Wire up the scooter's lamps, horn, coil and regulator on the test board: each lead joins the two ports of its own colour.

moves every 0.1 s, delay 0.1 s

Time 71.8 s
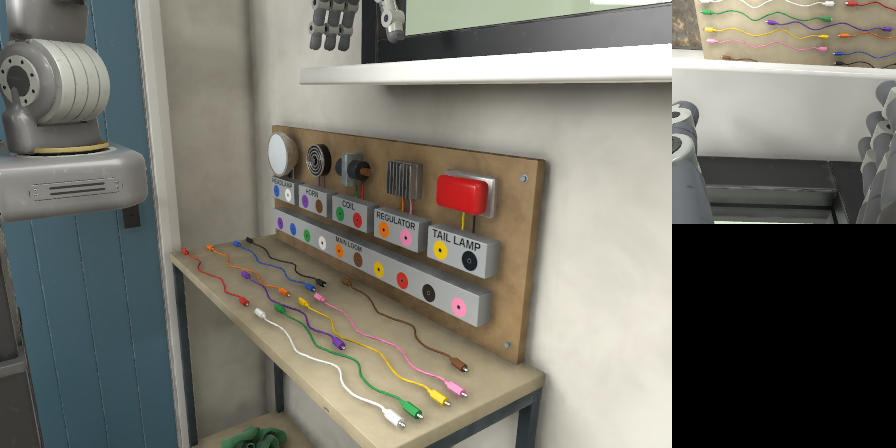C515 R509480470500600500446500584152t500408676i530590678m500590678r470590678e413404446

hold
Ri500503499r500503499
Ri500513494r500513494
Ri500520490r500520490
Ri500527483r500527483
Ri500521485r500521485
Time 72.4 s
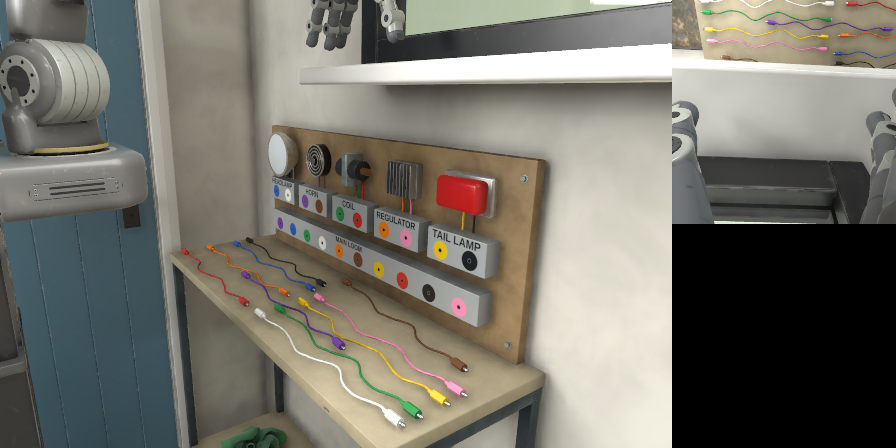C515 R509480470500600500446500584152t500408676i530606671m500590678r470606671e413404446

Ri500513490r500513490
Ri500507494r500507494
hold
Rt500501500m500499500
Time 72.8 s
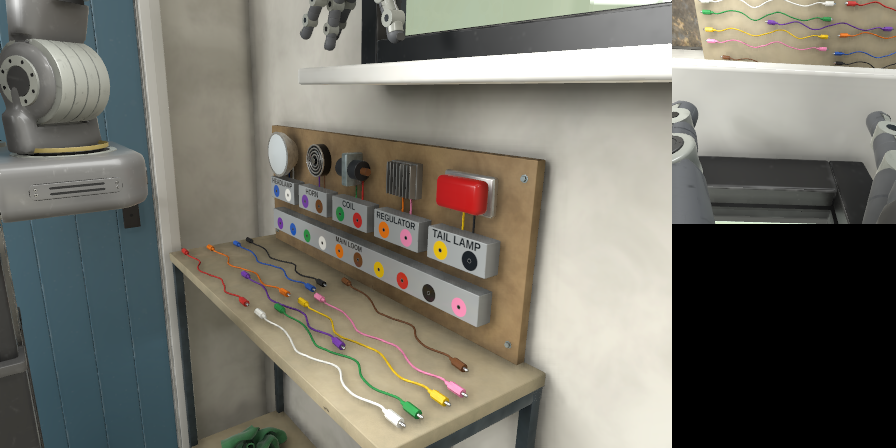C515 R509480470500600500446500584152t500407676i530624658m500590678r470624658e413404446

R496500498t500509500m500491500
R491500494t500512500m500488500
R491499494t500511499m500489499
R495499497t500509499m500490499
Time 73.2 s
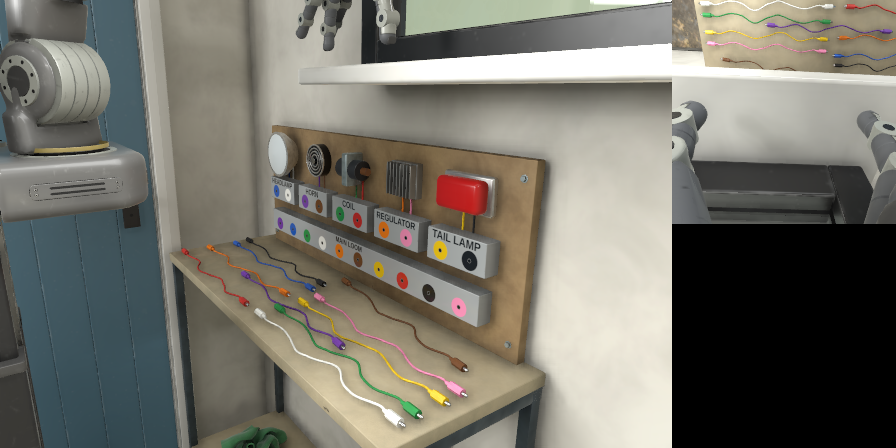C515 R507480469500600500446500584139t500417677i530625657m500579679r470625657e411403447

Rt500507500m500489500
R501501500t500507500m500488500
Rt500507500m500488500
Rt500507500m500488500 B499500500
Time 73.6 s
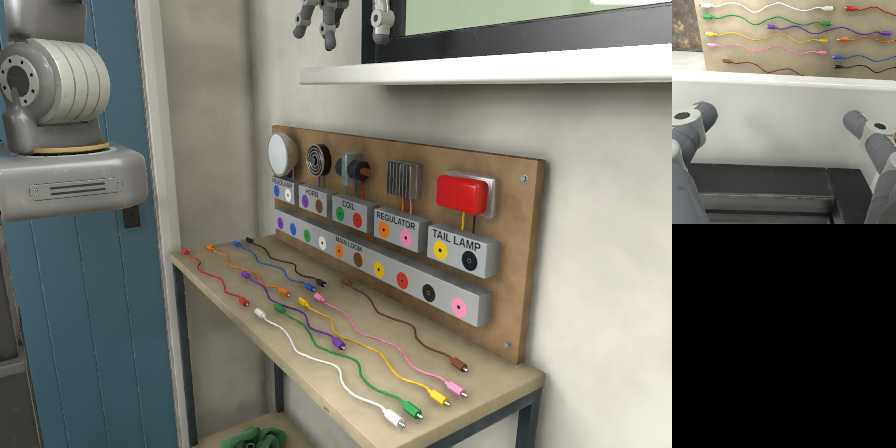C515 R506480469500600500446500584116t500426676i530625657m500565678r470625657e410403447

Rt500508500m500488500 B492500500
Rt500508499m500488500 B479500500
Rt500509500m500488497 B464500500
Rt500509500m500488491 B453500500
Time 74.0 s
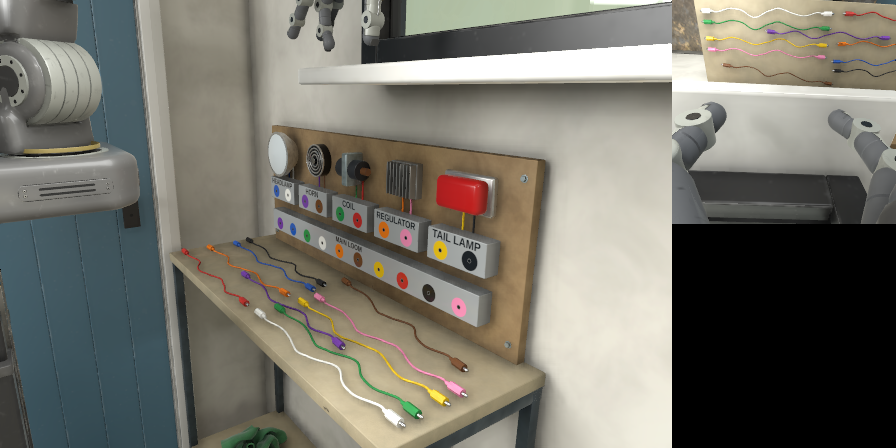C515 R502481466499600500446500584092t500435676i530625657m500551678r470625657e407403445

Rt500510500m500487484 B446500501
Rt500510500m500488486 B443500501
Rt500510500m500491492 B444500500
Rt500511494m500497497 B451500500
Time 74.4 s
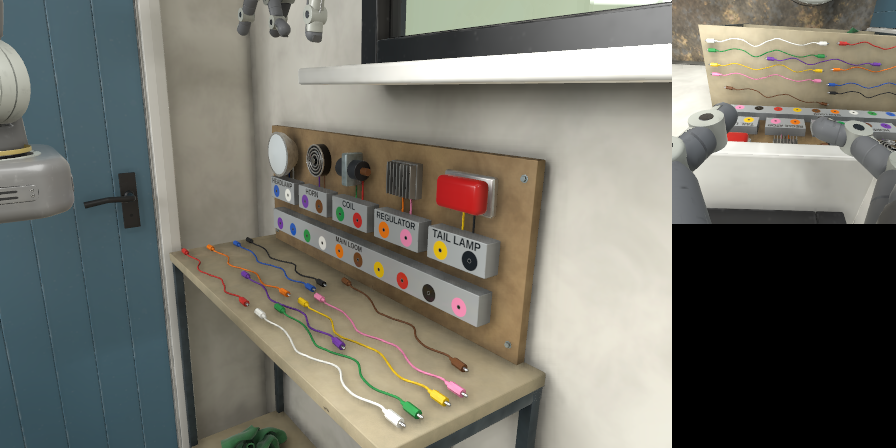C515 R481480453500600500446500584065t500445676i530625657m500533662r470625657e387403433

Rt500512489m500497499 B461500500
Rt500511485 B474500500
Rt500513487 B488500500
Rt500507496i500499501m500496499r500499501
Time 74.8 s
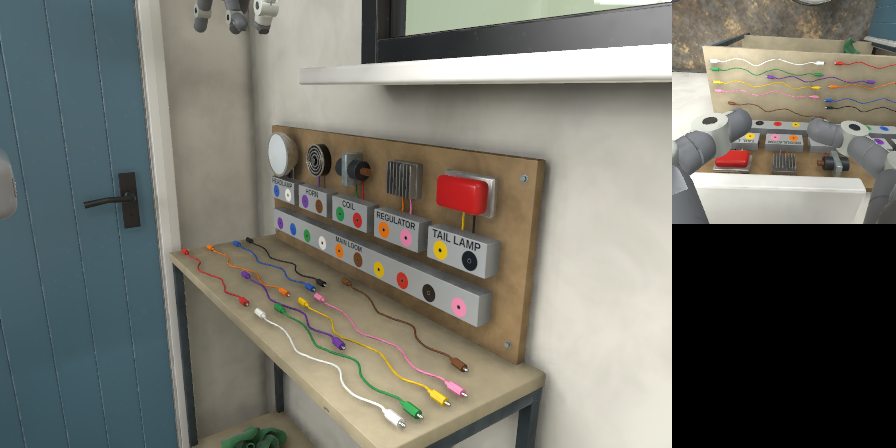C515 R467480444500600500446500584046t500461664i530625657m500530660r470625657e372403423

Rt500504502i500495504m500487495r500495504
Rt500496502i500501500m500501500r500501500
Rt500499497i500501499r500501499
Rt500501496
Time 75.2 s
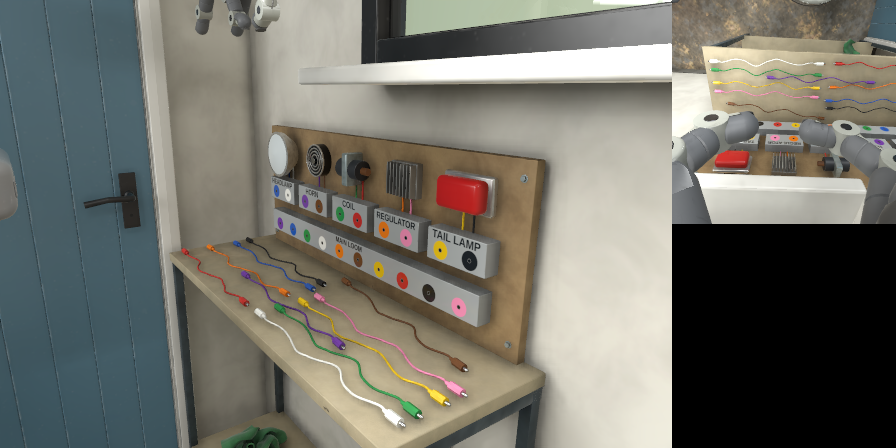C515 R468480444500600500446500584037t500465661i530623658m500525659r470623658e372403423

Rt500503497i500501499r500501499
hold
Rt500502500
hold
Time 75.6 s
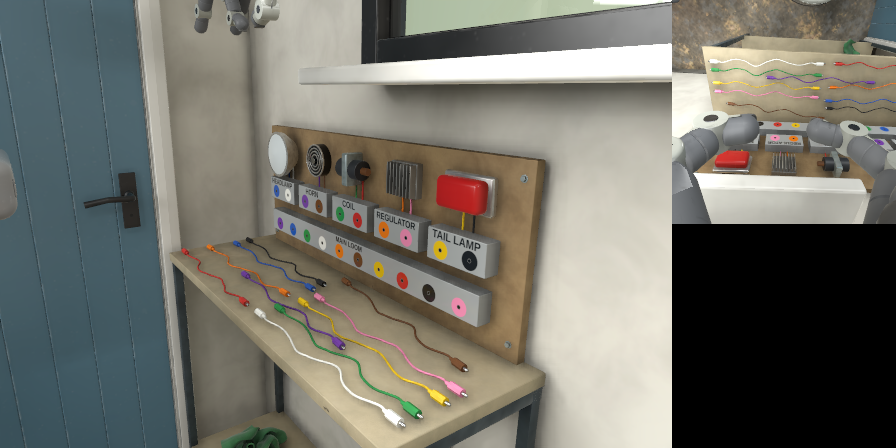C515 R468480444500600500446500584039t500467658i530624657m500530660r470624657e372403423

hold
R500501500
R500502499
R501505497499500501500
R502508496498500502500
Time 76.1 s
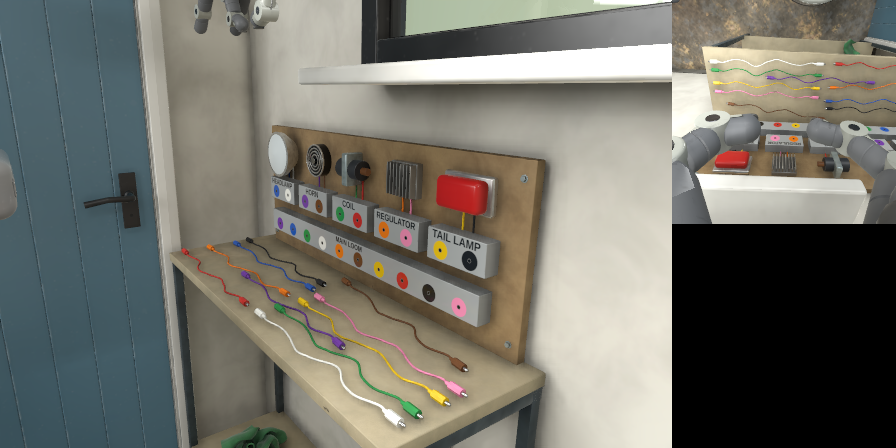C515 R468481444500600500446500584038t500468658i530624657m500530660r470624657e372403423

R503511495498500502500
R503514493498501502500
R503516492498501503500
R503519491497500503500
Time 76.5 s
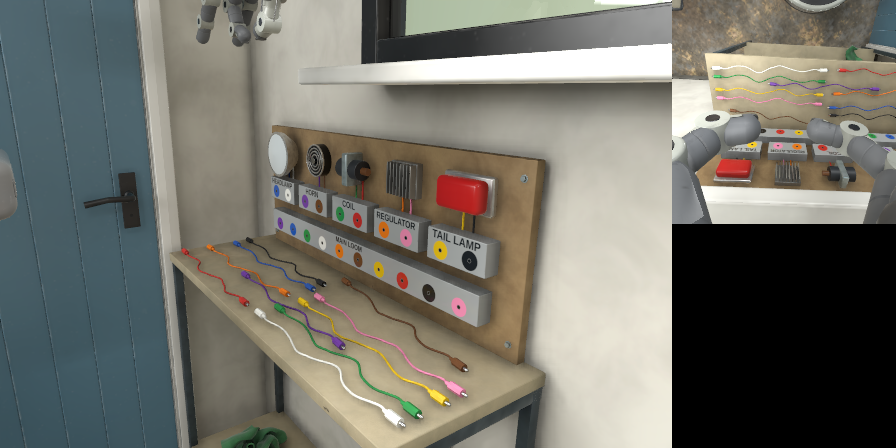C515 R469485442497600497446501584038t500468658i530624657m500530660r470624657e376404422

R504522490497500503500e515504492
R504524489496500504500e518505489
R504525487496500504500e519506490
R503528488496500504500e519507490
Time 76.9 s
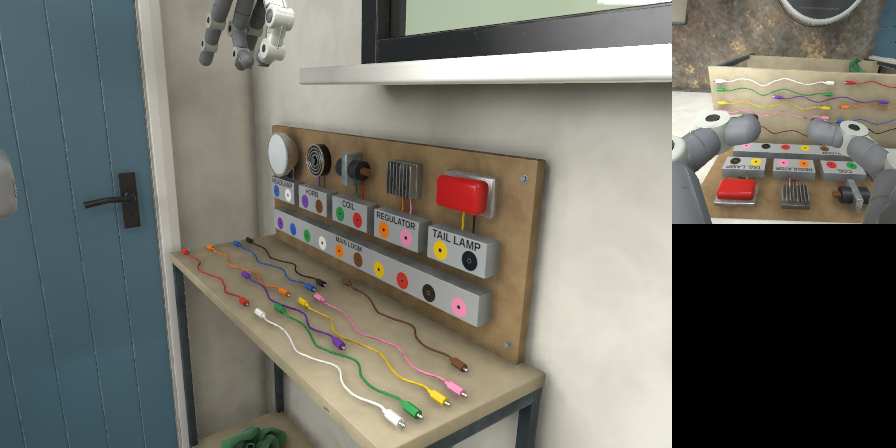C515 R470495437491599492446502584038t500468658i530624657m500530660r470624657e383406418

R503530488496499504500e520508489
R502531487497499504500e521509488
R502533487497499504500e521510487
R502535487496498504500e523512485
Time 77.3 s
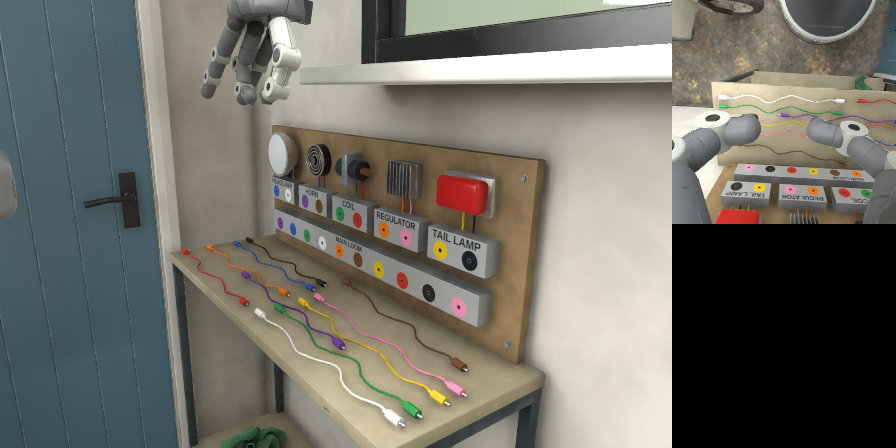C515 R471508432485598487446503584038t500468658i530625657m500530660r470625657e392409413

R501535488496498503500e523514484
R500536489497498503500e522515483
R499537490498497503500e523516482
R499537491499497503500e523518480
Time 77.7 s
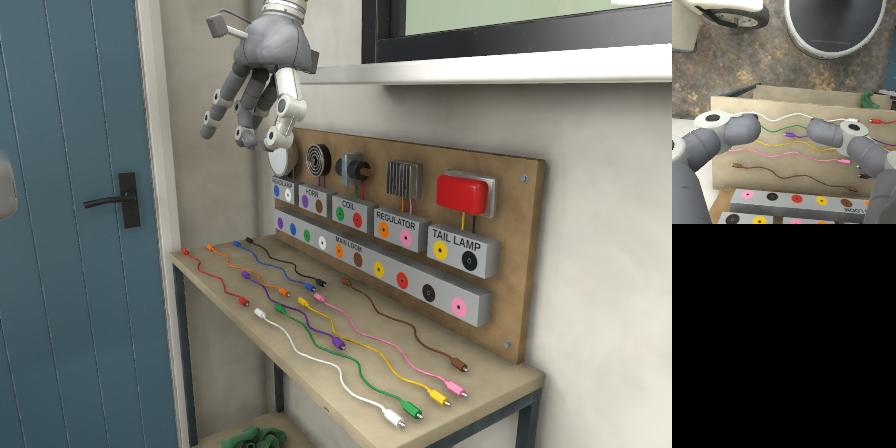C515 R472524426480596481443504582038t500468658i530625657m500530660r470625657e402416406

R499537493499497502500e522520480
R498537494499497502500e521522479
R497537496500496501500e520523478
R497537498501496501500e518524477
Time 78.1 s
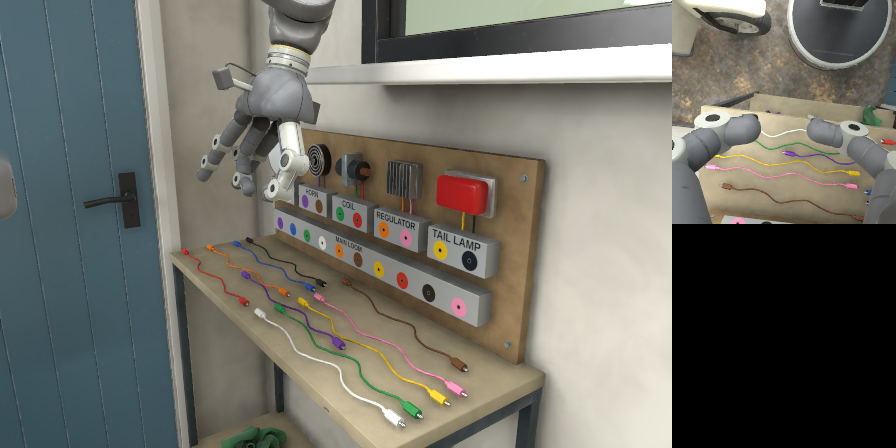C515 R471540423476595478439503579038t500468658i530625657m500530660r470625657e412425397

R497536501502496500500e517526477
R498535503503496499500e516528476
R497534506504496499500e514529476
R497532507505497499500e513529477
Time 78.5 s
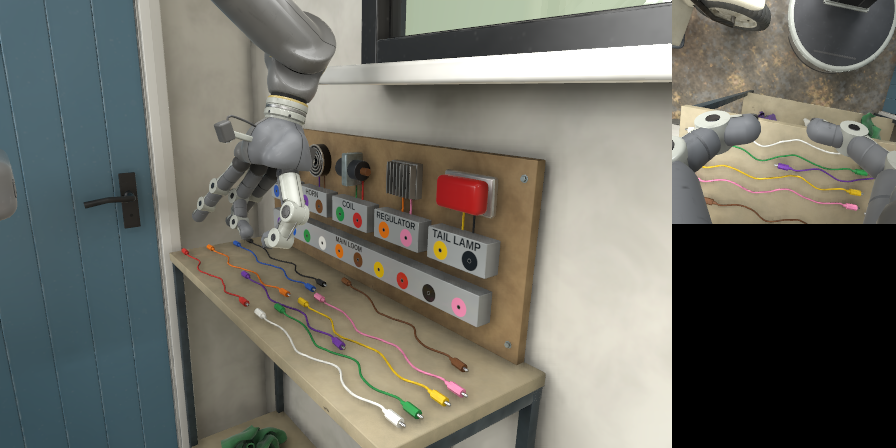C515 R470556423477595479434500575038t500468658i530625657m500530660r470625657e420436387

R497531510505497498500e511530477
R498529512506497497500e509532476
R499527514506498496500e507532477
R499524515507499496500e505532478
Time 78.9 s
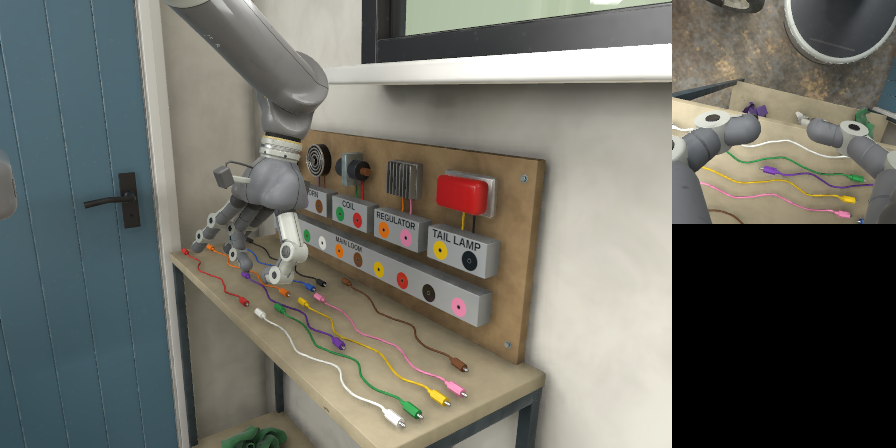C515 R469570427480597485431497572038t500468658i530625657m500530660r470625657e426450377

R499521517508499496500e503532478
R500518518508499496500e502533479
R500516519508499495500e501532481
R501514520508500495500e500532482
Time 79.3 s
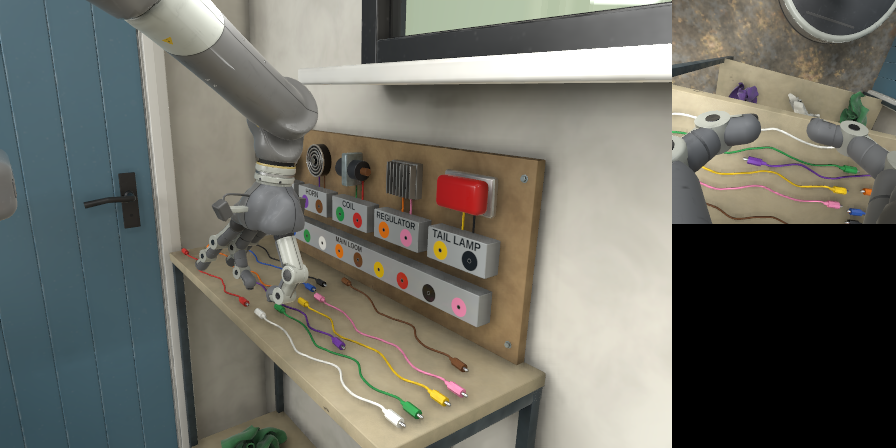C515 R469580435486599496429493570038t500468658i530625657m500530660r470625657e428464368

R502511519509500495500e498531483
R503509519509501495500e496530483
R504506519509501495500e496531485
R504504519508501495500e496528487
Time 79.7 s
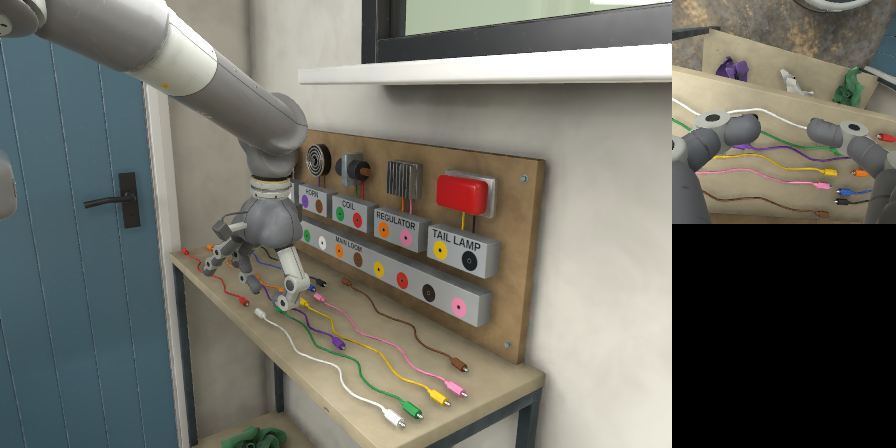C515 R471585444494599508429490570038t500468658i530625657m500530660r470625657e427478361

R505502518508502495500e496526490
R505501516508502495500e494525489
R505500515507502495500e494524490
R505498513507502495500e494522492
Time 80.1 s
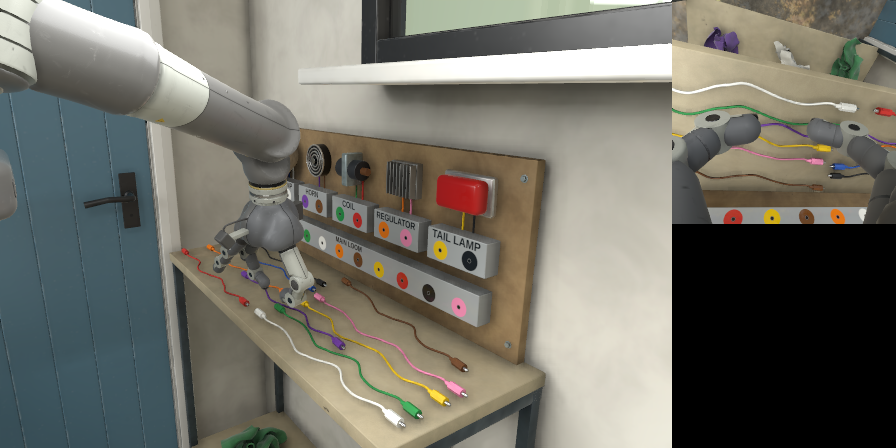C515 R473586452501598520430487570038t500468658i530625657m500530660r470625657e425490356

R504498513507502496500e495520494
R505497511506502497500e495518494
R505497509505502497500
R504497508504502497500e495515495
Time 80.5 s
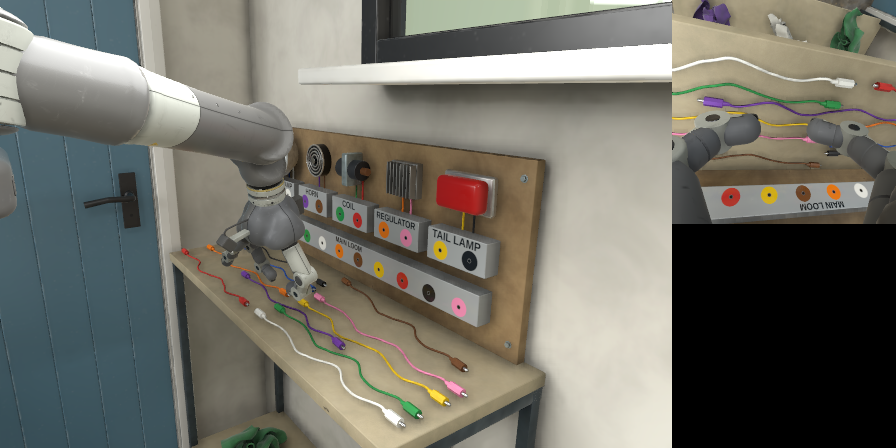C515 R476585458508595529431484571038t500468658i530625657m500530660r470625657e423498353

R504496507504502497500
R503498505503502498500
R502499503502501498500
R501498503502500499500e497506497
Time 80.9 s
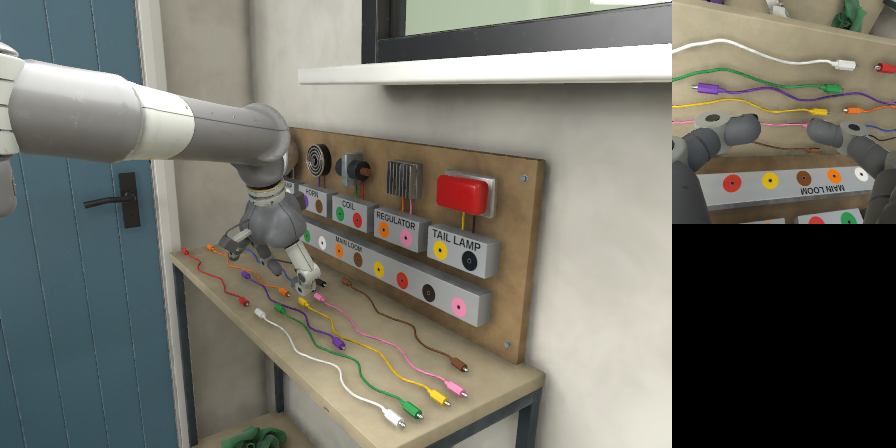C515 R477584460513593534433483572038t500468658i530625657m500530660r470625657e422503352

Re498505498
hold
hold
R502500501
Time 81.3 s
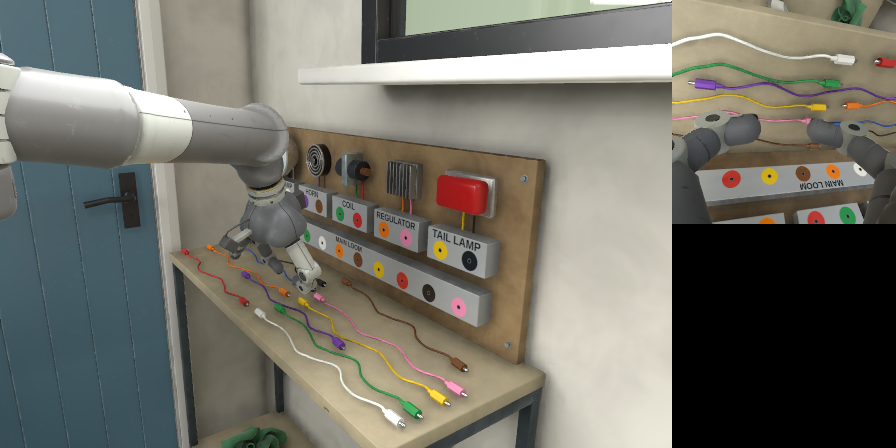C515 R478584461513593535433482572038t500468658i530625657m500530660r470625657e421504351

R509502507
R518505514e514505514
R527508521e520510522
R533509525e525509530
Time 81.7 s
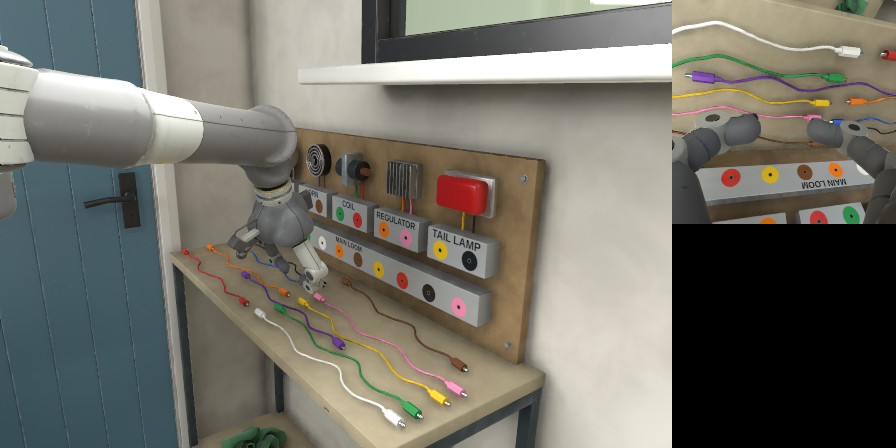C515 R482585464513593535433482572038t500468658i530625657m500530660r470625657e425505355

R537509529e526508534
R539510531e526508538
R540511531e524510540
R540512530500501498500
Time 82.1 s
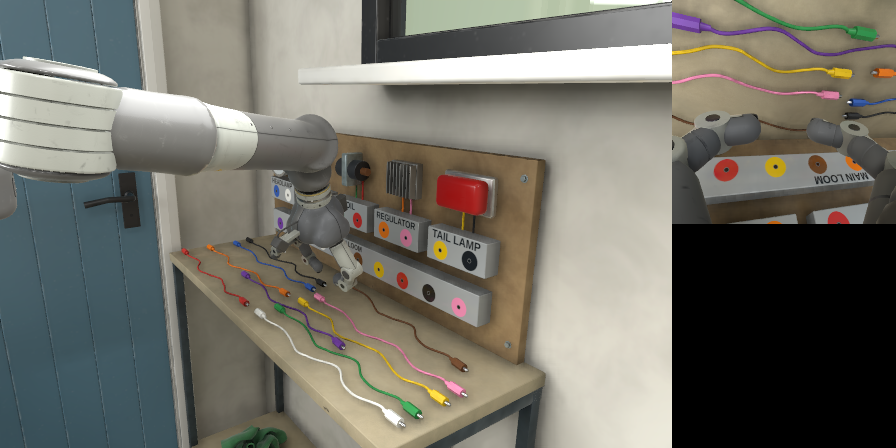C515 R498589476513593535433482572038t500468658i530625657m500530660r470625657e436509370

R538513528
R534513525e515511538
R526514520
R519515514
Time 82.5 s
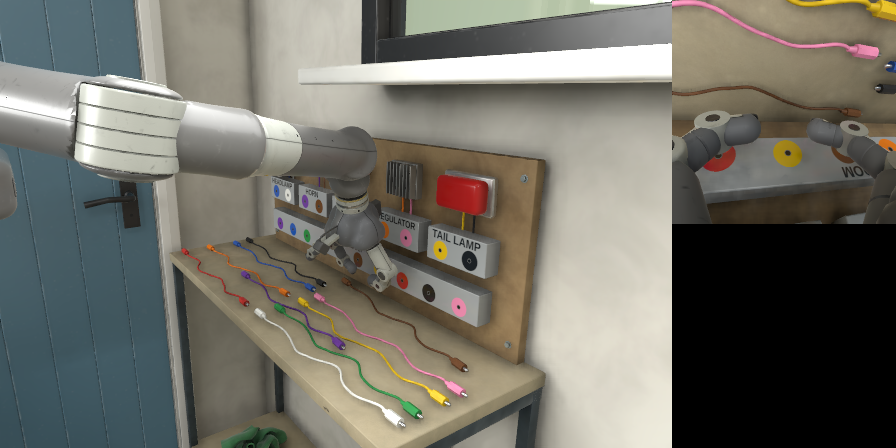C515 R514594488513593535433483572038t500468658i530625657m500530660r470625657e445513388

R510509506
R503503501
hold
hold
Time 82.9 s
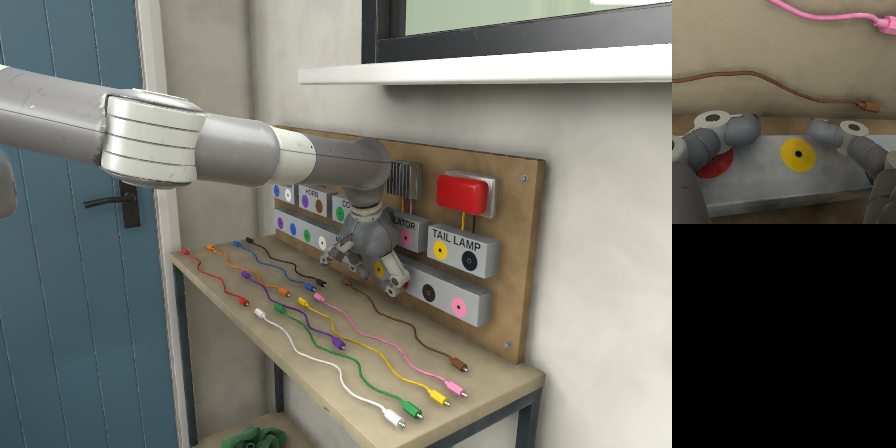C515 R520599492514593535433483572038t500468658i530625657m500530660r470625657e447516394

R496508498
R492516495
R497520498
R504520502e499514507
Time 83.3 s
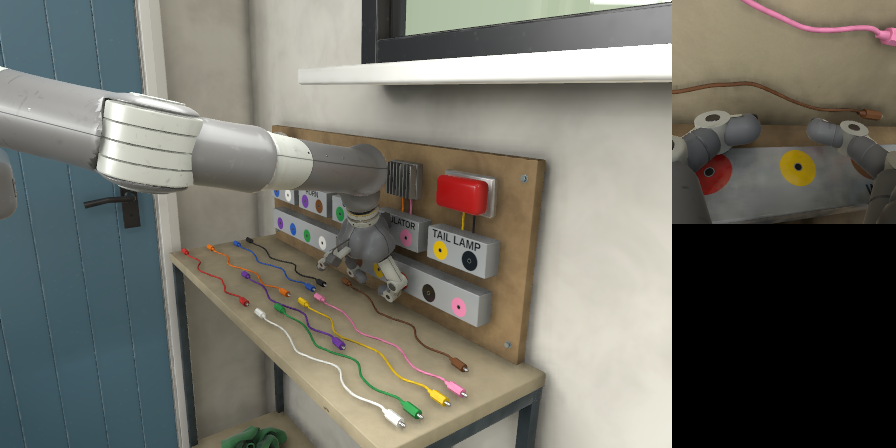C515 R518602491514593535433483572038t500468658i530625657m500530660r470625657e446517393

R505518505
R504514503
hold
R500501499
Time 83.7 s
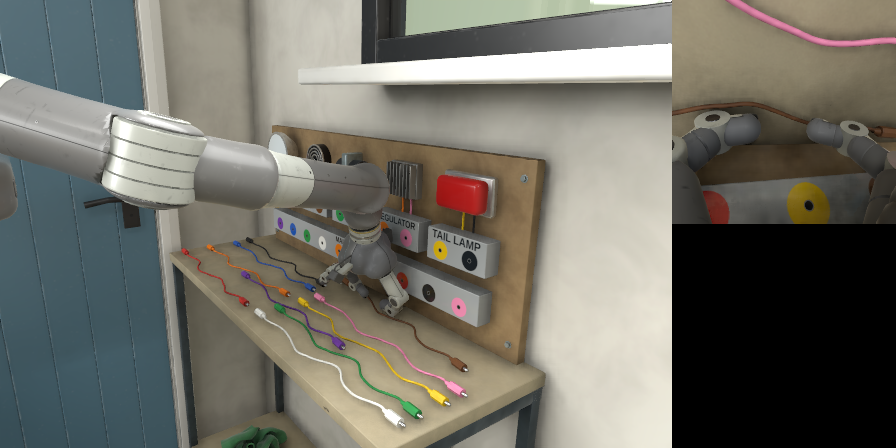C515 R520610492514593535433483572038t500468658i530625657m500530660r470625657e446522396

R495501497
R490501493
R485500490
R482501488e492502479
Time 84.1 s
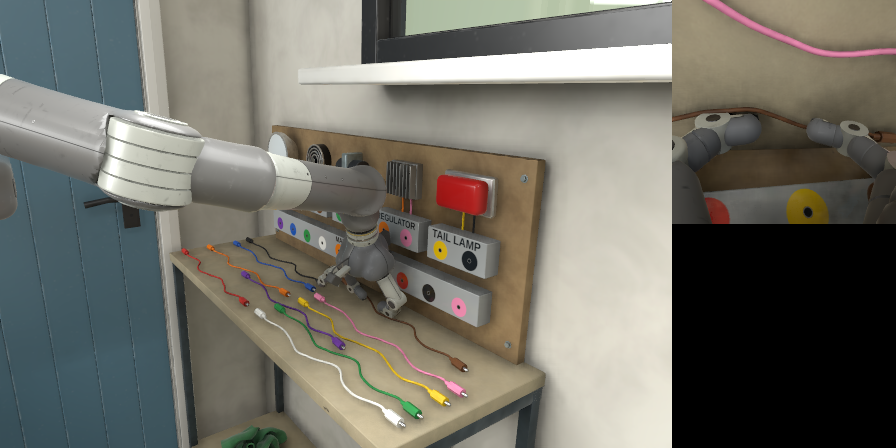C515 R518610491515593535433484572038t500469658i530625657m500530660r470625657e445522394

R479501486e490503476
R477500485e490501476
R477501485
R478501485
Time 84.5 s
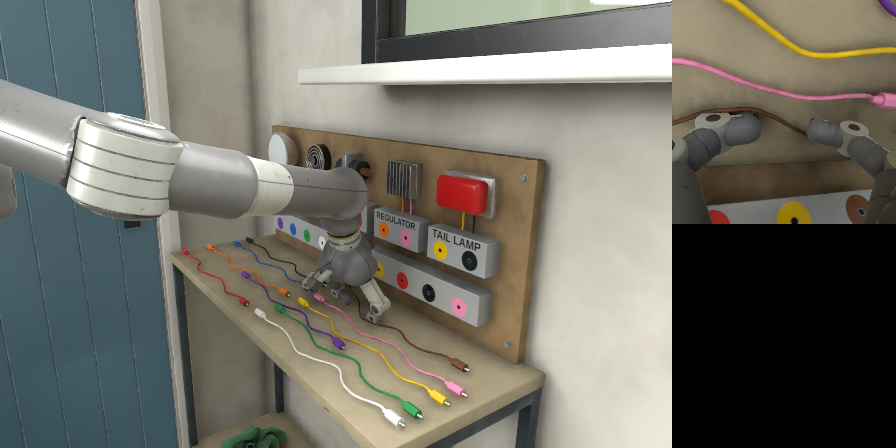C515 R509610485515592535433484572038t500469658i530625657m500530660r470625657e441522384

R479501485
R480501487e489502481
R483501489t500499500
R487500492
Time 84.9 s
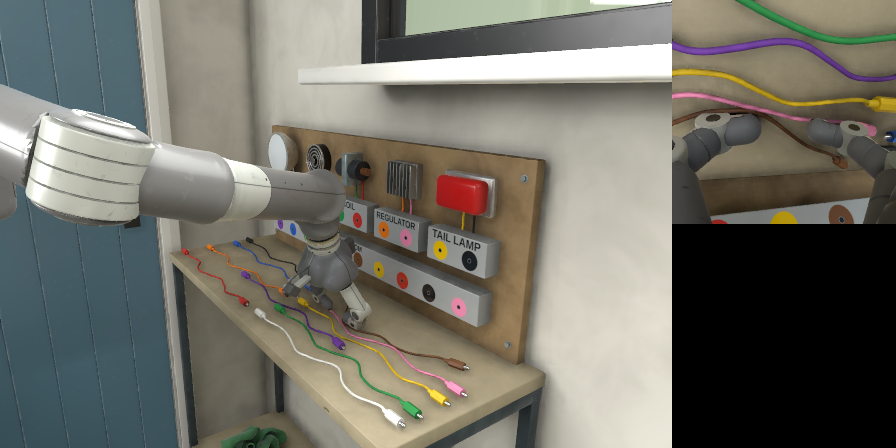C515 R499610479515592535433484572038t500469658i530625657m500530660r470625657e437521375

R494498496
R500494500
R501487503
R501482506
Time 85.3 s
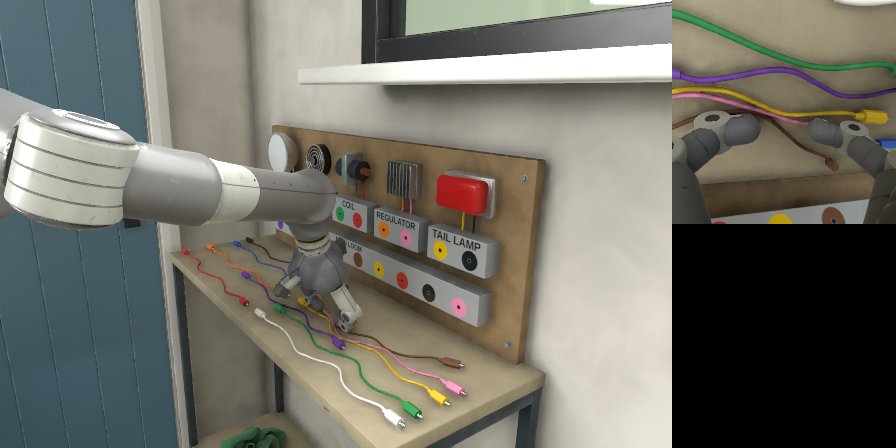C515 R496609477515593535433483572039t500468658i530625657m500530660r470625657e435520372

R502483516499499501500e509492512
R504487527498497501500
R508490539495494502500t500501500
R510492544493491503500
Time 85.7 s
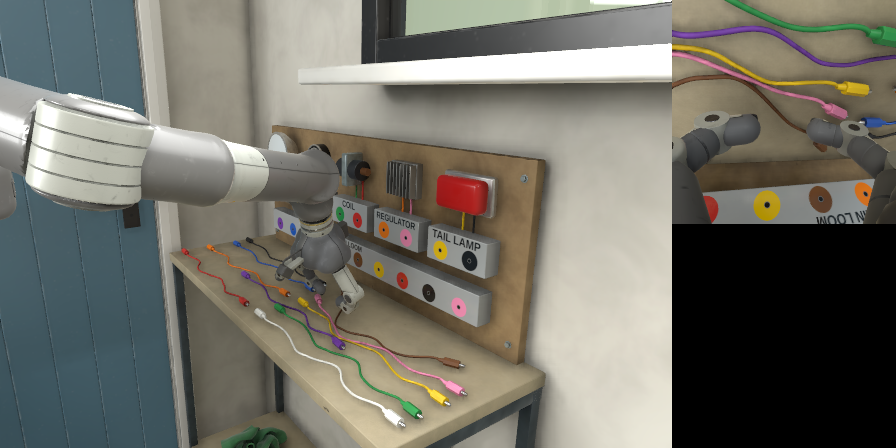C515 R497602484513593534432484571039t500468658i530625657m500530660r470625657e439516377

R509495544493491503500e522489557
R508497539494492502500e516495553
R506497532496495501500
R504497525498497500500
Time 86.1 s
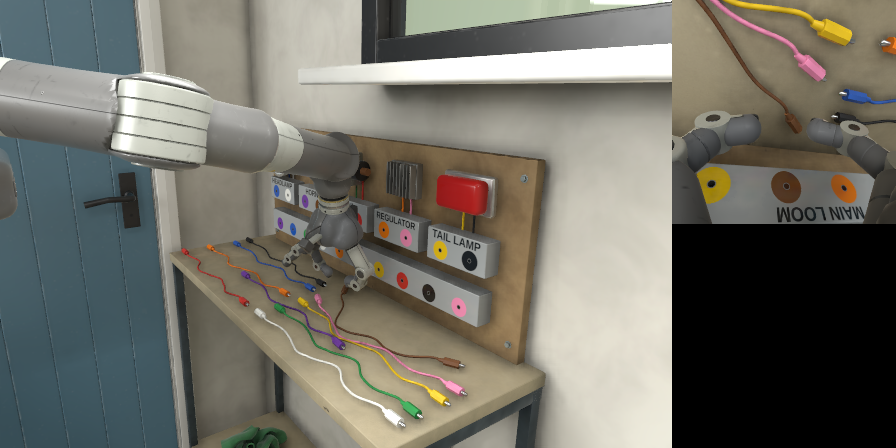C515 R501600502505597526423487563038t500469658i530625657m500530660r470625657e449511401

R502498514
hold
hold
hold
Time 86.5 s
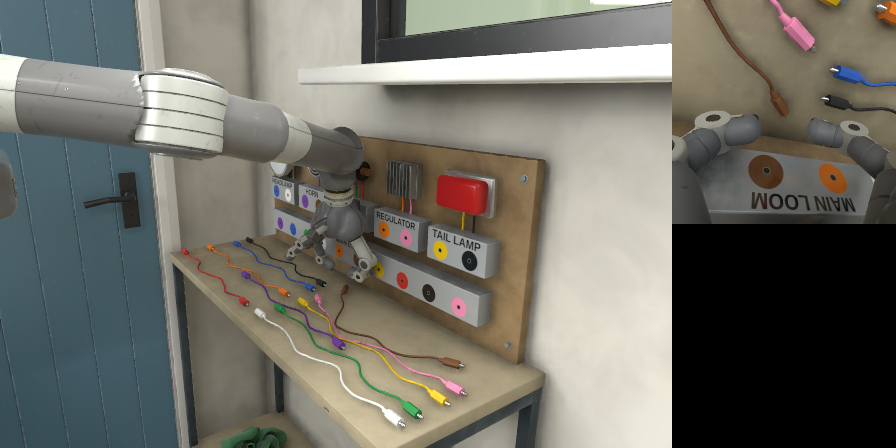C515 R502599509504597524422488561038t500469658i530625657m500530660r470625657e451510409

R495498490500501500500t500504500m500496500
R490496478500502500500t500505500m500495500
R485495466500508500500m500495500e492498461
R482497459500516500500t500503500m500496500e489498455
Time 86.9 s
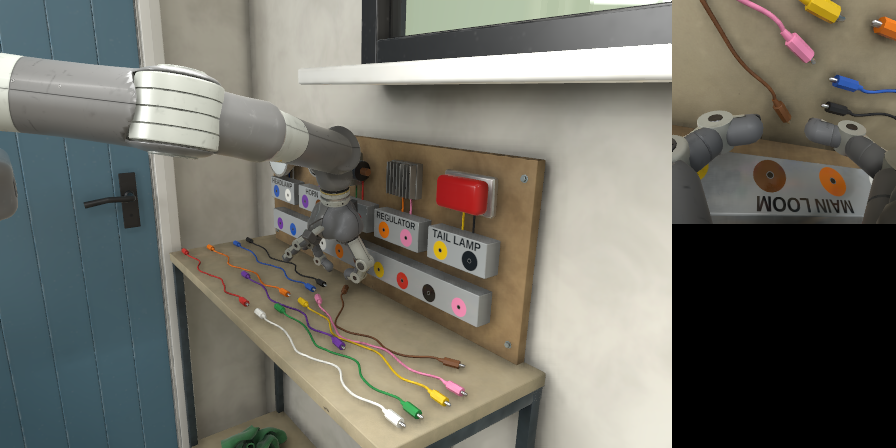C515 R500598504505597524423488562032t500471658i530625657m500527660r470625657e450508404

R485498456500522501500t500503500e486497454
R491499455500524501500t500500499i500499501m500497499r500499501e484499457
R498499456500525501500t500506497i500495504m500488495r500495504e484500463
R503500459500526501500t500501499i500500501m500497499r500500501e486501471
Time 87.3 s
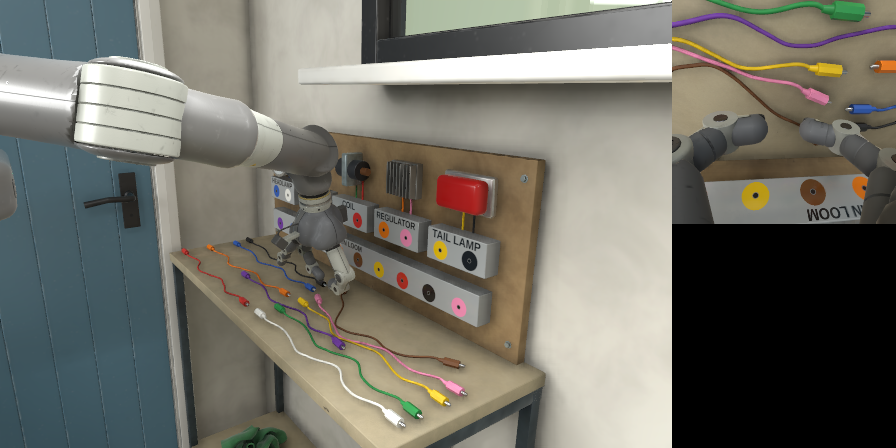C515 R494597485512597522445488583025t500474658i530624657m500523660r470624657e444508384

R507499462499527501500t500505498i500496504m500493497r500496504e488500477
R509499465499526500500t500499502i500503498m500506503r500503498e490500482
R512499467500526500500e491500485
R514499468500526500500e493501489
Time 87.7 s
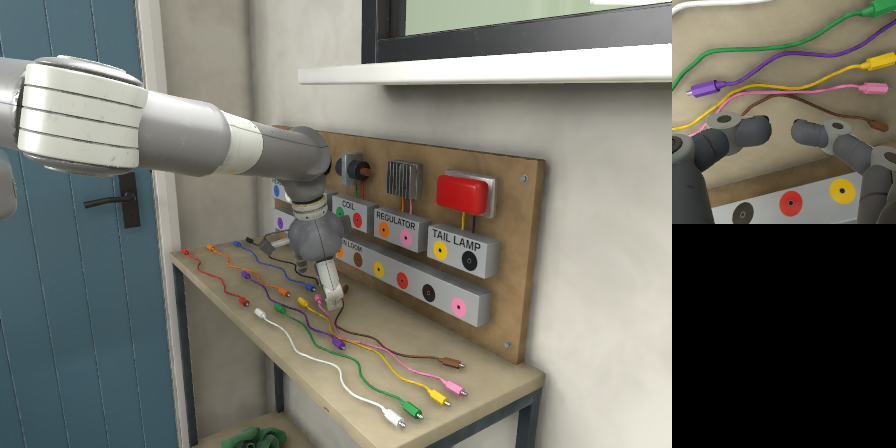C515 R497597468519597516482488598016t500477656i530622659m500517657r470622659e438508372

R515499470500526500500e494501491
R516500471499526500500t500499500e496500494
R517499471499526500500e497501496
R518499472500526500500e497502496
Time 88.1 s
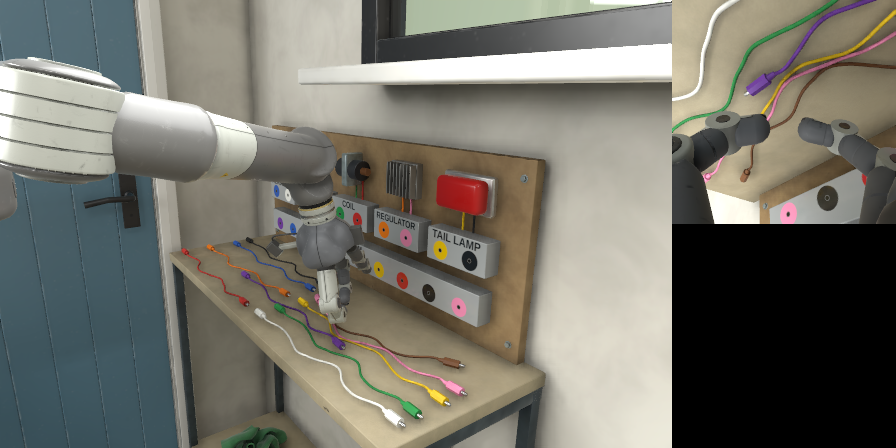C515 R503596454523597507522487597023t500476658i530625657m500522660r470625657e435509368

R519499472500526500500e500501500
R519499472500526500500e500501500
R520498472499526500500e501501502
R521499471499525500500
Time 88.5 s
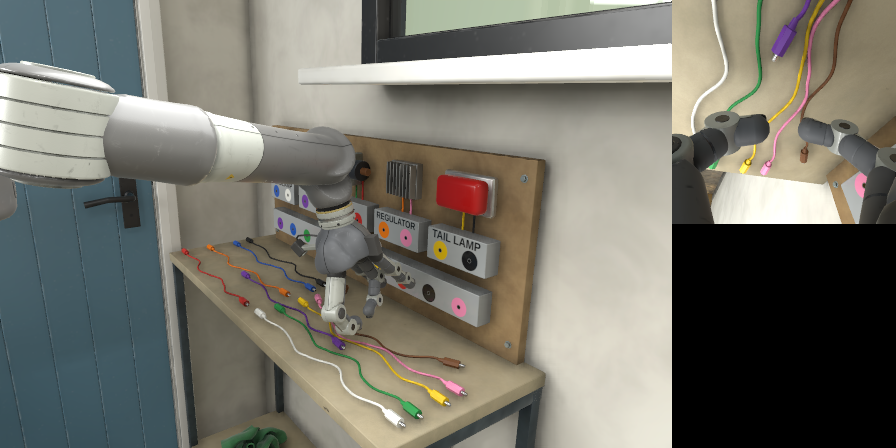C515 R511596441524597498559487580023t500475658i530625657m500522660r470625657e434510367

R523499471500525500500
R524499470500526500500e504500506
R528498468499526499500e506503510
R531498468499525499500e508504514
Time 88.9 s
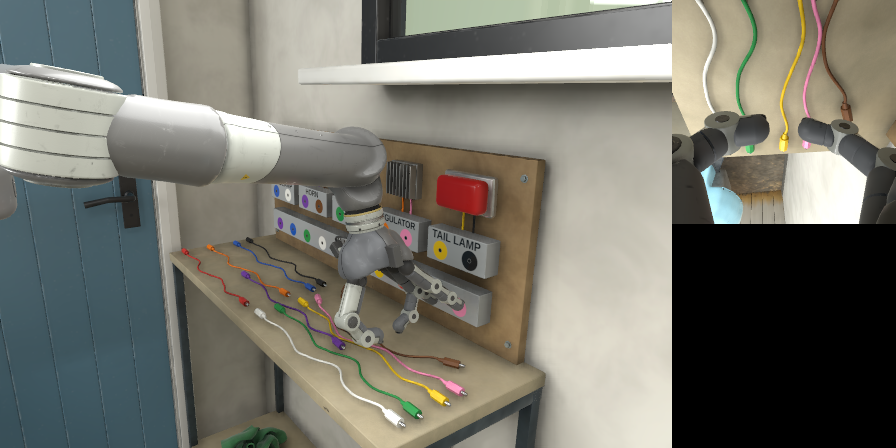C515 R521596427521597489585488551023t500475658i530625657m500522660r470625657e436510369

R535499476500523500500
R538502485500520500500
R532508498499513500500
R523513506499506499500
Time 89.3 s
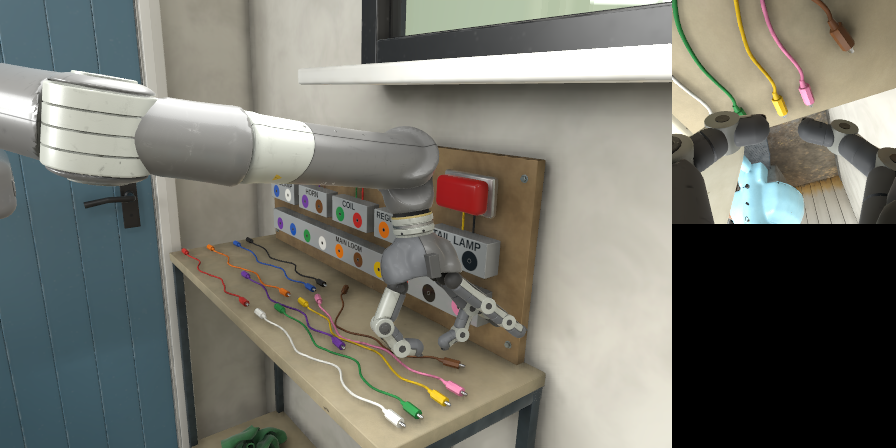C515 R536595416515597483598488517023t500475658i530625657m500522660r470625657e441511379

R511510506
hold
R500500500
hold
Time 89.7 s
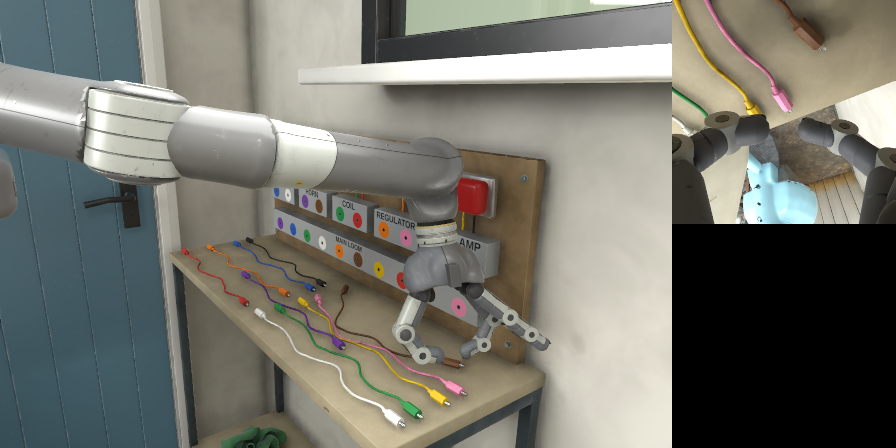C515 R542599417514597481599488511023t500475658i530625657m500522660r470625657e445513388

R500502501
R498510503500495500500
R496518504500491500500e495514495
R496522504500491500500
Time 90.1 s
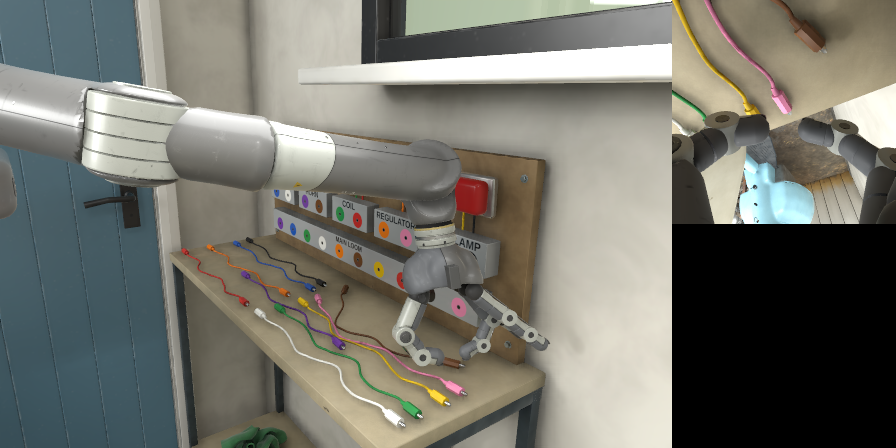C515 R542601418515597481598488515024t500475658i530625657m500522660r470625657e445514388

R498522502500493500500
R499518502500496500500
R499513501
R499507500
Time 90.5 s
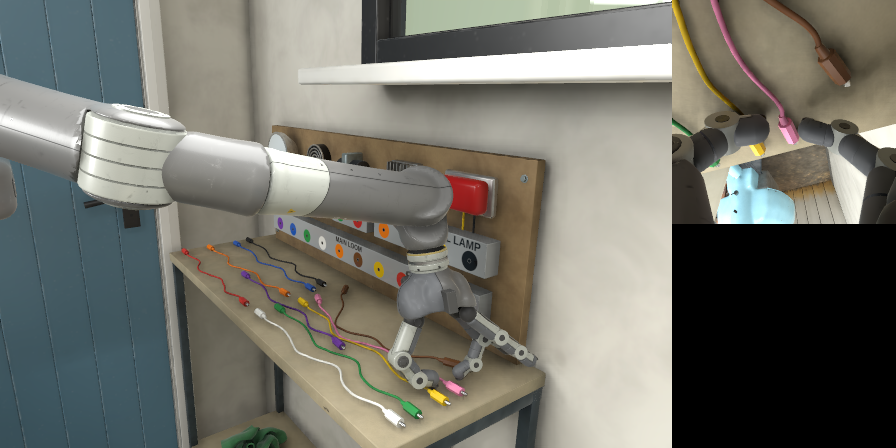C515 R541610419517597483596488525023t500475658i530625657m500522660r470625657e444520388

hold
hold
hold
Rt500504501m500495500
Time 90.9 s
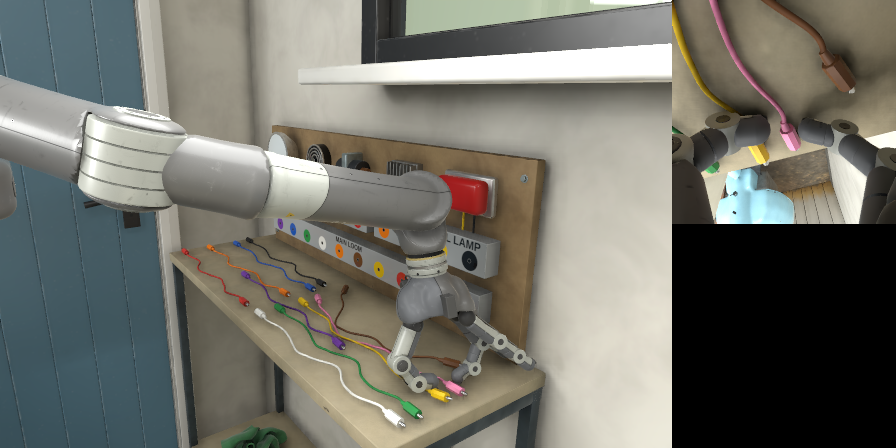C515 R541611419517597483596488525023t500476657i530625657m500522660r470625657e444520388

hold
R501503500m500495500
Rt500503501m500495500
Rt500498501m500495500
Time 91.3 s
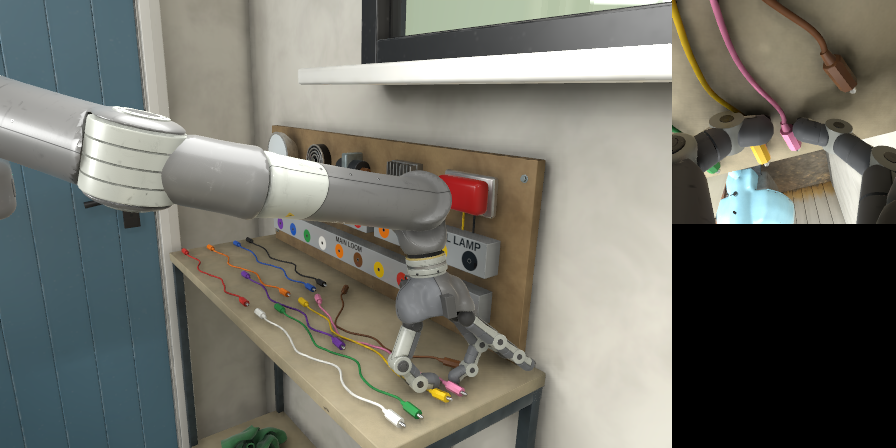C515 R540611419516597483596488525015t500479657i530625657m500517660r470625657e444520388

Rm500495500
Rm500495500
Rm500495500
Rm500495500
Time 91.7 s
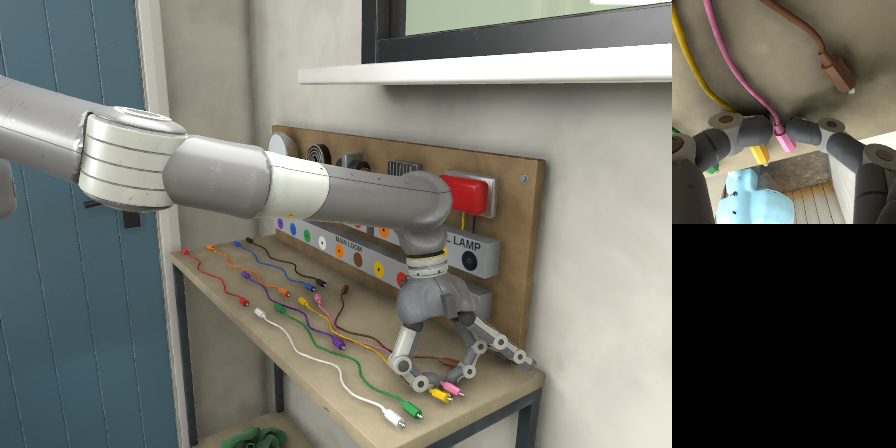C515 R541611419516597483596488525009t500478657i530625657m500511660r470625657e444520388

Rm500495500
Rm500495500
Rt500501501m500498499
Rt500505499i500498501m500494496r500498501
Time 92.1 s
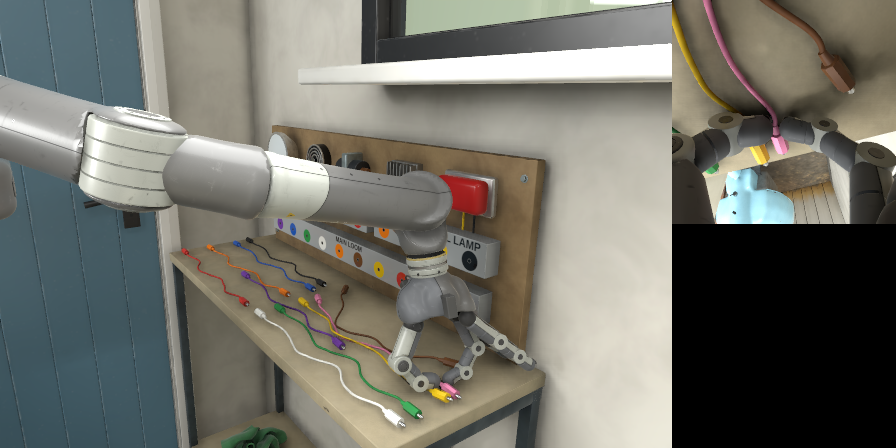C515 R541611419517597483596488525004t500478657i530625657m500506660r470625657e444520388

Rt500508498i500495504m500492494r500495504
R501501500i500493506m500492495r500493506
R501498500t500507498i500492506m500491495r500492506
R500492499t500507498i500492506m500490494r500492506
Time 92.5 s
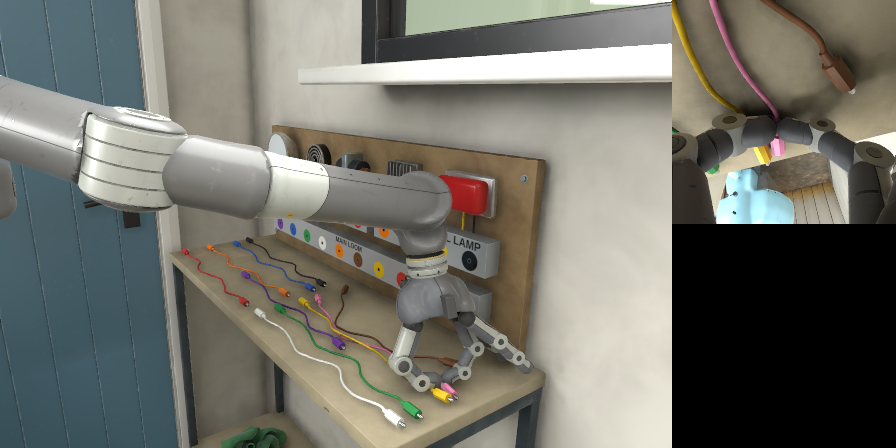C515 R541611419517597483596488525000t500482656i530619662m500504659r470619662e444520388

R498484499500499499500t500507497i500492506m500488493r500492506
R494478498500494499500t500508497i500492505m500487492r500492505e496489483
R490476498499487499500t500508497i500492505m500486492r500492505e492488476
R484478497498481499500t500509497i500494504m500485491r500494504e488487470
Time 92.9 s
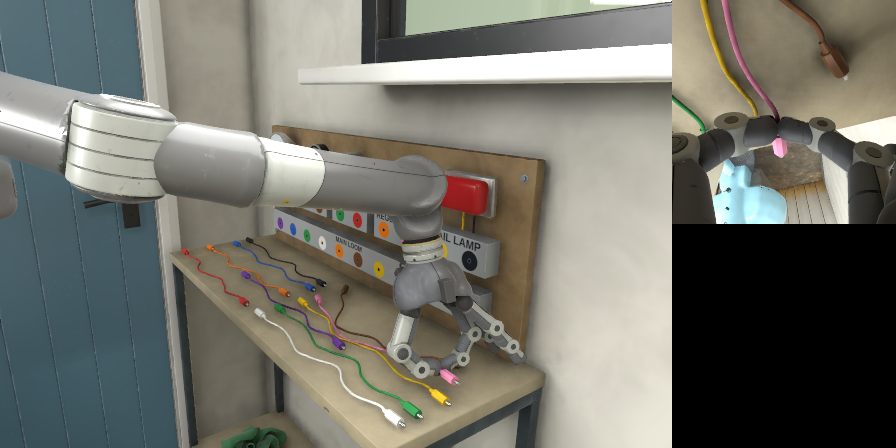C515 R539604419519597484594487532000t500483657i530608669m500505660r470608669e443517384

R479481498498477500500t500509496i500493504m500484490r500493504e485486468
R476484500498476500500t500508497i500495502m500487492r500495502e482489468
R477485503499475499500t500505498i500499500m500491494r500499500
R480486507499474499500t500504499i500505497m500493496r500505497
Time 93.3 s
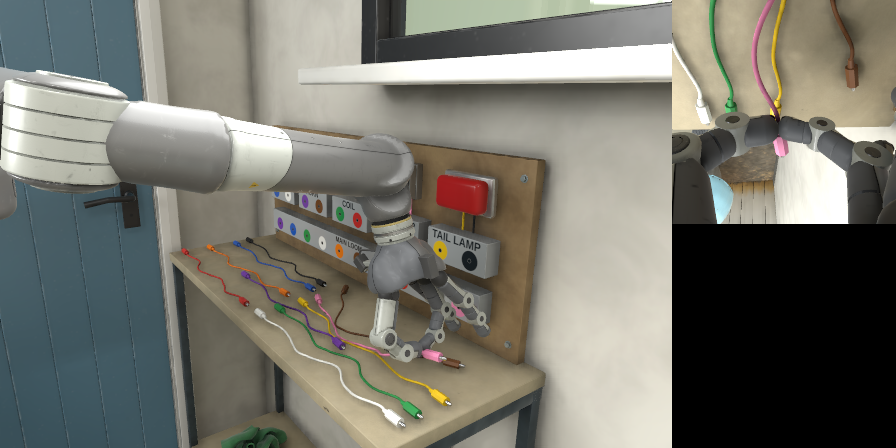C515 R530596419526596488577487563000t500483658i530601673m500505661r470601673e436512370

R483486508499474499500i500509495r500509495
R487485511499475499500i500509495r500509495e489492485
R490485513499475498500i500507496r500507496
R494485515499475498500
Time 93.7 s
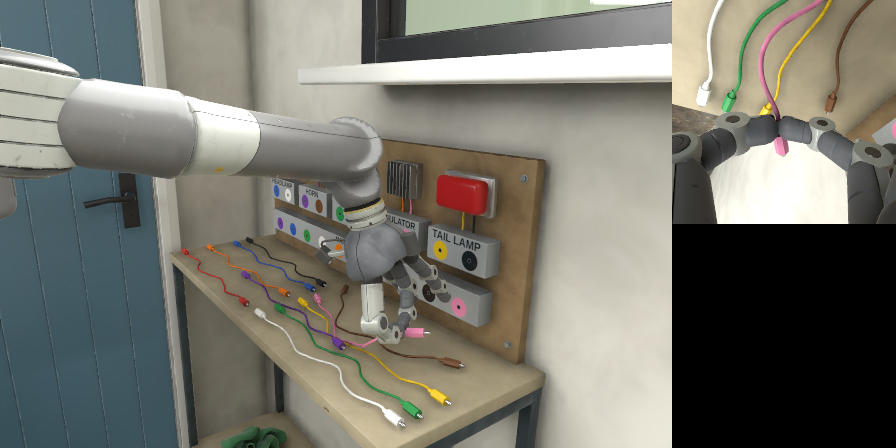C515 R523589423531595498546487588000t500483658i530610668m500505662r470610668e430507361

R498486516500474498500i500503498r500503498
R501488518500474498500e498499498
R503489519500475498500
R505491519500475498500
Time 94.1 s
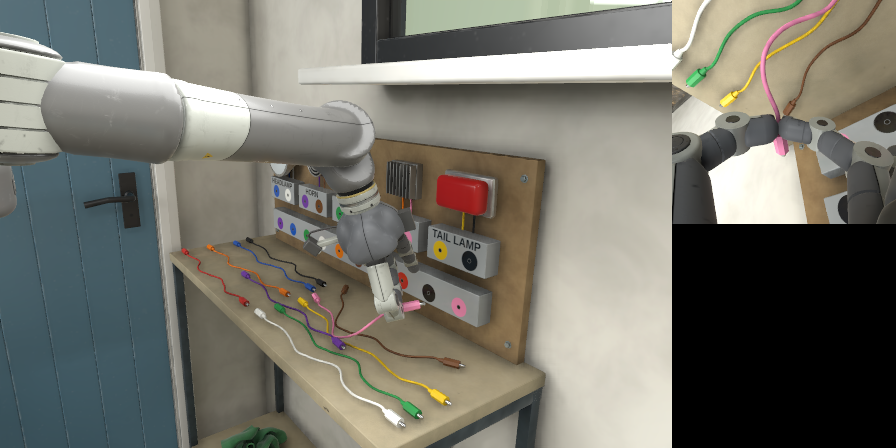C515 R522583431533594510508487599000t500483658i530614666m500505662r470614666e428504358

R509493520501474498500e506503507
R513497521501474498500
R515504521501475498500
R517509519501476498500
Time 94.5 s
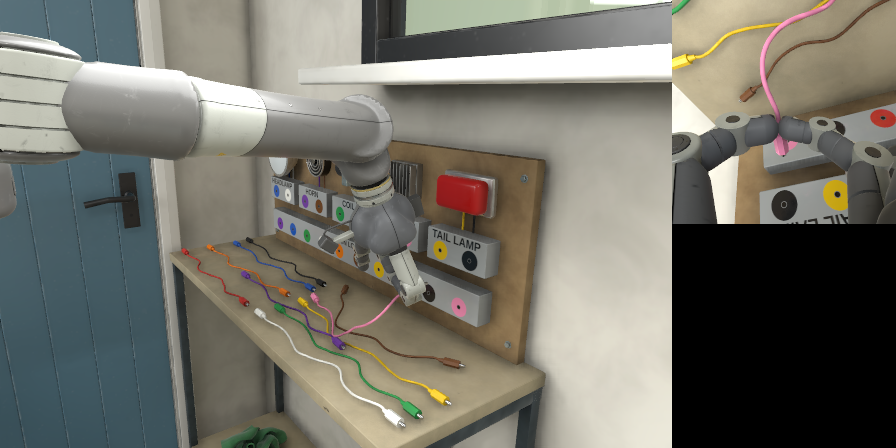C515 R527581440529593523469487594000t500483658i530614666m500505662r470614666e431504362

R516515516502478498500e513516519
R515518512502483498500e510518517
R513518509501489498500e510516517
R509513507500494499500
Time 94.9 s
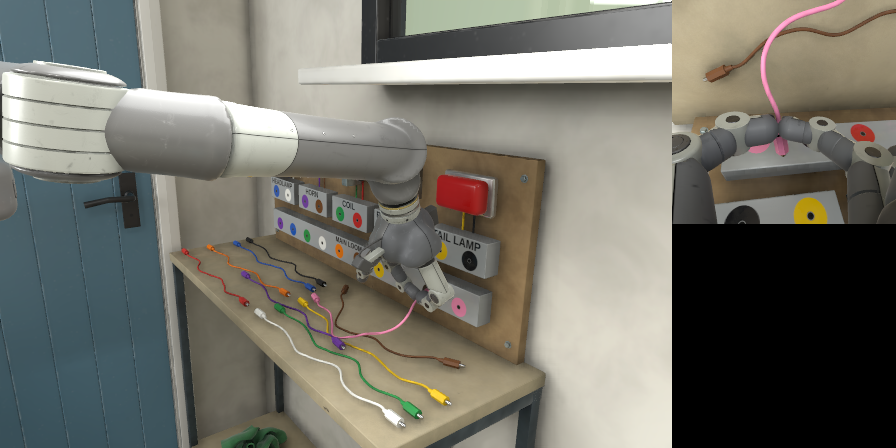C515 R534588447523592532442486580000t500483658i530614666m500505662r470614666e436509370

R504506503
hold
R500499499500500499500
hold
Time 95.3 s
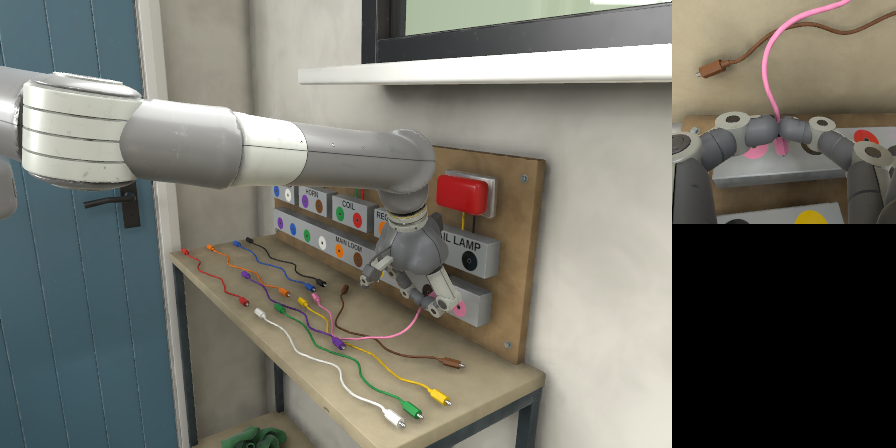C515 R536590448522592533439486578000t500483658i530614666m500505662r470614666e438512373

hold
R504505495
R509509490
R512511490
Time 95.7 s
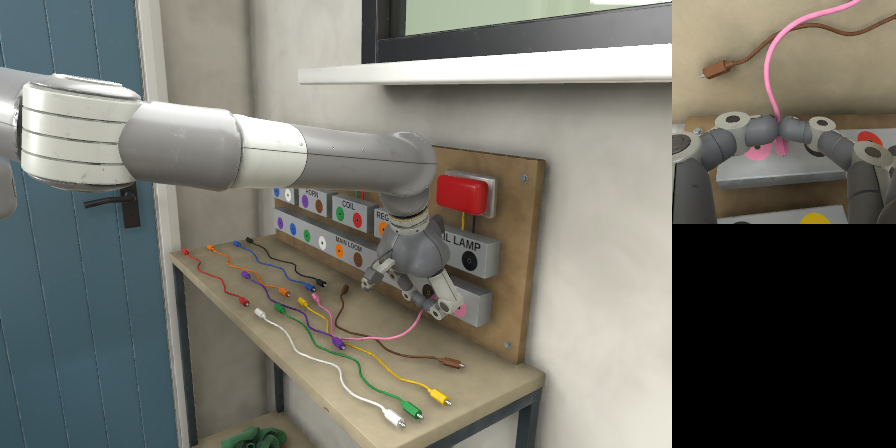C515 R537592447522592533439486578000t500483658i530614666m500505662r470614666e438512373

R513510492
R511508496
R508505500
R506503502
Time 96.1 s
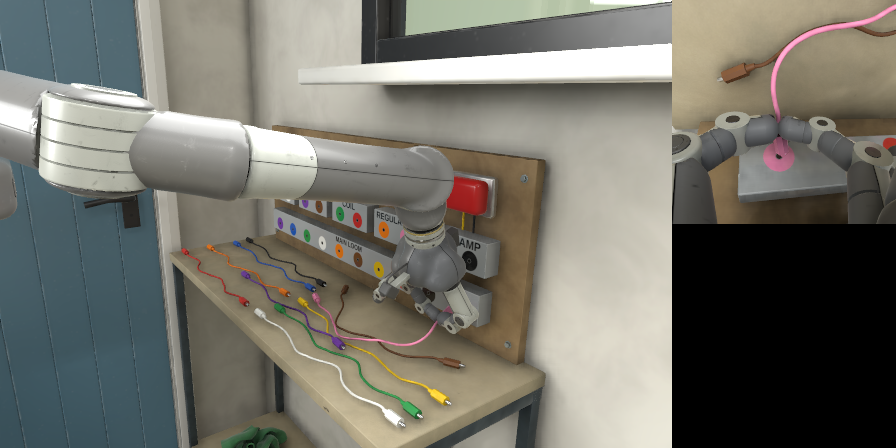C515 R542596444522592533439486578000t500483658i530614666m500505662r470614666e440514377

R506502503
R505502503
R504502502
R503501503
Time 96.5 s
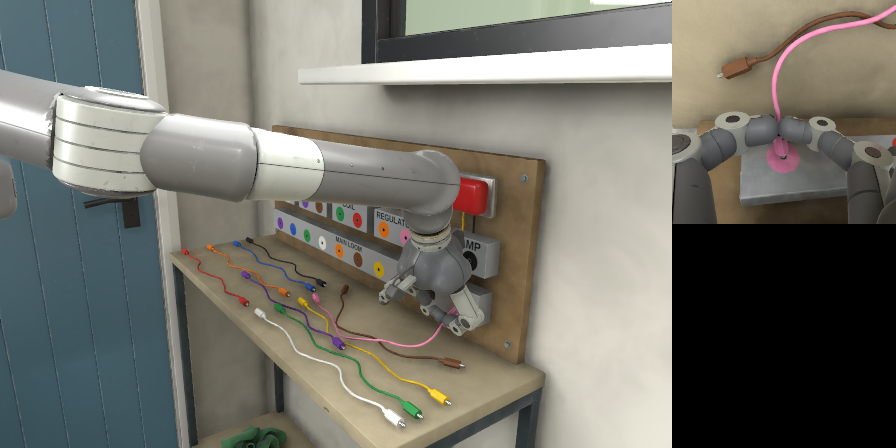C515 R544597445522592533439486578000t500483658i530614666m500505662r470614666e441515380

R503499504
R501496505e501501502
R500492505
R499491506t500505497i500499501m500491494r500499501
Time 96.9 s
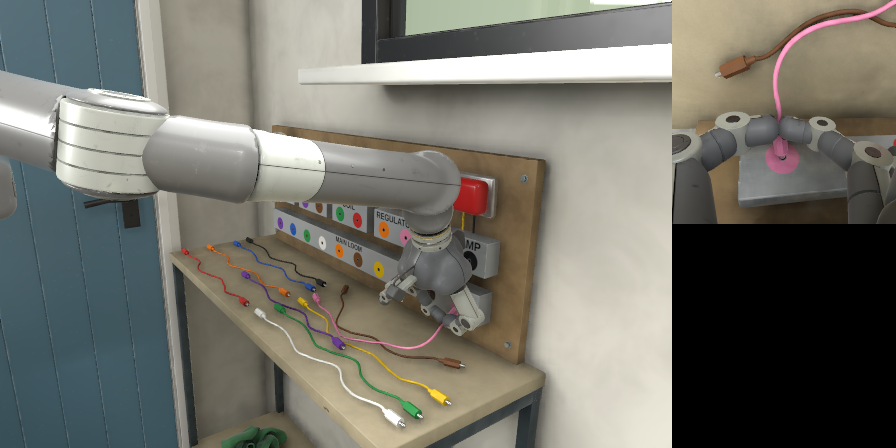C515 R544597445522592533439486578000t500483658i530614666m500505662r470614666e442516381

R500491506
R500492506t500506497i500498501m500489493r500498501
R501493506t500507497i500499500r500499500
Rt500508496i500499501m500488492r500499501
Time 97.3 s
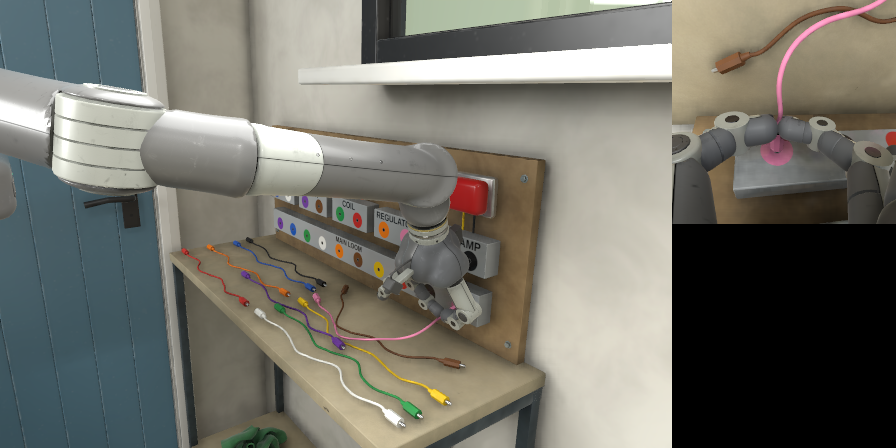C515 R543595446522592533440486579000t500482659i530612667m500505662r470612667e441514380

Rt500509495i500495503m500487492r500495503
Ri500496503m500487491r500496503
Rt500510495i500498501m500486491r500498501
Rt500510494i500497501m500485490r500497501
R502497507
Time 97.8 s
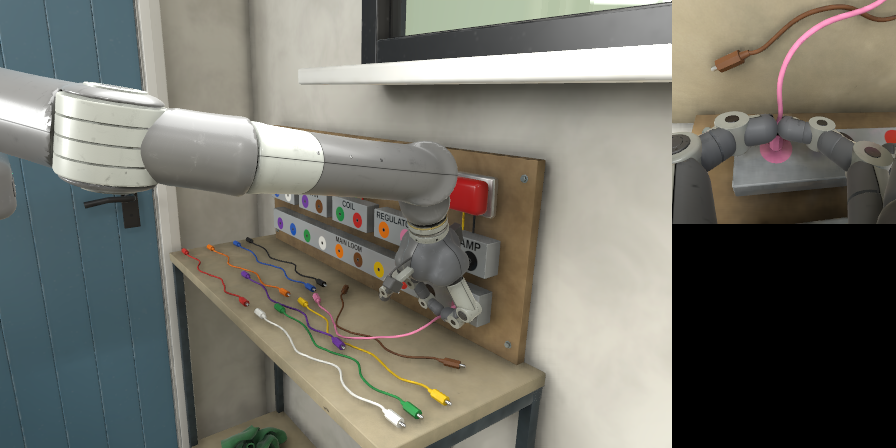C515 R544595446522592533440486579000t500482659i530609669m500505662r470609669e441514380

R502496510t500511494i500495503m500484489r500495503
R503496512t500512493i500494503m500483488r500494503
R504497511i500493504r500493504
R505497512
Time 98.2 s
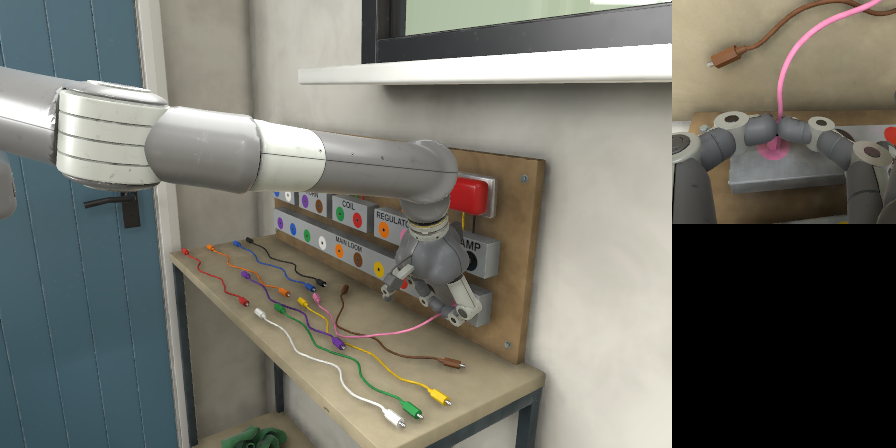C515 R544594447522592532440486579000t500482659i530602673m500504661r470602673e442513381

R506497514t500514492i500496502m500482487r500495502
Ri500496502r500496502
R505498515
hold
hold
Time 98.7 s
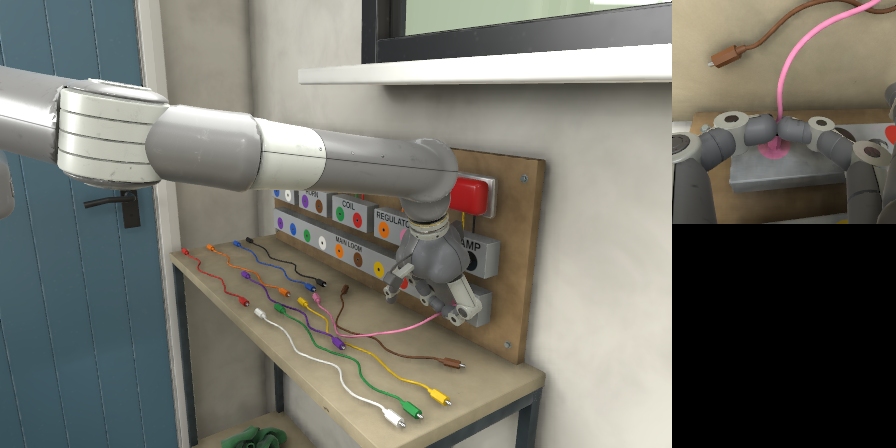C515 R544594447522592532441486580000t500482659i530596676m500504661r470597675e442513382

R503499509501497499500t500512493i500502499m500485489r500501499
R501499504t500503497i500513493m500499495r500506497
R501499503t500494498i500520488m500515498r500524485
R501498502t500491500i500520487m500521500r500522486
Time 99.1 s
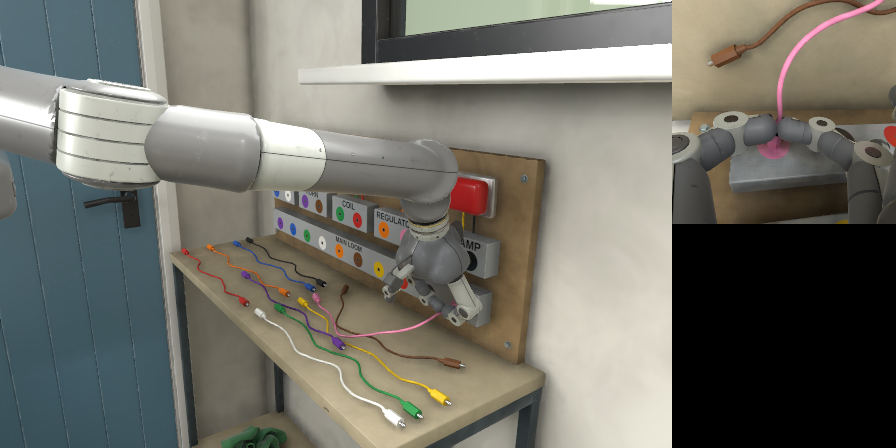C515 R544594448522592533440486579000t500481659i530603672m500505659r470600674e442513381

R499491500t500490501i500516489m500520502r500516489e498499496
R496485496t500491501i500511491m500510501r500510492e496495490
R487482499499497501500t500494500e496490489
R478483507498494502500t500499499
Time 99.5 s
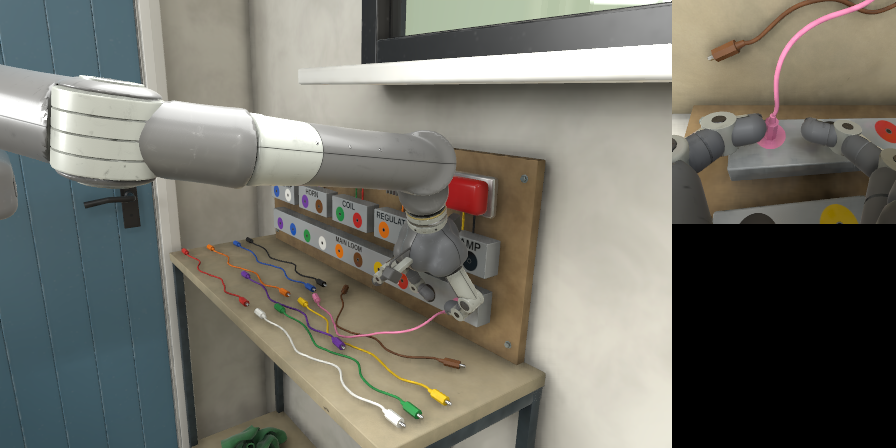C515 R542590447522592533439486578030t500472658i530623658m500525660r470623659e441512379

R471489520498489502500t500501500i500501499
R467497530497486503500t500502500
R466501537496484504500e507492512
R465504540495482504500e510495519
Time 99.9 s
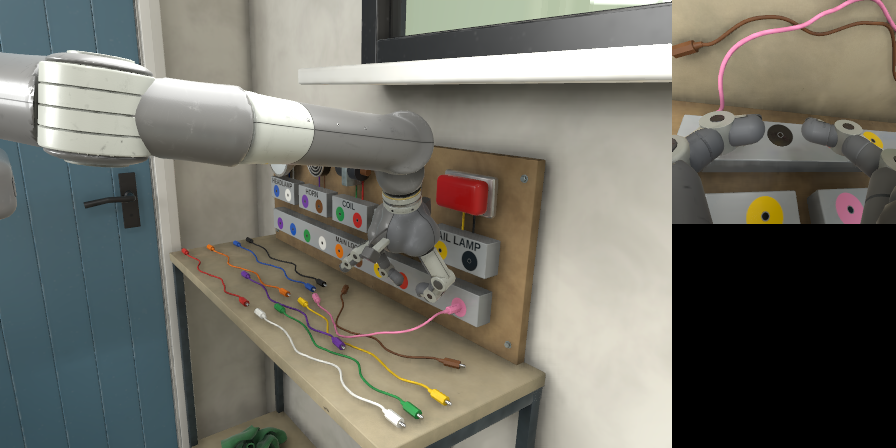C515 R529586457513594533427487567030t500472658i530625657m500525660r470625657e441507377

R465506540495481503500e511495522
R466506539495482503500e511495524
R466508539495485502500e509497522
R466508539496488502500e509498523
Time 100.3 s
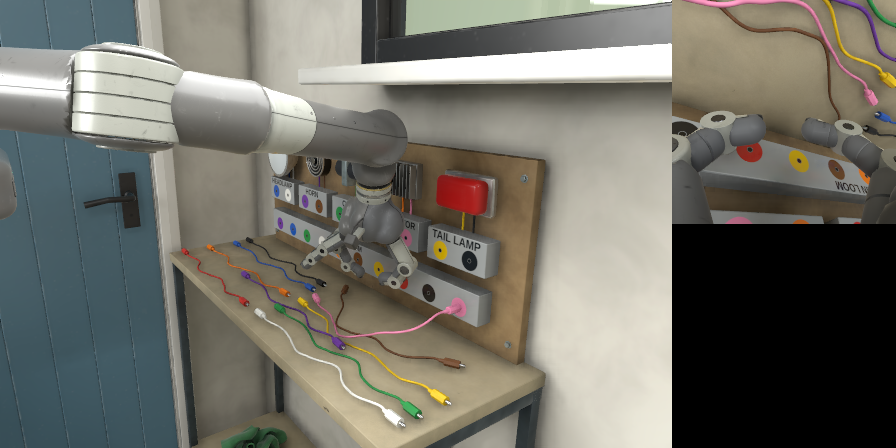C515 R514589474501596527412488545029t500472658i530625657m500525660r470625657e445505385

R466508539498492501500e506501518
R467509538e505505516
R469510535e504507514
R472511531500500501500e504508515
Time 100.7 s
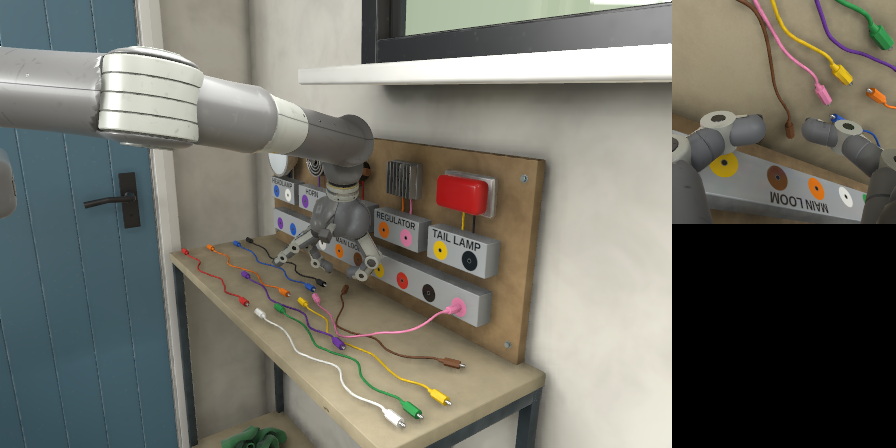C515 R500593491498597524408489537029t500472658i530625657m500525660r470625657e448505393

R479514523
R487515515
R494510507
hold
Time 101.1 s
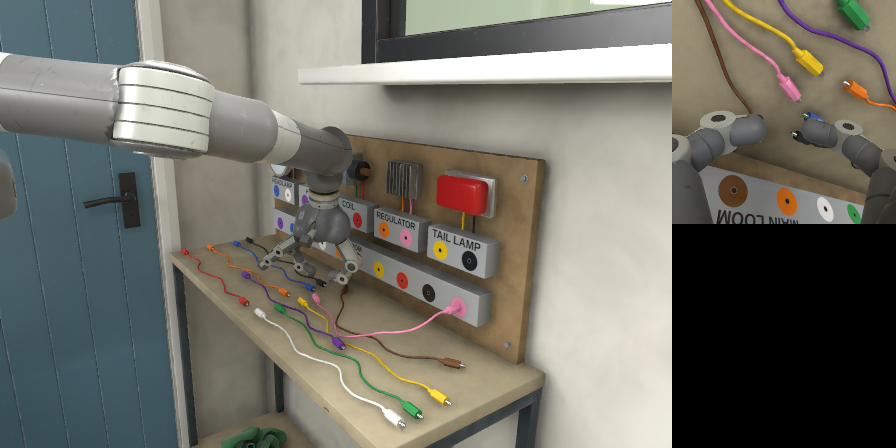C515 R491599501497597524408488537029t500472658i530625657m500525660r470625657e449508399

hold
hold
R498509495500505500500t500499500m500501500
R496518490500510500500
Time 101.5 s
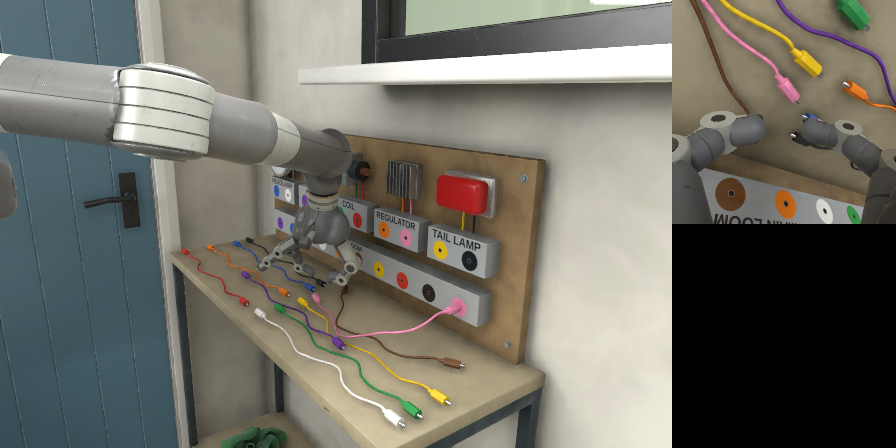C515 R491599500497597524408488538029t500472658i530625657m500525660r470625657e449509399

R496522490500509500500m500501500e495515489
R498521494500506500500t500499500m500501500e496518495
R499519497500504500500e497512497
R500514499e499507501
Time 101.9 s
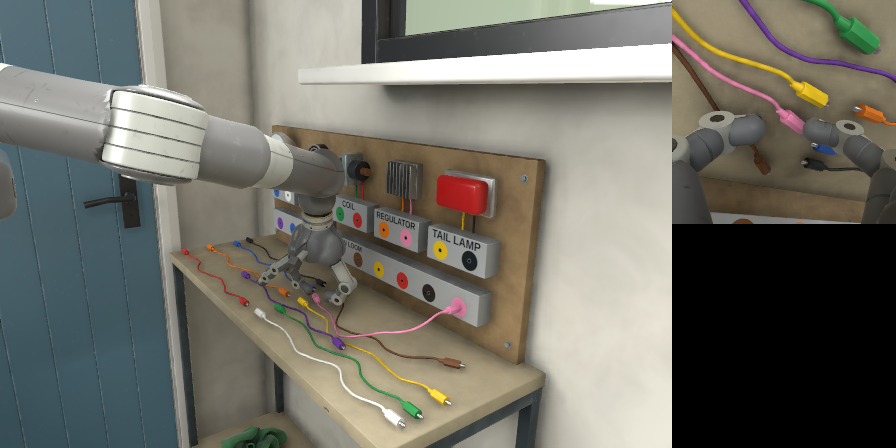C515 R490609497500597524414488549032t500472658i530625657m500526660r470625657e447515395

R500507499
R499503500
hold
Rt500499502
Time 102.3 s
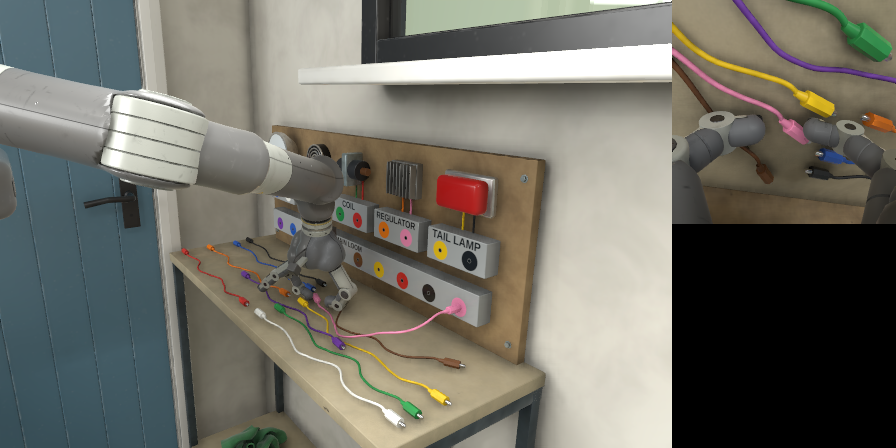C515 R490611497501597524414488550032t500472657i530625657m500527660r470625657e447516396

hold
Rt500504501m500495500
hold
Rt500504501m500495500
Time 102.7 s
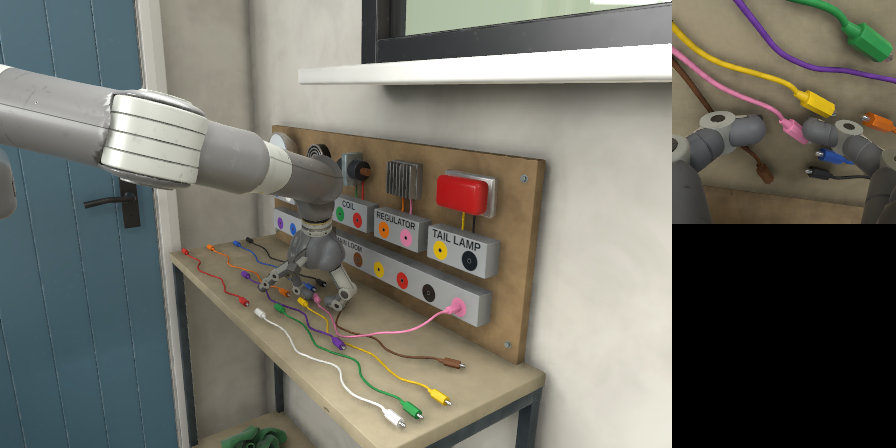C515 R490611497501597524414489550028t500473657i530625657m500524660r470625657e447516396

Rt500503501m500495500
Rt500503501m500495500
Rt500500501m500495500
Rt500498500m500495500
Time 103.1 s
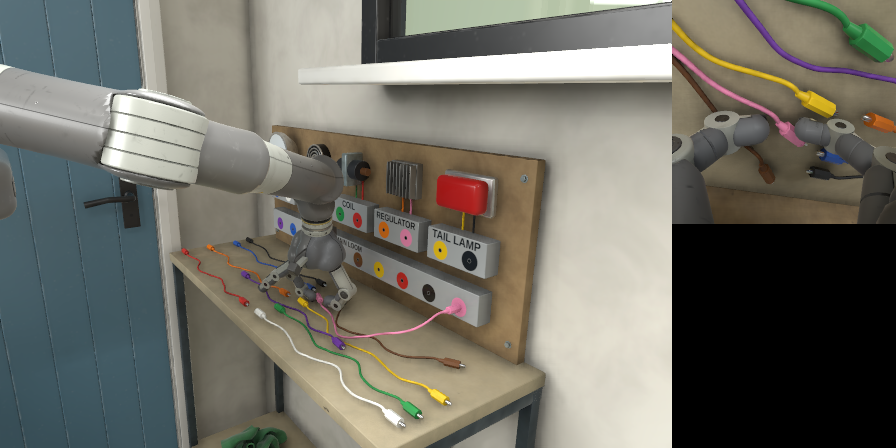C515 R490611496501597524414489550020t500476658i530625657m500519660r470625657e447516395

Rm500495500
Rm500495500
Rm500495500
Rm500495500
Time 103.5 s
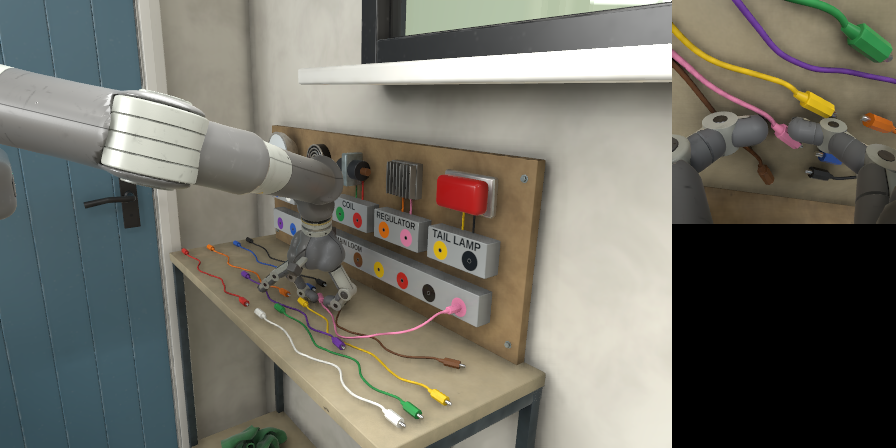C515 R490611497501597524414489550015t500474657i530625657m500513660r470625657e447516396

Rm500495500
Rm500495500
Rm500495500
Rt500503501m500498499
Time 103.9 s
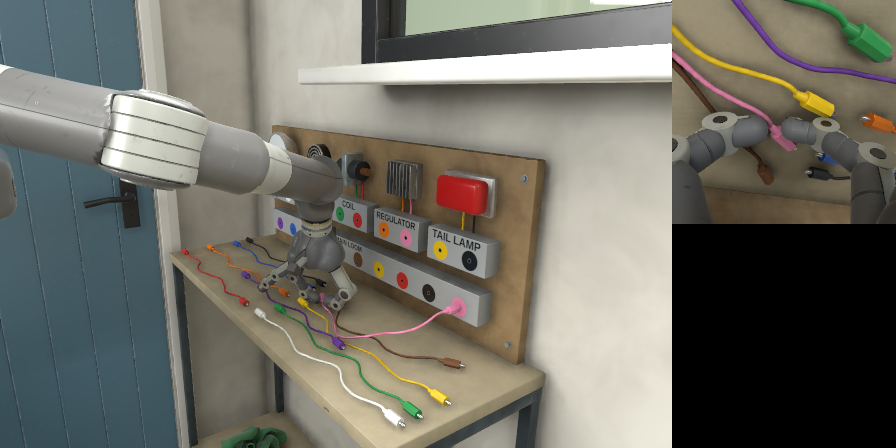C515 R490611497501597524414488550009t500474656i530625657m500507661r470625657e447516396

Rt500507500i500497503m500494496r500497503
Rt500511498i500493506m500489493r500493506
Rt500512496i500493506m500485490r500493506
R499500501t500511496i500492506m500487492r500492506
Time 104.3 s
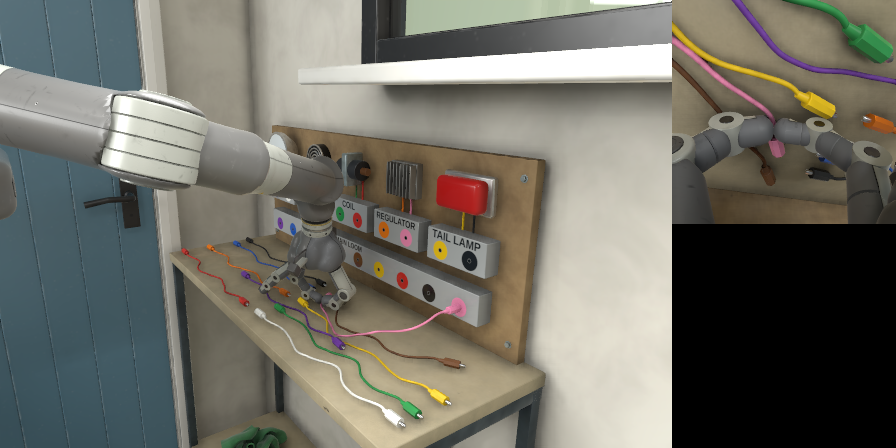C515 R490611496501597524414488550000t500480656i530620661m500501657r470620661e447516396

R499497501i500492506m500486492r500492506
R500492501t500511496i500492506r500492506
R500486500t500509497i500492505m500489494r500492505
R502479497t500506498i500492505m500494497r500492505
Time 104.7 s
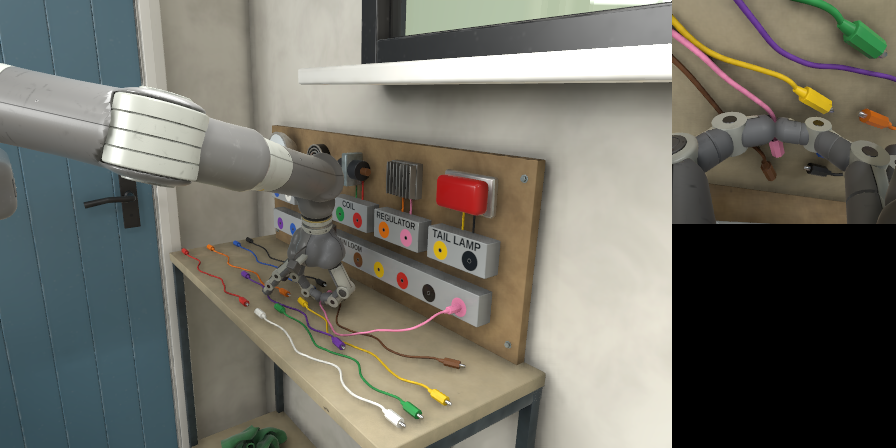C515 R490609497500597524414488550000t500481658i530611668m500501659r470611668e447515395

R505473493i500492505r500492505e500487493
R509468488501501499500i500492505r500492504e497486485
R513465482503504498500t500506497i500493504m500492495r500495503e494484477
R517463476506509497500i500496502m500493496r500496502e489488468
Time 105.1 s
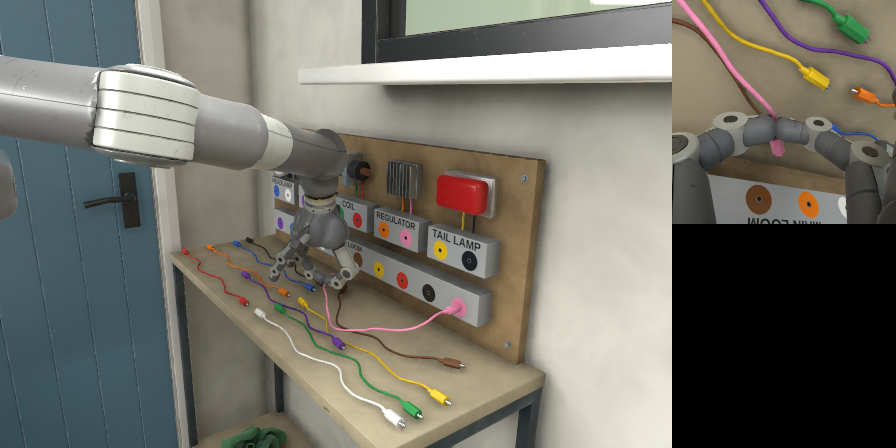C515 R493597493502597525415489551000t500481658i530601674m500502660r470601674e447509391

R519463474509513495500t500507496m500492494r500497501e482495458
R520464473511516493500t500508495i500499500m500490493r500498501e479499457
R522465475511517492500t500509495i500499500m500488492r500498501e478503461
R525468480510515492500t500510494i500498501m500487491r500497501
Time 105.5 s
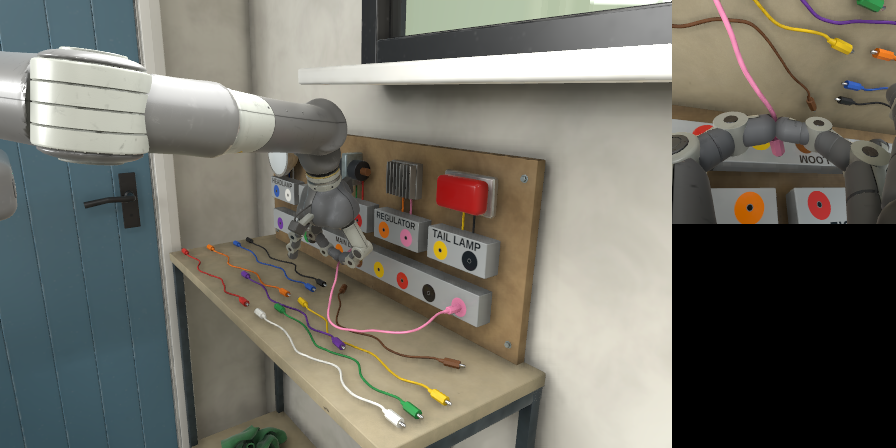C515 R502580481517592536426488566000t500482658i530598675m500502660r470598675e440506375

R527475487508513493500t500511494i500497501m500485490r500498500
R526485495506510495500t500512493m500485489r500498500
R521495504504507496500
R515500508502504497500e504508507
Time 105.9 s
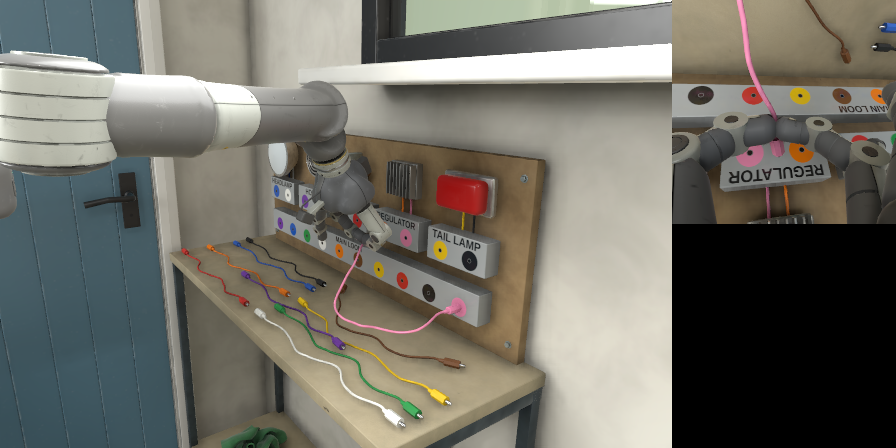C515 R513571477532585542438486577000t500482658i530594676m500502660r470594676e434507367

R507501505
R502500501t500509495i500499500m500488492r500500501
Rt500506497m500493496r500499501
hold
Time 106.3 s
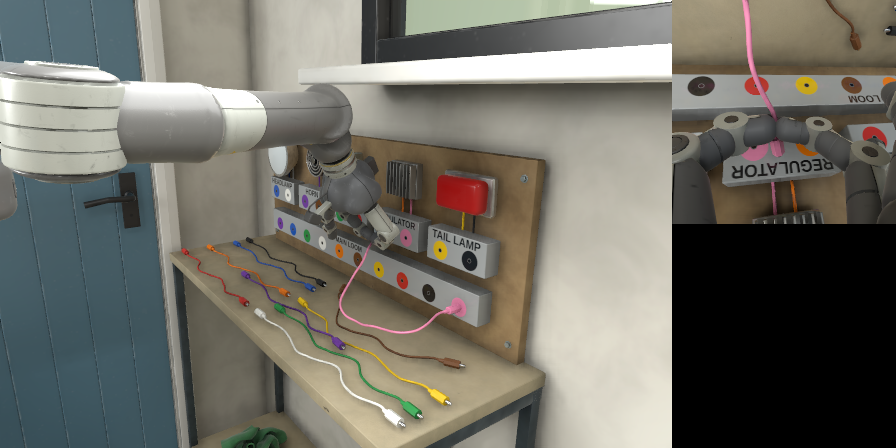C515 R516571479535584542439486578000t500482658i530594676m500502660r470595676e436509369

Ri500501500
R503503497r500501500
R506506492
R509508491
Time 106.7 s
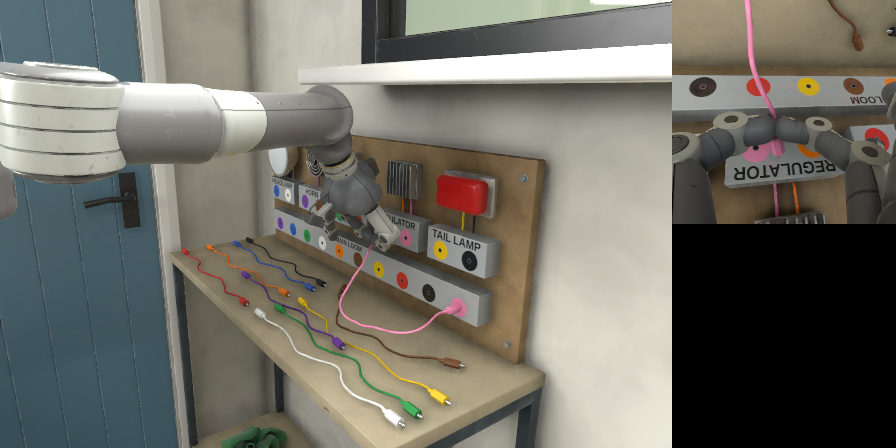C515 R517572478535584542439486578000t500482659i530594676m500502660r470594677e436509369

R510508492
R509506495
R507504497
R506503500
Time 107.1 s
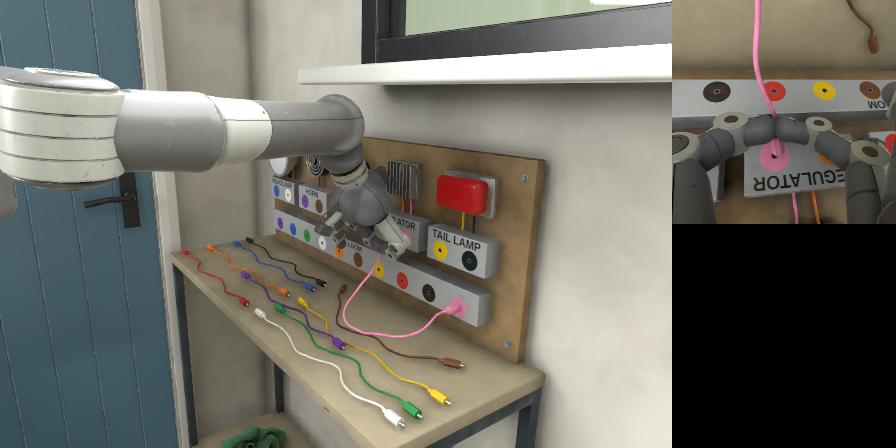C515 R521575475534584542439486578000t500482659i530594676m500502660r470595677e435511369

R505502502
R504501504
R504501504e502506505
R504500503e501505503
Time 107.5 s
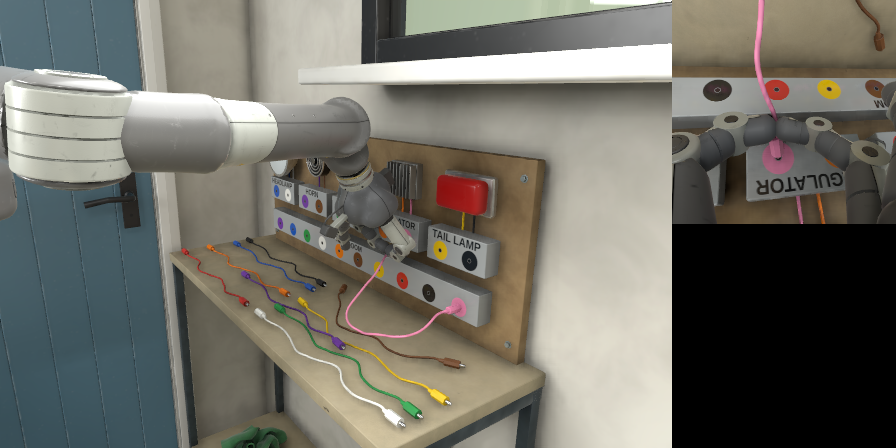C515 R523576475534584542439486578000t500482659i530594676m500502660r470595677e436511370

R504499502m500492494r500500499e501501502
R502496503t500508496m500490493e501497501
R500492504t500509495m500488492
R500489504500500499500m500486490
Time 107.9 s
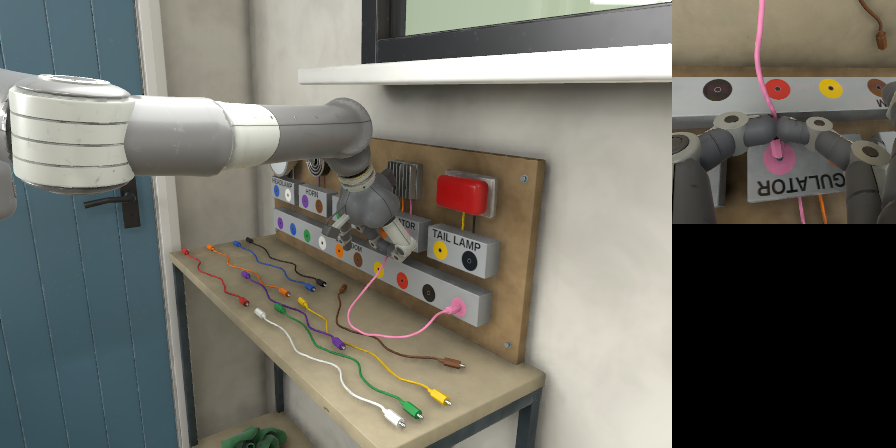C515 R524576476534584542439486578000t500482658i530594676m500502660r470594676e437512371

R500488505t500511494m500485489
R501490505m500484488
R502494504
hold
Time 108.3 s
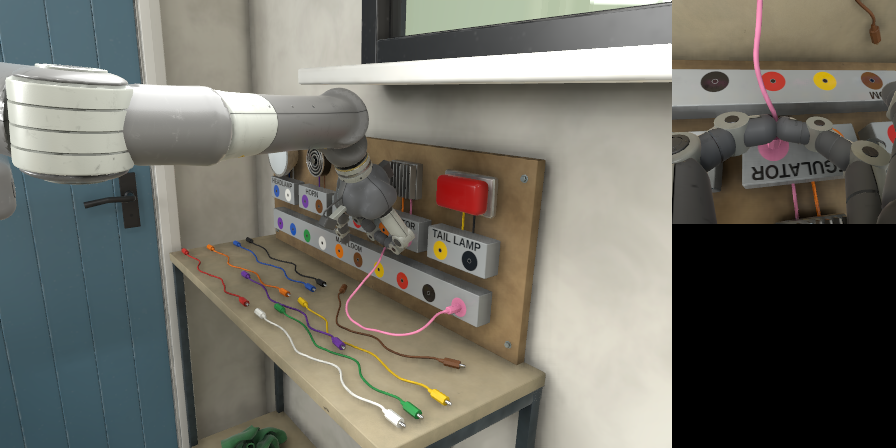C515 R523572477535584541440486579000t500482658i530594676m500502660r470595676e437510371

hold
R506497506
R508497509
R509498509
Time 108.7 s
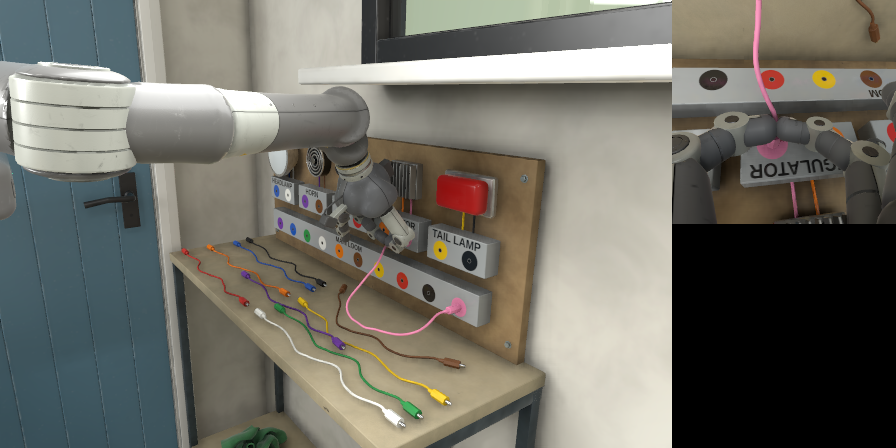C515 R523572477535584541440486579000t500482658i530594676m500502660r470595676e437509372

R509498508t500511494
R511497509
R512497511
hold
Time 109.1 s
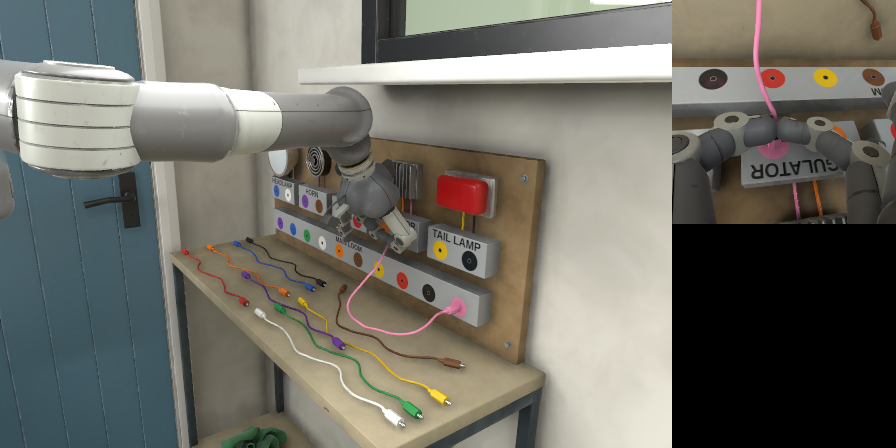C515 R524572478534585541441486579000t500483658i530594676m500503660r470595676e438509373

R511497511
hold
hold
R508496510
R507495510e503503506
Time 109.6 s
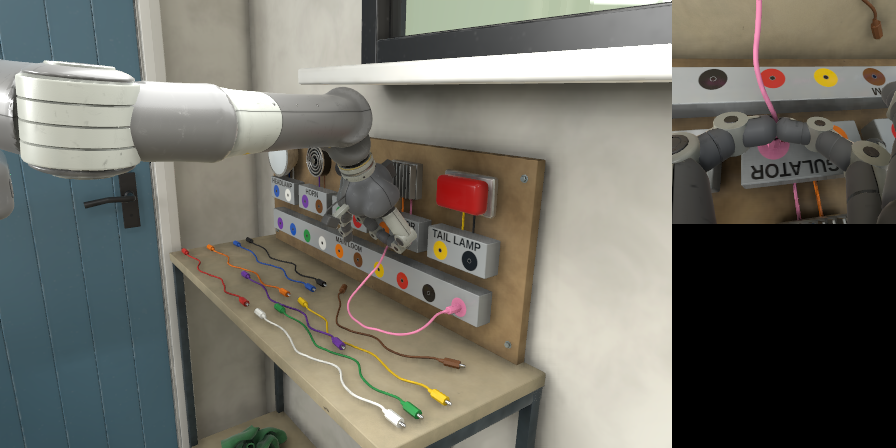C515 R524572478535584541441486579000t500482657i530594676m500502659r470595676e439509373

R508495510e503502506
R510495511
R512495513
R513495514
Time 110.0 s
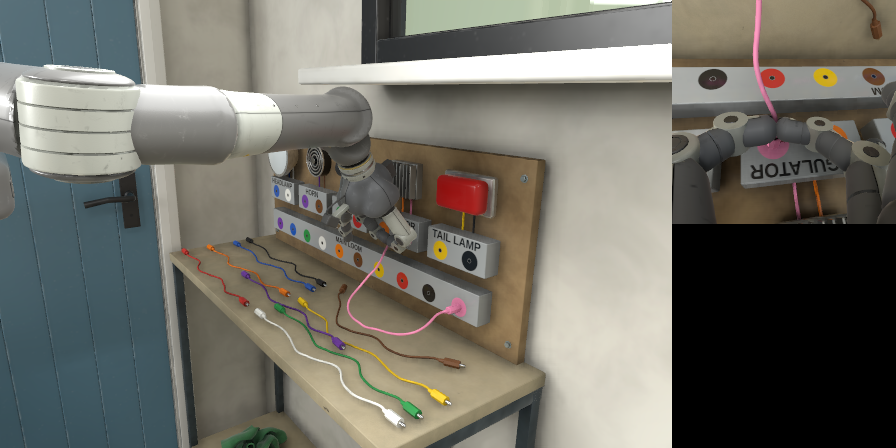C515 R524572478534584541441486579000t500482657i530594676m500502659r470595676e438510373

hold
hold
R508497508m500484490
R503499503t500508496i500507497m500491493r500506497
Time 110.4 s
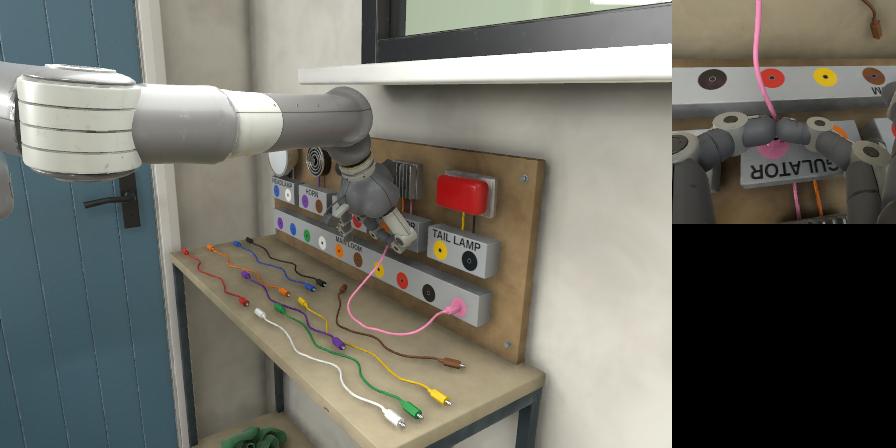C515 R524572478535584541441485579000t500482657i530594676m500502659r470595676e439510374

R502500502t500501499i500519490m500506498r500516492
R502498502t500496501i500521487m500517501r500522487
R499492500t500494501i500516489m500518502r500517489
R492487495500498500500t500494501i500512490m500515502r500515489
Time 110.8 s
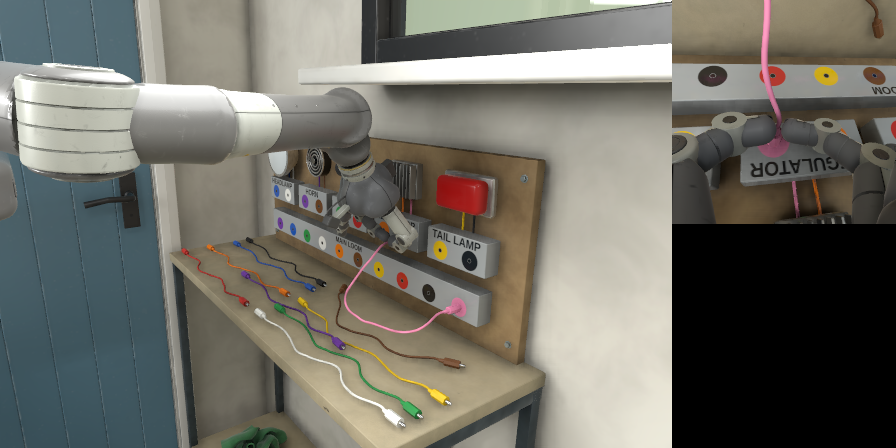C515 R524572478535584542440486578009t500480658i530613666m500512659r470613666e438509372

R481485487499495501500i500510492m500506500e490493483
R471487483498490502500t500499500m500501500e488492481
R460493485496484504500e486489479
R453499487495479504500t500501500e487490482
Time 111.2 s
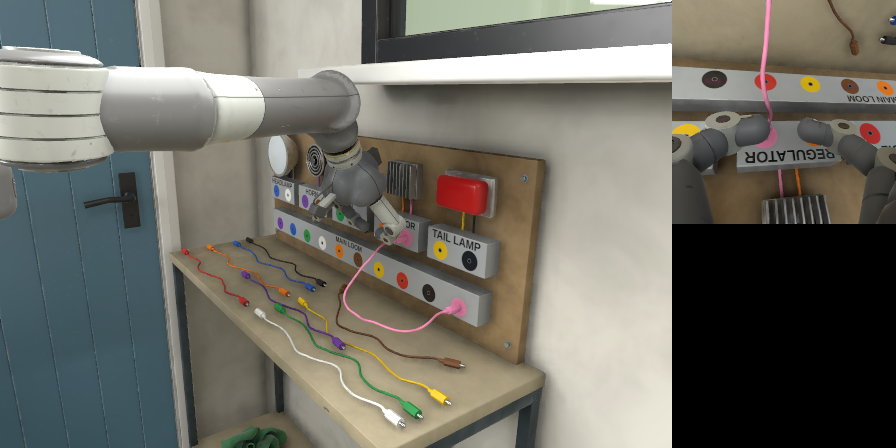C515 R514566472529585543431487572022t500476658i530625657m500521660r470624657e434506366

R450507490494476504500e490493487
R451512493494474505500e495489493
R454518497493473505500e500490499
R458520503492473504500e506492507
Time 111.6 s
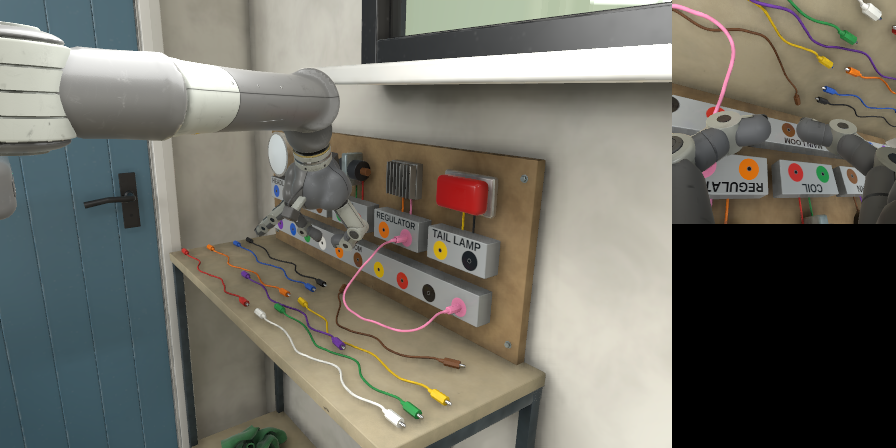C515 R493570469509590542411488544021t500477658i530625657m500521660r470624658e429502360

R463525510492474503500e513494516
R472531518492474502500e521497527
R485534530492474501500
R498533539492475500500
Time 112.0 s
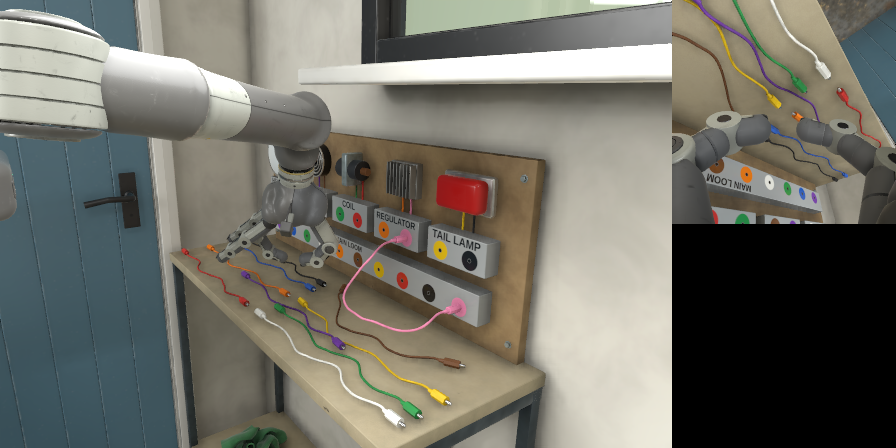C515 R478582474491594531401488507021t500477658i530625657m500521660r470624658e434500366

R509529542493479500500
R514524539495483499500
R512523528497489499500e514512543
R507522516498494499500e506516524
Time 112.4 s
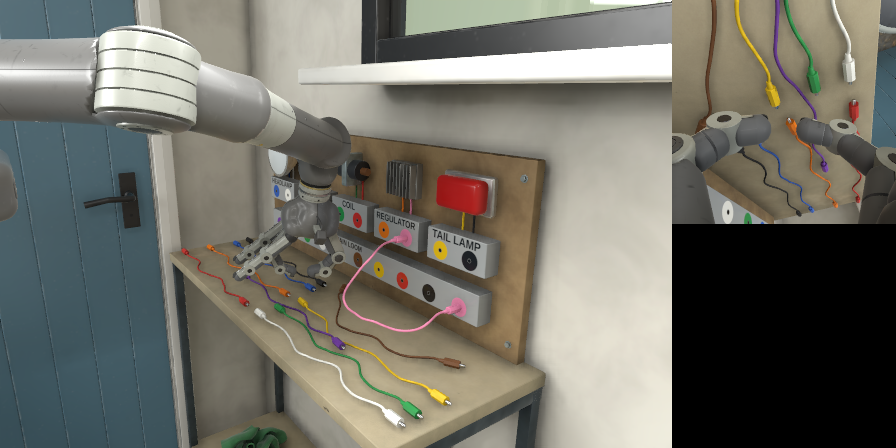C515 R482594491483597518403487478021t500477658i530625657m500521660r470624658e448500392

R503513507
R501504501
hold
hold
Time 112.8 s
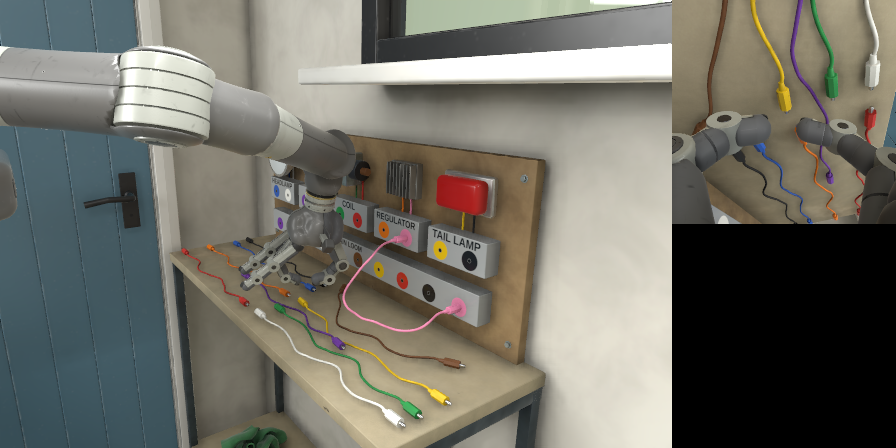C515 R483599494483597517404487475021t500477658i530625657m500521660r470624658e450505399

R500503499500504499500t500498500m500502500
R500506497500509500500
R500508495501513500500
R500510495501515500500
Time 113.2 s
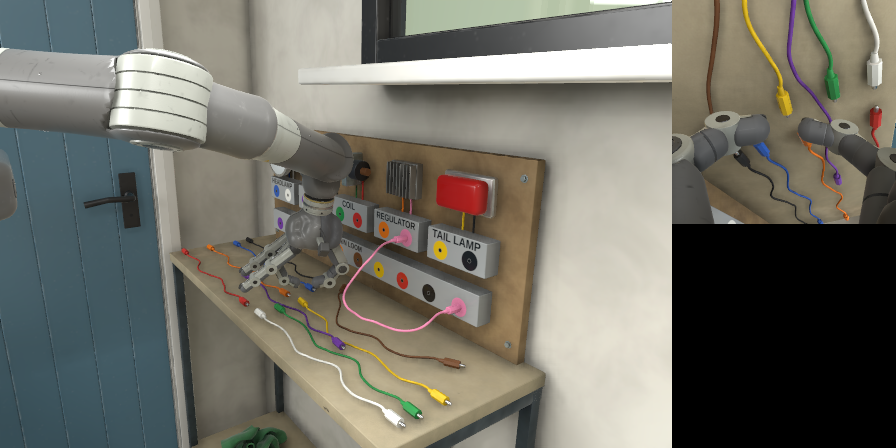C515 R484601493485597518402488484024t500475658i530625657m500522660r470624658e449505398

R499511496500515500500e496513490
R499512497500514500500
R499513497500510500500
R499514497500506500500
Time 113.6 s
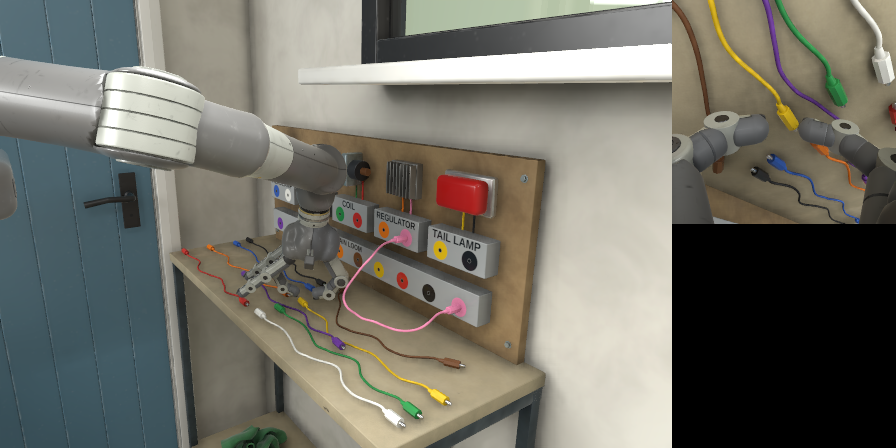C515 R483606492489597522401488505024t500475658i530625657m500523660r470624658e447510393

R500513499
R500511500500501500500
R500506500
hold
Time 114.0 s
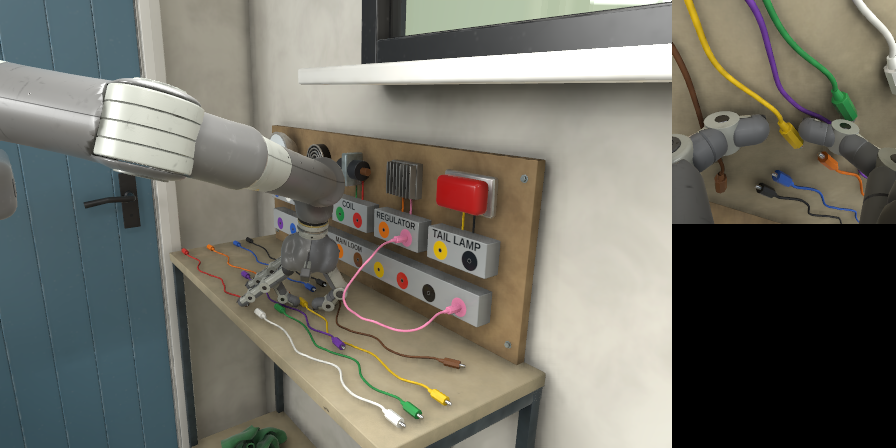C515 R483611491490597522401488509024t500476657i530625657m500523660r470624658e447513393

hold
Rt500505501m500495500
hold
R499502500m500495500
Rt500503501m500495500
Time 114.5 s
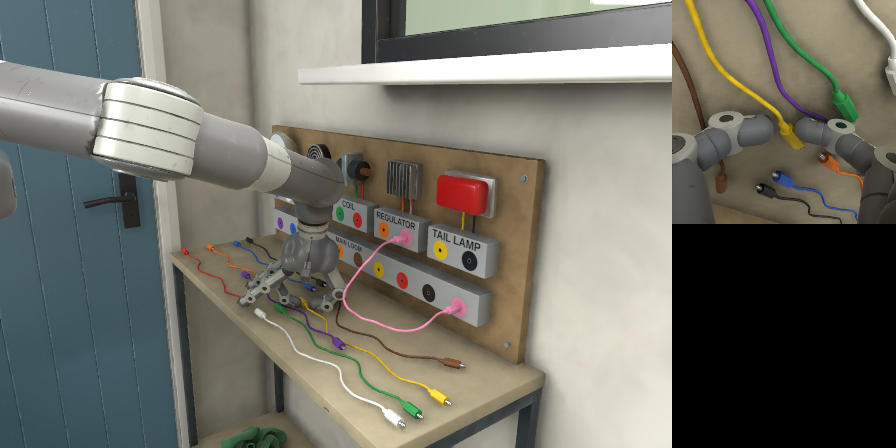C515 R484611491491597522401488509016t500479657i530625657m500519660r470624658e447513392

Rt500502501m500495500
Rt500502501m500495500
Rt500503500m500495500
Rt500503500m500495500
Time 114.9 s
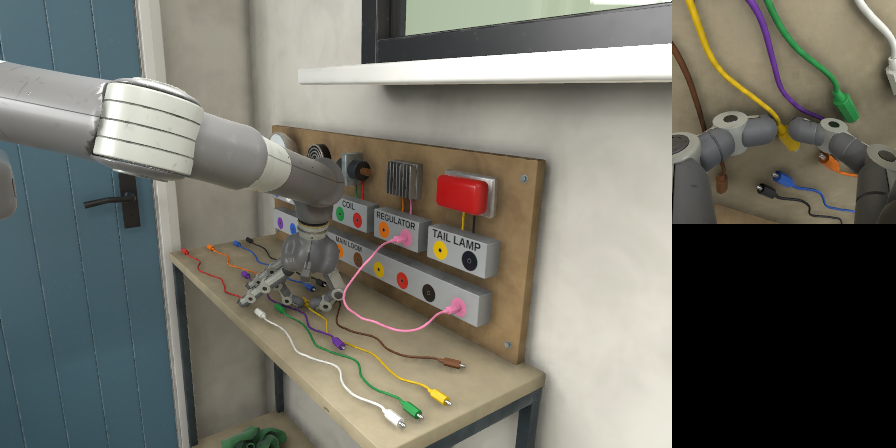C515 R484611491491597522401488509008t500482657i530625657m500513660r470624658e447513393

Rt500504501m500495500
Rt500501500i500499501m500496498
Rt500501499i500497502m500496497r500498502
Rt500502499i500496503m500495497r500497503
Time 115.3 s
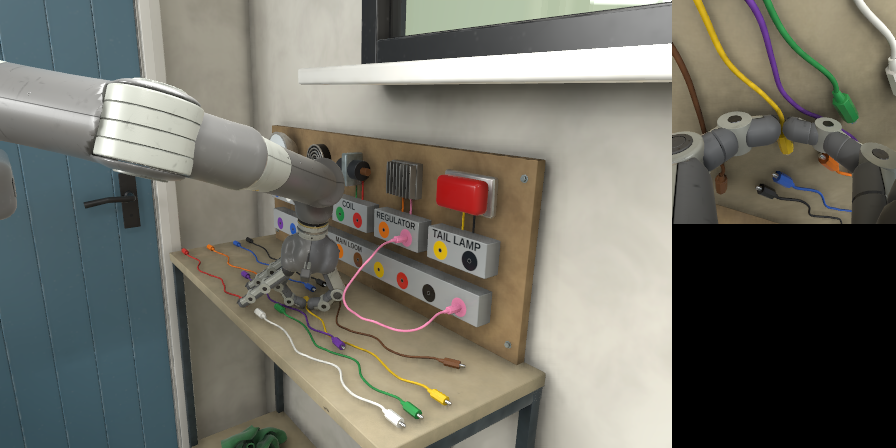C515 R483611491490597522401488509001t500485657i530625657m500509660r470624658e447513393

R499499500t500503499i500496504r500496503
R500496500i500494505m500495497r500496503
R500490500500501500500t500503499i500492506m500494497r500496503
R500483500501504500500t500504499i500493505m500493497r500492506e499494494
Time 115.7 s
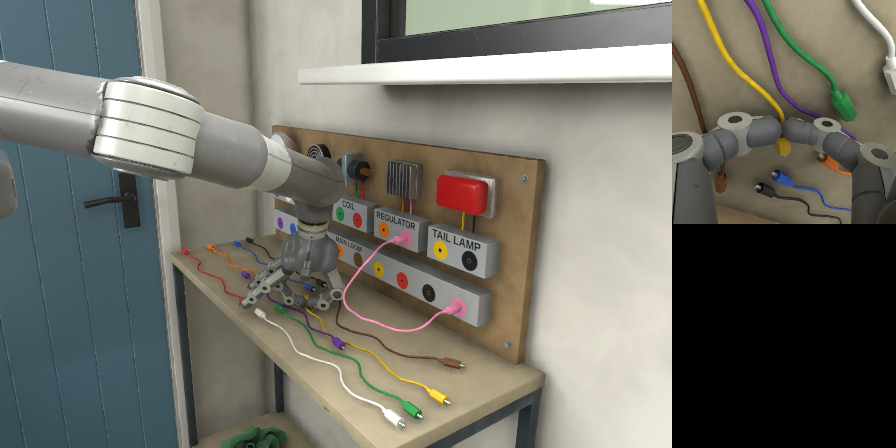C515 R483610491490597522401488509000t500485657i530618663m500508659r470619662e447513392

R503478500502509500500i500492505m500493496r500492506e497494489
R506475499503515500500i500492505m500492496r500492505e495497485
R511475498504520499500t500505498i500492505m500491495r500492505
R514477498505523499500t500506497i500492505m500490494r500492505
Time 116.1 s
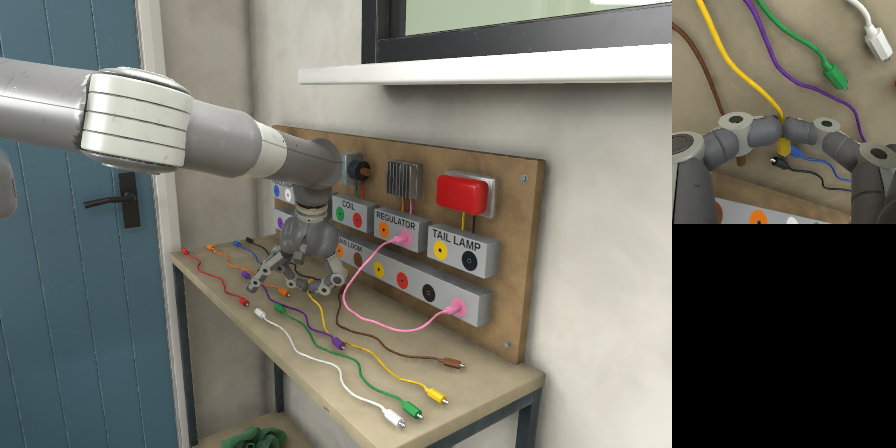C515 R485600491495596527404488526000t500486657i530608669m500508660r470610668e445510388

R519479499506526498500t500507497i500492505m500488493r500492505
R522482500505527498500i500492504r500492504e494505488
R523486503505525498500t500507496i500495502m500487492r500495502
R524491507504523497500t500507497i500499500
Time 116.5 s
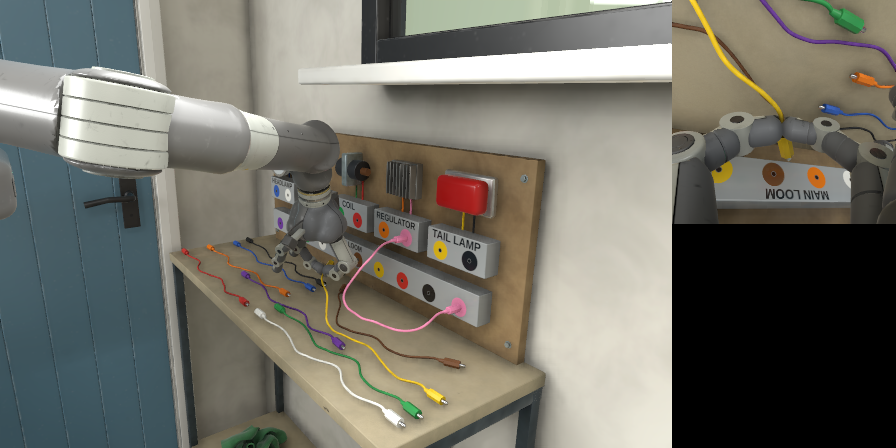C515 R494592491509594533421487560000t500487657i530599675m500508660r470600674e443510382

R523496510503519497500t500504498i500504498m500491495r500503499
R521500512502513498500t500502499i500508496m500494497r500507496
R515502510502508499500i500511494r500510494e503508510
R506501504501503499500t500503499i500510494r500510494
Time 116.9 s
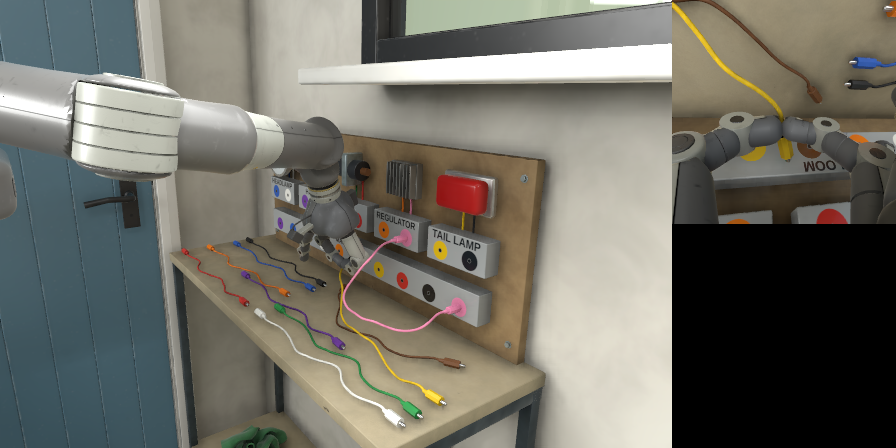C515 R504590495521592533438486577000t500487657i530603672m500508661r470603672e444512385

Ri500508495r500508495
R499499500500500499500i500504498r500504498
Rt500504498i500498502m500493496r500497502
Ri500494504m500492495r500493505
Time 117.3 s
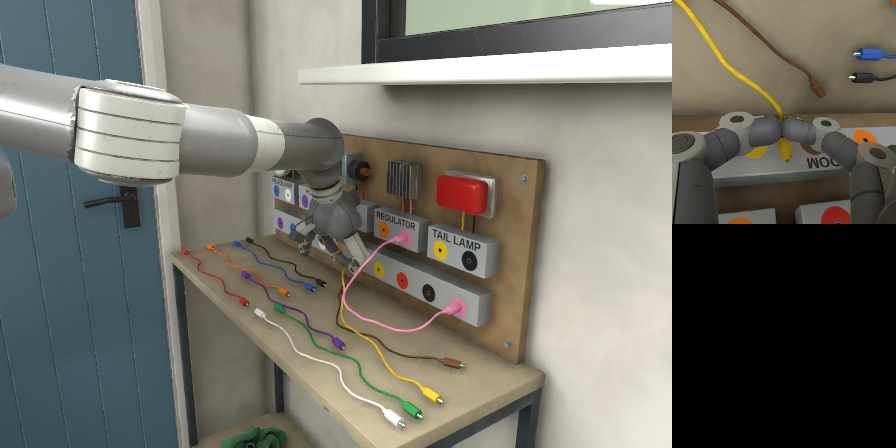C515 R505590495522592533439486578000t500487658i530613667m500508661r470612667e444513386

R500500500t500505498r500492505
Ri500495503m500491495r500493504
Ri500494503r500495503
Ri500494503r500494503
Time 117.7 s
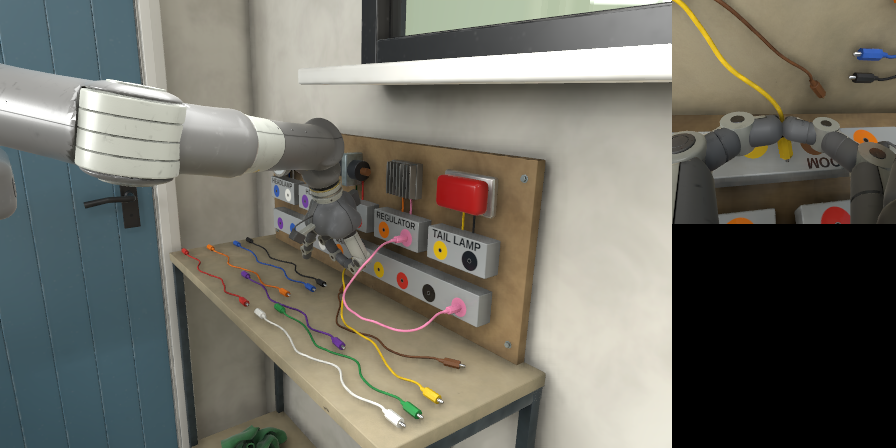C515 R505590495522592533439486578000t500487658i530606671m500508661r470603672e444513386

R502503497i500494503
R507509492i500494503r500496502
R512513489i500494503r500496502
R515514490
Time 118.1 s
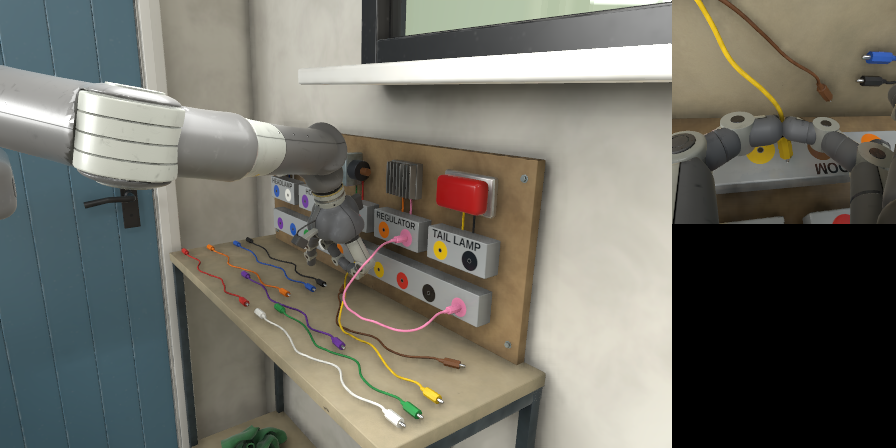C515 R507593493522592533439486578000t500487658i530598675m500508661r470598675e444514385

R514512493
R511509497e500508504
R508505500
R506503502
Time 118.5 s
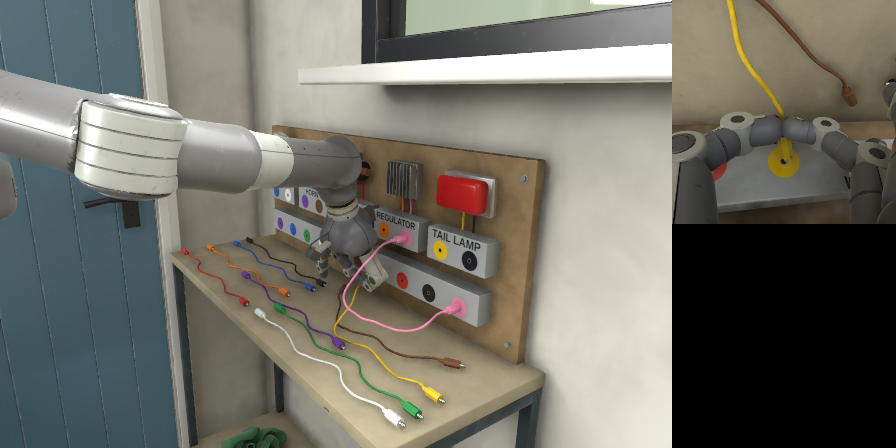C515 R513598491522592533439486578000t500487658i530595676m500508661r470596676e444517386

R505502503
R505502503
R504501502
R503500503t500506497m500490494r500499500
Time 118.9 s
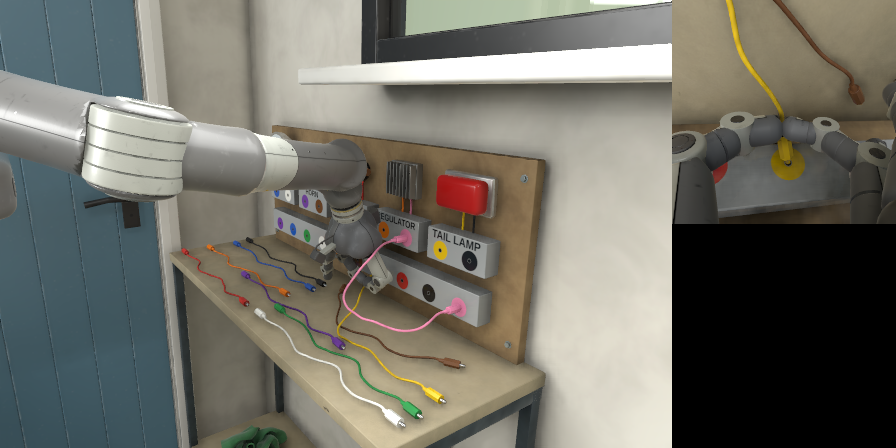C515 R515599491522592533439486578000t500487658i530595676m500508661r470596676e444518388

R503497503t500507496m500488493
R501492504t500508496m500487492
R499488504t500509494m500485490
R499487505t500510494m500483489
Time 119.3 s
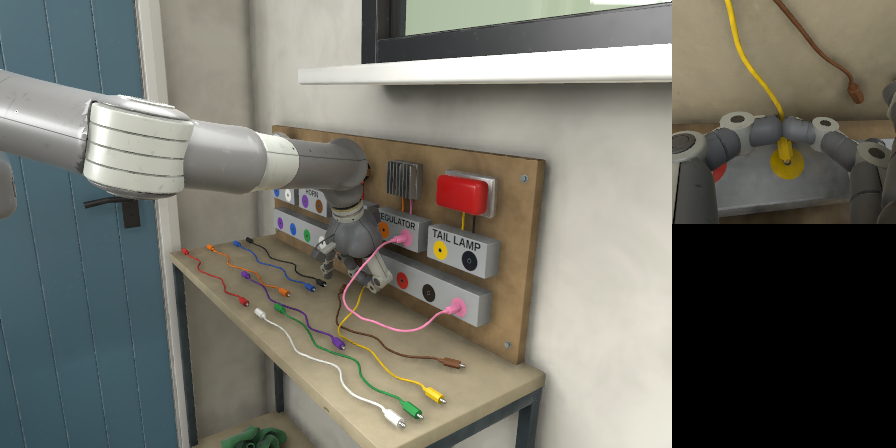C515 R514598492522592533439486578000t500487658i530595676m500507661r470595676e445517389

R500488506t500511494m500482488
R502490505t500512493
R503492504m500481487
hold
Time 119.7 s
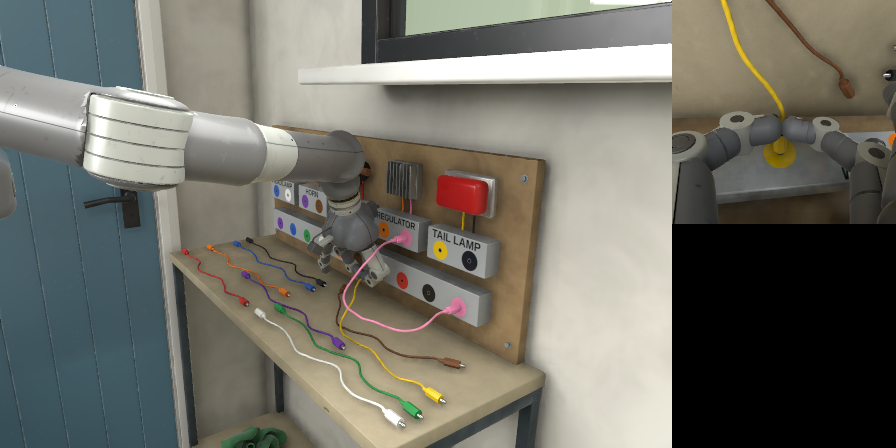C515 R513595493521592533440486578000t500486659i530595676m500508662r470595676e445515389

hold
hold
hold
R504496503
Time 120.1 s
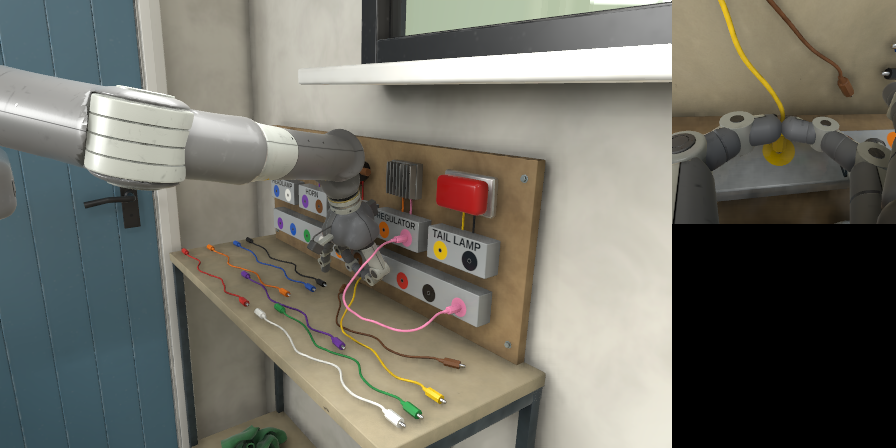C515 R513595493521592533439486578000t500486659i530595676m500508661r470595676e445515389

R505494505e501501503
R506492506e502501505
R508493507
R508495507
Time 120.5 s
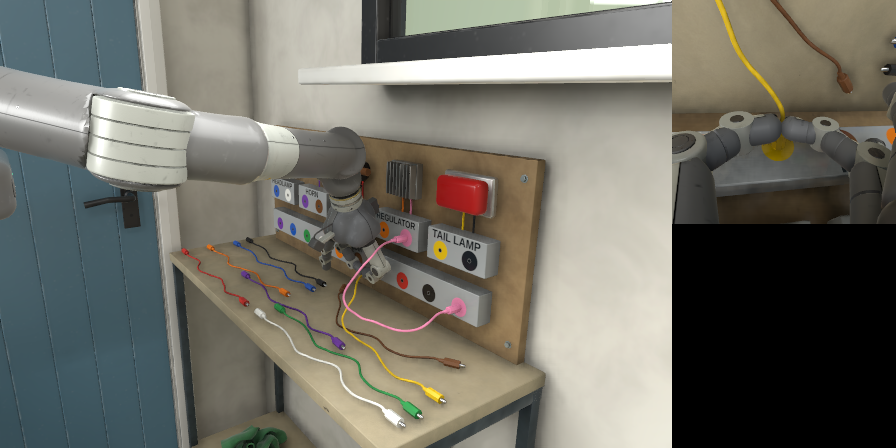C515 R514594494521592533440486579000t500486660i530595676m500508661r470595676e445515390

R509496507
R511496508
hold
hold
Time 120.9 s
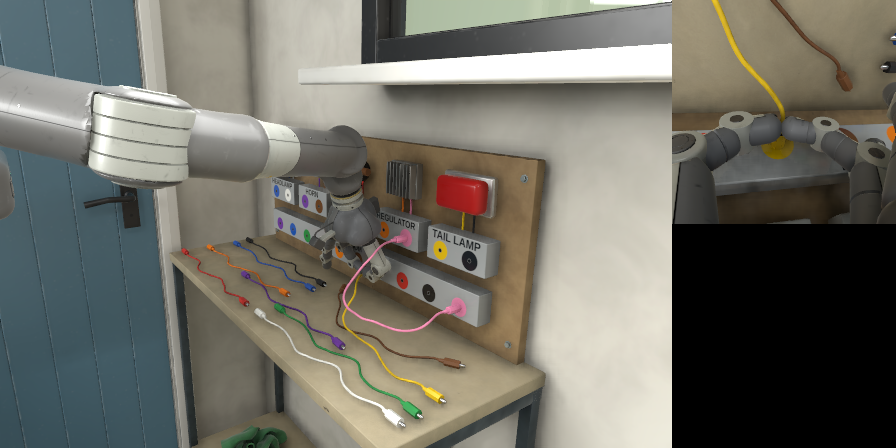C515 R514594494521592532440486579000t500486660i530595676m500508661r470595676e446515391

R507498504
R503499502t500508493i500507496m500488491r500508496
R502500501t500499497i500517491m500502496r500517491
R502498501t500492500i500521487m500512499r500522487
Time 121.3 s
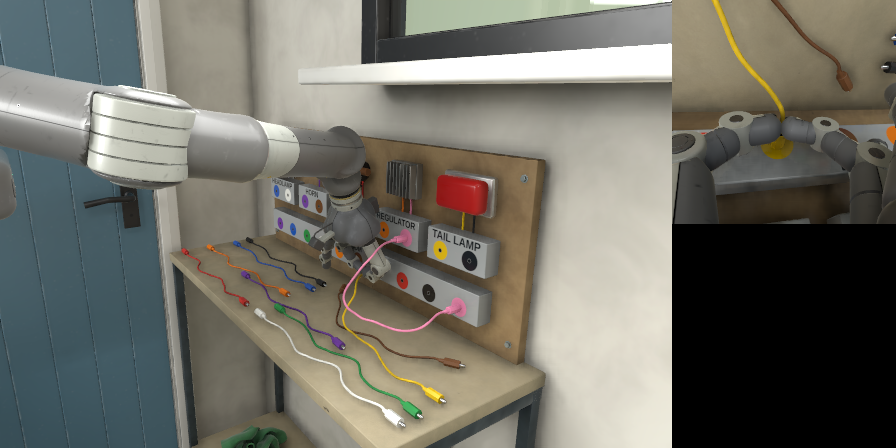C515 R514594494522592533440486579000t500485659i530599674m500507660r470599674e446515390

R500491498t500492500i500518488m500513500r500519487
R496482494t500492500i500513490r500514489e497492489
R491475487500503500500i500509493m500504501e495489483
R487471480499506501500t500499499
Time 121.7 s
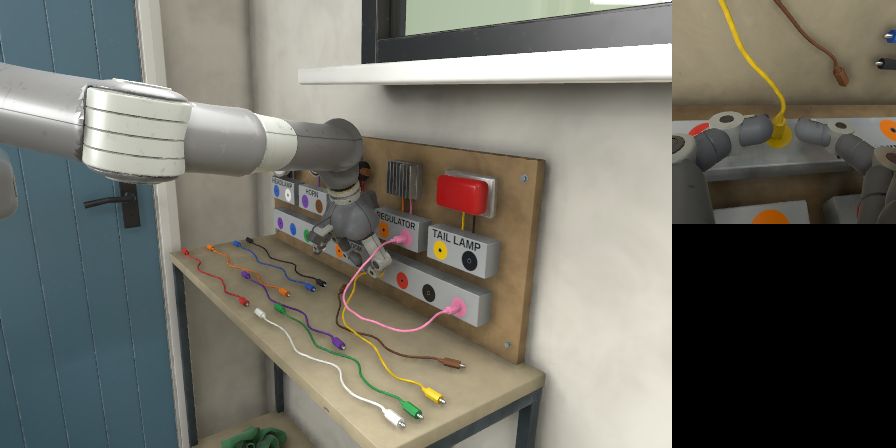C515 R513589492522592533440486579019t500478658i530622660m500520660r470622659e445513388

R482472470499510501500
R477478461499515502500i500502498e483482463
R475485454499519502500e479488461
R474491451499521503500e477490463
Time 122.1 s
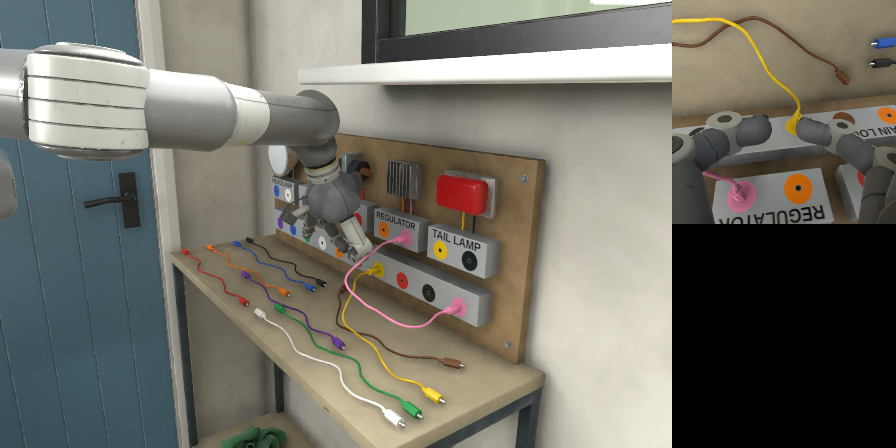C515 R504578478527592528456486589020t500477657i530623659m500520660r470624657e440505375

R475499450499522503500i500503497e475495465
R478504449498524503500e475498468
R484508448499525504500
R490509447499526504500
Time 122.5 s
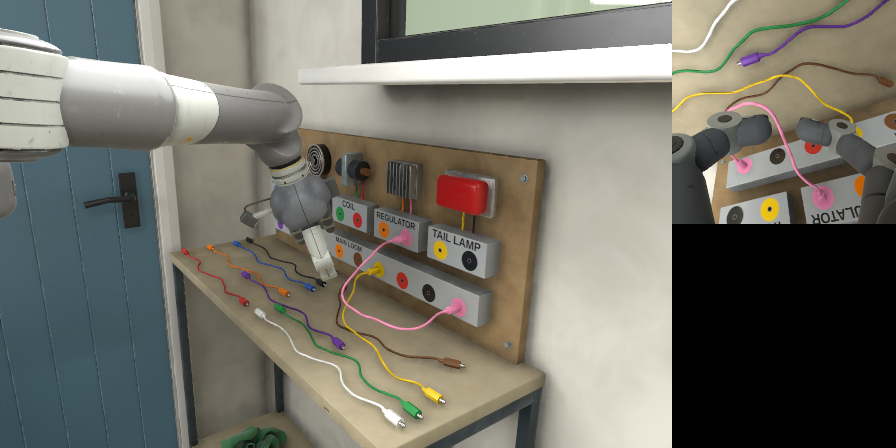C515 R494578455531594516489486598020t500477658i530622659m500520660r470624657e428503358

R496511446499527504500e478500478
R501512446499527504500e481505483
R512513449500526504500e485507487
R523514454500525503500e494509496
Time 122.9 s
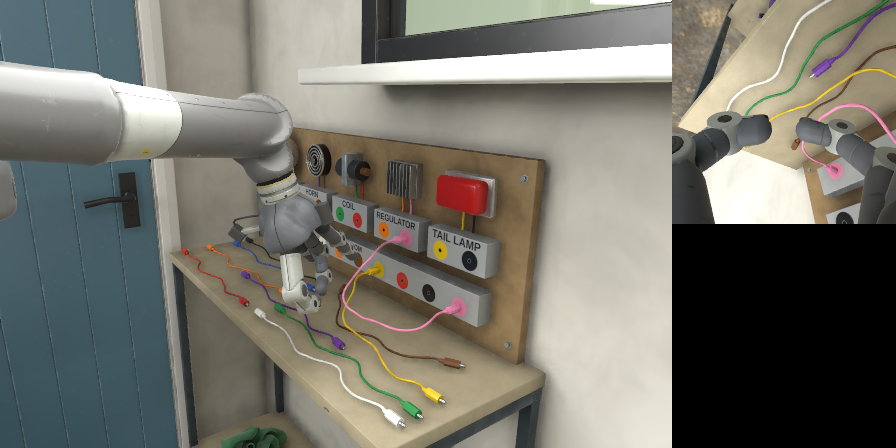C515 R493583432530595504530486594020t500477658i530622659m500520660r470624657e418504348

R534516462500524503500
R543516470500523502500
R549515479501522502500e523510522
R551513487501520501500e527513528
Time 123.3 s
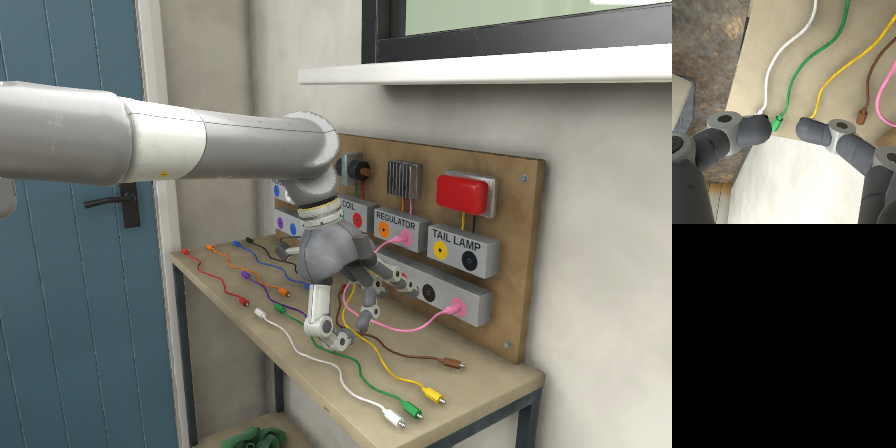C515 R509589415526596495562487577020t500477658i530622659m500520660r470624657e419508350

R550512496501516501500e530512534
R547512503500513500500e529511537
R537515506500508499500
R525516507500504499500
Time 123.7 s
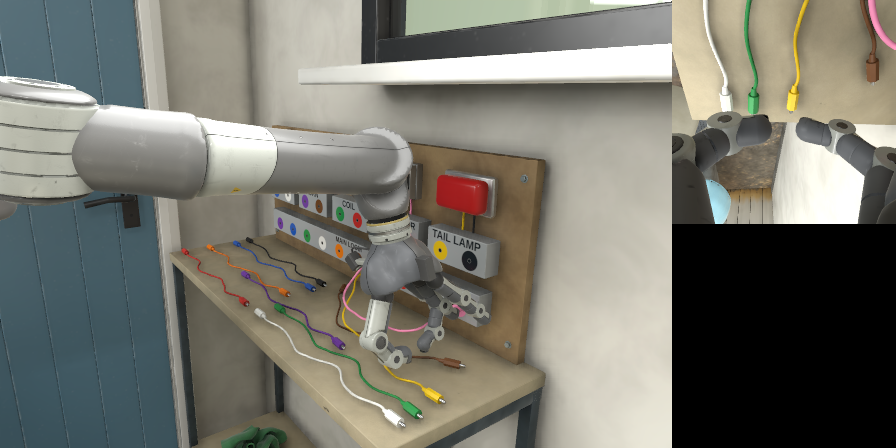C515 R529595413521597491579488560020t500477658i530622659m500520660r470624657e431513364

R512510505
R504504503
hold
hold
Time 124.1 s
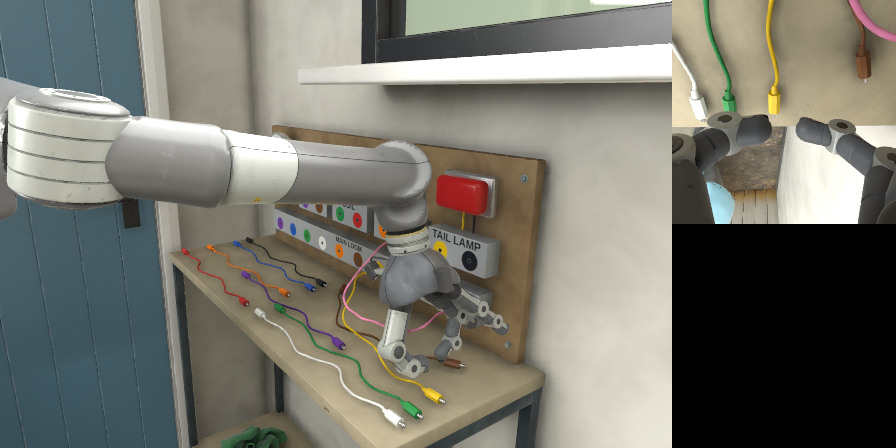C515 R534599414522597490581488558020t500477658i530622659m500520660r470624657e436515371

hold
hold
hold
R500499501
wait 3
R497509501500499500500
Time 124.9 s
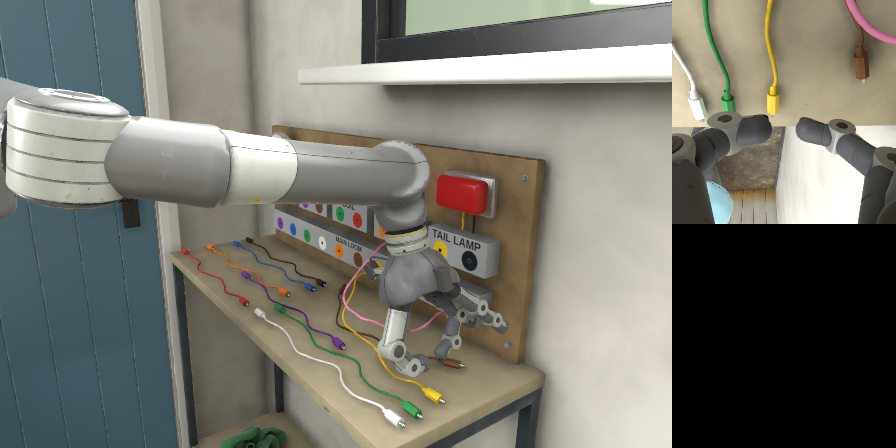C515 R534599414522597490580488558020t500477658i530622659m500520660r470624657e436515370

R494519502
R494524502e496516500
R496523501e497516502
R498518501e498512502
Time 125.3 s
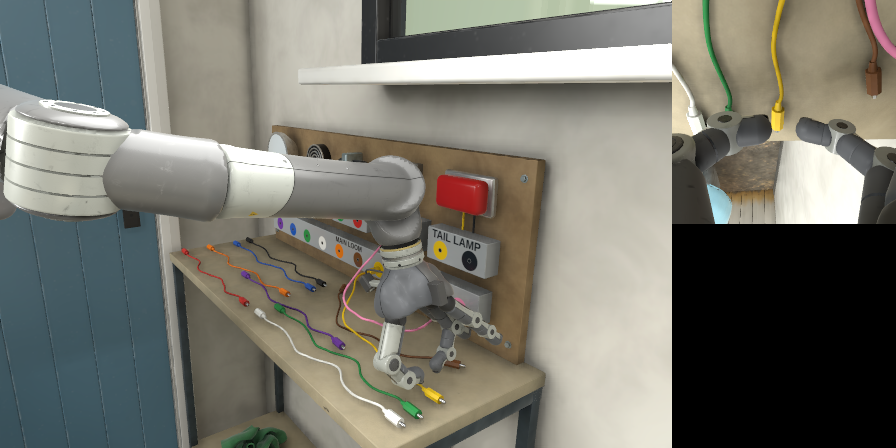C515 R532606415522597490580488559020t500477658i530622659m500520660r470624657e435519370

R499513500
R500507500
hold
Rt500500501
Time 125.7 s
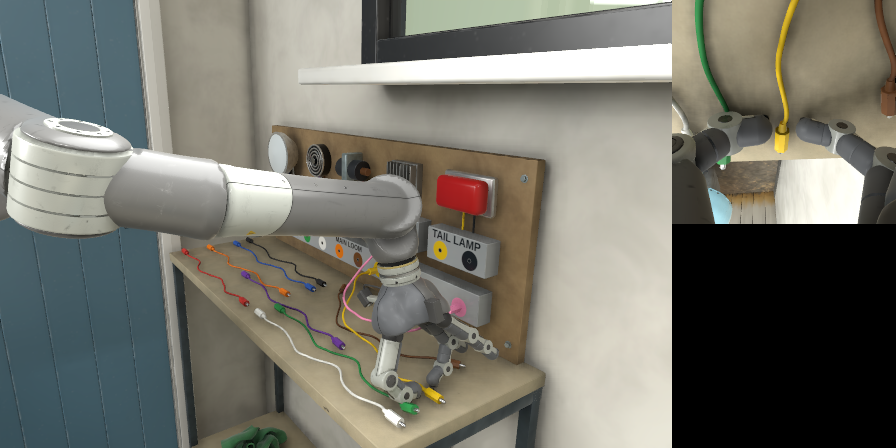C515 R532611415522597490580488559019t500478657i530622659m500520660r470624657e435523372

hold
Rt500504501i500502498m500496500
Rt500505501m500495500
Rt500505500m500495500
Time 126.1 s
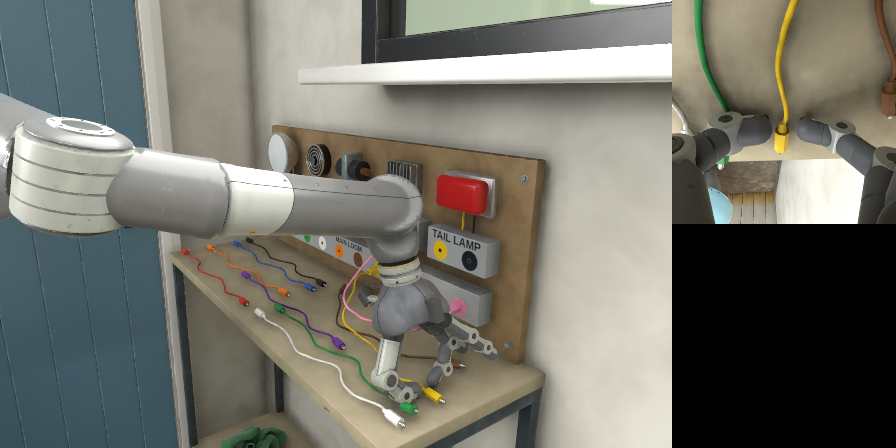C515 R532611415522597490580488559018t500478658i530622659m500520660r470624657e435522372

Rt500504500i500503497m500495500
Rt500503500m500495500
Rt500503500m500495500
Rt500503501m500495500
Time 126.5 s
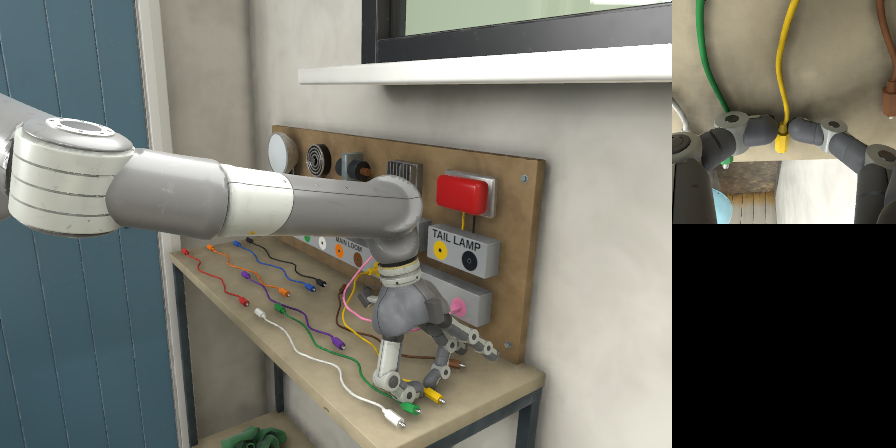C515 R532611415522597490580488559007t500483657i530621660m500513660r470624657e435523372

Rt500499500m500499499
Rt500503498i500502498m500493496r500497502
Rt500502499i500499500m500494497r500494505
R500501500m500495498r500493506
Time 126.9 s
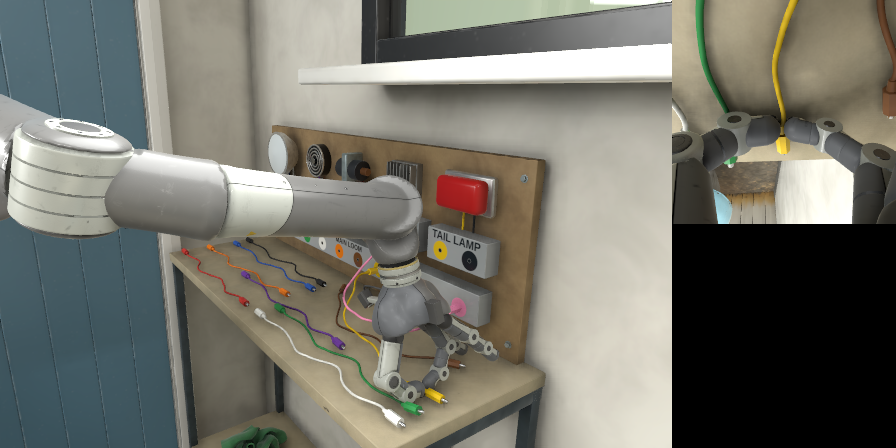C515 R532611415522597490580488559002t500485657i530620661m500510660r470623658e435523372

R500498500i500501499
R500494500t500502500r500496503
R500488500500499500500i500504497
R500481500500498499500t500503499i500503498r500497502
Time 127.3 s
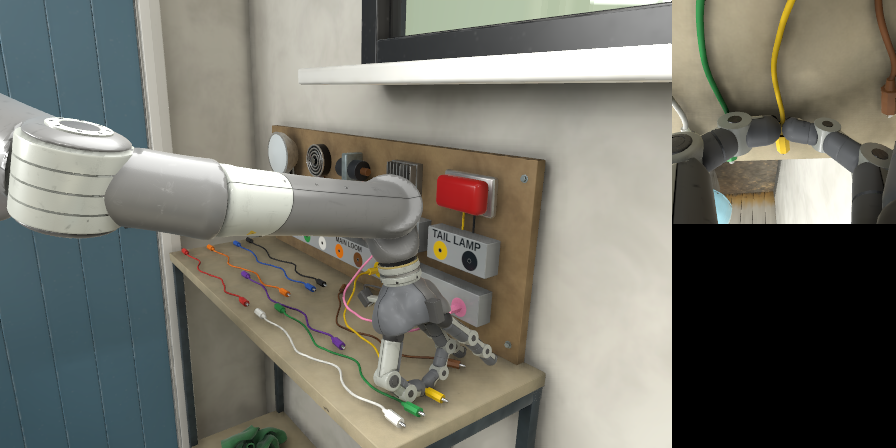C515 R532610415522597490580488559000t500485657i530615665m500509660r470616664e435522371

R499473500500493498500i500501499m500495498r500496503e496487489
R498468500499488497500i500499501r500495503e493485485
R498463498499483496500i500498501r500496503e489482480
R497462499500478495500t500503499i500498501m500495497r500498501e486482477
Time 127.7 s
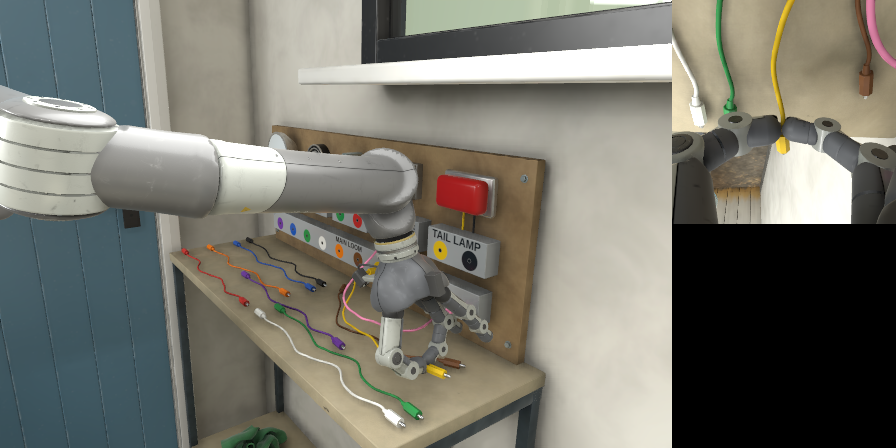C515 R532599415526596492573486567000t500485657i530617664m500509660r470612667e433516367

R496463499500476494500r500501500e484482476
R494466500500476494500i500497502r500502499e481486476
R490469503501476494500r500502498e481491478
R488472507502476494500i500499501r500502498e481495480
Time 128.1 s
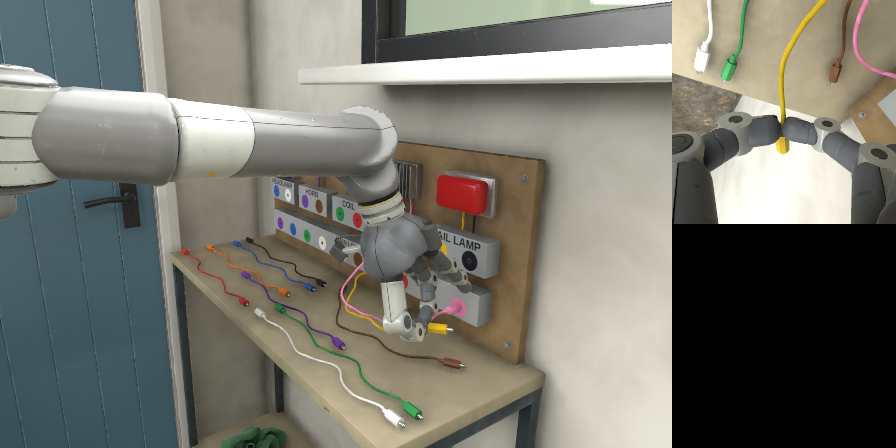C515 R530583415535594502544481588000t500486657i530614665m500509660r470612667e426509356

R488475510503477494500i500501499e481498482
R489476513503477495500e484500486
R494478517503476495500r500502499
R499480521504476495500
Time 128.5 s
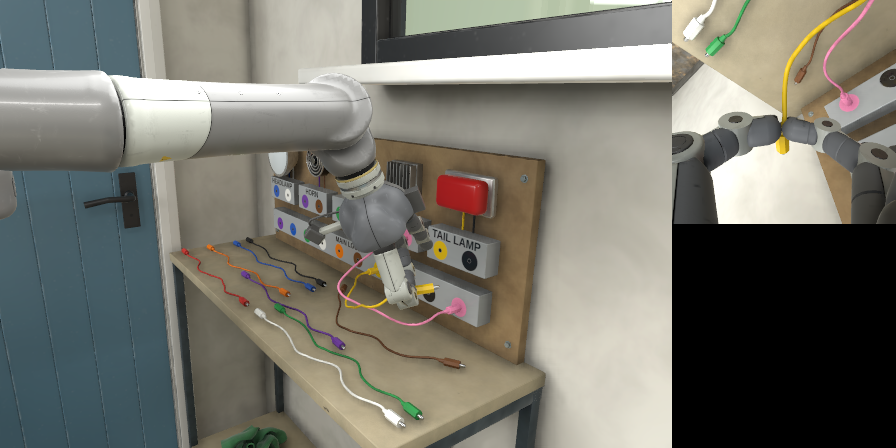C515 R525571420540590519508476597000t500486658i530614666m500509660r470613666e417507349

R504481523505476496500e503504503
R507483526505476496500e511507510
R514490528505476496500e518508517
R520499530506477497500e523511524
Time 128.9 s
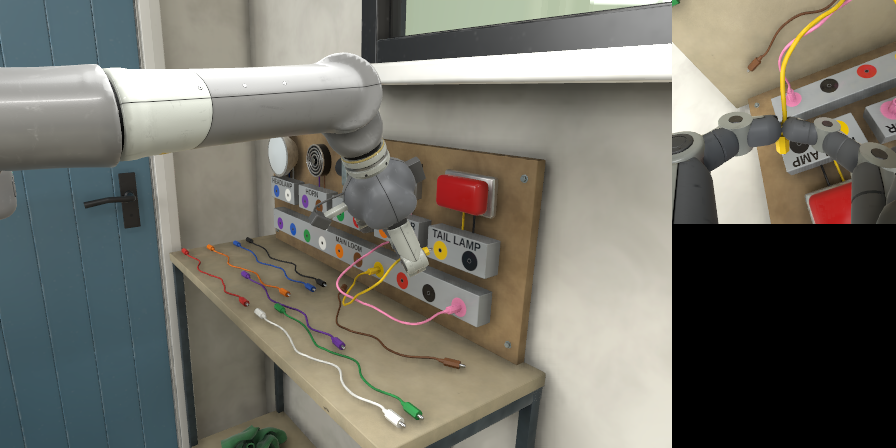C515 R526563430536585538470471591000t500486658i530614665m500509660r470615665e419508350

R522511526506479498500e524515528
R522518520504483498500e522516529
R518519514503489498500e519511525
R512517510502494499500e512509518
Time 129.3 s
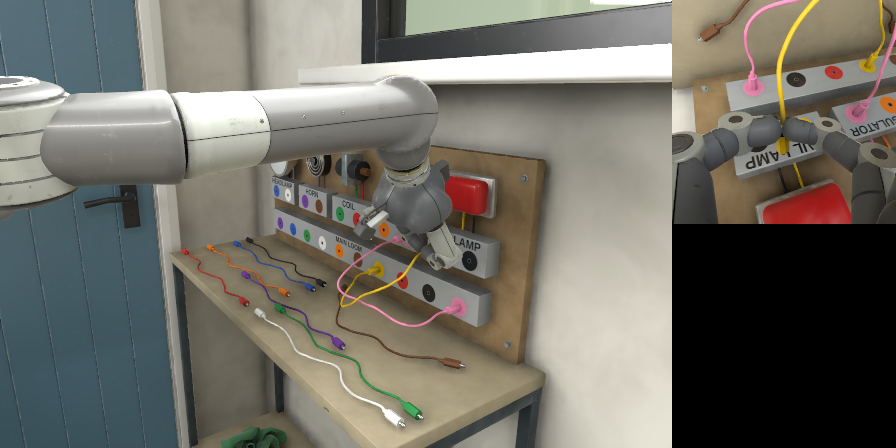C515 R535566442524581554443466575000t500486658i530614665m500509660r470615665e430514362

R506510504
hold
R500500499
hold
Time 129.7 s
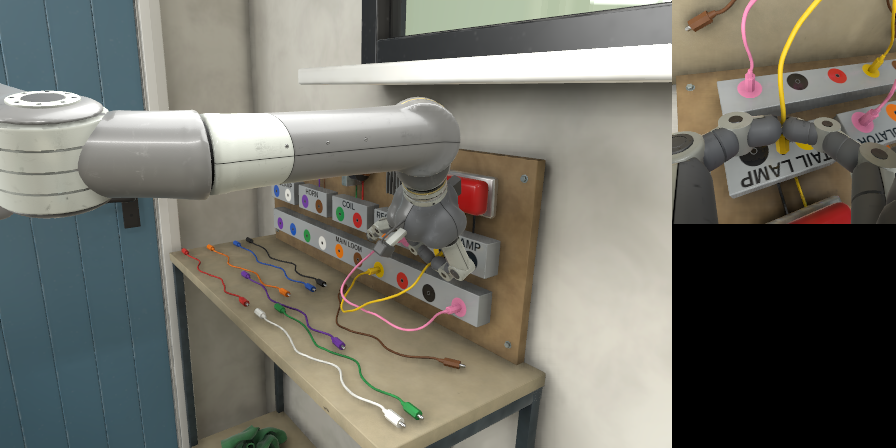C515 R539571444521579557438465571000t500486658i530614665m500509660r470615665e433516367

hold
hold
R500499499
hold
R500500499
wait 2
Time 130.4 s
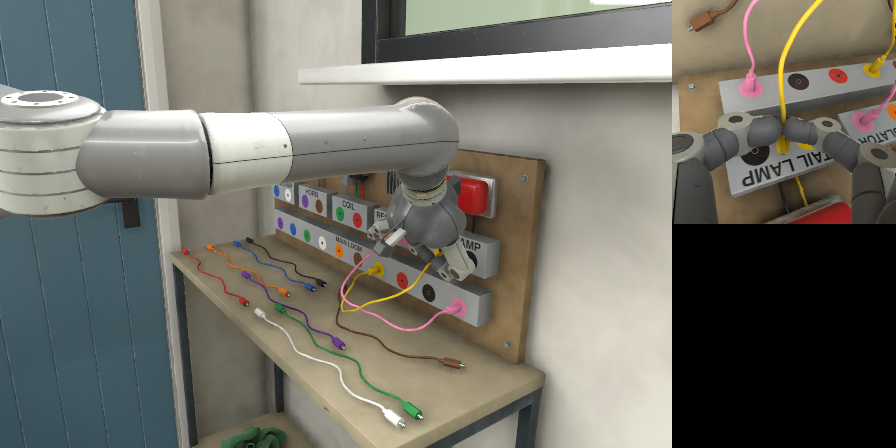C515 R539571444521579557439466571000t500486658i530614665m500509660r470615665e433516366

hold
R496503509
R492507517
R492508521
R494507521
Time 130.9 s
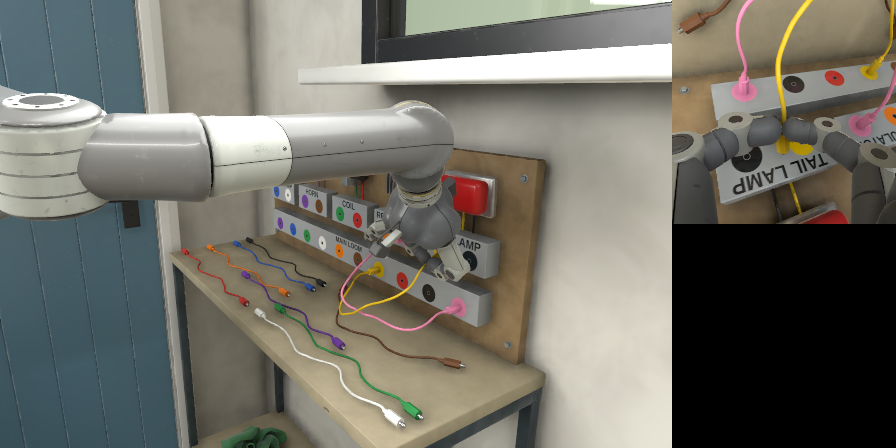C515 R537572448521580557439466571000t500486658i530614665m500509660r470615665e433517367

R497505517
R501504511e504505507
R503502507e504504507
R504501504e504502506
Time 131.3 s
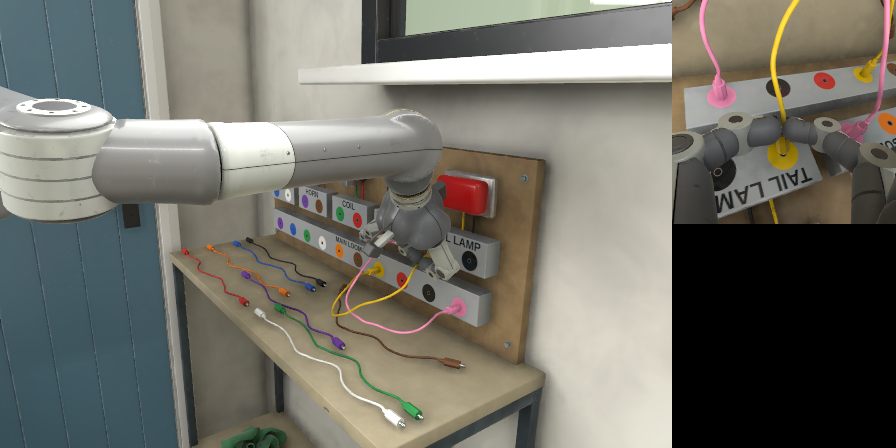C515 R536575455521580557439466571000t500486658i530614665m500509660r470615665e434518369

R505500503
R504501503
R504500503
R503499503
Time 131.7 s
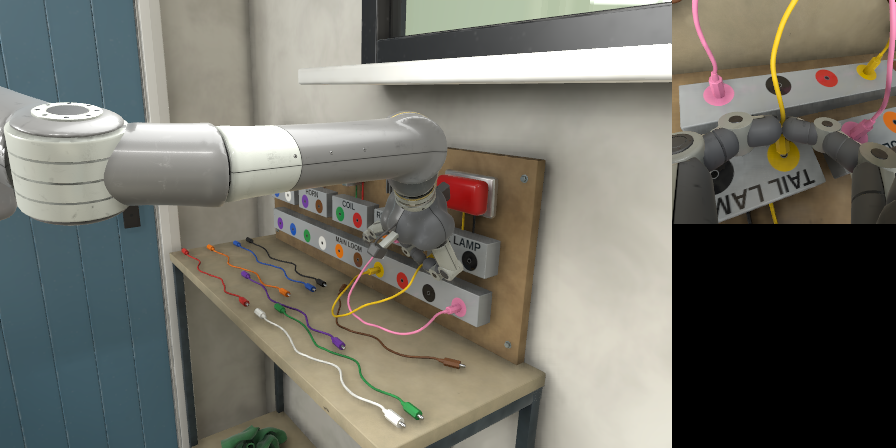C515 R538576456521580557439466571000t500486657i530614665m500509660r470615665e435519371

R502495503t500504498i500499501m500493496r500498501
R501491503i500498502r500497502
R500489504t500505498i500497502m500492496r500496502
R501489505i500496503m500491495r500496502
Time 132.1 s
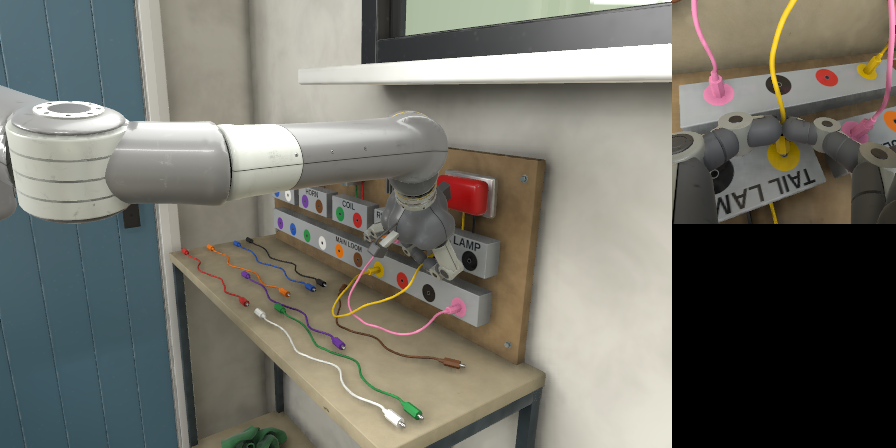C515 R538575456521580557439465571000t500486657i530614666m500508660r470613666e436518371

R502491505500499499500t500506497i500496502m500490494r500496502
R503493505t500507497i500496502m500489494r500497502
Rt500508496i500496502m500489493r500497502
Ri500497502m500488493r500497503
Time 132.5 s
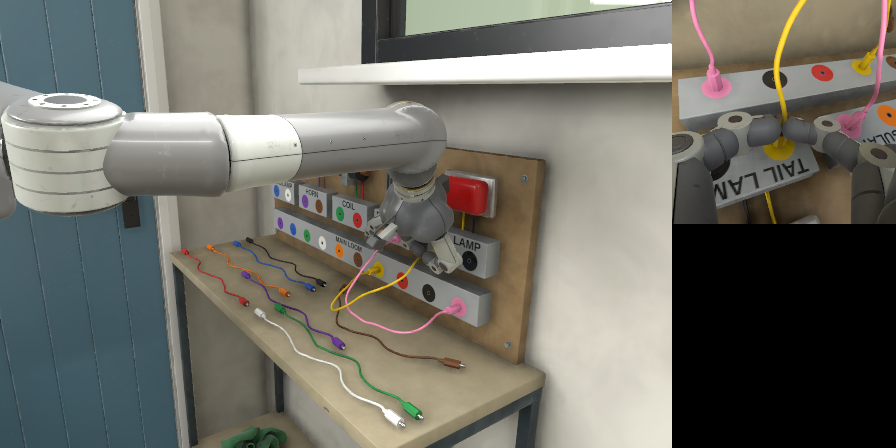C515 R537572456521580556439466571000t500485658i530608669m500508660r470608669e436516371

Rt500509495i500497502m500487492r500496502
Ri500496502m500486492r500496502
Rt500510495i500496502m500486491r500496502
Rt500510494i500496502m500485490r500497502
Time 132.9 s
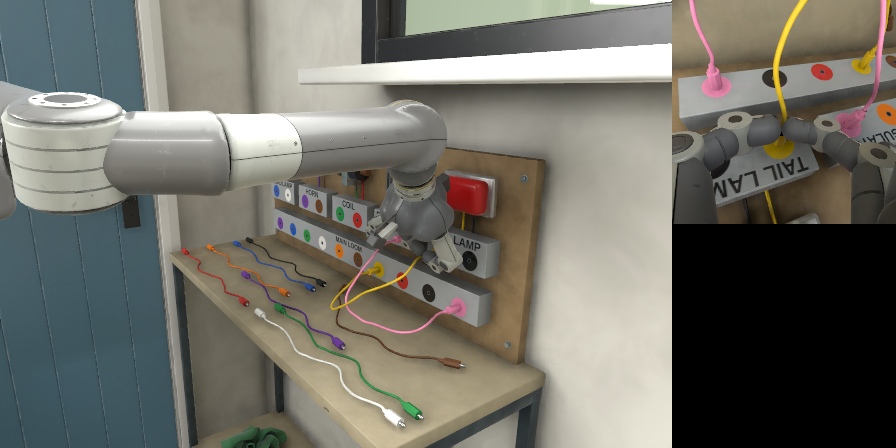C515 R537572456521580556439465571000t500485658i530604672m500508660r470603672e436516371

R502498506t500511494i500496502m500484490r500496502
R502498509
R503497511i500496502m500483489r500496502
R504497513
R504498512t500512493i500496502r500497502
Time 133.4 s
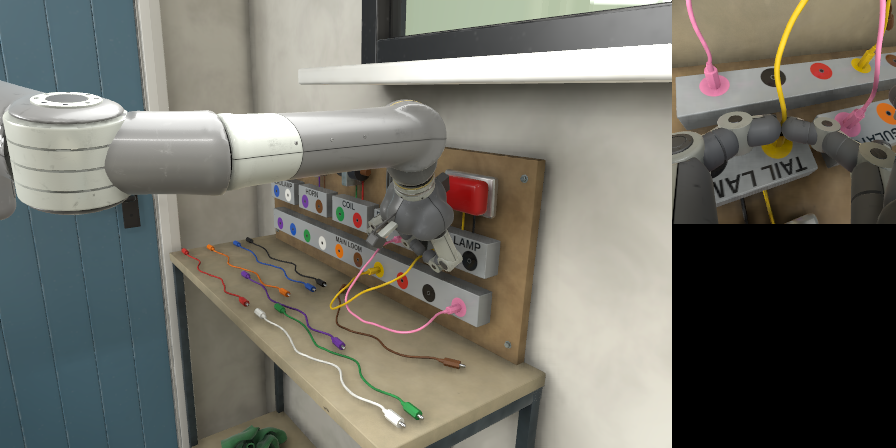C515 R537572457521580556439466572000t500485658i530599674m500508660r470599674e436516371

R505498514m500483489r500497501
R506498515
R506498516
hold
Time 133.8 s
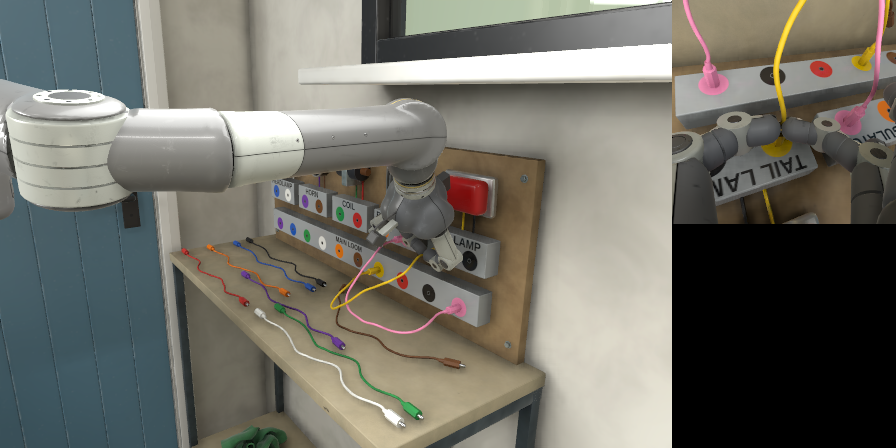C515 R538572458521580556440465572000t500485658i530596676m500508660r470595676e437516372

hold
R503500515
R501500514
R502501514
R504501515
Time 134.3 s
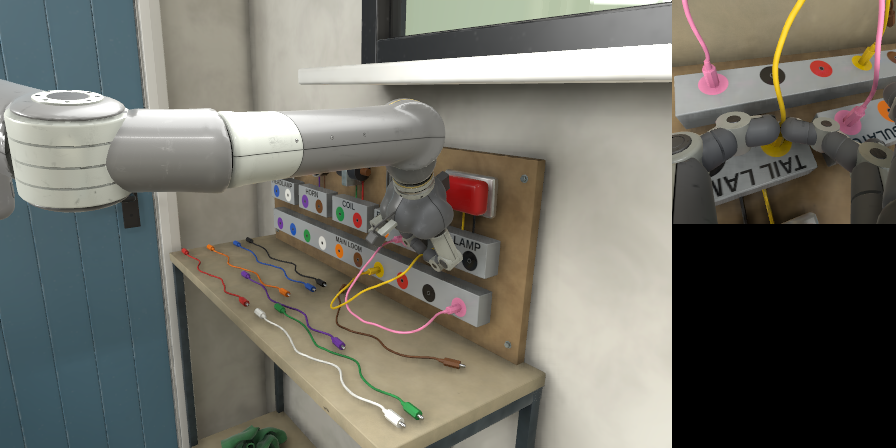C515 R538572458522580556440466573000t500484658i530595676m500508660r470595676e436516372

R506500516
R506500518e507504513
R506500518
hold
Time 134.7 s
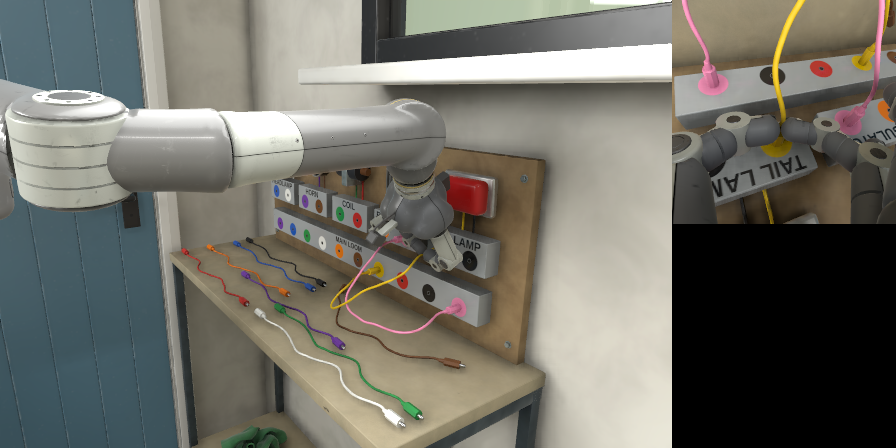C515 R538572458522580556441465573001t500484657i530595676m500508660r470595676e437516372

hold
R504500510t500511495i500502499m500486491r500503499
R502500504t500504498i500513493m500496496r500514493
R501500503t500496500i500518490m500508500r500518490
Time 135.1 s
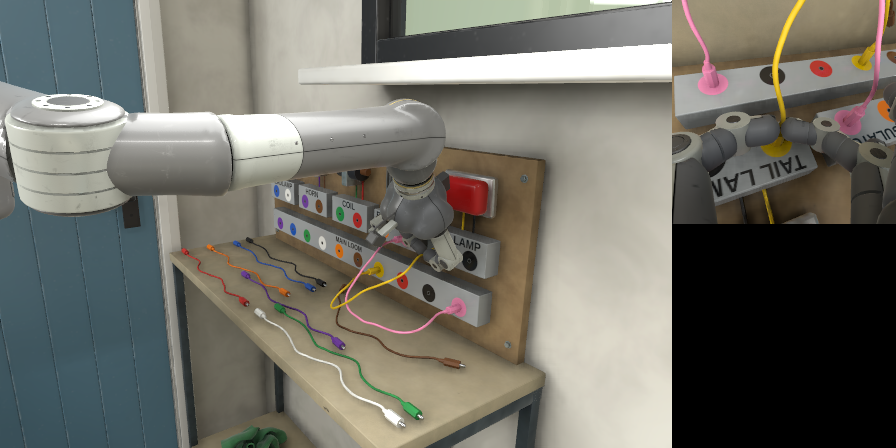C515 R538572458522580556440465572001t500484658i530597675m500508660r470597675e436517372

R501499503t500493501i500522486m500513501r500521486
R499493498t500493501i500518487m500514501r500518487
R495487491t500493502m500508501
R484486486t500496501m500502500
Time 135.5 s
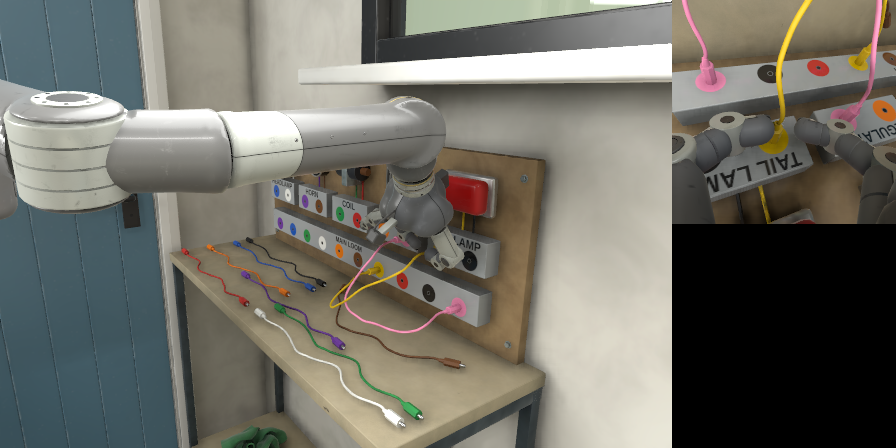C515 R537570457521580557438466571019t500478658i530621660m500520660r470621660e436516371

R472489485500500500500t500499500e481499473
R461496488t500501500e475505469
R453503495e472507469
R450508506e474510475
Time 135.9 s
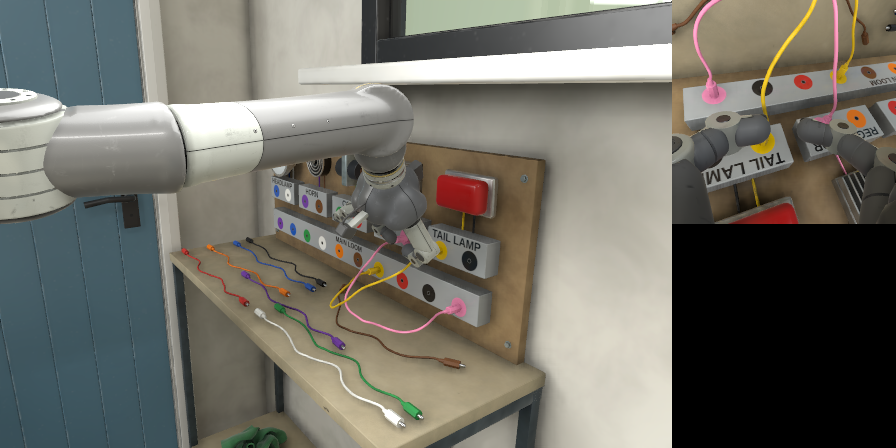C515 R523567451522580556439466572021t500476658i530624657m500521660r470624657e427515360

R450510518e480510483
R454511527e488511492
R458510533500499501500e495509498
R462508537499497501500e503505504
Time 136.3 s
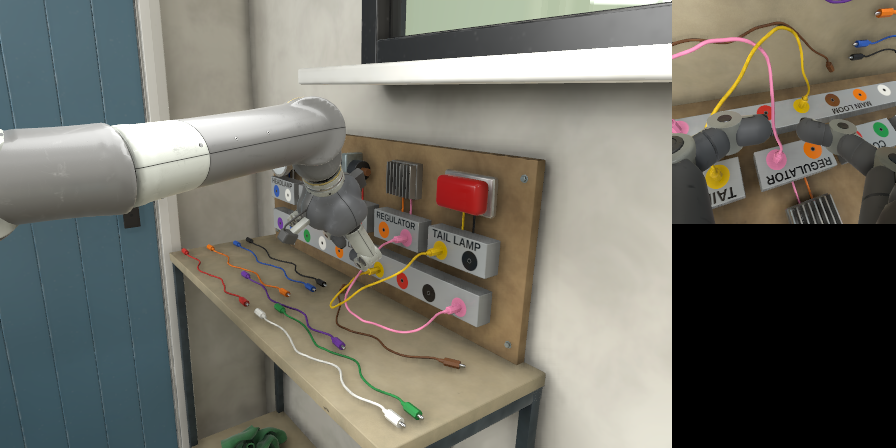C515 R502571460522580556439466571020t500477658i530624657m500521660r470624657e418520351

R465507540499494501500e510502510
R467507542498492501500e516501516
R468506544497490501500e520498519
R469506544497489501500e524495525
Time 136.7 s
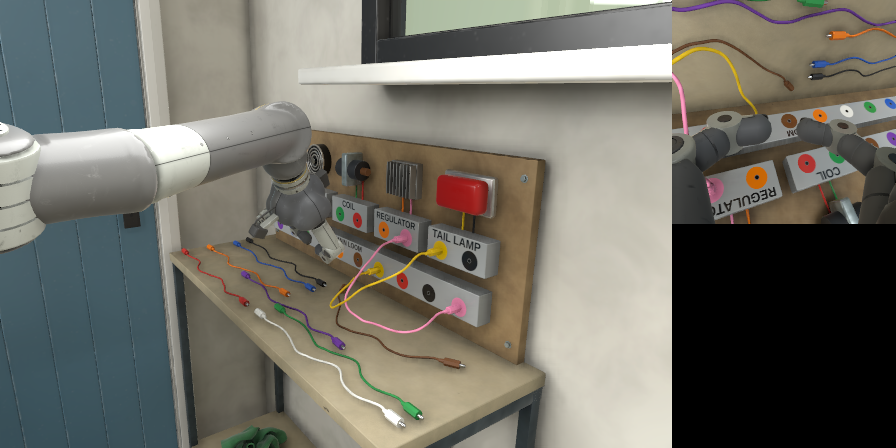C515 R487574478516581556433468567020t500477658i530624657m500521660r470624657e422521355

R470505545497488500500e525494528
R471505545496487500500e526494532
R470505545496486500500e526494536
R470505545496485500500e526492540
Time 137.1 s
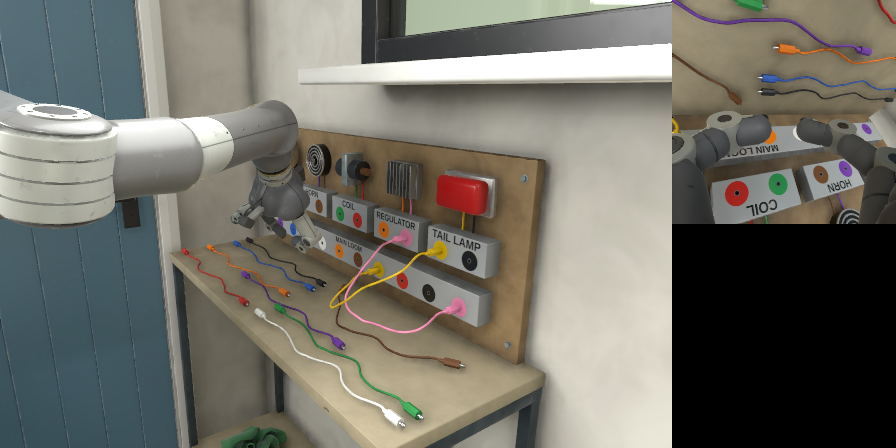C515 R474577498506584553421471554020t500477658i530624657m500521660r470624657e433519367

R471505545496484500500e525492543
R471505545496484500500e523493547
R471505546495484499500e521492551
R471505546495484498500e518491552
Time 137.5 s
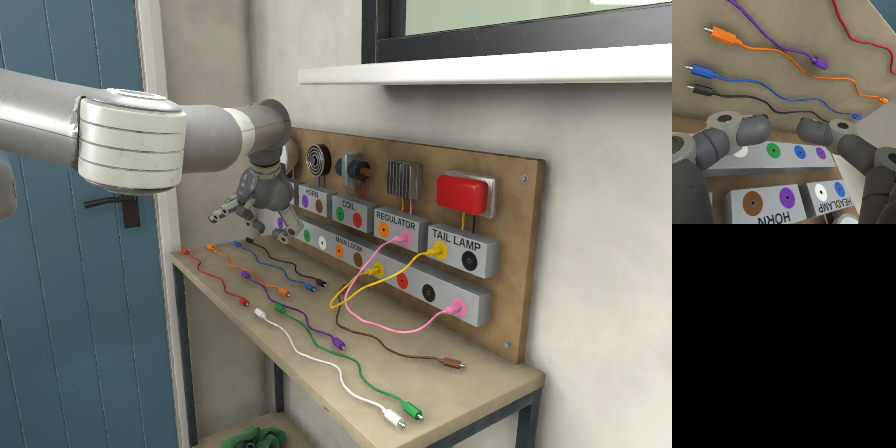C515 R461579519493588547410474536020t500477658i530624657m500521660r470624657e444515386

R471505545496484498500e514493554
R470505545496484499500e511491557
R470505546496484498500e507492560
R471505546496484497500e503492561
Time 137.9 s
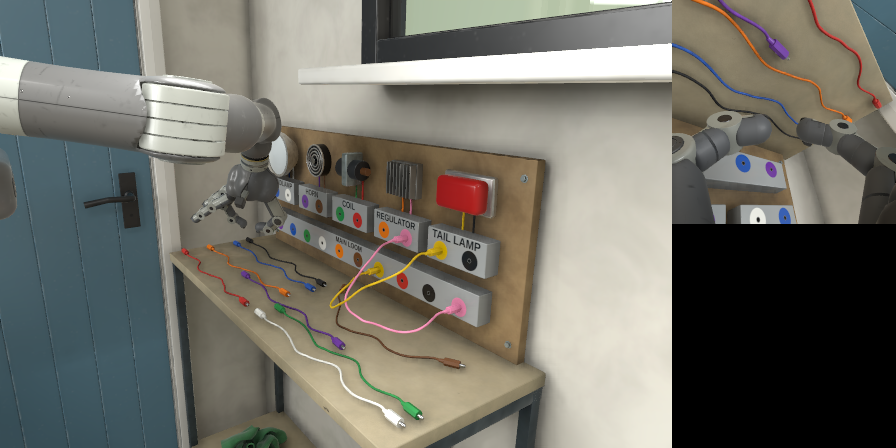C515 R448582539485591538403478514020t500477658i530624657m500521660r470624657e451511411

R471505546496484497500e498494563
R472505546496485497500e494494561
R472506547497486497500e489495562
R473507547497486497500e484497561
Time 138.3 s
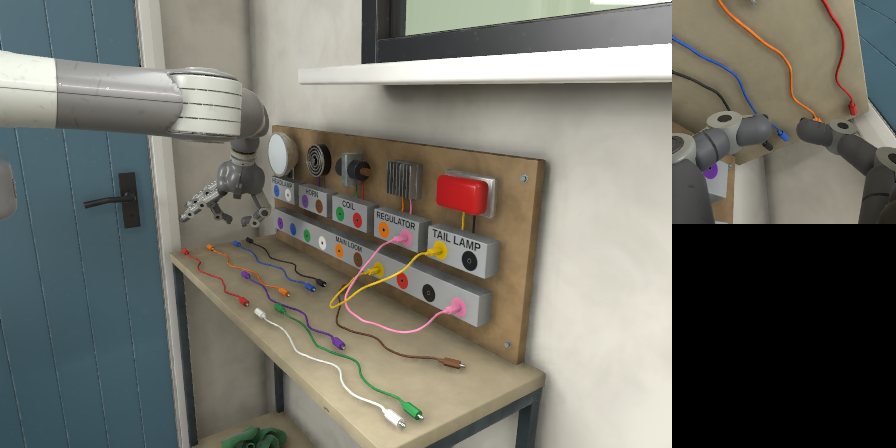C515 R436584559481594527402482492020t500477658i530624657m500521660r470624657e451508439

R475507548498487497500e479498562
R478510549498488497500e474500559
R484512549498489497500e468502559
R496516543499491497500e468506550
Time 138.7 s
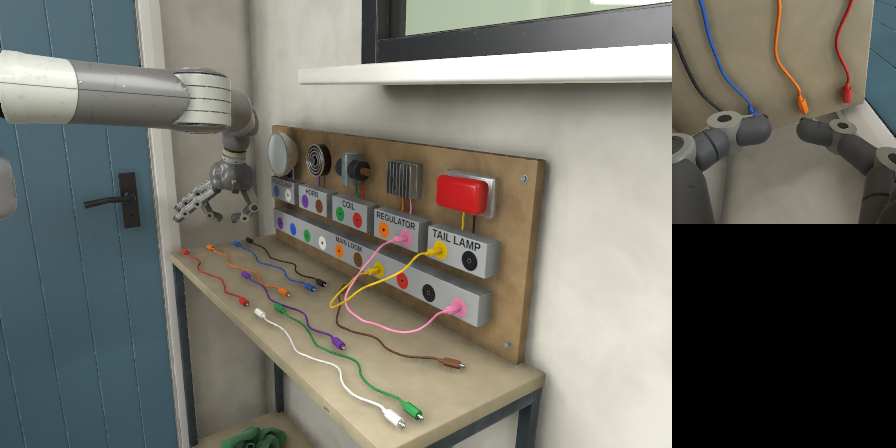C515 R425588581480596519405485473020t500477658i530624657m500521660r470624657e442507467

R508519536500493497500e468509543
R514521526500495498500
R513521517500496498500
R509515509
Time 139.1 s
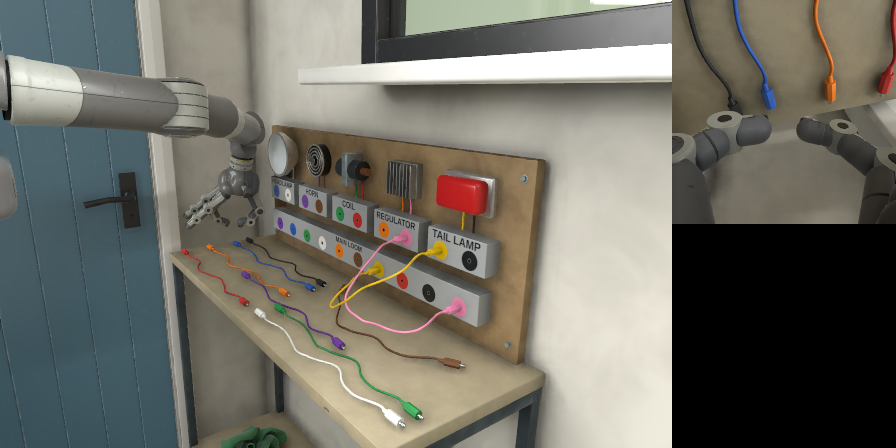C515 R428597595480597514408487463020t500477658i530624657m500521660r470624657e427511488

hold
R503500499
hold
R501500500500500500500
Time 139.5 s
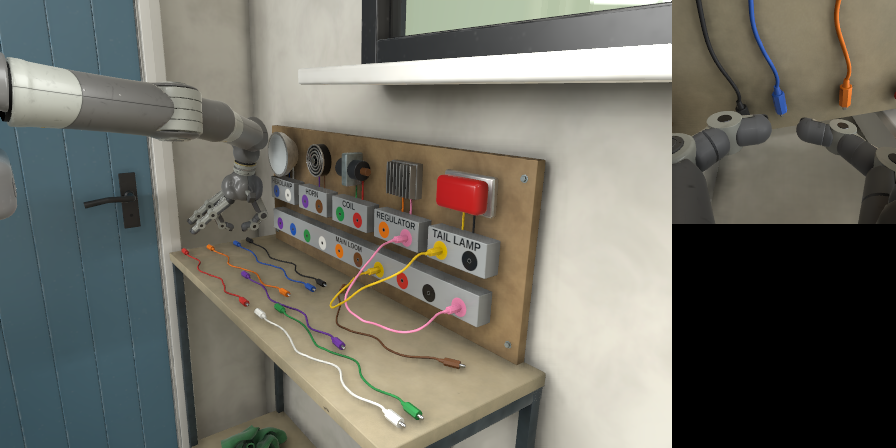C515 R430599596481597515408488462020t500477658i530624657m500521660r470624657e423513491

R500500500
R500503499
R502512497
R504520496500499500500
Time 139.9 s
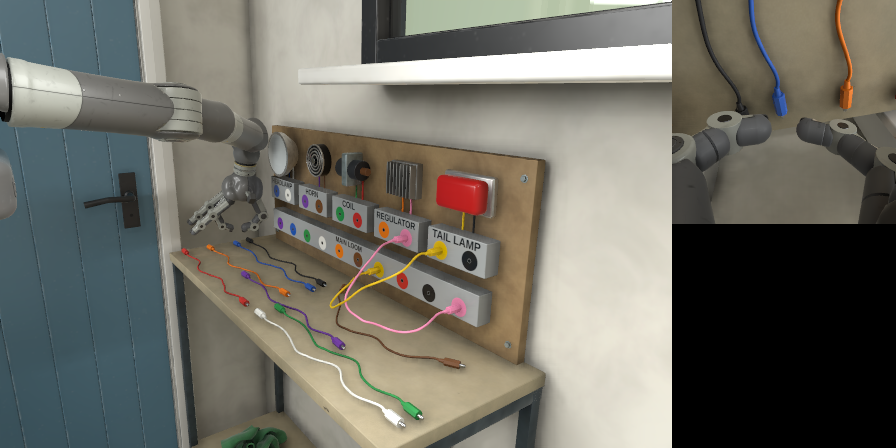C515 R430600596481597515408488462020t500477658i530624657m500521660r470624657e423513491

R503523496
R501521498
R501516499
R500511499
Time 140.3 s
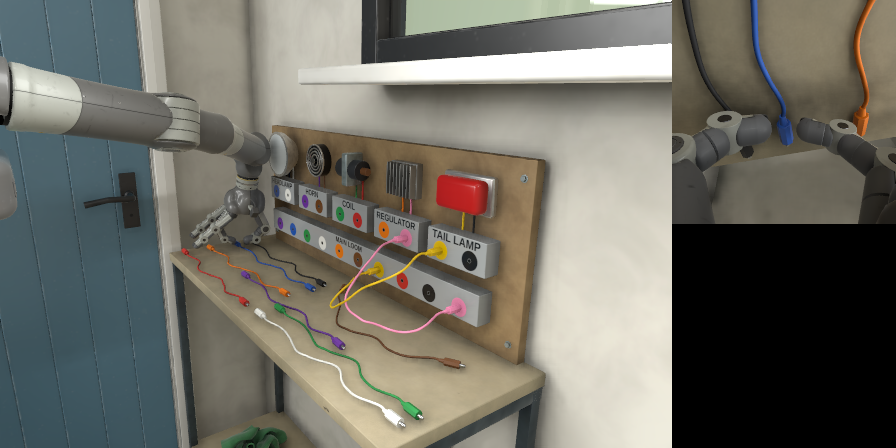C515 R431610595481597514409488461020t500477658i530624657m500521660r470624657e422517492

hold
hold
hold
hold
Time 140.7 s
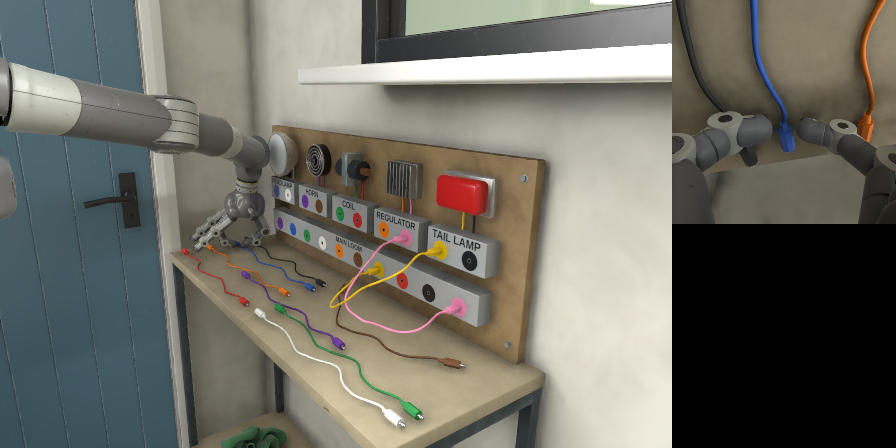C515 R431611595482597515409489461020t500478657i530624657m500521660r470624657e421519492

Rt500504500m500495500
hold
Rm500495500
Rt500503500m500495500
Rt500503500m500495500
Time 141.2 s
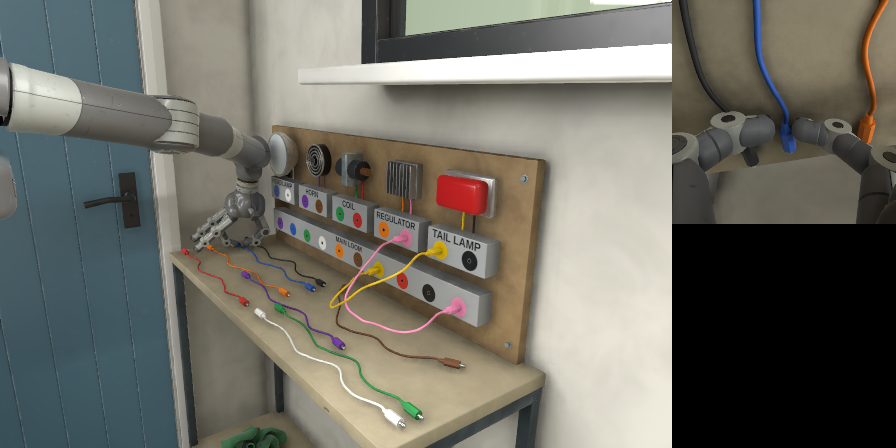C515 R431611595482597515409489461013t500480657i530624657m500516660r470624657e421519492

Rt500503500m500495500
Rt500504500m500495500
Rm500495500
Rt500504500m500495500
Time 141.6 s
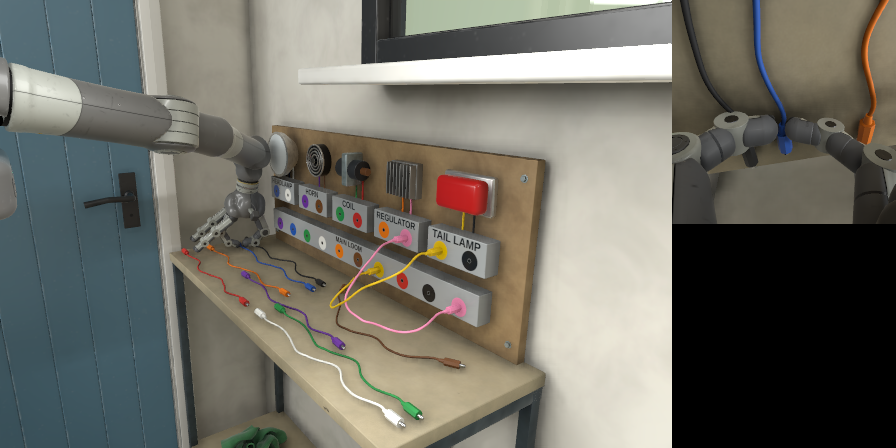C515 R431611595482597515409489461004t500483657i530624657m500510660r470624657e421519492

Rt500504500m500495500
Rt500502499i500499501m500495497r500499501
Rt500503499i500496504m500494497r500496503
Ri500494505r500495504
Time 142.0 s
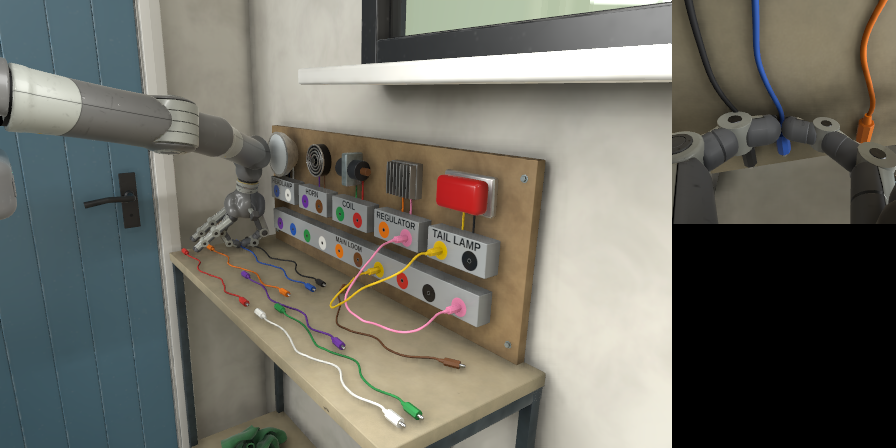C515 R431611595481597515409489461000t500485658i530624657m500508661r470624657e421519492

R499498500m500494497r500494505
R499494499i500498502r500495504
R498487498i500497502e507496495
R495481495e513493489
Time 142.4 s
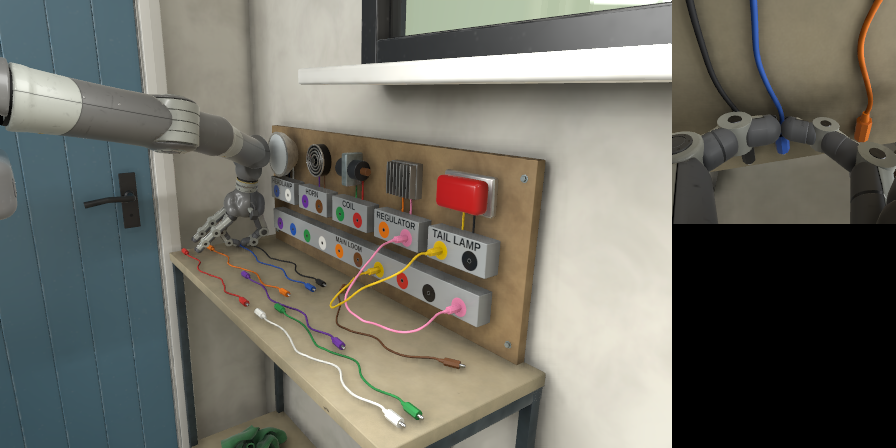C515 R431610595481597514409488461000t500485658i530619662m500507661r470618663e422518492

R488480489500503500500
R482482482501507501500
R477486477501510501500
R474490473501511501500e525497467
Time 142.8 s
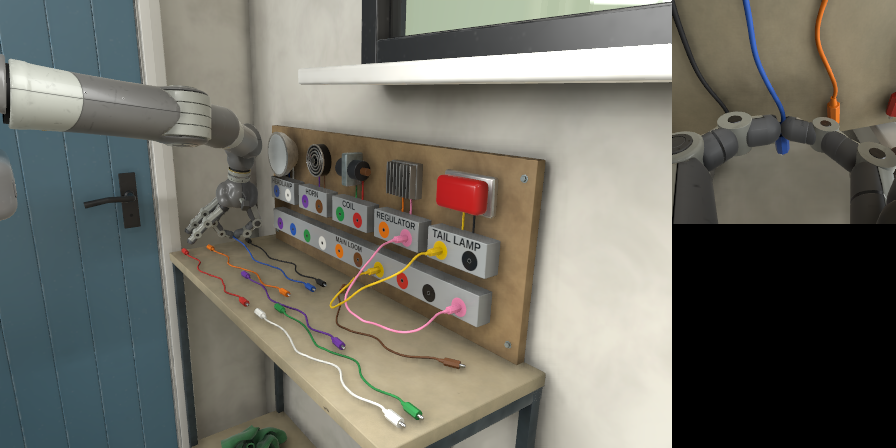C515 R426602590482597516407489466000t500485658i530615664m500507661r470616664e431514483

R470492471502513501500e523502465
R468493467502517502500e521501465
R467493463502519502500e519500464
R468491460502521501500e517500463
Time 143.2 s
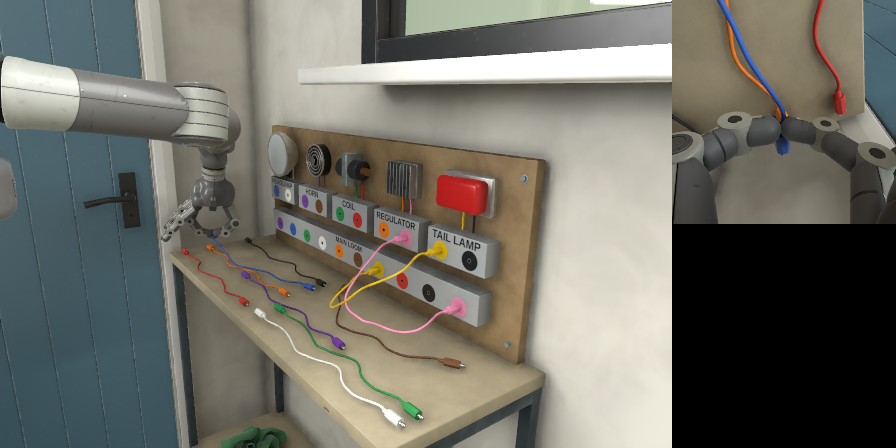C515 R413598578486596523402489486000t500485658i530615664m500507661r470616664e441513467

R476487459503524501500e515498464
R497483465503525501500e513497465
R520482476502525501500e510496470
R538487492502525501500e506496480
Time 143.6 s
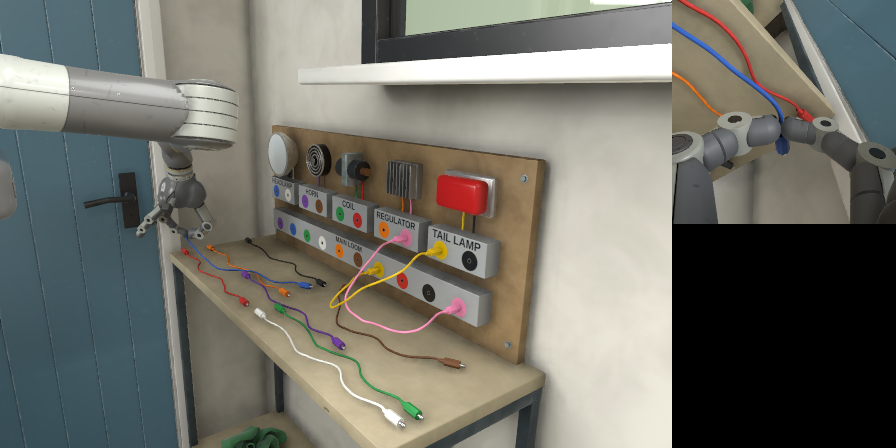C515 R405593561495595532403488520000t500485658i530616664m500507661r470616664e448512450

R548493505502524500500e503500488
R550498513502523499500e500503498
R550500516502522498500e499503503
R549501518502521498500e497504510
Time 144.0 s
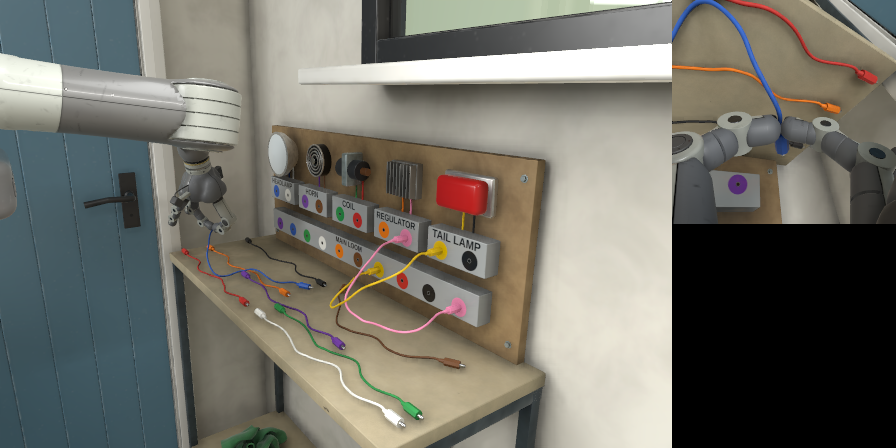C515 R424589561507594535417486554000t500485658i530616664m500507661r470616664e450512444

R547502519502518498500
R542503519502514498500
R536502517502510498500e496503512
R527502515501506499500e495506513
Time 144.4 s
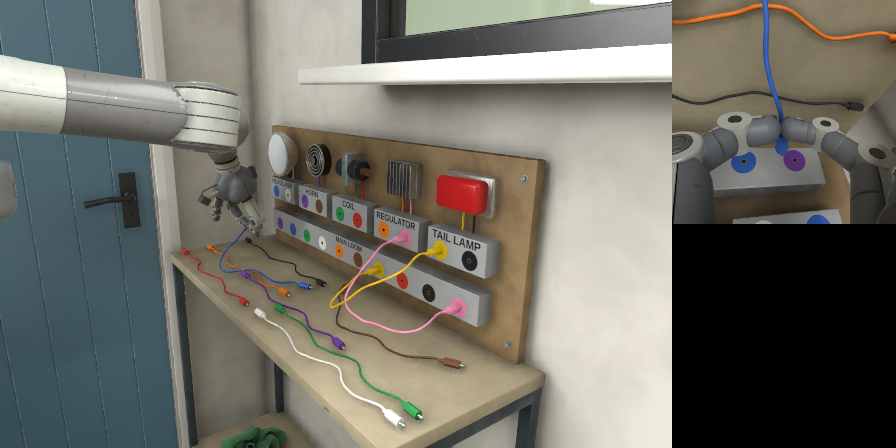C515 R445590569519592534435486574000t500485658i530616664m500507661r470616664e448513449

R519503512500503499500
R509502507
hold
hold
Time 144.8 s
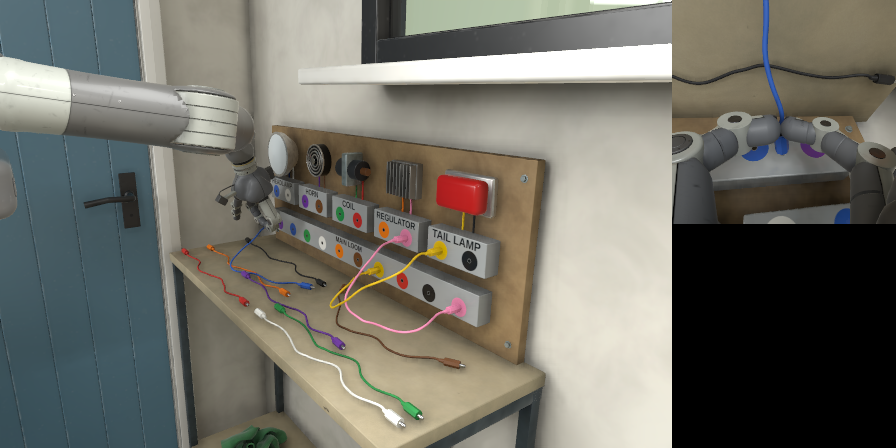C515 R454591574521592532440486578000t500485658i530616664m500507661r470616664e447514454

hold
hold
hold
hold
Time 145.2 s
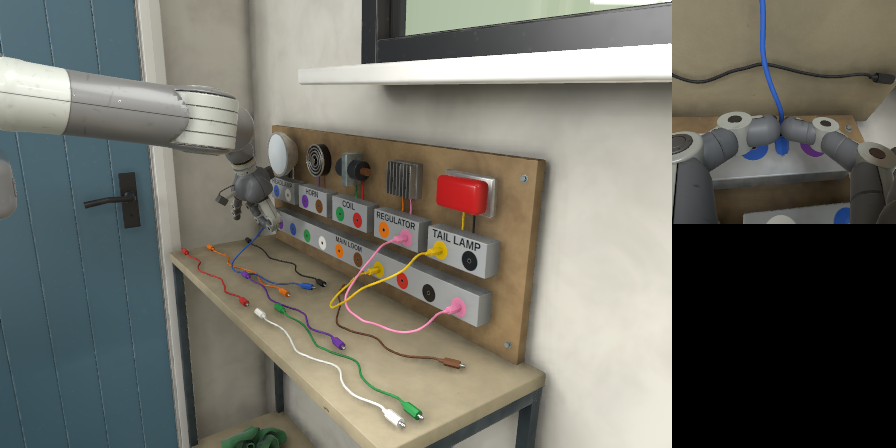C515 R454591574522592533439487578000t500485658i530616664m500507661r470616664e447514453

hold
R505504495
R509508491
R513510490
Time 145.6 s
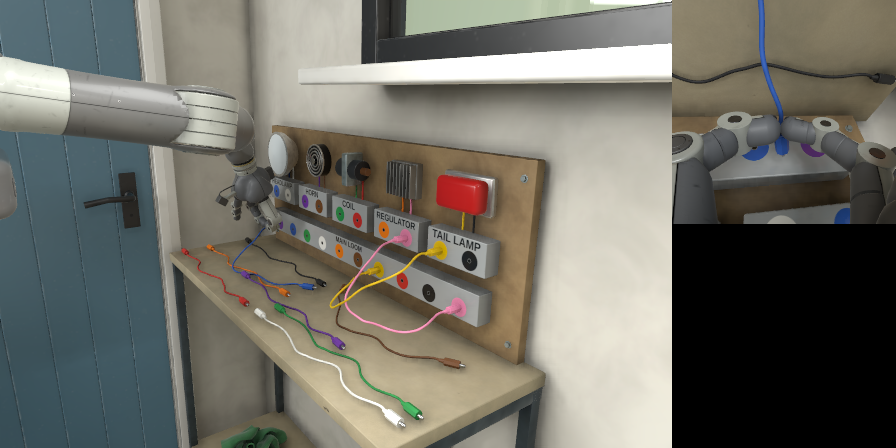C515 R455591573522592533439487578000t500485658i530616664m500507661r470616664e447514453

R514509492
R512507496
R509505498
R507503501
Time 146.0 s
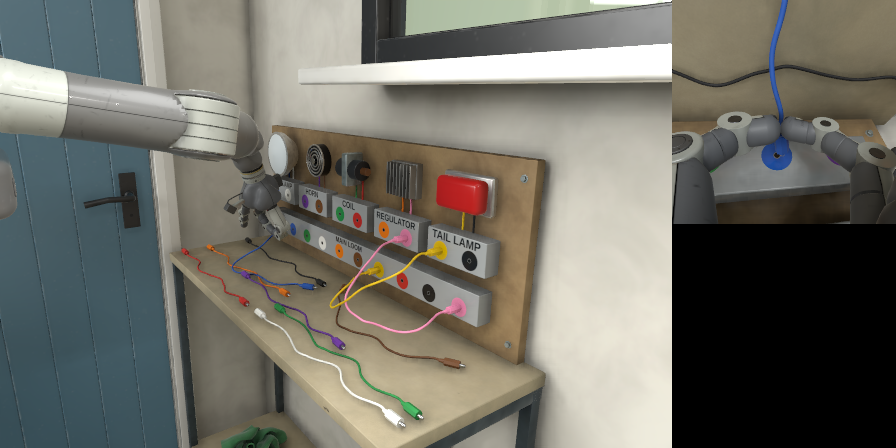C515 R460595570522592533439486578000t500485658i530616664m500507661r470616664e447516450

R505503503
R504502503e498507502
R504502502e499505500
R504501502
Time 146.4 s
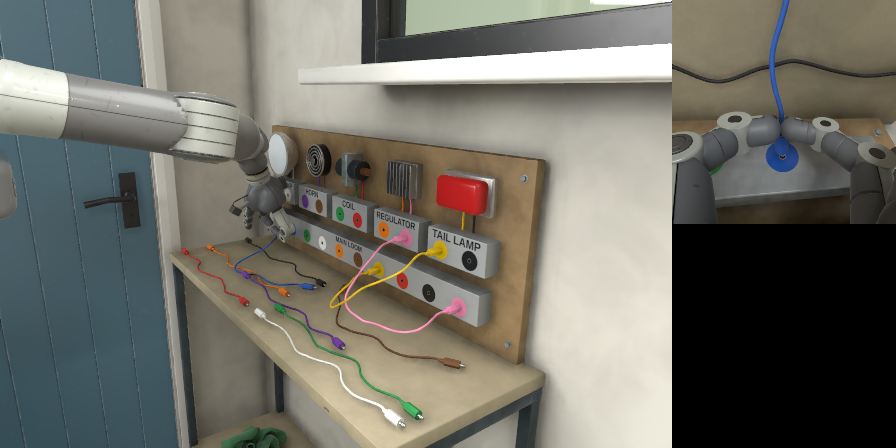C515 R463597571522592533439487578000t500485658i530616664m500507661r470616664e447518450

R504499502t500504498i500498501m500493496r500498501
R502496502i500497502m500492495r500497502
R501493503t500505498i500496503r500496503
R501492504m500491494r500496503
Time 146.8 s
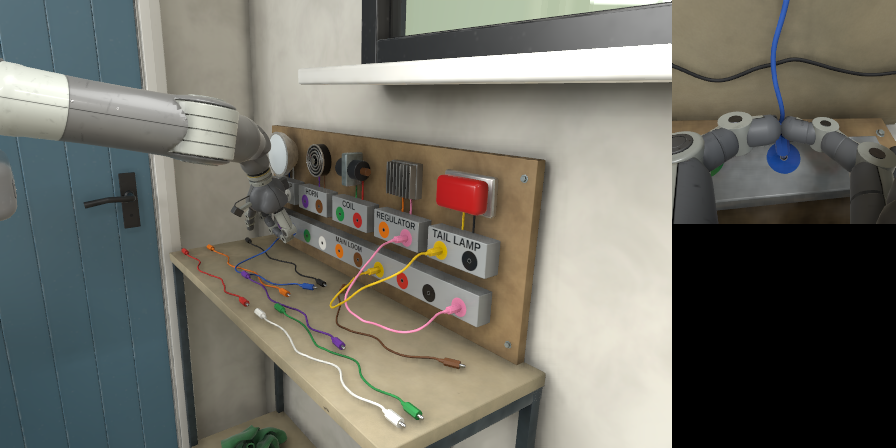C515 R463597571521592533439487578000t500485658i530614665m500507661r470614665e447518451

R501492504501500499500t500506497i500496503m500490494r500496503
R502492504
Rt500508496i500496502m500488493r500496502
Rt500508495i500496502r500496502
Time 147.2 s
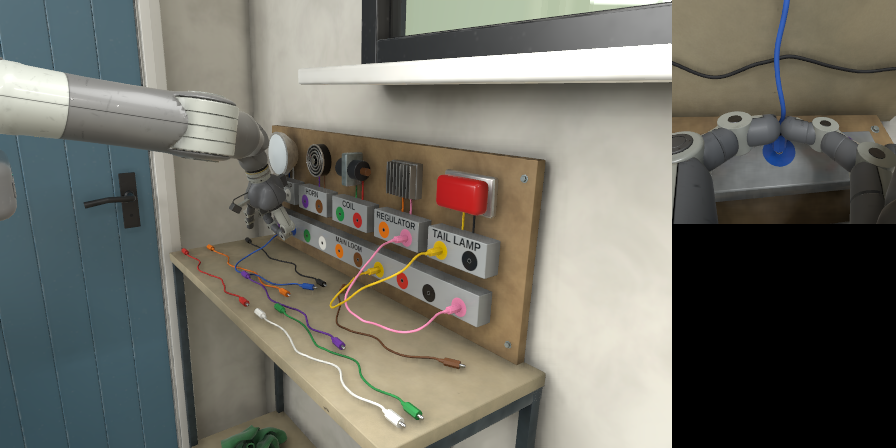C515 R462595572522592533439486578000t500485659i530610668m500507661r470610669e447516451

Rt500509495i500496502m500487492r500496502
Ri500497502m500486491r500497502
Rt500510494i500496502r500497502
Ri500496502m500485490r500496502
R504495505
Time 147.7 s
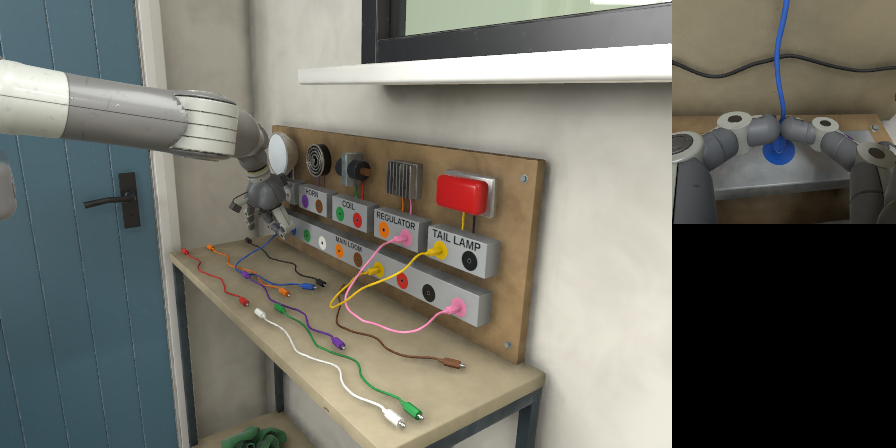C515 R462595572522592533440486579000t500485659i530603672m500507661r470604672e447516451

R505494506t500511493i500497502m500483489r500496502
R507495506t500512493i500496502r500496502
R510496506i500496502m500482488r500496502
R512496506i500496502r500496502
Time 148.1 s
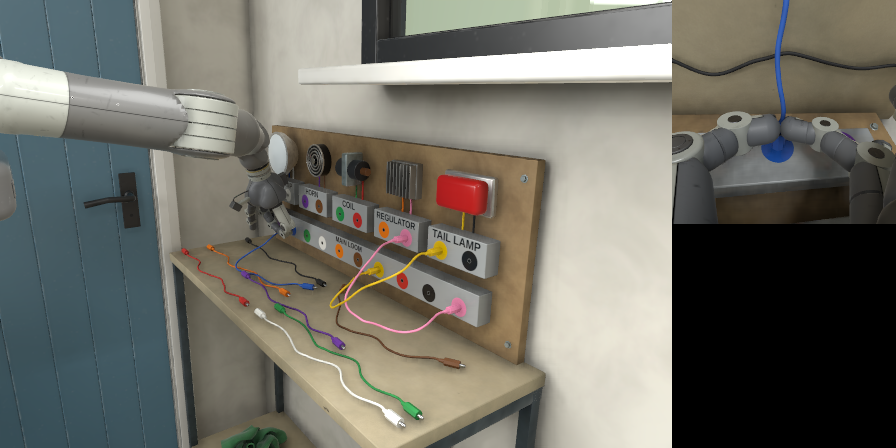C515 R463594572521592532440486579000t500485659i530599674m500507661r470599674e447516452

R513496506
hold
hold
R506498503i500499501
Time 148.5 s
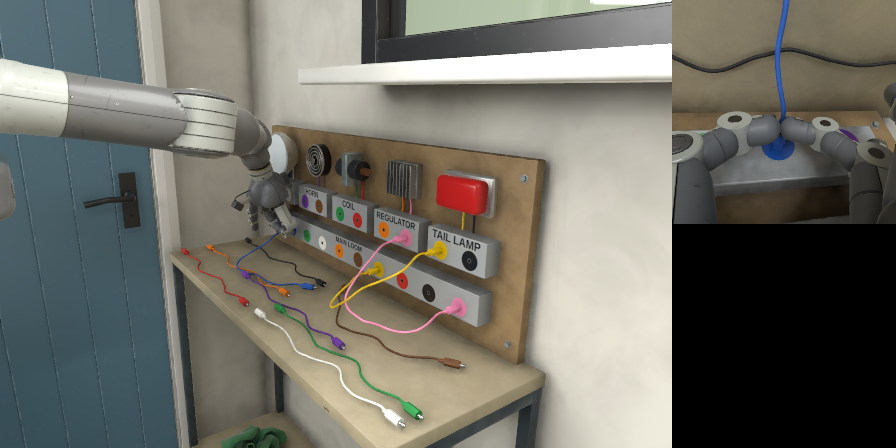C515 R463594573521592532440486579000t500485659i530596676m500507661r470596676e447516453

R502499501t500507495i500507497m500490492r500507497e500504498
R501499501t500498498i500517491m500504497r500517491e500503498
R501497500t500491500i500517490m500514499r500525483
R500491497t500490501i500516489m500516501r500520486
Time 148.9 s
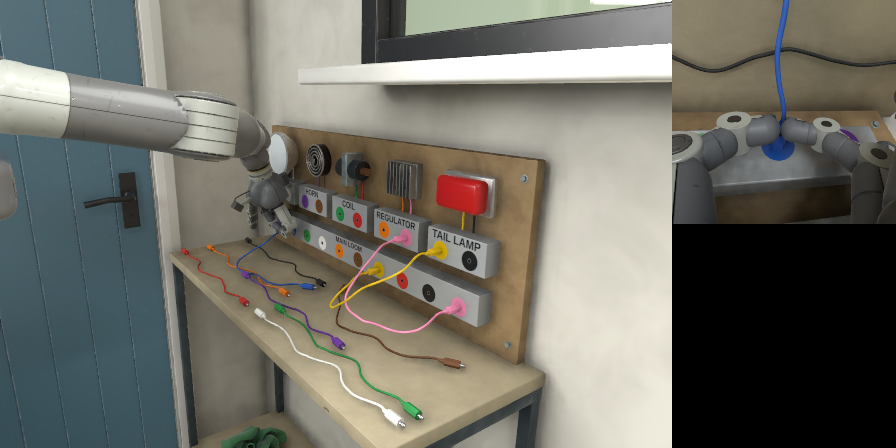C515 R464594573522592533440486578002t500484658i530607670m500509658r470608670e447517452

R498485492t500490502i500512490r500513490
R498483481t500495500i500511491m500505501
R500485470t500499499m500501500e509492471
R506492460499503502500e509496462
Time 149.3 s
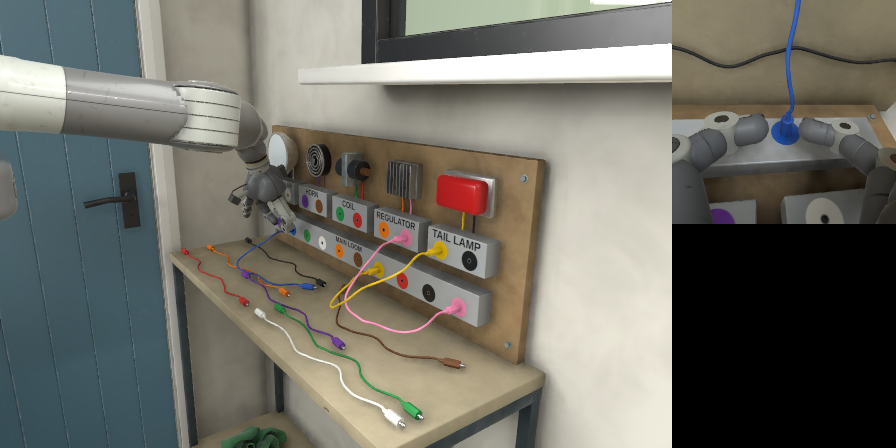C515 R463588567523592533439487578025t500474658i530623658m500523660r470625657e449513447

R512498453498507503500e507499462
R516504449497512504500e505499462
R517508449496517505500e503499466
R518511450496519505500e502500471
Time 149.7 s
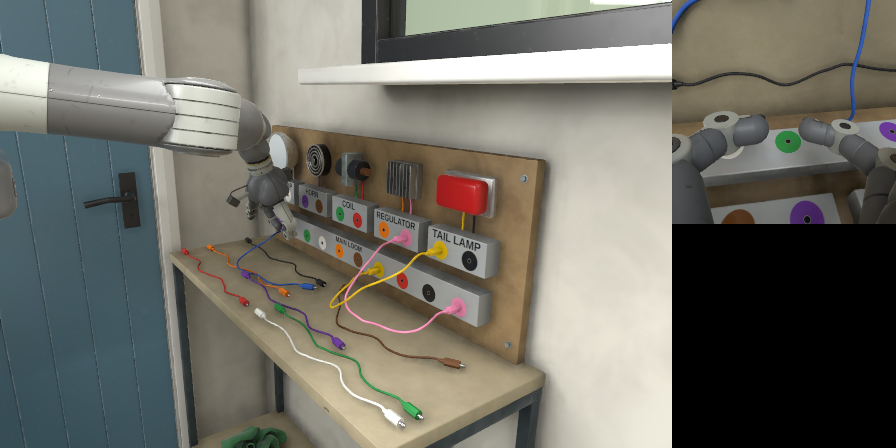C515 R468588546523593528451486586024t500475658i530625657m500523660r470624657e452512430

R519513452496519506500e500503470
R519514454497518506500e499504474
R518514460497515505500e498505477
R515517473498511504500e498507487
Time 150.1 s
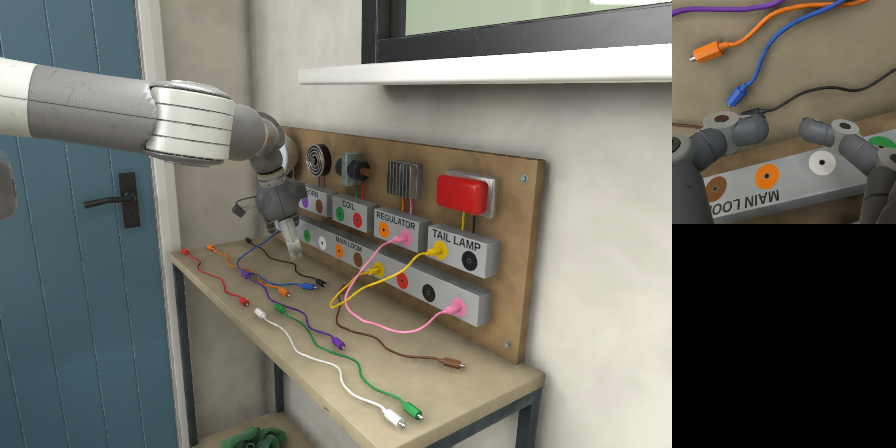C515 R476594525521596518478487597024t500475658i530625657m500523660r470624657e452513417

R513517486499507502500e498509495
R508511494499503501500
hold
hold
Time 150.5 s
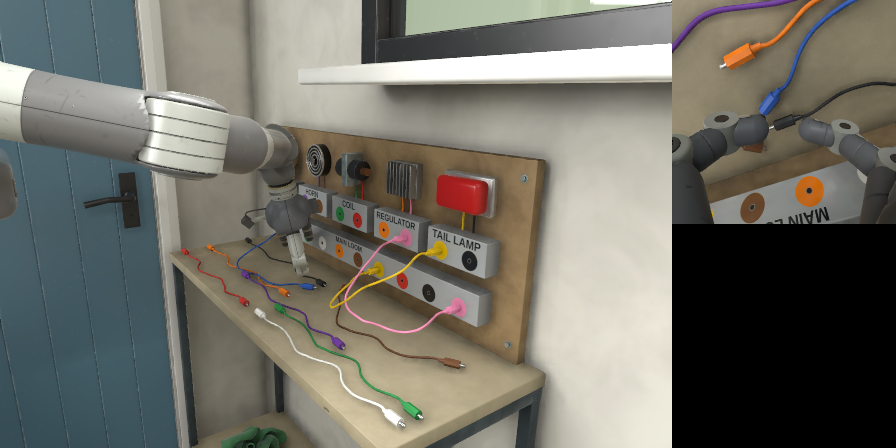C515 R480599519519597515487488598024t500475658i530625657m500523660r470624657e451516412

hold
R499510501500498500500
R498520501500497500500
R498523501500497500500e497515502
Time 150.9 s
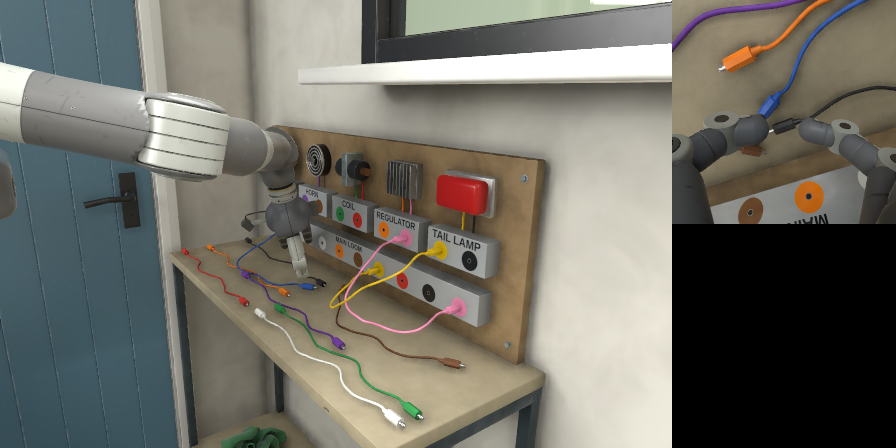C515 R480602519519597515485488598024t500475658i530625657m500523660r470624657e451517413

R499521501
R500518500500499500500
R500513500
R500506500
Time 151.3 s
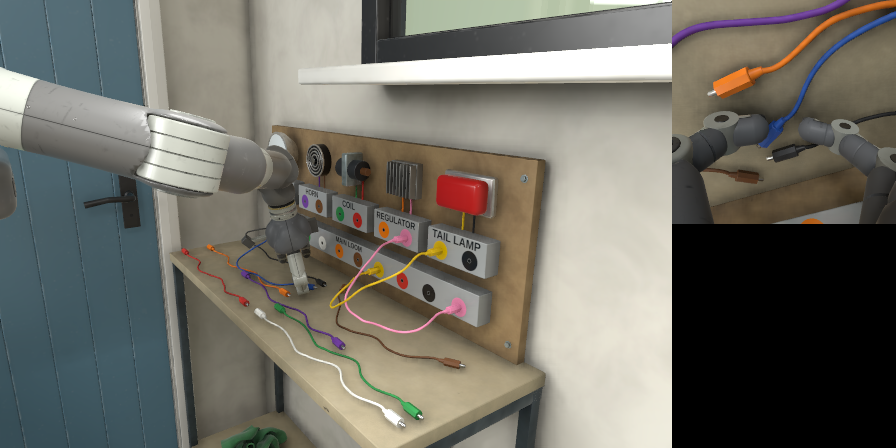C515 R480611519518597515482488598024t500475658i530625657m500523660r470624657e449522414

hold
hold
Rt500503502m500496500
Rt500504501m500495500
Rt500504501m500495500
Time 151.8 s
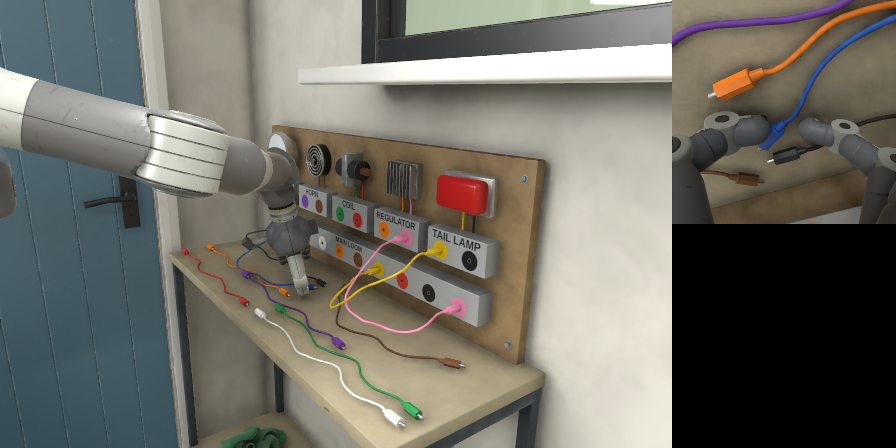C515 R480611519518597515482488598022t500476657i530625657m500522660r470624657e449523414

Rt500503501m500495500
Rt500502501m500495500
Rt500502501m500495500
Rt500503501m500495500
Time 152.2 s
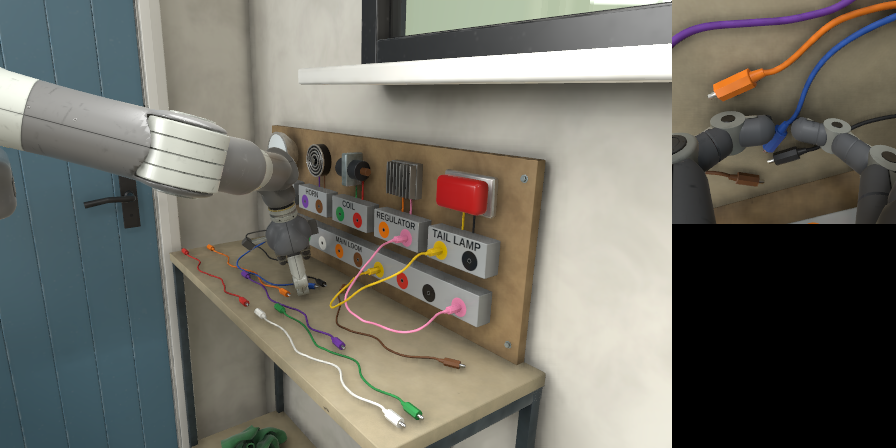C515 R480611519518597515482488598012t500480657i530625657m500516660r470624657e449523414

Rt500503501m500495500
Rt500503501m500495500
Rt500499501m500495500
Rm500495500
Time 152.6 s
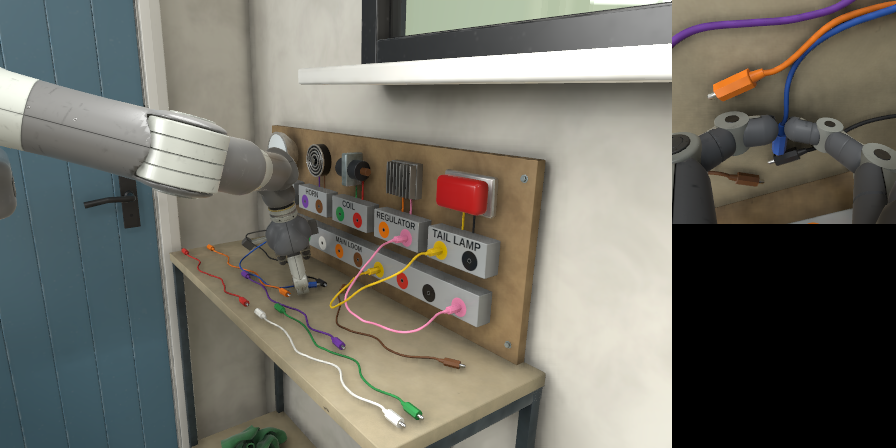C515 R480611519518597515482488598003t500483657i530625657m500510660r470624657e449523414

Rm500494500
Rt500502500i500499501m500496498
Rt500504499i500496503m500494496r500498502
Ri500496504m500495496r500497503
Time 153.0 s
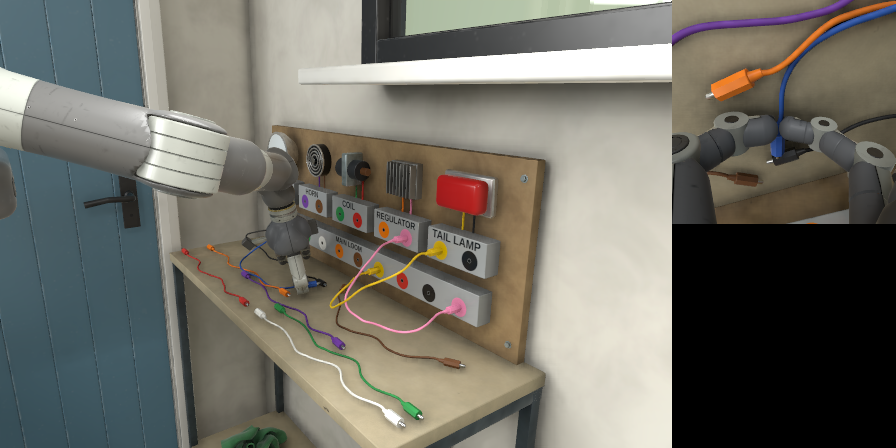C515 R480611519518597515482488598000t500483657i530625657m500506661r470624657e449523414

R499499500t500504499i500495504r500496503
R499495501t500505499i500493505m500494496r500496503
R500487501t500504499r500496503
R499480502i500494504m500495497r500494505e502492499
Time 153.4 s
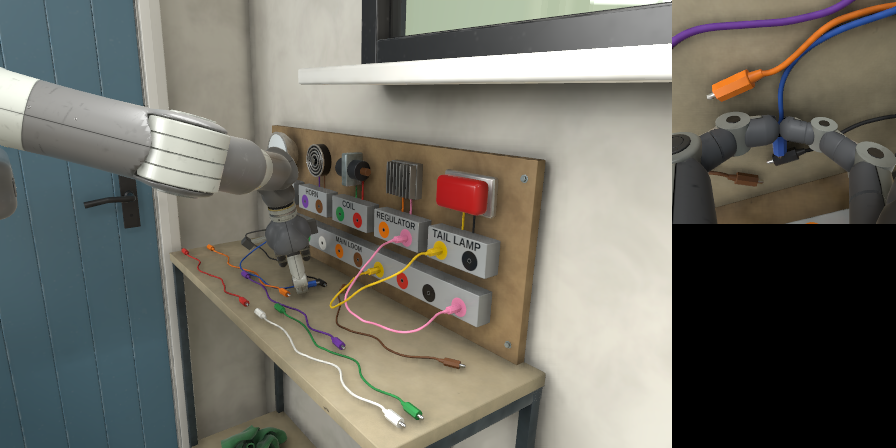C515 R479611519518597515482488598000t500484657i530618662m500506661r470619661e449522414

R494476509i500495504m500494497r500493505e503489505
R487473518i500495504e504486514
R480471527500499499500i500496503e504484522
R476471533500498499500r500496502e503485527
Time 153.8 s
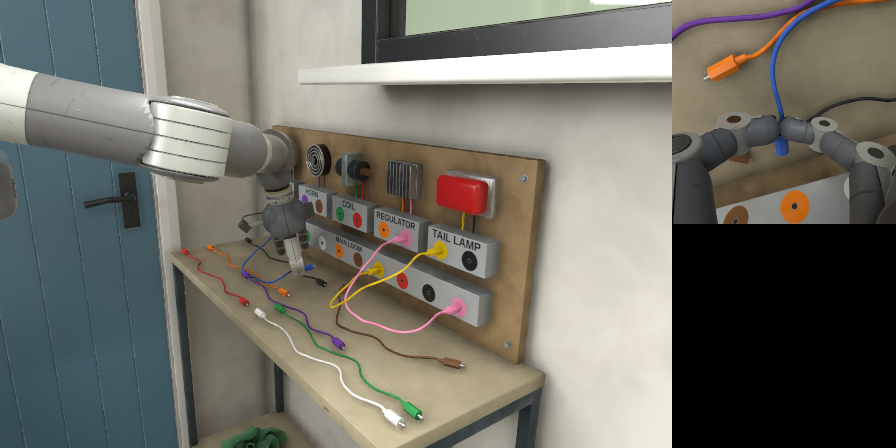C515 R477600523518597516483488598000t500484658i530611667m500506661r470612667e451517416

R474472536500495498500i500498501e502484530
R473473538501492498500e501484529
R472475538502489497500m500494496e499488530
R472475538502488496500e498488527
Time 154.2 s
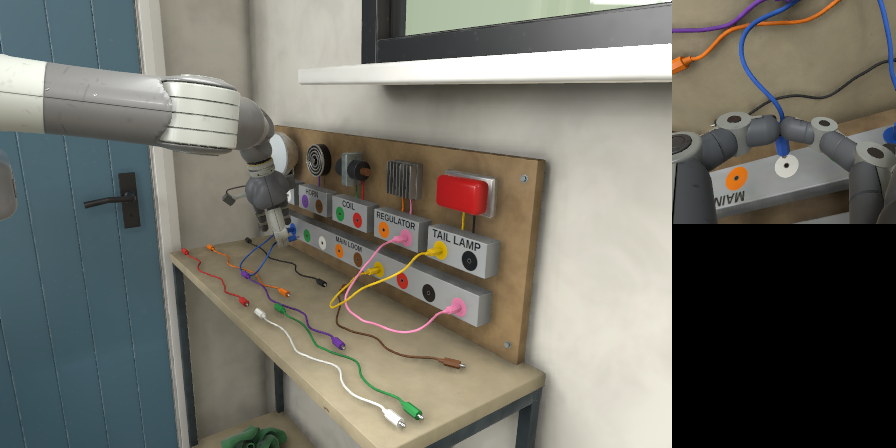C515 R466588539520596517475488596000t500485658i530608669m500506661r470608669e452510429

R473475538503487495500t500504499i500498501m500493496r500498502e497488528
R473476539503486496500t500505498i500495503m500492495r500495503e496487528
R475476540503487496500i500493504m500491495r500493504e494489531
R478477540503488496500i500493504m500491494r500493504e493489530
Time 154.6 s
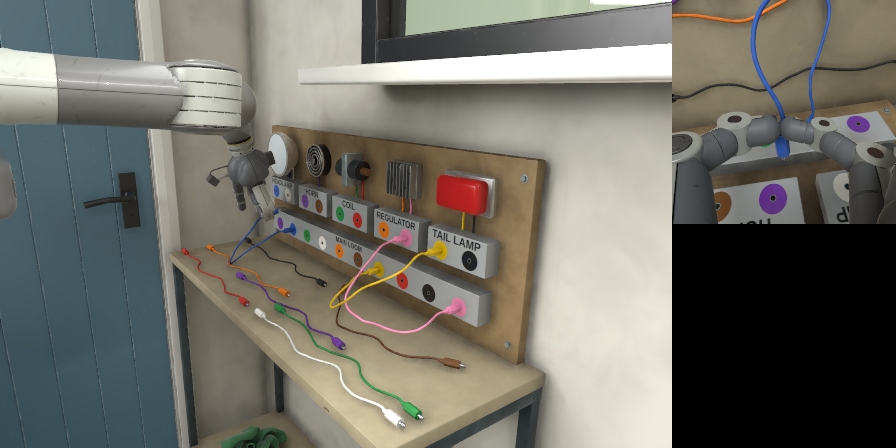C515 R454577556522594525456487589000t500485658i530606670m500506661r470606670e451504442

R485481539503490497500i500493503r500493503e492491529
R493484536503492498500t500505497i500494503r500494503e492496525
R504491527502494499500t500506497m500490493e494500517
R512499517501496499500t500507497m500488493r500498501e496504510
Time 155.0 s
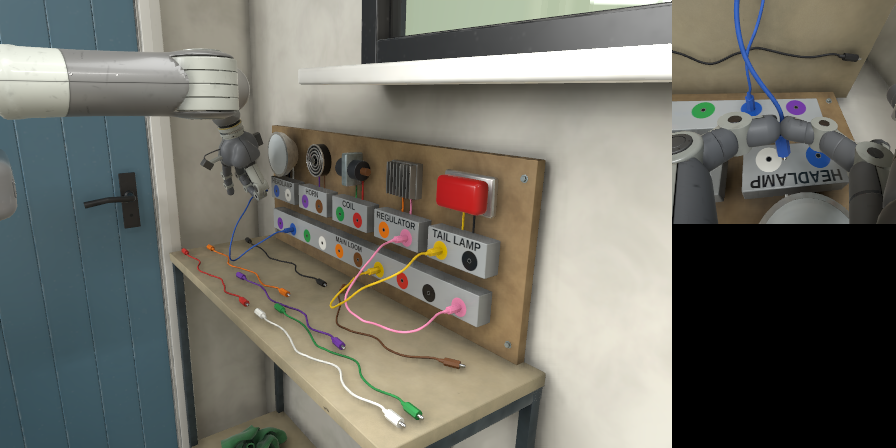C515 R447568574522592531442487580000t500485658i530598675m500506661r470597675e447500455

R511501508t500508496m500487491
Rt500505497i500498501m500490494r500498501
R499501499501500500500
hold
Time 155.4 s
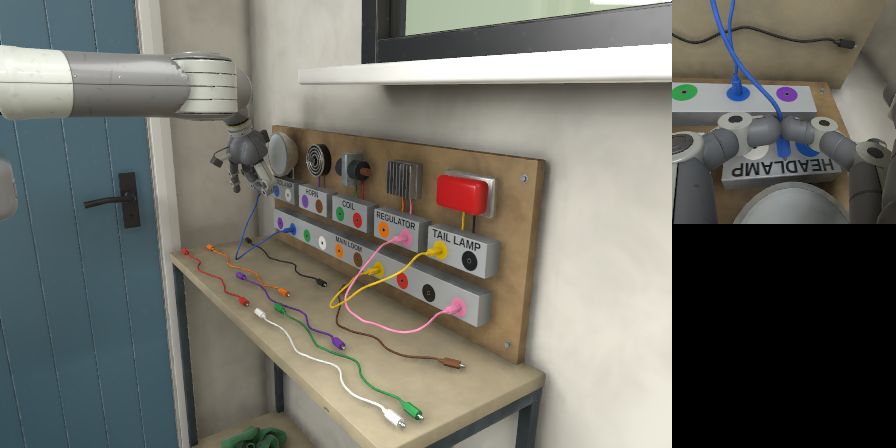C515 R451568579522592533439487578000t500485658i530595676m500506661r470595676e446501458

hold
hold
hold
hold
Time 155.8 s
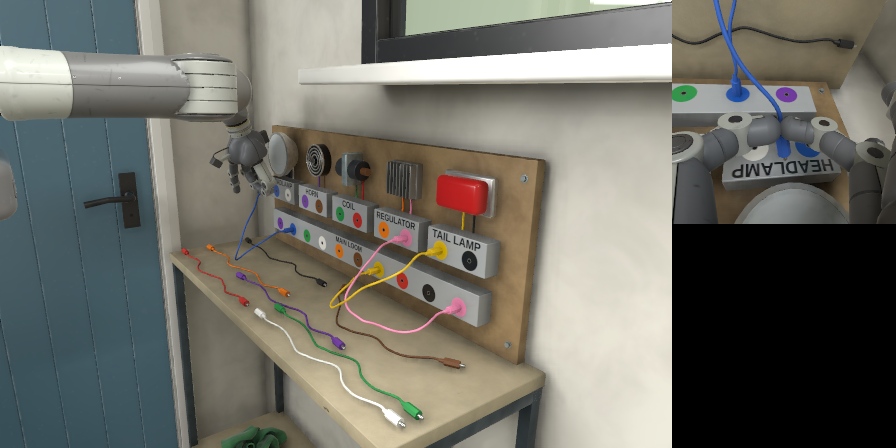C515 R451568579522592533439486578000t500485658i530594677m500506661r470594676e446502457

hold
R497505507
R494511515
R494514519
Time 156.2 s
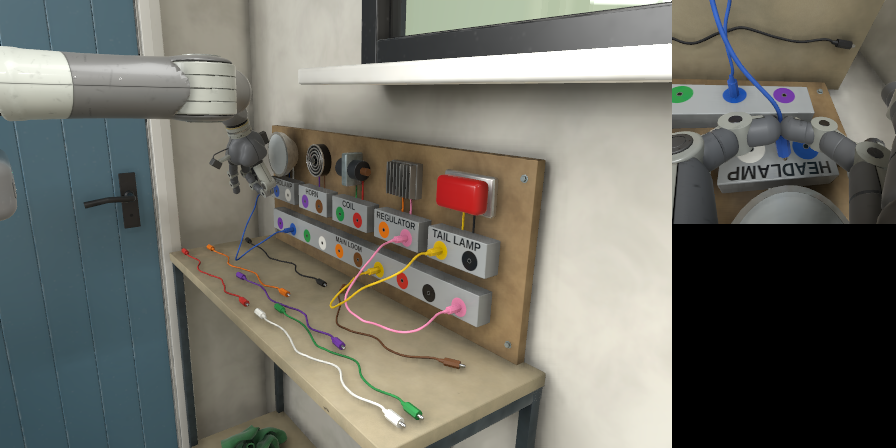C515 R450570581521592533439486578000t500485658i530594677m500506661r470594676e446502459

R497512519
R501508514
R503505510
R504503507
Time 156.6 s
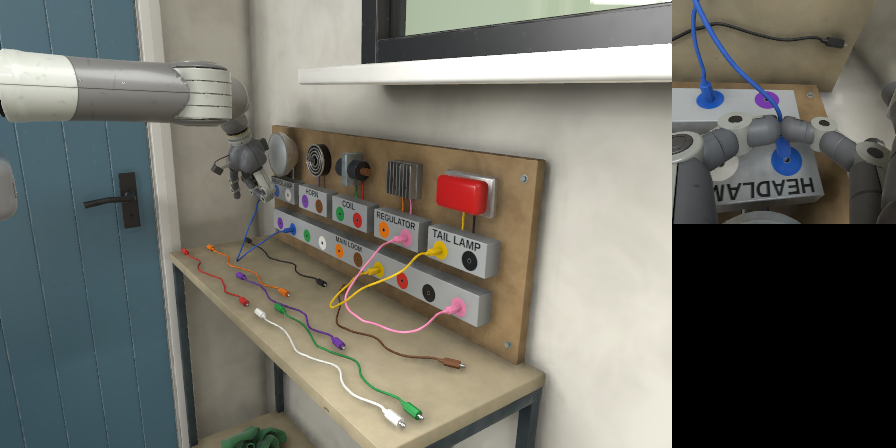C515 R449574588522592533439486578000t500485658i530594677m500506661r470594676e442504466

R505502504e498506503
R505502503
R504502502
R504501502
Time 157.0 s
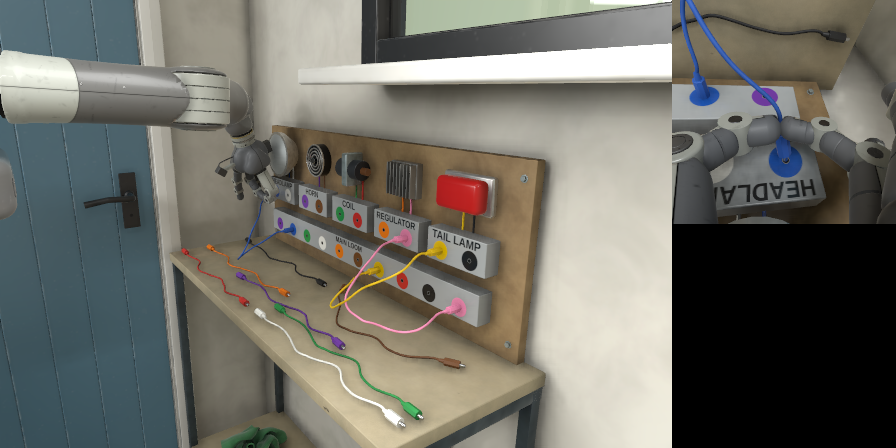C515 R451576590521592533439486578000t500485658i530594677m500506661r470594676e441506468

R504499502t500506497m500489493
R503495502t500508496m500487492
R501491503m500486491
R500489505t500510495m500484490
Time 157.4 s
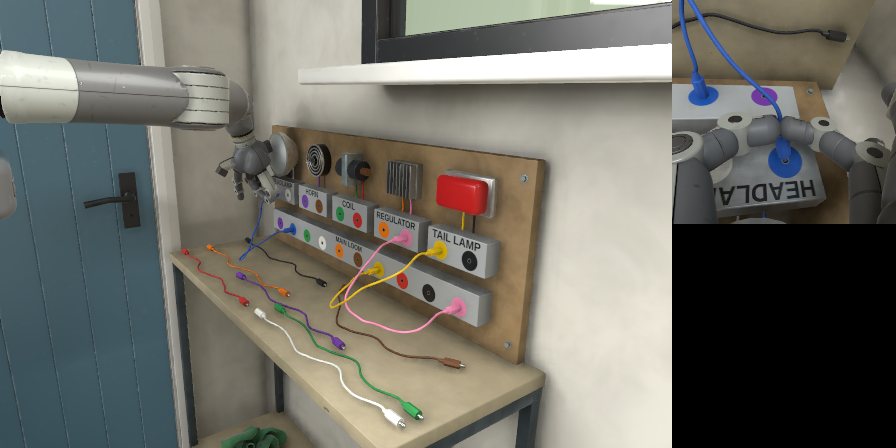C515 R451575590521592533439486578000t500485658i530594677m500506661r470594676e441506469

R501489505t500511494m500482488
R502491504t500512493m500481487
R503492503
R504494503t500513492
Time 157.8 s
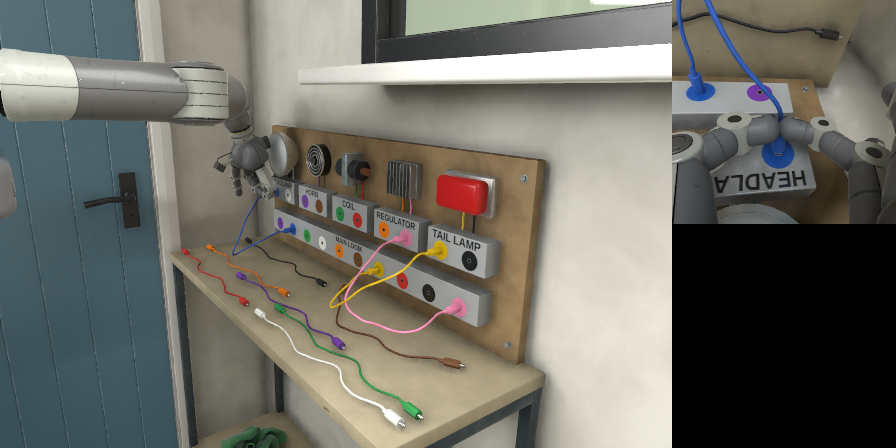C515 R450573591521592533439486578000t500484659i530594677m500506662r470594676e441504470

hold
hold
R506494504
R507492506
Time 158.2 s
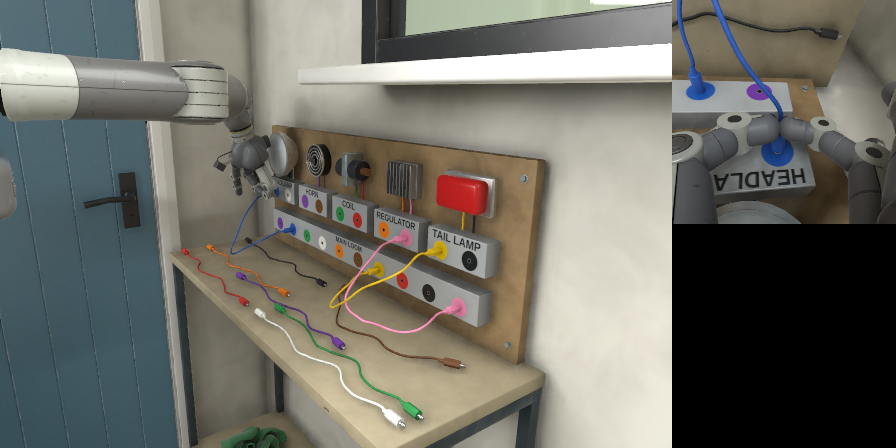C515 R450573591521592532440486578000t500484659i530594677m500506662r470594676e440504470

R510493506
R512495505
R512497504
R514497505
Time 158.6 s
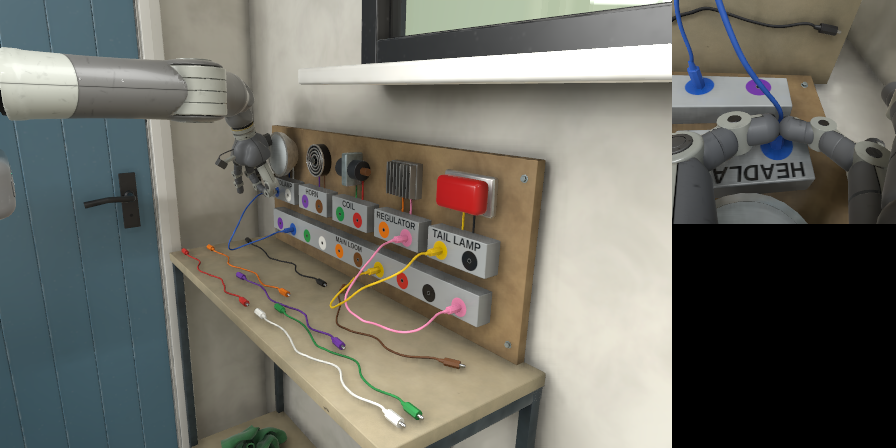C515 R451571592520592532440486578000t500484660i530594677m500506661r470594676e440503471

hold
hold
R508498503i500501500r500501500e501501498
R503499501t500507495i500508496m500491492r500508496e502502496
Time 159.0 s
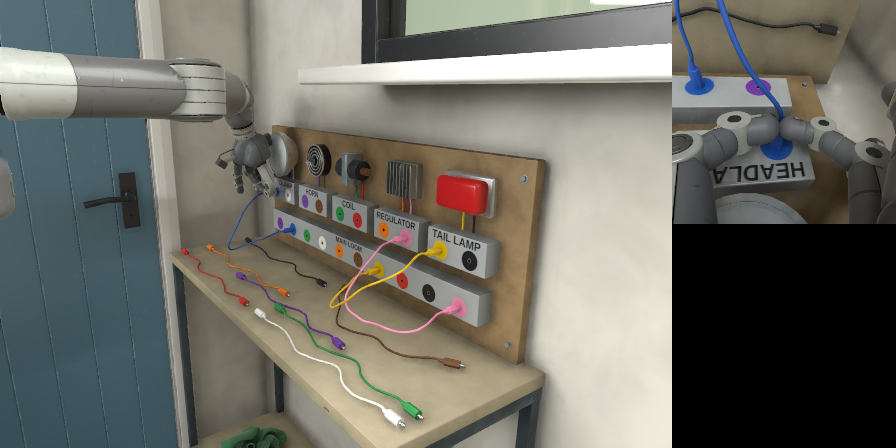C515 R451571592520592532440486578000t500484660i530594677m500506661r470594676e440503471

R502500501t500495498i500517491m500509497r500517491e501501498
R502498500t500486499i500526483m500522499r500522486e500501500
R500491497t500483501i500521485m500524501r500520486
R498487492500498500500t500484502m500516501r500515489
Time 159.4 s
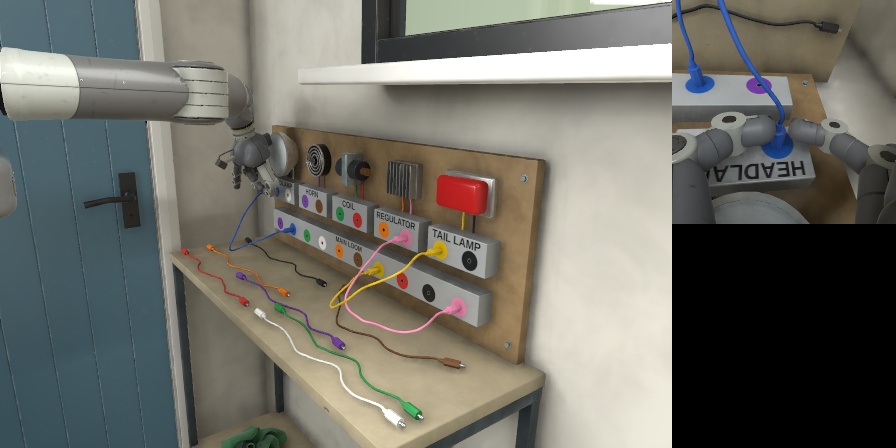C515 R451571592522592533439486578018t500477658i530616664m500519659r470613666e440504470

R497488481500497500500t500493501i500506495
R499492472500496500500t500498500
R504503462500495501500t500501499e517505462
R510513456500494502500e517513455
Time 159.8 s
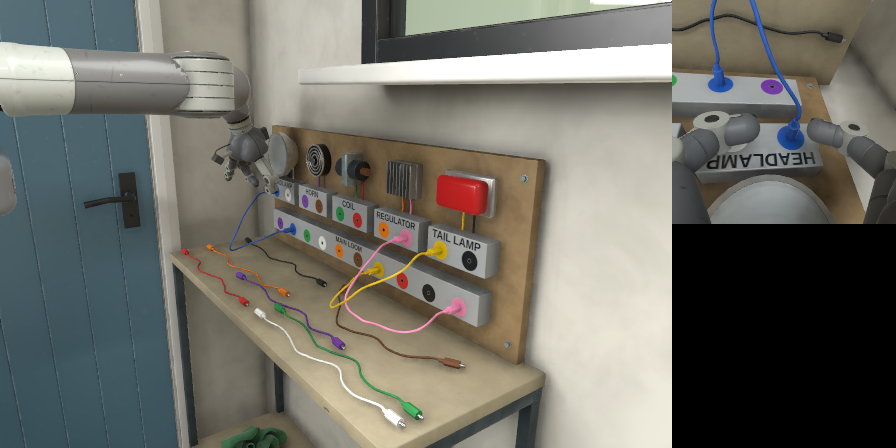C515 R450567583520592535435486575039t500467659i530625657m500530660r470624657e444501462

R515523456500493502500e515515452
R518529459500492502500e511516456
R520536466499492502500e506521465
R523537476499493502500e502522475
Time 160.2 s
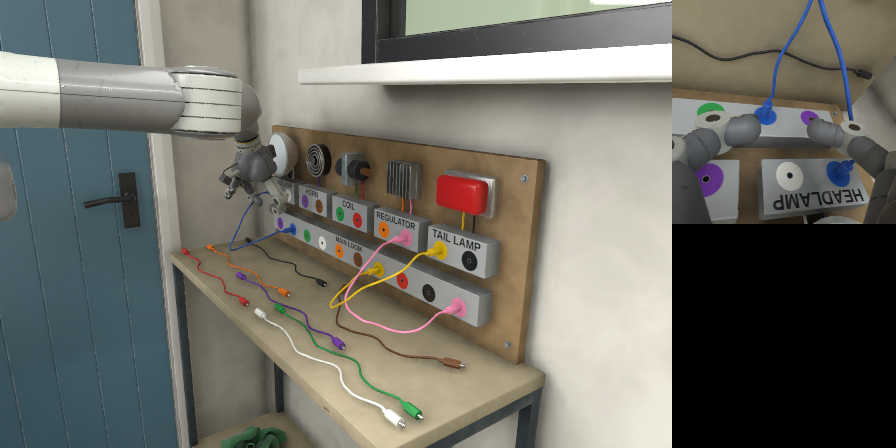C515 R457578564514592537428484567038t500468658i530625657m500530660r470624657e451507442

R524539490499494502500e498524491
R525536501499495501500e495523504
R520530508500496500500e495516511
R515523509500498500500e496510513
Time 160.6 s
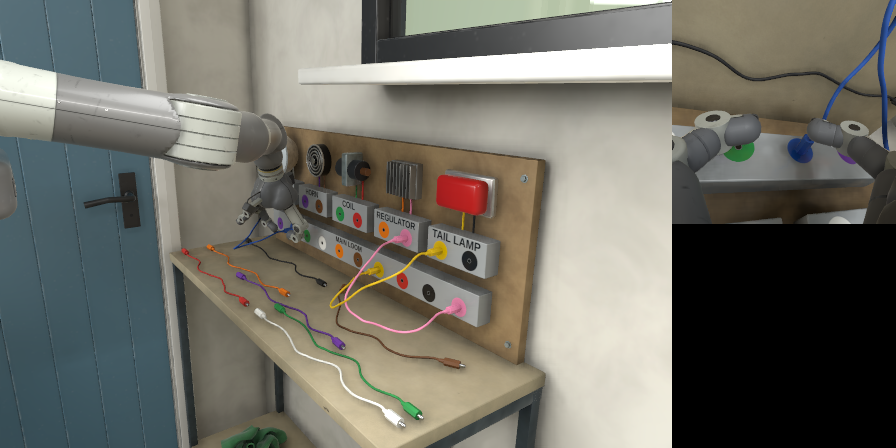C515 R467594561508593537422483560038t500468658i530625657m500530660r470625657e450517437

R509511505e497507507
R503503501e499503502
hold
Rm500499500r500499501
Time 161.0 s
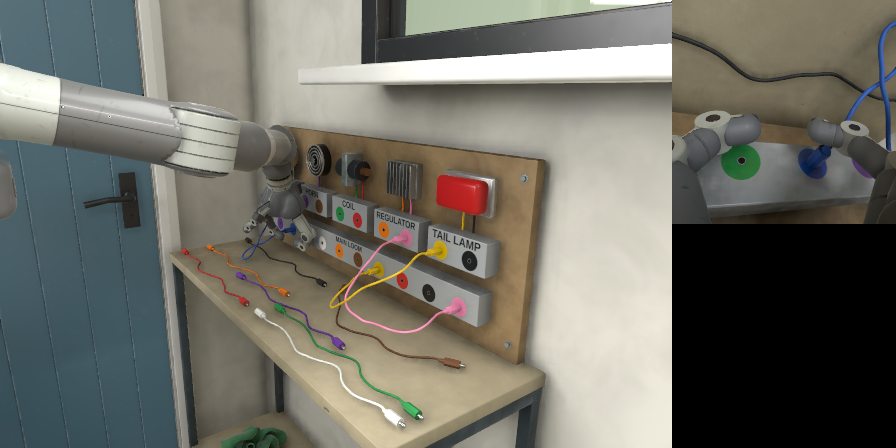C515 R470598562508593537421483559038t500468658i530625657m500530660r470625656e449521440

R500500500500500500500
hold
R501504500r500498501
R502512500
R502519500r500498501
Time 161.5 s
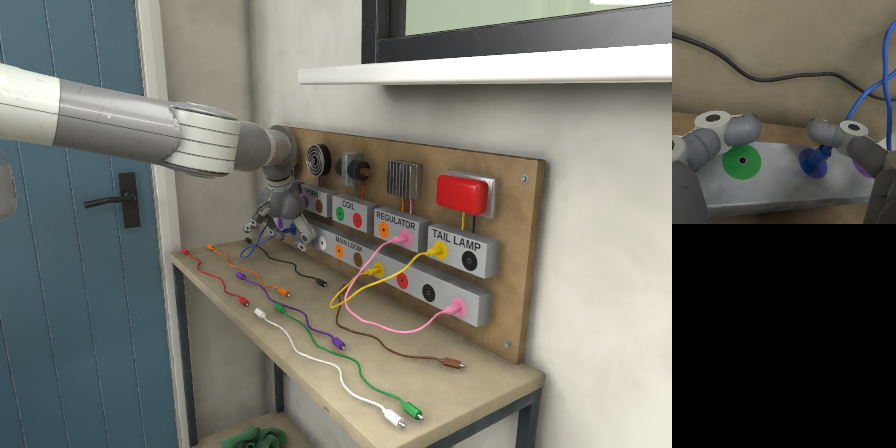C515 R470599562508592537421483559038t500468658i530625657m500529660r470625657e449521440

R502522500r500499501
R501521499
R501517500e496512501
R500510500m500500501
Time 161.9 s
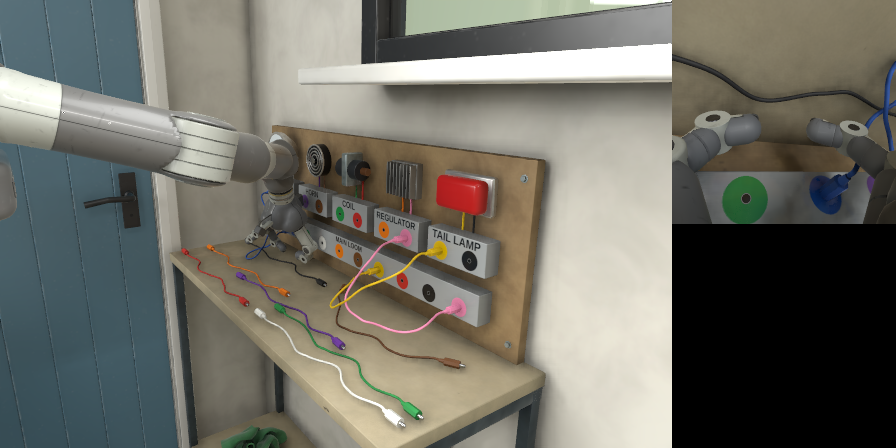C515 R471607562507593537421482559038t500468658i530625657m500529660r470625656e448525441

R499505500
R498501499
R494501496
R489501493r500499501
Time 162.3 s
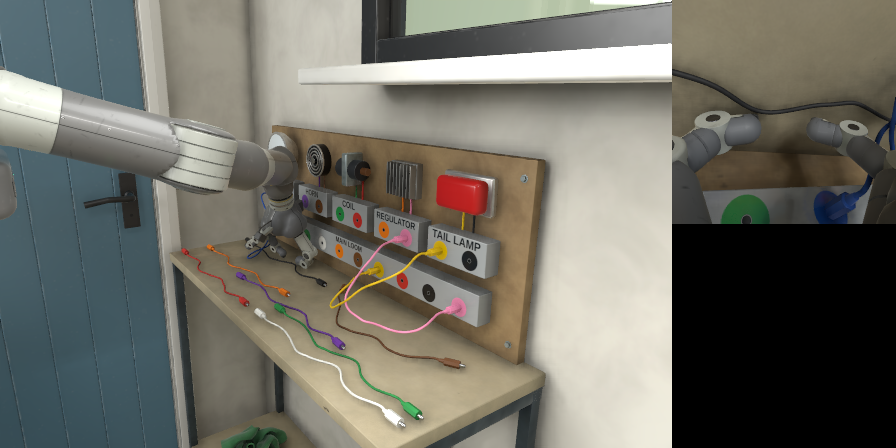C515 R470610562508592537421483559038t500469658i530625657m500529661r470625657e447527441

R485501490m500500499
R482501488
R480501486e502502485
R479501486r500501500e501504484
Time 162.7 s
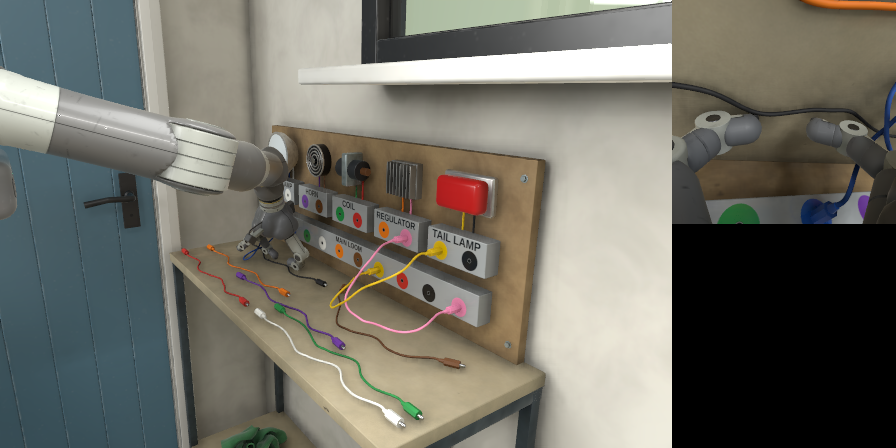C515 R464610558508592537421483559037t500469658i530625657m500529660r470624657e448526436

R478501486e501503485
R477501486t500499500e501501485
R478501485t500499501e501500485
R478501485e500502486
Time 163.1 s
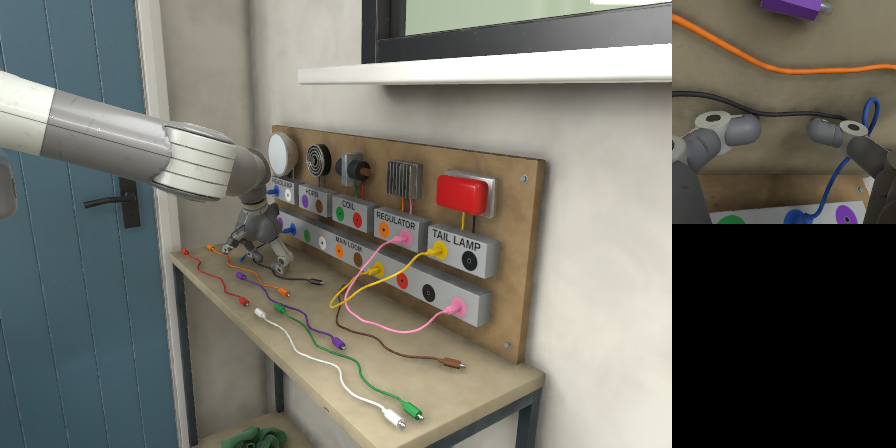C515 R455610552508592537421483559037t500469657i530625657m500529660r470625657e448527429

R480501487e500502488
R483501489t500499501e500501490
R486501490e500501492
R490499493
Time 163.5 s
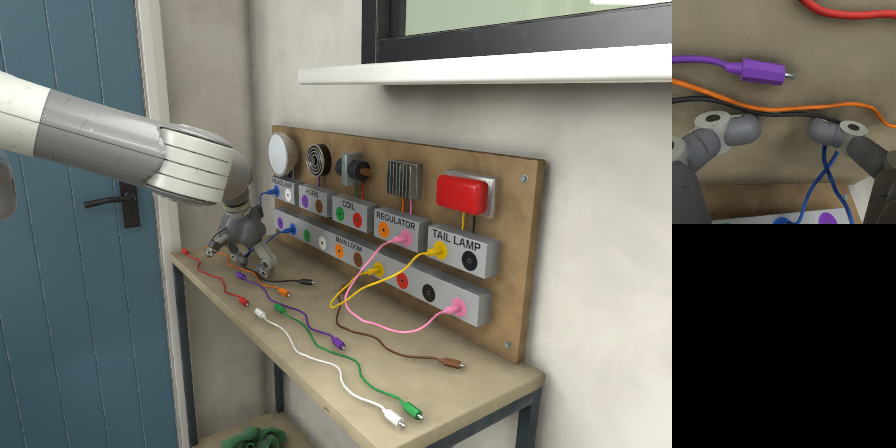C515 R447610547508592537421483559038t500468658i530625657m500529660r470625657e448528424

R496497498
R502492500
R504484498
R510481493500502500500t500500499
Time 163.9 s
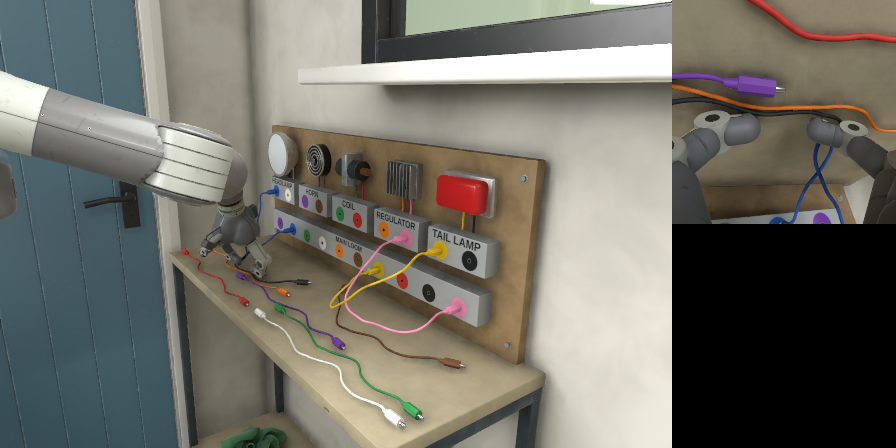C515 R444608545508593537421483559038t500468658i530625657m500529660r470625657e449527423

R522484488499506501500e502491489
R531488485498512502500e501494489
R533492484496520503500e501495494
R530496484495524503500
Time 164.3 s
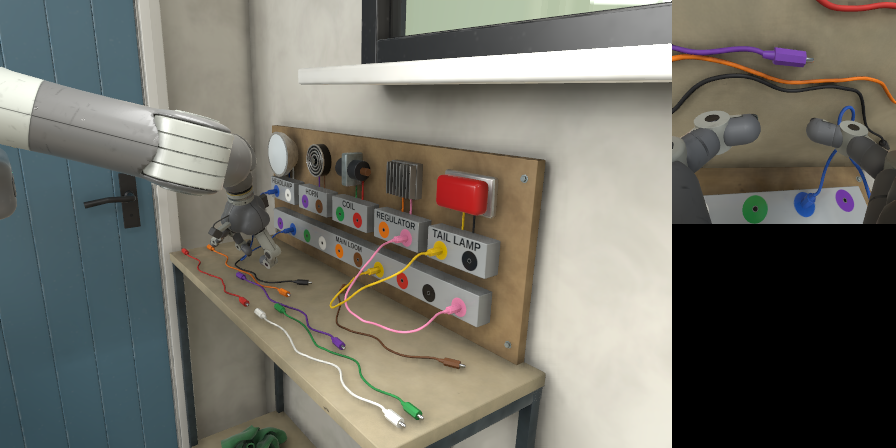C515 R453601540510593535428483567038t500468658i530625657m500529660r470625657e450522418

R528497486495525503500
R527497487496524503500
R528498486496523503500e501497505
R528498486496519502500e501497505
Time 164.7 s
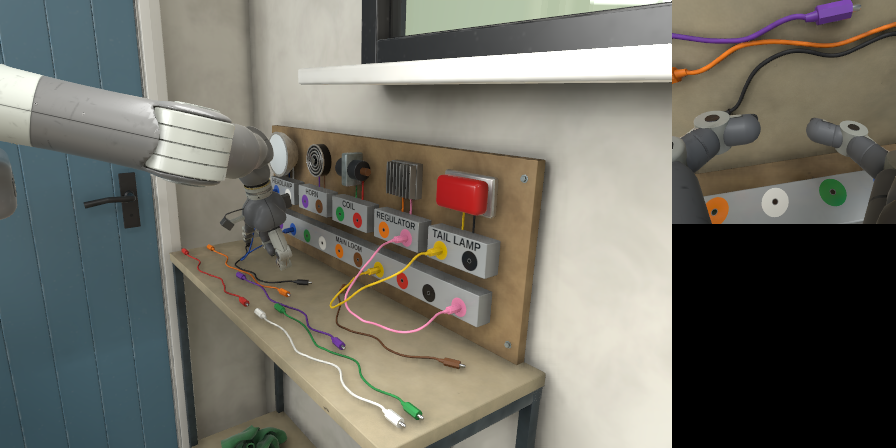C515 R466600533516596524458485590038t500468658i530625657m500529660r470625657e450519419

R527498487497513501500e501496502
R521498490498507500500e500498497
R510500494e500499498
hold
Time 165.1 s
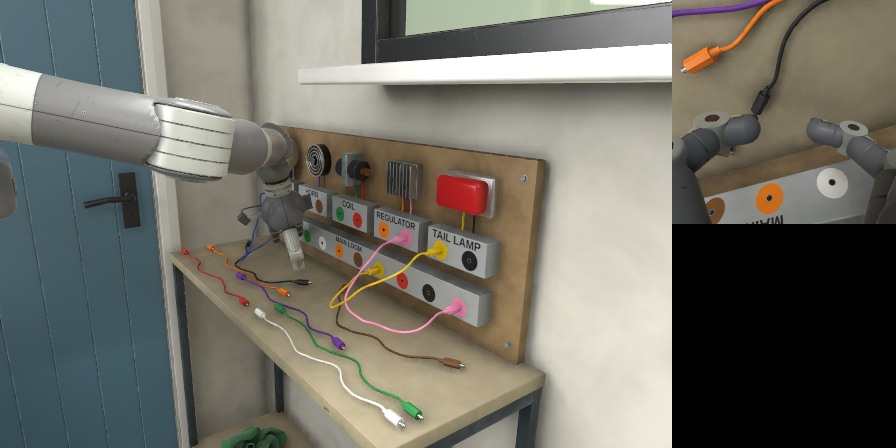C515 R477599527518597516479488597038t500468658i530625657m500529660r470625657e451519419

R500500500500500500500
hold
hold
R496509498500504500500t500505500m500495500
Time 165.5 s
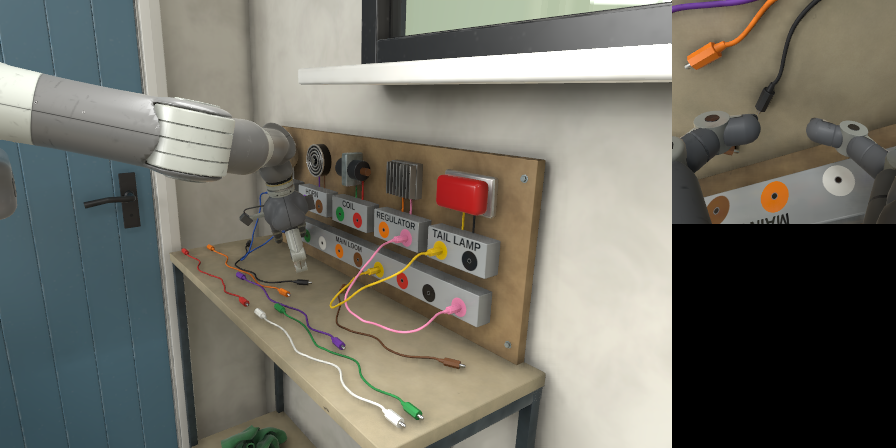C515 R478599527518597516479488597038t500468658i530625657m500529660r470625657e451518419

R493518496500507500500
R494523496500507500500t500505500m500495500
R496522497500505500500t500503500m500495500e496516500
R498518498t500503500
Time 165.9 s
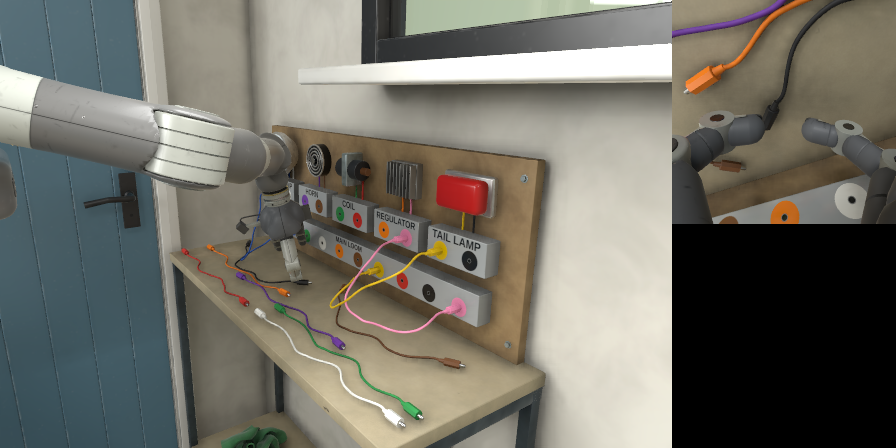C515 R476606525519597514487488598029t500472658i530625657m500525660r470625657e450522419

R499513499t500503500
R500506500t500503500
Rt500502499i500499501m500494498r500498502
Rt500506497i500495504m500486494r500494505
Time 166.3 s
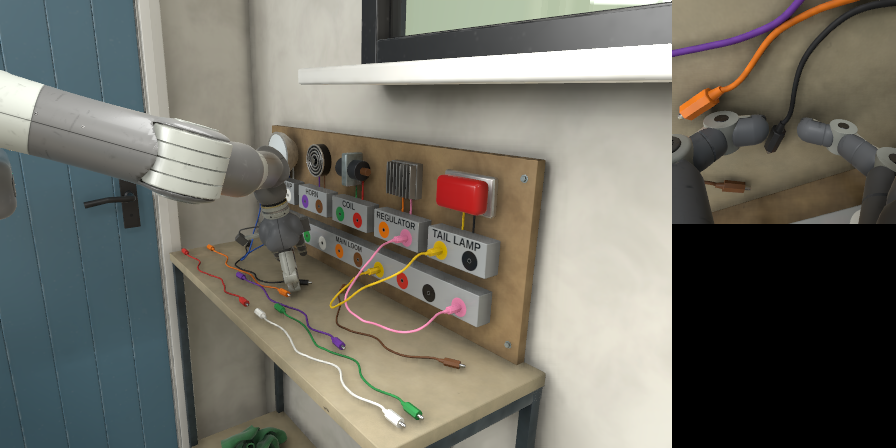C515 R475611525519597514489488599023t500475657i530625657m500521660r470625657e449525419

Rt500510495i500491507m500482490r500493506
R500501500t500502502i500502498m500500503r500502498
Rt500496503m500502506
Rt500497502i500505496m500504505r500504496
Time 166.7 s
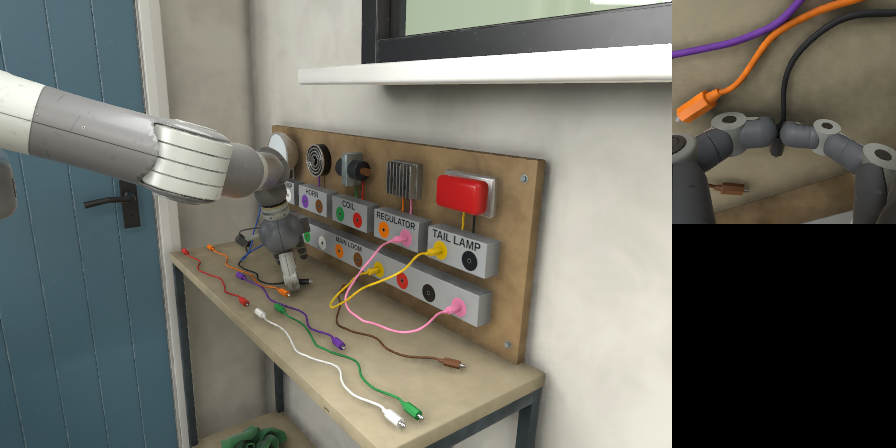C515 R475612525519597514489488599002t500482655i530619662m500507654r470620661e449526419

Rt500501500i500497502m500496499r500497502
Rt500504500i500494505m500494497r500493506
Rt500504500i500493506m500494498r500494505
Rt500504499i500493506m500495498r500493505
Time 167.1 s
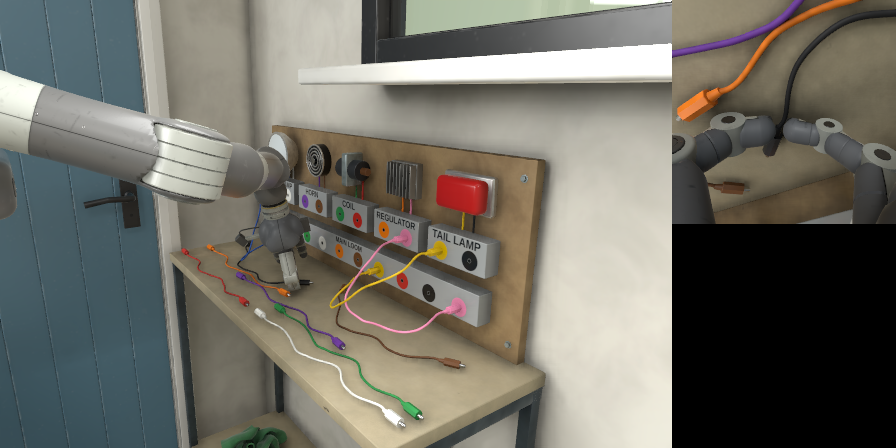C515 R475612525519597514489488599004t500481656i530620660m500508658r470620660e449526419

Rt500504499i500493505m500495498r500493505
Rt500502501i500497502m500498500r500494504
Rr500498502
Rt500502500m500497499r500501500
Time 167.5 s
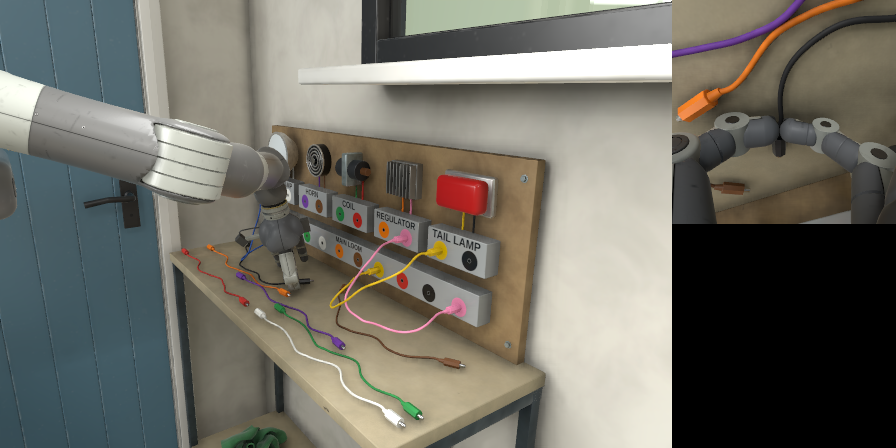C515 R475612525519597514489488599000t500484656i530613667m500507658r470612667e449526419

R500498500r500502499
R500494500t500502500r500502499
R500487499i500501499r500501499
R500482496t500503499i500499500m500495498r500501499
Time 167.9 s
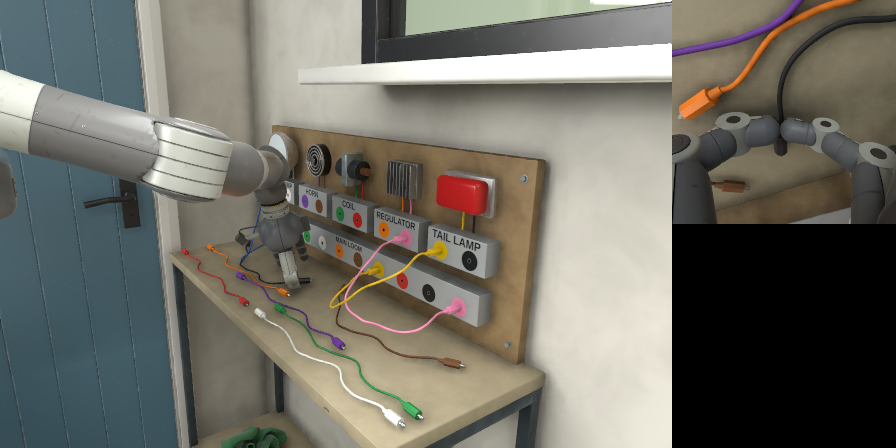C515 R475610525519597514489488599000t500484657i530613666m500507659r470614666e449525419

R505479489i500495503m500494497r500499500e502490487
R512478480500501500500t500504499i500492505m500493497r500494504e501490480
R519479470i500492505m500493496r500492505e500487472
R524481464500499500500t500505498i500492505r500492505e498488466
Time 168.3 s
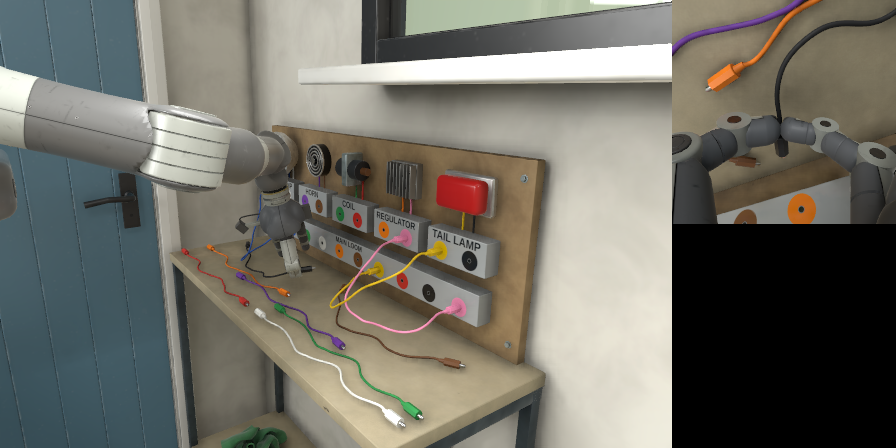C515 R478602520520597514489488599000t500485657i530609668m500507660r470612667e450520413

R527484460500496498500i500492505m500492495r500492505e496488463
R528485459500494496500t500506498i500491504m500490495r500492505e494487462
R528486458500492494500t500506497i500494503m500489493r500493504e492487462
R528487458500490493500t500507497m500488493r500497502e489491461
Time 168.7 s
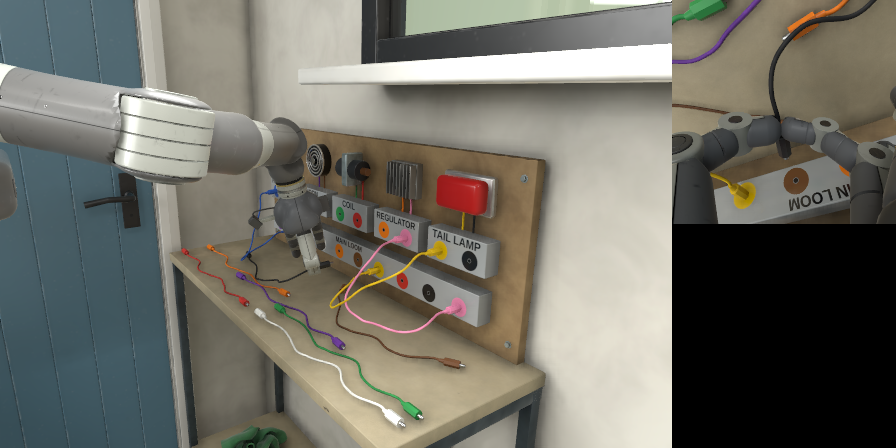C515 R489594503522596516484488598000t500486657i530599674m500507660r470602673e448515397

R528489458501488492500t500507496m500487492r500499500e486494460
R529489458501487491500t500507497i500501499r500501499e483495459
R529490458502487491500t500505498i500505497m500491495r500503498e481498461
R530491459502487491500t500503499i500509495m500494497r500507496e479502463
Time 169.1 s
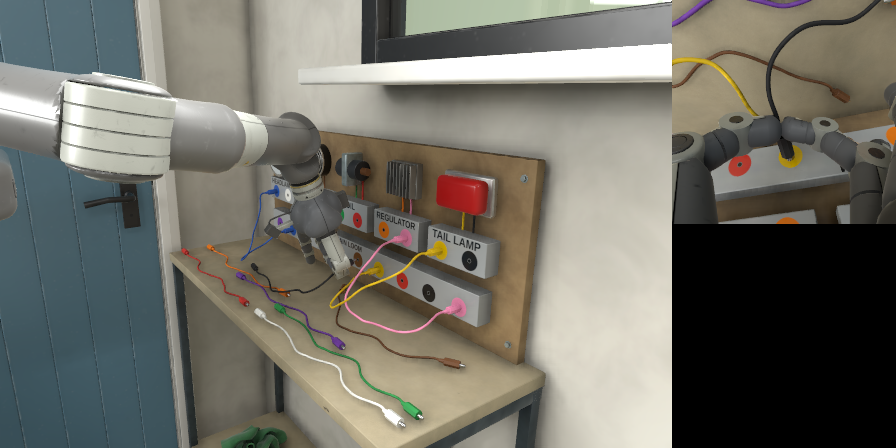C515 R501589484530593521465490593000t500486657i530596676m500507661r470599675e442511380

R532494460503487491500i500512494r500510494e479504467
R533498464503489493500i500511494r500510494e482507475
R532506473503491494500e488511486
R530514486502492495500t500504498m500492495e495517498
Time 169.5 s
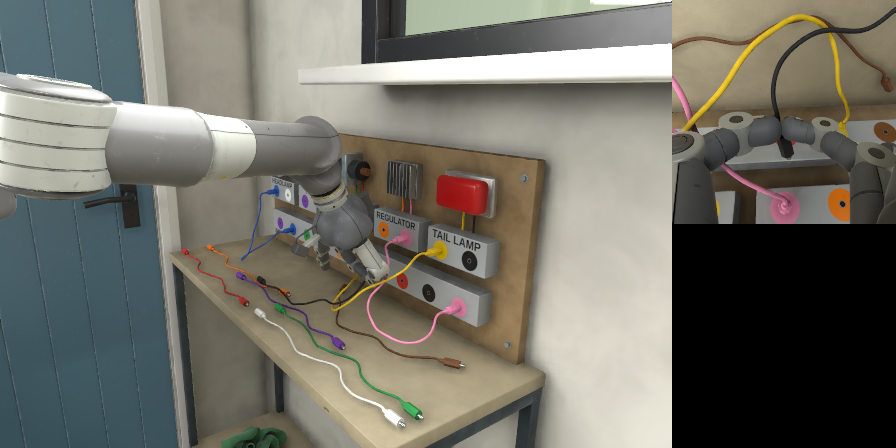C515 R515586467536588531447492584000t500486658i530609669m500507661r470609669e433513366

R522519497501495496500e500517505
R514517504501497497500t500505497i500499500m500491494r500499500
R506510504i500498501m500490494r500498501
Rt500506497i500497502m500489493r500497502
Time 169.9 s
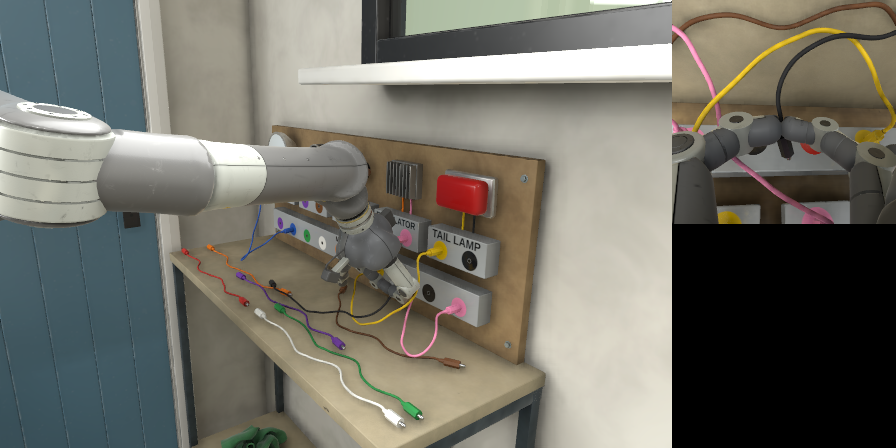C515 R525593464538585537439493579000t500486658i530611667m500507661r470611667e432519367

Rt500504498i500496503m500492495r500495503
R500500500t500503498m500494496r500497502
Ri500499501
R502502498r500501500
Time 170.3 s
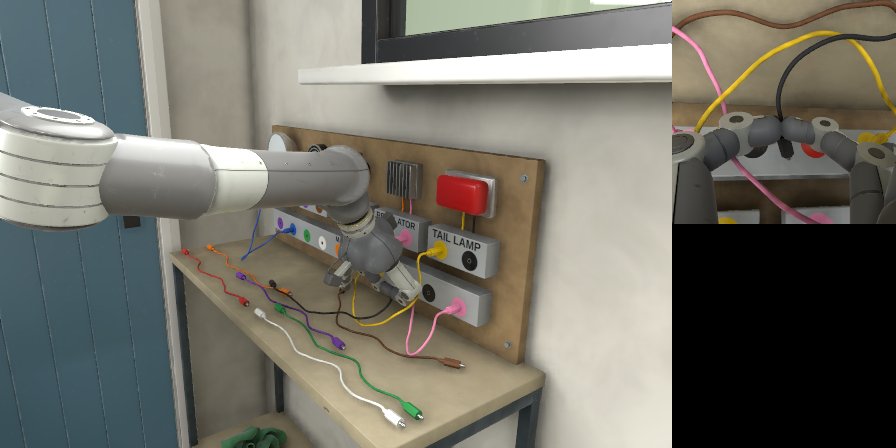C515 R526593464539585537439494579000t500486658i530607670m500507661r470607670e433520367

R507506492i500501499
R512510488i500499500m500493496r500499500
R516511488t500504498i500497501m500492495r500498501
R516510491i500494503m500491495r500496502e501510506
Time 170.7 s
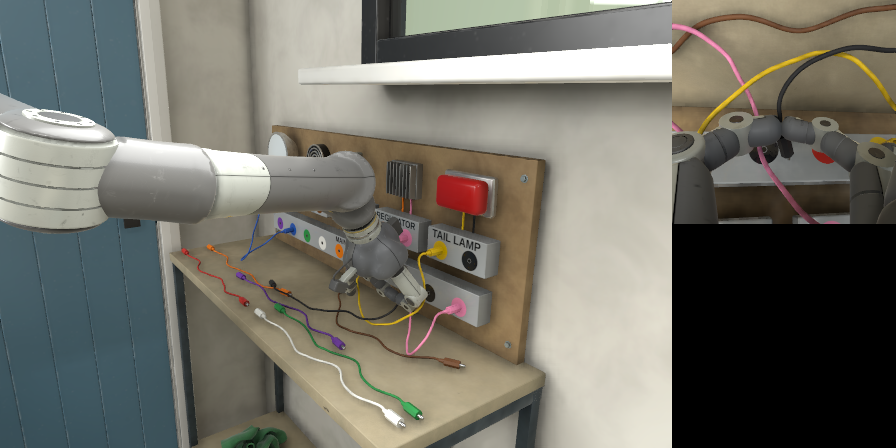C515 R528596461539585537439494579000t500486658i530607670m500507661r470607670e432520368

R513507495i500493504r500493504e502509507
R510504499t500503498i500498501m500493496r500497502e503503506
R508503501i500503499r500501499
R506503502t500504498i500505497m500492495r500504498
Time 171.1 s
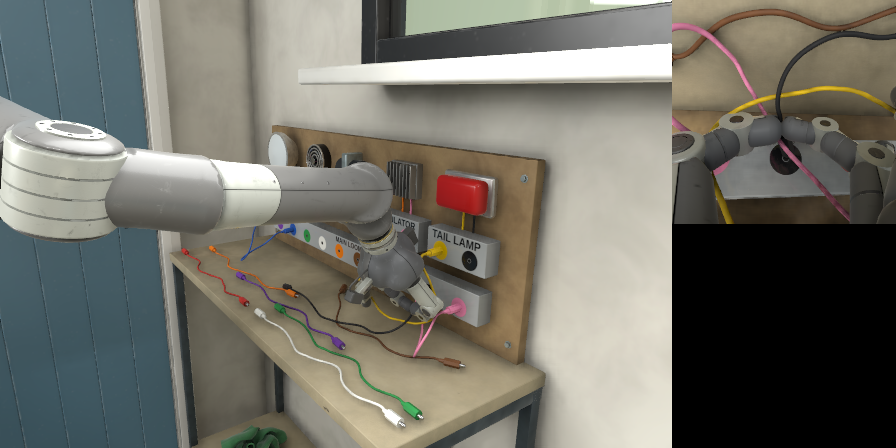C515 R534599459539585537439494579000t500486658i530601673m500507661r470602673e434523370

R506502503i500504498m500491495r500504498
R505502503t500505498i500503498m500490494r500503498
R505502503
R503499503t500506497m500489493
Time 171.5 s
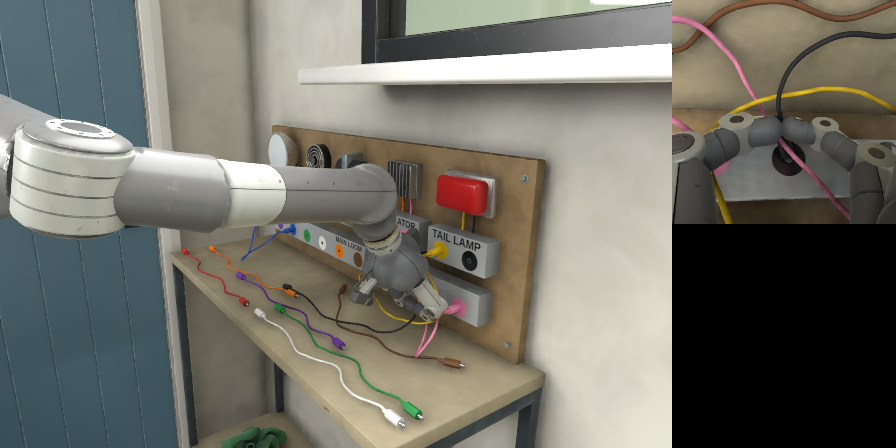C515 R536599460539585536439494579000t500486657i530606671m500507661r470606671e435523372

R500495504m500488493
R498491505i500499501m500487492r500499500
R497488507
R499486508t500508496i500497502m500486491r500498501
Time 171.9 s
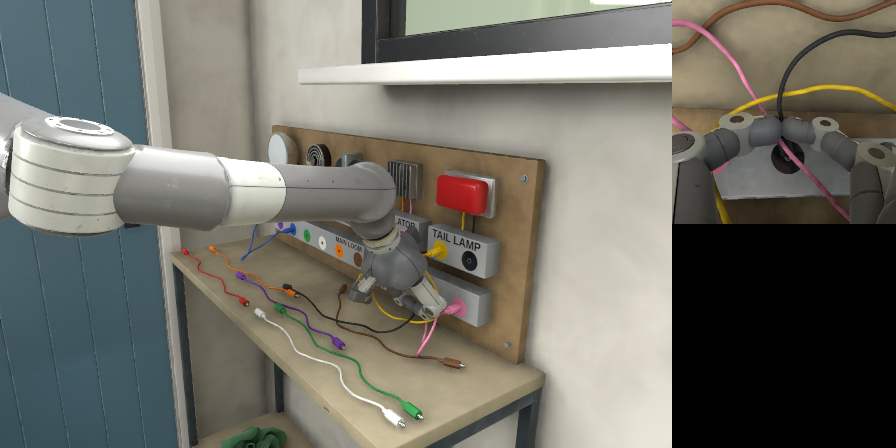C515 R535598460539585536440494580000t500486658i530607670m500507661r470605671e435522371

R500488508i500496502m500485490r500498502
R501491509
Rt500510494i500496502m500483489r500497502
Ri500496502r500496502
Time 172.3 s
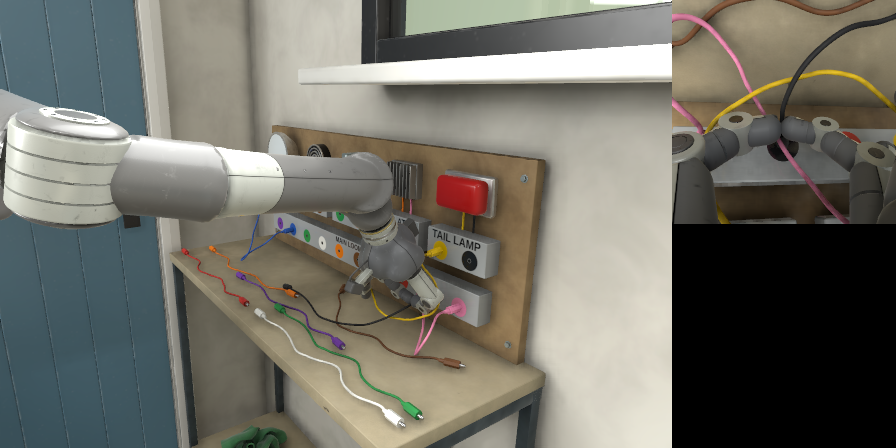C515 R534595460539585536440493579000t500486658i530603672m500507661r470603672e435520371

Rt500511494i500496502m500482488
R503496507i500496502m500481487r500496501
hold
R503495510i500496502r500497501
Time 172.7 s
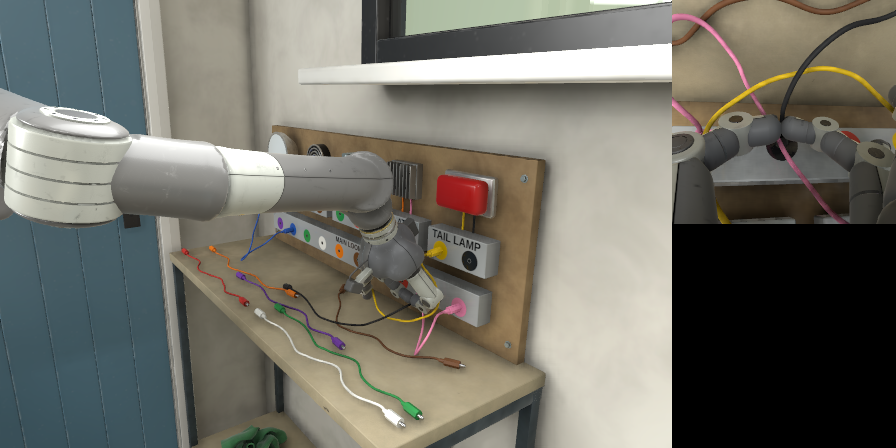C515 R534595461538585536440493579000t500486658i530599674m500507661r470598675e435520371

R503494514
R504494515e505502509
R506495515e505503510
R506496514e506500510
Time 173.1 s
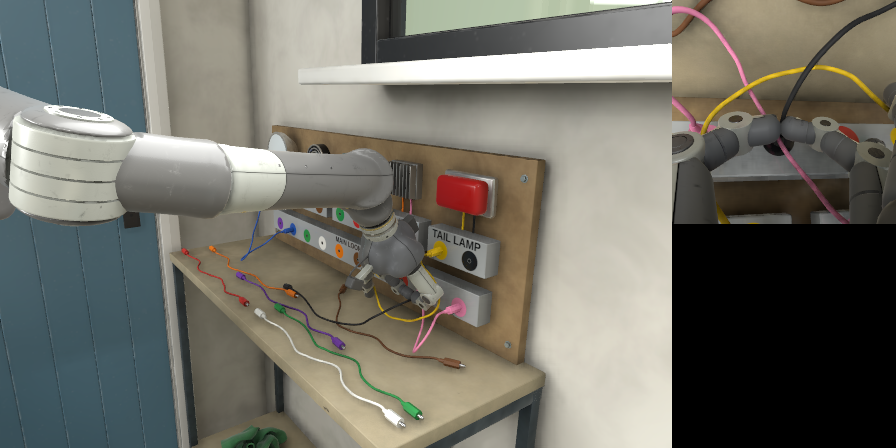C515 R534594462538585536440493579000t500485659i530595676m500507661r470594676e435520372

R508496515e507498511
Re507497510
R508495514500498499500
R508495515
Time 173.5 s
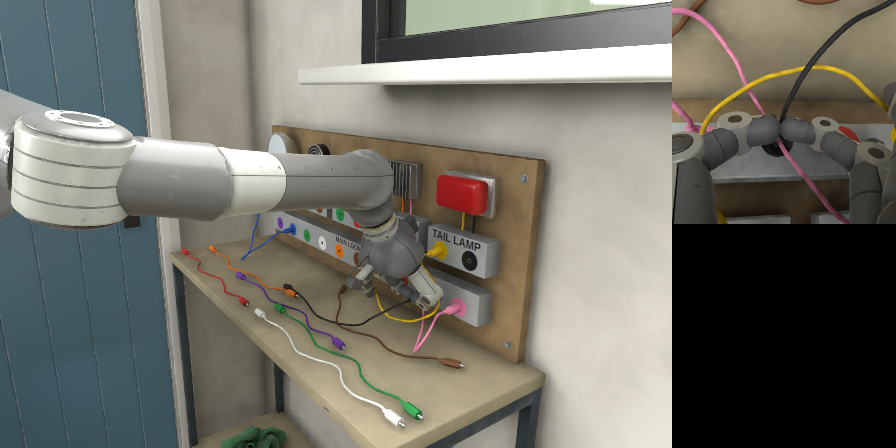C515 R534595463538585537440493580000t500485658i530595676m500507660r470594676e436521372

hold
Rt500513493
R506497510t500509494i500504498m500487491r500505498
R503499505t500499499i500516491m500502497r500515492
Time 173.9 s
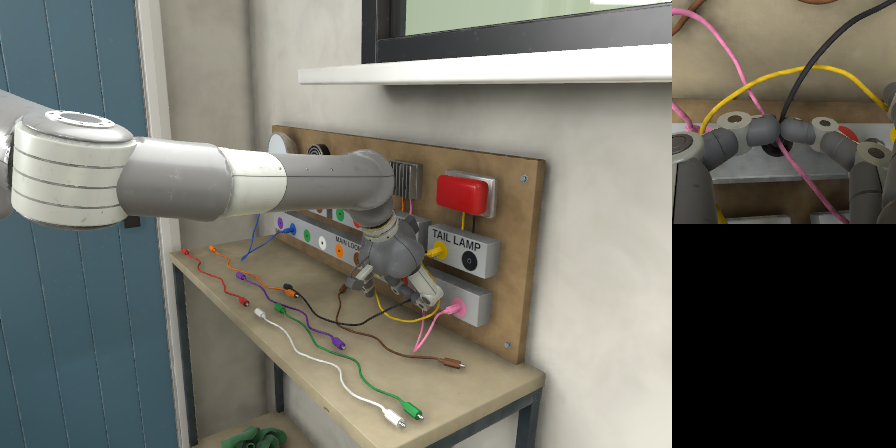C515 R534595463538585537440492580000t500485658i530595676m500507660r470594676e436521372

R502499502t500489500i500522487m500516500r500525485
Rt500486502i500523484m500520501
R500494502t500484502m500519502r500519486
R496492498t500487501i500509493m500508500r500516486
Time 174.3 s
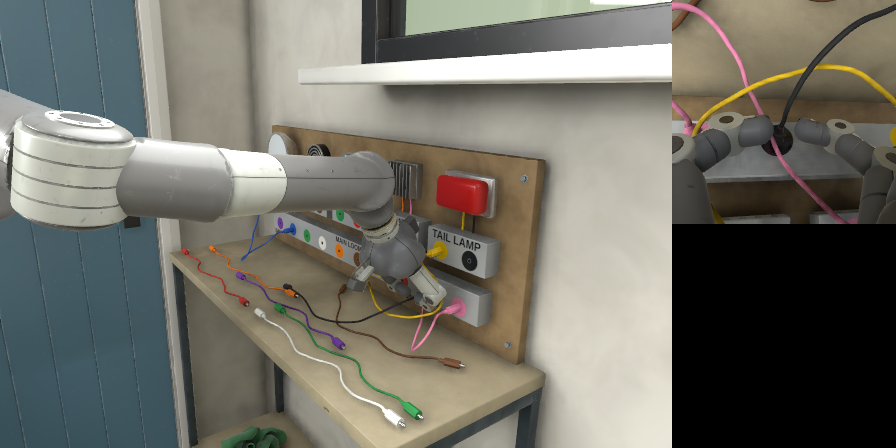C515 R535594463538584538438493578023t500476658i530619662m500522660r470617663e435521372

R494487492t500491500m500502500r500512488
R495484488t500496500r500507492
R498482481t500502500e492492486
R501482475t500504500r500504496e491493485
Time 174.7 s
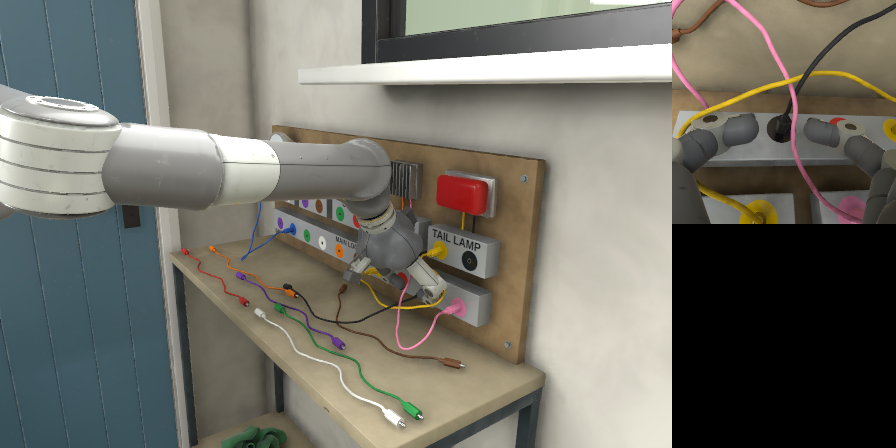C515 R533589458539584537438493578037t500466658i530625657m500527660r470627654e434517368

R497477473t500505500r500504496e489488482
R490470475r500500499e486482478
R480466480r500496504e483480476
R471465487e481481476
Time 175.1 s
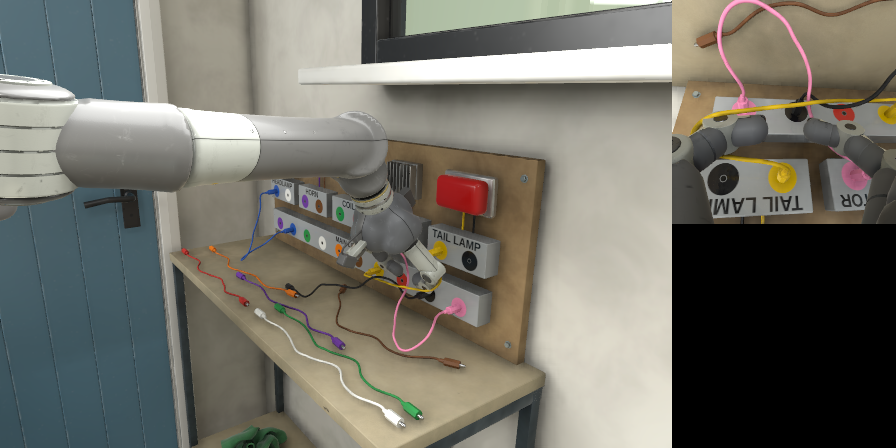C515 R529578449538584537438493578028t500475657i530625657m500527660r470628653e429512360

R464475504t500497501r500497503e486483483
R459490526500499501500e495491494
R460500539499496503500e506495506
R463504542498494504500t500499500e512495512
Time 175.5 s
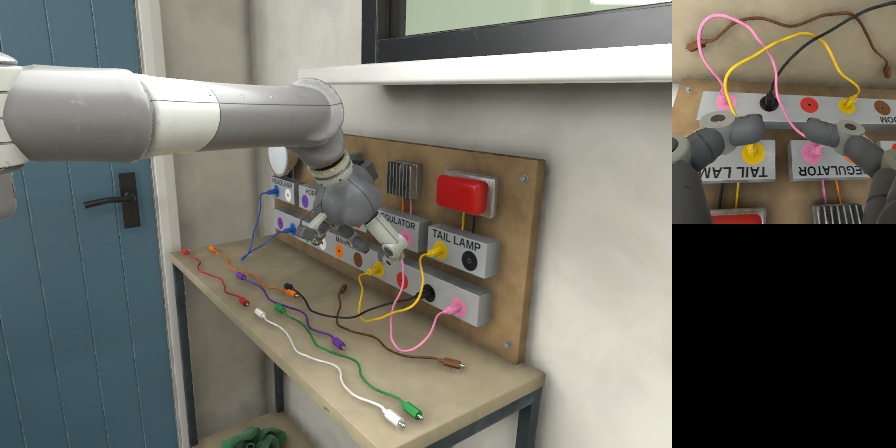C515 R513569454538585538438493578032t500472658i530625657m500527660r470625657e422506353

R465507542497492504500e517495518
R467508542496490505500e519496521
R468508544496489506500e522494526
R468509544496489506500e523494530
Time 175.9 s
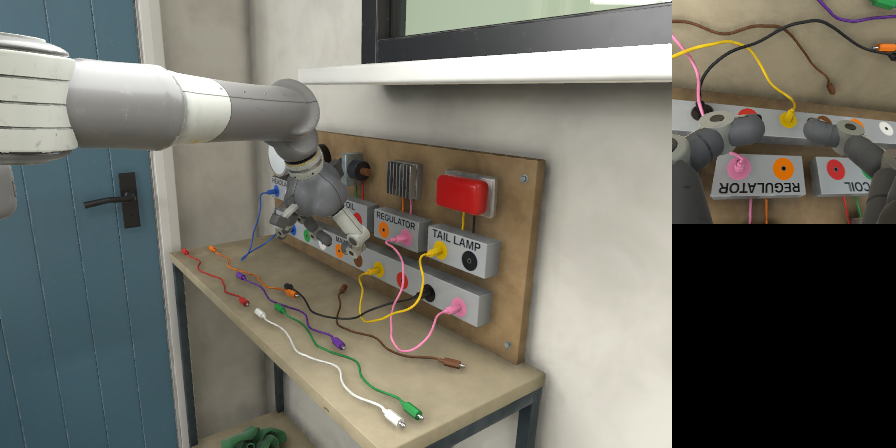C515 R498573472527589537429493570032t500471658i530625657m500527660r470625657e429504360

R468510543495489506500e523495533
R468510543495488506500e522497535
R469512544495488505500e522498540
R471513545495488505500e521499543
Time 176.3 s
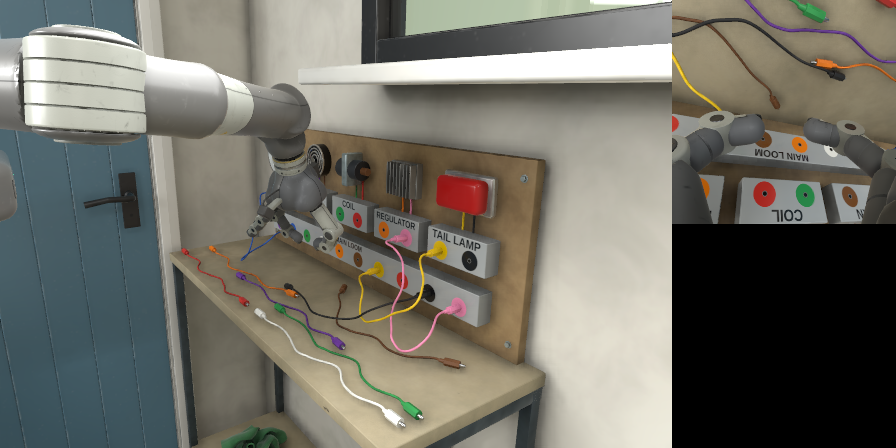C515 R484577492513593534418491557032t500471658i530625657m500527660r470625657e440502374

R473517545495488505500e520504549
R477521545495489504500e517507550
R487527539496491503500e513510547
R499532532496492503500e509516544
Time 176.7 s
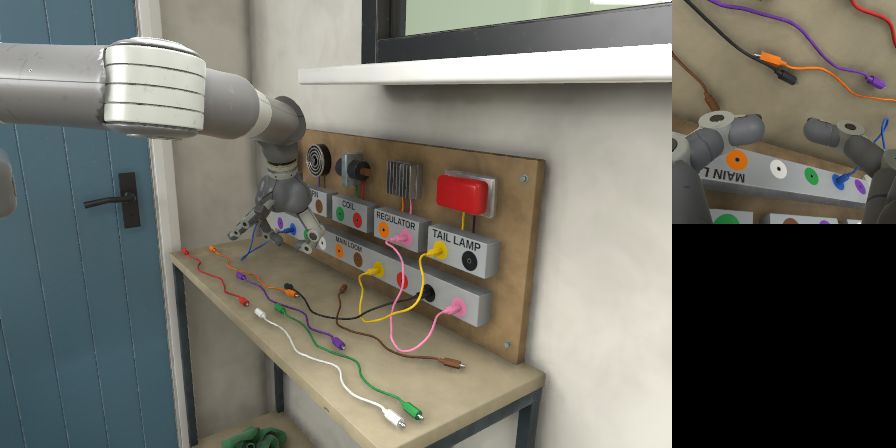C515 R473586512501596528410489543032t500471658i530625657m500527660r470625657e449502395

R508531522497494502500
R511527513498496501500
R509517506
hold
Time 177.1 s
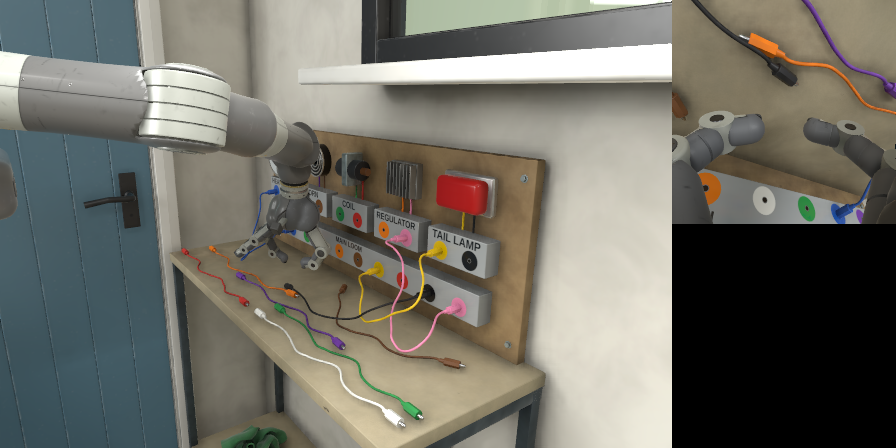C515 R476599520496597523407488536032t500471658i530625657m500527660r470625657e452508411

hold
hold
R498501497500495499500t500502500m500498500
R496503495500490499500t500502499i500499501m500497499r500499501
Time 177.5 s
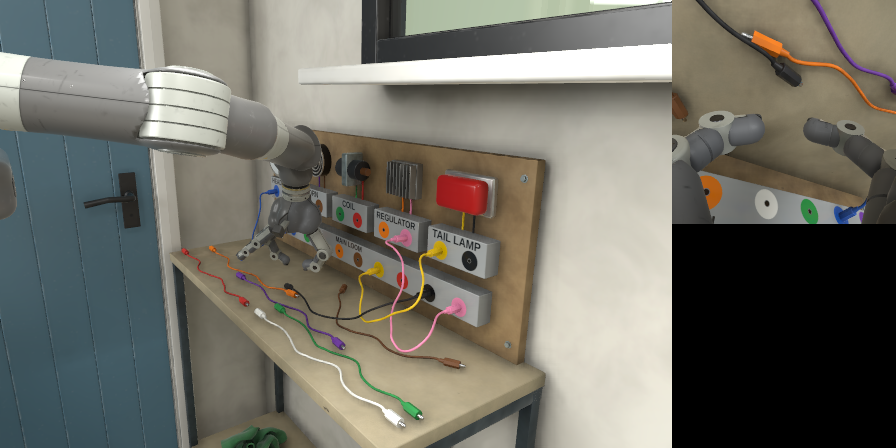C515 R477599520496597523407488535032t500471658i530625657m500527660r470625657e452509412

R495505493500486498500t500506498i500497503m500491497r500495505
R495506492500484498500t500501499i500499500m500497499r500499500e499503495
R495508492500484498500t500505498i500497502m500493497r500496503
R495510493499484499500t500498501i500502498m500504502r500503497
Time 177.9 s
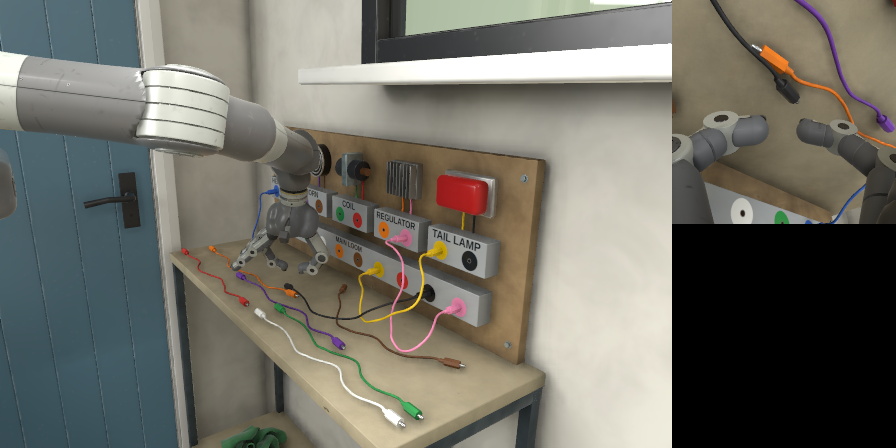C515 R474602517494597522401491514023t500475657i530622659m500521658r470621659e451509410

R496513495499488499500t500498501
R498515498500493499500
R499514499
R500511499
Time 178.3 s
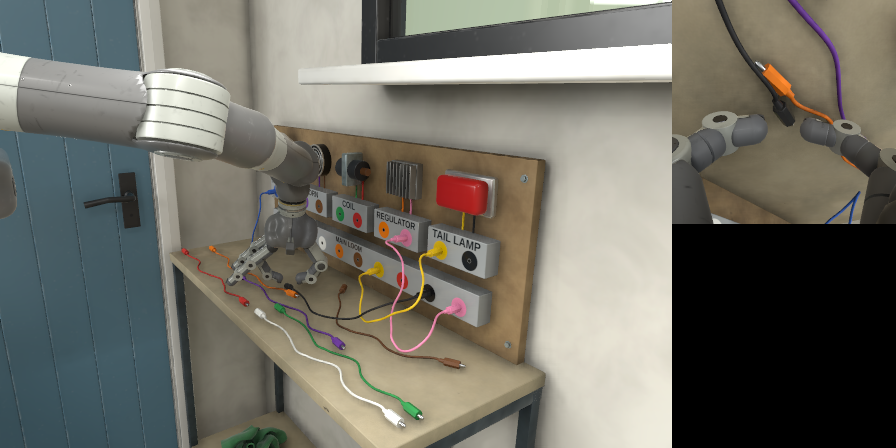C515 R473608515492598521400492498027t500474657i530624657m500524660r470624657e451510411

R500506500
R500502500
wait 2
Rt500506500m500495500
hold
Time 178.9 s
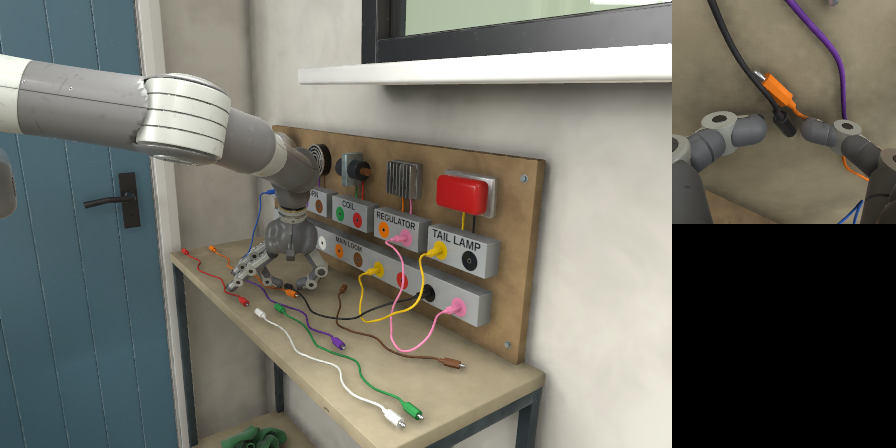C515 R473610515492598521400492498028t500473657i530624657m500524660r470624657e451512411

Rm500495500
Rt500503500m500495500
Rt500502500m500495500
Rt500503500m500495500
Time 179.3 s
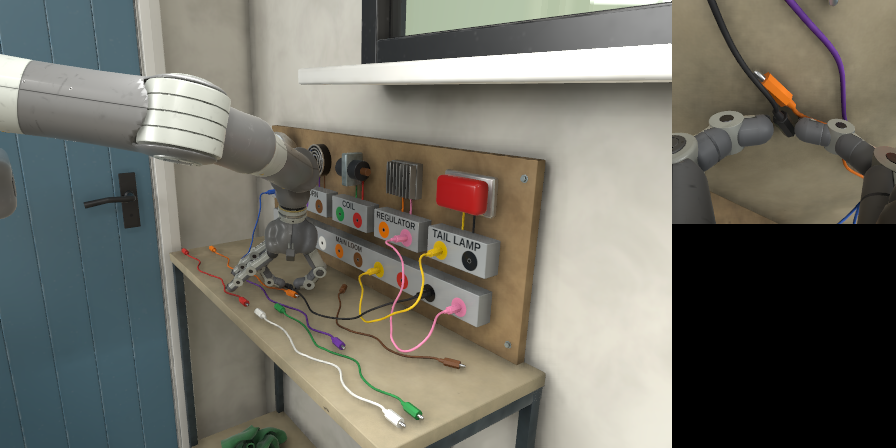C515 R473610515492598521400493498016t500479658i530624657m500519660r470624657e451512411

Rt500503500m500495500
Rt500504500m500495500
Rt500499500m500499500
Rt500501498i500498502m500496497r500498502
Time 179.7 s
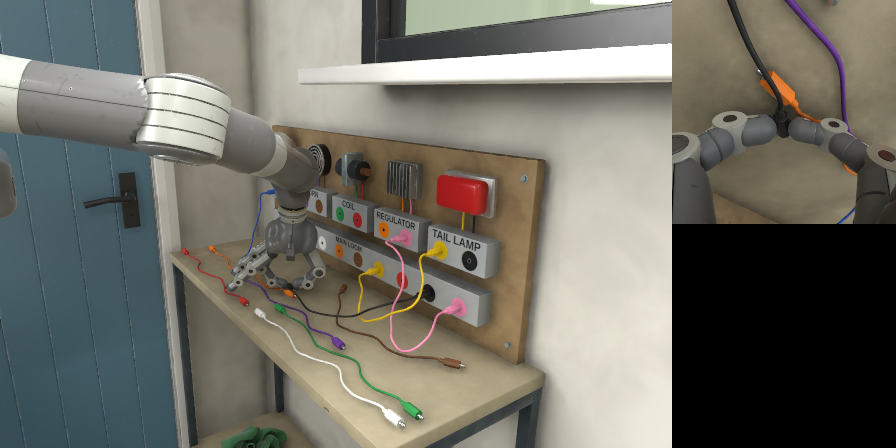C515 R473610515492598521400493498009t500482658i530624657m500513661r470624657e451512411

Rt500504497i500493506m500492495r500494505
Rt500506497i500493506m500490494r500493506
R500496500500501500500i500492506r500492506e500502499
R500489500500505500500t500507497i500492506m500490495r500492506
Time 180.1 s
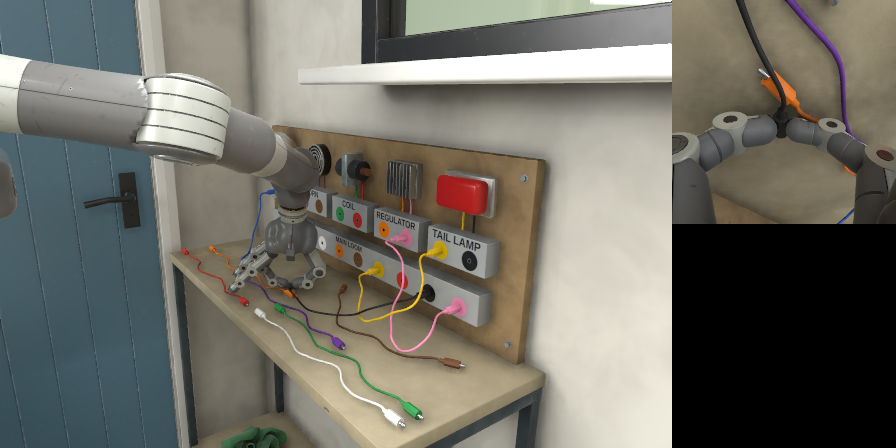C515 R473610515492598521400493498007t500482657i530619662m500512659r470620661e451512411

R502485502500510501500i500492506r500492506
R506485504500514501500t500508496i500492505r500492505
R509489506500518501500i500492505m500489495r500492505
R510494508501520501500i500492505r500492505e500505503
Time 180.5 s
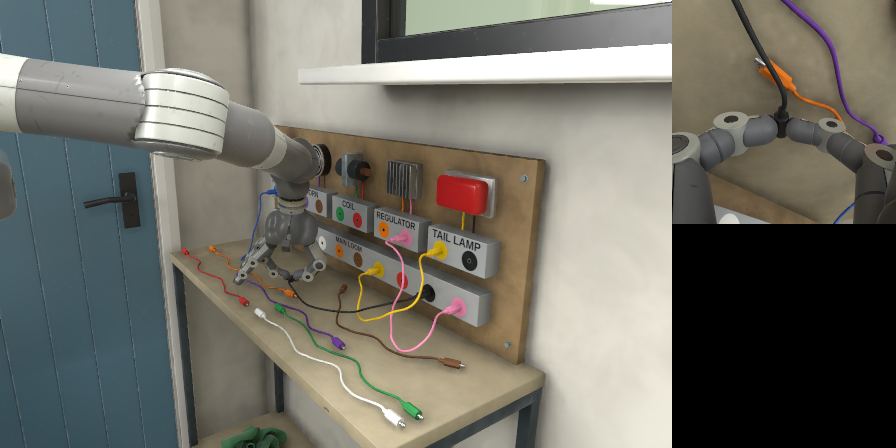C515 R474605516495597522401492512006t500482658i530610669m500512660r470610668e451510410

R511499509501520501500i500492505r500492505e499510503
R511503508501521502500i500493503r500491504
R510507508501520501500
R508511507500518501500i500497501r500495502
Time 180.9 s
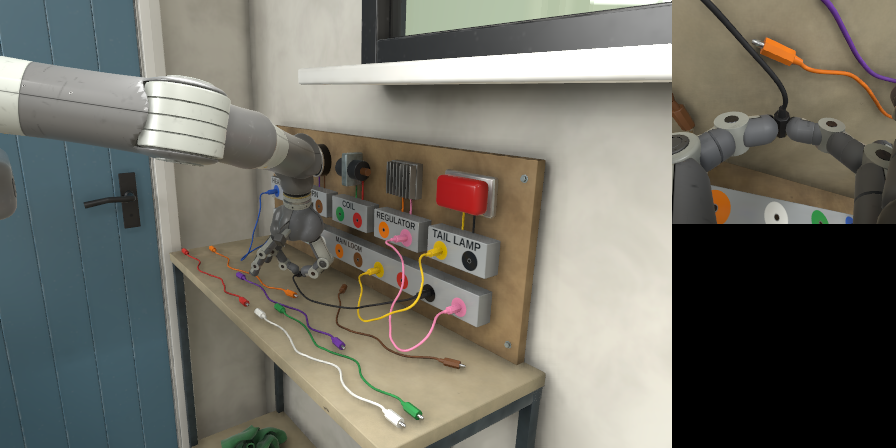C515 R479604520499597524410489542006t500482658i530600674m500512660r470600674e451512412

R505513504500514501500i500497502
R503515502500510500500
R501512500500505499500e498511500
Re499506499
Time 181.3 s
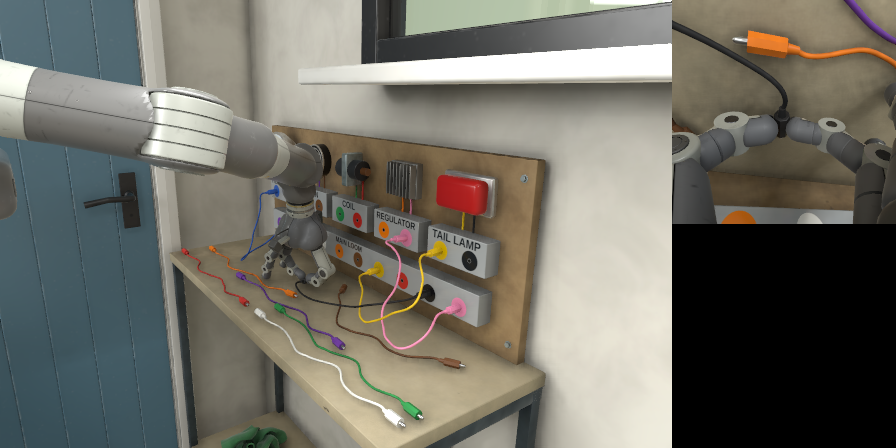C515 R482609522503597523422488561006t500482658i530596676m500512660r470595676e451516415

hold
R499503500500500499500
hold
hold
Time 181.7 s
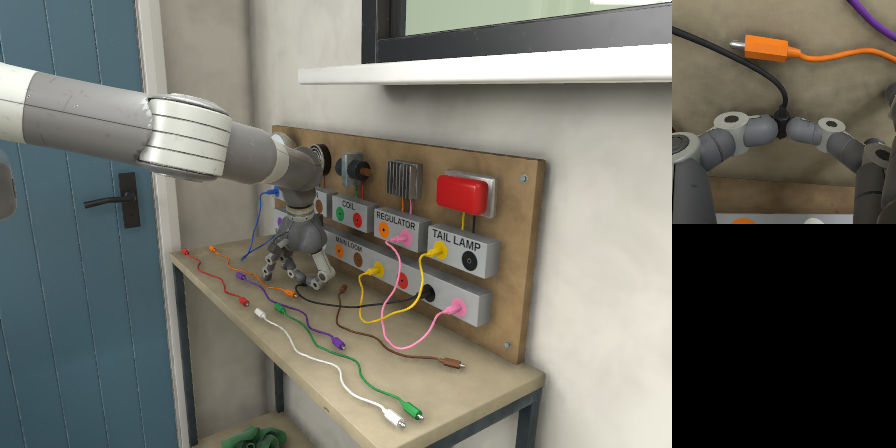C515 R482610521503597524423487562006t500482658i530597676m500512660r470595676e451518414

R500502501499500499500t500506497i500499500m500491495
Rt500502499m500496498
Rt500499500i500501500m500501500
Rt500498500i500500501m500502500
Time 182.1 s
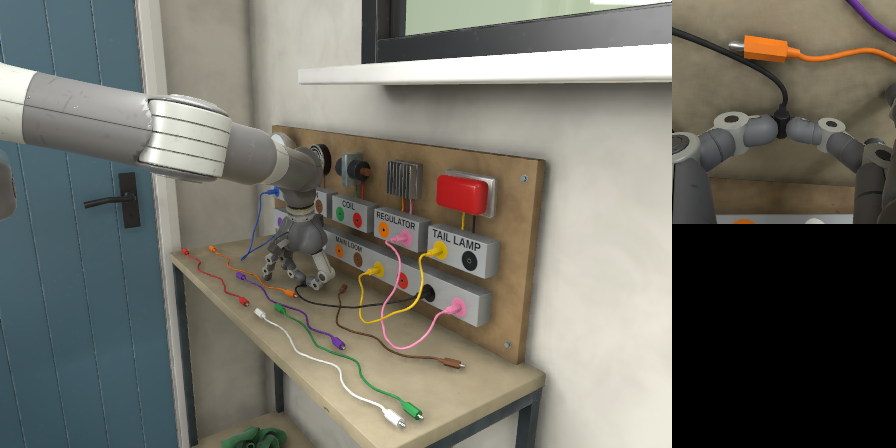C515 R482610521503597524423487562006t500482658i530597675m500512660r470595676e451518414

Rt500496500i500499501m500504500
Rt500495500m500505500
Rt500494500i500505497m500507500r500513493
Rt500496500i500516489r500520489
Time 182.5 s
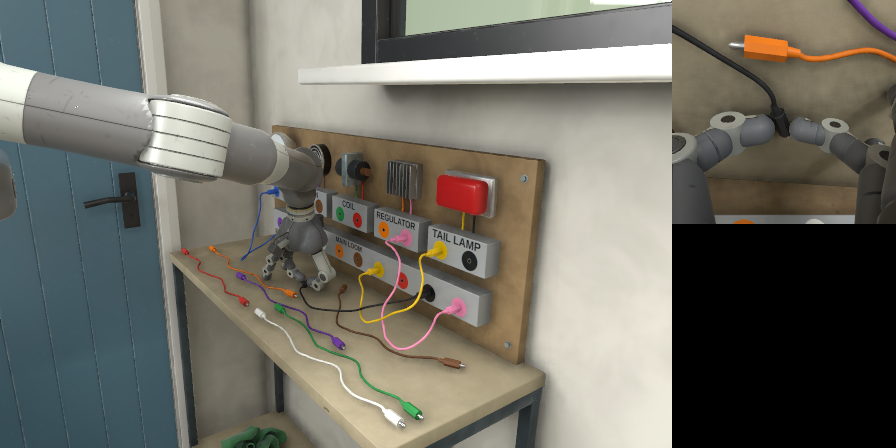C515 R482610522503597524423487562013t500479658i530599675m500516660r470595676e451518414

R499501500t500499500i500518488r500520488
Ri500520486r500516489
Ri500512491r500511492
Rr500507494
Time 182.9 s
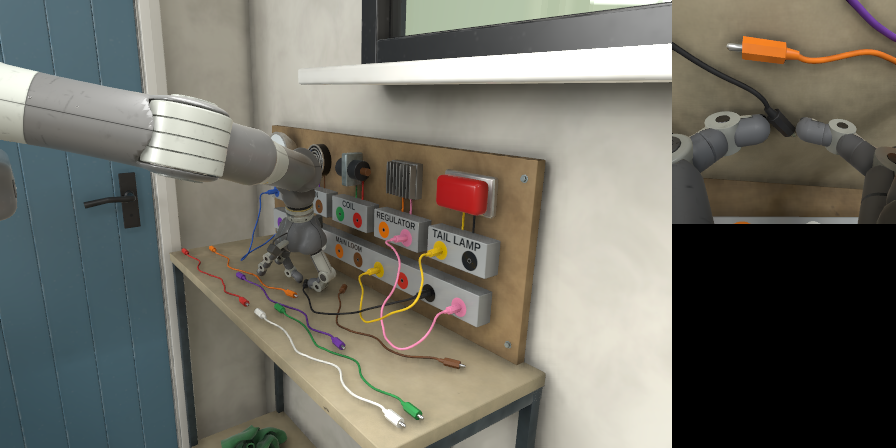C515 R482611522504597524423488562021t500476658i530618663m500521660r470617663e451518414

Ri500502498r500503497
R497500498i500501499r500502498
R493501495r500505496
R493502494
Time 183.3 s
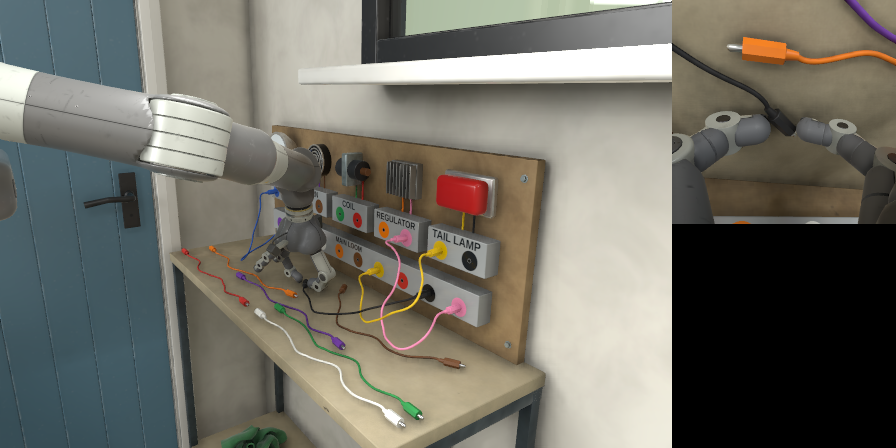C515 R481611521504597524423488562021t500476658i530624658m500521660r470621661e451517414

R493503494r500503498
hold
Rt500500501
hold
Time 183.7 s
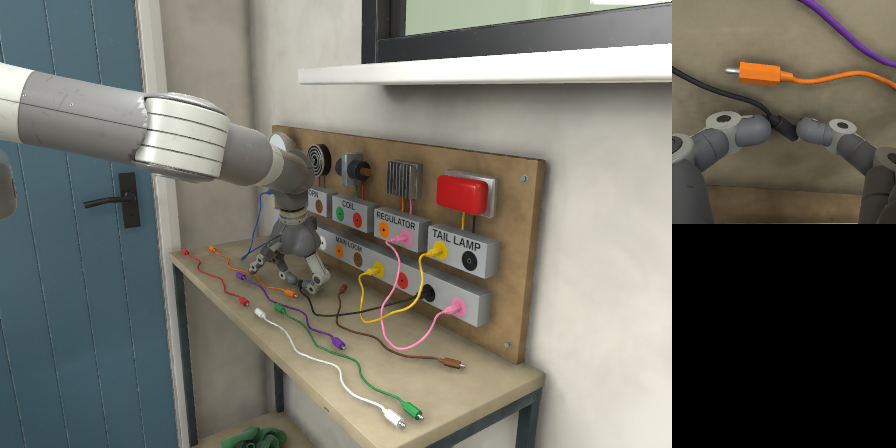C515 R479611519504597524423488562021t500477657i530624657m500521660r470625657e450517411

hold
R499499500500495500500
R499496500500490500500
R501492499500486501500e501495501
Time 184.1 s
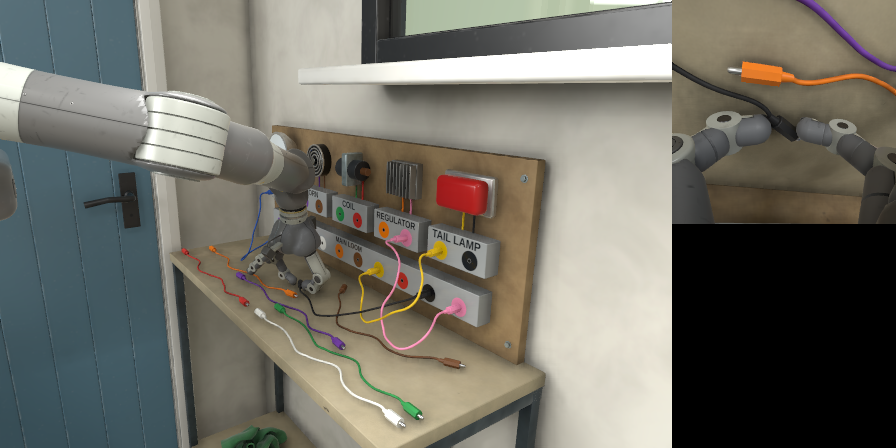C515 R479611519503597524419489558021t500477658i530624657m500521660r470624658e450517411

R501489498500483501500e501495501
R501490496500481500500e501492499
R501494493500482500500e501493498
R501502492500487500500e500498497
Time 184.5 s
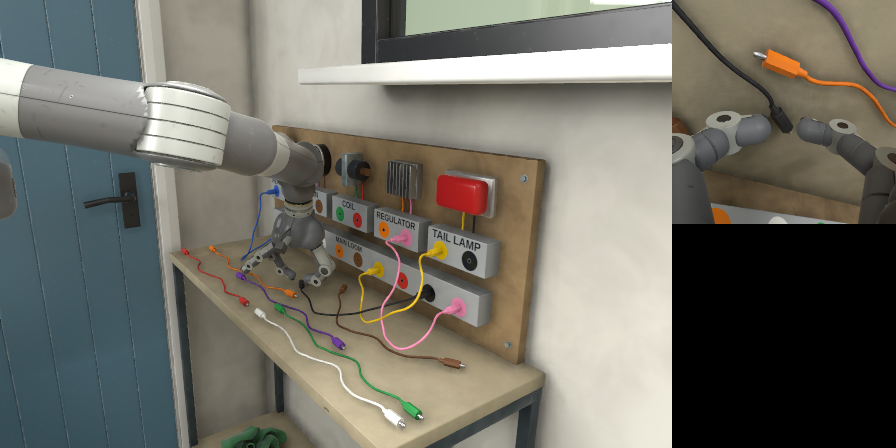C515 R479607518497597524407488535021t500477658i530624657m500521660r470624658e451514411

R500509493500492500500e499503497
R500513496500496500500e499507500
R500512499e499508502
R500507500
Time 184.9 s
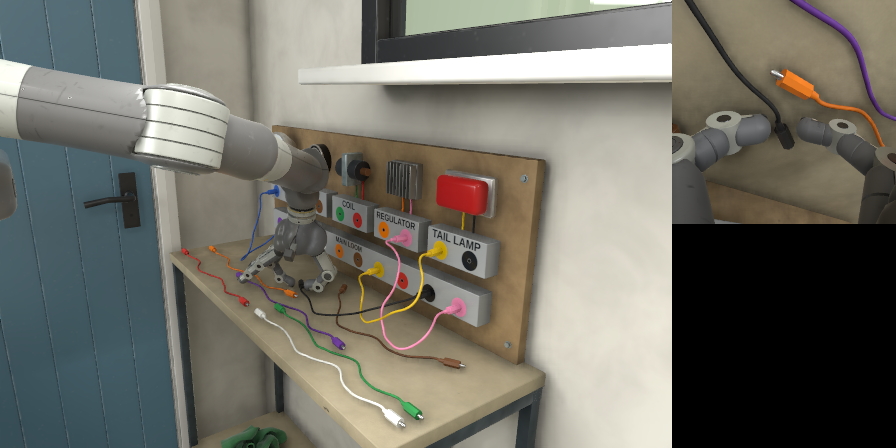C515 R479611515494597523404488524021t500477658i530624657m500521660r470623658e451515410

hold
hold
Rt500503501m500495500
Rt500504501
R499502500500500501500m500495500
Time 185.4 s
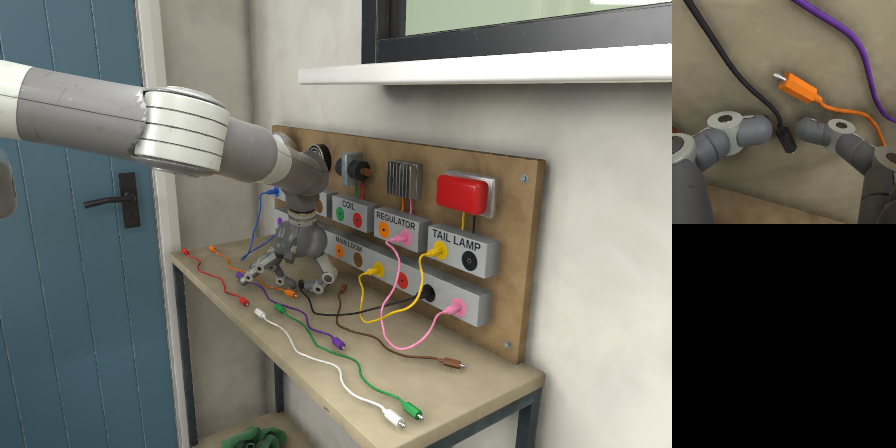C515 R479611515495597523404489524017t500479657i530624657m500519660r470623658e451515411

Rt500503501m500494500
Rt500503501m500495500
R498502501m500494500
Rt500503500m500494499
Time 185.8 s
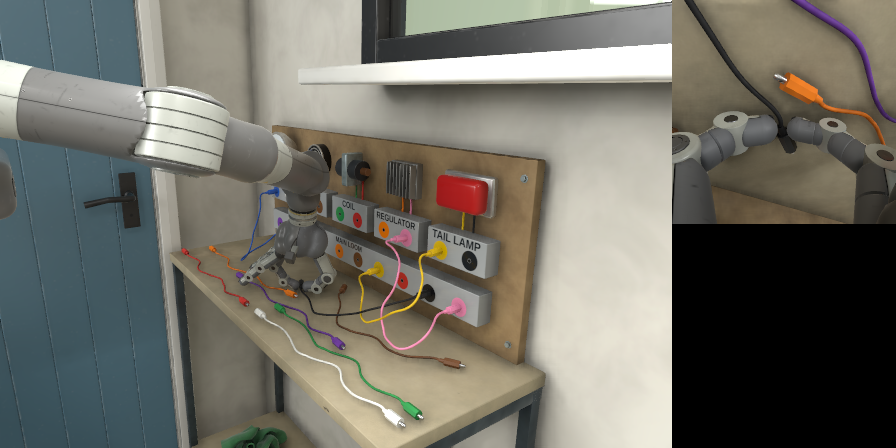C515 R479611515494597523404488524006t500483658i530624657m500512661r470623658e451515411

Rt500504500
Rm500497500
Rt500499500m500499499
Rt500502499i500498502m500494497r500499500
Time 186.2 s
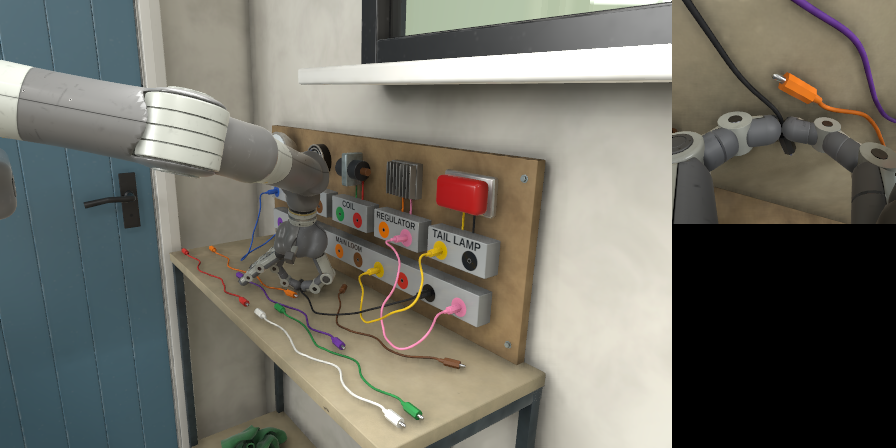C515 R479611515494597523404488524000t500485658i530624657m500509661r470623658e451515411

Ri500495504r500498502
Ri500494505r500498502
R499498500i500495504
R499495500i500496503r500499500
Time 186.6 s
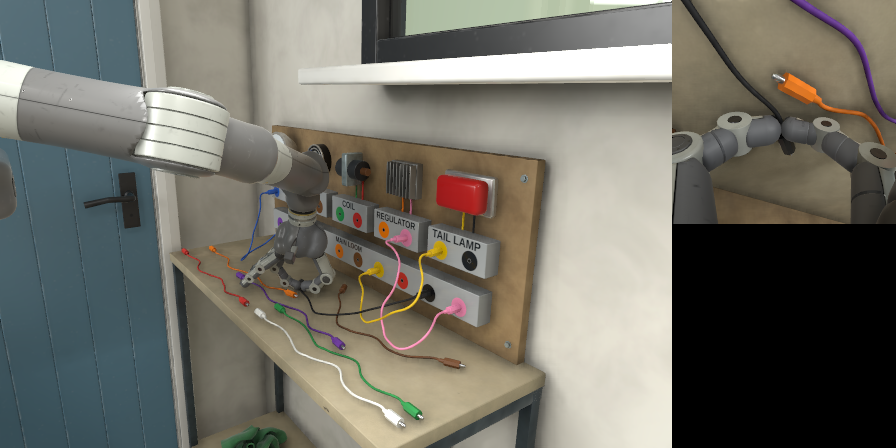C515 R479611515494597523404488524000t500485657i530619661m500508660r470620661e451515411

R500488500i500496503
R499481499i500496503r500498501
R497474493501502500500i500495504r500493505e500487486
R494470486502504500500i500495504e498487476
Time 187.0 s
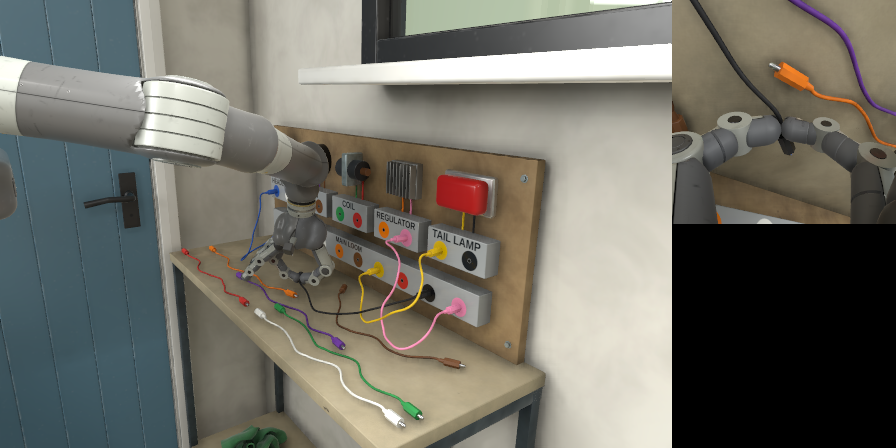C515 R478605515494597523404488525000t500485657i530615665m500508660r470618662e451512410

R493469474503506499500i500495503r500494505e494488463
R495470465504509499500i500498501r500496503
R503475457506511499500
R513479455507513498500m500494497r500499500e479496445
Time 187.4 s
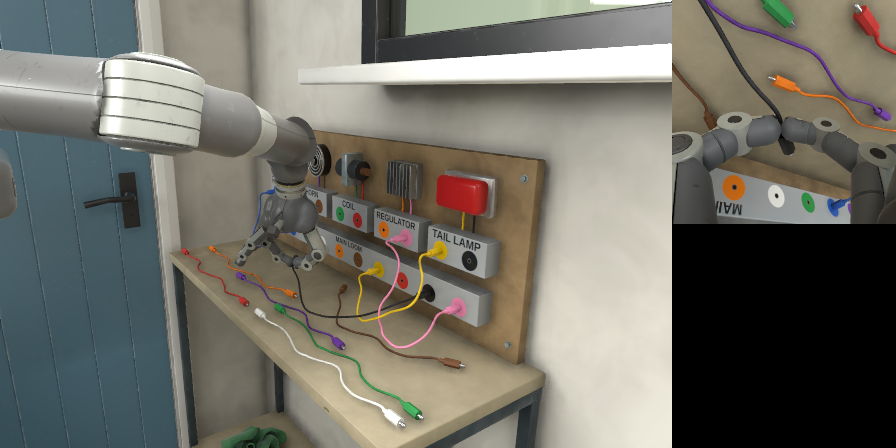C515 R476592502499596529407488535000t500485657i530610668m500508660r470611668e448506394

R519482455506514498500i500502499r500502499e476503449
R521484455506515498500t500503499i500503498r500503498
R523485456507515497500i500502499
R525485457507515496500i500499500r500499500e471505460
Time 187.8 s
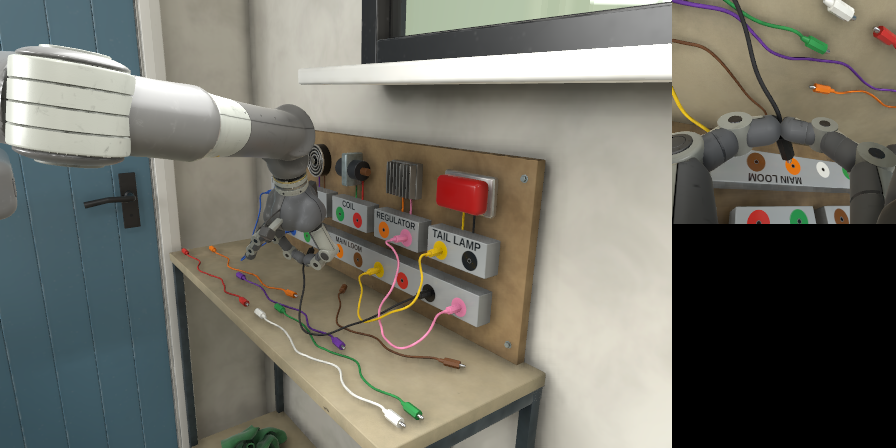C515 R485584482510592538417487554000t500485657i530612667m500507660r470612667e437506371

R526486458506515496500i500498501e472508466
R527486458505514496500i500498501r500498501e473505470
R528486459505513496500e476504476
R529485460504512496500e479502480
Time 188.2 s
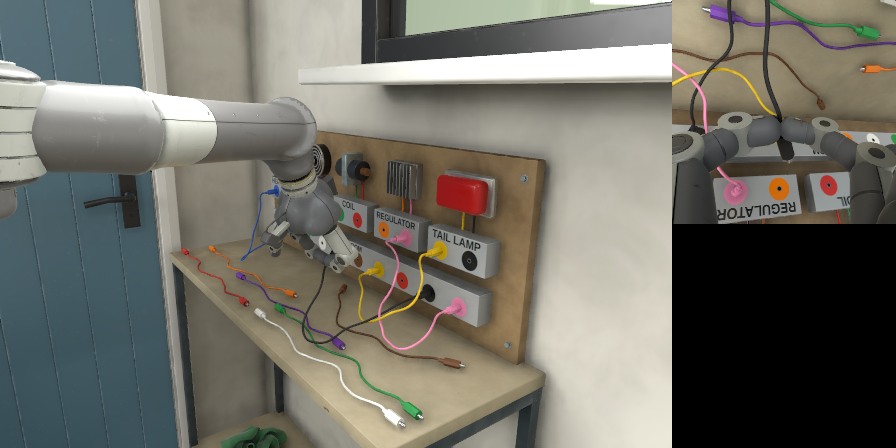C515 R496577463525587542429486570000t500485657i530611668m500507660r470610668e424508355

R531484462503510497500i500499501r500499501e484499485
R533483464502507497500i500498501e489498490
R535481467501504498500r500498501e496494496
R538481471e505490503
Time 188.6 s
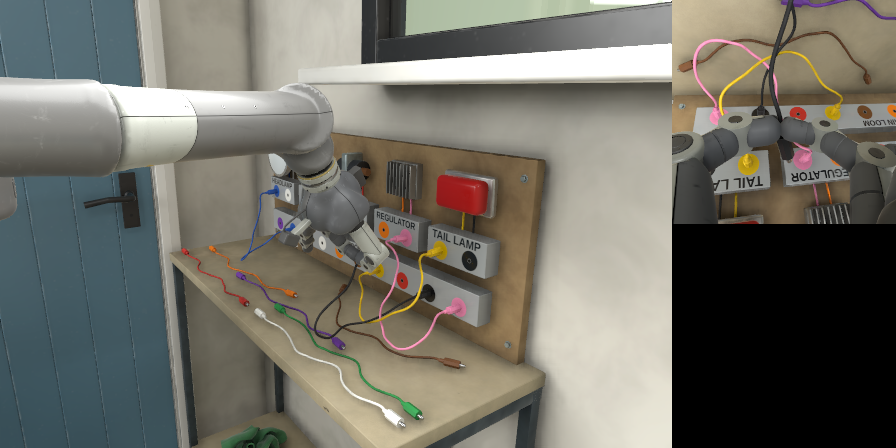C515 R510570447534584542439486578000t500485657i530609669m500507660r470610668e417508348

R543483484e516489513
R545488497e524494522
R540500507e525500525
R532513511e521508524
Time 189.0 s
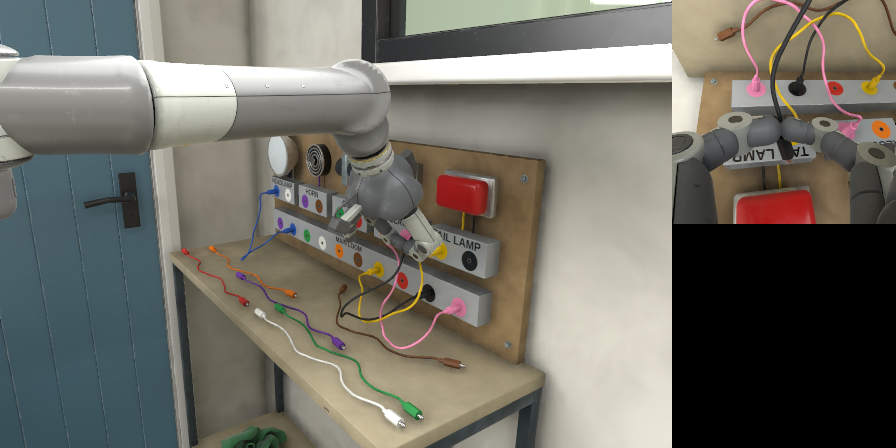C515 R529563441534584542439486578000t500485657i530608669m500507660r470608669e423505353

R522518511i500501500r500501500
R514518509i500502499r500503499
R506512505i500502499r500503498
Ri500502498r500502498
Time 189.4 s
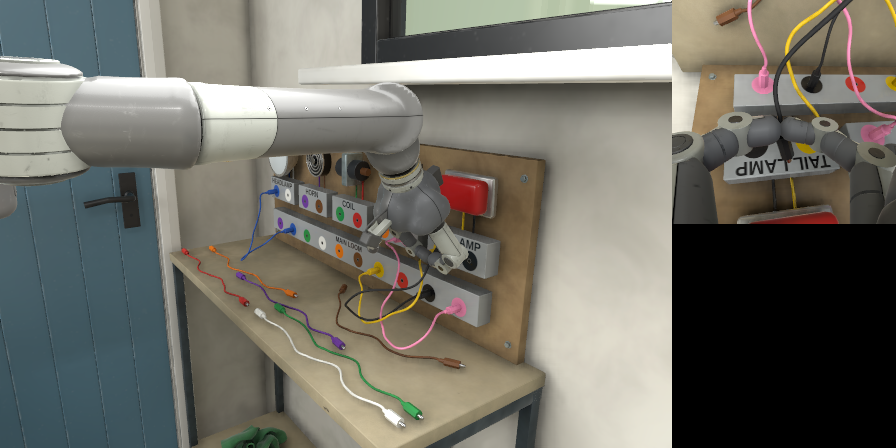C515 R538571445534584542439486578000t500485657i530610668m500507660r470610668e431508362

R500500500
Ri500500501r500500501
R501501500i500498501r500498501
R505505495i500497502r500497502
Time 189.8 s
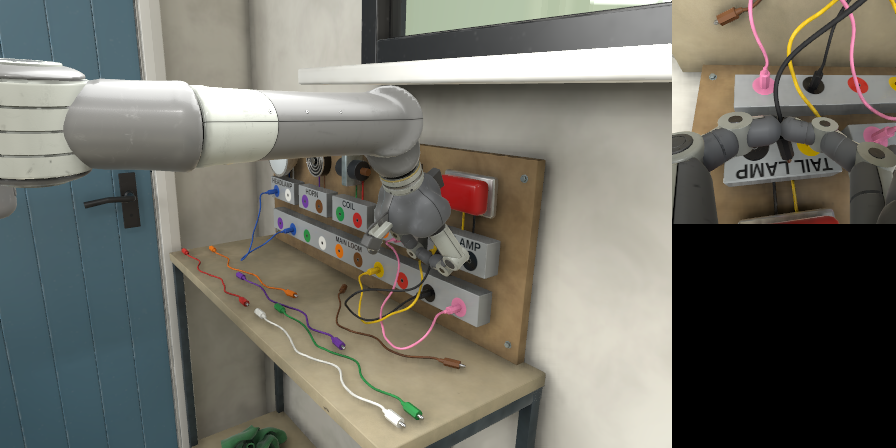C515 R538571445535584542439486578000t500485657i530612667m500507660r470612667e431509363

R510510490i500499500r500499501
R514513489i500499501r500499501
R516512492
R514509496r500500499
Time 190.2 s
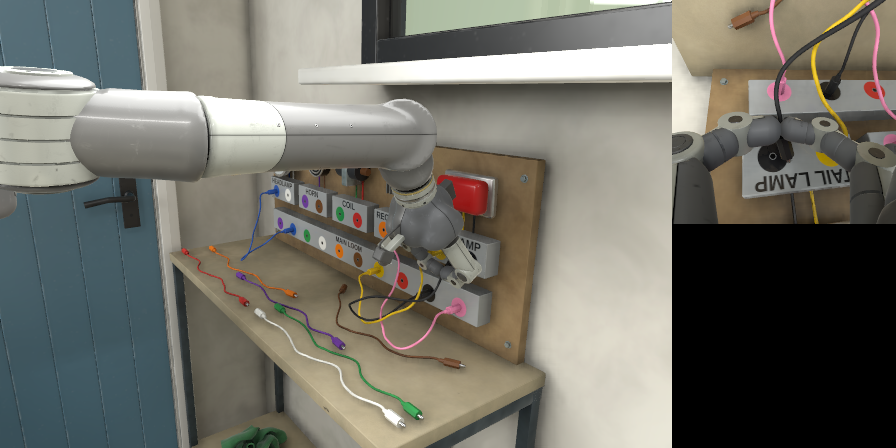C515 R543575441534584542439486578000t500485657i530609669m500507660r470609669e432510364

R511505499r500500499
R508502501
R506501503e503505506
R504501504e503504505
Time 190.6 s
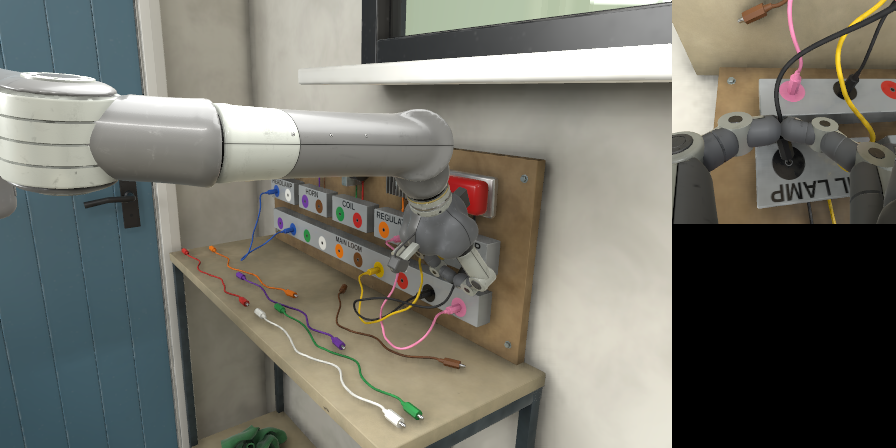C515 R548578441534584542439486578000t500485657i530608669m500507660r470608669e435512368

R504500503t500503499r500500501
R504499504i500501499r500501500
R503498505i500502498r500501499
R499493505i500503498m500494497r500502499
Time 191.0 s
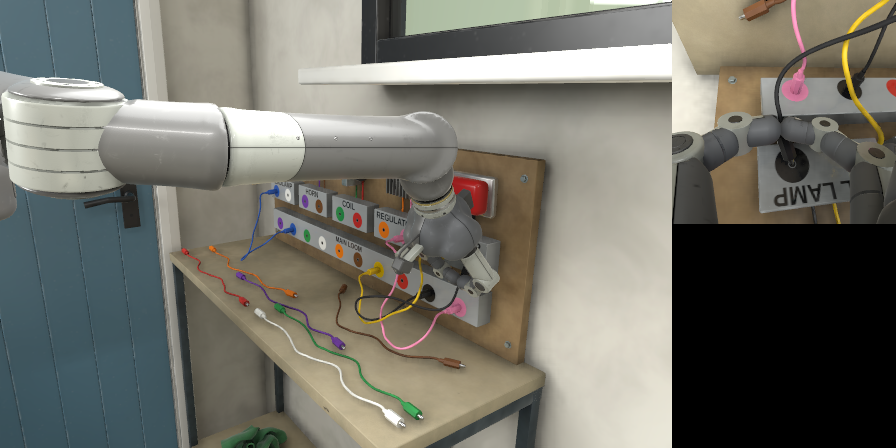C515 R549579441534584542439486578000t500485658i530609669m500507660r470609669e436513370

R496488505t500504498m500493496
R496485506t500505498i500501500m500492495
R497485506r500499500
R499487506t500506497i500498501m500491494
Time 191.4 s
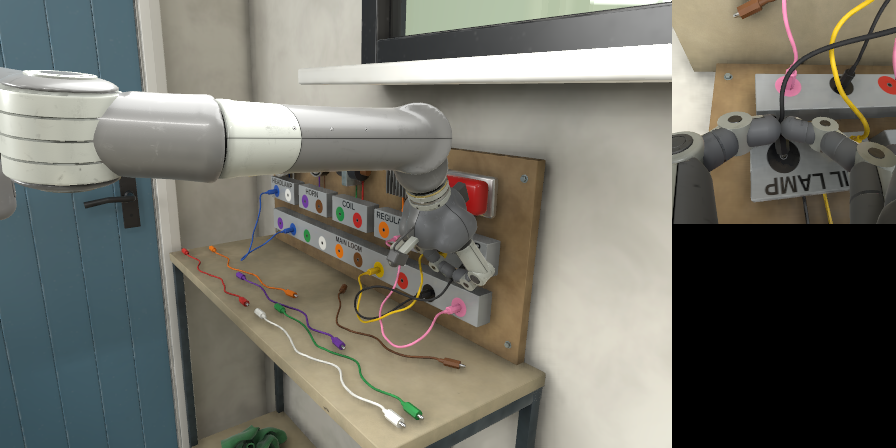C515 R547576442534584541439486578000t500485658i530612667m500507661r470612667e435511369

R501490506i500499500m500490494r500498501
R502493506
Rt500508496i500498501m500488493r500498502
Ri500497502m500488492r500497502
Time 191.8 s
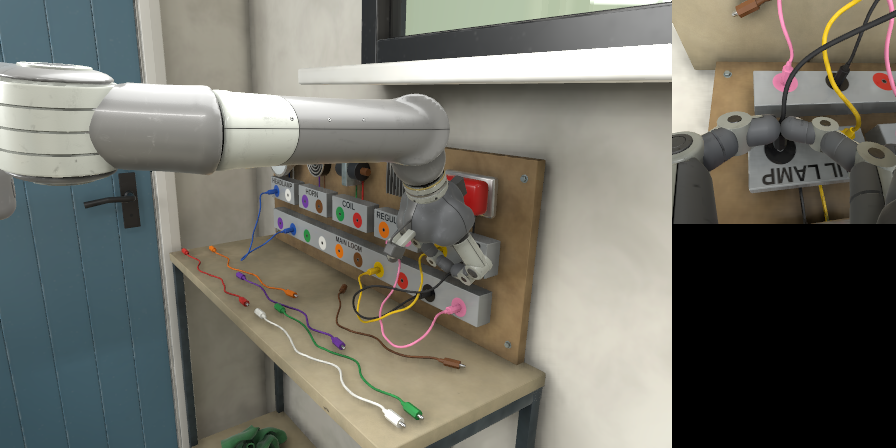C515 R546574442534584541440486579000t500484659i530610668m500507661r470609669e435509368

Rt500509495i500496503m500487491r500496502
R503495507
R503492510t500510495i500496502m500486491r500497502
R503489513m500485490r500497502
R505490514t500511494i500496502m500484490r500496502
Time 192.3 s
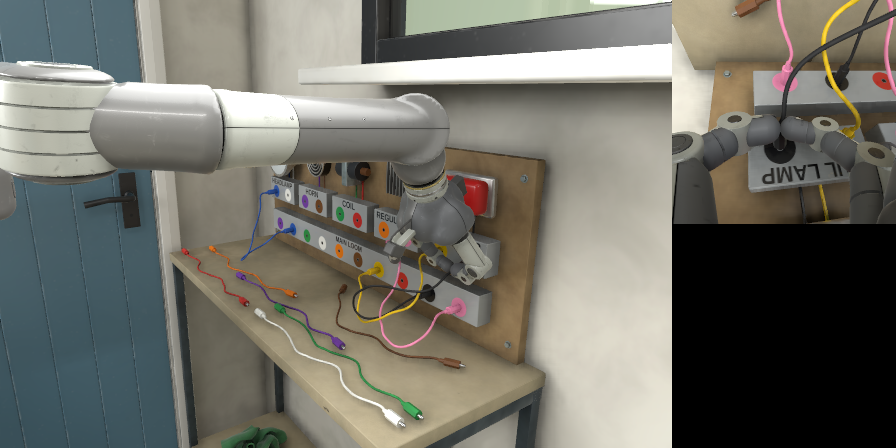C515 R546573442534584541440486579000t500484659i530605671m500507661r470605671e435509368

R507495514i500496502m500483489r500496502
R506498514t500512493i500496502r500496502
R507498516i500496502m500482488r500496502e507504511
Rt500513493i500496502r500496502
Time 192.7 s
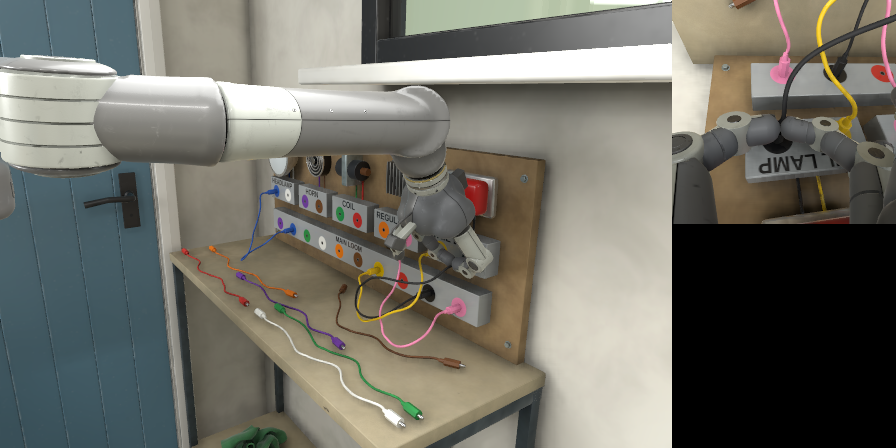C515 R547571443535584541441486579000t500484659i530600673m500507661r470600674e436508369

R507497516
R507497516t500513493i500497501r500497501
hold
R506498516
R504499510t500508495i500507497m500490492r500507497
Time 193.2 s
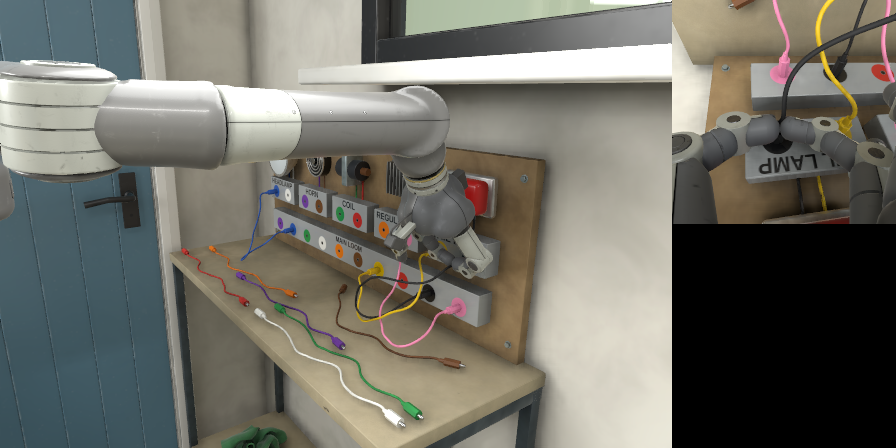C515 R547571443535584541441486580000t500484659i530595676m500507661r470595676e436509370

R502500504t500498498i500520489m500505497r500517491
R502500503t500491500i500523486m500516499r500524485
R501498503t500489502i500519487m500518501r500519487
R498491500t500489503i500512490r500514489
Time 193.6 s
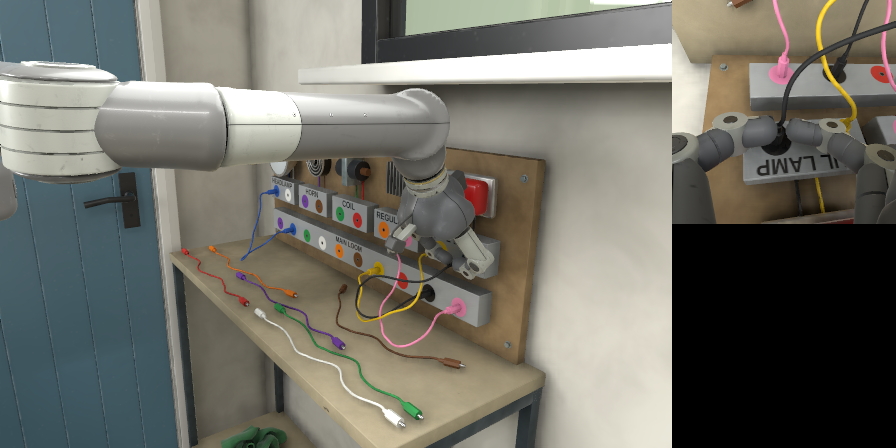C515 R547572444535584542440486578012t500481656i530616664m500516659r470615665e436509369

R494486493t500490503m500505501
R483485488499500501500t500495500i500503497
R472486488t500500499e484491477
R461490491499499502500t500502499e477494472
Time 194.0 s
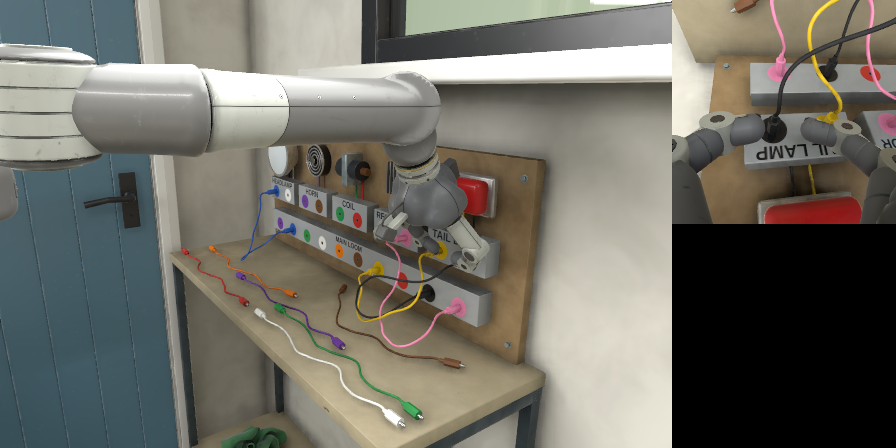C515 R541566441535584541440487579030t500471658i530624657m500524660r470624657e433505364

R453496494499499503500e476495472
R449501497498499503500e473495472
R447505501498499503500t500501500e475496476
R448507509498499503500e479495481
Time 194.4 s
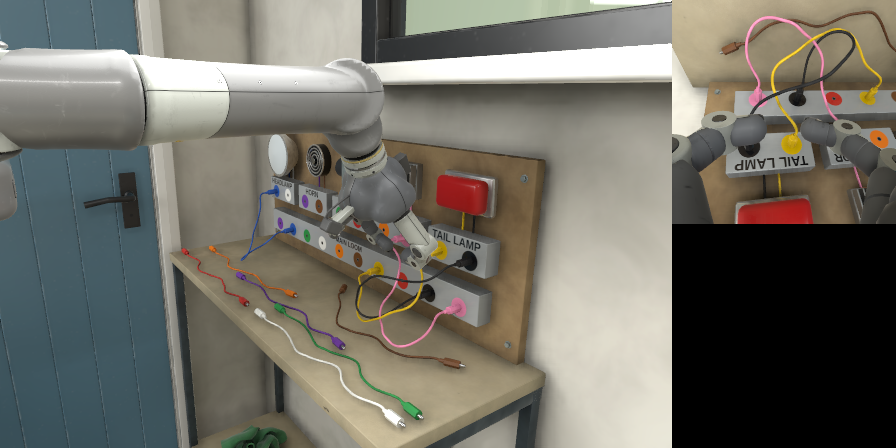C515 R521565438532586539439487578028t500473658i530625657m500524660r470625657e422503352

R449511515498499504500e486498488
R452511521498499504500e493497494
R455511526498499504500
R460512531497499504500
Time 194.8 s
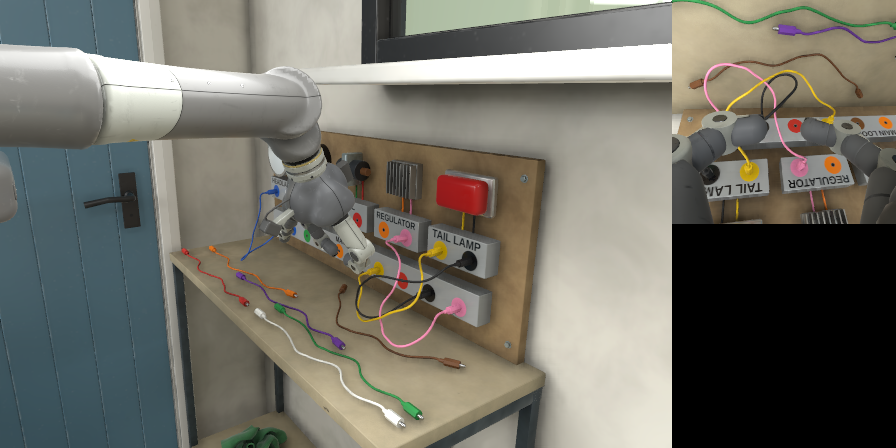C515 R499569446528588537439487578027t500474658i530625657m500524660r470625657e415502346

R466512537497499503500
R475514544498499504500
R484513549498499504500
R492512551498499503500
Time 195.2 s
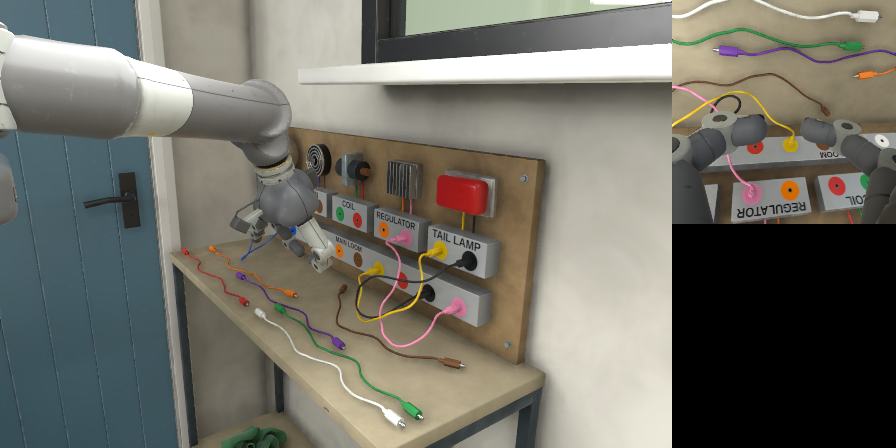C515 R486575463523591534439486578027t500474658i530625657m500524660r470625657e421499352

R498512552498499503500
R506510551498499503500
R513511550498499502500
R518515547499499502500
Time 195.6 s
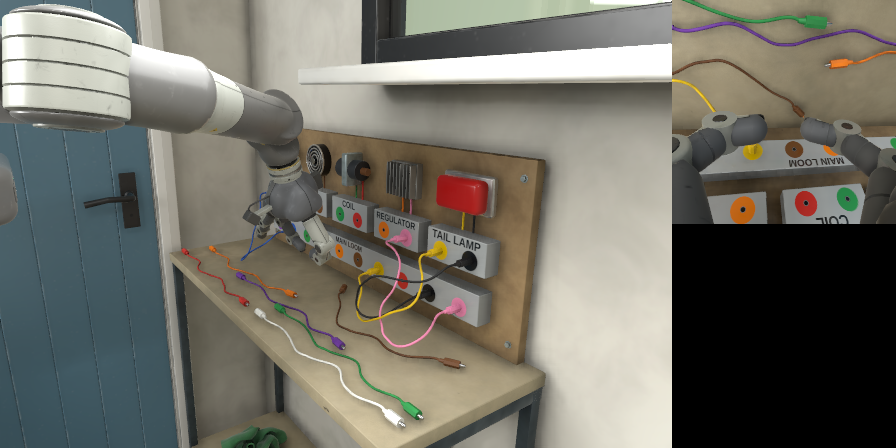C515 R487580486519593531439486578027t500474658i530625657m500524660r470625657e437498371

R520519543499499502500
R520525534499500501500
R517530525499500501500e507543530
R512531514
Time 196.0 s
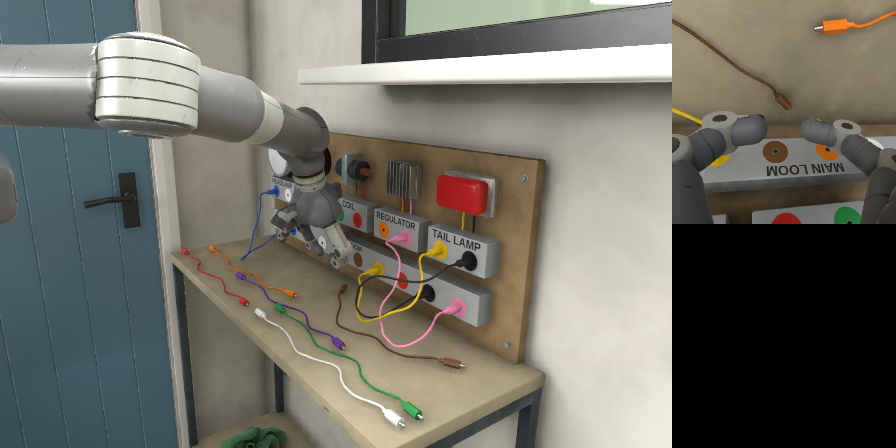C515 R495590503516595528439487578027t500474658i530625657m500524660r470625657e448502392

R508529506
R504516502
R501504500
R500500498500500500500
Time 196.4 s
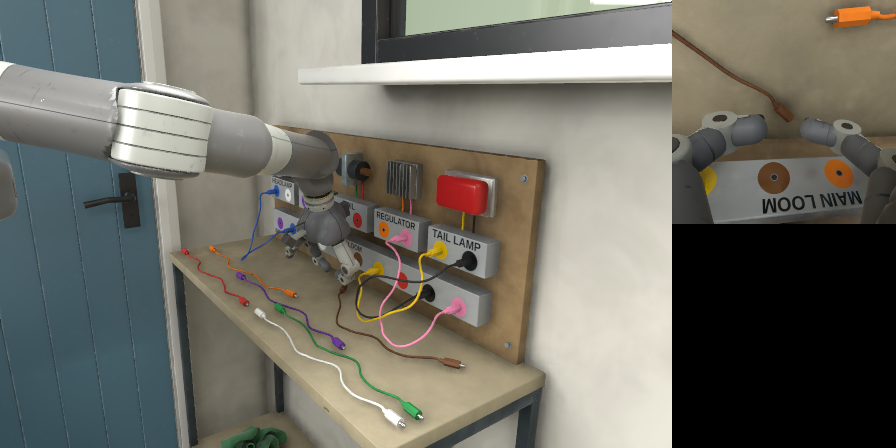C515 R498599506515595528439486578027t500474658i530625657m500524660r470625657e448514398

hold
hold
R503510502498502502500
R506520504495504504500e503509521
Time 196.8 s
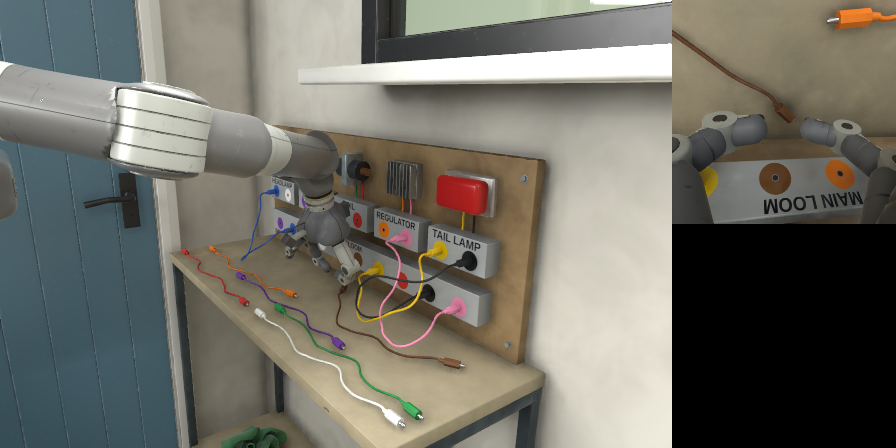C515 R498599506515595528439486578027t500474658i530625657m500524660r470625657e448514398

R508524507495503504500e503510525
R510521508497502503500e503509525
R508516505
R505514503500501500500
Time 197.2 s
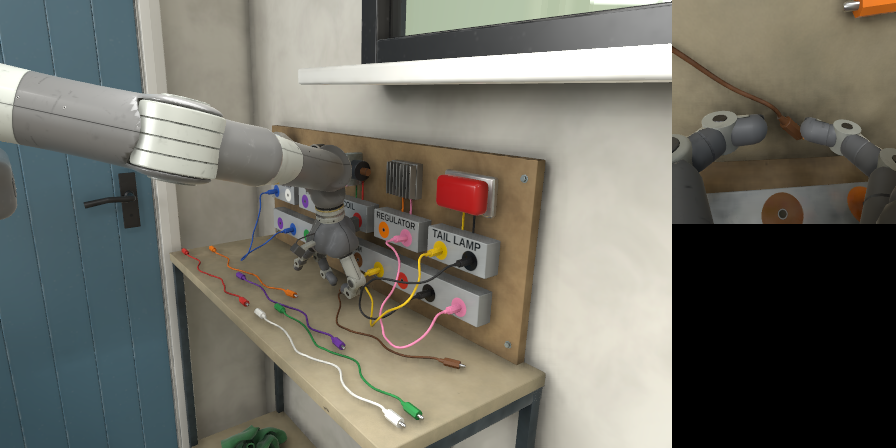C515 R502609509510597522444488582027t500474658i530625657m500524660r470625657e450517408

R503509502500500500500
hold
Rt500500501
hold
Rt500503501m500495499
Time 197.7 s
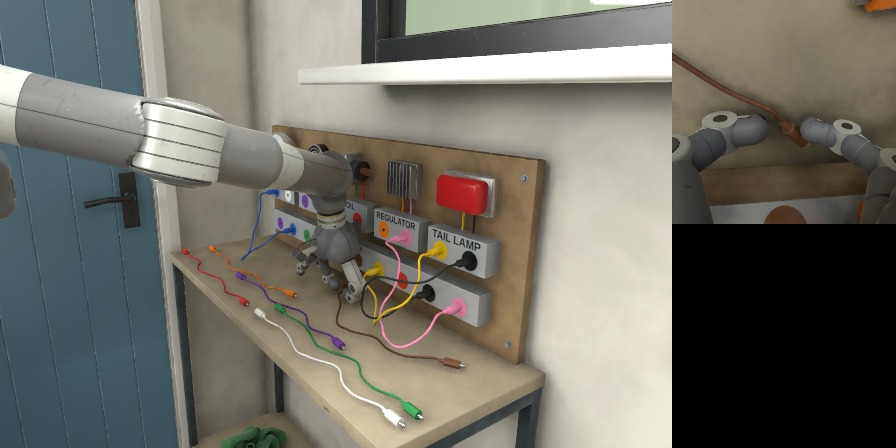C515 R503611509511597521444489582027t500474657i530625657m500524660r470625657e450519410

Rt500504501m500495500
Rm500495500
Rt500503501m500495500
Rt500503501m500495500
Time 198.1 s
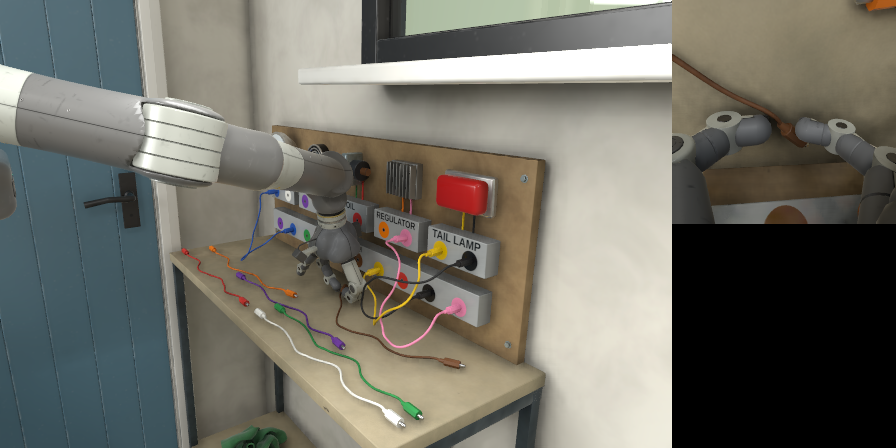C515 R503611509512597521444489582019t500477657i530625657m500519660r470625657e450519410

R500502501m500495500
Rt500503500m500495500
Rt500504501m500495500
Rm500495500
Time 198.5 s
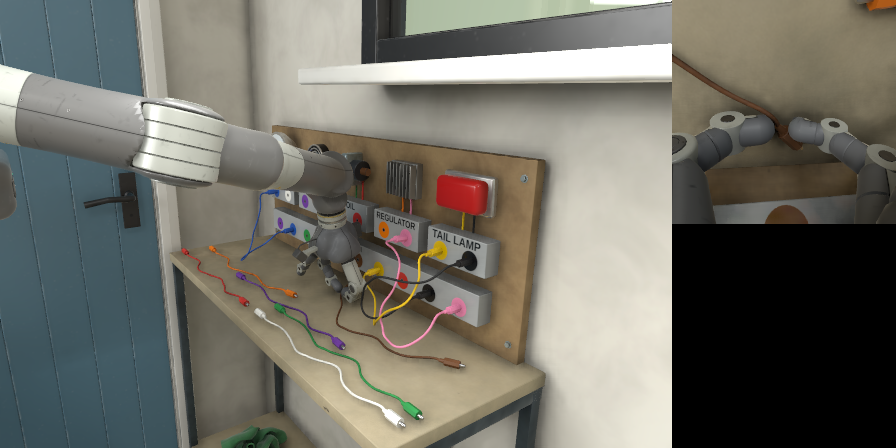C515 R503611509511597521444489582010t500480657i530625657m500513660r470625657e450519410

Rt500504501m500495500
Rt500504500m500494499
Rt500504500m500494499
Rt500501500m500498500
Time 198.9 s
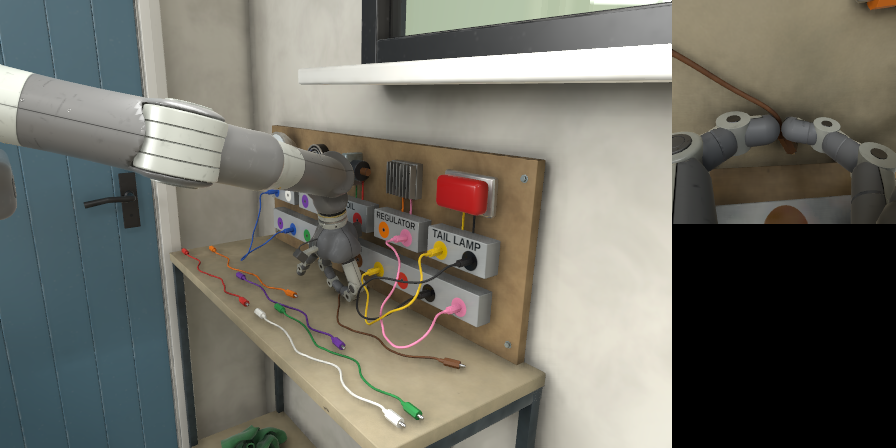C515 R503611509511597521444489582000t500484658i530625657m500508660r470625657e450519410

Rt500503498i500498502m500493496r500498502
Rt500503499i500495504m500494497r500495505
R500499500t500503499i500494505r500493506
R499495499i500494505r500495504
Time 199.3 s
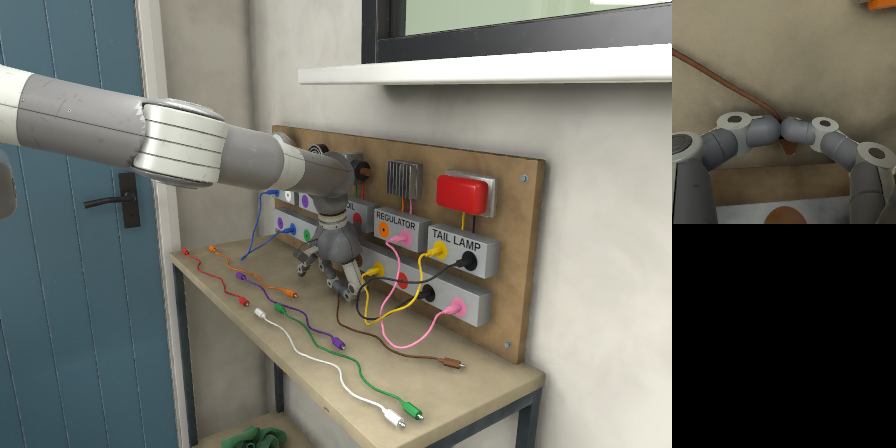C515 R503611509511597521444488582000t500485657i530621659m500507660r470622660e450519411

R494489496i500495504
R488484493i500495504r500497502
R480480490501500499500i500494504r500495504e498491477
R474478489i500494504r500493505e496490472
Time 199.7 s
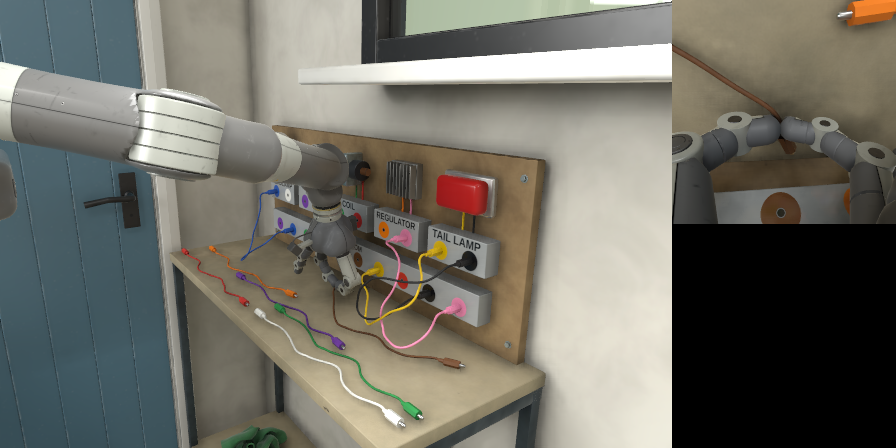C515 R499606507511597521444488582000t500485658i530615664m500507661r470617664e450516407

R464476490501499499500i500495503e495488471
R456476494501499499500i500498502e495487474
R453477504502500499500i500499501r500498501e498487487
R454477516502500499500e501489499
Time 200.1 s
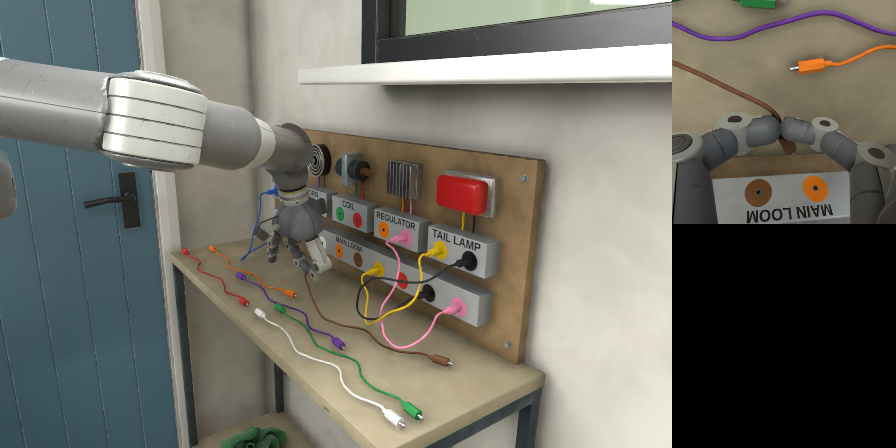C515 R482596504513596524443488581000t500485658i530610668m500507661r470611668e448511395

R457477525501499499500i500500499r500501499e504491510
R461478530501499499500i500501499e506492519
R465477534502499498500e507490526
R467476537502499498500i500500501r500499501e507490531
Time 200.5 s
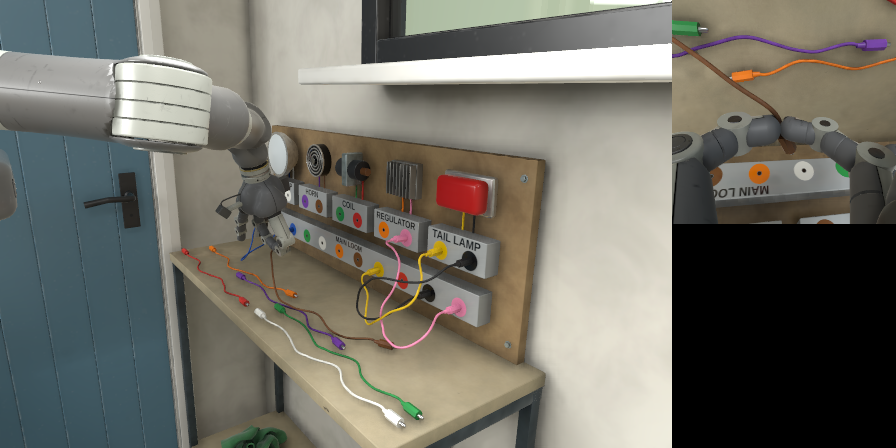C515 R464586515516595526442487580000t500485658i530610668m500507661r470611667e449507398

R469477539502499498500i500499501e507490536
R473477542502499498500e505490539
R479474543502499499500
R488472541502499499500i500499500
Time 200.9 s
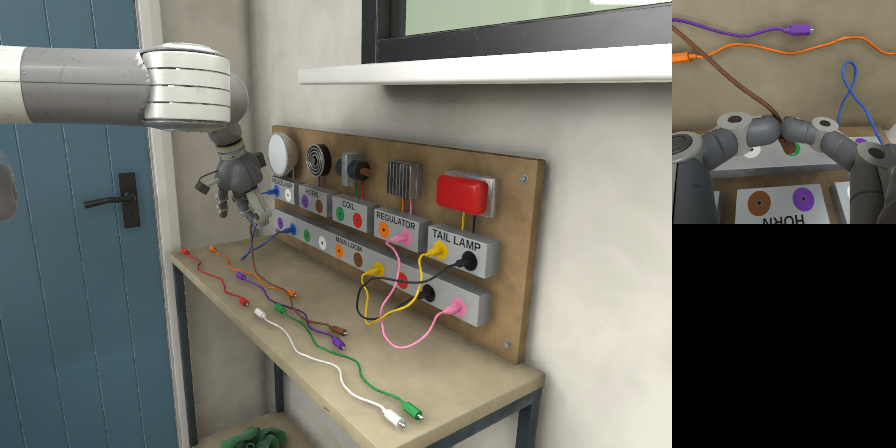C515 R452574534519594529441487579000t500485658i530610668m500507661r470610668e452502413

R510481524502499498500r500499500e501495518
R533486508503499498500
R544495499
R543500500502500499500e500504495
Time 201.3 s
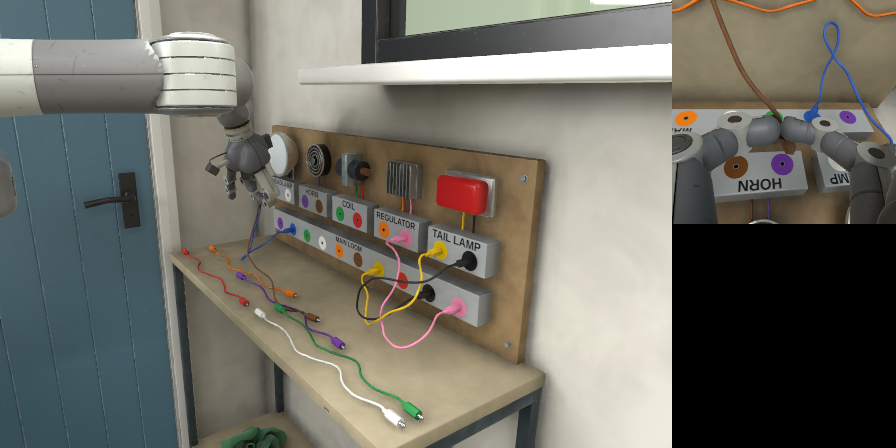C515 R459567542521592532439486578000t500485658i530609669m500507661r470608669e453498422

R532504506e500507502
R522503510e500505508
R513501506i500500501r500500501
hold
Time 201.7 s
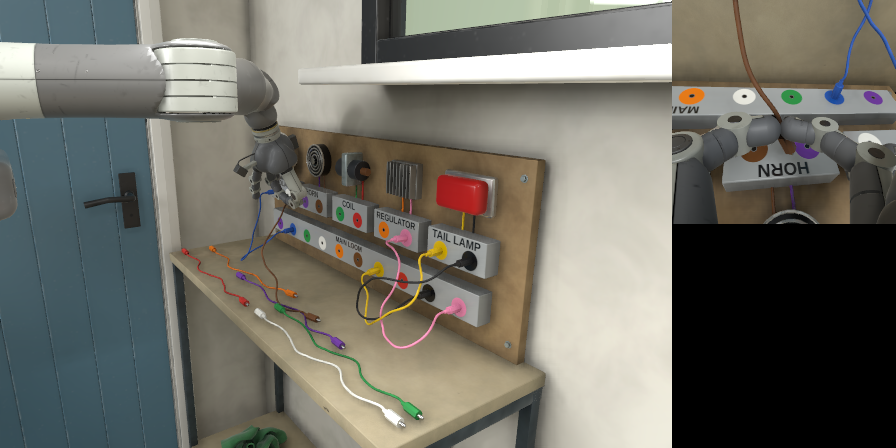C515 R472568545521592533439486578000t500485658i530609669m500507661r470609669e453500423

R500500500
hold
R500500500500500499500i500500499r500500499
Ri500501499r500501499
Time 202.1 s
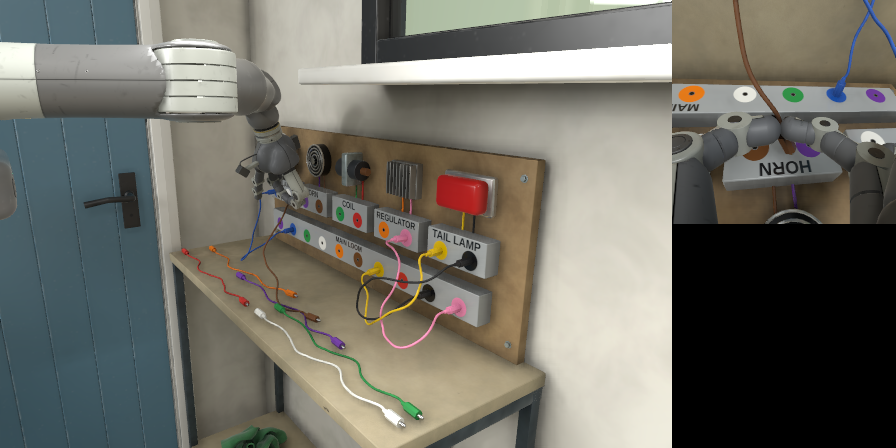C515 R473568545522592533439486578000t500485658i530609669m500507661r470609669e453500424

R503502496i500499500r500499500
R508506491
R513509487
R517509487e500507489
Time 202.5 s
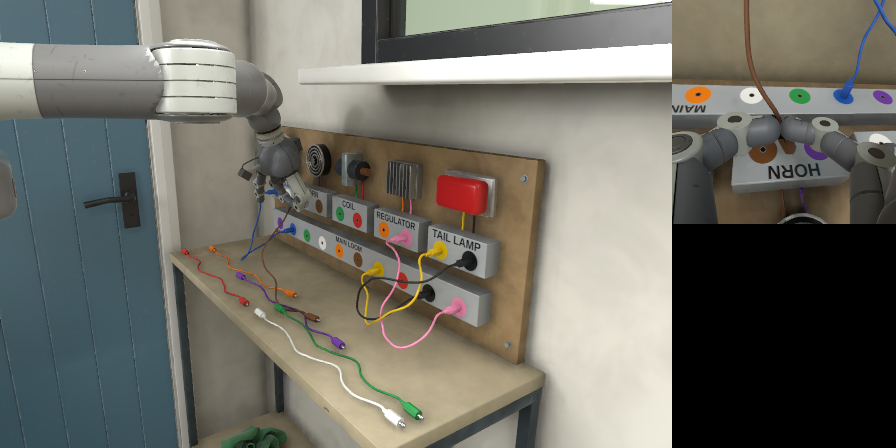C515 R475570542522592533439487578000t500485658i530607670m500507661r470607669e453500422

R515508491e499508492
R512505496
R509503500i500501500r500501500
R506504502
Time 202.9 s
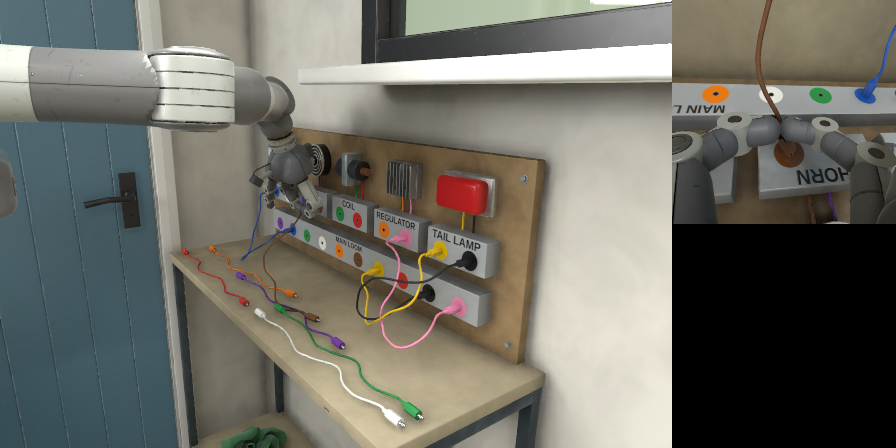C515 R481573539522592533439486578000t500485658i530607670m500507661r470607670e453502418

R505502503
R504502503
R504501502
R504500502
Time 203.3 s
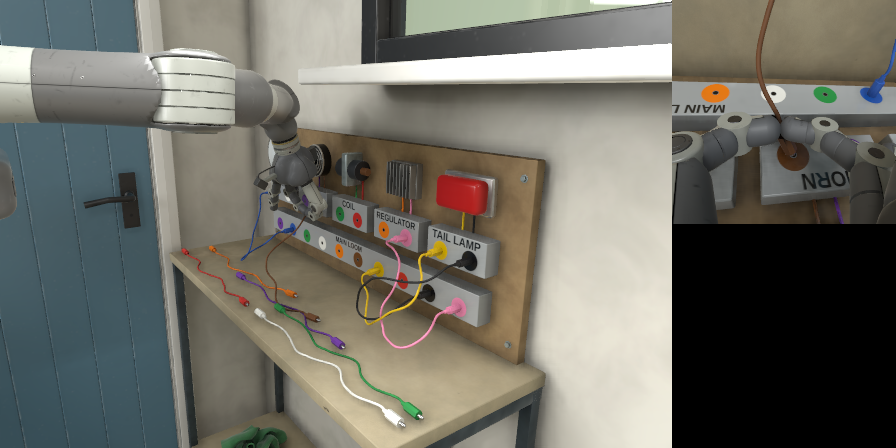C515 R483574540522592533439486578000t500485658i530608669m500507661r470608669e453503420

R502499504i500501499r500501499
R499496506i500502498r500502498
R497494508i500503498m500494497r500503498
R496493510i500504498r500504498
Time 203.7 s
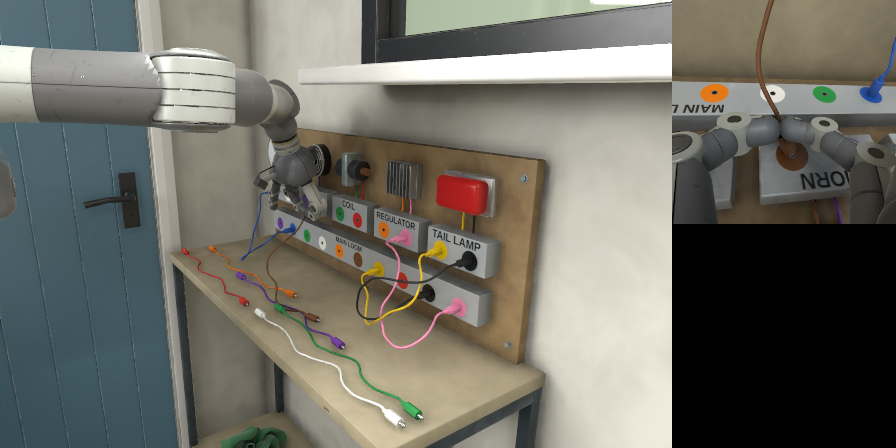C515 R483574541522592533439486578000t500485658i530609668m500507661r470609668e453503421

R498494509t500504499i500503498m500494496r500503498
R500496506m500493495e500501505
Rt500505498m500492495
Rt500506497i500499501m500491494r500499501
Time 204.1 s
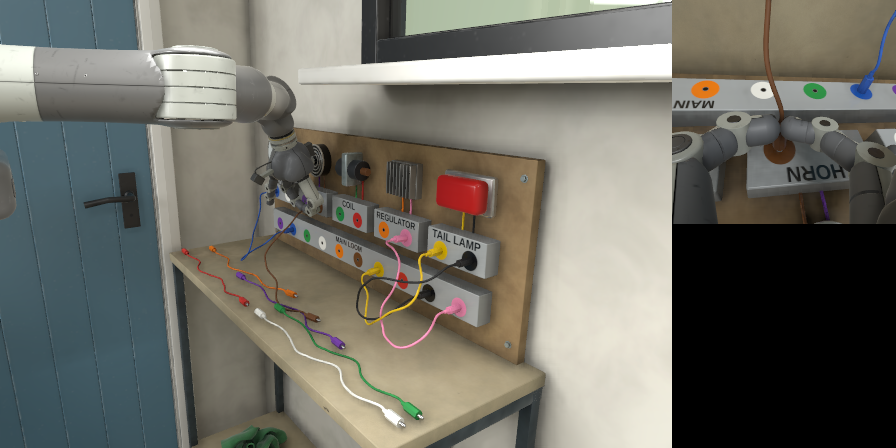C515 R481572543522592533440486579000t500484658i530612667m500507661r470612667e453502423

R502498503i500498502m500490494r500498502
Rt500507496i500497502m500490493r500497502
Ri500498501m500489493r500498501
Rt500508496m500488492
R504498505i500497502m500487492r500497502
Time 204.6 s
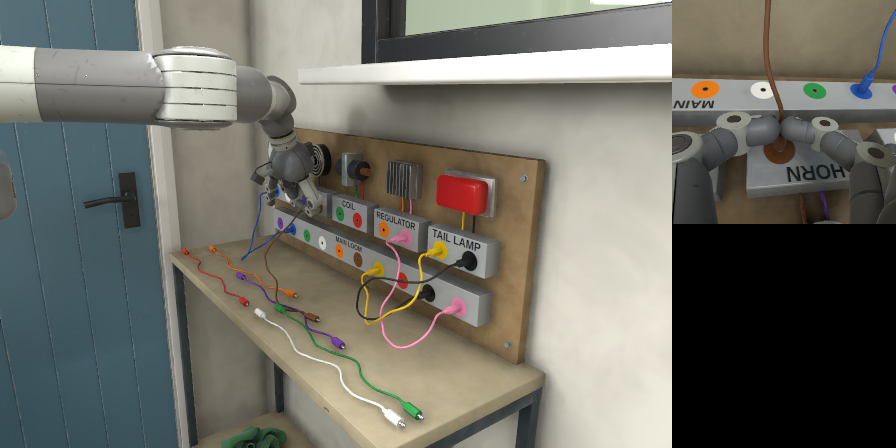C515 R481572543522592533440486579000t500484658i530610668m500507661r470610668e453502423

R505497508t500509495i500495503m500487491r500495503
R507496508i500495503m500486491r500495503
R510497508
R509499506t500510495i500496502m500484490r500496502
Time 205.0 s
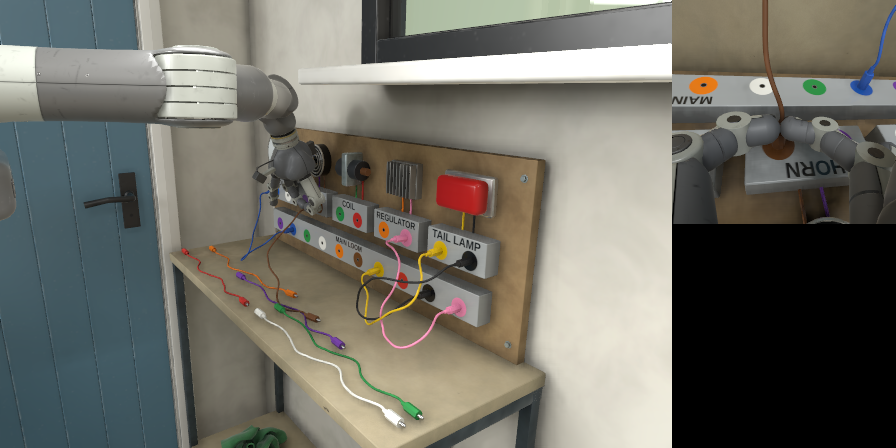C515 R482572544521592532440486579000t500484658i530605671m500507661r470605671e453502424

R511498507t500511494i500496502m500484489r500495502
Ri500495502m500483489r500495502
R511499507t500512494i500495502m500482488r500496502
Ri500496502r500497502
Rt500512493i500497502r500497502
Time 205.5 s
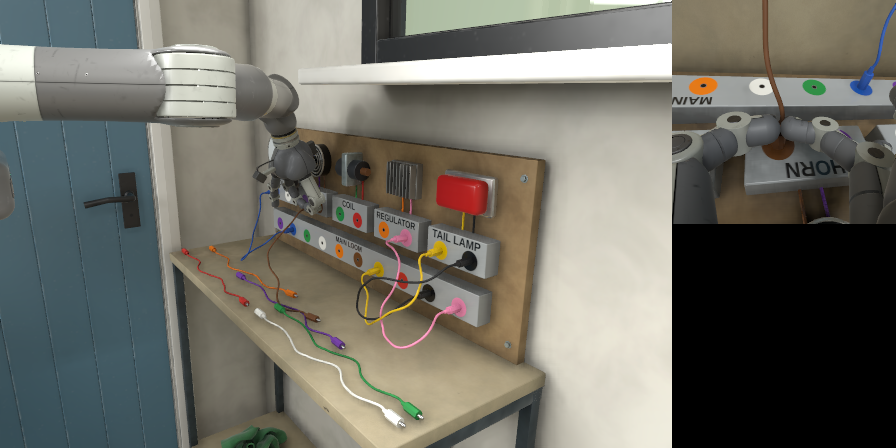C515 R482572544521592532440486579000t500484658i530599674m500507661r470599674e453502425

hold
R507499504t500508495i500506497m500489491r500506497
R503499501t500499498i500517490m500502496r500517490
R502500501t500493501m500512499r500520487
R501498501t500492501i500516489m500513500r500518487
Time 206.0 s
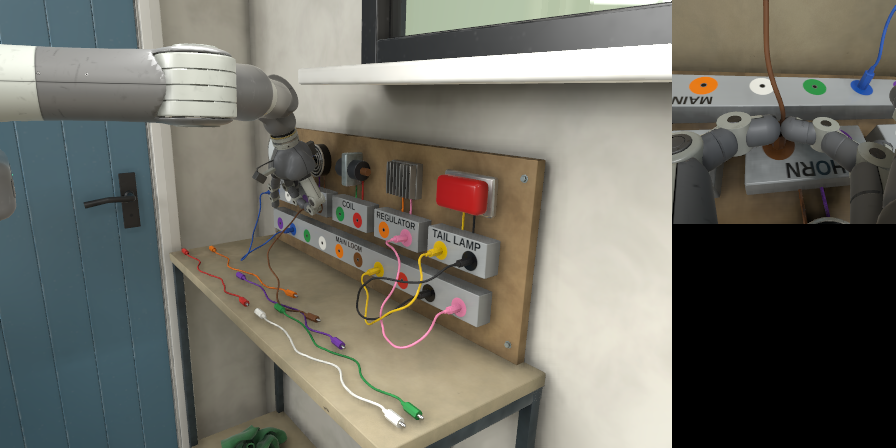C515 R482572544522592533440486579000t500484657i530604672m500508660r470604672e453501424

R499491498t500492502i500514490m500512501r500513490e500498496
R497484493500500500500t500493501i500511492m500505500e501494492
R493480484500505501500t500498500m500501500r500504497e500488486
R492478475499510501500e499483480
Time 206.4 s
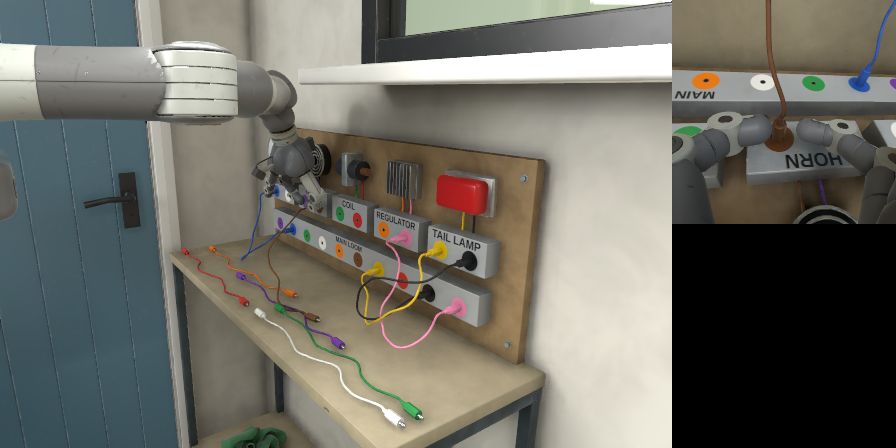C515 R482568543522592533440486579021t500477658i530623658m500521660r470623658e453500422

R496487462498515502500t500501500i500501499e499487474
R501500452498520503500i500502498e497493467
R505509449498524504500e496497468
R506516451498526504500e496504473
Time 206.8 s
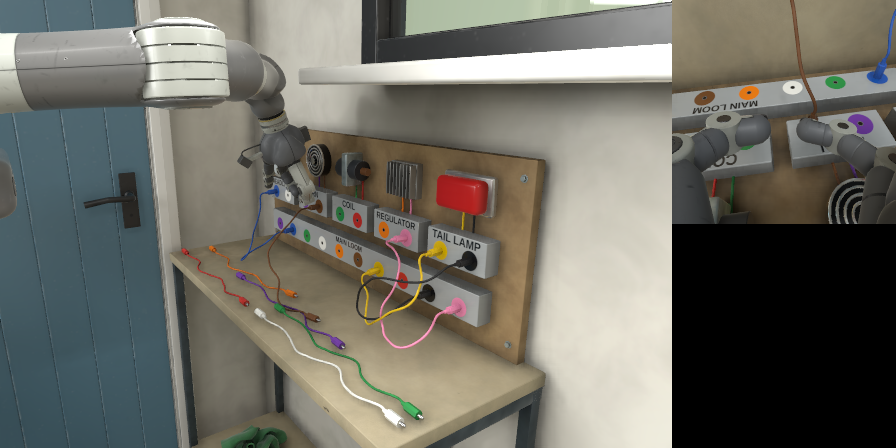C515 R480563527527593527459486590021t500477658i530623659m500521660r470625657e452495410

R507518455498527504500e496505477
R508521457498527504500e496507480
R509523458499527504500e496511481
R509524458499527504500i500503497
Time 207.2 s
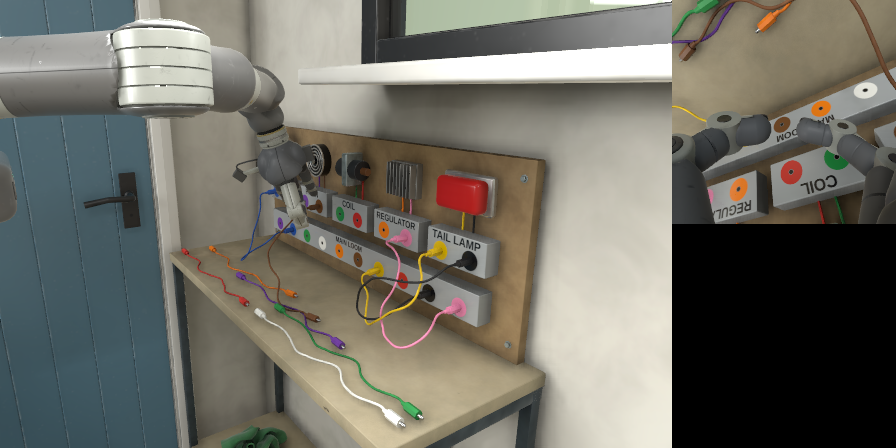C515 R483571506529595513499486599021t500477658i530623659m500521660r470625657e450498399

R508528458500526504500
R508532459500525503500e492521478
R507535466500521503500e493527485
R506538474500517502500
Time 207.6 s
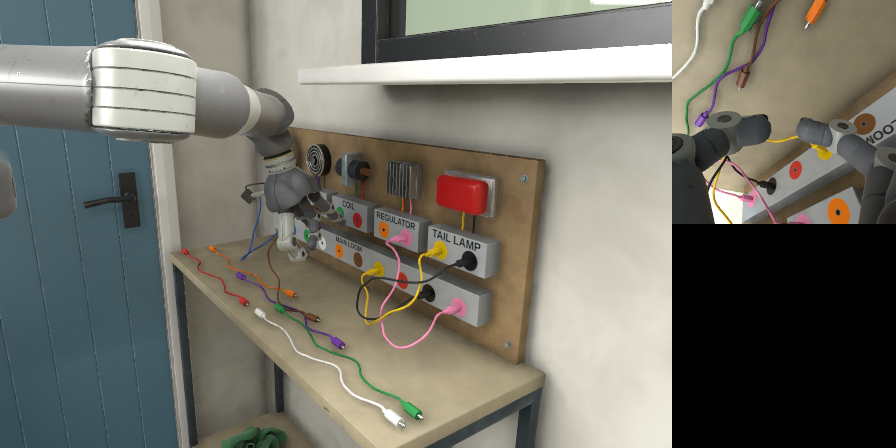C515 R486583487527596503538487591021t500477658i530622659m500521660r470625657e447505390

R503535486500512501500
R501528495500506501500
R500517500500502500500
Re501498502
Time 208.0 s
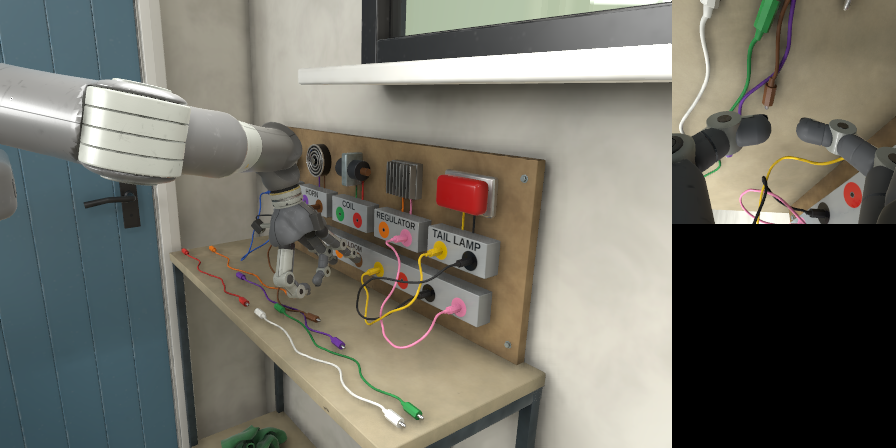C515 R488598480524597498556488582021t500477658i530622659m500521660r470625657e445514387

R499500500500500500500
R499499500
R500501500
R497508502500503500500e502499505
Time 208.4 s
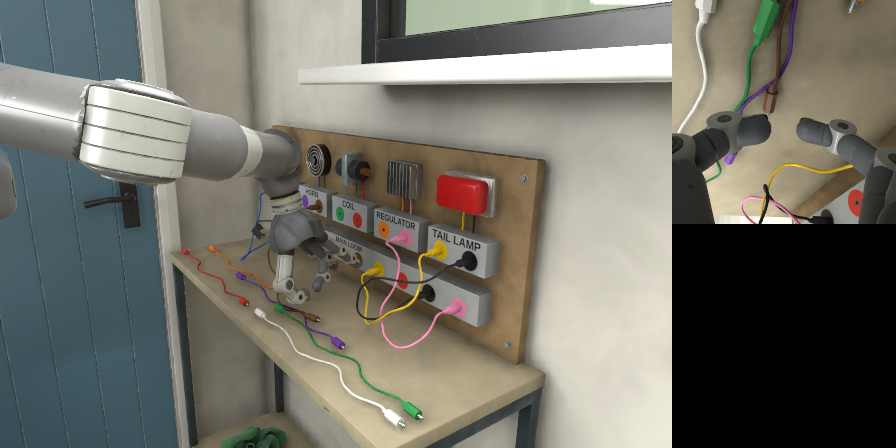C515 R487600480524597498556488582021t500477658i530622659m500521660r470625657e445513388

R493517504500505500500e503498507
R493521504500505500500
R495521502500504500500
R497518500
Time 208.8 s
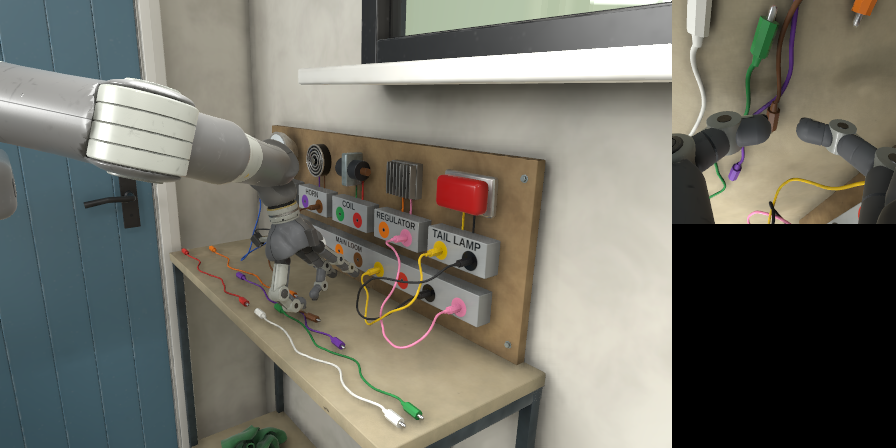C515 R485606481524597497561488579021t500477658i530622659m500521660r470625657e446514391

R499513500e501502504
R500506501
R500502501
hold
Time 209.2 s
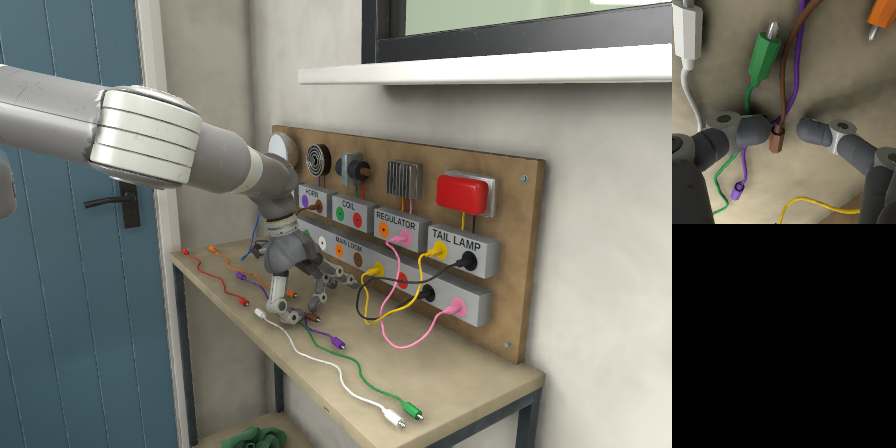C515 R485611481524597496562488578021t500477657i530622659m500521660r470625657e446515392

Rt500501501
Rt500504501i500502498m500496501
hold
Rt500499500m500495500
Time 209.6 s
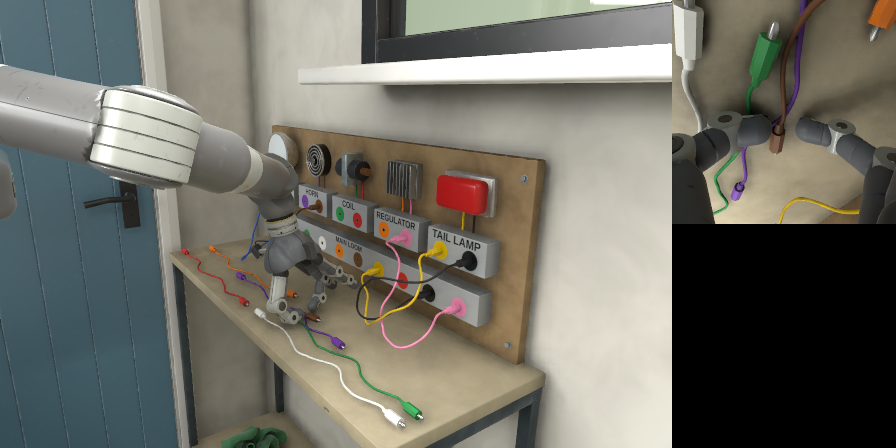C515 R485611481524597496562488578017t500478658i530622660m500519660r470625657e446515392

Rt500498500i500503497m500494499
Rm500495499
R500502500m500495500
Rm500496500
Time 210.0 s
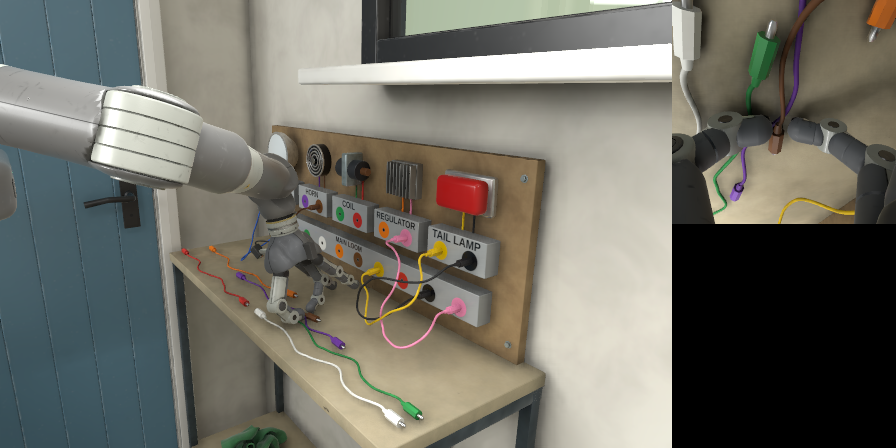C515 R485611481524597496562488578012t500478657i530621660m500513660r470625657e446515392

Rm500495500
Rm500495500
Rm500495500
Rm500495500
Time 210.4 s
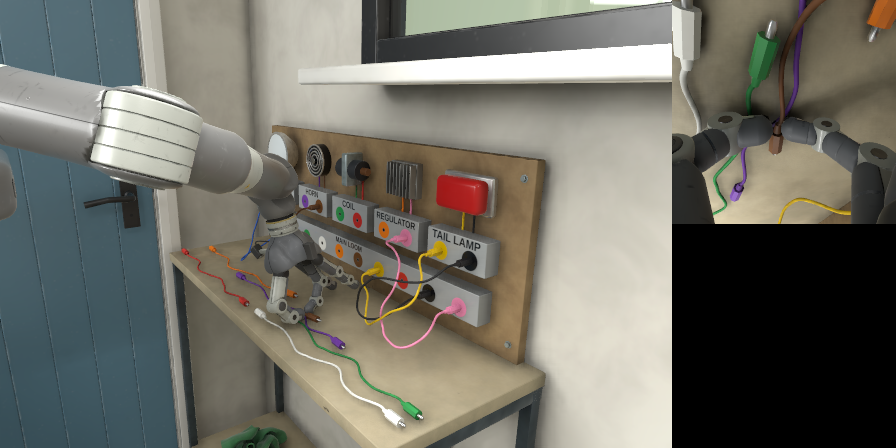C515 R485611481524597496562488578006t500478657i530621660m500507660r470625657e446515392

Rt500502501m500499499
Rt500506499i500501499m500494496r500498502
R500499500t500506501i500504496m500498500r500500499
R500495500t500502501i500504496m500500501
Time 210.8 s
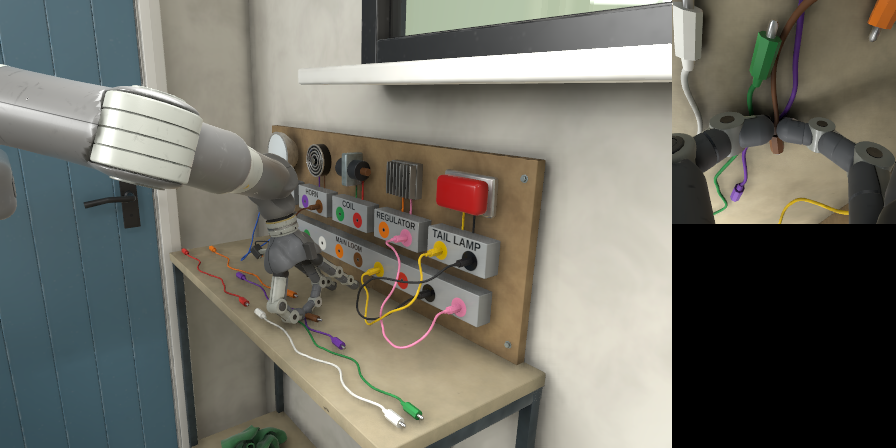C515 R485611481524597496562488578000t500480657i530620661m500504659r470624658e446515392

R500488500t500505498i500503498m500493496r500499501
R500480500500498499500t500504499i500501499m500494497r500499501
R499470500499492499500i500499500e500481493
R498463500499486499500t500504498i500497502m500493496r500498501
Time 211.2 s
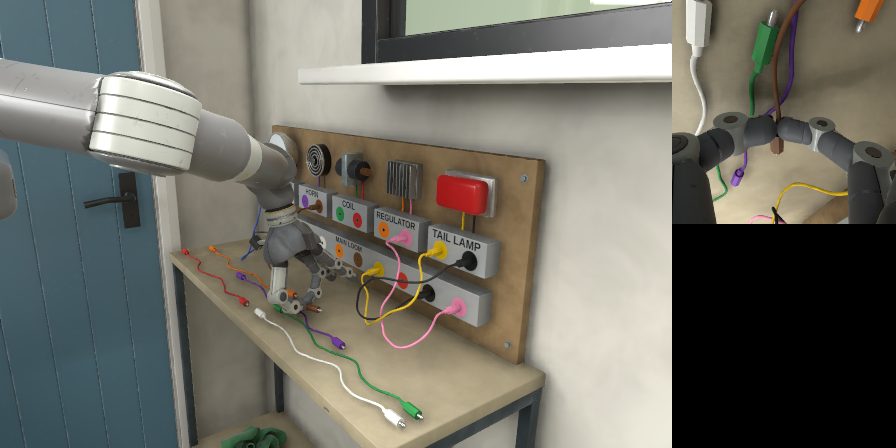C515 R484605481525597497560488579000t500482658i530621660m500504660r470621661e447512391

R493459499499481498500t500505498i500494505m500492496r500498502
R486461499499477497500i500493505m500491495r500497503e495470482
R475474500499474497500t500506497i500493505r500494504
R470490502499474497500t500507497m500490494r500497502
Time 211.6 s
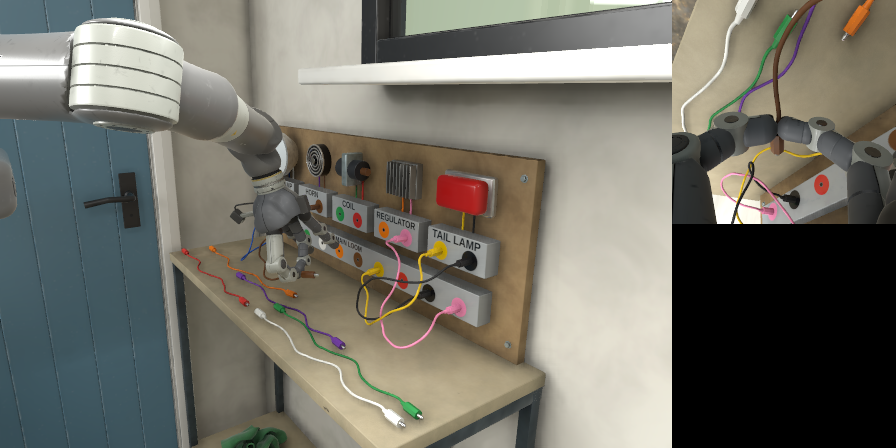C515 R480588481529596504532487594000t500482658i530614666m500504661r470618663e445499385

R478501511500474497500i500496503m500489493r500499500e497498495
R491506522500474497500t500508496i500495503e502504504
R507506528500474497500i500495503m500487492r500503497e505504511
R518504531501474497500i500496502r500504497
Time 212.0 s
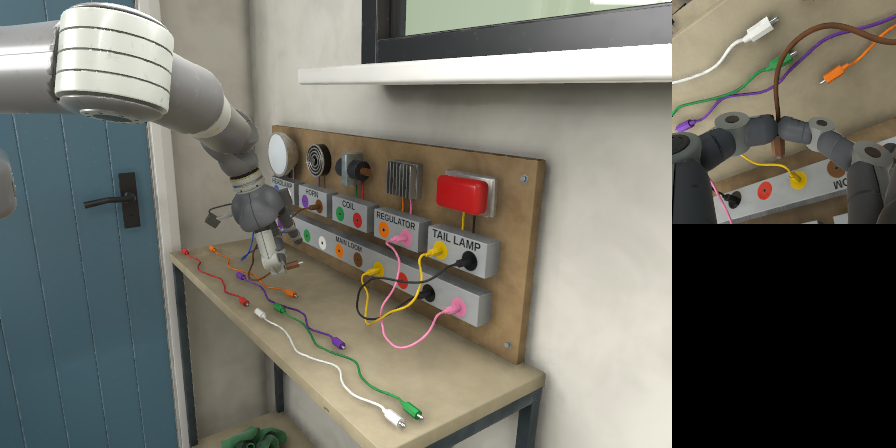C515 R473588488530594515491487599000t500483658i530608669m500504661r470610669e444496382

R525503532502474497500t500508496i500497502r500504497
R529503532502475497500t500509495i500497502m500486491r500504497e506510515
R531503530502478498500i500497502m500485490r500503498e506512516
R530503527503481498500t500510495i500497502e506510518
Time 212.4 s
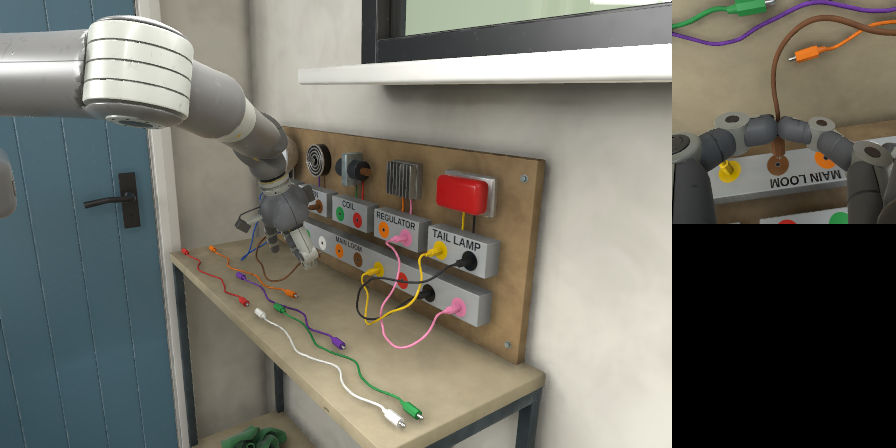C515 R484590502525593527454487588000t500483658i530604672m500504661r470609670e447498389

R527502522502487498500i500497502m500484489r500502498e505508517
R521502515501493499500t500511494i500497501m500483489
R511502508m500483488r500499500
R503501502t500512494i500497501m500482488
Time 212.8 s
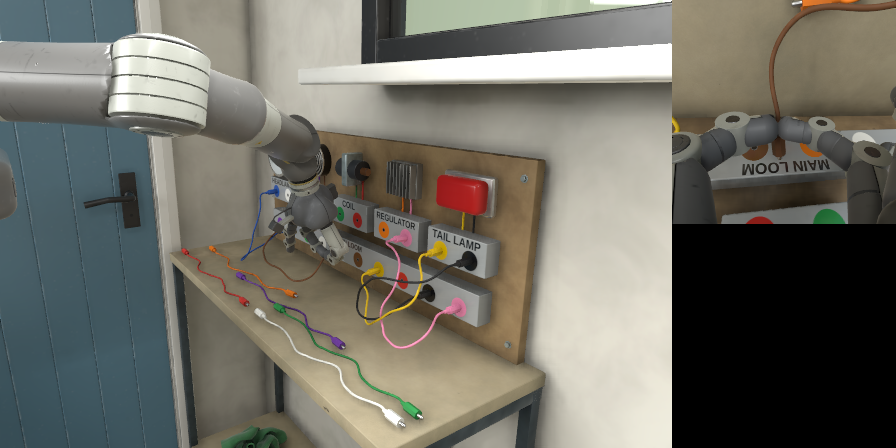C515 R495591511521592533439487578000t500483658i530600674m500504661r470607671e449501397

Ri500496502m500482487r500503498
hold
hold
hold
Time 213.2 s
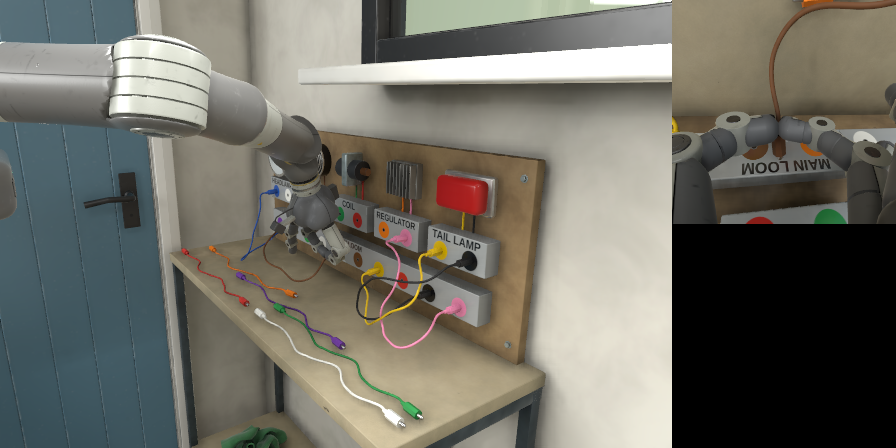C515 R495591511522592533439486578000t500484658i530597675m500504661r470605672e449502398

R504505495
R509511492
R512513492i500498501r500503498
R513511494
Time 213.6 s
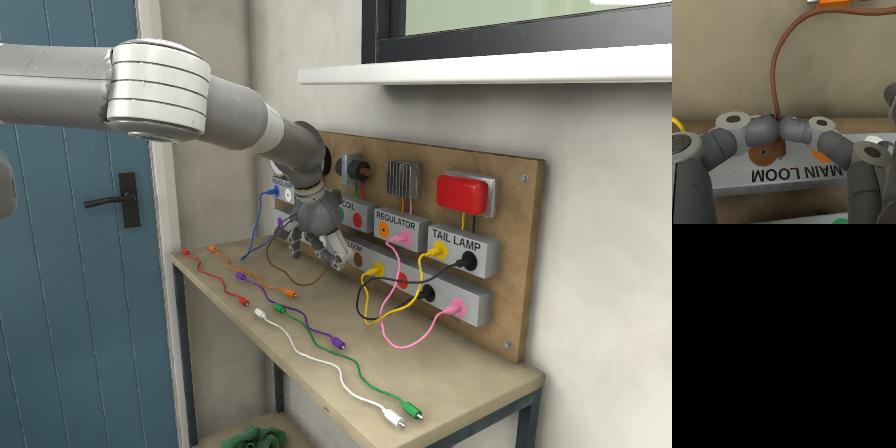C515 R497594509522592533439487578000t500484658i530596676m500504661r470605672e449503397

R511507497
R509505500e500507502
R507503502
R505503503
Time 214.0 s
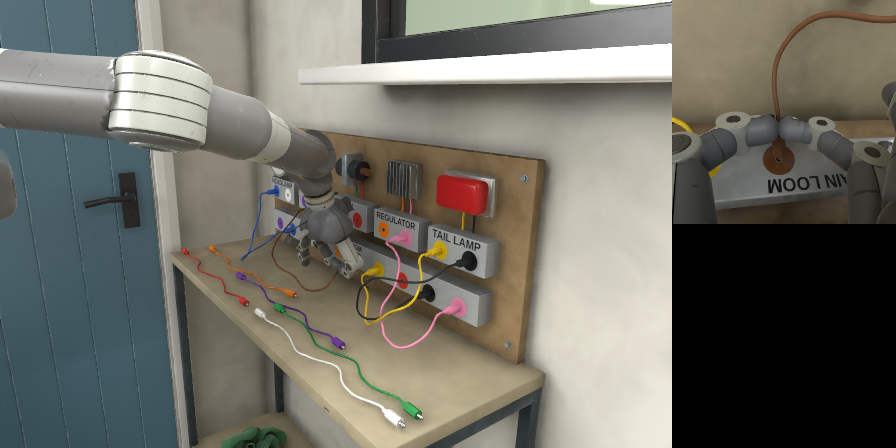C515 R502597508522592533439486578000t500484658i530595676m500504661r470605672e449506397

R504502503
R504502503
R504501502
R503499503
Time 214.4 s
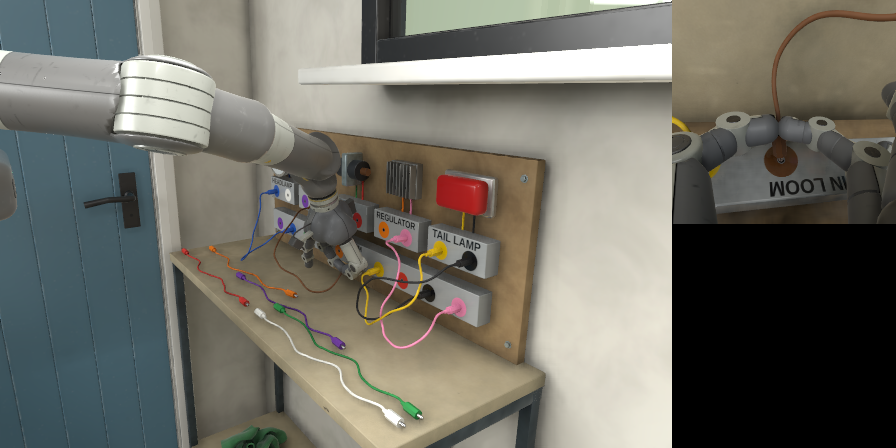C515 R504598509522592533439486578000t500484658i530595676m500504661r470605672e450507399

R502495503t500509495i500502499m500485490
R501492504i500503498r500504497
R501490504t500510494m500484489
R501489505
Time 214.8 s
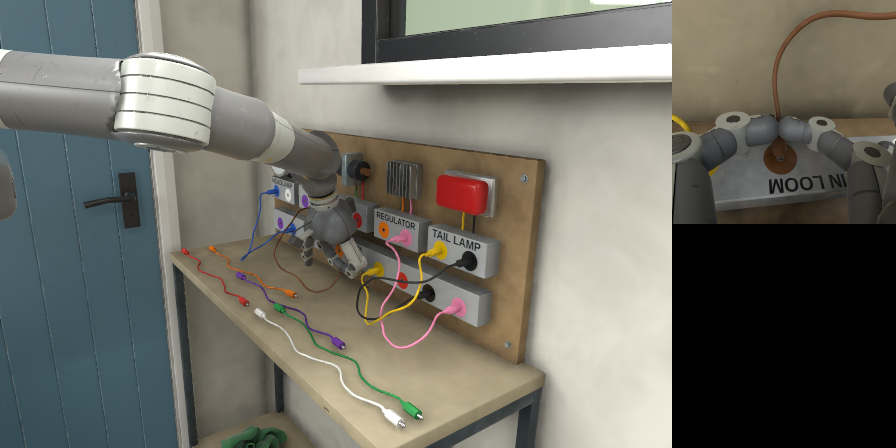C515 R503597509521592532440486579000t500483659i530596675m500504661r470605672e450506400

R501490505t500511493i500501500m500482487
hold
R503494504t500512493i500498501m500481487r500504497
hold
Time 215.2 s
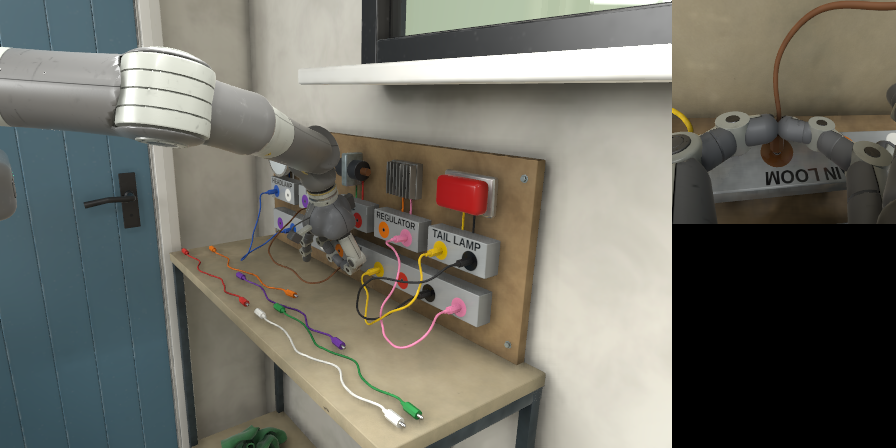C515 R503595509521592532440486579000t500483659i530598675m500504662r470604673e450505400

hold
hold
hold
hold
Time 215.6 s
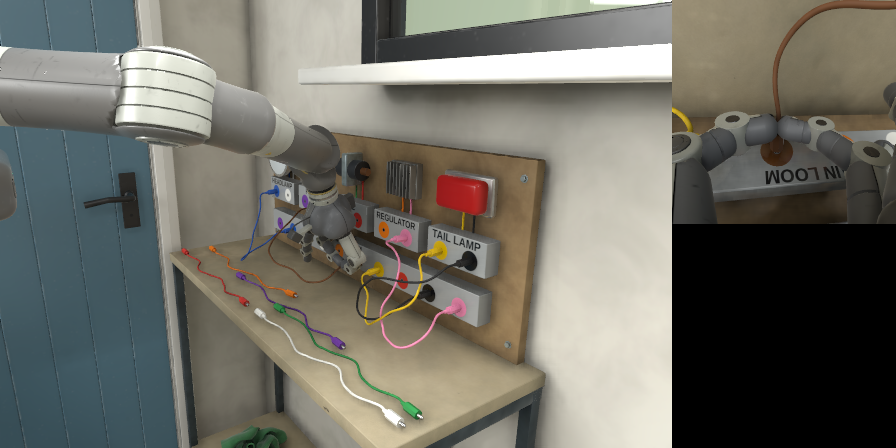C515 R503595509521592532440486579000t500483659i530596676m500504662r470602674e450505400

R504494506t500513492i500499501r500505497
R505492508
R507492509
R509493509
R509495508e501504506
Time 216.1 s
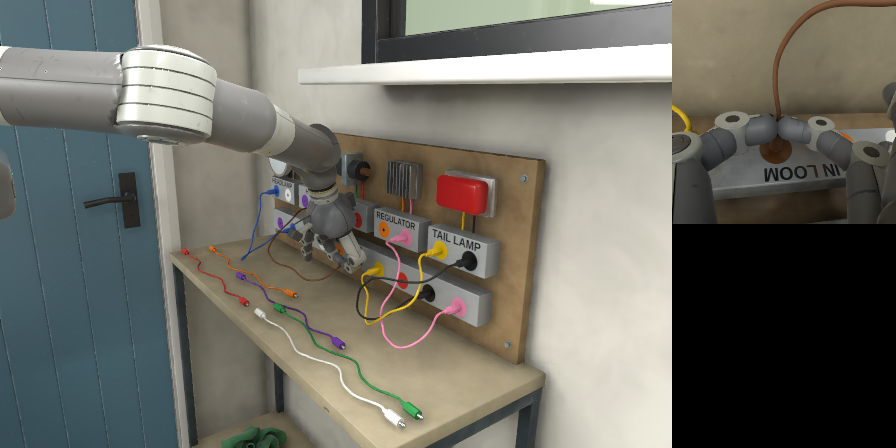C515 R503594510521592532440486579000t500483659i530595676m500504662r470606671e450504401

R510496509e501504506
R510496509
hold
hold
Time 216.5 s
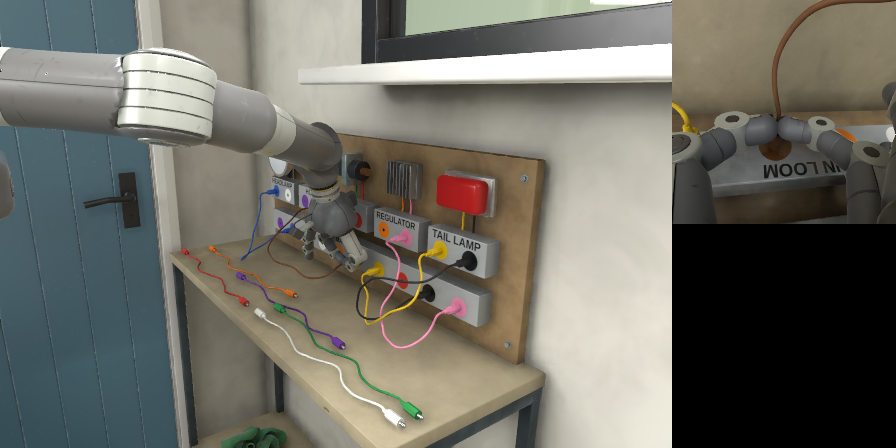C515 R504594510521593532441486580000t500483659i530595677m500504662r470607671e450505402

R506498505m500482487r500501499
R503499502t500509494i500508496m500490491r500505496
R502499501t500501497i500520488m500504496r500506496
R502498501t500496498i500521487m500515498r500515489
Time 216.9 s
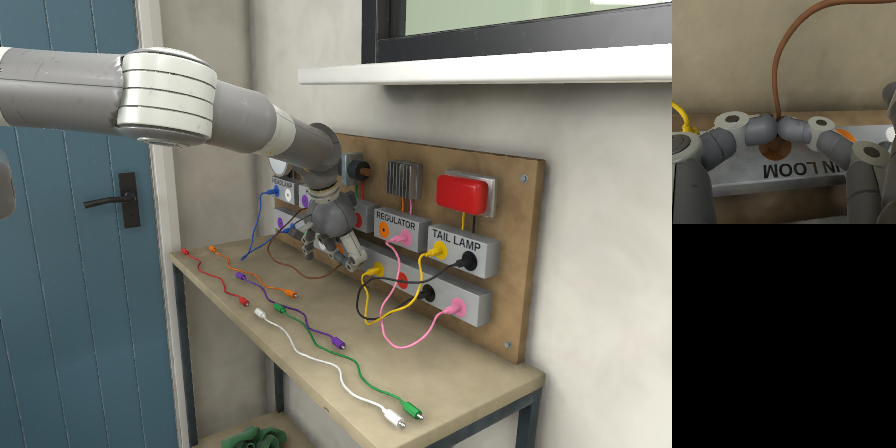C515 R504594510521592532441486579000t500483659i530597676m500504661r470606672e450505401

R500494500t500495499i500516489m500516500r500514489
R499489497t500494501i500513490m500514502r500508493
R498486491t500495501i500509493m500505501r500505496
R499484485t500498500r500506495
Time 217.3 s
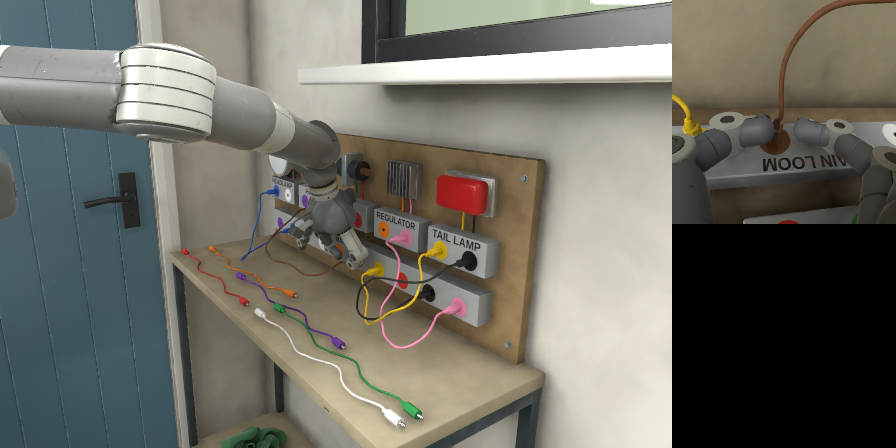C515 R504592510522592533440486578018t500479658i530619661m500520660r470617664e450503400

R502482479t500501500m500499500r500506495e495492481
R504479475t500501500r500505496
R499475474r500504496
R491472475
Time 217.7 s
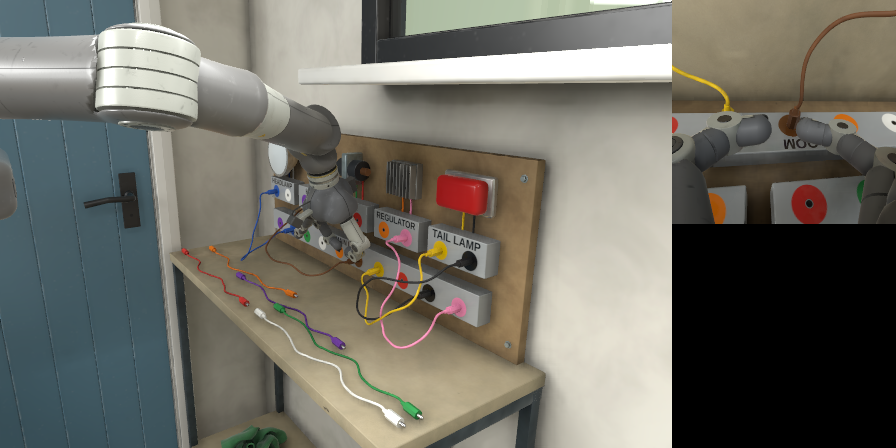C515 R504584501522592533439486578020t500477658i530625657m500521660r470622660e447499391

R475475478e487483471
R461481482e486488471
R452490487500498500500
R449495492500495501500
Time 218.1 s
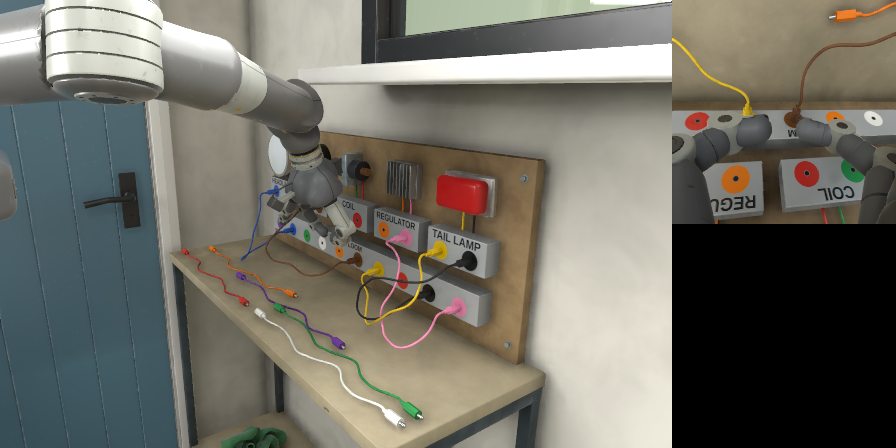C515 R494574491522592533439487578020t500477658i530625657m500520660r470624657e442491379

R448500498499489502500e492493488
R449503503498483502500e496497494
R451505509497478502500e501500501
R453505514497476502500
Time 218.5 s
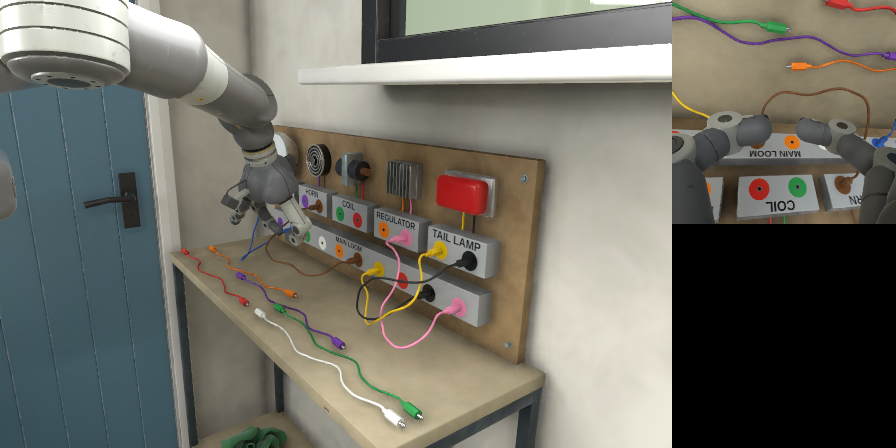C515 R471573490516592535428487568020t500477658i530625657m500520660r470624657e437488372

R456505518497475502500
R462505520497475502500e511497521
R465505524497474502500e514501528
R469505527497474502500e516501535
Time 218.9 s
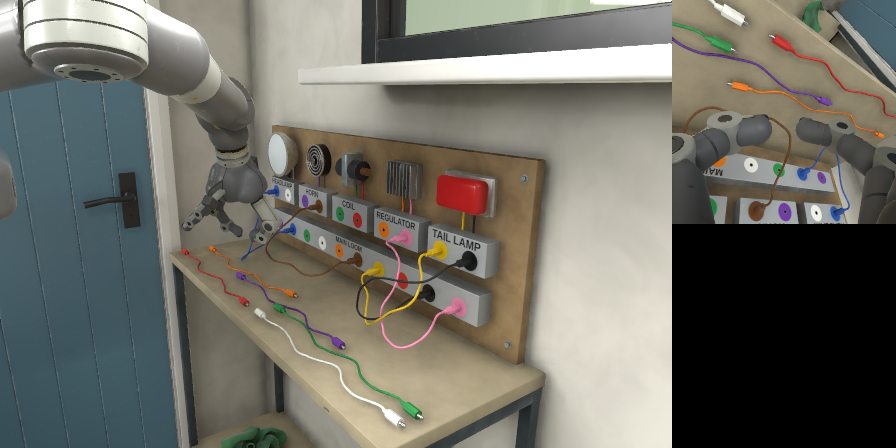C515 R452575497501594534408488537019t500477658i530625657m500520660r470624657e441486378

R474506530497475501500e516501541
R478507534497475500500e515501545
R480507536497475500500e514504551
R482509537497475500500
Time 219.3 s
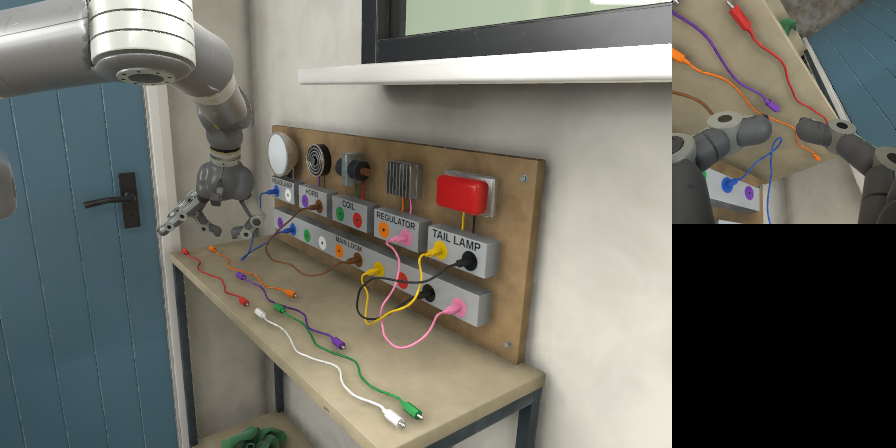C515 R439578510488595527401488500019t500477658i530625657m500520660r470625657e448487396

R492518535498475499500
R504527531498476499500
R514532523498479499500e502516542
R519534517499482499500e501520533
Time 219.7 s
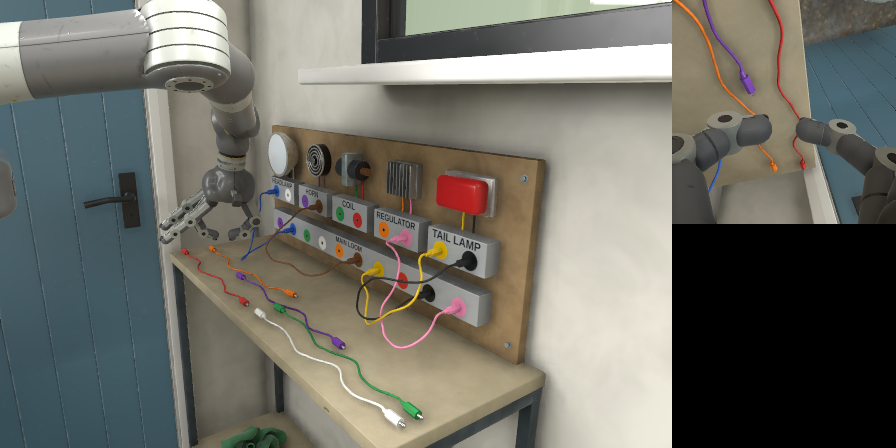C515 R436586525480597517408487463019t500477658i530625657m500520660r470625657e452489420

R517529512499486499500e499518524
R513523508500491498500e499513518
R507514504500496498500
hold
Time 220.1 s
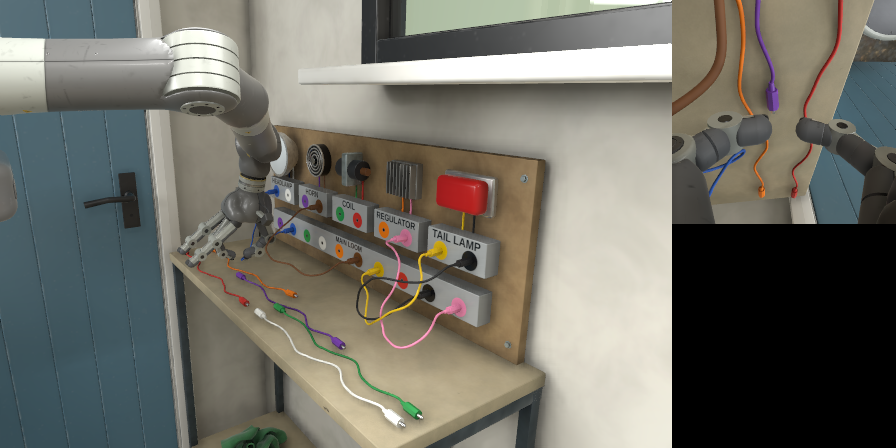C515 R443599531478597510418487444019t500477658i530625657m500520660r470625657e452497432

hold
hold
hold
hold
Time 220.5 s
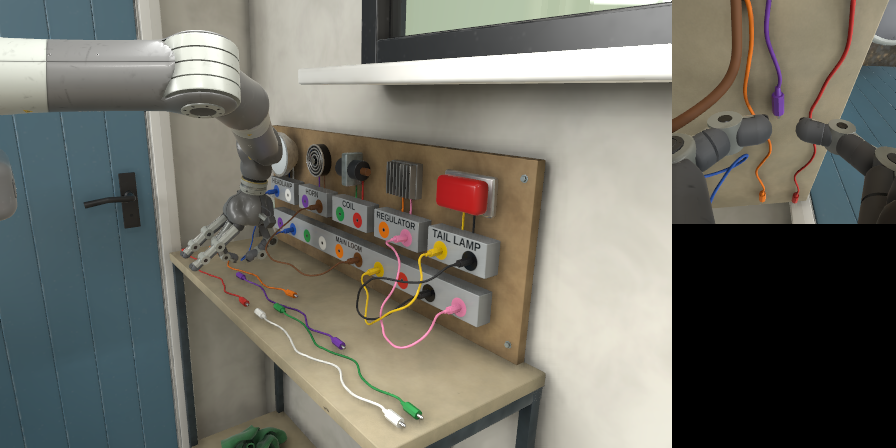C515 R444600531479597510419488443019t500477658i530625657m500520660r470625657e452497432

R502509498500502500500
R503518496500503500500
R503522496500503500500
R502521497500502500500
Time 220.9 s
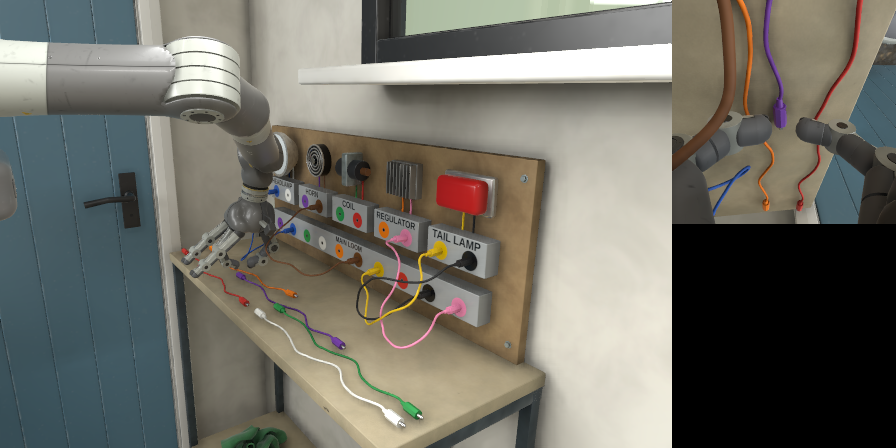C515 R445605530479597510417488446019t500477658i530625657m500520660r470625657e452499432

R501517498e500514500
R500512499
R500506500
hold
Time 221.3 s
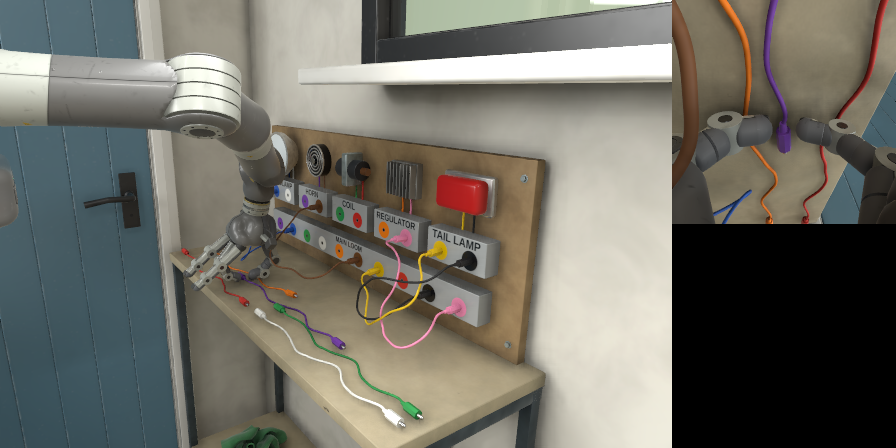C515 R445611530479597511416488447019t500478657i530625657m500520660r470625657e452505432

hold
hold
Rt500504501m500495500
hold
Rm500495500
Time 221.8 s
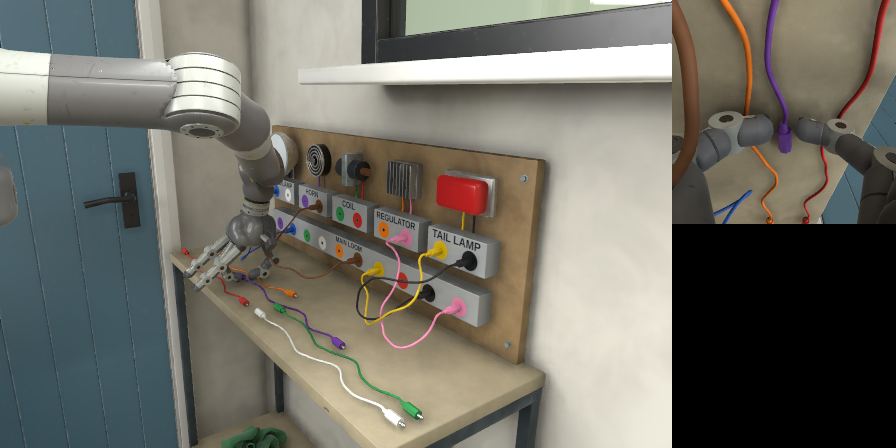C515 R445611530480597511416489447015t500479657i530625657m500518660r470625657e452505432

Rt500504500m500495500
Rm500495500
Rt500504500m500495500
Rt500504500m500495500
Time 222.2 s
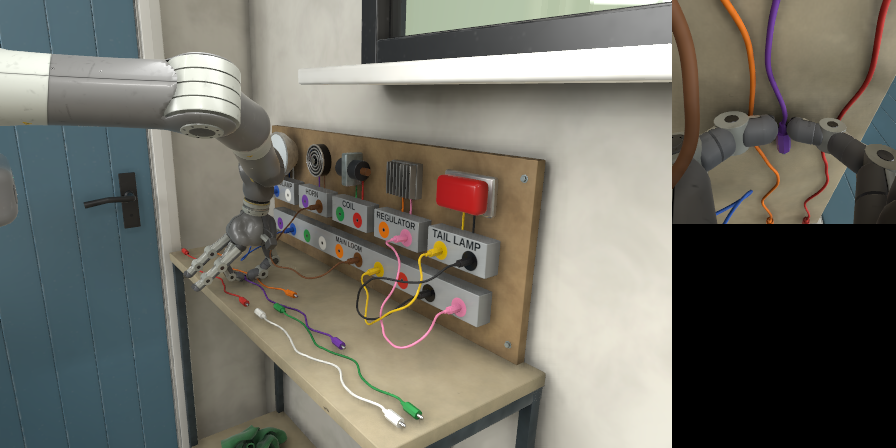C515 R445611530480597511416489447006t500483658i530625657m500512660r470625657e452505432

Rt500504500m500495500
Rt500504500m500495500
Rt500501499m500497498
Rt500503498i500498502m500494496r500496503
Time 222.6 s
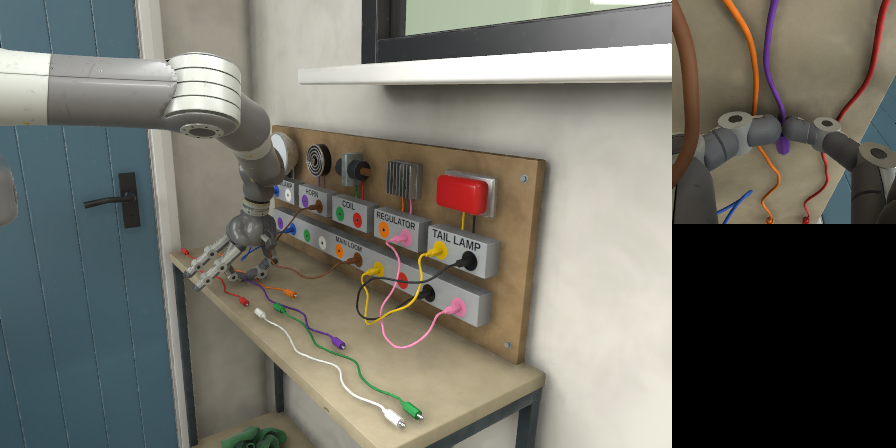C515 R445611530480597511416488447000t500485658i530625657m500509661r470625657e452505432

Ri500496503r500494505
R499500499i500496504
R499497499r500496503
R500491500i500495504r500496503
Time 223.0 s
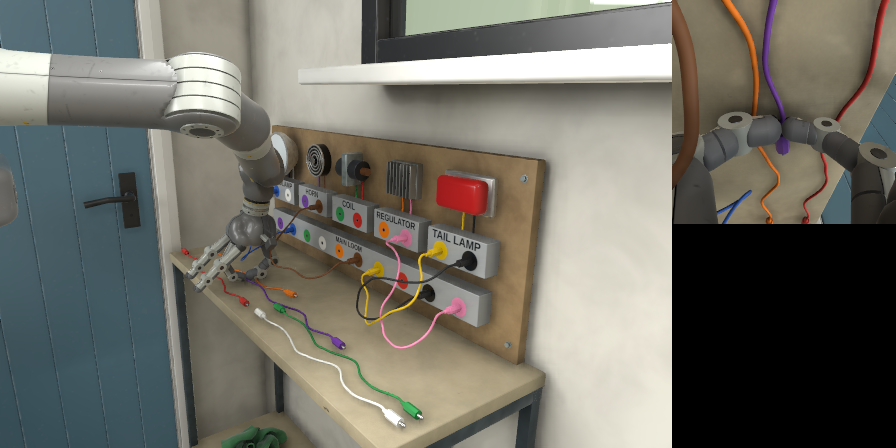C515 R445611530479597511416488447000t500485657i530621660m500508660r470619661e452505432

R500484501500501500500i500497502r500497503
R498477504501504500500
R496470510501509501500i500498502r500498501e500487497
R494466517502515501500e500490500
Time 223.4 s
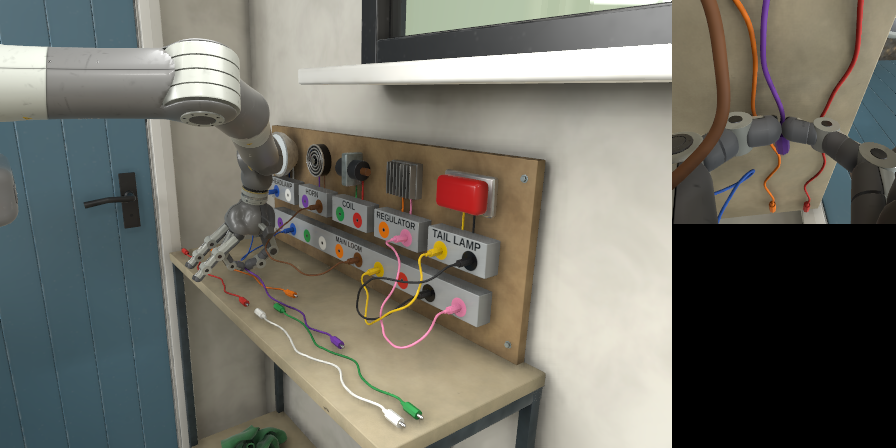C515 R445603531480597513414489450000t500485657i530617663m500508660r470616664e452500431

R492465524502520501500e499487502
R490465528503524500500i500502498e499487504
R489469528503525500500
R492471528504525500500
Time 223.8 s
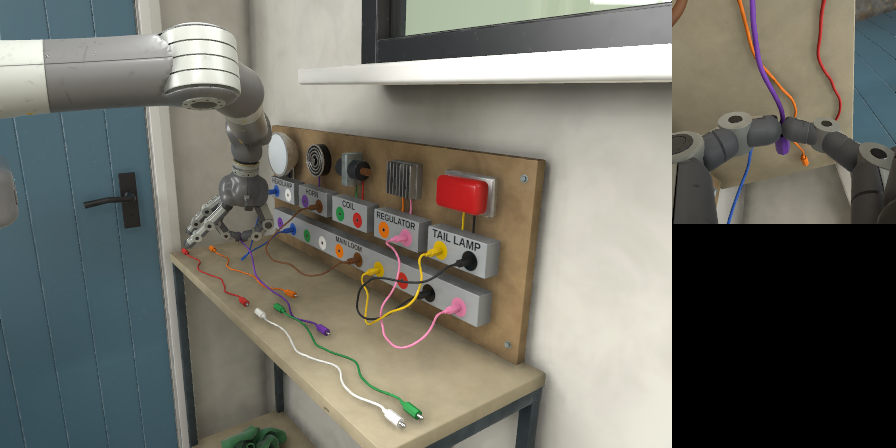C515 R441588542485596522403489480000t500485657i530616665m500508660r470615664e452495432

R493474528504525499500
R494473528503526499500e497489513
R496473528503526499500
R502480528503525498500
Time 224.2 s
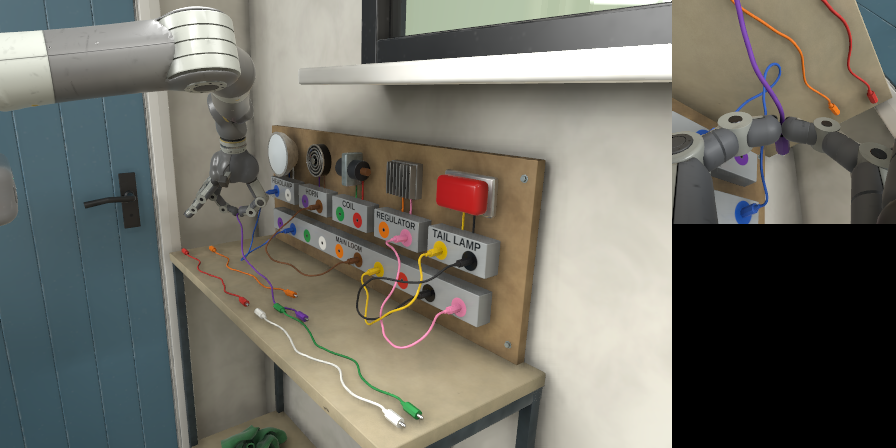C515 R439576555497595530402491518000t500485657i530615666m500508660r470615664e451489437

R510488529503525498500
R516503528503526498500e494503525
R520520524503526497500e494513527
R521532520502523497500e494518526
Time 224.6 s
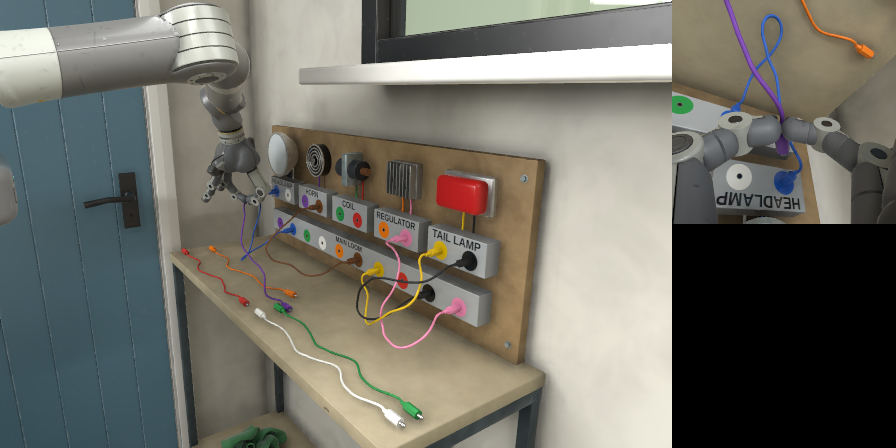C515 R444573567512594532416492554000t500485657i530615666m500508660r470615664e448486448

R519536515502519497500e495522522
R516533511502514497500
R513527507501508498500
R508518504501504499500
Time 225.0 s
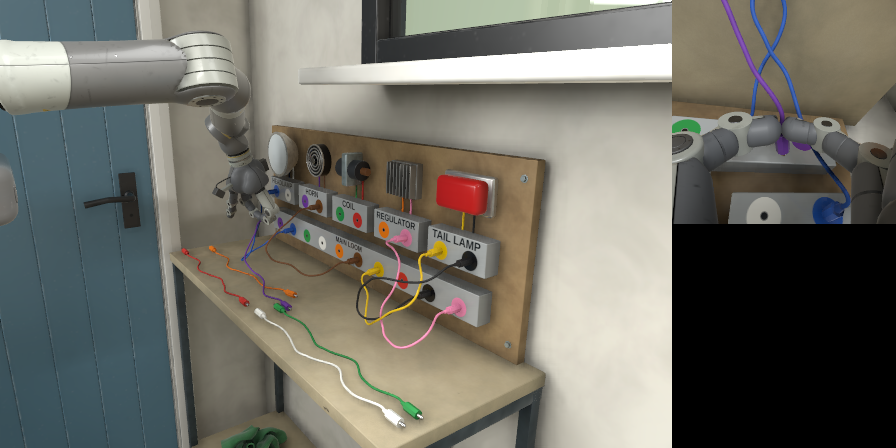C515 R452588574523593529433493574000t500485657i530615666m500508660r470615664e446495458

R503508501r500500501
R501502499500500500500
Ri500503497r500497502
R500500500i500502498r500496503
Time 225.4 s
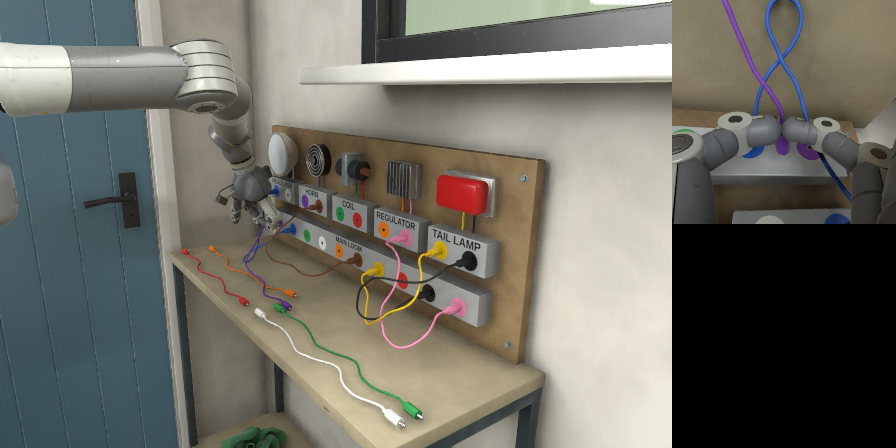C515 R454591574524593529435493576000t500485657i530614666m500508660r470615665e445497460

R498502504i500502498r500496503
R494507512i500503498r500496502
R493510518
R495510521
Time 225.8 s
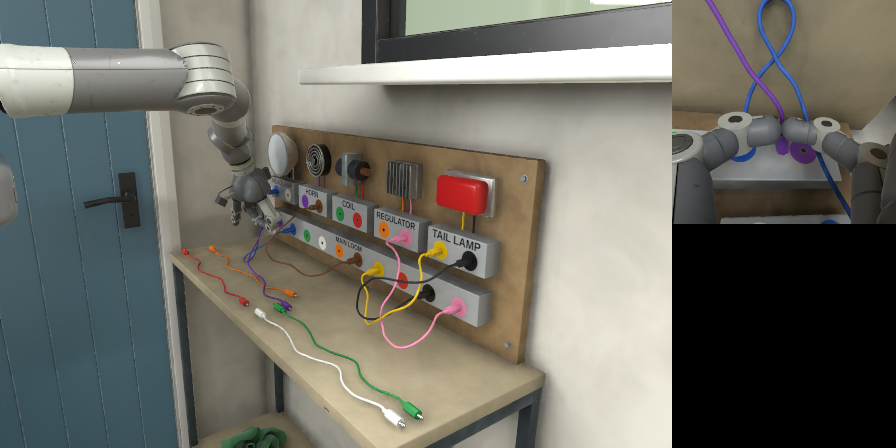C515 R452593578524593529435493575000t500485657i530612667m500508660r470609669e444498463

R498508518
R501506512
R503504508
R505502505
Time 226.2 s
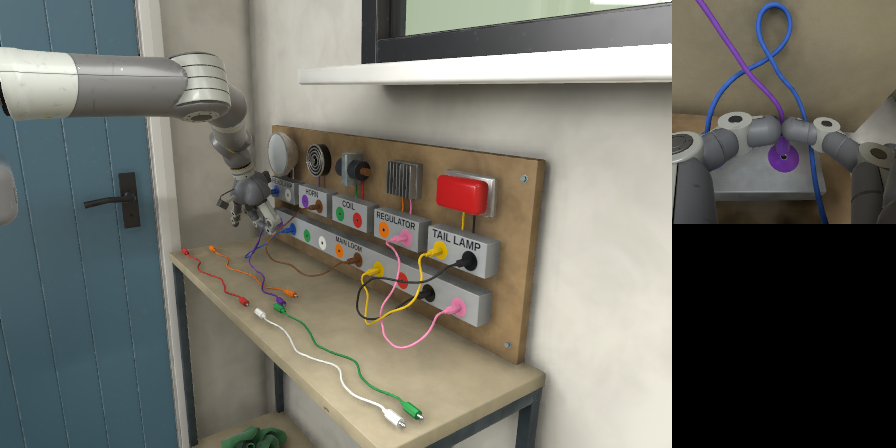C515 R452596585524593529435493576000t500485657i530615665m500508660r470609668e441501470

R505502504
R505502503
R504502502
R504501502t500504499i500499500m500494497r500498502
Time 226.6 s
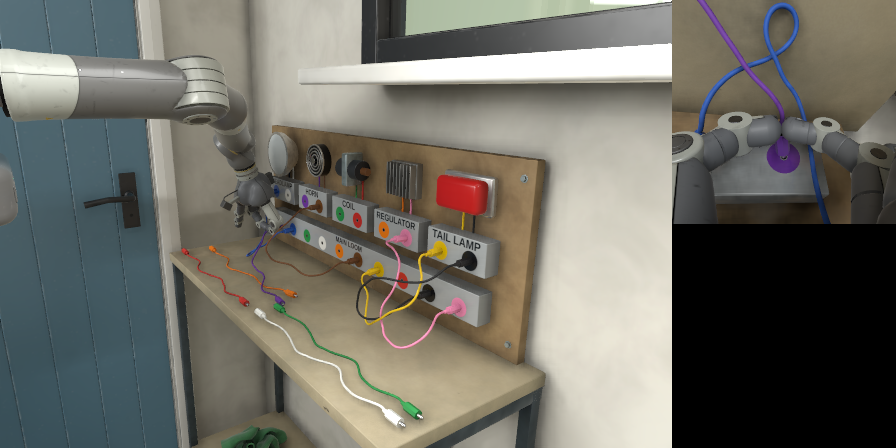C515 R454597586524593529435493575000t500485657i530615665m500508660r470609668e440503472

R504498502t500504498i500499501m500493496r500497502
R503495503t500505498i500499501m500492496
R502493505i500496503m500491495
R501492506i500499501
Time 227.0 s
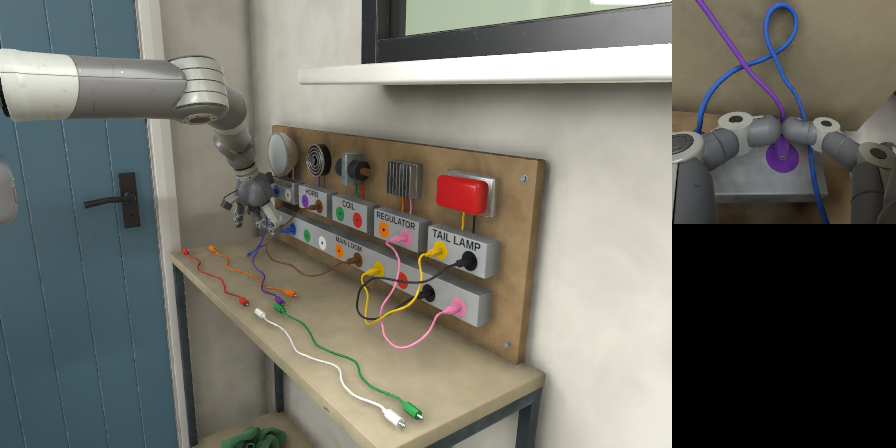C515 R453597586524593529435493575000t500486658i530615666m500508660r470606670e439503472

R501491506t500506497m500490494
Rt500507496m500489493
R504494505t500508495m500488493
Rt500509495r500499501
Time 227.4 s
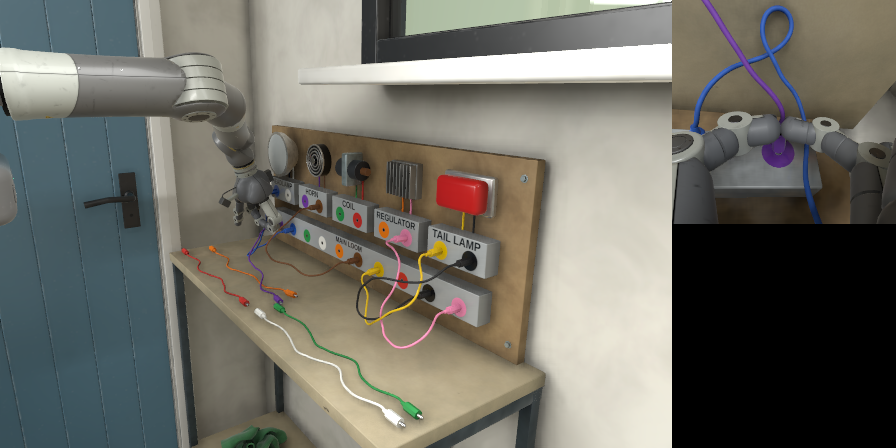C515 R453595587524593529435493576000t500485658i530613667m500507660r470605671e439502473

Ri500500499m500487492r500498501
Rt500510494i500499500m500486491r500497502
hold
R505494505t500511494i500502499m500485490r500496502
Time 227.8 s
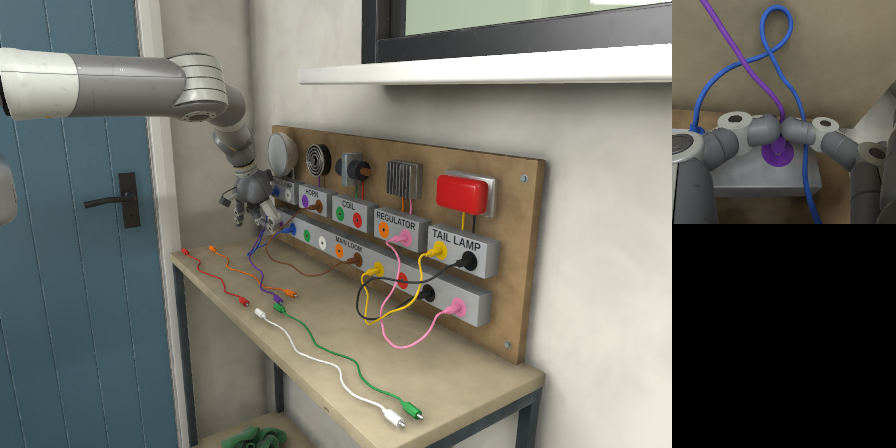C515 R453595587523593529435493576000t500485659i530608670m500507660r470603672e439502473

R505493506
R507492507t500512493i500503498m500483489r500496502
R509493507i500501499r500496502
R511494507
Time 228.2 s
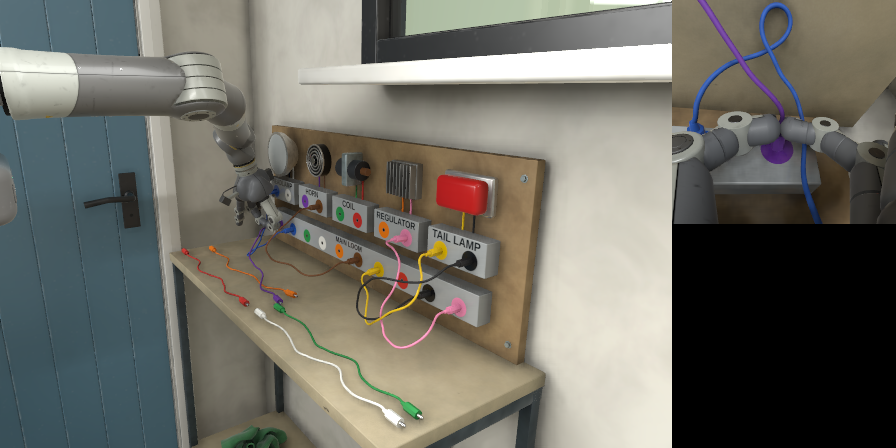C515 R453595588523593528435493576000t500485659i530608670m500507660r470599674e438501474

R511496506t500513492r500497502
R512496506i500502499r500497501
R512496506
hold
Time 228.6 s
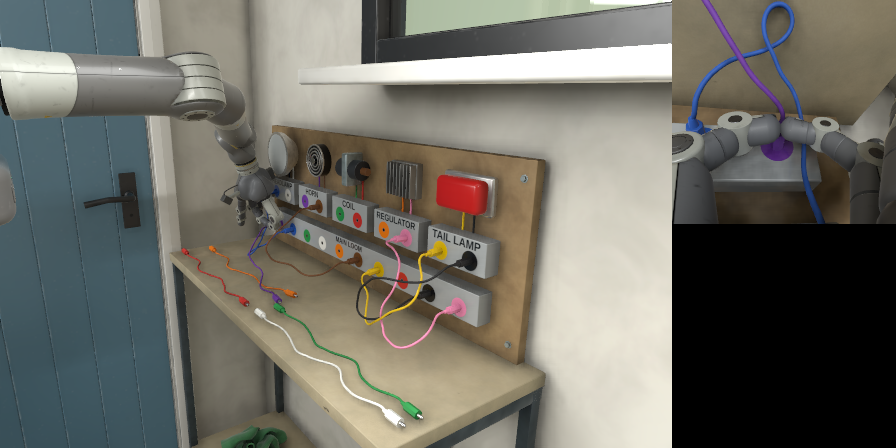C515 R453594588523593528435493576000t500485659i530606672m500507660r470595676e438501474

hold
R507497504t500511493i500502498m500485490r500503499
R503499502t500503496i500507495m500497495r500515493
R502499501t500494499i500509493m500511499r500518490
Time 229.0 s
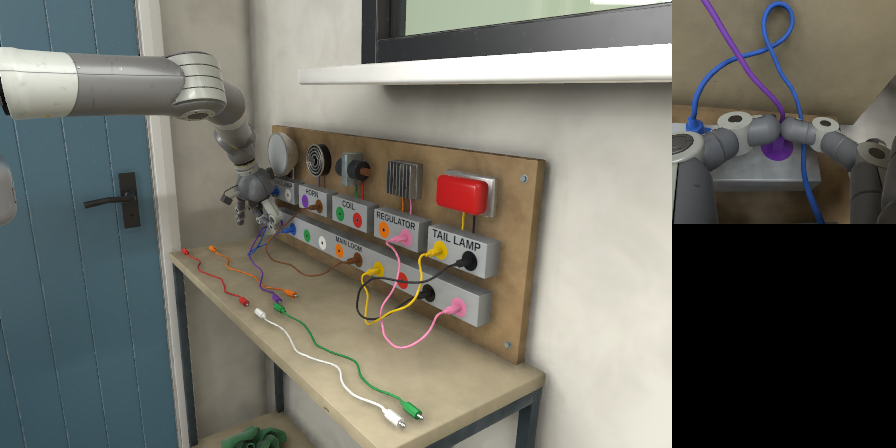C515 R453594588524593529435493576000t500485659i530608670m500507660r470597675e438501474

R502497501t500490500i500511491m500515500r500520487
R500490498t500489502i500510492m500516502r500516489
R497483494t500490502i500509493m500508501r500512490
R491476490500501500500t500496500e505484491
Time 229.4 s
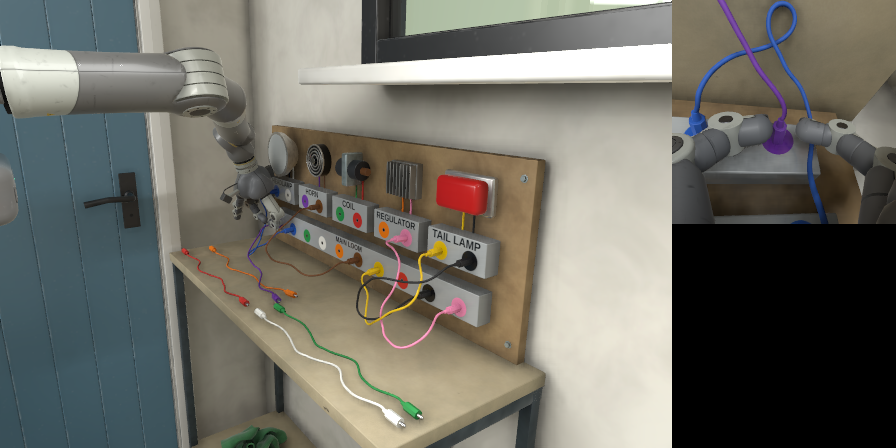C515 R453592588524592529435493576022t500476658i530622660m500522660r470620661e439499473

R487469487500503500500t500500499e506480487
R484464481499506501500e506474484
R481462475499509502500
R478467467499512502500i500501499
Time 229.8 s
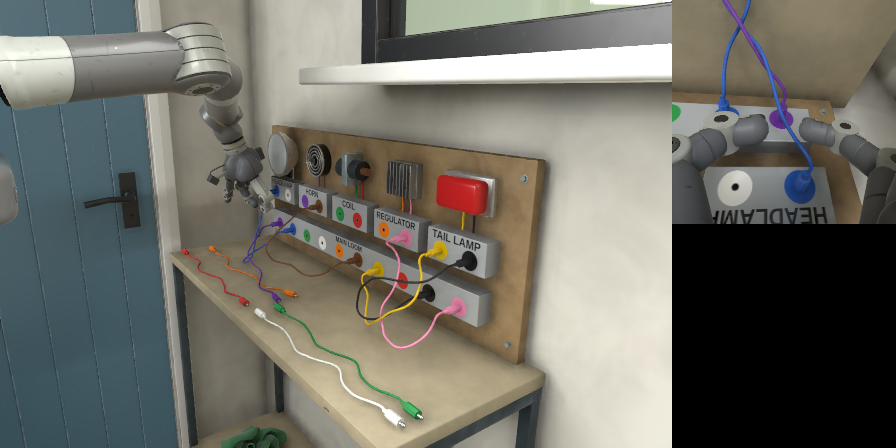C515 R447578581526593528440493580025t500475658i530624658m500523660r470624657e441490468

R476473461499514502500
R475481456499515502500e505477476
R475489453498515503500e505484477
R479498451498516503500e506490476
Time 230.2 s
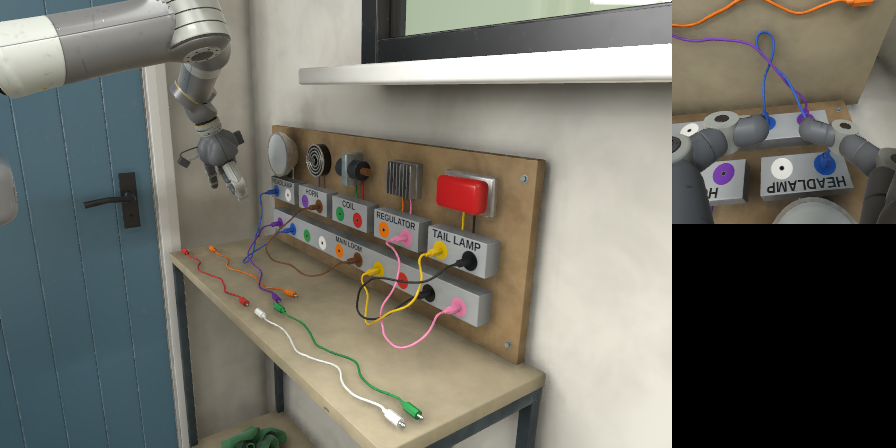C515 R436567563528593522458491590025t500475658i530623658m500523660r470624657e443478458

R484503450499517503500i500502498
R492507448499518503500
R500508446499518503500e508498467
R506509446499519503500e509502462
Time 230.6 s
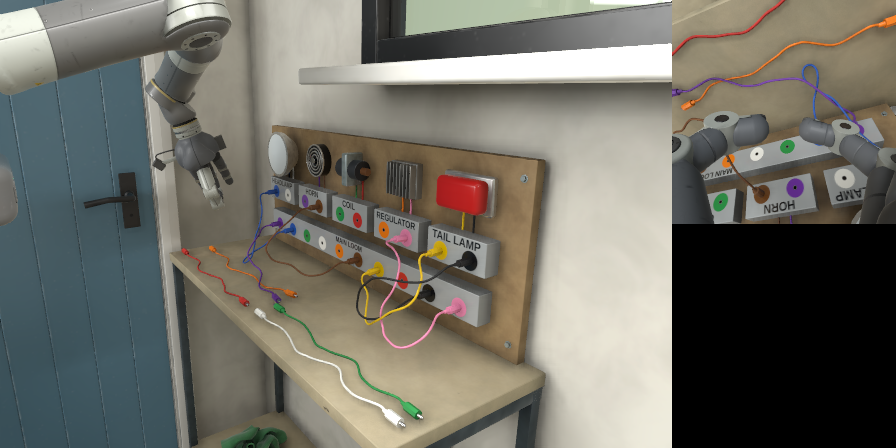C515 R431569541530594515483490598025t500475658i530623659m500523660r470624657e446474446

R510509447500519503500e507503460
R515509449500518503500e505502458
R520509451500518503500e504504456
R526510453500518503500e502506455
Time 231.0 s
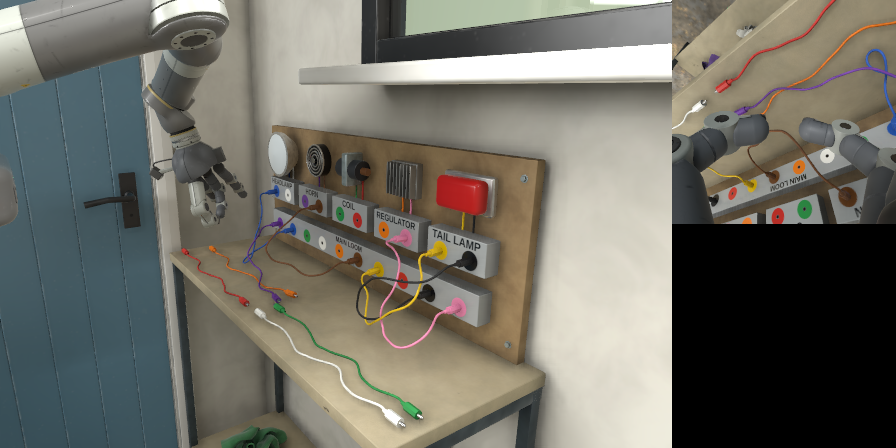C515 R436572518529596508511489599025t500475658i530623659m500523660r470624657e449475427

R530510455500517502500e499505456
R531510457500516502500e497505455
R531512459501514502500e495507458
R533517463501513501500e495510464
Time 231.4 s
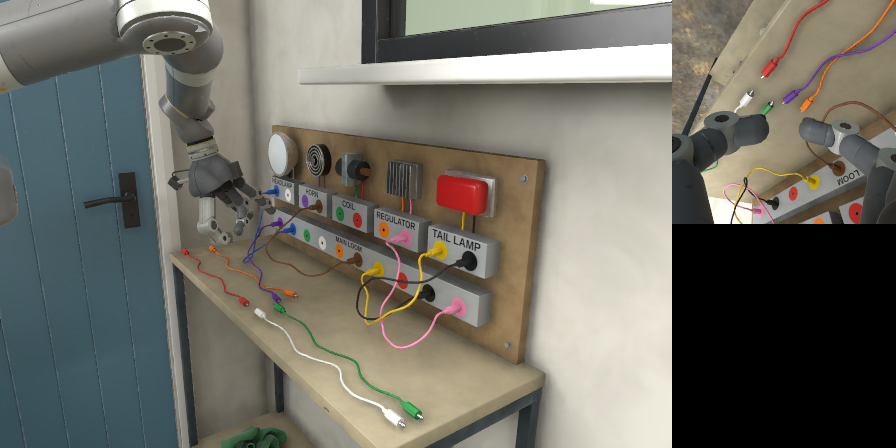C515 R448577498526597502536488593025t500475658i530623659m500523660r470624657e448477407

R532522470501513501500e497516474
R522532484500511501500e502523489
R512539496500508500500
R504538501500505500500
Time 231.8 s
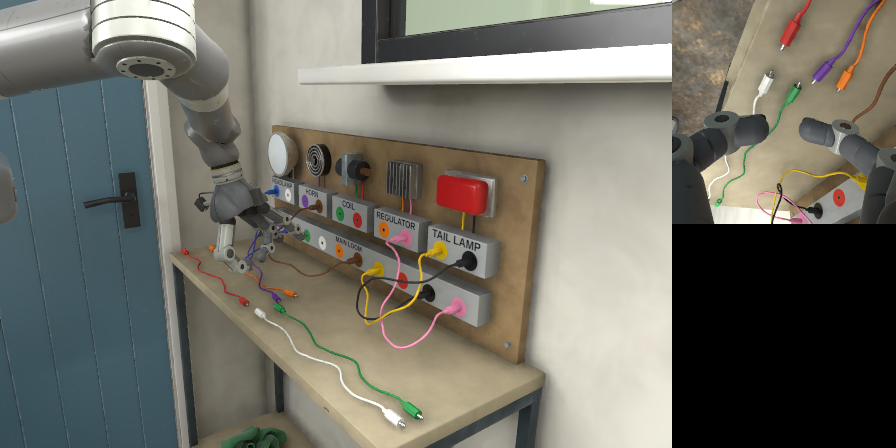C515 R459589487524597499552488585025t500475658i530623659m500523660r470624657e447485395

R501530501
R500516500
R499505499
hold
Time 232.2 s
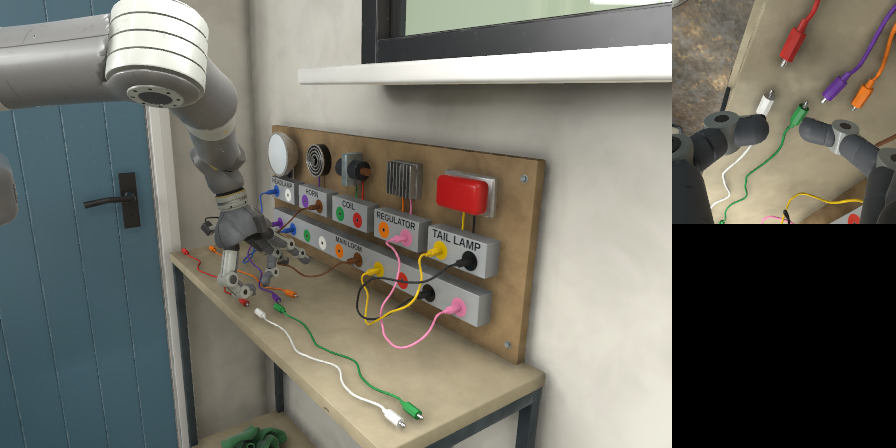C515 R460600487524597498555488583025t500475658i530623659m500523660r470624657e449492398

hold
R501507504
R503514510500501500500
R505515518
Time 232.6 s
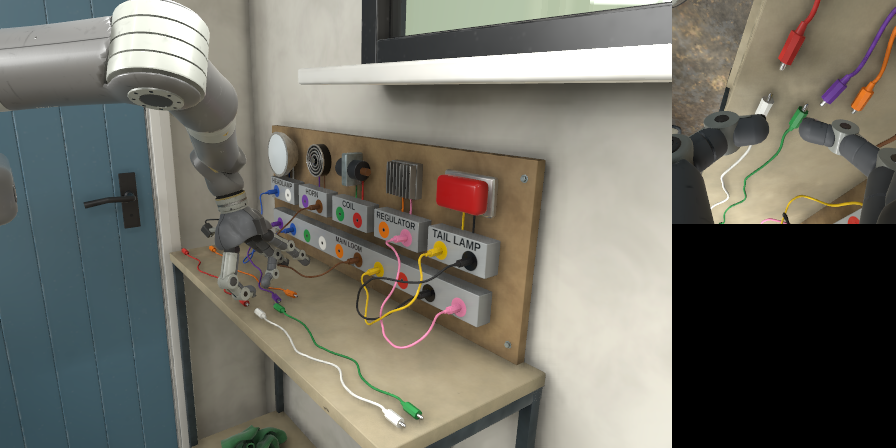C515 R460602488524597498555488583025t500475658i530623659m500523660r470624657e449493399

R506512525
R507508528
R507505528
R506507523
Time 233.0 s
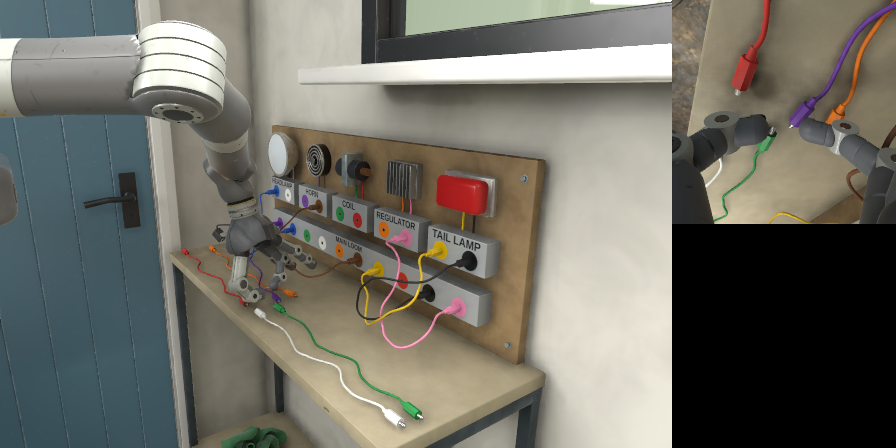C515 R464606499524597498555488582025t500475658i530623659m500523660r470624657e452498409

R504510516
R502510508
R501509502e499510500
hold
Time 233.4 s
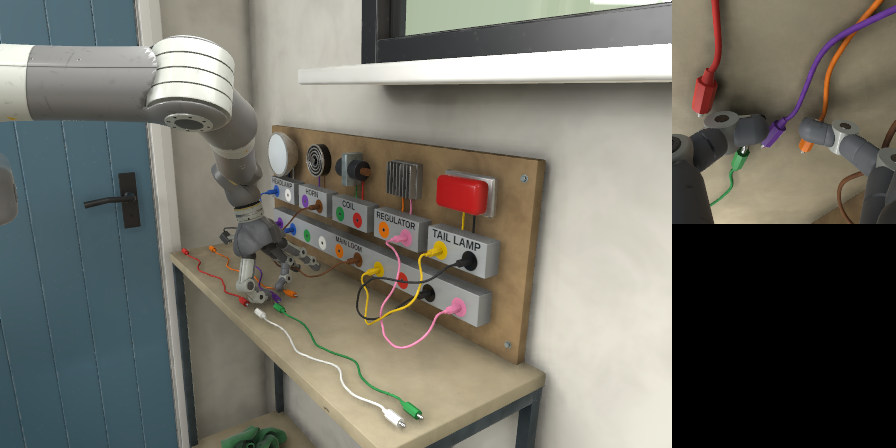C515 R465611505524597498555488582025t500475658i530623659m500523660r470624657e453501417

R500502499
hold
hold
Rt500503501i500502498m500496500
Rt500504501m500495500
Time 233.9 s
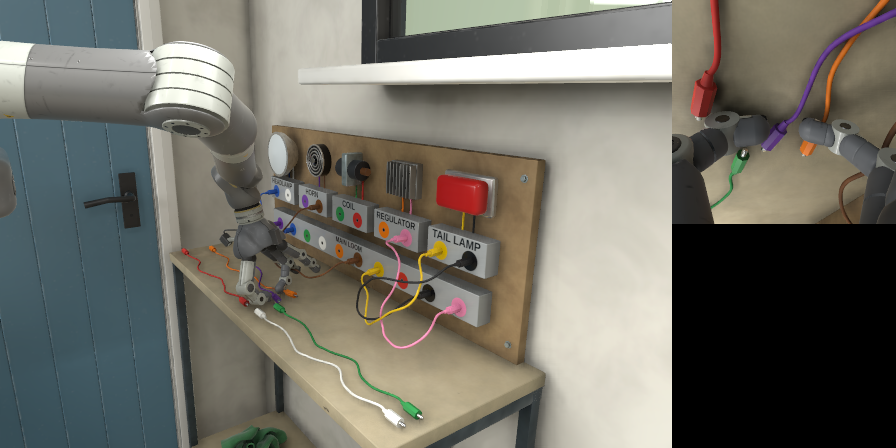C515 R465611505524597498555488582024t500476657i530623659m500523660r470624657e452503416

Rm500495500
Rt500503501m500495500
Rt500502501m500495500
Rt500503501m500495500
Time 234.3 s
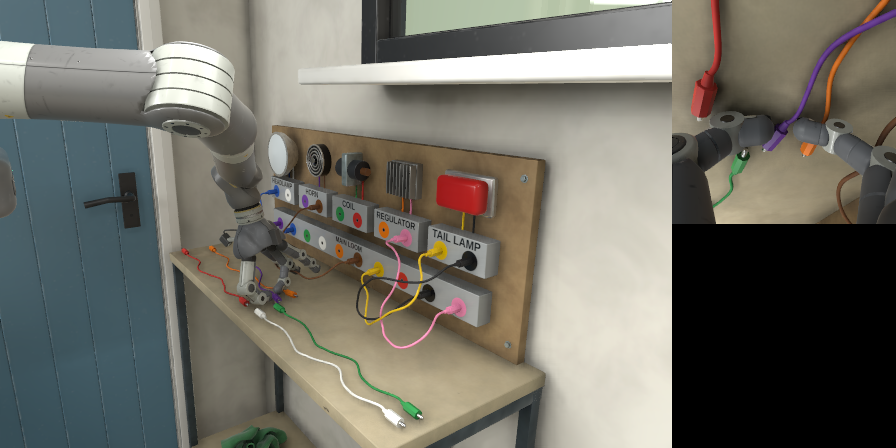C515 R465611504524597498555488582014t500480657i530622660m500517660r470624657e452503416

Rt500503501m500495500
Rt500504500m500495500
Rt500504500m500495500
Rt500499500m500495500
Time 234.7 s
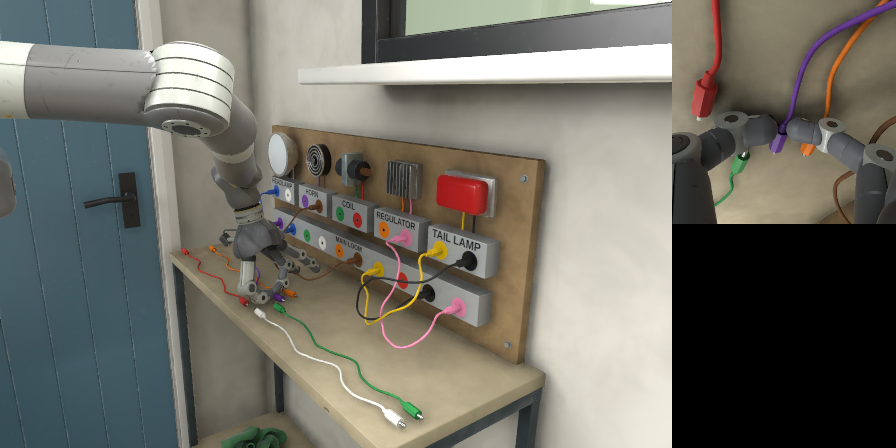C515 R465611504524597498555488582006t500483658i530622660m500512660r470624657e452503416

Rt500499500m500499499
Rt500504498i500501499m500493495r500499502
Rt500509496i500497502m500487492r500496504
Rt500510495i500493505m500485491r500493506
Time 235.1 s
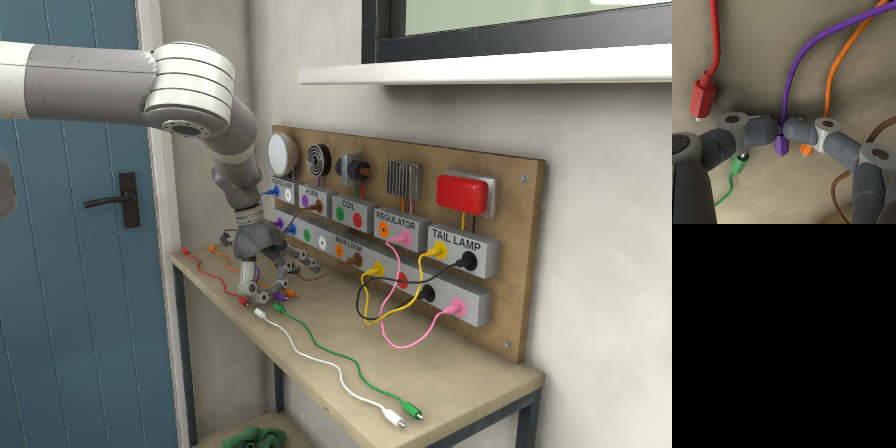C515 R465611505524597498555488582001t500484657i530622660m500508659r470625657e452503416

Rt500507497i500492506m500489494r500493506
R500497500i500495504r500492506
R500494500i500498501r500492506
R500488500t500507497r500492506
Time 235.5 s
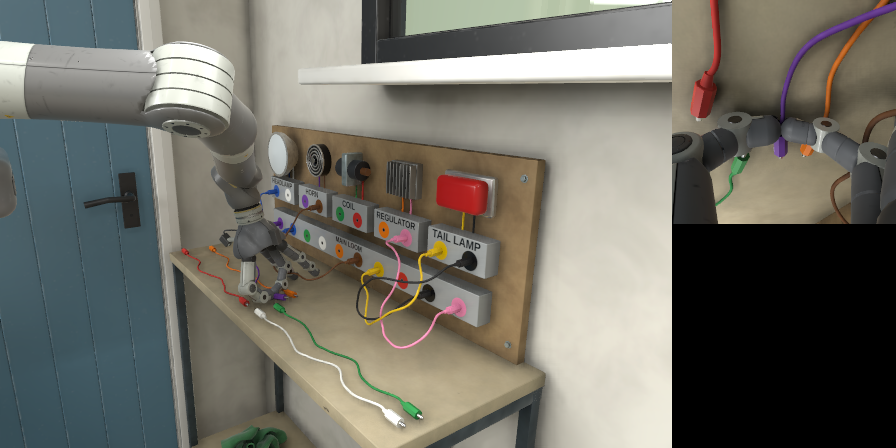C515 R465611505524597498555488582000t500485657i530609670m500508659r470617664e452502416

R500481500r500492505
R500473500500501500500i500503498r500492505
R499466500m500488493r500492505e499480495
R496458500500500500500i500504497r500492504e498476493
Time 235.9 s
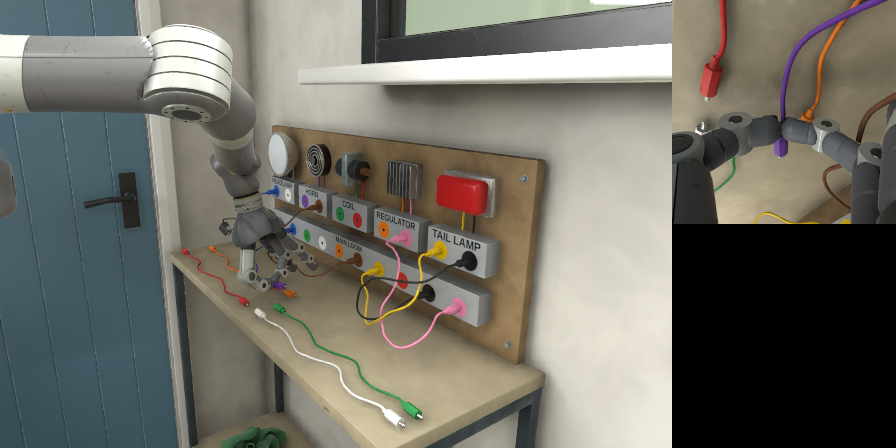C515 R465603505524597498556488582000t500486657i530604673m500508660r470606671e452496415

R492453500t500508496m500487493r500495503e497471494
R484453502t500509495m500486491r500497501e496469499
R476458506t500510495m500484490r500497501e496473504
R474460515499496500500t500510494m500483489e497477511
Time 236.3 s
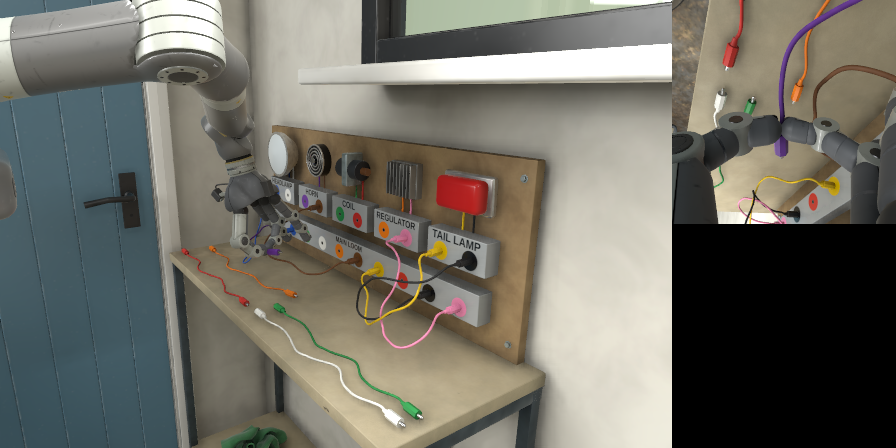C515 R461583505525597498556487582000t500486658i530602674m500508660r470599675e451485413

R478463523499491500500t500510494r500497501
R488470528498485499500t500509495m500485491r500497501
R497476531497479498500t500510495m500483490
R502481530498474497500t500510494m500483489e496487518
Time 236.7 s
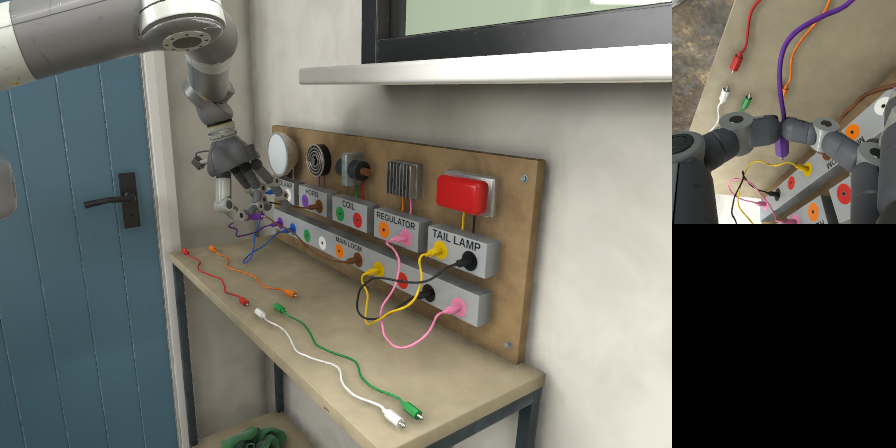C515 R453567514526597500545488589000t500486657i530602674m500508660r470595676e450475420

R502484529499471497500t500511494m500482489e497492511
R499485529500469497500e498495507
R498486531501466497500e499497503
R498490532502464497500e501501499
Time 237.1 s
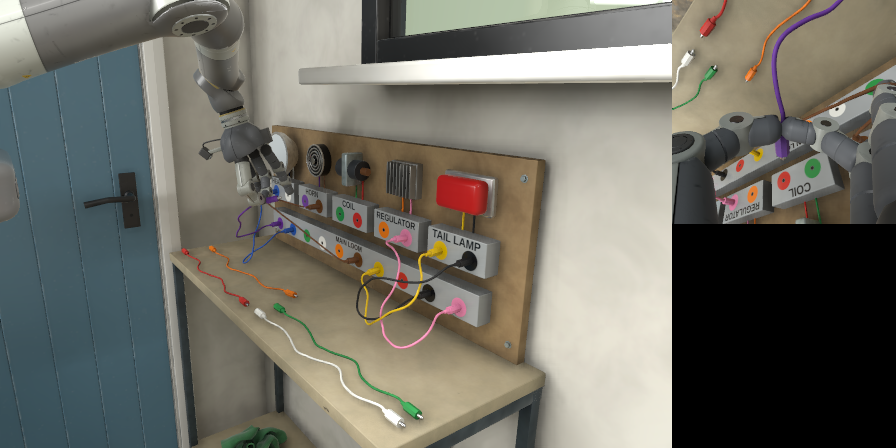C515 R460562524530595502517493598000t500486658i530586682m500507661r470594676e448470428

R497493532503463498500e503507495
R498497532504463499500
R500501532504464500500
R501507528504467501500i500542482m500482488
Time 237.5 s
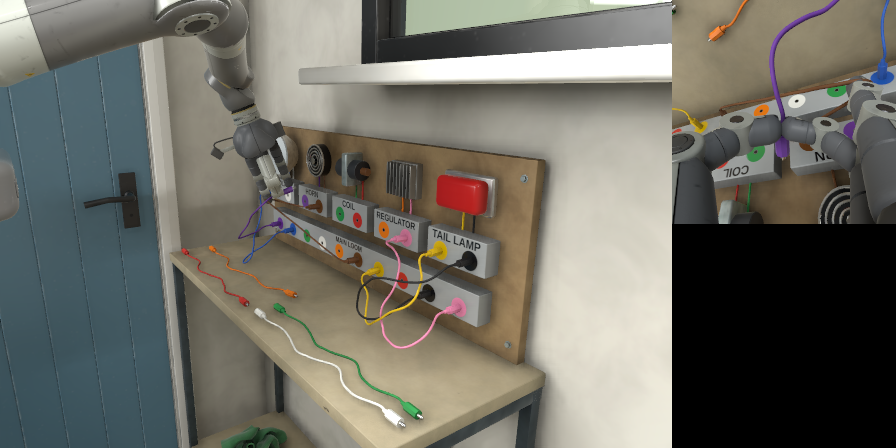C515 R468560534533594511478496598000t500486658i530565689m500507661r470594676e448470432

R501513524504471501500t500513492i500544482m500478486
R500517518504477502500e507525492
R500518514504483502500t500511494i500545482e507526492
R496512510503489502500
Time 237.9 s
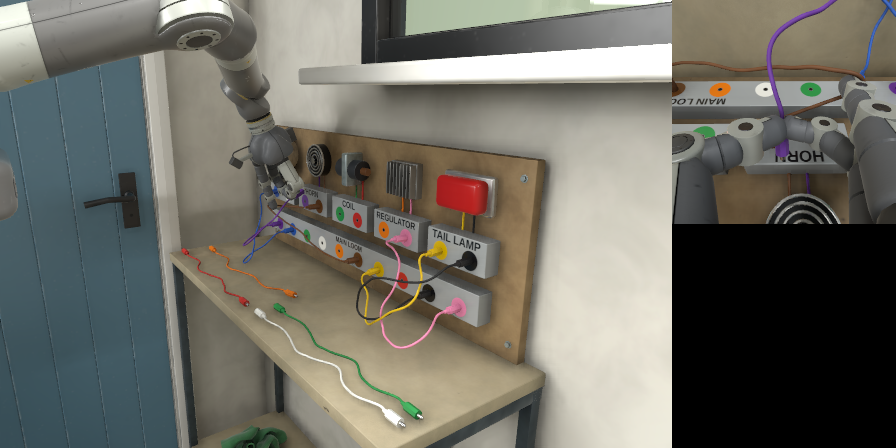C515 R473565542530593523447497585000t500490657i530560690m500507663r470594676e449476432

R492505507
Ri500544482
Ri500543482
hold
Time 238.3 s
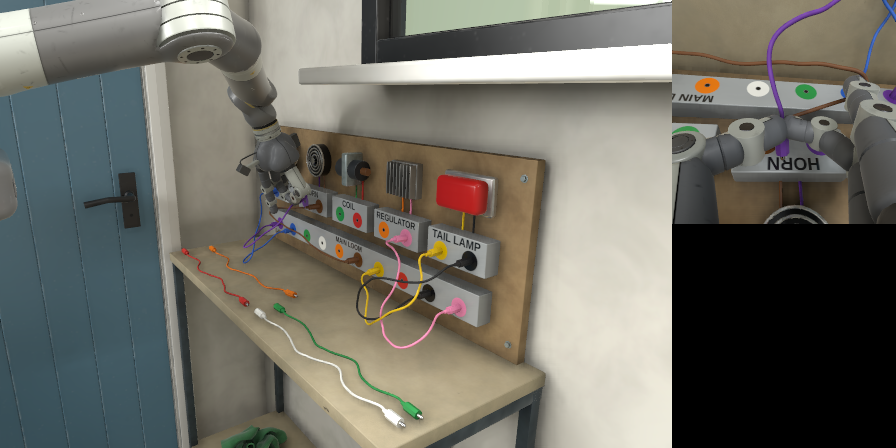C515 R475568544528592526440495580000t500491657i530564689m500507663r470594676e450479430

hold
R492501499i500538484
R496499493500500501500
R499496487499503500500
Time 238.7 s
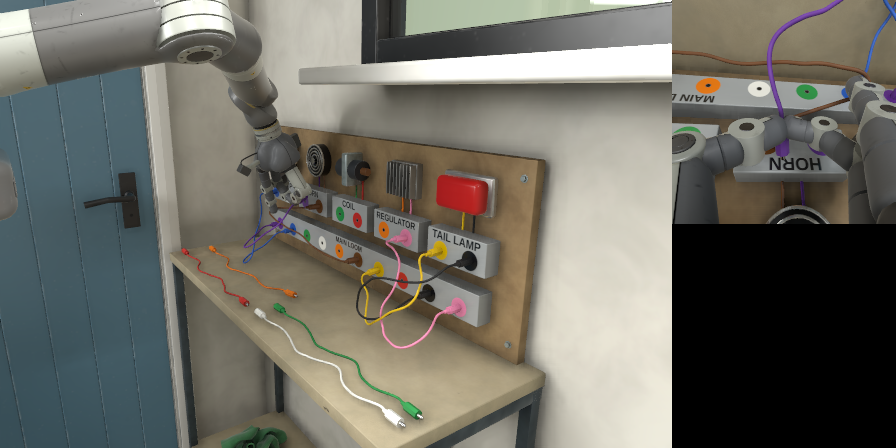C515 R475568543528592527440495580000t500491657i530567688m500507663r470594676e450479429

R501495484497505499500i500536483
R504493482496507498500e497488497
R506491481495509498500e497488499
R507489481495509498500
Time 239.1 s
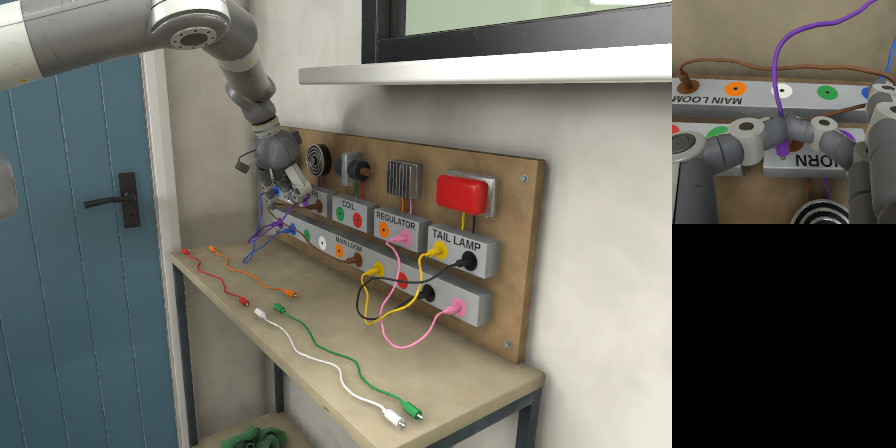C515 R477565535532592520447500585000t500490658i530588681m500507663r470594676e449474426

R508488481496508498500t500515491
R509489482497505499500
R508492485498503499500
R505495492
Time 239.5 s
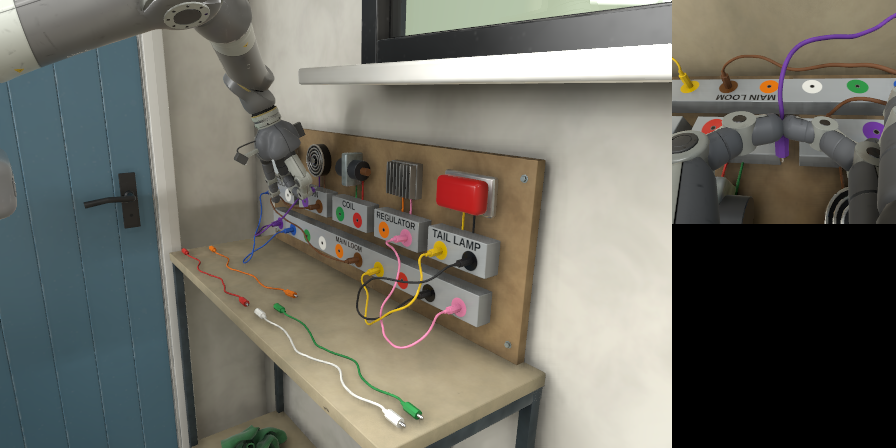C515 R481560527536592511457506590000t500488660i530602674m500507663r470594676e447467425

R501499498t500514491m500480486
Rt500511493i500505497m500485490
R500500500t500510495m500487492
hold
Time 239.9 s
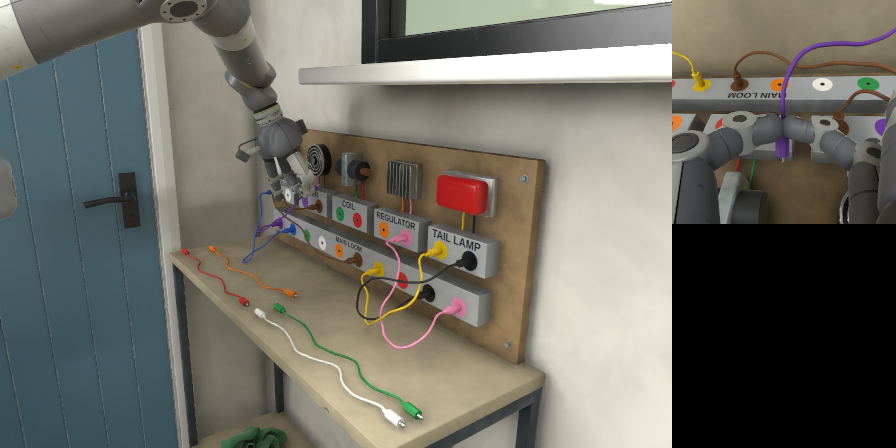C515 R482559525537592510458507590000t500488660i530603673m500508663r470594676e447466424

Rt500510494
hold
R500498501499500500500
R500492501495499498500
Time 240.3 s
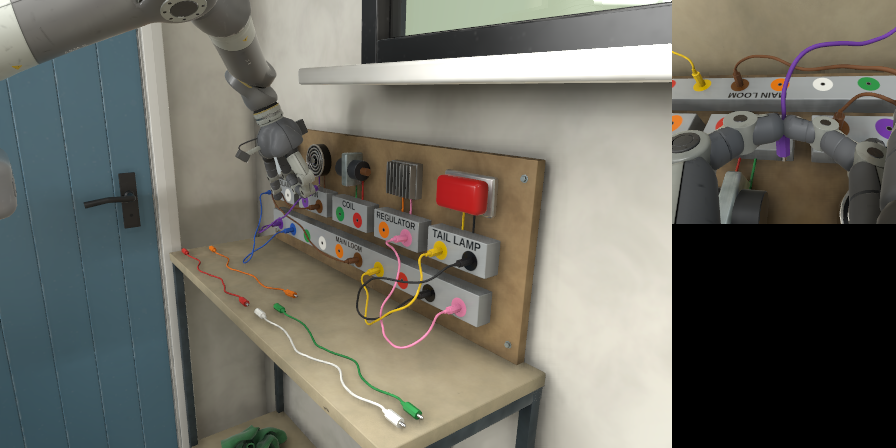C515 R482559525537592510458507591000t500488661i530607671m500508663r470594676e447466424

R499487501492498497500e494487517
R499484503489497495500t500510493m500485490r500501500e491484524
R500484505487497494500t500512493i500501499m500483489e488482531
R499484506487497494500t500513492m500481488
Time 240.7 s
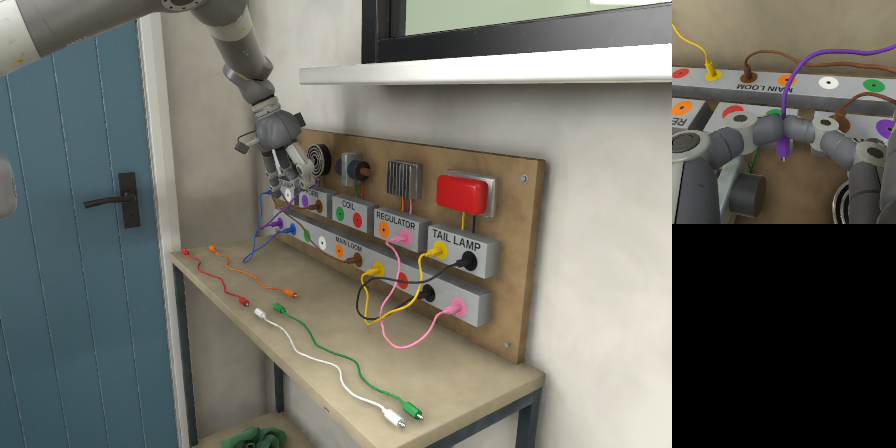C515 R482554525541591501456519588000t500488661i530607671m500508663r470594676e445461431

R498484507487497494500t500514491m500480486
R497484507486497493500t500515490m500478485
R497484507486497493500r500499500
R497485508487498493500
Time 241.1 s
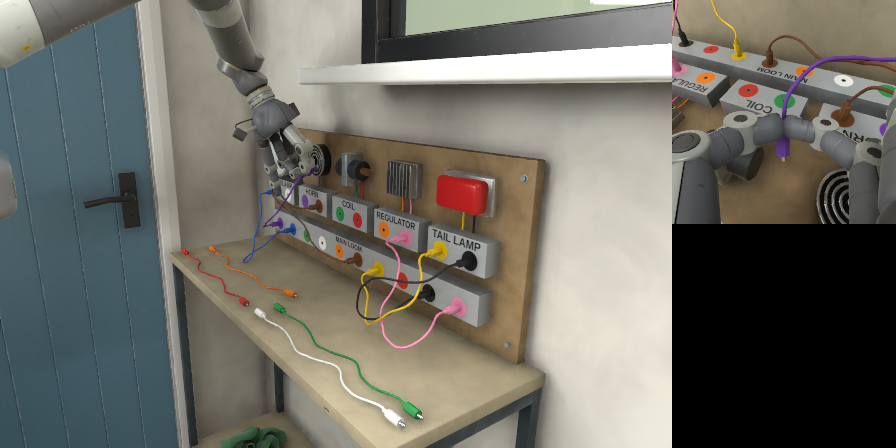C515 R482547528550586485454540579000t500488661i530603673m500508663r470595676e438453446

R497485507488498493500t500513491m500480486
R496486506489498493500e486495524
R496489503492498495500t500510493i500504497m500485490r500499501e490497516
R499494501
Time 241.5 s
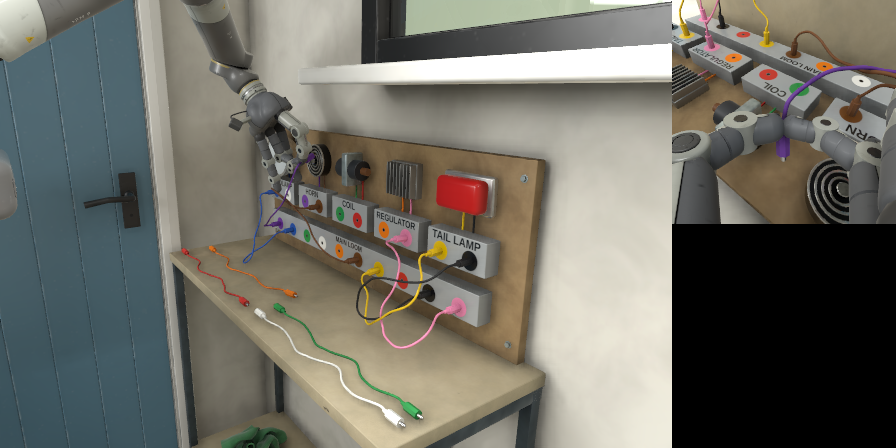C515 R480540531559576472457559569000t500488661i530603673m500508663r470594676e431450459

Rt500511493i500505497m500483489r500500501
Rt500512492m500481488r500501500
Rt500514491m500480486
Rt500515490m500478485r500501499
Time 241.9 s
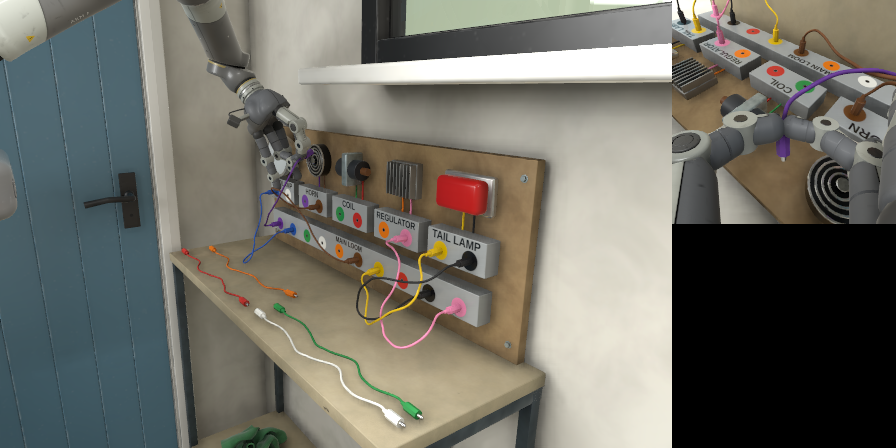C515 R480539531560574470457562566000t500488661i530605672m500508663r470594677e430449461

Rm500477484
Rr500500499
R498500501
R493502507503499502500
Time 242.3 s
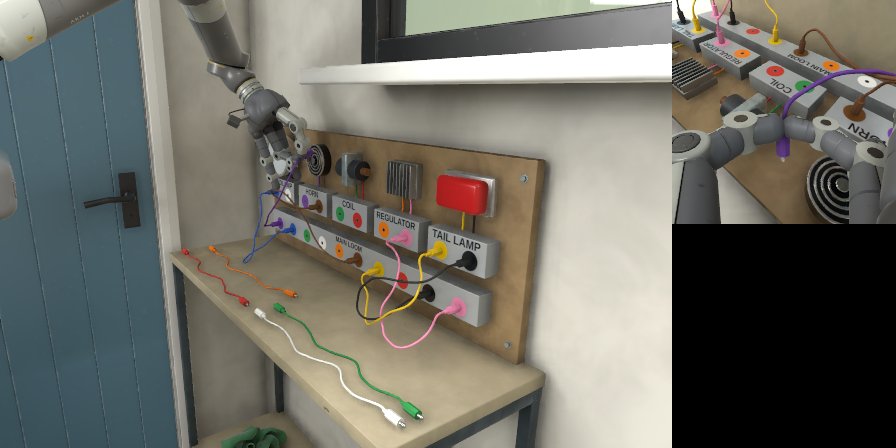C515 R480539531560574470457562566000t500489661i530607671m500508663r470594676e430449461

R489504513507499504500
R489505513511498507500
R490508511515497510500
R491510510518497512500e524514463
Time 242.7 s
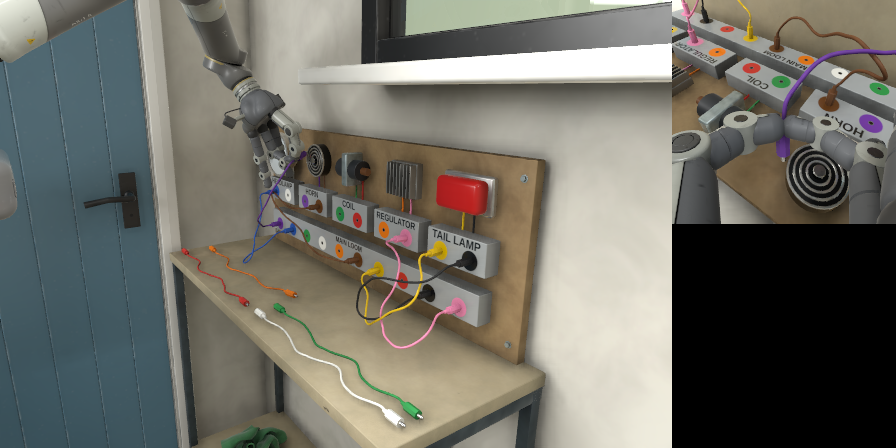C515 R476541537555581481452550572000t500489661i530607671m500508663r470594676e432450459

R492512509520497513500
R494515509521496514500
R495519508521496514500
R497525507519497514500e524542458
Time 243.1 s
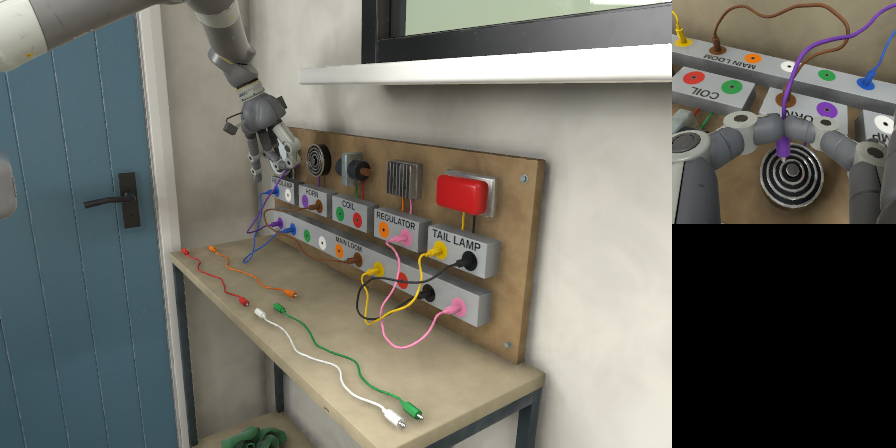C515 R472547542539592509442517579000t500489661i530607671m500508663r470595676e441457442

R499532506516497512500e521548466
R502535506510498507500
R503534505
R503528503501500500500
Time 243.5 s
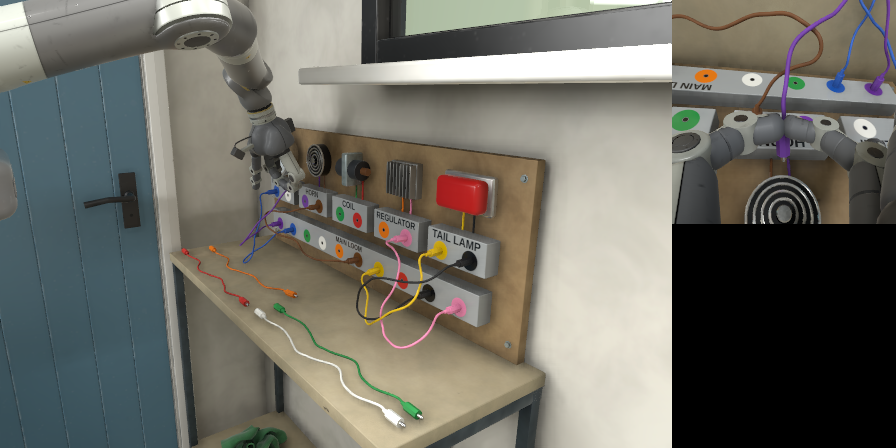C515 R472561545526593528439494579000t500489661i530607671m500508663r470595676e449474429

R503521501
R502511499
Rt500512492m500482488r500499501
Rt500509494m500486491
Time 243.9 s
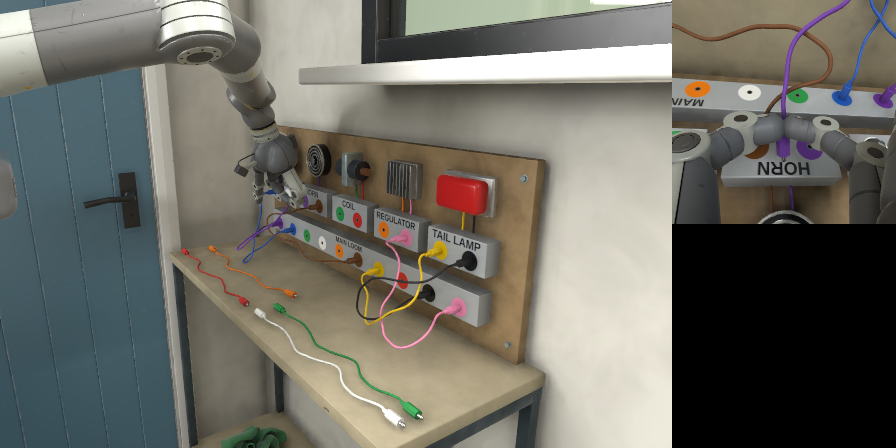C515 R473568545526592528439493579000t500489661i530607671m500508663r470595676e450479430

hold
R499501501
R496506508e501508506
R494510515
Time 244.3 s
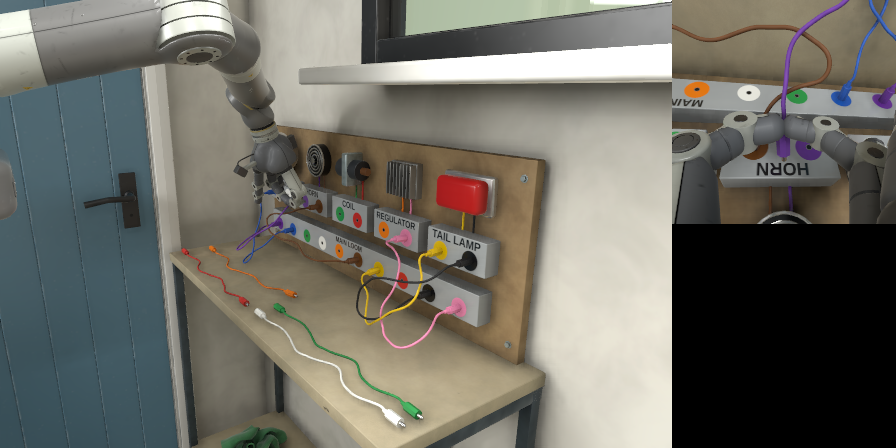C515 R472569546526592528439493579000t500488661i530607671m500508663r470594677e450479430

R495512519
R497511519
R500508514
R503505509
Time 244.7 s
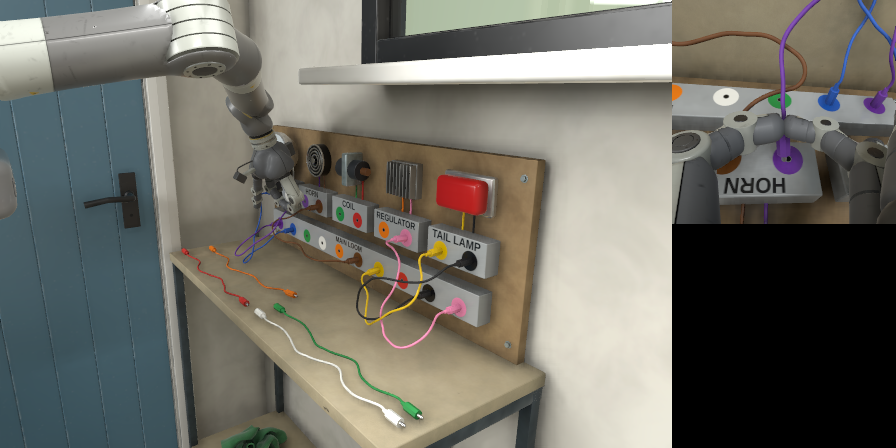C515 R470574554526593528439493579000t500488661i530607671m500508663r470594677e450484438

R504504506
R505503504
R505502503
R505502502
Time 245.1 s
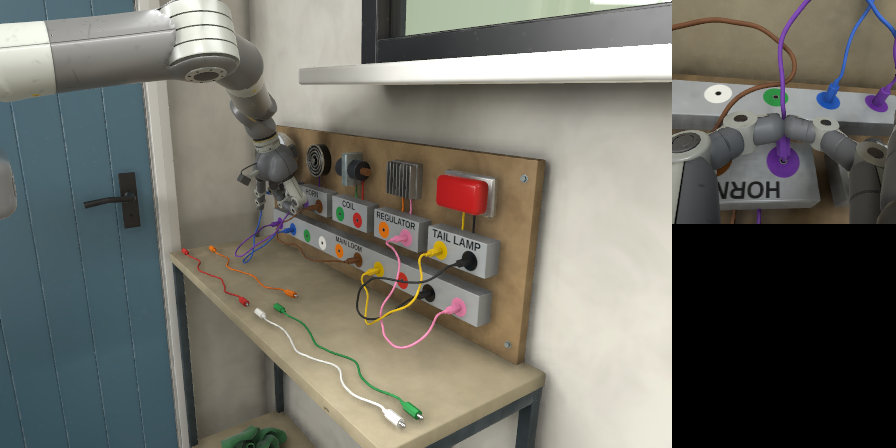C515 R472575556526593528439494579000t500488661i530607671m500508663r470594677e450485441

R504501502
R503499502t500510493m500484490r500501499
R502495502t500511493m500483489
R501491502t500512492m500481488e500499499
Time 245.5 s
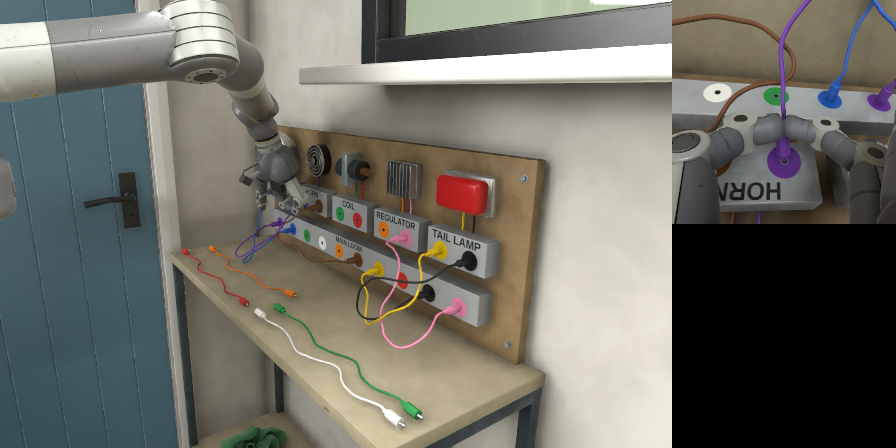C515 R473576556526593528439494579000t500489661i530607671m500508663r470594676e450486442

R501488503t500513491m500480486
R501488504t500515490m500478484
R501489505m500477484
R502491504
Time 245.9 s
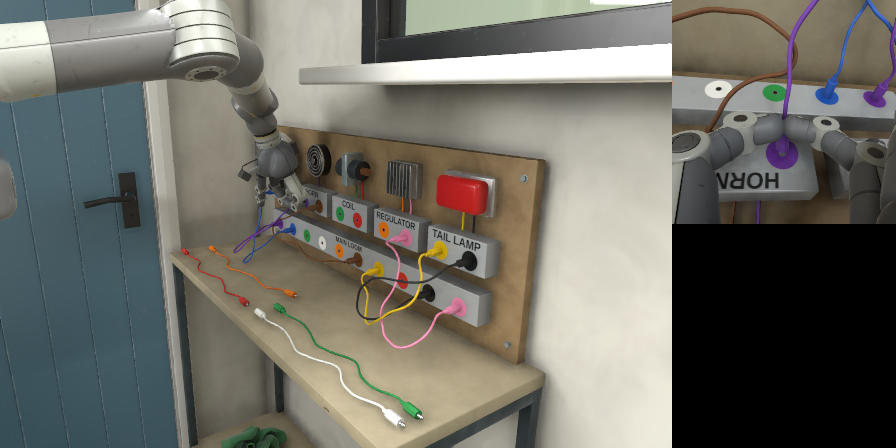C515 R472573556525593527439494579000t500488661i530607671m500509664r470595676e450485442

hold
hold
hold
hold
hold
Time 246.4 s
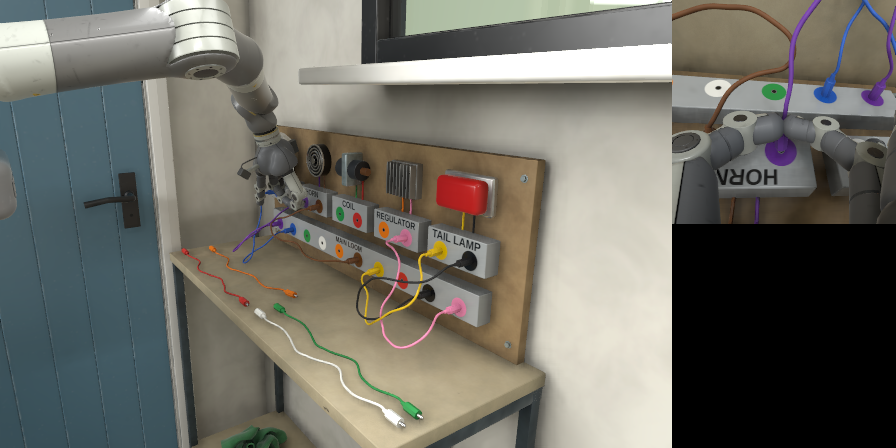C515 R472572557525593527439493579000t500488662i530607671m500508664r470595676e450484442

R504492506
R505490507
R508491508
R510493507
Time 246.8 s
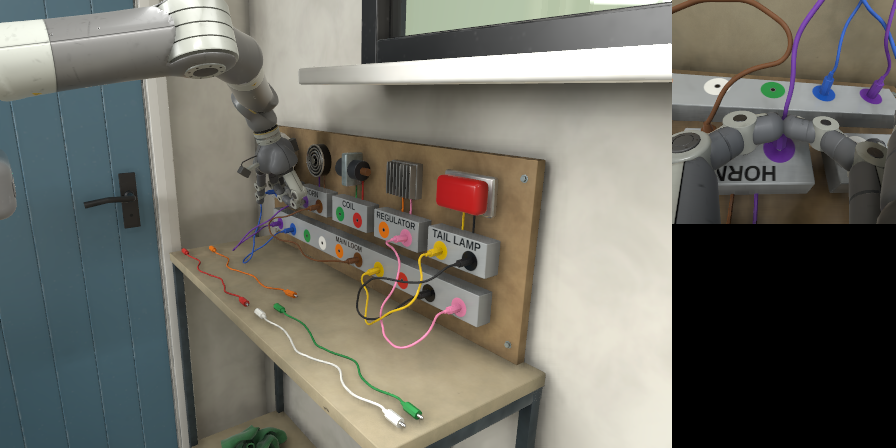C515 R472571557525593527439493579000t500488662i530607671m500508664r470595676e449484443

R512494507
R511495506
R512495507
hold
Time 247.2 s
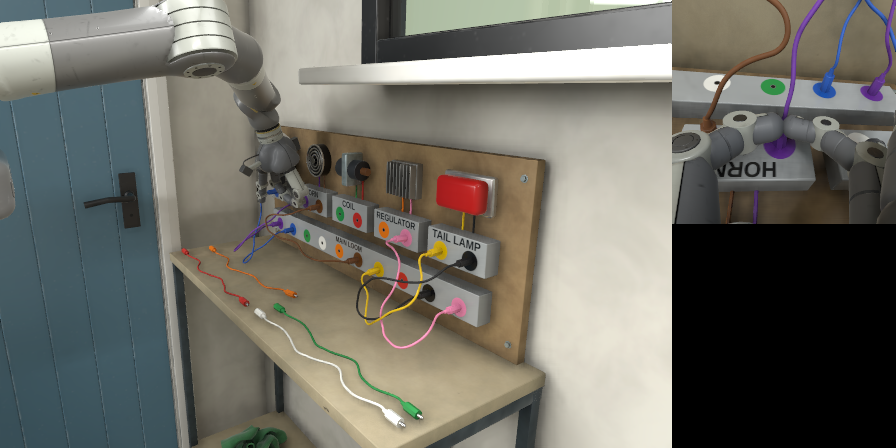C515 R473571558524593527439493579000t500488662i530607671m500508664r470595676e449484444

hold
R507497504
R503499502t500511491i500504497m500484488r500507497
R502499501t500499494i500506496m500499493r500519490
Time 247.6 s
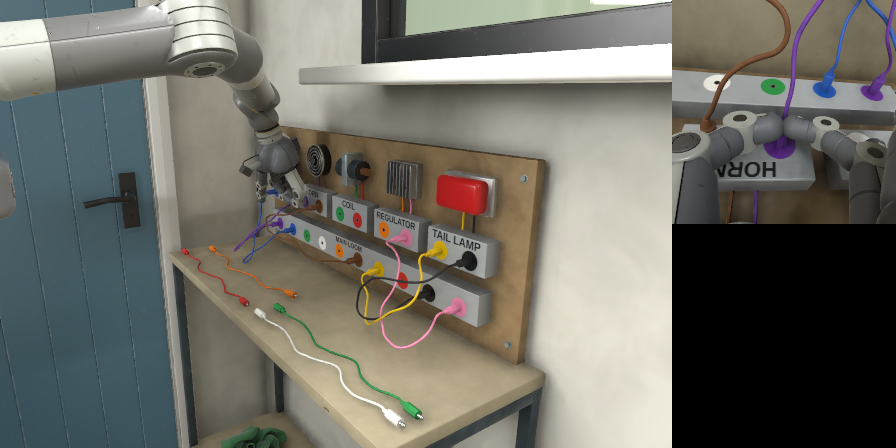C515 R473571558525593527439493579000t500488662i530608671m500508664r470595676e449484444

R502499501t500490496i500514489m500511496r500523486
R499499500t500489497i500512490m500514498r500519487
R496501499t500488500m500514501r500514489
Rt500493500i500506495m500506501r500508494e501503497
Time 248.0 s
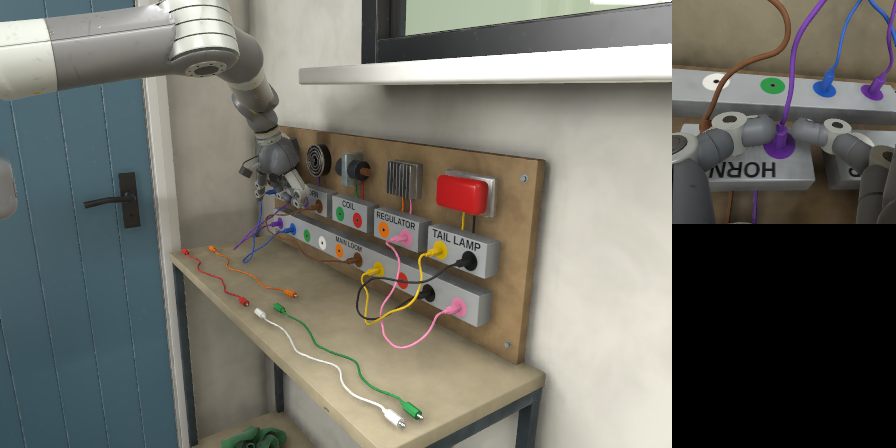C515 R473571558526593528439493579016t500479658i530616664m500519660r470619662e449483443

Rt500498500i500505496m500501500
Rt500501500m500499500
Ri500505496
Ri500505496
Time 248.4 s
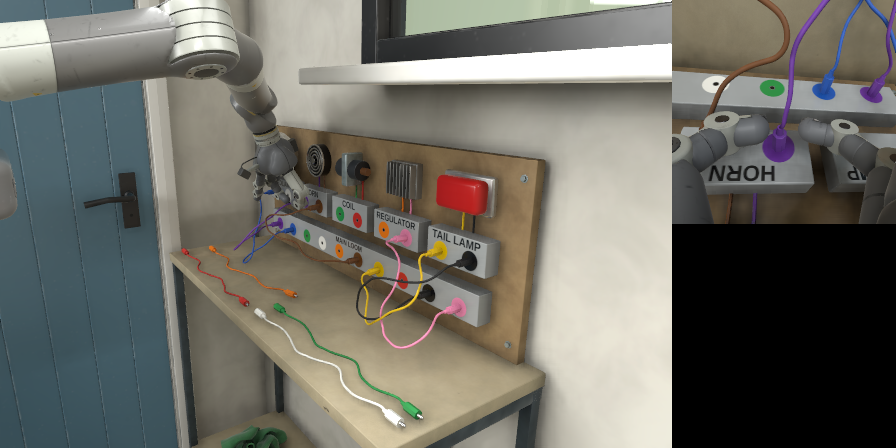C515 R472572557526592528439493579023t500476658i530620662m500522660r470625657e450484442

Ri500504496
Rt500505500m500495500
hold
Rm500495500
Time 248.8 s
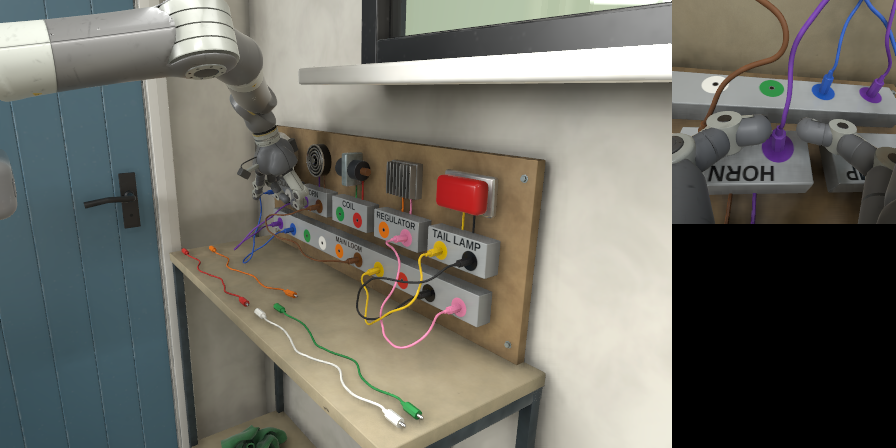C515 R472572558526592528439493579018t500478658i530621661m500519660r470625657e450484442

Rt500503500m500495500
Rt500503500m500495500
Rt500503500m500495500
Rt500504500m500495500
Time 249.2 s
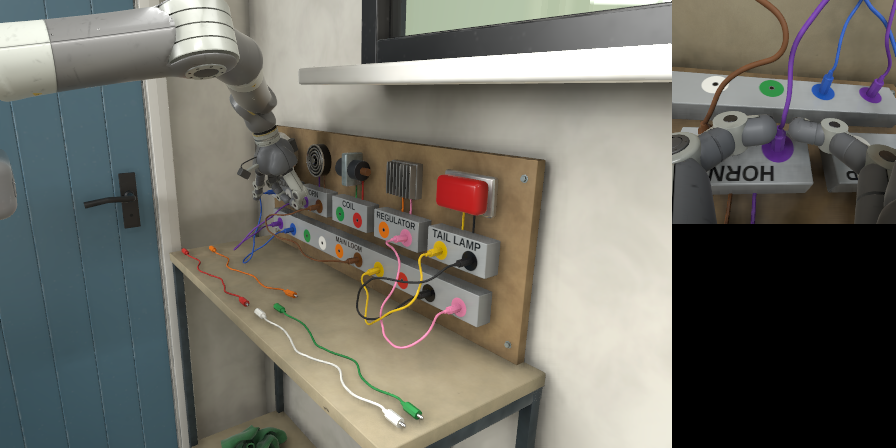C515 R472572558526592528439493579008t500482658i530620661m500513660r470625657e450484442

Rt500504500m500495500
Rt500504500m500495500
Rt500500499m500495500
Rt500499499m500495499
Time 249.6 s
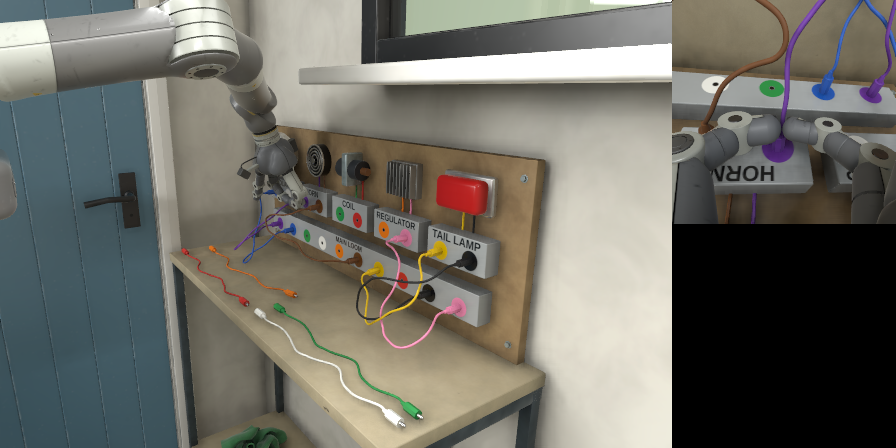C515 R472572557526592528439493579000t500485659i530620661m500509661r470625657e450484442

Rt500501499m500499499
Rt500505498i500503497m500495497r500498502
Rt500507497i500498502m500492495r500493506
Ri500494505r500492507
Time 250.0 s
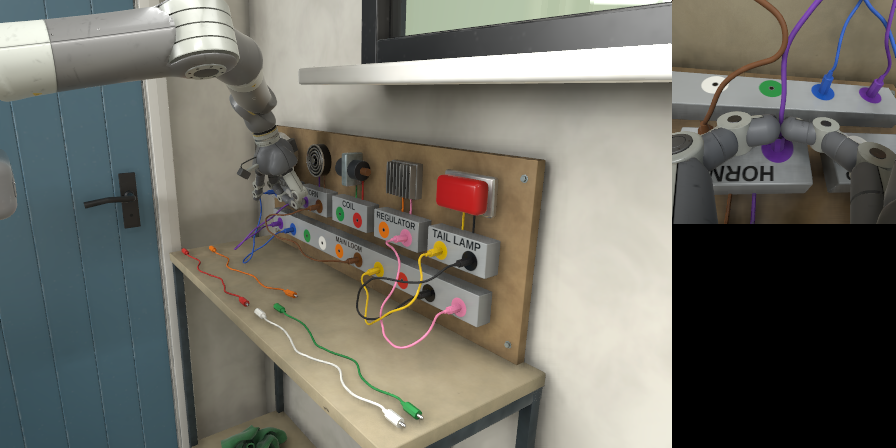C515 R472572557526592528439493579000t500485658i530619662m500507660r470624658e450484442

Rt500506497i500493505r500492506
R505499502i500493505m500492495r500492506
R510499505t500507496i500495504m500490494r500492506
R512499506t500508496i500493504m500489493r500492505
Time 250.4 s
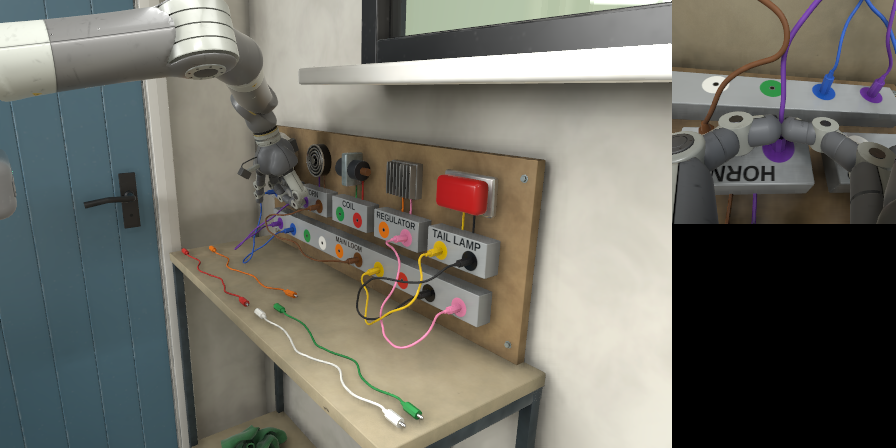C515 R472572558525593528439493579000t500486658i530611668m500507660r470613666e450484443

R513499505t500509495m500487492r500493505
R515499505t500510494i500495503m500485491
R516499505t500510494i500494503m500484490r500496502
Rt500511494m500483490r500501499
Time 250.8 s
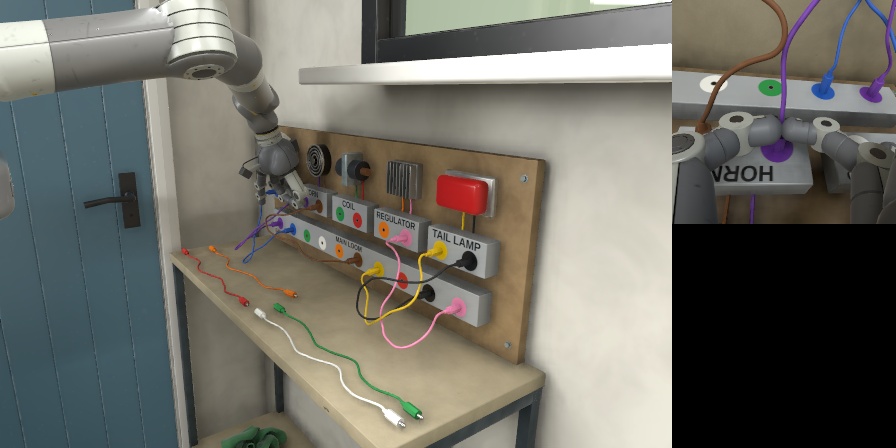C515 R473572558525593528439493579000t500486658i530604672m500508659r470606671e449484444

R516498505r500502499
Ri500496502r500498501
Ri500496502r500497502
R515498505r500499500
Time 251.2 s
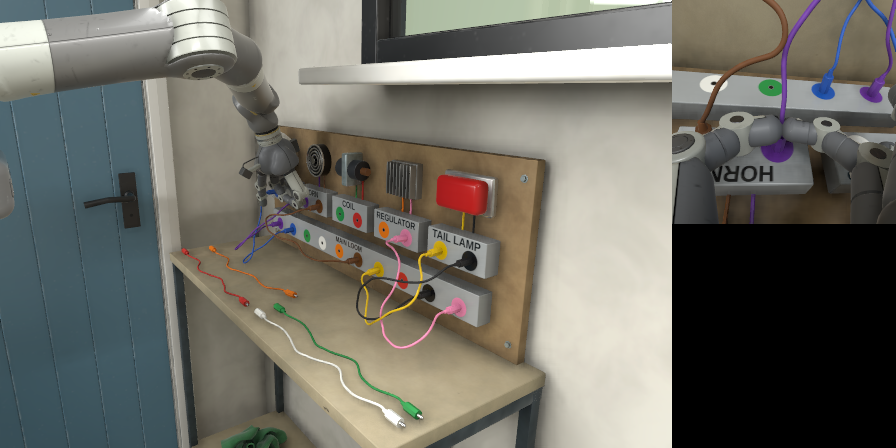C515 R473572558525593528439493579000t500486658i530599675m500508659r470605672e449485444

R510499503t500507496i500504498m500488493r500506496
R505499502t500498499i500516490m500501498r500512492
R503499501t500492500i500517490m500511500r500518487e501503497
Rt500491500i500516489m500513501r500515488e501504498
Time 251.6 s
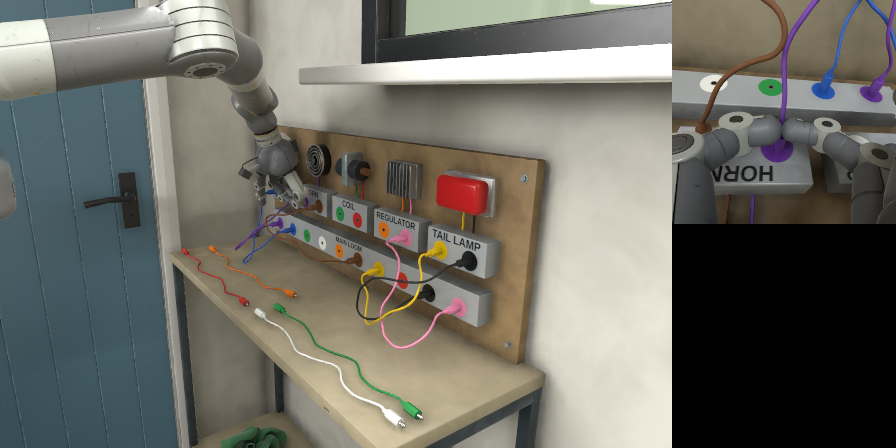C515 R473572558526592528439493579001t500485658i530606670m500509658r470613667e449484443

R500494497t500491501i500514489m500512502r500506495
R497487494500501500500t500492502i500511491m500505501r500504496
R488484487500504501500t500497501m500501500
R481485480499508501500t500501500m500499500r500503497
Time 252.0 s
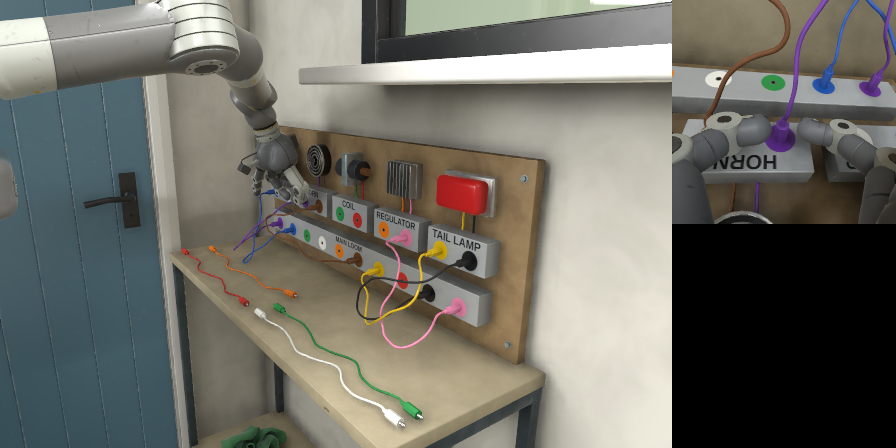C515 R472568557526592528440493580022t500476658i530623658m500521660r470622660e450483442

R474489472499513502500r500505496e499484484
R470494466499518502500e499485482
R469498462499522503500r500503497e499487485
R469501463499525503500e499490489
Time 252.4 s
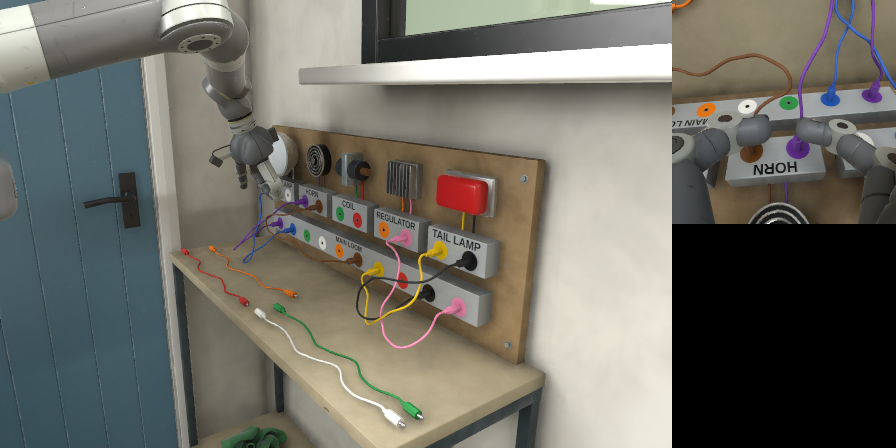C515 R460564544530593521459492591019t500478658i530625657m500520660r470625657e449475435

R471504464500526503500e499493491
R474506465500525503500e499495492
R478508465500525504500e501501490
R481509465500525504500e502504489
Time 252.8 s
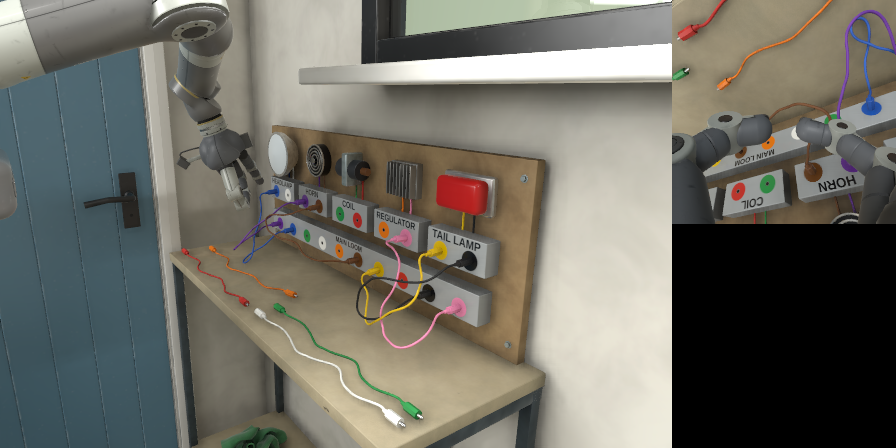C515 R447566528532594511497490599019t500478658i530625657m500520660r470625656e449472429

R485511463500526503500e502505487
R489512462500525503500e502507484
R499516463501525503500e503512478
R511520465502525503500e503517475
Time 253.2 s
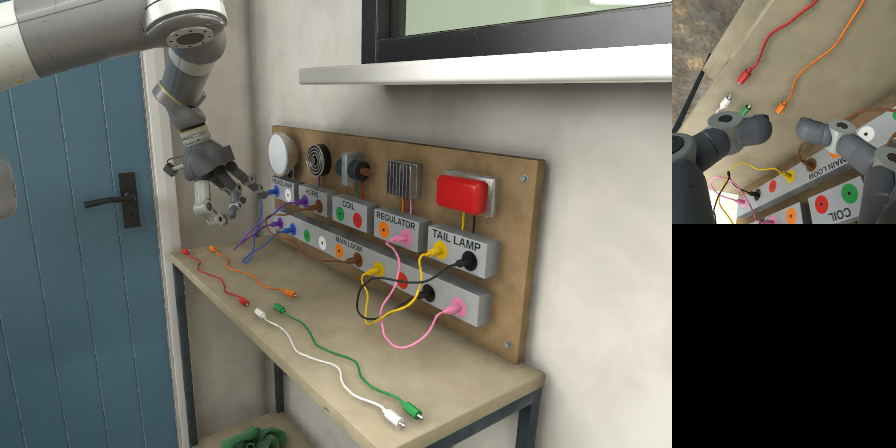C515 R441571511529596500535489593019t500478658i530625657m500520660r470625656e450474422

R518528471502525503500e504524477
R521535478501524502500e504526486
R515540488501521501500e504530497
R507541496501516501500e504532503
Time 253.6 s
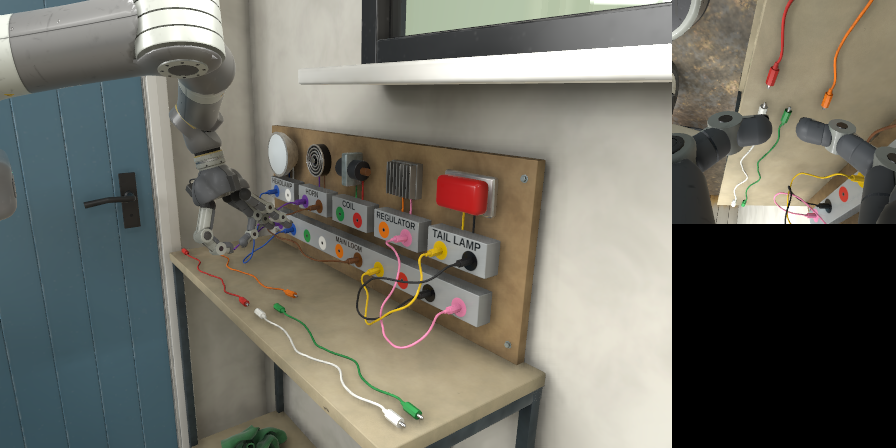C515 R449585499524597493567488573019t500478658i530625657m500520660r470625656e451484413

R501536500501510500500e503528505
R500529500501506500500
R500517500
hold
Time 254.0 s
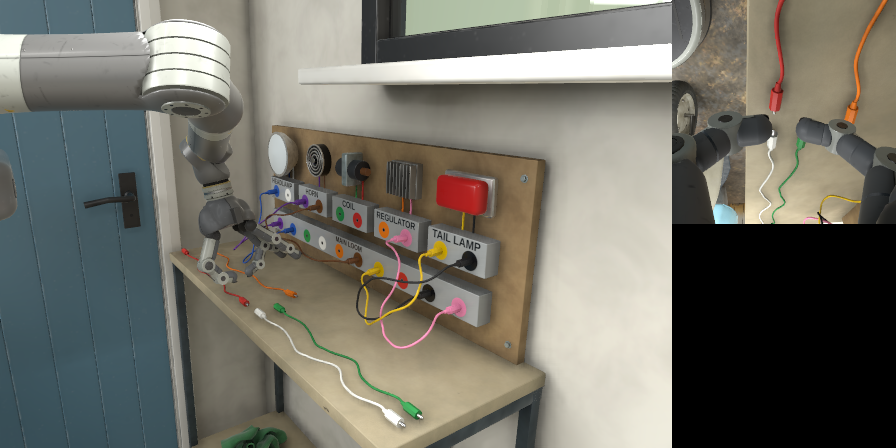C515 R450599499522597491578488562019t500478658i530625657m500520660r470625656e452496414

hold
hold
hold
R498509503500501500500
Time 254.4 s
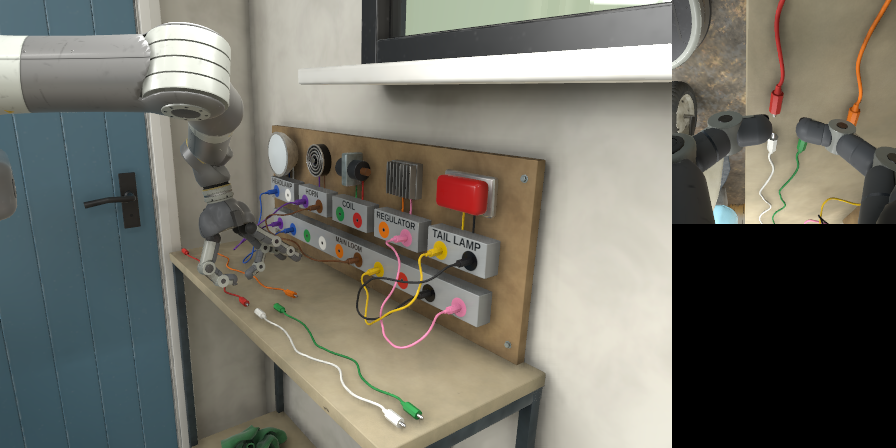C515 R450600499522597491577488562019t500478658i530625657m500520660r470625656e452497414

R496518506500502500500
R496522506500502500500
R498522503e500516505
R499517501e499516504
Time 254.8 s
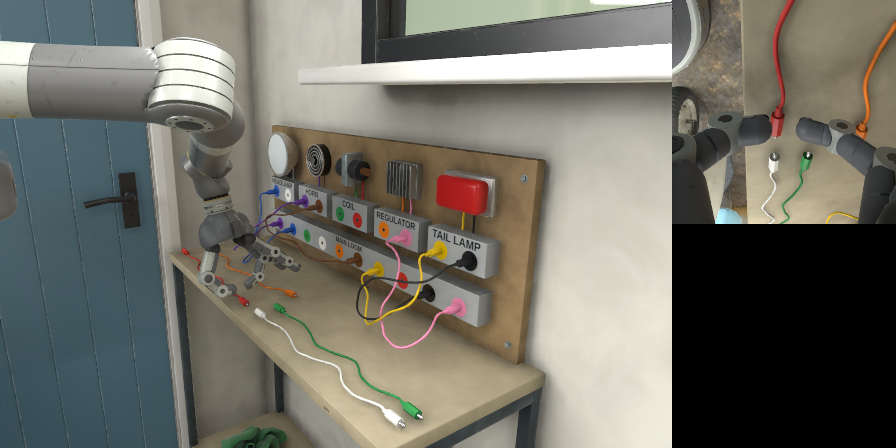C515 R448607501522597490579488560019t500478658i530625657m500520660r470625656e453501418

R500512500e499511502
R500506500e500503500
hold
hold
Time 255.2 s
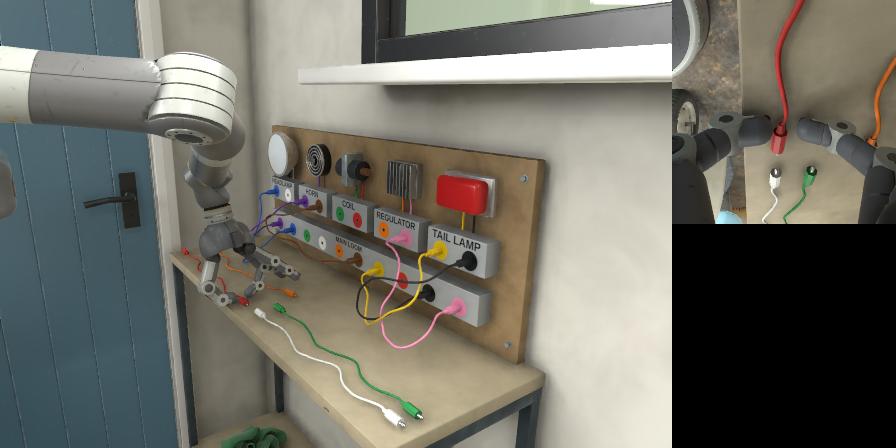C515 R448611501522597490579488560018t500479656i530625657m500520660r470625656e452505419

Rt500498502
Rt500502502m500496500
Rt500503501m500495500
Rt500503501m500495500
Rt500503501m500495500
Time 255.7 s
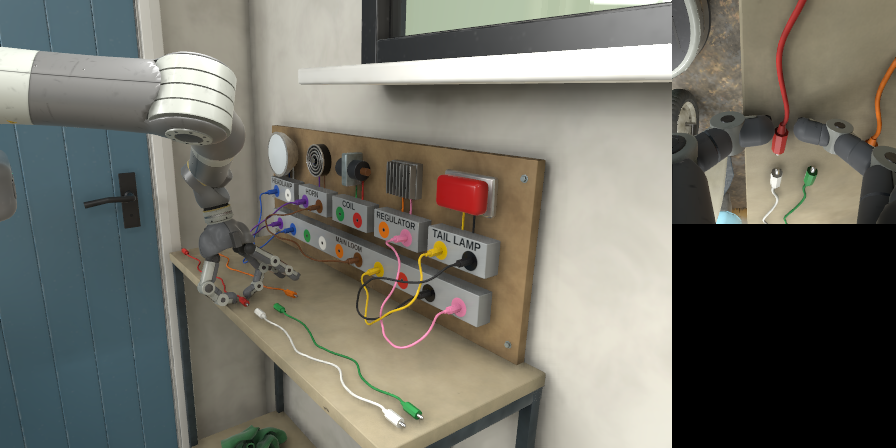C515 R448611501522597490579488560014t500480657i530625657m500518660r470625656e452505419

Rt500503501m500495500
Rm500495500
Rt500503501m500495500
Rt500503501m500495500
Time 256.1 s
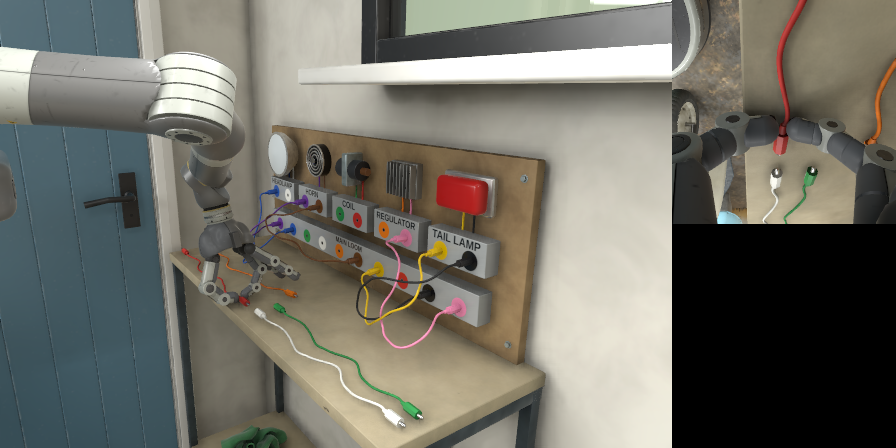C515 R448611501522597491579488560005t500484657i530625657m500512660r470625656e452505419

Rt500503501m500495500
Rt500499500m500499499
Rt500502499i500497502m500494496r500497503
Rt500503499i500495505r500494505
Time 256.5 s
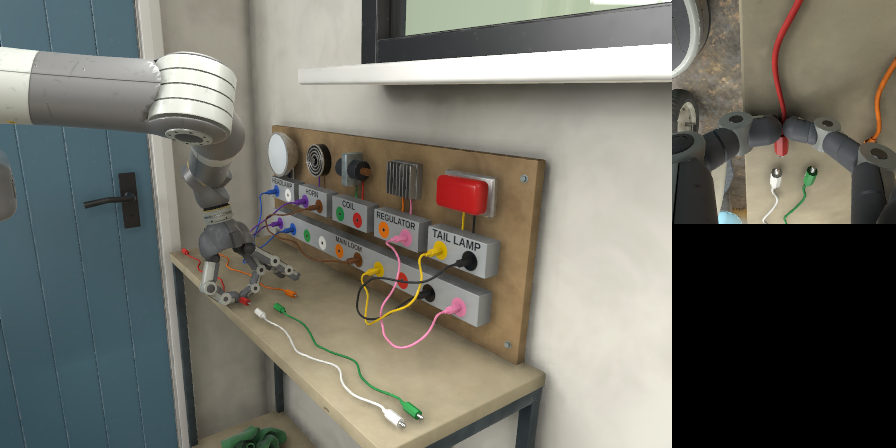C515 R448611501522597491579488560000t500486658i530625657m500509661r470625656e452505419

Ri500495504m500494497r500494505
R500498500i500494505
R501494500i500498502r500496503
R502488499r500496503
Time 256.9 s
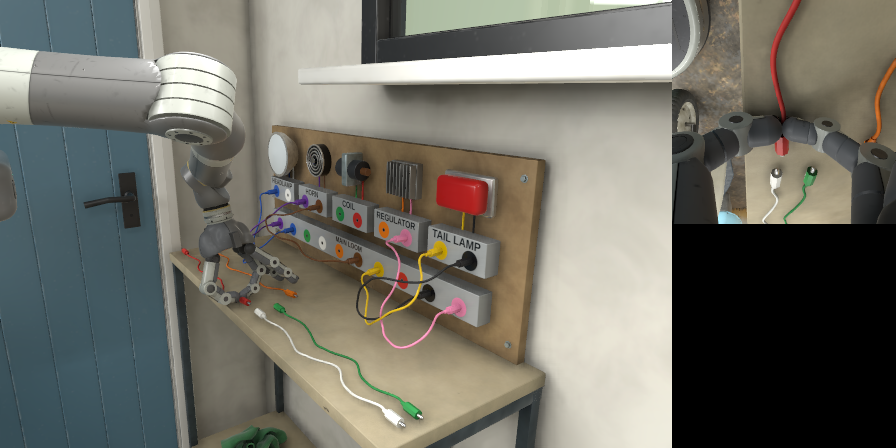C515 R448611501522597491579488560000t500486657i530617664m500508660r470619662e452505419

R504481498i500504497r500495503
R507472496i500501499r500495504e500483491
R510466495i500499501r500495504e499480488
R516460491r500496503e498473483
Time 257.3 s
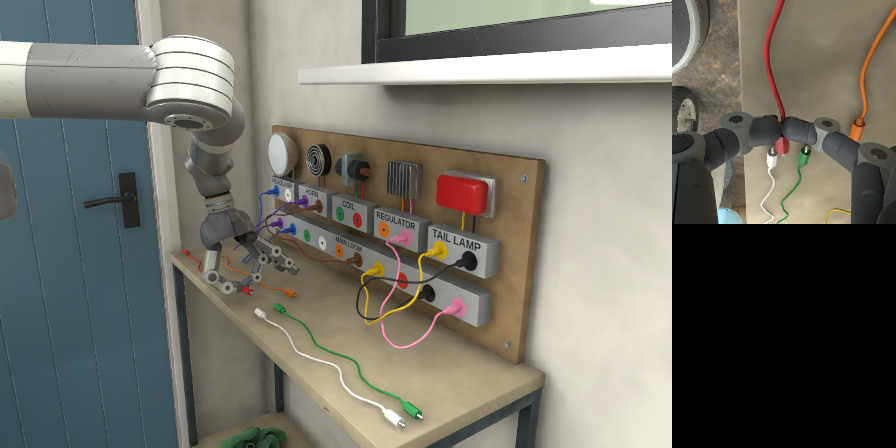C515 R450603500522597491579488560000t500486658i530618663m500508661r470614665e453500416

R522458488500499500500i500498501e496469481
R529461484499492499500i500499501r500498501e494470476
R534466482498484499500i500499501e492472472
R536472481498478498500i500498501e490473471
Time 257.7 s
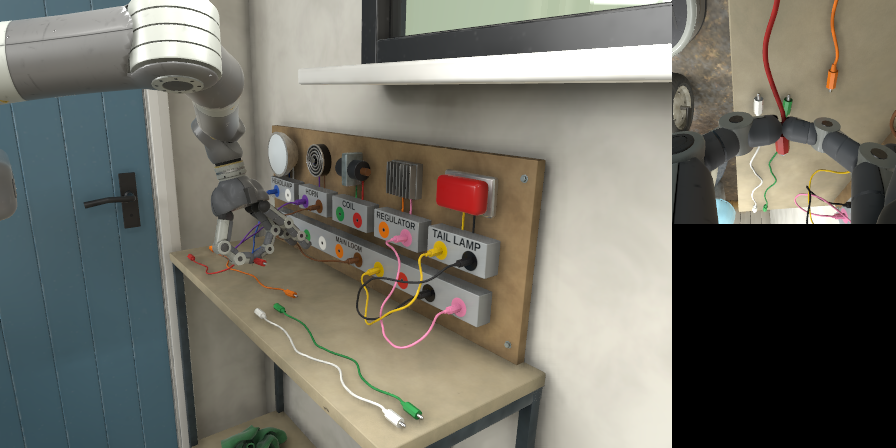C515 R459585495523597492575487565000t500486658i530615665m500508661r470609669e451487407

R535477482498475497500i500500499r500501499e489477470
R533482482499474497500i500501499r500502499e489485472
R532487483499475497500i500498501r500503498e489489471
R532491483499475497500i500498501r500503498e489493473
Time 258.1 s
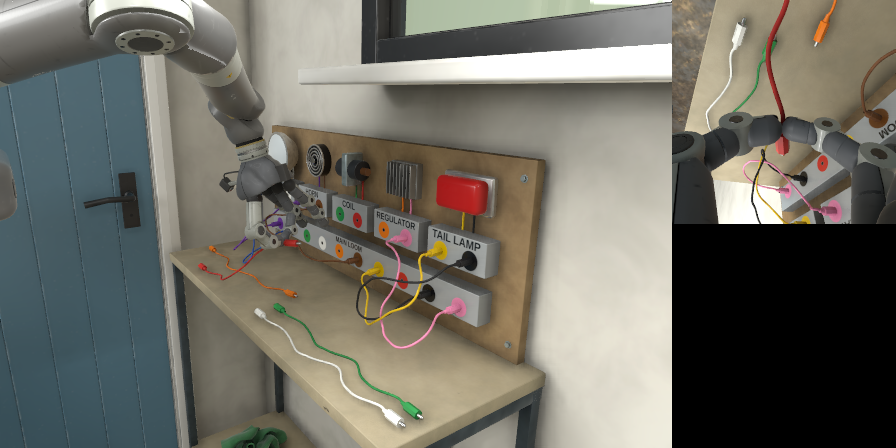C515 R475575487529596499547487588000t500486658i530615665m500508661r470610668e446478394

R532493484499474497500i500499501r500503498e489497474
R533496486500474497500i500501499e490502476
R533499487500475497500i500501499e492506479
R534503489501475497500r500501499
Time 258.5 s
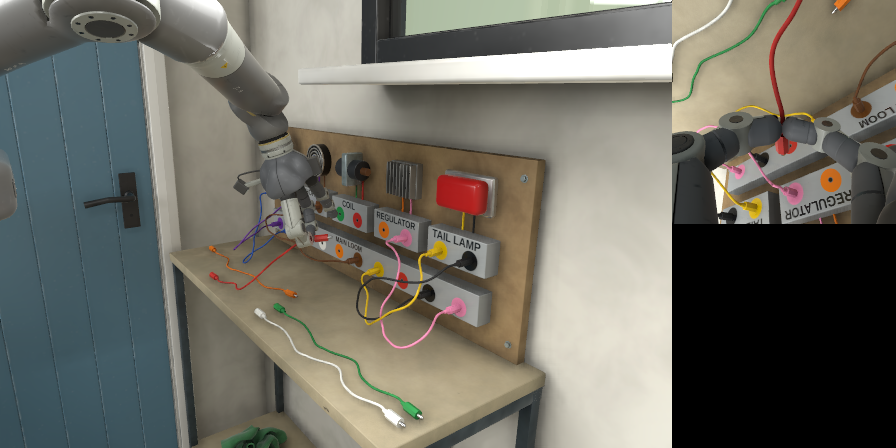C515 R489572480531595510509487599000t500486658i530614666m500508661r470614666e441476383

R535508491501474497500
R535515494501474497500i500501500
R532523498501475497500e504528497
R527528504502477497500
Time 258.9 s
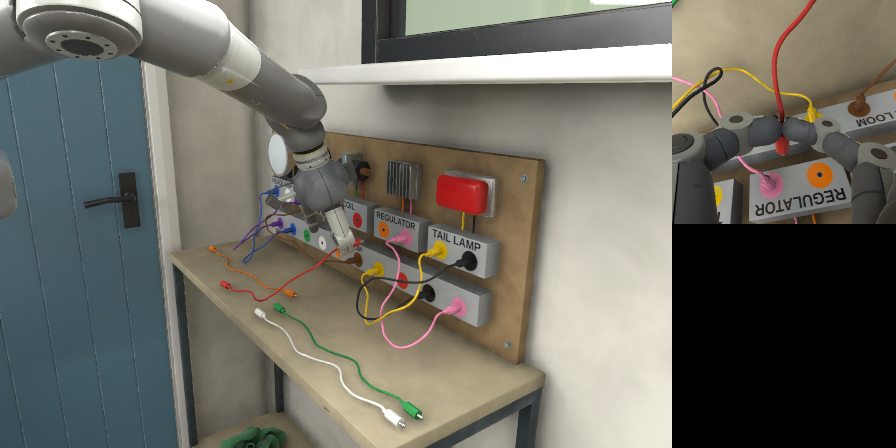C515 R504575476528593522470487594000t500486658i530615665m500508661r470614665e440482378

R521531507502480497500
R515528508501485498500
R511521507500491499500
R505511504500496499500
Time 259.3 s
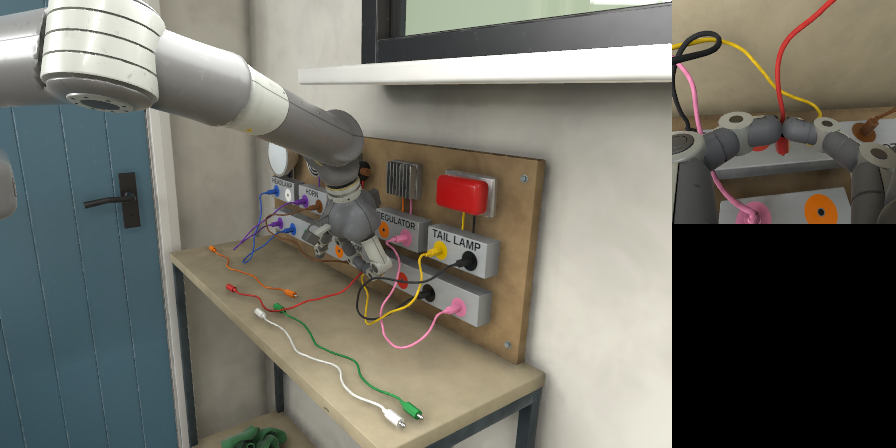C515 R514588478522592532443486581000t500486658i530615665m500508661r470614665e443494380

R501504500
Rr500499501
Ri500498501r500497502
Rr500496503
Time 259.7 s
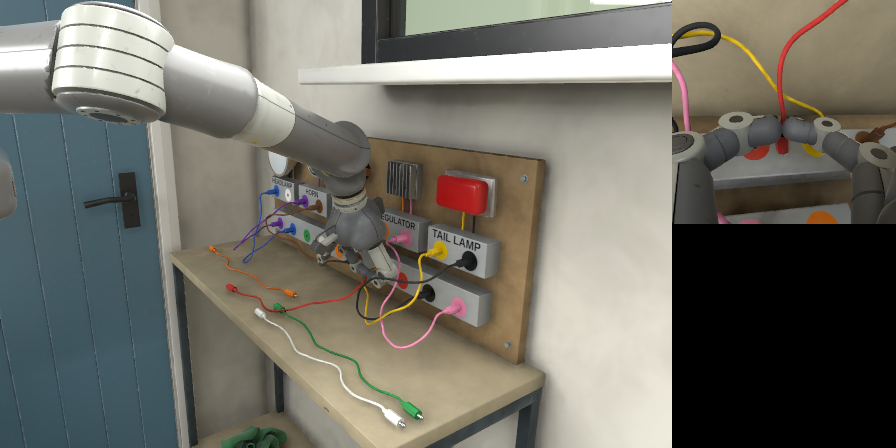C515 R515591479522592533439487578000t500486658i530615665m500508661r470614665e444496382

Ri500497502r500496503
R502501498i500496503r500497502
R507506494500499500500i500496503r500497502e499510497
R510509491e500512499
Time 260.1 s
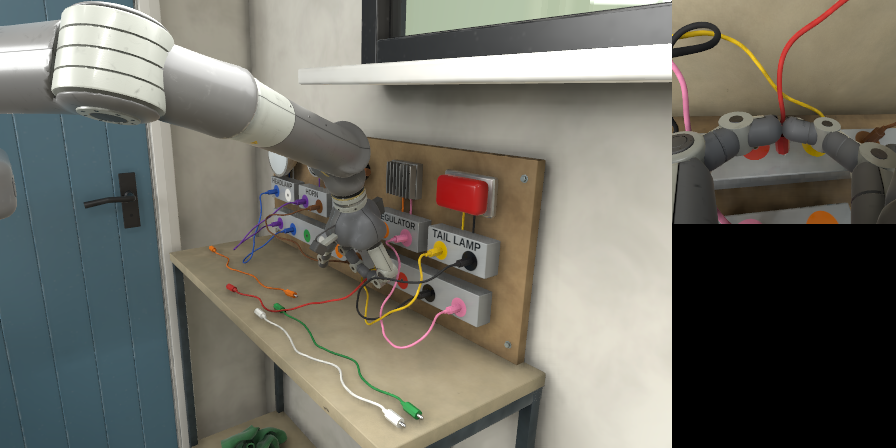C515 R516591479522592533440487579000t500486658i530611667m500509661r470610668e443496382

R513510491
R513507494
R510506498
R507504501
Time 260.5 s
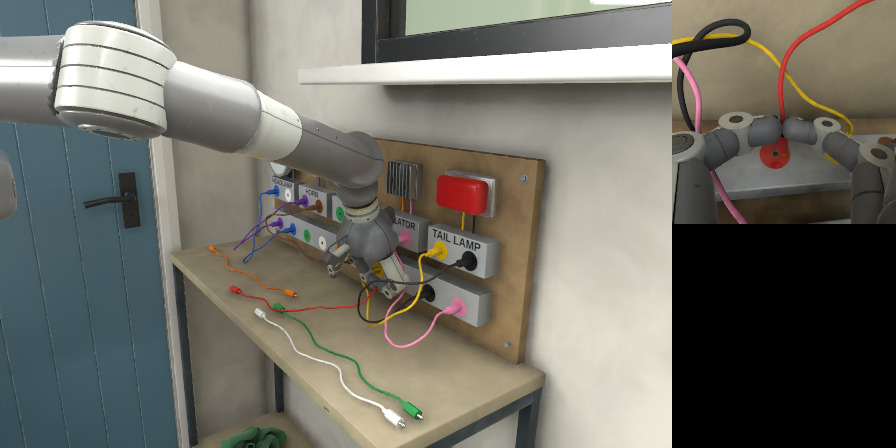C515 R521595475522592533439486578000t500486658i530609669m500509661r470608669e444501382

R506503503
R506502503
R505502503
R504502503m500494497
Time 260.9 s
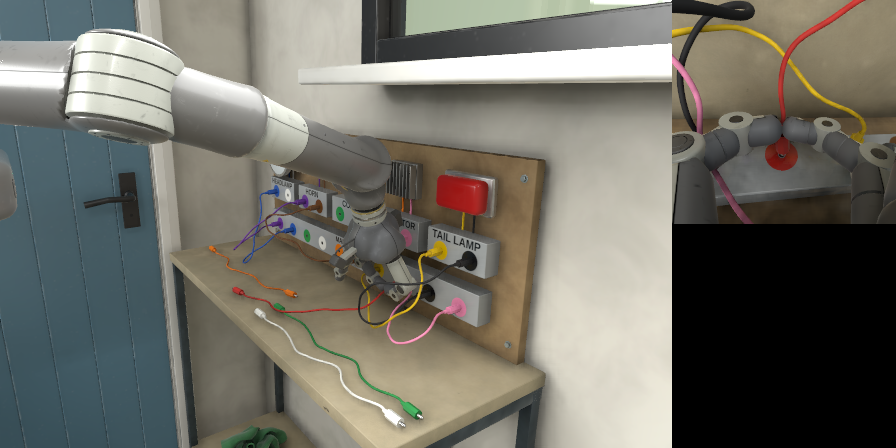C515 R524596476522592533439487578000t500486658i530609669m500509661r470608669e445502385

R504500503i500500499
R503497504t500503498m500493496r500501499
R502494504t500504498
R502492505i500500501m500492496r500500499
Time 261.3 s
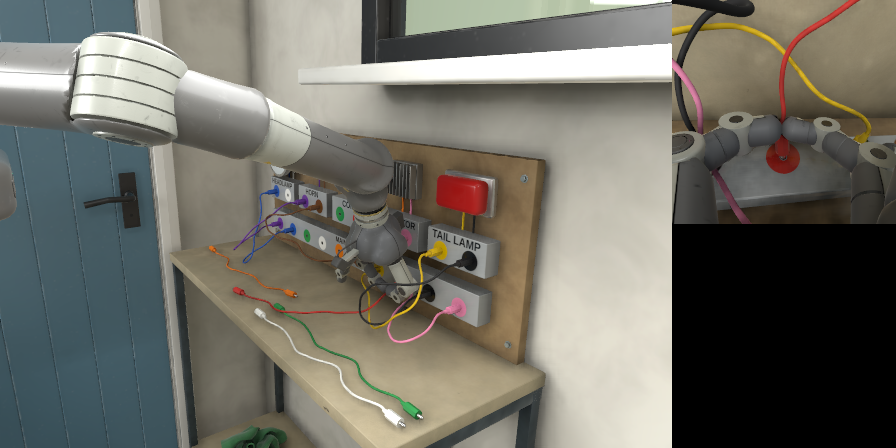C515 R524597477521592532439487578000t500486658i530608669m500508661r470608669e445502386

R502491505t500505497i500500501m500491495r500499500
R502491505t500506497i500499501m500490494
R503492505m500490494r500500501
Rt500507496m500489493r500499501
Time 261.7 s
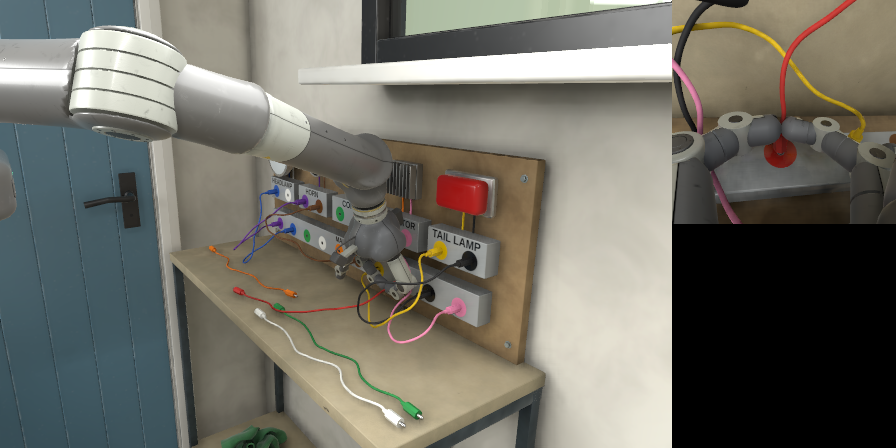C515 R524595477521592532439486578000t500485658i530608669m500508661r470608669e445501386

Rt500508496i500498501m500488493r500498502
R503496505
Rt500509495i500497502m500487492r500497502
Rt500510494i500496502m500486491r500497502
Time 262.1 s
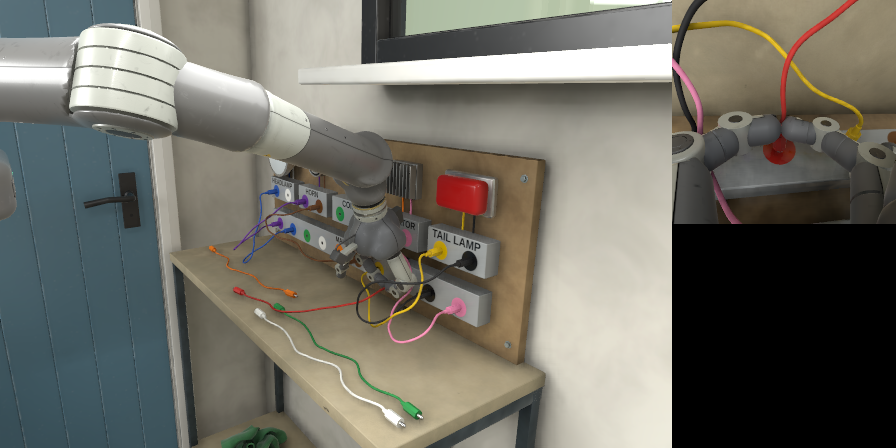C515 R524595477521592532440486579000t500485659i530606670m500508661r470607670e445501386

R504496506
R504495508t500511494i500497502m500484490r500497501
R505495509t500511493i500496502
R507495510t500512493i500496502m500483489r500497502
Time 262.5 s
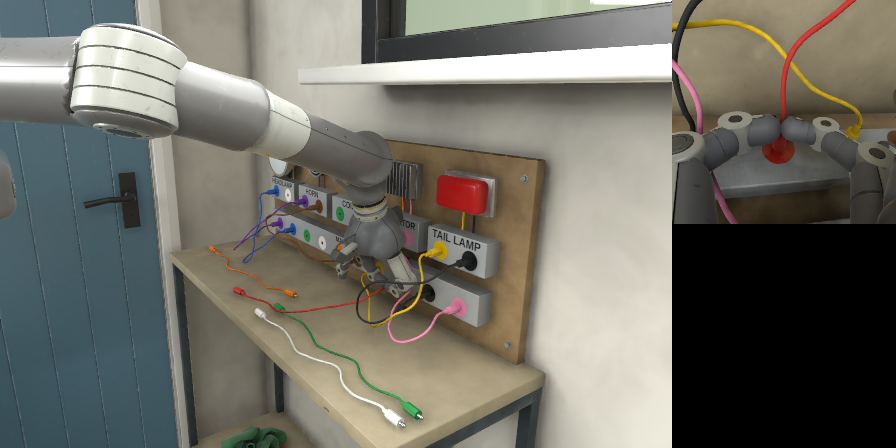C515 R524595477521592532440486579000t500485659i530603673m500507661r470603672e446500386

R508495511m500482488r500495502
R507496511t500513492i500496502r500494503
R508496512
hold
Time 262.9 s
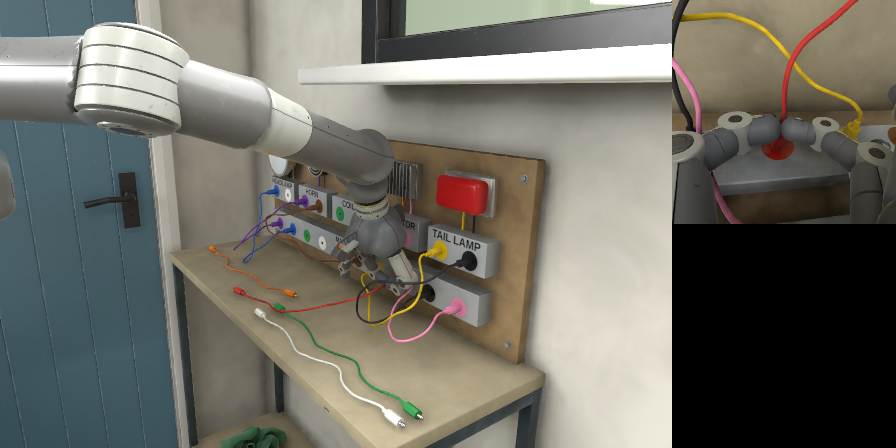C515 R524594478521592532440486579000t500485659i530598675m500507661r470597675e446500388

Re501505504
hold
hold
Ri500498500r500498501
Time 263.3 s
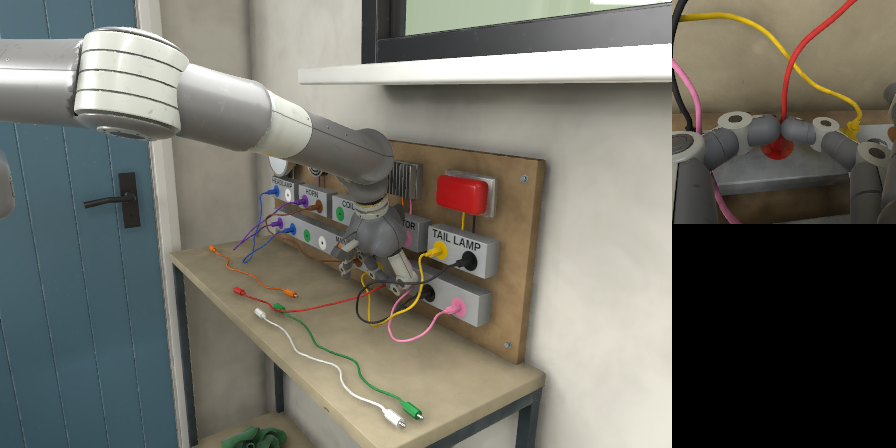C515 R524594478521592532441486579000t500485659i530596676m500507661r470596676e446501388

R507497509t500511493i500501499m500485490r500501499
R504498504t500503496i500514493m500496495r500506497
R502499502t500495498i500522488m500509498r500517490
Rt500492499i500521486m500513500r500522486
R500493501t500492500i500516487m500515502r500520487
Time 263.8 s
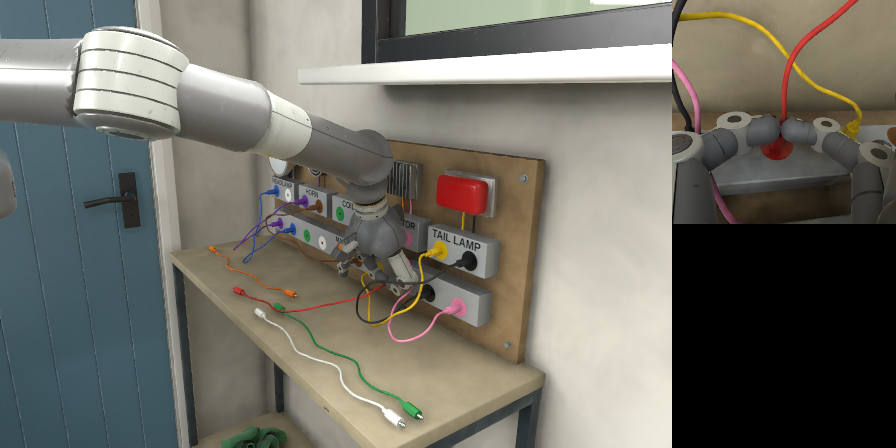C515 R524594479521592532440486579001t500484658i530608670m500509658r470603672e446501387

R499486496t500492501m500508501r500514489
R491482494500498500500t500494501m500502500r500507494
R479480498500494501500t500498501
R468481504499488501500t500501500e493487486
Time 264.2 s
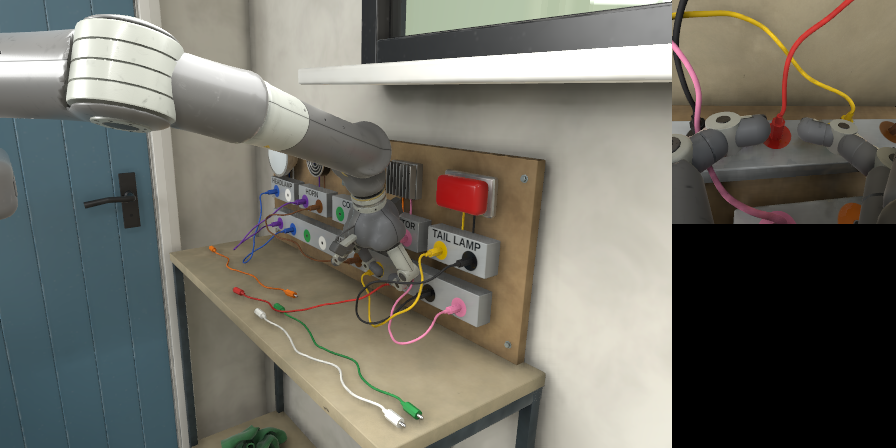C515 R522590477521592533438486578023t500476657i530618662m500522660r470623658e445498384

R457487512498483501500t500502500e496490492
R452493518498479502500e498491497
R451496521497476502500e501493503
R452498521497474502500
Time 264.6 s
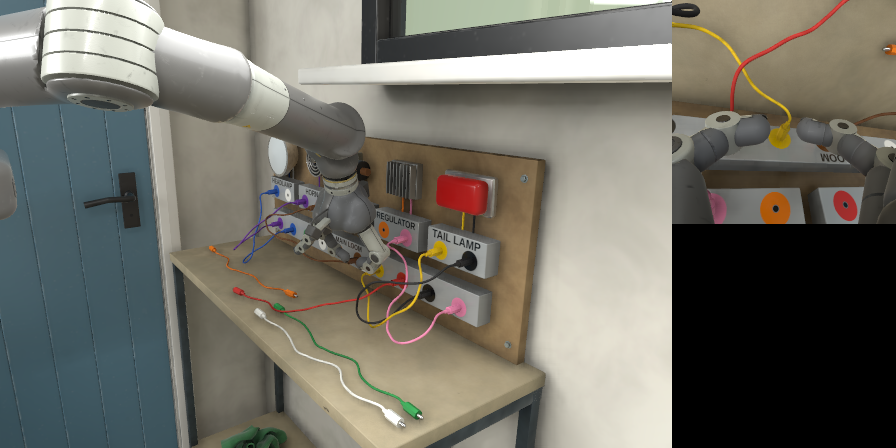C515 R505584482512593535422487561021t500476658i530619662m500521660r470624657e442492380

R453499521497474502500
R455500521496474502500
R455501521496474502500e508495521
R456502522496474501500e508498522
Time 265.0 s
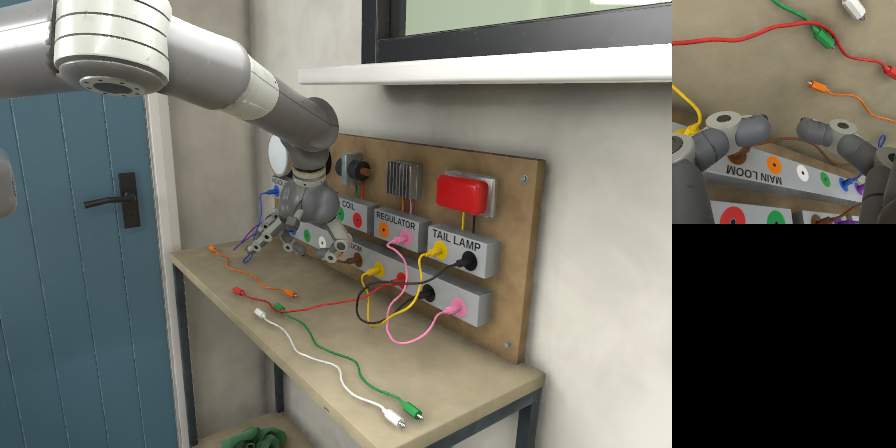C515 R484583491497595532404488527021t500477658i530619662m500521660r470624657e444489384

R454503522497473500500e508497524
R453505522497474500500e508495527
R452508522496476500500e508497529
R457514520497479500500
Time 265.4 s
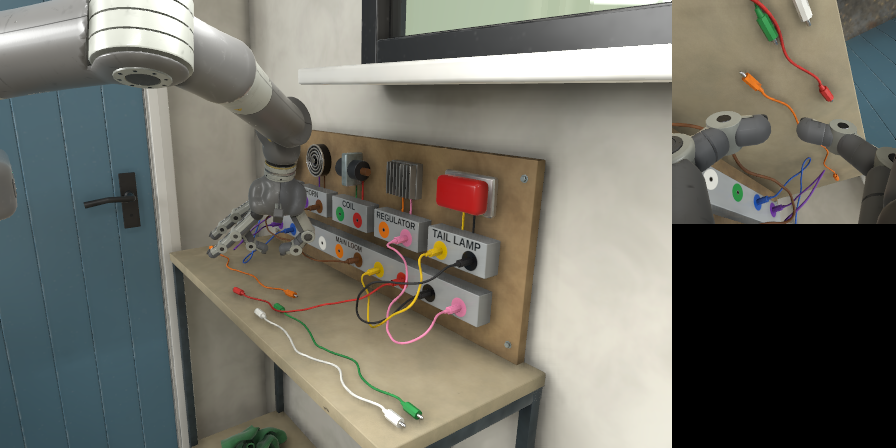C515 R464585501486596523401489488021t500477658i530619662m500521660r470624657e448487395

R465523517498482500500
R476529511498487500500
R489529505499492500500e504518514
R497522501e502515505
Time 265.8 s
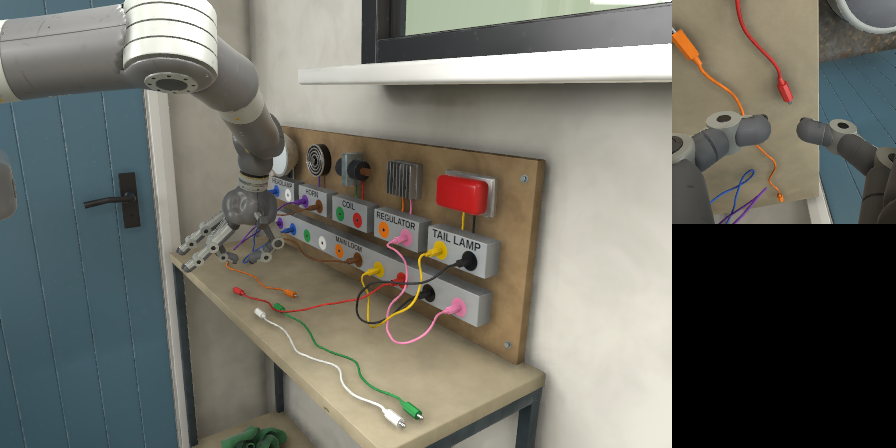C515 R448594508481597514408488462021t500477658i530619662m500521660r470624657e451489407

R500510499500499500500e501506502
hold
hold
hold
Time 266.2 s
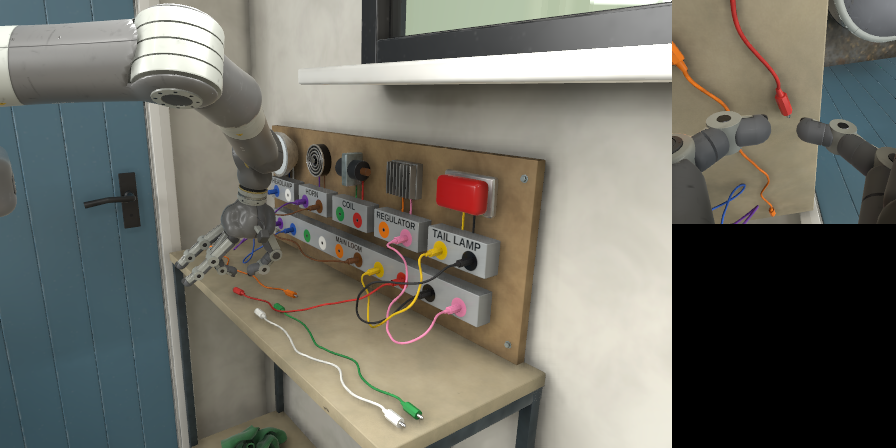C515 R448600508481597514410488459021t500477658i530619662m500521660r470624657e452493409

R501509498500499500500
R502518496500498500500
R502522497501498500500
R501521498
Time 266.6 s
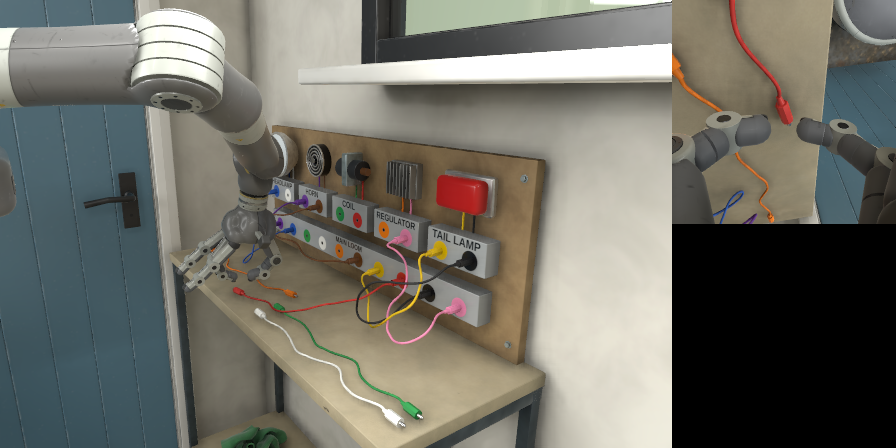C515 R448604507480597513410488457021t500477658i530619662m500521660r470624657e452495409

R501517498500499500500
R500512499e500509501
R500506500e500506500
Re500503500
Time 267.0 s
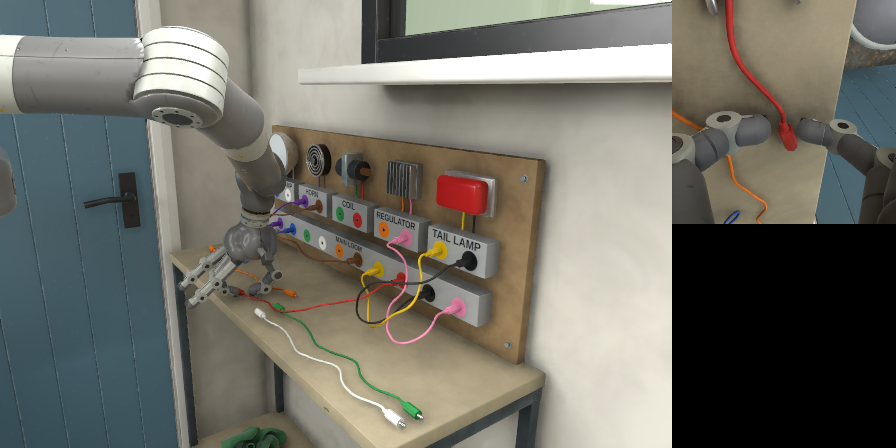C515 R448611507480597513411488456020t500477657i530619662m500521660r470624657e452500410

hold
Rt500499502
Rt500502502m500496500
Rt500503501m500495500
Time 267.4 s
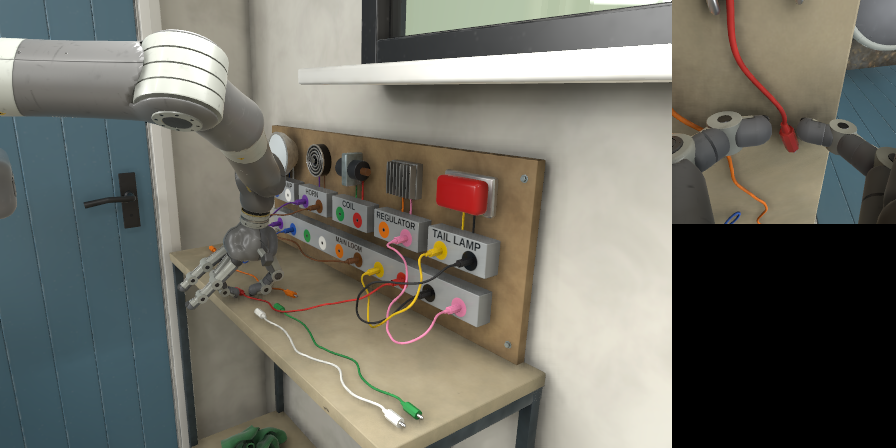C515 R449611507481597513411488455020t500478656i530619662m500521660r470624657e452500410

Rt500503501
Rt500503501m500495500
Rt500503501m500495500
Rt500503501m500495500
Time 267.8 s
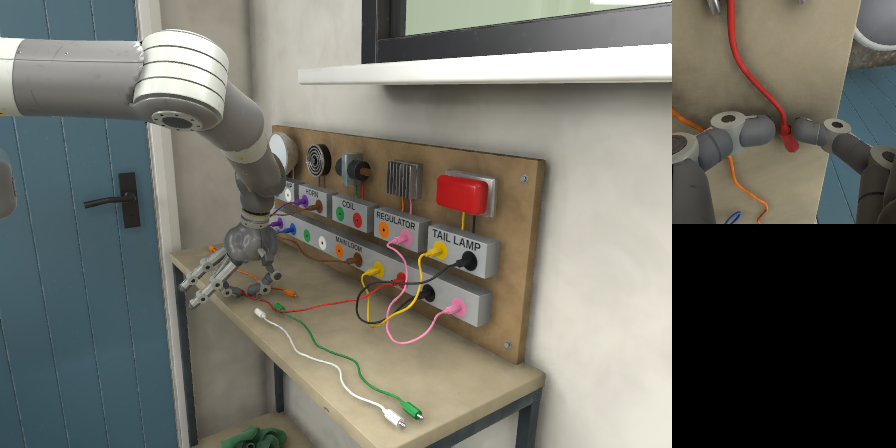C515 R449611507481597514411489455012t500481657i530619662m500516660r470624657e452500410

Rt500503501m500495500
Rt500503501m500495500
Rt500503501m500495500
Rt500504501
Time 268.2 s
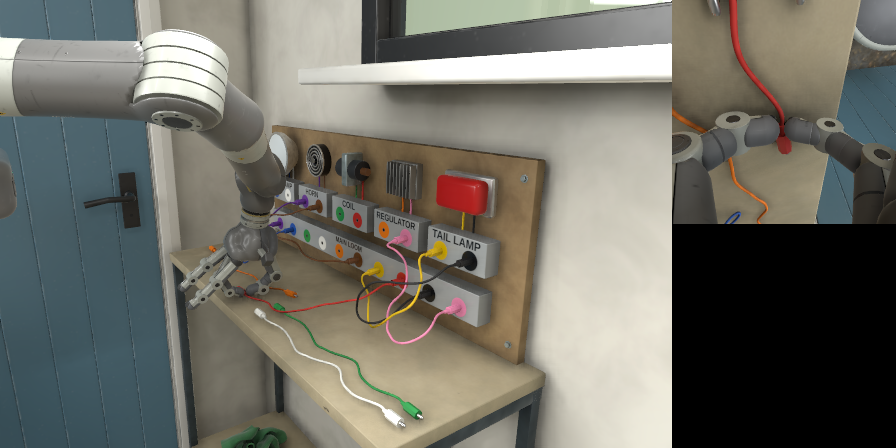C515 R449611507481597513411488455002t500484657i530619662m500510660r470624657e452500410

Rt500502499i500505496m500495497r500498502
Rt500502499i500503497m500494497r500496504
Rt500502499i500501499r500495505
R499498500m500494497r500494505
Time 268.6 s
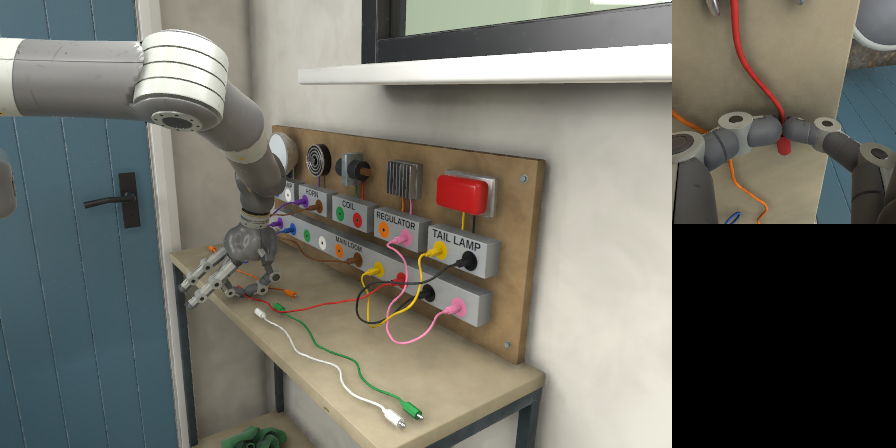C515 R449611507480597513411488456000t500486657i530620661m500509660r470623658e452500410

R499494500i500501499r500497502
R500488500500501500500
R500481499500502500500i500501499r500497502
R501472499501506501500i500501499r500494505e498488487
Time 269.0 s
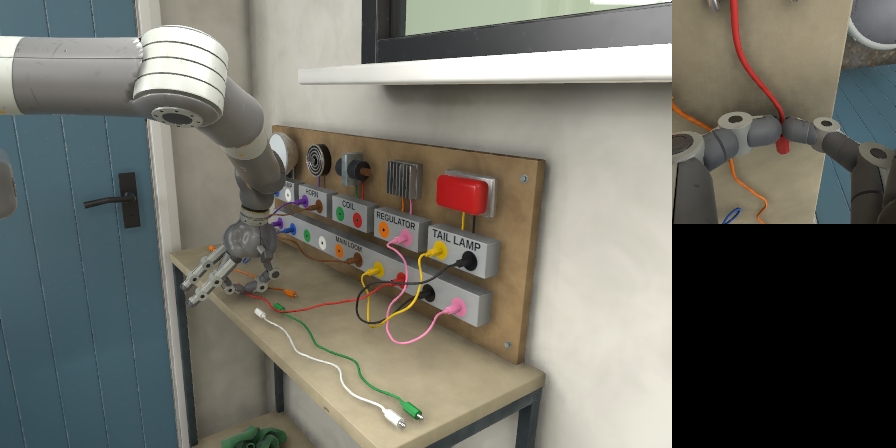C515 R448609507480597513411488456000t500485658i530616664m500508660r470618663e452498409

R503465500503512501500i500501499r500493505e496487478
R508462499505518502500i500501499e494487472
R513461499505522502500r500498501e493490471
R518463499506524502500i500503497r500499500
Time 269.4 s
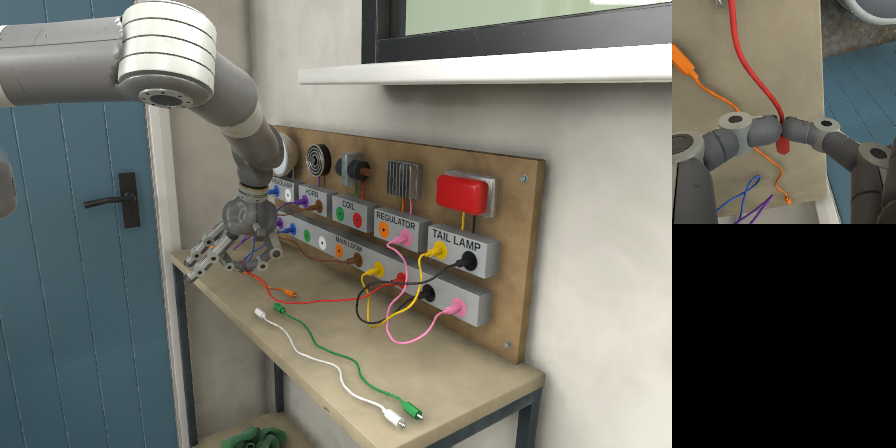C515 R450595507482596521405488472000t500485658i530613667m500508660r470611668e450492401

R520469500506524502500i500505496r500501500
R522473500506525501500r500502499
R524475500507525500500i500507495e492498478
R525477499507524499500r500502498e492498480
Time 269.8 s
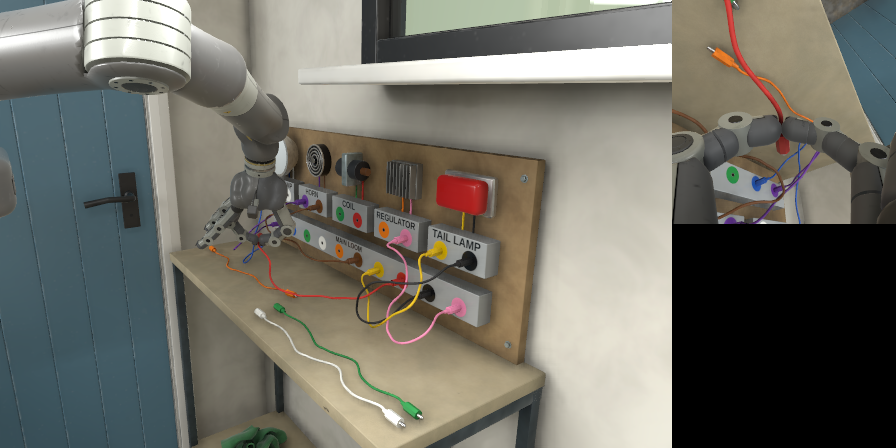C515 R459580507491593534401487508000t500485658i530612667m500508660r470612667e446488390

R526478500506524498500i500505496e493498483
R528481501506525498500
R530483502506525498500
R533485503505524497500e499497498
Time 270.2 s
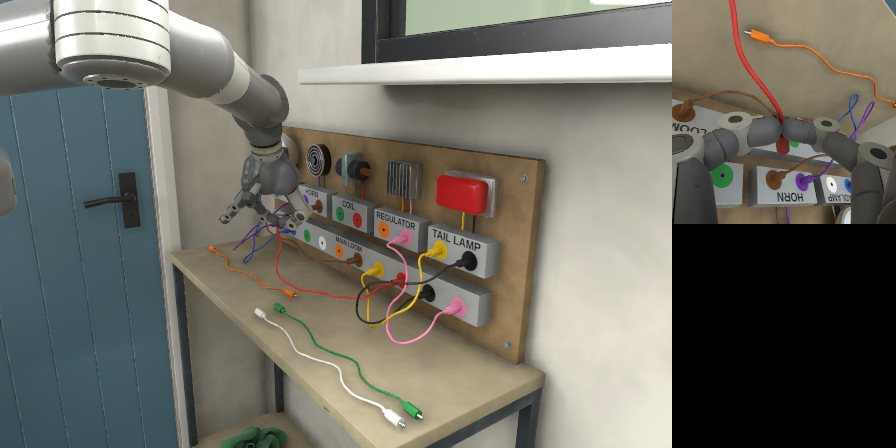C515 R471570507508590543411487543000t500485658i530616664m500508660r470614666e443488383

R536488505505524496500e502500504
R535498508504521496500e505504510
R532508510503517496500
R524515510502512497500
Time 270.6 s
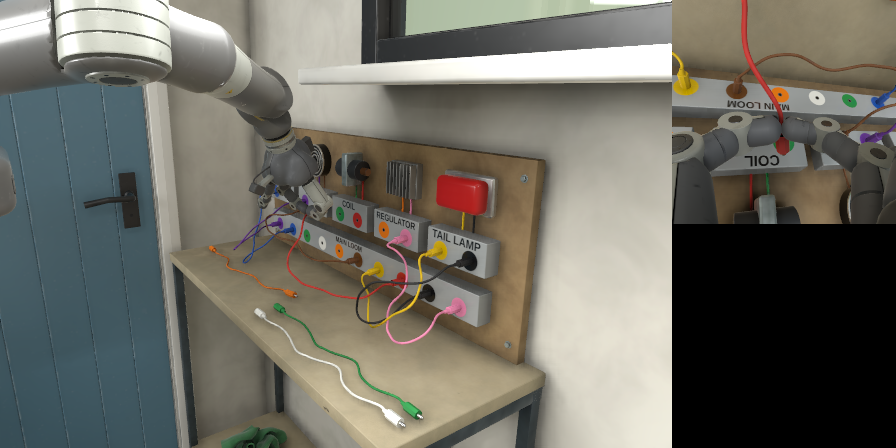C515 R487565509527586544430486570000t500485658i530616664m500508660r470614665e444488384

R515517508501507498500
R507511504
R502504501
Rr500501500
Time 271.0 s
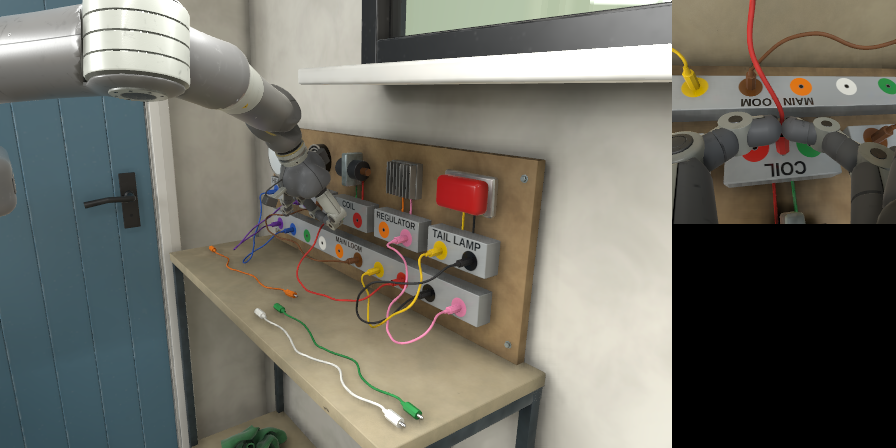C515 R495571512535584541439487578000t500485658i530616664m500508660r470614665e447491390

Rr500499501
Ri500501499r500497502
R502501498
R506504493i500500499r500496502
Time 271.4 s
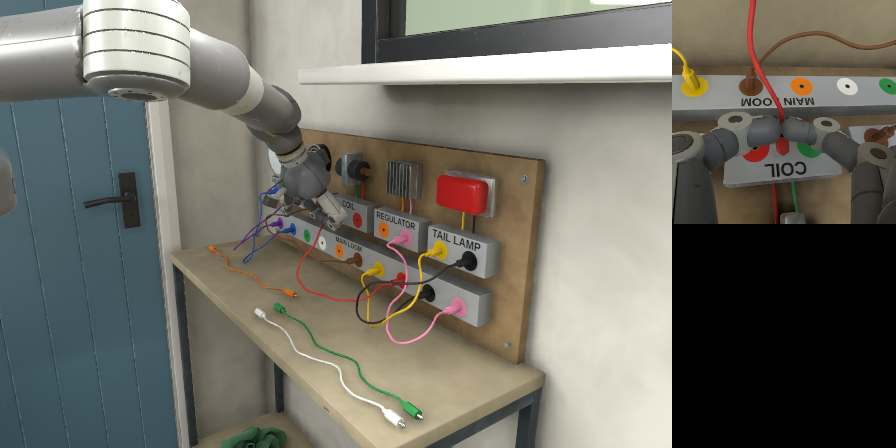C515 R495571512535584542439487578000t500485658i530616665m500508660r470613666e447491390

R510507490i500501499r500497502e498508493
R513508491
R513507494
R510504498
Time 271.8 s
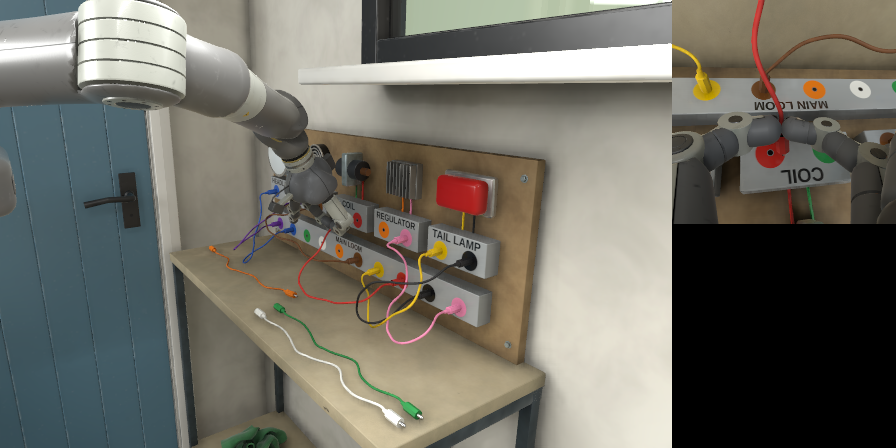C515 R499574508535584542439487578000t500485658i530612668m500508660r470609668e446494388

R508502500
R506502502
R505502503
R505501503
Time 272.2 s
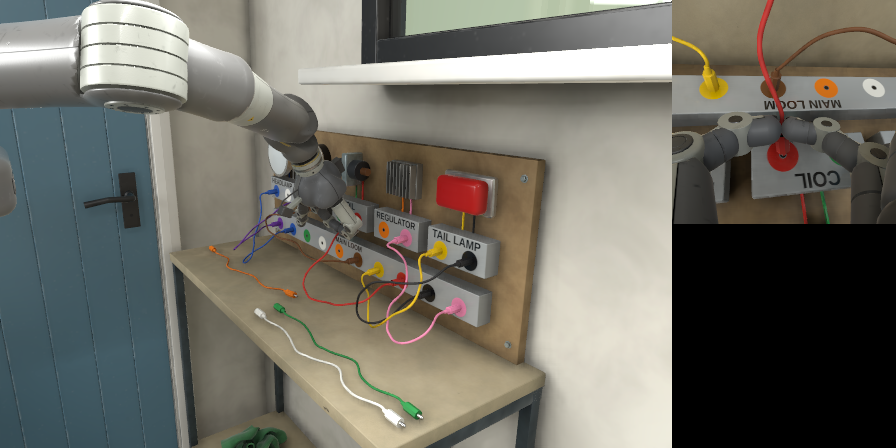C515 R503575508535584542439487578000t500485658i530612668m500508660r470609669e446494389

R504500503
R503500502t500503499r500499501
R502498502i500503498m500493496r500498501
R501494502t500504498i500502498r500497502
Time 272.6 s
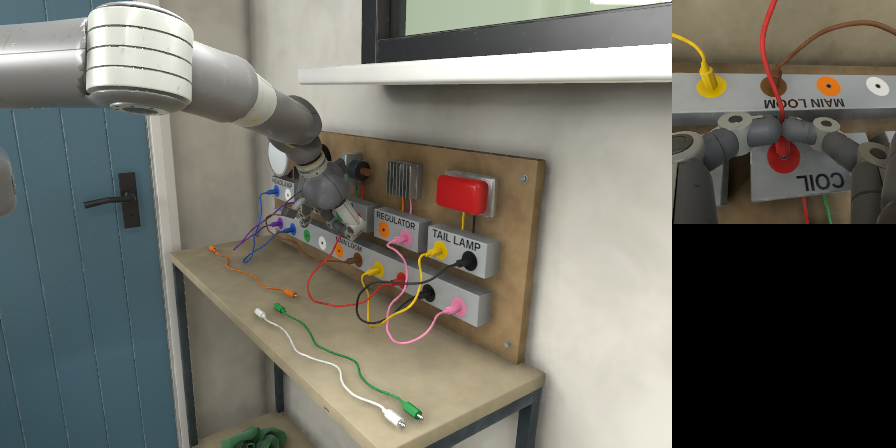C515 R504576509535584541439487578000t500486658i530612668m500508661r470609669e447495390

R500490503m500492495r500497502
R500488504t500505498i500501499m500491495r500498501
R501489505t500506497i500496502m500490494
R502492505501500499500i500495503m500489494e500500500
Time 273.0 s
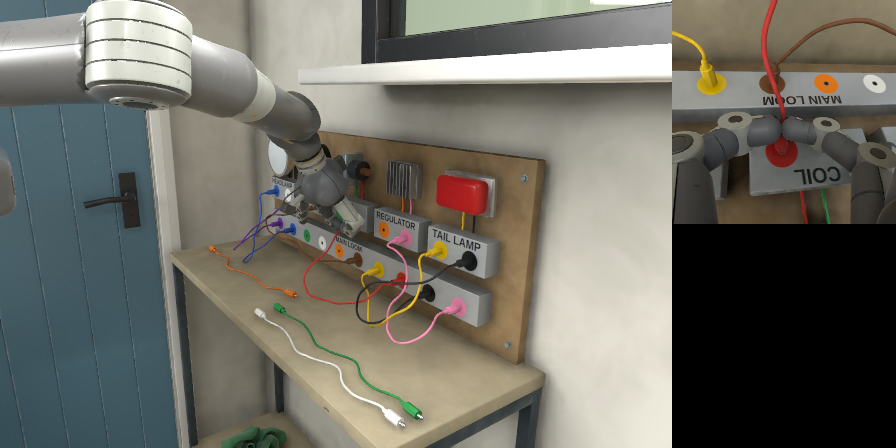C515 R503574509535584541439487578000t500485658i530613666m500508661r470606671e447493390

R503494504t500507496i500495503m500488493e500502500
R503496504t500508496i500495503
Rm500487492r500499500
Rt500509495i500496502m500486491r500498501
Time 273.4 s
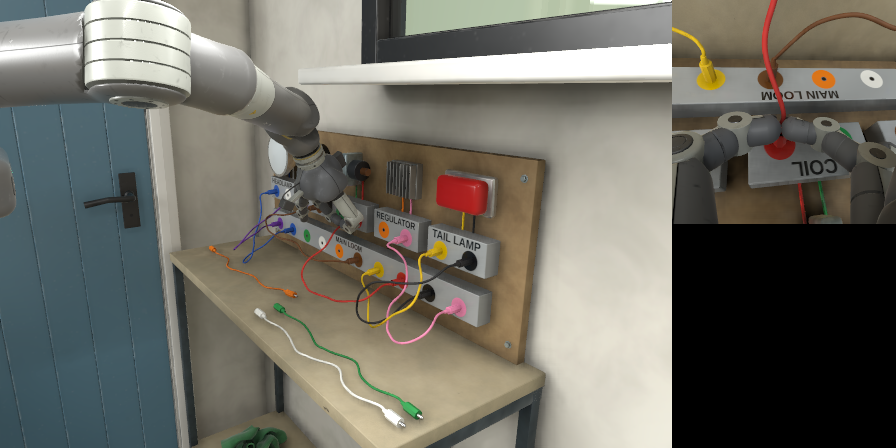C515 R503572509535584541440486579000t500485658i530607670m500508661r470605671e447493390

Ri500496502r500498501
Rt500510494m500485490r500497502
R503497505i500497502m500484490r500497502
R504496507t500511494i500496502r500496502
R506496508i500496502m500483489r500496502
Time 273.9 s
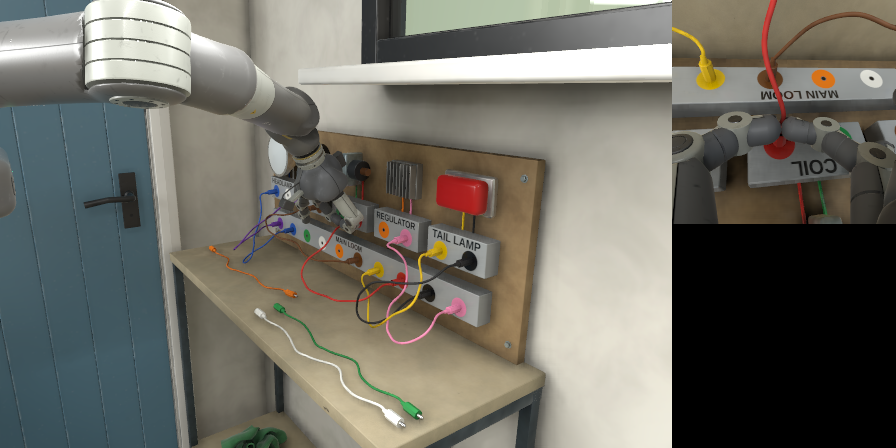C515 R503572510535584541440486579000t500485658i530602673m500508661r470601673e447493390

R507497508t500512493i500496502m500482488r500496502
R508497508
R510498509i500497502r500497501
R510498509
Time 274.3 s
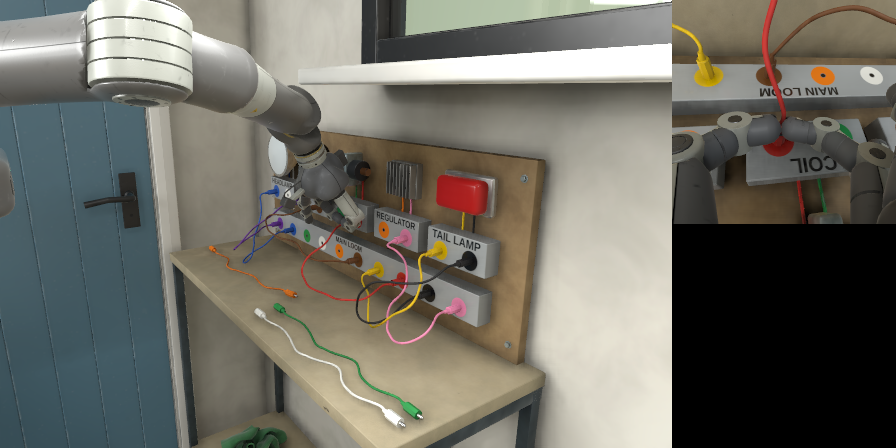C515 R504572510535584541440486579000t500485658i530597675m500508661r470597675e447493392

R510498509
hold
hold
R506499505i500500499m500483489r500501500
R502499502t500506496i500510495m500491494r500510495
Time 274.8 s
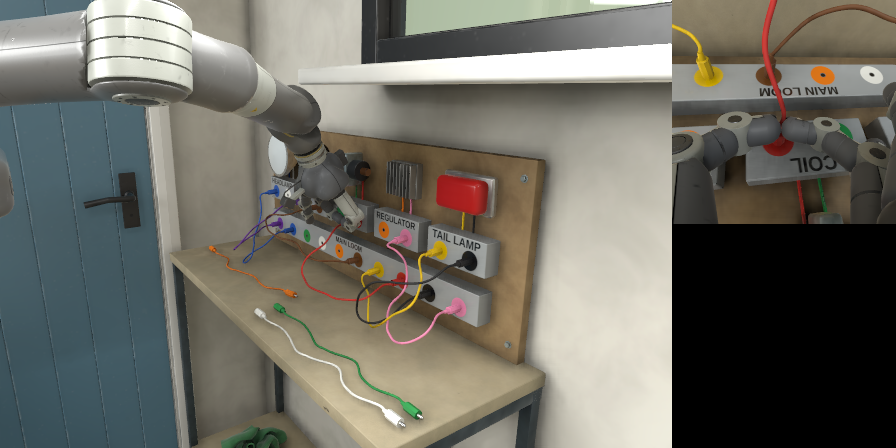C515 R504572511535584541441486579000t500485658i530595676m500508660r470595676e447493392

Rt500497499i500523486m500505498r500520489
R501498501t500493499i500522486m500512499
R498493498t500492500i500518486m500514501r500518487
R493487493500500500500t500492501i500511491m500510501r500513490e496493490
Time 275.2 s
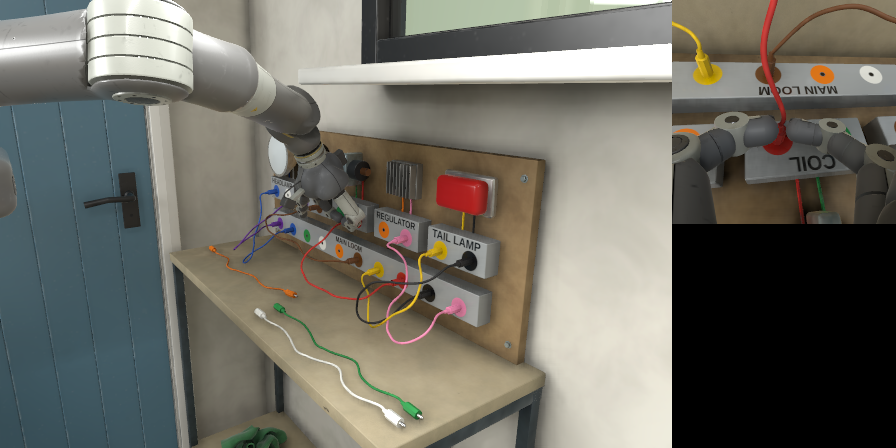C515 R504571511535584542440487578010t500481657i530617664m500515659r470614666e447492391

R484485487499505502500t500496501i500506495m500503501e495488489
R475486481498511503500t500499500e494483489
R466490479497517504500t500501500e494480491
R461496477497522505500e495480495
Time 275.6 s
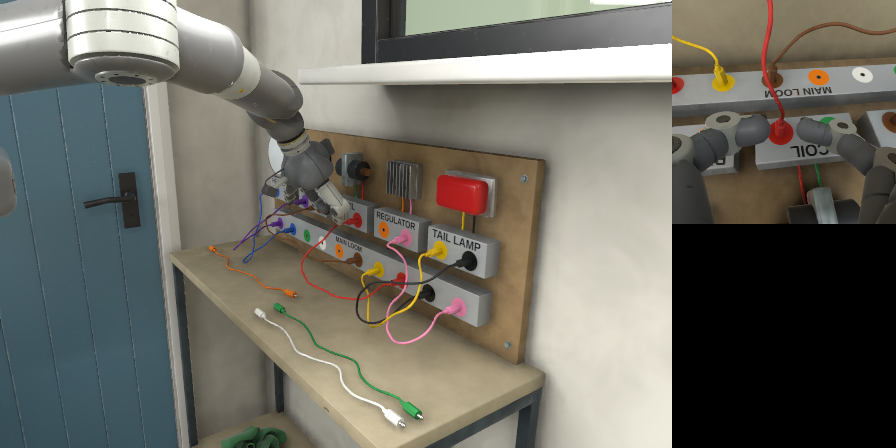C515 R495565504537586536449486585021t500476658i530625657m500521660r470625657e445487386

R460502478497525506500e498484502
R462506480497525507500e500488505
R464510482497525508500e503495510
R466513484498526508500
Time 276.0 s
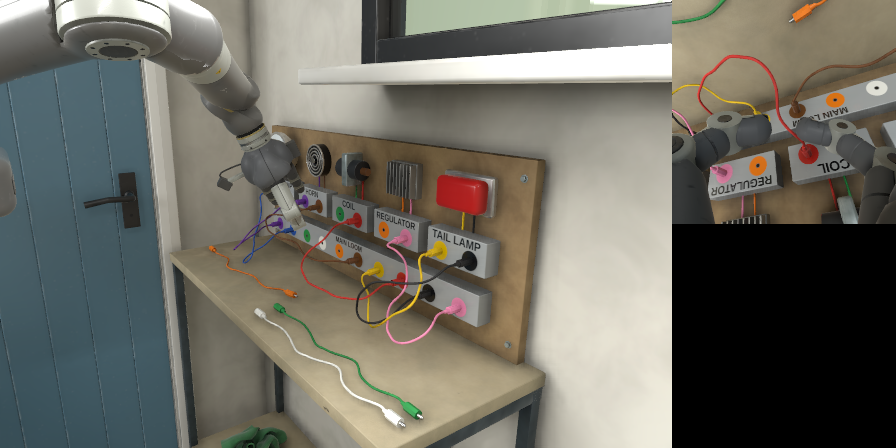C515 R478566494539590519485486598020t500477658i530625657m500520660r470625657e443480385

R467517486499526508500
R469522487500525508500
R474531491500525508500e508524512
R482539497501525507500
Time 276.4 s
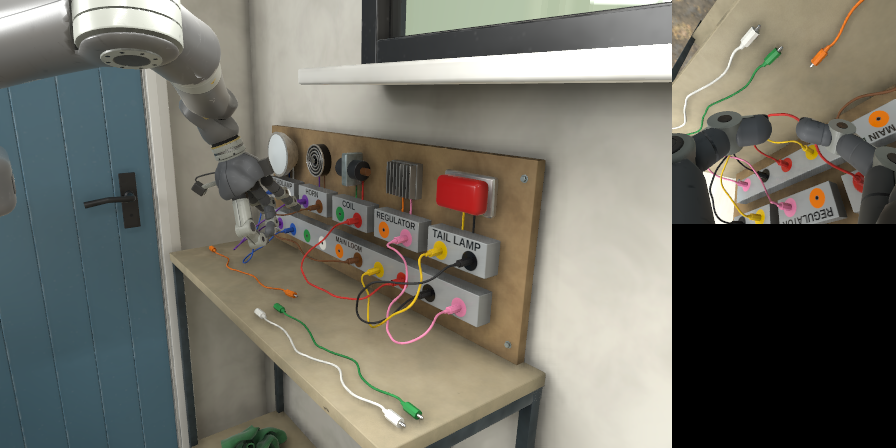C515 R464575488533594505525486596020t500477658i530625657m500520660r470625657e445482389

R491544501502522506500
R497543502502518505500e505536511
R500537502501513503500e502532508
R502529502501507502500e501523506
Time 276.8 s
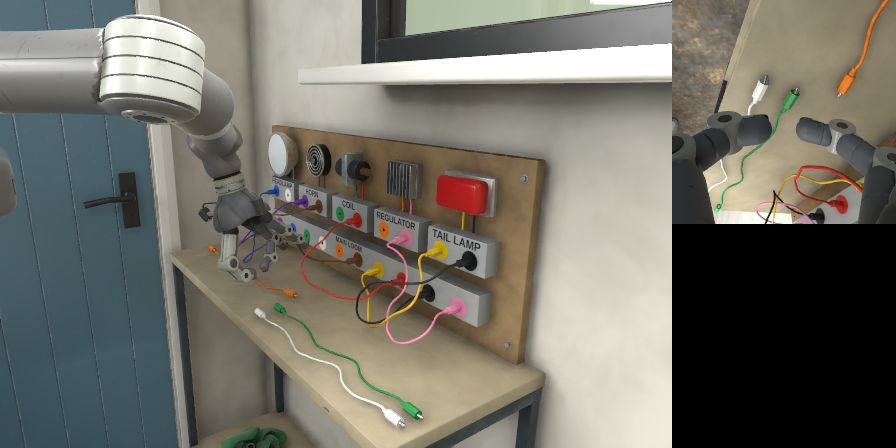C515 R460594488525597498555488583020t500477658i530625657m500520660r470625657e449497395

R502516502e500512501
hold
hold
R500499500500500500500
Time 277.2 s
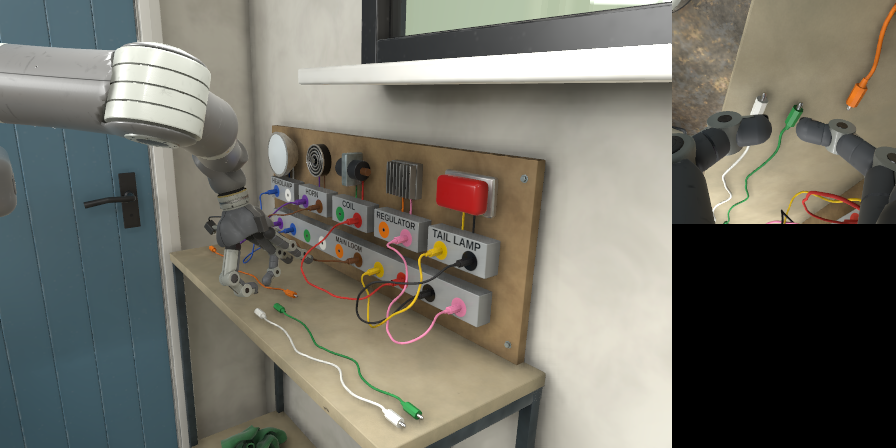C515 R461600489524597497558488581020t500477658i530625657m500520660r470625657e449504396

R501501501
R503508506500501500500
R506515512
R510514521500501500500
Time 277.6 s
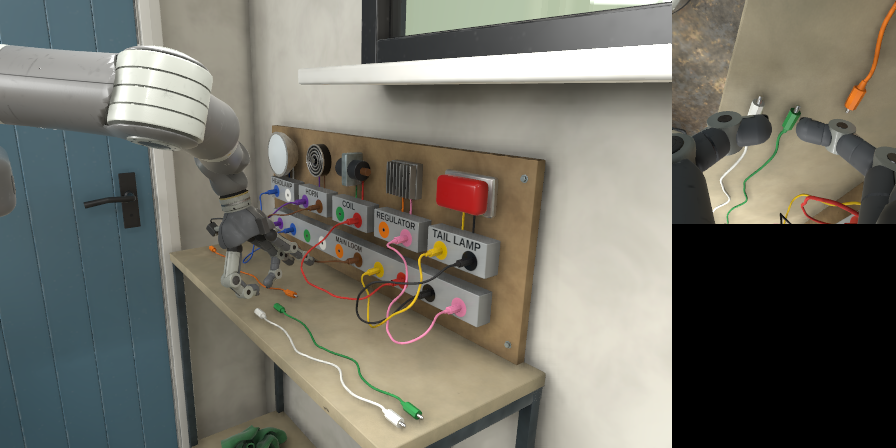C515 R462602490524597497559488580020t500477658i530625657m500520660r470625657e449505397

R513511528500502500500
R514507532e504510531
R514505533e503509531
R512506527501500499500e501510524
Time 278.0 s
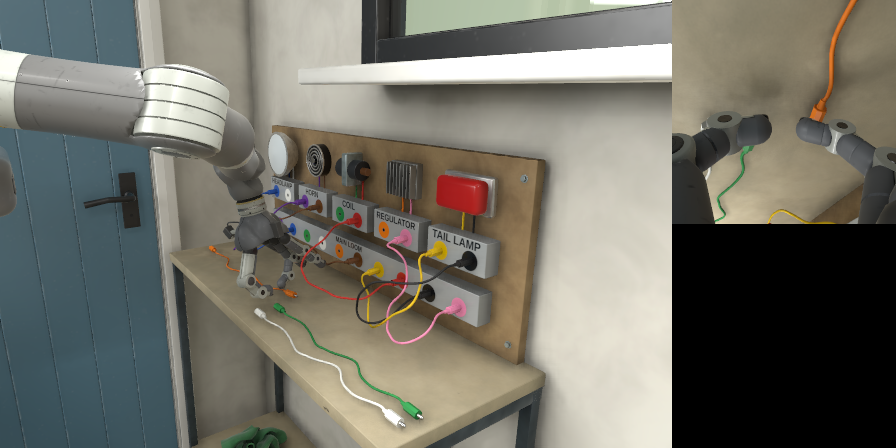C515 R468607503523597496561488579020t500477658i530625657m500520660r470625657e451509409

R509508520
R505510511
R502511504500500500500
R501507500
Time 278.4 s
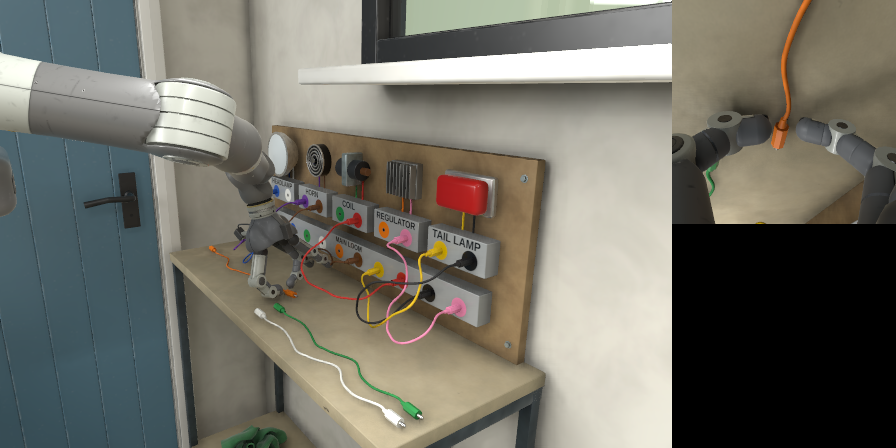C515 R471611510524597497561488579020t500477658i530625657m500520660r470625657e451513418

R500502500
hold
hold
Rt500503501m500495500
hold
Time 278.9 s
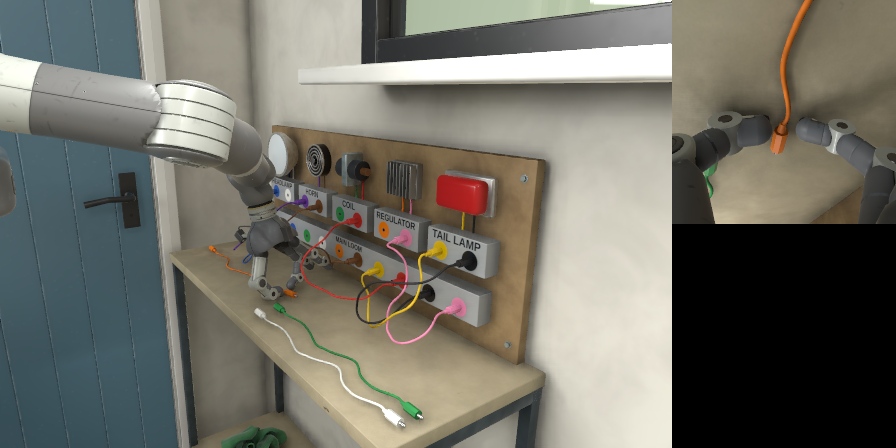C515 R471611510524597496561488579019t500478657i530625657m500520660r470625657e451513419

Rt500503501m500495500
Rt500503501m500495500
Rt500503501m500495500
Rt500503501m500495500
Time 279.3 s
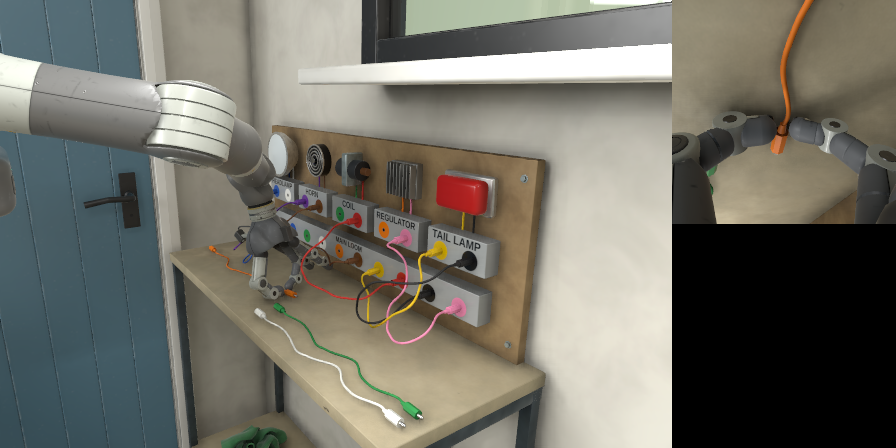C515 R471611510524597496561488579009t500482657i530625657m500514660r470625657e451514419

Rt500503501m500494500
Rt500504501m500494500
Rt500504500m500494499
Rt500501499m500496497
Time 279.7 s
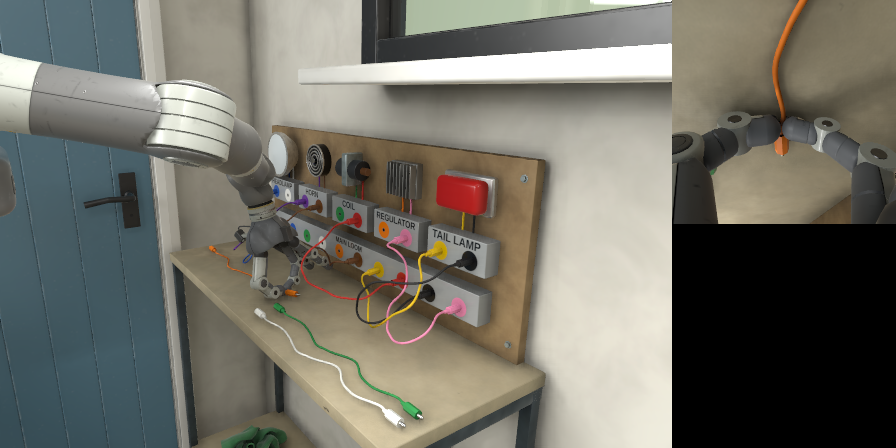C515 R471611510524597496561488579000t500485658i530625657m500509661r470625657e451514419

Rt500503499i500496503m500493496r500498502
Ri500494505r500496503
R500500499t500503499i500494505r500496504
R500497499i500496504r500496503
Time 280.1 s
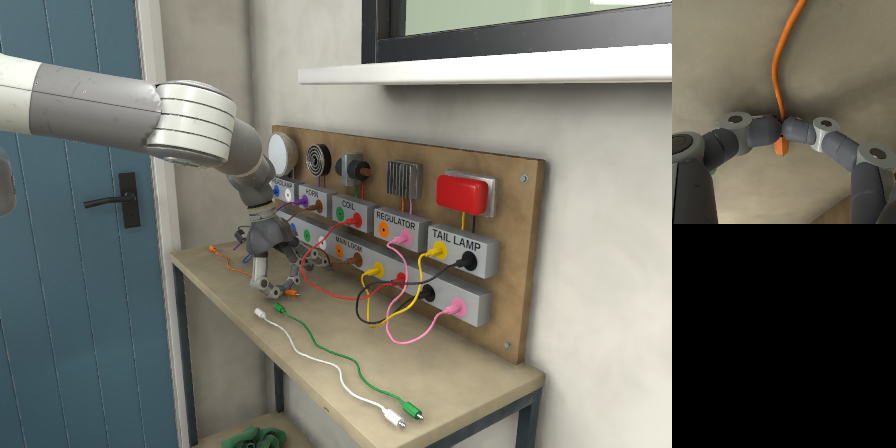C515 R471611510524597496561488579000t500485657i530620660m500508661r470622660e451514419

R496494497i500496503r500495504
R489491493i500495504r500495504
R481491487r500494505e500495486
R473492481i500495503r500494504e499497481
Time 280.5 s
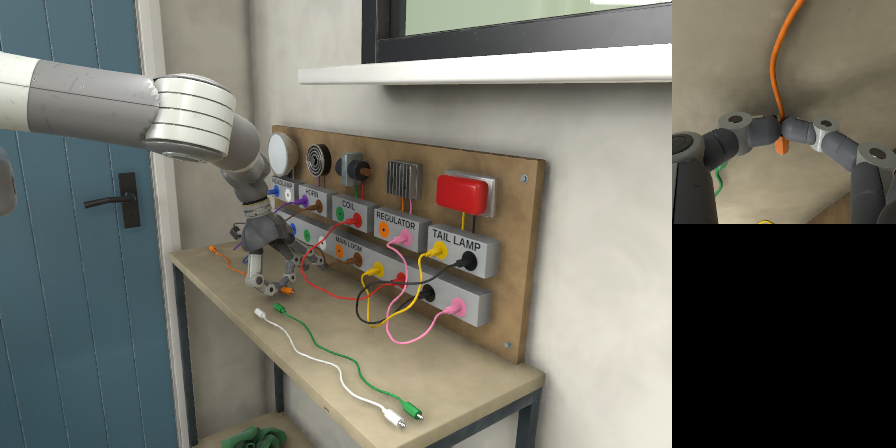C515 R468608508524597497561488579000t500485658i530615665m500508661r470617664e452512417

R467490476r500497502e499492477
R463484472i500496502r500499501e499486474
R468473472r500498501e498482476
R479460475i500501500r500499500e498472475
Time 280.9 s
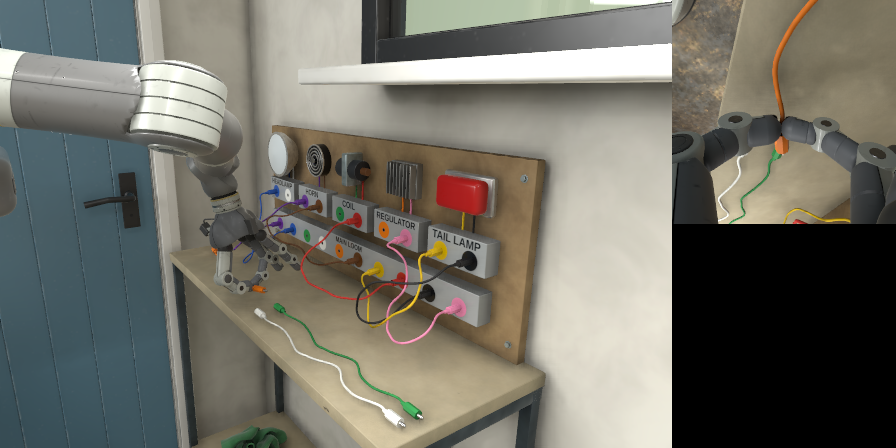C515 R453602498524597497561487579000t500485658i530610668m500508661r470613667e451508407

R494451482499498500500i500502499r500502498
R508449488499495499500i500502499r500502498e496464481
R519450491499489497500i500502498r500502499e493465480
R527455491500481495500i500503498r500501499e489466473
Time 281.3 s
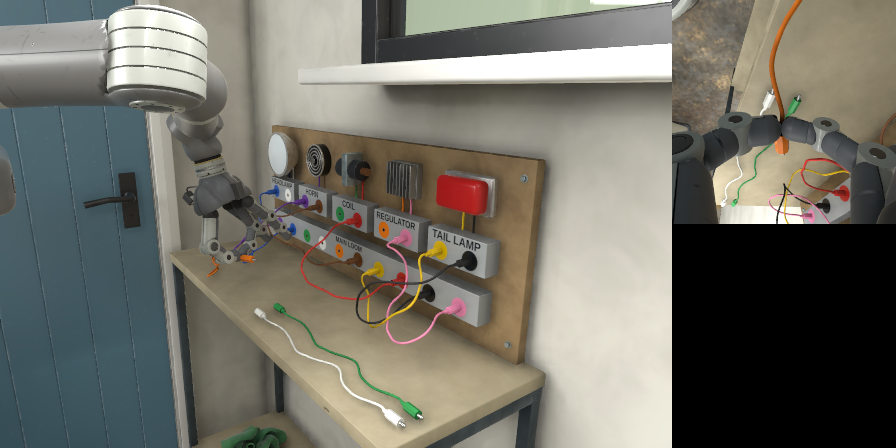C515 R452581490527596499556486582000t500485658i530611667m500508661r470613666e449495397

R531461490500476493500r500501499e486473467
R534466490501475492500r500501499
R535475490503474492500
R536481490504474493500
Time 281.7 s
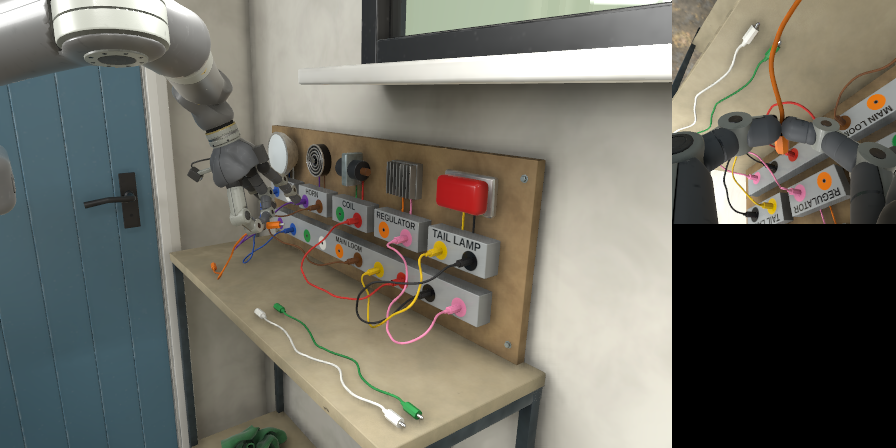C515 R466565486535593511521481596000t500485658i530614665m500508661r470614665e443482384

R537486489504474493500e479509461
R539491488505474494500
R542494487507475494500
R544496485507475494500e481513472
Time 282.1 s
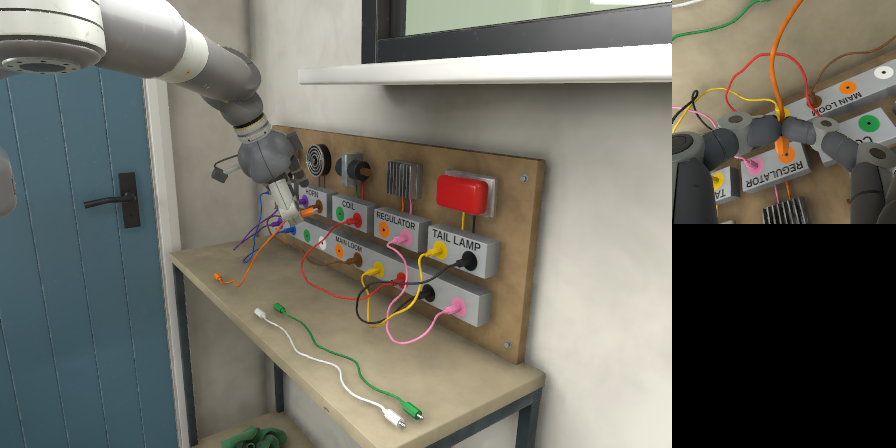C515 R483560482535588532480474594000t500485658i530614665m500508661r470614665e434484367

R542502485507476495500e487505483
R539507488506480497500e495500494
R537511490506483498500e502504502
R538516495505486498500e509515509
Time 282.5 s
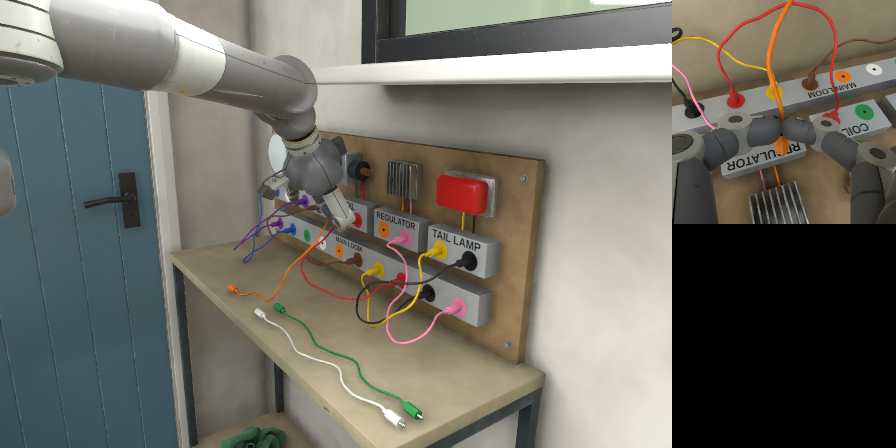C515 R500561476527582550449468580000t500485658i530614665m500508661r470614665e428487360

R538520500503490498500e514525515
R531522505501495499500e514526516
R521519509e512518515
R511511507500500499500e508507511
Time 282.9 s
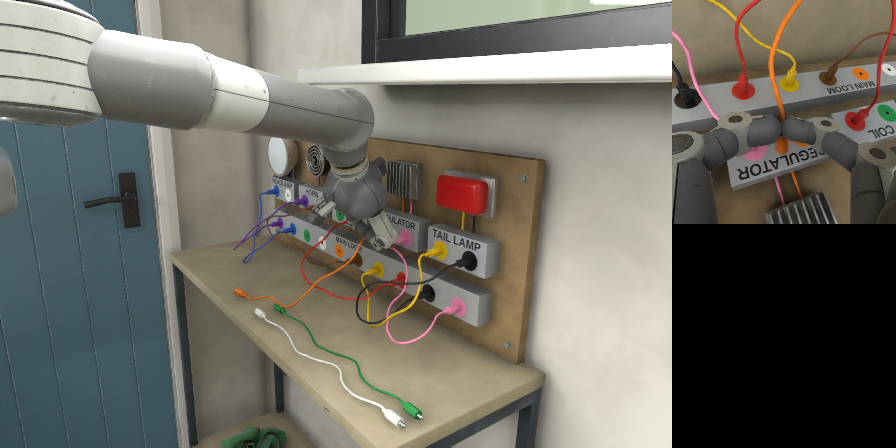C515 R515569476521580557438465571000t500485658i530614665m500508661r470614665e433496365

R503505503
hold
Rr500500501
Ri500498502r500498502
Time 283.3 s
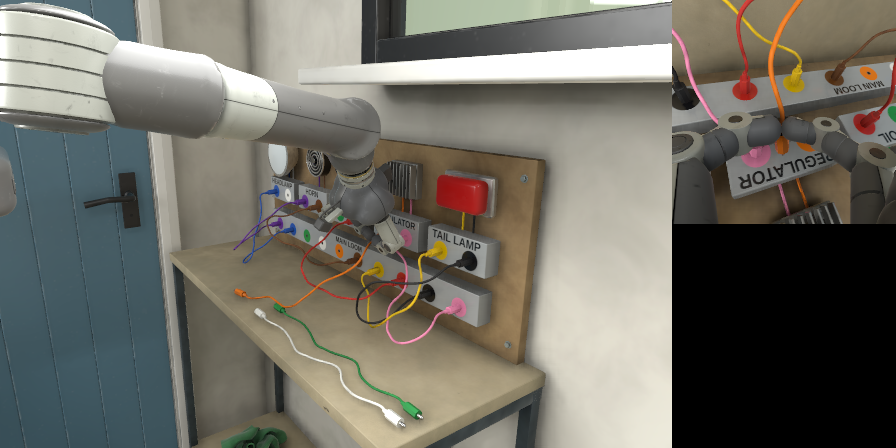C515 R517571478521580557438466571000t500485658i530614665m500508661r470614665e436498368

R499500502i500496503r500495503
R496503508i500497502r500499501
R492506516i500499500r500498501
R492507521i500499500
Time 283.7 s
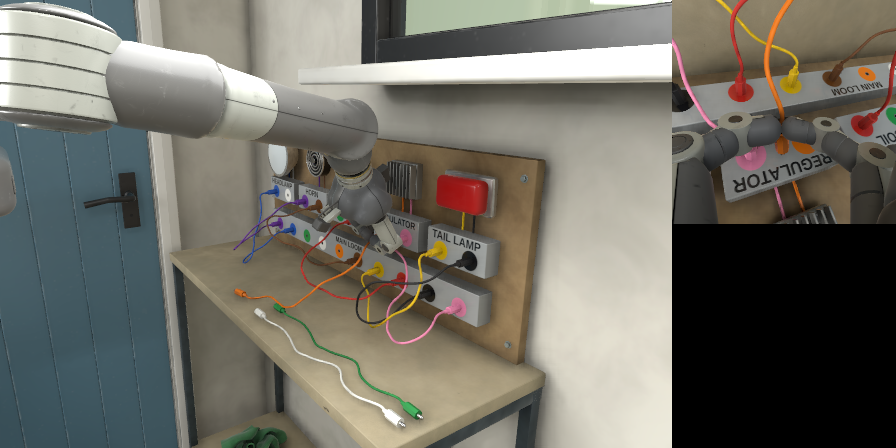C515 R516572480521580557438466571000t500485658i530611668m500508661r470613667e436498368

R493507522i500498501r500499500
R497505518r500499500
R500503513i500501500r500501500
R503502508i500502499r500501499e503506506
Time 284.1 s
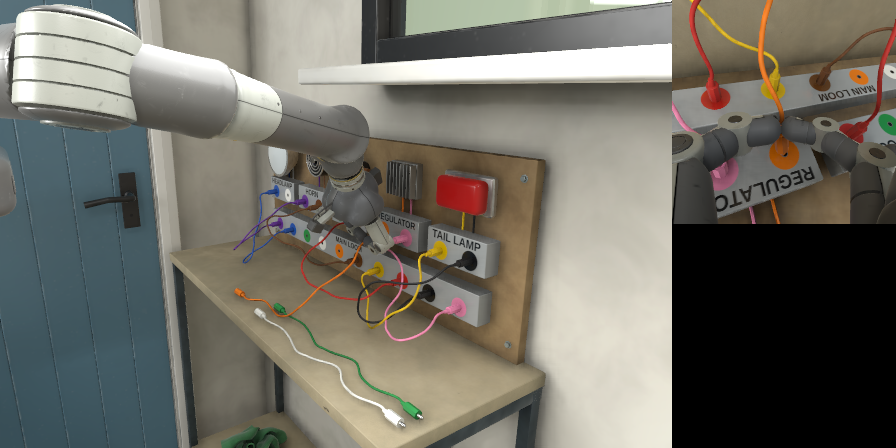C515 R514575488522580556438466571000t500485658i530610668m500508661r470610668e439498373

R505502505i500502498r500502499
R505502505i500502498r500502498
R505501505i500503498r500503498
R505501505
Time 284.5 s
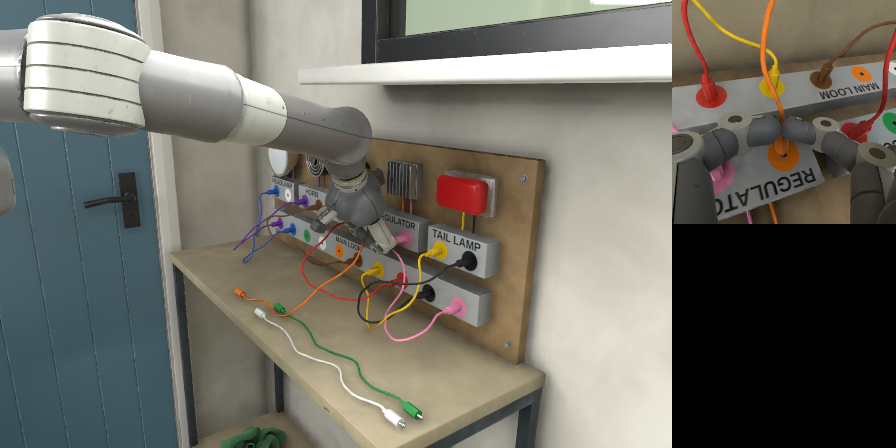C515 R515575489522580556439466572000t500485658i530612666m500508661r470612666e440499375

R504500505
R502497504
R502494504t500504498m500493495r500499500
R502491505i500498501m500492495r500498501
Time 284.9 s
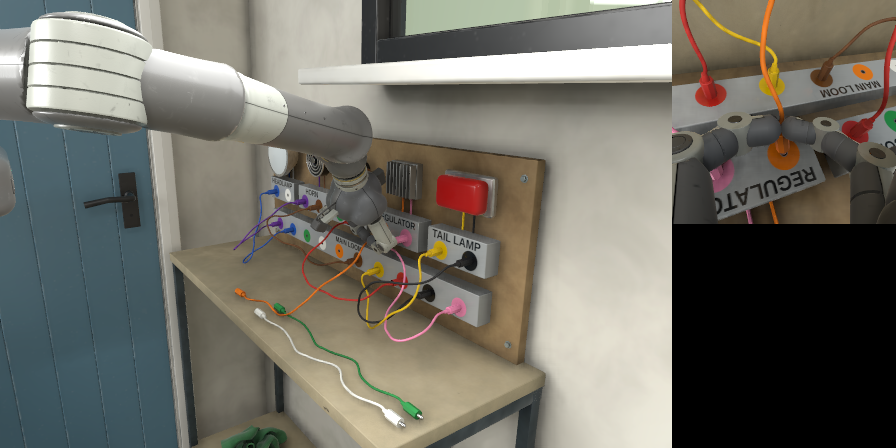C515 R516575490522580556440466572000t500485658i530614665m500508661r470614665e440499376

R502489505t500505498i500497502m500491495r500497502
R502490505t500506497i500496502m500490494r500497502
R503492505
Rt500508496i500497502m500489493r500497502
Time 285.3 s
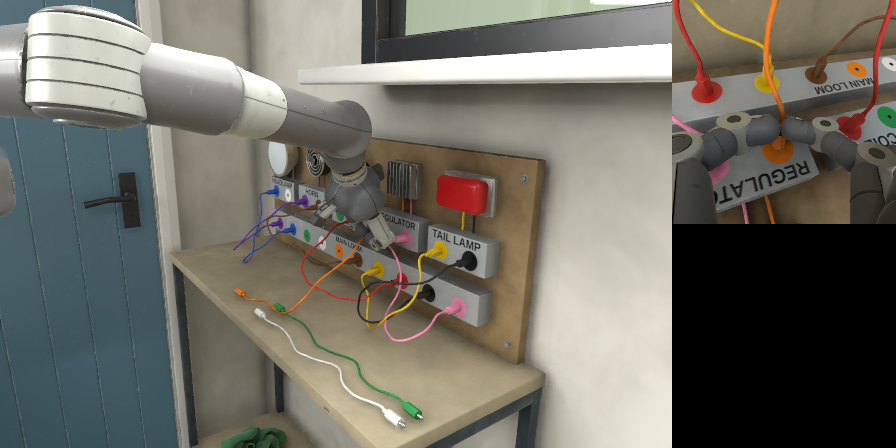C515 R515573490521580556440465572000t500484658i530610668m500507661r470611667e440498376

R505495504i500497502r500496503
Ri500496503m500488492r500496503
Rt500509495i500496503m500487492r500496503
Rt500510495i500496502r500496502
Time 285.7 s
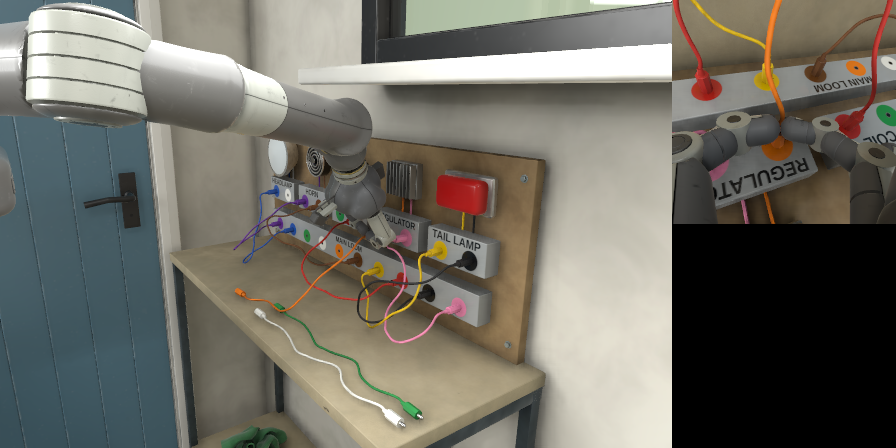C515 R515572490521580556440466572000t500484658i530607670m500507661r470607670e440497376

R505496506i500496502m500486491
R505495508t500511494i500496502m500485490r500497501
R507495510i500497502m500484490r500496502
R508495511i500496502m500483489r500496502
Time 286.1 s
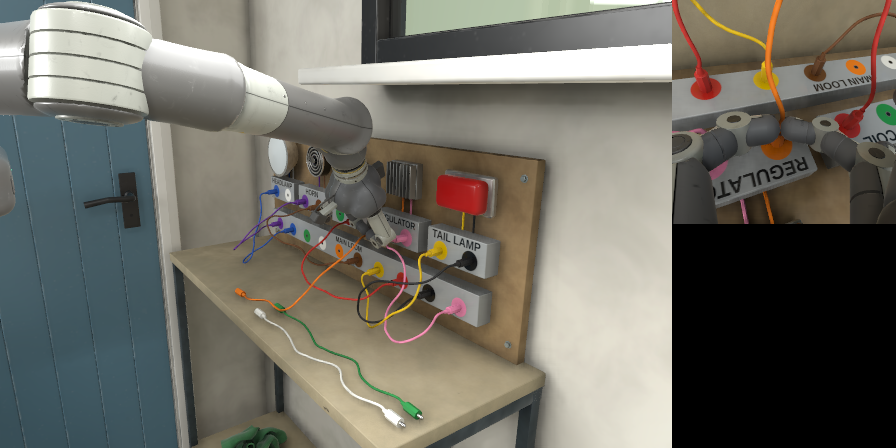C515 R515572491521580556440466572000t500484659i530602673m500507661r470602672e441497376

R508496511t500512493i500496502r500496502
R509497511t500513493i500496502m500482488r500496502
hold
R509498511i500497501r500497502
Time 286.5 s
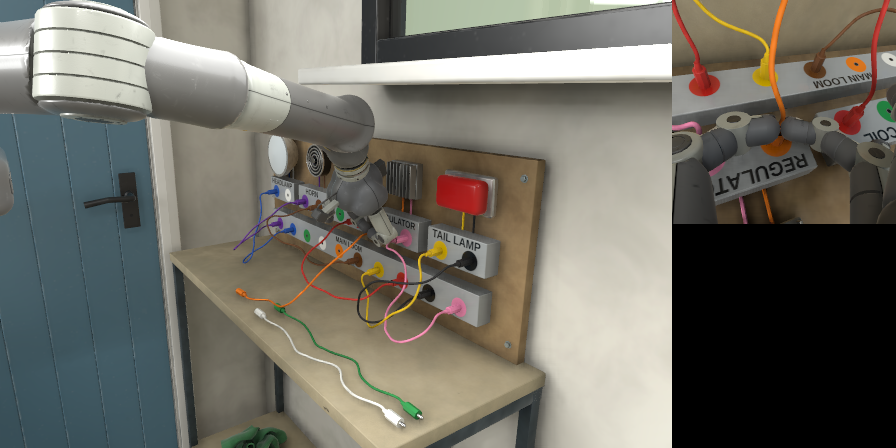C515 R516571491521580556440466572000t500484658i530597675m500507661r470597675e441496378

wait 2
R505498506t500511494i500502499m500485490r500502499
R502499502t500504497i500513493m500496495r500513492
R502499502t500496499i500522487m500509499r500523486
R501498502t500493500i500521487m500513500r500523485
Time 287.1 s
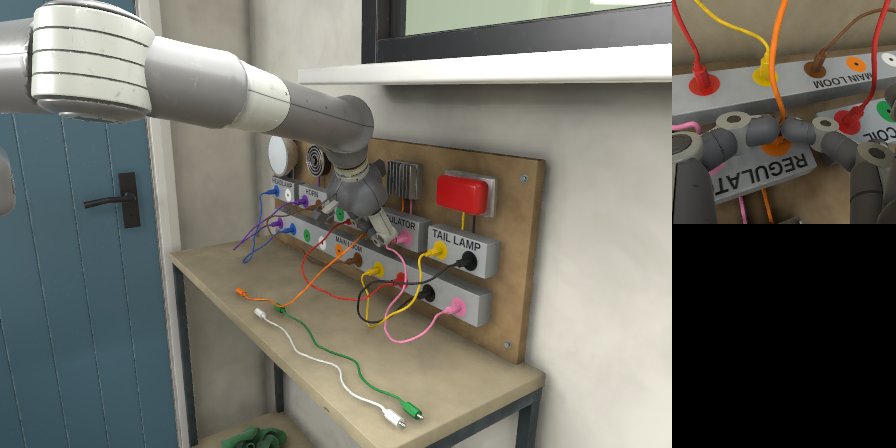C515 R516571491522580556440466572000t500484658i530599674m500507660r470600674e441496377

R499492497t500493501i500514490m500514501r500517488e498501496
R496487490t500494501i500510492m500507501
R485486485499495500500
R473487485497489501500t500499500
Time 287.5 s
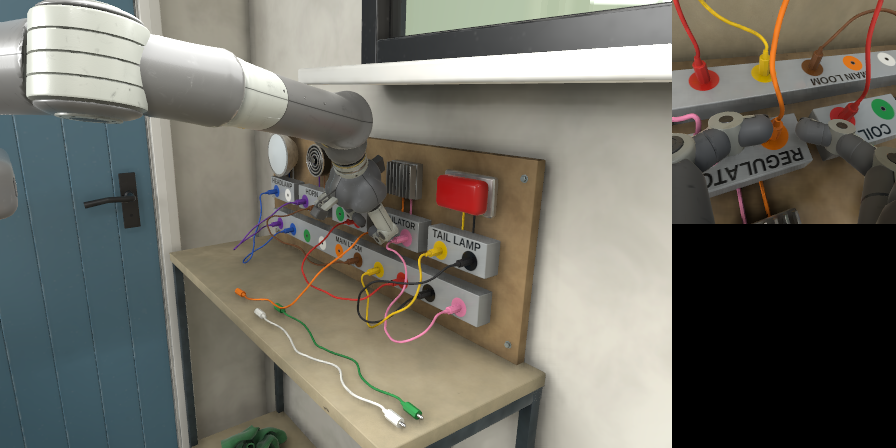C515 R515569490522580556438466571020t500478658i530621660m500521660r470623659e440496374

R462493488495483501500t500501500r500502498e491492486
R454500492494478501500
R452506496493476501500
R454509499492475500500r500503497
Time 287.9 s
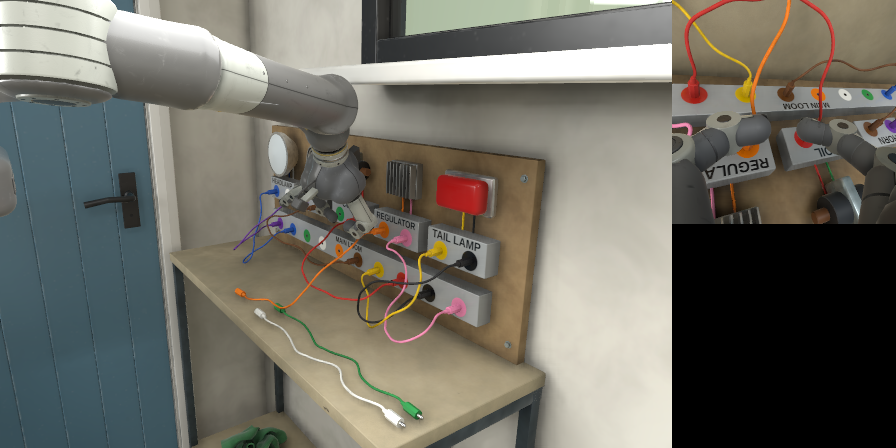C515 R499566484508583555423470557021t500477658i530624657m500521660r470623659e436491368

R457512504492474500500e505493509
R459515507492474500500e509496515
R462517511492474498500
R464518513493474497500
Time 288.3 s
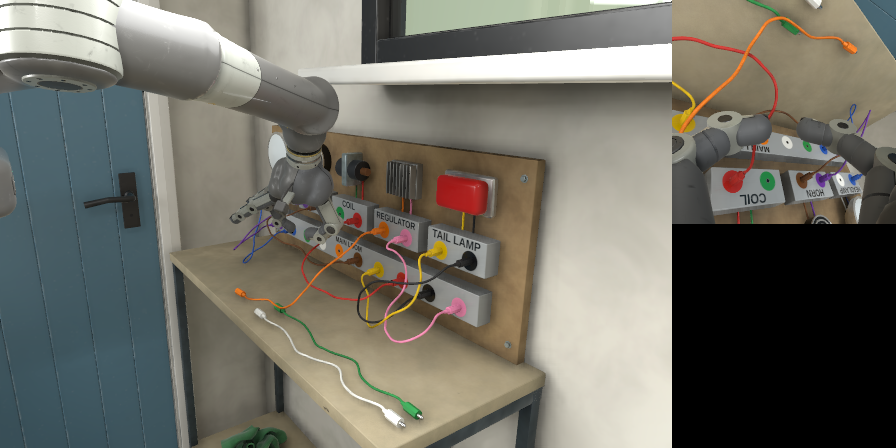C515 R480571485490589544407476527020t500477658i530624657m500521660r470623659e437488372

R464520516493474497500
R465522518493475497500e515497533
R467525524494475496500e517502541
R469529528494476495500e517505546
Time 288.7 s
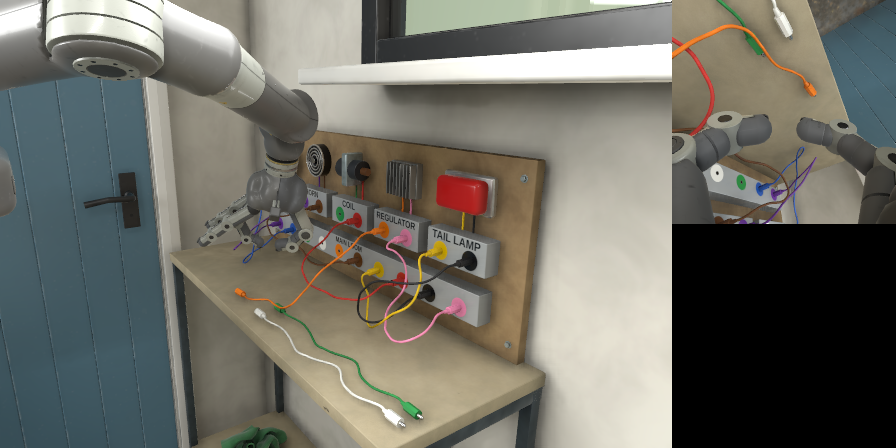C515 R464580492480594529402482491020t500477658i530624657m500521660r470623659e444485384

R473531528495479495500
R476530525497483496500
R482527518498489497500
R489524511499494498500
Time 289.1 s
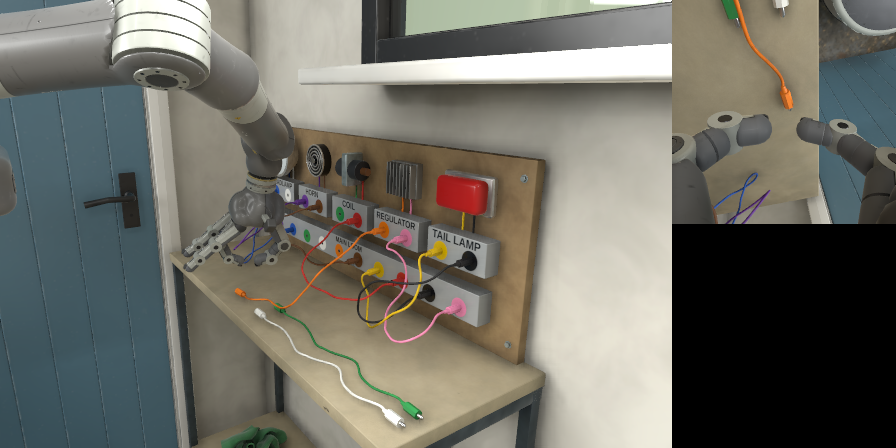C515 R452593504479597515409487461020t500477658i530624657m500521660r470623659e450488403

R495514505e502511508
hold
hold
hold
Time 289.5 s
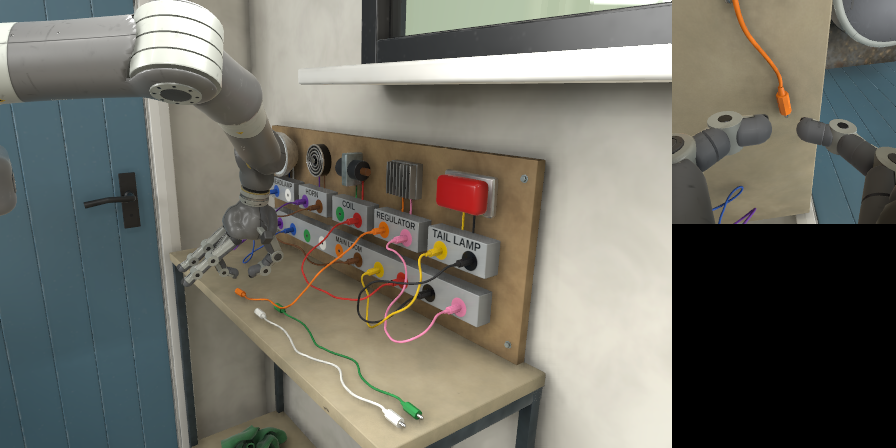C515 R449600507480597513411488456020t500477658i530624657m500521660r470623659e451492408

R501509497500502500500
R502518495500505500500e499514494
R502521495501505500500
R501520497501504500500
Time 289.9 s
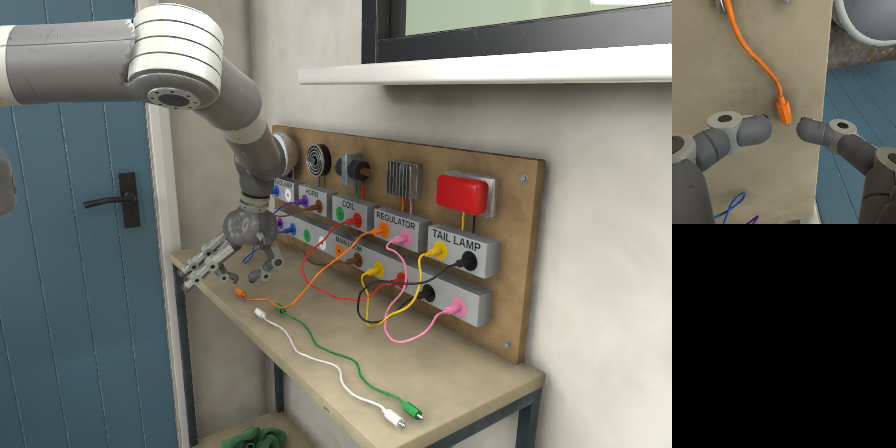C515 R449604506481597514409488459020t500477658i530624657m500521660r470623659e451495407

R500516498
R499513499
R500506500
hold
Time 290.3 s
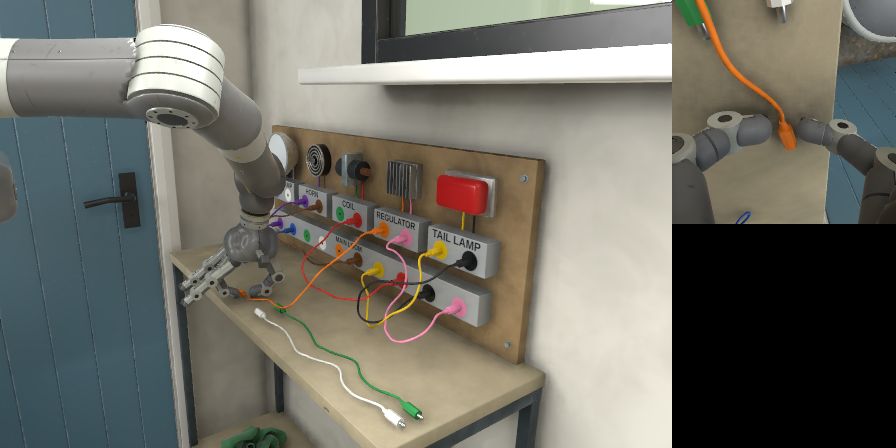C515 R449611505481597515408488462020t500478657i530624657m500521660r470623659e451499407

Rt500499501
hold
Rt500502501m500496500r500502498
Rt500503501m500495500
Rt500504501m500495500
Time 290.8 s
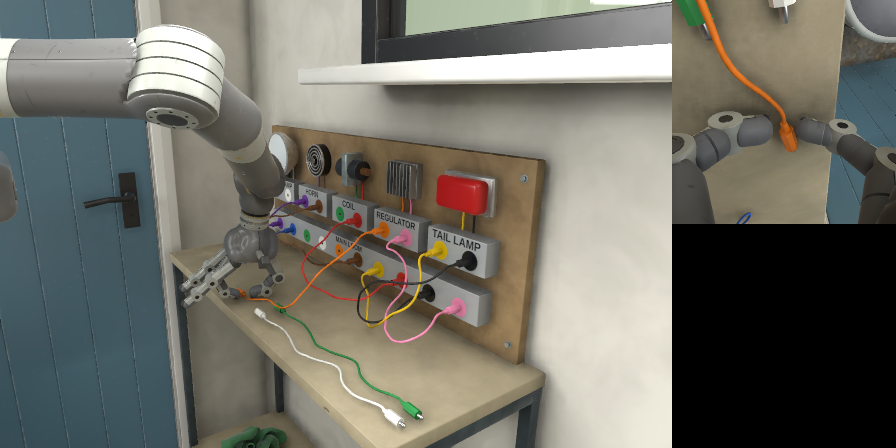C515 R449611505482597516408489462018t500478657i530624657m500520660r470622659e451499407

Rt500503501m500495500
Rt500503501m500495500
Rt500503501m500495500
Rt500503501m500495500
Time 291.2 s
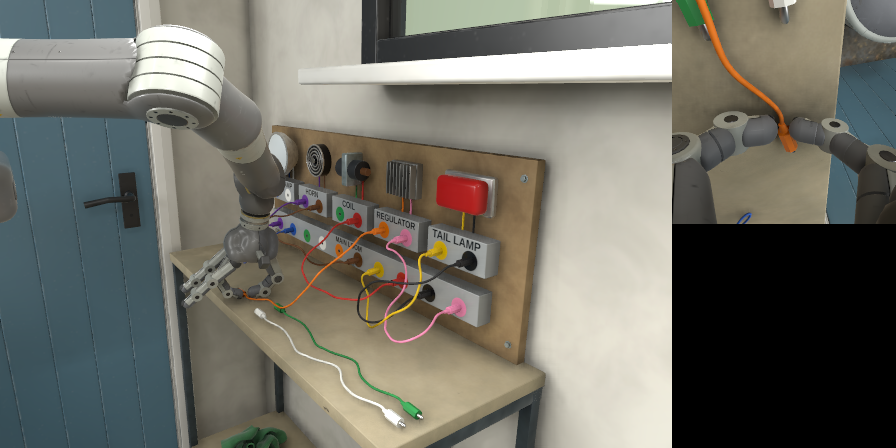C515 R449611505482597516408489462008t500483657i530624657m500514660r470622660e451499407

Rt500503501m500495500
Rt500500499m500497498
Rt500502499i500496503m500495497r500501499
Rt500503499i500494505m500495497r500499500
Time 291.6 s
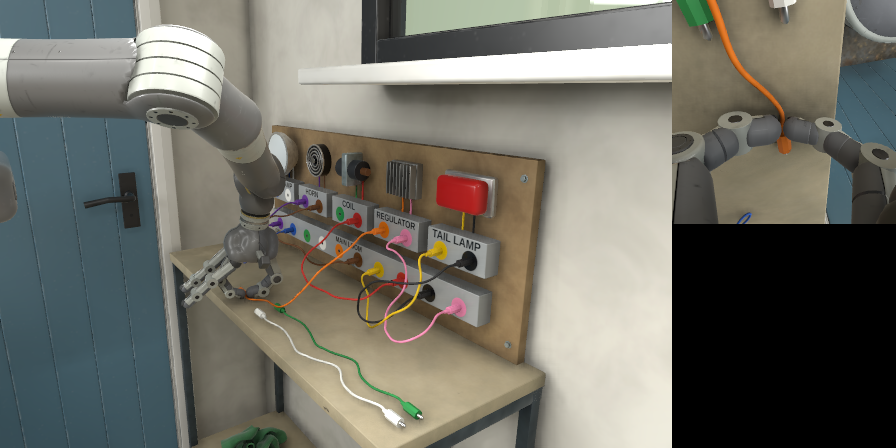C515 R449611505482597515408489462001t500485658i530624657m500509660r470622660e451499407

R500498500r500499501
R500494500i500496504
R500487500500501500500i500495504m500495497r500501499
R500479500500502500500t500503499i500493505m500494497r500498501e499490494
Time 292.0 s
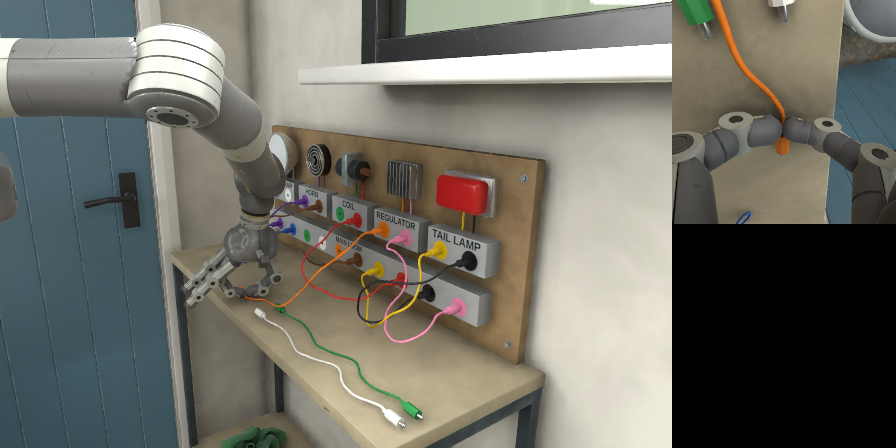C515 R449610505481597515408488462000t500486657i530619662m500509660r470619662e451498407

R501470500501507501500t500504498i500493505m500493496r500495504e497487487
R502464500501513501500i500492505m500492496r500492506e496483483
R506458503502519501500i500492505m500491495r500492506e495482482
R512456508503524501500t500505497i500492505e495482484
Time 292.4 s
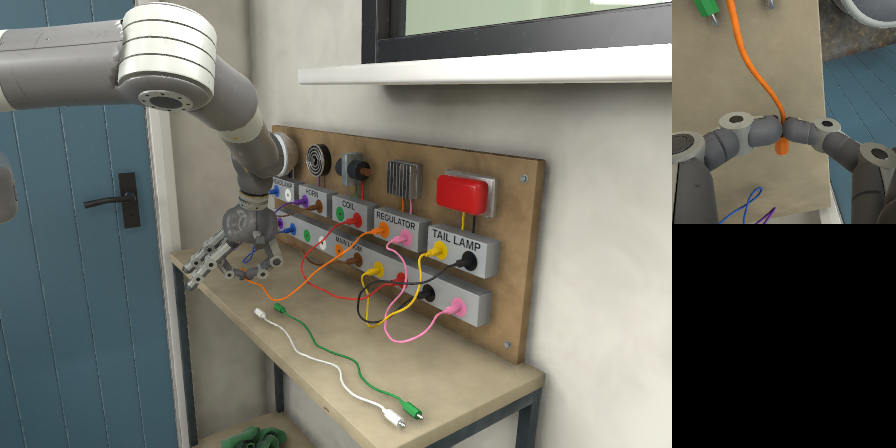C515 R450598505483597518404488473000t500486657i530610668m500508660r470614666e450493402

R516461510504526502500t500506497i500492505m500490494r500496502e495487487
R519465512504526501500i500494503m500489494r500498501e496489491
R522470514504526500500t500507496i500497501m500488493r500498501e498493497
R525476516504526500500r500497502
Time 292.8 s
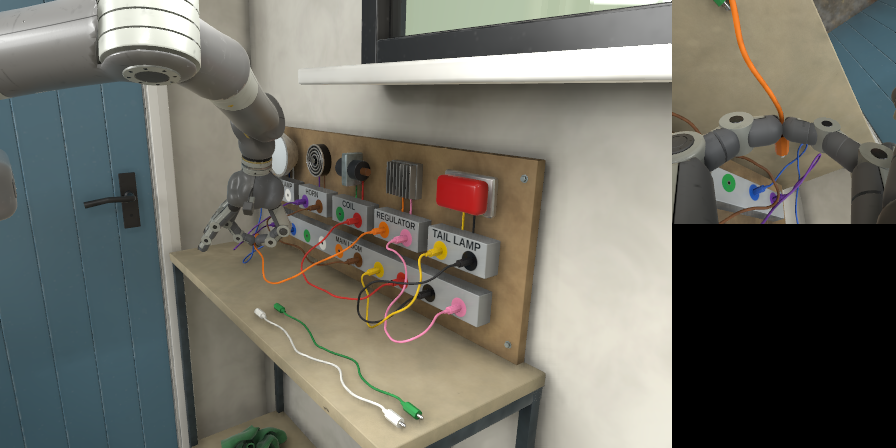C515 R457580509491595528401487510000t500486657i530601674m500508660r470607670e448486396

R529485518504526500500t500508496i500501499m500487492
R531495521503526499500m500486492e503500512
R532507522503526498500t500509495m500485491e505508517
R530519522503526498500i500499501r500499500e506513520
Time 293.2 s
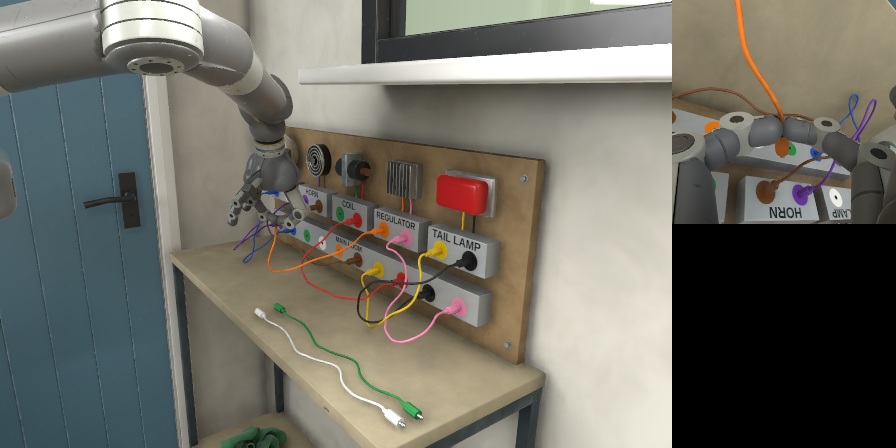C515 R470573517504594535413486547000t500486657i530600673m500508660r470605672e449484399

R525528518503523498500t500510495i500498502m500484490e506517520
R520533514502519497500t500510494i500497502m500483489r500497501e505520518
R515531511501512498500i500496502m500484490r500495502e504521516
R511524508501506499500t500507496i500499500m500487492
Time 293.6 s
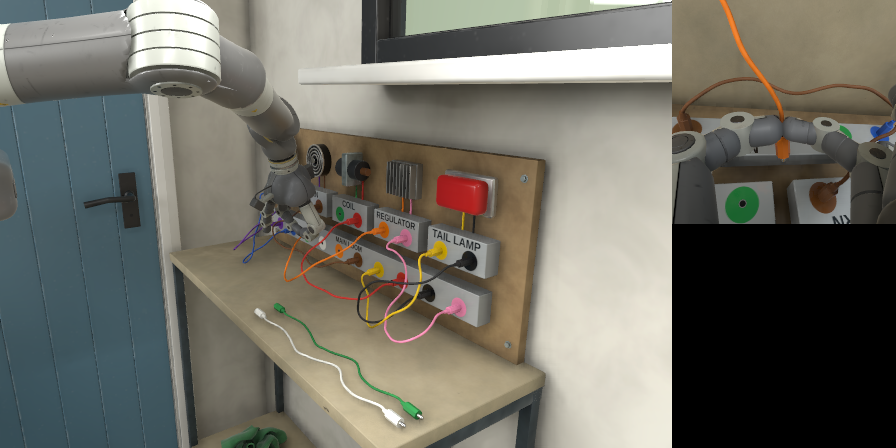C515 R481584525518592534434486574000t500487658i530599675m500508660r470603672e451491408

R506514503501503499500t500505498i500503498m500491495r500499500
R501505500500501499500t500503499i500508496m500494497r500505497
Ri500510495r500508496
hold
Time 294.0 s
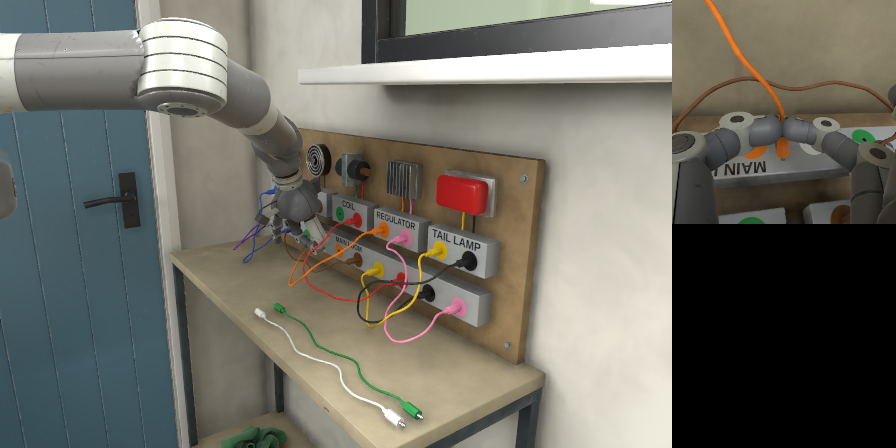C515 R485590527521592534439485578000t500487658i530601673m500508661r470602672e452496411

Rt500504498i500503498m500493496r500502499
Ri500498501r500497502
R500501500t500505497i500496502m500492495r500494504
R504506496i500494503m500491495r500492504
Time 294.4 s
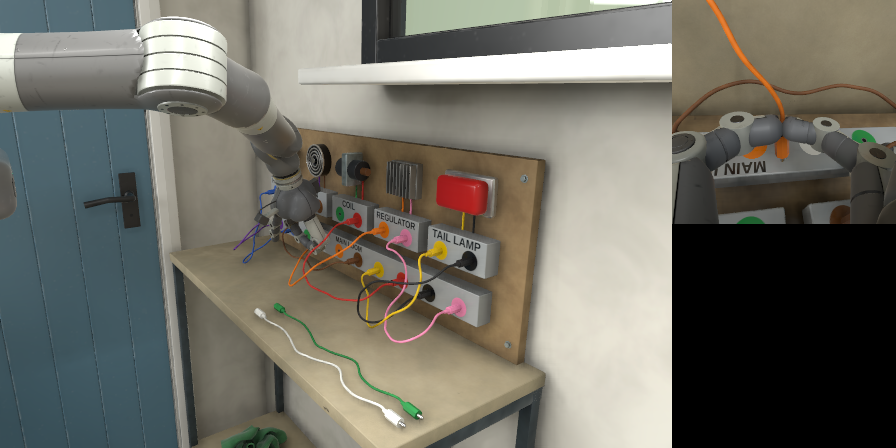C515 R485590527521592534439486578000t500487658i530606671m500508661r470607670e452496411

R509511492i500493503r500493504
R513514490t500506497i500493503m500490494r500494503
R514514492t500507496m500489493r500494503
R512510495i500498501m500488493r500495502
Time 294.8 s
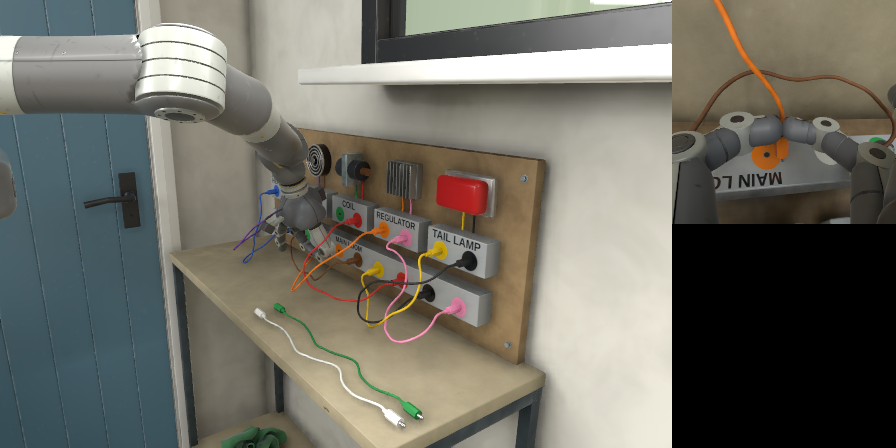C515 R488595524521592534439486578000t500487658i530598674m500508661r470601673e452498410

R510507498i500501500m500487492r500497501
R508505501t500508496r500499500e500507502
R506504503t500508495i500502499m500486491r500500501
R505503503t500509495m500485491r500499501
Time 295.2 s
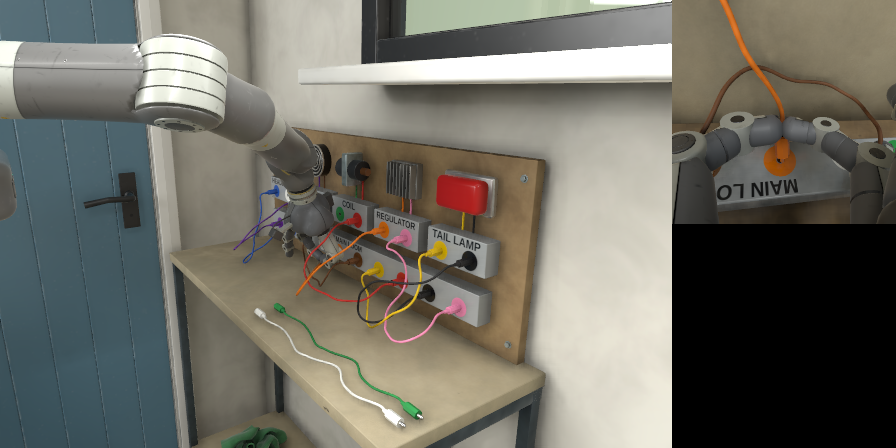C515 R492598523521592534438486577000t500487658i530598674m500508661r470601672e452501410

R505502503m500484490r500497502
R505502503
R504501503t500510494i500499501m500483489r500495503
R502498502t500511493i500498501m500482488r500494503
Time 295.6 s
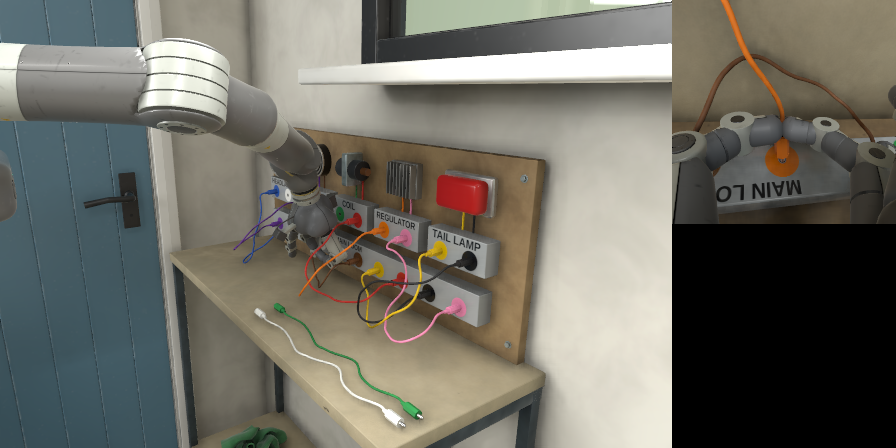C515 R494598524521592534439486578000t500487658i530599674m500507661r470603672e452502412

R501494502i500497502r500493503
R501491503
R501489504
R502489504i500498501r500498501
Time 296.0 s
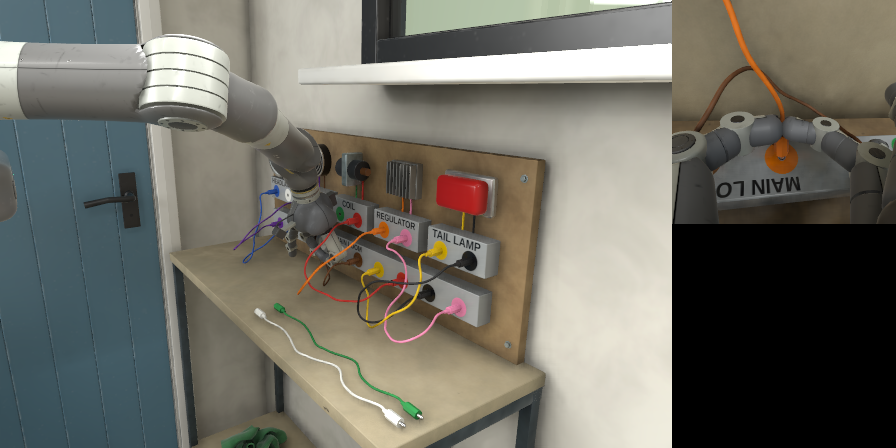C515 R493597524521592533439486578000t500487658i530597676m500508661r470597675e452501412

R502491504
hold
hold
R503495504
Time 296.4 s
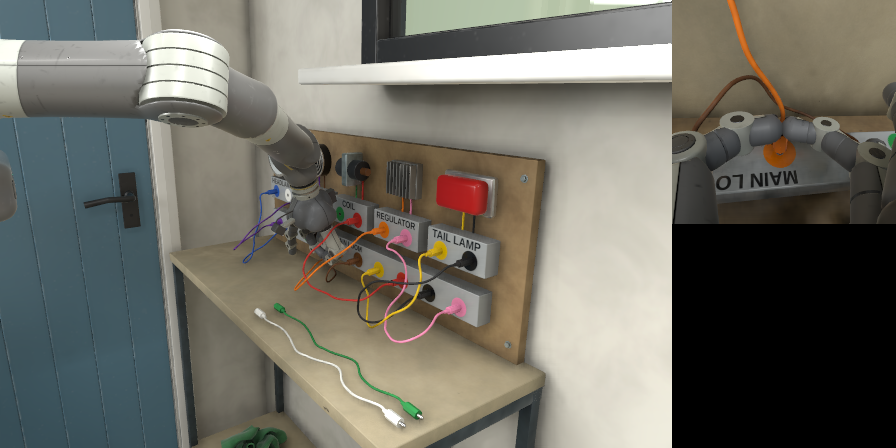C515 R493596524521592533439486578000t500486659i530595676m500508661r470595676e452499412

hold
hold
hold
R504492505
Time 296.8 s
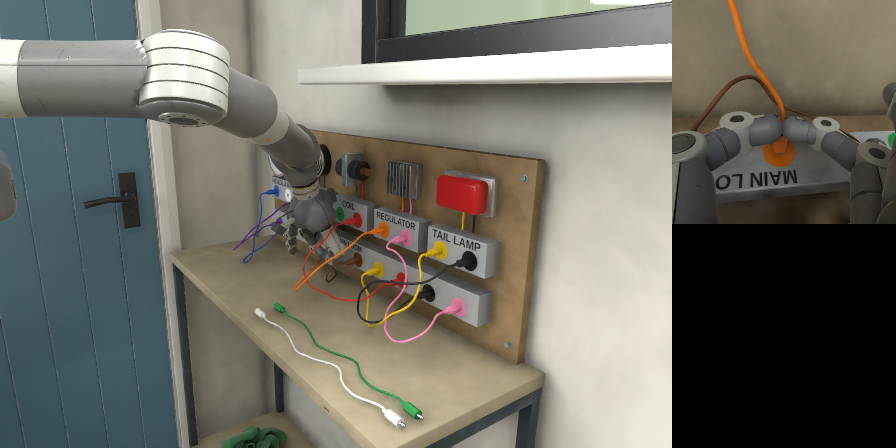C515 R493595524521592533439486578000t500486659i530595676m500508661r470595676e452499412

R505490507
R506491508
R507495507
R508495507
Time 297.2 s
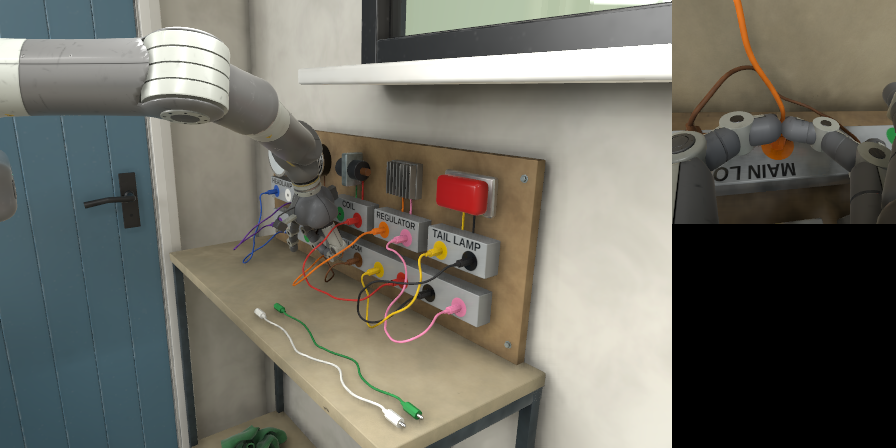C515 R494594525520592532439486578000t500486659i530595676m500508661r470595676e452498413

R510495508
hold
R510495508
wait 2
R506497505t500511493i500502499m500484490r500503499e500503498
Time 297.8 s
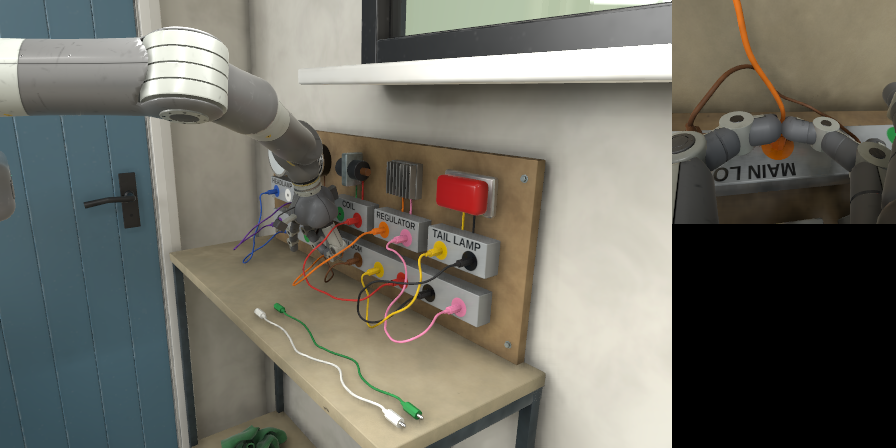C515 R494594525520592532440486579000t500486659i530595676m500508661r470595676e452499414

R503499502t500501497i500514492m500497495r500513493
R502500502t500491498i500522487m500512498r500525485
R502498501t500487500i500521486m500517499r500520488
R499494498t500485502i500515488m500517502r500518486
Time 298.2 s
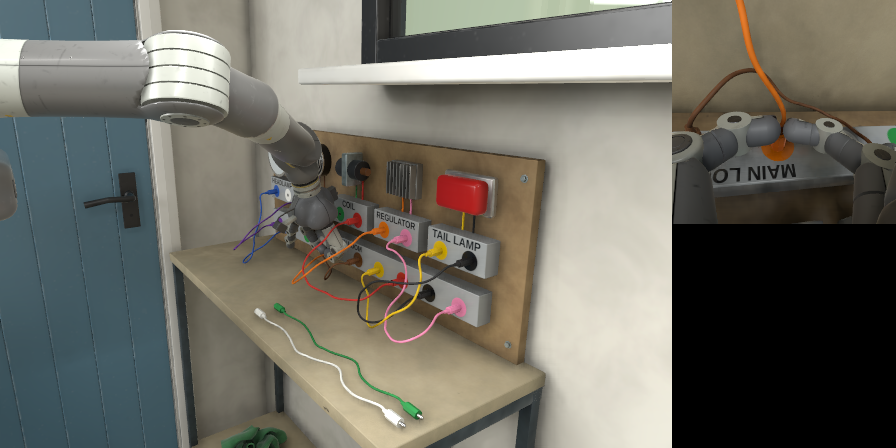C515 R494594526521592533439486578006t500483657i530612667m500513658r470613666e452499413

R495492494t500488501i500510492m500509501r500513488
R489490491t500496500r500511490
R486488488r500512488
R484483486t500501500r500509491e497490481
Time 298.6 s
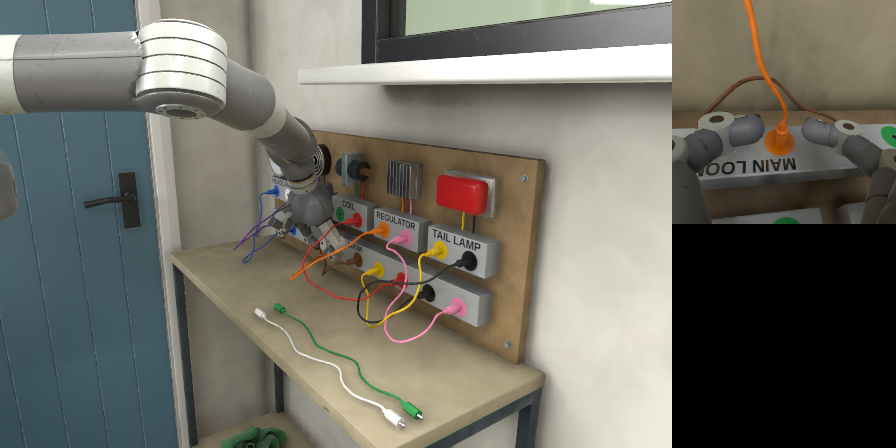C515 R491591522522592533439486578031t500471658i530625657m500525660r470625657e452497410

R480480484r500505494
R477477482r500502498
R475475481500499500500r500498502
R471477476500497501500r500495505e490481472
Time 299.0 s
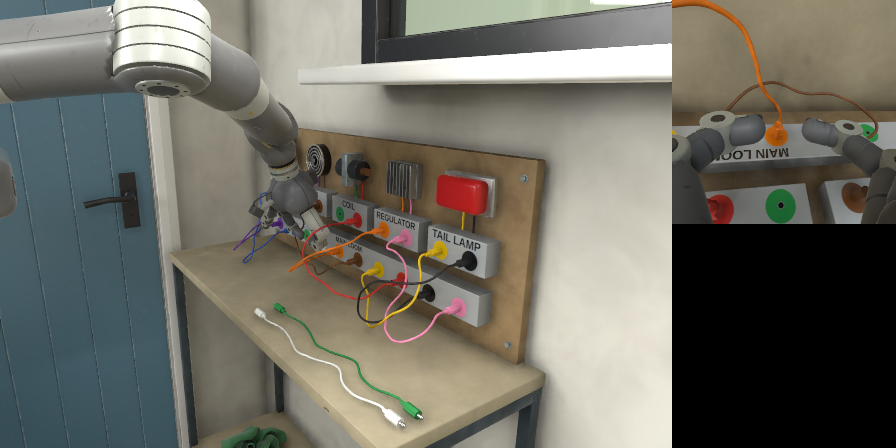C515 R482582515522592534439486578030t500472658i530625657m500525660r470631650e450490401

R466480472499494501500r500494506e488484469
R465484469497487502500e486483468
R467490470496480503500e487487474
R470501473495476504500e490494480
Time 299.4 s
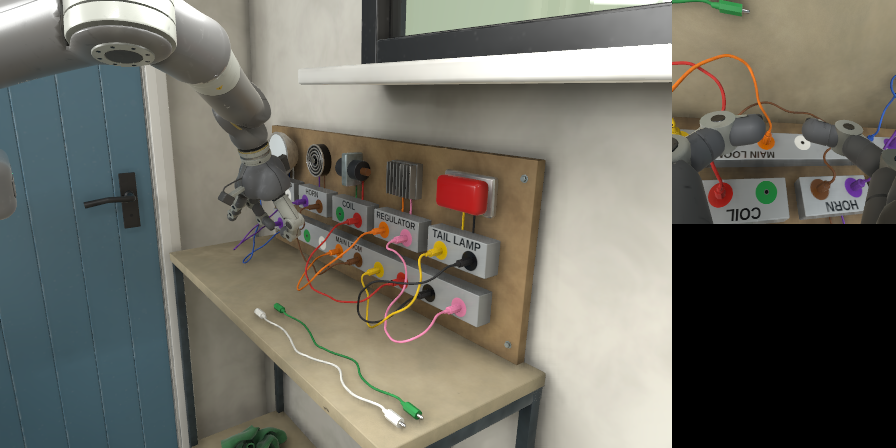C515 R467574503516593534428487568030t500472658i530625657m500525660r470625656e444482388

R474512476495475504500
R481524482495475503500
R487532488494476502500
R493539494494478502500e510515515
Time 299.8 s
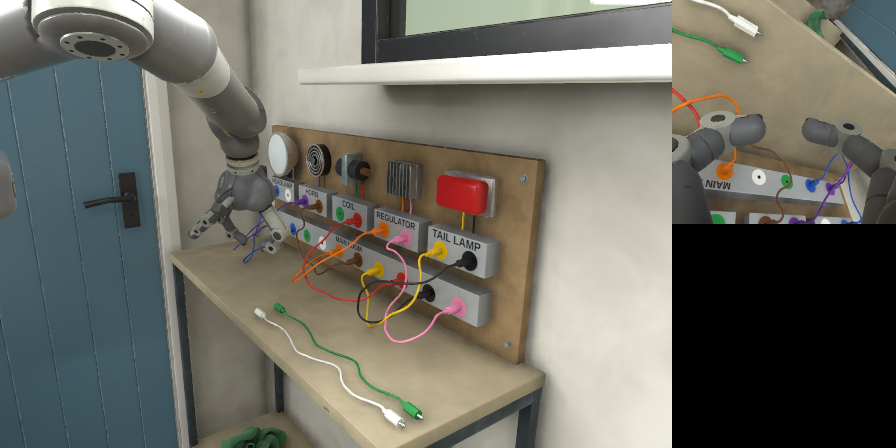C515 R457581493500595530408488538030t500472658i530625657m500525660r470625657e441480381

R498540498495482501500e511520518
R499535499497488501500e509519516
R499527500498494500500e505513508
R499514500e502506503
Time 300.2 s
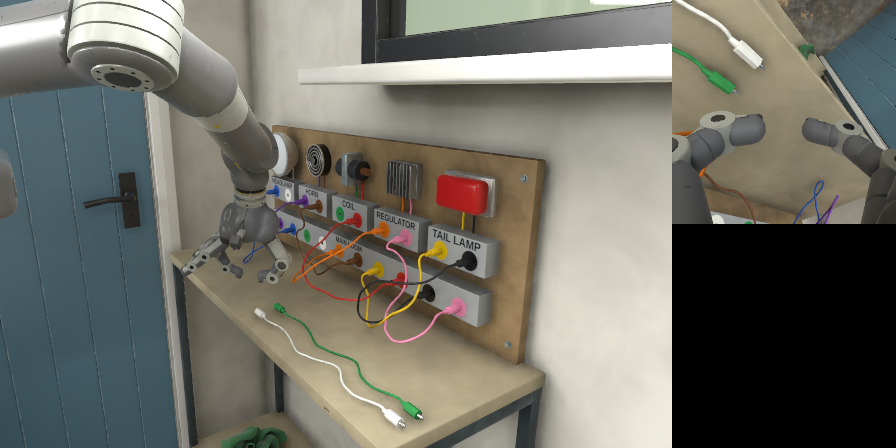C515 R455597492491597523402488516030t500472658i530625657m500525660r470625657e445488387

R500504500500500500500
hold
hold
R503507499500495500500t500504500m500496500
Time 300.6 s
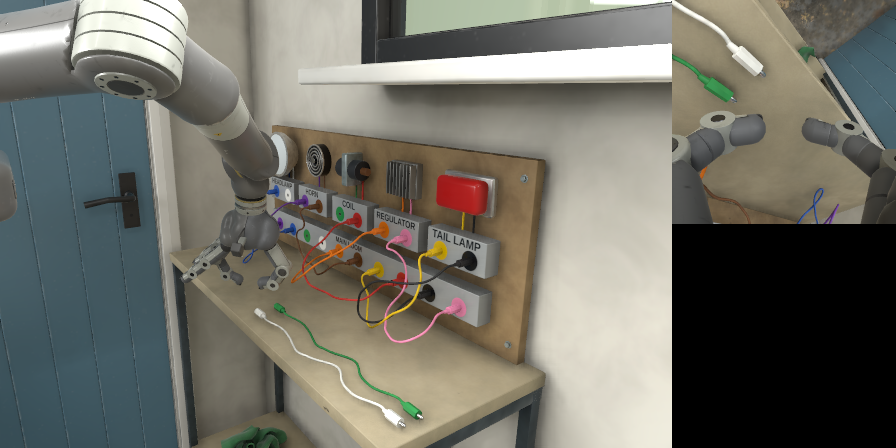C515 R455599492491597523402488515030t500472658i530625657m500525660r470625657e446490388

R507514497500490500500t500504498i500498501m500493497r500498502
R514515494500486500500t500503500i500499500m500497500r500499500
R521512491500483500500t500504498i500499501m500493497r500497502
R525508489500483500500t500510496i500495504m500485493r500494505
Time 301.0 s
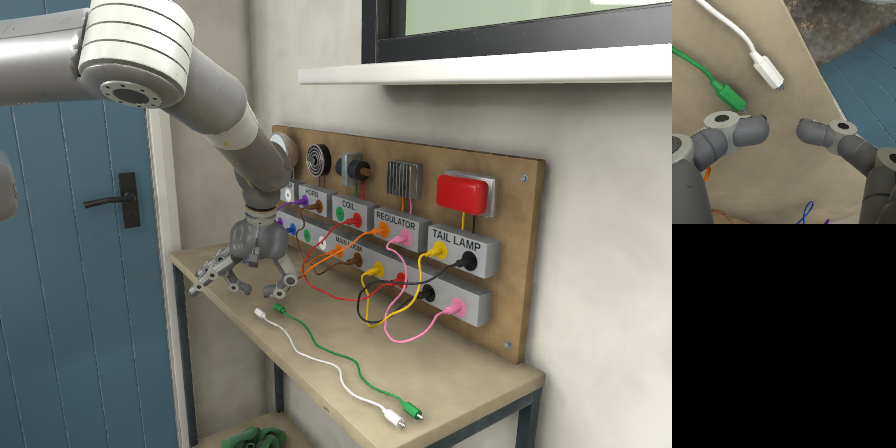C515 R460605490488597521401488498022t500476657i530623658m500521659r470623658e447492390

R527506489500485500500t500501500i500501500m500499500r500501499e502506504
R525507489500491499500t500497502i500502498m500507504r500503498e501509501
R520510490500497499500
R512512494
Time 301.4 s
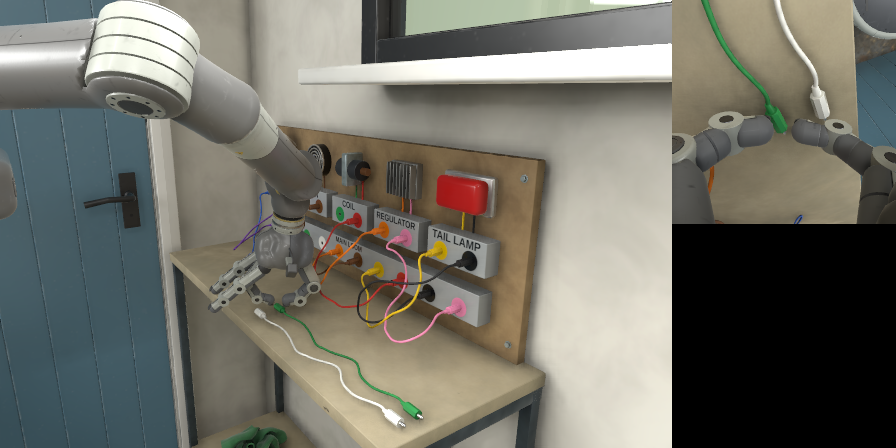C515 R470608485484597519403488481017t500478657i530624658m500519659r470624657e447495391

R504511498
R501507500
hold
hold
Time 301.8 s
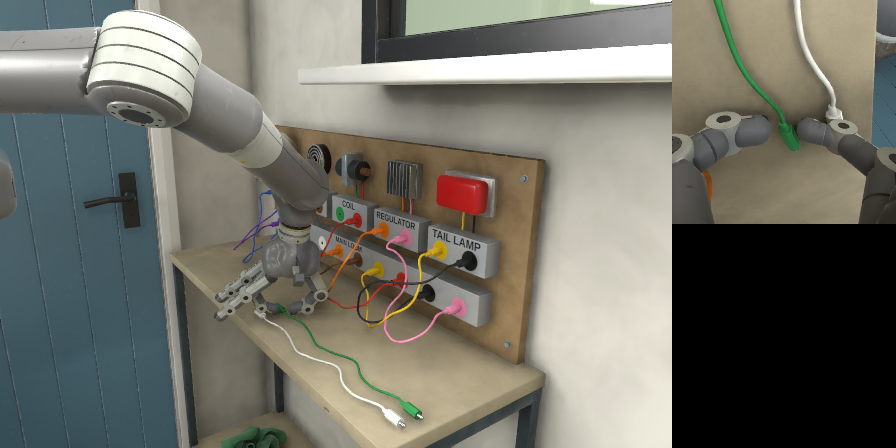C515 R473611484485597519403488481021t500477656i530624657m500522660r470625657e448497392

Rt500499502
Rt500504501m500495500
hold
Rt500504501m500495500
Rt500503501m500495500
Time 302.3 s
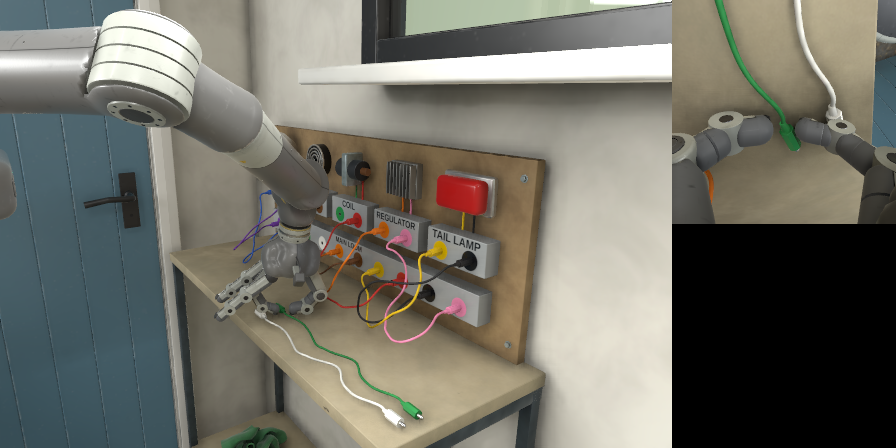C515 R473611484485597518403488481016t500479657i530624657m500519660r470625657e448497392

Rt500503501m500496500
Rm500495501
Rt500503500m500495500
Rt500503500m500495500
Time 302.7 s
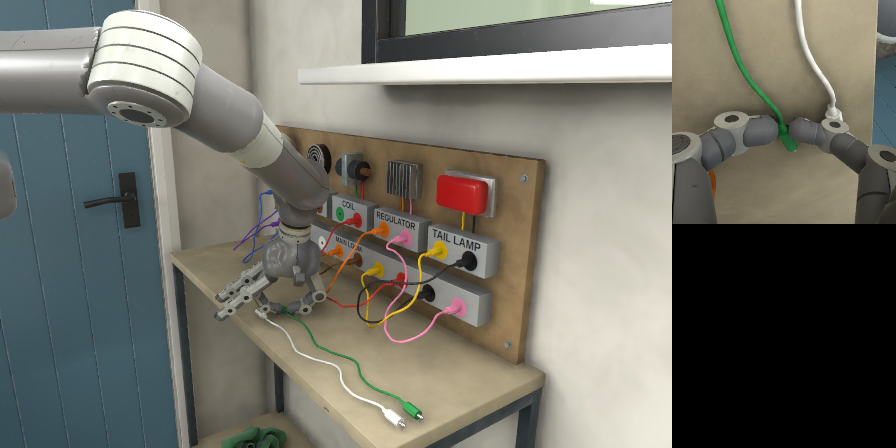C515 R473611484485597518403488481008t500483657i530624657m500514660r470625657e448497392

Rt500504501m500495500
Rt500502499i500498502m500495497r500499501
Rt500502499i500495504m500495497r500497502
Ri500493506m500495497r500496503
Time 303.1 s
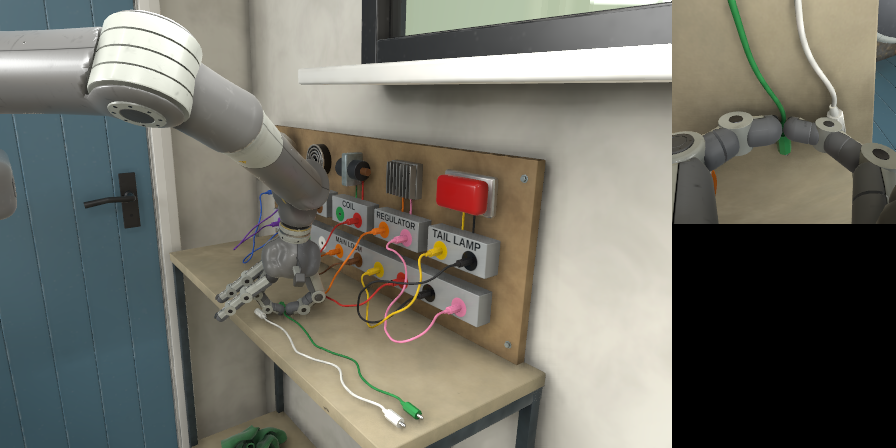C515 R473611484485597518403488481000t500486657i530624657m500510660r470624657e448497392

R499500500i500494505r500497503
R499497500i500496504r500495504
R496493499i500497502r500494504
R491488498r500496503
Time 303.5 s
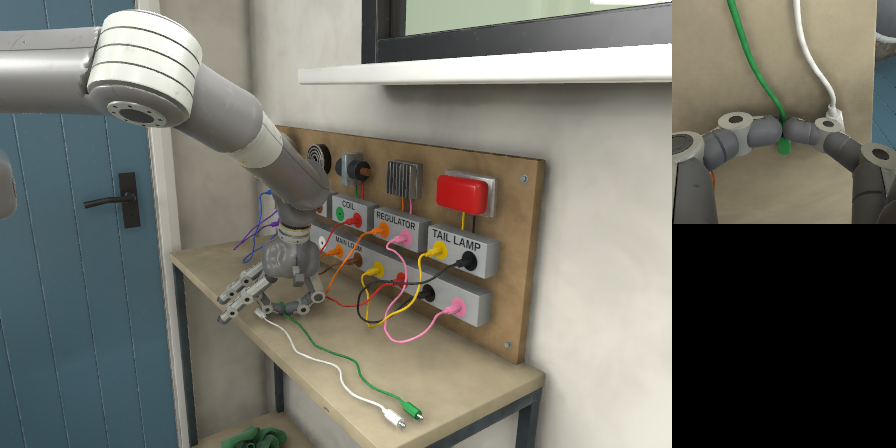C515 R473611484485597518403488481000t500486657i530618663m500509660r470620661e448497392

R486482500i500498501r500495503
R482476506i500495503r500495504e498486497
R479472516i500494504r500495504e500485504
R479470528500501501500r500496503e503484514
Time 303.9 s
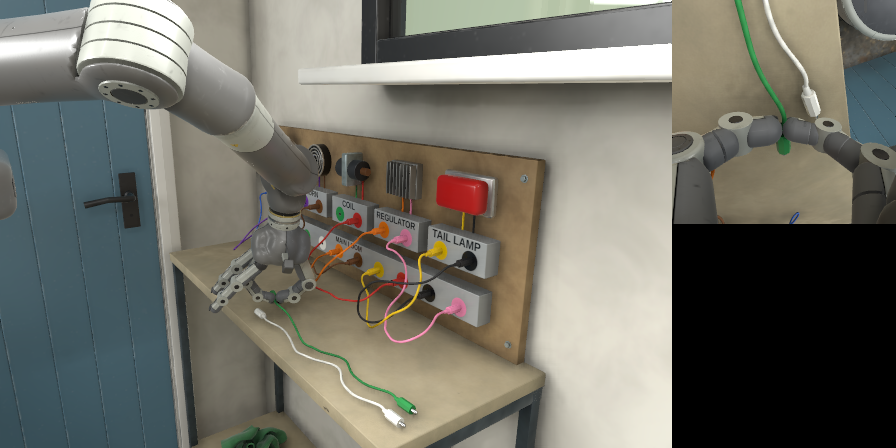C515 R467604485485597519403489481000t500486657i530614665m500509660r470613666e446492389

R482468537501506501500e504486518
R485468541502514501500e503489515
R487469540503521501500i500501500r500500499e503492515
R490470538504524501500i500502499r500502499e502492512
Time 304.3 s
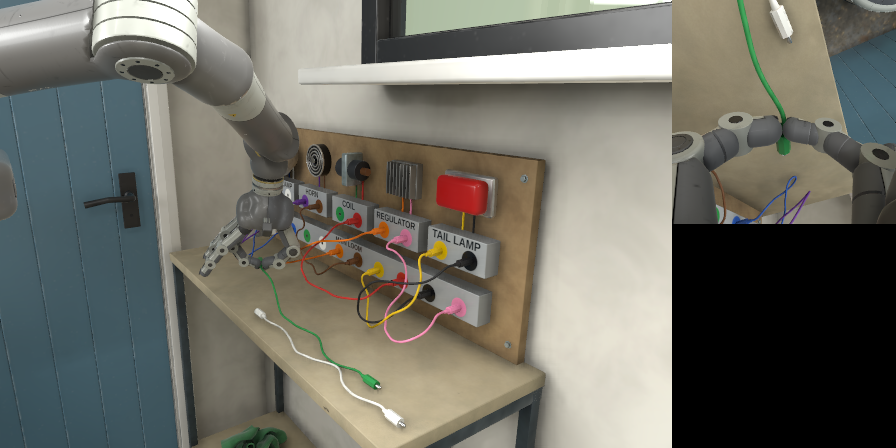C515 R459590500486597521401488491000t500486657i530609668m500509660r470609669e448485396

R491472536505525500500i500502498r500503498e501490511
R493473533505526500500i500502498r500503498e500489511
R495473532505526500500i500503498r500503498e500488514
R499474533504526499500e501488519
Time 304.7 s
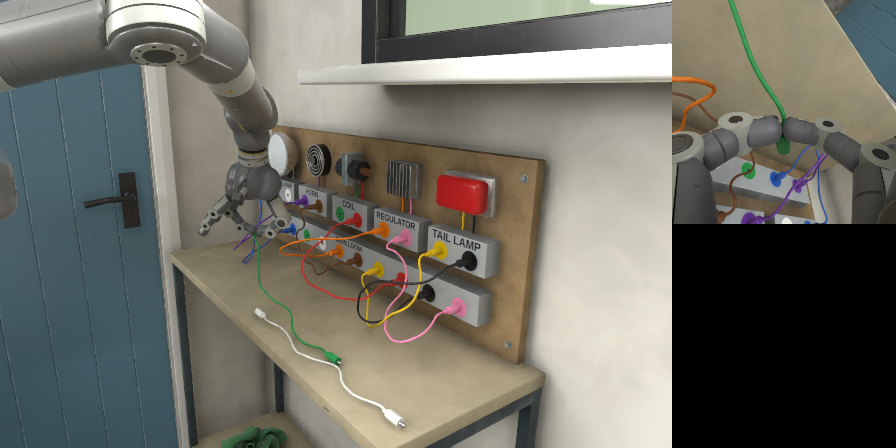C515 R456577516496595531405487528000t500486657i530611667m500509660r470611667e448480401

R505480534504526498500i500502499e502490525
R514491536504526498500r500501499e503496530
R521507533504524498500e505508532
R525526527503521498500e506519531
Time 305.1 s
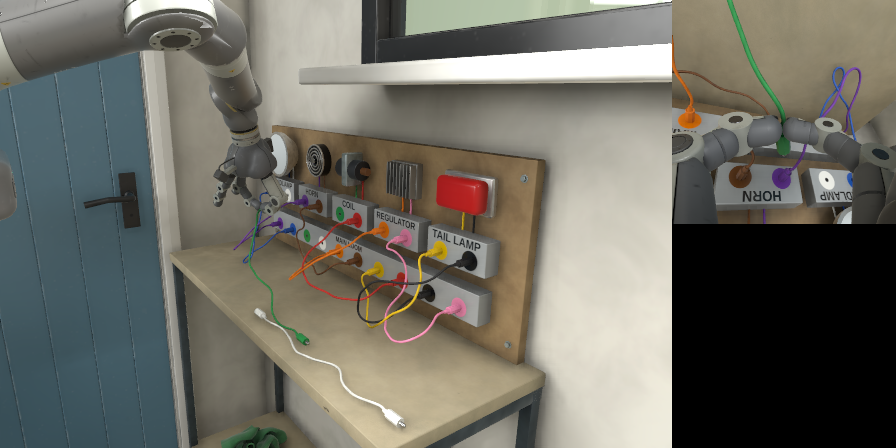C515 R459569531512593534423487562000t500486657i530614665m500509660r470614666e449476413

R526537520502515498500e505524528
R522539515501507499500e504526522
R518534511e503525514
R514528507e502521510
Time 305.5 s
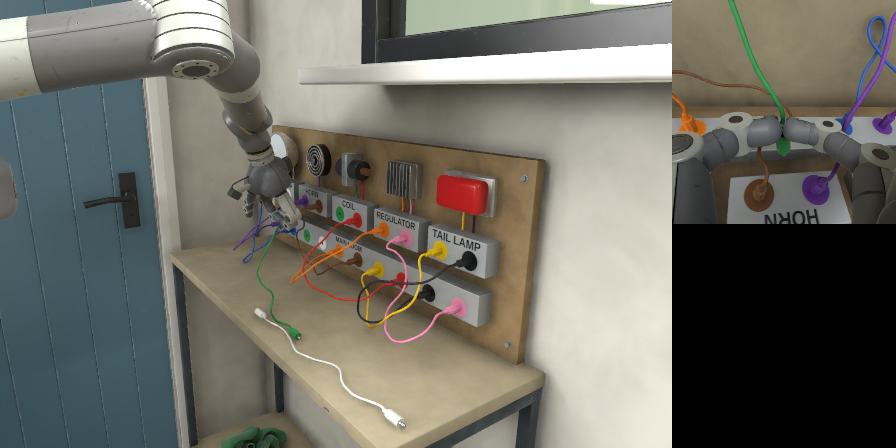C515 R469582541521592533439486578000t500486657i530615665m500509660r470614665e452486425

R510520504e501514506
R504510502t500502499m500496498e500506502
Rt500503499i500498501m500495497r500498501e500502500
Ri500495503m500494497r500494504
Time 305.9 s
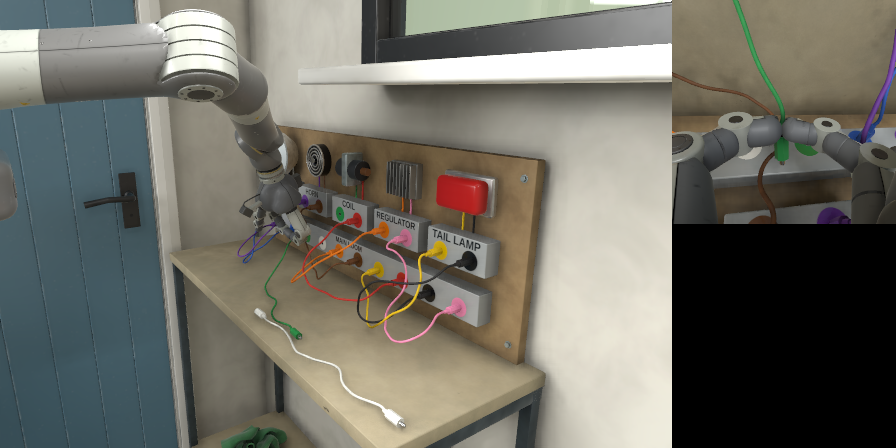C515 R474591544521592533439486578000t500486657i530615665m500508659r470615665e452492429

Rt500504499i500492505r500492505
Rt500504498i500492505m500493496r500492505
Ri500492505r500492505
R500500500t500504498i500492505r500492505
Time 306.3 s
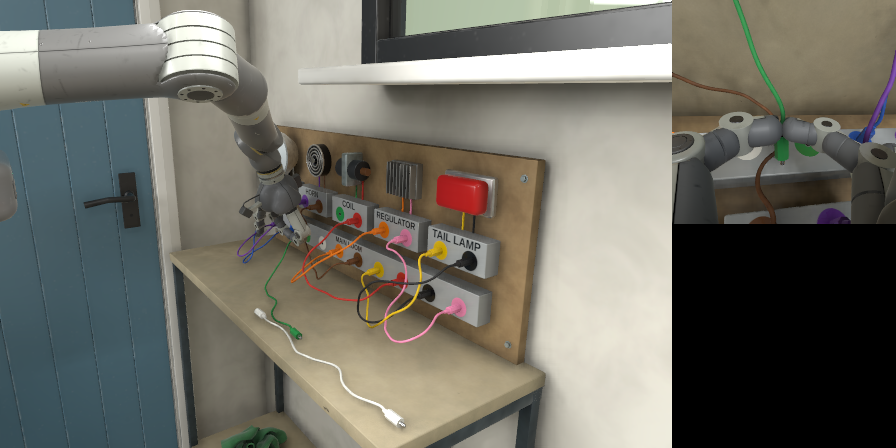C515 R473591544521592534439486578000t500486657i530607670m500508660r470607670e452492428

R497505506i500492504r500491504
R494512514r500493503
R493516520i500496502
R496516522e498516520
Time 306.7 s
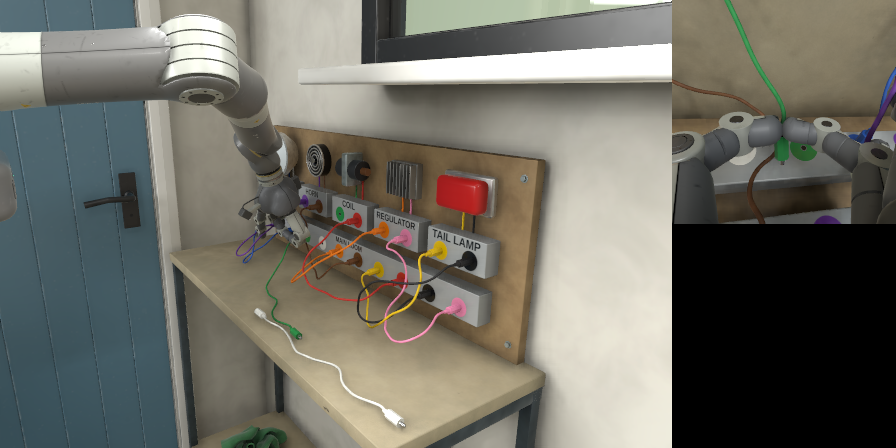C515 R472593547521592534439486578000t500486657i530598675m500508660r470597675e452494432

R499511517
R502507512t500505498i500498501m500492496r500499501
R504505507r500498501
R505503505t500504498
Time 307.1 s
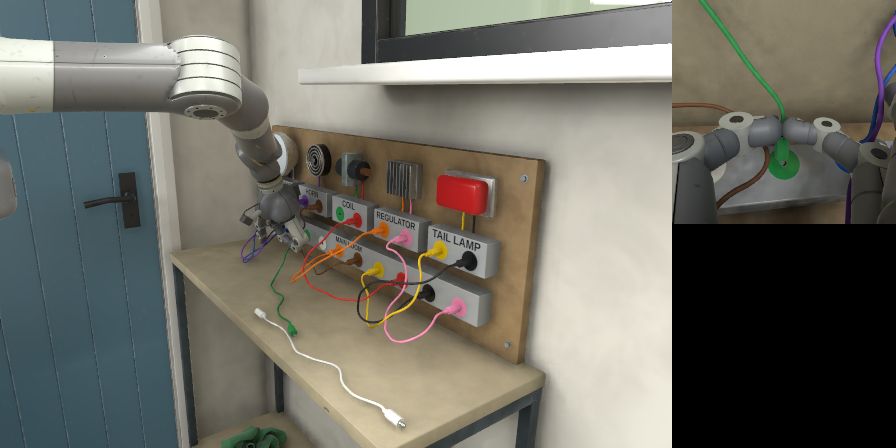C515 R472598554521592533439486578000t500486657i530596676m500508660r470596676e451499439

R506502503t500505498
R505502503t500506497m500491495
R505501503t500507496m500489493
R505500502t500508496m500487492
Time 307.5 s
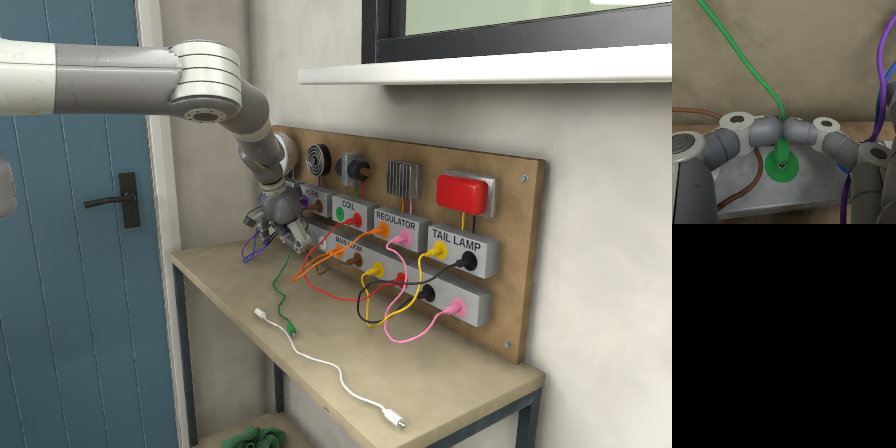C515 R473599556522591534438486577000t500487658i530595676m500508660r470595676e451500441

R504496502t500509495m500485491
R502491502t500510494m500484490
R502488502t500511494m500483489
R502486502
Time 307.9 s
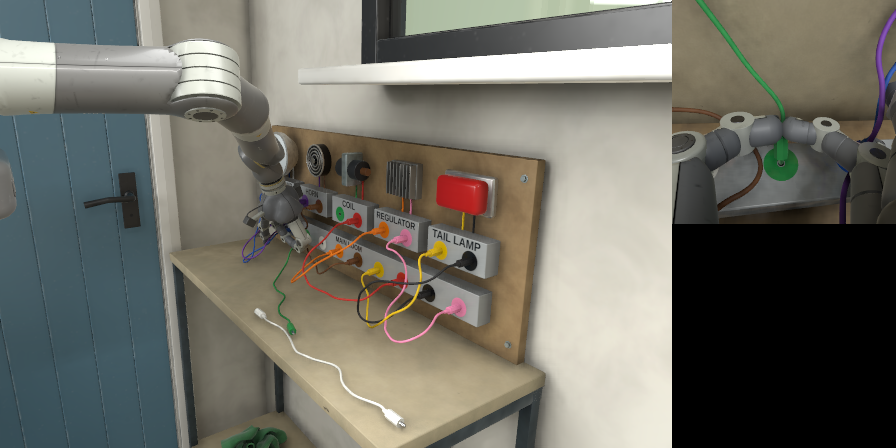C515 R473599556522591534439486578000t500487658i530595676m500508660r470594676e451499441

R502487503m500482488
R503490504
R504493503
hold
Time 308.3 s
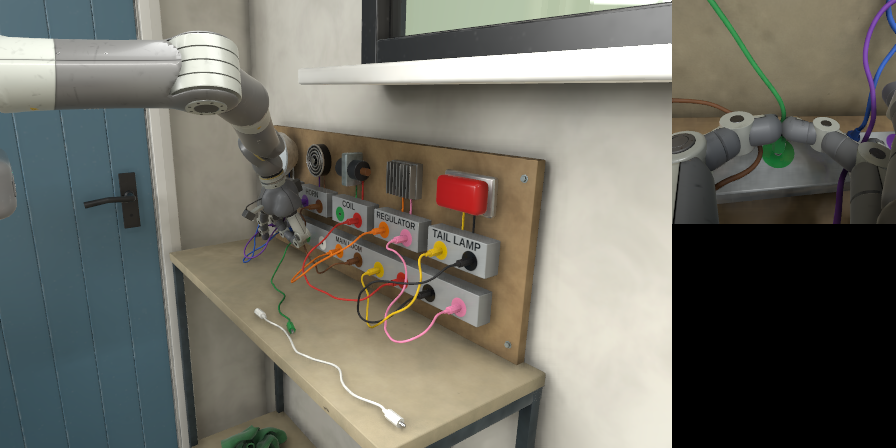C515 R473595556521592533439486578000t500486659i530595676m500508661r470594676e451497441

hold
hold
hold
hold
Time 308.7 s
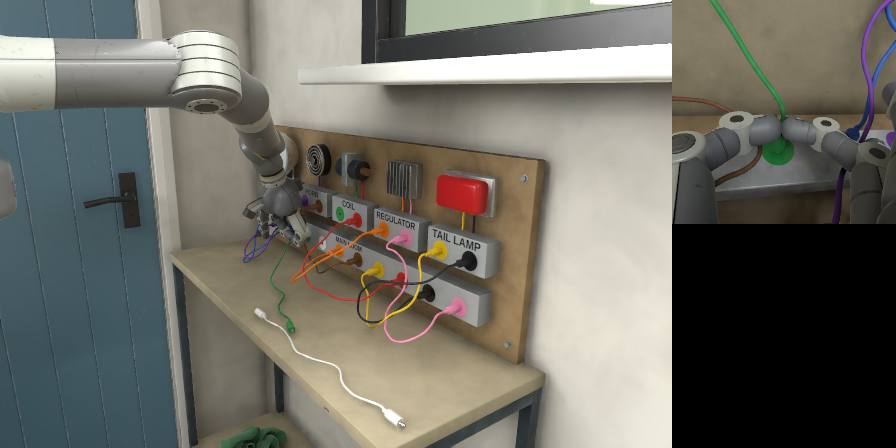C515 R473595556521592533439486578000t500486659i530595676m500508661r470594676e451496441

R505495503
R506494505
R507494505
R508495505
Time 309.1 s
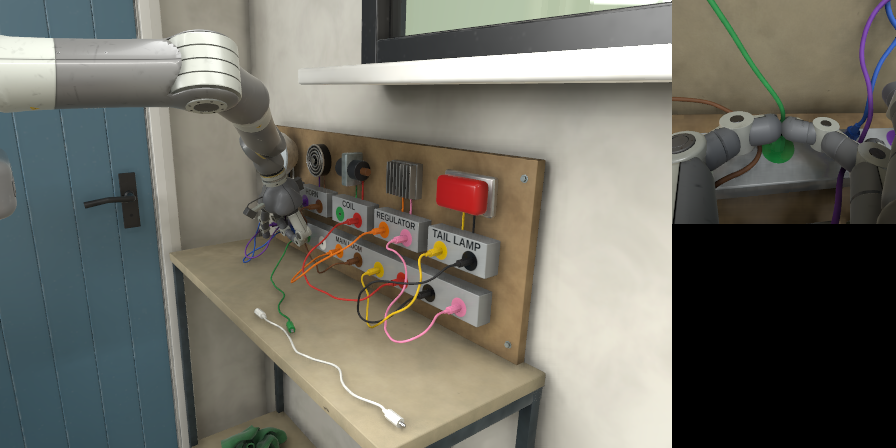C515 R473595557521592533439486578000t500486659i530595676m500508661r470594676e451496442

R510495506e501502502
R512495507e501502502
Re499500503
R512495507
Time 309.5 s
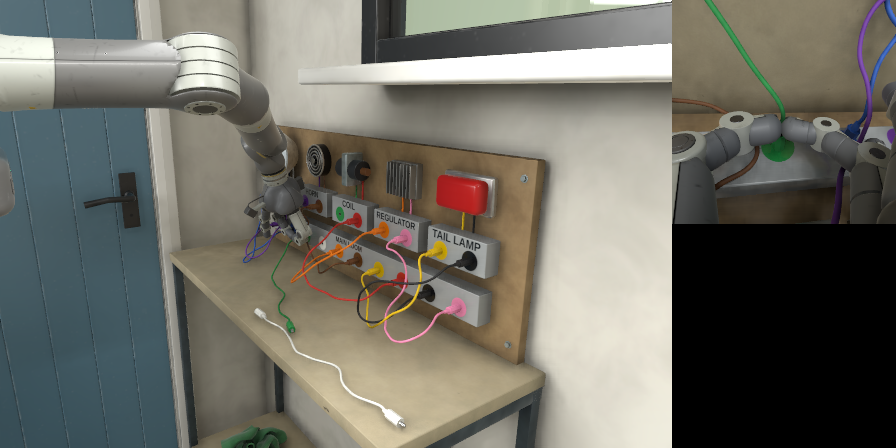C515 R474595557520592533439486578000t500486659i530595676m500508660r470594676e451497442

hold
hold
hold
R509495506
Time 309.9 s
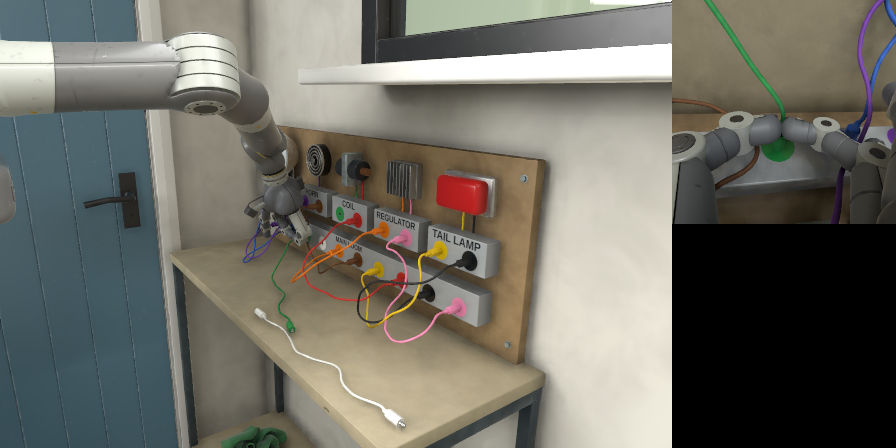C515 R474594557520592533440486578000t500486659i530595676m500508660r470594676e451497442

R507494505
R508494506
R510495507
R512495508
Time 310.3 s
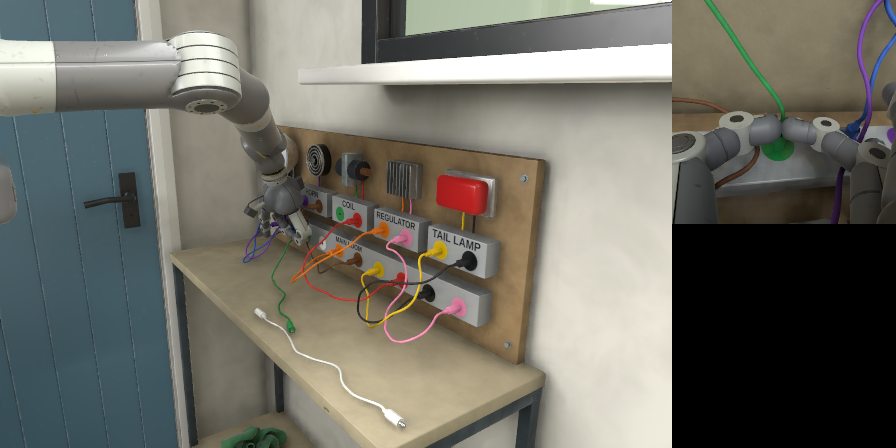C515 R474594557520592533440486578000t500486659i530595676m500508660r470594676e451497442

R513495509
R514495509
hold
hold
R508497505t500511493i500503498m500485490r500503499
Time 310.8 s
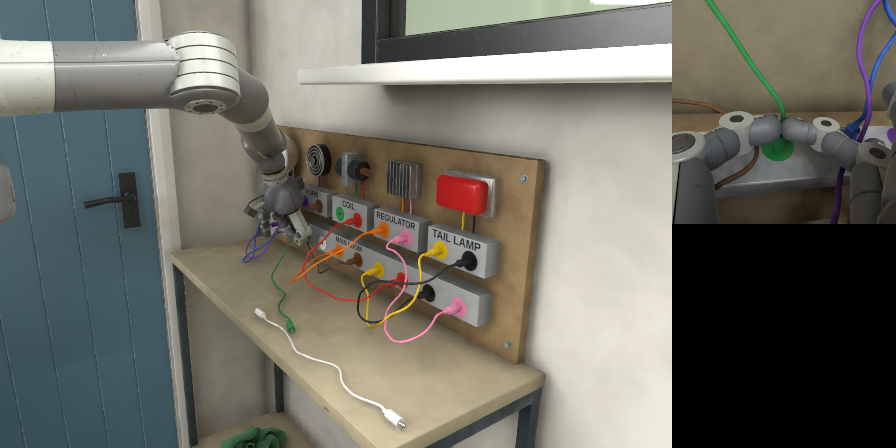C515 R474594557520592532440486579000t500486659i530595676m500508660r470594676e451497443

R504498502t500504496i500514492m500495495r500514493
R503498501t500495498i500522487m500508499r500519489
R503497501t500492499i500521487m500512500r500521487
R501493499t500491500i500515489m500514502r500518487
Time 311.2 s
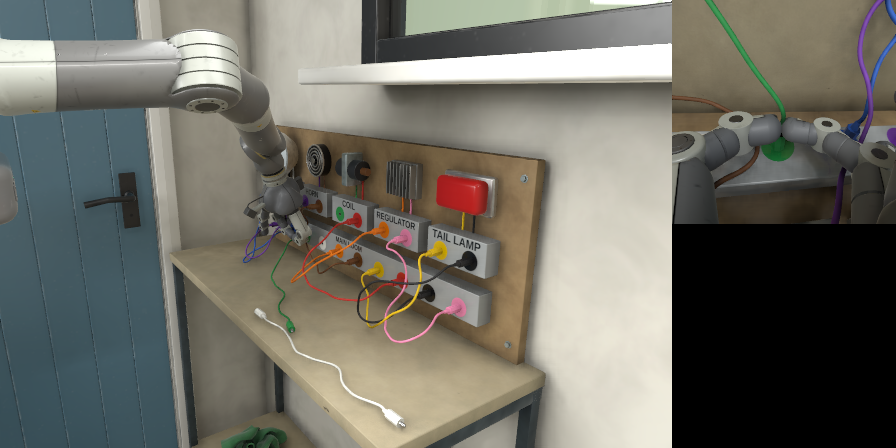C515 R474595557521592533439486578000t500485658i530608670m500509658r470606670e451496442

R499489496t500491501i500510492m500508501
R497485491m500502500e501490491
R496481488t500496500r500503497e501487486
R496478484e501484484
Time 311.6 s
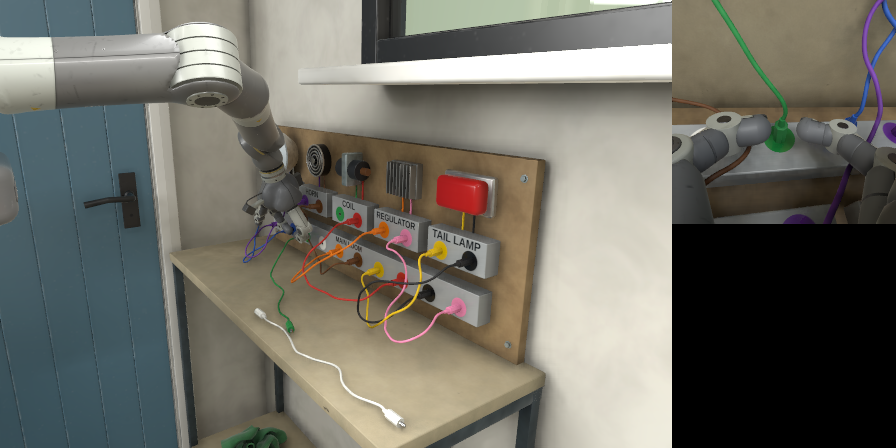C515 R473591555522592534439486578021t500476658i530624657m500521660r470622659e451494439

R496475480t500501500r500503497e501482479
R493472476t500503500e500479475
R490468472r500504496e498474472
R487468465e496473465
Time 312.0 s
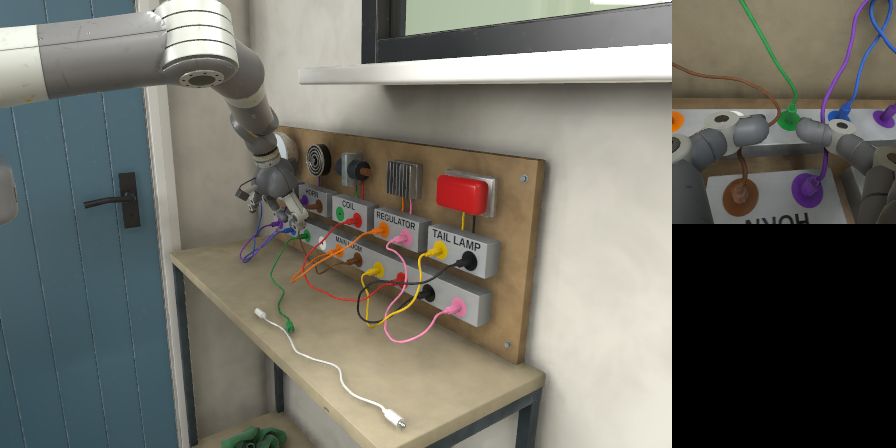C515 R471580547522592534439486578021t500476658i530625657m500520660r470622659e451486429

R486470459500502500500e494474459
R486476454499509501500e492476461
R486481452498517502500
R486487456498523503500
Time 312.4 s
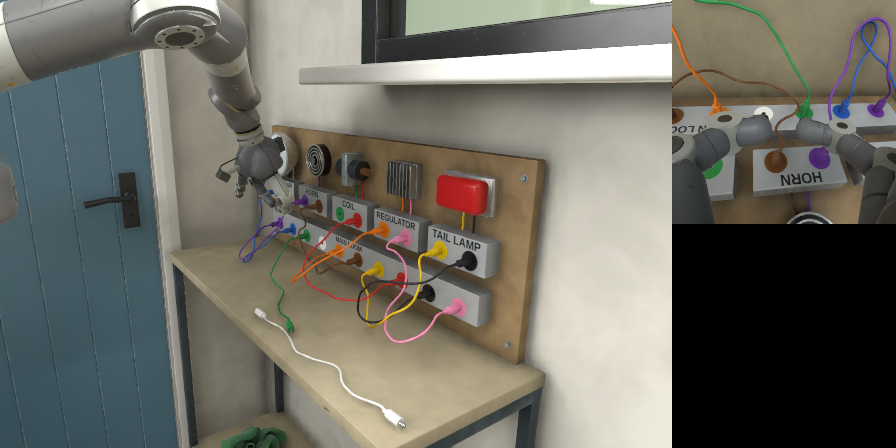C515 R465567529524592533443486581020t500477657i530625657m500520660r470622659e449474413

R488491459498526503500
R490495463498527503500e493487487
R492499465498528503500e495492490
R493502467499528503500e495494492
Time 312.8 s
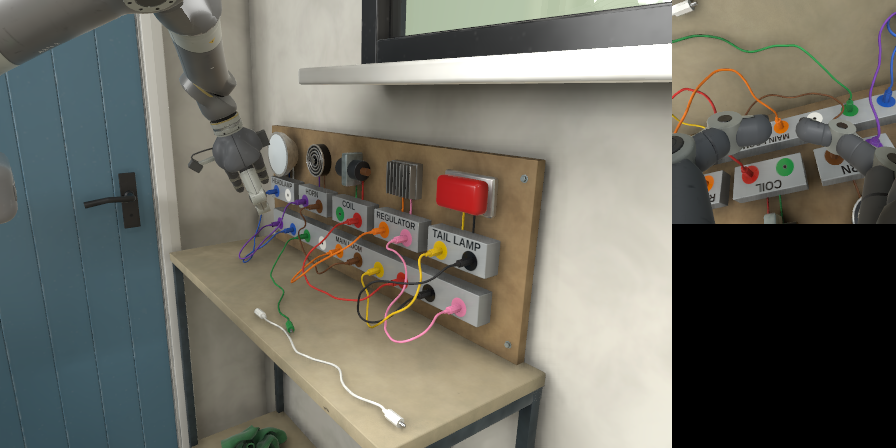C515 R459562511530593521477486596020t500477657i530625657m500520660r470622659e444466403

R493502469499527503500e496495492
R494503469499527503500e497497492
R495504469499527503500e498499491
R496506469500526503500
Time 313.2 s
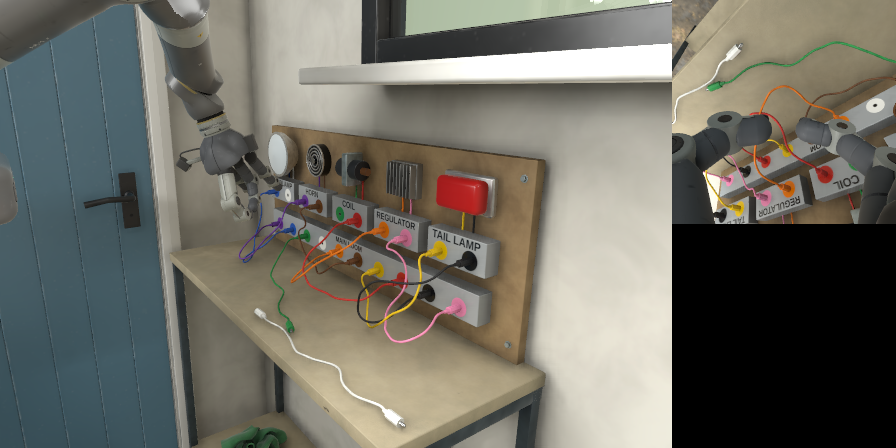C515 R456563496532594507519486597019t500477657i530625657m500520660r470622659e442464399

R496507469500526503500
R497510469500526503500
R499514469501527503500e499511484
R501520468501527502500e500517482
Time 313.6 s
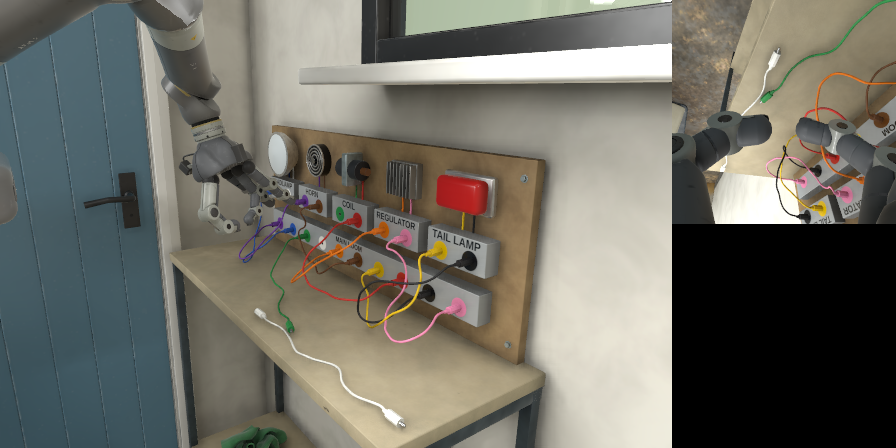C515 R454567482528596496557487581019t500477657i530625657m500520660r470622659e441465393

R502525467501526502500e500519481
R504531467501524502500e499521478
R506536467501521501500e498524477
R507540472501513501500e499526483
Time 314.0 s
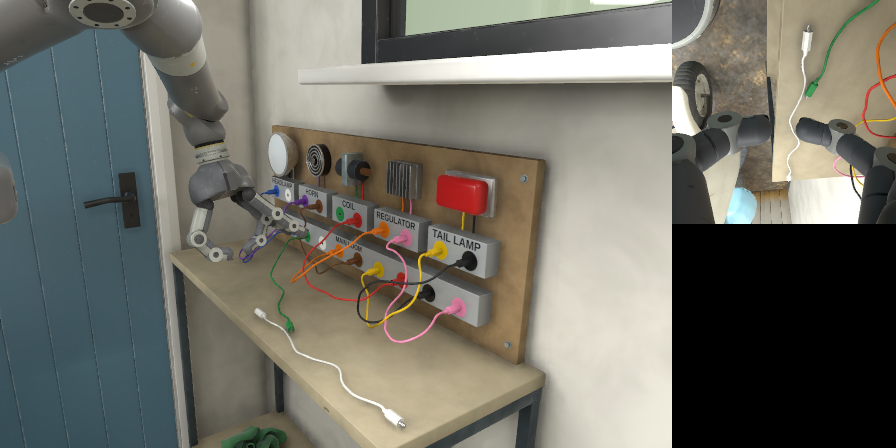C515 R455578468522597488584487552019t500477657i530625657m500520660r470622659e440474384

R507541480e501526490
R505537489
R503529495
R501516498
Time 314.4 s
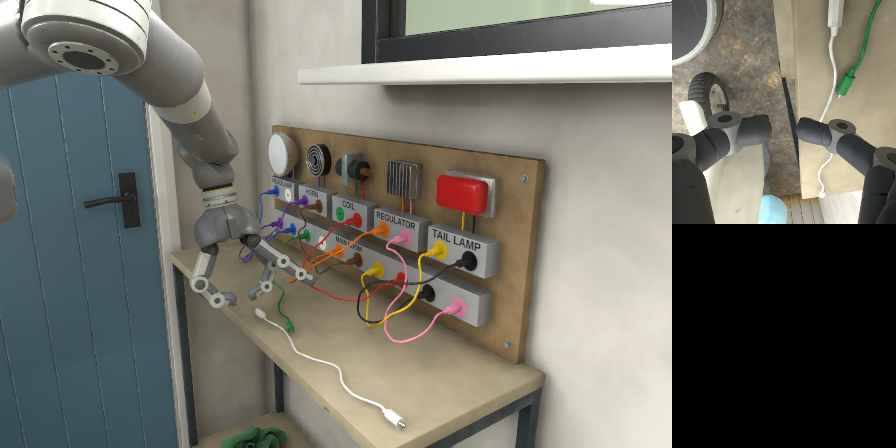C515 R458595458519597487590488542019t500477657i530625657m500520660r470622659e441485379

hold
hold
hold
R504508503500502500500
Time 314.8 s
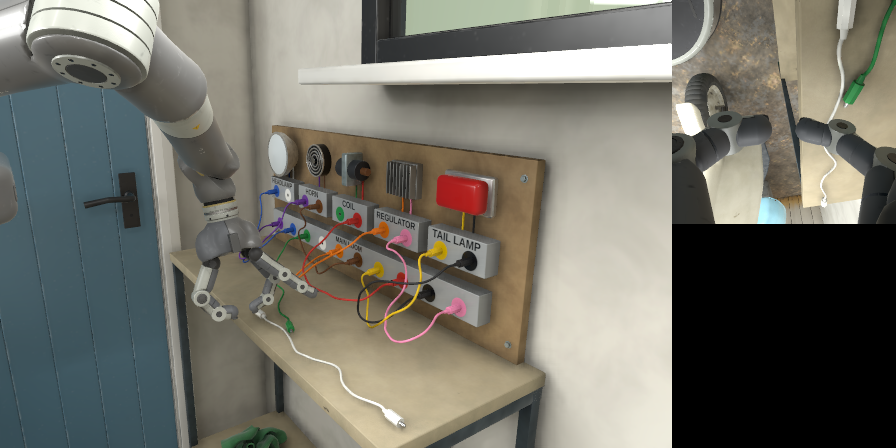C515 R458599458519597487590488542019t500477657i530625657m500520660r470622659e441487379

R510516508500503500500
R518516515500504500500e509518515
R524512520500504500500
R527507522500504500500
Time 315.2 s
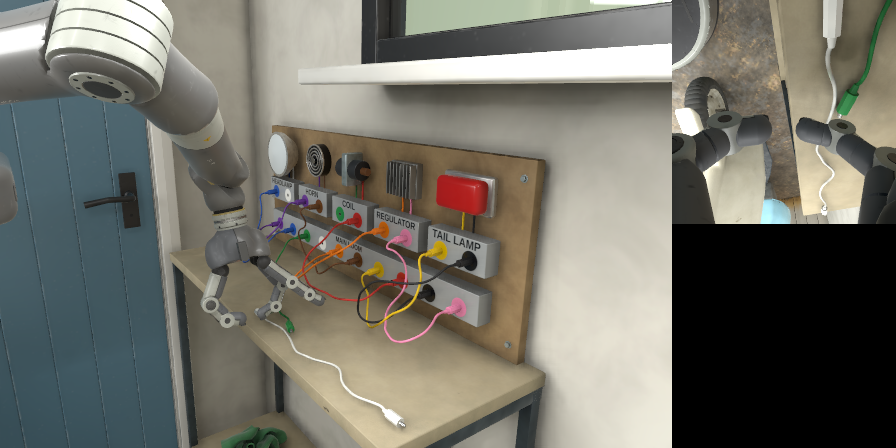C515 R462604461519597486592488538019t500477657i530625657m500520660r470622659e444492383

R527504522500503499500
R523506519e507509519
R517509514e505512514
R510511507e502511507
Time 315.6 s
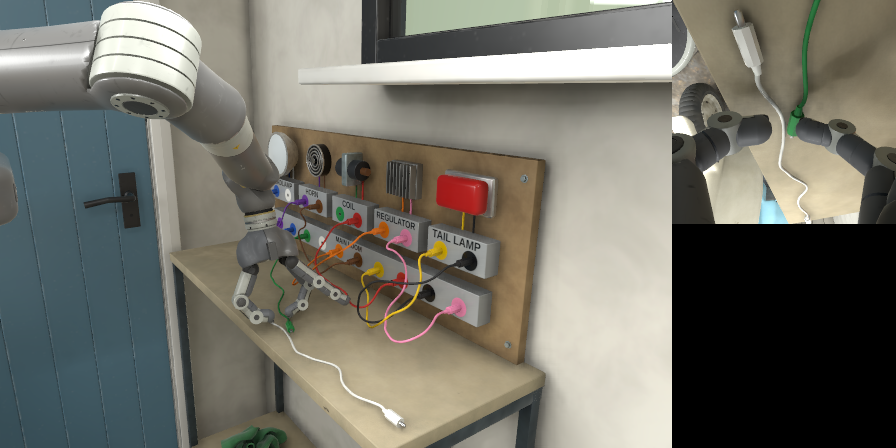C515 R474608470518597484593488534019t500477657i530625657m500520660r470622659e448496393

R503511502
R500506500
Rt500499502
hold
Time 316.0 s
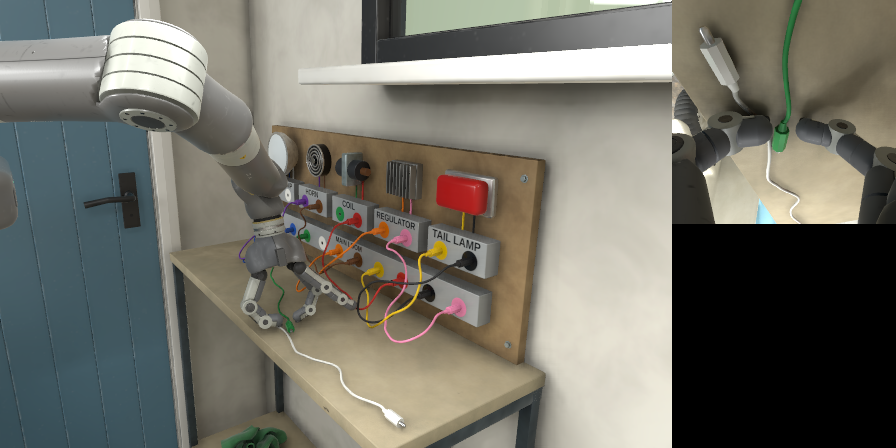C515 R476611472518597485593488534019t500478656i530625657m500520660r470622659e449499396

hold
Rt500503502m500495500r500503498
hold
Rt500499501m500495500
R501503501m500495500
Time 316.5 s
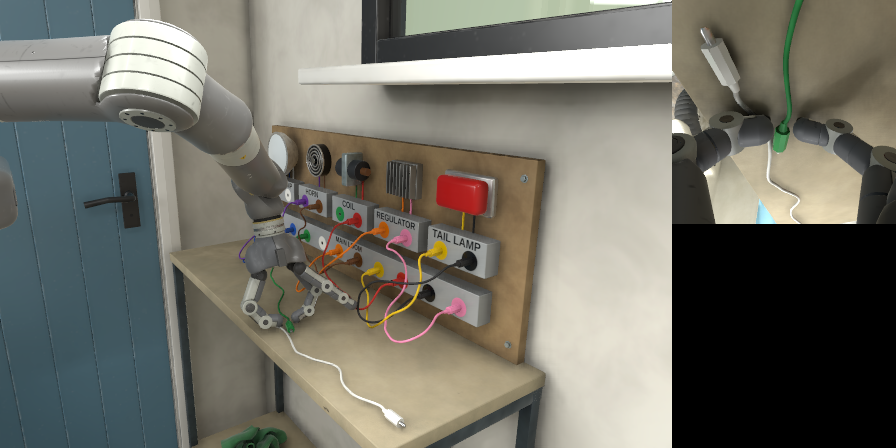C515 R476611472518597485593488534014t500479657i530625657m500517660r470624658e449499396

Rm500495500
Rm500495500
Rt500498502m500495500
Rm500495500
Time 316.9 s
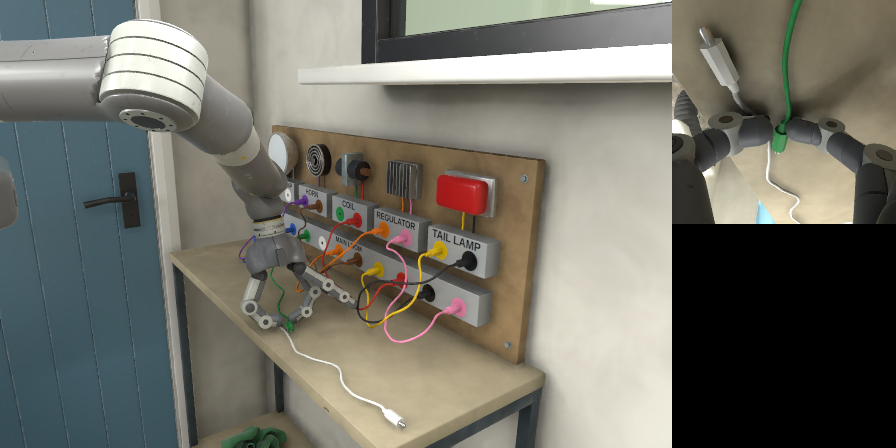C515 R476611472518597485593488534009t500479656i530625657m500511660r470625657e449499396

Rm500495500
Rm500495500
Rt500502501m500498499
Rt500506499i500497502m500493495r500496504
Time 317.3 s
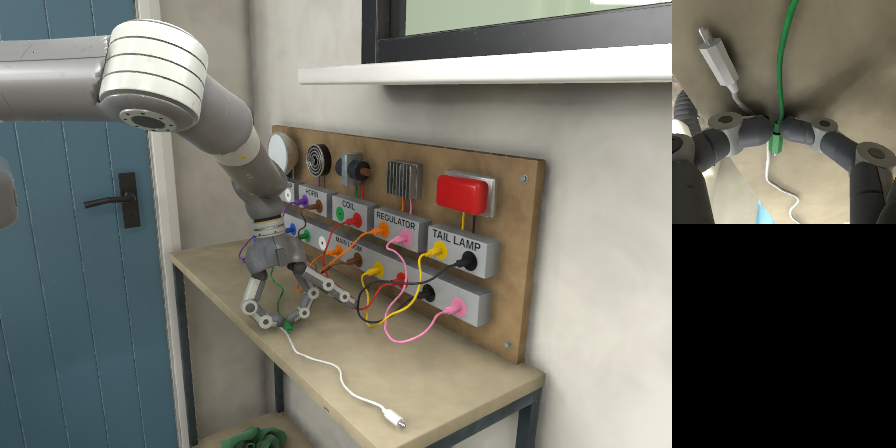C515 R476611472518597485593488534004t500478656i530625657m500506660r470625657e449499396

Rt500510497i500494506m500487491r500493506
Rt500511496i500493506m500485490r500493506
R501501501i500492506r500492506
R501498501t500509497i500492506m500487492r500492506
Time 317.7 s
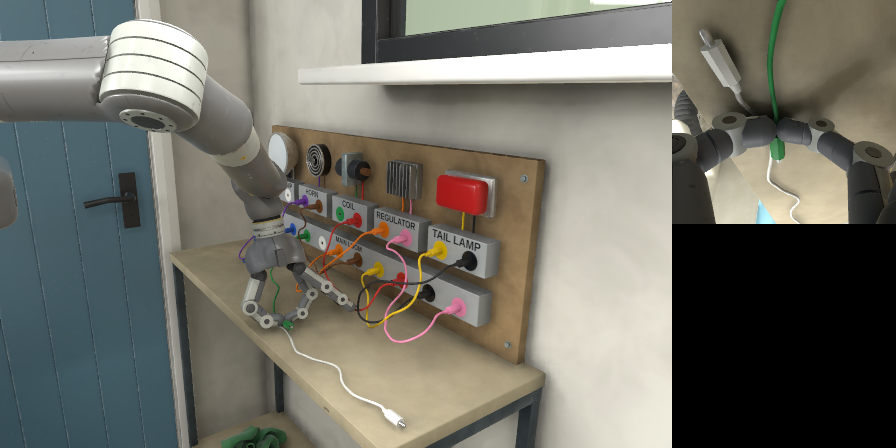C515 R476611472518597485593488534000t500482656i530619661m500503659r470619662e449499396

R497494500t500508498i500492506m500489493r500492506
R489490498t500505499i500492505m500491496r500492505
R479487498t500503499m500494497r500495503
R470486499t500503499i500498501r500498501
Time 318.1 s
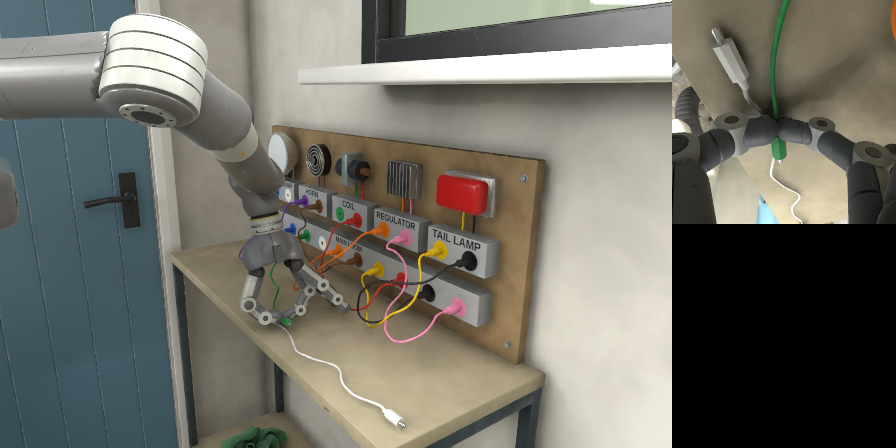C515 R474609472519597485593488535000t500483657i530609669m500504660r470609669e448497395

R461487501t500504499i500497502m500493496r500497502e498493495
R453487503t500505498i500496502m500492495r500496502e499495499
R452481507m500491495e501490507
R458469512t500506497m500490494e502483511
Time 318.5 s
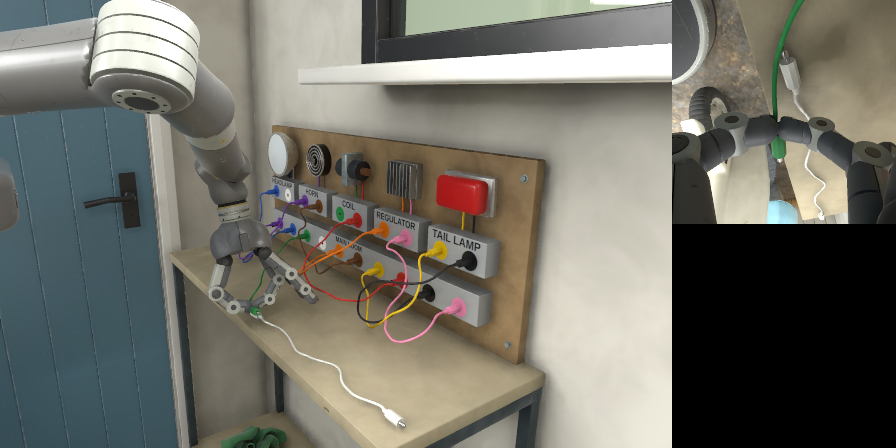C515 R458603472519597485593487534000t500483658i530604672m500504661r470605672e448493393

R471462516499496500500r500499500e501477515
R485458518498489499500t500507497i500501500m500489493e499470516
R496460519497482498500i500501499m500488493r500501499e497467516
R504467519497477496500t500508496m500487492e496470513
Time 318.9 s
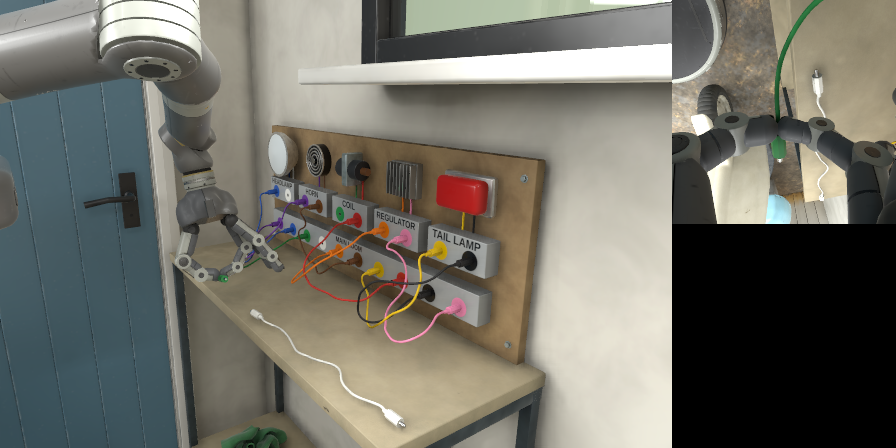C515 R444587479522597486590486542000t500483658i530603672m500504661r470602672e448483399

R510474519498474495500m500486491r500501500
R513479518499474495500t500509495r500500501
R514483516499474494500t500510495i500499501m500485490r500498501
R515486515500474494500i500498502r500497502
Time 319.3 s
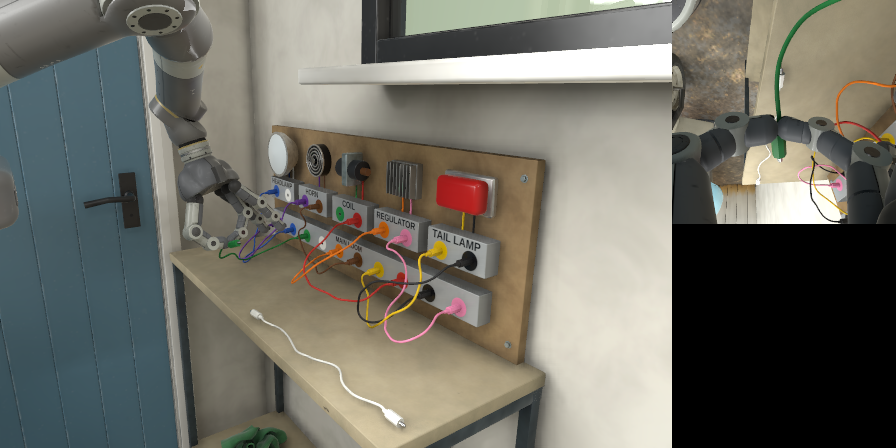C515 R448575487533594493567482572000t500483658i530603672m500504661r470604672e445471403

R517489515501474494500i500497502m500484489r500497502e494492488
R519492513502474494500t500511494i500496502m500483488r500497502e495498484
R520494512502474495500e495500481
R522495512503475495500t500512494i500496502m500482487e494502478
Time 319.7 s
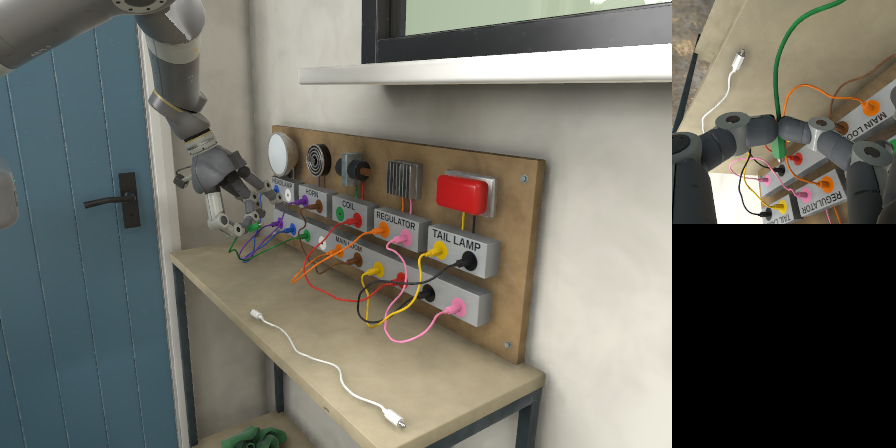C515 R456570494541591508531477592000t500483658i530600674m500504661r470600674e443466399

R523497512504475495500e494506476
R523498512504474495500i500497502r500498501e495511474
R525499511504474495500e496514474
R526500511505474496500e496516476
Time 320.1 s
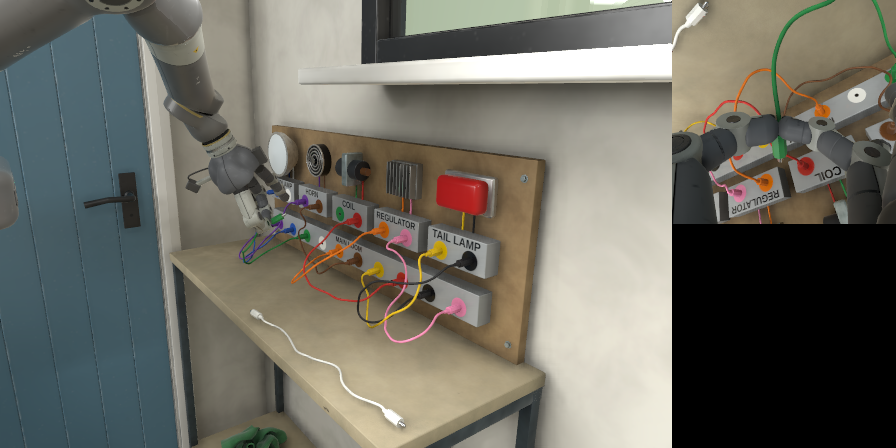C515 R466568500541587528491473596000t500484658i530597676m500504661r470599675e440468390

R529501512505474497500e498518480
R531504511506475498500e499515487
R534505512506478498500e502511496
R536505513505482498500
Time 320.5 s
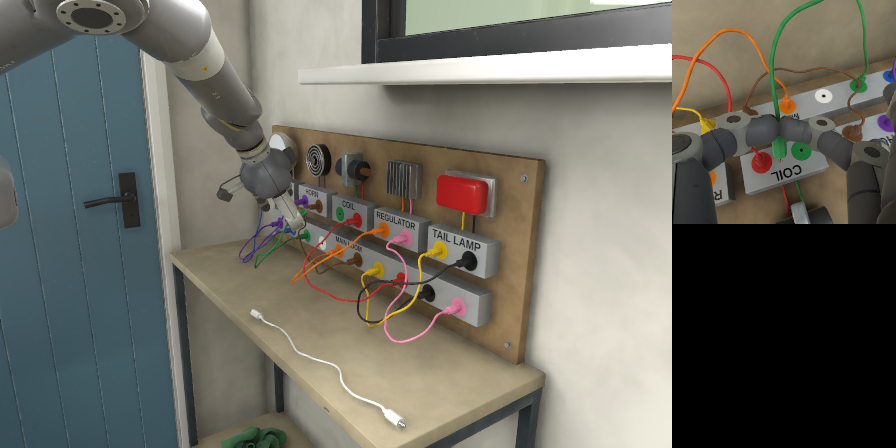C515 R478568505530583548454469583000t500484658i530596676m500504661r470598675e439474382

R535505512503487499500e509516510
R530505510e508513511
R521503508e506509509
R509502504t500511494m500482488r500499500e503504505
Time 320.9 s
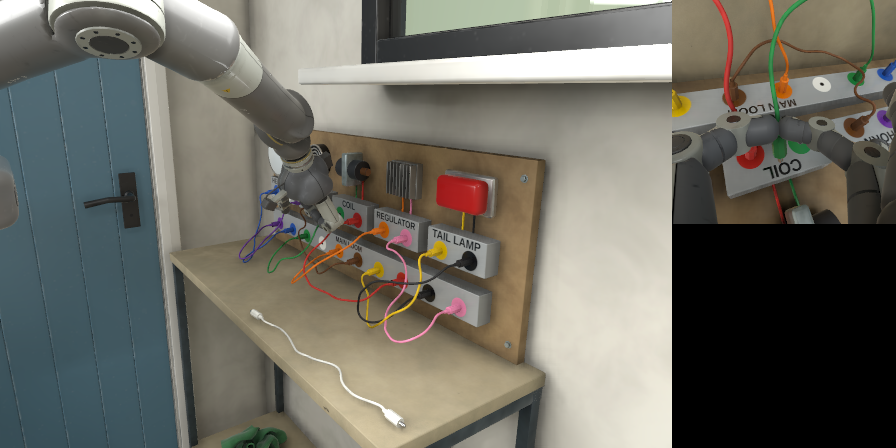C515 R492571510520580557438466571000t500484658i530596676m500504661r470598675e443480386

Rt500510494m500484489
Rt500507497i500499500m500489493r500498501
Rt500506497m500490494r500497501
hold
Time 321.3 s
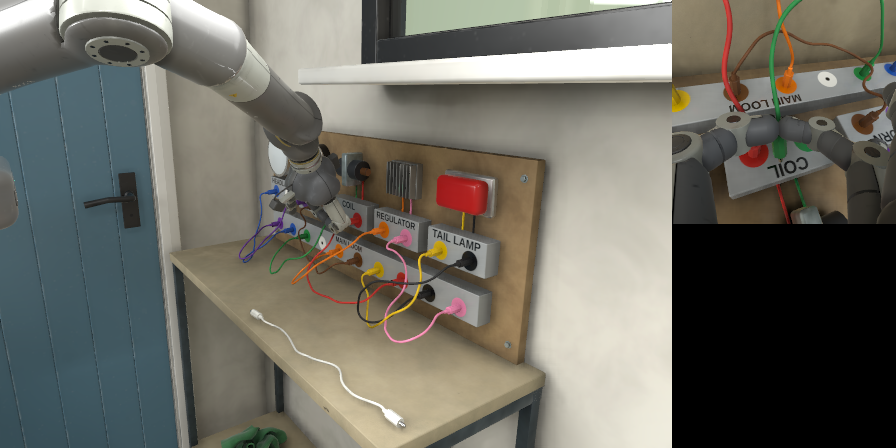C515 R495571511521580557438466571000t500484658i530595677m500504662r470596676e444481387

Rr500499500
hold
hold
R496504509
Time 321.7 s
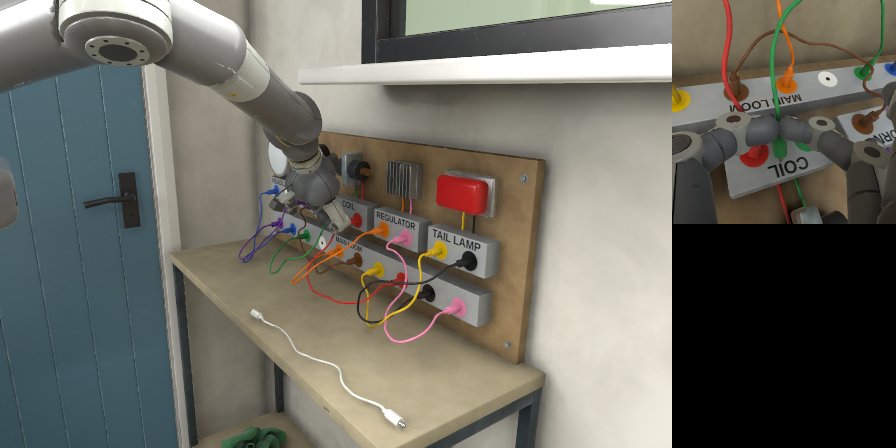C515 R495571511521580557438466571000t500484659i530594677m500504662r470594677e444481387

R492509518
R491512524
R494511523
R498507518m500489493
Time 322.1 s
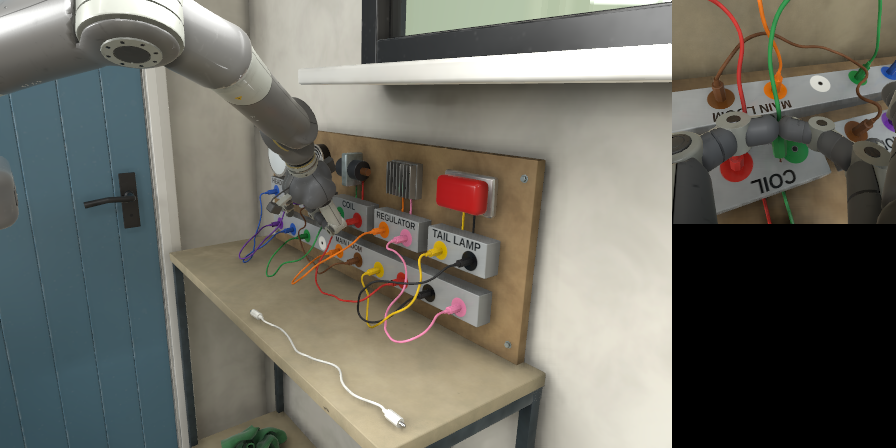C515 R492574518521580556438466571000t500484659i530594677m500504662r470594676e446482393

R501504513t500508496m500488492
R504503508t500509495m500486490
R505502505501499500500t500510494m500485489
R505502504t500511494m500483488
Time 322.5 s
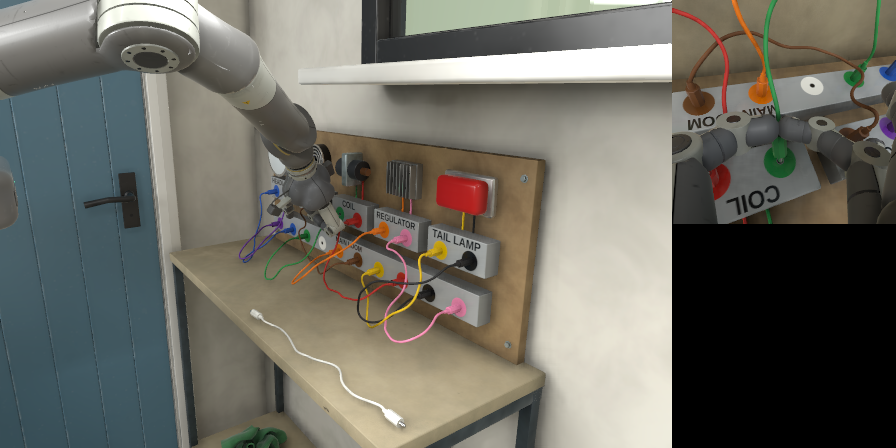C515 R492576524521580556439466571000t500484659i530594677m500504662r470594676e448483399

R505502504t500512493m500481487
R505502504
R504501504
R502496503
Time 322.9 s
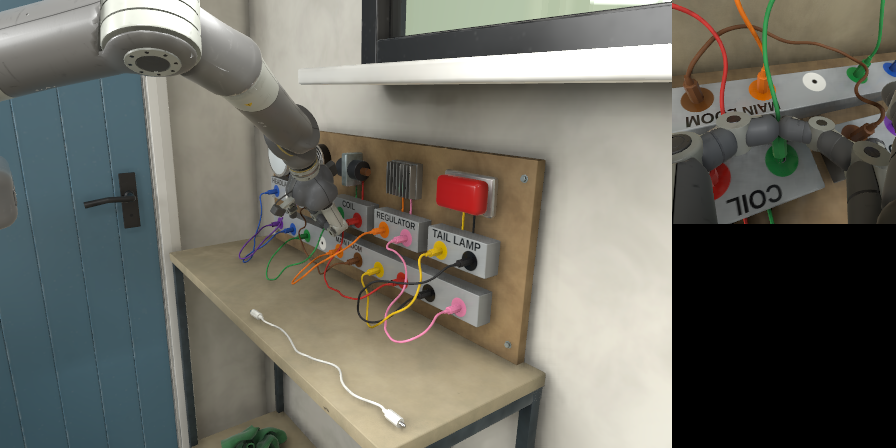C515 R494577524522580557439466571000t500484658i530594677m500504662r470594676e448484400

R500491503
R500488502
R500487502
R501489501
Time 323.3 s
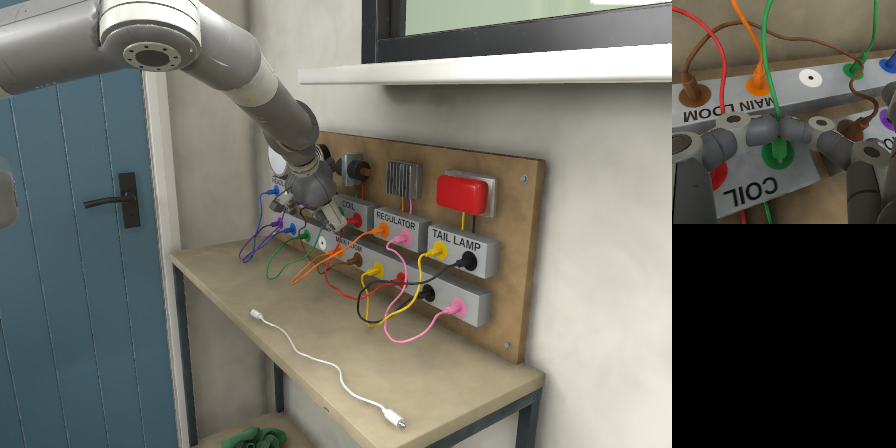C515 R493574525521579557439465571000t500484658i530594677m500504662r470594676e448482399

R502491501
hold
hold
hold
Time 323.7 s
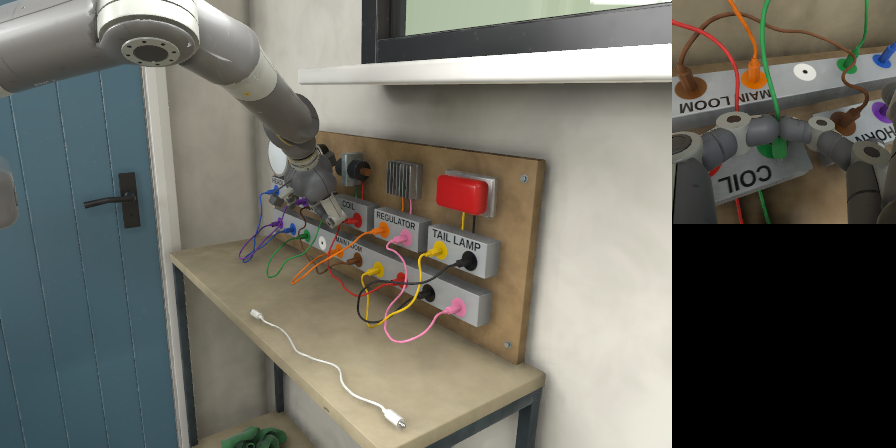C515 R493572525521579557439465571000t500484659i530594677m500504662r470594676e447481399

R496498493
R491498486
R497498477
R505499473t500510494m500484488
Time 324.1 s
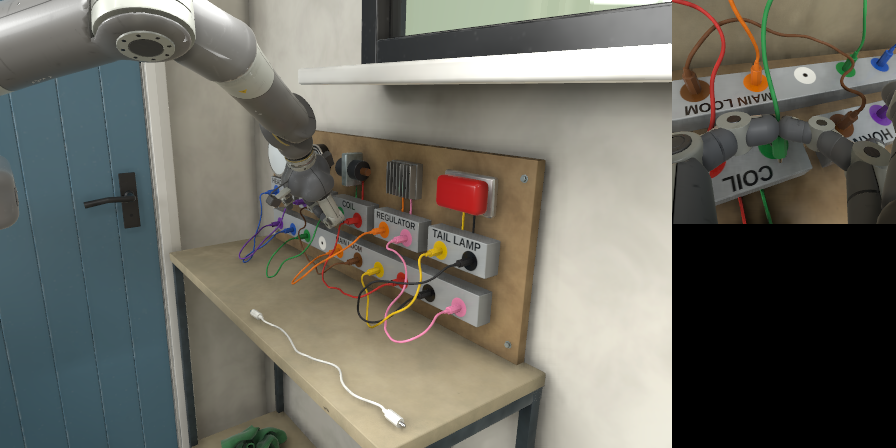C515 R491571523521579557438465571000t500484659i530594677m500504662r470594676e446479396

R510500475t500509495i500499500m500485490
R510500482t500506496m500490493r500499501
R506500490t500506497r500499500
hold
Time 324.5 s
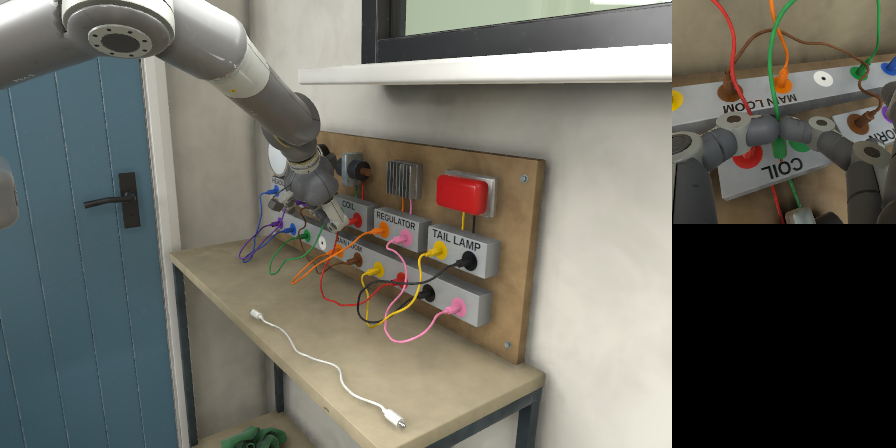C515 R494571512521579557438465570000t500484659i530593677m500504662r470594676e443479389

R500500500i500501500
hold
R499501501e502495503
R495505509e504495509
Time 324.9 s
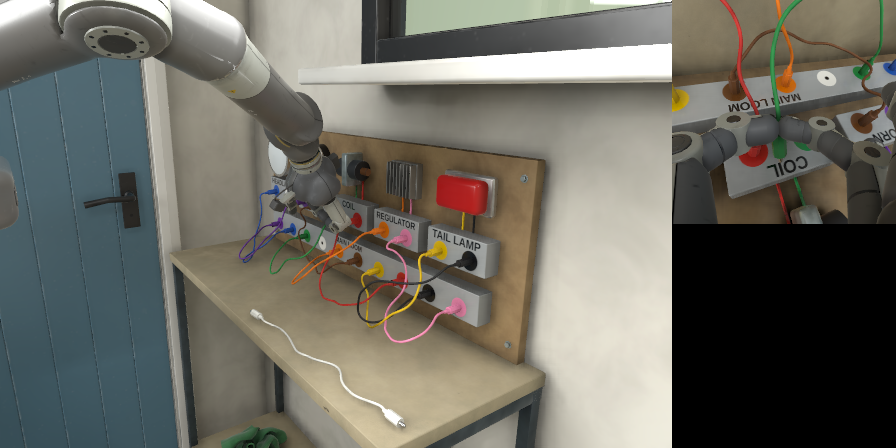C515 R495571512521579557438465570000t500484659i530594676m500504662r470593676e443479388

R492510518e506498516
R492512523e507504519
R495510522e507504520
R498507516e505504515
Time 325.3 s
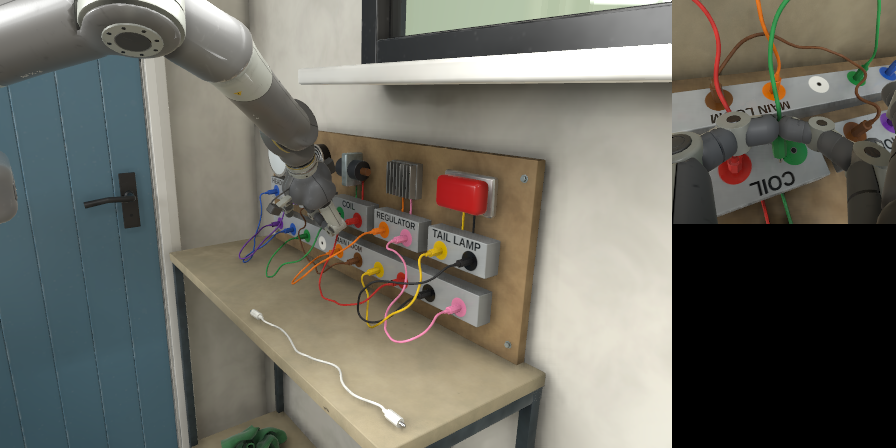C515 R492575518520579557438465570000t500484659i530594677m500504662r470593676e446479394

R501504511e504504512
R503502507e503505508
R505501505
R505501504t500507496m500489492r500501500
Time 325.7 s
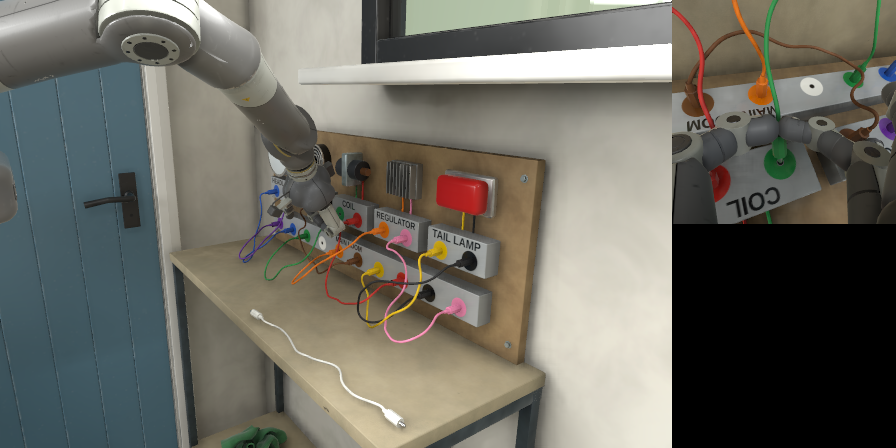C515 R492577524521580557438466571000t500484659i530594677m500504662r470593676e448481400

R505502503t500508495m500487491
R504502503t500509495m500485490r500501500
R504500504t500510494m500484489
R502496503t500511493m500482487
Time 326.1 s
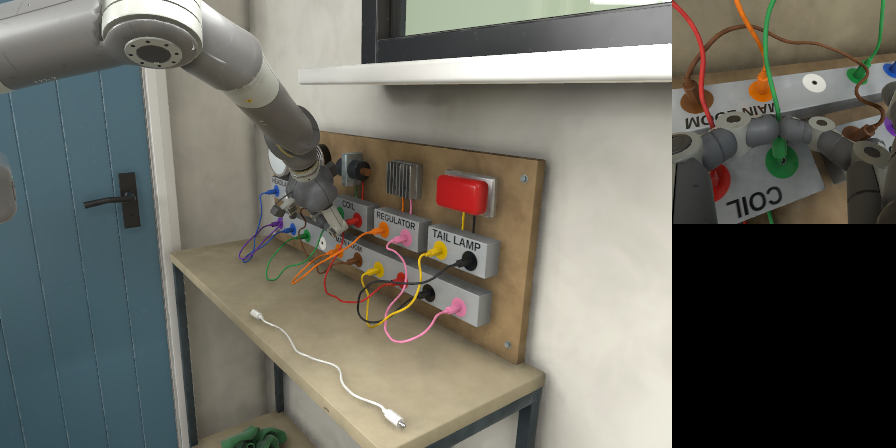C515 R494577524521579557439466571000t500484659i530594677m500504662r470594676e448481401

R500491501t500512493
R500487501
R500486501
R500488501
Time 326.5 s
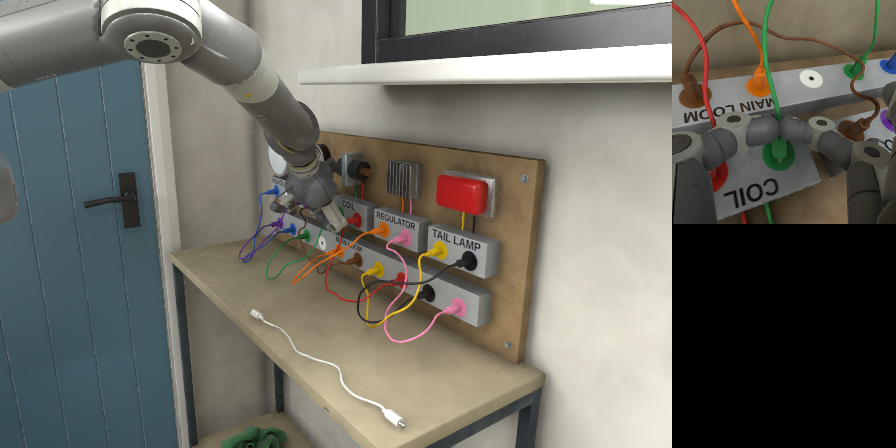C515 R494575525521579557439465571000t500484658i530594677m500504662r470595676e448480400

R501490500
hold
R502496501
hold
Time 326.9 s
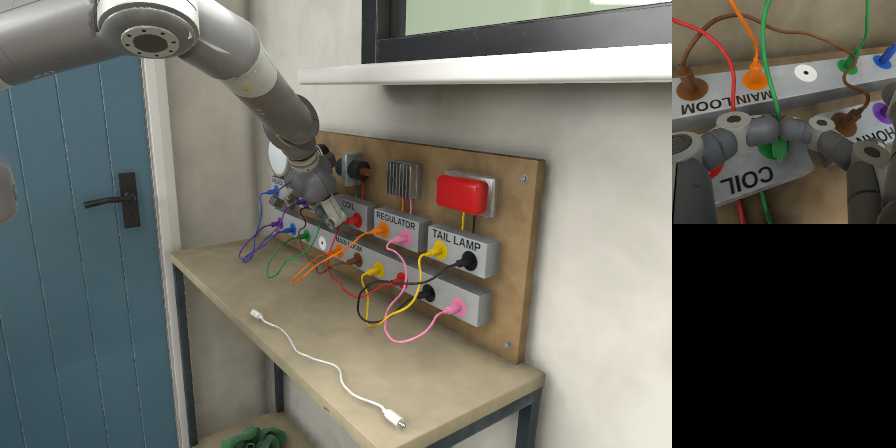C515 R493572525521579558439464571000t500484659i530594677m500504662r470595676e447478400

hold
R495497494
R490497487e495493488
R497498478e494496481
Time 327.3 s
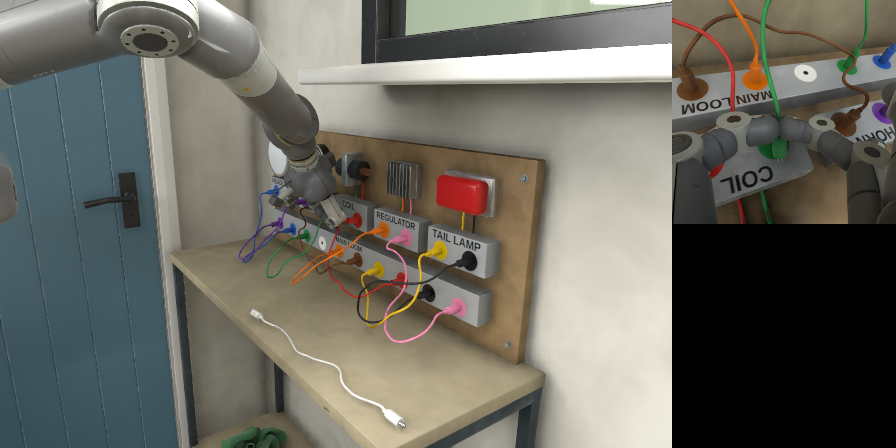C515 R492572524521579558439464571000t500484659i530594677m500505662r470595676e447478399

R505499473t500510494m500483488e494501479
R510500476t500509495i500499500m500485490r500499500e495504482
R510500482t500506496m500490493r500498501e496505486
R506500491t500506497r500499500e498503493
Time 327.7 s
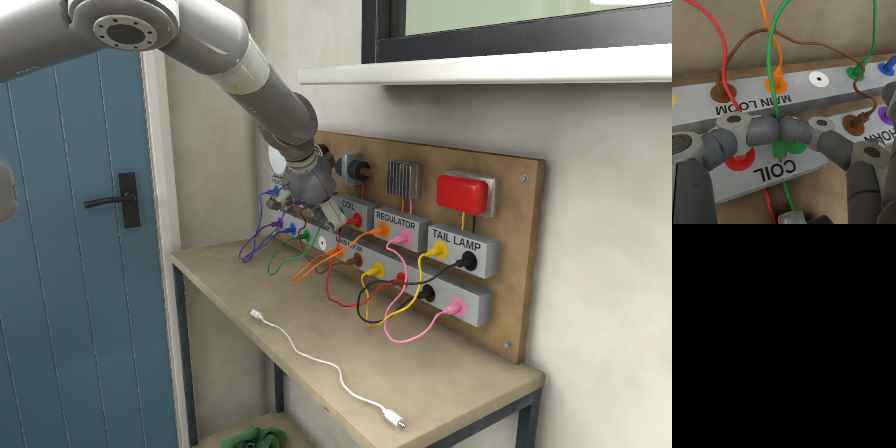C515 R493571514521579557438465570000t500484659i530594677m500504662r470594676e444477390

R502500497e500501499
Ri500501500r500501500e500499500
hold
hold
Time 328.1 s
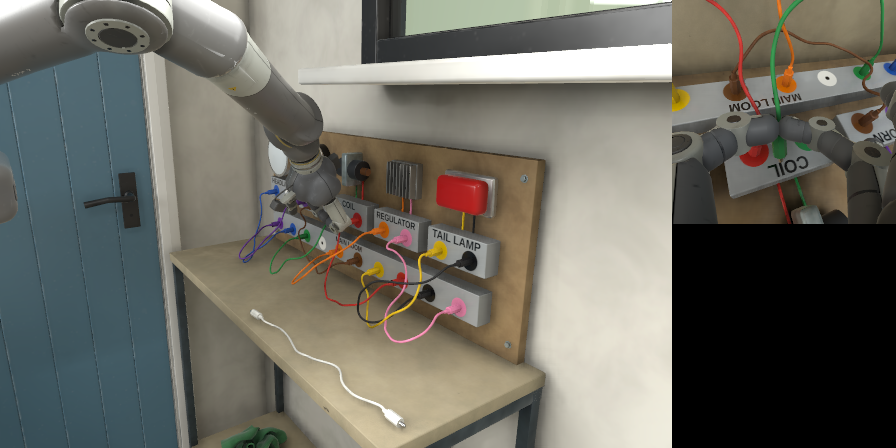C515 R495571511521579557438465570000t500484659i530594677m500505662r470594676e444478389

hold
R494502511501501502500
R489505521502501504500
R491508525503501504500t500506496m500489493e508513515
R496510522m500490493e508517514
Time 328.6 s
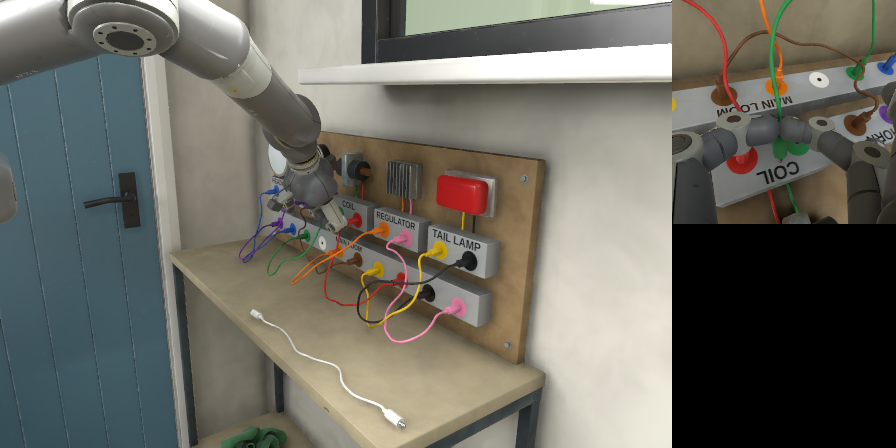C515 R492572516519579558440462570000t500484659i530594677m500505662r470594677e445479392

R501509517501500501500e506513512
R503507512e505509512
R503504506t500506497e502503506
R501502502501500500500e501501503
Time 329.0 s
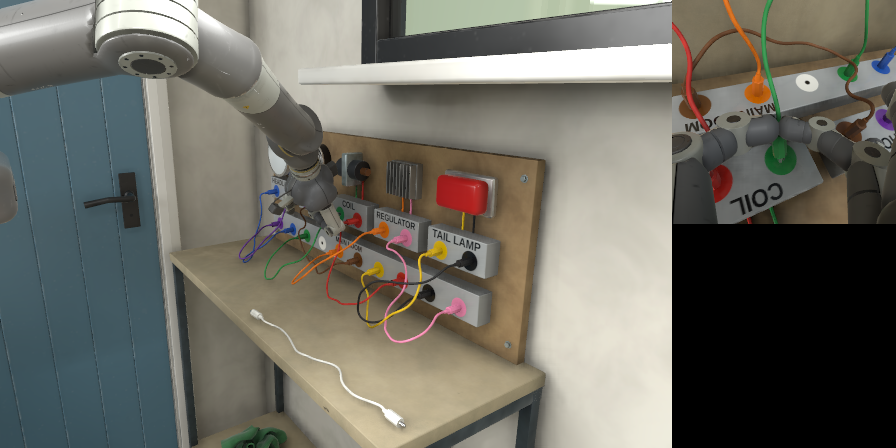C515 R492576524517578560441460570000t500484658i530594677m500504662r470594677e448485397

R500500500t500507496m500488492
R500500500t500508495m500487491
Rt500510494m500484489
R502501502t500511494m500483488
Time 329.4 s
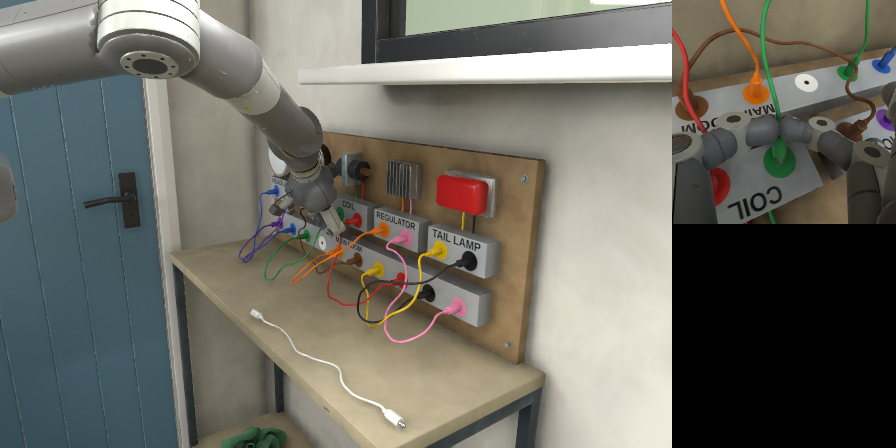C515 R493576524517578560441459570000t500484658i530594677m500504662r470594677e448484398

R503501503t500512493m500481487
R503502504
R504502504
R504501505
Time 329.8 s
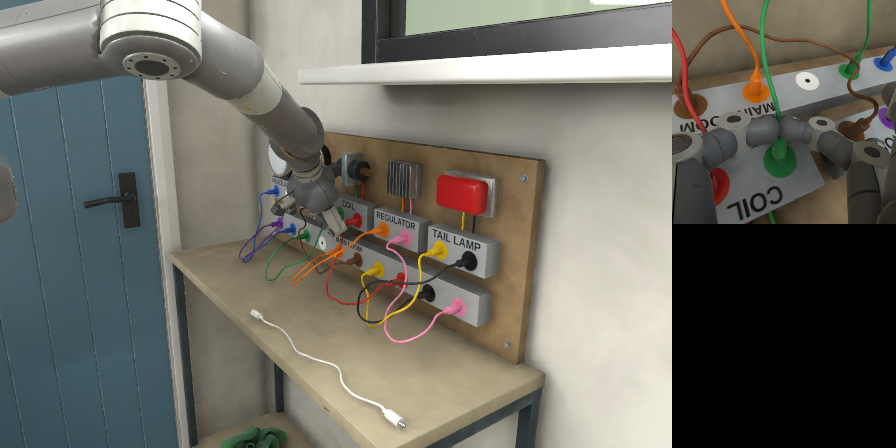C515 R493576525518578560441459570000t500484659i530594677m500504662r470594677e448485399

hold
R502498503
R501495502
R501492501
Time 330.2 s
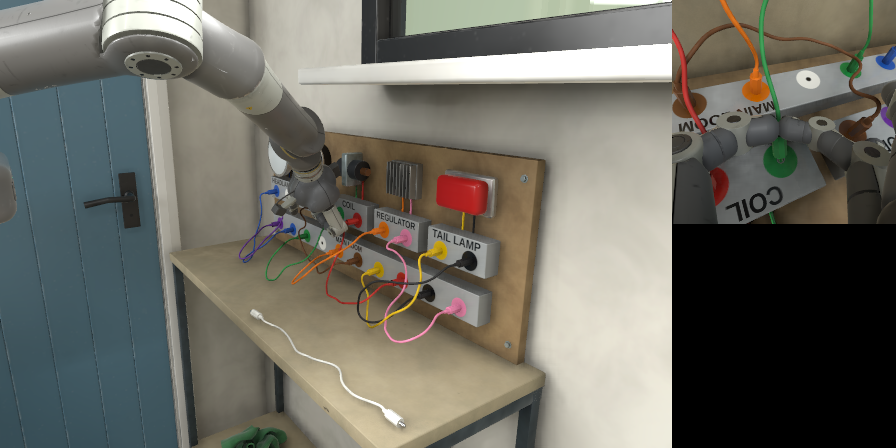C515 R494576526518578560442459571000t500484659i530594677m500504662r470594677e448484399

R501489501
R502487500
R504486501
R505487501
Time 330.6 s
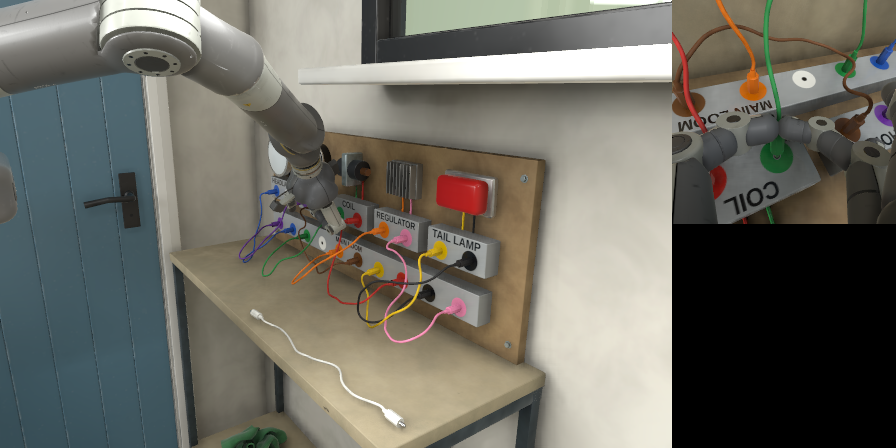C515 R493575525516578560442458570000t500483659i530594677m500504662r470594677e448483398

R505488501
hold
hold
hold
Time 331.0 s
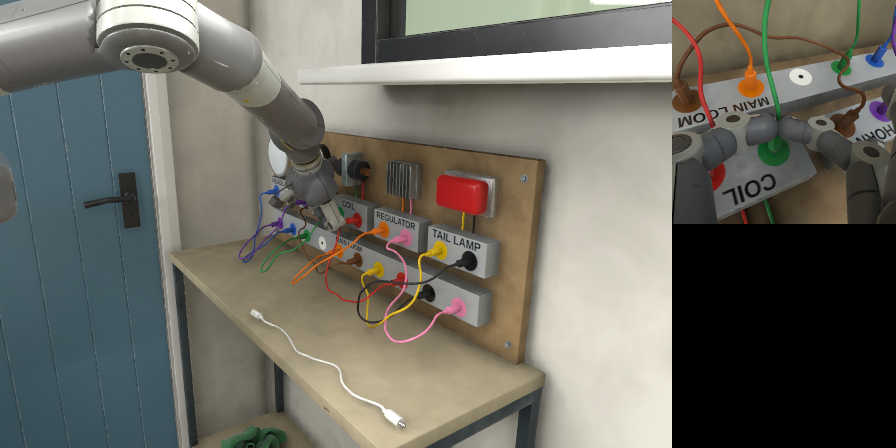C515 R492573525516578560442458570000t500483660i530594677m500504662r470594677e448483398

hold
hold
hold
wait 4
R507490502
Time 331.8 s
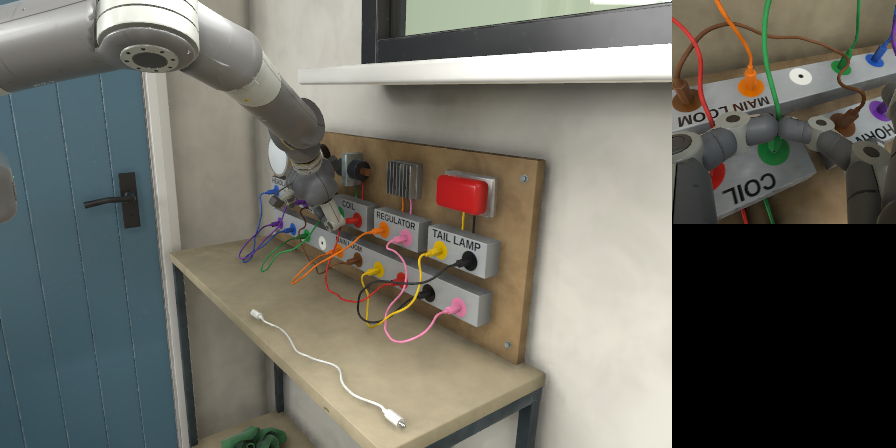C515 R492573525516578560442458570000t500483660i530594677m500504662r470594677e448483398

R509487503
R510488505
R510490508
R509494509
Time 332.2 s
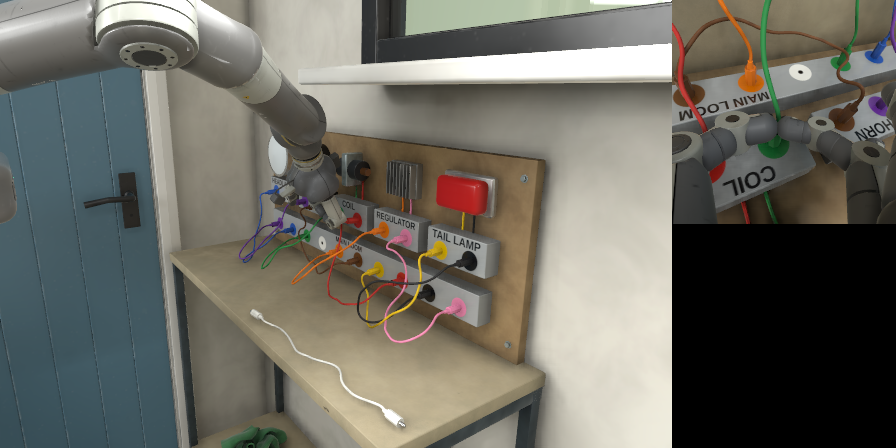C515 R493571525516578560443458570000t500482661i530594677m500504661r470594677e448482398

R510494509e502504505
R510494509e502505504
R510494509
hold
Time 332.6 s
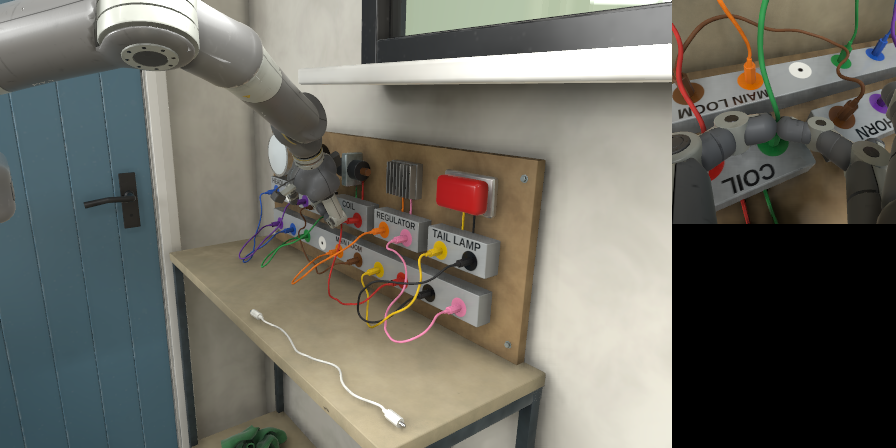C515 R494571525516579559444458571000t500482660i530594677m500503661r470594677e448482399

hold
R506497505t500513491i500503498m500486489r500503498
R503499502t500506495i500515492m500498495r500515492
R502499502t500497498i500524485m500513498r500524486
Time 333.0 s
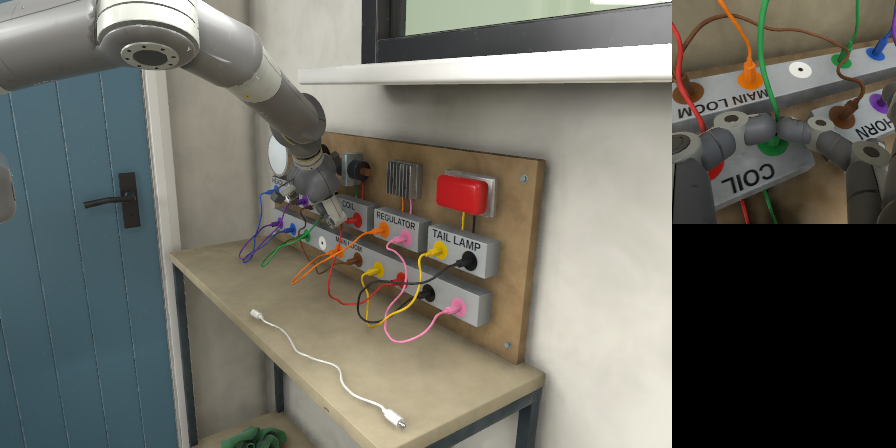C515 R494571525517579560443458571000t500482660i530596676m500504661r470596676e448482399

R501497501t500494500i500521486m500518500r500521486
R500492497t500493500i500515489m500518502r500514489
R497488490499497499500i500509493m500509501r500505495
R490487481498493500500t500496498r500504497
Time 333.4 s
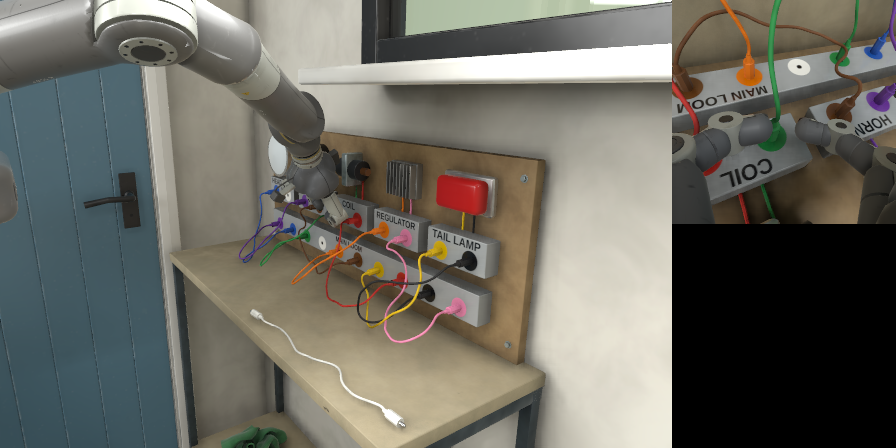C515 R493569525517578560442459570021t500477659i530621660m500521660r470617664e447481397

R483487475496488500500t500499499
R477492470494483500500i500501499m500499500e492502476
R472499468493479500500t500501500i500501499r500505496e492504476
R471505468492477499500r500505496e493500483
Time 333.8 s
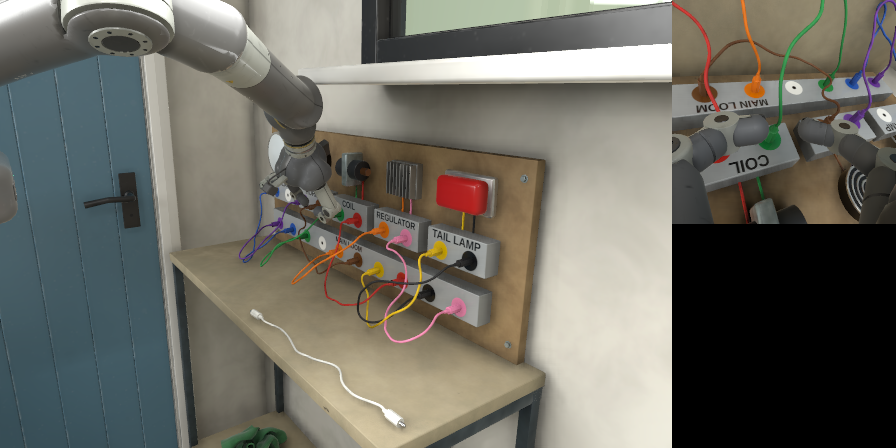C515 R485565513506582557428464560024t500475658i530624657m500522660r470620661e444479388

R471508470491476499500e495498490
R473512472490475498500r500502498e498498497
R476516474491475498500r500502498
R479521473491476497500
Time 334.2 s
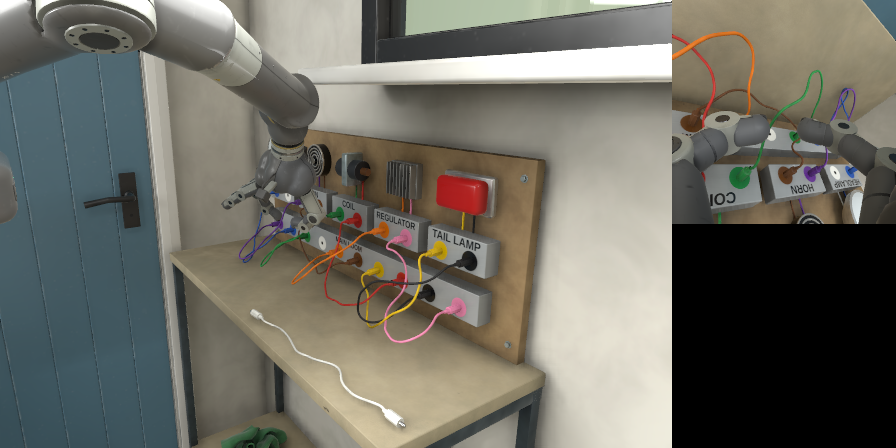C515 R472569500491589545410473534022t500476658i530625657m500521660r470623659e441479382

R481524473491476496500r500503497
R484529474491476495500
R488535476492477494500e504502508
R493538479494479495500e505507507
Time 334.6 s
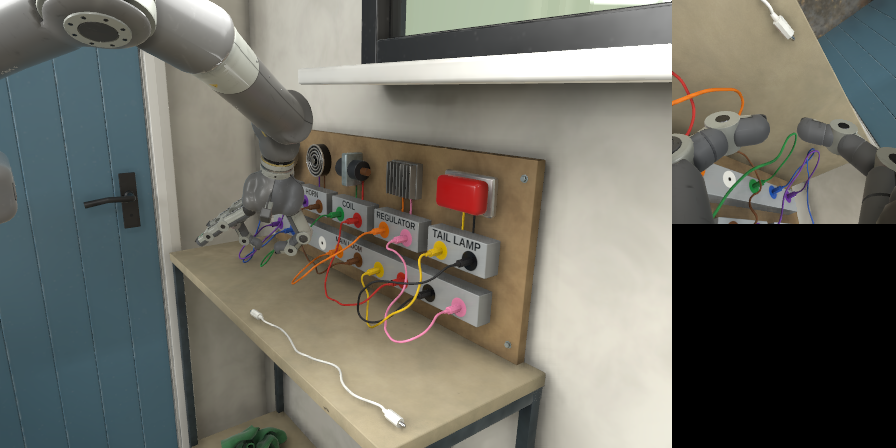C515 R464581488484594529402482502022t500476658i530625657m500521660r470622659e441477384

R496538482495483496500e506510508
R499534487496489496500e506511509
R499527493497494497500e505511507
R499514497499497499500e503506505
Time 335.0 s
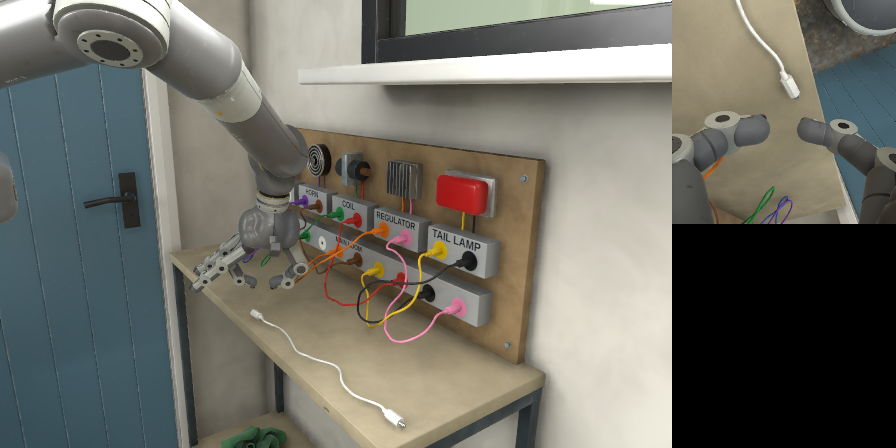C515 R463597481484597519403488481022t500476658i530625657m500521660r470622659e444481386

Re501502502
R500500500
hold
hold
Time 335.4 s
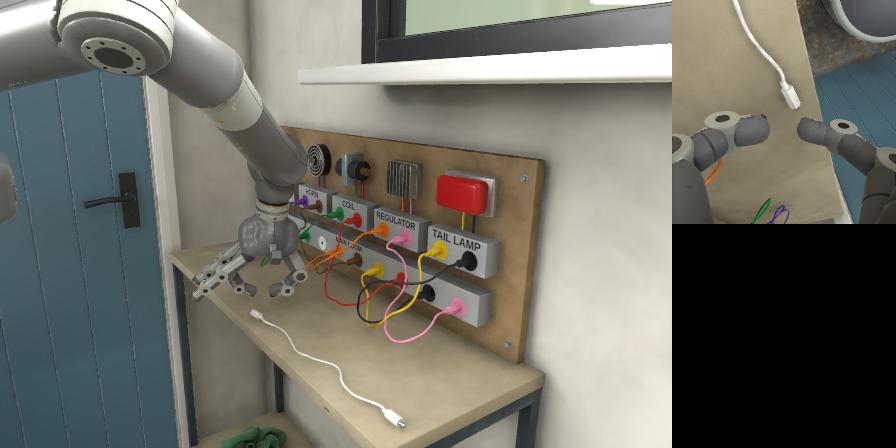C515 R463600480484597518403488479022t500476658i530625657m500521660r470622659e444483387

R500499500
R500504497500499500500
R499512493500496500500
R499519491500494500500
R500522493500495500500
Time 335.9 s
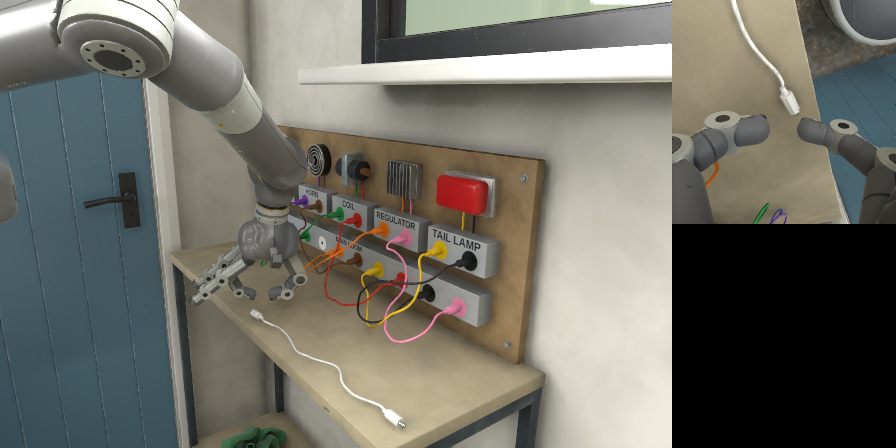C515 R462602479483597518404488476022t500476658i530625657m500521660r470622659e444484387

R500521497
R499516499
R499509499
hold
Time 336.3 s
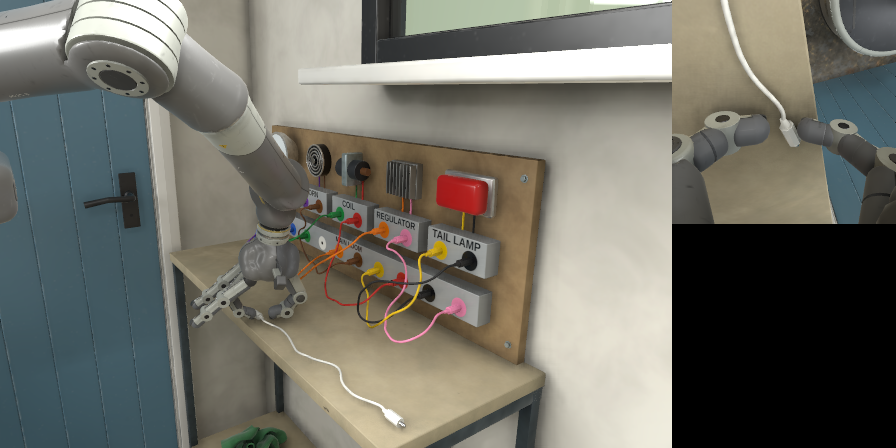C515 R462611477482597517405488472022t500476658i530625657m500521660r470622659e446489388

R500502499t500500501
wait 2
Rt500504501m500495500r500503498
hold
Rm500495500
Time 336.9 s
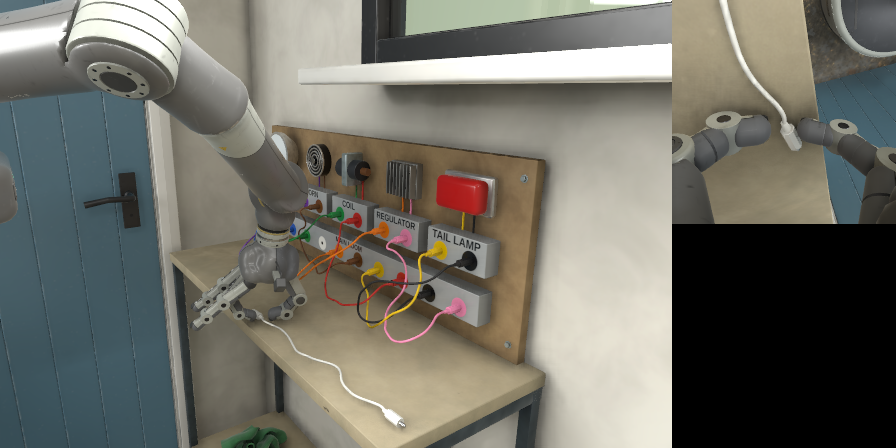C515 R462611477483597517405488472020t500477657i530625657m500520660r470623659e446489388

Rt500503501m500495500
Rm500495500
Rt500503501m500495500
Rt500503501m500495500
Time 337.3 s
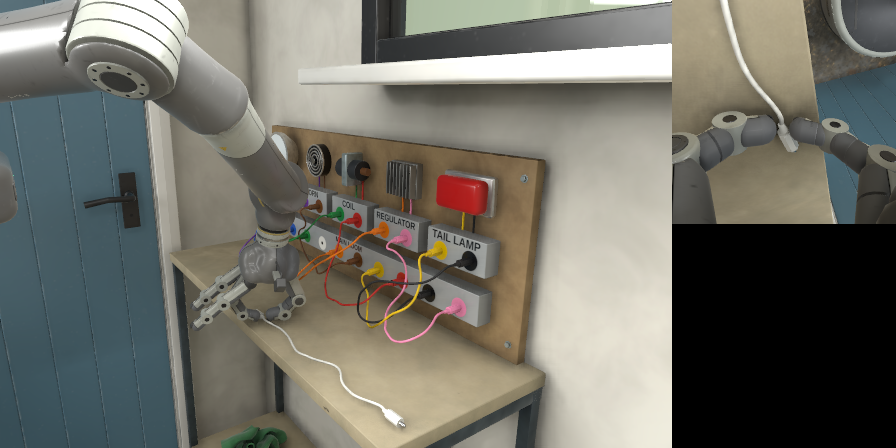C515 R463611477483597517405488472009t500481657i530625657m500514660r470624657e446489388

Rt500504500m500495500
Rt500504500m500495500
Rt500504500
R499501500t500502499i500498502m500495497r500498502
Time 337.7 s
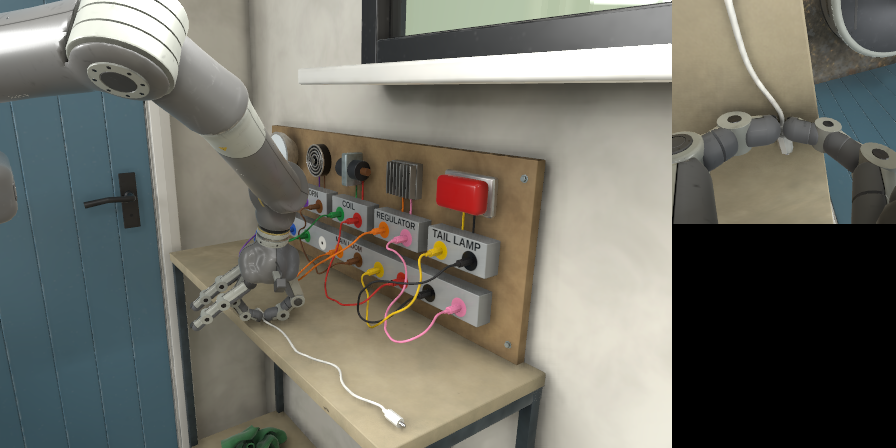C515 R463611477483597517405488472001t500485657i530625657m500509660r470625657e446489388

Rt500502499i500495504m500494497r500495504e500504499
R499500500t500502499i500494505r500494505
R500497500i500494505m500494497r500494505
R499491501i500495504r500495504
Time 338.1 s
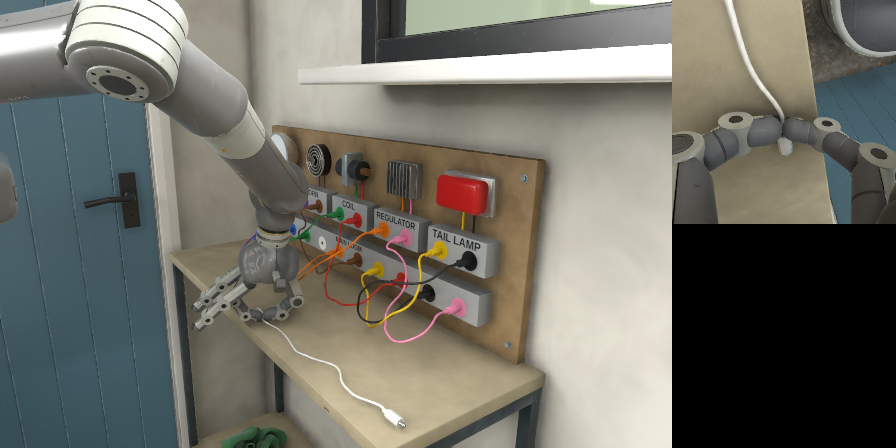C515 R462611477483597517405488472000t500486657i530620660m500508661r470620660e445490388

R498484503t500503499i500495504r500495504
R495476507i500494504r500494504
R493469511i500494504r500494504e498482503
R492464517i500495503r500495503e498481504
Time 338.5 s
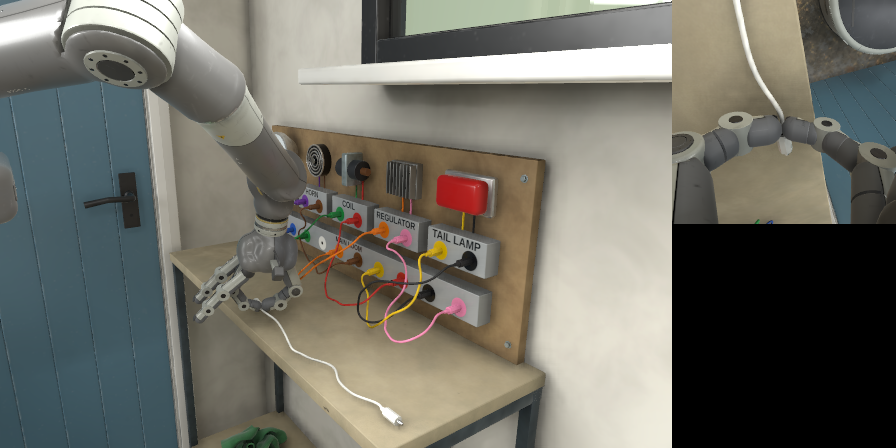C515 R461605478483597517405488472000t500486658i530614665m500508661r470614665e445485388

R489460524i500497502r500497502e499479510
R487460531500505500500e500480513
R486463536502513501500
R490470539503520501500
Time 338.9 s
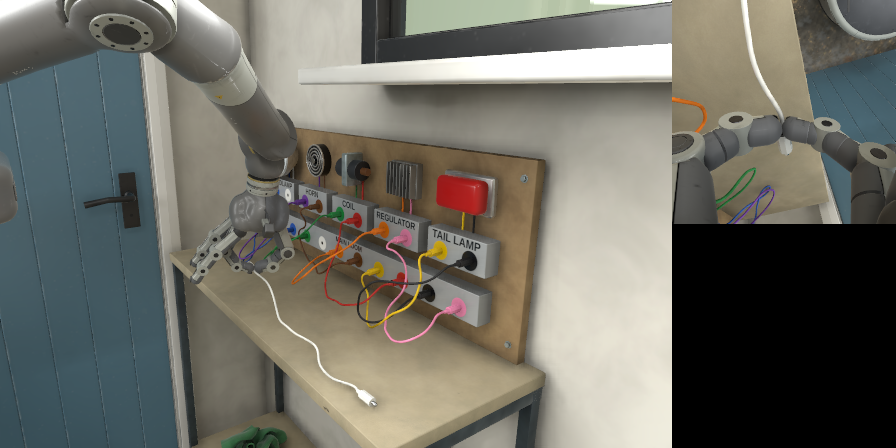C515 R457588489484597518404488475000t500486658i530609668m500508661r470609668e444476391

R496478540504524501500i500501500r500501500
R501484541504526501500i500502499r500502499
R505489539504526501500i500502499r500502498e504499518
R509493537505526500500i500502498r500502498e504501518
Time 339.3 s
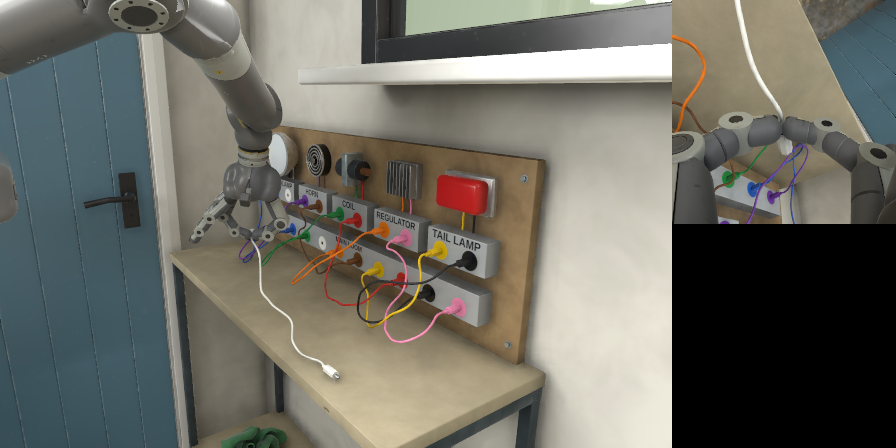C515 R455577507490596527401487509000t500486658i530611668m500508661r470611668e445472399

R514498535505526499500i500503498r500503498e504500521
R518504533504526498500r500503498e505502525
R521510532504526498500
R524520528504526498500
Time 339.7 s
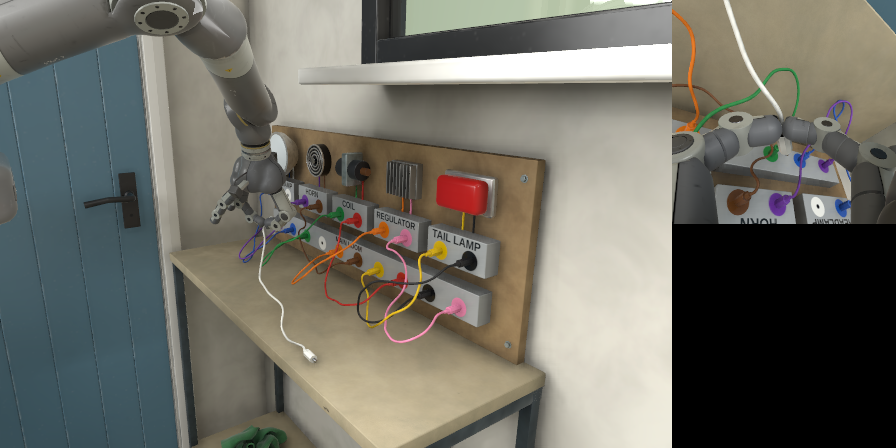C515 R461576522504594534412487546000t500486658i530614666m500508661r470613666e447472409

R526530523504525498500e507518529
R524537517503521498500e507525526
R521540511502514498500e506527521
R516536507501507498500e504524515
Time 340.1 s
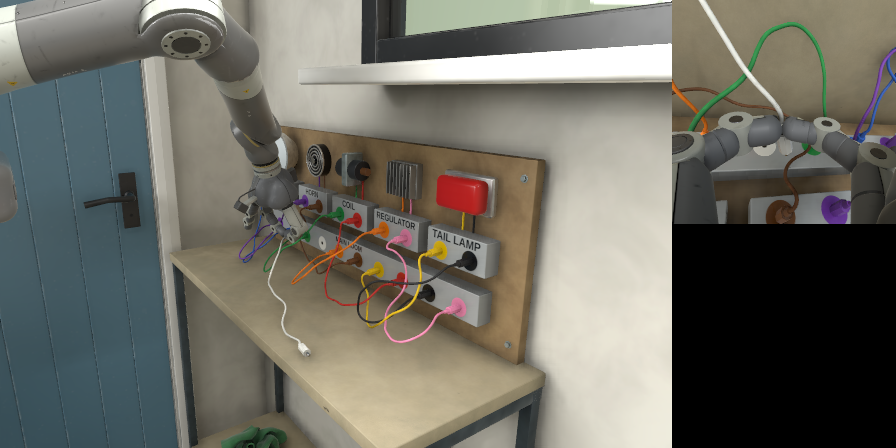C515 R472587533518592534434485574000t500486658i530614666m500508661r470614665e450479422

R512529504e503521510
R508520501e502515505
Ri500501499e501507501
R501502499i500499500r500499501
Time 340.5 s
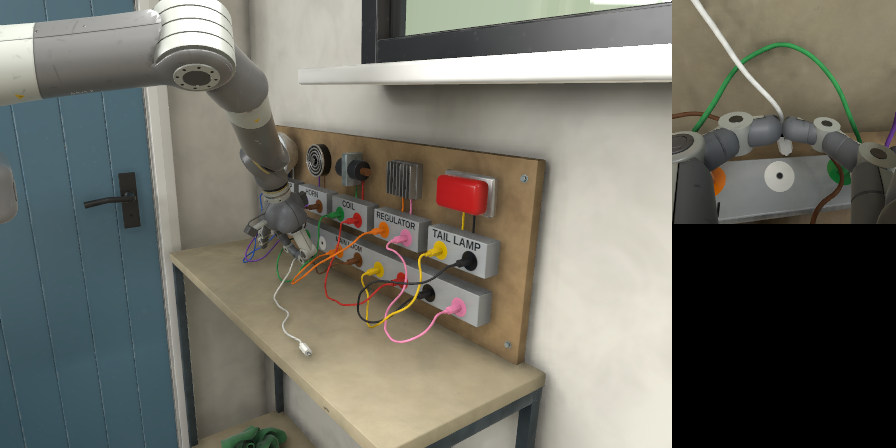C515 R477600536521592534439485578000t500486658i530614666m500508661r470614665e452488427

Ri500497502r500497502
Ri500496503r500496503
Ri500496503r500496503
Rr500496502
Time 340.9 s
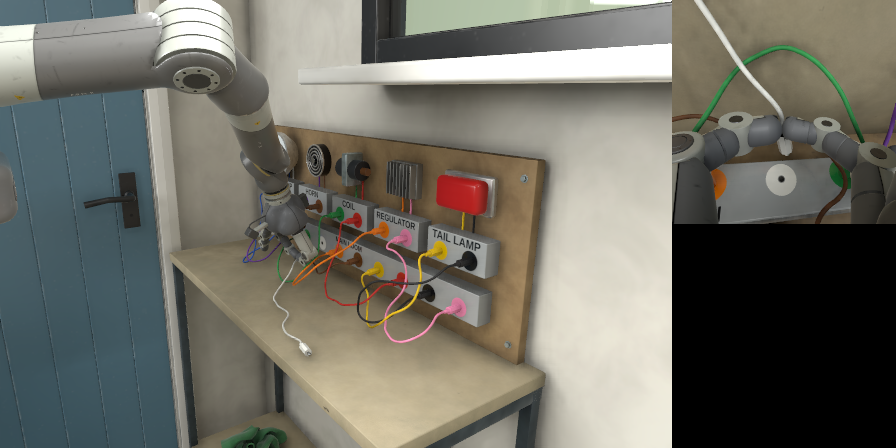C515 R478600535521592534439486578000t500486658i530612667m500508661r470612666e452488427

hold
hold
hold
R501496500
R504493501
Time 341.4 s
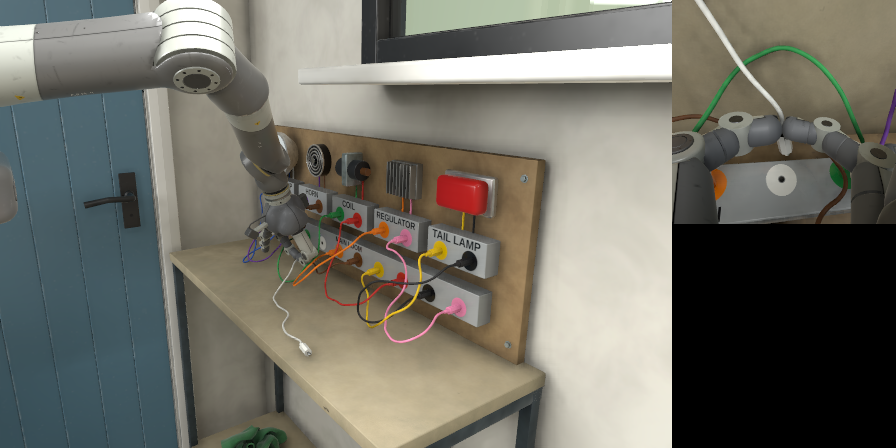C515 R478600535521592534439486578000t500486658i530609669m500508661r470608668e452488427

R507491503
R510492504
R510494505
R508497505
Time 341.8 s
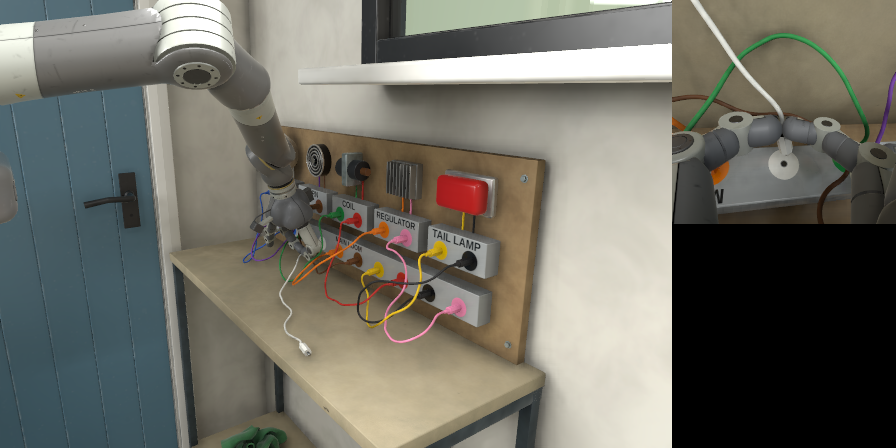C515 R481597537521592534439486578000t500486658i530609669m500508661r470608668e452487427

R507499504i500499500r500500501
R506501503r500501500
R506502503i500502499r500502499
R505502503i500503498r500502499
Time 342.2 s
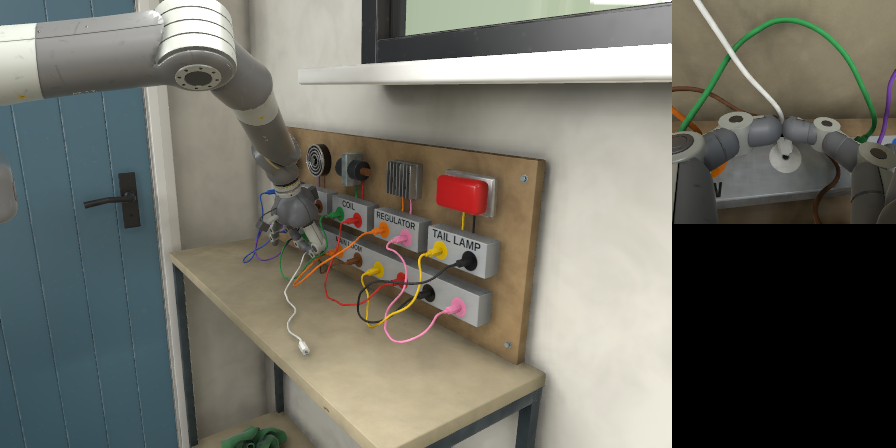C515 R483597538522592534439486578000t500486658i530608669m500508661r470609668e452487429

R505501503i500504498r500503498
R505500503m500493496
R503497504t500504498i500501499
R502494505i500499500m500492495r500498501
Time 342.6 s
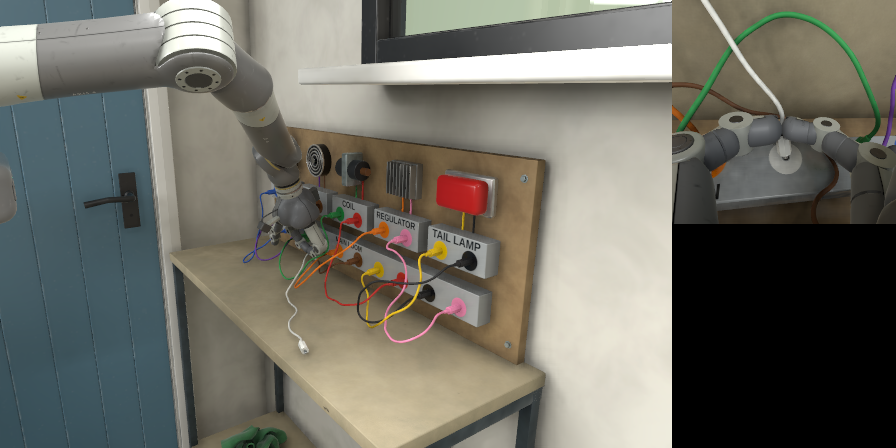C515 R484597539522591534438486577000t500486658i530613666m500508661r470613666e452488430

R501492506t500505498i500498501m500491495r500497502
R501492506t500505497i500497502m500490494r500497502e500501502
R502492505
Rt500507496i500496502m500489493r500497502
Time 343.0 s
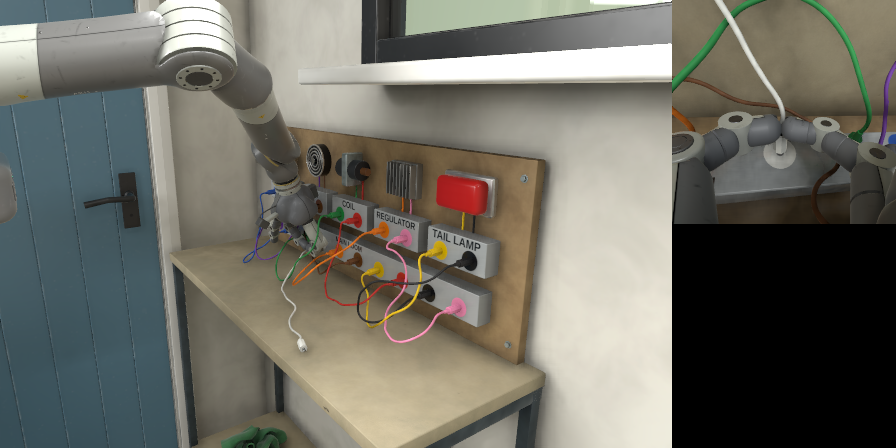C515 R483596540522592533439486578000t500485658i530610668m500508661r470610668e452488430

R503495505
Rt500508495i500496502m500487492r500496502
hold
Rt500509494i500496502m500486491r500496502
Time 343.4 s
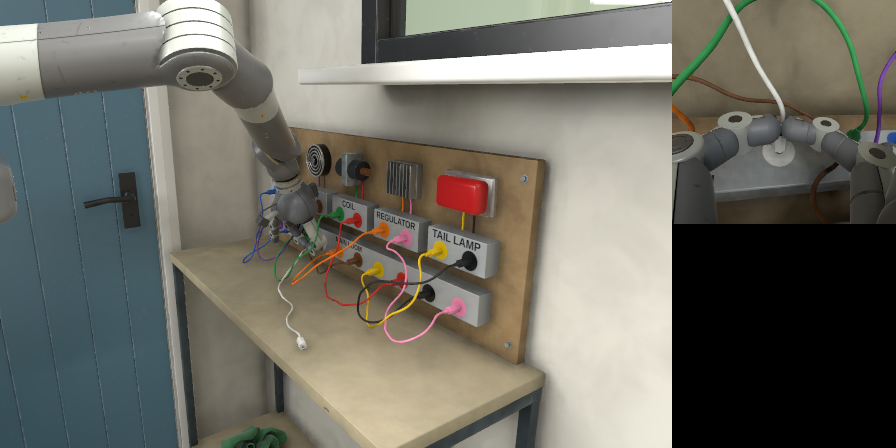C515 R483595540521592533439486578000t500485658i530606670m500508661r470605671e452488431

hold
Rt500510494i500496503m500484490r500496502
R504496505
R505494507t500511493i500496503m500483489r500496502
R506493508t500512493i500495502m500482488r500496502
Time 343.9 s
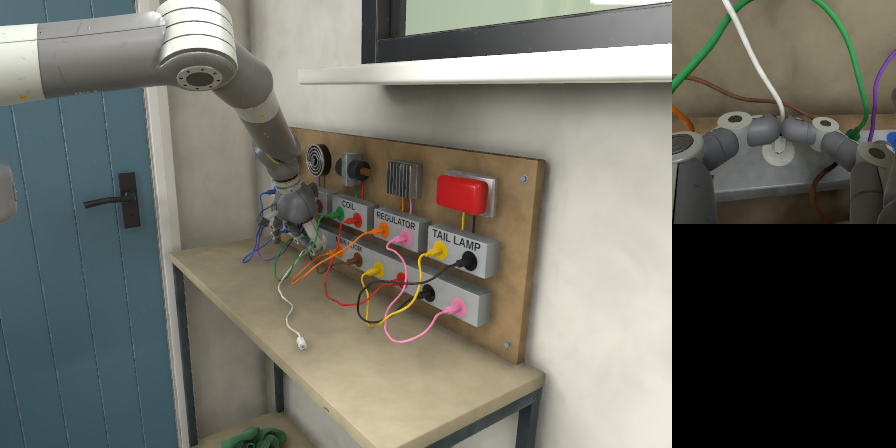C515 R483595540521592533439486578000t500485659i530601673m500507661r470601673e452488431

R508494509r500496503
R509495510i500497501r500496502
R509497509
R510496509
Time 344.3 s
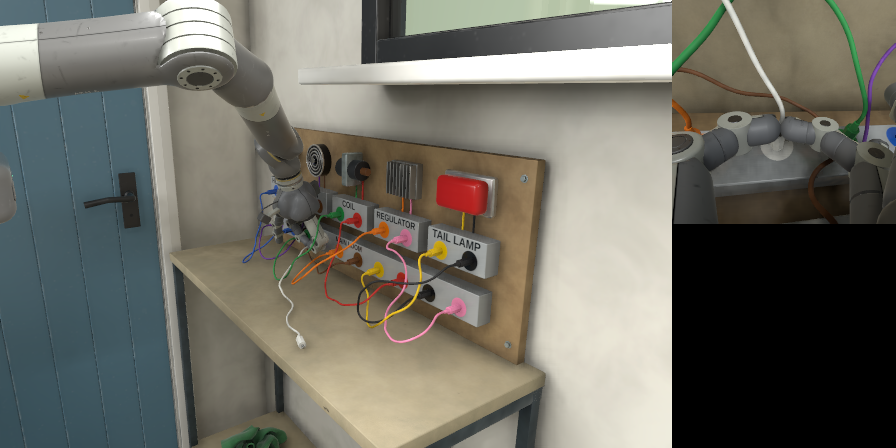C515 R484594541520592533440486579000t500485659i530596675m500507661r470596675e451487432

hold
R510497509i500499501
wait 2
R506498506t500512493i500501499m500484489r500501500
R502500502t500506496i500511494m500493494r500511495
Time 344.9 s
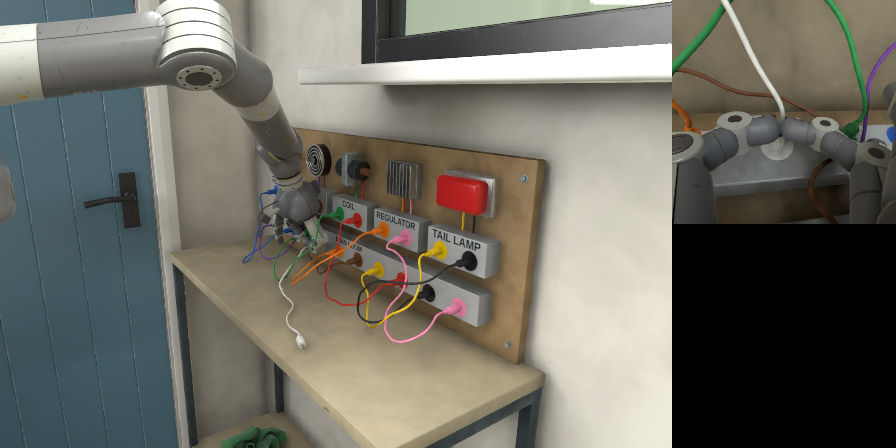C515 R484594541520592533440485579000t500485659i530595676m500507661r470595676e451488432

R502500502t500497498i500521487m500506498r500520488
R501499501t500493499i500526482m500513500r500522486
R498497498t500492500m500514501r500518487
R495495494t500492501i500511492m500509501r500516486
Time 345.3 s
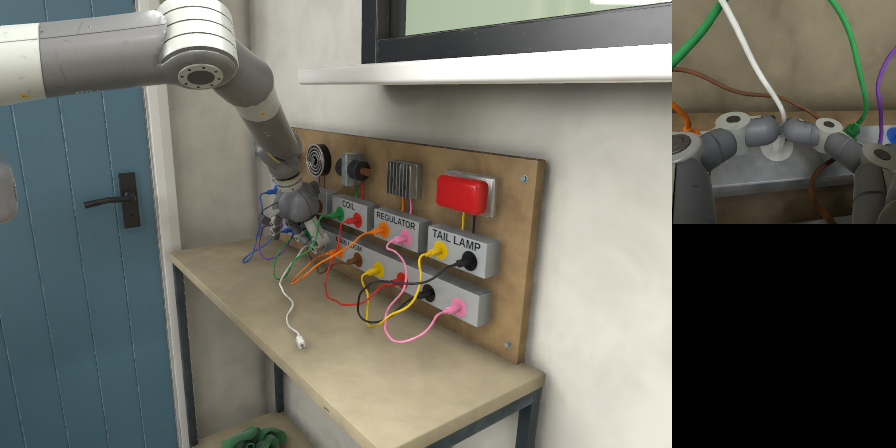C515 R484594541521592533439486578006t500483657i530614665m500512659r470614666e452487432

R490492491t500496500i500503498m500503500r500511489
R486487490t500499500i500501500r500510490e499489487
R482480491t500501500r500510490e498484487
R479474490e496478487
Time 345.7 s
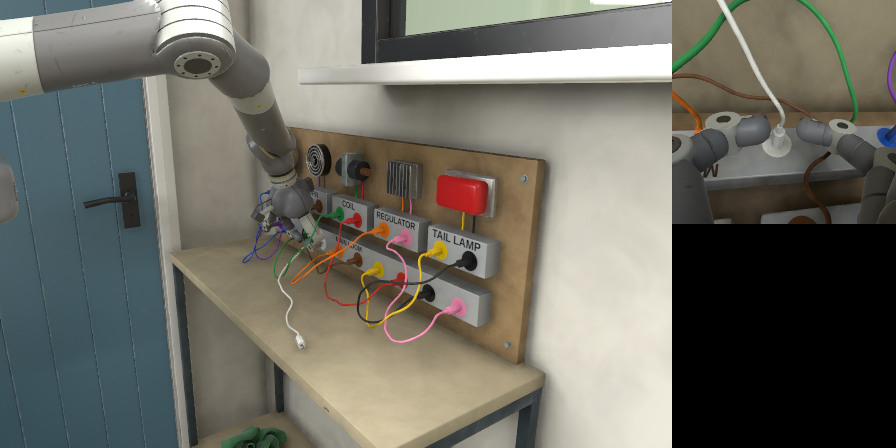C515 R480591538522592533439486578021t500476657i530623658m500521660r470625656e451483428

R479468488r500504495e494474483
R481464483r500498501e492472478
R482465471r500495505e490470469
R482470460499502501500e487470462
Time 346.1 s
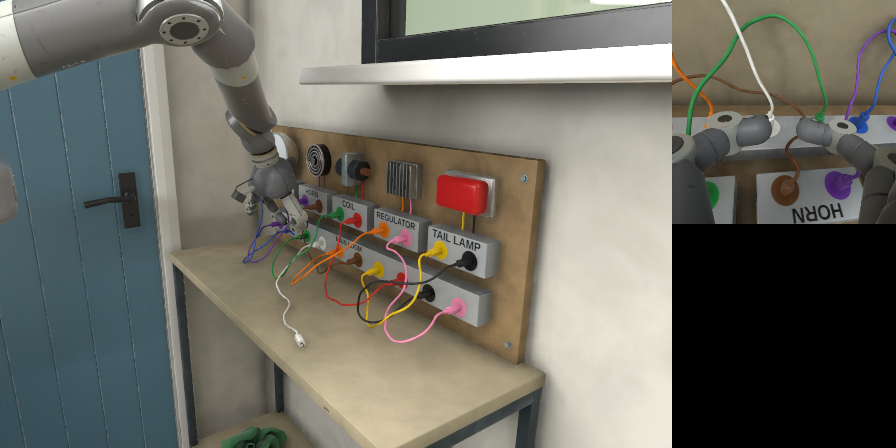C515 R471577533522591534439486578020t500477658i530625657m500521660r470629653e448472420

R483476454499510501500e484470463
R485482453499518502500r500502498e483473469
R489489456498524503500r500502498e485478477
R492495459498527503500e488483484
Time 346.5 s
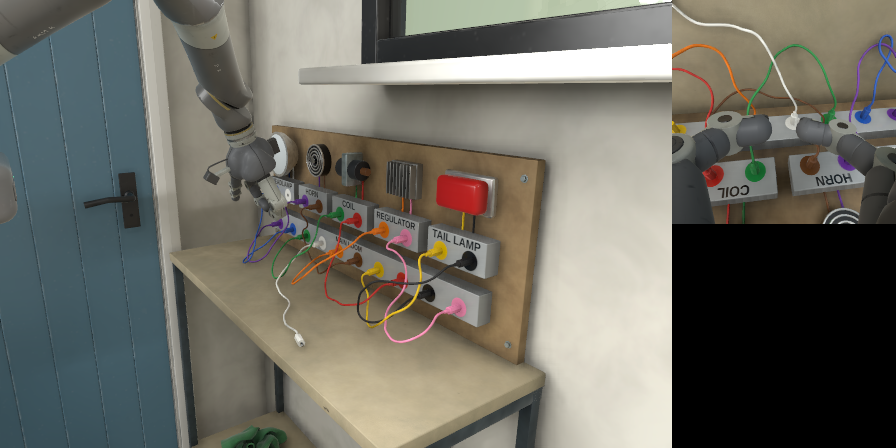C515 R463566514526592530451486586020t500477658i530625657m500521660r470624658e441459405

R495499462498527503500e490487488
R496500465498527503500e492490491
R497502467499528503500
R498503468499527503500
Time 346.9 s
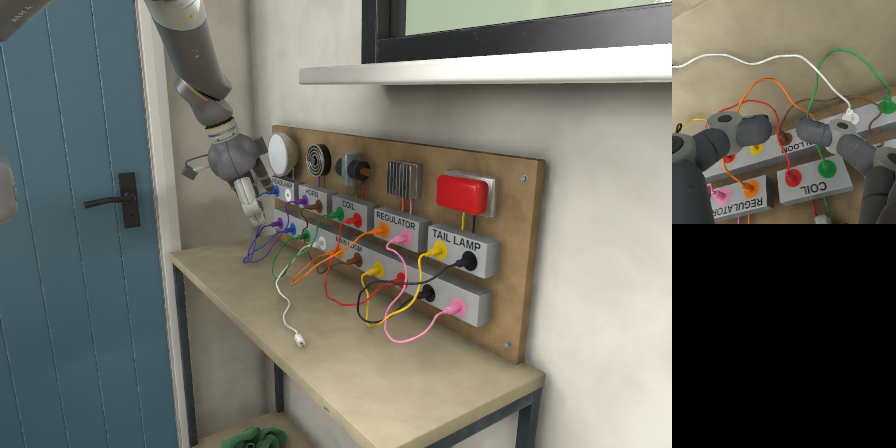C515 R460565497531594517490486598020t500477658i530625657m500521660r470623658e437453398

R499504468499527503500
R500504469500527503500e497500491
R500506470500527503500e499503489
R501508469500527503500e499504490
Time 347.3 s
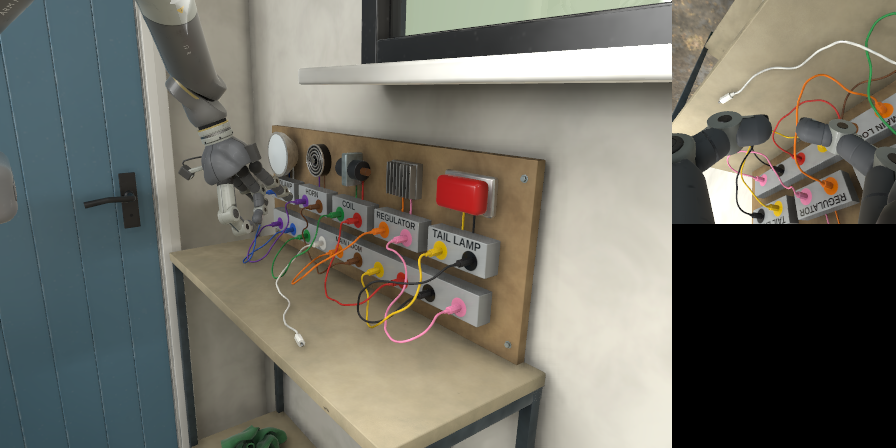C515 R460566482531595504531486594020t500477658i530625657m500521660r470623658e434451394

R503510469501527503500e499506489
R504513469501527502500e500509487
R506516468501527502500e501512486
R507520467501526502500e500514484
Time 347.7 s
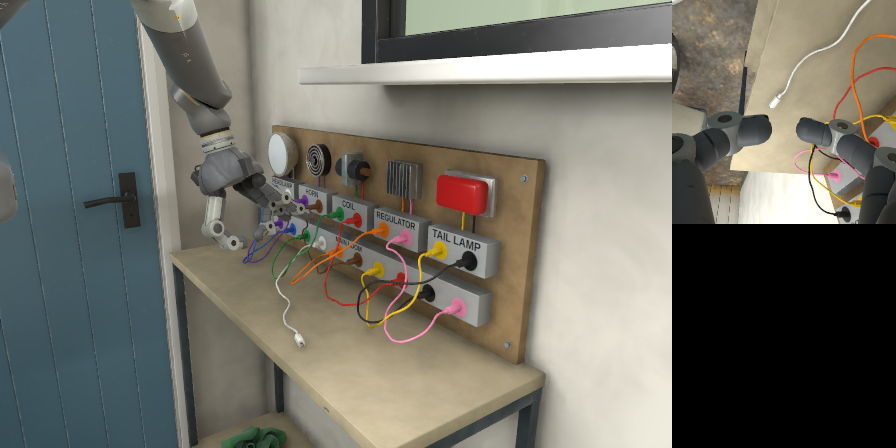C515 R461571468527596493567487573020t500477658i530625657m500521660r470623658e434454389

R508526464501525502500e501518481
R509532463501522501500e501521479
R510538469501514501500e504525484
R509541479e506526489
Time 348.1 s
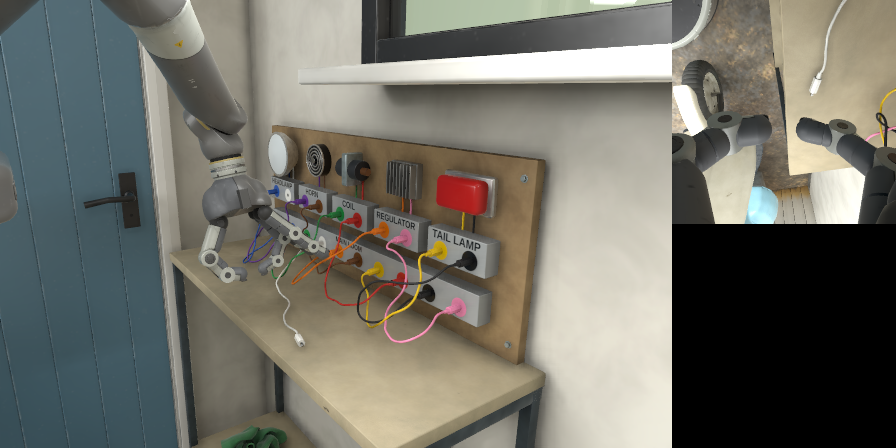C515 R464582452520597486590488542020t500477658i530625657m500521660r470623658e434462380

R507537488e508524497
R503530494e507520500
R501516498500500499500
hold
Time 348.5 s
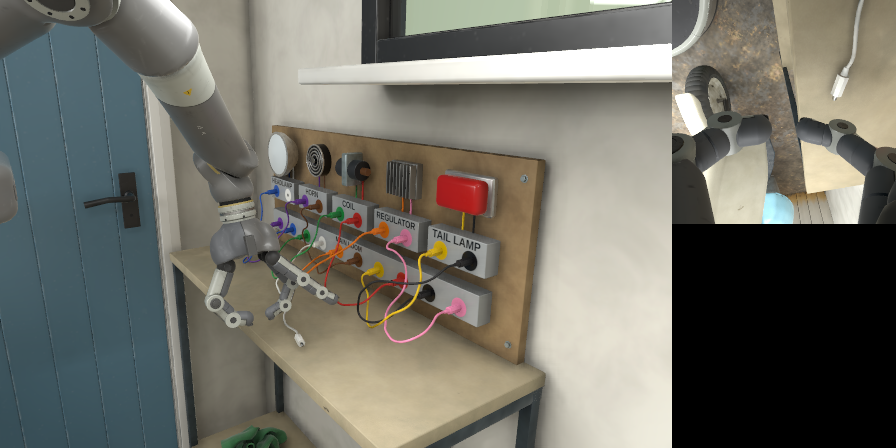C515 R467598446518597485592488538020t500477658i530625657m500521660r470623658e437473378

R499499501
hold
R500500500
hold
R502504502500499500500
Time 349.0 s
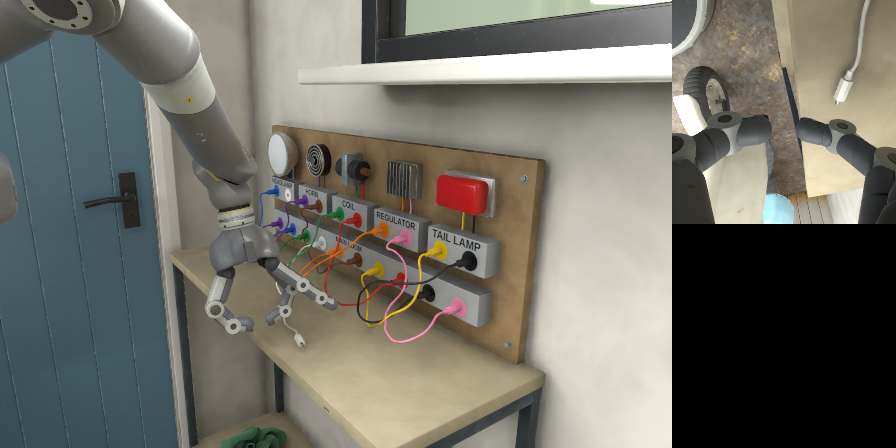C515 R467600446519597486592488538020t500477658i530625657m500521660r470623658e437474378

R505512505
R511516510500498500500
R518514515500497500500
R521509519500497500500
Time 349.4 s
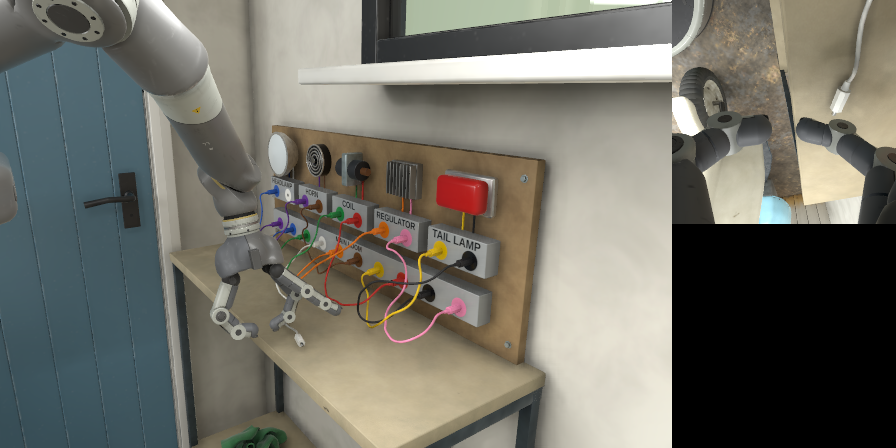C515 R469604448519597486591488539020t500477658i530625657m500521660r470623658e440477381

R522505521500498500500e510512516
R521505519
R516509515
R510511509500499499500
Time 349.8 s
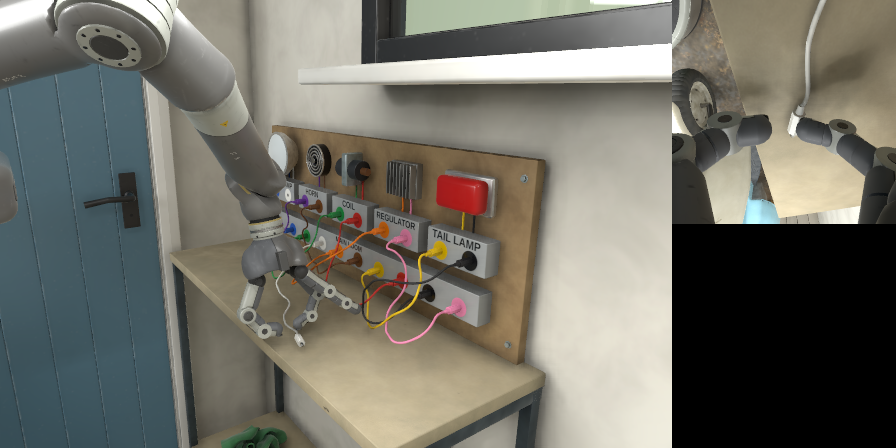C515 R479607456519597486590488542020t500477658i530625657m500521660r470623658e445482388

R504511504
R501507500
R500503499
Rt500500501
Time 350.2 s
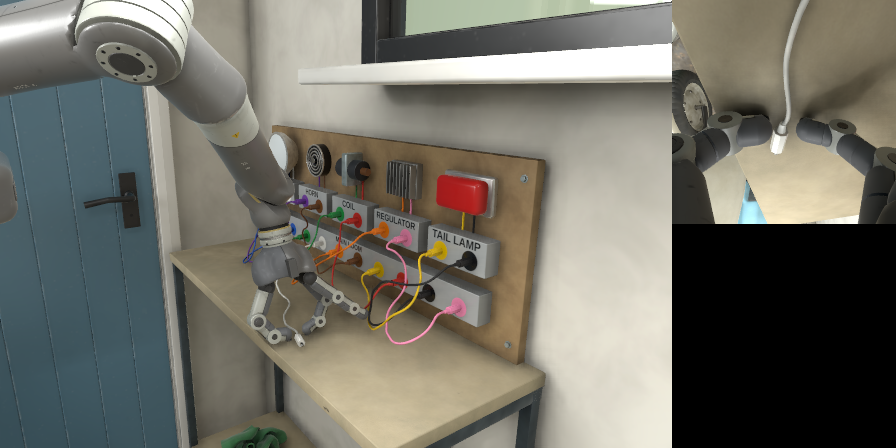C515 R481611459519597486590488543019t500478657i530625657m500521660r470623658e446485392

hold
Rt500499502
Rt500503501m500495500r500501499
hold
R501502500t500503501m500495500
Rt500503501m500495500r500502498
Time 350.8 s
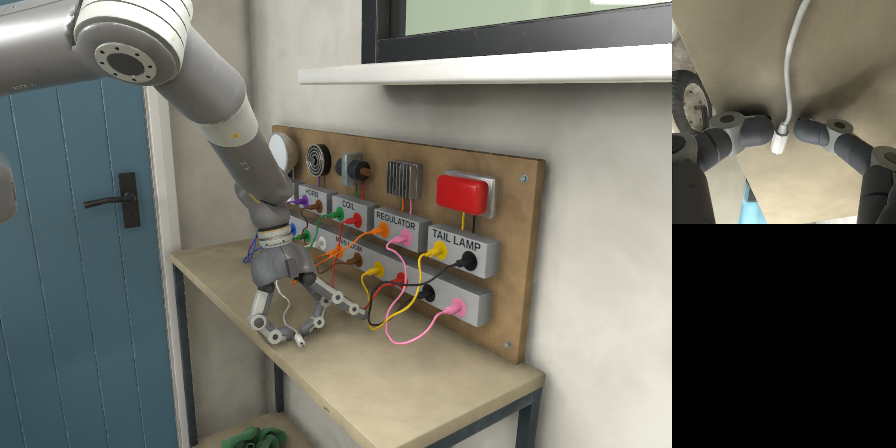C515 R481611459519597486590488543014t500480657i530625657m500517660r470623659e446485392

Rm500495500
Rt500503501m500495500
Rt500503501m500495500
Rt500503501m500495500
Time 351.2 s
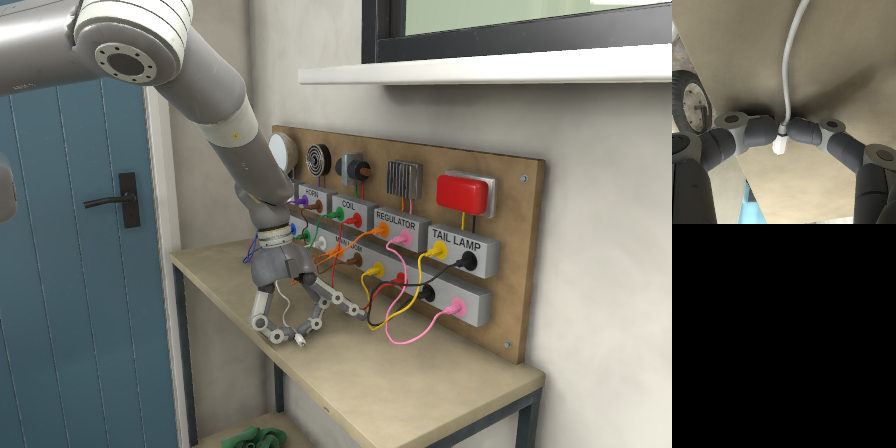C515 R481611459520597486590488543005t500483657i530625657m500512660r470622660e446486392

Rt500499501m500495500
Rt500501500m500497498
Rt500503499i500497502m500494497r500501499
Ri500496503r500499500
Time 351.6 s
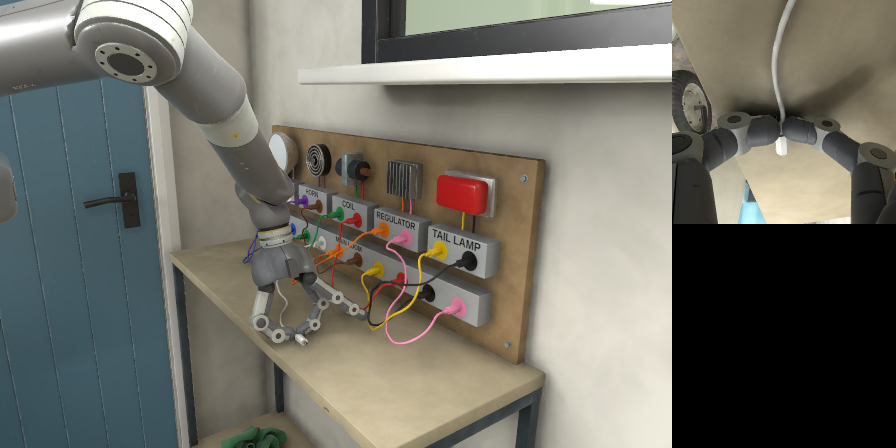C515 R481611459520597486590488543001t500484657i530625657m500508661r470622660e446485392

R500500500i500494505r500499501
R500497500i500495504
R496493499i500495504r500502499
R489489498i500496503
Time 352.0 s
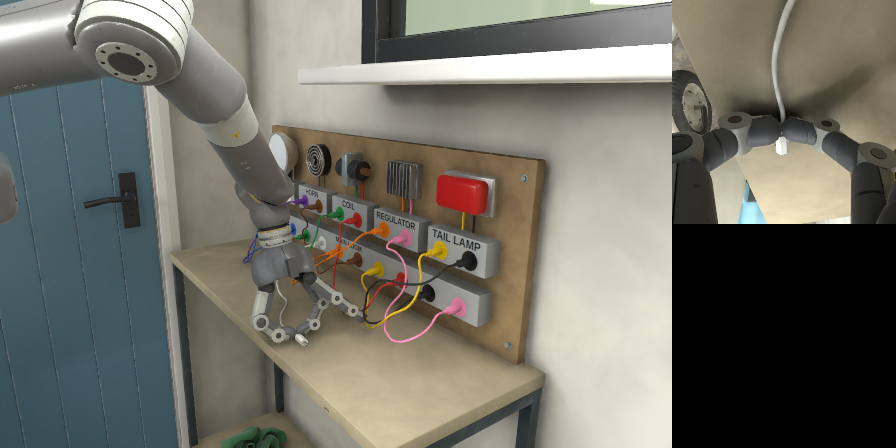C515 R481611459520597486590488543000t500485657i530619662m500508661r470619662e446485392

R478487498i500496503r500499501
R468487499t500503499i500495503r500496503e495490492
R460487503i500495504
R454486507i500496503
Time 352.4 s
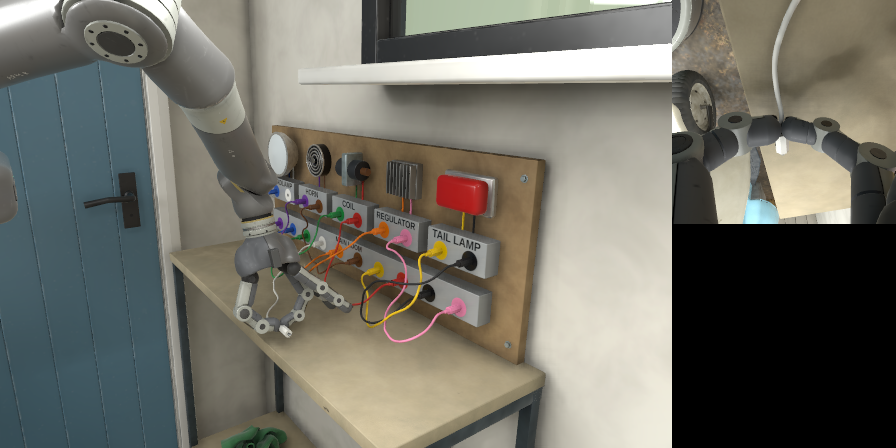C515 R472606458520597487589487543000t500485657i530613666m500508661r470618663e444480389

R454480513r500497502
R460471520i500499500m500494497e500483512
R469464527500497500500i500502499r500498501e500482517
R478462533499491500500i500503498
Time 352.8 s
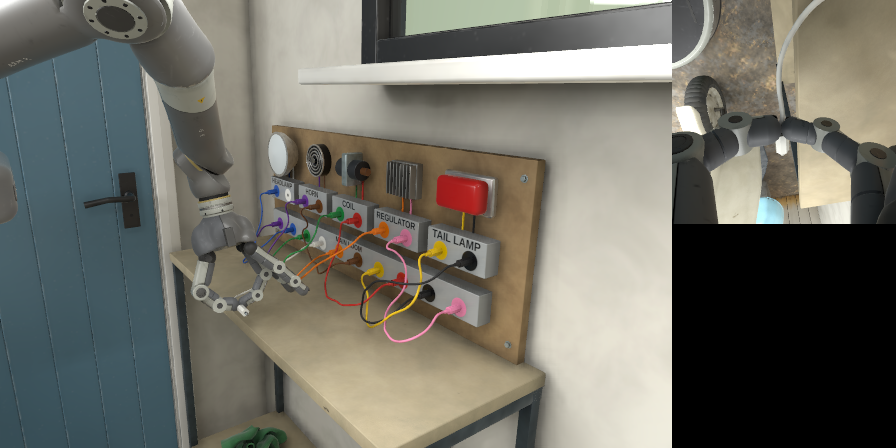C515 R453596464521597487589487543000t500485658i530610668m500508661r470613666e444474392

R484464538498483500500i500503498r500501499
R487469541498477499500i500502498
R489474540499474498500r500502499e498483526
R491478537500473497500t500504498m500493496e497487521
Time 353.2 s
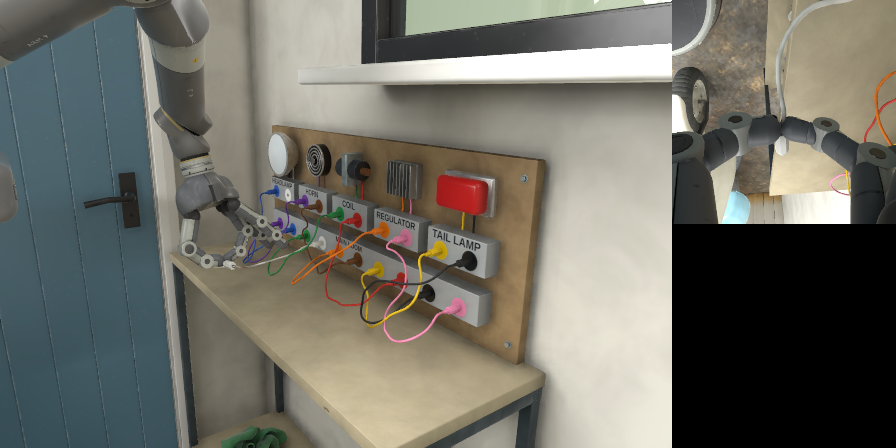C515 R446581480525596490577486563000t500485658i530613666m500508661r470613666e443463404

R493481536500473497500m500494497e497488519
R493484535500473498500
R495487535500473498500
R496489534501474497500i500499501m500492495r500498501
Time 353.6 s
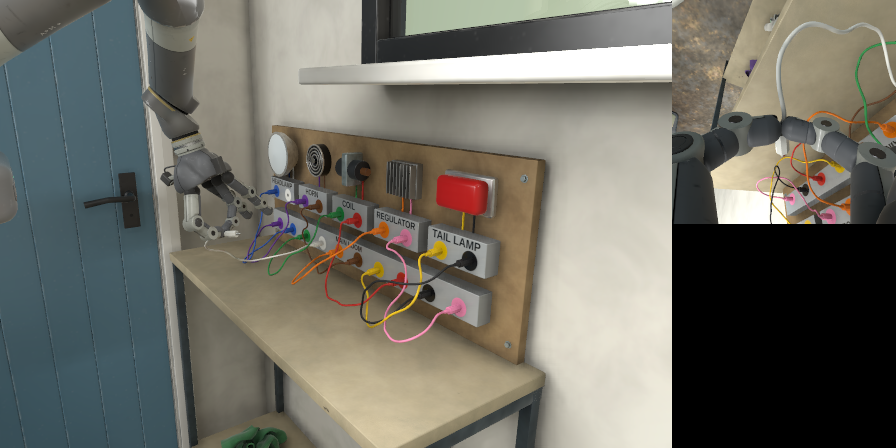C515 R442572497531595501544485589000t500485658i530614665m500508661r470615665e442457413

R497490535502474497500t500505498i500498502e500498510
R498491535502473497500i500497503m500491494r500497502e501501508
R499493536502473498500t500506497i500496503m500490494r500496502e502503508
R500494537502473498500r500496503e502504508
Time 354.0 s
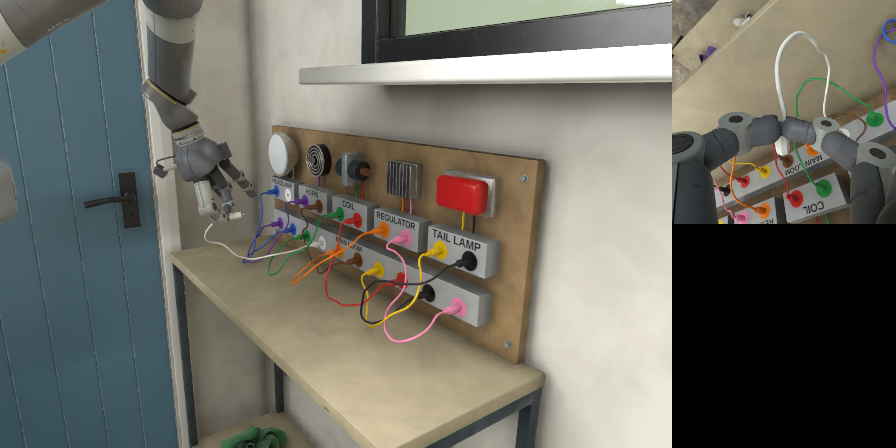C515 R441568513532594515504483598000t500486658i530613667m500508661r470612667e442455418

R500494539502473498500t500507497i500499501m500488493r500496503e503507509
R501494541503474498500t500507496i500498501r500496502e505511510
R503497545503474498500t500507496i500498501m500487492r500496502e507514513
R506501548503474498500t500508496i500499500m500486491r500496502e507518520
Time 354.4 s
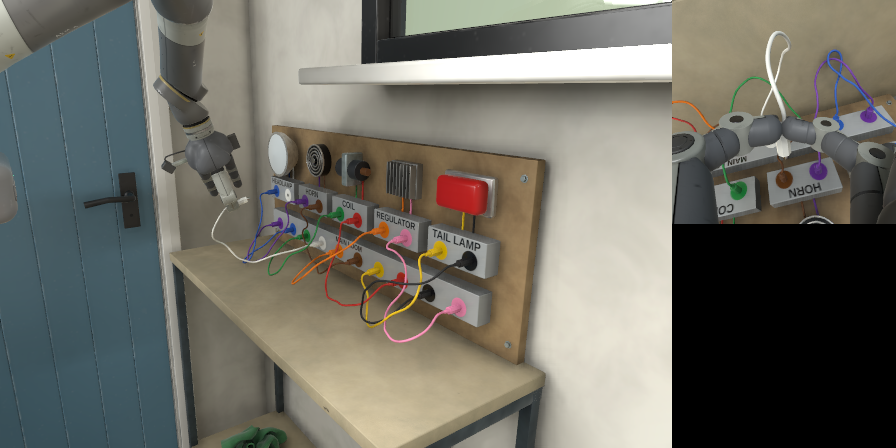C515 R441565530525592529464481591000t500486658i530610669m500508661r470607670e443458423

R509505552503479499500i500497502m500485491r500497502e507522526
R513510552502487500500t500509495i500495503m500485490r500496502e506525533
R516515547501493500500e504526535
R519519538t500507496m500487492r500498501e503526531
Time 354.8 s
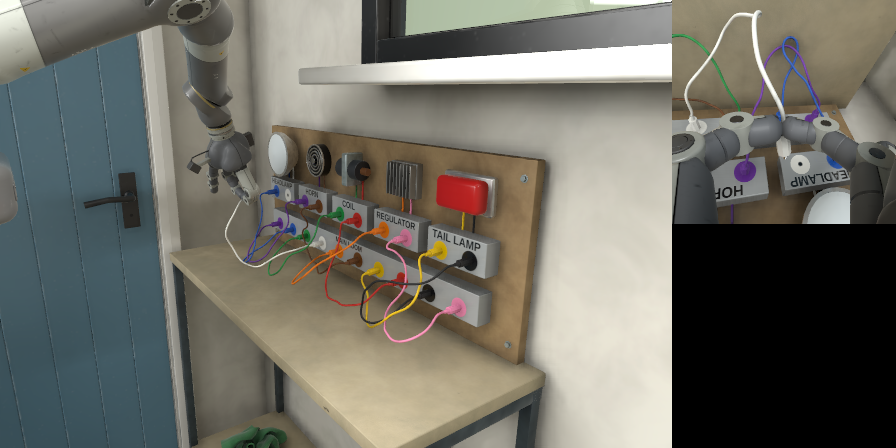C515 R445567553516591538437479575000t500486658i530606671m500508661r470603672e446467436

R520520528t500505497i500499500m500491494r500501499
R518519518t500503498i500503498m500493496r500506497
R512513510i500507496r500509495
R506505503i500508495r500509495
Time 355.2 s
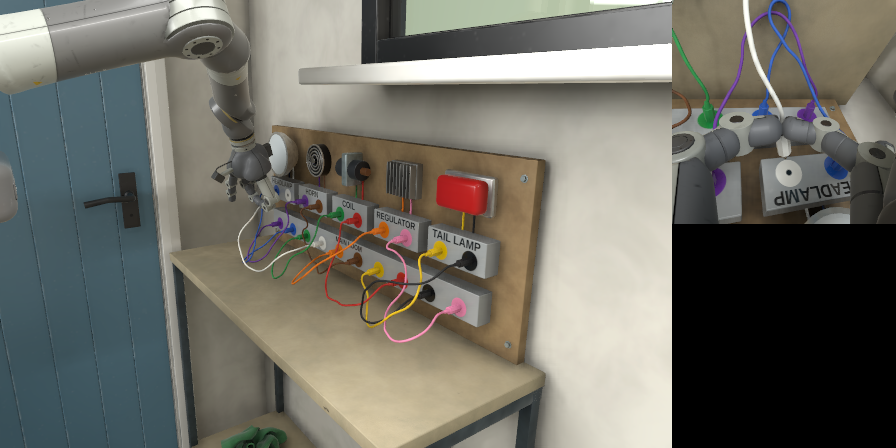C515 R453575566515591539435479573000t500486658i530604672m500508661r470603672e447477447

Ri500507496r500507496
R500500499i500503498r500503498
Ri500499500r500499500
Ri500499500r500497501
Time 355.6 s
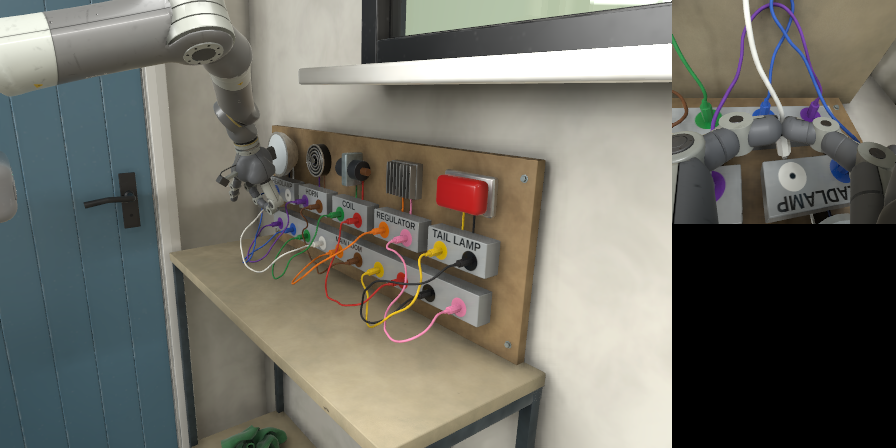C515 R455577567515591539436479574000t500486658i530613667m500508661r470612667e447478448

R499498503i500498501r500497502
R500496507i500498501
R503495511
R507495513
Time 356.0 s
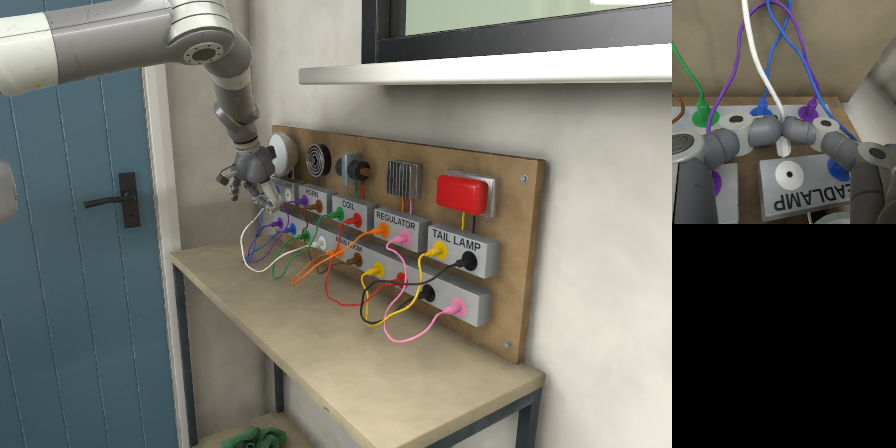C515 R455576569515591539436479574000t500486658i530610668m500508661r470609668e447478449

R508496512
R509498509
R508500506
R506501504e501508502
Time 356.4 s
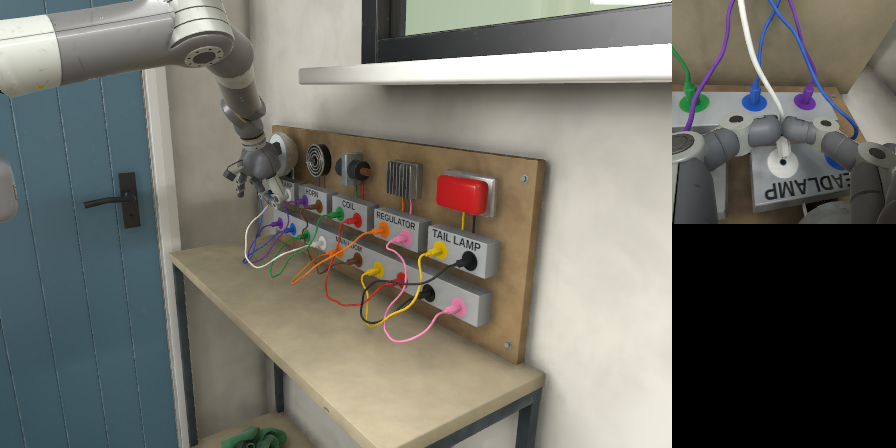C515 R458575574515591539436479574000t500486658i530608669m500508661r470609669e446479453

R505501503501500499500e501506501
R505502503
R504501503
R503500502t500504498i500499501r500499501
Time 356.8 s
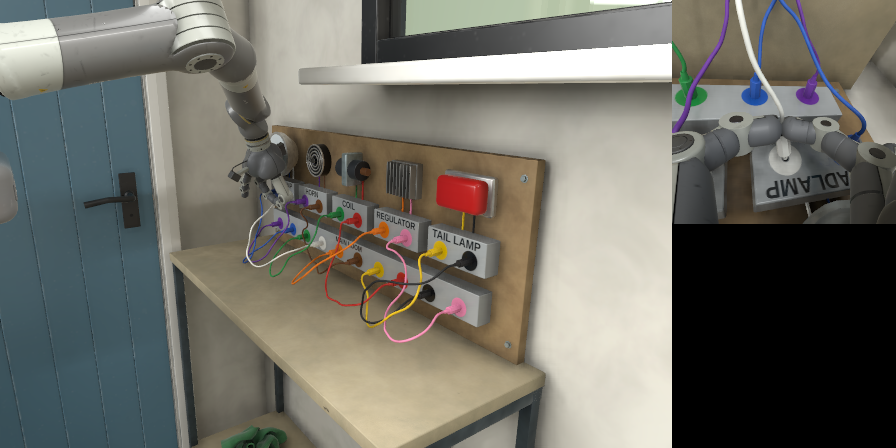C515 R460575575516590540436479574000t500486658i530608669m500508661r470609669e446481454

R502497502500500500500i500497502m500492495r500497502
R500494503t500505498
R500491504i500497502m500491494
R500490504t500506497m500490494
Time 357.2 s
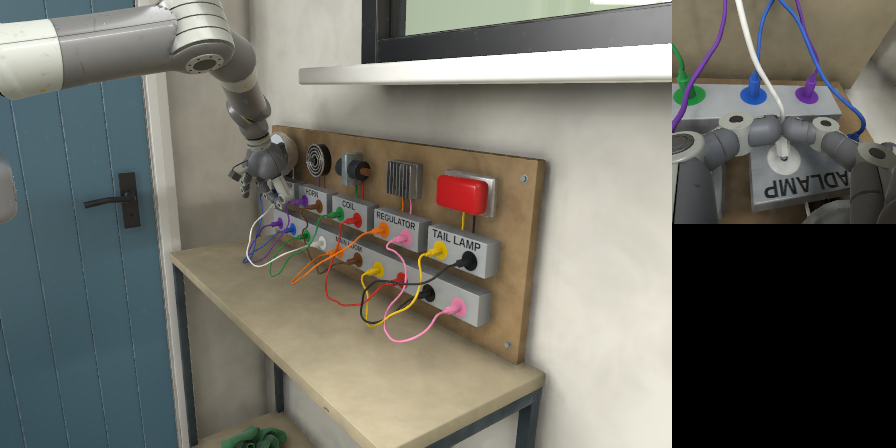C515 R460575576516591539436479574000t500486658i530606670m500508661r470606670e445481455

R501491504t500507496m500489493
R501493504
Rt500508495m500488492r500499500
Rt500509495m500487492
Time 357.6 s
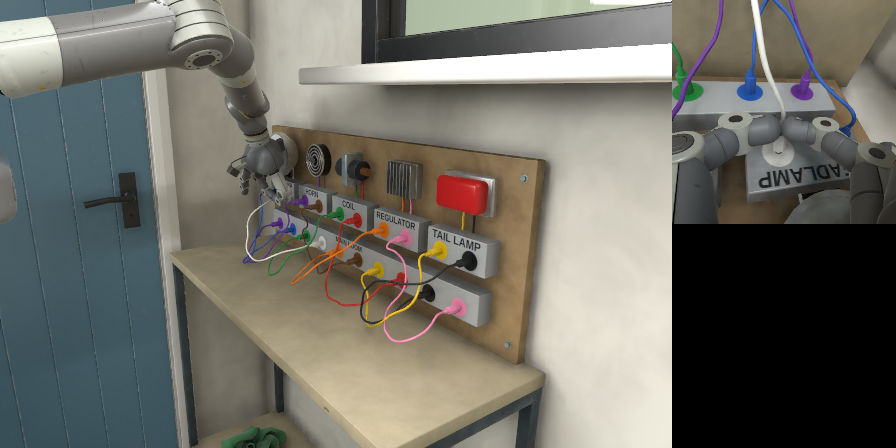C515 R459572576515591539436479574000t500485659i530605671m500507661r470606671e445480455

Rt500509494i500499500r500498501
Rt500510494i500498501m500486491r500498501
hold
R504496505t500511493i500497502m500484490r500497502
R505494507i500496502r500496502
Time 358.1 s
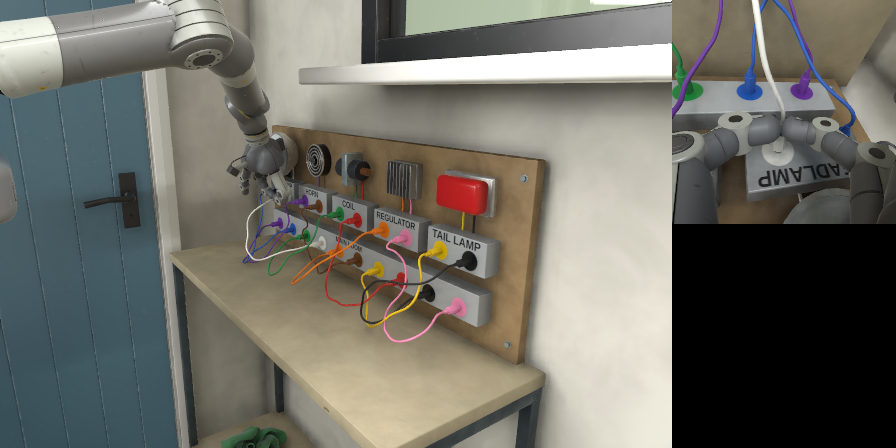C515 R459572576515591539436479574000t500485659i530603672m500507661r470603672e445480455

R507494507t500512493i500496502m500483489r500496502
R509495507i500496502m500482488r500496502
R510496507
R511496507t500513492i500497502r500496502
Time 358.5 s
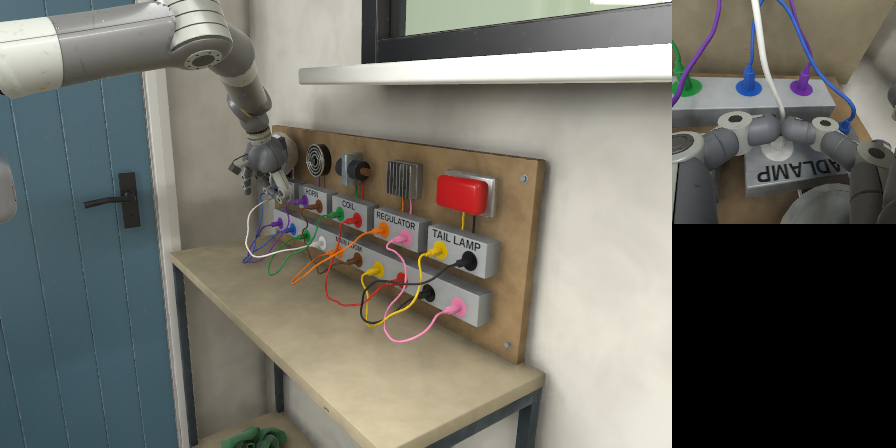C515 R460572577515591539436479574000t500485659i530598675m500507661r470598674e445480456

hold
R511497507
hold
hold
R506498504t500511493i500501499m500484490r500501500
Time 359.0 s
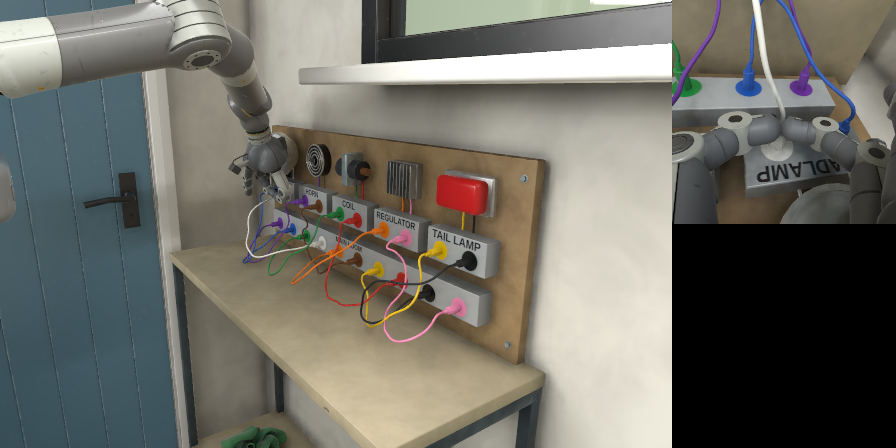C515 R460572577515591538437479574000t500485659i530596676m500507661r470595676e444480457

R502499502t500500497i500511494m500498496r500511494
R501499501t500484501i500517490m500519501r500520488
R502498500t500479502i500516490m500529503r500522486
R501492497t500476503i500516489m500529504r500516489e501497496
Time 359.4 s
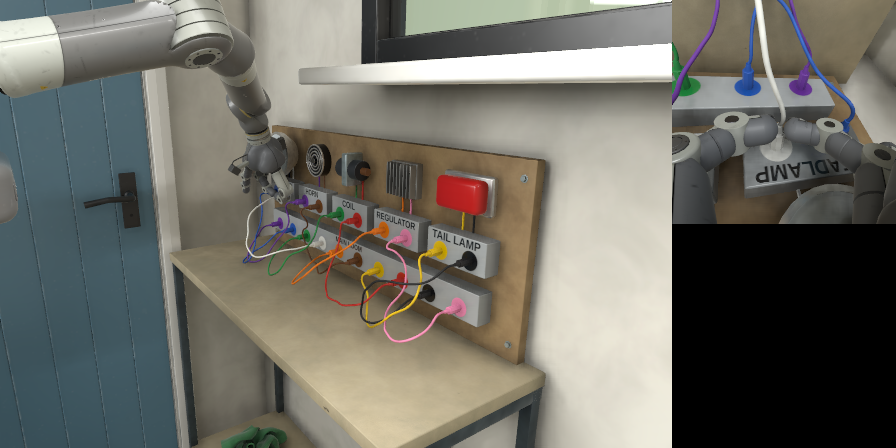C515 R460572578516591539436479574014t500479658i530608669m500516660r470610668e445479456

R496487493500500499500t500485502i500514489m500515502r500511491e501492492
R490482487500501498500t500493500m500505500
R486480480500502498500t500498500
R481479473500503497500i500505496
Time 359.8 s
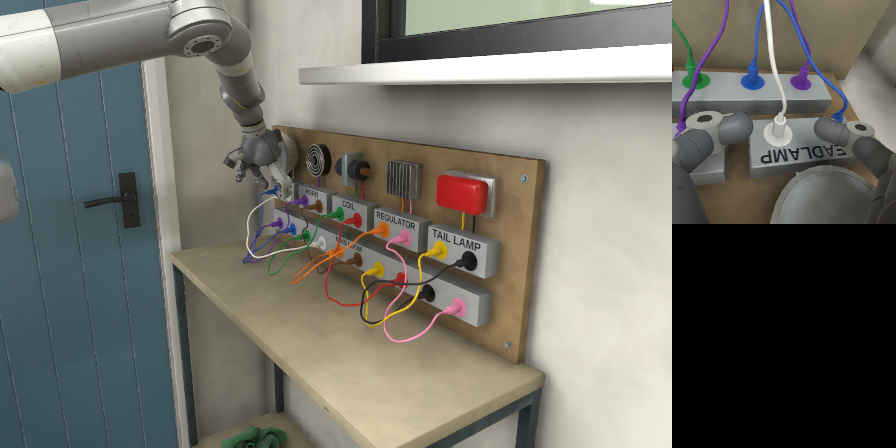C515 R458565573518590540436480574052t500461660i530621660m500536663r470624658e445475453

R476480468499504496500i500503497e494467479
R471481465499505495500i500503497e492467479
R469483463499505494500e489466481
R469485463499505494500e487467483
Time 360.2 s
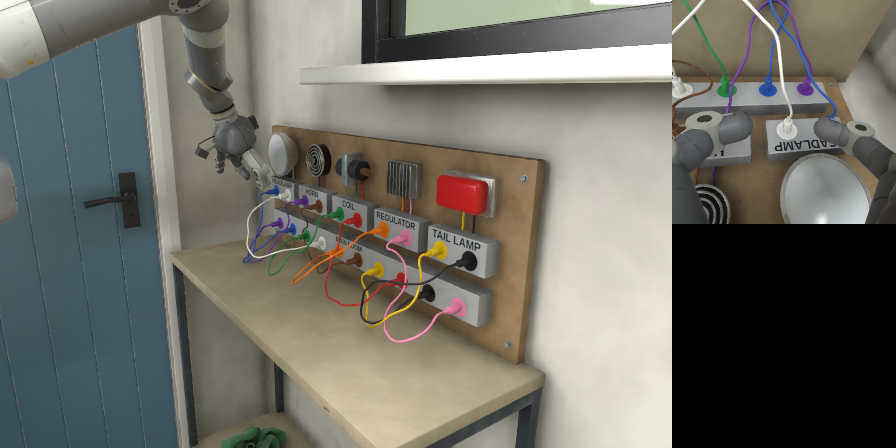C515 R447557559527588538440485578052t500461661i530624657m500536663r470625657e442461443

R470487464499505495500e486470486
R472489468499504496500e487474488
R474491472498503497500e488479491
R479493479
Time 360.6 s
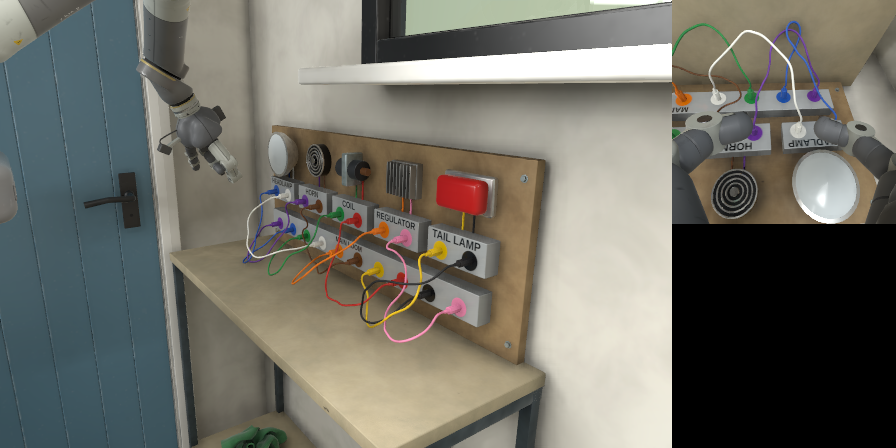C515 R434551544536586536444489582052t500461661i530625657m500536663r470625657e436448436

R483495486499501499500
R491497493
R497499498
hold
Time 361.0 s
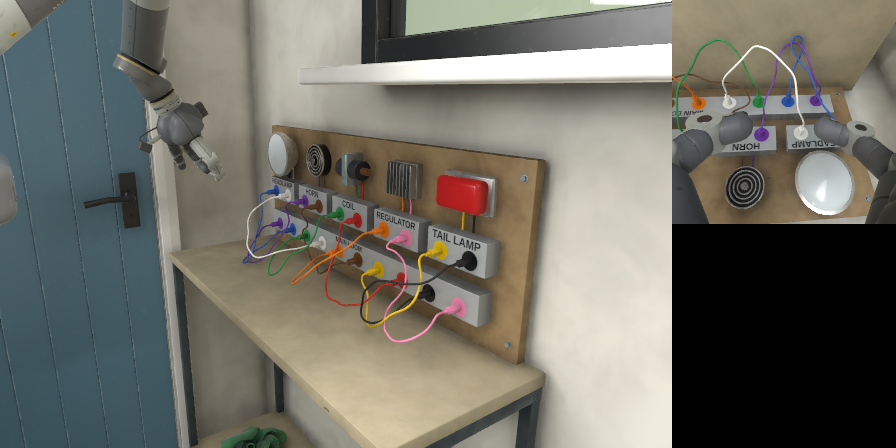C515 R428549539538586534445491583052t500461661i530625657m500536663r470625657e433443434

hold
hold
hold
hold
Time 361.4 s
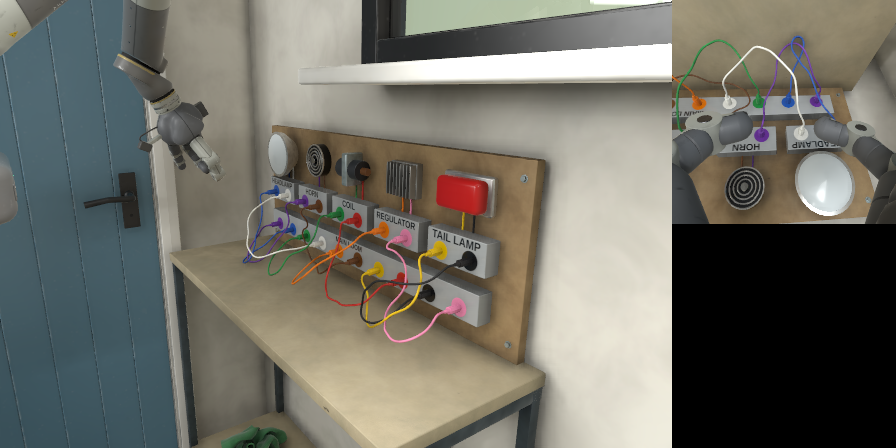C515 R428549539538586534445491583052t500461661i530625657m500536663r470625657e433443434

hold
hold
hold
hold
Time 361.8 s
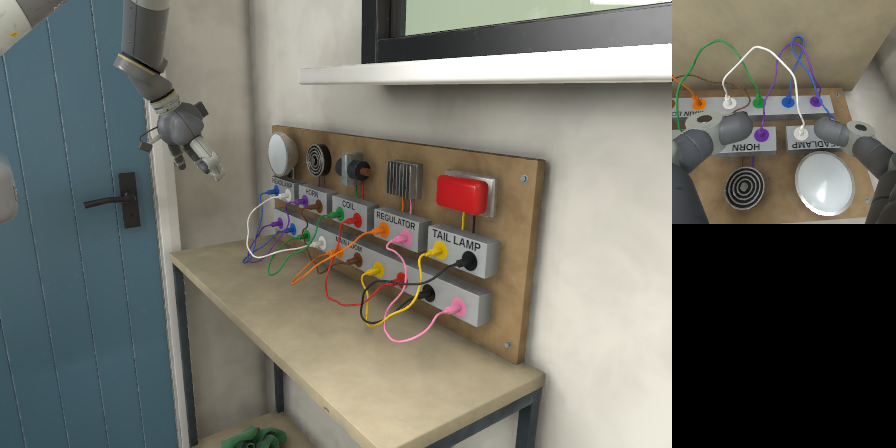C515 R428549539538586534445491583052t500461661i530625657m500536663r470625657e433443434

done
